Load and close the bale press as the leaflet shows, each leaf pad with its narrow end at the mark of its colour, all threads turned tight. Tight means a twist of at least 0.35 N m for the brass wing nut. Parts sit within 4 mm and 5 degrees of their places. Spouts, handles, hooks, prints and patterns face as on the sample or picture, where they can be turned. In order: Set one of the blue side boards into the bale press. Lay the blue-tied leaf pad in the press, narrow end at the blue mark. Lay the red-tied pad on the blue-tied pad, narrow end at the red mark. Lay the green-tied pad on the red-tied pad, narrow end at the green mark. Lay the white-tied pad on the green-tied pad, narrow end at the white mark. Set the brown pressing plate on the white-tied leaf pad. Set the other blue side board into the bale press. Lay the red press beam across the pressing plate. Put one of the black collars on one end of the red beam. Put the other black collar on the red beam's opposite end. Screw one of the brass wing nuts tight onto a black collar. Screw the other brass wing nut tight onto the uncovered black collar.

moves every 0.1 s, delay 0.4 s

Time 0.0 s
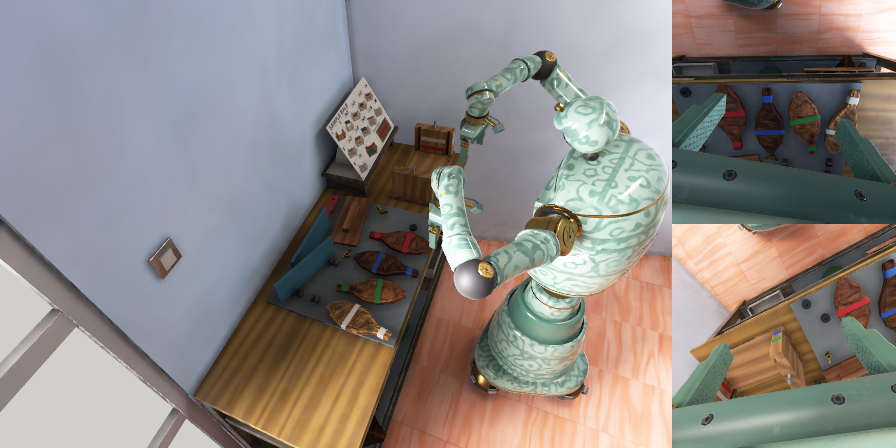C548 R586745537501600500440500420110e644693580 L552754458500600500440500420110e555709387

hold
R500503500 L500503500e498506501
R500511500e499508501 L500510500e494520502
R499518501e498515502 L500518500e491533503
R499520501e498518503 L500520500e491537504
R500516500e498515503 L500516500e492532504
R502507499 L501508500e494521502
R503500498 L502501499e497509501
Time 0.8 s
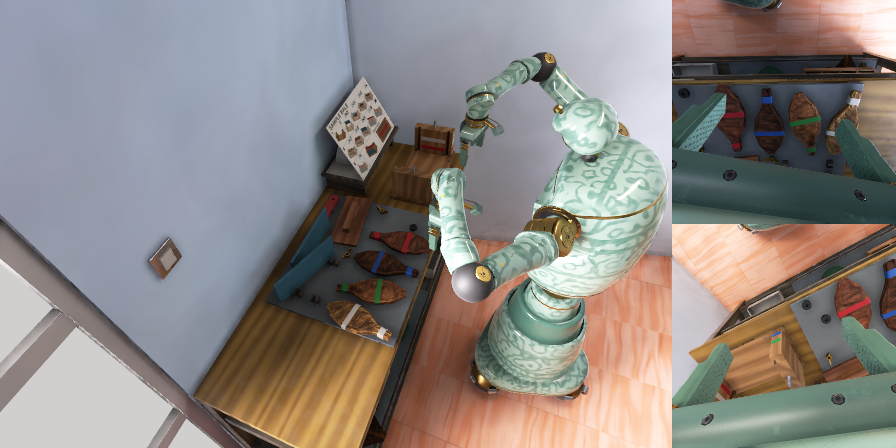C548 R586748537501600500440501420110e644695580 L552757458500600500440500420110e554713387

hold
hold
hold
hold
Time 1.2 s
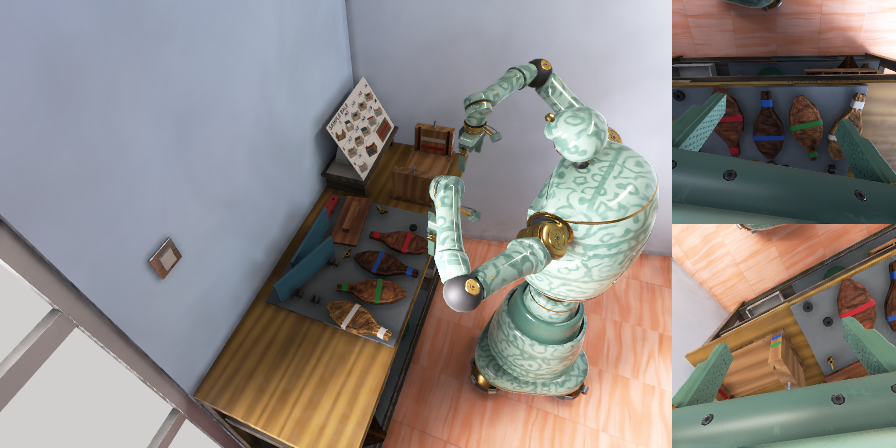C548 R586754538501600500440501420110e643701582 L551762458500600500440500420110e551726388

B501501502
B503503507
B507505513
B510507520
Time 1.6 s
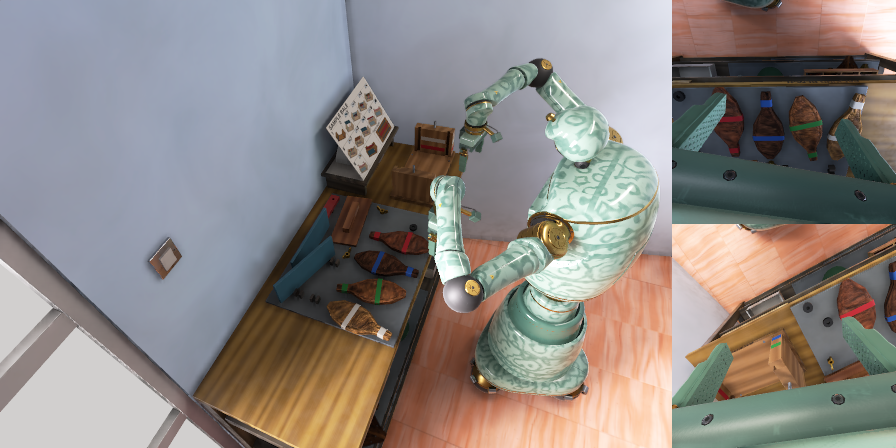C548 R586754537501600500440500420110e643700582 L552762458500600500440500420110e551726388

B513510526
B515512532
B518514537
B520516542
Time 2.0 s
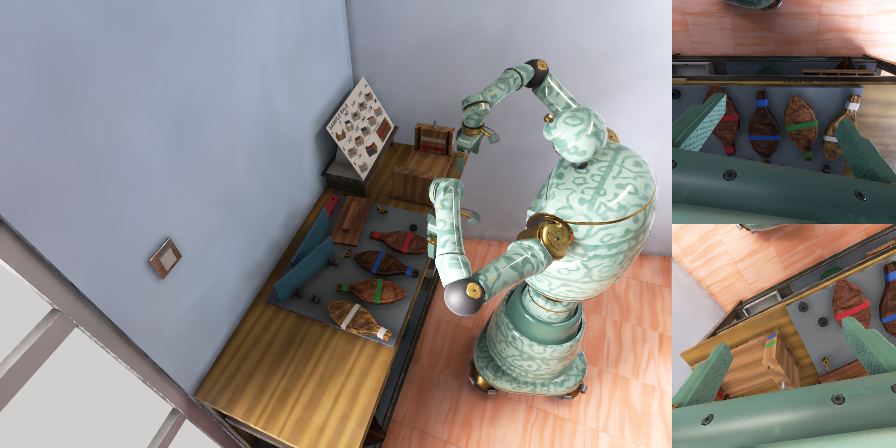C548 R582753535501600500442500419110e639701581 L550762455499600500442500419110e551726386

B523518546
B524519550
B525520553
B526522555
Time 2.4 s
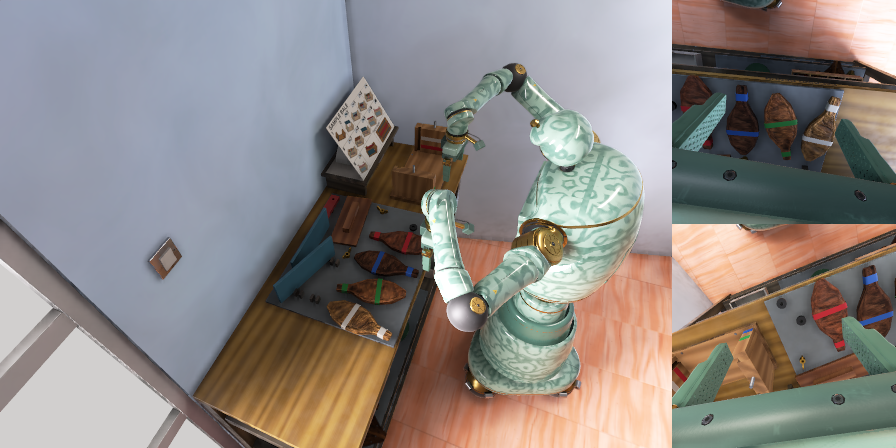C548 R568753527501600500450500413110e621701578 L543762443499600500450500413110e551726376

B527523557
B528523558
B528522558
B527522557
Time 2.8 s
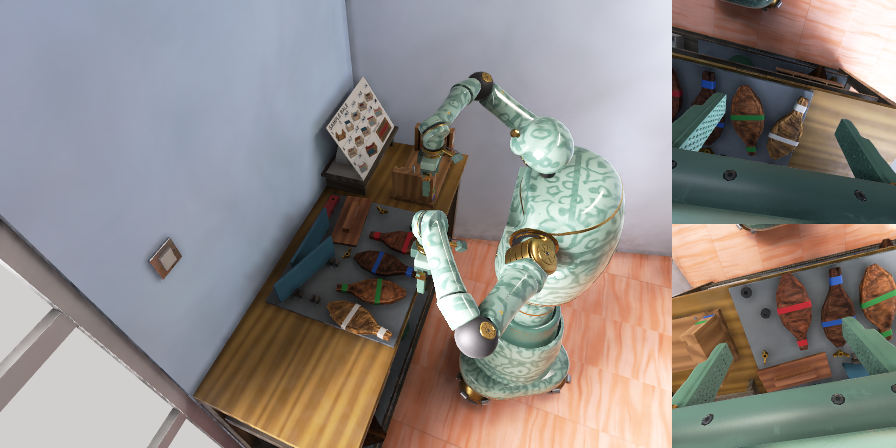C548 R547754511501600500464500407110e593701570 L535762425499600500464500407110e553726360

B526522556
B526521553
B525519550
B523518547
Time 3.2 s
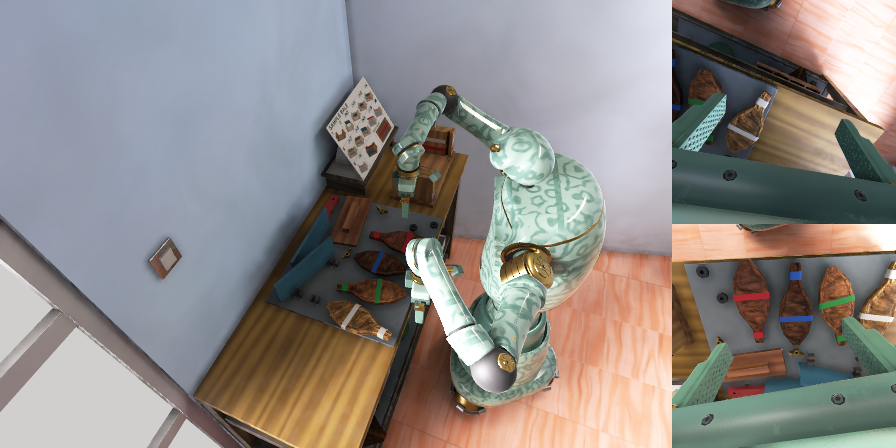C548 R526754489501600500480501402110e562701556 L530762402500600500481500402110e558726341

B520517543
B518515539
B516512533
B514510527
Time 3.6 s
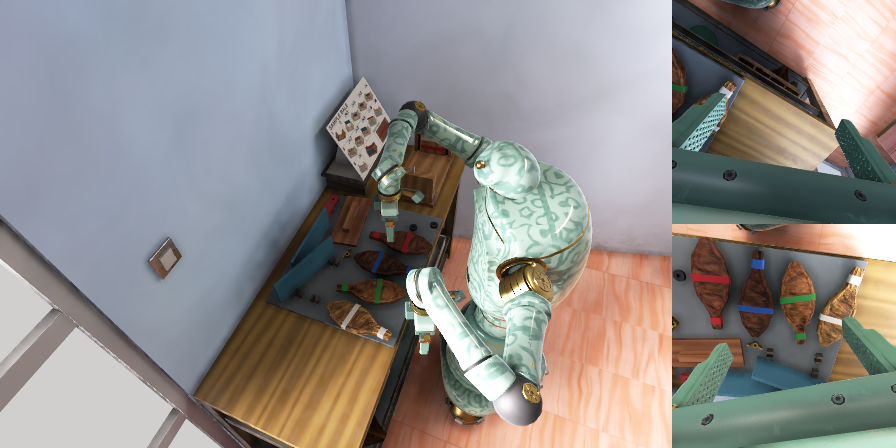C548 R511754466501600501496501400110e536700538 L528762381500600500496500400110e566726325

B511508521
B507506516
B504503509
hold
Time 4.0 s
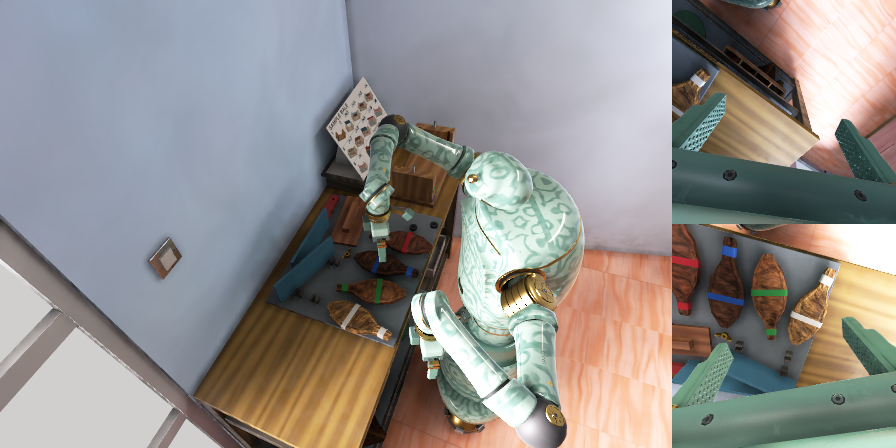C548 R503754449501600501507501400110e518700522 L529762367499600500507500400110e574726314

hold
hold
L501500500
hold
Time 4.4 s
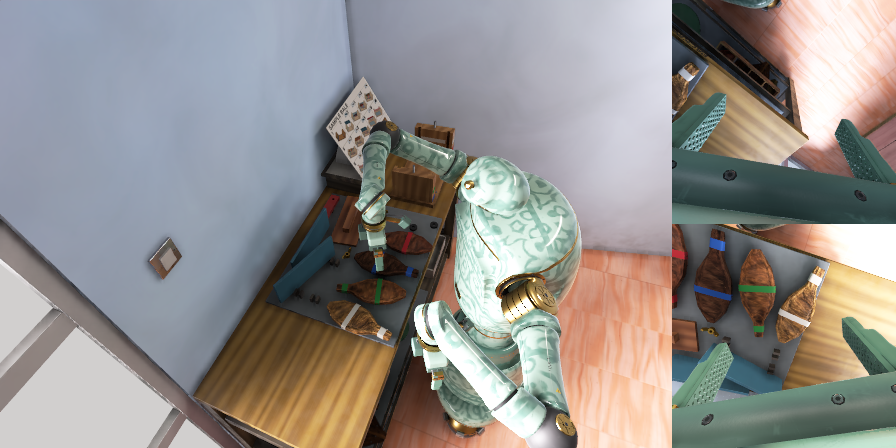C548 R501754443501600501511501401110e512701514 L530762361500600500511500401110e577726310

hold
hold
R493506513500508500460
R485513526500517500460
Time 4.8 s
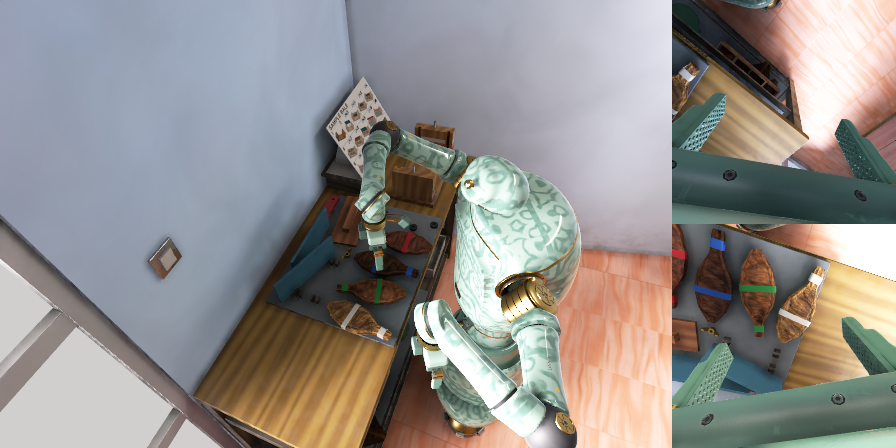C548 R501754443501600501511500401110e512701515 L530762362500600500511500401110e577726310

R479519537500523500460
R476522541500526500460
R475522542500527500466
R475522543500528500500
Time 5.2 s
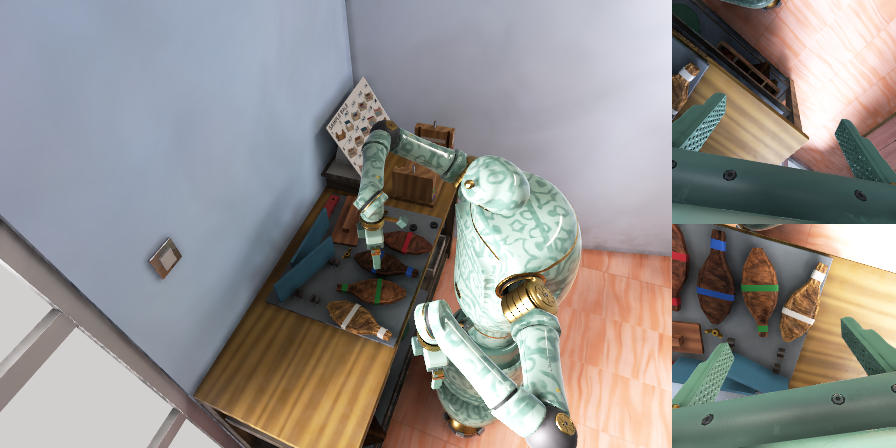C548 R499755446501600501503501400092e512701516 L530762362499600500511500401110e577726310

R475522543500528500500
R475523543501527501500
R475523543501527501500
R475523543501527500500
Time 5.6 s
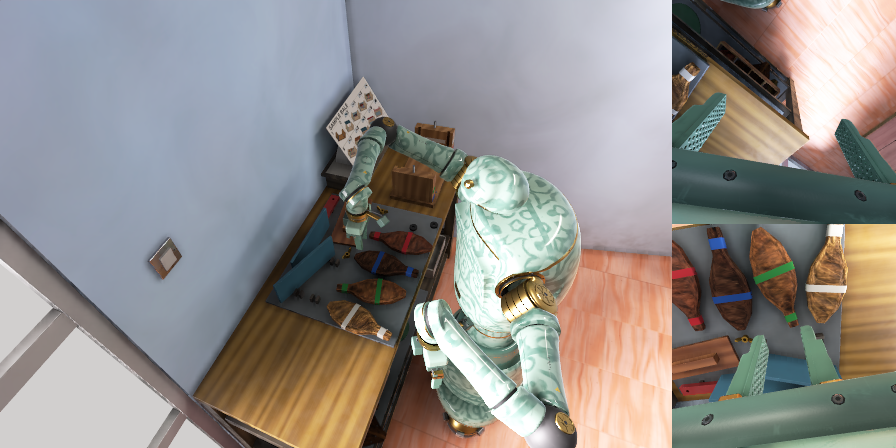C548 R488765463501600500465500406034e512708530 L530762362500600500511500401110e577726310

R475523543500527500500
R475523543500526501500
R475523543501527501500
R476523542501527501500
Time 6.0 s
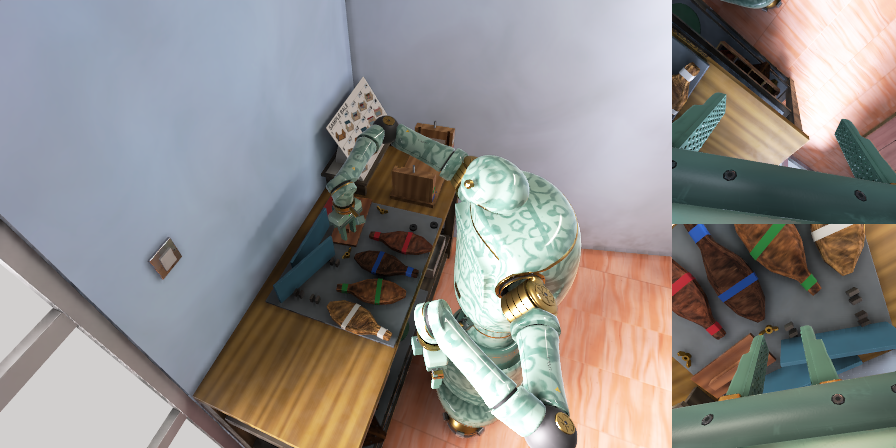C548 R476775481501600500431501428034e514715542 L530762362500600500511500401110e577726310

R476523542500527500500
R475523543500527500500
R475524542500527501500
R475524541501526501500
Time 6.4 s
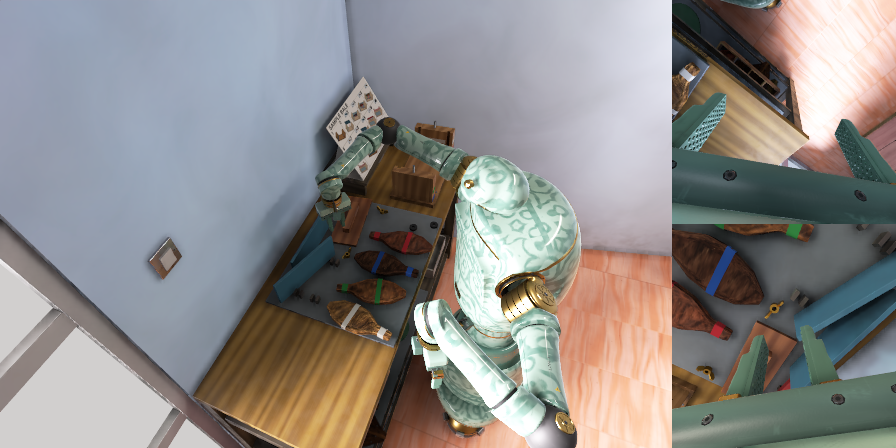C548 R465785499501600500408501461034e516722549 L530762362500600500511500401110e577726310

R476524541501526501500
R477523539501525501500
R480519533500522501500
R484514525500517501500
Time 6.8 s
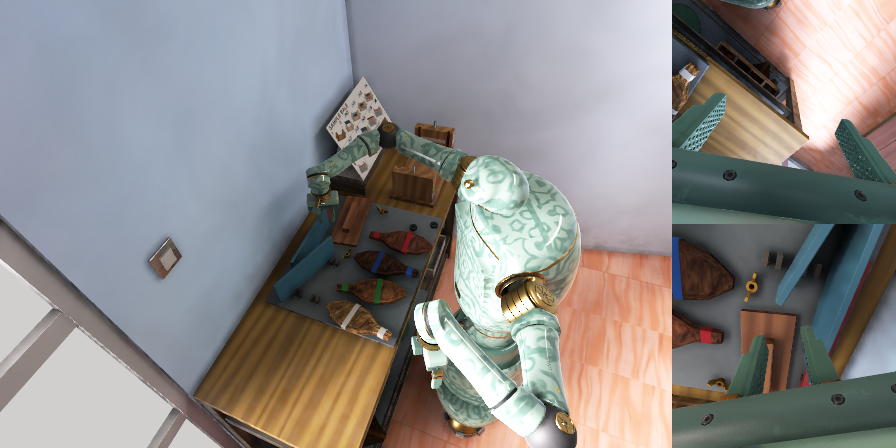C548 R455794515501600500400501495034e516729552 L530762362500600500511500401110e577726310

R491508513500509501500
hold
hold
hold
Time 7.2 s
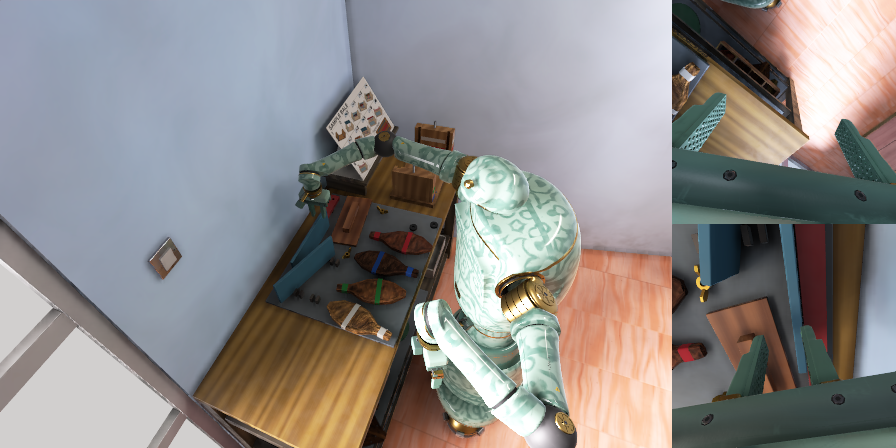C548 R444805532501600500406501534034e514736550 L530762362500600500511500401110e577726310

R500499500
hold
R497501493
R491504480
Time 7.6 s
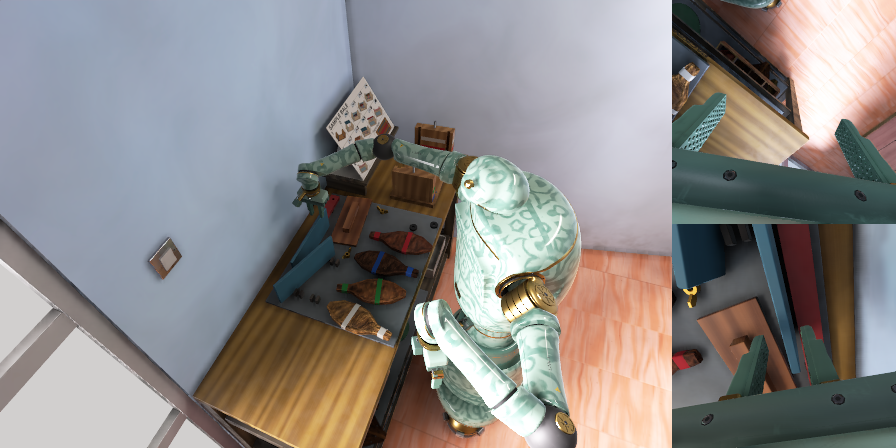C548 R443806534500600500408500539034e513738548 L530762362500600500511500401110e577726310

R486507469
R483508463
R485512466
R490518476
R494521488
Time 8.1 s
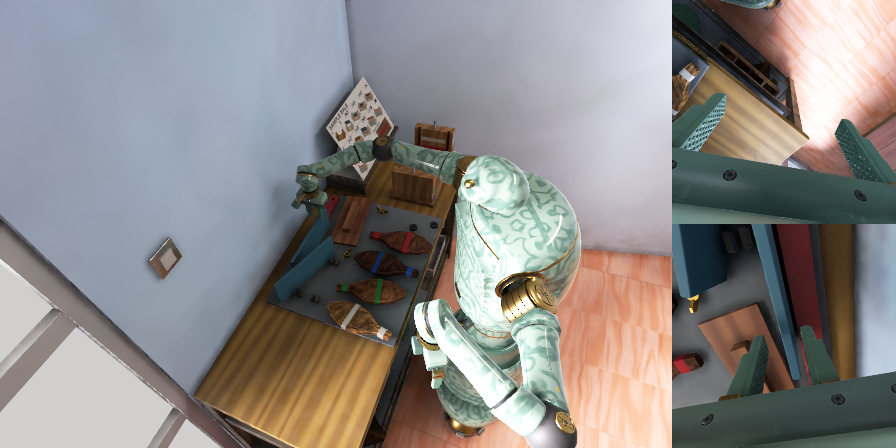C548 R441807531500600500408500538034e511738545 L530762362500600500511500401110e577726310

R497520496
R500514499
R501506500
hold
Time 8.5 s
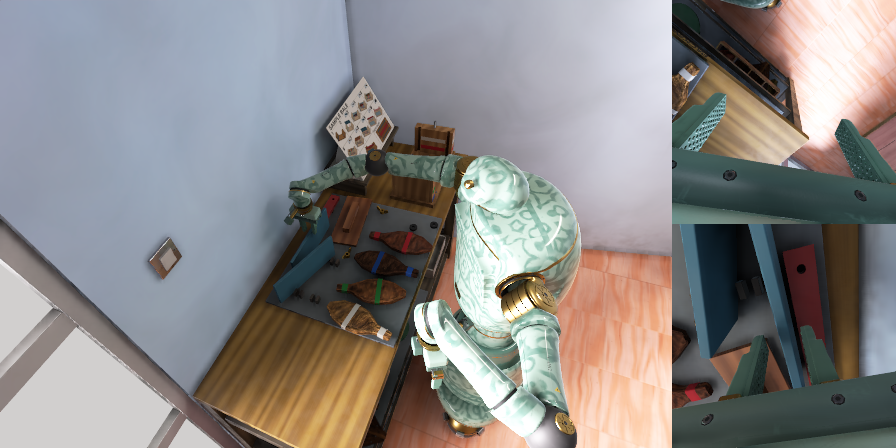C548 R435812517501600500408501539034e505743532 L530762362500600500511500401110e577726310

hold
R500499500500501500466
hold
hold
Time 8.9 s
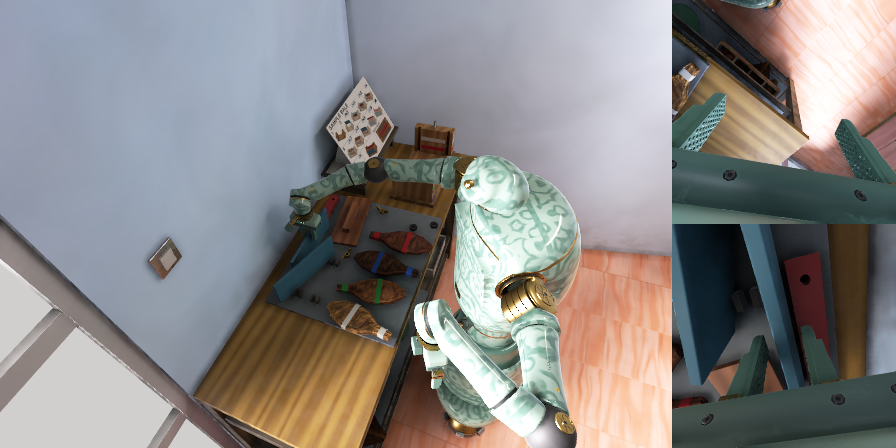C548 R435819516500600500408500538034e504747529 L530762362500600500511500401110e577726310

hold
hold
hold
hold
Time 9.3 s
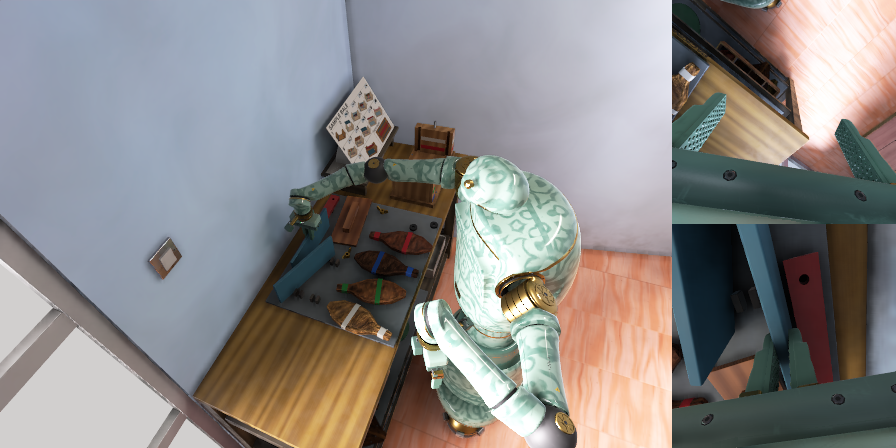C548 R435819516500600500408500539011e504747529 L530762362500600500511500401110e577726310

hold
R501499500
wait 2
R501482500
R502465502
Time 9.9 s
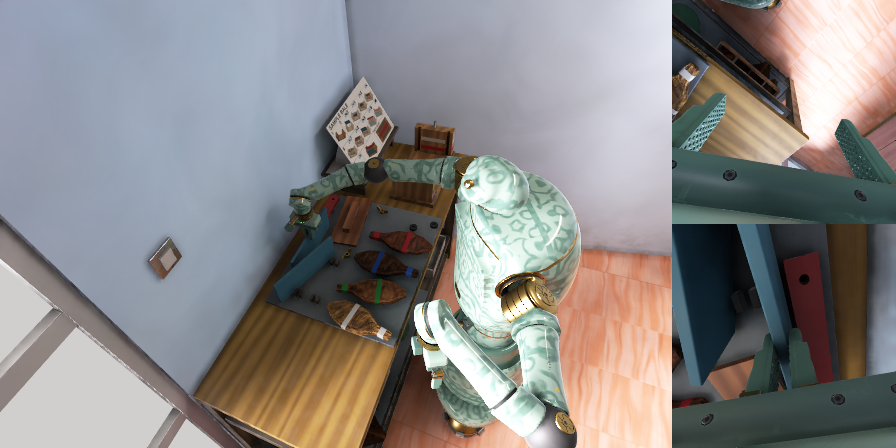C548 R435819516500600500408500539011e504747529 L530762362500600500511500401110e577726310

R512457511500501500500
R523459521500502500500
R532465529500503500500
R537470533500504499500
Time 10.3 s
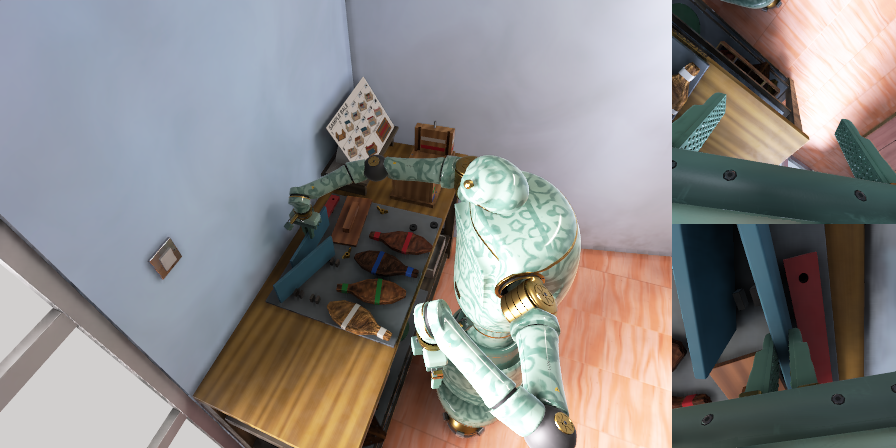C548 R435814516500600500408500539011e504745530 L530762362500600500511500401110e577726310

R538474534500504499500
R539476534499503499500
R540477535499503499500
R541478535
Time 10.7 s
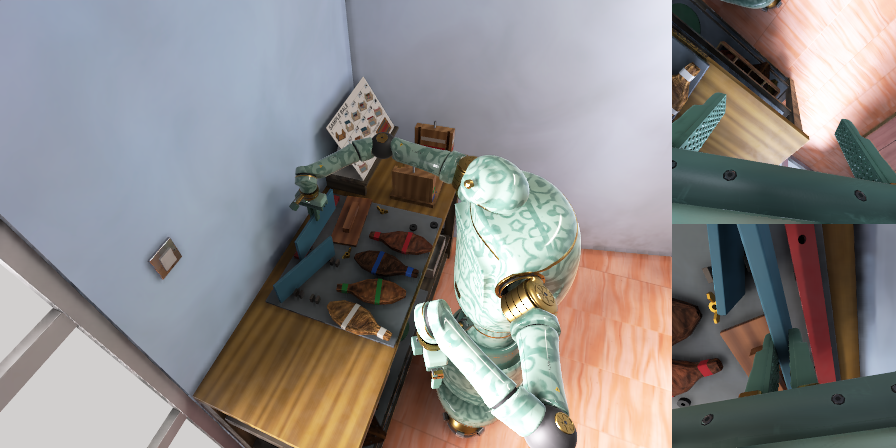C548 R445798526500600501409499542011e511734546 L530762362500600500511500401110e577726310

R541481535500502500500
R541483536
R541485537
R541488538
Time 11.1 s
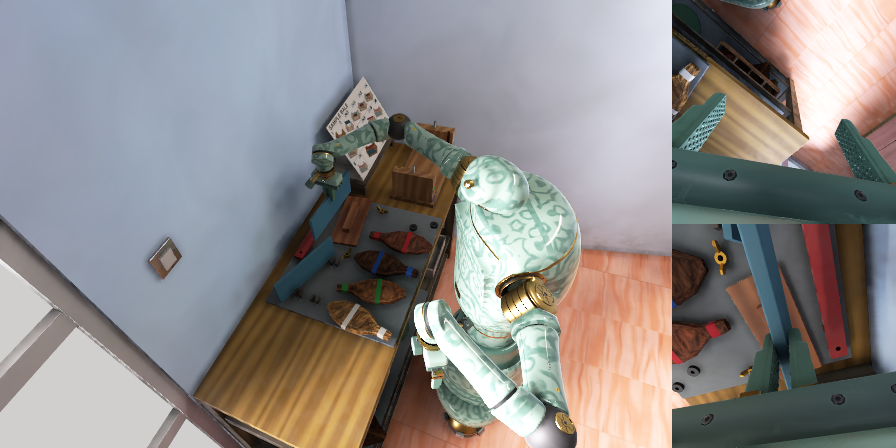C548 R460788541500600500411500546011e526729563 L530762362500600500511500401110e577726310

R541491539500500499500
R541493540500499499500
R541494541
R541495540500498499500
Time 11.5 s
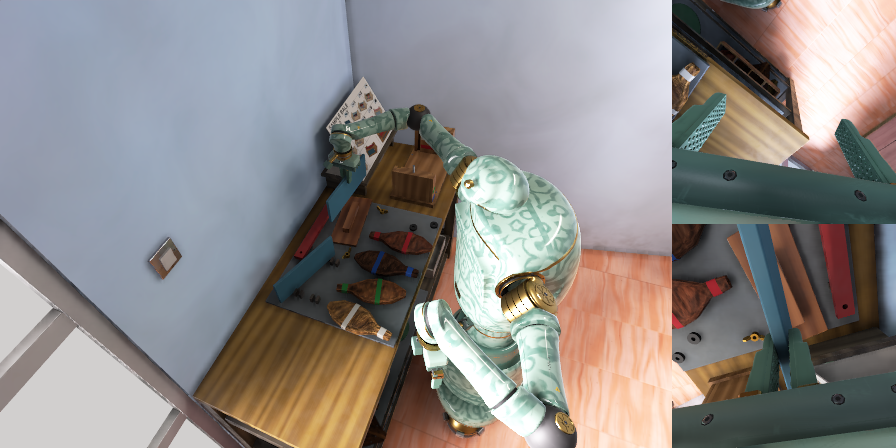C548 R477782557500600500412500547011e544730576 L530762362500600500511500401110e577726310

R540496540
R540496540500499499500
R540495540501498499500
R541495541e532503500 Le500501500
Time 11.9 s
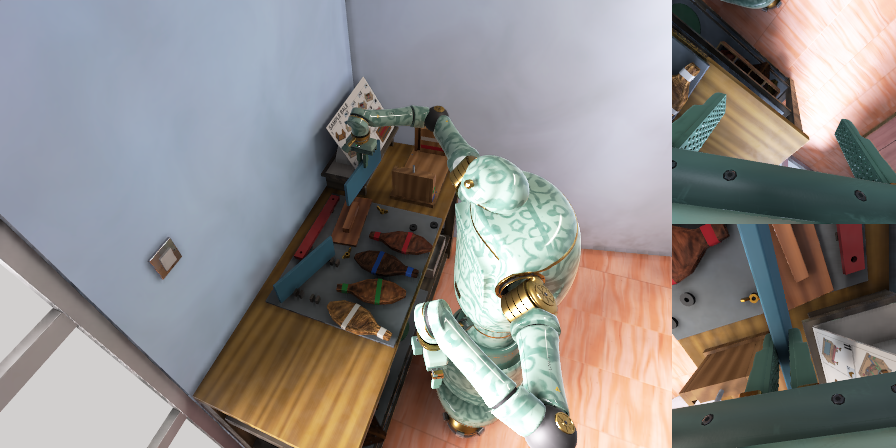C548 R493779574500600500411500546011e562738583 L530762362500600500511500401110e577726310

R541495541500499500500e533495500
R541495541500498500500e531490498 Le501499500
R541495541e528486497
R541497541501498499500e526484496
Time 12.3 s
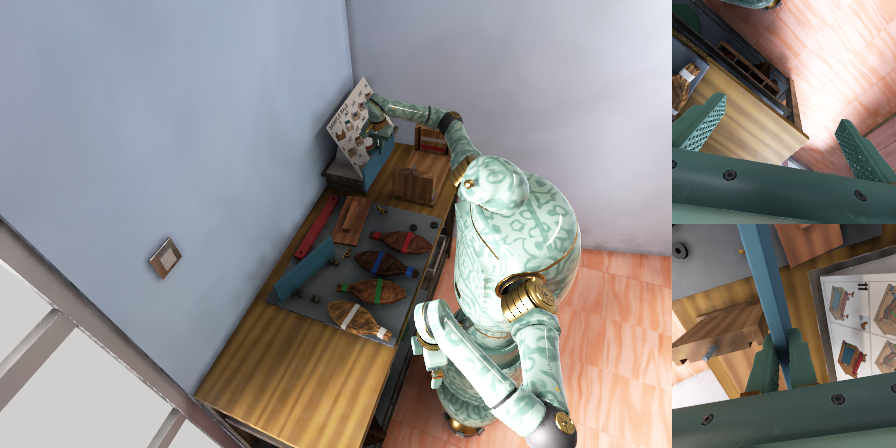C548 R507777589500600500410500543011e576746584 L530762362500600500511500401110e577726310

R540497540e522481496
R539497539501498500500e519480495
R533497533e513485496
R525498525e508487497
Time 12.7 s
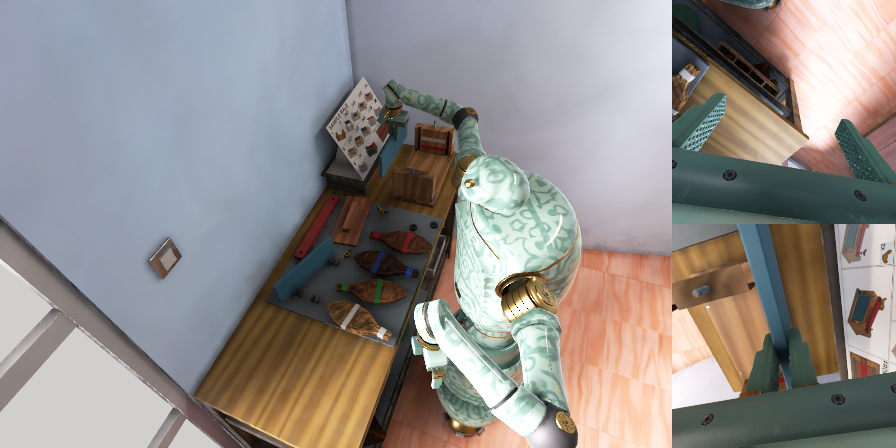C548 R526776609500600499409500541011e589743584 L530762362500600500511500401110e577726310

R514499514
hold
hold
hold
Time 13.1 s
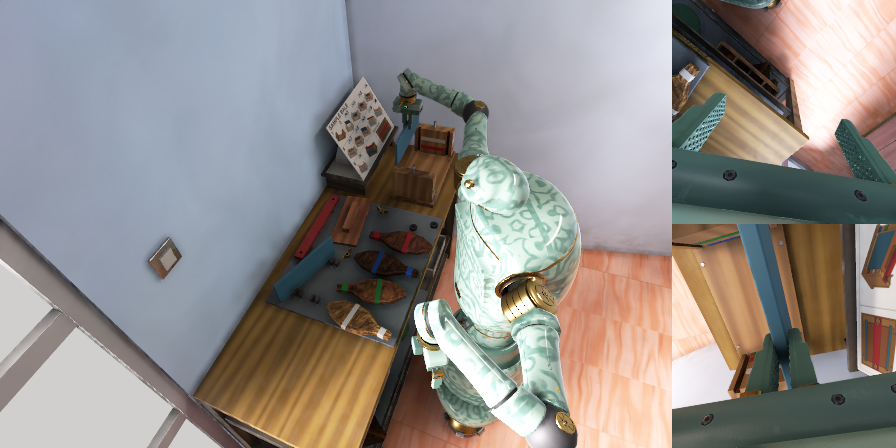C548 R539775623500600500408500539011e597736582 L530762362500600500511500401110e577726310

hold
R500502500499500500500
R500506501497500501500
R500508501
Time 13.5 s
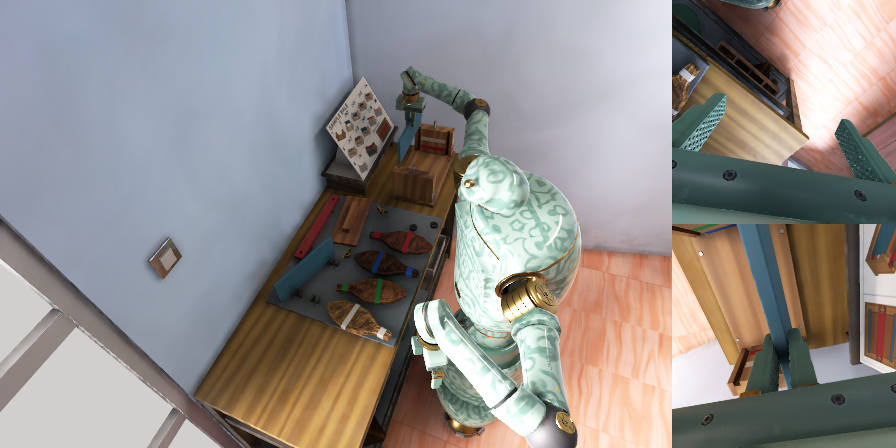C548 R542775627500600500408500539011e598734582 L530762362500600500511500401110e577726310

R500509501
R500508500
R501507499499500500500
R501505501
R501504502501500500500
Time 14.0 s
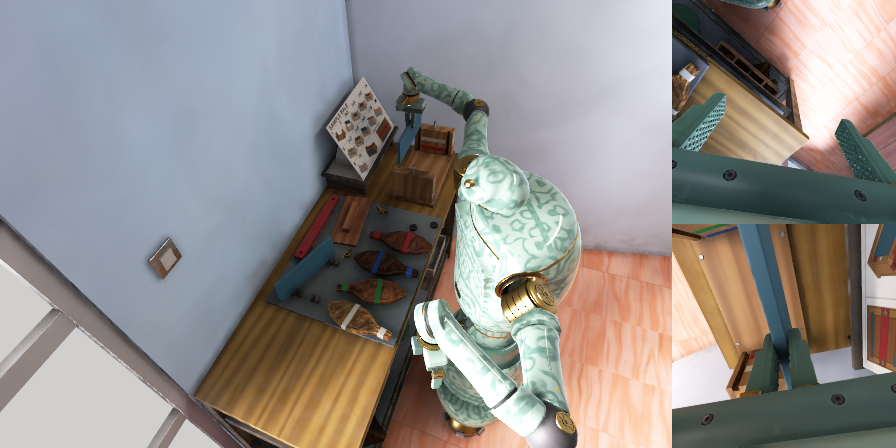C548 R542778627499600497408501539011e597735582 L530762362500600500511500401110e577726310

R501503501
R501502499502500499500
R500502499
R500501499502500499500
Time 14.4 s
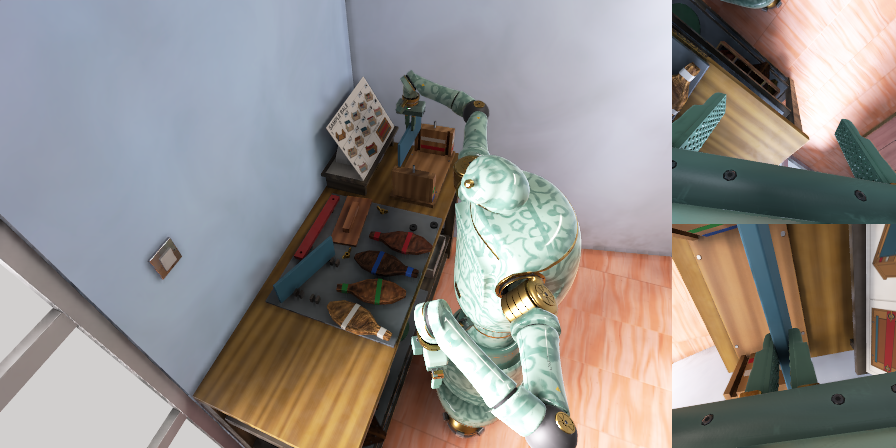C548 R542781627500600497408501539011e597736582 L530762362500600500511500401110e577726310

R500500499
hold
hold
R501511500
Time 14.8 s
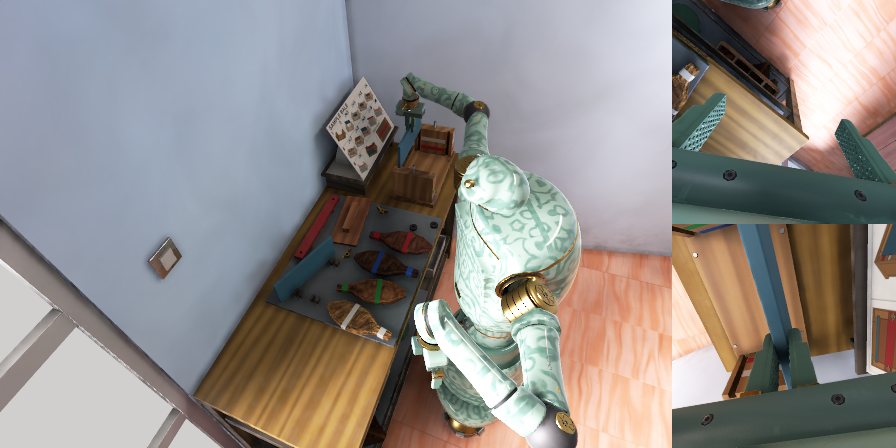C548 R542783627500600499408501539011e598736582 L530762362500600500511500401110e577726310

R501525500
R500532500e501517500
R500534500
R501534500
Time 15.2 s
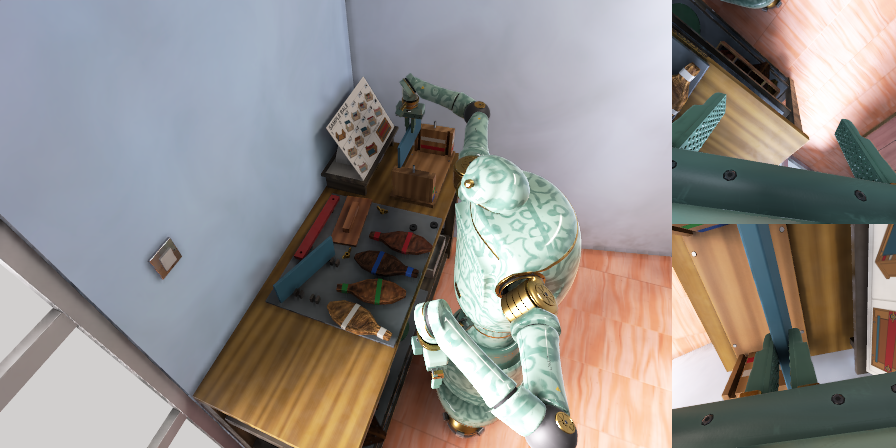C548 R542783627501600500408501539011e598737582 L530762362500600500511500401110e577726310

R501534500
R501533500
R501531500
R501525500e499511500
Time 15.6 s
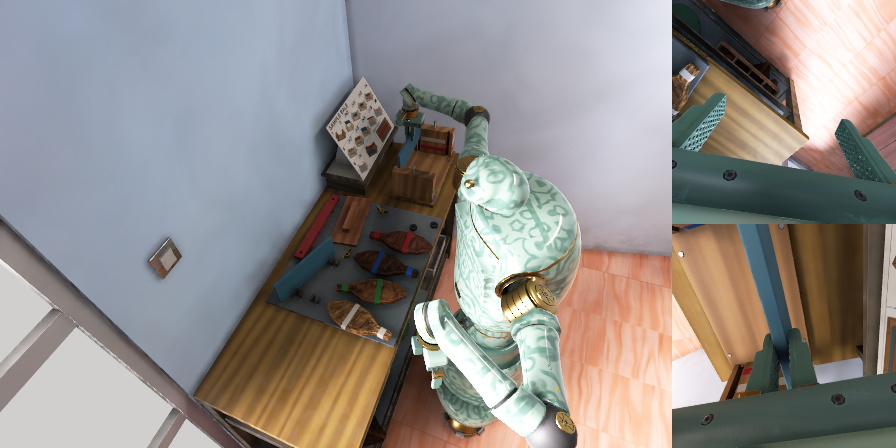C548 R542796627501600500408501539011e599742582 L530762362500600500511500401110e577726310

R500517500e498509500
R500508500
hold
hold
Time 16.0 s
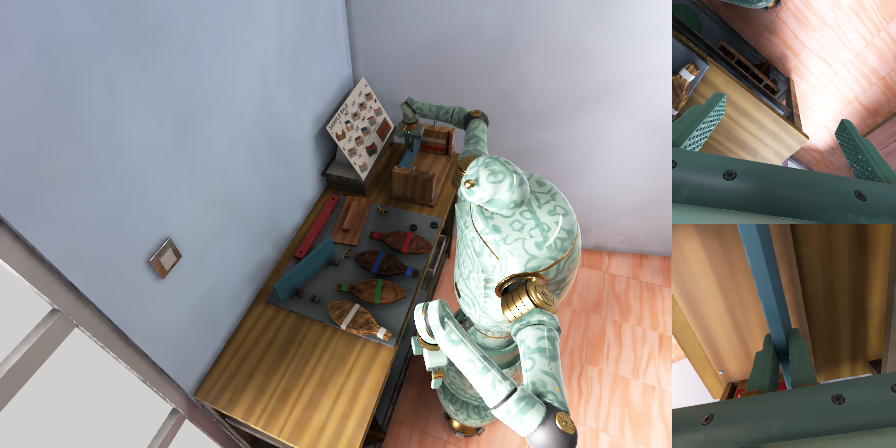C548 R542809627501600500408501539011e598747582 L530762362500600500511500401110e577726310

R501499500500500500515
hold
hold
hold
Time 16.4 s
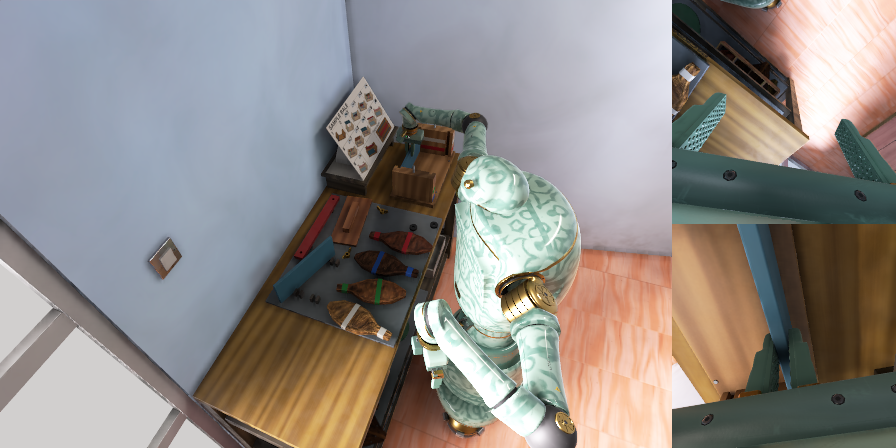C548 R542815627500600500408500539011e598749582 L530762362500600500511500401110e577726310

R500498500
R500484499
R498470496500501500500
R492466483500505500500e506493499
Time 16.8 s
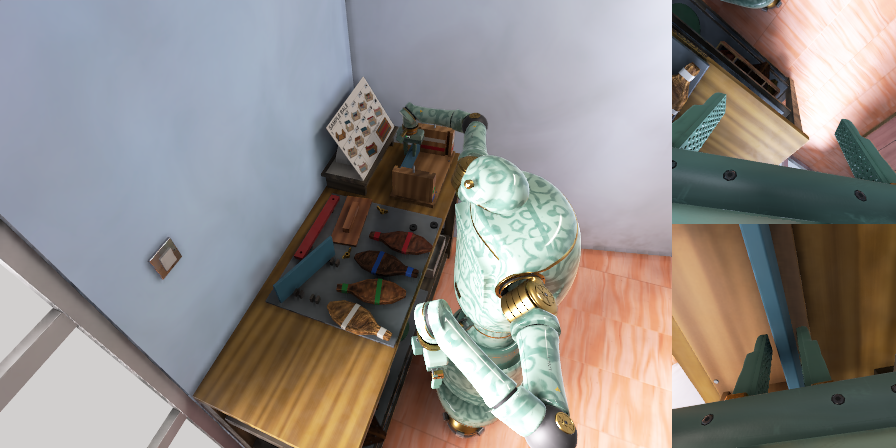C548 R542815627500600500408500539026e598749582 L530762362500600500511500401110e577726310

R485470468500510500529
R480477458500513500500
R478484453500515499500
R477489451500516500500e497503501
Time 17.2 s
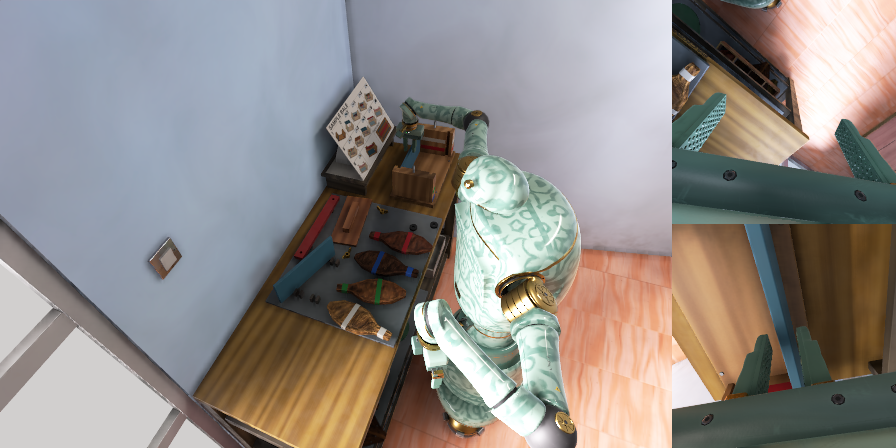C548 R542807625500600500408500540026e599746582 L530762362500600500511500401110e577726310

R477492451499516500500e493506502
R477495450499516500500e488507503
R477498450500516499500e486505504
R476501450501516499500e480503506
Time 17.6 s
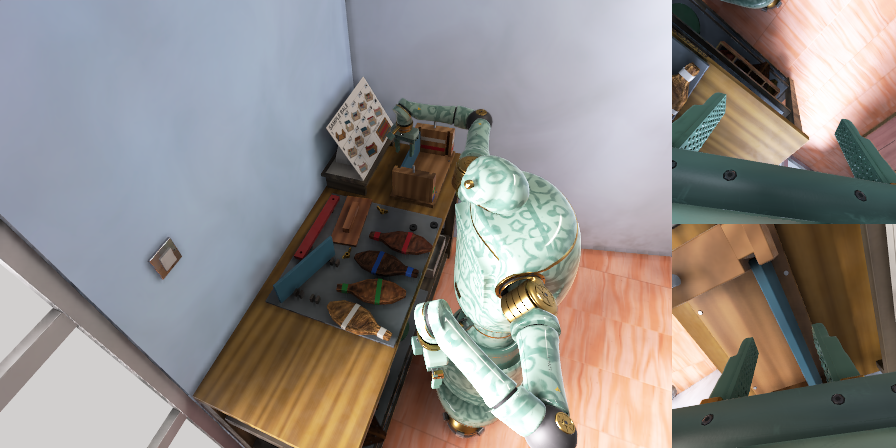C548 R535799610501600501416500555055e601745581 L530762362500600500511500401110e577726310

R476504450501516498500e474501505
R477508451501516498500e469501505
R477511452501516498500e464499504
R477514452501516497500e461495504
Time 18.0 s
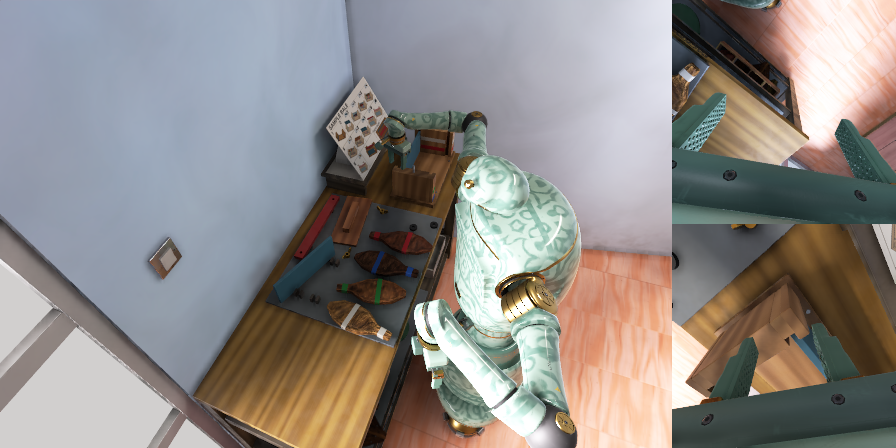C548 R526796589502600501431500573055e597747582 L530762362500600500511500401110e577726310

R478516452500517497500
R480517452500517497500
R482516451501517497500
R485516450501517497500
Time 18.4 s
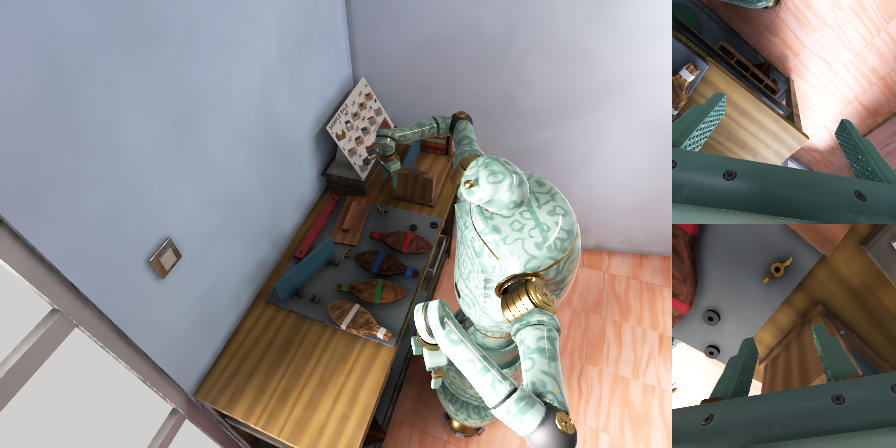C548 R516800566506600503453500588055e584747584 L530762362500600500511500401110e577726310

R488516448500517497500
R491515447499517497500
R493514446499516497500e455493483
R495514446499516498500e456496479
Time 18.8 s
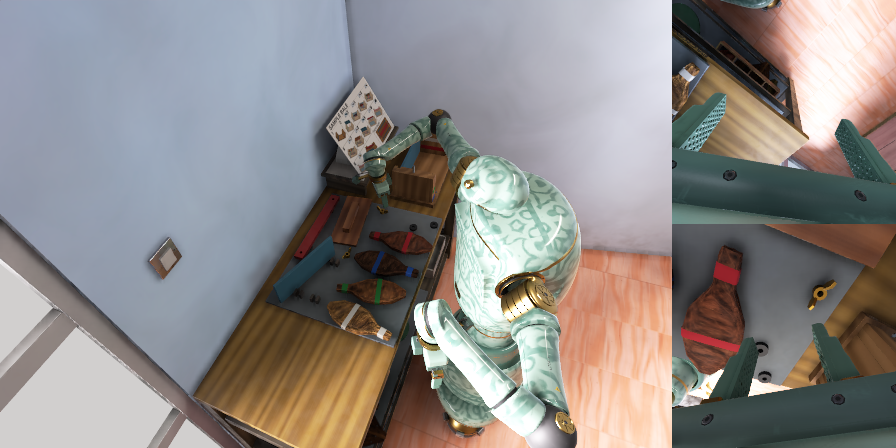C548 R508807546512599504476500597055e565742583 L530762362500600500511500401110e577726310

R496513446499517498500
R498513445499517498500
R499513445499516498500
R499513446499516499500
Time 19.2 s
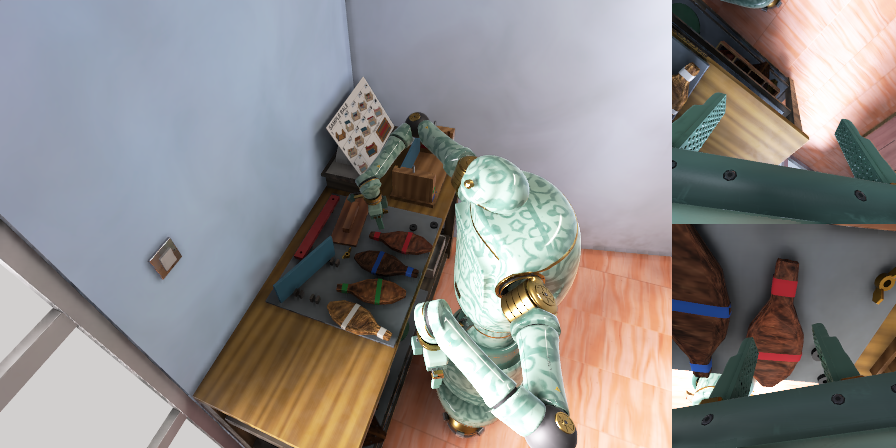C548 R506813526517599501497500600055e544738576 L530762362500600500511500401110e577726310

R499513448498515499500
R499511455498513500500
R499508465499510500500
R499504480499506500500
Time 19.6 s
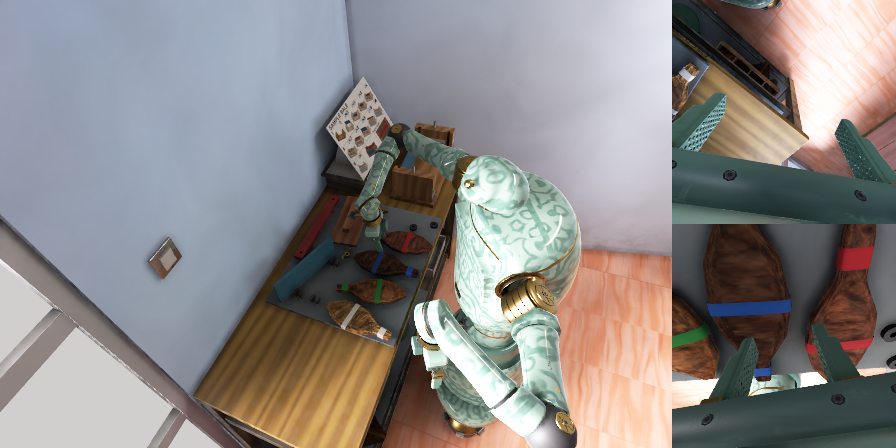C548 R505820501520598496524499597055e527740565 L530762362500600500511500401110e577726310

R500501493
hold
hold
B499500500
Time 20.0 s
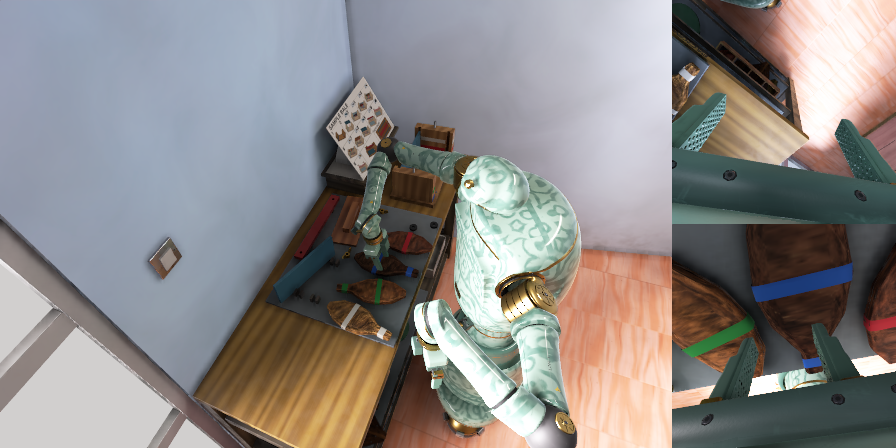C548 R505824485520598492539499592055e517746554 L530762362500600500511500401110e577726310

B490500501
B475499504
B462497506
B457497506
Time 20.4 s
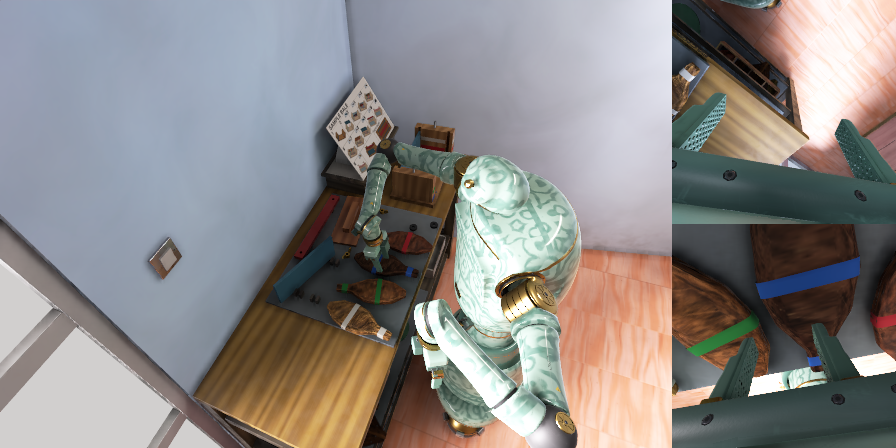C548 R505824483520598491541500591055e516747553 L530762362500600500511500401110e577726310

B461498505
B474499504
hold
hold
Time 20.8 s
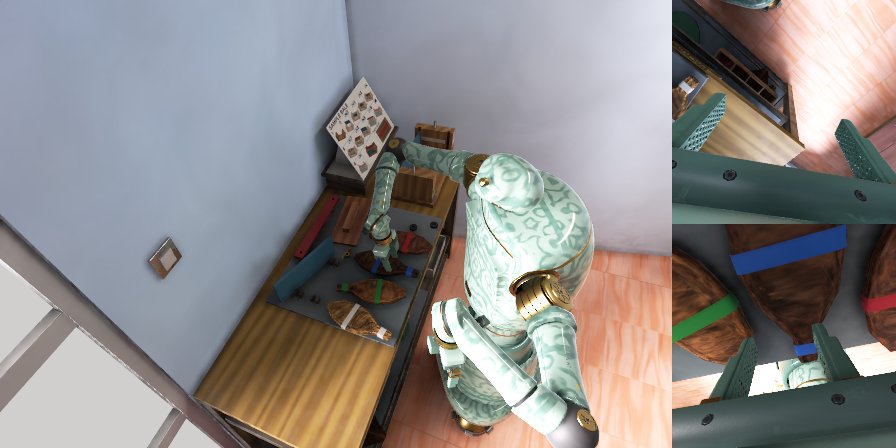C548 R516824484520598492539500592055e524747554 L543762363500600500512500401110e587726311

hold
hold
R502499500
hold
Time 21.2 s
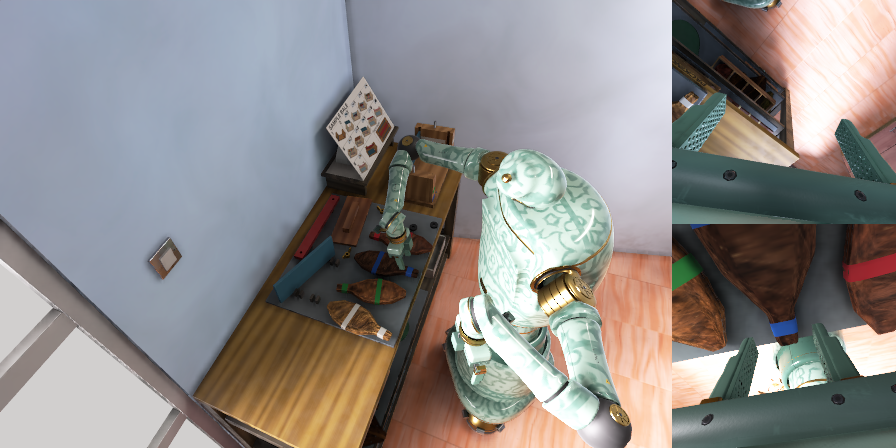C548 R525824485520598492539500592055e535747555 L553762364499600500513500401110e601726313

hold
hold
hold
R505510498
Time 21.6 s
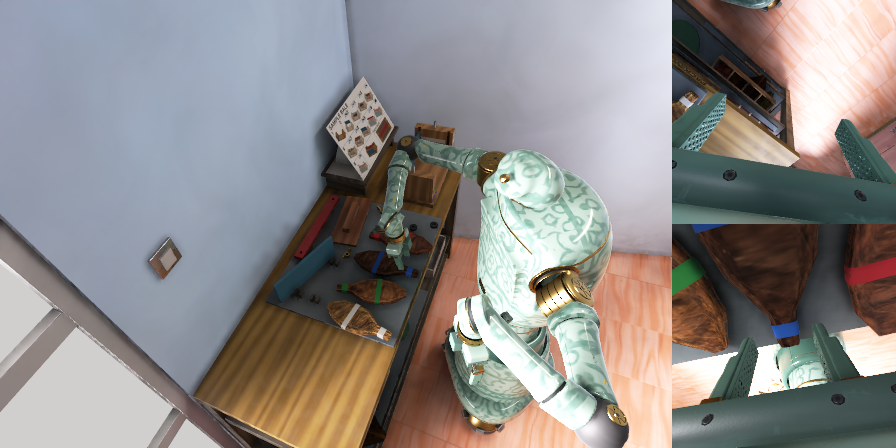C548 R525824485520598492539500592055e534747555 L552762364499600500513500401110e600726313

R509522497
R508527497
R505525498
R503521499
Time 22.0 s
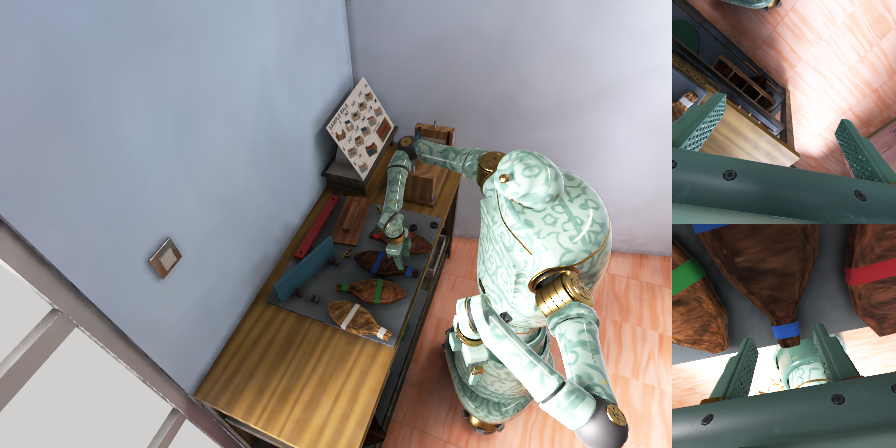C548 R525824485520598492539500592055e534747555 L552762364500600500513500401110e600726313

R501516500500500501500
R500509501
hold
hold
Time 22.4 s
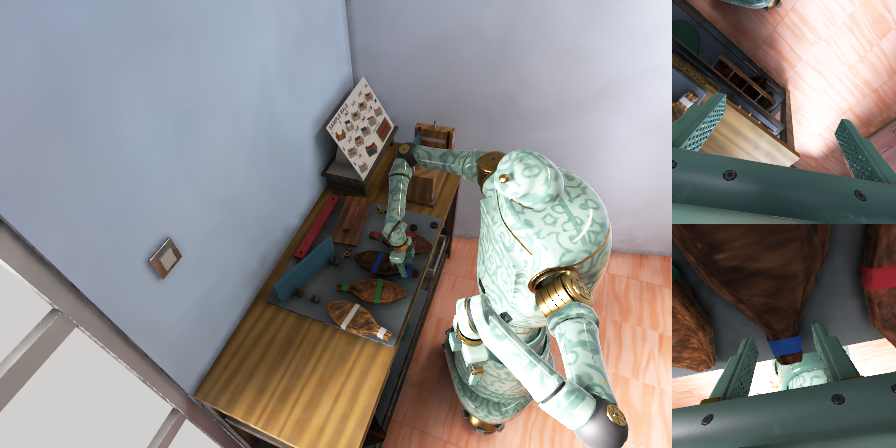C548 R528834483520598492539500592055e534753553 L552762364500600500513500401110e600726313

R500499500500500500460
R500499500500500500460
R500499500500500500460
hold
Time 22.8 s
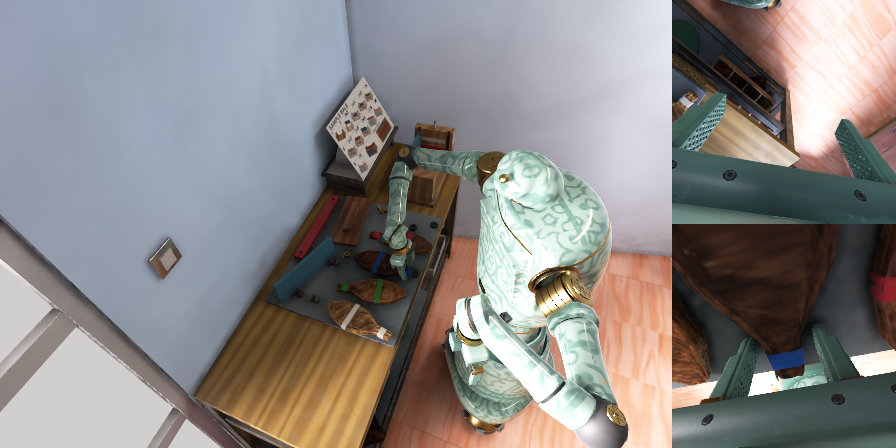C548 R528839483520598492539500592055e534755552 L552762364500600500513500401110e600726313

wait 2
R500483500
R500466501500501500500
R498454506500503500500
R496449513500505500500
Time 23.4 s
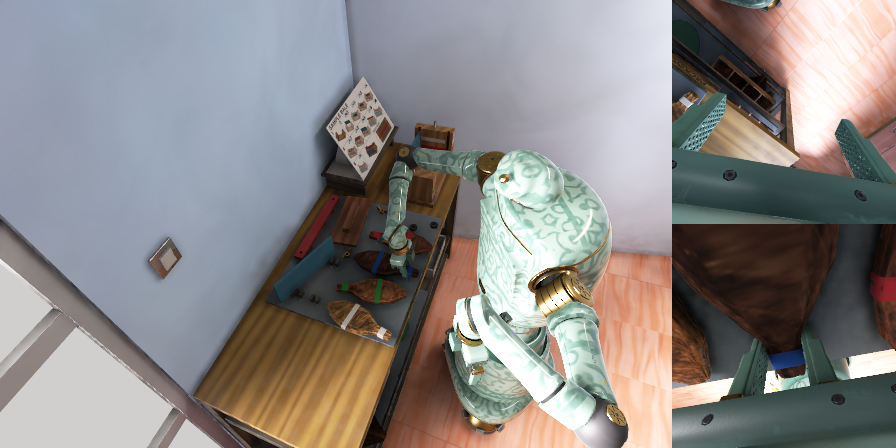C548 R528839483520598492539500592032e534755552 L552762364500600500513500401110e600726313

R493450523500508500500
R491456531501511500500
R490463539501514500500e529480528
R491469545500516500500e535484529
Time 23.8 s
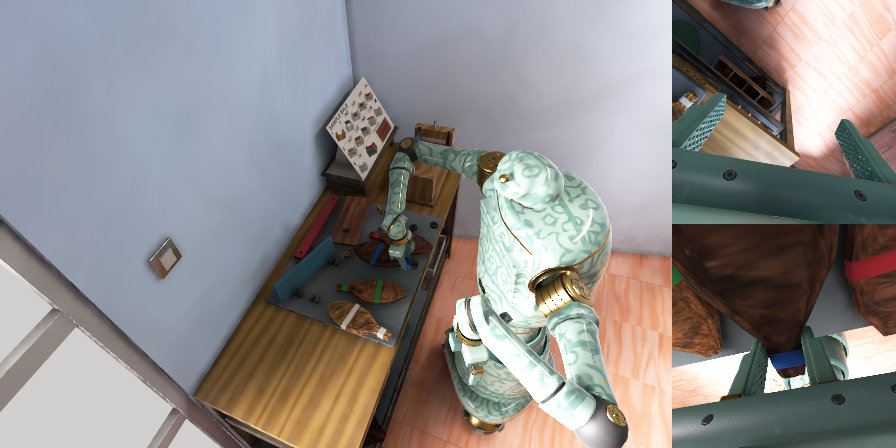C548 R527824485520598491542500591032e535749555 L552762364500600500513500401110e600726313

R494473549500517500500
R499476551501518500500
R504478551501518500500
R508479551501518500500
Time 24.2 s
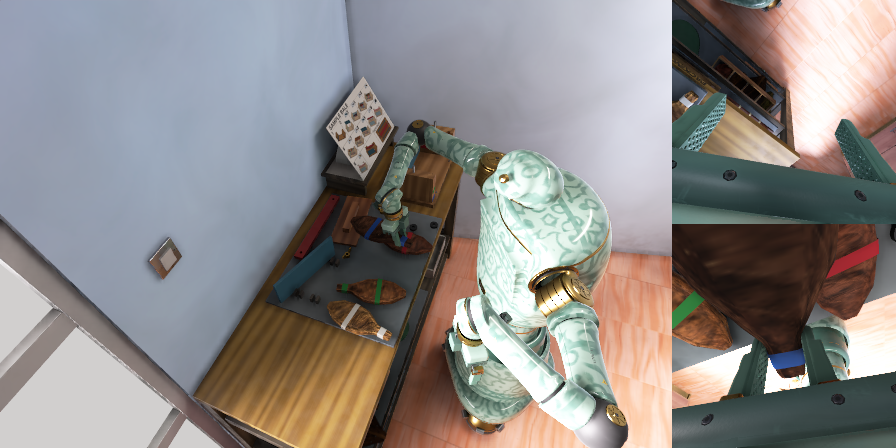C548 R523808497518598489554500584032e545740567 L552762364500600500513500401110e600726313

R512480551501519499500
R514480551501519499500
R516480550501519499500
R517480550501519499500
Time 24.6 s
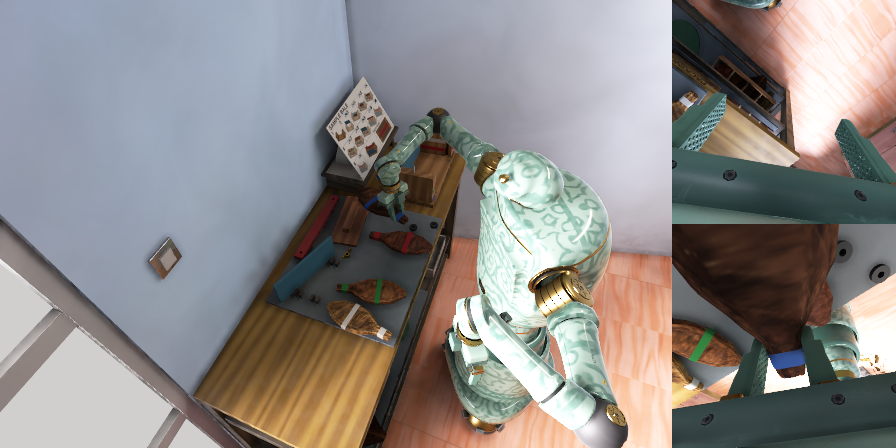C548 R522797520514598483576500565032e563737579 L552762364500600500513500401110e600726313

R518482550502519499500
R519485551502519499500
R520489550501519499500e535509499
R520492550501520499500e532508499
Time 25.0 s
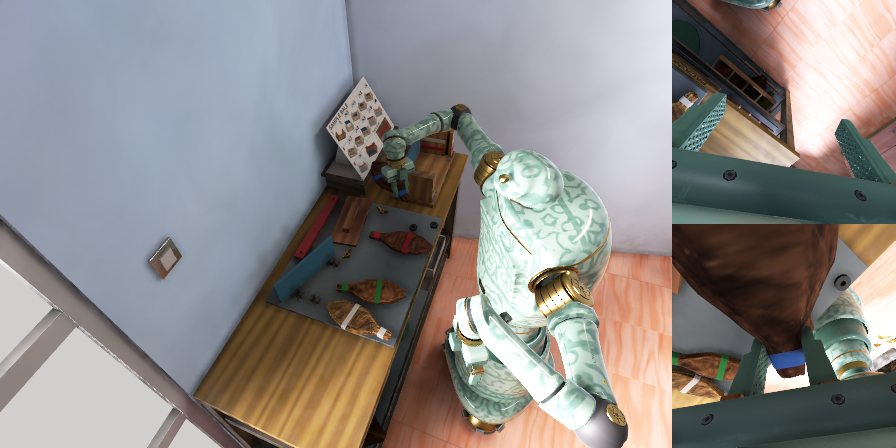C548 R527788541510598480591499541032e583741586 L552762364500600500513500401110e600726313

R520495551501520499500e528507497
R520498551501520499500
R520502550501519499500
R520505549501519499500
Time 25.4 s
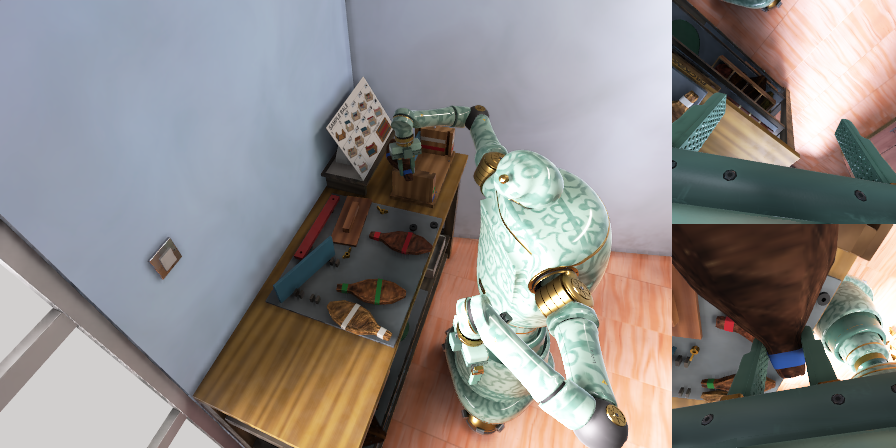C548 R535782562505598479599498514032e600744587 L552762364500600500513500401110e600726313

R520515546502519499500e518507496
R521524542502518499500
R518528531501513500500
R513526520501509500500
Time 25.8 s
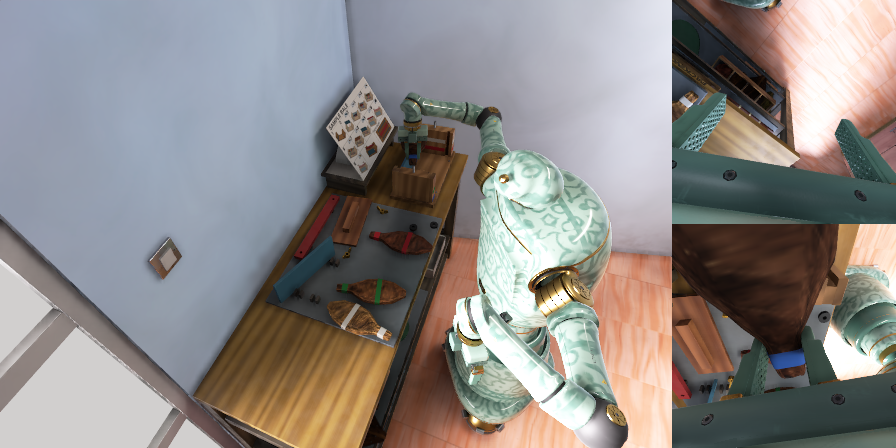C548 R542782583500597478599497485032e611746586 L552762364500600500513500401110e600726313

R507516509
R503505503
hold
hold
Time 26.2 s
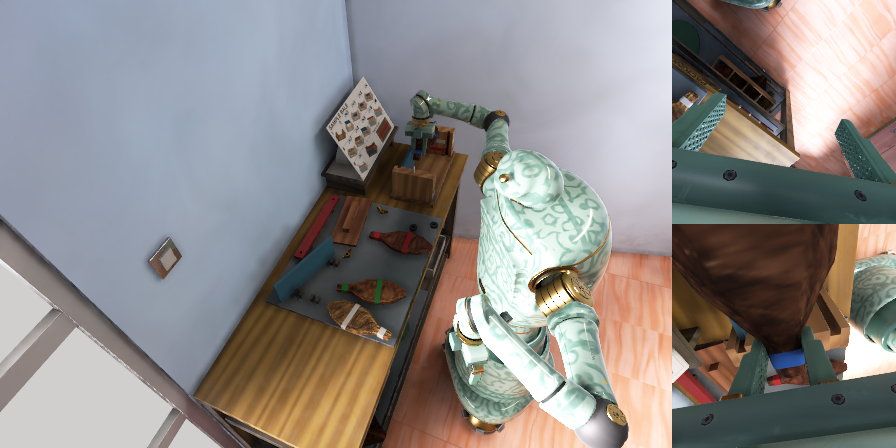C548 R549792598495598478593497464032e618750584 L552762364500600500513500401110e600726313

R500512500501500499500
R499526499
R499533499e500516497
R500535500
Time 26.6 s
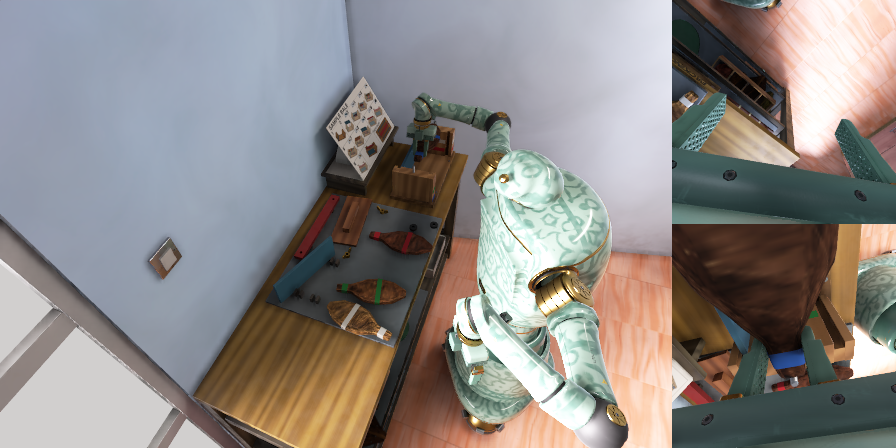C548 R550795600494598479592497461032e619751583 L552762364500600500513500401110e600726313

R501535500
R501535500
R501535500e499516496
R501536501
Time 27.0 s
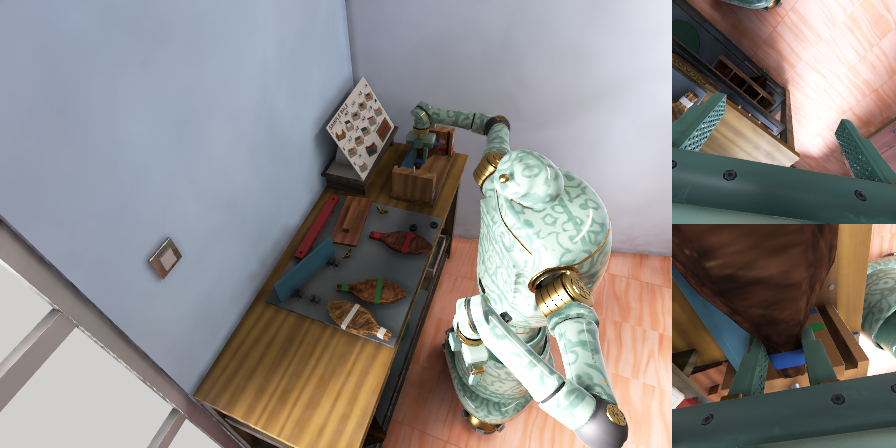C548 R550806600495598480592497462032e619755583 L552762364500600500513500401110e600726313

R500534501
R500531500
R501525500
R501517500
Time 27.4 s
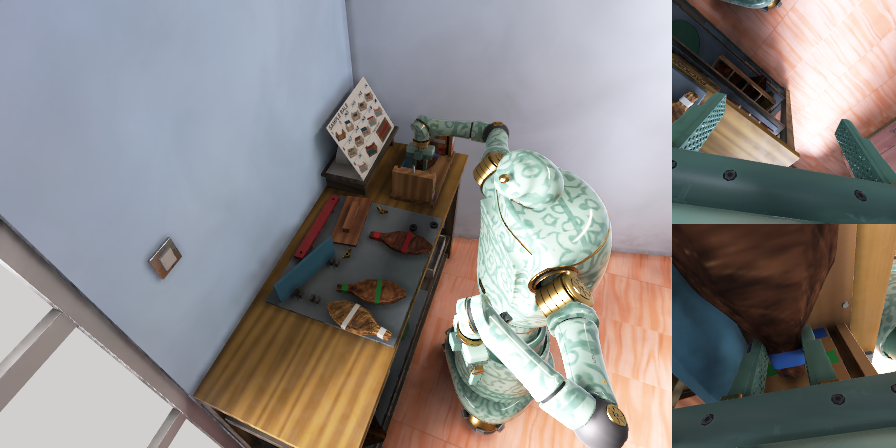C548 R550822600495598479592497461032e619761582 L552762364500600500513500401110e600726313

R500508500
hold
hold
R501500500500500500523
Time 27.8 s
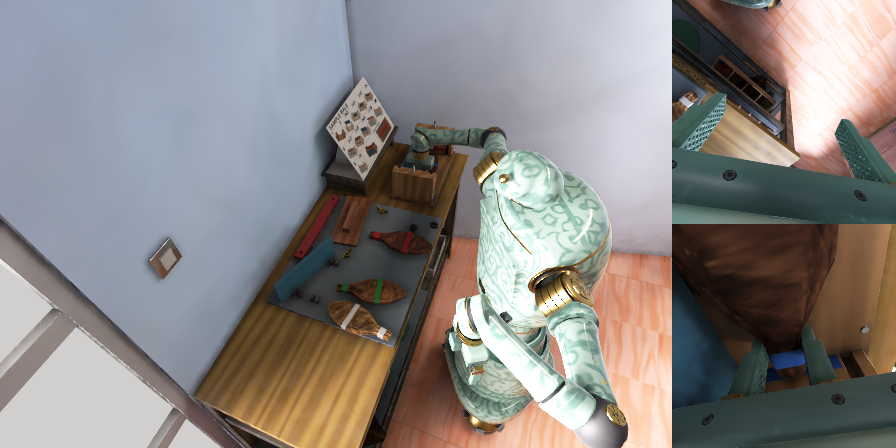C548 R550834600495598480592497462032e617766580 L552762364500600500513500401110e600726313

hold
hold
hold
R500497500
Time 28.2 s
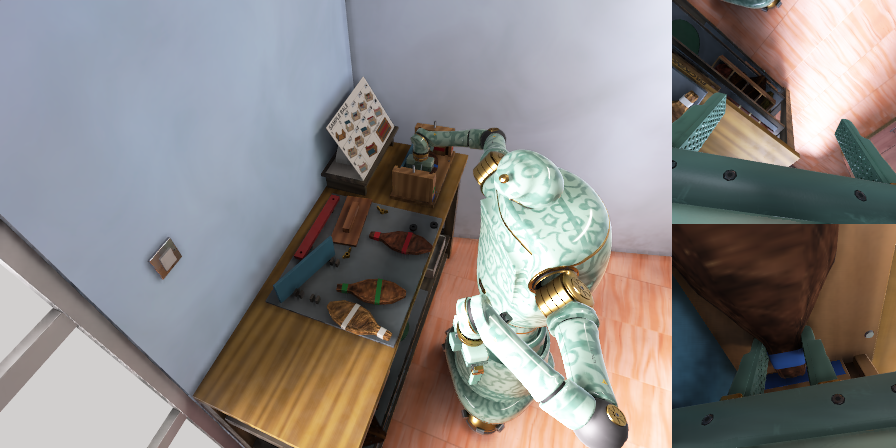C548 R550835600495598480592497461032e617767580 L552762364500600500513500401110e600726313

R500483500e503497500
R500467500e505490502
R500454499500498500500e505483504
R498447497500495500500e502478506
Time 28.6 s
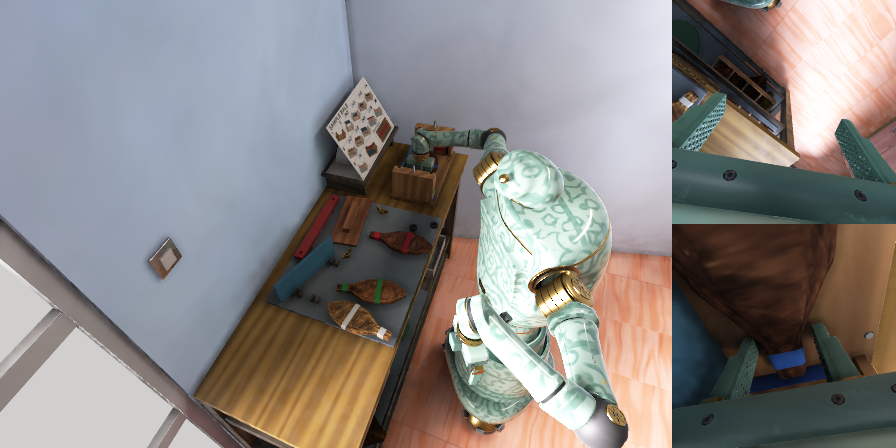C548 R550836600495598480592497461055e617767580 L552762364500600500513500401110e600726313

R497444494500489500500e499475507
R495445491499483499500e494473508
R493449488499477499500
R491455485500472500500
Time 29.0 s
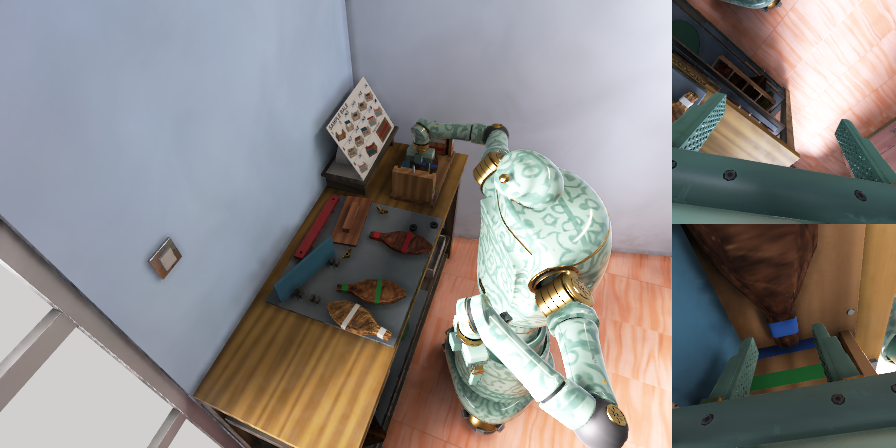C548 R550820600495598480593498463055e619763581 L552762364500600500513500401110e600726313

R491463484500470500500
R491471484499469499500
R491478484499469499500e484486504
R491484484500470500500e485491503
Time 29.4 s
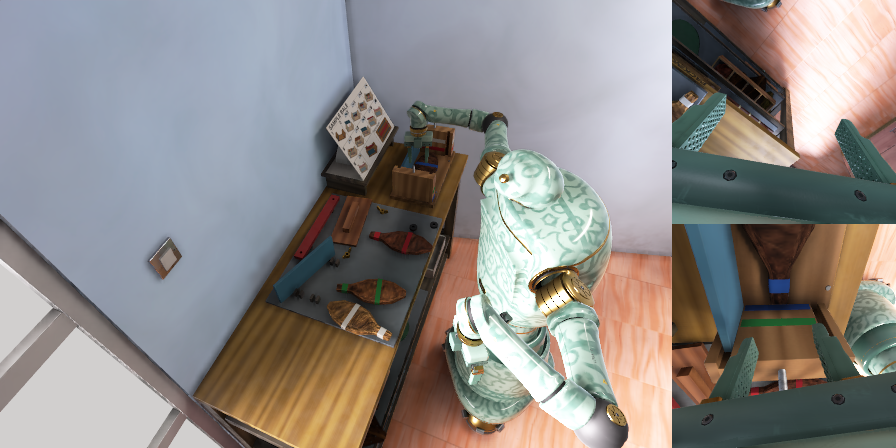C548 R548798596501598480599497489055e617752584 L552762364500600500513500401110e600726313

R491489484500470500500e484493503
R490493485500470500500
R490498485499470500500
R491502485499470500500
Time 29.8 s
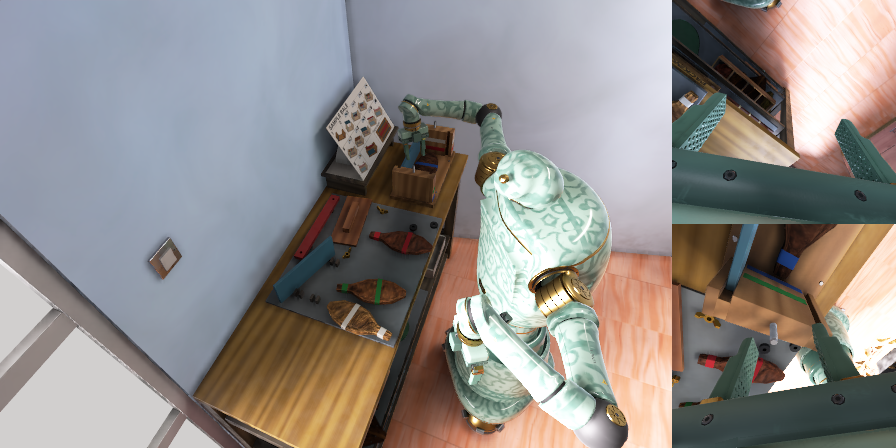C548 R544787589510598482594497534055e610743586 L552762364500600500513500401110e600726313

R490504484500470500500
R490506484500471500500
R490508485500471500500
R490509485499471501500
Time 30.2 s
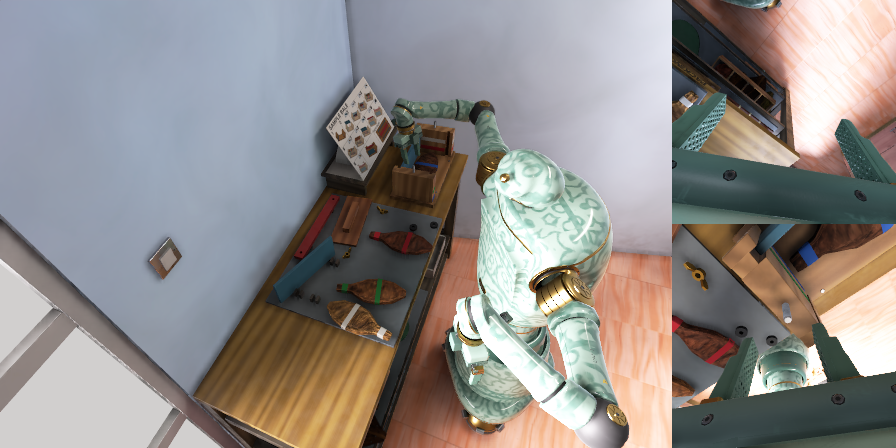C548 R540785582517598487570497571055e604740587 L552762364500600500513500401110e600726313

R490510485499470501500
R490510485500470500500
R490510485500470500500
R490510485500471500500
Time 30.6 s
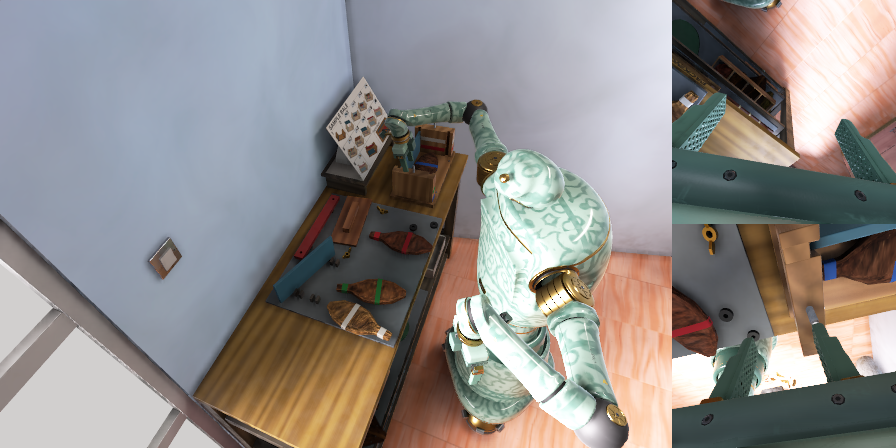C548 R536788575521598496533497594055e597738587 L552762364500600500513500401110e600726313

R490510486499471500500
R489511486499470500500
R489511485500470500500
R489511485500470500500
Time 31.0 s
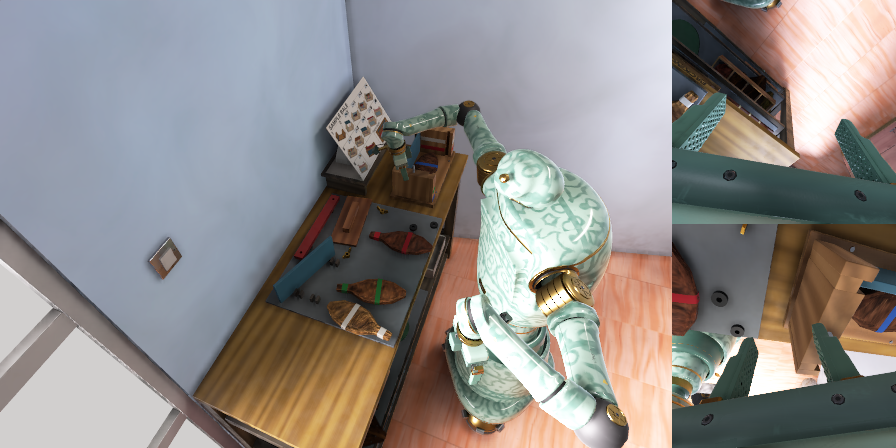C548 R532793569521598504489498599055e591738587 L552762364500600500513500401110e600726313

R489511485499471500500
R489512485499471500500
R489512486500471500500
R488512485500470500500
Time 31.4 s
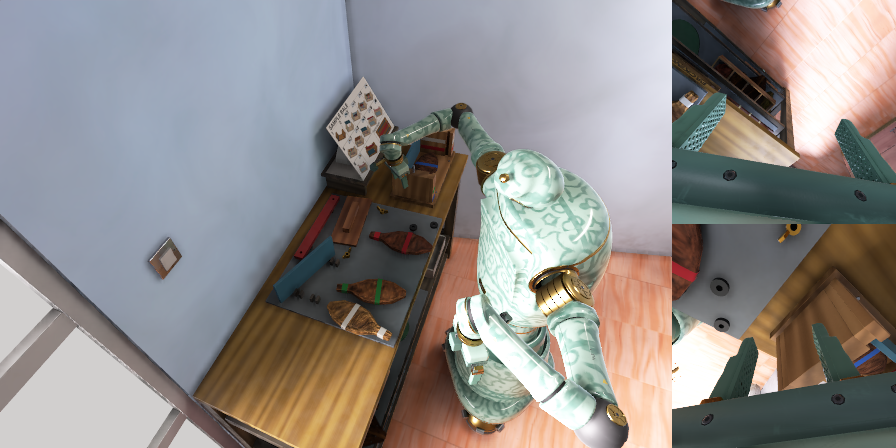C548 R527797562517598512447499585055e584740586 L552762364500600500513500401110e600726313

R488512484500470500500
R489513484499470500500
R489513485499470500500
R488513485500471500500
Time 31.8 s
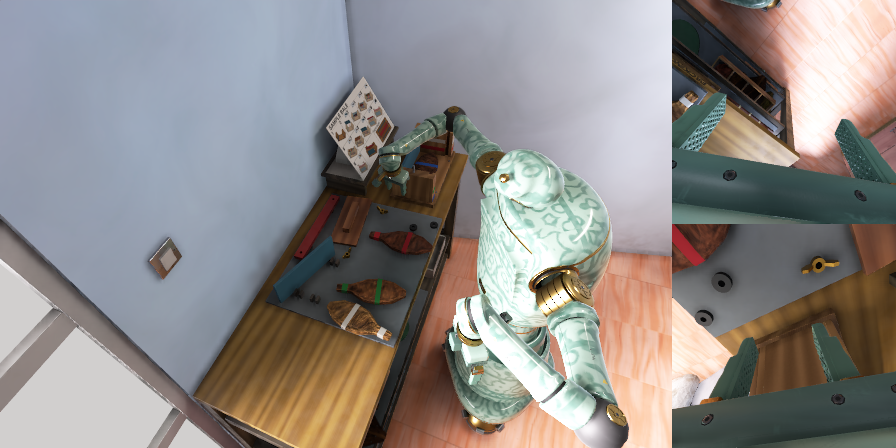C548 R523803556511598518416500554055e578741585 L552762364500600500513500401110e600726313

R488513484500471500500e487502496
R489513483500470500500
R489511484500470501500
R490512484500470500500
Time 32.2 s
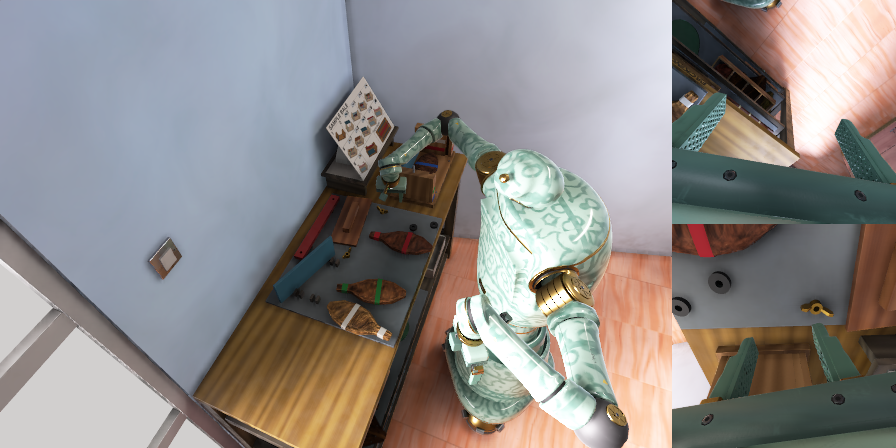C548 R518808550504598520402500517055e573744583 L552762364500600500513500401110e600726313

R490512483500471500500
R490512482499471500500
R491512482499470500500
R492511483500470500500
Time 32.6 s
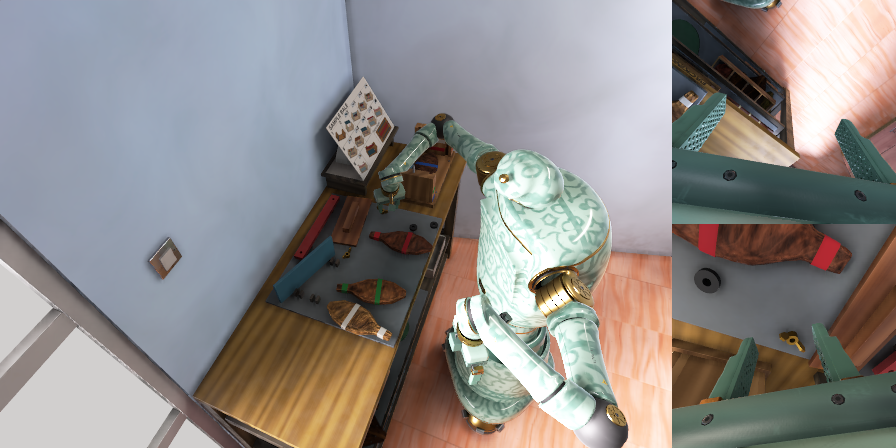C548 R513814542494598520405500468055e568745581 L552762364500600500513500401110e600726313

R493511483500471500500
R493511482500472500500
R495509485500476500500
R496507489500481500500
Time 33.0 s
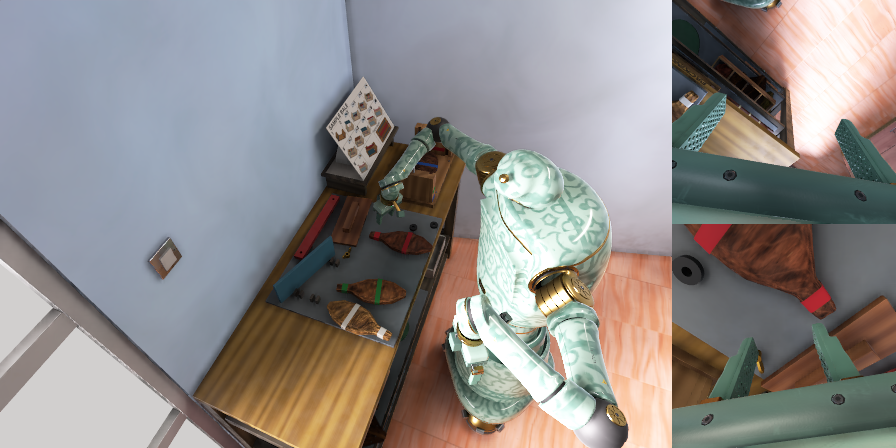C548 R509819534487598514428500431055e564748579 L552762364500600500513500401110e600726313

R498503494500489501500
hold
hold
hold
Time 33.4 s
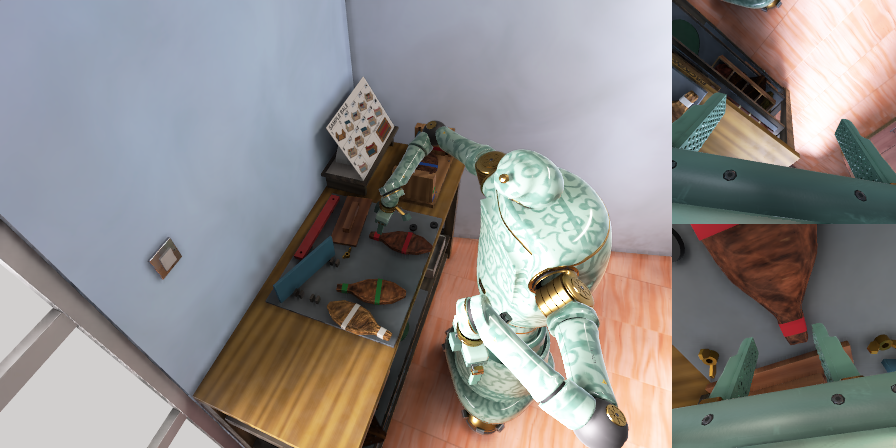C548 R507824527482598508460501409055e560750577 L552762364500600500513500401110e600726313

R496511502
R492522503
R493526503
R496524502
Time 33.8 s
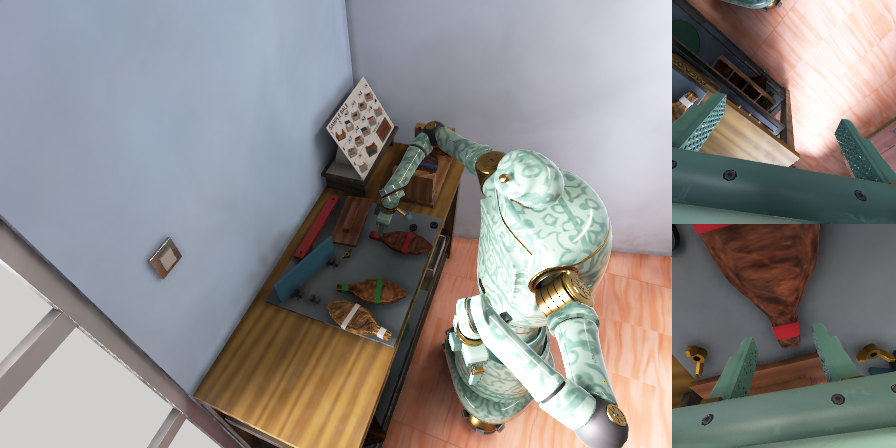C548 R506824526481598507466500406055e560750577 L552762364500600500513500401110e600726313

R499521501e495505496
R500516500499501500500
R500508500
R501503500500500500500
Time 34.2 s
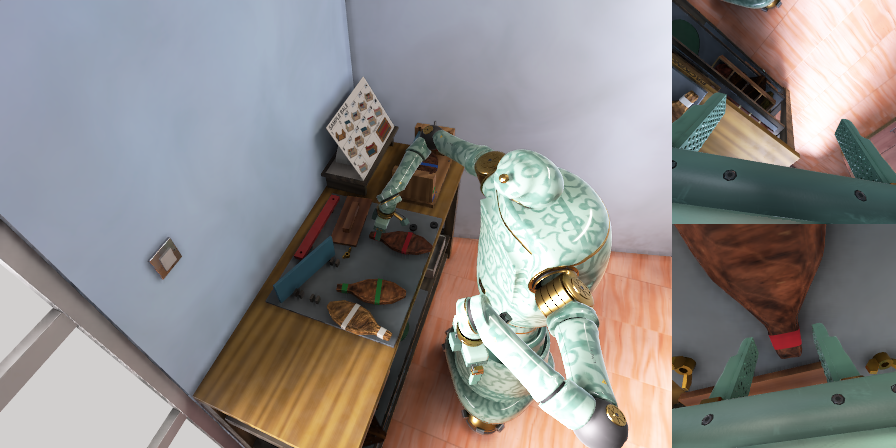C548 R504833527481598507465500406055e558753575 L552762364500600500513500401110e600726313

hold
R501499500500500500460
R500499500500500500460
R500499500500500500460
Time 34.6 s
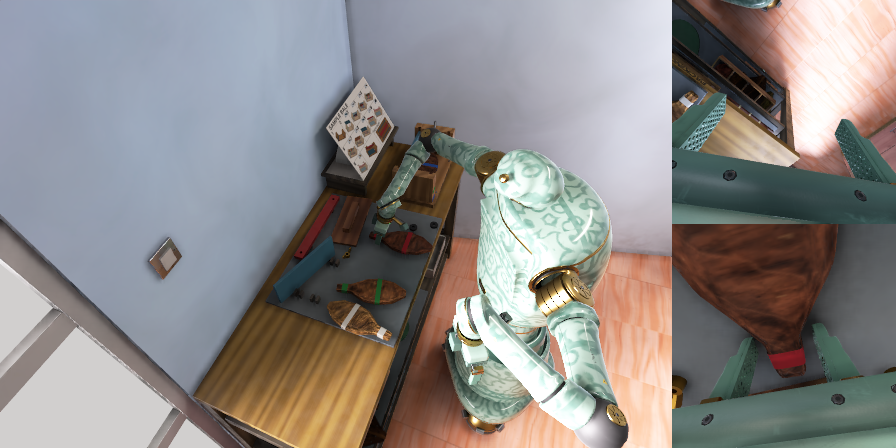C548 R503839527481598506465499407055e557755574 L552762364500600500513500401110e600726313

R500499500500500500490
R500499500500500500490
R500499500500500500490
hold
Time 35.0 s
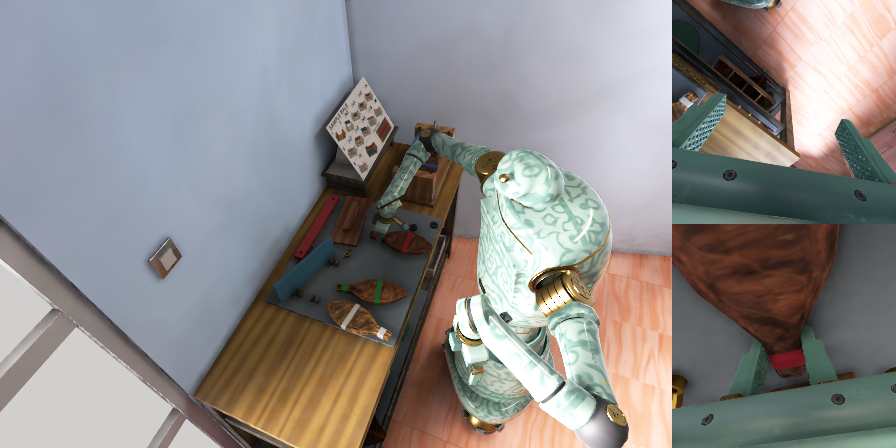C548 R504839527481598507465500406032e557755574 L552762364500600500513500401110e600726313

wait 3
R501484500
R502467503500501500500
R504455511500504500500
R506452520500507500500
R509455530500510499500
R512460537500512499500
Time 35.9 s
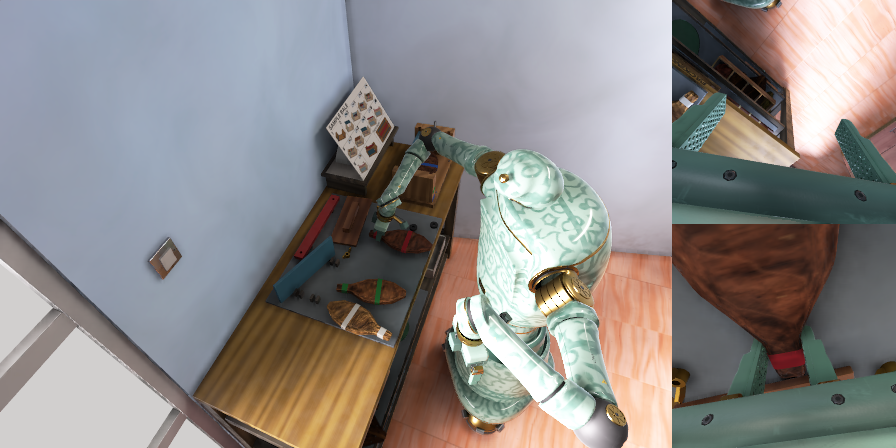C548 R503834528481598507465500406032e557754575 L552762364500600500513500401110e600726313

R515464541500513500500
R517466543500514500500
R520467543500515499500
R521467542500515499500
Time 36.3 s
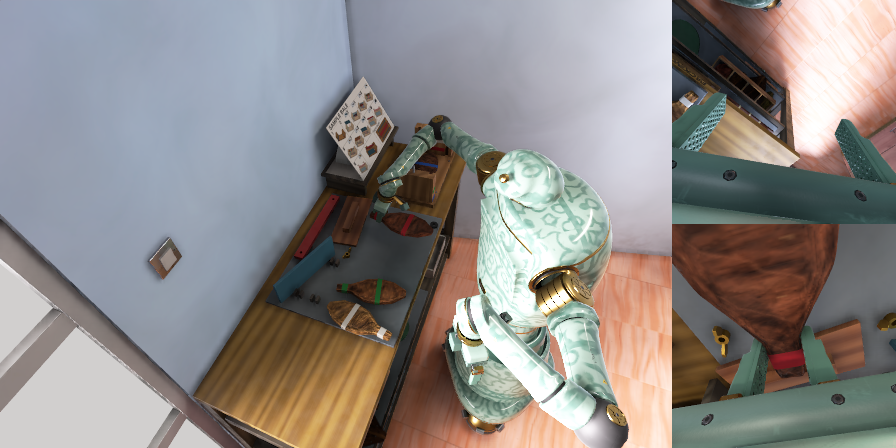C548 R506815537482598509455500411032e566746580 L552762364500600500513500401110e600726313

R524469541500515499500
R526470542500515500500
R528474542500516500500e536499501
R530479543500516499500
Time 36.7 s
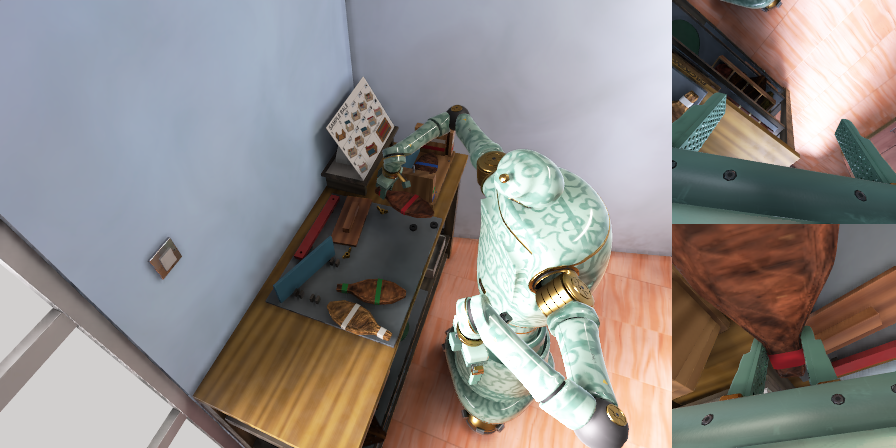C548 R512803553484598512440499420032e581741586 L552762364500600500513500401110e600726313

R531485545500516499500
R533490547501517499500
R534493547501518500500e529500495
R533495547500518500500
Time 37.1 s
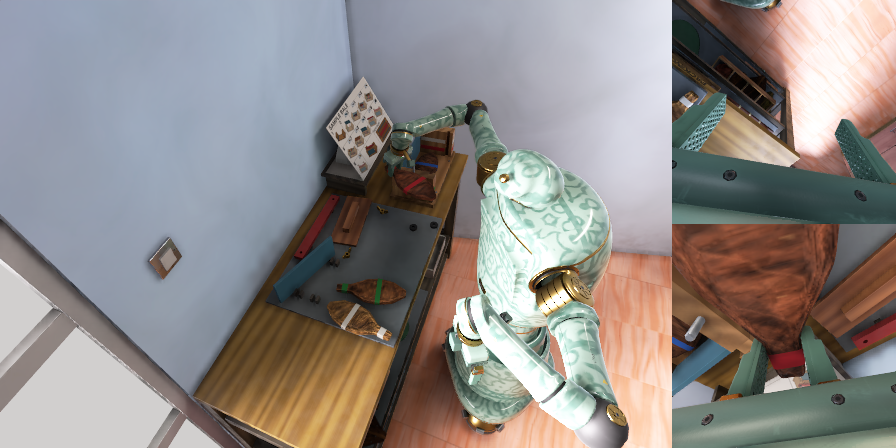C548 R523789573487598515422499437032e597739587 L552762364500600500513500401110e600726313

R533495547500518500500
R533494546500518499500
R532492546500518499500
R532490546500519499500e510496496
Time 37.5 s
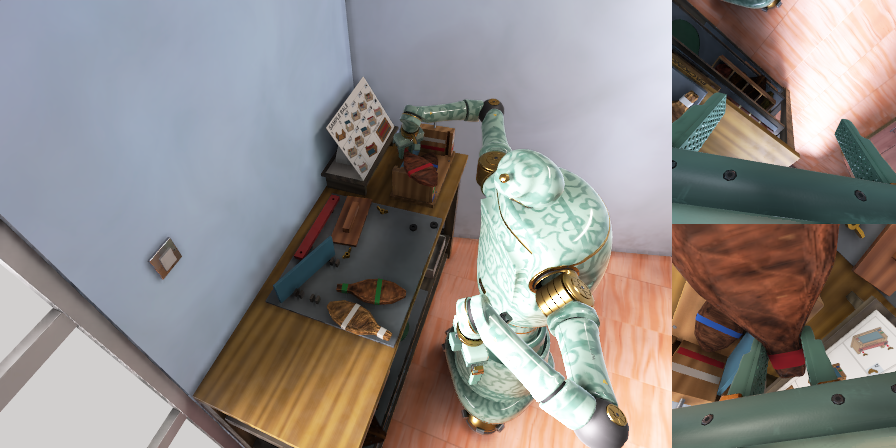C548 R536785593491598519409499459032e612738586 L552762364500600500513500401110e600726313

R531488545501519500500e505498498
R530488543501520500500e502496499
R527493539500520500500e497496501
R524502535500519500500e496500501
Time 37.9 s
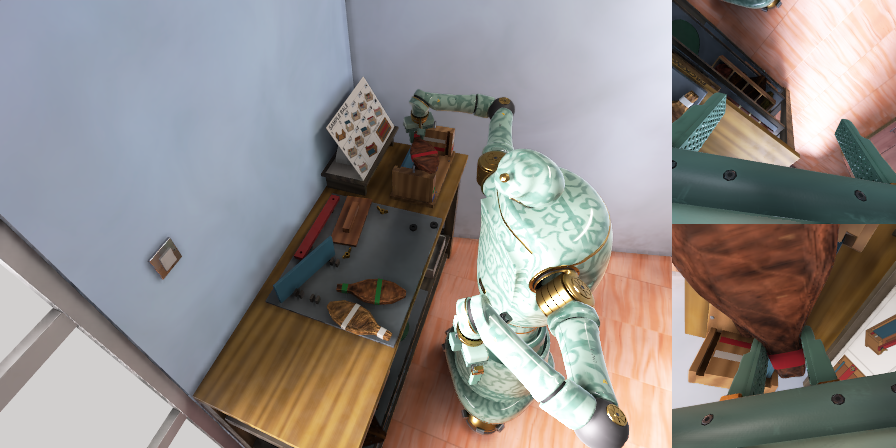C548 R547783611496598519402500480032e620736584 L552762364500600500513500401110e600726313

R519518529501519499500e493506503
R515531523501518499500e493512503
R509534515500515500500
R505530508500510501500
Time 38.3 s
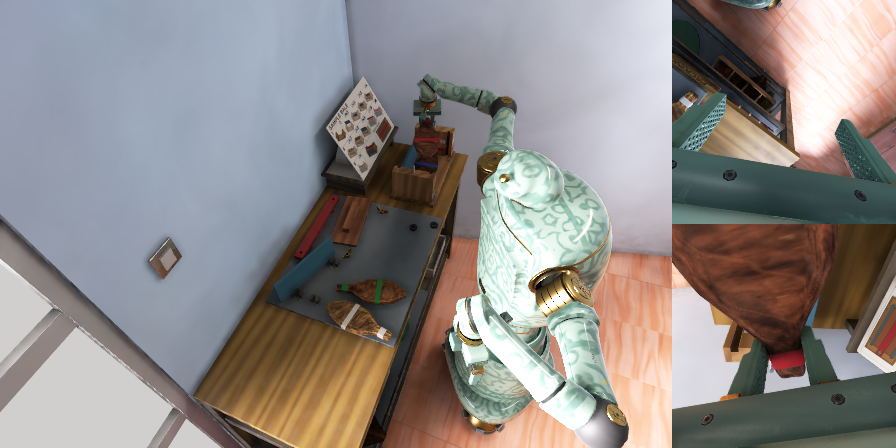C548 R559779629502598520400500509032e621735583 L552762364500600500513500401110e600726313

R502518503500505500500
hold
hold
hold
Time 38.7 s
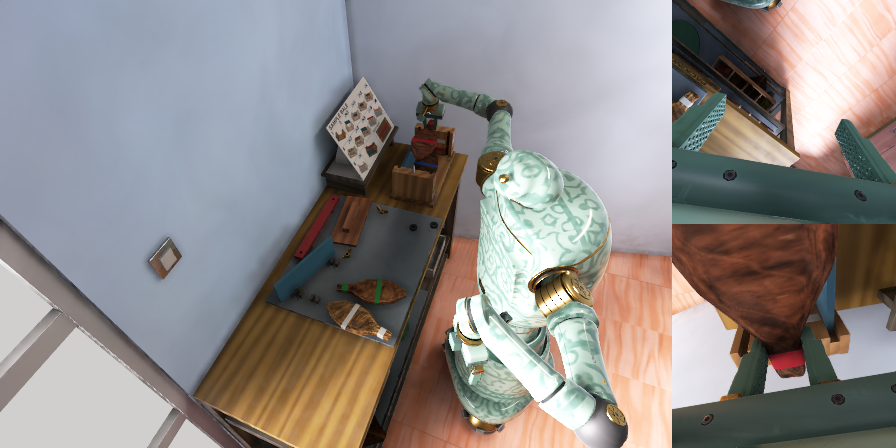C548 R566792640508598519407500536032e619739584 L552762364500600500513500401110e600726313

R500513500499500501500
R500528499
R500536499e499517500
R500537499e498517500
R500537500e495515501
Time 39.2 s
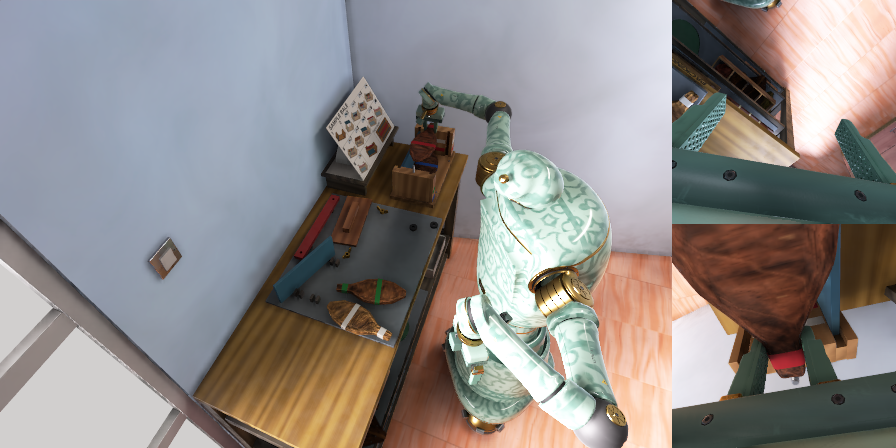C548 R566795640508598519408500539032e618741584 L552762364500600500513500401110e600726313

R500536500e495513501
R500536499e493514500
R500534499e492513501
R500526499e493511501
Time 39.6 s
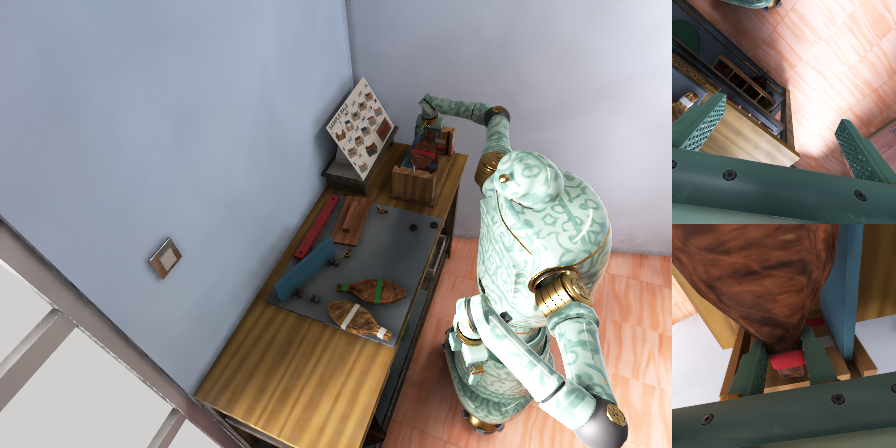C548 R566809640508598519408500539032e618746584 L552762364500600500513500401110e600726313

R500518500
R501509499
R500502499
hold
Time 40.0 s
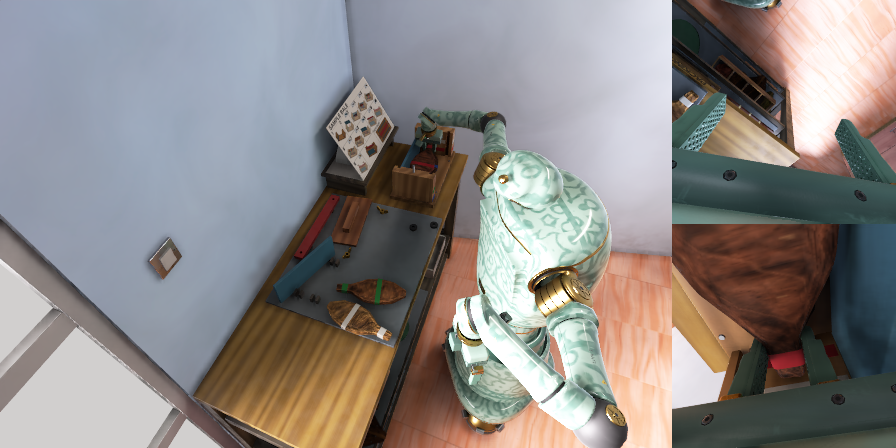C548 R566825640508598519408500539032e615752584 L552762364500600500513500401110e600726313

hold
R500500500500500500523
hold
hold
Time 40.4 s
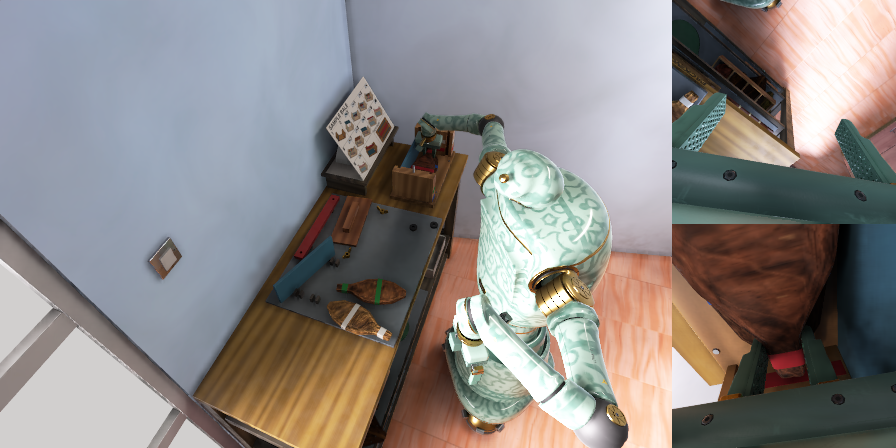C548 R566830640508598519408500539032e614754584 L552762364500600500513500401110e600726313

hold
R500497500
R500483500
R500467498
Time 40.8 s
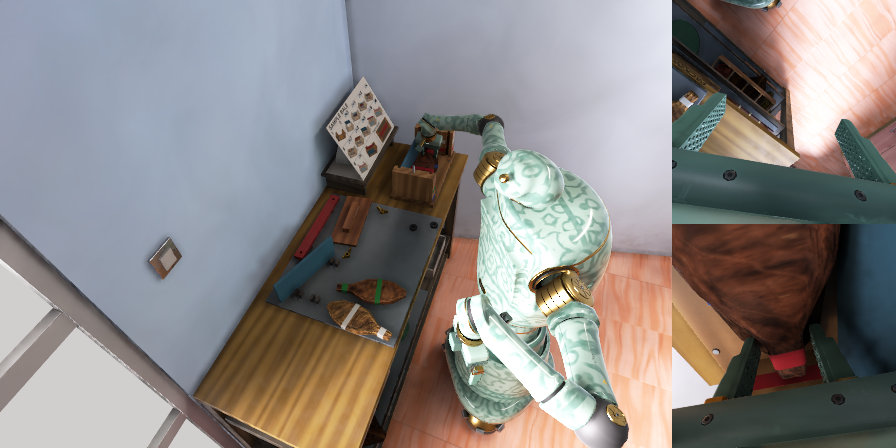C548 R566830640508598519408500539055e614754584 L552762364500600500513500401110e600726313

R496456490500498500500e512485499 Le500500500
R491452482500495500500e512486498
R485455472499492500500e511486498
R480462465499489499500
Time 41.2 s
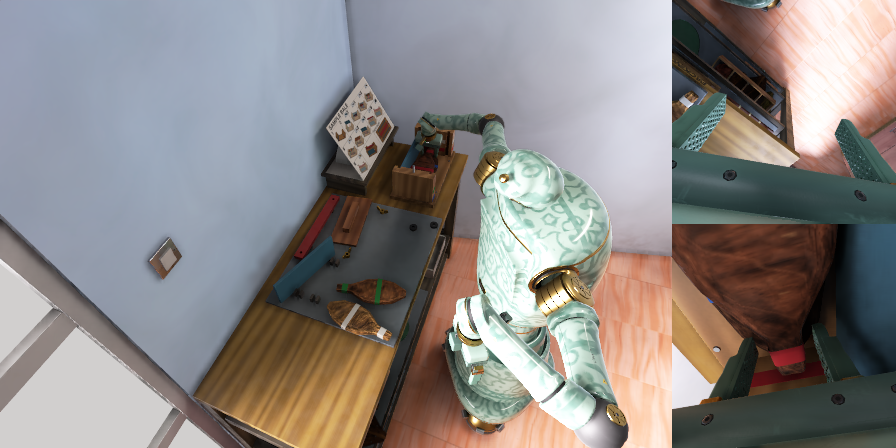C548 R566827640507598519408500539055e614753584 L552762364500600500513500401110e600726313

R477468460500488499500
R475472457500487500500
R473475455499486500500e498493501
R471479454499486500500e492496503
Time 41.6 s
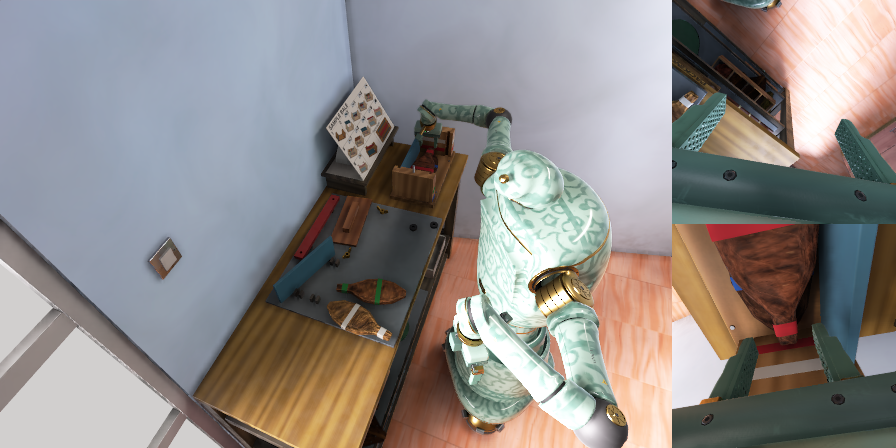C548 R563808633506598519405499532055e620746584 L552762364500600500513500401110e600726313

R469482454499486500500e484496505
R468485454500485499500e479496506
R467489454500485500500e475498506
R466492454499485500500e472499506
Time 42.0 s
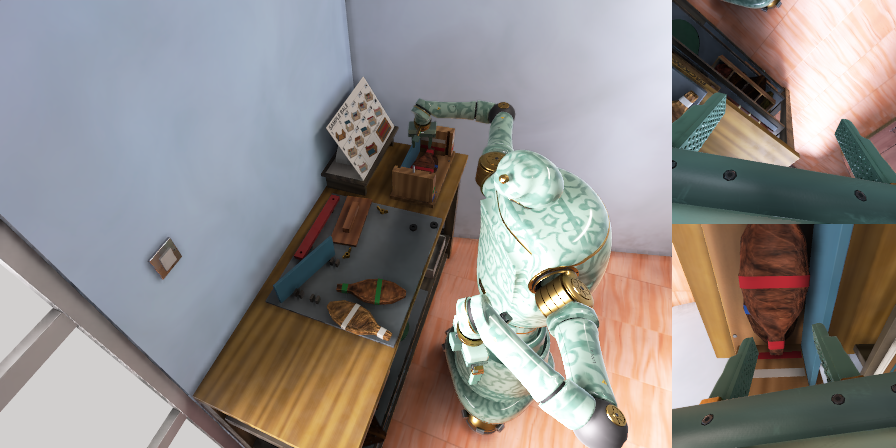C548 R554797617503598520401500516055e621741584 L552762364500600500513500401110e600726313

R466496453499485500500e469501506
R466500453499485500500
R467504453500485500500
R468507453500485500500
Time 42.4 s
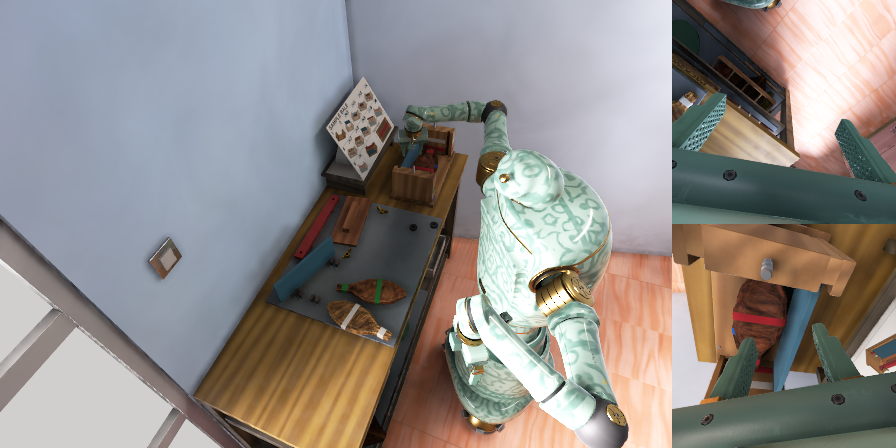C548 R540789595499598521400500492055e613740586 L552762364500600500513500401110e600726313

R469510452499485500500
R471512452499485501500
R472514452499485501500
R473515452500485500500
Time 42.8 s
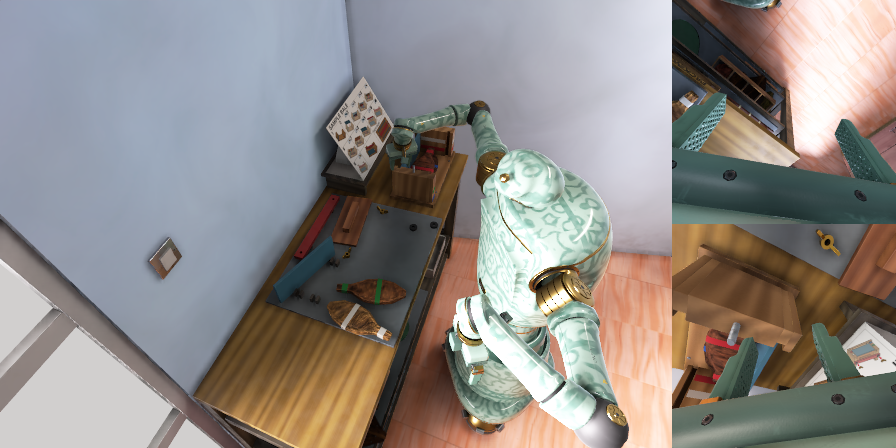C548 R526789575495598520404501471055e598740587 L552762364500600500513500401110e600726313

R473516452500485500500
R474516452499485501500
R475516452499486501500
R475516451500486501500
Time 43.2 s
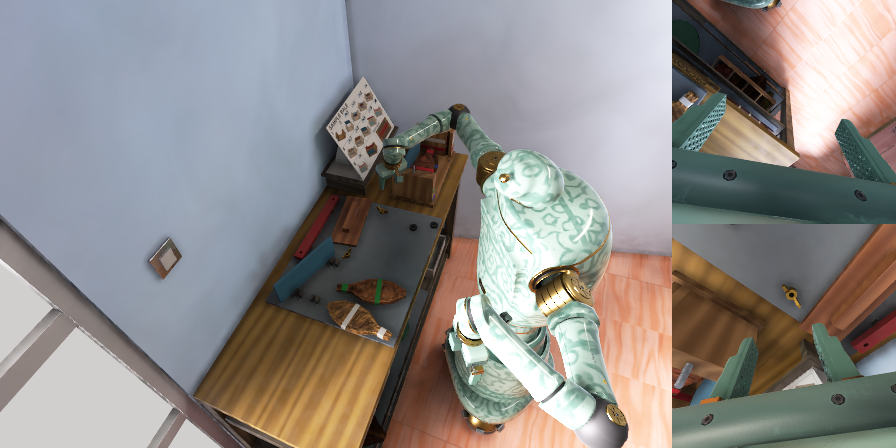C548 R514794554490598518413500450055e580740585 L552762364500600500513500401110e600726313

R476517450500485500500
R476517451500485500500e460506472
R476516451499485501500
R476515451499486501500
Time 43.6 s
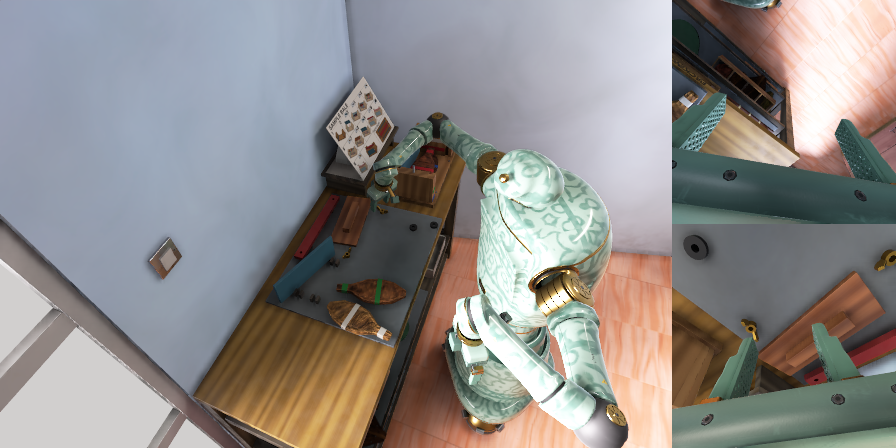C548 R504801533487598515426500433055e561743578 L552762364500600500513500401110e600726313

R477516451500486501500
R477517451500485501500
R476517451500485500500
R476517451499485500500
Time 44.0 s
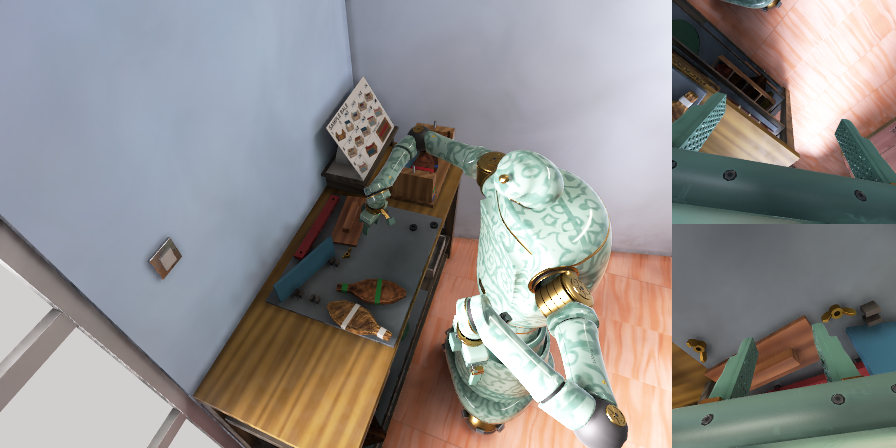C548 R494809512484598512442500418055e543746565 L552762364500600500513500401110e600726313

R476516451499486501500
R477515454500486501500
R481513461500488501500
R485510470499491501500
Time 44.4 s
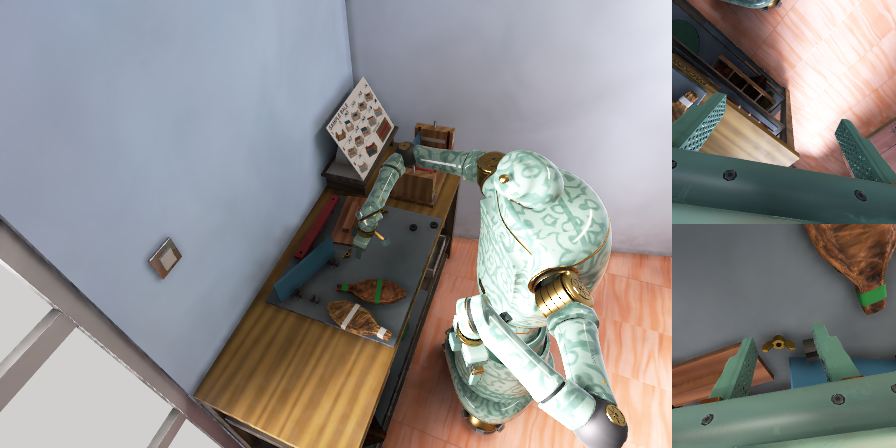C548 R485816491482598508461501408055e530751548 L552762364500600500513500401110e600726313

R491505484499495501500
hold
hold
hold
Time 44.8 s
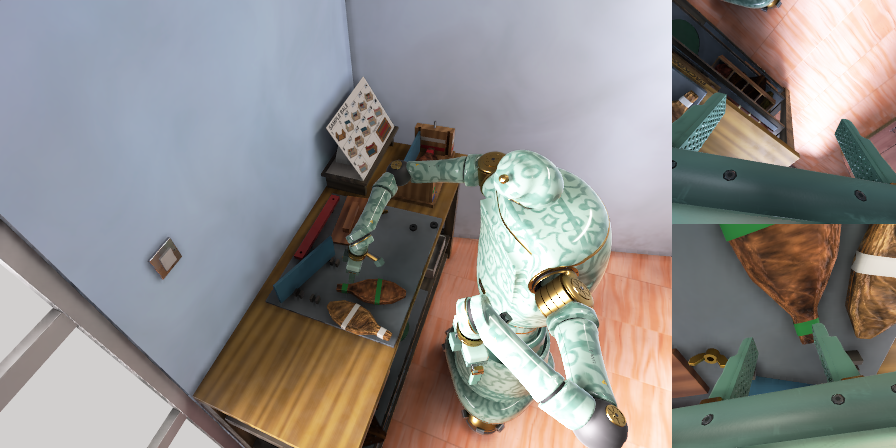C548 R476823470481598504480500402055e523755529 L552762364500600500513500401110e600726313

hold
R500500500
R498506501
R493516502
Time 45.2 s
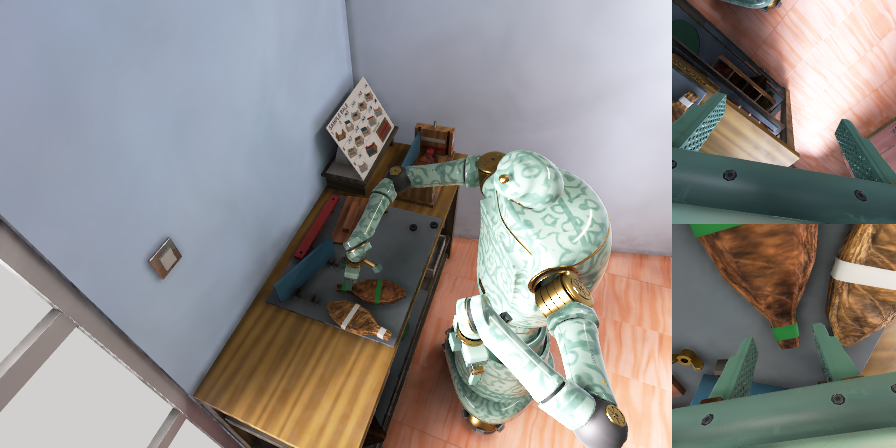C548 R474824466480598503484500401055e522756525 L552762364500600500513500401110e600726313

R492523502e502516491
R494525501e503518491
R497523501
R499519501
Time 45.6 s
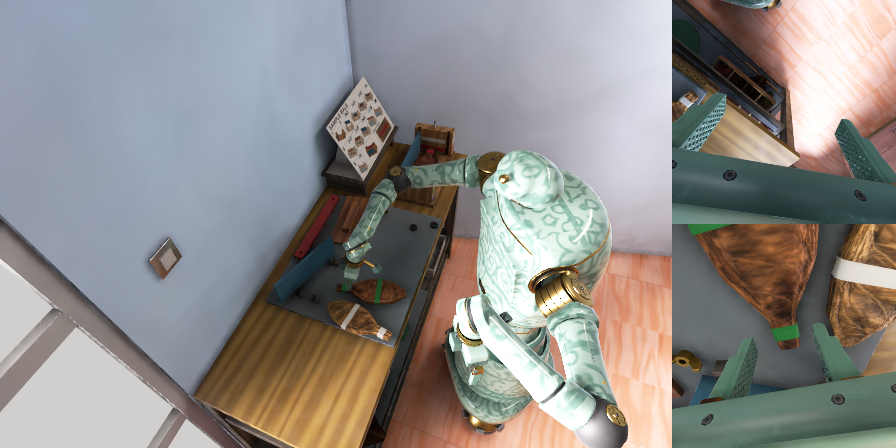C548 R473826466480598503484499401055e522756525 L552762364500600500513500401110e600726313

R500513500
hold
hold
hold
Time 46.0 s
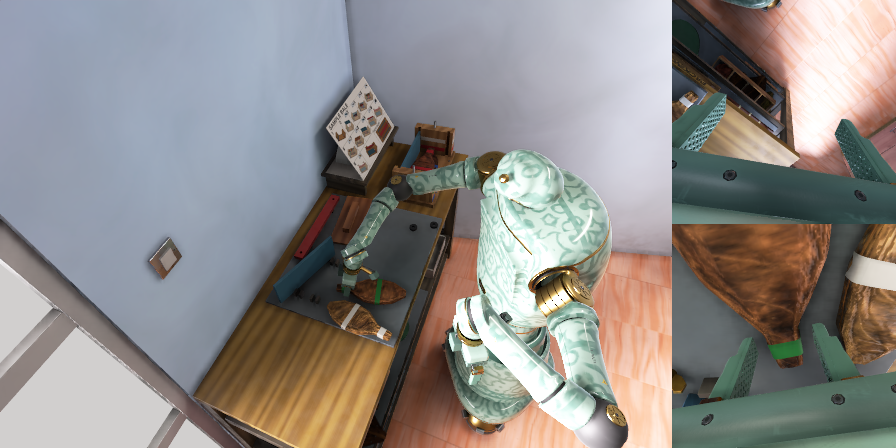C548 R471836467481598503484499401055e524763521 L552762364500600500513500401110e600726313

R501499501500500500460
R501499501500500500460
R500500500500500500460
R500500500500500500490
R500500500500500500490
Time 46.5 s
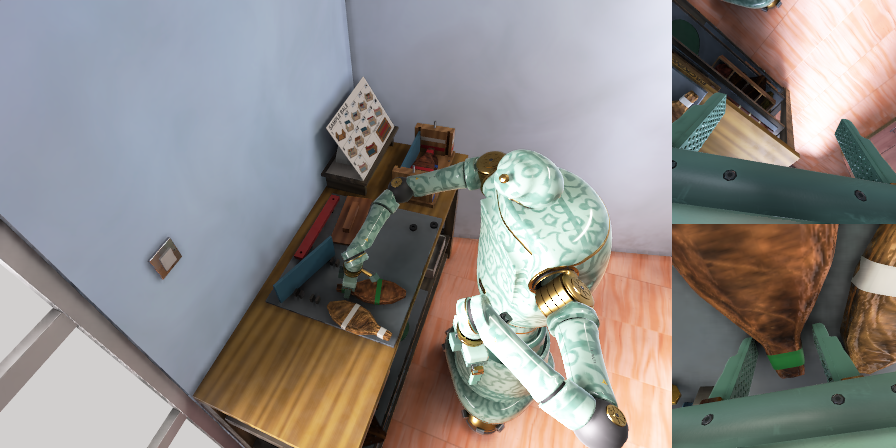C548 R471839467480598503484499401055e524765520 L552762364500600500513500401110e600726313

R501500500500500500490
hold
hold
hold
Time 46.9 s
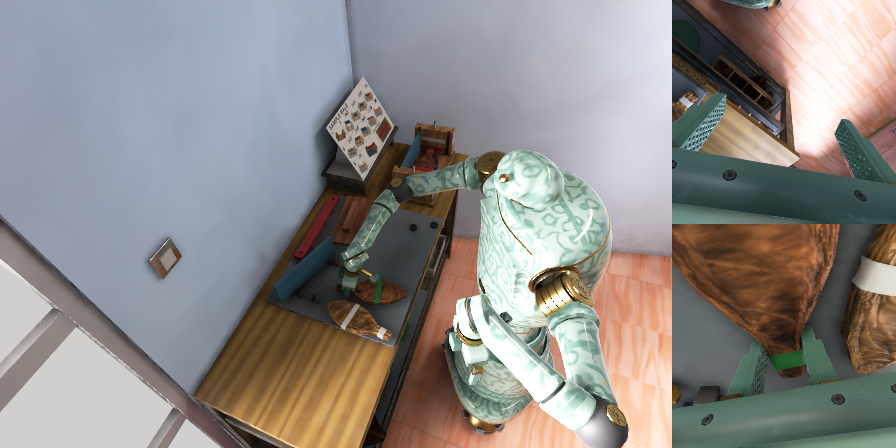C548 R471839467480598503484499401033e524765520 L552762364500600500513500401110e600726313

hold
R503485504500504500500
R506472509500509500500
R511469518500518500500
R517476527500526500500
R520481531500530499500
R521483531500531499500
R521485530500531499500
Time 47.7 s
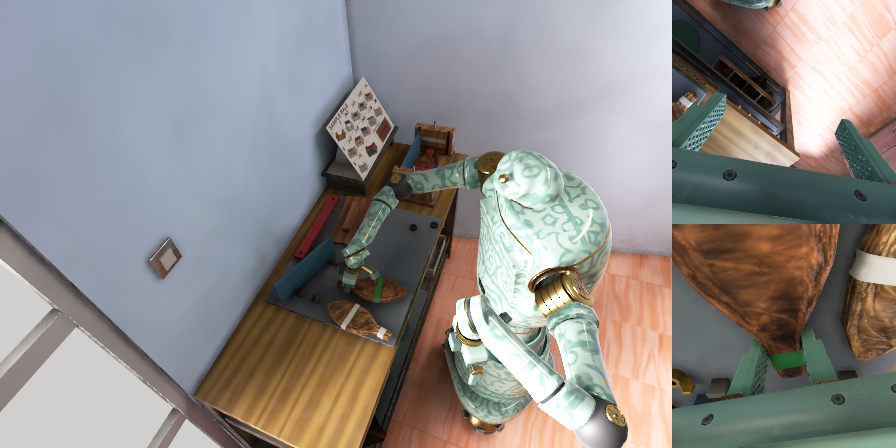C548 R472833468480598504478499402033e524761524 L552762364500600500513500401110e600726313

R521486530500530499500e510498524
R521486531500531499500
R522487531500531500500
R522486530500531500500
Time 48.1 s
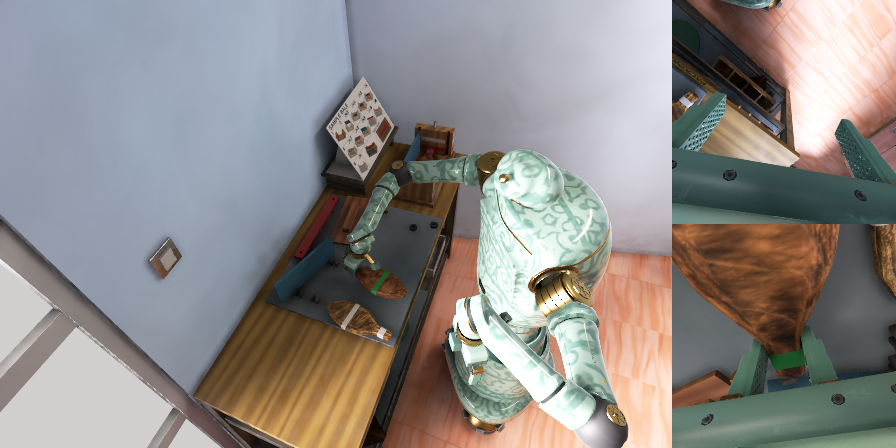C548 R479825481483598512441499419033e526757535 L552762364500600500513500401110e600726313

R521486530500530499500
R521486530500530499500
R521486529500531499500
R521486529500531500500
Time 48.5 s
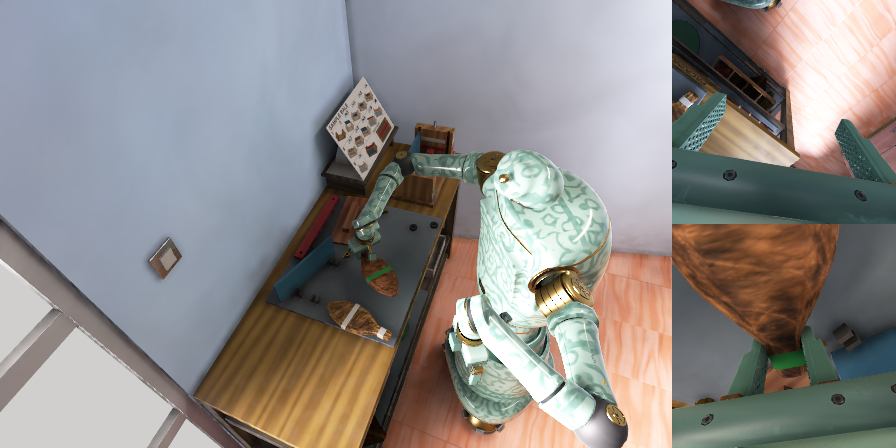C548 R488819494490598518412499453033e530755546 L552762364500600500513500401110e600726313

R521486529500530500500
R522486528500530499500
R522486528499530499500
R521486528500530500500
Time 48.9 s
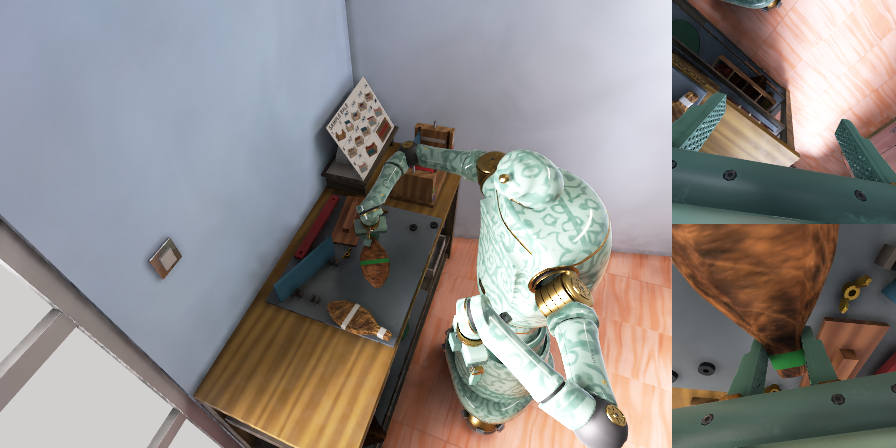C548 R495814505498598520400500491033e536753556 L552762364500600500513500401110e600726313

R520486528500530500500
R520487527500530500500
R521487527500530500500
R521487527500530500500
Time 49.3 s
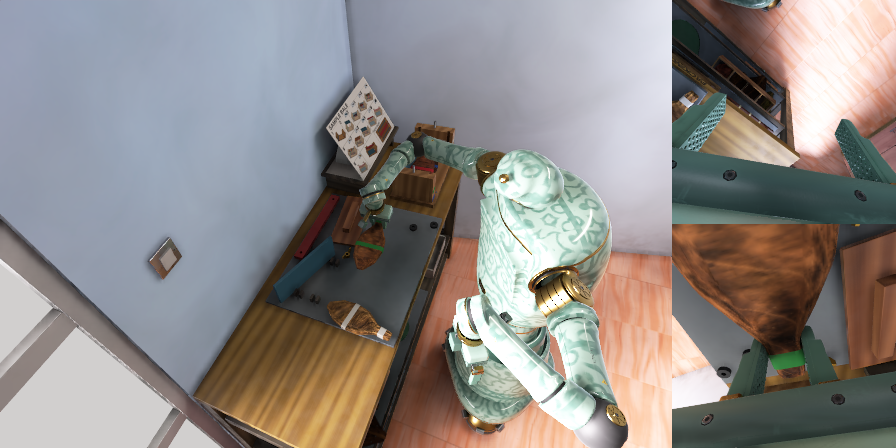C548 R505808519509598519409500541033e545751566 L552762364500600500513500401110e600726313

R520486527499530500500
R519487527499530500500
R519487527500530500500
R519487527500530500500
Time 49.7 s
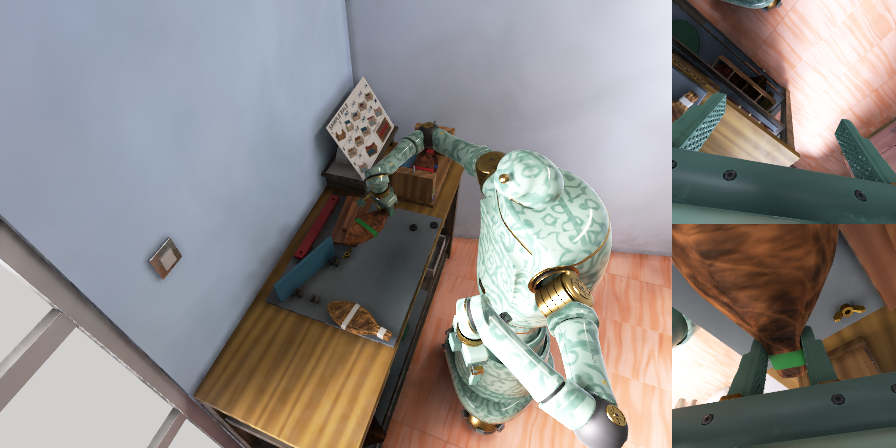C548 R513803531516598514436500577033e556748575 L552762364500600500513500401110e600726313

R518487527500530500500
R518488527500530500500
R517488528500530500500
R517487528500530500500
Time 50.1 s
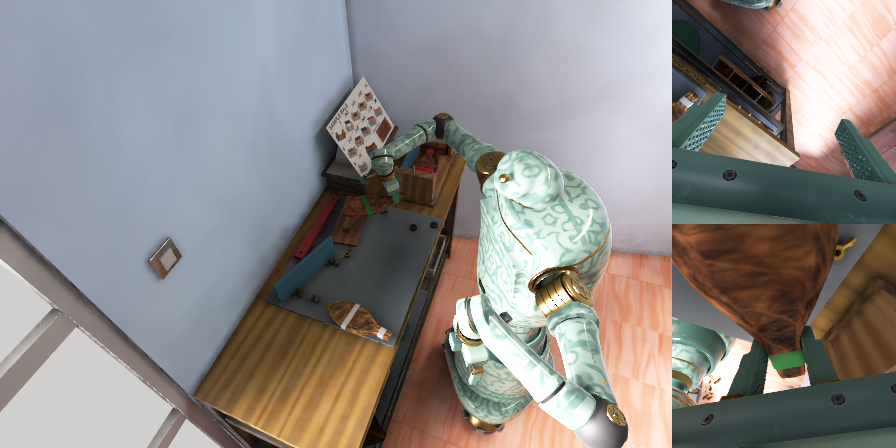C548 R521797543520598505476500597033e569745582 L552762364500600500513500401110e600726313

R517488527500530500500
R516489528501530500500
R515489528501530500500
R515489528501530501500
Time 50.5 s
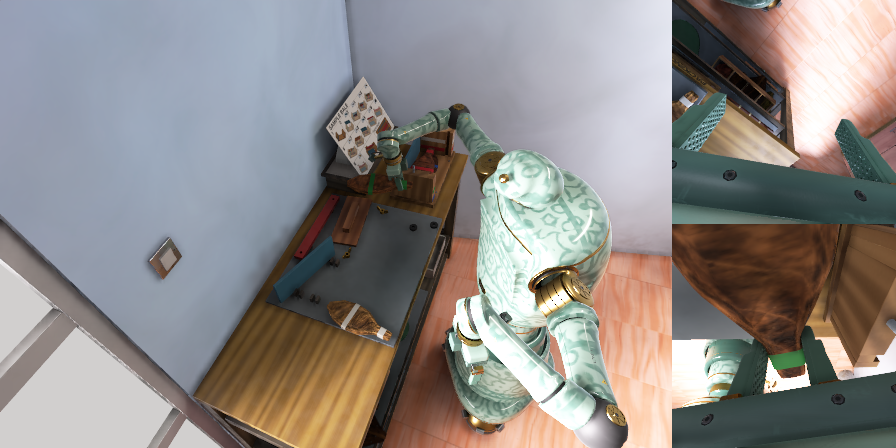C548 R528793553521598497516500599033e584739586 L552762364500600500513500401110e600726313

R515490529500530501500
R514490529500529500500
R514491529500529500500e521499497
R513494529501530500500e521501497
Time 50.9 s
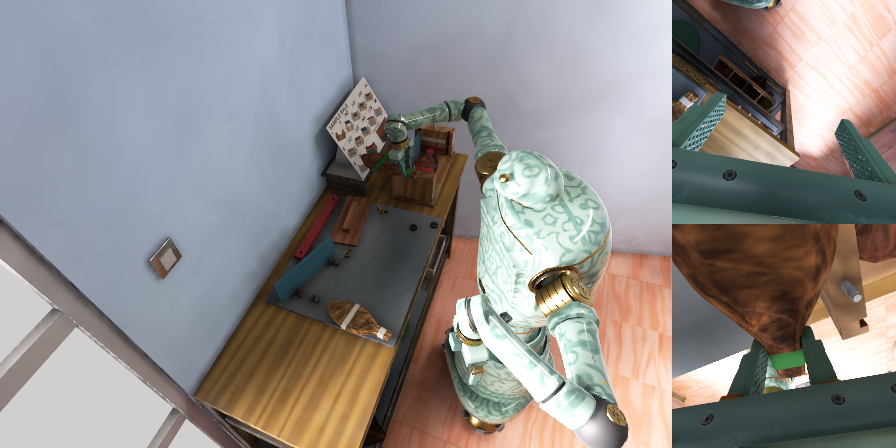C548 R535787567517598487562499578033e597734587 L552762364500600500513500401110e600726313

R513497529501530500500e519502497
R513501528501530500500
R513506527501530500500
R512514524501530500500
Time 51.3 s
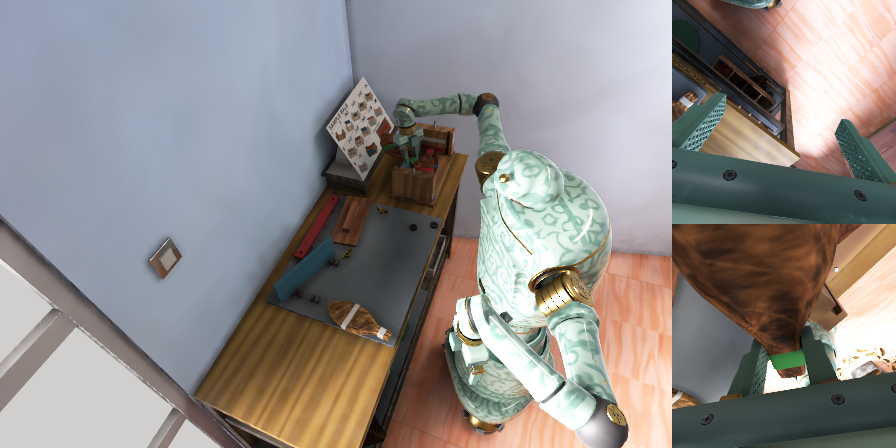C548 R540783580510598481590500544033e607732586 L552762364500600500513500401110e600726313

R512520521501528500500
R511523516501524500500
R509523512501519500500e511513497
R505514506501511500500
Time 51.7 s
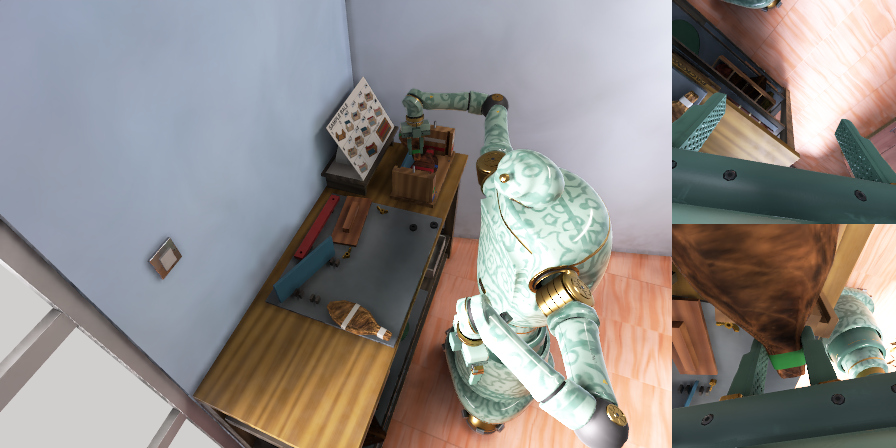C548 R545784592501598479600499500033e615733585 L552762364500600500513500401110e600726313

R502504502
hold
hold
R500514500
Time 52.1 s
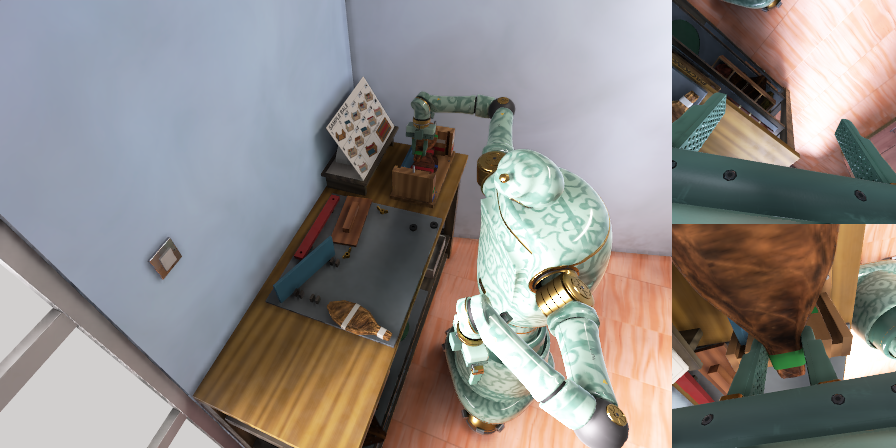C548 R549793599494598480594499467033e621737584 L552762364500600500513500401110e600726313

R500530500
R500538500
R500539500
R501538500e496514501
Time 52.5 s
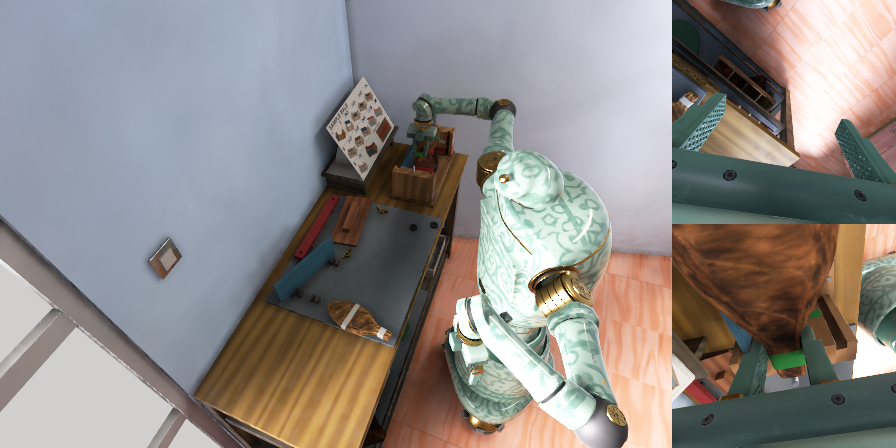C548 R550795600492598481592500461033e621738584 L552762364500600500513500401110e600726313

R501536500
R500529500
R500521500
R501510500
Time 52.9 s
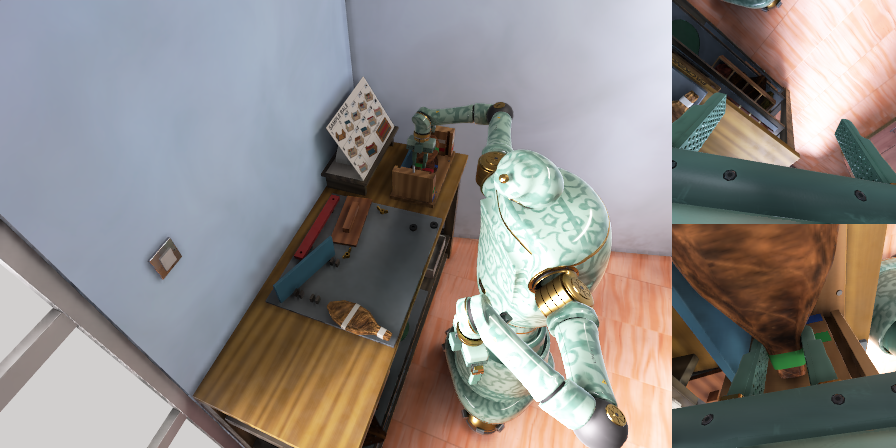C548 R550812599493598480592499461033e620741584 L552762364500600500513500401110e600726313

R501502500
hold
hold
R500500500500500500523
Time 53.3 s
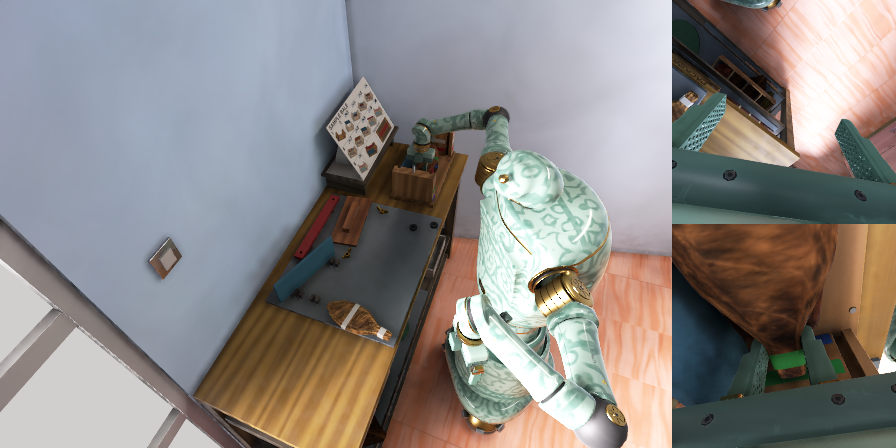C548 R550824599493598481592499461033e617746585 L552762364500600500513500401110e600726313

hold
hold
hold
R500491500
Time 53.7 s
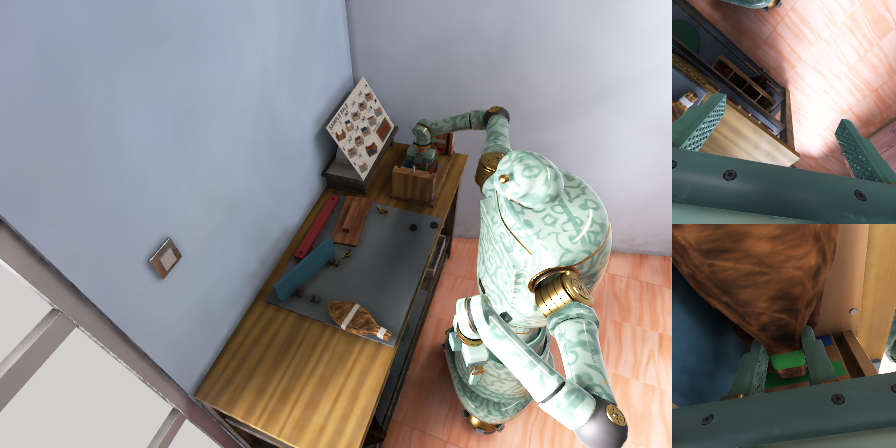C548 R550824599492598481592500461033e617746585 L552762364500600500513500401110e600726313

R500476500
R499462498e508491498
R498453493500498500500e508489498
R494451486500496500500e504488499
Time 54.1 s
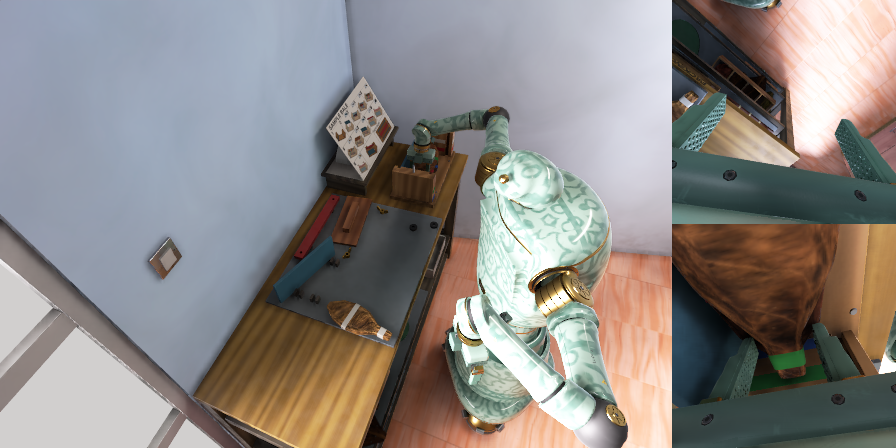C548 R550824599492598481592499461056e617746585 L552762364500600500513500401110e600726313

R489455476500494500500e500489500
R484463467499492500500e493493502
R481472459499490500500e487496504
R479482454499489499500e483498505
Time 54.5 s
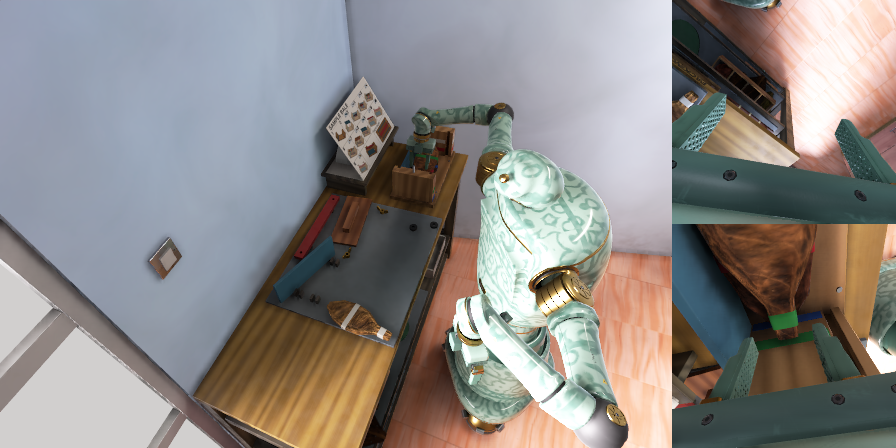C548 R549810598492598481593500462056e620742584 L552762364500600500513500401110e600726313

R478491452500489500500e476500506
R476498451500488500500e473503506
R476503451499488500500
R477509451499488500500
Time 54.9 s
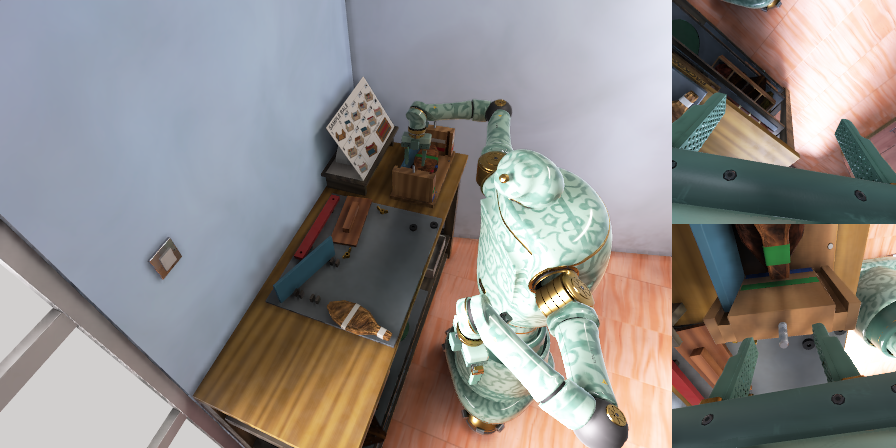C548 R543793583495598480597500475056e618739585 L552762364500600500513500401110e600726313

R477511452499488500500
R478513453499489500500
R479515452499489501500
R479515452500489501500
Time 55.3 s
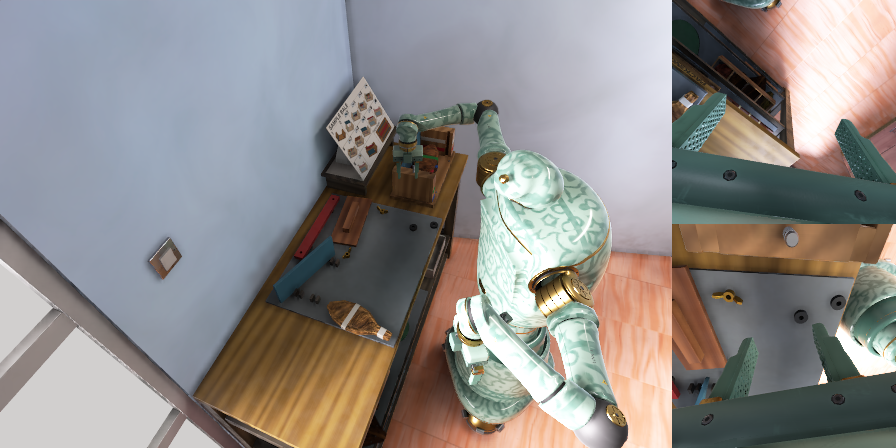C548 R533793562499598480600499492056e607739587 L552762364500600500513500401110e600726313

R481514451500488500500
R482513451500488500500
R484512450499489501500e452504485
R485510449499489501500e453503482
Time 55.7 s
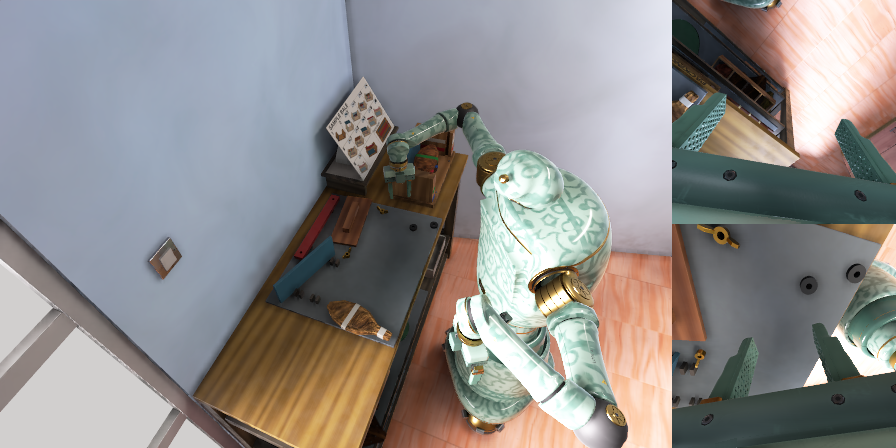C548 R525799541503598479600499509056e590740587 L552762364500600500513500401110e600726313

R485509449500488501500
R486510449500488500500
R486510449499489500500
R487510449499489501500
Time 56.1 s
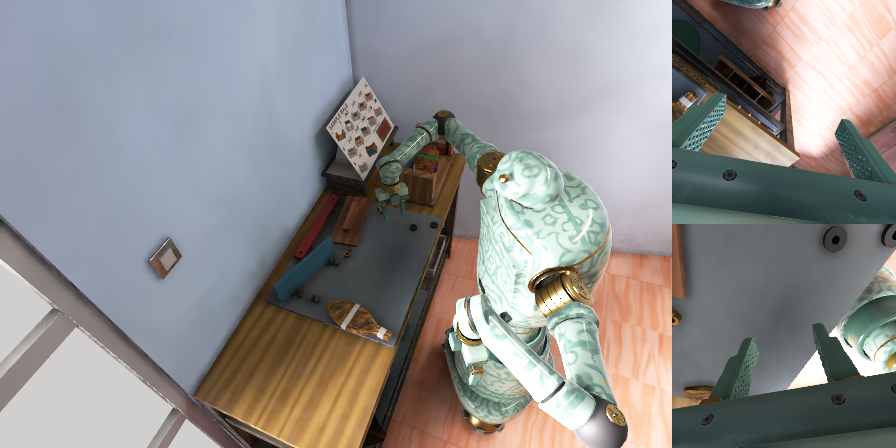C548 R518804520506598480597499526056e569743582 L552762364500600500513500401110e600726313

R487510449500489501500
R487510449500489500500
R487511449499488500500e465505456
R487511449499488501500
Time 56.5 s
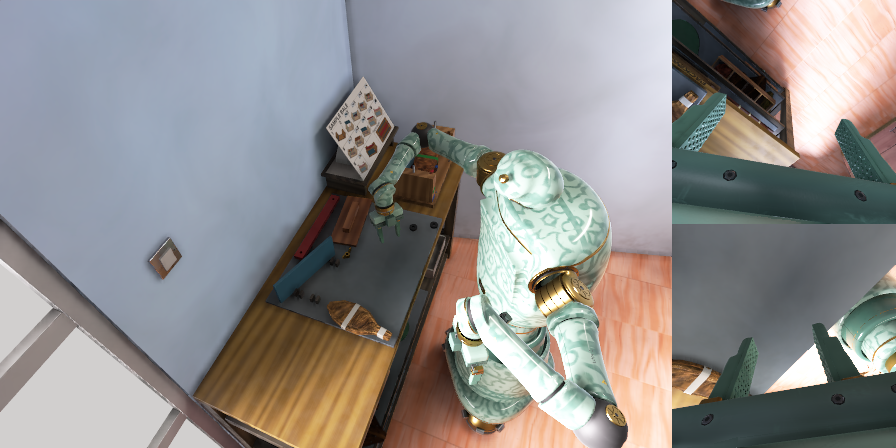C548 R513809498510598481591499542056e549745570 L552762364500600500513500401110e600726313

R487510449500489501500
R487510449500489501500
R487511450499489501500
R487511450499489501500
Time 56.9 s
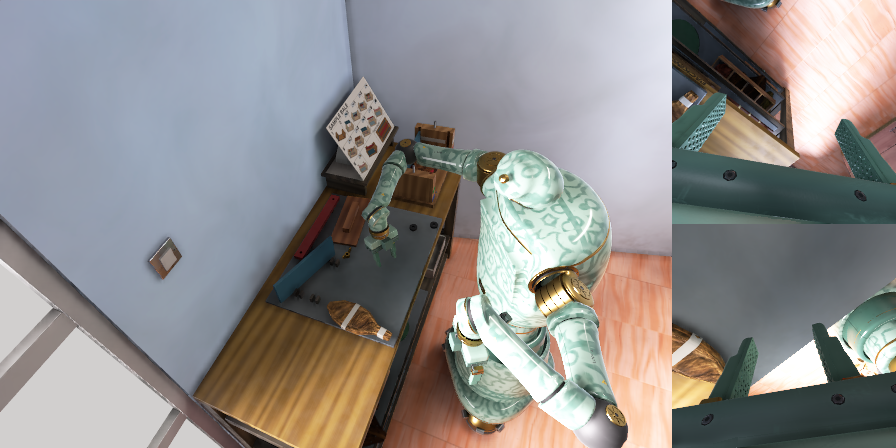C548 R508813476513598483582499557056e533749552 L552762364500600500513500401110e600726313

R487510449500489500500
R487509449500489500500
R486510450500489501500
R488509456499490501500
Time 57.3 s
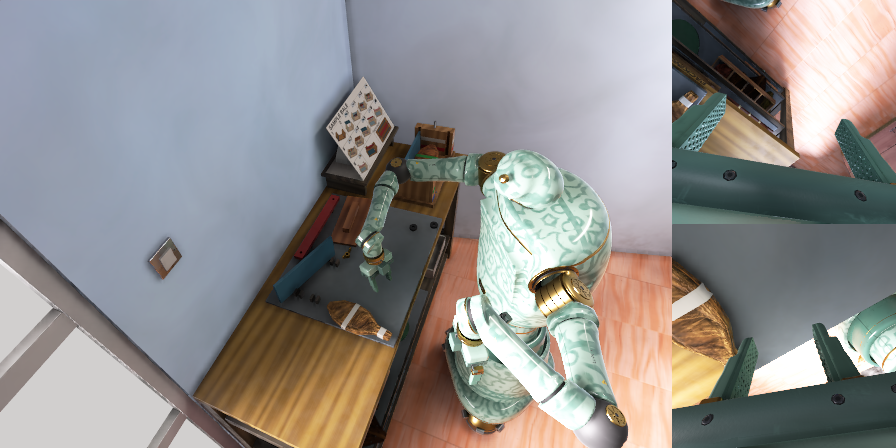C548 R504818457515598485573499568056e523751531 L552762364500600500513500401110e600726313

R490507464499491501500
R493504477499494501500
R496502490
R497500499500500501500
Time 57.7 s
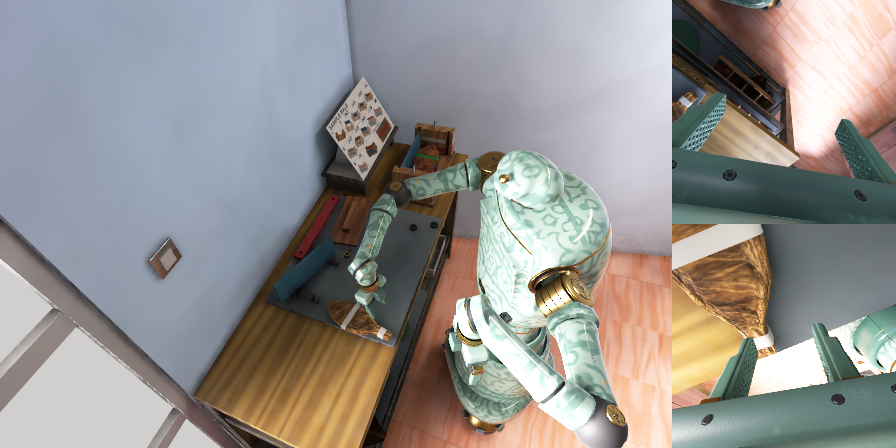C548 R499822434518598488561498580056e521754505 L552762364500600500513500401110e600726313

hold
hold
R504511498
R507522496
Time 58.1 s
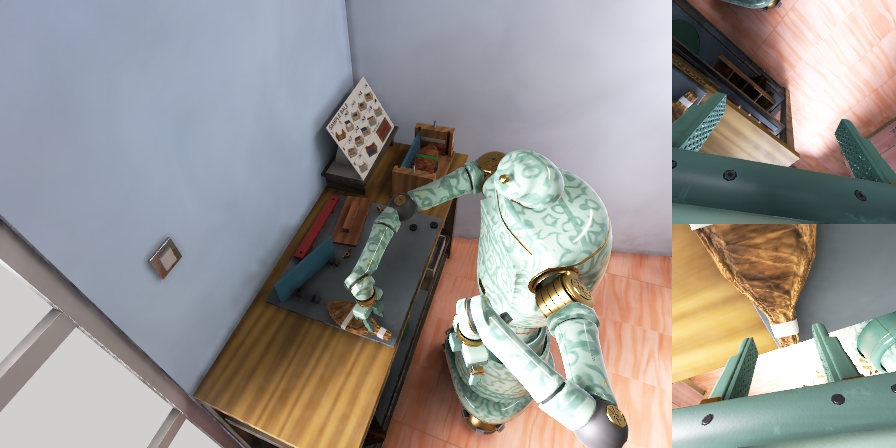C548 R496824423519598489553499585056e523755490 L552762364500600500513500401110e600726313

R506526496
R503524498
R502521499
R501516500
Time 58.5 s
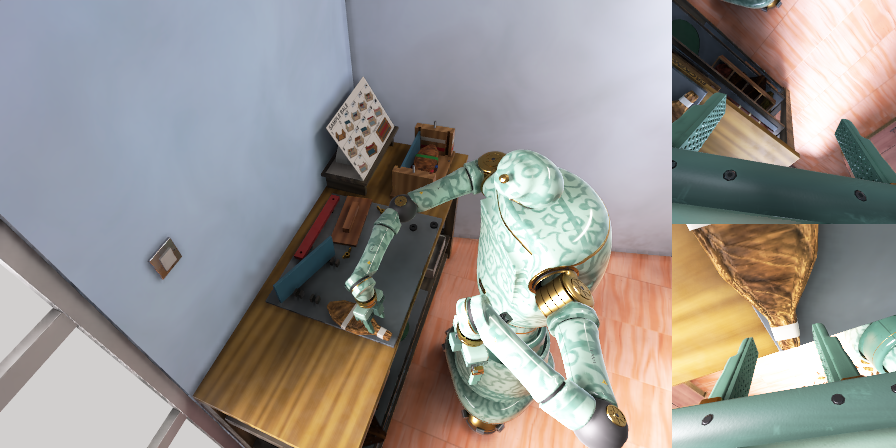C548 R497828423518598489553499585056e523756489 L552762364500600500513500401110e600726313

R500509501
hold
hold
R501499500500500500460
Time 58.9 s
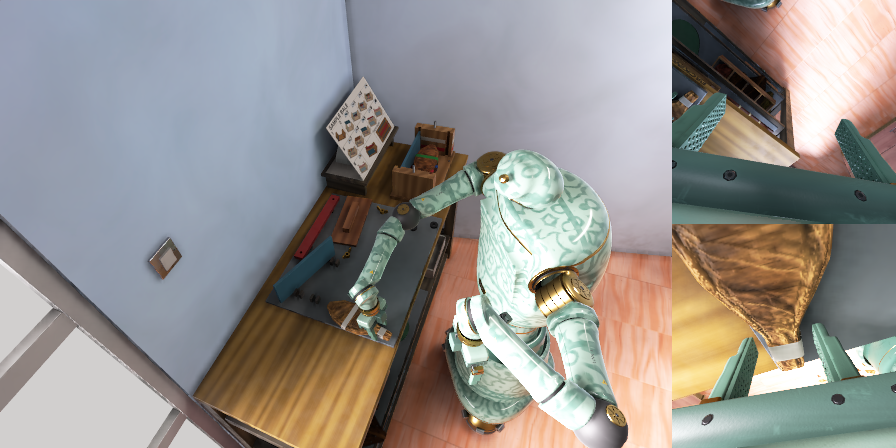C548 R499837422518598489553499585056e526762486 L552762364500600500513500401110e600726313

R501499500500500500460
R500499500500500500460
R500500500500500500490
R500500500500500500490
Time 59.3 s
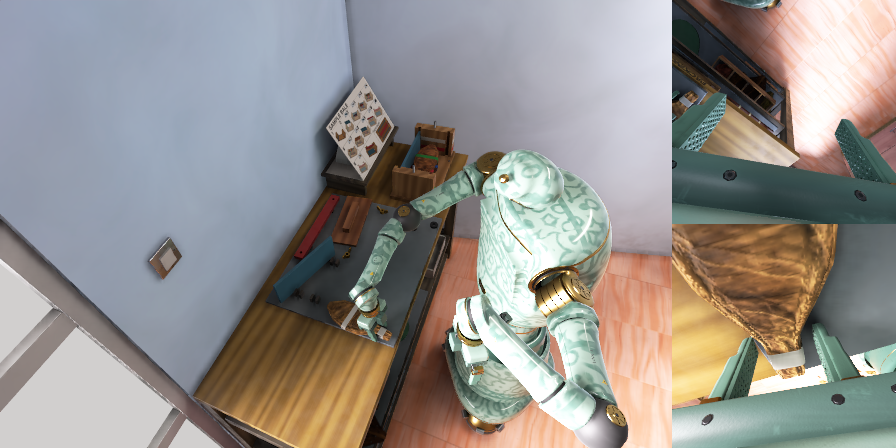C548 R498839422518598489553500585056e526763486 L552762364500600500513500401110e600726313

R501500500500500501490
hold
R500500500500500500500
hold
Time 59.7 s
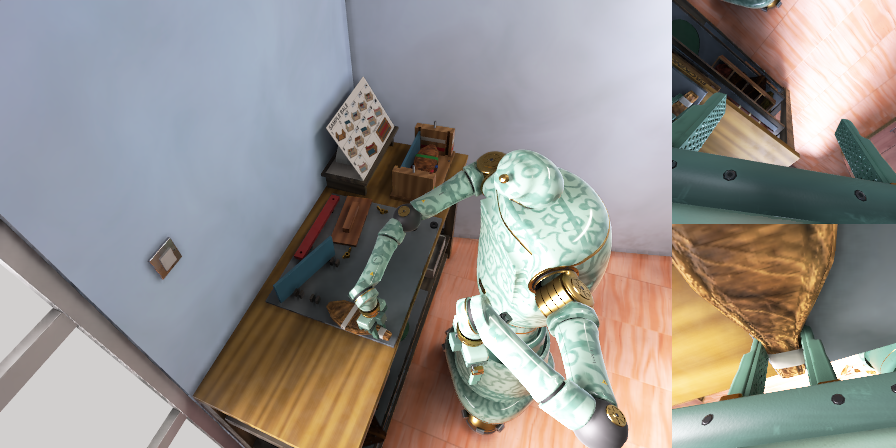C548 R498839422518598489553499585032e526763486 L552762364500600500513500401110e600726313

hold
hold
R500483501
R500466501
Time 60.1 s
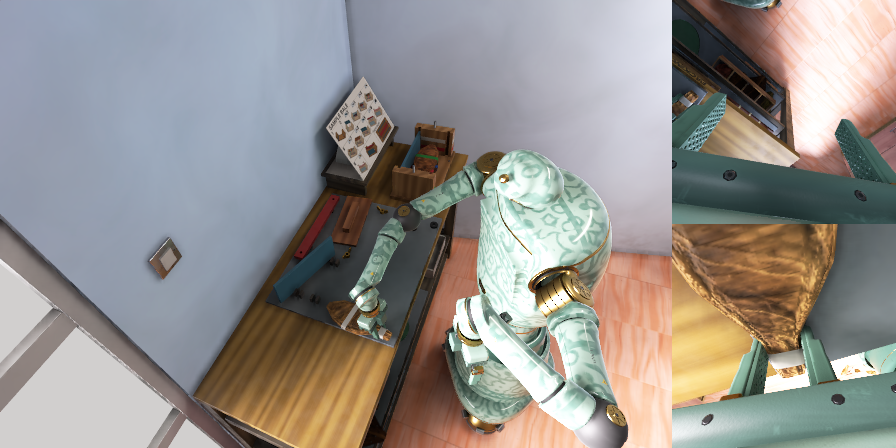C548 R499839422518598489553500585032e526763486 L552762364500600500513500401110e600726313

R501452503
R503447505500499500500
R503445510500497500500
R505446516500496500500
R507449523500494500500
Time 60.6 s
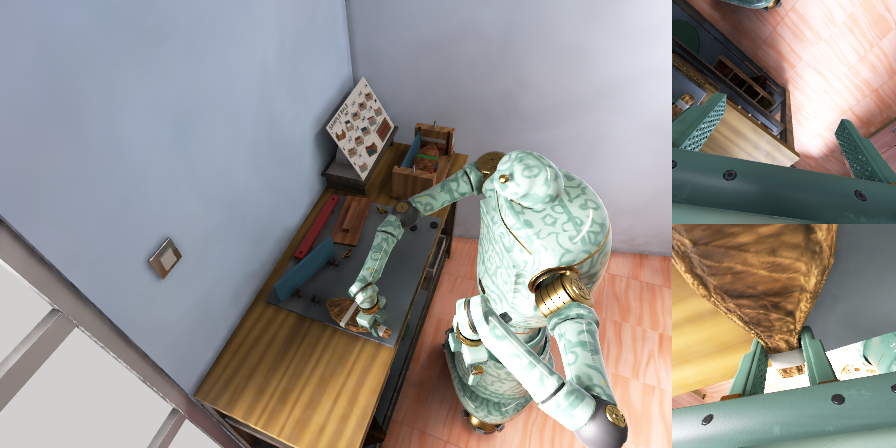C548 R498832422518598489553500585032e524759488 L552762364500600500513500401110e600726313

R510454530501492499500
R512461538501491499500
R513468545501490499500
R514475550500489500500
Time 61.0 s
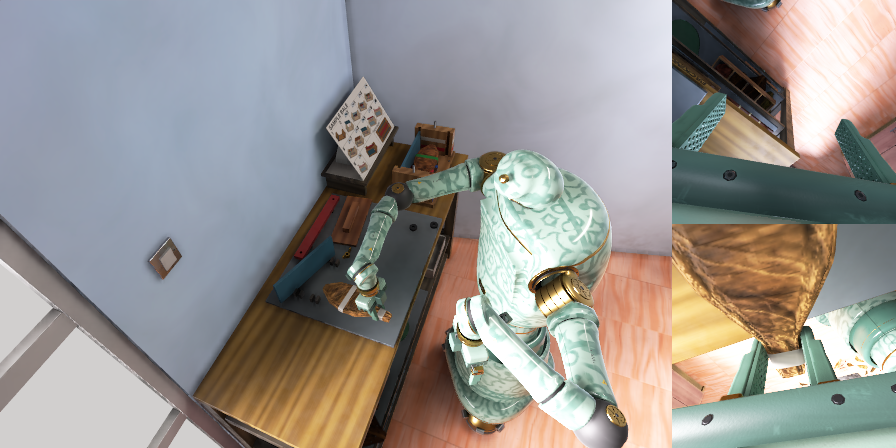C548 R499810426518598489551500586032e520746497 L552762364500600500513500401110e600726313

R515481552500488500500
R516484553501488500500
R516486553501489499500
R516488553501489499500
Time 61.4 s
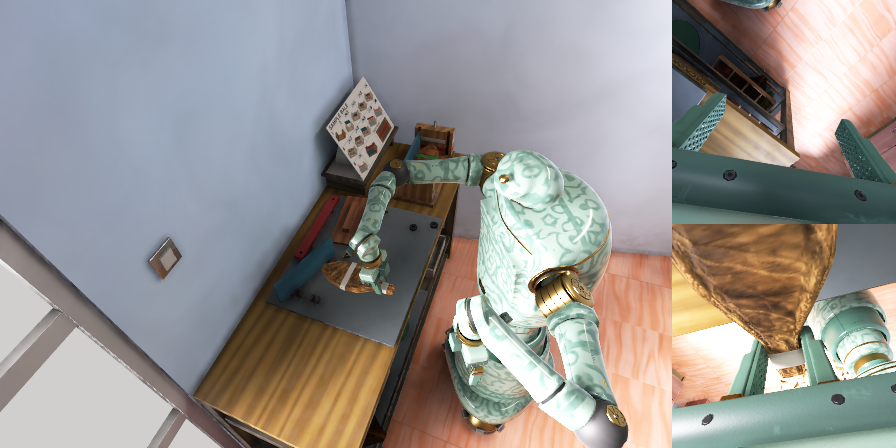C548 R504793441519598492540500592032e520735513 L552762364500600500513500401110e600726313

R516489554501489500500
R516490554501490500500
R516490555501490500500
R516491555501490500500
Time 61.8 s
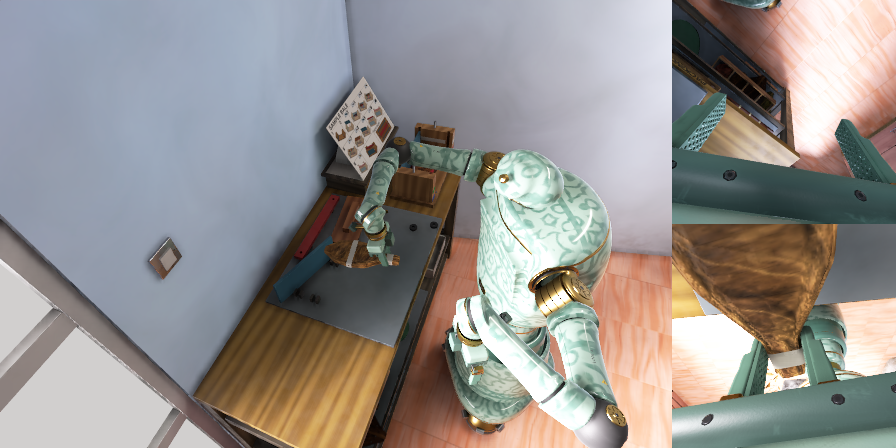C548 R508787461520598494526500597032e524729534 L552762364500600500513500401110e600726313

R516492554500490500500
R516492554500490500500
R517492554501490500500
R517493554501490500500
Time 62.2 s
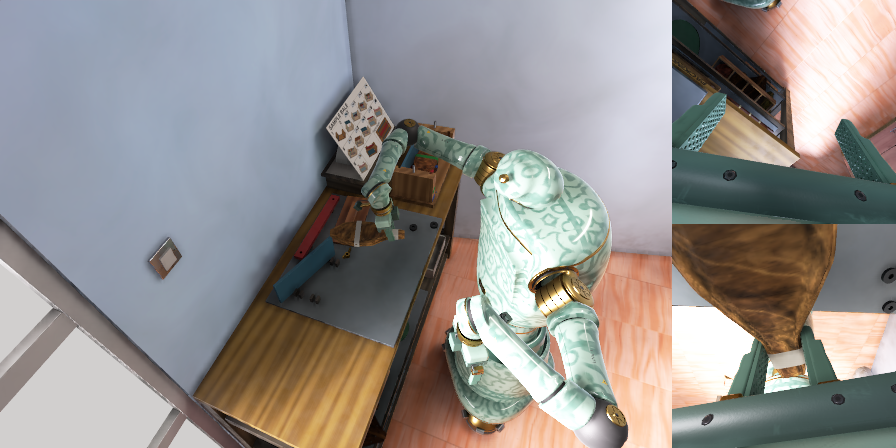C548 R515782486521598498509500600032e534726553 L552762364500600500513500401110e600726313

R517494554501490500500
R517494554501490500500
R518494555501490500500
R518494555501490500500
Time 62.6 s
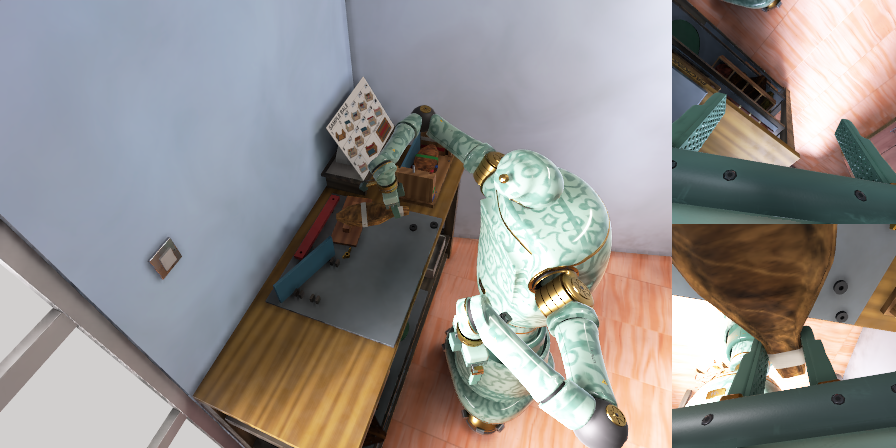C548 R521779509521598501495501600032e550726569 L552762364500600500513500401110e600726313

R518495554501490500500
R518496554501490500500
R518497551501491499500
R515498539501493499500
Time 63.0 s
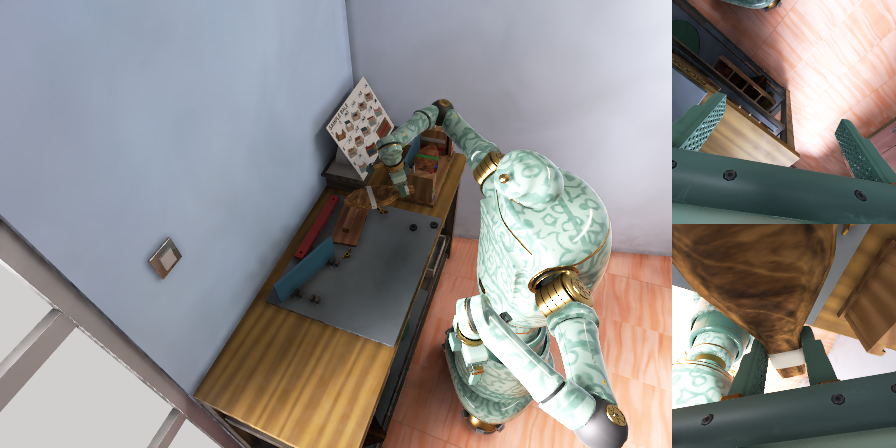C548 R528777532520598504480501598032e568730581 L552762364500600500513500401110e600726313

R510498527501495500500
R508498522501496500500
R508498522500496500500
R509498523500496500500
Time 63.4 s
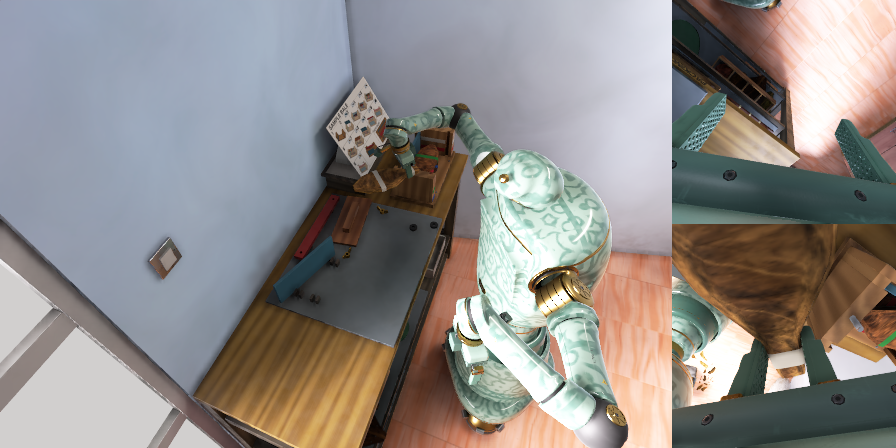C548 R535775554520598507467500594032e584741586 L552762364500600500513500401110e600726313

R513498533500495501500
R517498544500492501500e532490499 Le500501500
R520498551500491500500e535486498
R521497552501490500500e531482496
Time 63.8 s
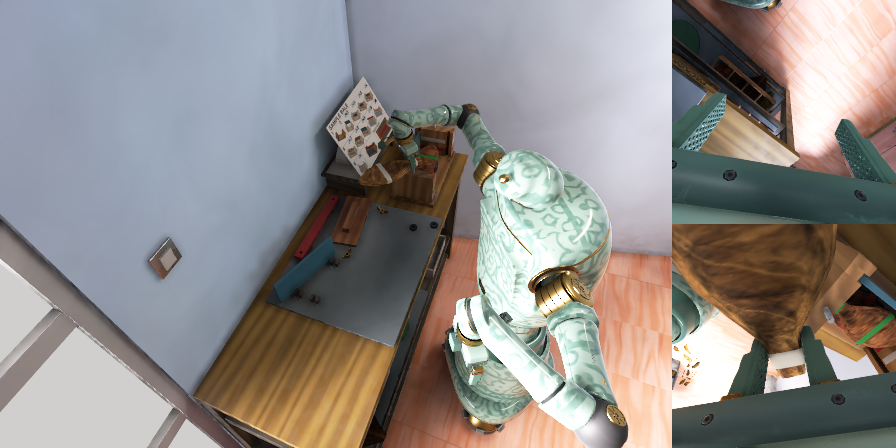C548 R538775565520598508460500592032e591742587 L552762364500600500513500401110e600726313

R521498552501490501500e527482495
R521498552501490501500e523481494
R521498552500489501500e519482494
R521498552500488500500
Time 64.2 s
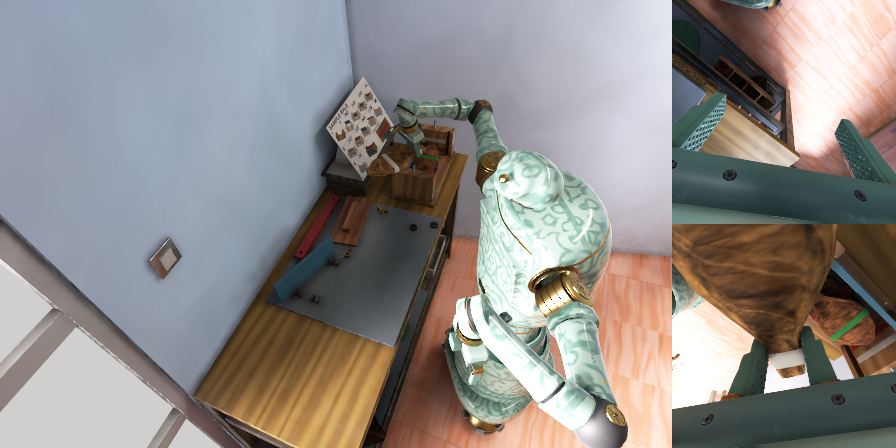C548 R544774582519598509451501587032e603738587 L552762364500600500513500401110e600726313

R521499552501488500500
R521501551501487501500
R521509549500485501500e505505499
R520518546500483500500e503510500
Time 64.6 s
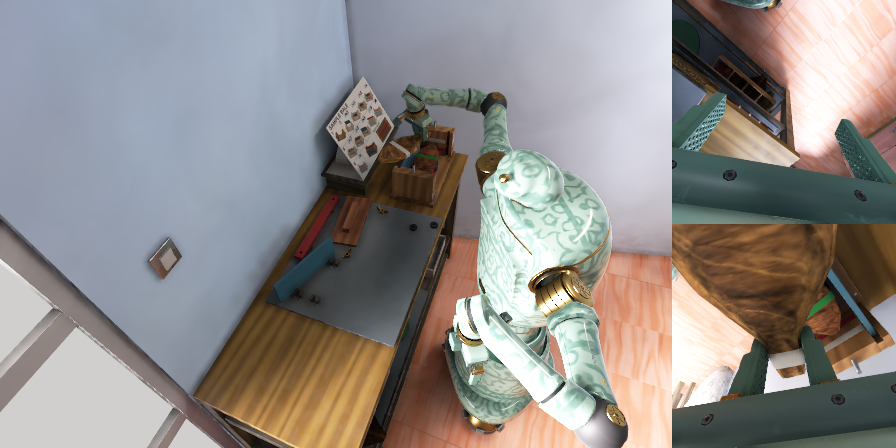C548 R552774605517598512438501578032e614730585 L552762364500600500513500401110e600726313

R516531537501482500500e503514501
R513540526500482500500e504516501
R509540515500485501500e505518501
R505534508500489501500
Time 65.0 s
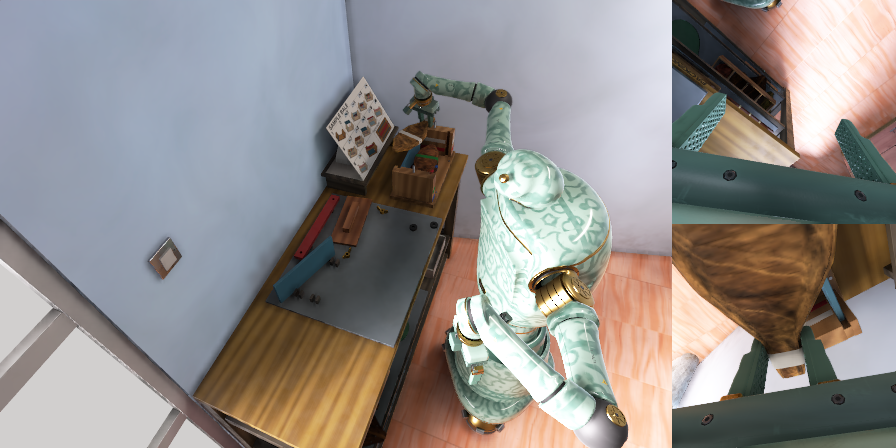C548 R560775627514598515424500565032e616728584 L552762364500600500513500401110e600726313

R502521503500494500500
R501508500499498500500
hold
hold
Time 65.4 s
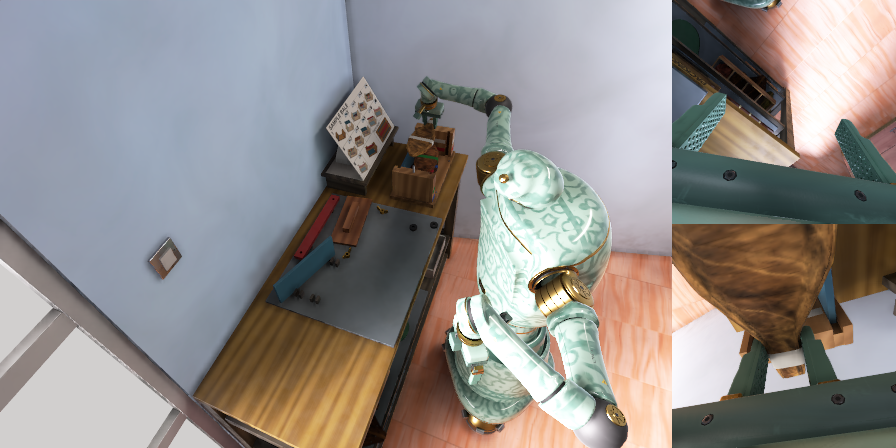C548 R566789639510598519410500544032e618734584 L552762364499600500513500401110e600726313

R500511499
R500524500
R500531500
R500532500e497514501
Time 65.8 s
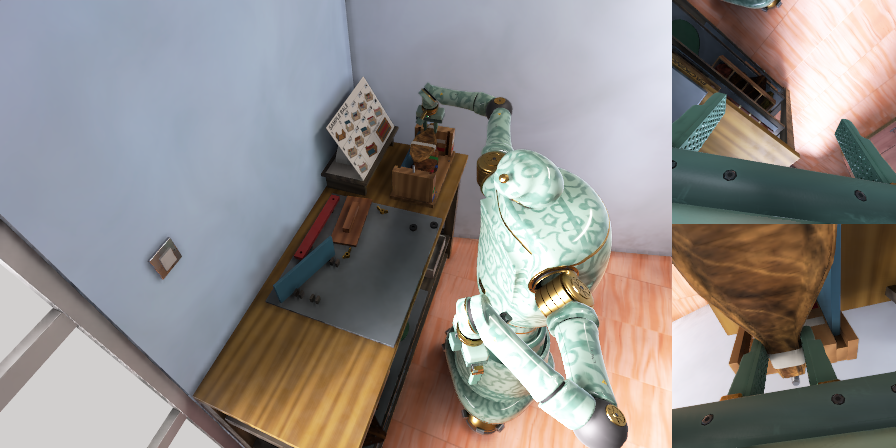C548 R566795640508598519408500539032e618736584 L552762364500600500513500401110e600726313

R501531499e497514501
R500528499e496511501
R500522499e498509500
R500515499
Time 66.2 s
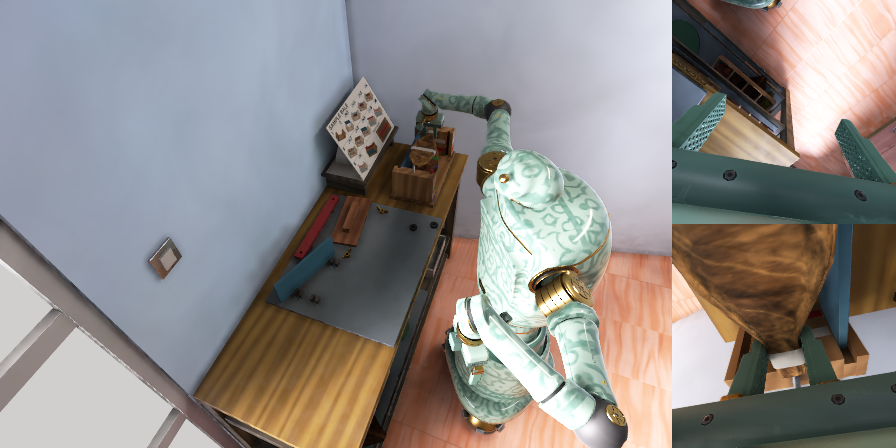C548 R566804640509598519408500539032e617739585 L552762364500600500513500401110e600726313

R501507500
R501502500
hold
hold
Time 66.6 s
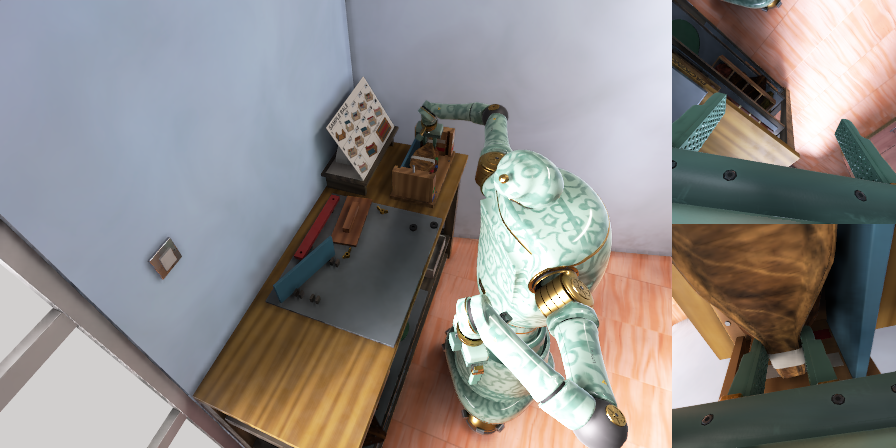C548 R566815640509598519408500539032e616744585 L552762364500600500513500401110e600726313

R500500500500500500523
hold
hold
hold
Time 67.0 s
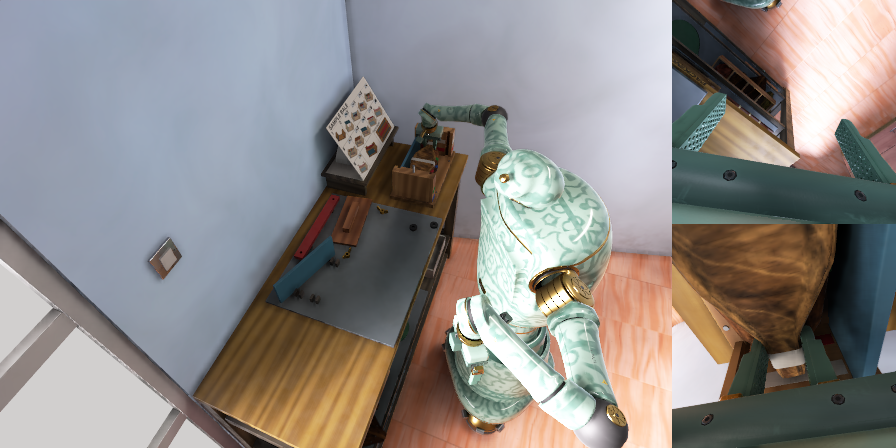C548 R566818640508598519408500539032e616745585 L552762364500600500513500401110e600726313

R500497500
R500483499
R498468497500500500496
R487461489500499500500
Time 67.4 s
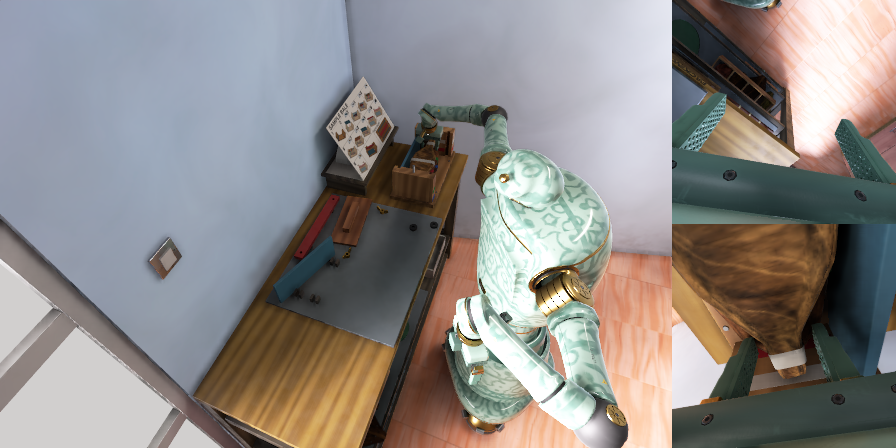C548 R566818640508598519408500539055e616745585 L552762364500600500513500401110e600726313

R474463480e496490501
R463472472500498500500
R458482467
R456490464499498500500
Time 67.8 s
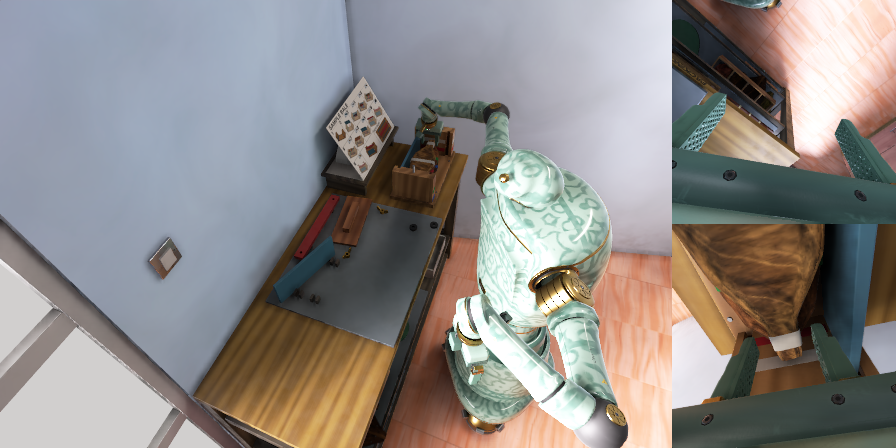C548 R566811640508598519408500539053e617742585 L552762364500600500513500401110e600726313

R455493464498498501500
R455495464497498501500e472504504
R455495463497498501500e470505503
R455495463496498502500e468503502
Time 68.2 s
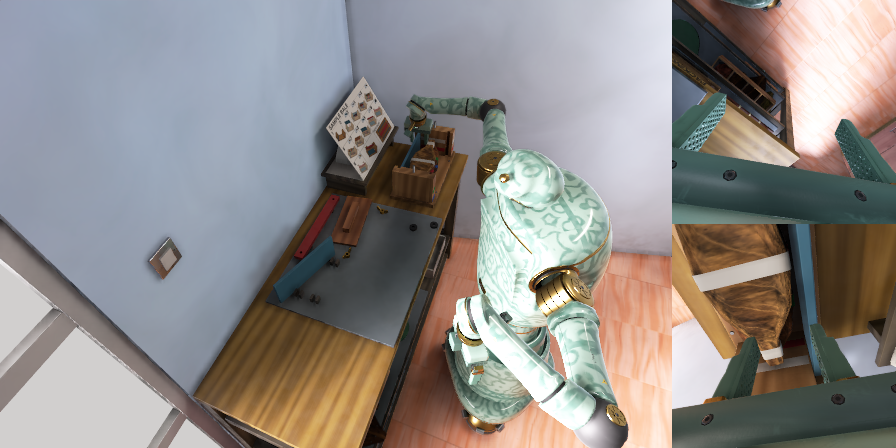C548 R553799628508598519407500537051e613738586 L552762364500600500513500401110e600726313

R455495463496499502500e465503501
R455497464495499502500
R455500464495498502500
R456506463495498502500
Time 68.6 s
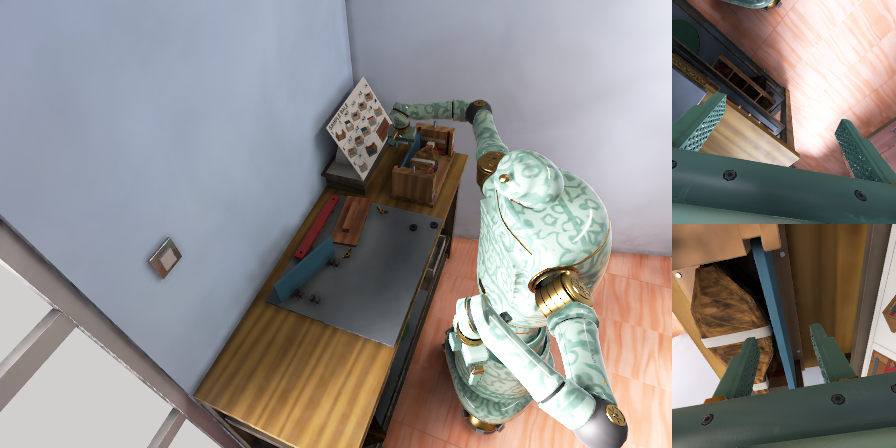C548 R531797610506599516406500534051e601739587 L552762364500600500513500401110e600726313

R458512463496498502500
R459518464496499502500
R460523466496499502500
R461526467496498502500
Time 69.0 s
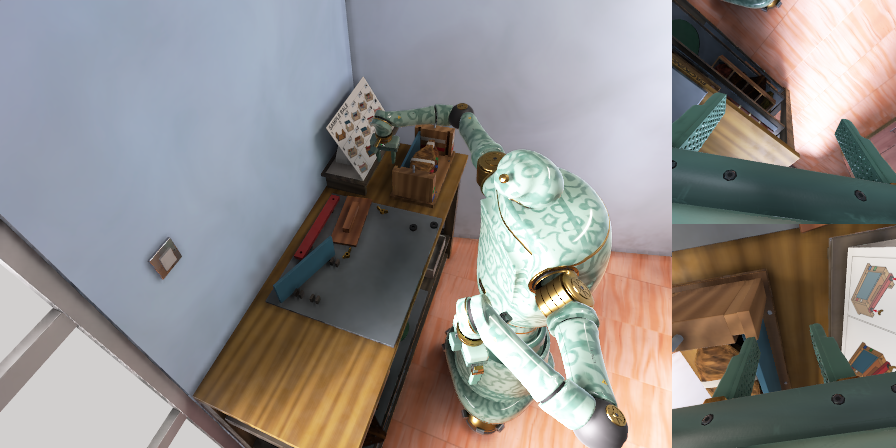C548 R513796594504600509405500532051e585740586 L552762364500600500513500401110e600726313

R463529468497498502500
R464530470498499501500
R465530472499499501500
R470526476499499501500
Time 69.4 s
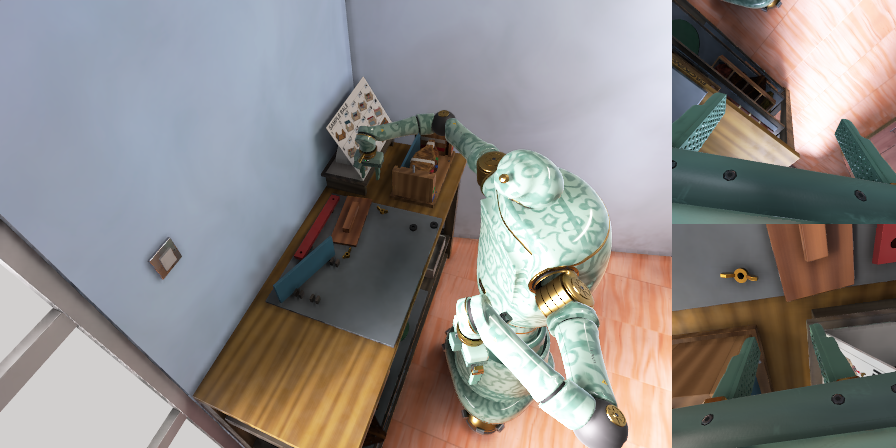C548 R496805578502600503405501530051e569743582 L552762364500600500513500401110e600726313

R477520481
R487511490
hold
R501500501500499501500
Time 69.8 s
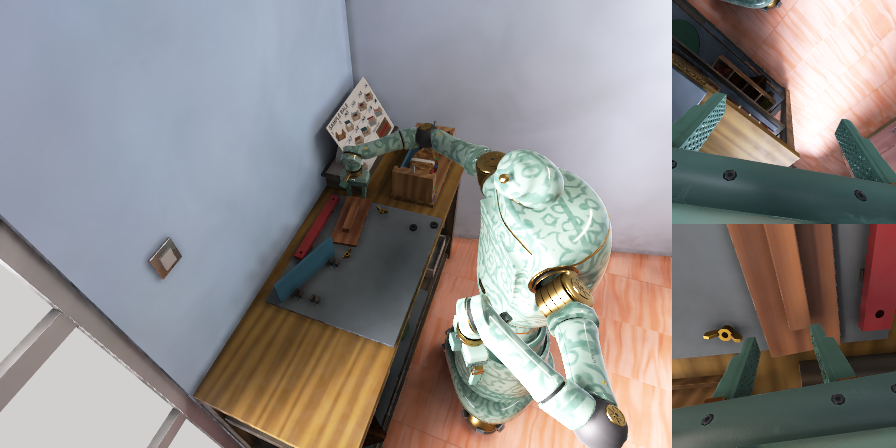C548 R481817565501600500404501528051e553749573 L552762364500600500513500401110e600726313

R501499501
hold
R499500499
R497507490
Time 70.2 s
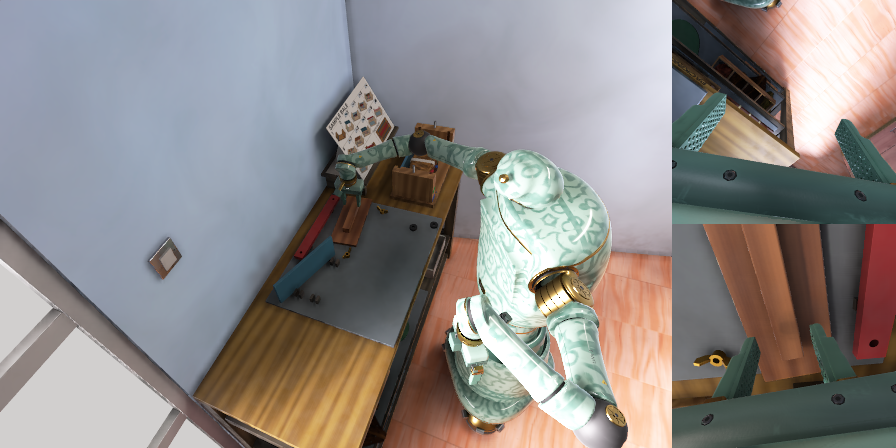C548 R476822561501600500404501528051e546752567 L552762364500600500513500401110e600726313

R495516482
R495522483
R497524488
R498522494
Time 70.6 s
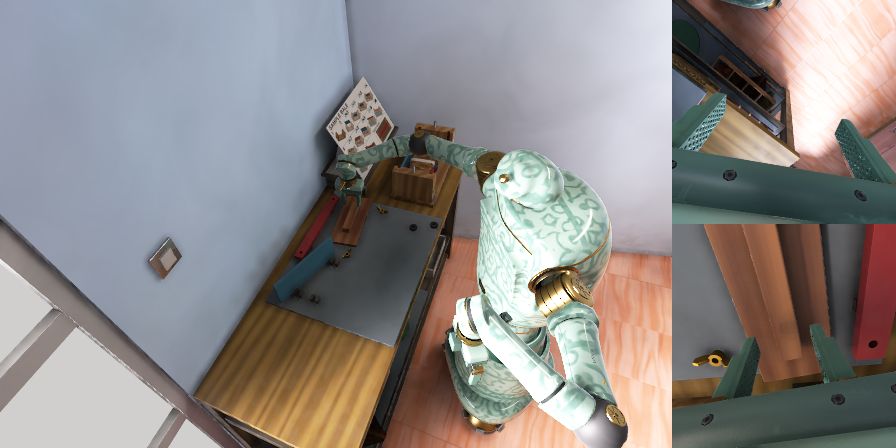C548 R476822561500600499404500527051e547752567 L552762364500600500513500401110e600726313

R500518499
R500510500
hold
hold
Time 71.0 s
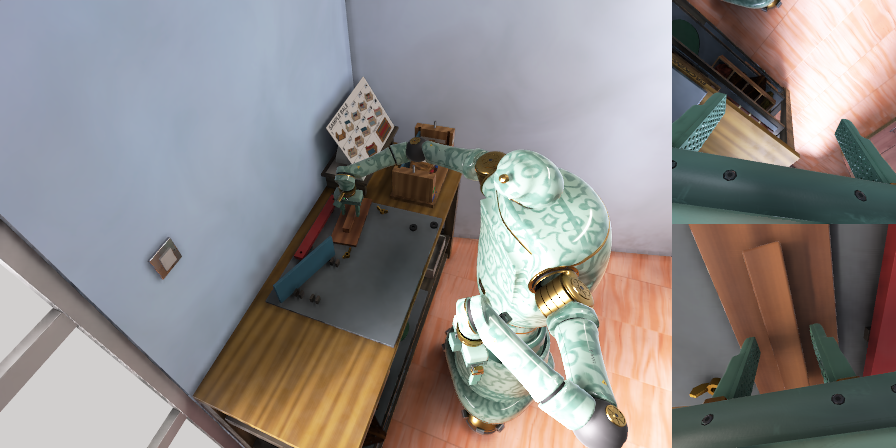C548 R474831554500600499404501527051e544756563 L552762364500600500513500401110e600726313

R501499500500500500460
R501500500500500500460
R501500500500500500460
R501500500500500500490
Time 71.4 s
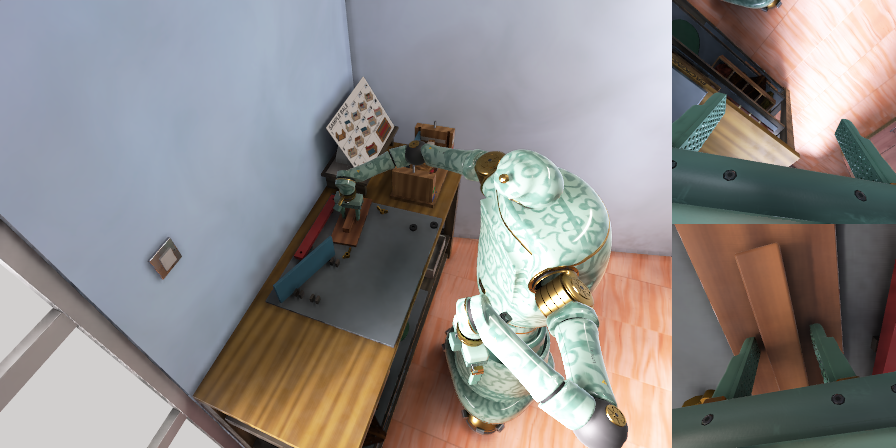C548 R474835554500600499404500527051e543759562 L552762364500600500513500401110e600726313

R500500500500500500490
R500500500500500500490
hold
hold
hold
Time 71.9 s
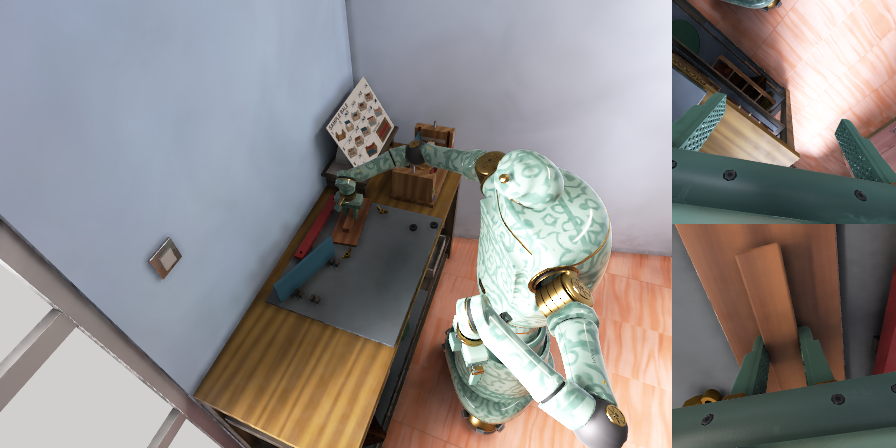C548 R474835554500600499404500527029e543759562 L552762364500600500513500401110e600726313

hold
R502484499
R505467497500501500500
R513455491
R523452484500502501500
R528451480500502500500
R529453481500503499500
R530454485500503500500
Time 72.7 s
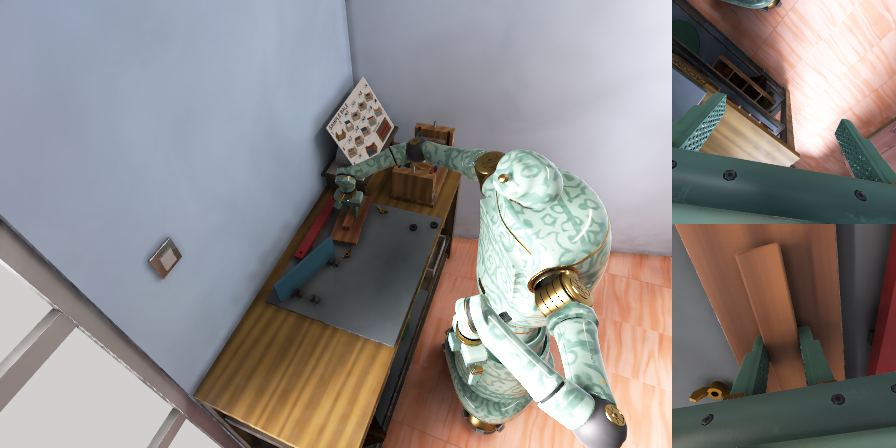C548 R475829554500600500404501528029e544756564 L552762364500600500513500401110e600726313

R532454489499503500500
R535454496
R537456503499503500500
R539462513500503500500
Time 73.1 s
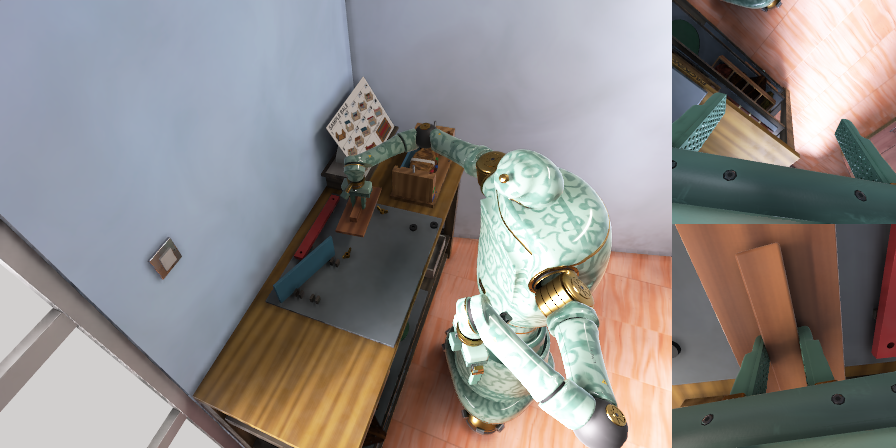C548 R486810547500600500405500531029e553747573 L552762364500600500513500401110e600726313

R540469523500502499500
R538480533500502499500
R536489540
R535495544
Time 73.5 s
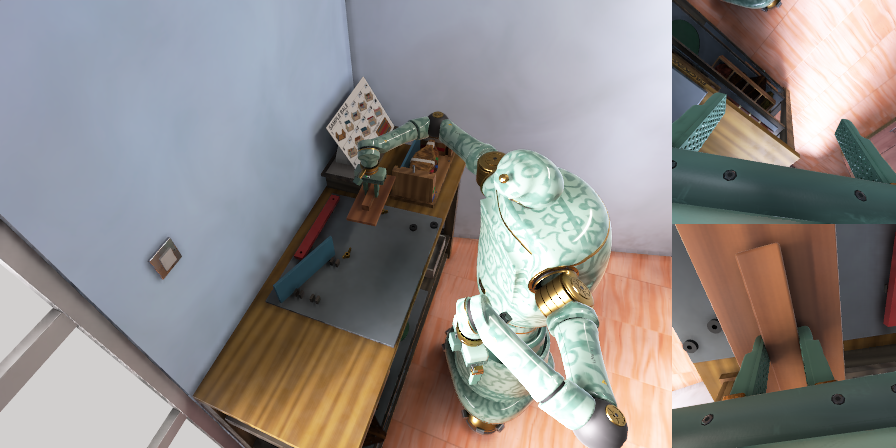C548 R500792545500600500406500534029e564741580 L552762364500600500513500401110e600726313

R535497545e545503506
R535498545500501500500
R534499545
R534499546
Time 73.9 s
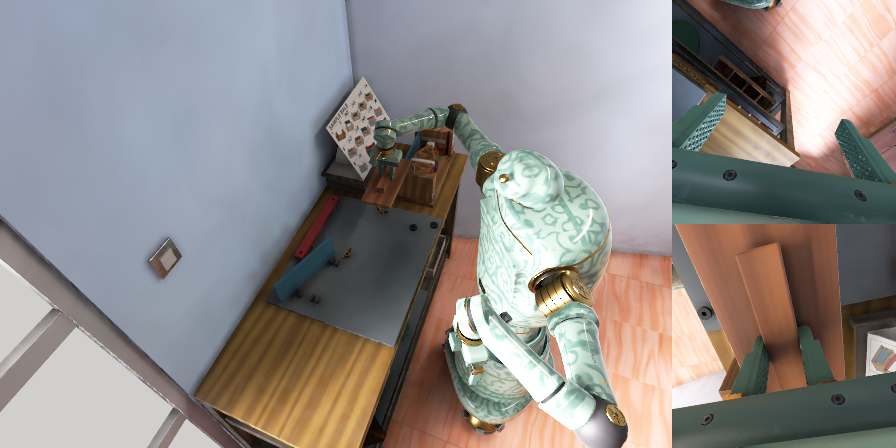C548 R516783558500600500407500537029e582739586 L552762364500600500513500401110e600726313

R534499546
R534498546501501500500e531499495
R534498546e525500495
R534498545
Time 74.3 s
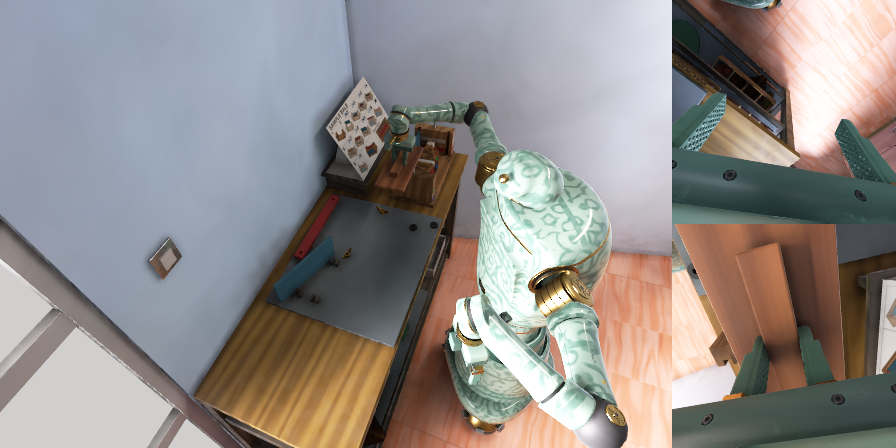C548 R529783578500600499407500537029e600740587 L552762364500600500513500401110e600726313

R534499546
R533503544500501500500
R530508540e510501497
R520517528
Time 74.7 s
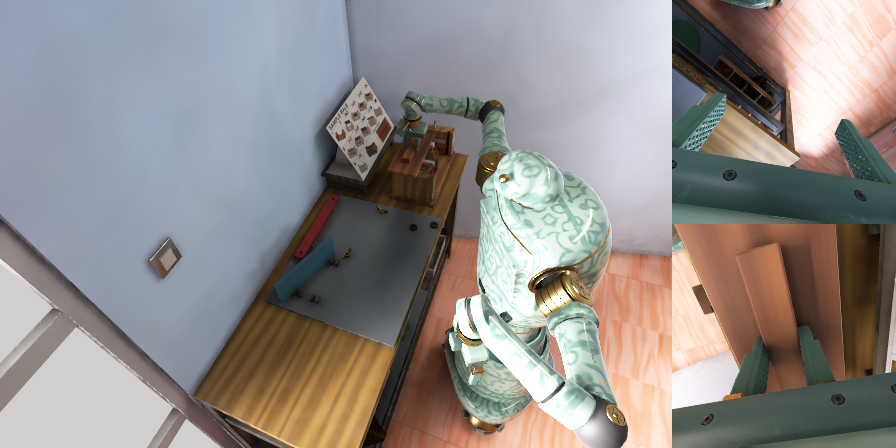C548 R543783597500600500407500538029e613740586 L552762364500600500513500401110e600726313

R509524514
R503517504
hold
hold
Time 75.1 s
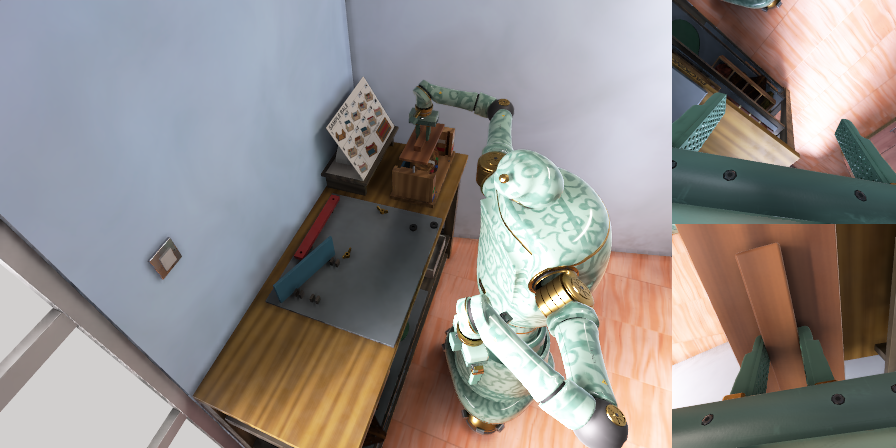C548 R556785616500600499408500538029e620738584 L552762364500600500513500401110e600726313

hold
R500511500
R500523500
R500529500500499500500e499513500
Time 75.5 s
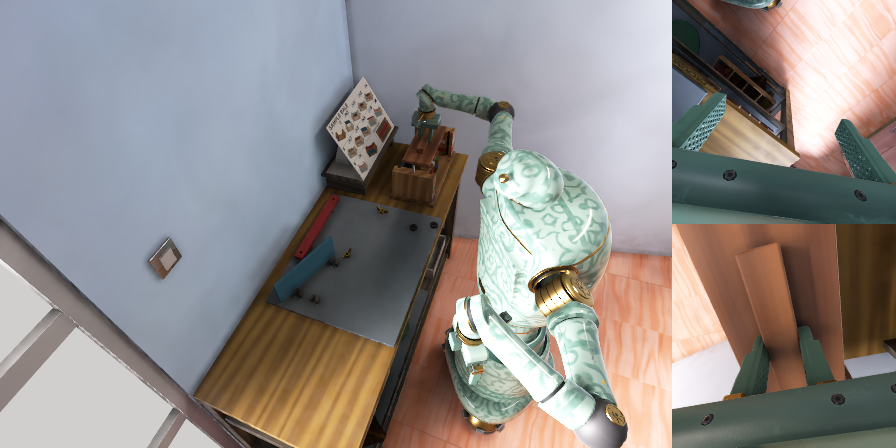C548 R558792620500600499408500539029e621741584 L552762364500600500513500401110e600726313

R500528500e497513501
R500523500e497510501
R500515500
R500507499
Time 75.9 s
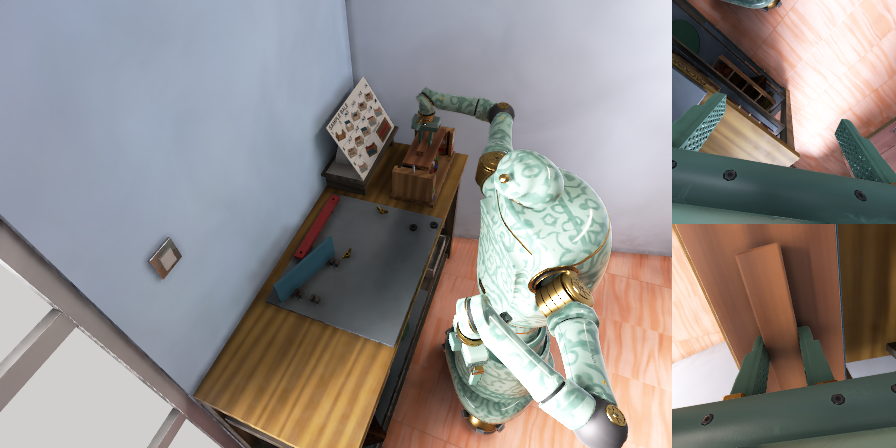C548 R558796620500600499408500539029e621742584 L552762364500600500513500401110e600726313

hold
hold
hold
R500500500500499500514
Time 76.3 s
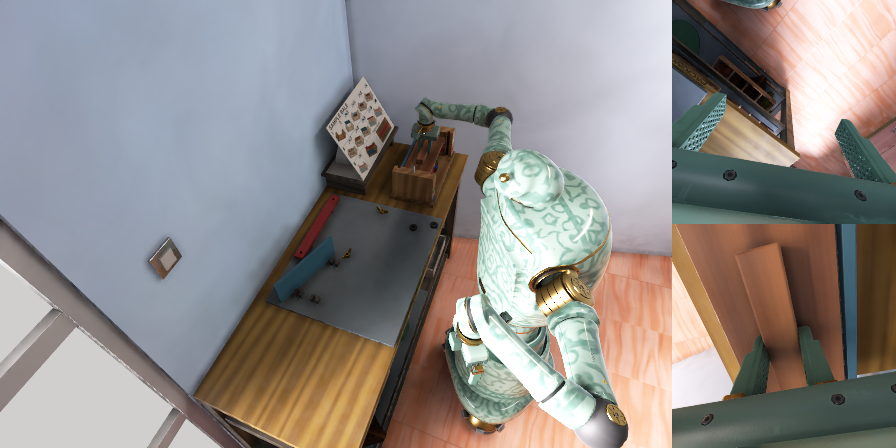C548 R558808620500600499407500538029e620747584 L552762364500600500513500401110e600726313

hold
hold
R501500500
R501499500
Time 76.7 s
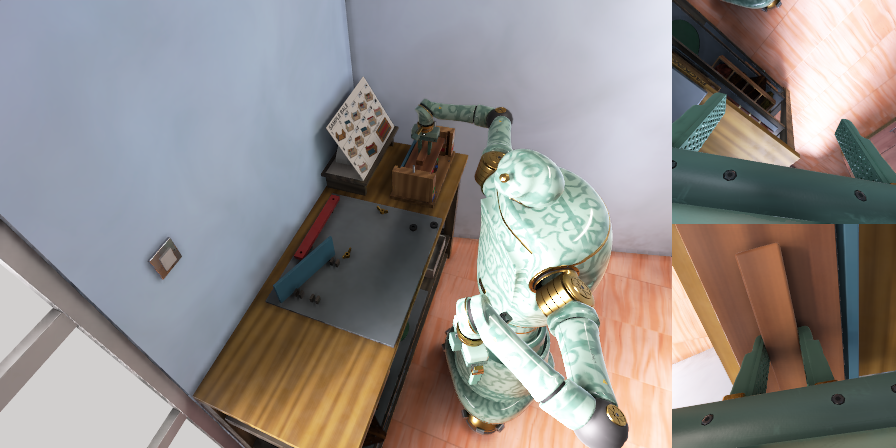C548 R558808620500600500407500538029e620747584 L552762364500600500513500401110e600726313

R500486499
R498470498500501500491
R490465487500502499500e498488501
R478468474500503499500e491493503
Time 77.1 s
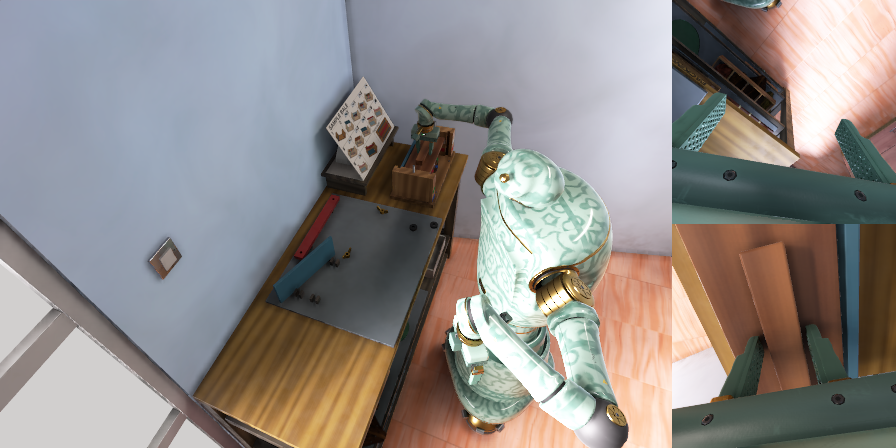C548 R557808620500600500407500537043e620747584 L552762364500600500513500401110e600726313

R468475464500503500500e487496504
R464482460500503500500e482498505
R464488458500504500500e476500506
R463491457499504500500e472501506
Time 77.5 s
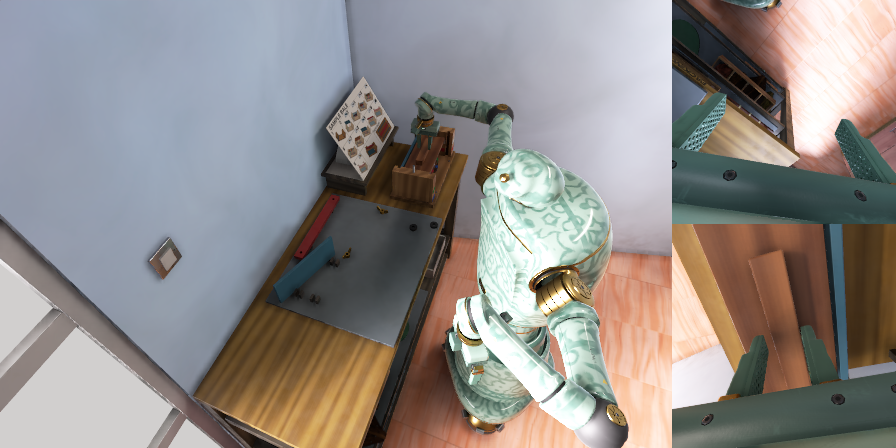C548 R556799617500600500408500538034e620743584 L552762364500600500513500401110e600726313

R462494457499504500500e470499505
R462497457500504500500e466501505
R463500457500504500500
R463501457499504501500
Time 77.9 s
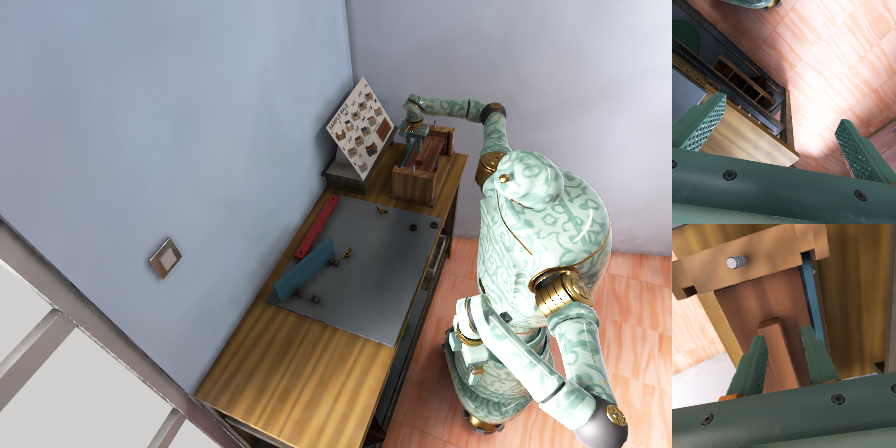C548 R542790601500600500410500543034e613742586 L552762364500600500513500401110e600726313

R464505457499504501500
R463506457500504501500
R463507458500504500500
R463508458499504500500
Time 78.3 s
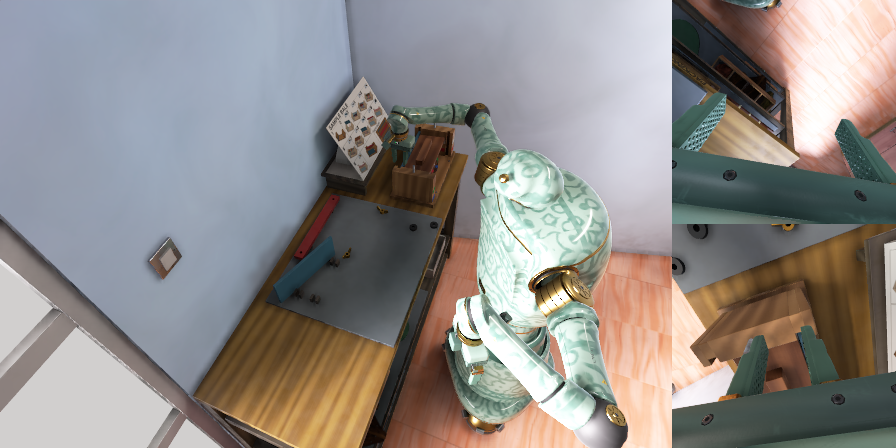C548 R527789582501600501413500548034e598742587 L552762364500600500513500401110e600726313

R463508458499504501500
R463507457500504501500
R462507458500504501500
R462507458500504501500
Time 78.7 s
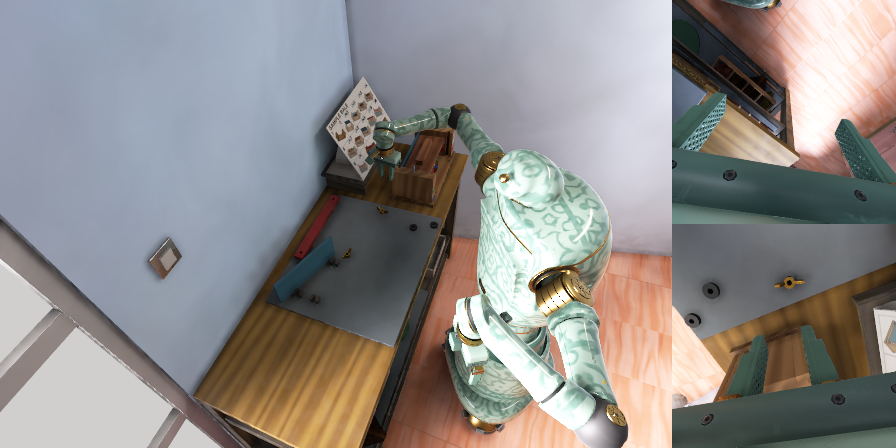C548 R512791563501600500416500554034e580740585 L552762364500600500513500401110e600726313

R463507458500504501500
R463508458499504501500
R463508458499505501500
R464508459500504501500
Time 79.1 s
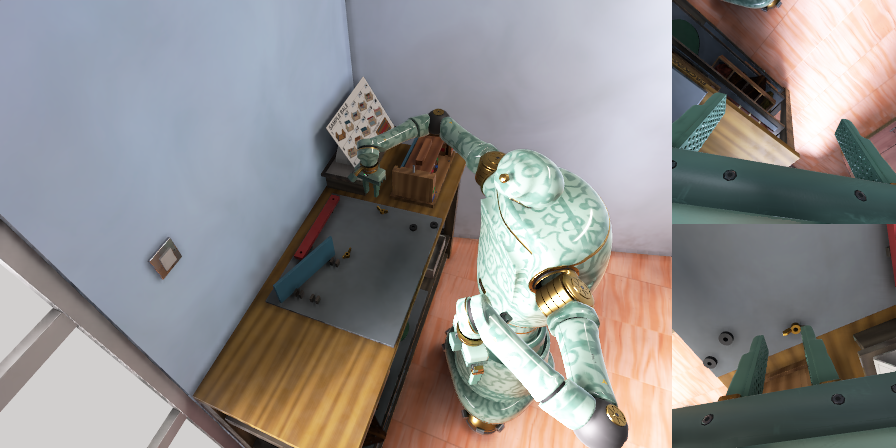C548 R496795545501600500419500559034e560739578 L552762364500600500513500401110e600726313

R468507464500503501500
R475506472500503501500
R485504484
hold
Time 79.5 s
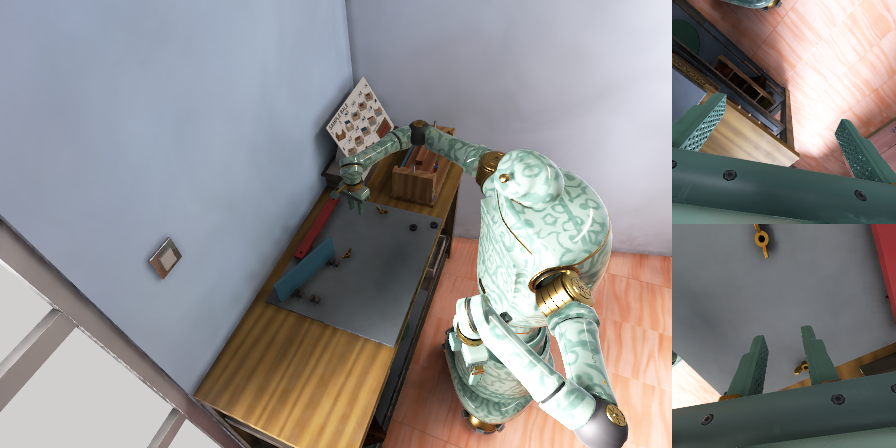C548 R481798526501600500423501564034e542740564 L552762364500600500513500401110e600726313

R499500500
hold
hold
B502501500
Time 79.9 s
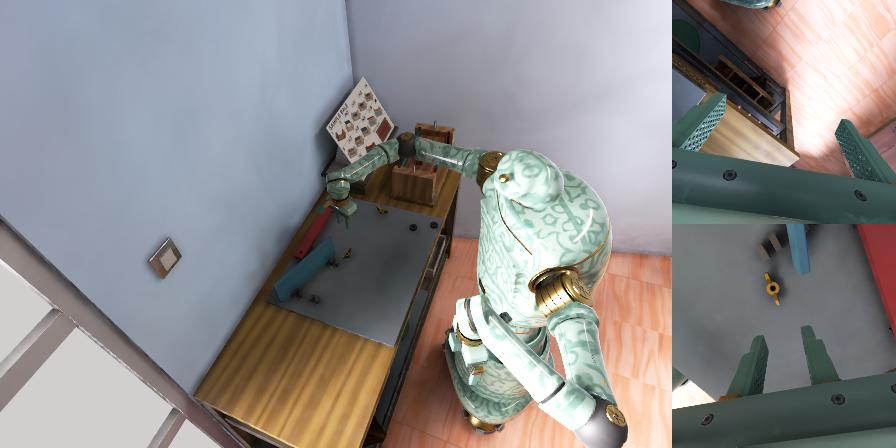C548 R471801514500600501426500567034e532742552 L552762364500600500513500401110e600726313

B506503500
B510505500
B515506500
B519508499
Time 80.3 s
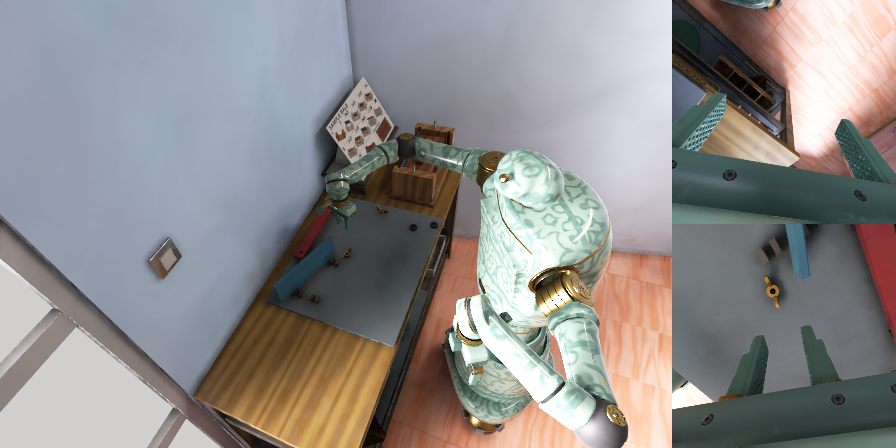C548 R470801513500600500426500567034e532742551 L552762364500600500513500401110e600726313

B522510499
B523511499
B524511500
R501499500 B525511500
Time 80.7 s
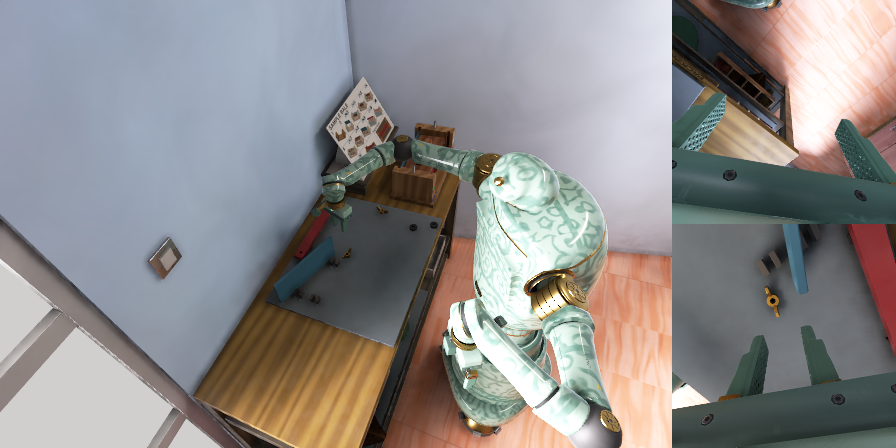C548 R467801511500600500426500567034e528742549 L548762361499600500513500401110e596726311

B525511500
B523511499
B520509499
B516507500
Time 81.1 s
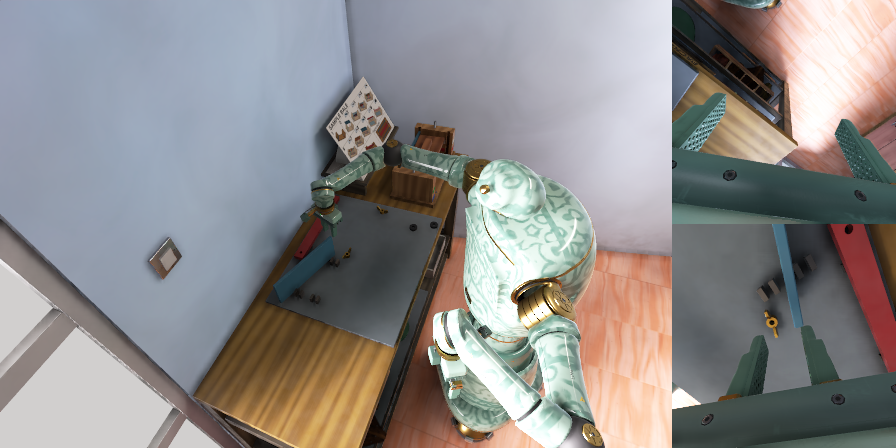C548 R456801505500600500426500567034e519742544 L538762355500600500513500401110e587726305

B512506500
B508504500
hold
hold
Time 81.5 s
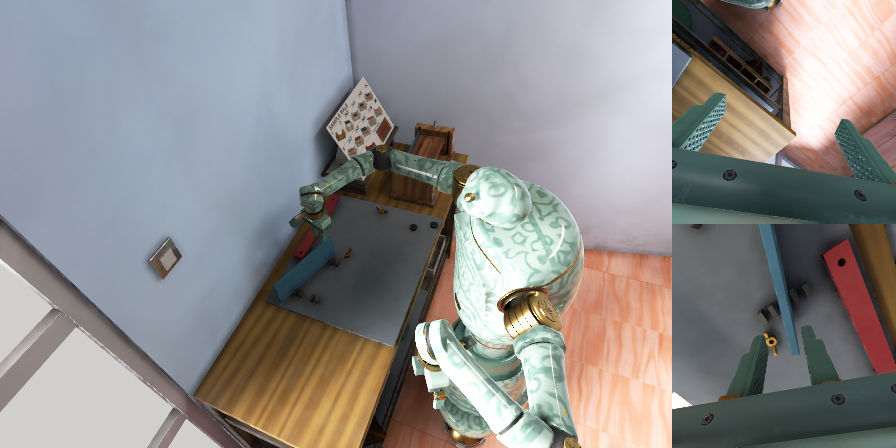C548 R448801500500600500426500567034e510742538 L529762350500600500513500401110e577726300

hold
hold
hold
R490503490
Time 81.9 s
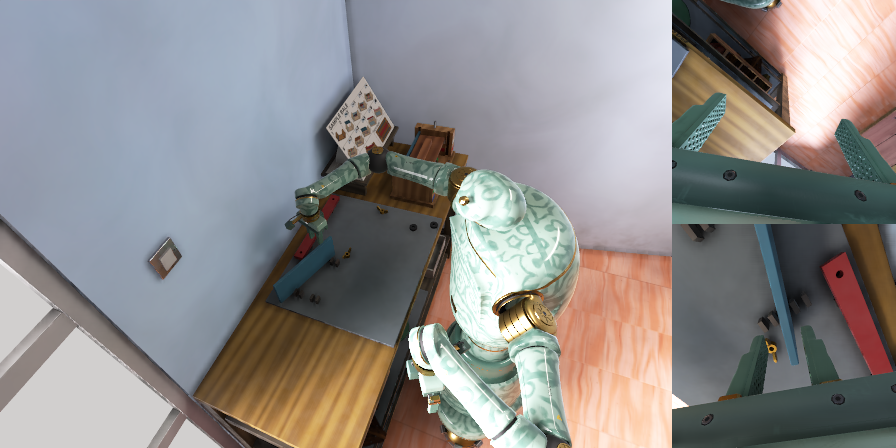C548 R445801498500600500426500567034e507742536 L526762348500600500513500401110e574726297

R480506480
R473509472
R472510470500500500500
R478515477
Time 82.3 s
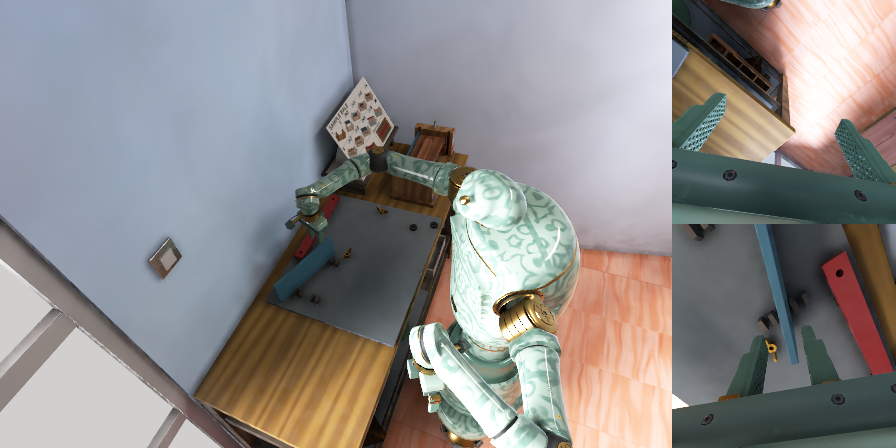C548 R445801498500600500426500567034e507742536 L526762348500600500513500401110e574726298

R486520486
R493522493
R498519498
R500510500
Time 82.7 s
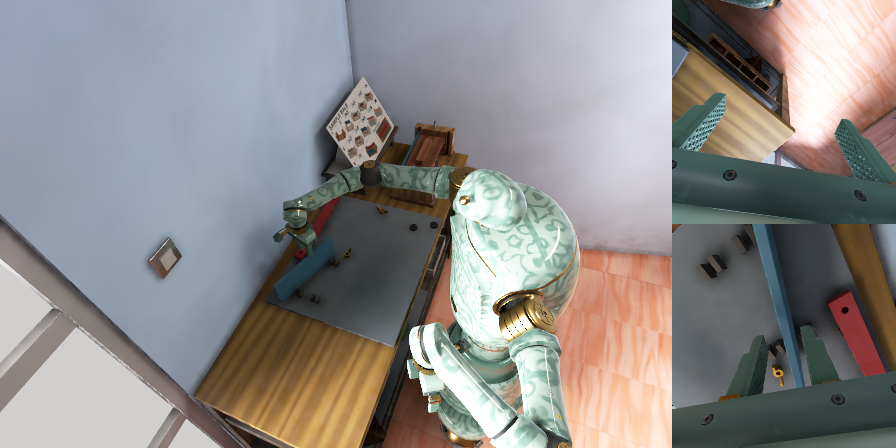C548 R435804488501600500426500567034e499744521 L526762348500600500513500401110e574726298

R501503500
hold
R500499500500500500466
hold
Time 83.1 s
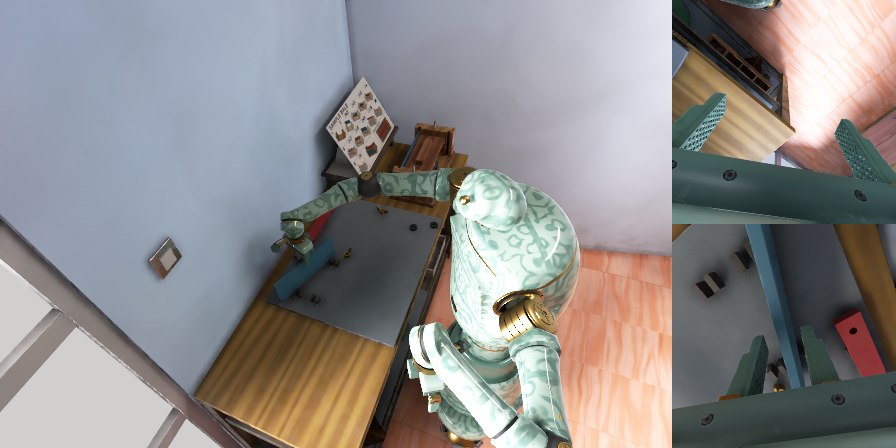C548 R431814484501600500426500567034e497748513 L526762348500600500513500401110e574726298

hold
hold
hold
hold
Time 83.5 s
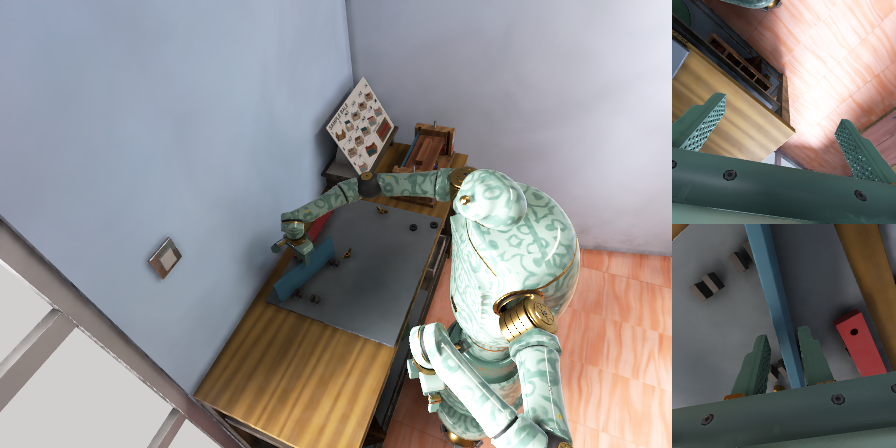C548 R431814484500600500426500567014e497749513 L526762348500600500513500401110e574726298

R501483501
R503467503500501500500
R515461512500508500500
R529465523500515500500
R538472532500520500500
R541479535499522499500
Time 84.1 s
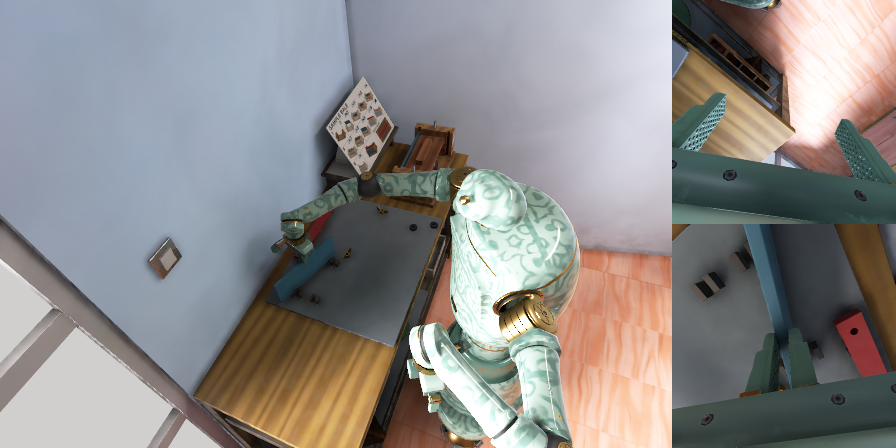C548 R431812484500600500426500567011e497748513 L526762348500600500513500401110e574726298

R542483536499523499500
R543483536500523499500
R543484536500523499500
R543484536500522500500
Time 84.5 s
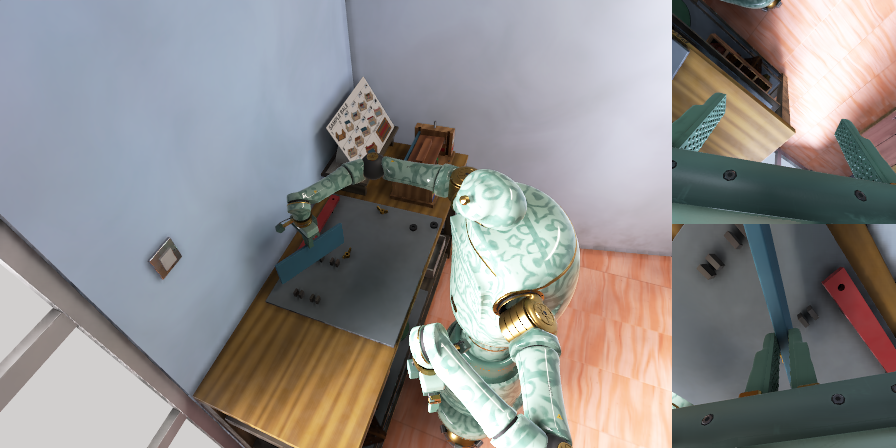C548 R441797493500600501440499580011e503740530 L526762348500600500513500401110e574726298

R543483536500522500500
R543483535500523499500
R542483535500523499500
R542483536500523499500
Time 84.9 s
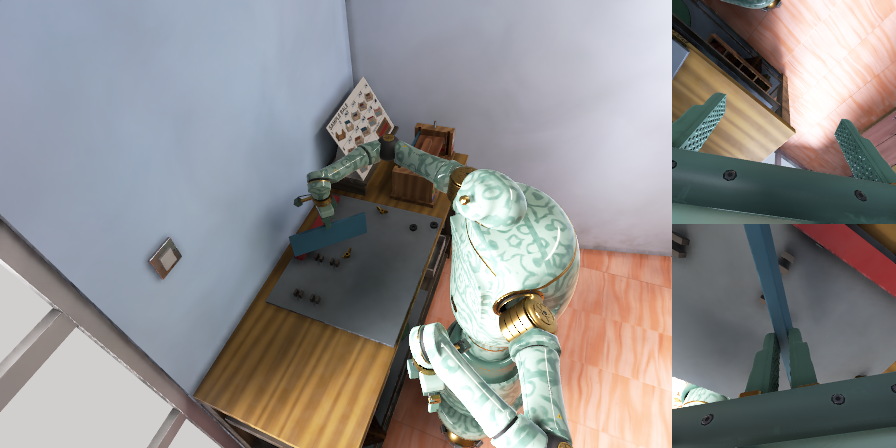C548 R456791506500600500466500594011e518738549 L526762348500600500513500401110e574726297

R542483536500523499500
R543484536500523500500
R543484536500523500500
R542484536500523499500
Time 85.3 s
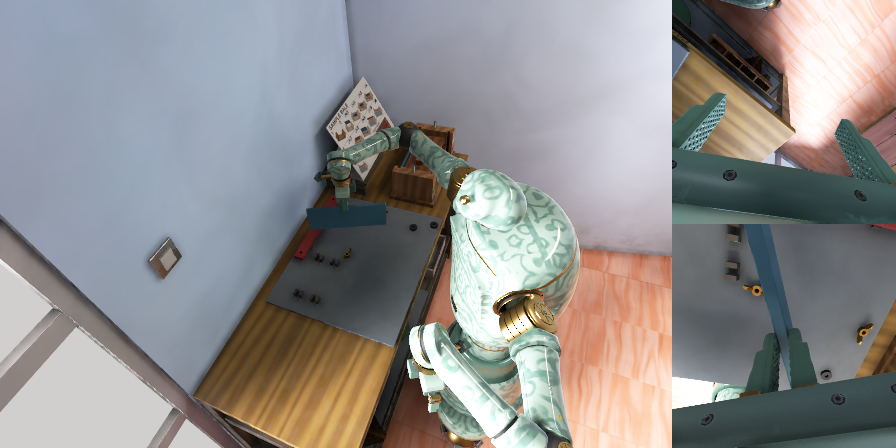C548 R476784523500600500502500600011e536737563 L526762348500600500513500401110e574726297

R542484536500523499500
R542485536500523500500
R543485536500524500500
R543485537500524499500e546495496
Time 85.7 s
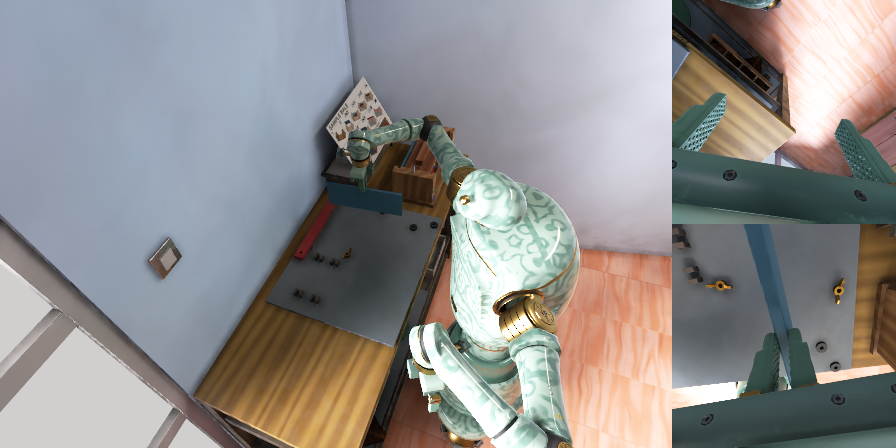C548 R493777539500600500535500594011e556738570 L526762348500600500513500401110e574726298

R543485537500523499500e547487493
R543485537501523499500e548479489
R543486537501524500500e543481487
R543487537501524500500
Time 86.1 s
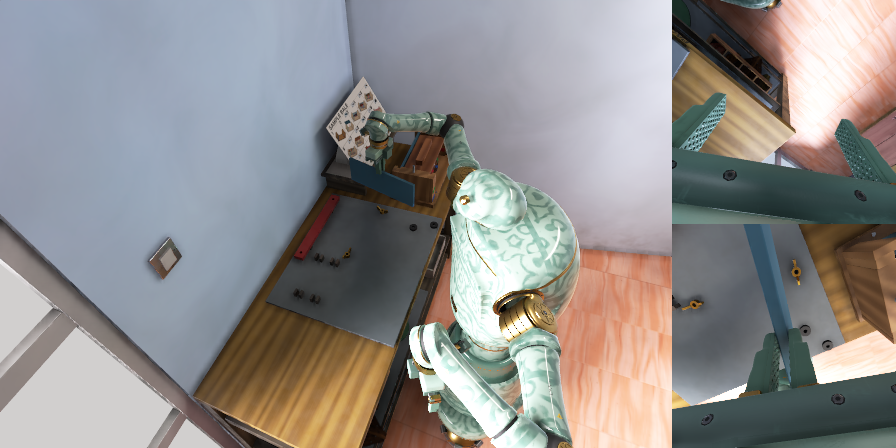C548 R510771555500600500564500577011e576740572 L526762348500600500513500401110e574726298

R542490537500524500500
R543494537500524500500
R543499538500524500500
R544503538501524499500
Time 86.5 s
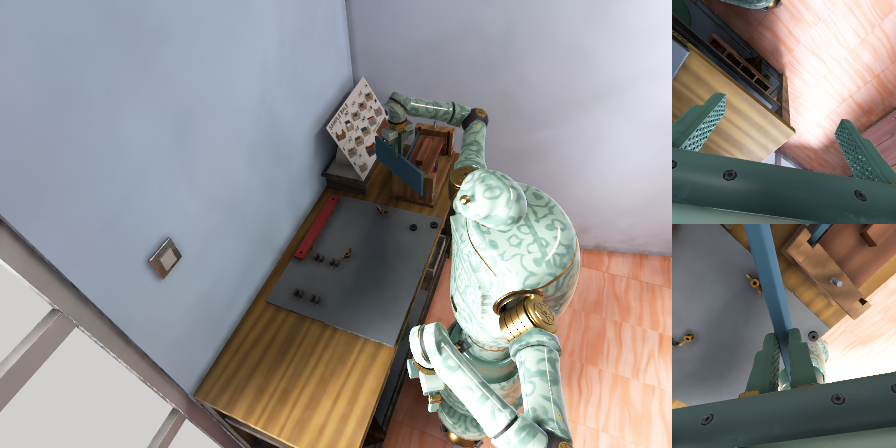C548 R527765571501600500586500550011e596734568 L526762348500600500513500401110e574726298

R543506538501524499500e517504490
R543509537501523500500
R542511536500523500500
R541512535500522499500
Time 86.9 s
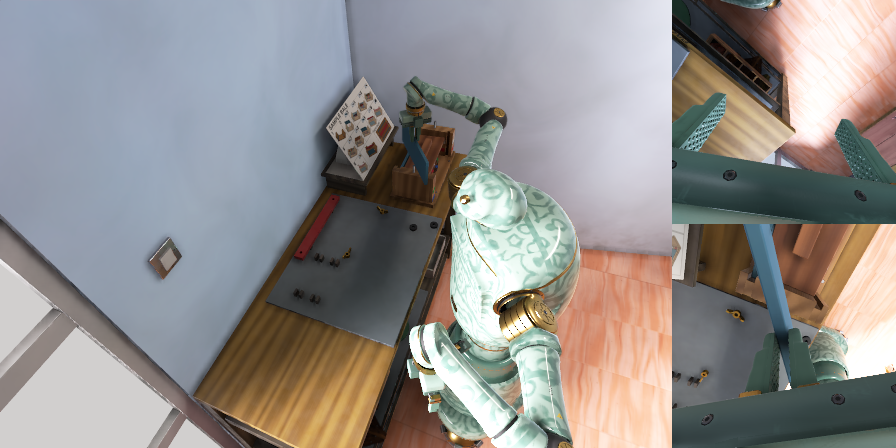C548 R545763587500600499598500517011e609731562 L526762348500600500513500401110e574726298

R534511530500519499500
R526509523501515500500
R515505513501509500500
R506501505
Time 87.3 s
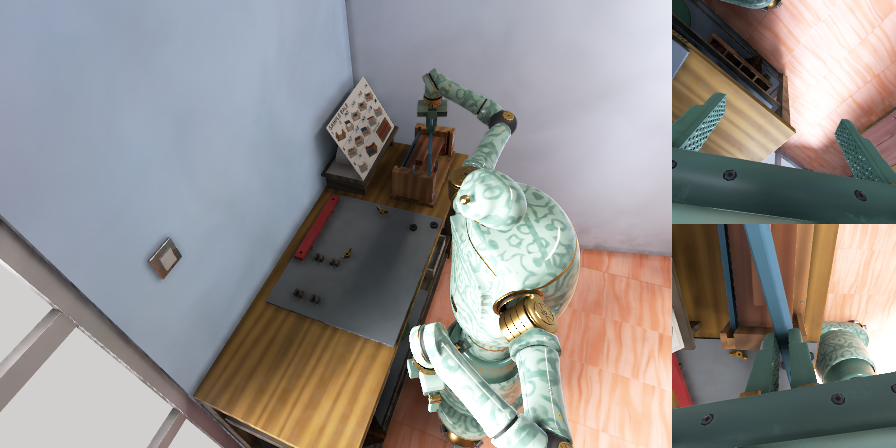C548 R562766603500600499598500483011e615733559 L526762348500600500513500401110e574726297

hold
hold
hold
R500502499501500499500
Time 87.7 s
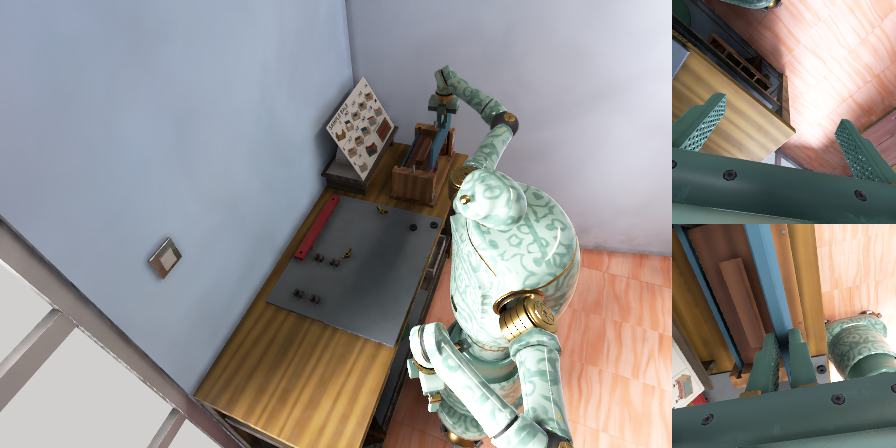C548 R573770613500600500592500462011e616734558 L526762349500600500513500401110e574726298

R499506499502500499500
R499508499502500500500e503512498
R500508499502500500500
R500508499
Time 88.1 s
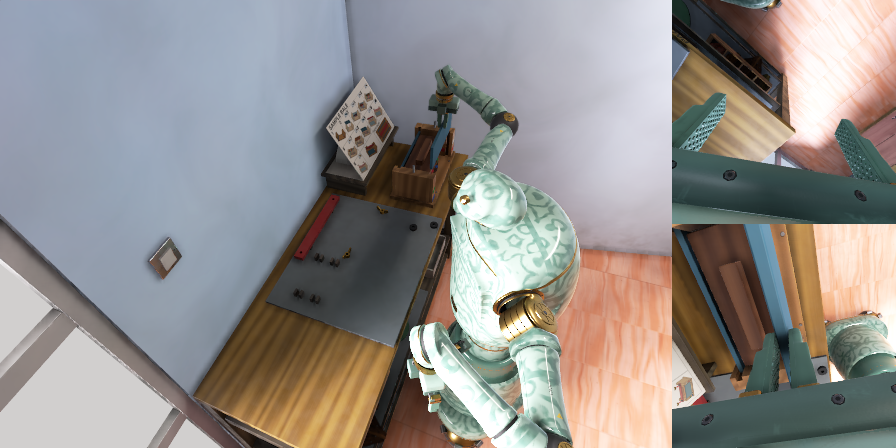C548 R573770614500600500592500461011e616734558 L526762348500600500513500401110e574726298

R500508499
R500506498499500500500
R500503498
R500502499499500501500
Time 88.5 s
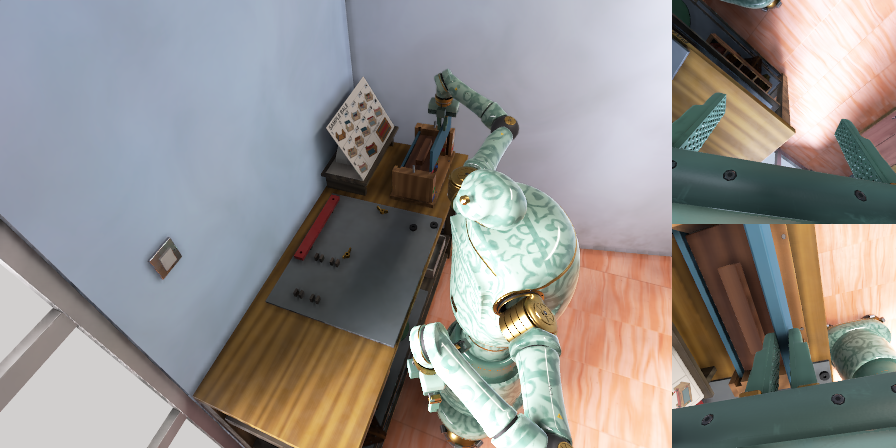C548 R573774613501600503592500461011e617738558 L526762348500600500513500401110e574726298

R500502500499500501500
R501502501498500501500
R501502502
hold
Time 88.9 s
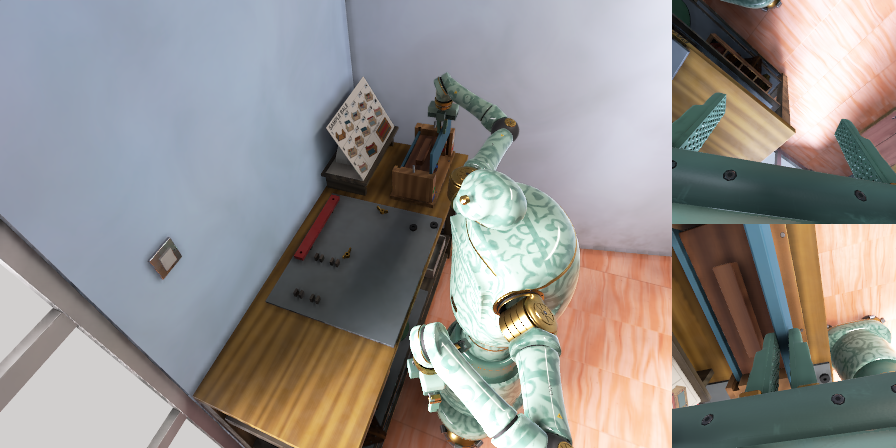C548 R573777613501600502592500461011e618740557 L526762348500600500513500401110e574726298

hold
hold
R500511500
R500523500
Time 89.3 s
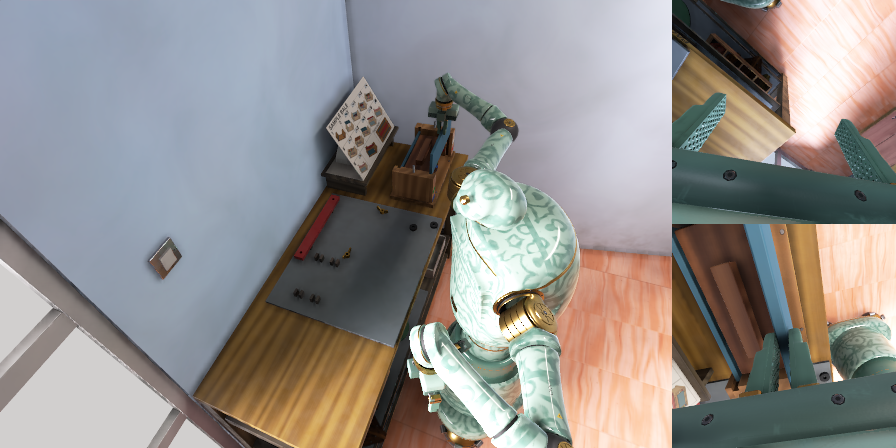C548 R573778613500600500592500461011e617740558 L526762348500600500513500401110e574726298

R500530500
R501532500
R501533500
R501532500
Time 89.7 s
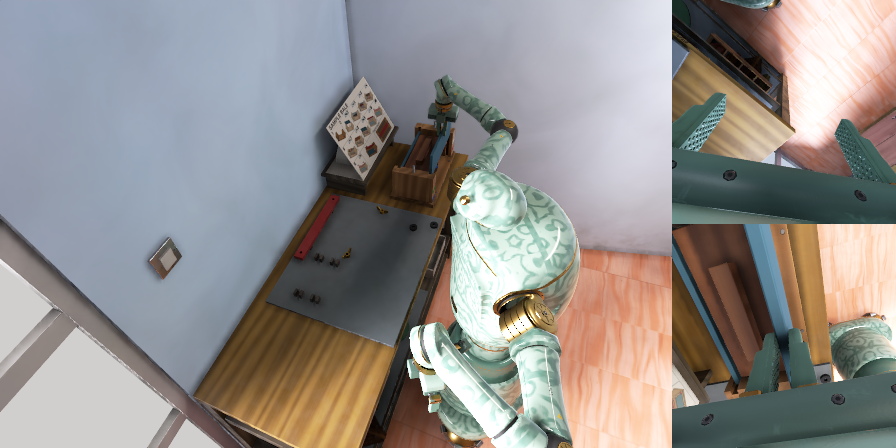C548 R573782613500600500592500461011e617741558 L526762348500600500513500401110e574726298

R500531500e500512498
R500529500e499507500
R500522500e500505499
R501515500
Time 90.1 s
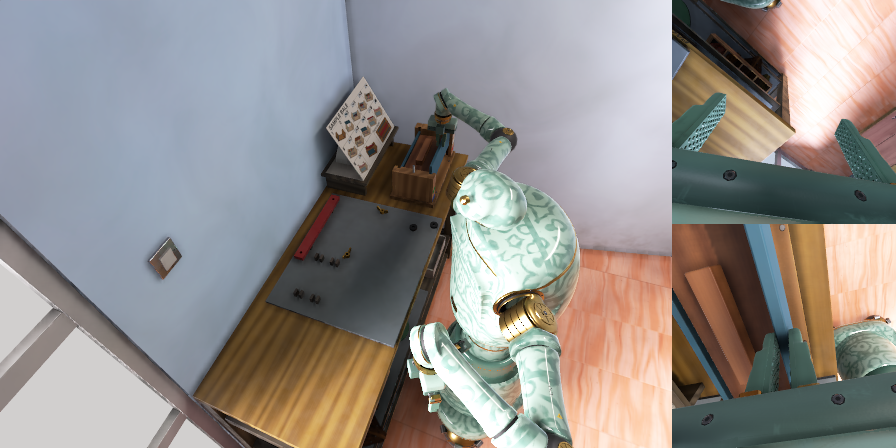C548 R573794613500600500592500461011e618749557 L526762348500600500513500401110e574726298

R501507499
hold
R500499500
hold
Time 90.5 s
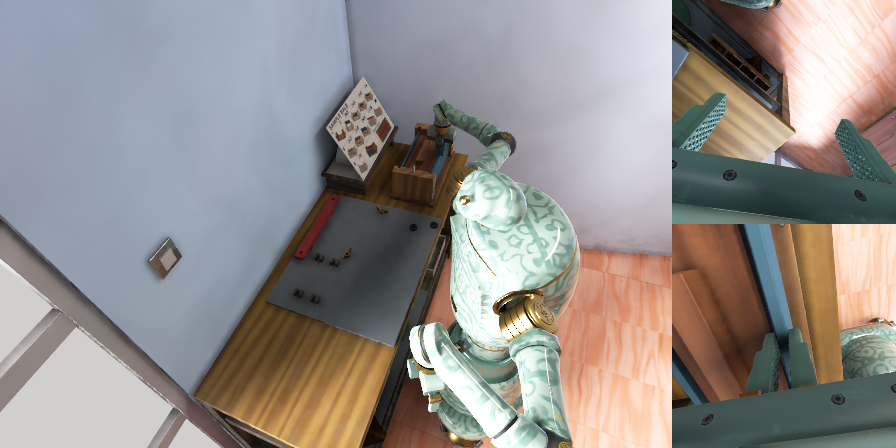C548 R573807614500600500592500461011e618754556 L526762348500600500513500401110e574726297

R500499500500500500515
hold
hold
hold
R500498500
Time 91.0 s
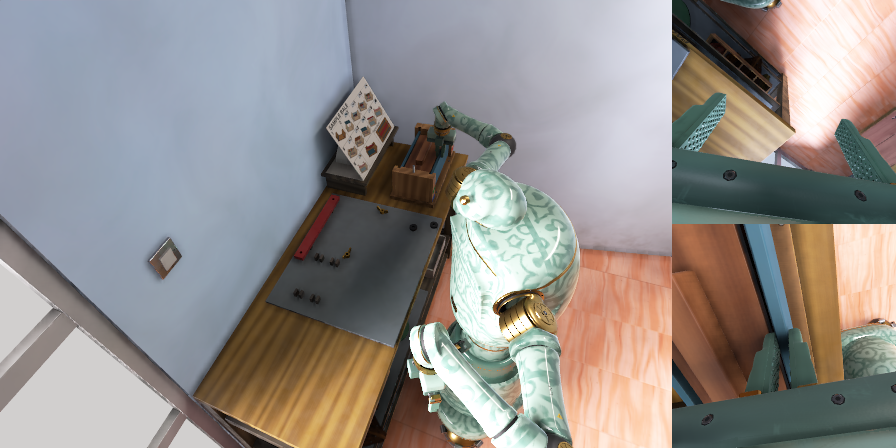C548 R573809614500600500592500461011e618755556 L526762348500600500513500401110e574726298

R500487500
R500474500
R500470499
R500474499
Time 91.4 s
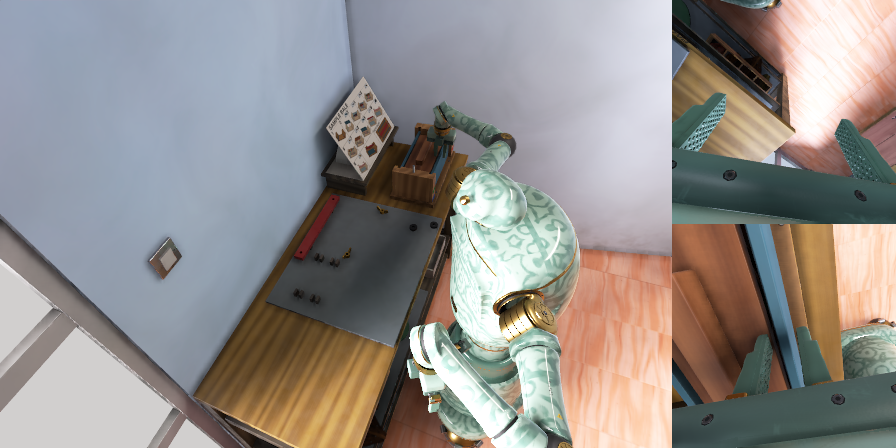C548 R573808613500600500592500461026e618755556 L526762348500600500513500401110e574726298

R500485500
hold
hold
hold
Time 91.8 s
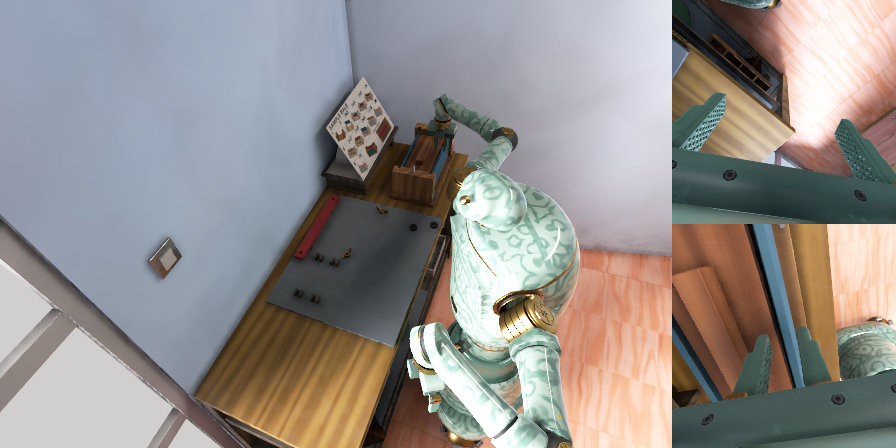C548 R573799613500600500592500461026e618749556 L526762348500600500513500401110e574726298

hold
hold
B496497508
B490492525
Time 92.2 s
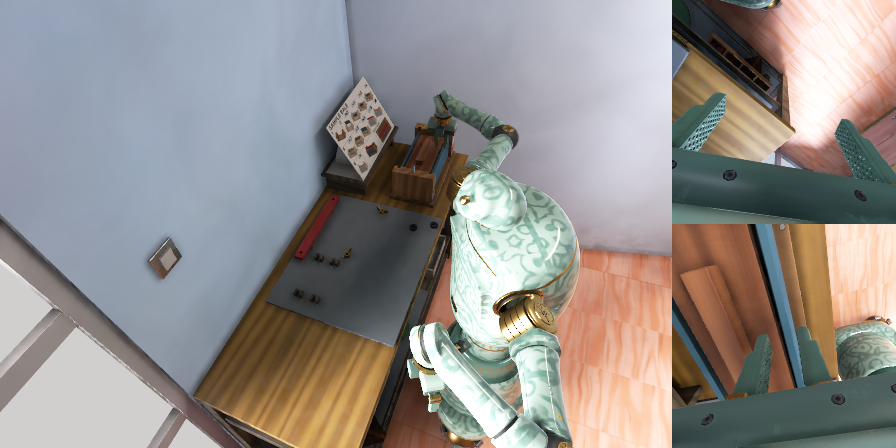C548 R573796613500600500592500461026e618747557 L526762348500600500513500401110e574726298

B483486542
B479482550
B480483548
B485487537
R499499499 B493494518
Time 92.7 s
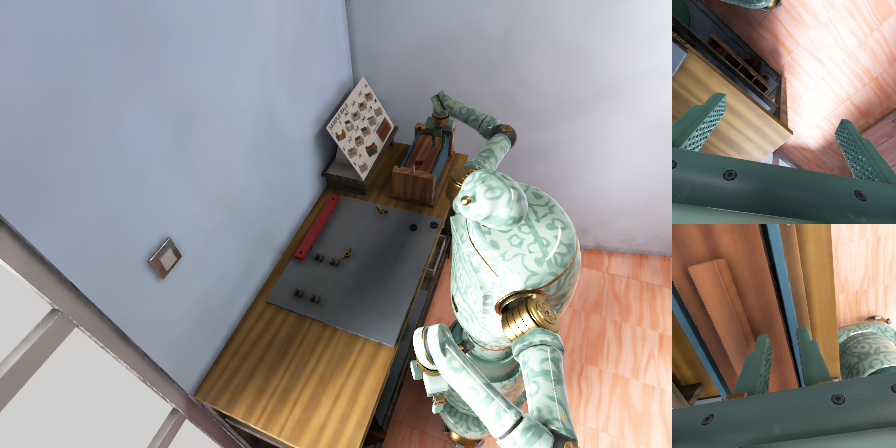C548 R571796614500600500593500463026e616747559 L528762348500600500514500401110e580726299

hold
hold
R485499491500502500533 B500500501
R471500483500503500500
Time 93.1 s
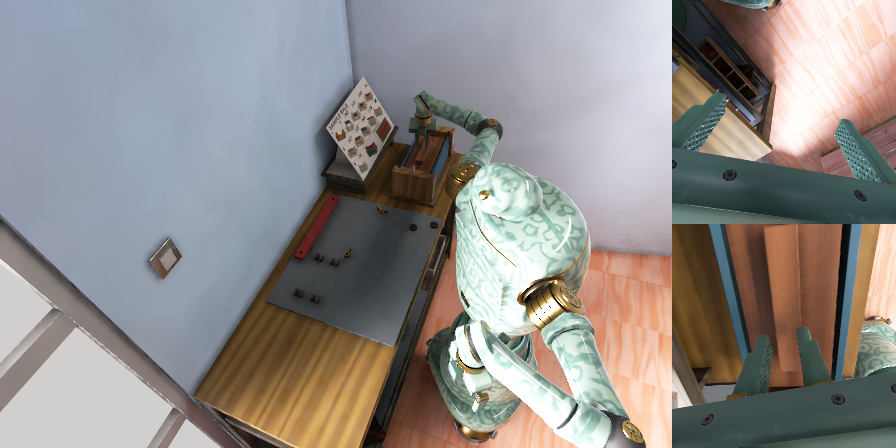C548 R553796617500600500597500477026e606747568 L550762348499600500529500404110e606726305

R460500476500504500500
R454499472500505500500e477509509
R452498470500506500500
R452498471500506500500
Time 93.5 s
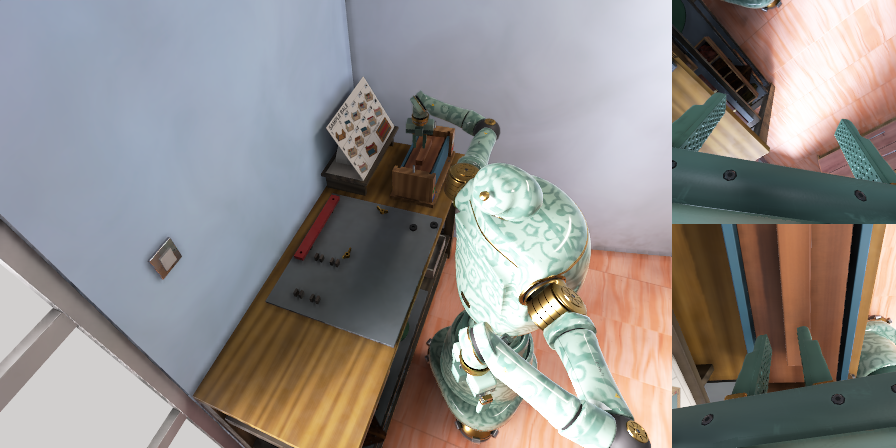C548 R549796615500600500597500476041e605747569 L551762347500600500530500404110e607726306

R453499471499506500500
R452500470499505500500e465504509
R452503471500505501500e463506506
R452506472500505501500e462506504
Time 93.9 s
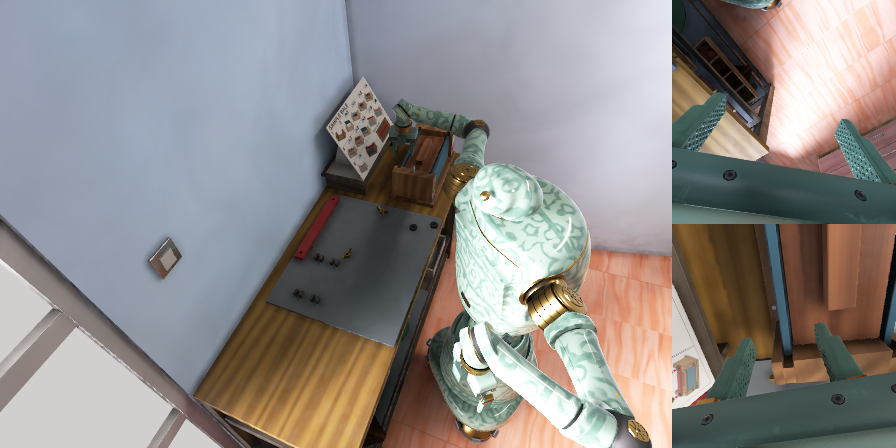C548 R531796603500600501595500470059e596750572 L551762347500600500530500405110e607726306

R453509472499505500500
R453511472500505500500
R454515472500506501500
R454516472500506501500
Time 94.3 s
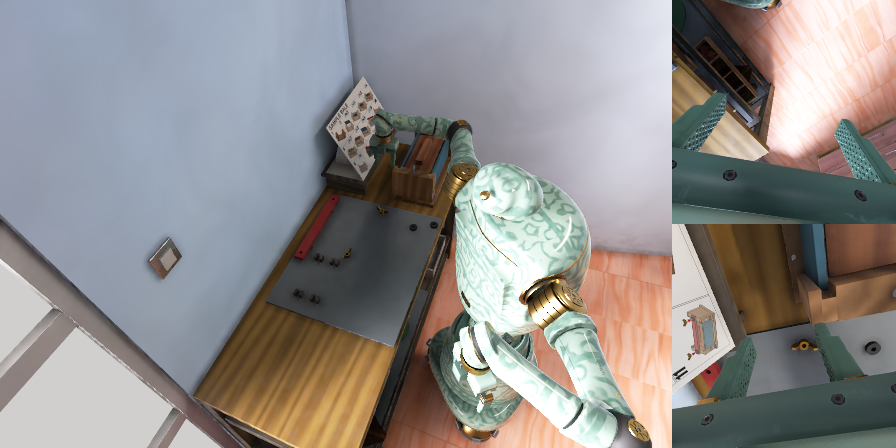C548 R511796590501600501592500462059e581751575 L551762348500600500530500404110e607726306

R454518475500505501500
R454520479500503501500
R452523485
R452525491499498501500e446484479
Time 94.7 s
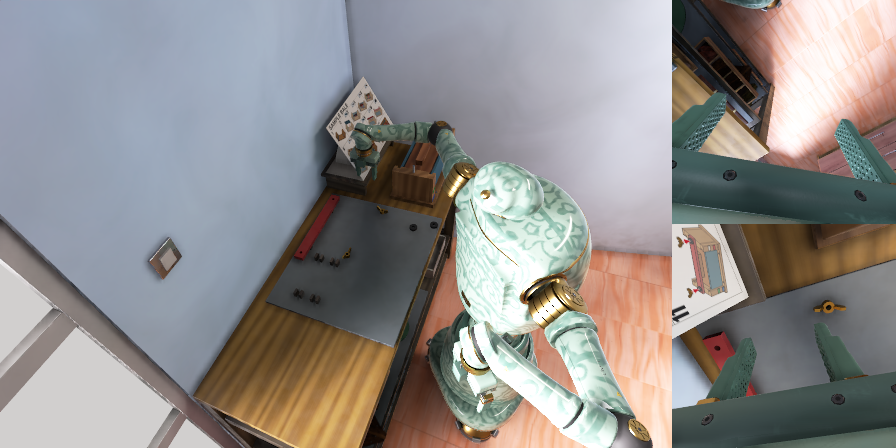C548 R491801578501600500589499454059e563750576 L551762348500600500530500404110e607726306

R452527500499495501500e445495473 Le499504499
R455527508500493501500e446506468
R463523512500492501500
R474519514500493501500
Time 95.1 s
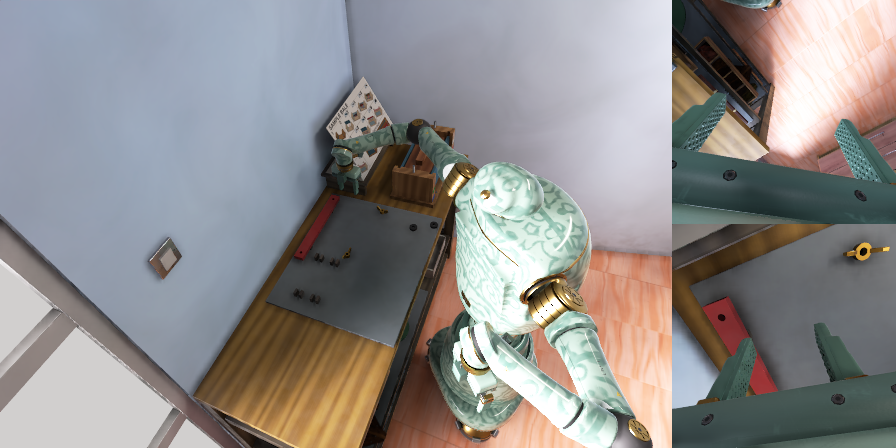C548 R472810568501600501587499450059e542741571 L551762348500600500530500404110e607726306

R485511510
R495504505500498501500
hold
hold
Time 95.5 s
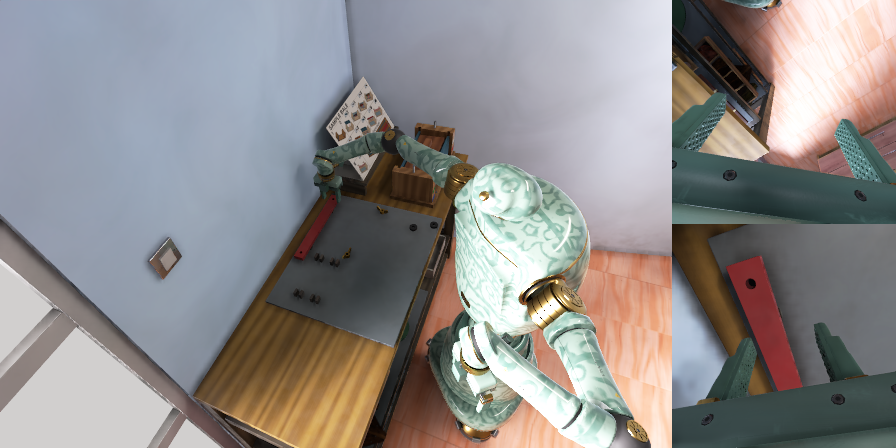C548 R453821569502600500590498457059e519742557 L551762348500600500530500405110e607726306

hold
hold
R501500501
hold
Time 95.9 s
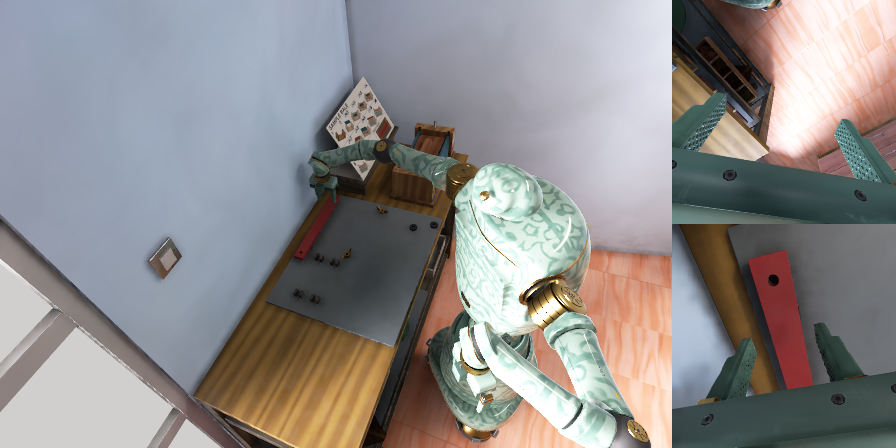C548 R449824571501600500592499461059e514745552 L551762348500600500530500405110e607727306

hold
R500500500
hold
hold
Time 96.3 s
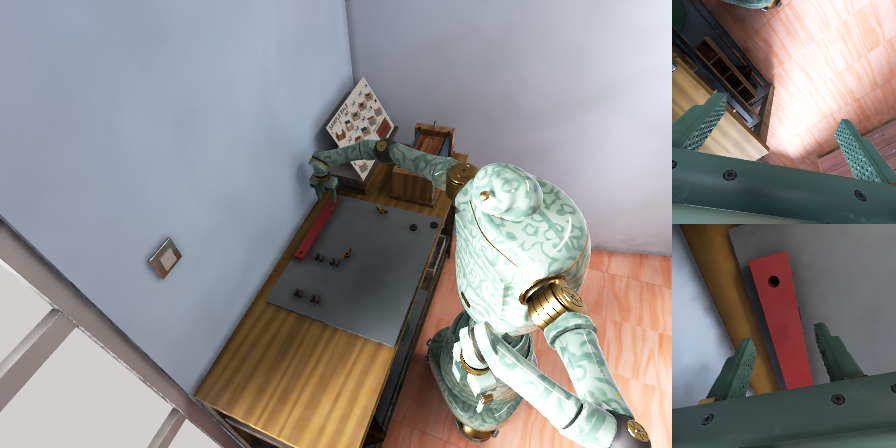C548 R449824572501600500592499461059e514745552 L551762347500600500530500405110e607727306

R495503489
R490506476
R485508466
R483509462
R482510461500500501500
R483511464
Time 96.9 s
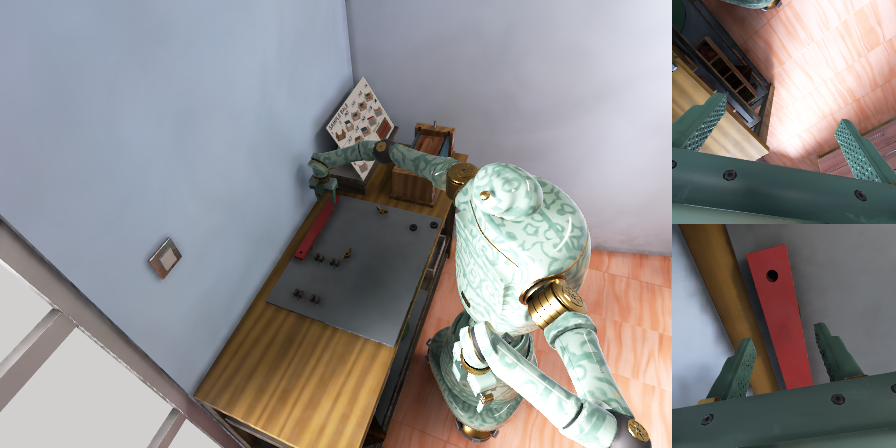C548 R448825569501600500592499461059e514746551 L551762348500600500530500404110e607727306

R488514473
R493518483
R497518493
R499516498
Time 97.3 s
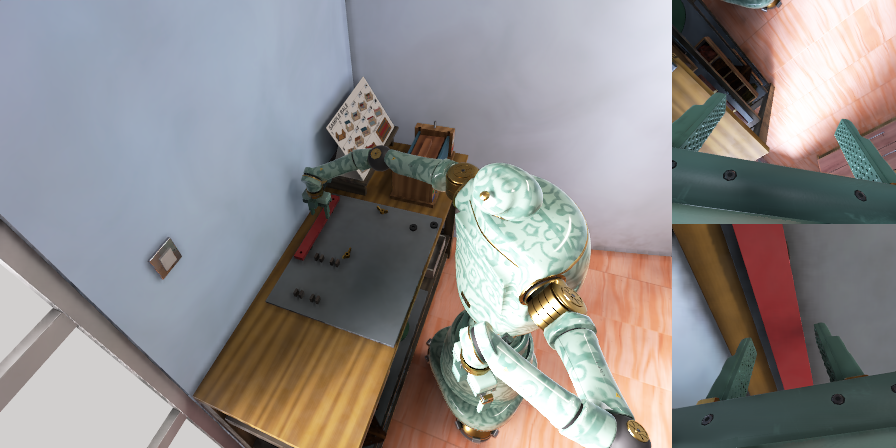C548 R441829553500600500592500461059e509748545 L551762347500600500530500404110e607727306

R500509500
hold
hold
R501499501500500500460
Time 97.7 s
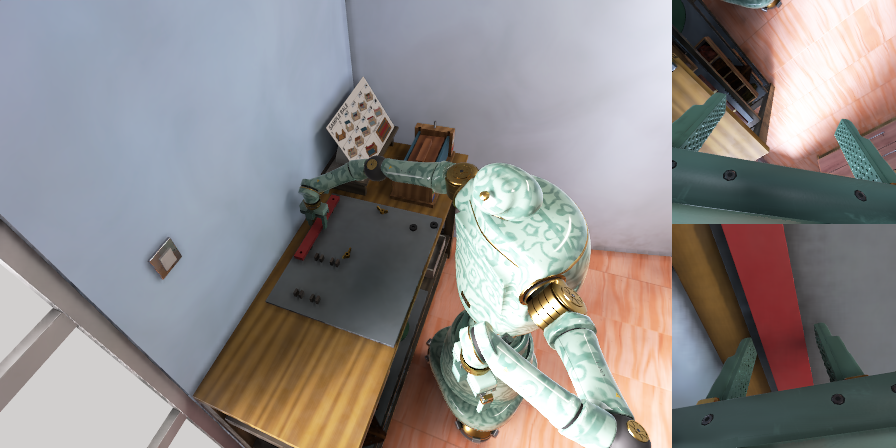C548 R438836546500600500592500461059e505753538 L551762348500600500530500404110e607727306

R501499500500500500460
R500500500500500500460
R500500500500500500490
R500500500500500500490
R500500500500500500490
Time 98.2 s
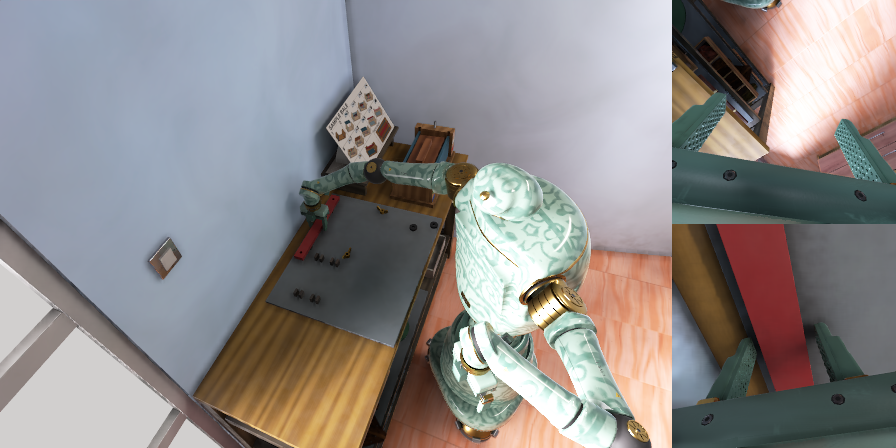C548 R438838546500600500592500461054e504755536 L551762348500600500530500404110e607727306

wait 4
R502485498500499500500
R503469495500498500500
R509460485500494500500
R515459474500489500500
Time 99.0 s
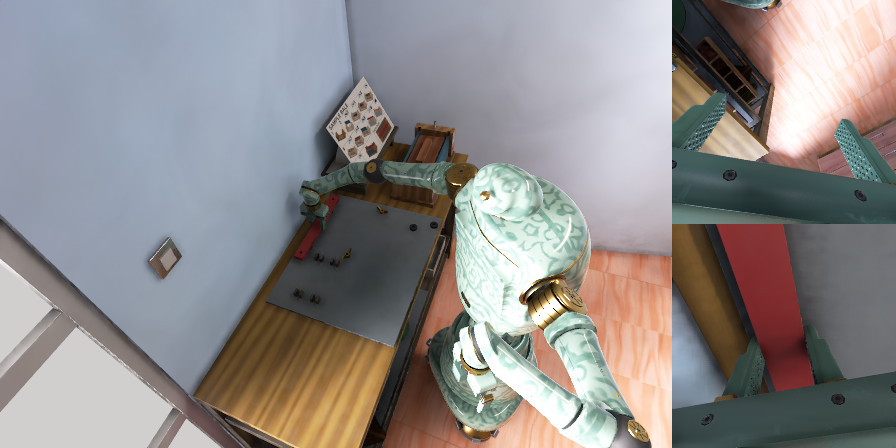C548 R438838546500600500592500461039e504755536 L551762347500600500530500404110e607727306

R517459468499486500500
R518459466499486499500
R518460466500486499500
R518460466500486499500
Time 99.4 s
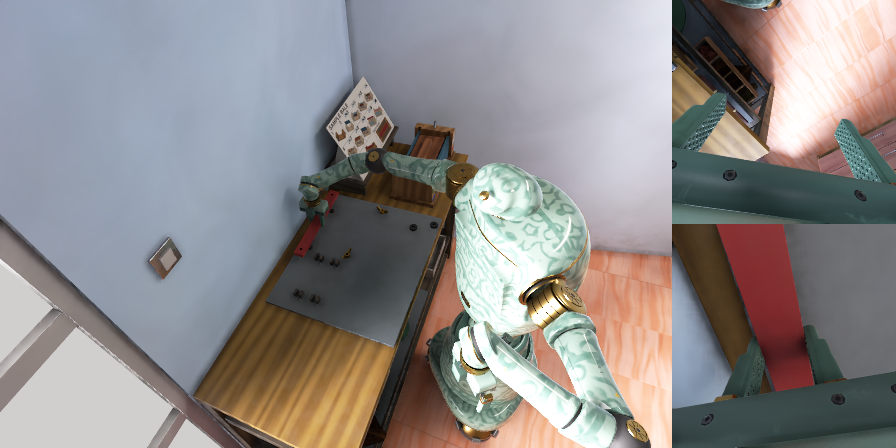C548 R439830545500600500593500463039e507746543 L551762348500600500530500404110e607727306

R518461466499486499500e507480505
R518461466499486499500
R518461466499485500500
R518460466500485500500
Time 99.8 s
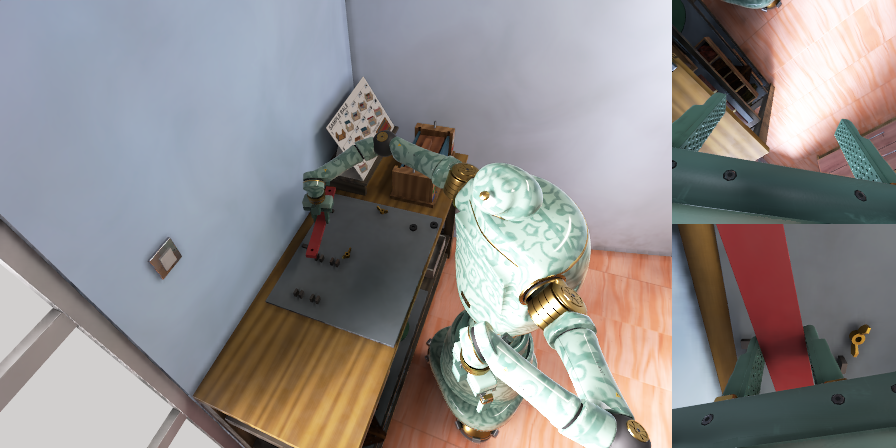C548 R447813532500600500598500482039e514735551 L551762348500600500530500405110e607727306

R518461466500486499500
R517463467500486499500
R514468472500488499500
R511475478499491500500
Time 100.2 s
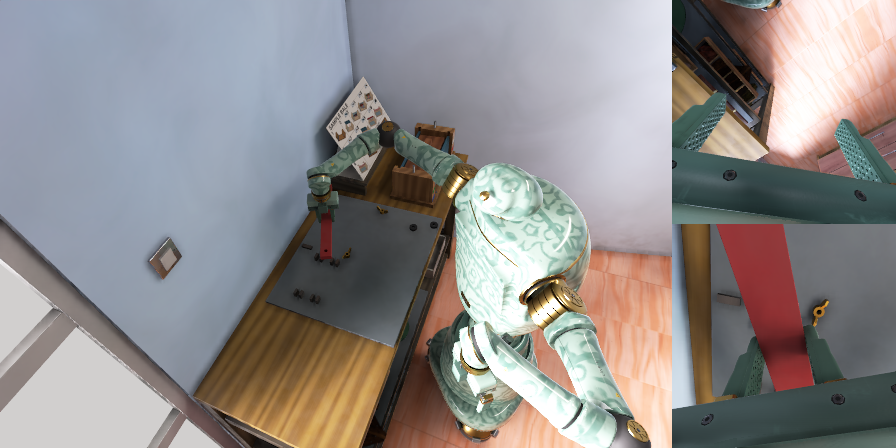C548 R456795516500600500600500506039e517728553 L551762348500600500530500404110e607727306

R506486488499495500500
R502495496
hold
hold
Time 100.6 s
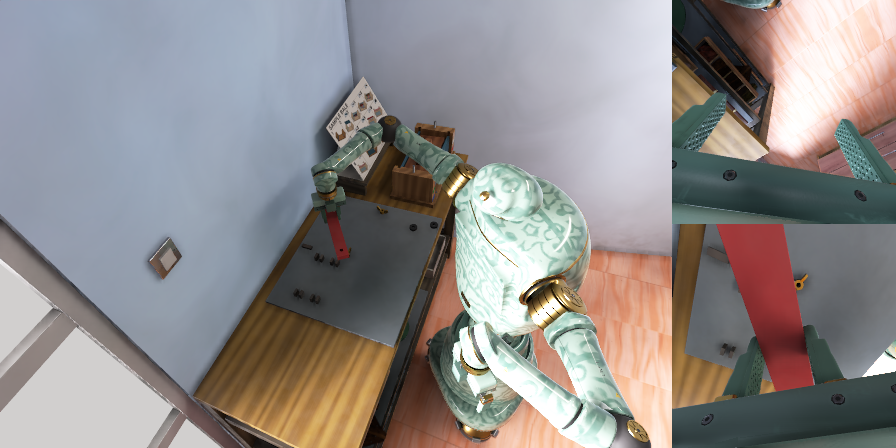C548 R463780503500600501597500525039e517721551 L551762347500600500530500404110e607727306

R501498500 B500500499
B499498494
B497496483
B495494470
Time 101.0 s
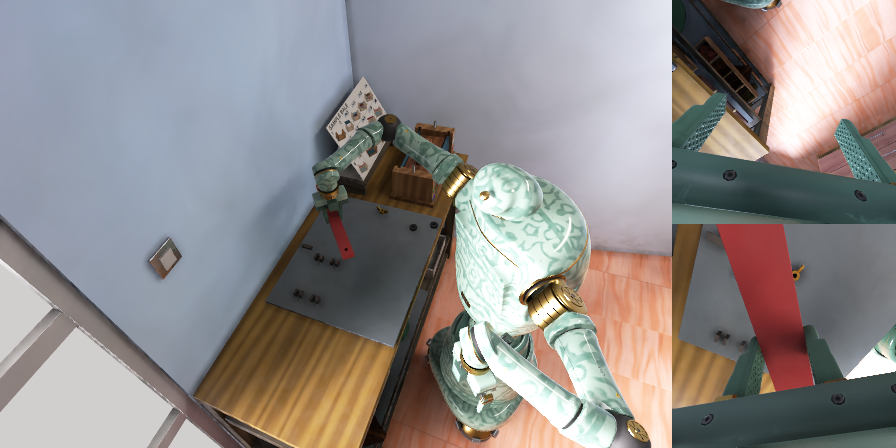C548 R464777500500600500596500530039e517720550 L551762348500600500530500404110e607727306

B493492458
B492489448
B490487439
B489486432
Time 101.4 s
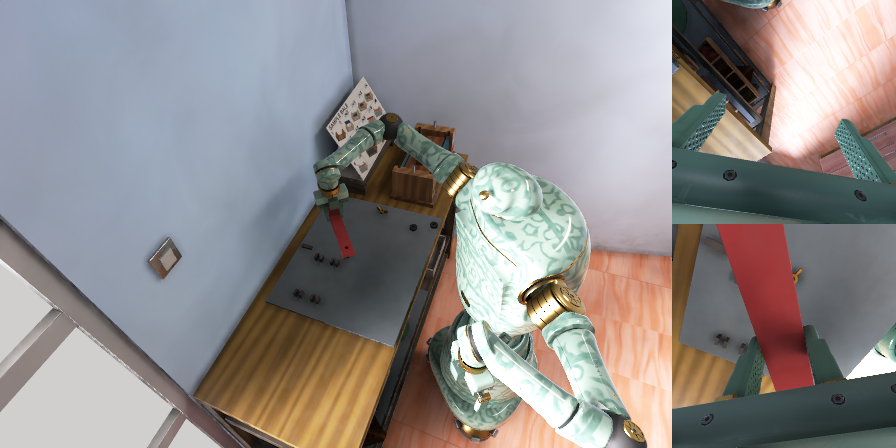C548 R466776504500600500596500528039e519719553 L549762349500600500528500404110e604727307

B488486426
R501499500 B487485422
B487484422
B487484423
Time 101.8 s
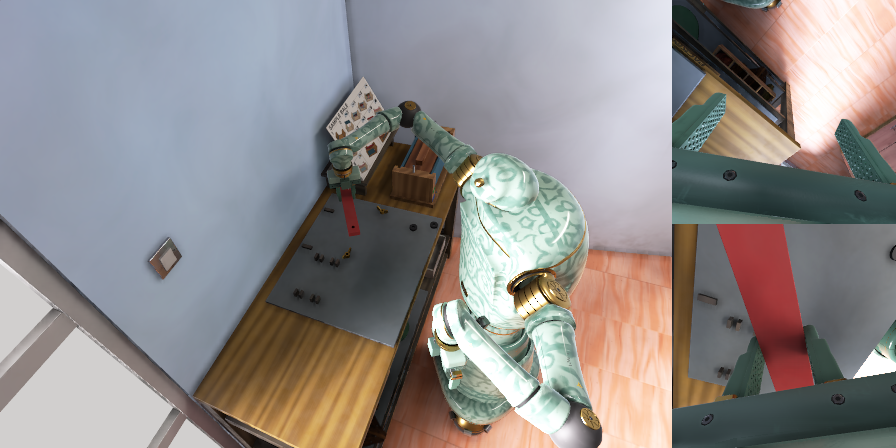C548 R478777529500600500599500513039e538720570 L538762364500600500513500401110e586727313

B488485426
B489487430
B490488437
B491489446
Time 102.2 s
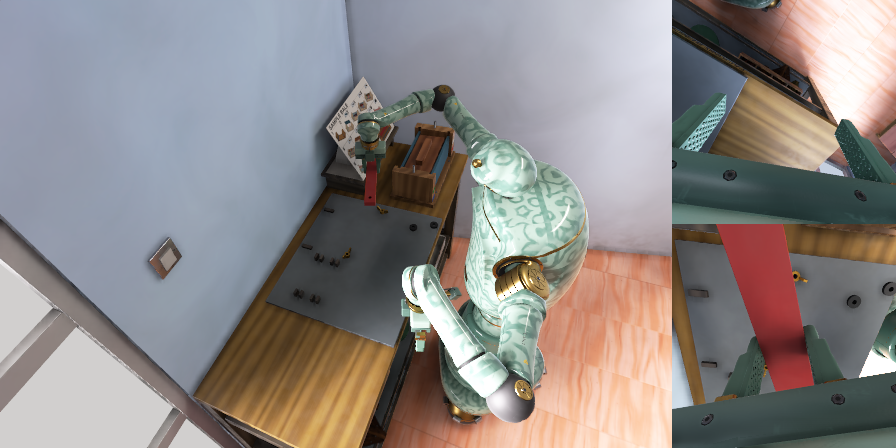C548 R504777563500600500600500490039e571720590 L525762389500600500490500400110e560727329

B493491457
B495493468
B497496480
hold
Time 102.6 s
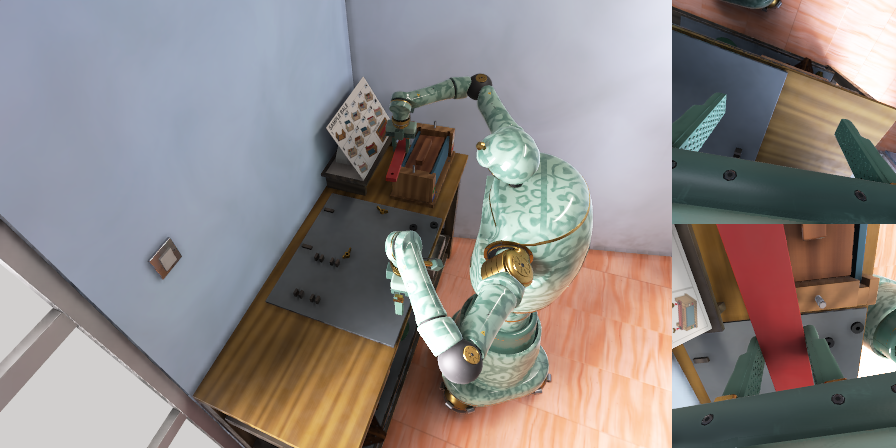C548 R533777589500600499595500470039e605720601 L518762414500600500470500405110e540727348

hold
R500500499 B500500500
R499509499
R498519498500499500500
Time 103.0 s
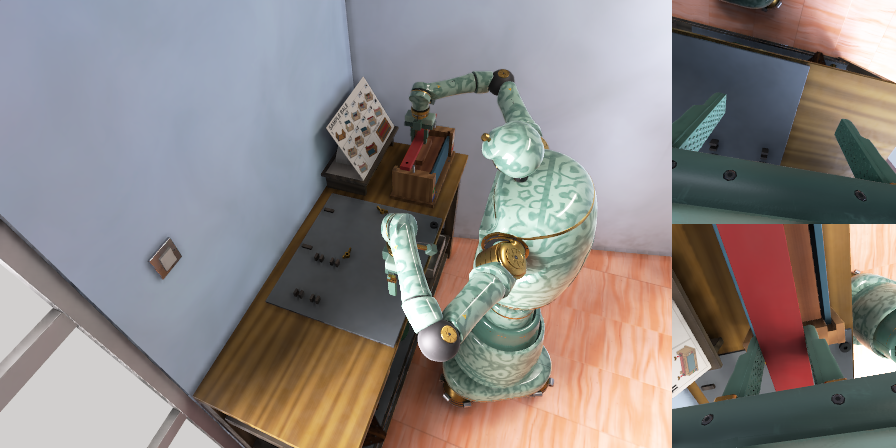C548 R550777600500600499592500460039e622720604 L517762427499600500460500408110e532727359

R498523497
R498519497
R499511498
hold
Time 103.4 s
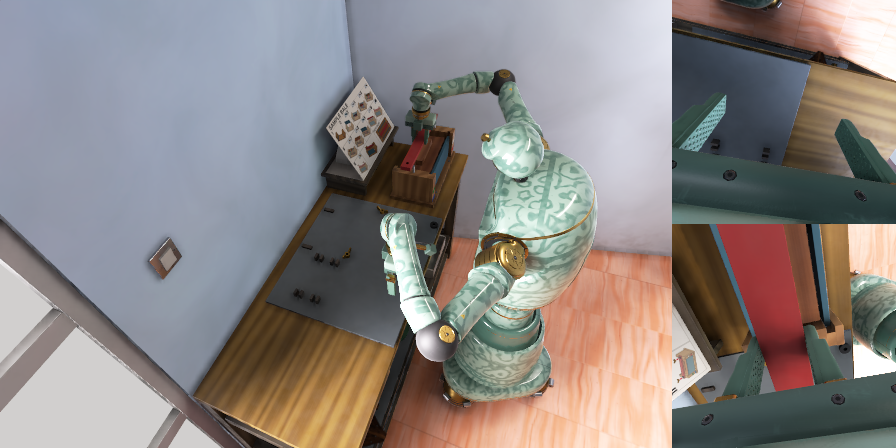C548 R550778599500600500592500460039e622720604 L516762427499600500460500408110e532727359

hold
hold
hold
hold
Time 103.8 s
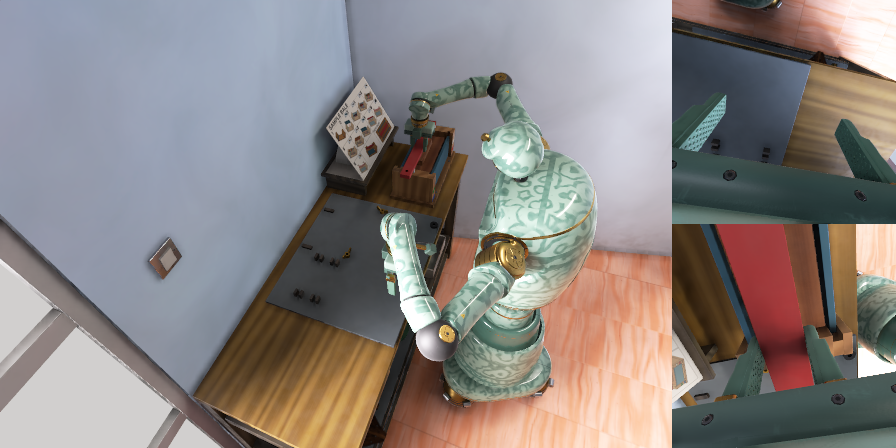C548 R549787598500600500592500461039e621723604 L516762427500600500460500408110e532727359

R500498500
hold
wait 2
R506501511
R511504523
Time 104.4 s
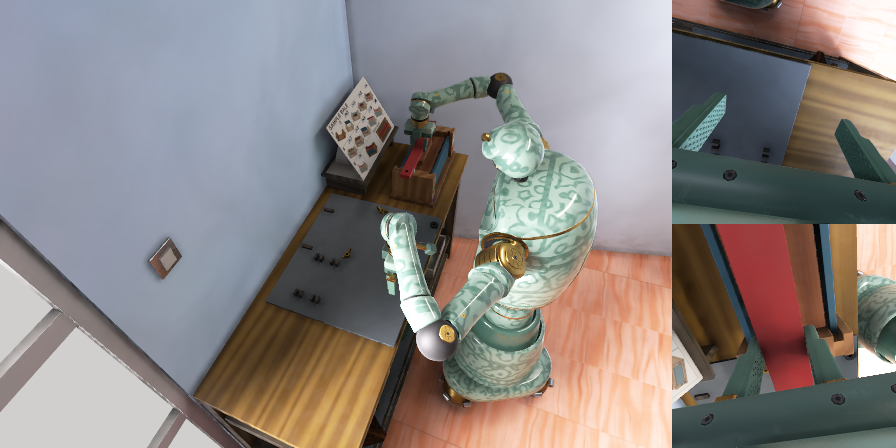C548 R549786598500600500592500461039e621723604 L516762427500600500460500408110e532727359

R516506532
R517506535
R515505532
R512504525
R508505516
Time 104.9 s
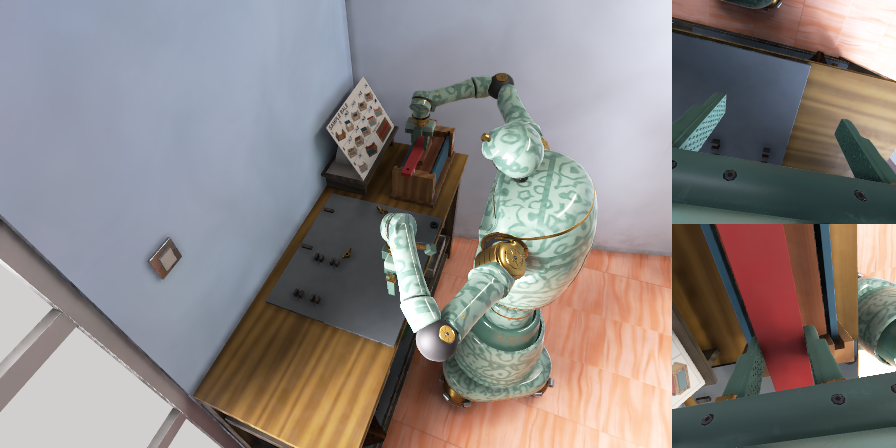C548 R550787601500600500592500461039e623724605 L516762427500600500460500408110e532727359

R505506509
R503507504
R501507501
R500508500
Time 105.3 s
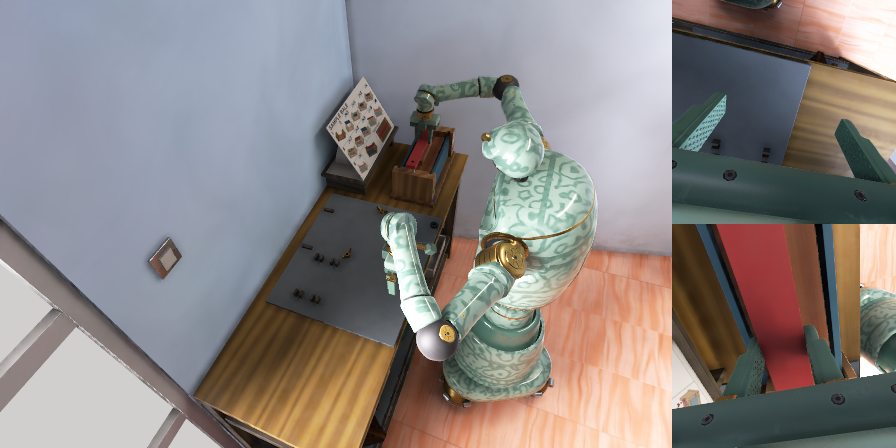C548 R557790616500600499592500461039e628727606 L516762427499600500460500408110e532727359

R500507500
R500504499
hold
hold
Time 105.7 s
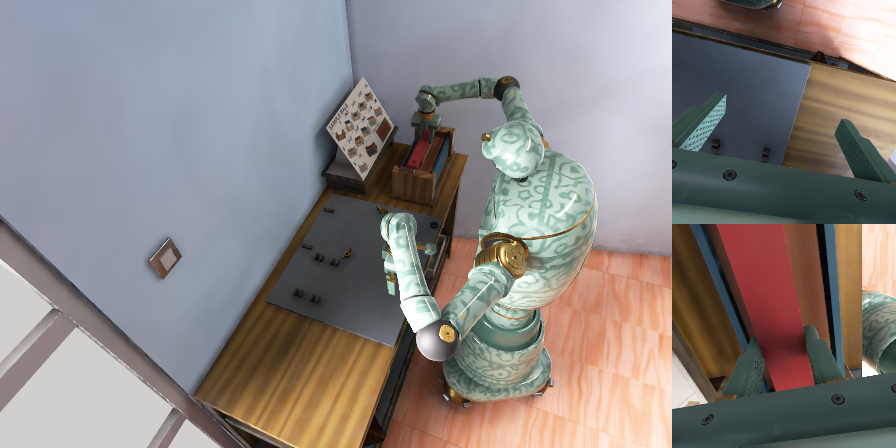C548 R558793619500600500592500461039e628729606 L516762427500600500460500408110e532727359

hold
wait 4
R500507499
R500515499
R500517500
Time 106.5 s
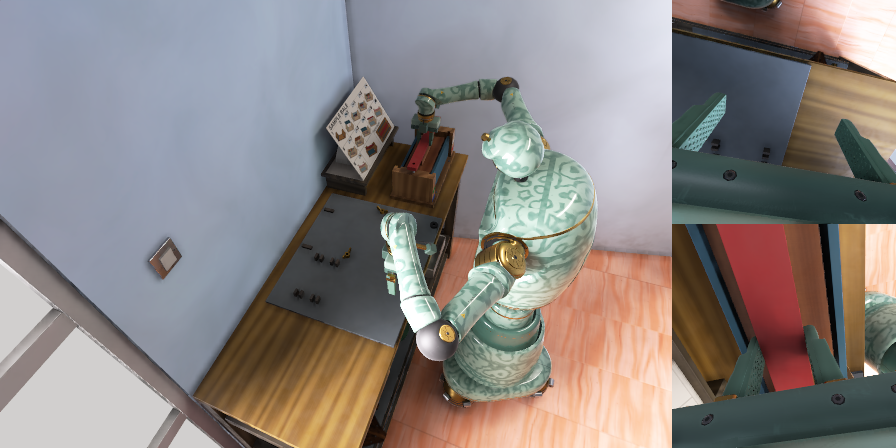C548 R558796619500600500592500461039e628729606 L516762427499600500460500408110e532727359

R500514500e496501501
R501508499500500500500
hold
hold
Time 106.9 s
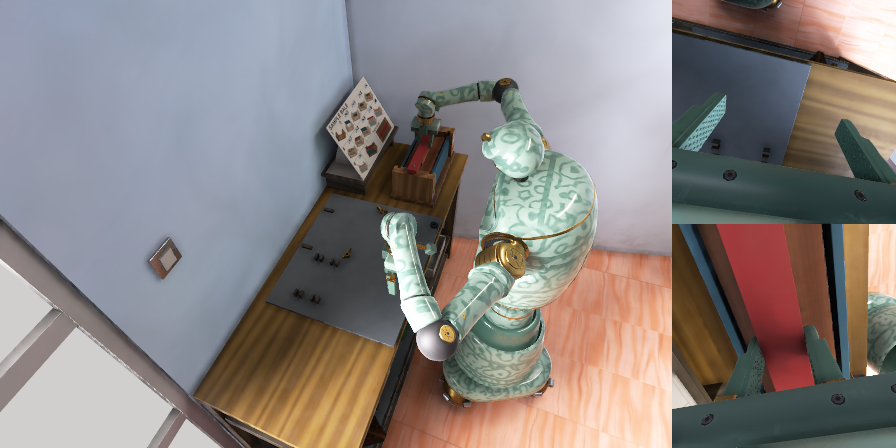C548 R558800619500600500592500461039e628730606 L516762427499600500460500408110e532727359

hold
R500500500500500500515
hold
hold
hold
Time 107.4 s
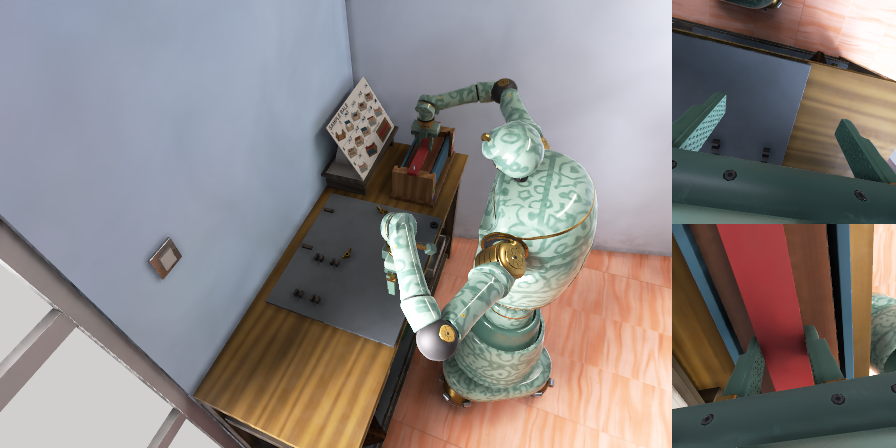C548 R558803619500600500592500461039e627731606 L516762427499600500460500408110e532727359

R501491500
R501477499
R499470490500496500500
R498473475500490500500
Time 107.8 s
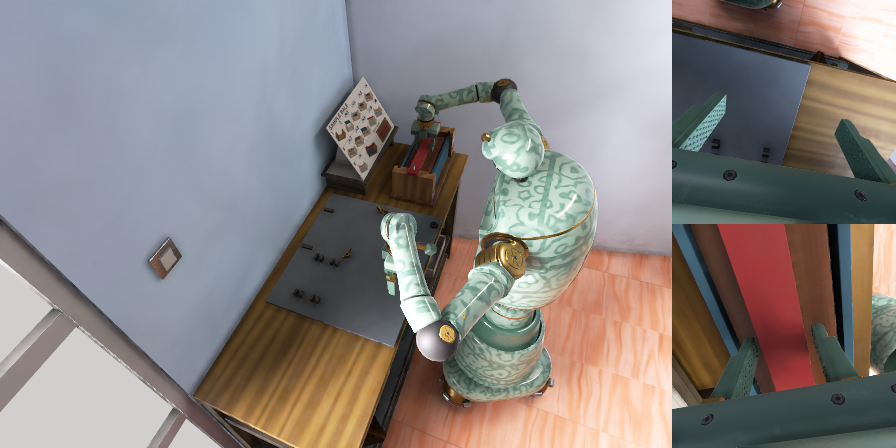C548 R558803619500600500592500461054e627731606 L516762427499600500460500408110e532727359

R498481462500485499492
R498490456500483499500
R497495453500482500500
R497495452499482500500
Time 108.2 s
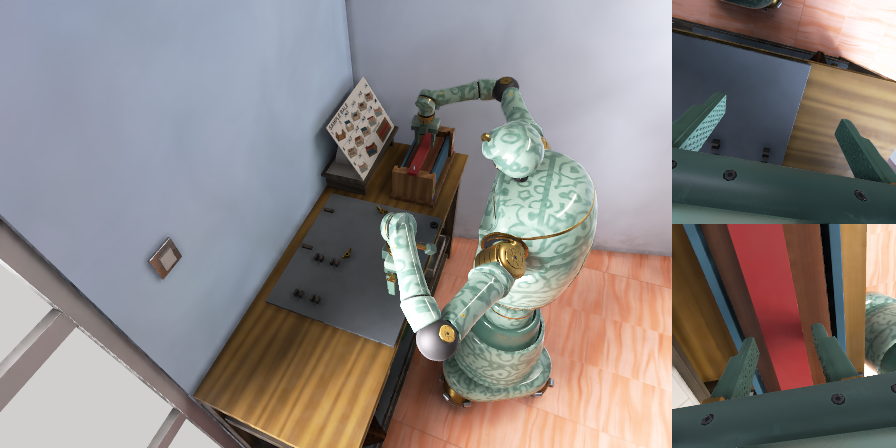C548 R558795618500600500593500463054e628729606 L516762427499600500460500408110e532727359

R497496452499482500500
R497498453499482500500e488491498
R497502453499481500500
R498505452500481500500
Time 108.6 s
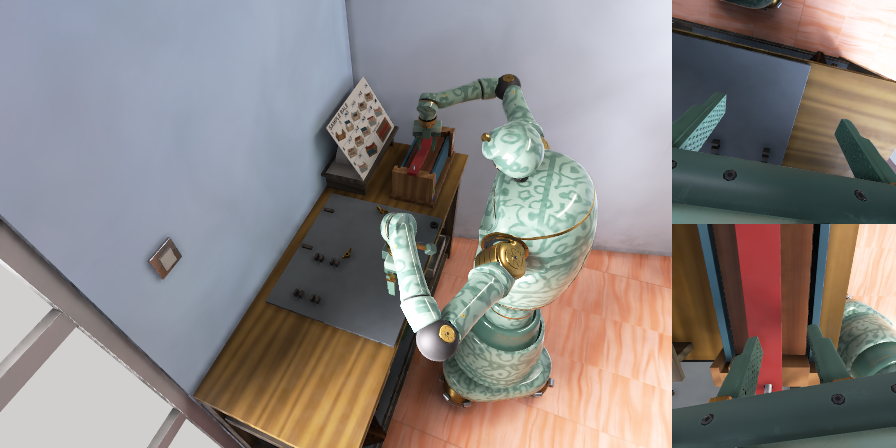C548 R557790600501600500599500486046e629726605 L516762427500600500460500408110e532727359

R498512452499482500500
R497520454499483500500
R497528458499484500500
R498536462499485500500
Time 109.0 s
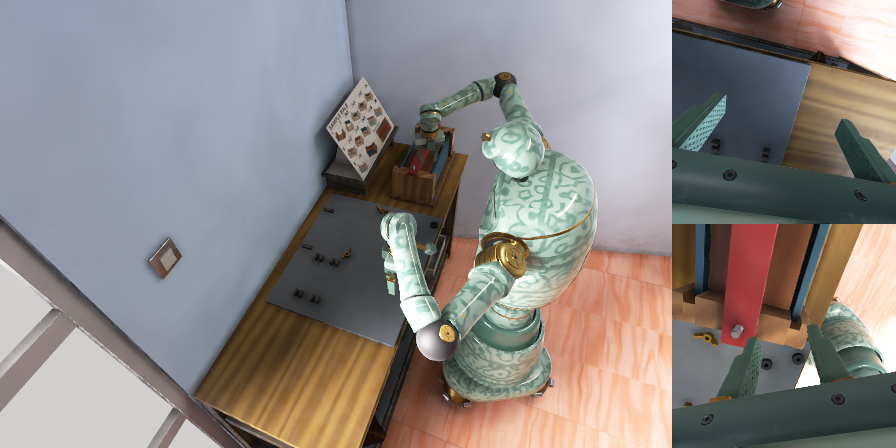C548 R556789580501600500599499513046e624723605 L516762427500600500460500408110e532726359

R500541467499487500500e467513493
R501544471499489500500
R503544473500490500500
R505544473500491501500
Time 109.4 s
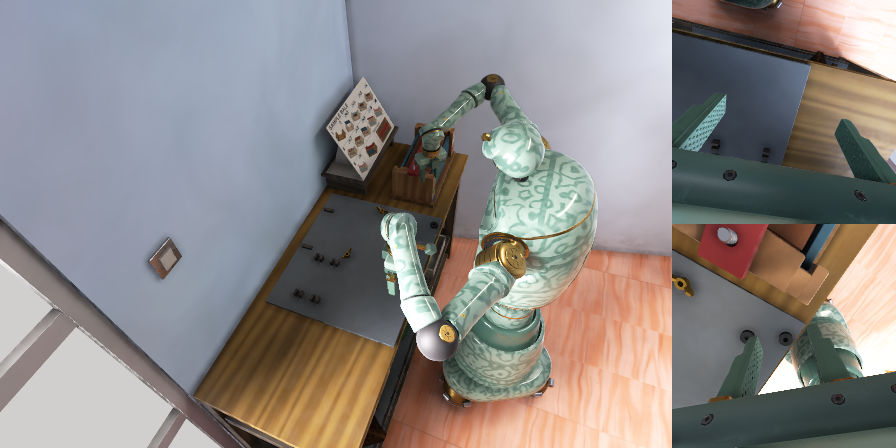C548 R556797561501600500593499538046e612724603 L516762427500600500460500408110e532726359

R506539475499492501500
R507531479499493500500
R506520486500495500500
R504509494
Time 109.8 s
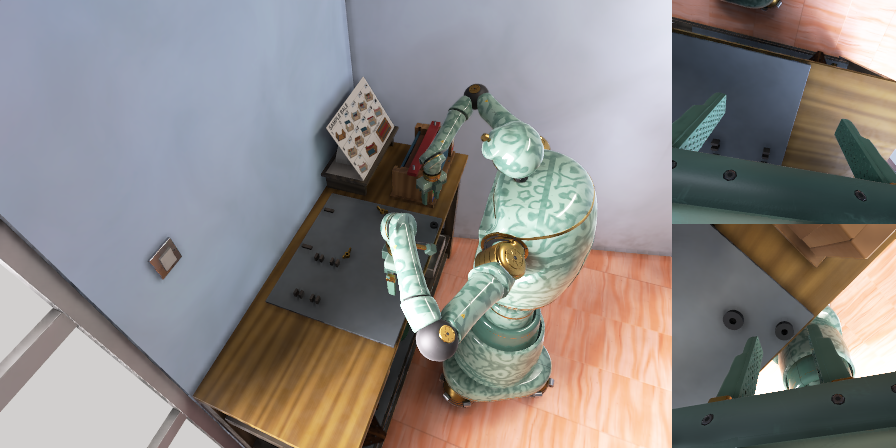C548 R557815548502600500585498553046e598731599 L516762427499600500460500408110e532727359

hold
hold
hold
hold
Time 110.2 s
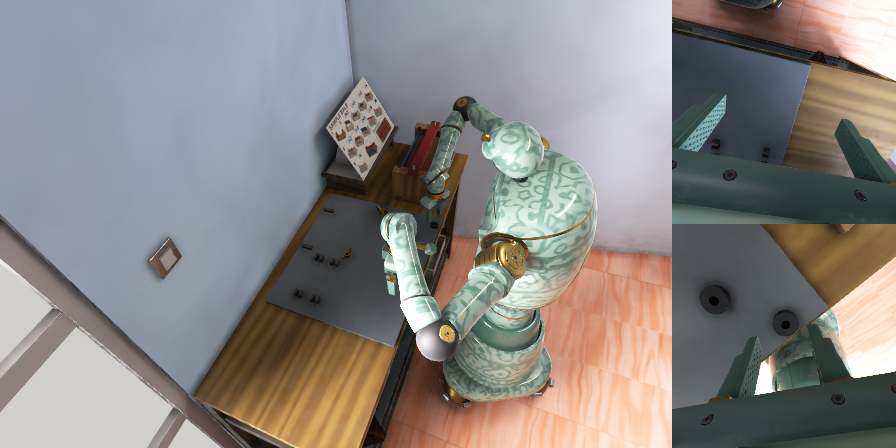C548 R559828540501600500579499561046e590739596 L516762427499600500460500408110e532727359

hold
R500500501
hold
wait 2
R501503500500504500500
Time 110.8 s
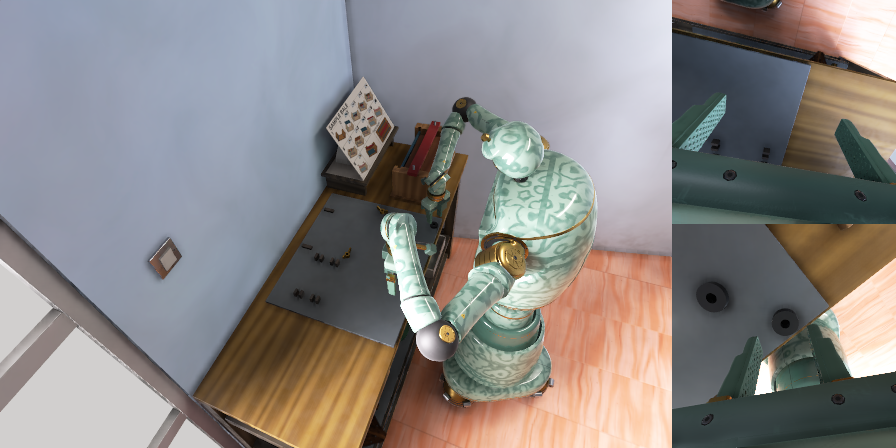C548 R560829540501600500579499562046e590740596 L516762427500600500460500408110e532727359

R501506500500509500500
R500509500500512500500
R500511500500513500500
R501513500500513501500
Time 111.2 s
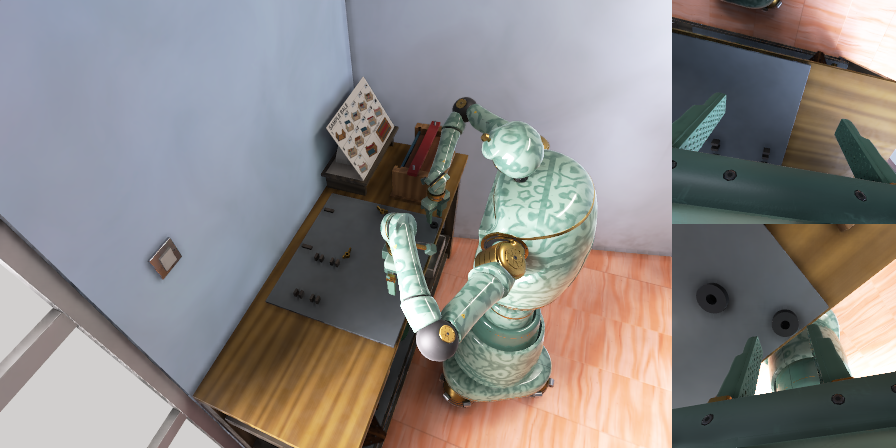C548 R560829540501600500579499561046e590740596 L516762427500600500460500408110e532727359

R501513499500511501500e500509500
R500514500500506500500
R500513500
R501508500
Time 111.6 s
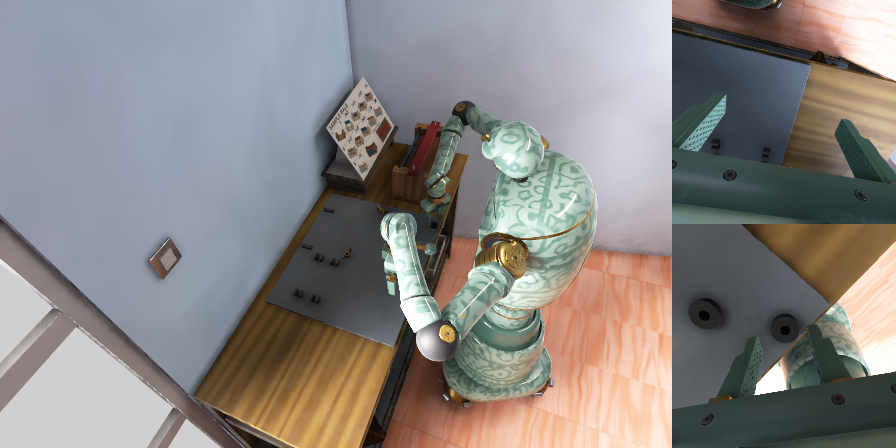C548 R560833540501600500589499546046e591744596 L516762427500600500460500408110e532727359

R501503500
hold
R500499500500500500460
R500499499500500500460
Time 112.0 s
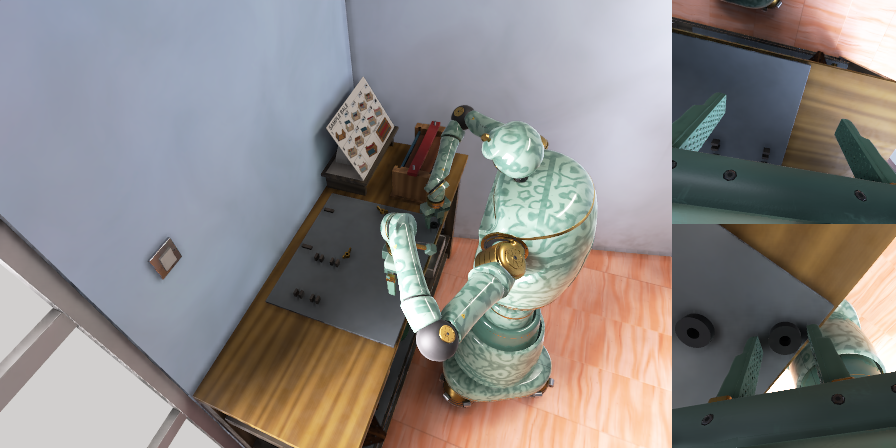C548 R560839540501600500592499539046e590748595 L516762427500600500460500408110e532727359

R500499500500500500469
hold
R500500500
hold
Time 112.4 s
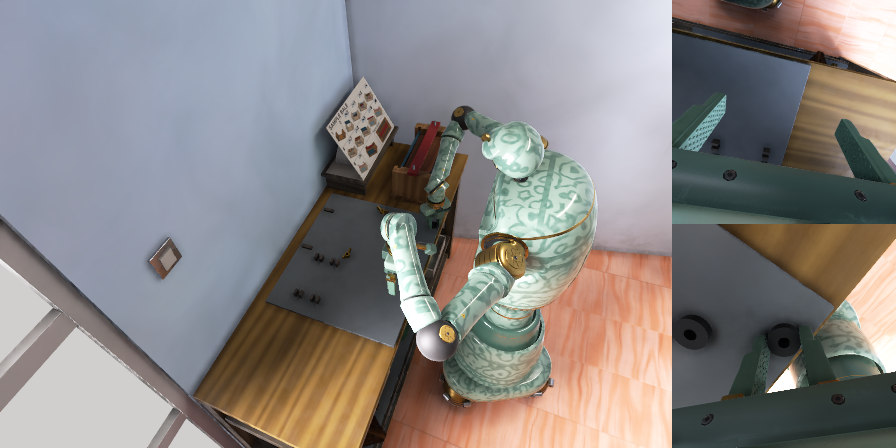C548 R560839540501600500592499539030e590749595 L516762427499600500460500408110e532727359

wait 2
Re505506502
Re512517504
Re517525505
Re519528504
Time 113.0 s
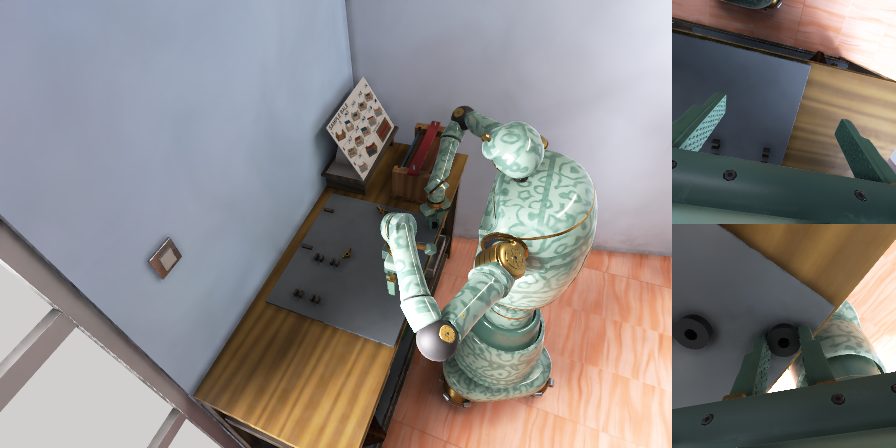C548 R560839540501600500592499539030e590749595 L516762427500600500460500408110e532727359

R501500500e519528502
Re518527500
Re517527498
Re513521498
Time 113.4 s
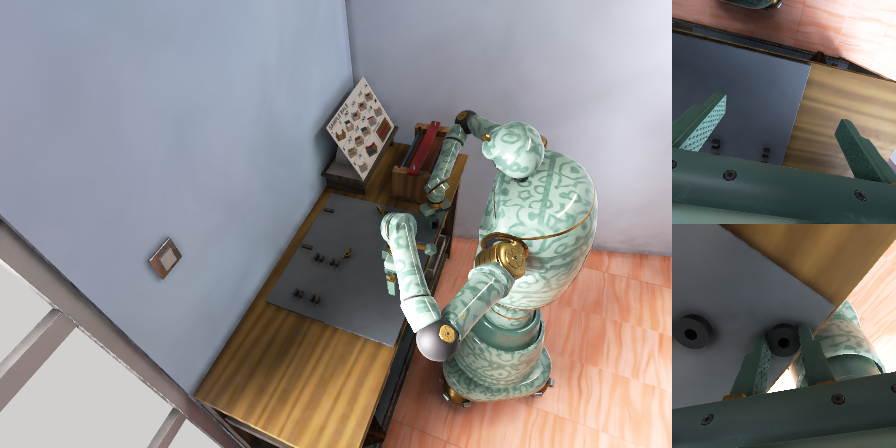C548 R560839540501600500592499539030e594755596 L516762427500600500460500408110e532727359

hold
hold
R501489500
R501476500
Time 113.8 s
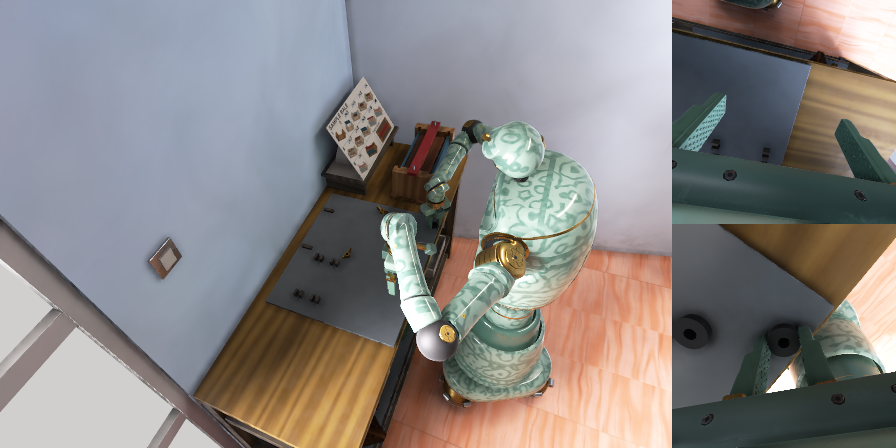C548 R560839540501600499592499539030e601766596 L516762427500600500460500408110e532726359

R500466500
R500462500
R500462500
R501465500
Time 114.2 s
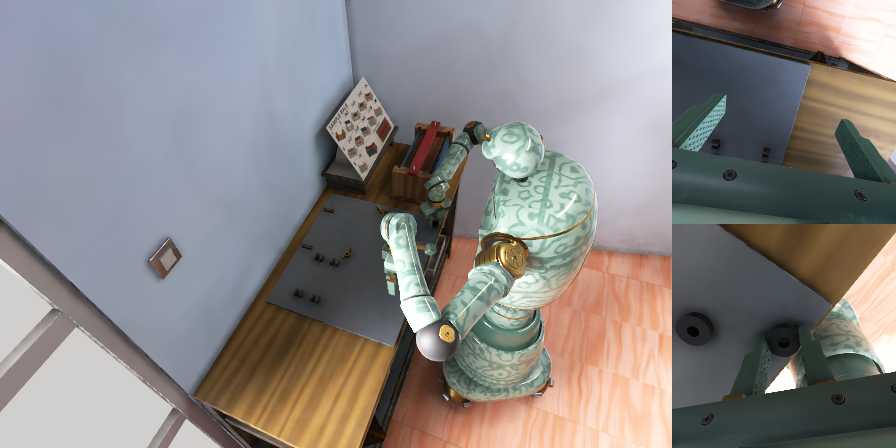C548 R560836540501600500592499539030e603768596 L516762427500600500460500408110e532727359

R501471499
R500479500
R500488500
hold
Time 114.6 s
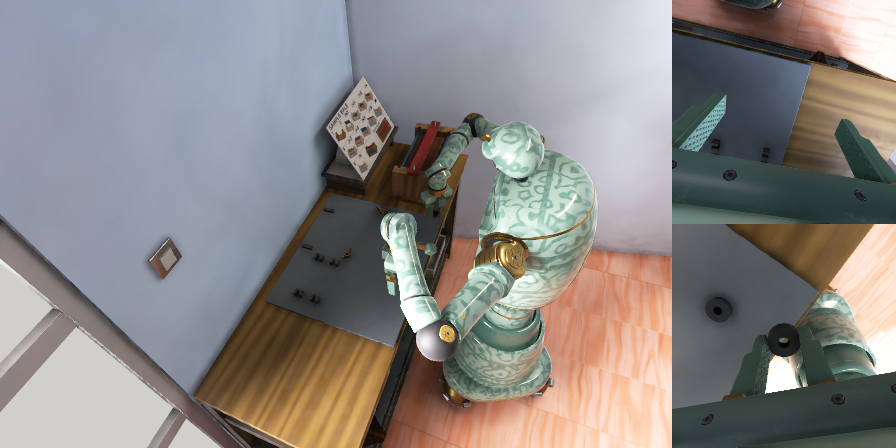C548 R560821540501600500592500540030e602761599 L516762427500600500460500408110e532727359

hold
hold
B502499500
B506496500
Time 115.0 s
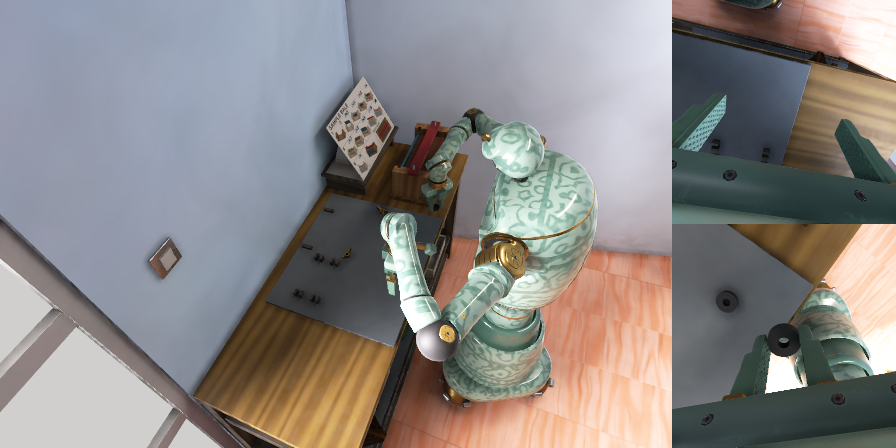C548 R560813540501600500592499539030e601756599 L516762427500600500460500408110e532727359

B512492501
B518488502
B522485502
B524483502
B524483502
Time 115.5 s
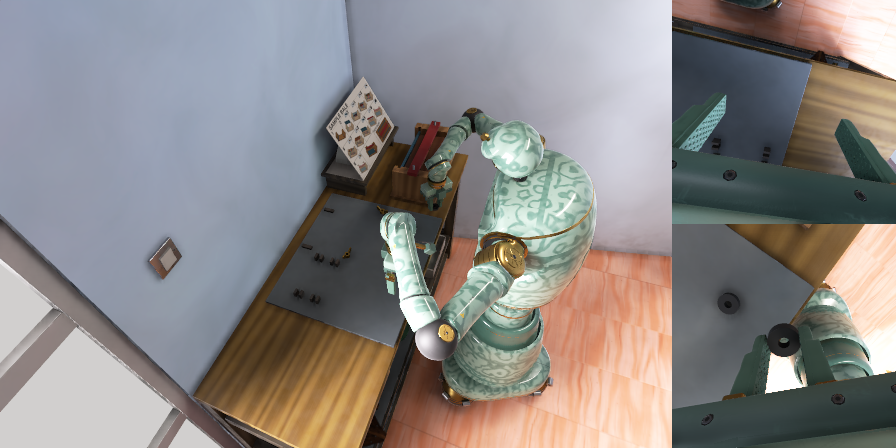C548 R559813541501600500592499540030e600756600 L516762428499600500460500408110e531727360

B522485502
B518488501
B513491501
hold
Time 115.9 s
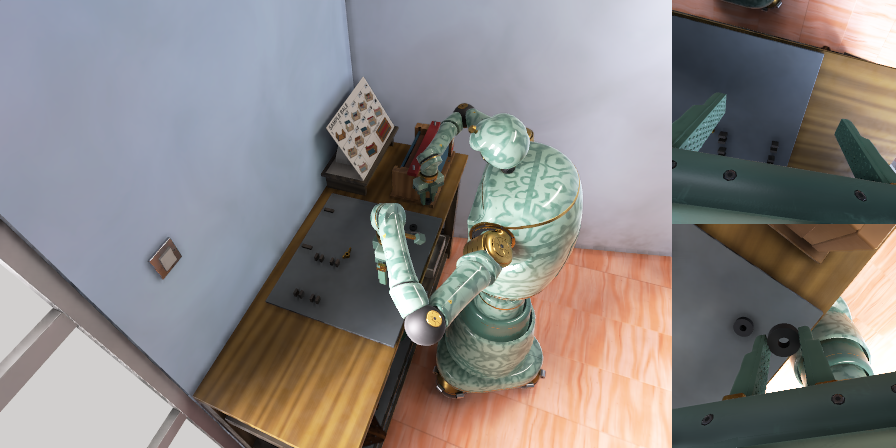C548 R553813550501600500592499540030e594756609 L510762437500600500461500408110e526727369

R501499499
hold
hold
hold
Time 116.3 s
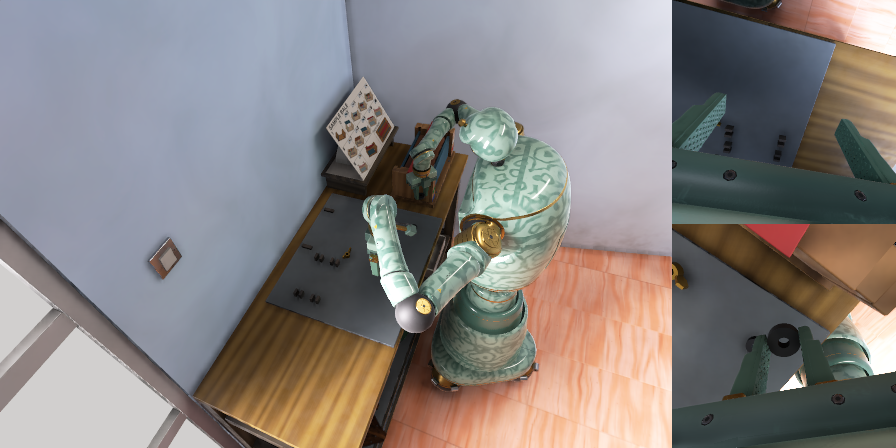C548 R548813558501600500591499540030e588756617 L505762445500600500461500408110e521727376

hold
hold
R499484505500505500500
R497468512500511500500
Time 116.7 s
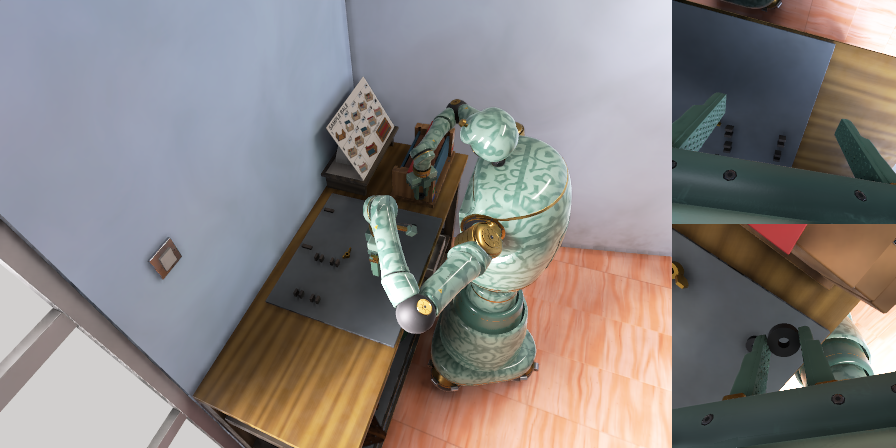C548 R548813558501600500591499540030e588756617 L505762444499600500461500408110e521727376

R496456517500516500500
R497452521500520500500
R497456526500524500500
R496463530500527500500
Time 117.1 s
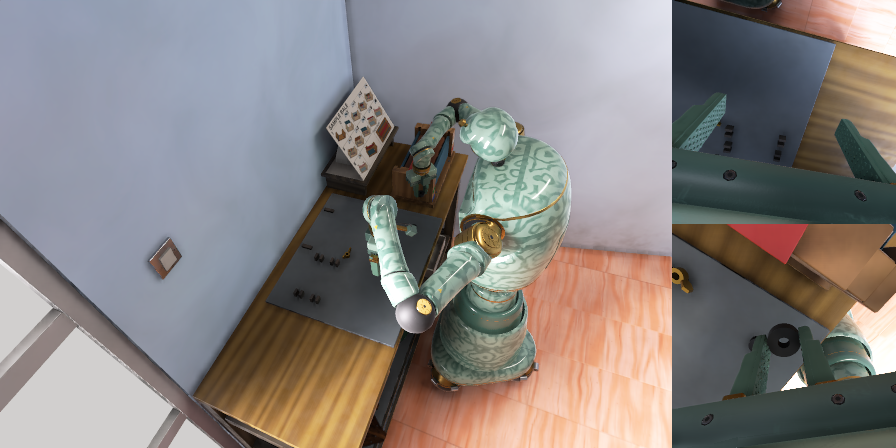C548 R547809559501600500593499536030e589755618 L505762444500600500461500408110e521727376

R496471532500529500500
R496476532500529500500
R497481527500524500500
R498486521500519500500
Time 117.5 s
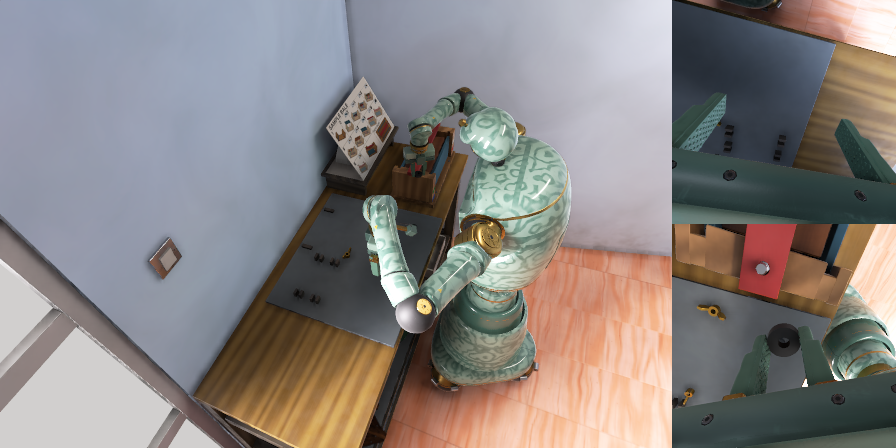C548 R545790569500600500600500505030e594746621 L505762444500600500461500408110e521727376

R499492512501511500500
hold
hold
hold
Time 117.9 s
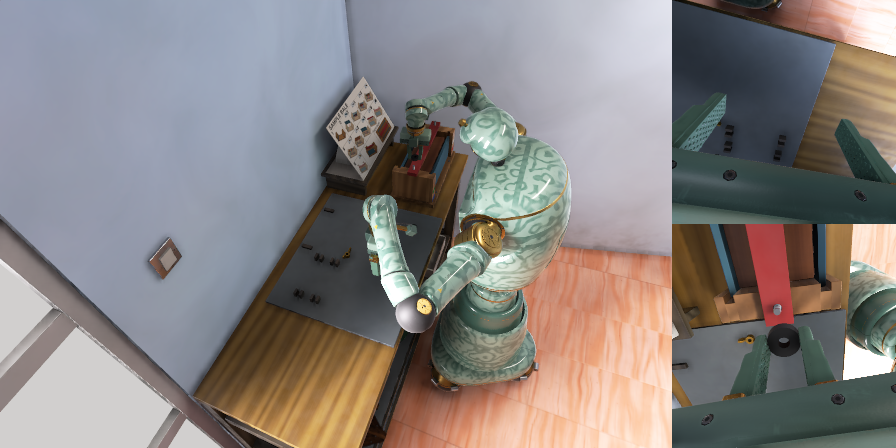C548 R543781581500600499594499467030e600741623 L505762444500600500461500408110e521727376

hold
R500513500
R500525500
R501527500
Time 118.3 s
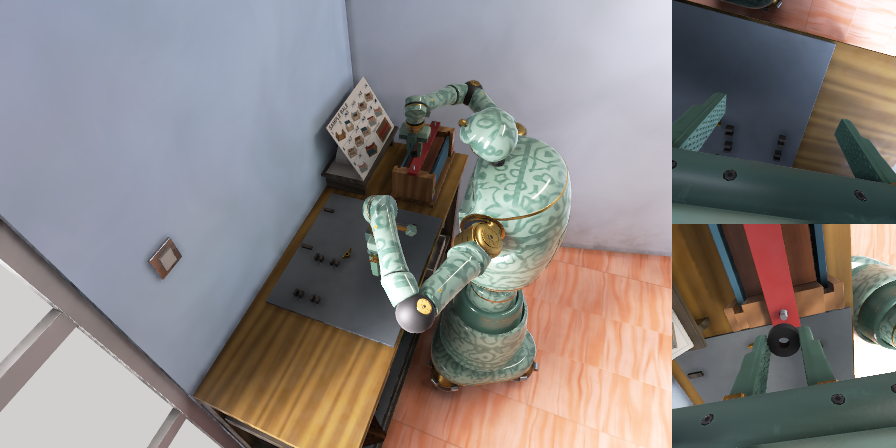C548 R543780583500600500592500461030e601740623 L505762444500600500461500408110e521727376

R501522500500500500500
R501516500
R500511500
R500508500
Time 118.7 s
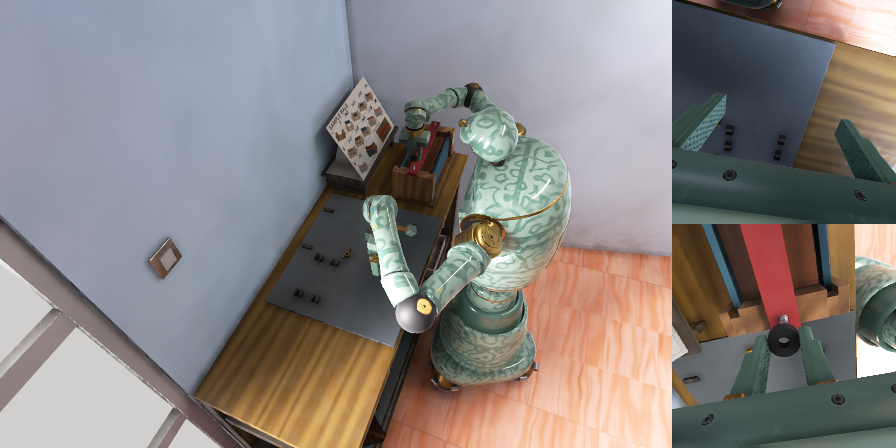C548 R543786583501600500592499461030e602743623 L505762444500600500461500408110e521727376

R500508500
R501505500
hold
hold
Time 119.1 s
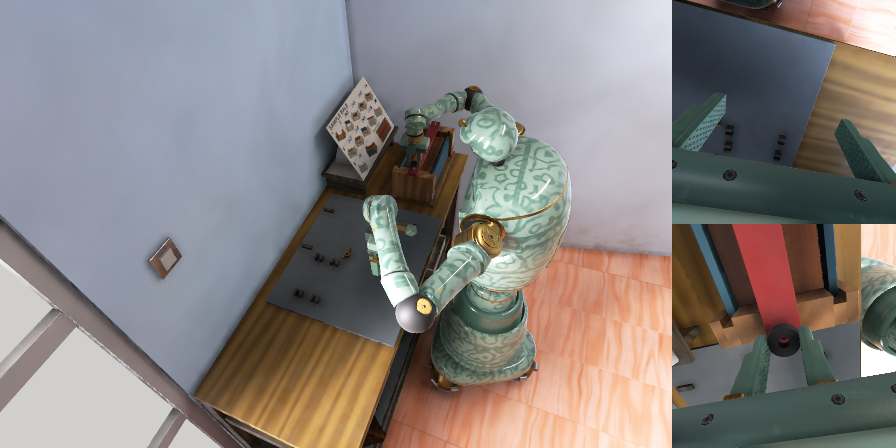C548 R543792583501600500592499461030e602746623 L505762444499600500461500408110e521727376

hold
R500506500
R500511500500500500516
R501509500
hold
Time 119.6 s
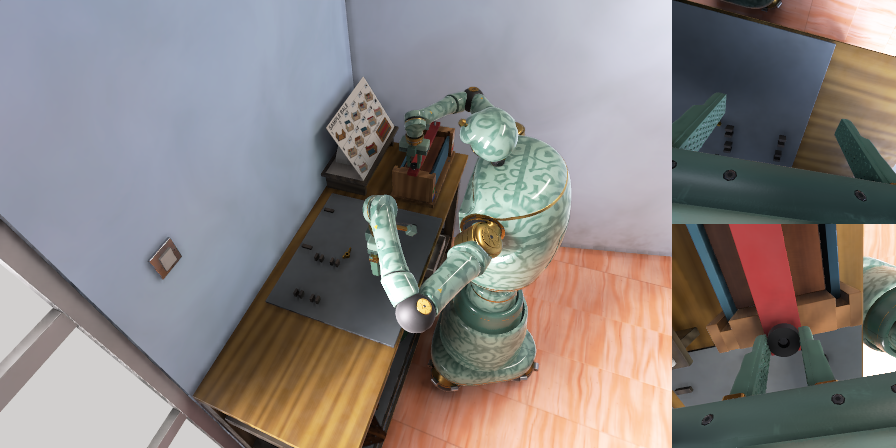C548 R543795583500600500592499461030e603747623 L505762444499600500461500408110e521727376

hold
R500497499
R500485500
R499473498500499500500
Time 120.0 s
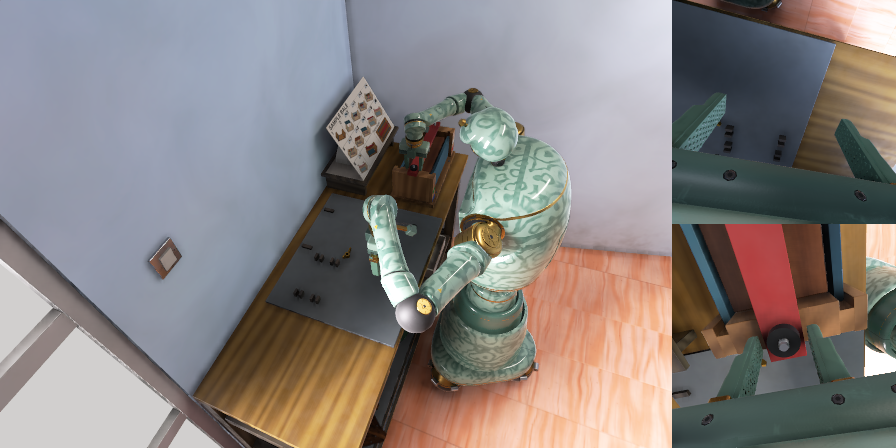C548 R543798583501600500592499461046e603749623 L505762444500600500461500408110e521727376

R495477488500493500500
R490489477500488500500
R487503470500484500500
R487513468500483500500
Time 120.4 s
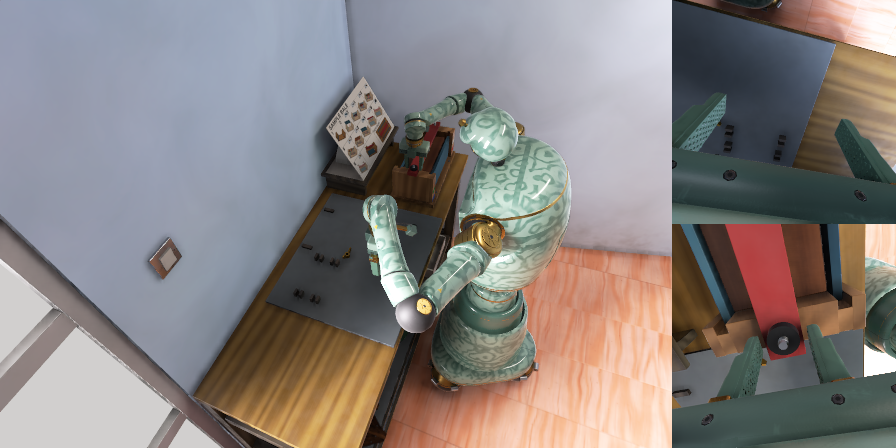C548 R543797583501600500592499461046e603748623 L505762444499600500461500408110e521727376

R489523467500482500500
R491530467500482500500
R495535467500483500500
R498538467499484500500
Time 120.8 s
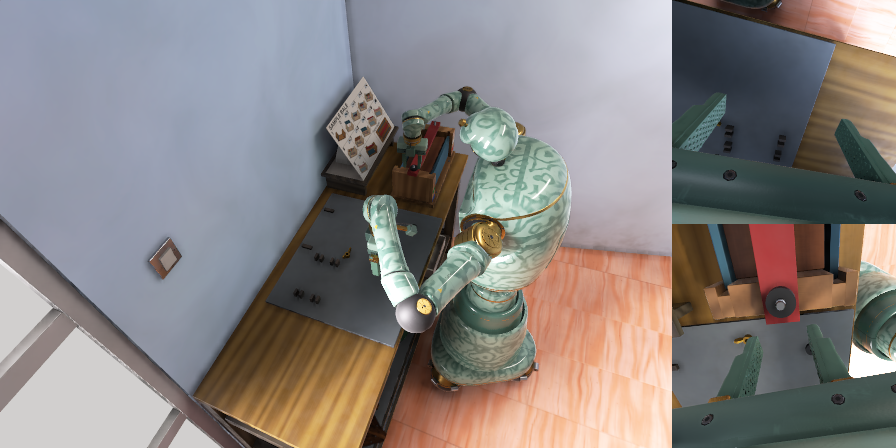C548 R539790575500600500597500476046e594746621 L505762444499600500461500408110e521727376

R501538467499484500500
R503538467499484501500
R504537467500484501500
R505536469500485500500
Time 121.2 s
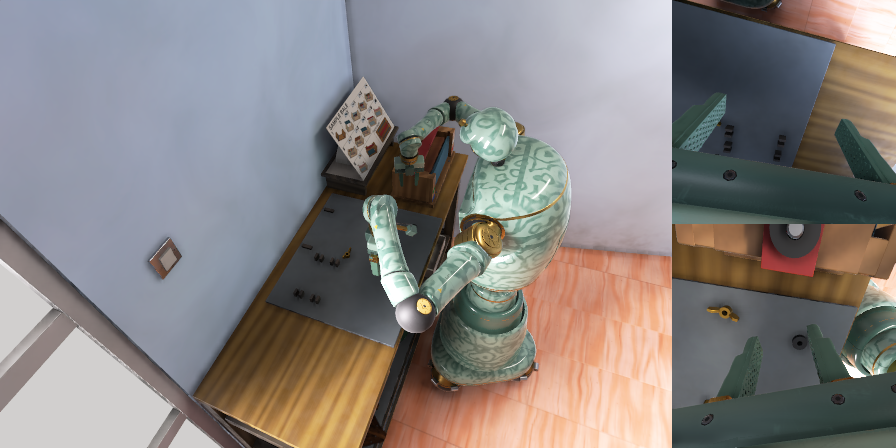C548 R536802561501600500600499502046e583752616 L505762444499600500461500408110e521727376

R504530474500487500500
R503522480499490501500
R502512489499495501500
hold
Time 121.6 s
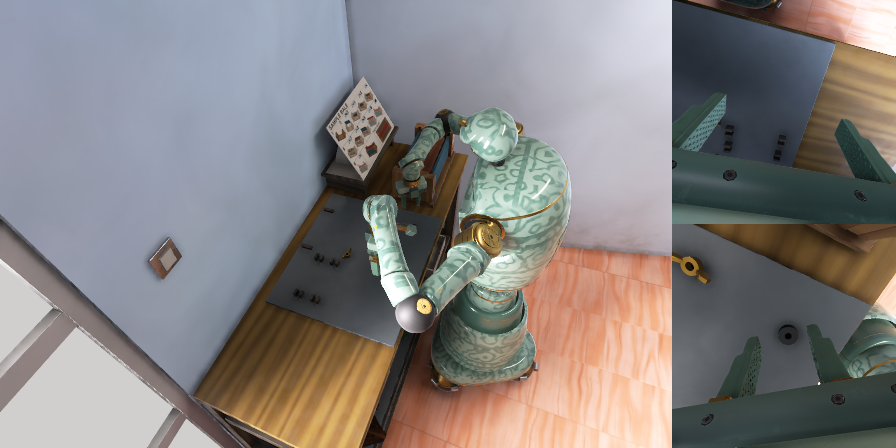C548 R537817549501600500597499522046e575762609 L505762444499600500461500408110e521727376

R501500500500500500500
R500499500
R500501500
R500512500
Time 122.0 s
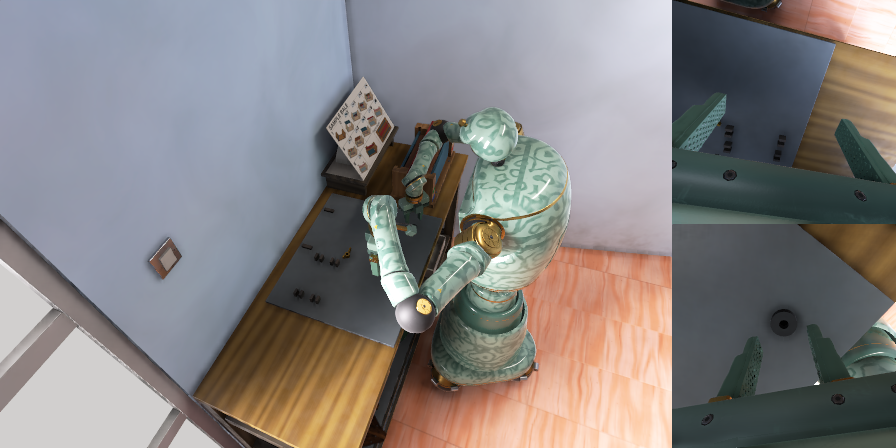C548 R539829538501600499592500539046e571768603 L505762444499600500461500408110e521727376

R500523500
R500524500
R501520500
R501511500
hold
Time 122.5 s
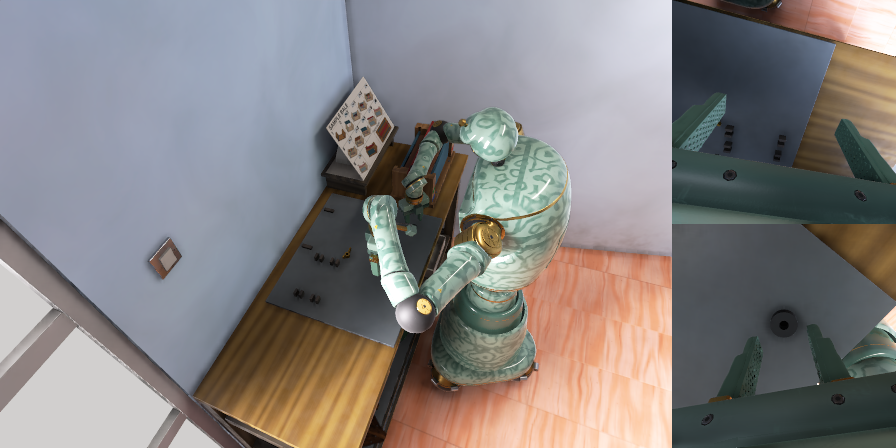C548 R539831538501600499592499539046e572769603 L505762444499600500461500408110e521727376

hold
R500500500500500500460
R500500500500500500460
R501499500500500500460
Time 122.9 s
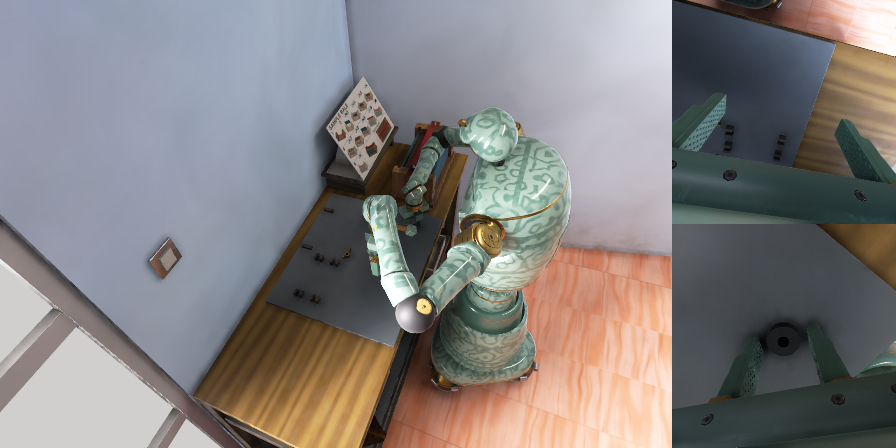C548 R539839538501600499592499539046e573774601 L505762444500600500461500408110e521727376

R501499500500500500490
R500500500500500500490
R500500500500500500490
hold
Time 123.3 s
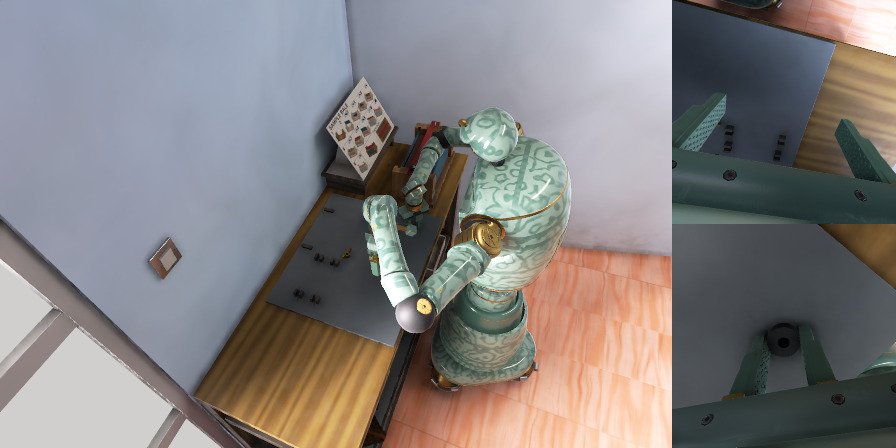C548 R539839538501600499592499539030e573774601 L505762444499600500461500408110e521727376

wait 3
R500483502e496488504
R498466504500502500500e495478508
R495456512500506500500
R493454520500510500500
R492453527500513500500
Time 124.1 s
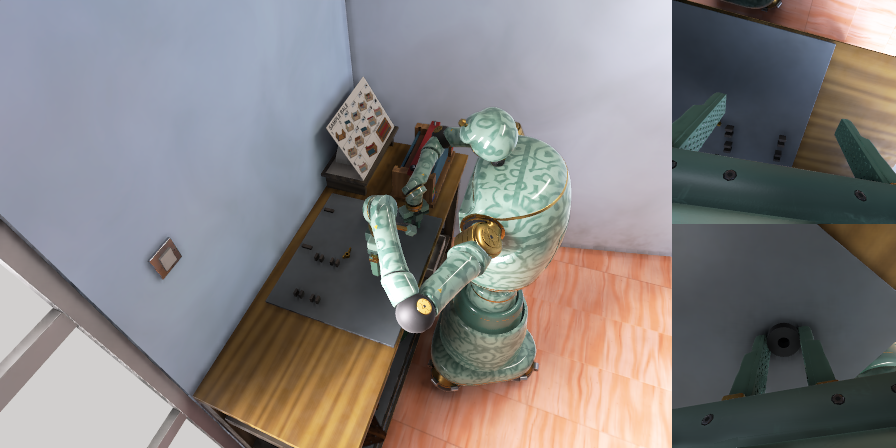C548 R539839538501600499592499539030e573774601 L505762444499600500461500408110e521727376

R492455531500514499500
R494456534500516499500
R497458535500517500500
R502459536501518500500
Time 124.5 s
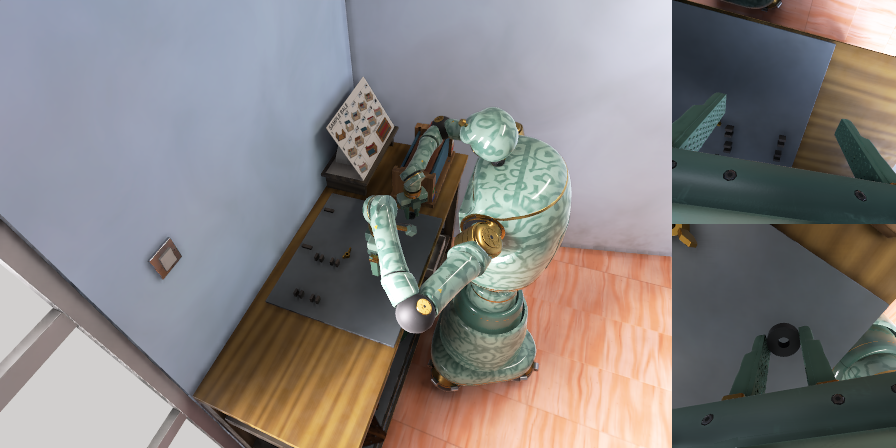C548 R537823543500600499595500532030e573764606 L505762444500600500461500408110e521726376

R507461538501518500500
R512464539500518499500
R515468541500519499500
R517476542500519500500
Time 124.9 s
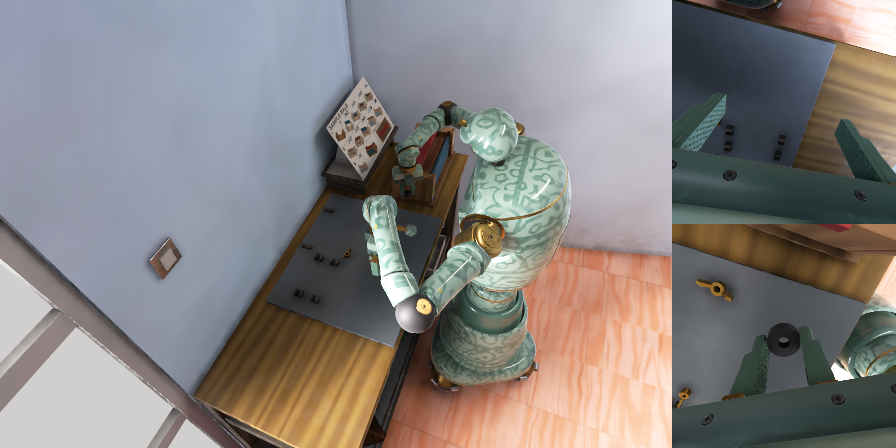C548 R534804557500600499600500509030e579753614 L505762444500600500461500408110e521727376

R519483542501519500500
R520490543501519499500
R520495543500519499500
R521499544500520500500
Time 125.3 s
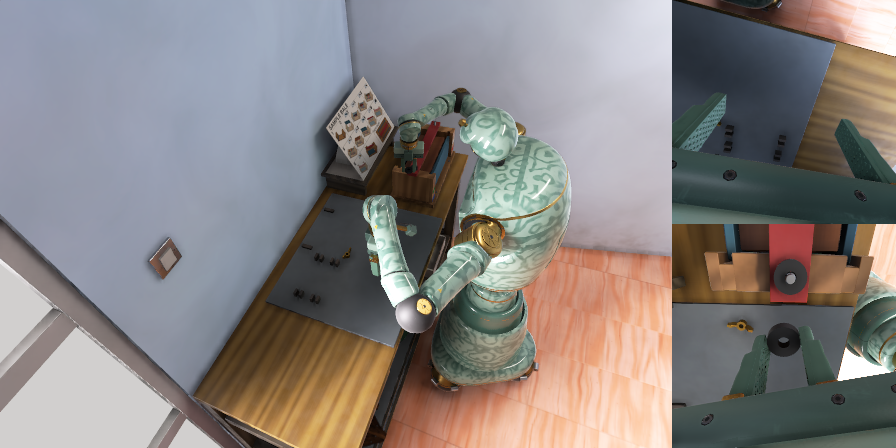C548 R537789574501600499598499482030e592744621 L505762444500600500461500408110e521727376

R521500544501520500500
R521500544501519500500
R521499543501519500500
R522498543500519500500
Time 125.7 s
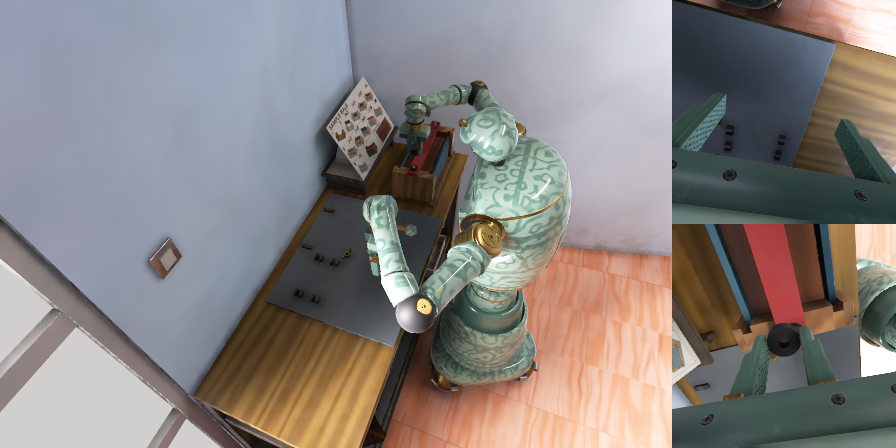C548 R544784590501600499591499458030e608742625 L505762444500600500461500408110e521727376

R522496543500519499500
R522495543501519499500
R521495543501519500500
R521496543501519500500
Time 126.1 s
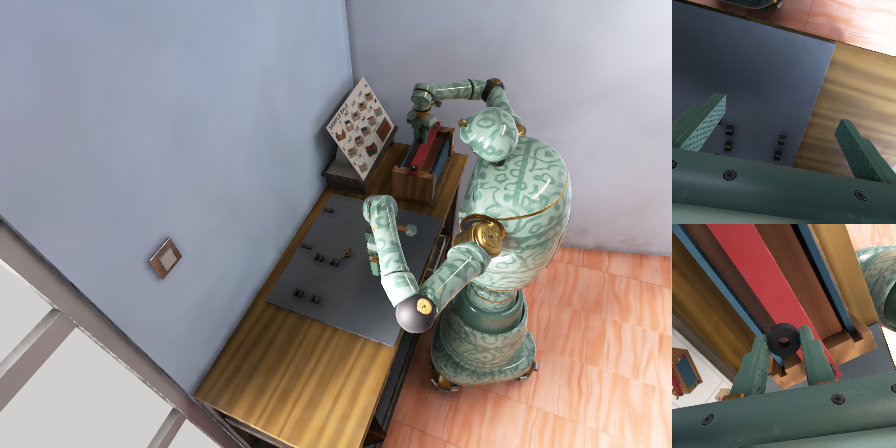C548 R553784611500600499573499431030e623741625 L505762444500600500461500408110e521727376

R522497543501519500500
R521497543501519500500
R520496541500519500500
R517497535500516500500
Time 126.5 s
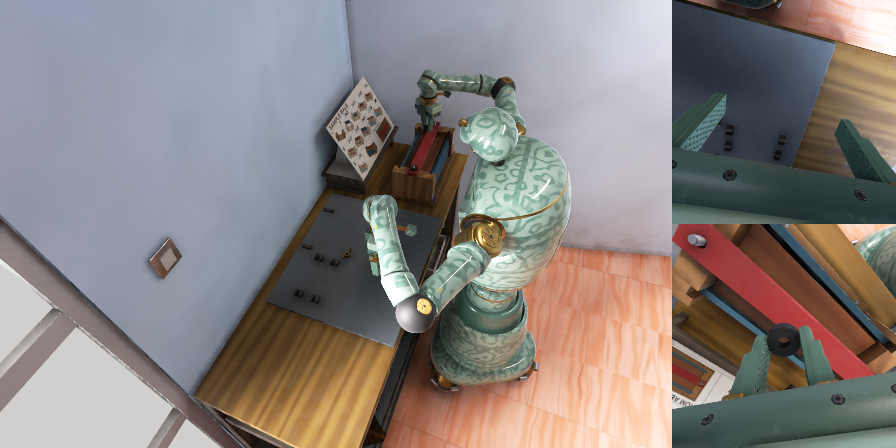C548 R561782628500600499553499415030e632740624 L505762444500600500461500408110e521727376

R513497527501512500500
R507498514501507499500
R503499504
hold
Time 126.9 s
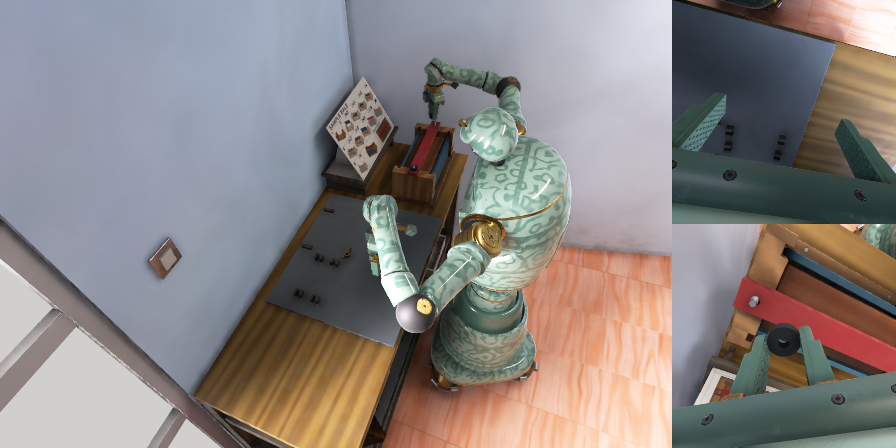C548 R570780649500600499524499403030e636740623 L505762444499600500461500408110e521727376

hold
R500512500
R499524500
R500526500500500501500
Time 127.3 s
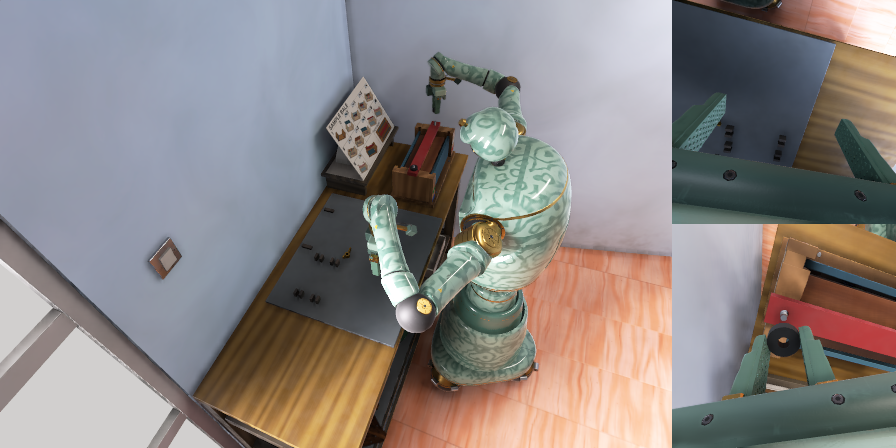C548 R573780656500600499512499401030e636740623 L505762444499600500461500408110e521727376

R500521500
R501515499
R500511499
R500509500
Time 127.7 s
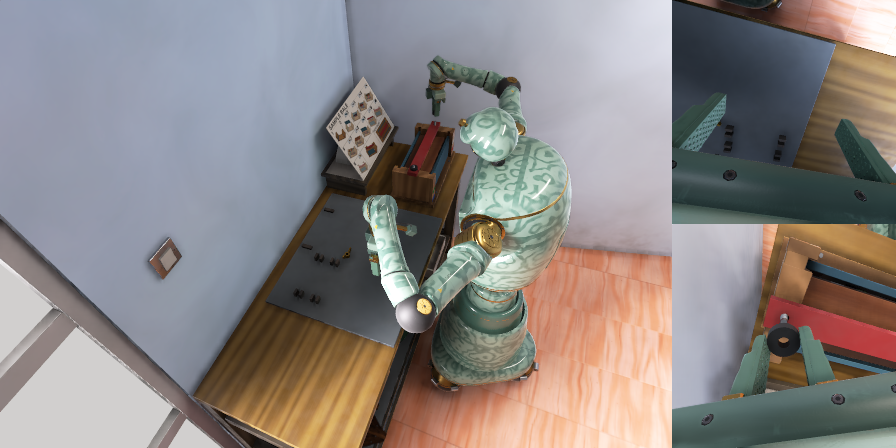C548 R573785656501600499512499401030e636740623 L505762444499600500461500408110e521727376

R500508500
hold
R500501500
hold
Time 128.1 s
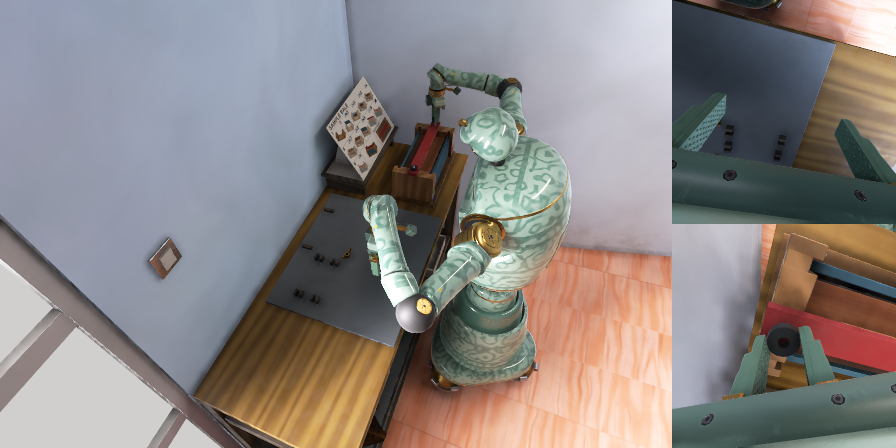C548 R573792656500600499512499401030e638741623 L505762444499600500461500408110e521726376

hold
R500506499
R501511499500500500515
R501508500
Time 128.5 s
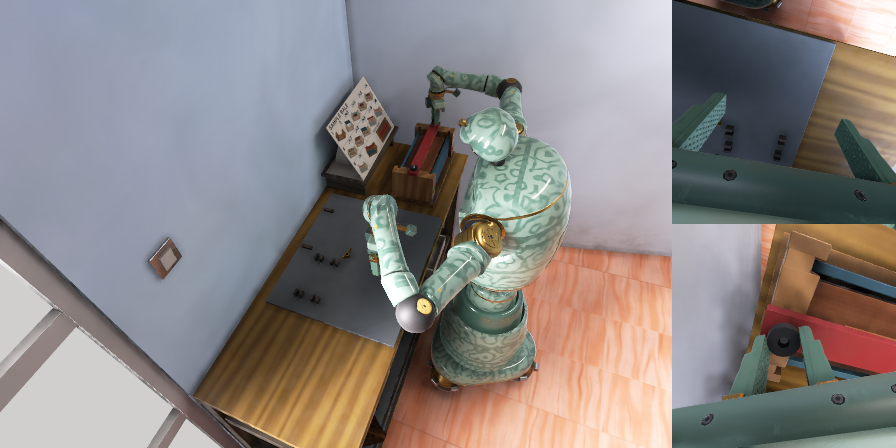C548 R573795656500600499512499401030e637741623 L505762444499600500461500408110e521726376

hold
R500500500
R500497499
R500483499500499500500
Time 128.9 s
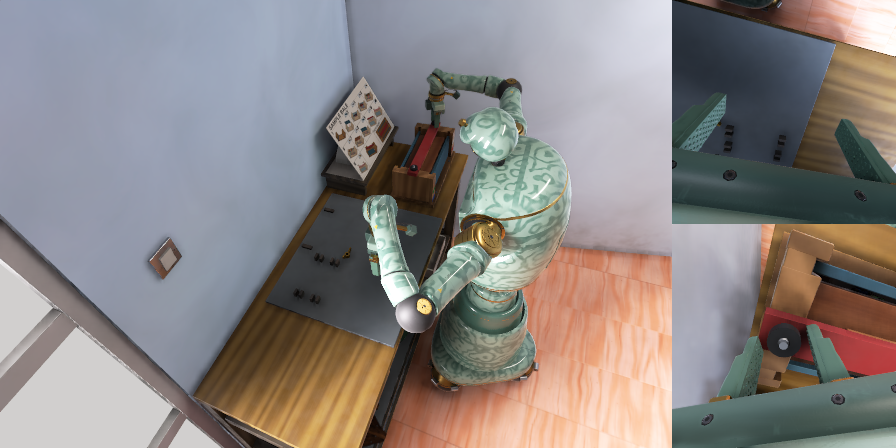C548 R573797656500600499512499401045e637742623 L505762444499600500461500408110e521727376

R498469497500496500500
R493472491500486500500
R488483485500475500500
R486493482500470500500
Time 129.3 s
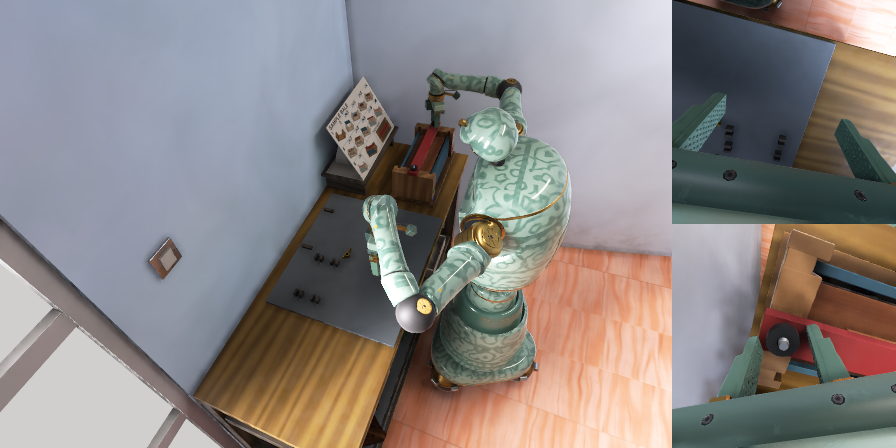C548 R573797656500600499513499401045e638742623 L505762444499600500461500408110e521727376

R486498481500469500496
R486501480500469500500
R486501480500470500500
R486502481500470500500e494499502
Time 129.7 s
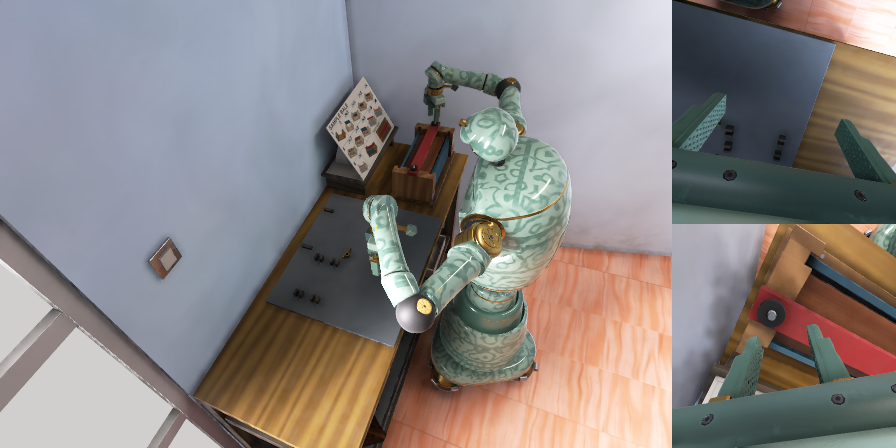C548 R570787652500600499537500407045e636741623 L505762444499600500461500408110e521726376

R486502481500470500500e492497502
R486501481500470500500
R486501481500470500500
R486501481499470500500
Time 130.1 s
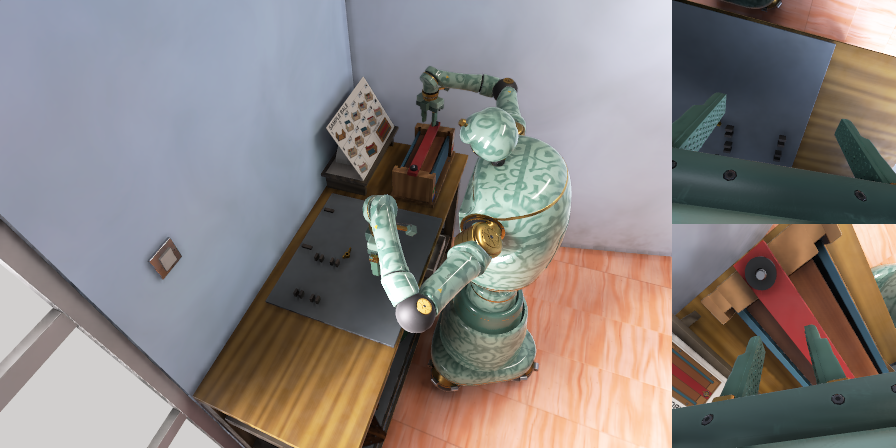C548 R564787643500600500574500433041e634741624 L505762444499600500461500408110e521726376

R486500481499469500500
R486500481500469500500
R486500481500470500500
R486500482500470501500
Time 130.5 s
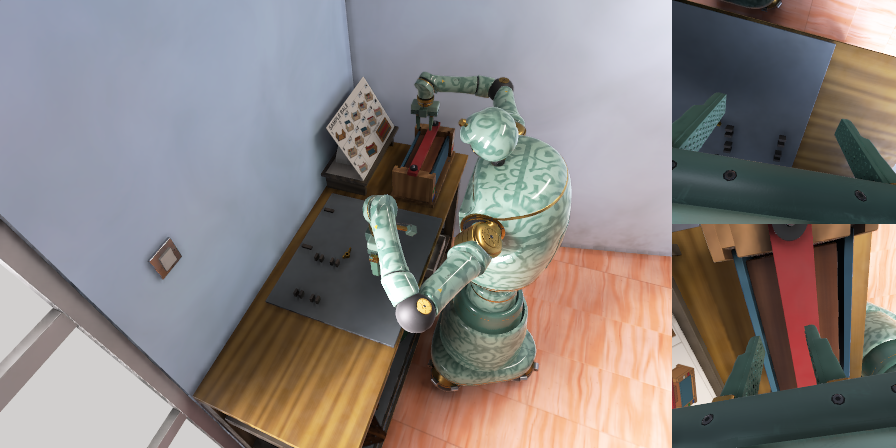C548 R558788635500600500596499472041e630741624 L505762444499600500461500408110e521726376

R486501481500470501500
R486501481500470500500
R486501481500470500500
R486501481500470500500
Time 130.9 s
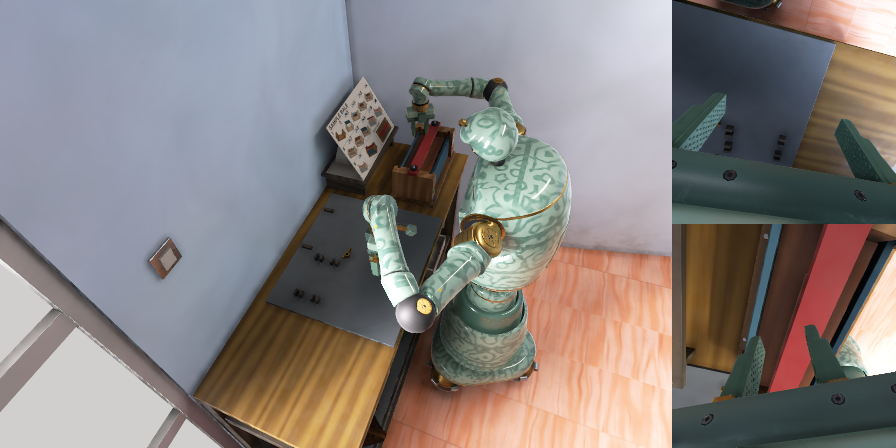C548 R552788627501600499599499517041e625741625 L505762444499600500461500408110e521726376

R486501481500470500500
R486501481500469500500
R486501481499469500500
R486501481499470500500
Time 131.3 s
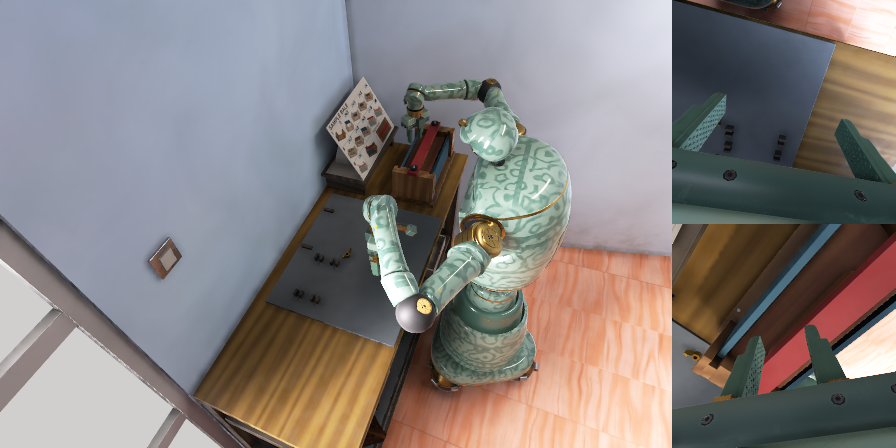C548 R547789619501600500584500554041e619741625 L505762444499600500461500408110e521726376

R486501482500470500500
R486501482500470501500e483495498
R486501481500470501500
R487500481500470500500
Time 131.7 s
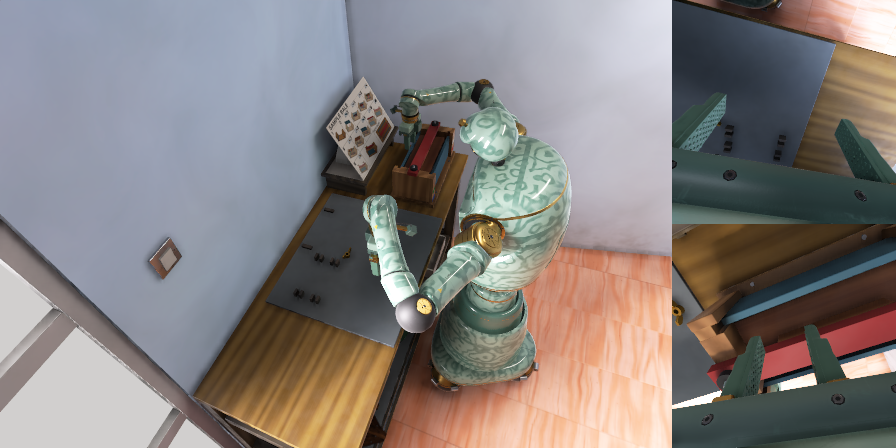C548 R541790610501600499547500588041e612741625 L505762444499600500461500408110e521726376

R487500481500470500500
R486500482500470500500
R486501481500469500500
R486502481499470500500
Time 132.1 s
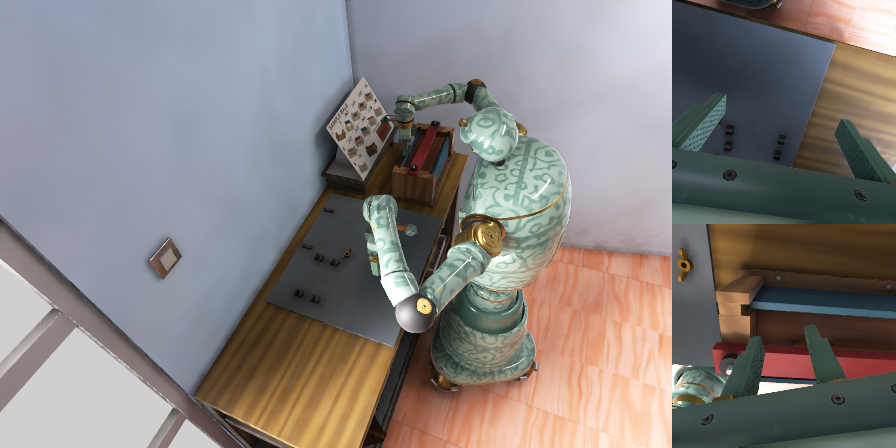C548 R535790602501600500504500600041e604739624 L505762444499600500461500408110e521726376

R486504482499470500500
R487506482500470501500
R487508481500470501500
R487511481500470500500
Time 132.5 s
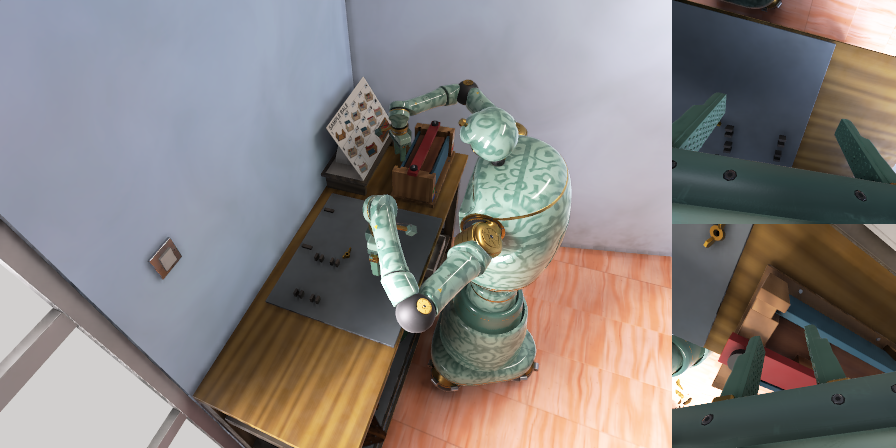C548 R529791594501600500459500591041e596738622 L505762444499600500461500408110e521726376

R486514482500470500500
R486518482500469500500
R487521482500469500500
R487524481500470500500
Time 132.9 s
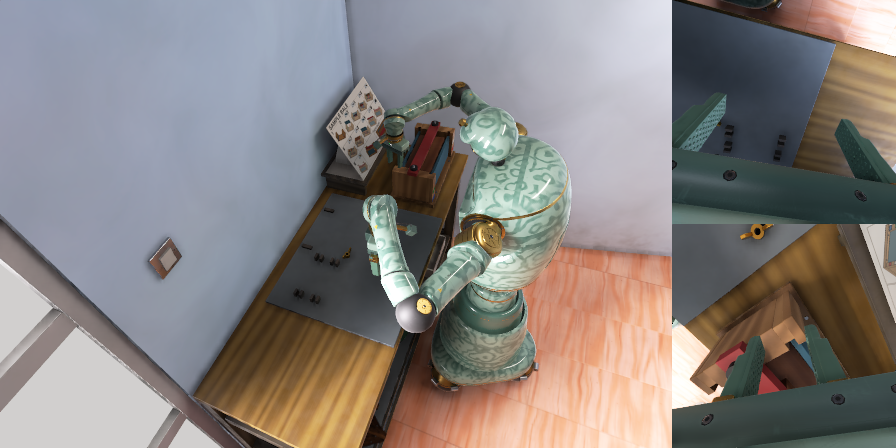C548 R523794586501600500424500565041e589738619 L505762444499600500461500408110e521726376

R487526481499470501500
R487529481499470501500
R487530482500470500500
R487532482500470500500
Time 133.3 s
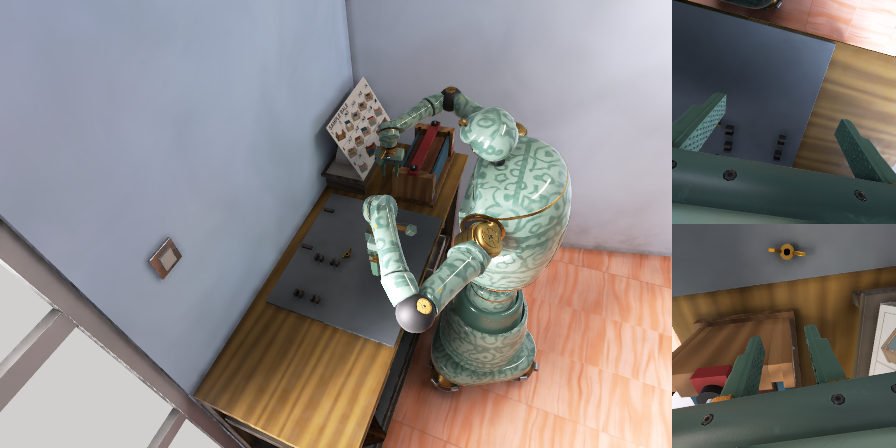C548 R518802578501600500403501524041e580740615 L505762444499600500461500408110e521726376

R487531482500471501500
R490527485500475501500
R492521488500481501500
R496512493500489501500
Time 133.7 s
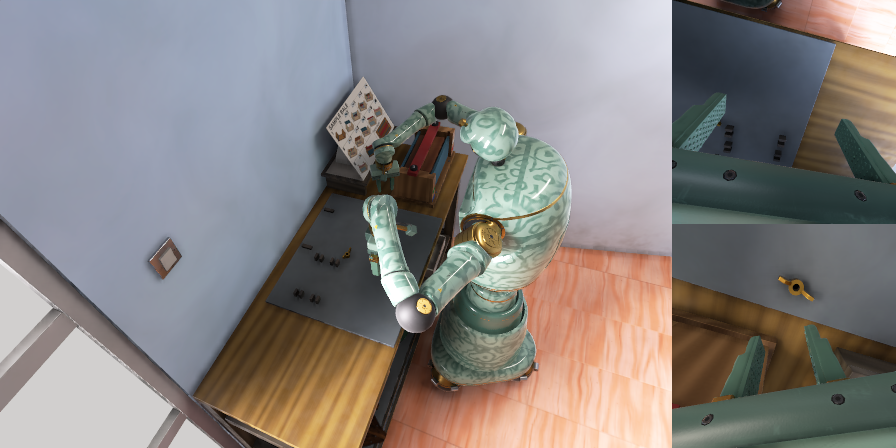C548 R513813571501600500401501485041e572745610 L505762444499600500461500408110e521726376

R499504498
R500499500500500500500
hold
hold
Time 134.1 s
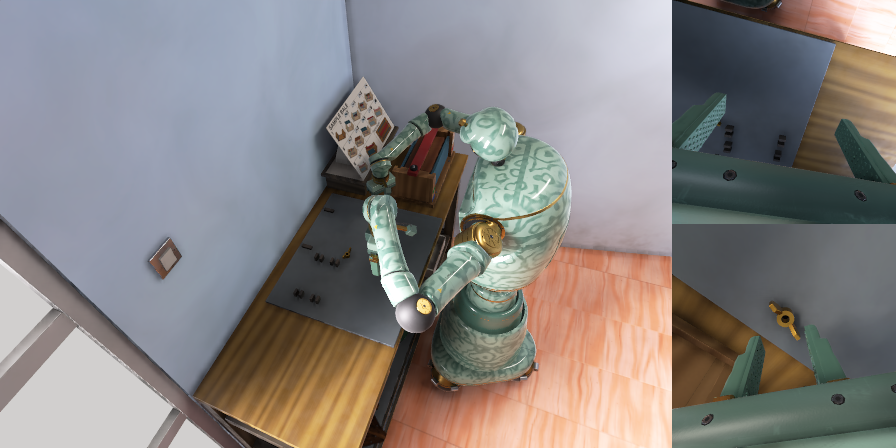C548 R508826564500600500414500449041e565750604 L505762444499600500461500408110e521726376

R501510500
R501520500
R501524500
R500522500
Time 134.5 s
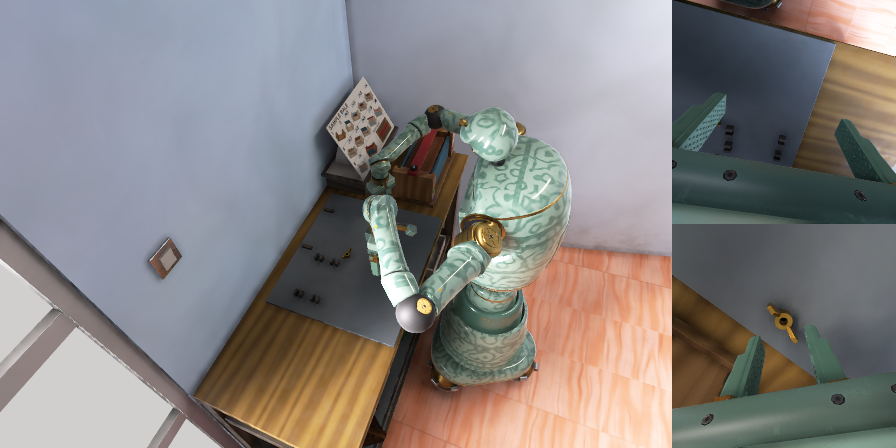C548 R508826564500600500415500448041e565750603 L505762444499600500461500408110e521726376

R500518500
R501514500
R501508500
hold
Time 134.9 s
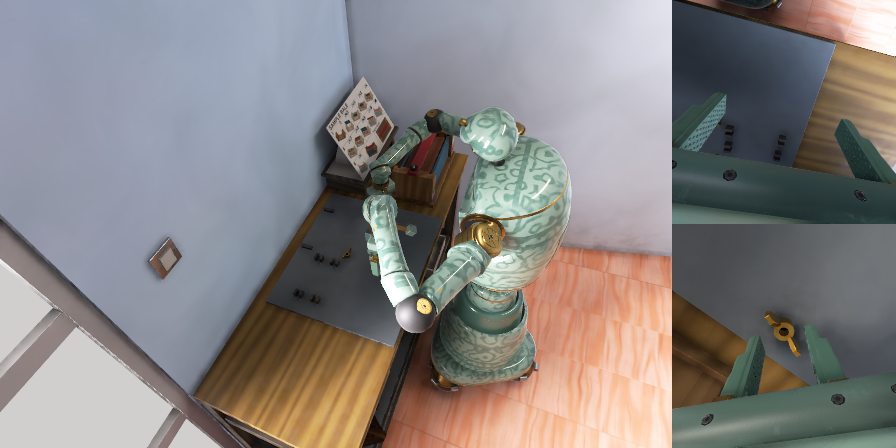C548 R508833564501600500415500448041e565754602 L505762444500600500461500408110e521726376

hold
R500499500500500500460
hold
hold
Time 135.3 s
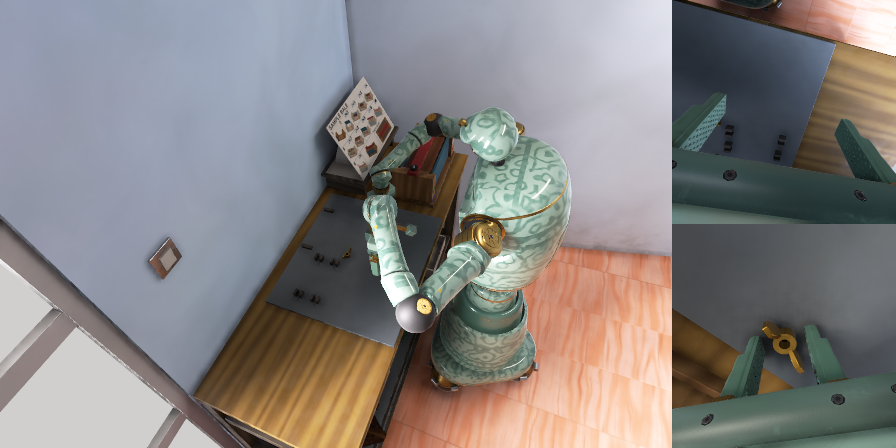C548 R508839564501600500415500448041e564758601 L505762444499600500461500408110e521726376

hold
hold
hold
R502483500500499500500
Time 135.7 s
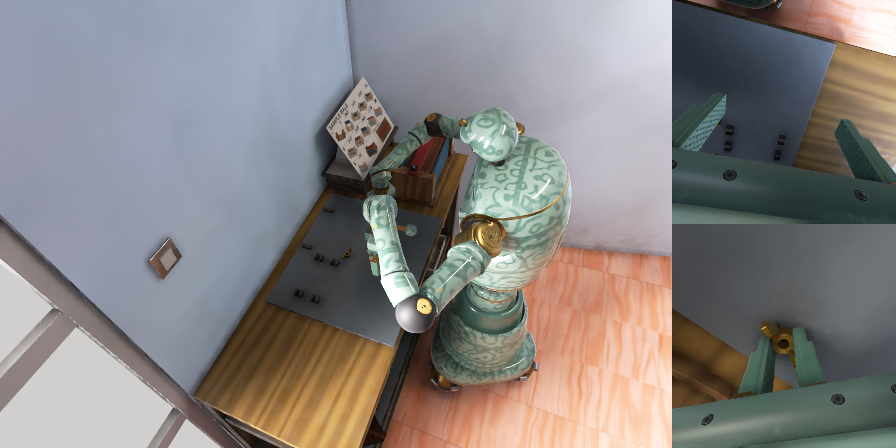C548 R508839564501600500415500448019e564758601 L505762444500600500461500408110e521726376

R505466502500498500500
R511455506500496500500
R519452510500493500500
R523451512500491500500
R525451512500490499500
R525451512500490499500
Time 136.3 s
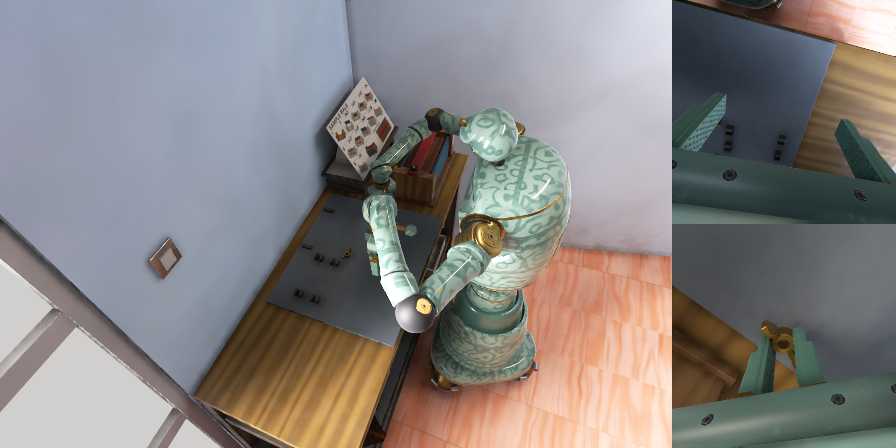C548 R509830564500600500416500446019e565754603 L505762444500600500461500408110e521726376

R524451512500490499500
R526452513500490499500
R529454515500489499500
R534461518500487499500
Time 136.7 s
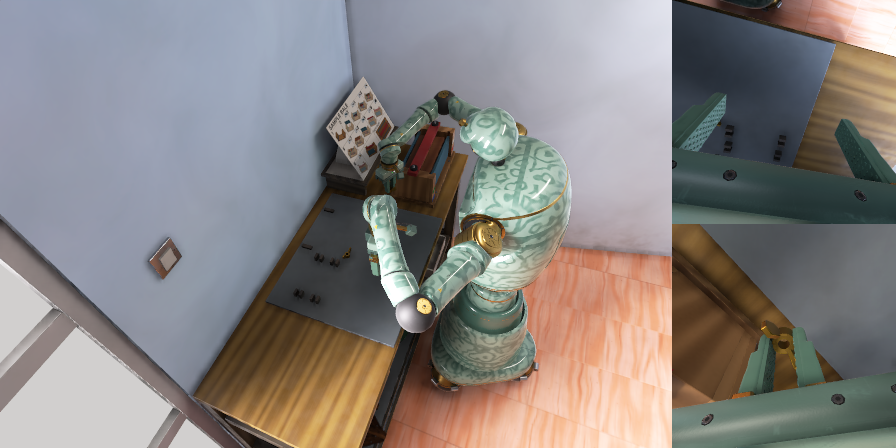C548 R519810570500600500424500435019e574740611 L505762444500600500461500408110e521726376

R538468519500485499500
R535476518500486499500
R528483514500489499500
R516491508500493499500
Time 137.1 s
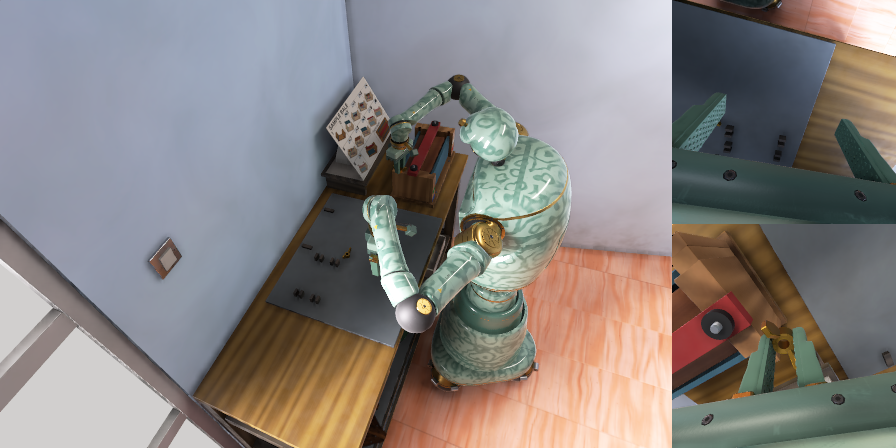C548 R529790576499600500435500424019e586729618 L505762444500600500461500408110e521726376

hold
hold
hold
R501510500
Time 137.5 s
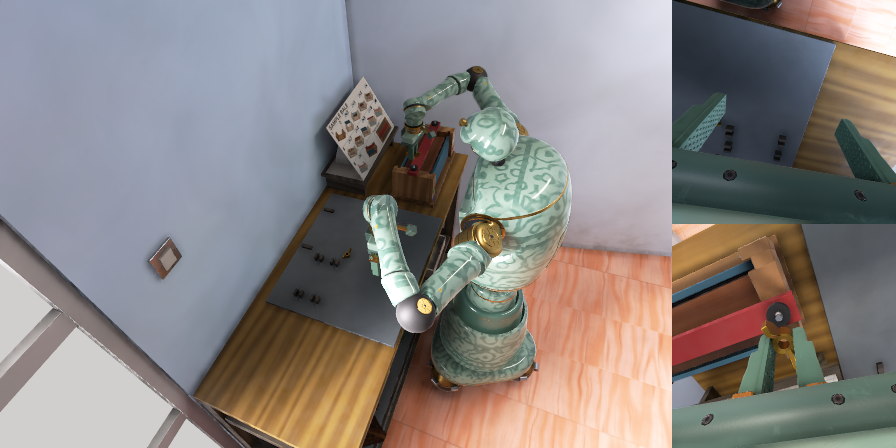C548 R541781583500600500448499414019e603725622 L506762444500600500461500408110e521726376

R501520500
R500523500
R500519500
R501514500
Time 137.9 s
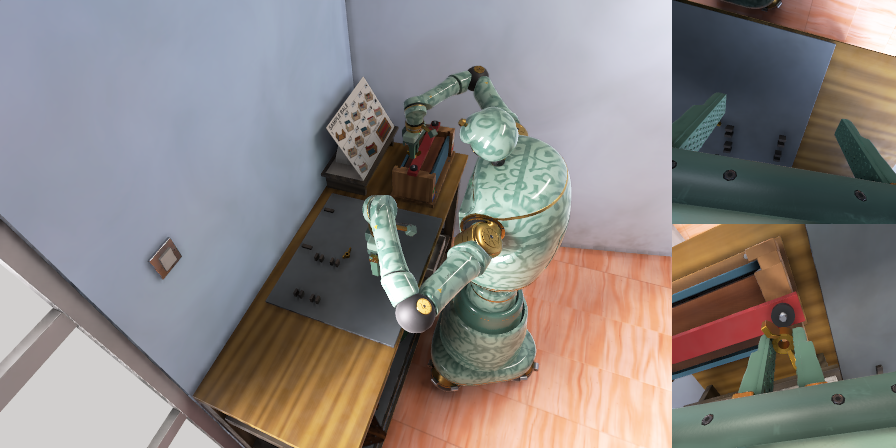C548 R543781583500600500451500413019e604724622 L505762444500600500461500408110e521726376

R501510500
R500508500
R500507500500503500500
R500504500500514500500
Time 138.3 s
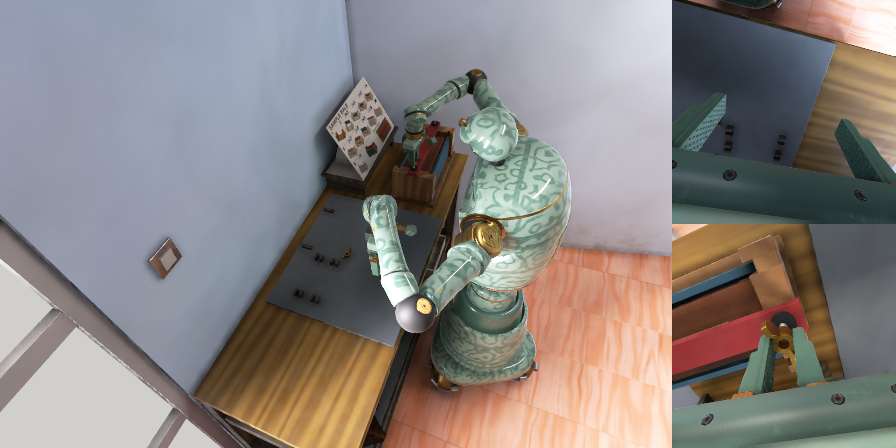C548 R543790583501600499451500413019e603728623 L505762444500600500461500408110e521726376

R501501500500527500500
R501500500500541500500
R501500500500551500500
R501500500500555501500
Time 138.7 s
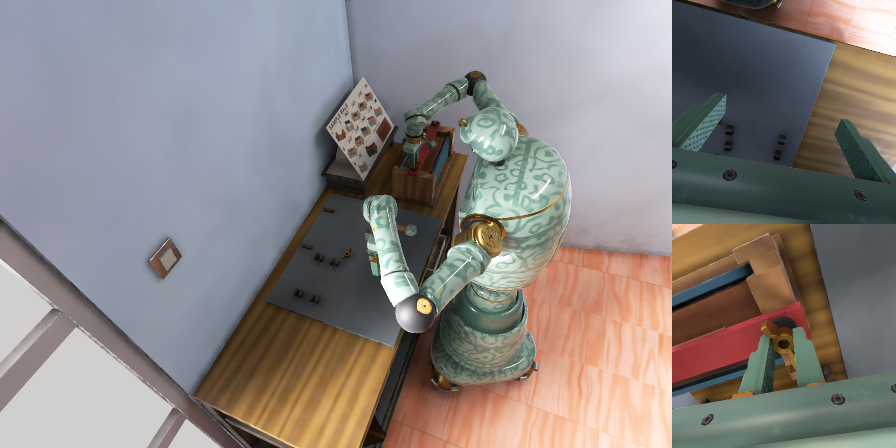C548 R543793583501600499449500414019e603730623 L505762444499600500461500408110e521726376

R501500500500556500500
R501500500500556500500
R501500500500556500500
R501500499500556500500
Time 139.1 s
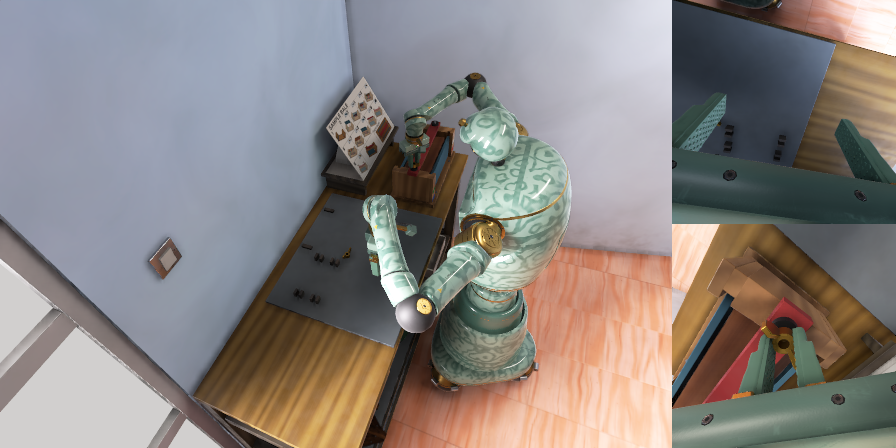C548 R543794583500600500407500463019e603732623 L505762444500600500461500408110e521726376

R501500499500556500500
R500500499500556500500
R500500499500556500500
R500500500500555500500
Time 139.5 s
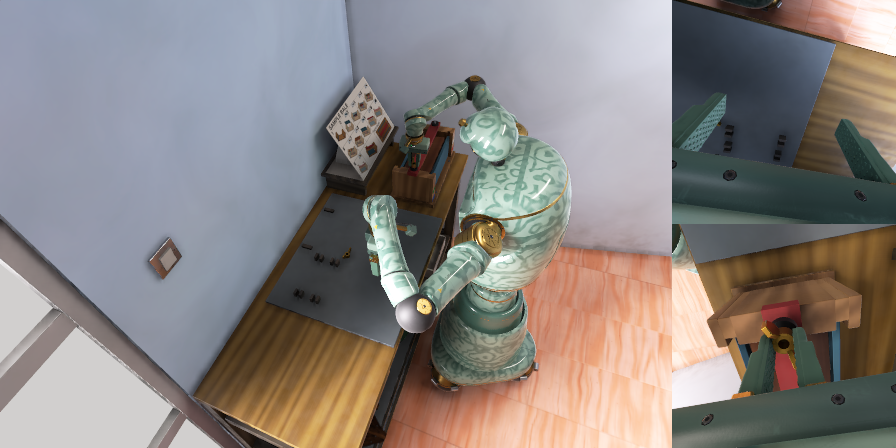C548 R543794583501600500410501543019e603735624 L505762444500600500461500408110e521726376

R500500500500555500500
R500500500500556500500
R500500500500556500500
R500500500500556500500
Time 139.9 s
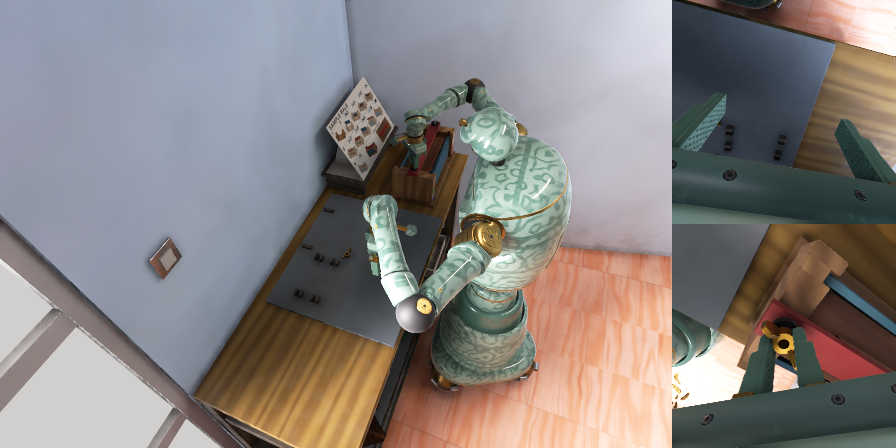C548 R543794583501600500461500592019e603738624 L505762445499600500461500408110e521726376

R500500500500556500500
R500500500500556500500
R500500500500556500500e500505500
R500500500500556500500
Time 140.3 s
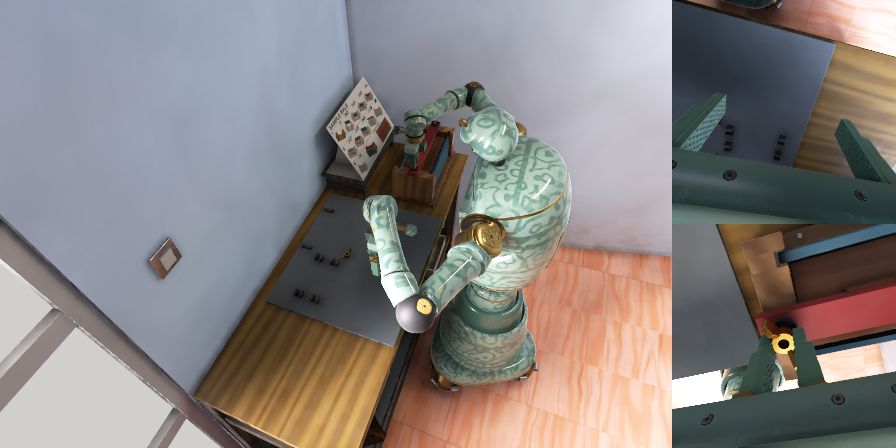C548 R543794583501600500549500587019e603742624 L505762444499600500461500408110e521726376

R500500500500556500500
R500500500500556500500
R500500500500556500500
R500500500500555500500
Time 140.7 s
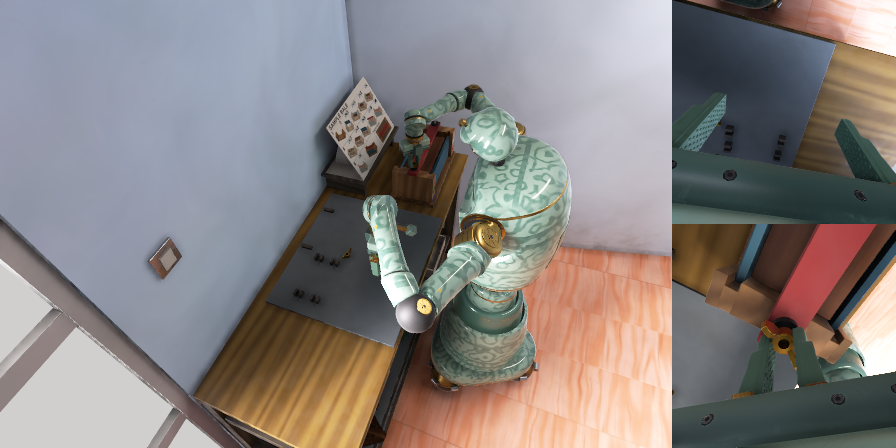C548 R543794583501600499597499523019e603745623 L505762444499600500461500408110e521726376

R500500500500554500500
R500500500500547500500
R501500500500536500500
R501498500500520500500
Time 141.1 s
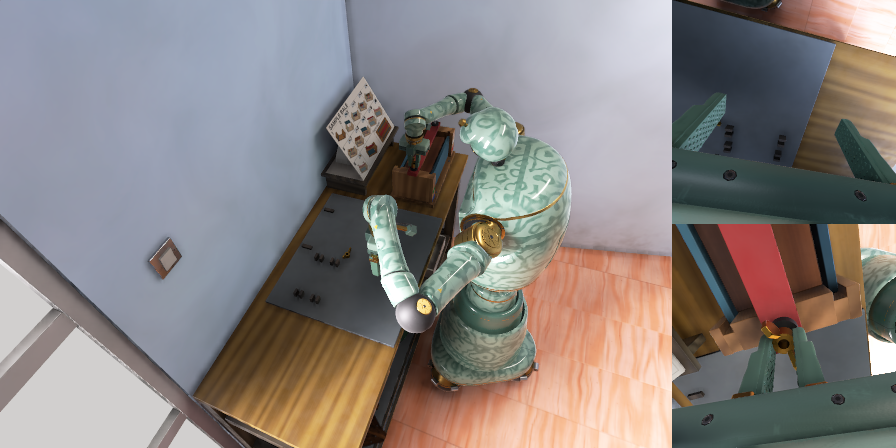C548 R543794583500600500583499444019e602749623 L505762444499600500461500408110e521726376

R501497500500507500500
hold
hold
R501497500500488500540
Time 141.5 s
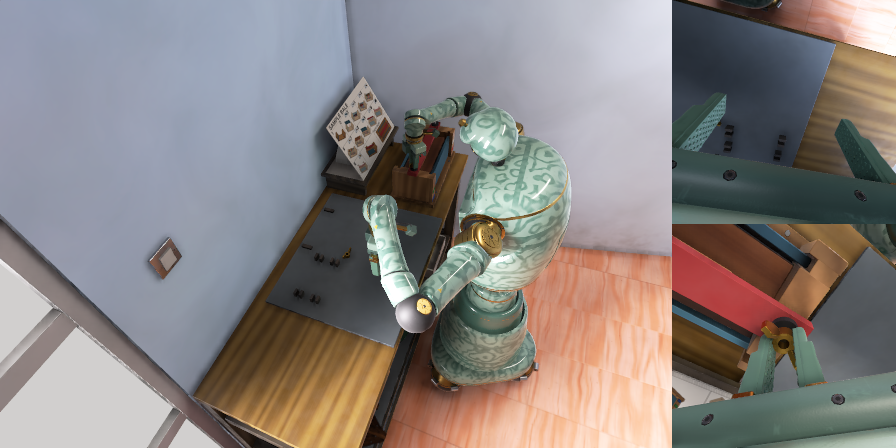C548 R543794583500600500535499407019e602753623 L505762444500600500461500408110e521726376

R501498500500475500540
R501499500500460500535
R500500499500449500500
R500500499500445500500
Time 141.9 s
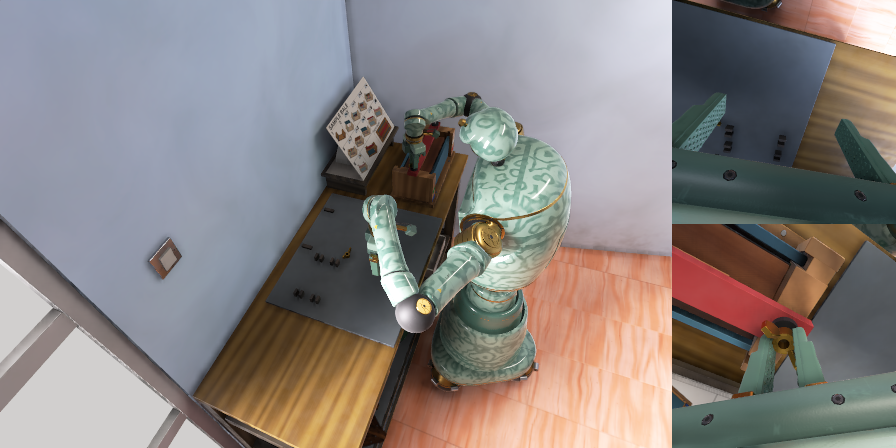C548 R543794583500600499533499406019e602753622 L505762444500600500461500408110e521726376

R501500500500444500500
R501499500500443500500
R500499500500444500500
R500499500500444500500
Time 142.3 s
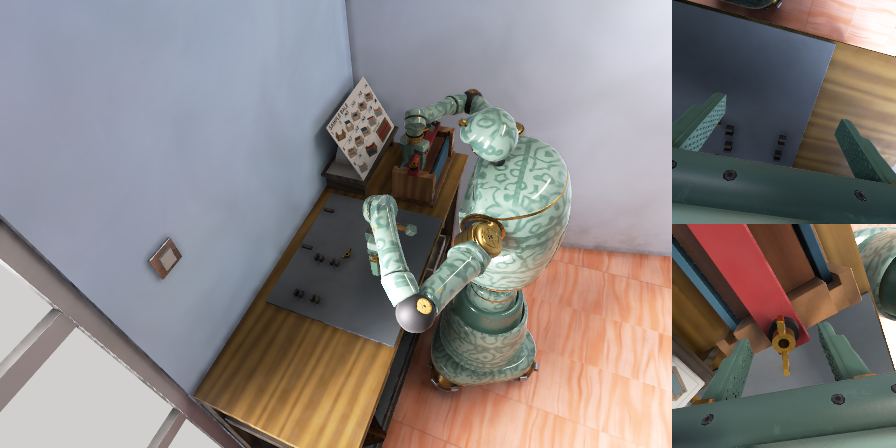C548 R543793583500600499583499444066e602750623 L505762444500600500461500408110e521726376

R501500500500444500500
R501500500500444500500
R501499500500444500500
R500499500500443500500
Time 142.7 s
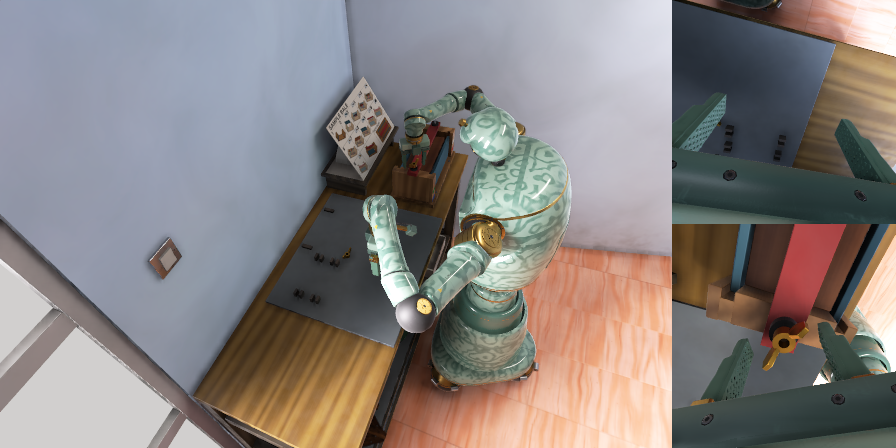C548 R543793583501600499597499524066e602746623 L505762444500600500461500408110e521726376

R501499500500443500500
R500500500500443500500
R500500500500444500500
R500499500500444500500
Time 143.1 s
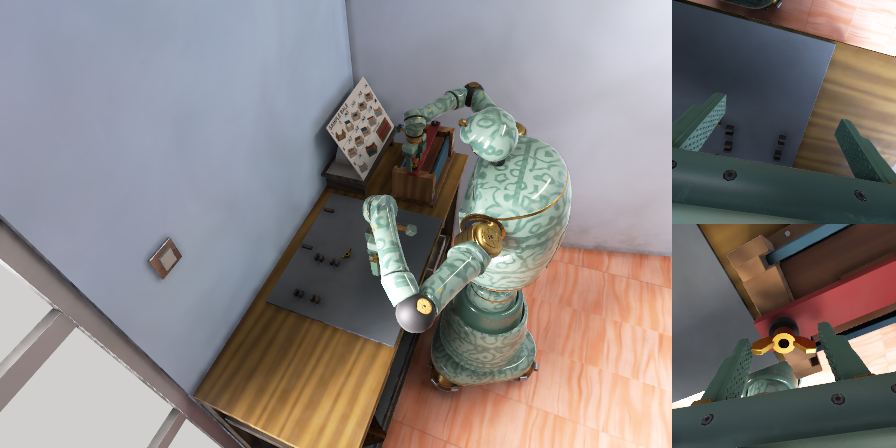C548 R543793583501600500548499588066e603742624 L505762444499600500461500408110e521726376

R501499500500444500500e501491500
R500499500499444500500
R500499500499444500500
R500499500500443500500
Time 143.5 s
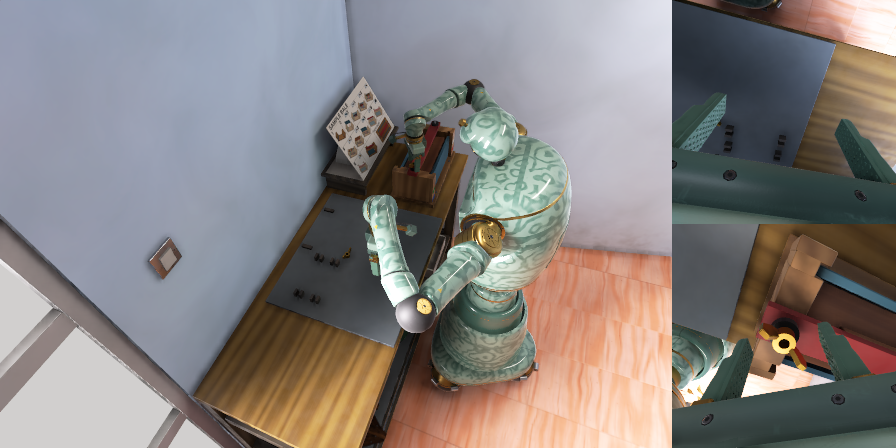C548 R543794583501600501467500595066e603739624 L505762444499600500461500408110e521726376

R500500500500443500500
R500500500500444500500
R500500500500444500500
R501500500500444500500
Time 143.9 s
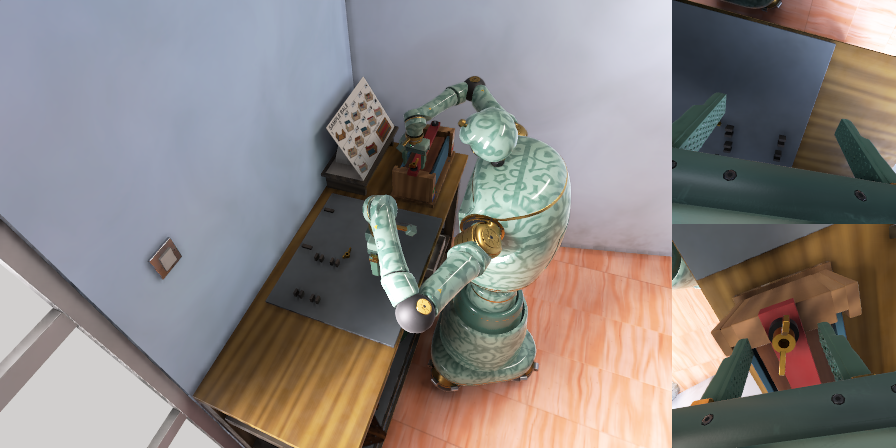C548 R543793583501600500408501540066e603736624 L505762444499600500461500408110e521727376

R500499500500444500500e500490499
R500499500500444500500
R500499500500444500500
R501500500500447500500
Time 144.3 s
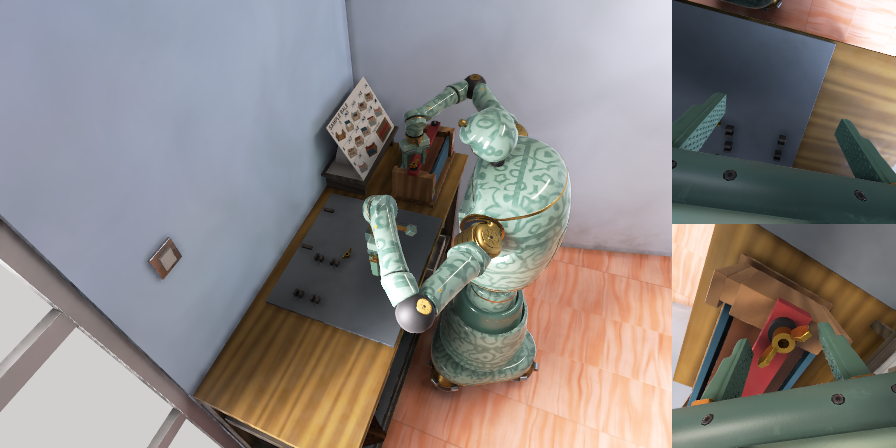C548 R543794583500600500409500459066e603734623 L505762444499600500461500408110e521727377

R501500500500455500460
R501500499500476500460
R501500499500500500472
R500499500500526500500
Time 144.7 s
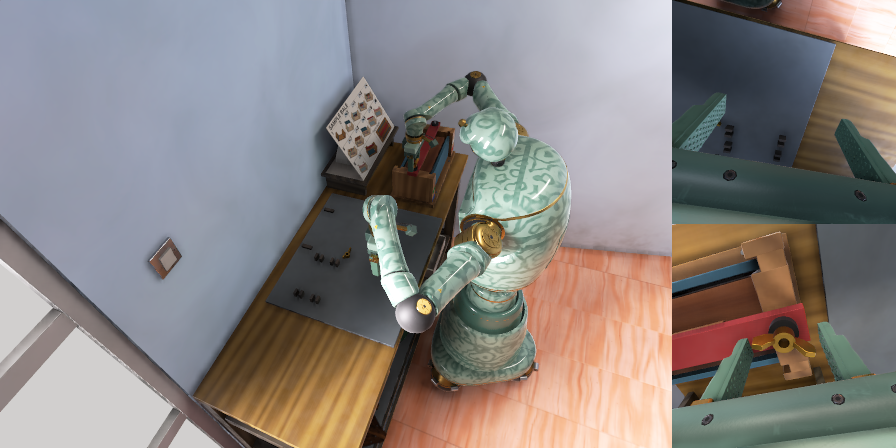C548 R543794583500600499459500409066e603730623 L505762444500600500461500408110e521727376

R499499500500545500500
R499499499499553500500
R498499499499553501495
R498499500500553501500
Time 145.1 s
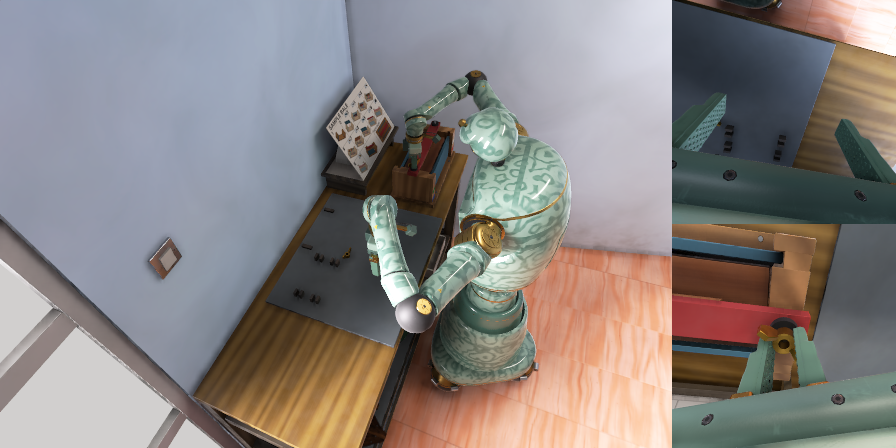C548 R543794583500600499491499400021e603729623 L505762444500600500461500408110e521727376

R497499500500554501500
R497499500500554501500
R497499500500554501500e499503500
R496499501500554501500
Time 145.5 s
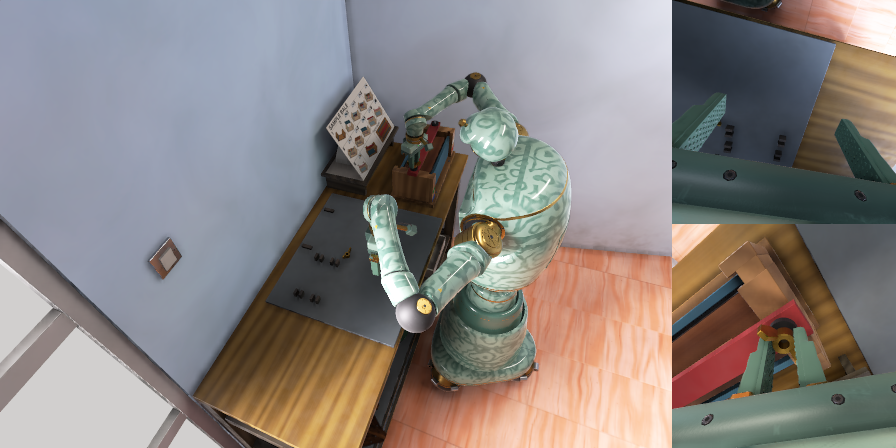C548 R543794583500600499425500434021e603732623 L506762445499600500461500408110e521727377

R496499501500554501500
R496499502500553501500
R496499502500553502500
R496499503500554502500
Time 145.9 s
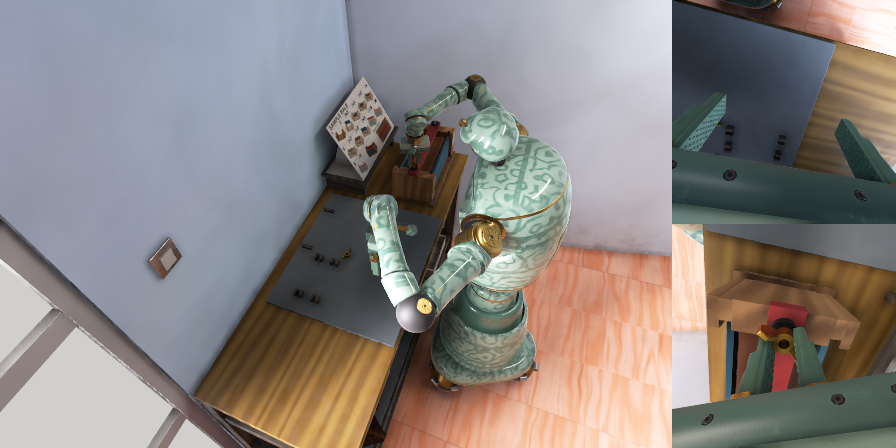C548 R543794583500600500400500508020e603734623 L506762445499600500461500408110e521727377

R496499503501554502500
R496499504501554501500
R497499504501554501500
R497499504501554501500
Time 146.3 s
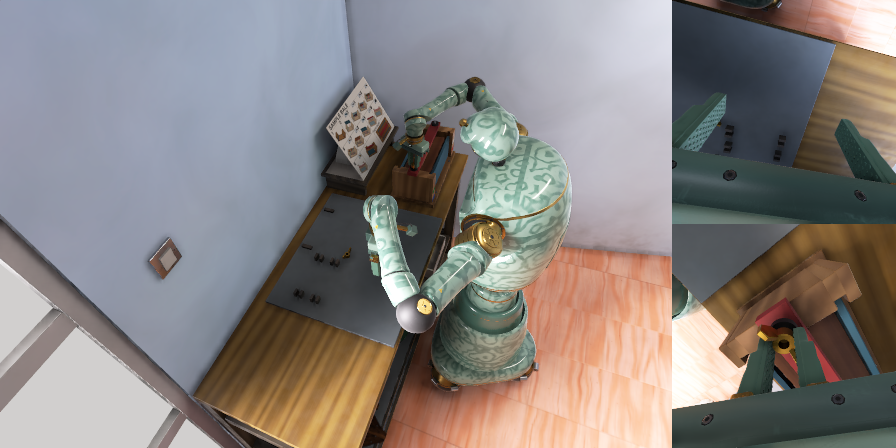C548 R543794583500600500428501570020e603737624 L506762444499600500461500408110e521726376

R498499505501554502500
R498499505501554501500
R500499504501554500500e500503500
R500499504501554501500
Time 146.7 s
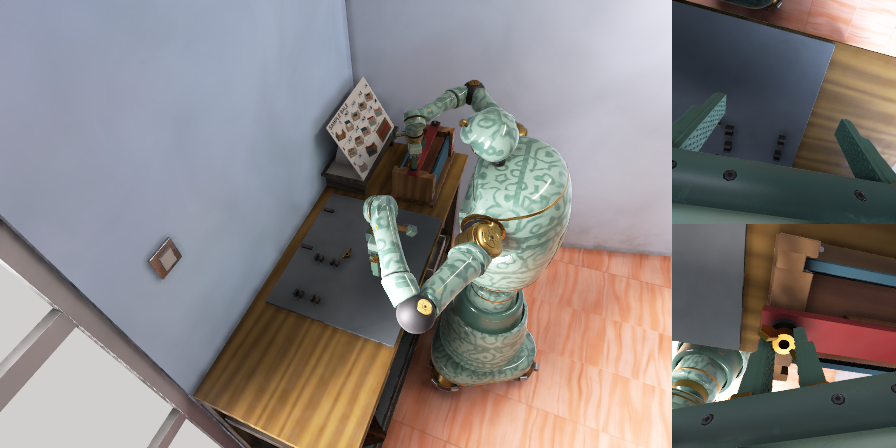C548 R543794583501600500509500600020e603740624 L506762444499600500461500408110e521726376

R501500503501554501500
R501500503501554500500
R501500502501554500500
R501500502501554500500
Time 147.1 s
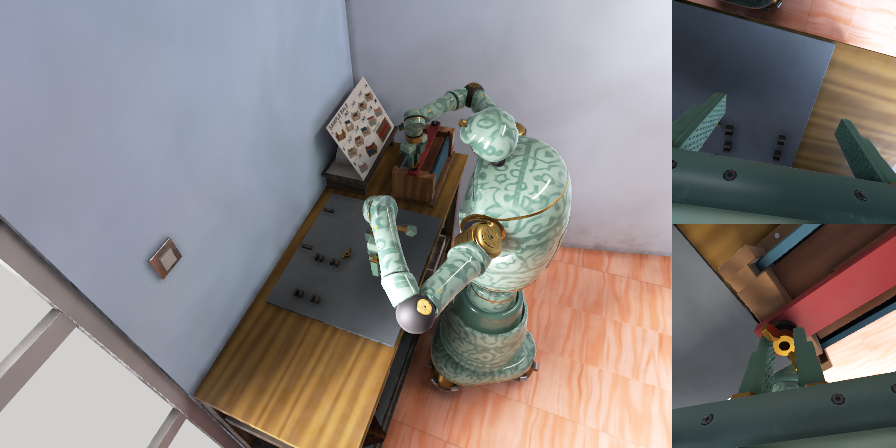C548 R543794584501600500577500563020e603743624 L505762444499600500461500408110e521726376

R501500501500554500500
R501500501500554500500
R501500500500553500500
R500500500500551500500
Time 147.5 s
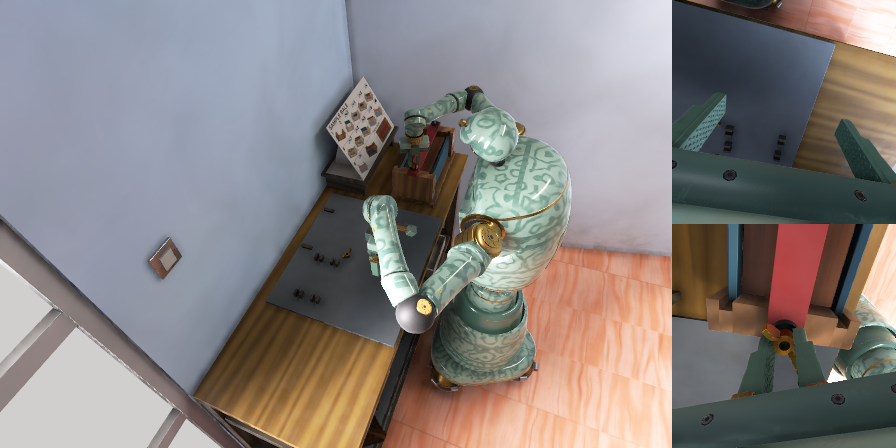C548 R543794584501600500599499489020e603746623 L505762444499600500461500408110e521726376

R500500500500546500500
R500500500500528500500
R500500500500510500500
hold
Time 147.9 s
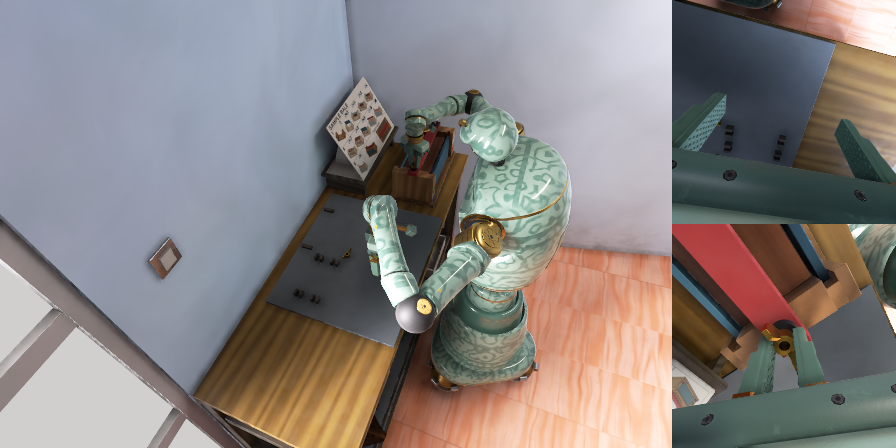C548 R543794584501600499563499422020e603750623 L505762444500600500461500408110e521726376

R500500501500500500500
R500500501500498500540
R499499500500488500540
R498499499500476500540
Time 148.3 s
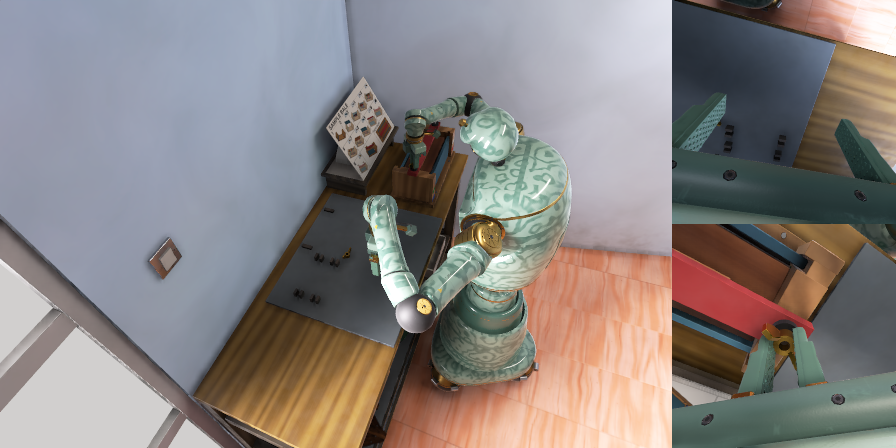C548 R543794583501600499533499406020e603753623 L505762444499600500461500408110e521726376

R499499498500461501513
R500499499500450501500
R501499500500445500500
R501500500500443500500
R501500500500443500500
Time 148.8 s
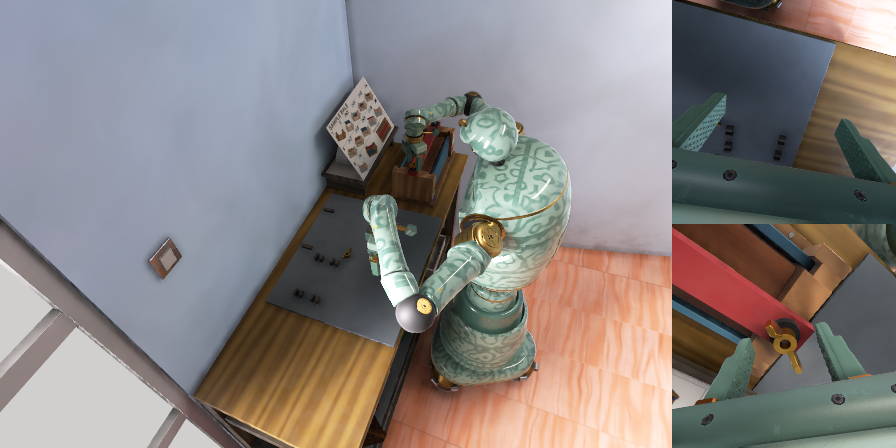C548 R543794583501600499549499413062e602752623 L505762445500600500461500408110e521726376

R501499500500444500500
R500499500500444500500
R500500500500444500500
R500500500500443500500
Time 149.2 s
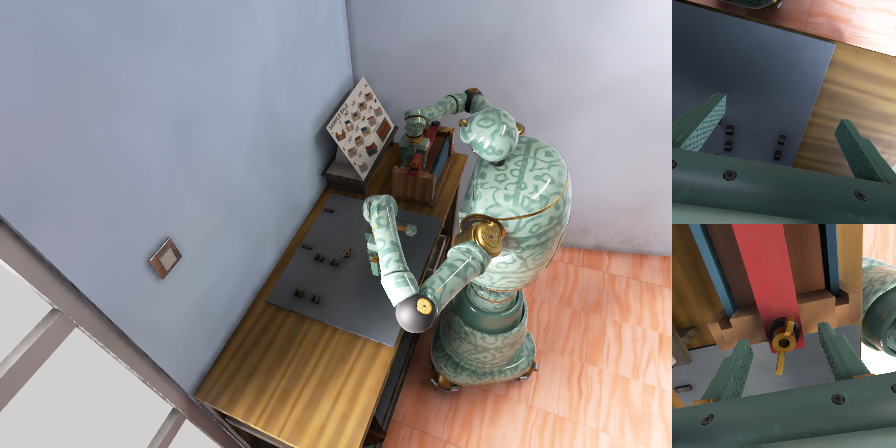C548 R543794583501600499596499472066e603748623 L505762444499600500461500408110e521726376

R501499500500444500500
R501499500500444500500
R501499500500444500500
R500500500500443500500e502489501
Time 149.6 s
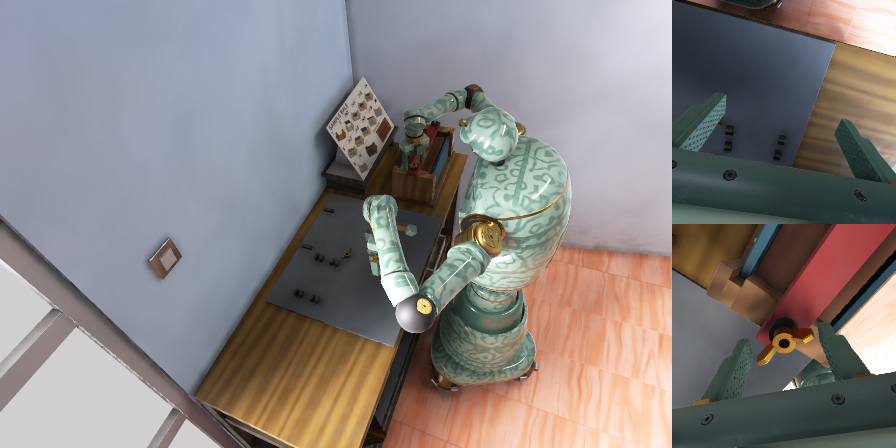C548 R543794583501600500585499552066e602744623 L505762444499600500461500408110e521726376

R500500500500443500500
R500499500500444500500
R501499500500444500500
R500499500500443500500
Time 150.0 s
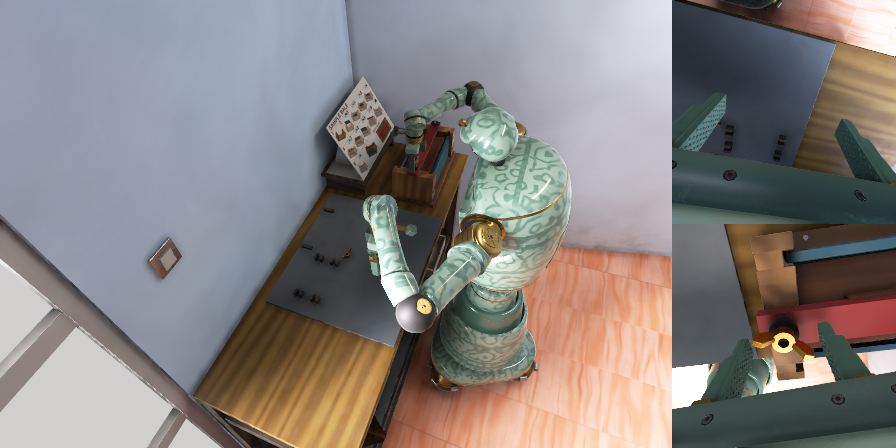C548 R543794583502600500529499596066e603741624 L505762444499600500461500408110e521726376

R500500500499443500500
R500499500499444500500
R500499500500444500500
R501500500500444500500
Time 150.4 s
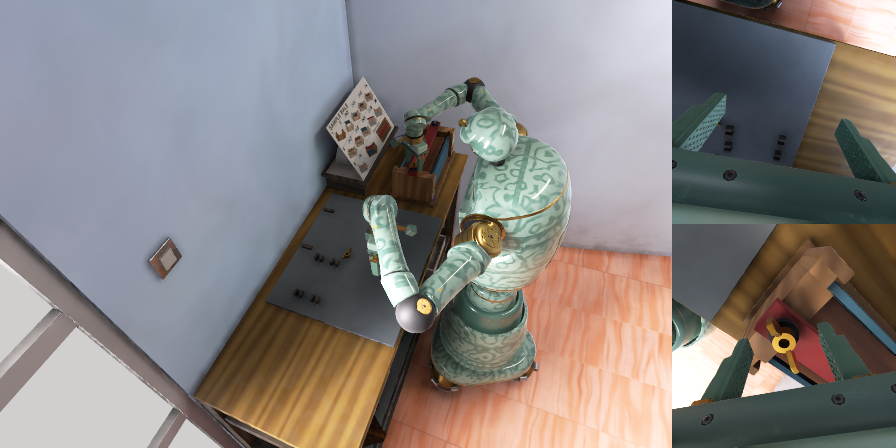C548 R543794583501600501440500580066e603737624 L505762444500600500461500408110e521726376

R500500500500444500500
R500500500500444500500
R500499500500443500500
R500499499500443500500
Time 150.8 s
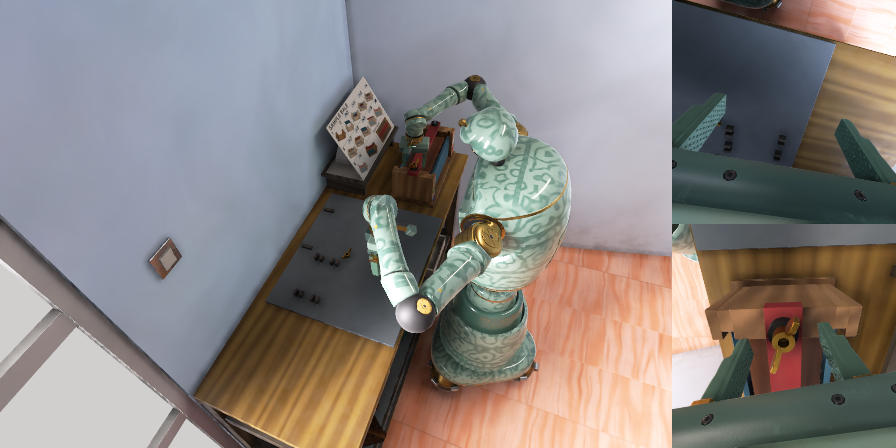C548 R543794583500600500400500510066e603735623 L505762444500600500461500408110e521726376

R500499500500444500500
R500500500500448500500e499492499
R501500500500455500460
R501499499500475500460
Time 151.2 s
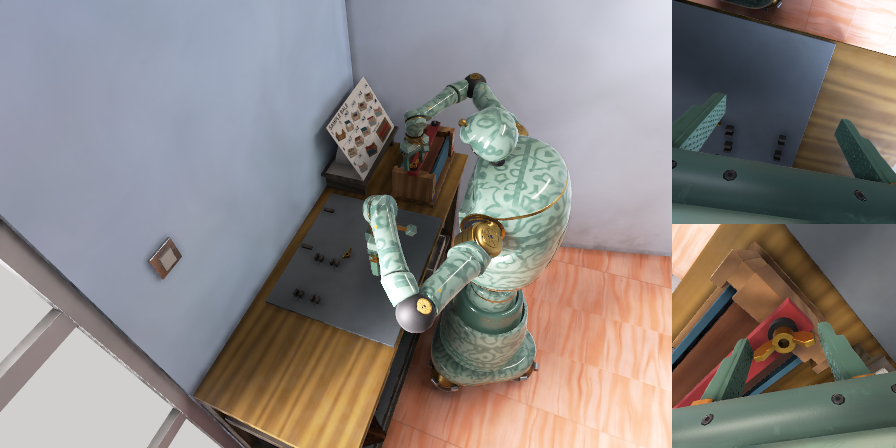C548 R543794583500600500426500433066e603732623 L505762444500600500461500408110e521726376

R500499500500500500460
R500500500500526500481
R500500500500544500500
R500500500500552500500
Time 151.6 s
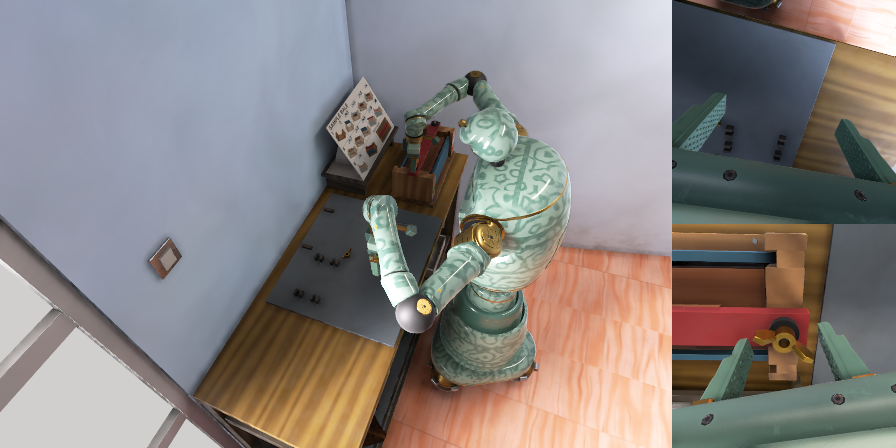C548 R543794583500600499492499400066e603729623 L505762444499600500461500408110e521727377

R500500500500554500500
R500500500500554500495
R500500500500554500500
R501500500500554500500
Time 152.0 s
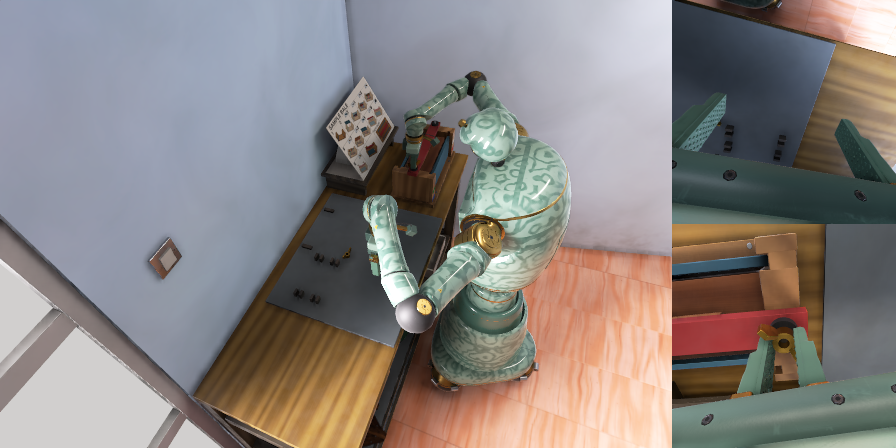C548 R543794583500600499465499406021e603730623 L505762444499600500461500408110e521727377

R501500500500554500500
R501500500500554500500e500503500
R501500500500554500500
R501500500500554500500
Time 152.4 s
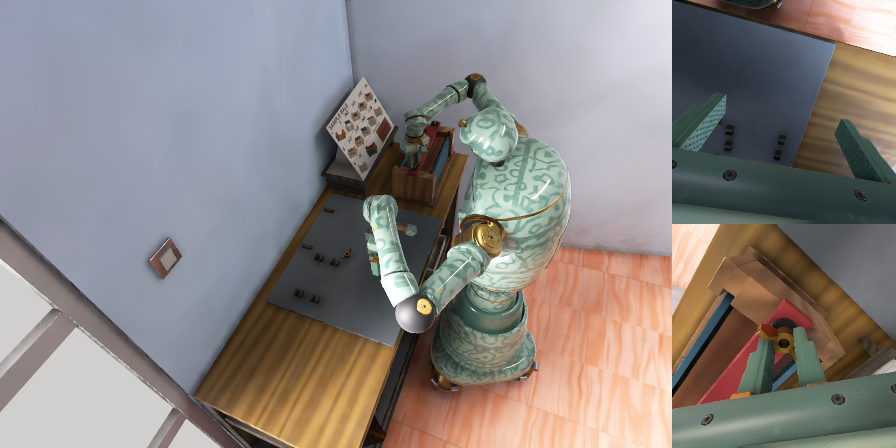C548 R543794583500600500409500459020e603733623 L505762444499600500461500408110e521727377

R501500500500553500500
R501500500500553500500
R501500500500554500500
R501500500500554500500
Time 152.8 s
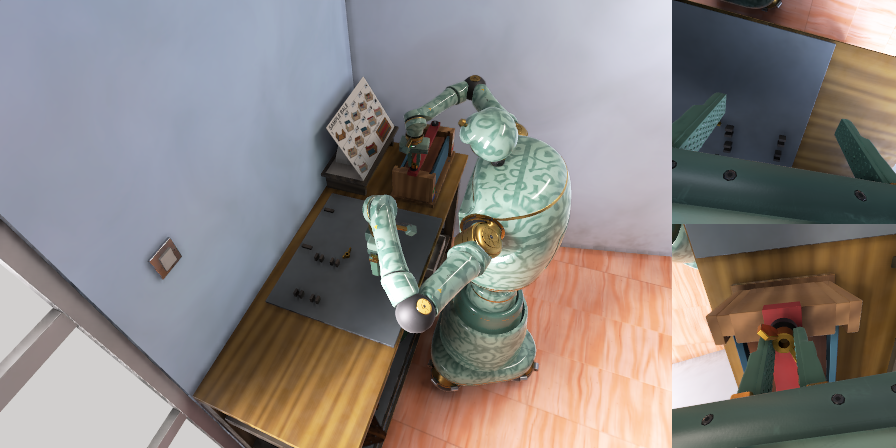C548 R543794583500600500404500527020e603735624 L505762444500600500461500408110e521726376

R501500500500554500500
R501500500500554500500
R501500500500554500500
R501500499500553500500
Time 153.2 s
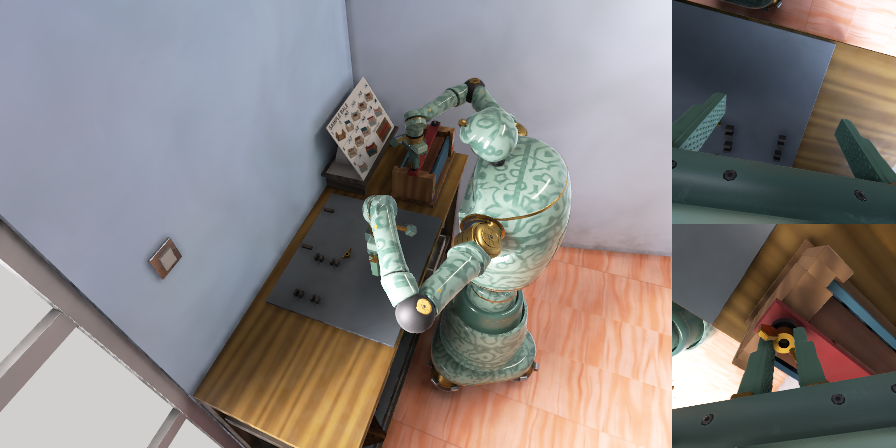C548 R543794583501600500461500592020e603738624 L505762444500600500461500408110e521727376

R501500499500554500500
R501500499500554500500e500505500
R501500499500554500500
R500500499500553500500
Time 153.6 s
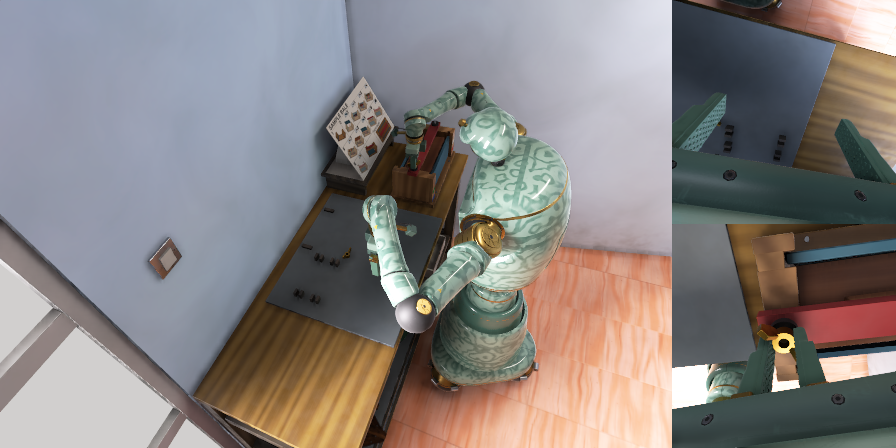C548 R543794583501600500538500593020e603742624 L505762444500600500461500408110e521727376

R500500500500553500500
R500500500500553500500
R500500500500554500500
R500500500500554500500
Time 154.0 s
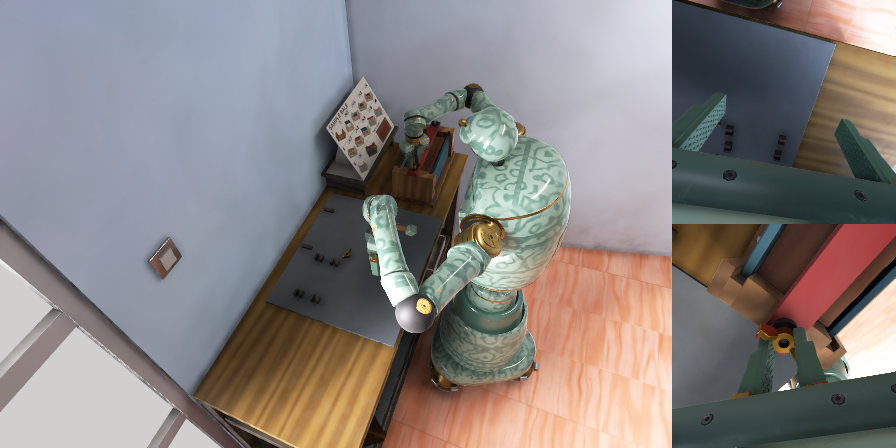C548 R543794583501600500593499538020e603744624 L505762444500600500461500408110e521727376

R500500500500553500500
R500500500500551500500
R500500500500546500500
R500500500500528500500
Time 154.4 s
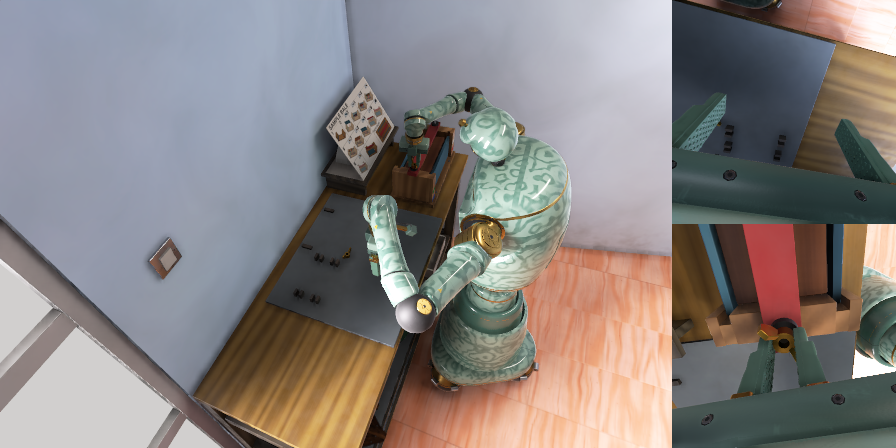C548 R543794583501600500592499461020e602748623 L505762444499600500461500408110e521727376

R500500500500510500500
hold
hold
R500500500500488500540
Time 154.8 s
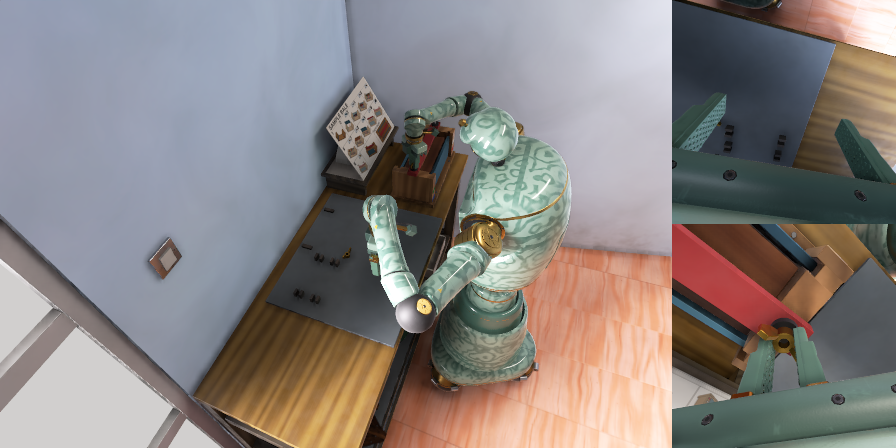C548 R543794583501600499542499409020e602752623 L505762444499600500461500408110e521727376

R500500500500475500540
R500500500500460500540
R501499499500450500512
R501499499500445500500
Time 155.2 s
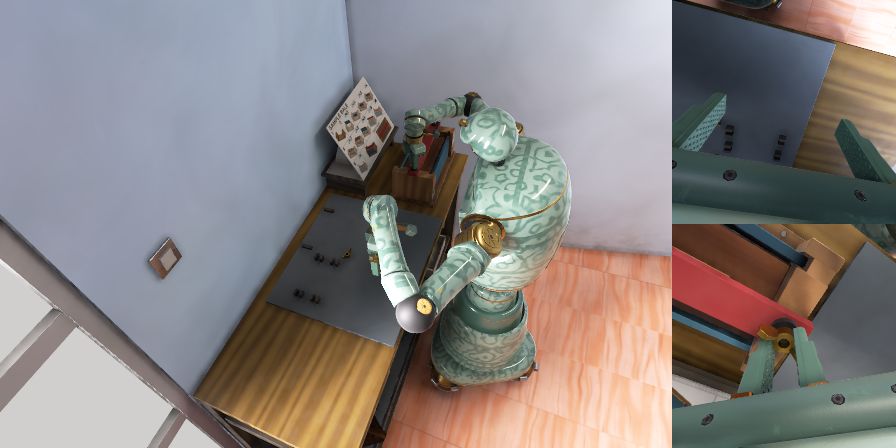C548 R543794583501600499533499406020e602753622 L505762444499600500461500408110e521727376

R501500500500444500500
R501500500500443500500
R500499500500443500500
R500499500500444500500
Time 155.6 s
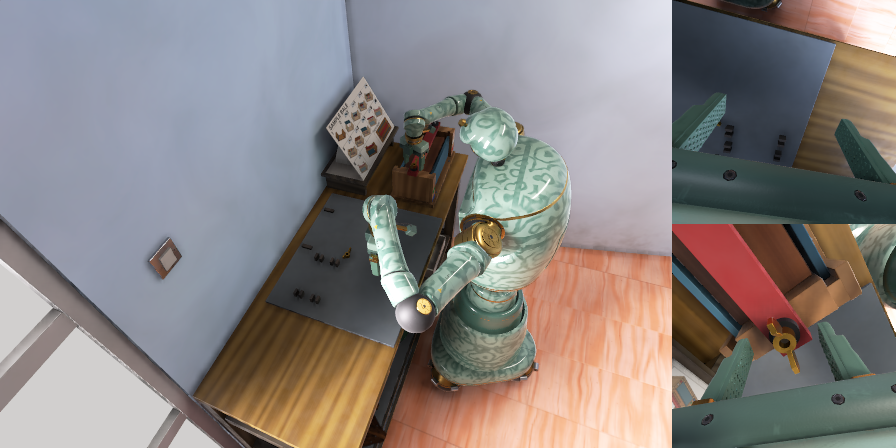C548 R543794583501600499570499429066e602750623 L505762444500600500461500408110e521727376

R501500500500444500500
R501500500500444500500
R501499500500444500500
R500499500500444500500
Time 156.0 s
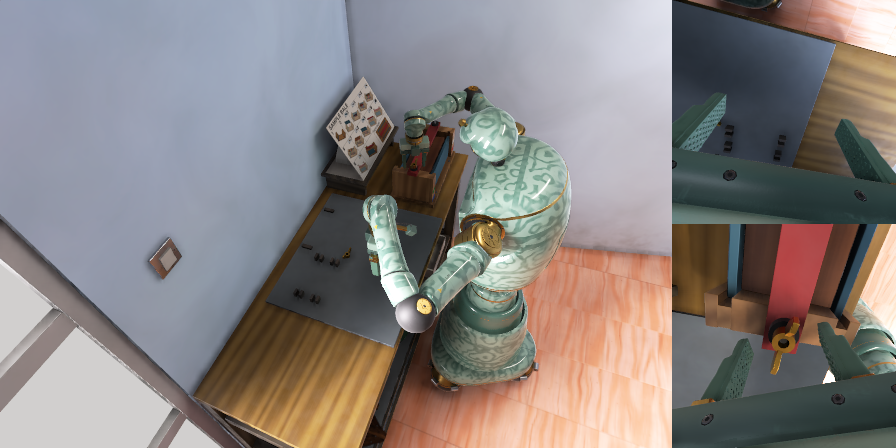C548 R543794583501600500600499504066e602746623 L505762444499600500461500408110e521727376

R501499500499443500500e501489500
R500500500499443500500
R500500500500444500500
R500500500500444500500
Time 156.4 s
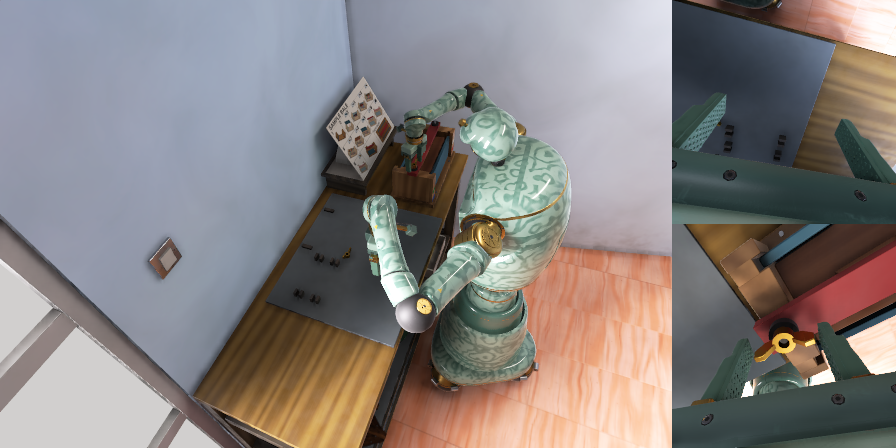C548 R543794583501600500565499576066e602743624 L505762444499600500461500408110e521727376

R501499500500444500500
R500499500500444501500
R500499500500444500500
R500499500500443500500
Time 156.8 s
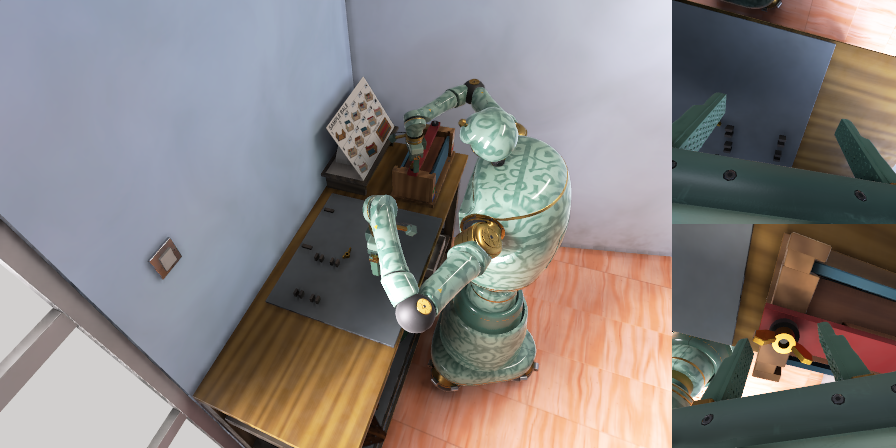C548 R543794583501600500477500597066e603739624 L505762444499600500461500408110e521727376

R500500500500443500500
R501500500500444500500
R500499500500444500500
R500499500500444500500
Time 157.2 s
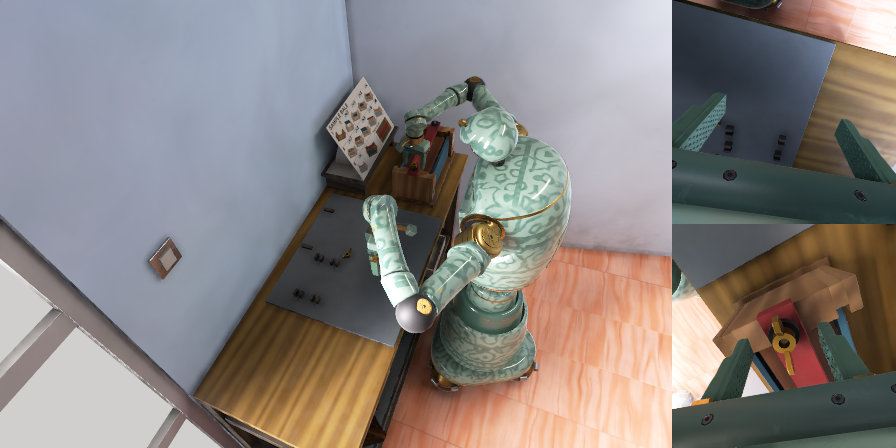C548 R543794583500600500413500549066e603736624 L505762444499600500461500408110e521727376

R500500500500444500500e500490499
R500500500500443500500
R500499500500444500500
R501500500500447500500
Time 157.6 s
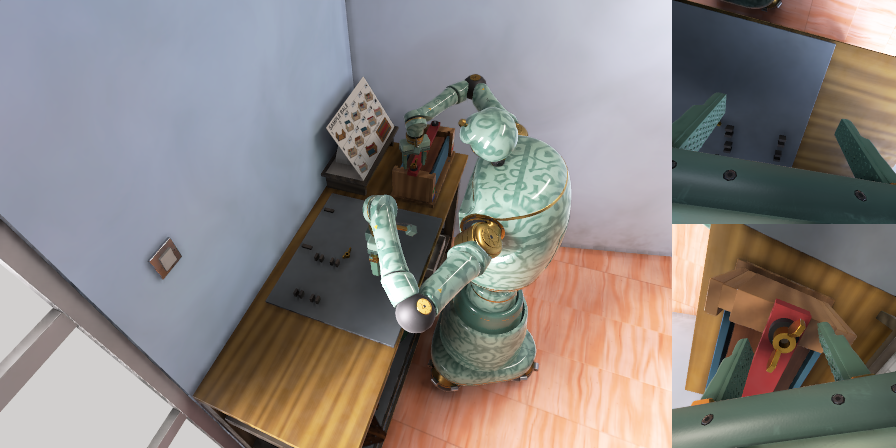C548 R543794583500600500402500478066e603734623 L505762444499600500461500408110e521727376

R501500500500455500460
R501499500500476500460
R500499500500500500472
R500500500500527500500
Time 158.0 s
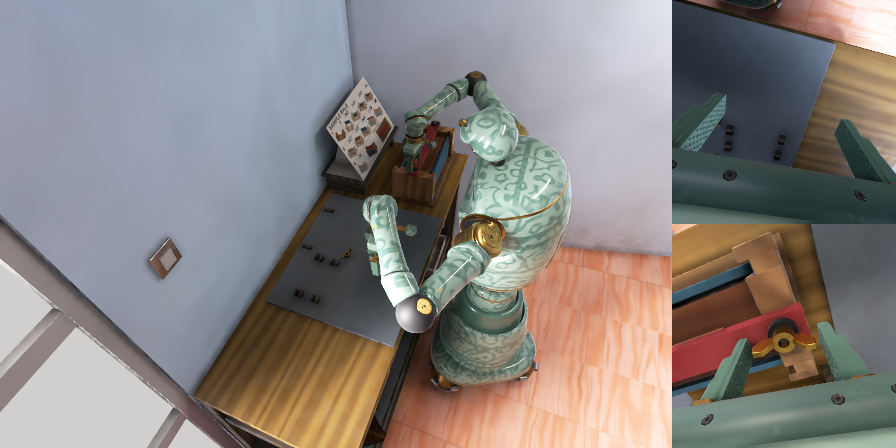C548 R543794583500600499460499409066e603730623 L505762444500600500461500408110e521726376

R499500499500546500500
R499500499500555500500
R498500499500557500495
R498500500500557500500
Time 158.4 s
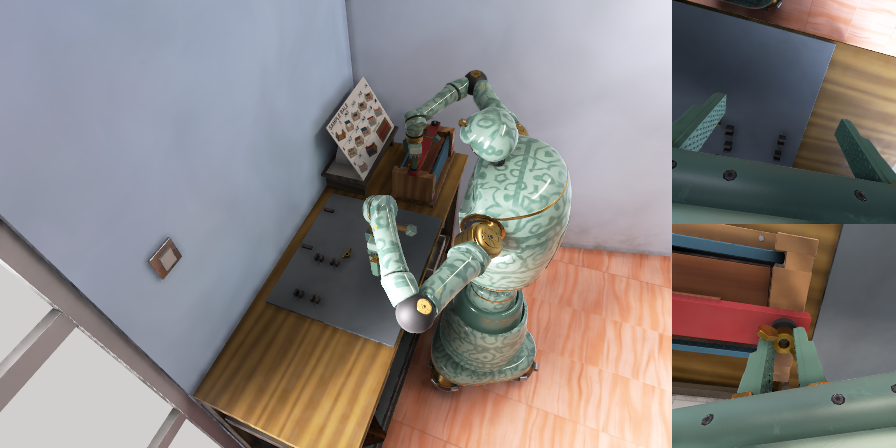C548 R543794583500600499496499400021e603729623 L505762444500600500461500408110e521726376

R497500500499556501500
R497500500499556501500
R496500501500556501500
R496500501500556501500e499503500
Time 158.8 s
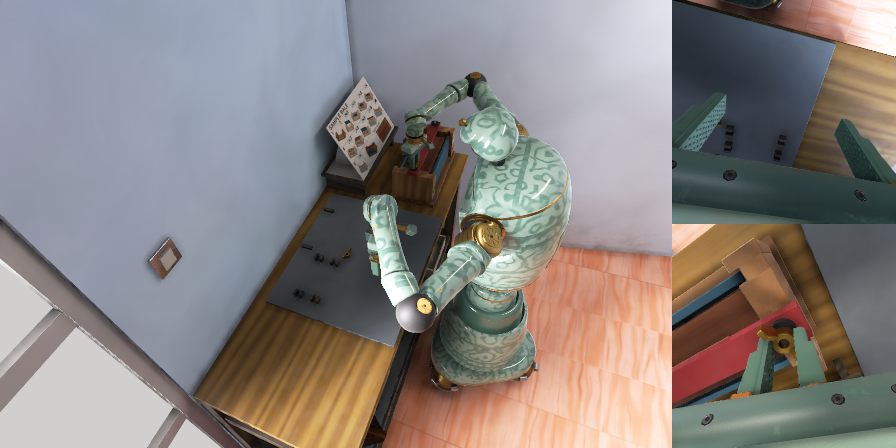C548 R543794583500600499429500430021e603732623 L506762445499600500461500408110e521726377

R496500502500557501500
R496500502500557502500
R496500503500556502500
R496500503501556501500
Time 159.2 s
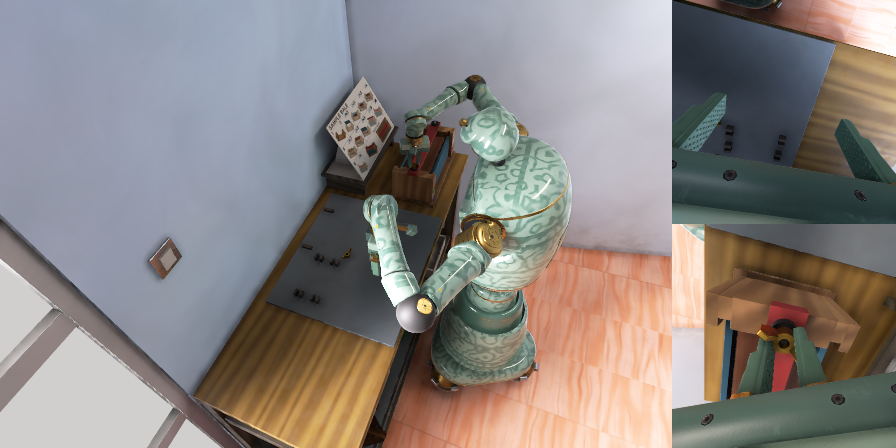C548 R543794583500600499400500494021e603735623 L506762444499600500461500408110e521726376

R496500504501556501500
R496500504501556502500
R497500504501554502500
R497500505501547502500
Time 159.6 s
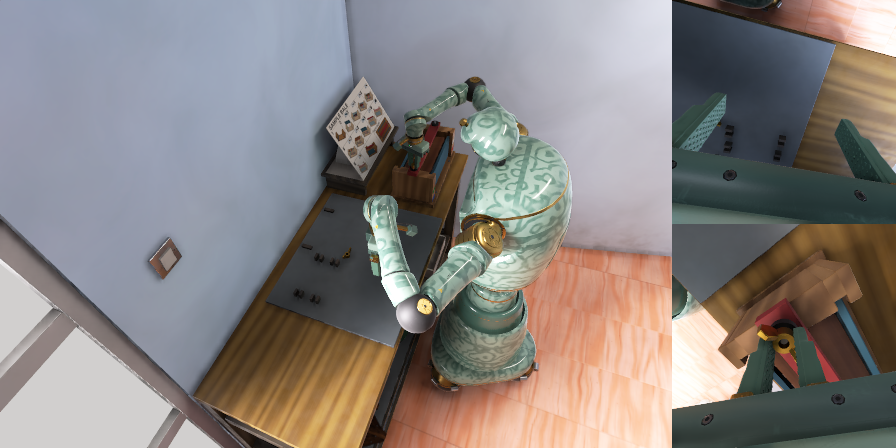C548 R543794583500600500435500576021e603737624 L506762444499600500461500408110e521726376

R498500505501540501500
R498500505501537501500
R498500505501535501500
R498500505501528501500
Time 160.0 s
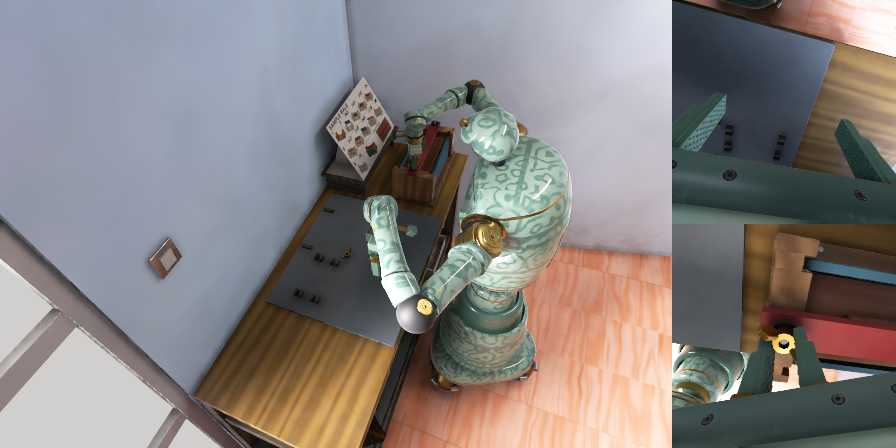C548 R543794583501600500511500599020e603740624 L506762444499600500461500408110e521726376

R500500501500493500500
hold
hold
hold
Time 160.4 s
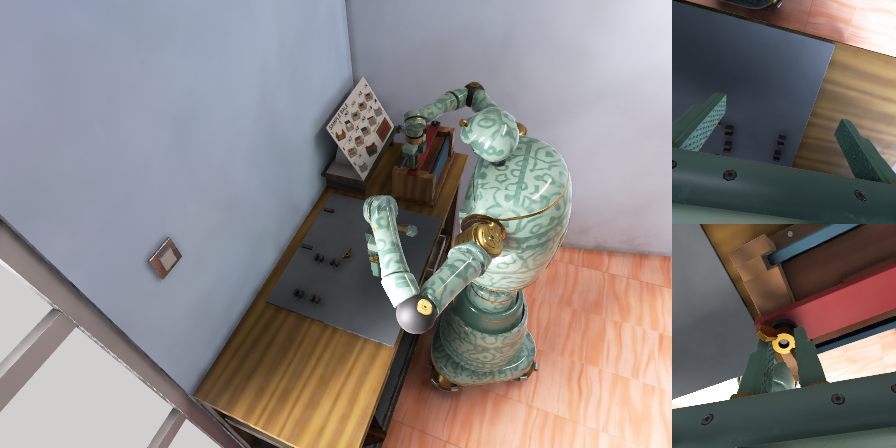C548 R543794583501600500559500581021e603743624 L506762444499600500461500408110e521726376

hold
R501500501500499500526
hold
hold
hold
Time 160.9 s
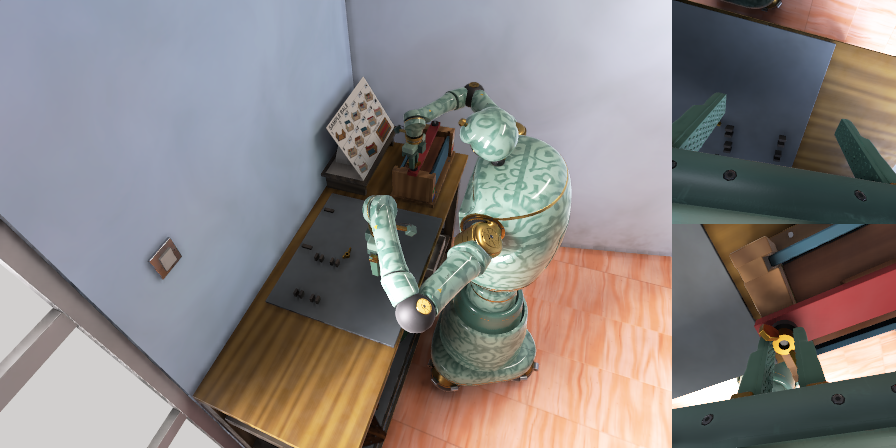C548 R543794583501600499554500584020e603742624 L505762444500600500461500408110e521726376

R500495499
R500481499
R495470497500498500500
R482474488500491500500
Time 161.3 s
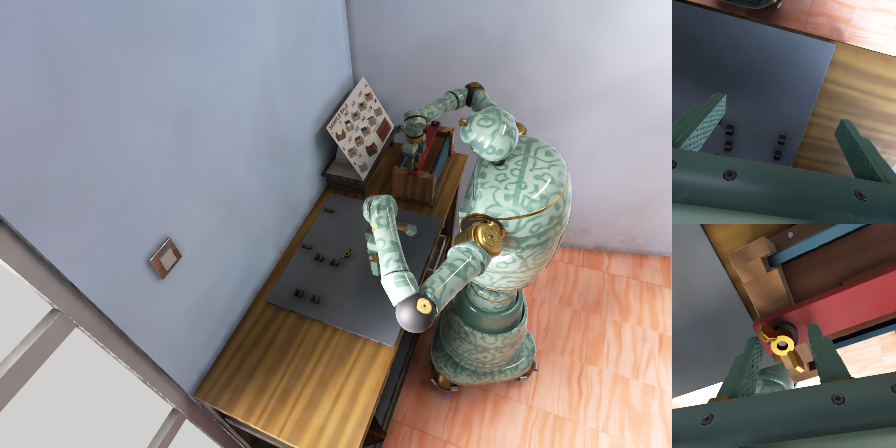C548 R543795584501600499553500585046e603742624 L505762445499600500461500408110e521726376

R468486479500485500496
R461501474500482500500
R459512473500481500500
R460521473500481500500
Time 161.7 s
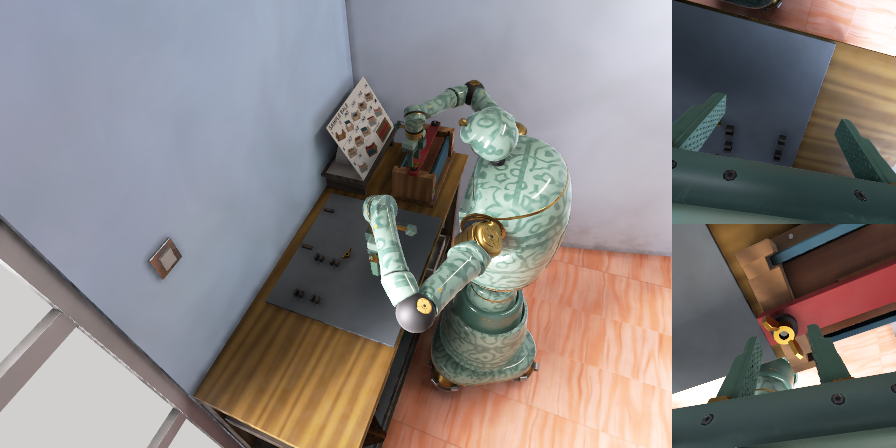C548 R542788583501600500552500585046e602739623 L505762445499600500461500408110e521726376

R461527474500482501500
R462532475500482501500
R463534476500482501500
R464535477500483501500
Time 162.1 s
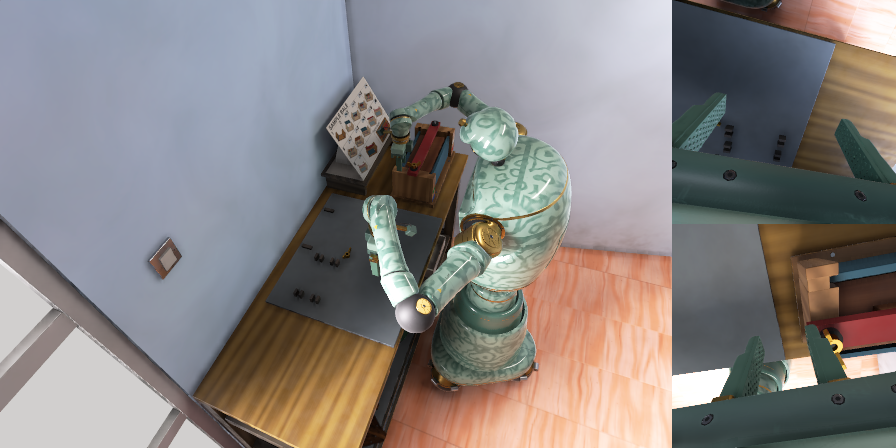C548 R529786574501600500533500594042e584738617 L505762444500600500461500408110e521726376

R464535477500483501500
R463535476500483501500
R463534476500483502500
R464535477500483502500
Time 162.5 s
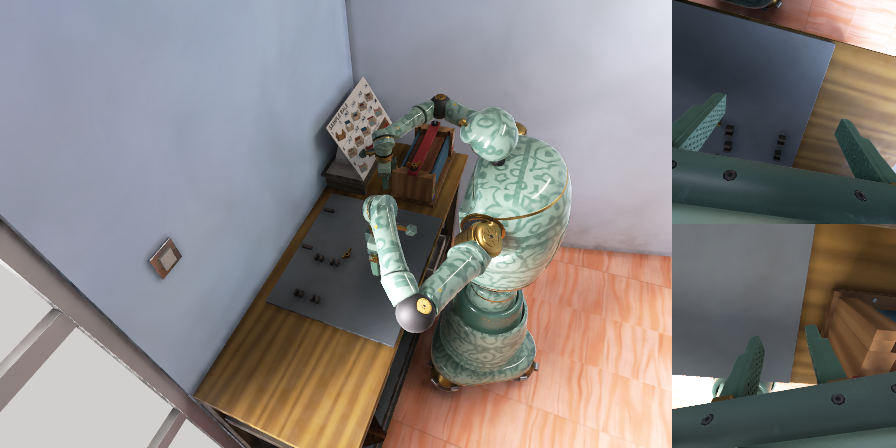C548 R513797563502600500507500600042e567743606 L505762444499600500461500408110e521726376

R467533479500484501500
R472528482500487501500
R480521486500490501500
R490511493
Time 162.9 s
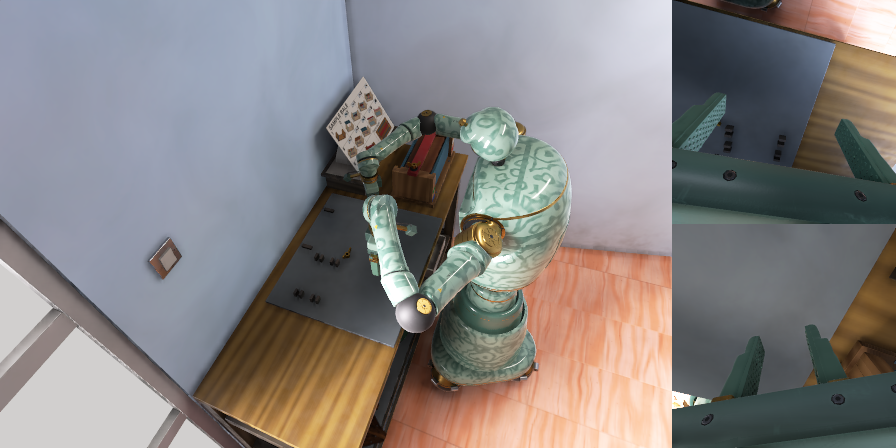C548 R496814551502600500479500598042e555750591 L505762444499600500461500408110e521726376

R497503499
hold
R501500501500500501500
hold
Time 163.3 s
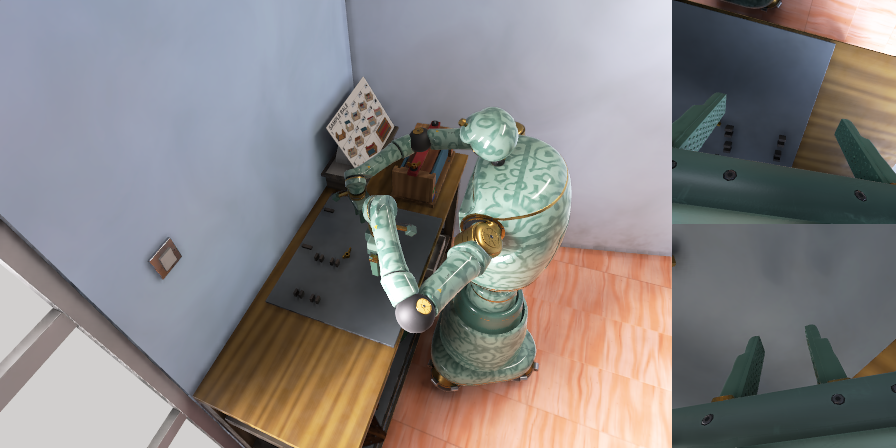C548 R484825543502600500460501592042e547756575 L505762444499600500461500408110e521726376

R500500500
B500502503
B500508514
B501517532
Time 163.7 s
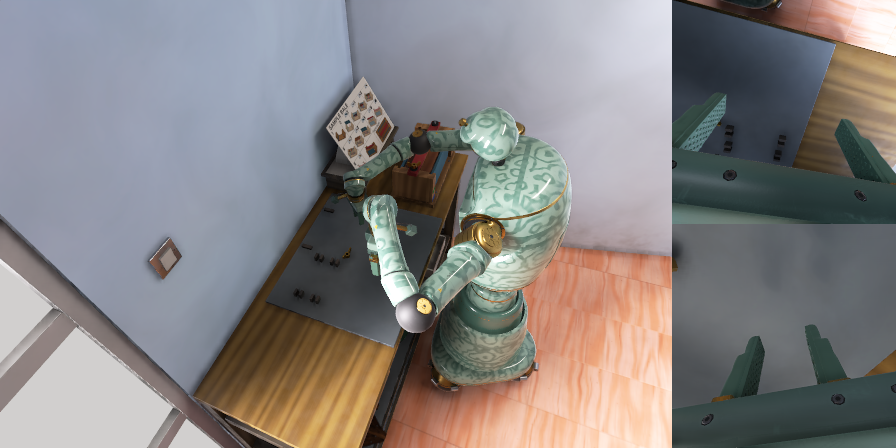C548 R483826543501600500459500591042e547756574 L505762444499600500461500408110e521726376

B501525546
B501528551
B501525544
B501515528
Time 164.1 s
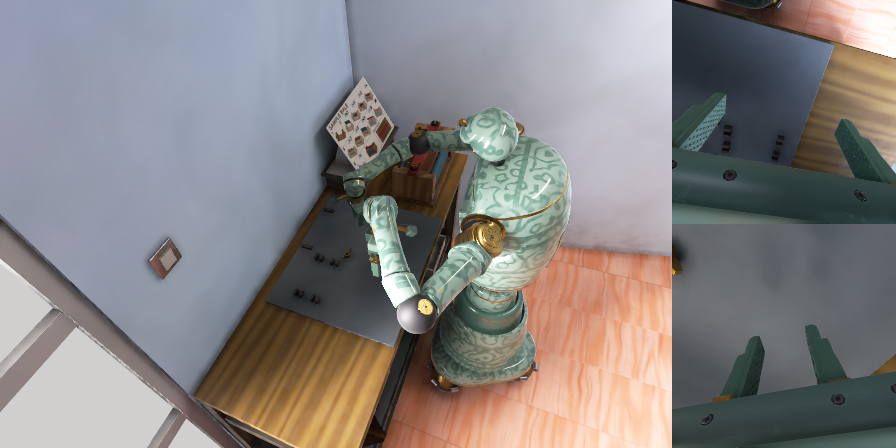C548 R482826540500600500458500591042e545756572 L506762442499600500463499407110e522726374

hold
hold
hold
hold
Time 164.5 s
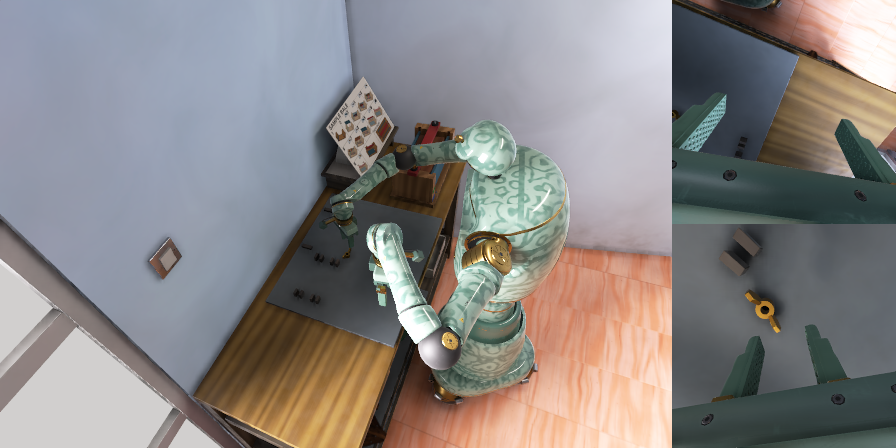C548 R471826511500600500446500584042e529756552 L508763417500600500476500403110e534726353

hold
hold
hold
hold
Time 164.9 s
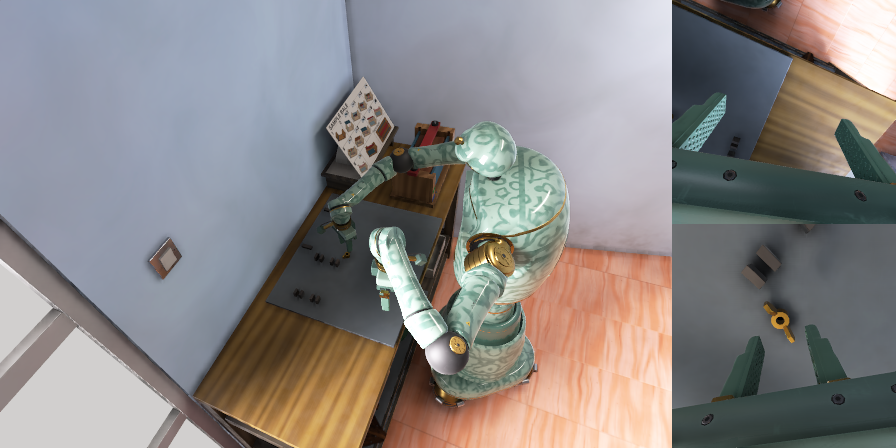C548 R470826509500600500444500583042e527756550 L509762416499600500477500403110e536726351

hold
R500509499
R500519498
R501523498
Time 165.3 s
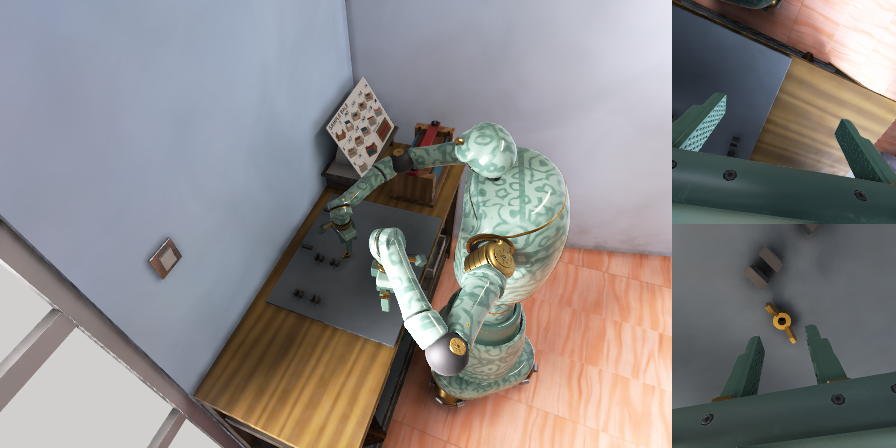C548 R470826508500600500444500583042e527756550 L508762415500600500477500403110e536726351

R501522499
R501519499
R500514500
R500507500
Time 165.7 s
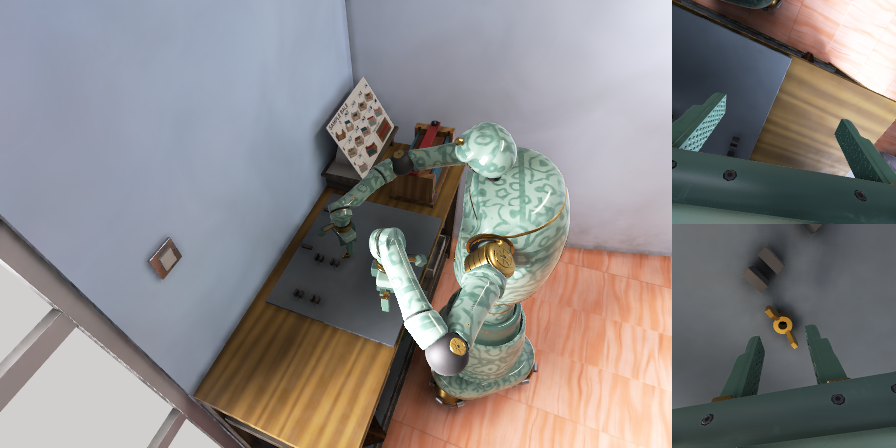C548 R470830508500600500444500583042e527759548 L509762415499600500477500403110e536726351

hold
hold
R501499500500500500460
R500499500500500500460
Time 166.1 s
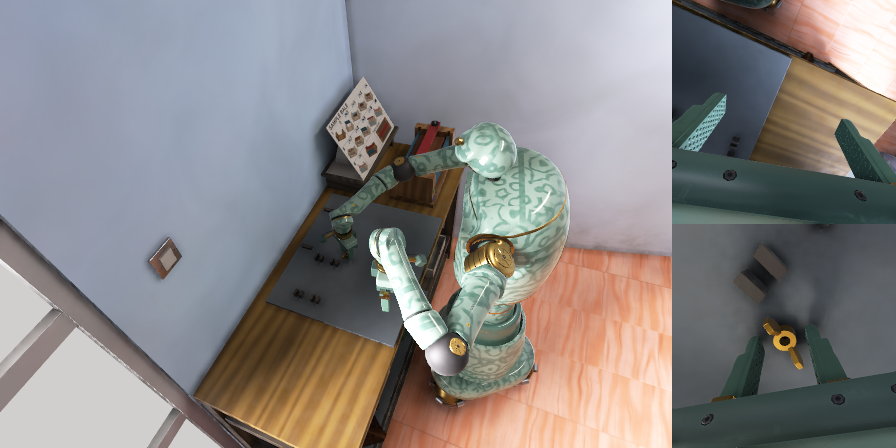C548 R470839507500600500444500583042e528763545 L508762415500600500477500403110e536726351

R500499500500500500460
hold
hold
hold
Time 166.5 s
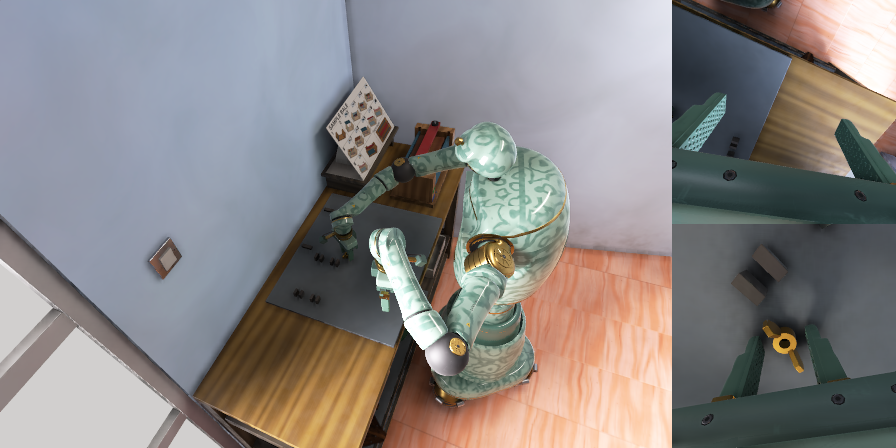C548 R470839507500600500444500583042e528763545 L508762415499600500477500403110e536726351

R503485504
R508471510500499500500
R516466523500497500500
R524469535500495499500
R529473542500495499500
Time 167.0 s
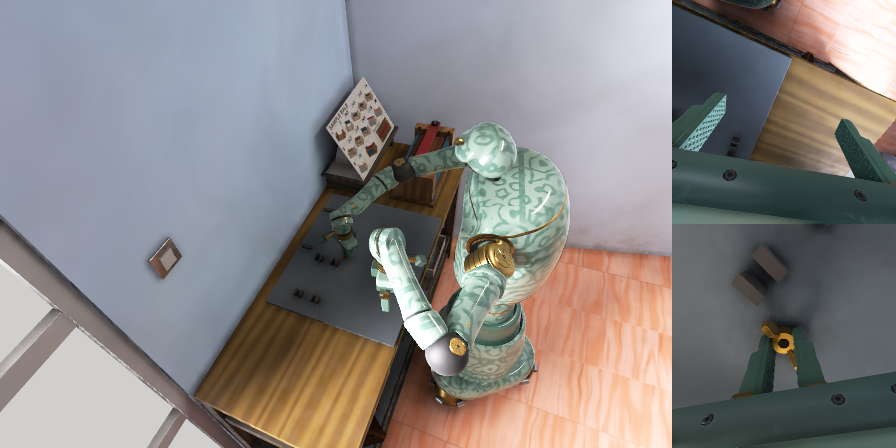C548 R470839507501600500444500583019e528763545 L508762415500600500477500403110e536726351

R531476544500495499500
R531477544500494499500
R531477543500494499500
R531477544500494499500
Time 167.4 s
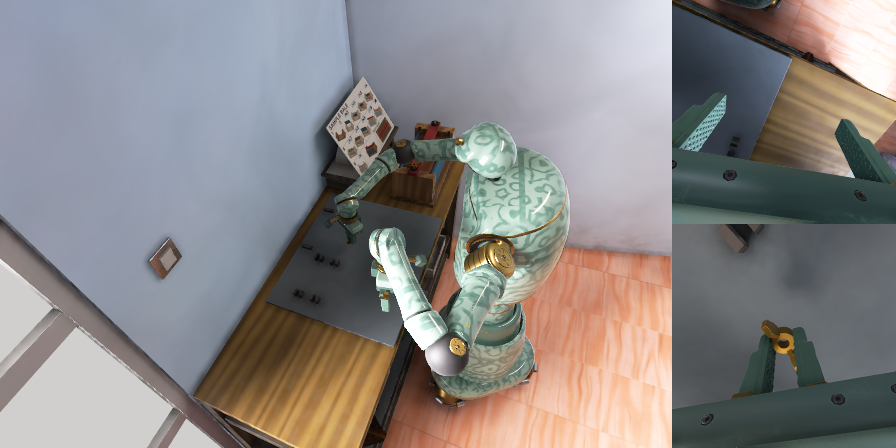C548 R477825518500600500440500580019e530756561 L508762415500600500477500403110e536726351

R531478544500494499500
R531477544500494499500
R531477543500494499500
R531478544500494499500
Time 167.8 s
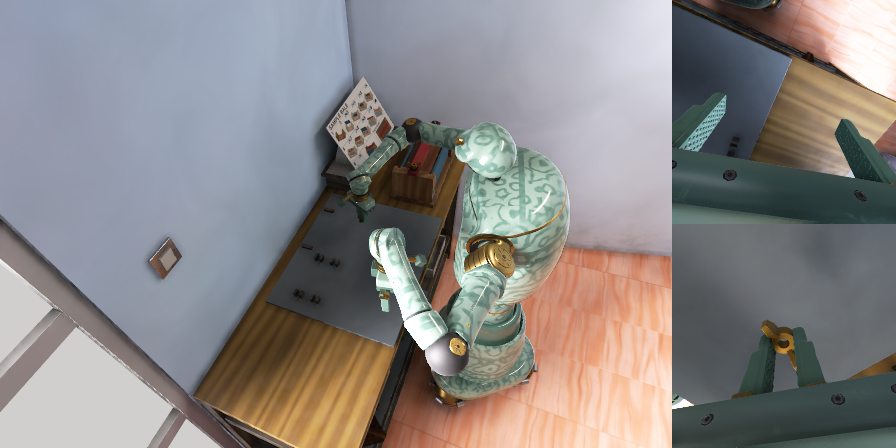C548 R489816537500600500434500575019e541748583 L508762415500600500477500403110e536726351

R531479544500494499500
R531480544500494499500
R532481544500494499500
R532482545500494500500
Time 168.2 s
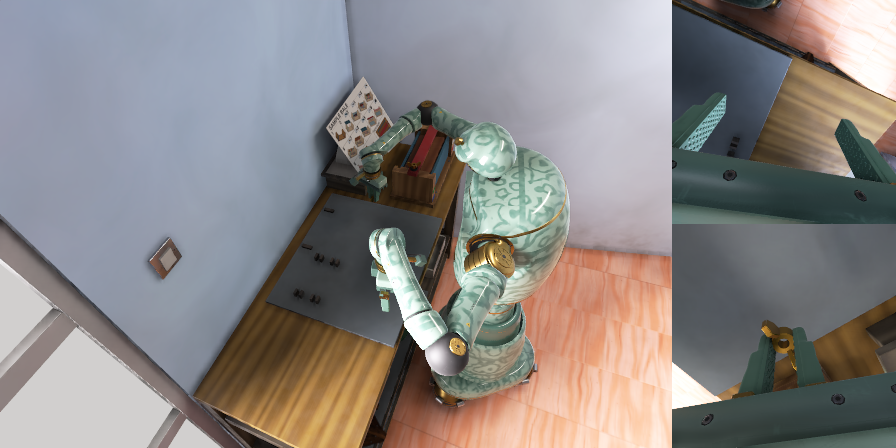C548 R502807556500600500427500569019e556741598 L508762415500600500477500403110e536726351

R532483546501494500500
R533484546501494499500
R533486545500494499500
R534487545500494499500
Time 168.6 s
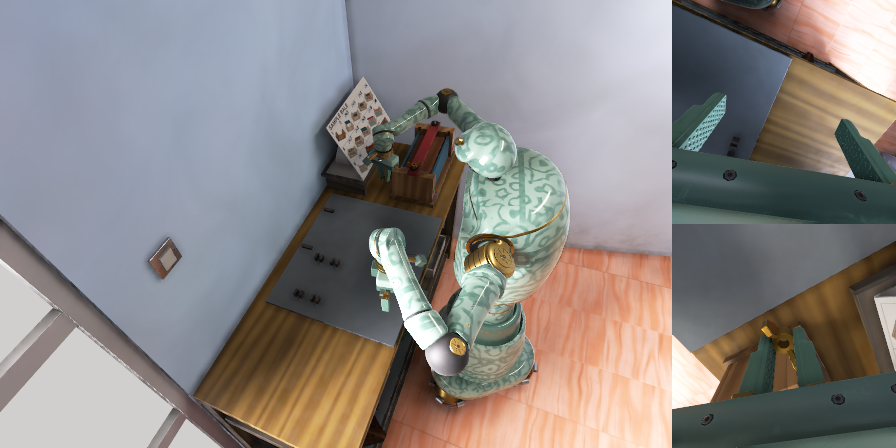C548 R514798574500600499421501562019e575737608 L508762415500600500477500403110e536726351

R535488545501494499500
R535490545501493500500
R535491545500493500500
R536491545500494499500
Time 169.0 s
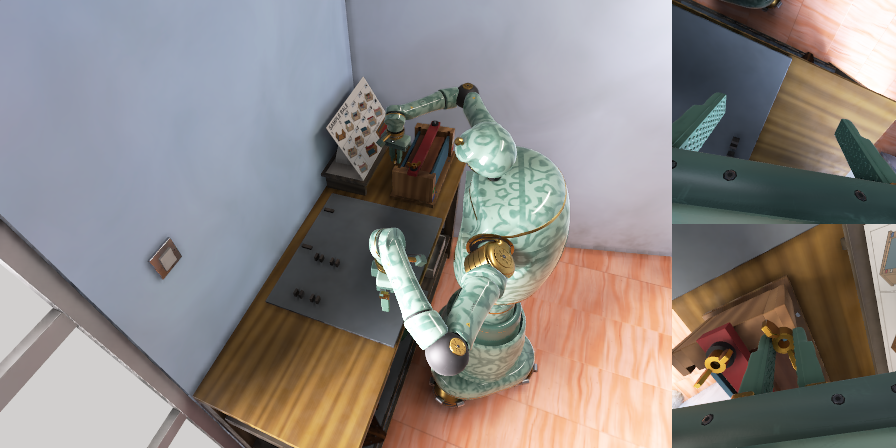C548 R525793591500600499417500555019e595736613 L508762415500600500477500403110e536726351

R536491545500494499500
R537492545501493499500
R537492545501493500500
R537492544501494500500
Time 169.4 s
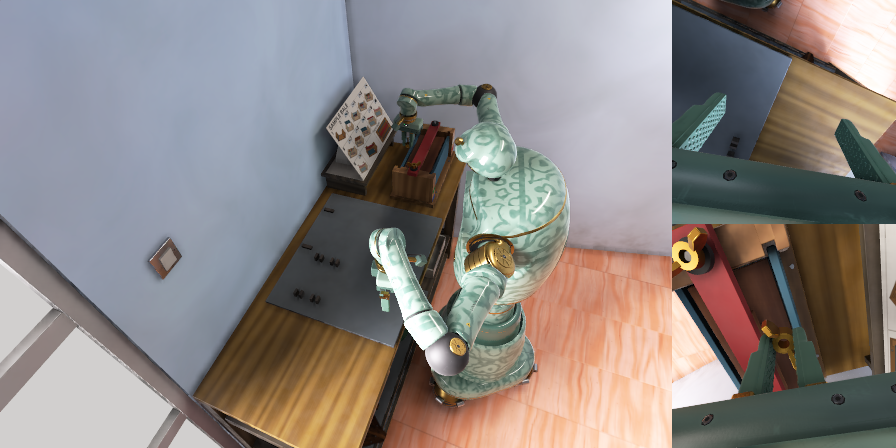C548 R541788613500600499411500546019e611739613 L509762415500600500477500403110e536726351

R537492544500494499500
R536492544500493499500e509501497
R535491543501493500500e505501498
R530492536501495500500
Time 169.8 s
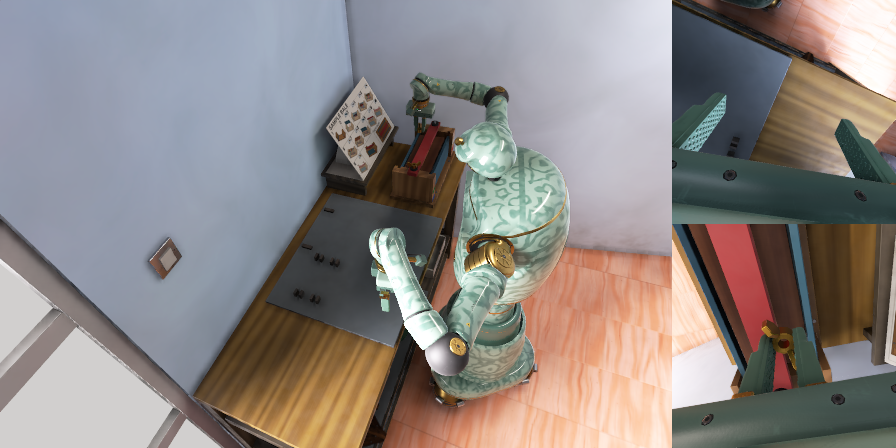C548 R555785632500600500407500537019e622741611 L509762415500600500477500403110e536726351

R524494528501496499500
R514497516
hold
R501499501500500500500
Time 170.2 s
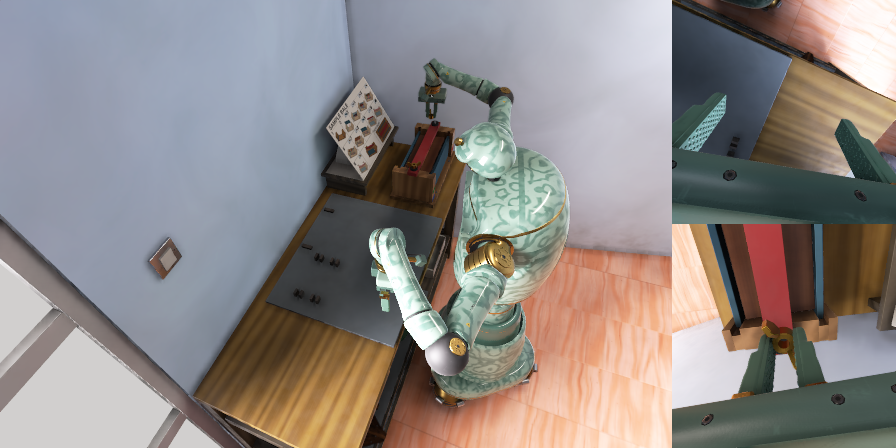C548 R569781650499600499404500528019e627742609 L508762415499600500477500403110e536727351

hold
hold
R500511500
R500521500500499500500
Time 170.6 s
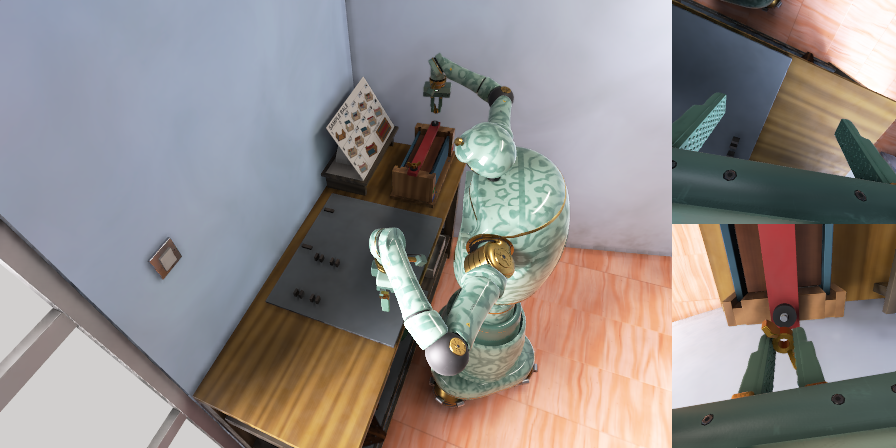C548 R573780656500600500403500526019e626741609 L508762415499600500477500403110e536727351

R500523500
R500519500
R501513500
R501509500
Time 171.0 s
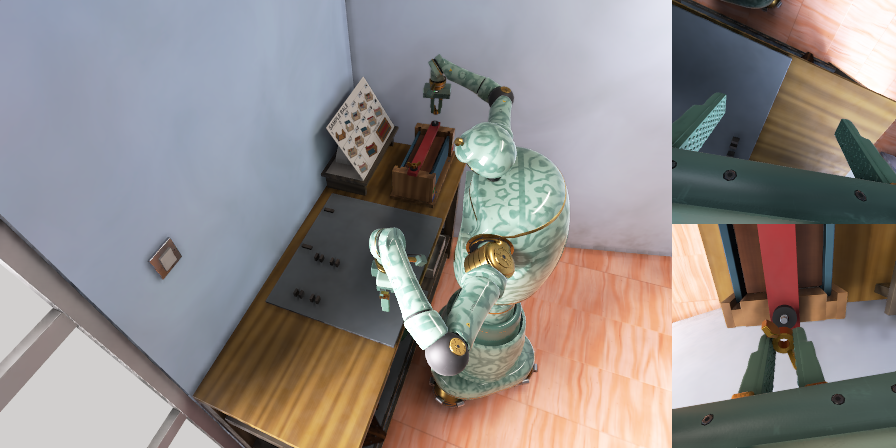C548 R573782656500600500403500526019e627741609 L509762415499600500477500403110e536726351

R500508499
R500507500501502500500
R500504500501513500500
R500500500500527501500
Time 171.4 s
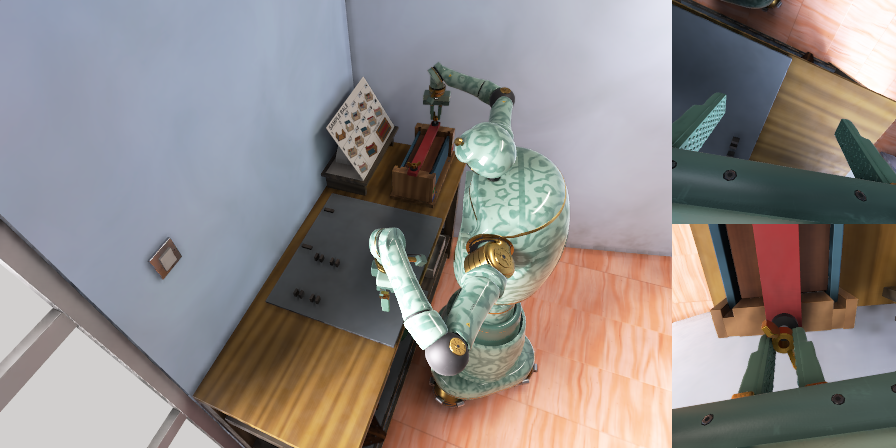C548 R573791656500600500403500525019e628742609 L509762415499600500477500403110e536727351

R501500499500540500500
R501500499500548500500
R500500499500552500500e500505500 Le500500499
R500500499500553500500
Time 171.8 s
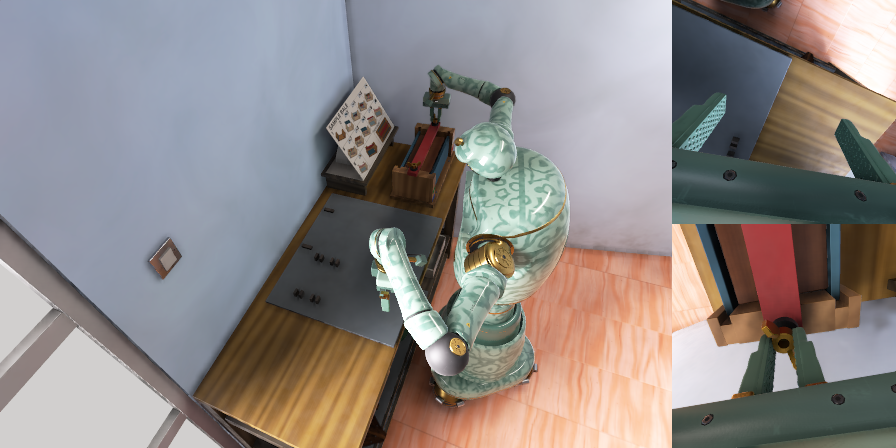C548 R573793656500600500407500537019e628743609 L509762415499600500477500403110e536726351

R500500499500553500500
R500500499500553500500
R500500499500553500500e499505499
R500500499500553500500
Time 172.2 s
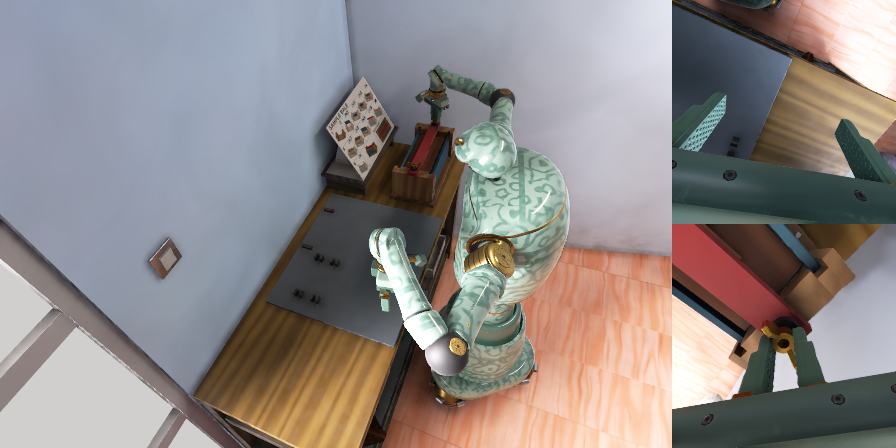C548 R573793656501600500454500589019e628743609 L509762415499600500477500403110e536726351

R500500499500553500500
R500500500500553500500
R500500500500553500500e498504500
R500500500500553500500
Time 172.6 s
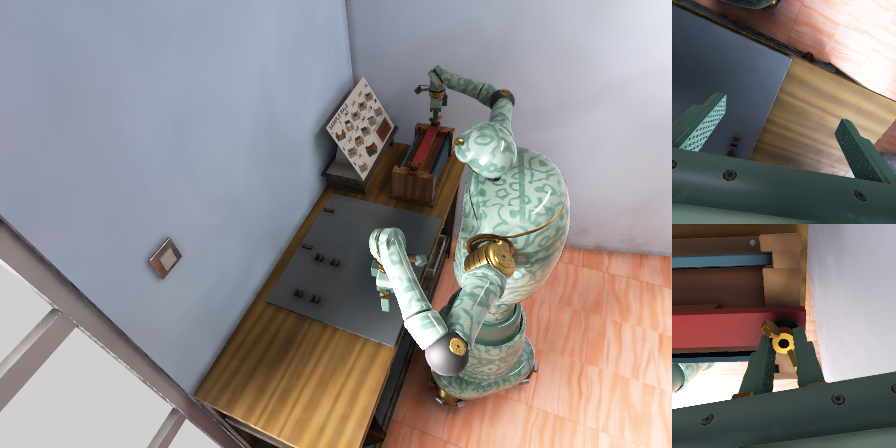C548 R574793656501600500520500598019e628745609 L509762415499600500477500403110e536727351

R500500500500553500500
R500500500500553500500
R500500500500553500500e498506499
R500500500500553500500
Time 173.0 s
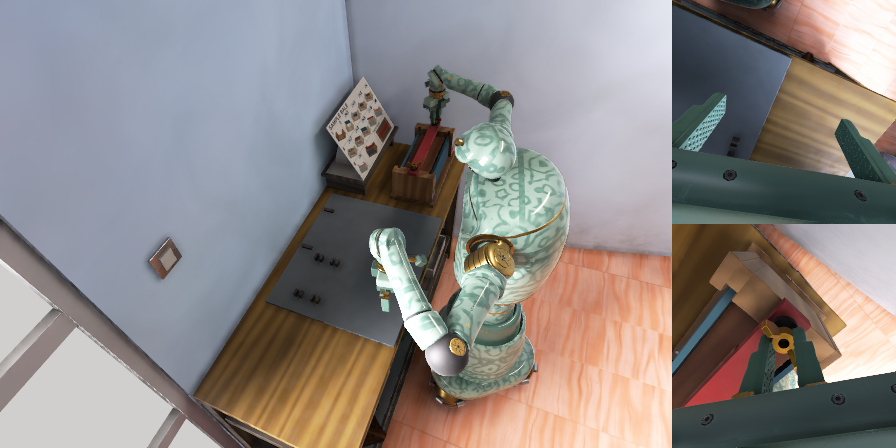C548 R573793656501600499588500547019e627746609 L509762415499600500477500403110e535727351

R500500500500552500500
R500500500500553500500
R500500500500553500500e499504500
R500500500500553500500
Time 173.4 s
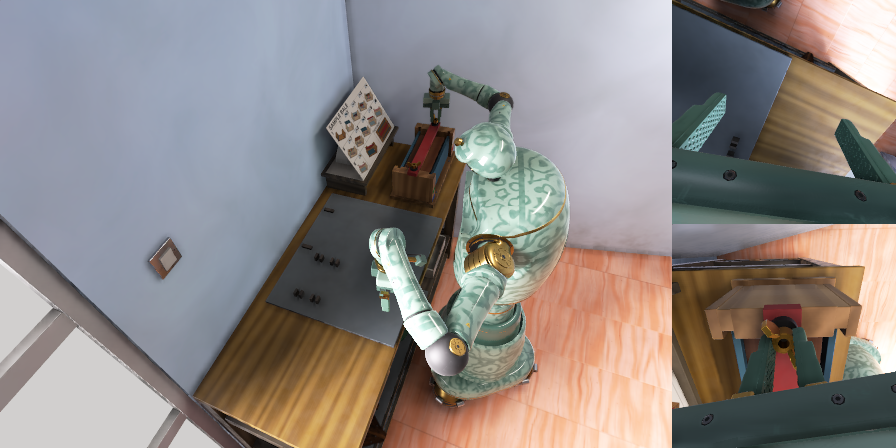C548 R573793656500600499596500471019e627747609 L508762415499600500477500403110e536727351

R500500500500553500500
R500500500500553500500
R500500500500553500500
R501500500500553500500
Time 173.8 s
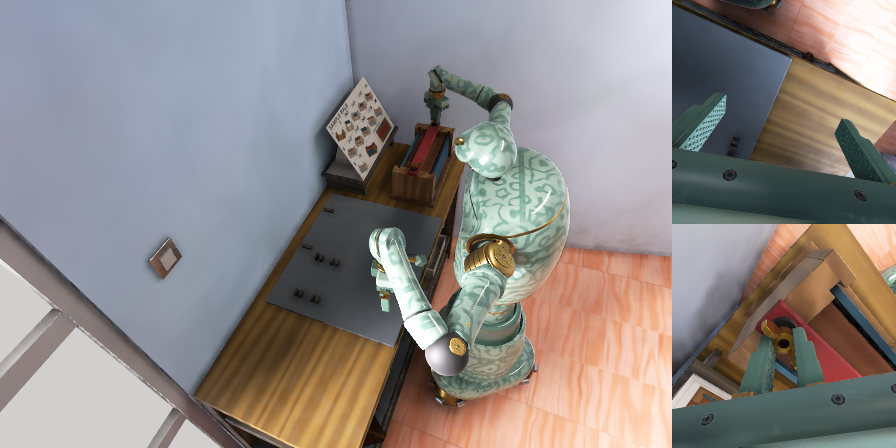C548 R573793656500600499548500412019e627749609 L509762415500600500477500403110e536726351

R501500500500553500500
R501500500500551500500
R500500500500544500500
R500500500500535500500
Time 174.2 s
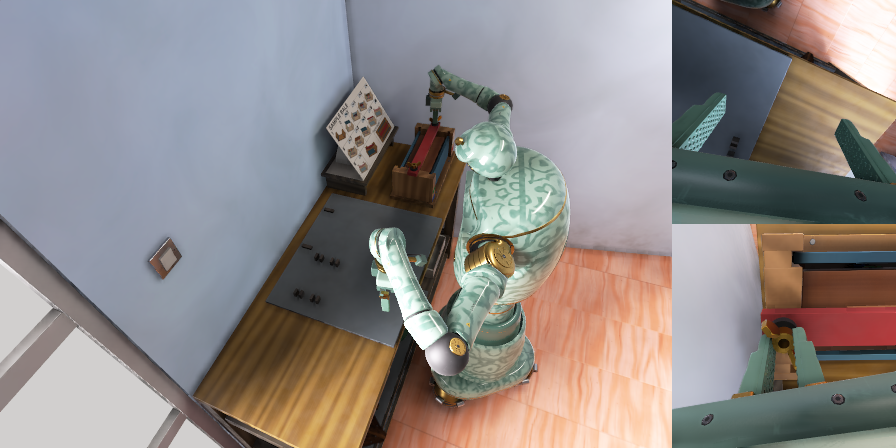C548 R573793656500600500472500404019e627750609 L509762415499600500477500403110e536726351

R500499500500520500500
R500497500500508500500
hold
hold
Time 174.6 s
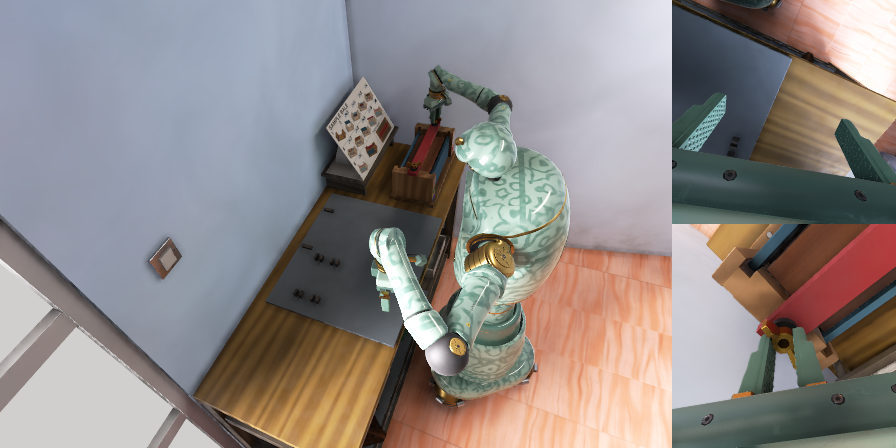C548 R573793656500600500421500439019e627750609 L509762415499600500477500403110e536726351

R500497500500488500540
R500498500500474500540e499501500
R500498499500460500540
R501500499499450500516
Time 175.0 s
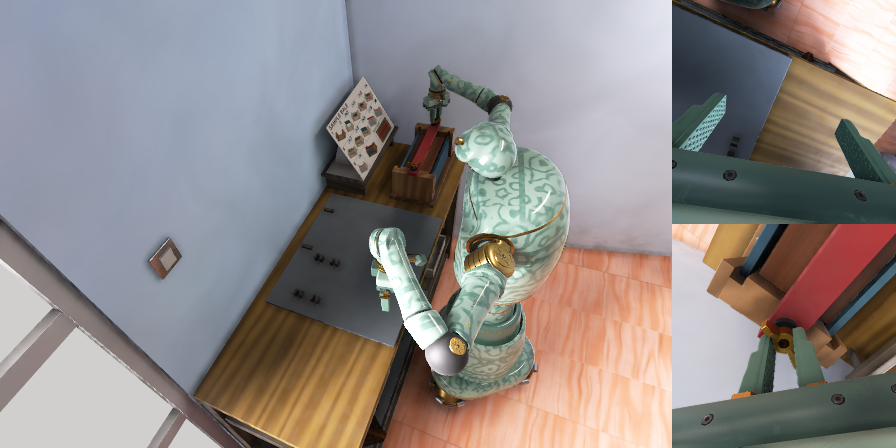C548 R573794656500600500411500454019e627750609 L508762415500600500477500403110e536726351

R500500500500445500500
R500500500500443500500
R500500499500443500500e500498500
R500500499500444500500
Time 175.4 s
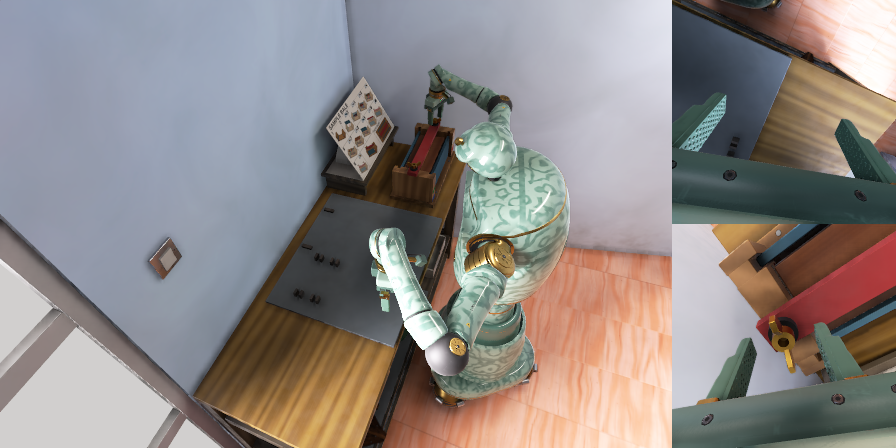C548 R573793656500600500439500421061e627750609 L509762415499600500477500403110e536726351

R501500499500444500500
R501499499500443500500
R500499500500444500500e499498500
R500500500500444500500
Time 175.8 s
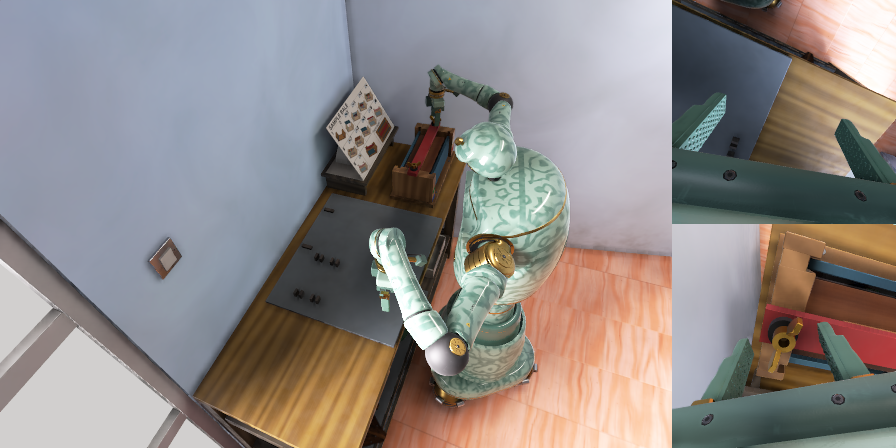C548 R573793656500600499517499401065e627748609 L509762415500600500477500403110e536726351

R501500500500444500500
R501500500500443500500
R500499500500443500500
R501499500500444500500e500500499
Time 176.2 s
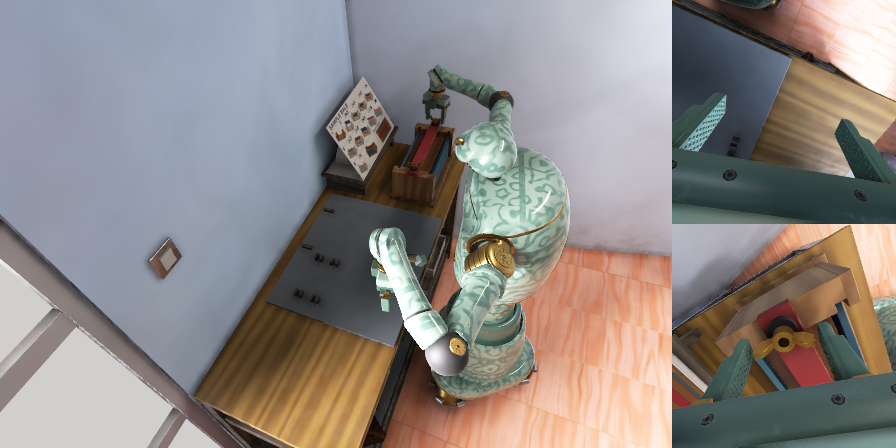C548 R573793656500600499578499438065e627746609 L509762415499600500477500403110e536726351

R501499500500444501500
R501500500500443501500
R501500499500443500500
R500500500500444500500
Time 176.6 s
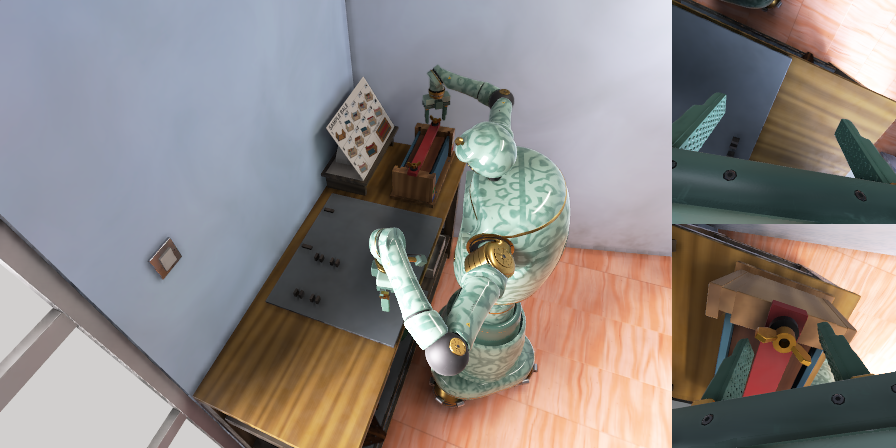C548 R573793656501600499596499526065e627744609 L509762415500600500477500403110e536726351

R500499500500444500500e500499500
R500499500500443500500
R500499500500444500500
R500500500500444500500
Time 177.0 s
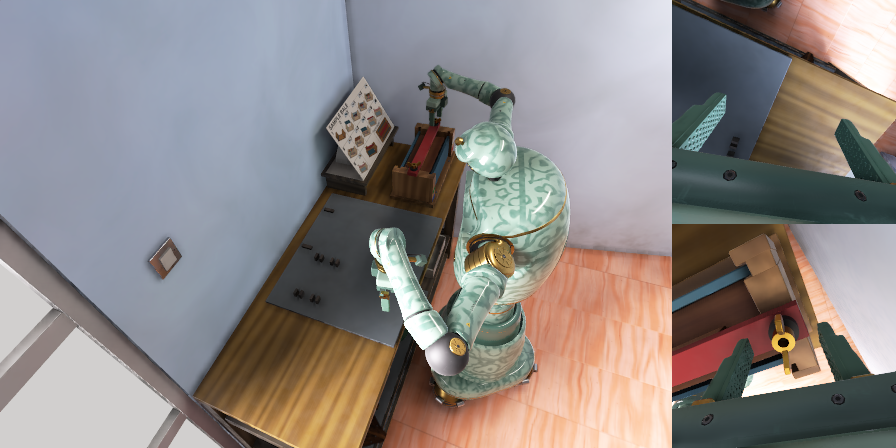C548 R574793656501600500546500589065e628743609 L509762415499600500477500403110e536726351

R501500500500444500500e501499500
R500500500500443500500
R500500500500443500500
R500499500500444500500e500499501
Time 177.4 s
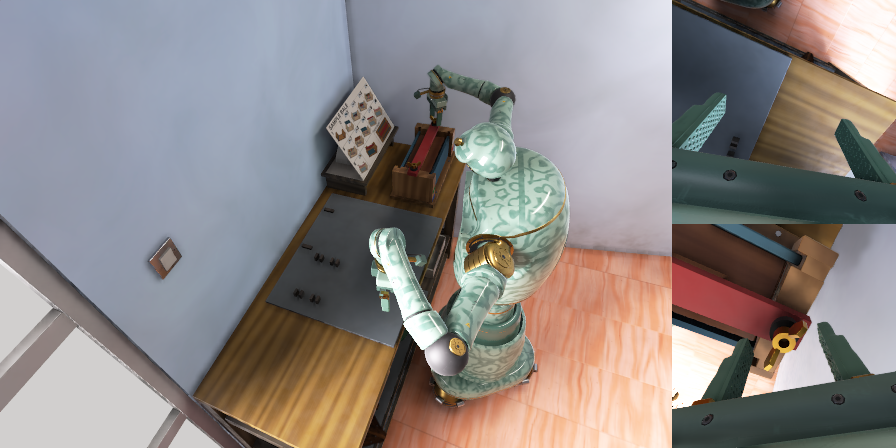C548 R573793656501600500465500594065e628742609 L508762415499600500477500403110e535727351

R501499500500448500500
R500499500500455500460
R500500500500476500460
R500500500500500500469
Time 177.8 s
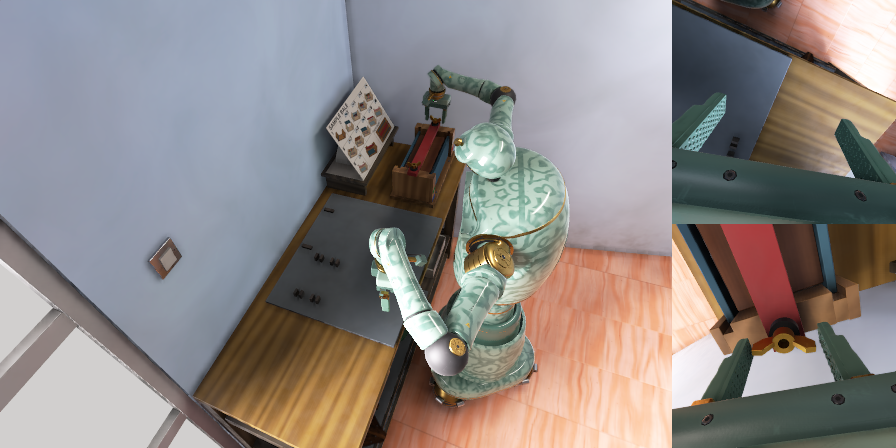C548 R573793656500600500407500537065e628741609 L508762415499600500477500403110e535727351

R501500500500526500500
R501500500500544500500e500504501
R501500500500552500500
R501500500500554500495
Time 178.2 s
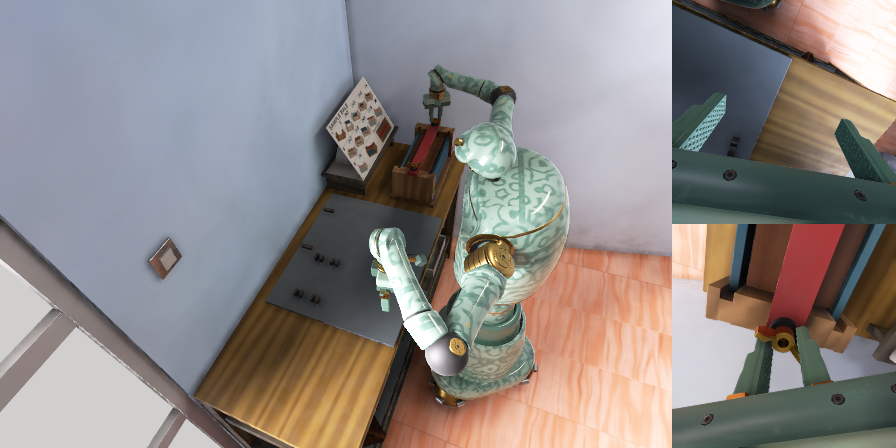C548 R573793656500600500401500487025e628740609 L509762415499600500477500403110e535727351

R501500500500554500500
R501500500500554500500e499504500 Le499500500
R500500500500554500500
R500500499500554500500
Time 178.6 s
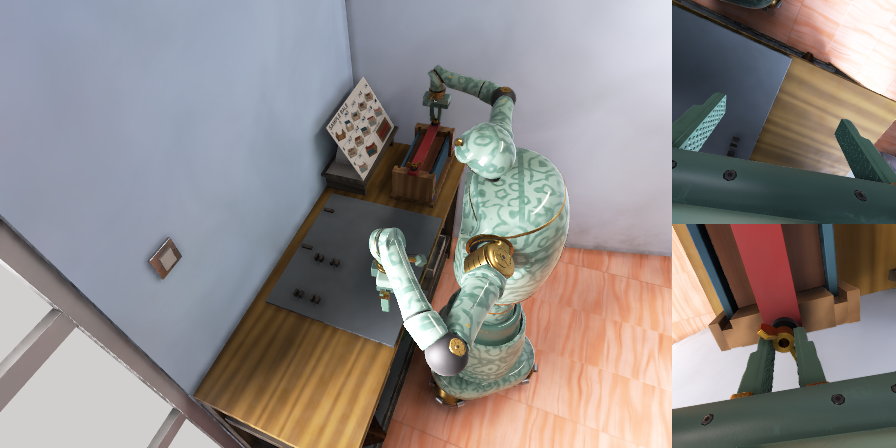C548 R573793656500600500413500549021e628741609 L508762415500600500477500403110e535727351

R500500499500553500500
R500500499500553500500e500504500
R500500499500554500500 Le501496501
R500500499500554500500e500505500 Le502495499
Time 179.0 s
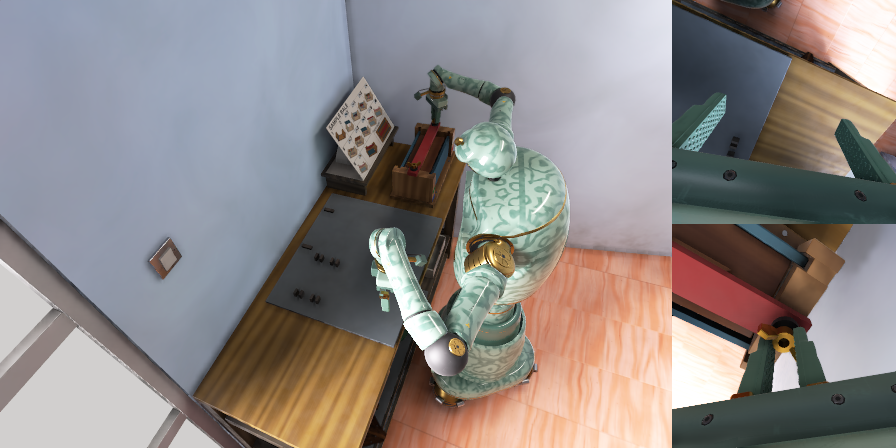C548 R573793656501600500465500594020e628742609 L508762415499600500477500403110e535727351

R500500499500554500500
R500500499500554500500
R500500499500554500500
R500500499500553500500
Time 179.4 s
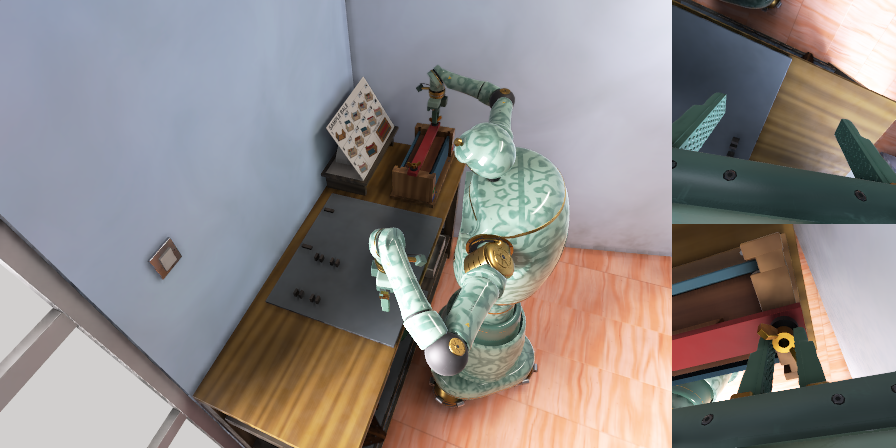C548 R573793656501600500542500591020e628743609 L508762415500600500477500403110e535727351

R500500499500553500500e499504499
R500500500500554500500
R500500500500554500500
R500500500500554500500e498505500
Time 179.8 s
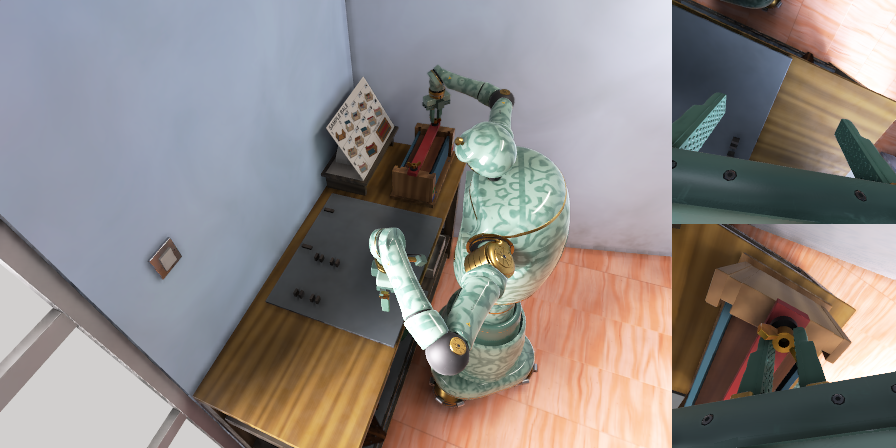C548 R573793656501600499597499524020e628744609 L509762415500600500477500403110e536726351

R500500500500554500500
R500500500500554500500
R500500500500554500500
R500500500500554500500e498506500
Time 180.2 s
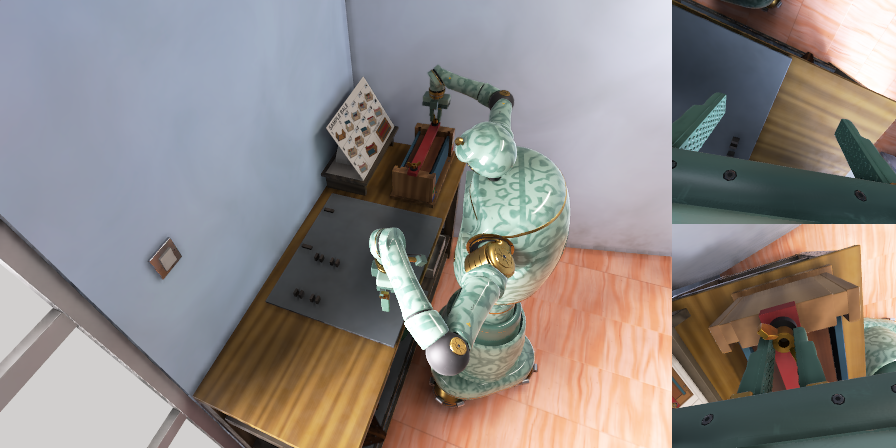C548 R573793656501600499586499449020e627745609 L509762415499600500477500403110e536726351

R500500500500554500500
R500500500500553500500
R500500500500553500500
R500500500500554500500e498506500
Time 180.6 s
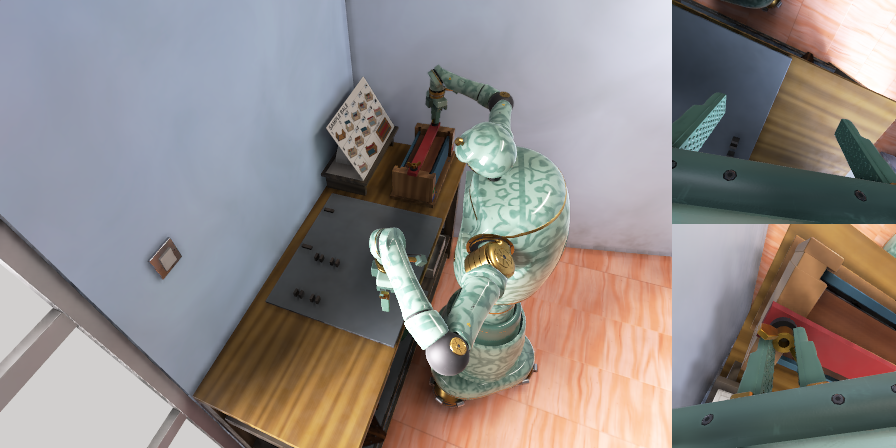C548 R573793656500600499523499403020e627747609 L509762415499600500477500403110e536726351

R500500500500552500500
R500500500500545500500
R500500500500528500500
hold
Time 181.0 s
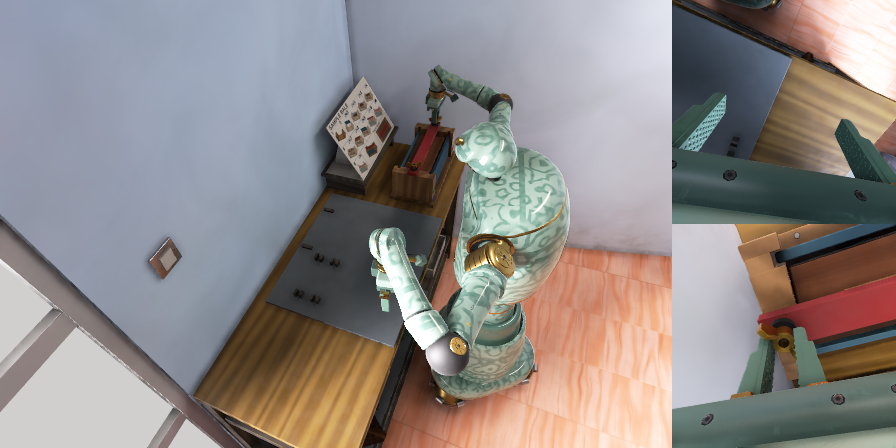C548 R573793656500600500447500415020e627749609 L509762415499600500477500403110e536726351

hold
R500500500500500500500
hold
R500500500500498500540
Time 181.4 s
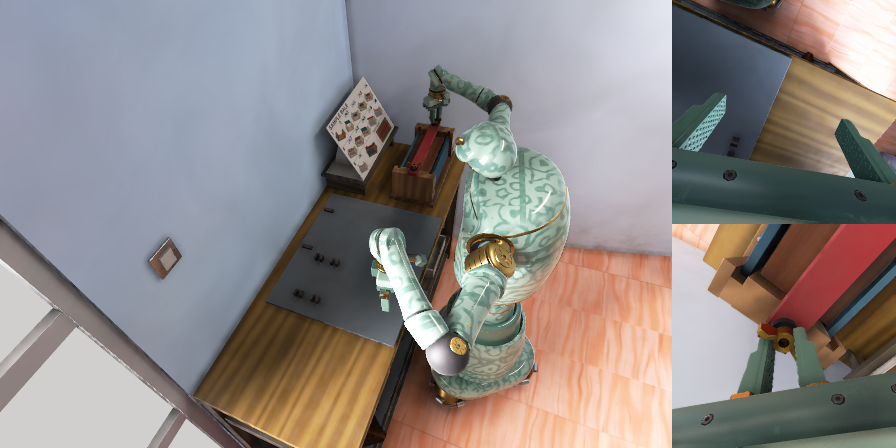C548 R573793656500600500411500454020e627750609 L509762415500600500477500403110e536726351

R500500500500488500540
R500500500500476500540
R500500500500461500540e500499500
R500500500500450500540
R500500500500445500540
R500500500500444500524
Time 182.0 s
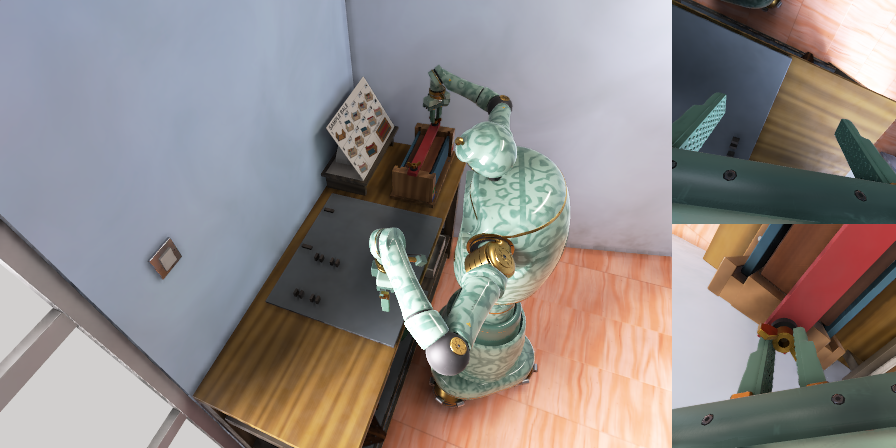C548 R573793656500600500415500448020e627750609 L509762415499600500477500403110e536726351

R500499499500443500500e500498500
R500499499500443500500
R500500500500444500500
R501500500500444500500
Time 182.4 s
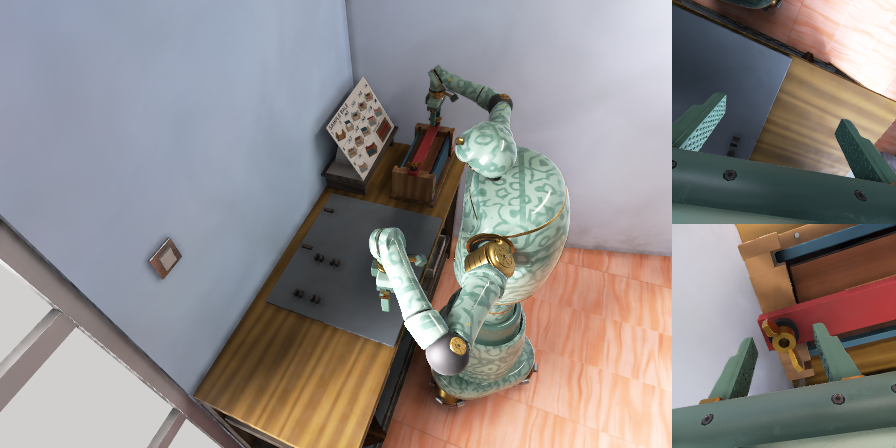C548 R573794656500600499466499406060e627748609 L509762415500600500477500403110e536726351

R501500499500443500500
R500499499500443500500e501499499
R500499500500444500500
R500500500500444501500
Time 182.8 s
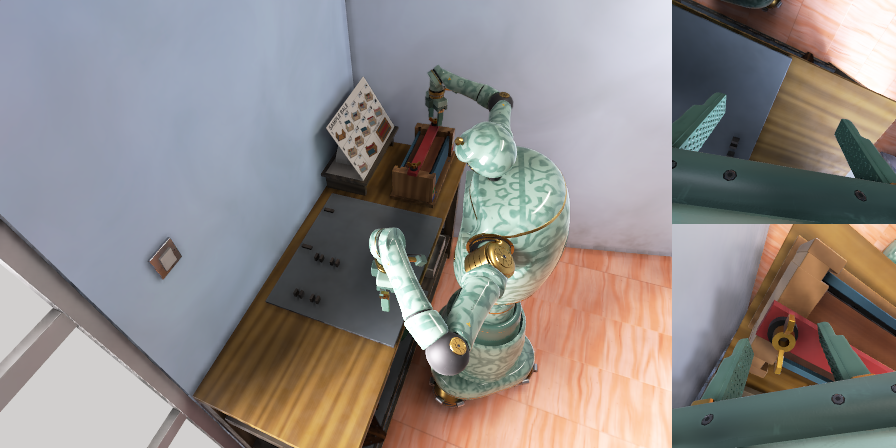C548 R573794656501600499546499411065e627747609 L509762415500600500477500403110e536726351

R501500500500444500500
R501499500500444500500e500499499
R501499500500443500500
R500500500500443500500
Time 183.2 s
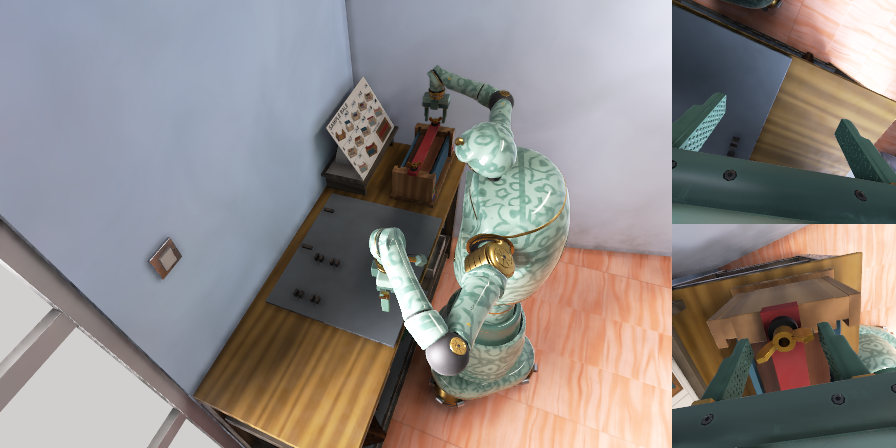C548 R573793656501600499597499475065e627745609 L509762415500600500477500403110e536726351

R501500500500444500500
R500499500500444500500e501498499
R500500500500443500500
R500500500500443500500
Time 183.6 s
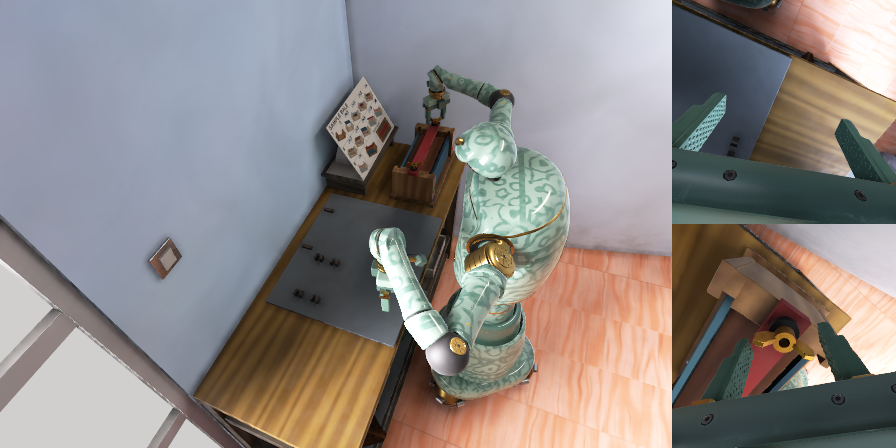C548 R573793656501600500584499555065e628744609 L509762415499600500477500403110e536726351

R501500500500444500500e501499501
R501499500500444500500
R500499500500443500500
R500500500500444500500
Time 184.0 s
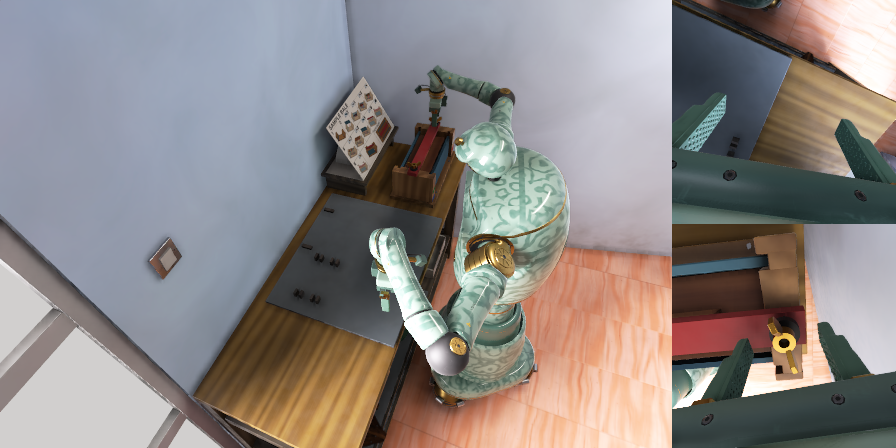C548 R573794656501600500516499599065e628743609 L509762415500600500477500403110e536726351

R500500500499444500500e500500501
R500499500499444500500
R500499500500447500500
R501500500500454500460
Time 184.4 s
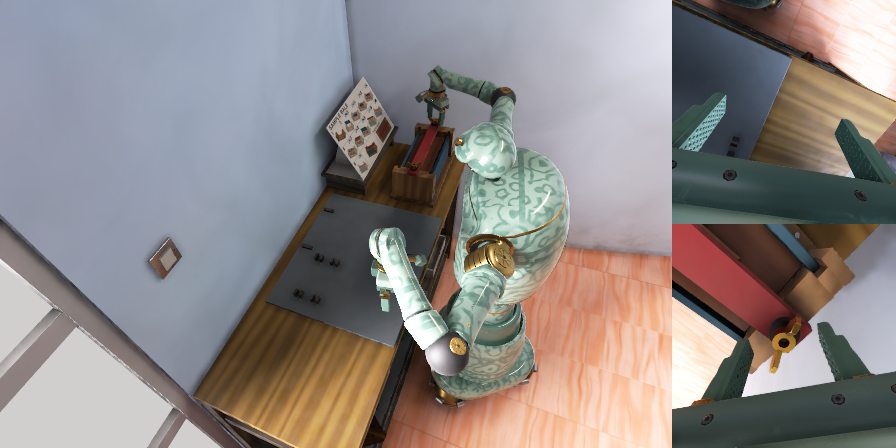C548 R573794656500600501446500584065e628742609 L509762415499600500477500403110e536726351

R500500500500476500460
R500500500500500500490
R500500500500526500490
R501500500500544500490e501504500
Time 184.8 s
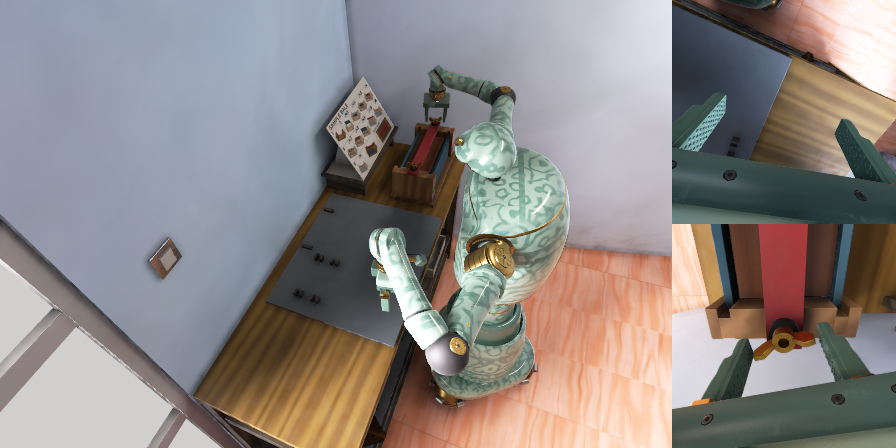C548 R573794656500600500402500518065e628741609 L509762415499600500477500403110e536726351

R501500500500552500500
R501500500500554500500
R501500500500554500500
R501500500500554500500e500505500 Le499500500
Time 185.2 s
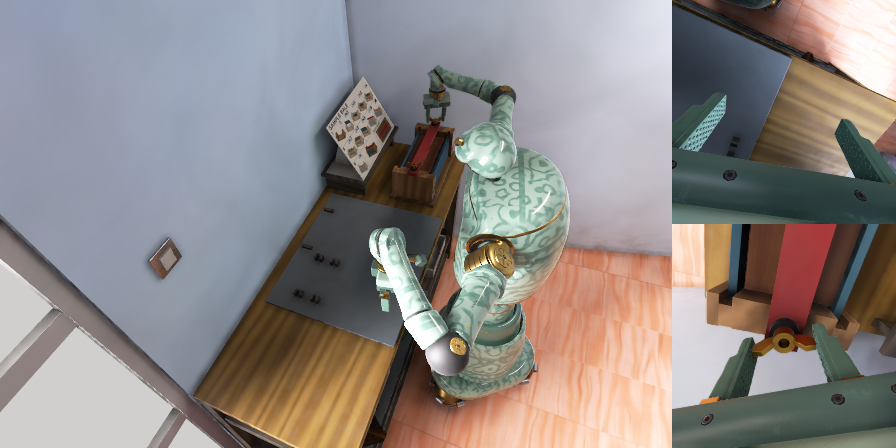C548 R573794656500600500400500503056e628740609 L509762415499600500477500403110e536726351

R501500500500554500500
R500500500500554500500
R501500499500554500500
R500500499500554500500e500503500
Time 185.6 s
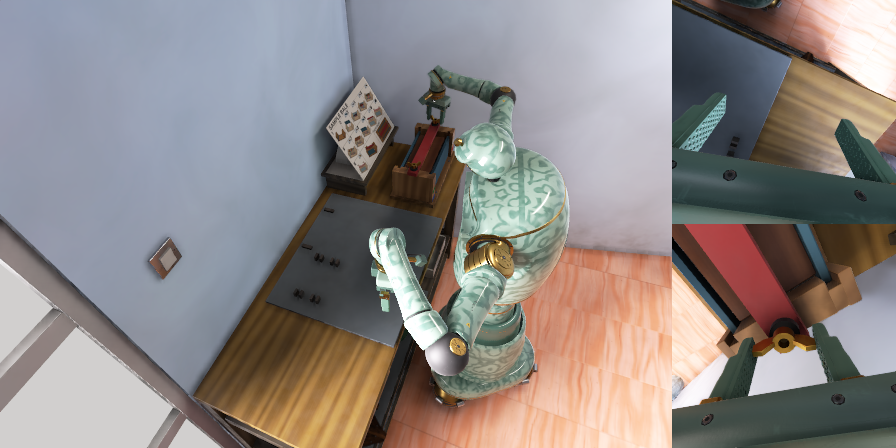C548 R573794656500600500424500565056e628741609 L508762415499600500477500403110e536726351

R500500499500554500500
R500500499500553500500
R500500499500553500500e499504500 Le499500500
R500500499500554500500
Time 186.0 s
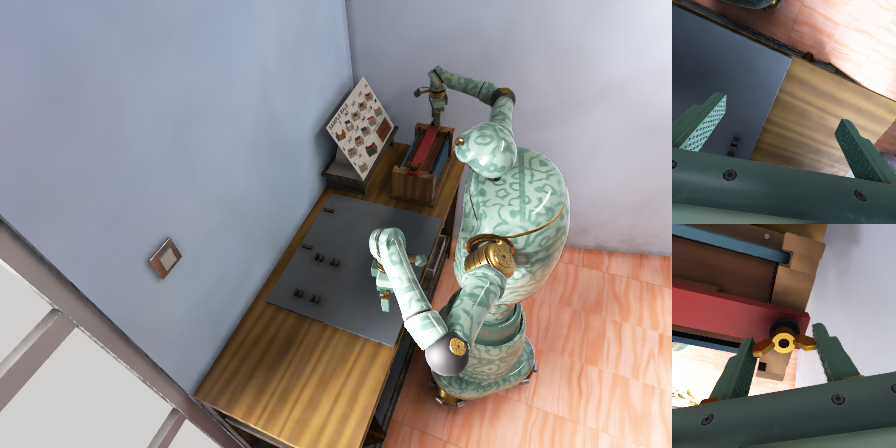C548 R573794656500600500504500600056e628743609 L509762415499600500477500403110e536727351

R500500499500554500500
R500500499500554500500
R500500499500554500500e498504500
R500500499500554500500 Le502497499
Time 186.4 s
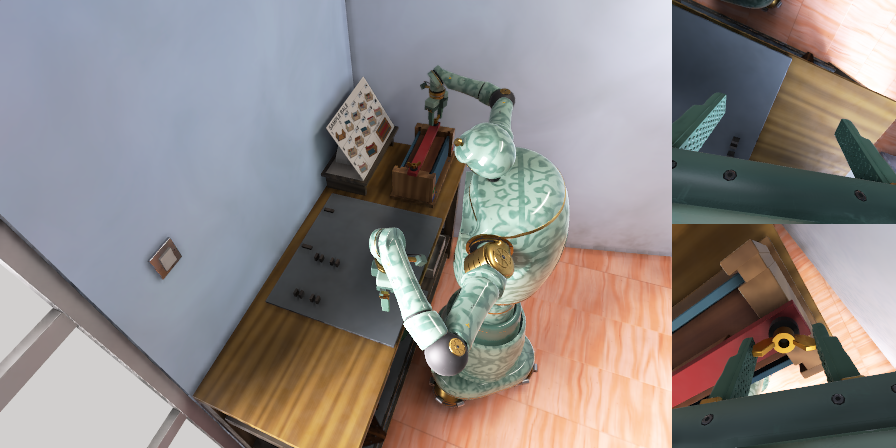C548 R573794656501600500573500568056e628744609 L508762415499600500477500403110e535727351

R500500500500553500500
R500500500500554500500
R500500500500554500500e499505499
R500500500500554500500
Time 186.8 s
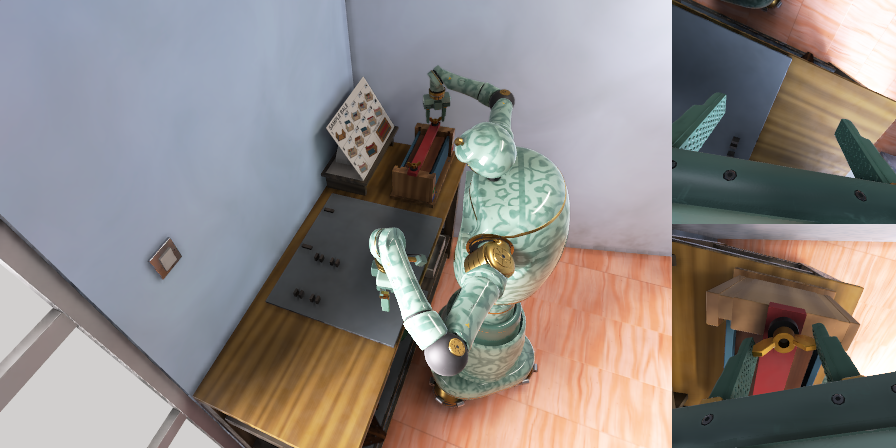C548 R573794656501600500600499495056e628745609 L509762415499600500477500403110e535727351

R500500500500554500500
R500500500500554501500e499505500
R500500500500554501500
R500500500500553500500
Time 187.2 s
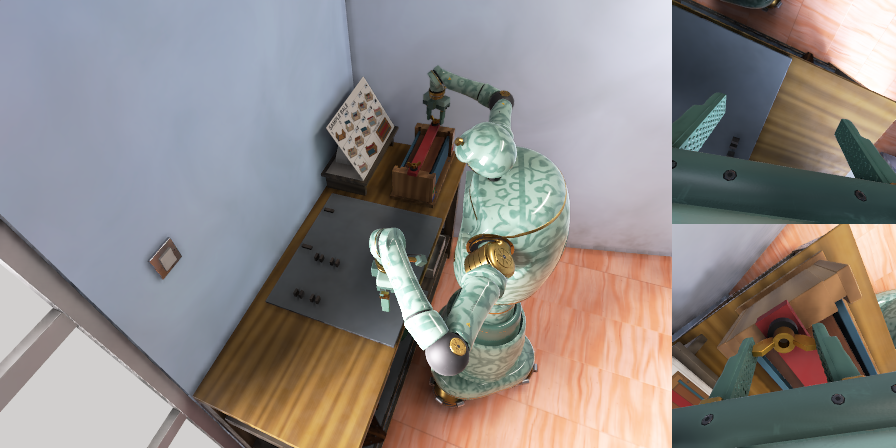C548 R573794656501600500574499432056e627746609 L509762415500600500477500403110e536726351

R500500500500553500500e498506500
R500500500500553500500
R500500500500551500500
R500500500500546500500
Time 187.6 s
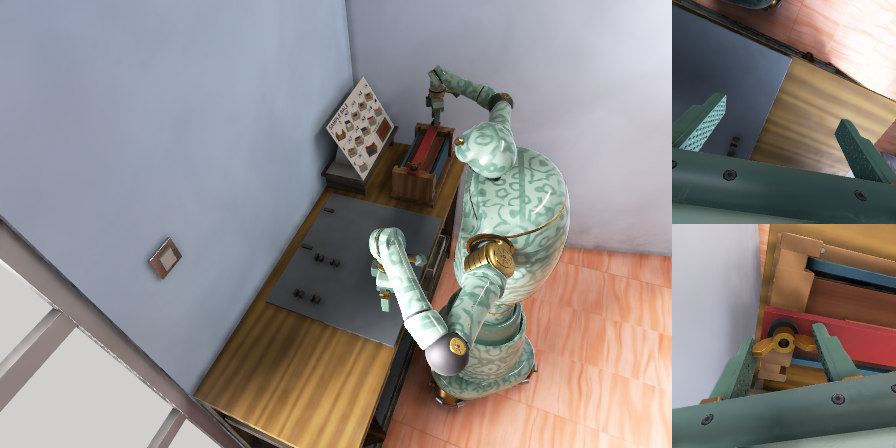C548 R573794656500600499503499400056e627748609 L509762415500600500477500403110e536726351

R500500500500528500500
R500500500500510500500
hold
hold
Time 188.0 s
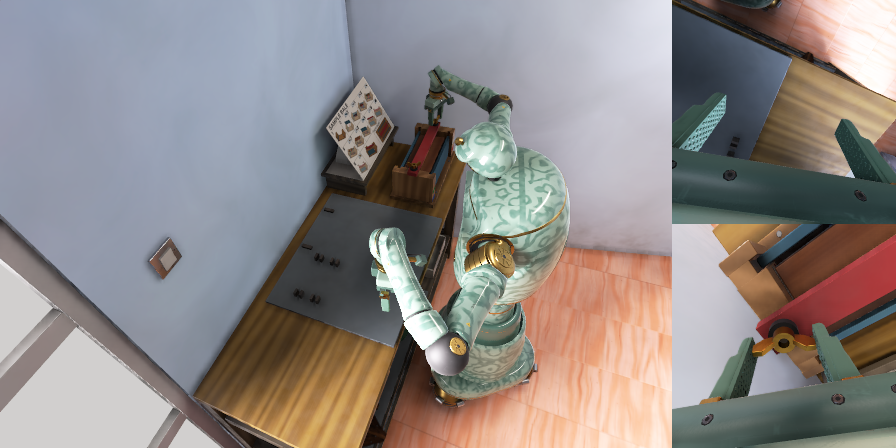C548 R573794656500600500426500433056e627750609 L509762415499600500477500403110e536726351

R500500500500488500510
R500500500500475500500e499502500
R500500500500461500500
R500499500500450500500
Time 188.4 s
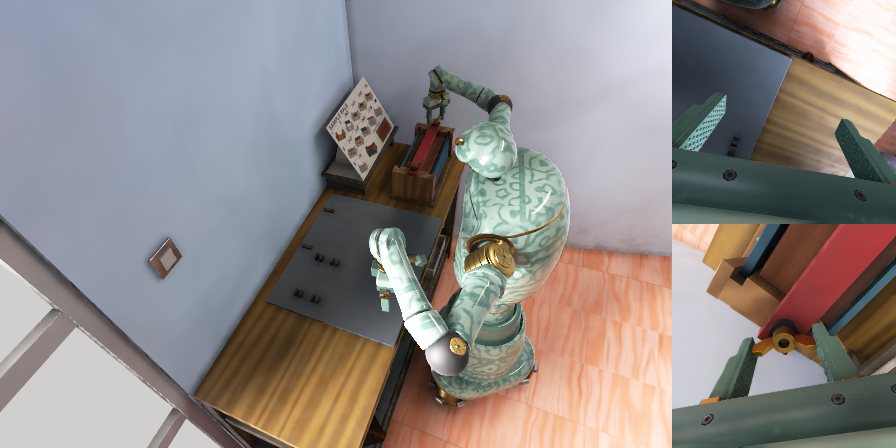C548 R573794656500600500411500454056e627750609 L509762415499600500477500403110e536726351

R500499500500444500500
R500499499500443500500
R500500499500444500500e500499500
R500500500500444501500
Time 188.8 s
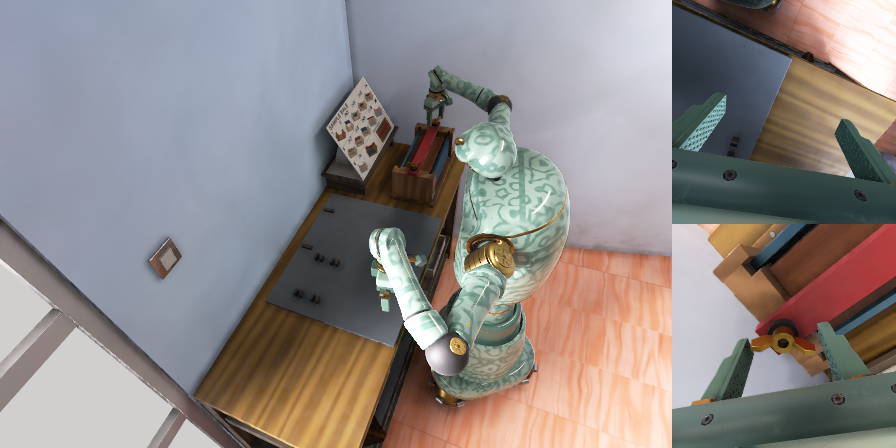C548 R573794656500600500425500434066e627750609 L509762415499600500477500403110e536726351

R501500500500444501500
R501499500500444500500
R501499499500444500500
R500500499500443500500e499499500
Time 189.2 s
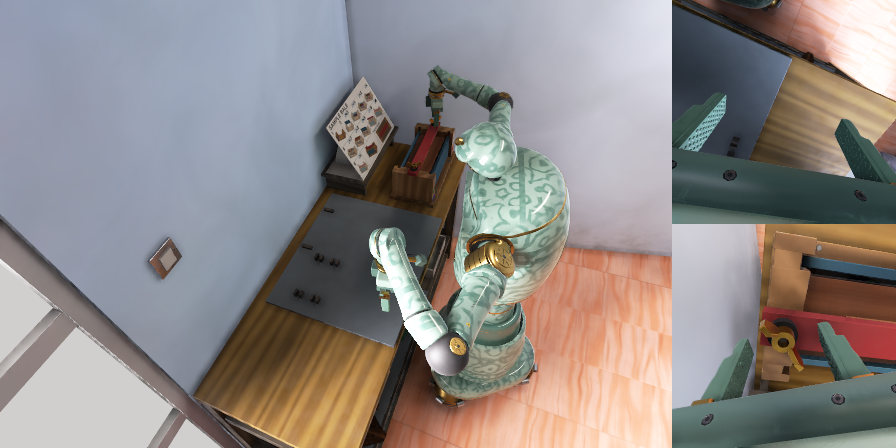C548 R573794656500600499507499400066e627748609 L509762415500600500477500403110e536726351

R501500500501443500500
R501499500501444500500
R501499500500444500500
R500499500500443500500
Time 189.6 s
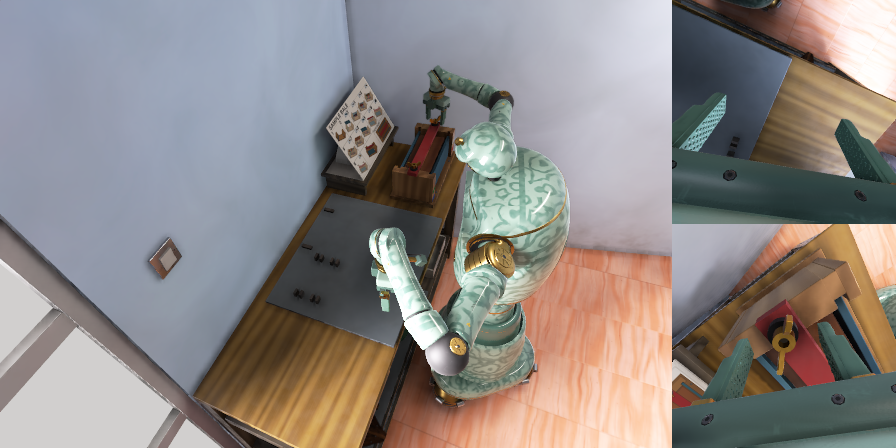C548 R573794656500600499571499430066e627745609 L509762415499600500477500403110e536726351

R500500500500443500500e500499499
R500500500500444500500
R500500500500444500500
R501499500500443500500
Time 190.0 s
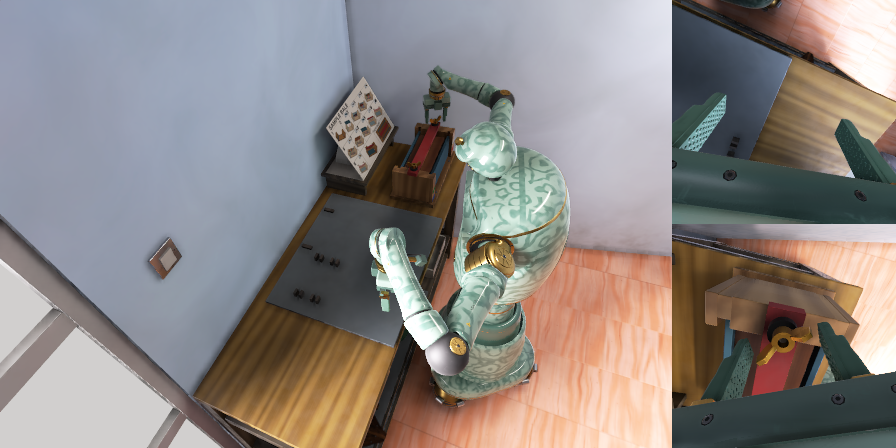C548 R573794656501600500599499516066e628744609 L509762415500600500477500403110e536726351

R501499500500443500500e501499500
R500500500500444500500
R500500500500444500500
R500499500500443500500e500498501
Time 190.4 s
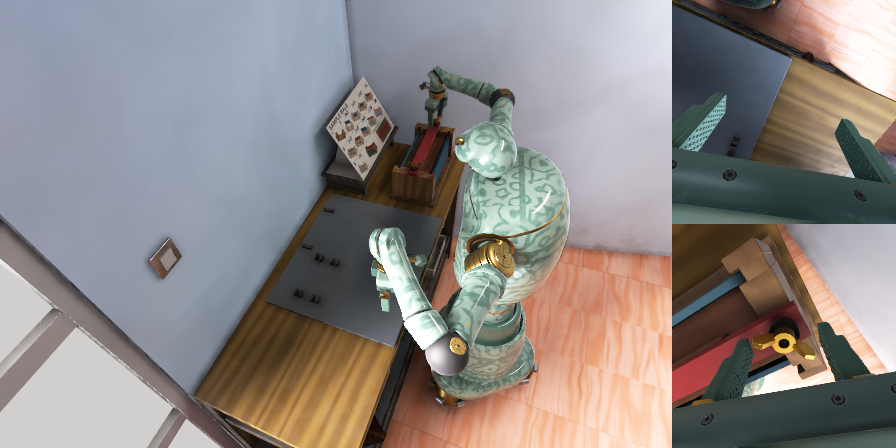C548 R573794656501600500563499578066e628743609 L509762415500600500477500403110e536726351

R501499500500443500500
R500500500500444500500
R500500500500444500500e500499501
R500500500500444500500
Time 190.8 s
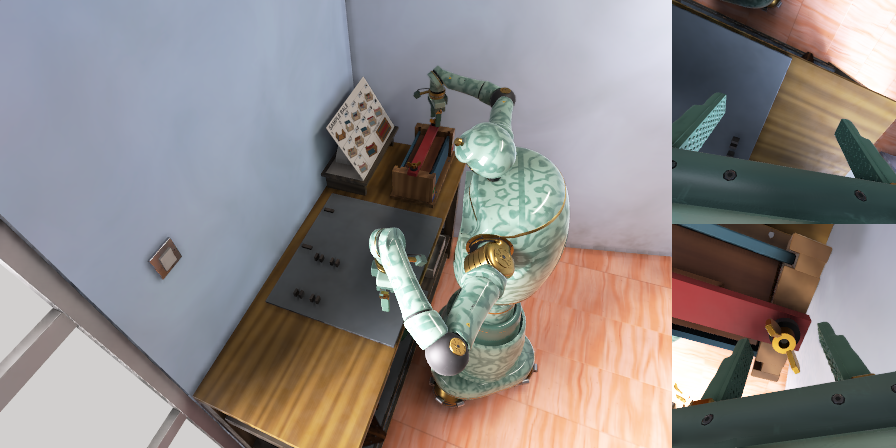C548 R573794656501600501475500597066e628742609 L508762415499600500477500403110e536727351

R500499500500447500500
R501500500500455499460
R500500500500476499460
R500500500500500500460
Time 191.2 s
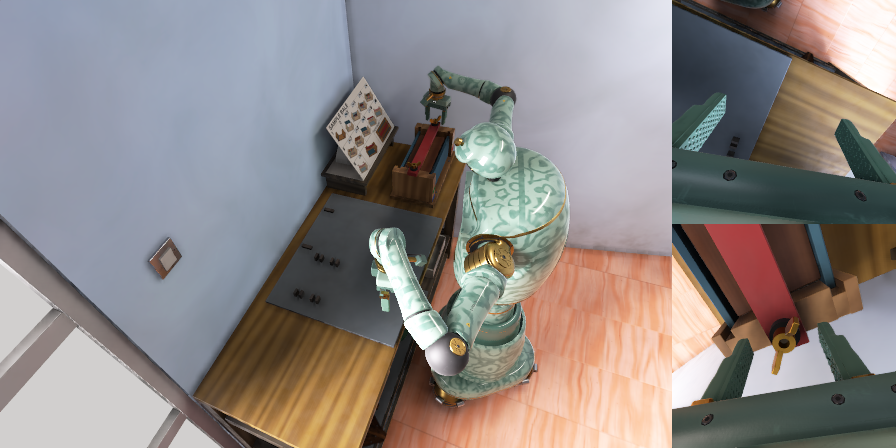C548 R573794656500600501411500546066e629741609 L508762415499600500477500403110e536726351

R500500500500526500490e500504501
R501500500500544500490
R501500500500553500490
R501500500500555500500
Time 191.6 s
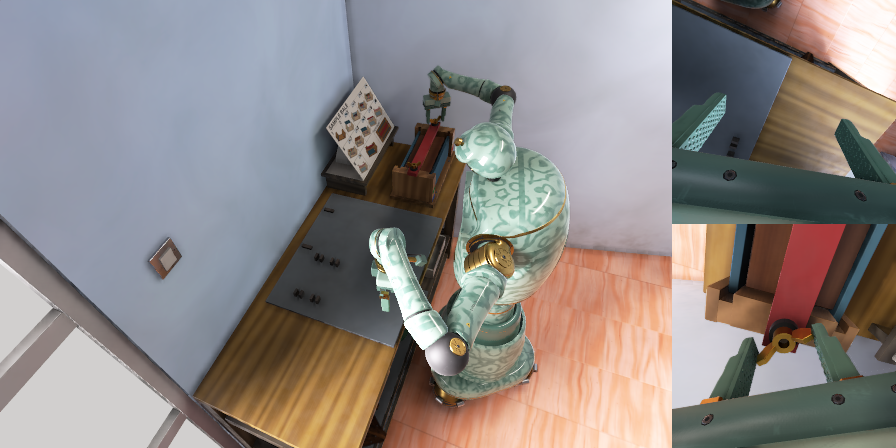C548 R573794656500600500401500487054e628740609 L509762415499600500477500403110e536726351

R501500500500554500500e500504500 Le500500499
R500500500500554500500
R500500500500554500500
R501500500500554500500
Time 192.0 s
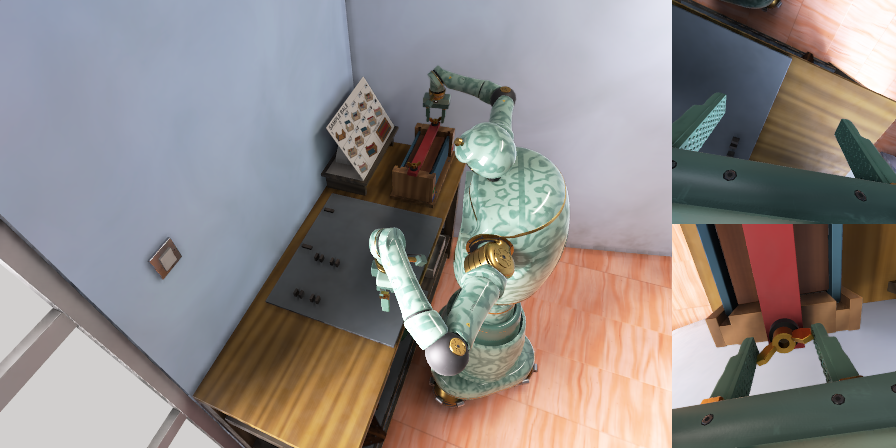C548 R573794656500600500409500540054e628741609 L508762415500600500477500403110e536727351

R501500499500554500500e501503500
R500500499500554500500
R500500499500554500500
R500500499500554500500e500504500 Le499500500
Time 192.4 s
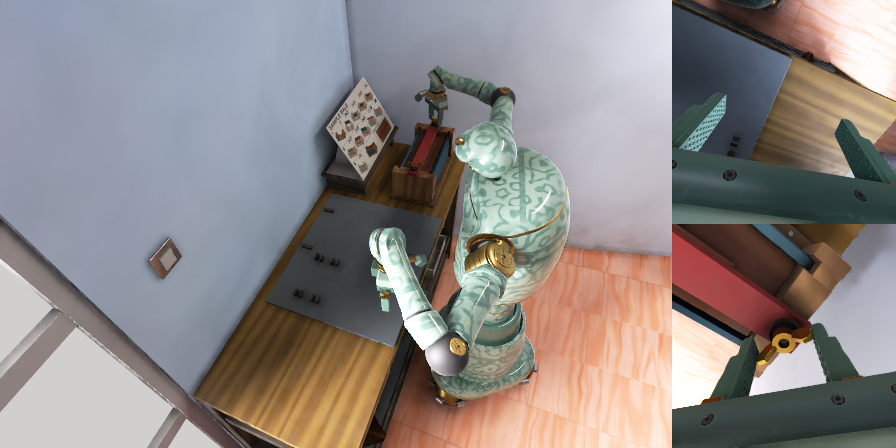C548 R573794656501600500456500590054e628742609 L509762415499600500477500403110e536726351

R500500499500551500500
R500500499500548500500
R500500499500542500500
R500500499500537500500
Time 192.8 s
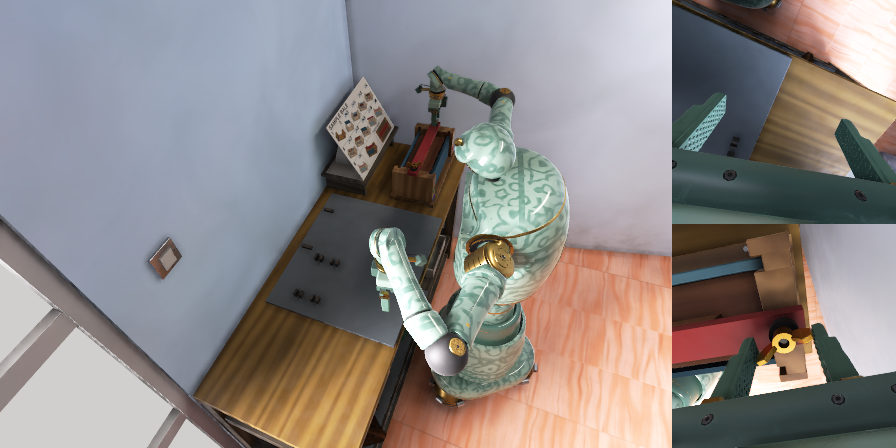C548 R573794656501600500543500590054e628743609 L509762415499600500477500403110e535727351

R500500499500534500500e499504499
R500500499500534500500
R500500499500534500500
R500500499500534500500
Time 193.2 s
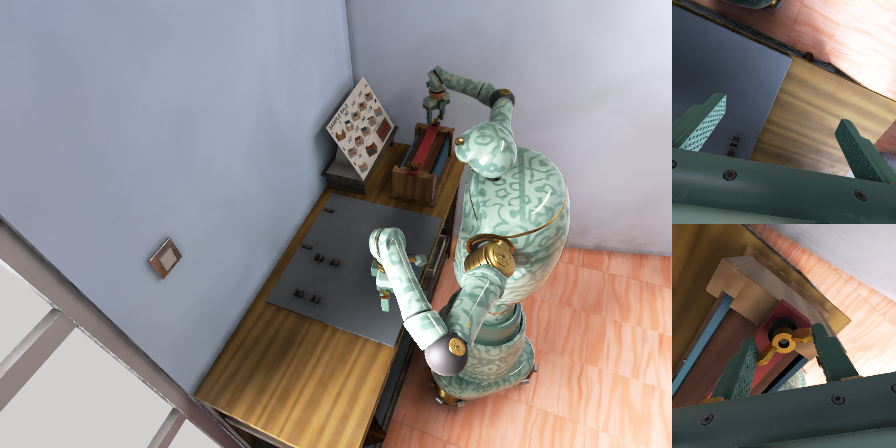C548 R573794656501600499591500541054e628744609 L509762415499600500477500403110e535727351

R500500500500534500500
R500500500500534500500e499504499
R500500500500534500500
R500500500500534500500
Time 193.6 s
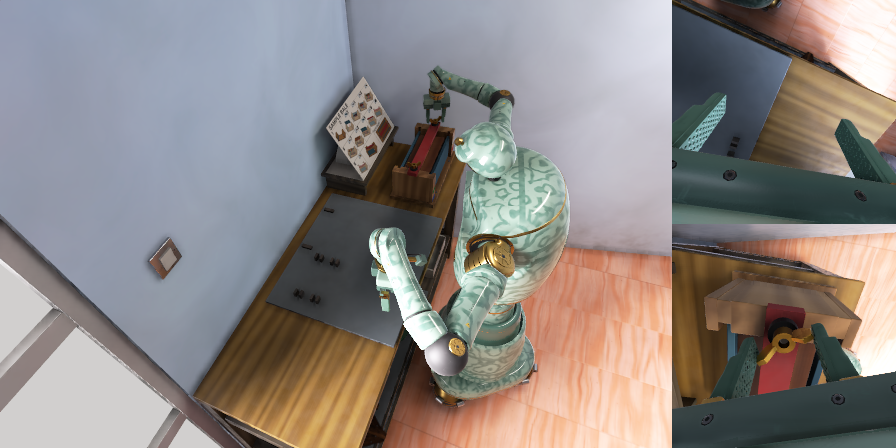C548 R573794656500600499600500492054e628745609 L509762415499600500477500403110e535727351

R500500500500534500500
R500500500500533500500
R500500500500533500500e499503500
R500500500500534500500
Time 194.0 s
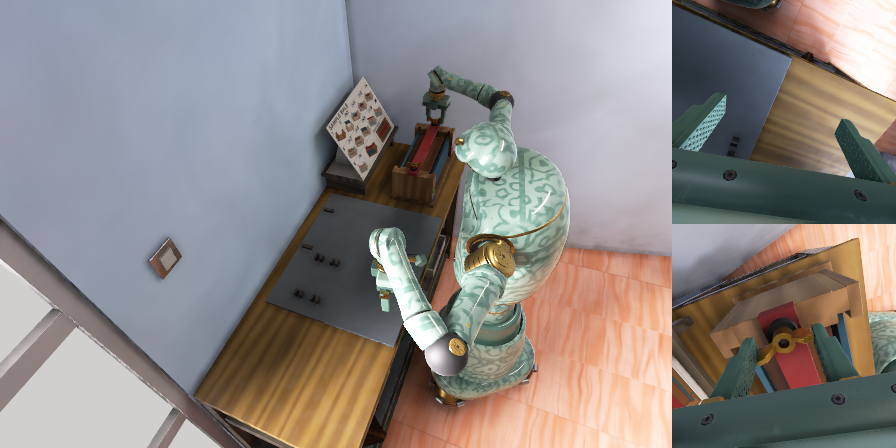C548 R573794656500600499587499450054e627746609 L509762415499600500477500403110e535727351

R500500500500534500500
R500500500500536500500
R500500500500543500500e498506500
R500500500500548500500
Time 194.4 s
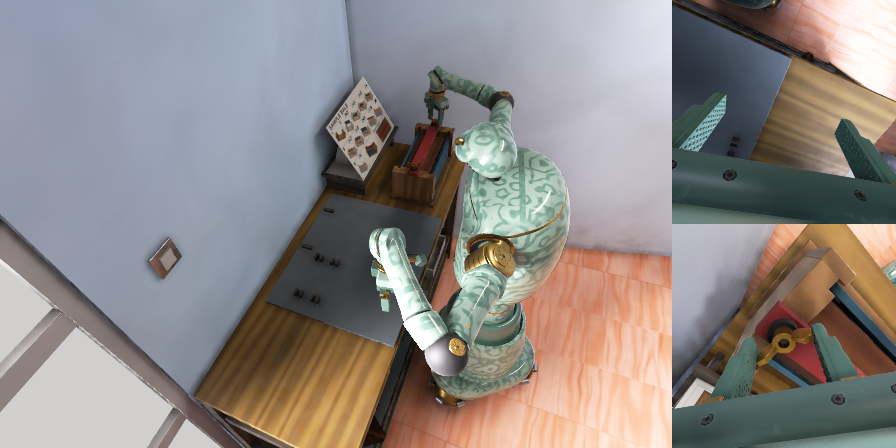C548 R573794656500600499547500412054e627747609 L509762415499600500477500403110e535727351

R502500497499539500471
R502499498499522500500
hold
hold
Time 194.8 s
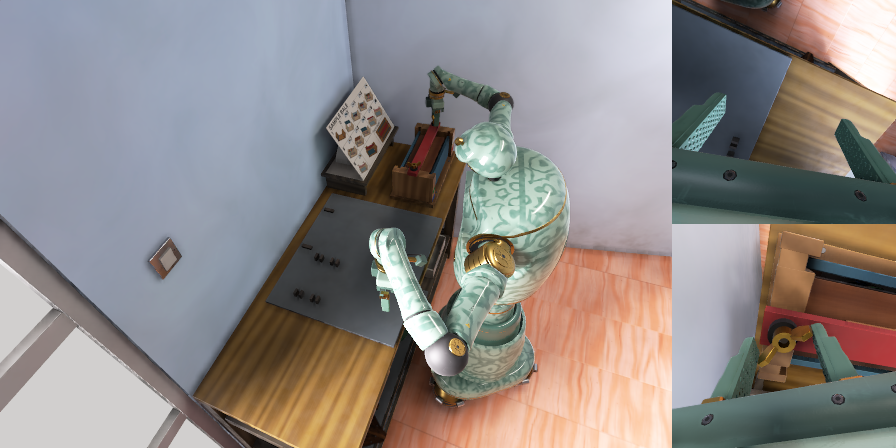C548 R573794657500600501494501400046e627748609 L508762415500600500477500403110e535727351

R500500500500500500500
R500500500500500500495
hold
hold
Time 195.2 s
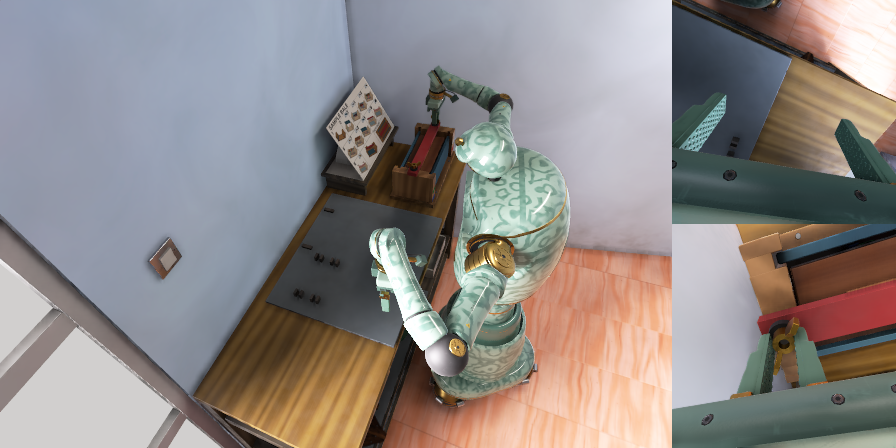C548 R573794656500600499457499410021e627749609 L509762415499600500477500403110e535727351

hold
R500500501500500500540
R499499501500499500540
R499499500500497500536
R500499500500491501500
R501500499500473501500
R500500499500456500500
R500499500501447500500
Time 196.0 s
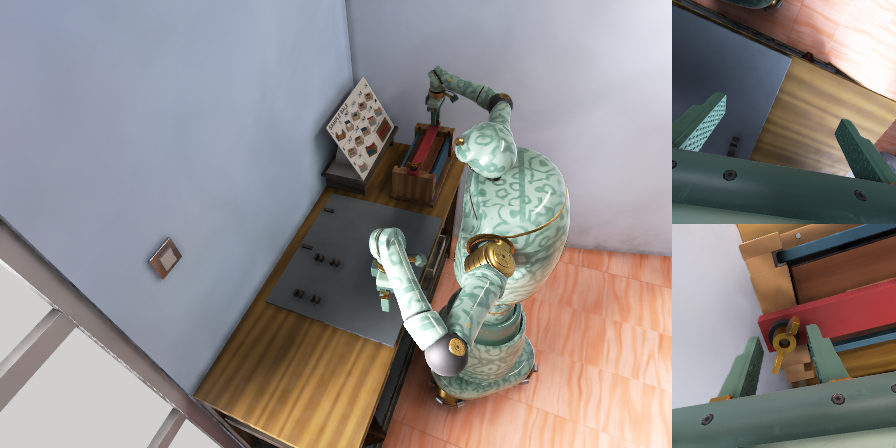C548 R573794656500600499457499409059e627748609 L509762415499600500477500403110e535727351

R500499500500445500500e499499500
R501500500500445500500
R500500500500445500500
R501500499500445500500
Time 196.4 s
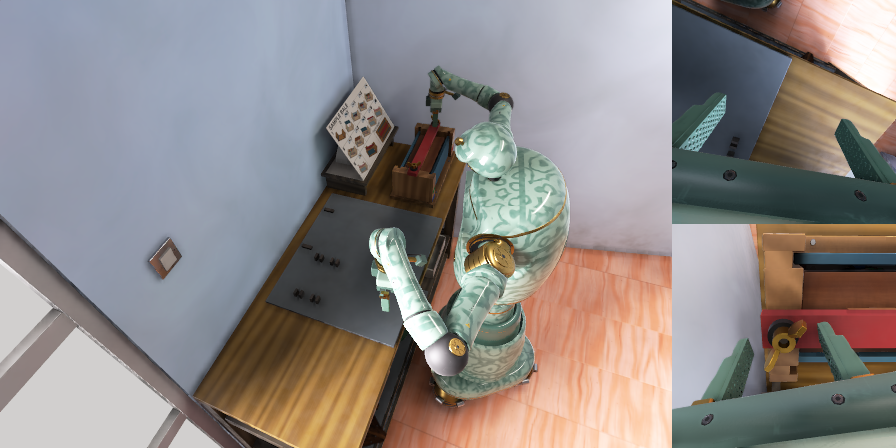C548 R573794656500600499484499401065e627747609 L509762415499600500477500403110e535727351

R500499499500445500500
R500499500500445500500e500499499
R500500500500445500500
R501500500500446500500
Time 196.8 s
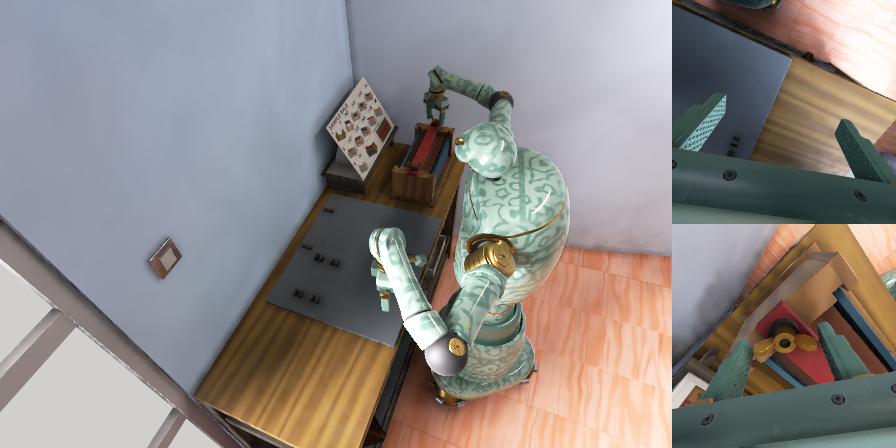C548 R573794656500600499568499426065e627746609 L509762415499600500477500403110e535727351

R501499500500446500500
R501499500500448500500
R500500500500454501460e501500499
R500500500500475501460
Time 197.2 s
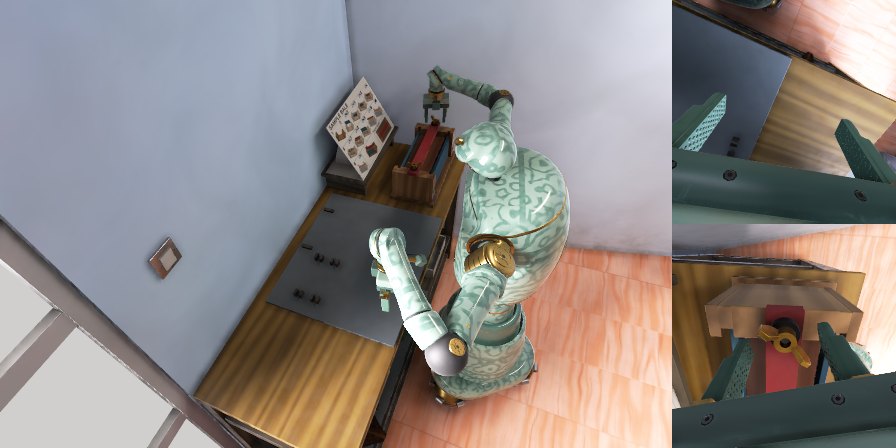C548 R573794656501600499600499498065e627745609 L509762415499600500477500403110e535727351

R501500500500497500463
R501499500500516500500
R500499499500528500500
R500499499500533500500
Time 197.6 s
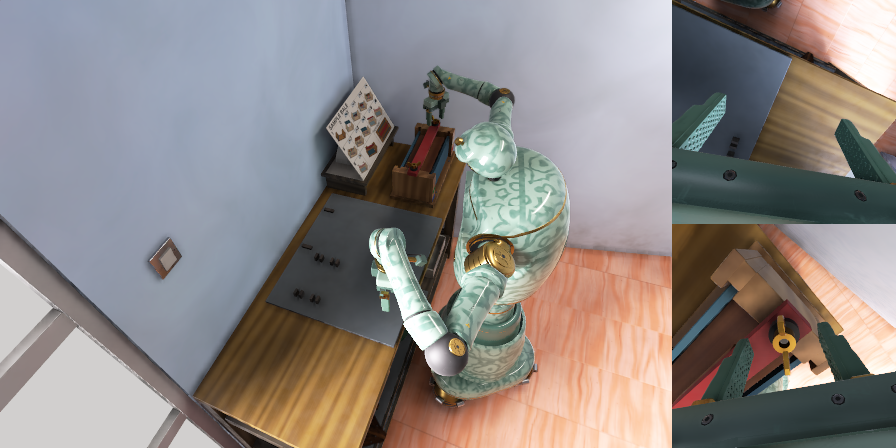C548 R573794656501600500574500567053e628743609 L509762415499600500477500403110e535727351

R500499499500533500493
R500499500500525500504
R500499500500516500500e499504500 Le500500499
R500499500500512500500
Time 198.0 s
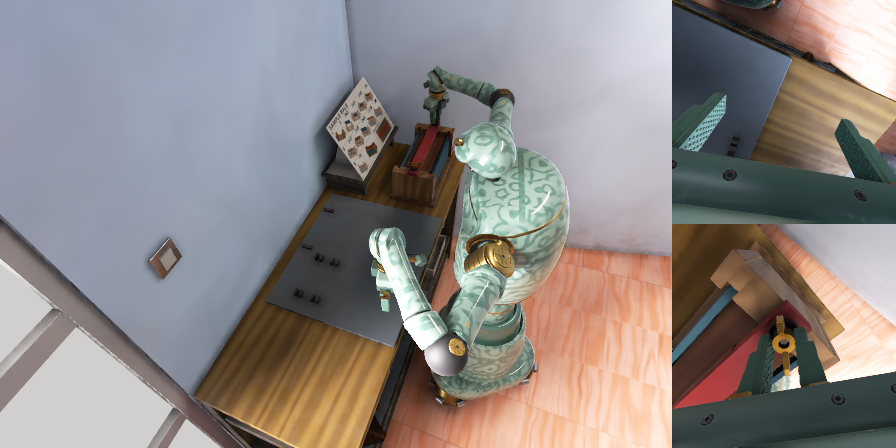C548 R573794656501600500583500555022e628744609 L509762415499600500477500403110e535727351

R500499500500511500500
R500500499500511500500
R500500499500513500500
R500500499500521500500
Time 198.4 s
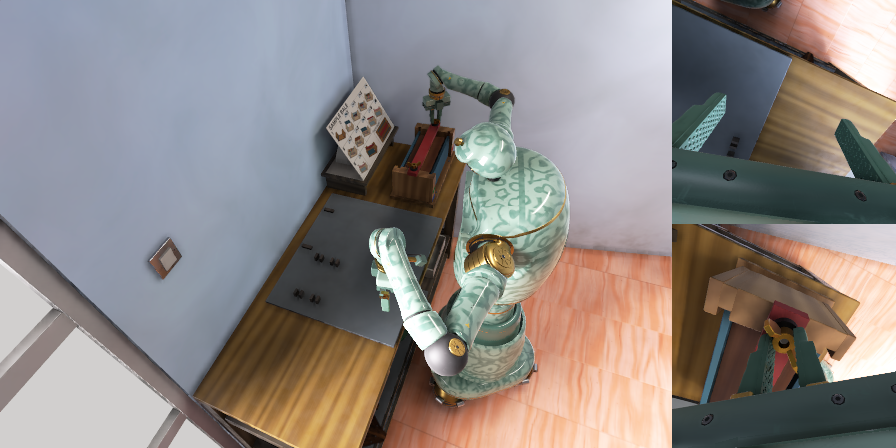C548 R573794656501600499598499522020e628744609 L508762415499600500477500403110e535727351

R500500500500528500500
R499500500500524500500
R499500500500517500500
R500500500500513500500
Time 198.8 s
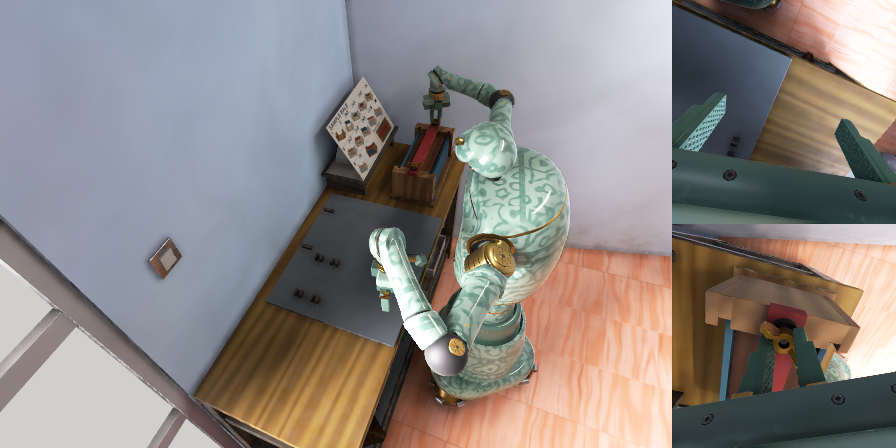C548 R573794656501600500600499505020e628745609 L509762415499600500477500403110e535727351

R500500500500498500500
hold
hold
hold
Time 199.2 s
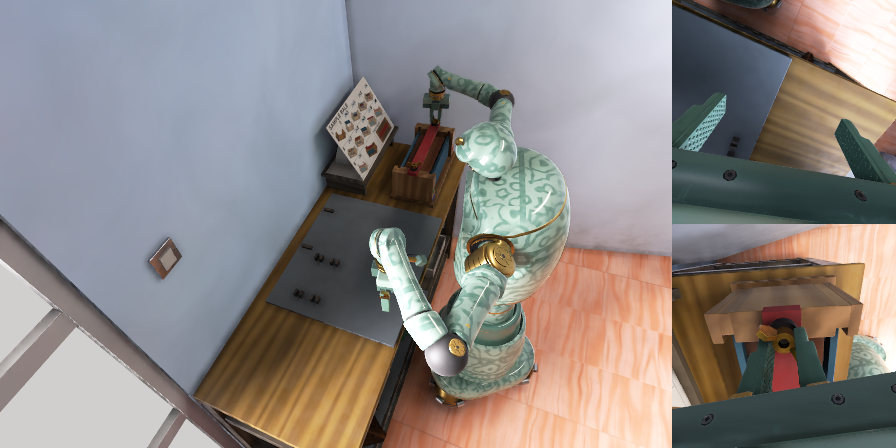C548 R573794656501600499597499474021e627745609 L509762415499600500477500403110e535727351

hold
R500500500500500500525
hold
hold
hold
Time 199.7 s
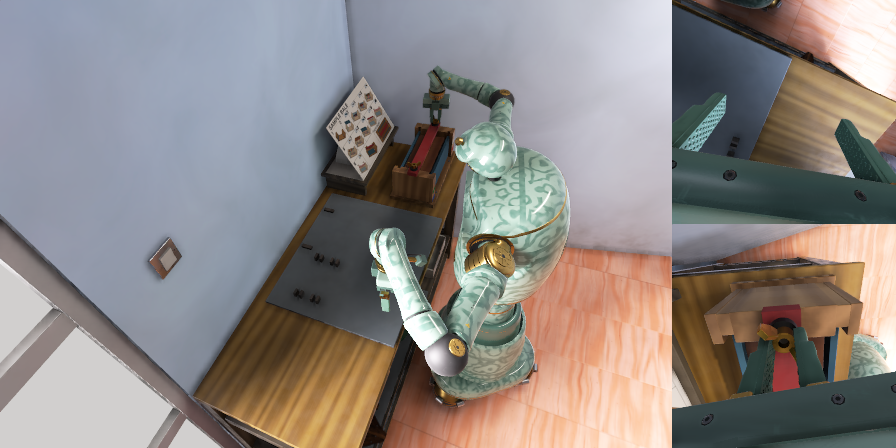C548 R573794656501600499597499476021e627744609 L509762415499600500477500403110e535727351

R500497500
R500486500
R501472500500499500540
R503461498500500500540
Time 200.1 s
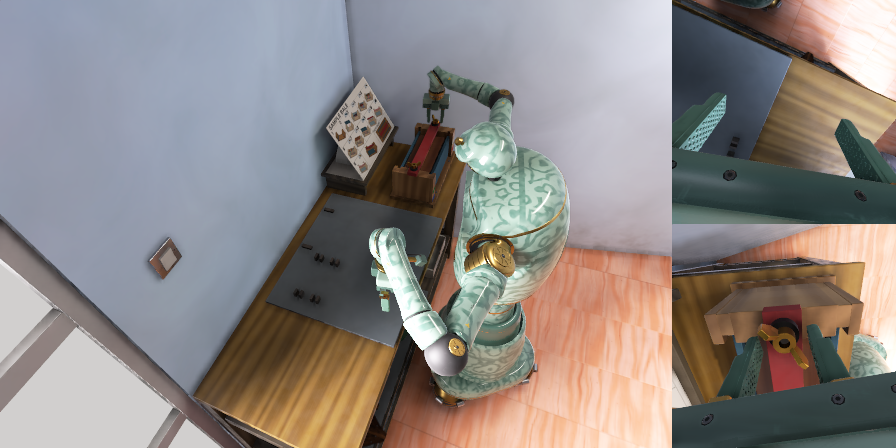C548 R573794656501600499597499476046e627744609 L508762415499600500477500403110e535727351

R507455496500500500540
R516459492500500500526
R523466489e516490493
R524475489e518488492
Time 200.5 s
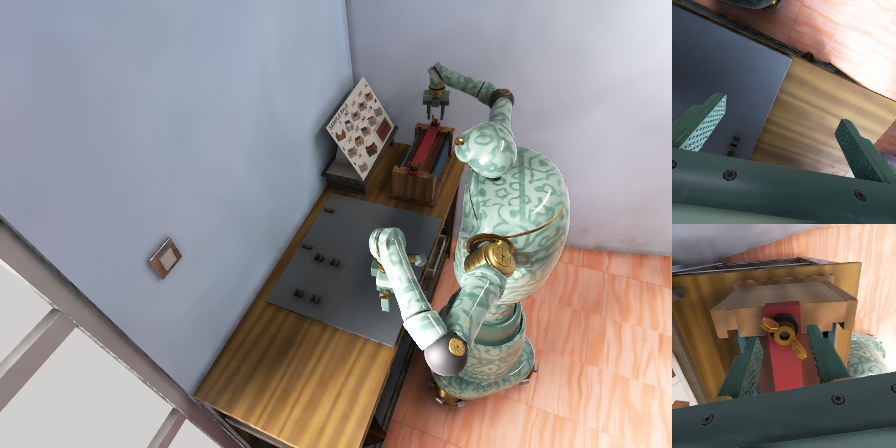C548 R573789656501600499597499476054e627743609 L508762415499600500477500403110e535727351

R520482491e515489493
R511490495e508494496
Re504495498
R501500500
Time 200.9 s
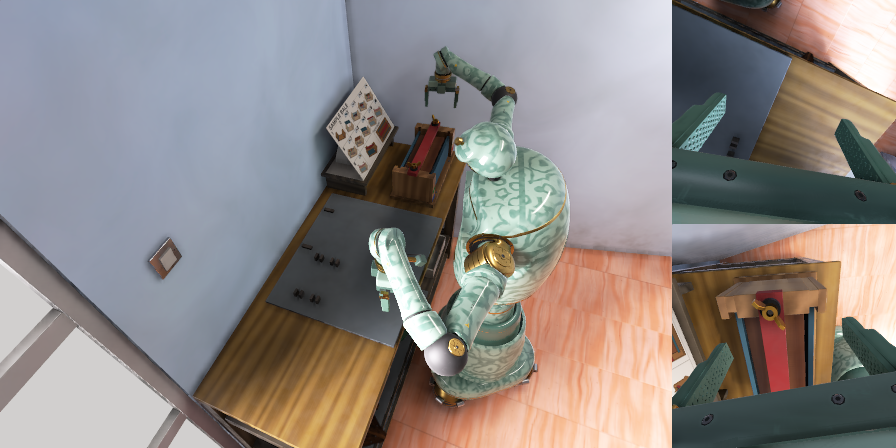C548 R579772654500600500597500476110e631740608 L508762415500600500477500403110e535727351

hold
hold
hold
hold
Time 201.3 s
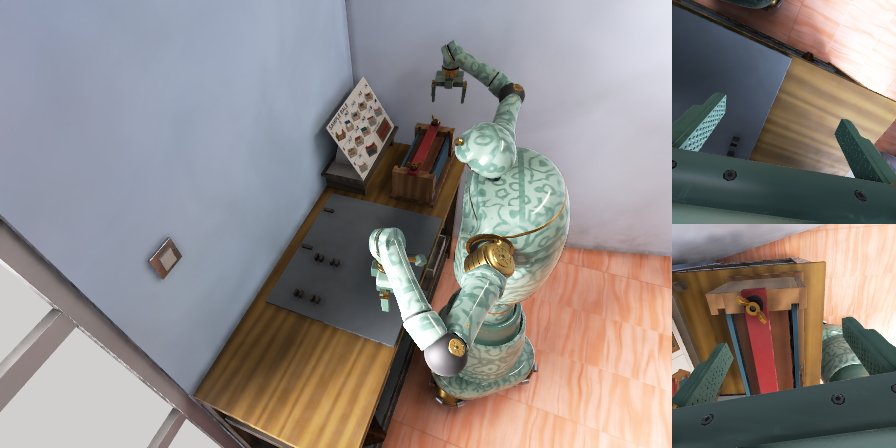C548 R584767651500600500597500476110e635737606 L508762415499600500477500403110e535727351

hold
hold
hold
hold
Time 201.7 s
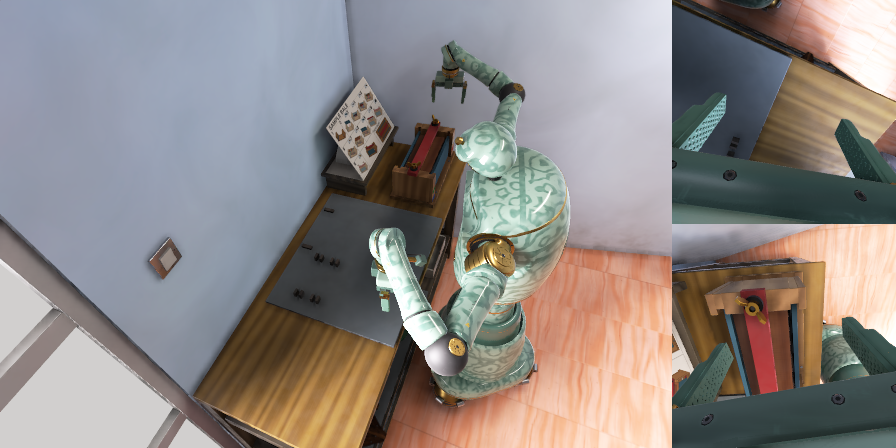C548 R585767651501600500597499476110e635736606 L508762415500600500477500403110e535727351

hold
hold
hold
hold
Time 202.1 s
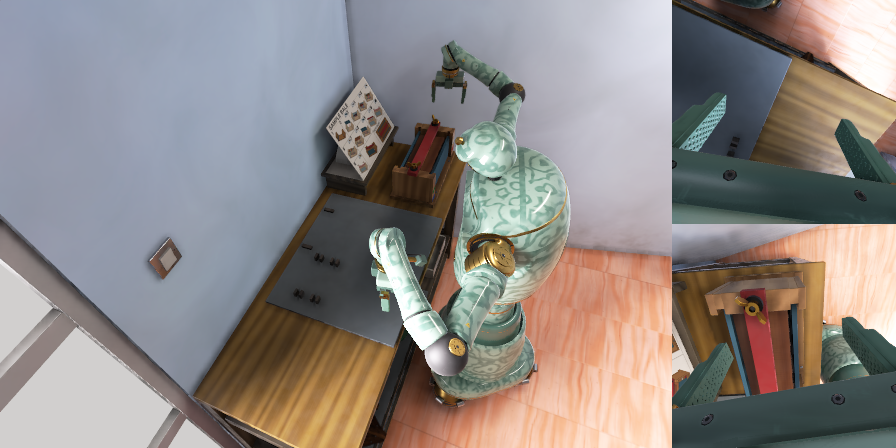C548 R585767651501600500597499476110e635736606 L509762415499600500477500403110e535727351

hold
hold
hold
hold
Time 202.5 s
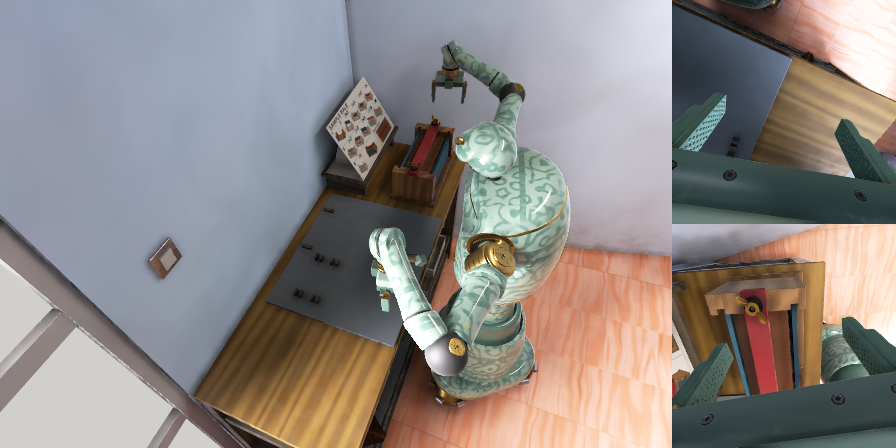C548 R585767651501600500597499476110e635736606 L509762415499600500477500403110e535727351

done
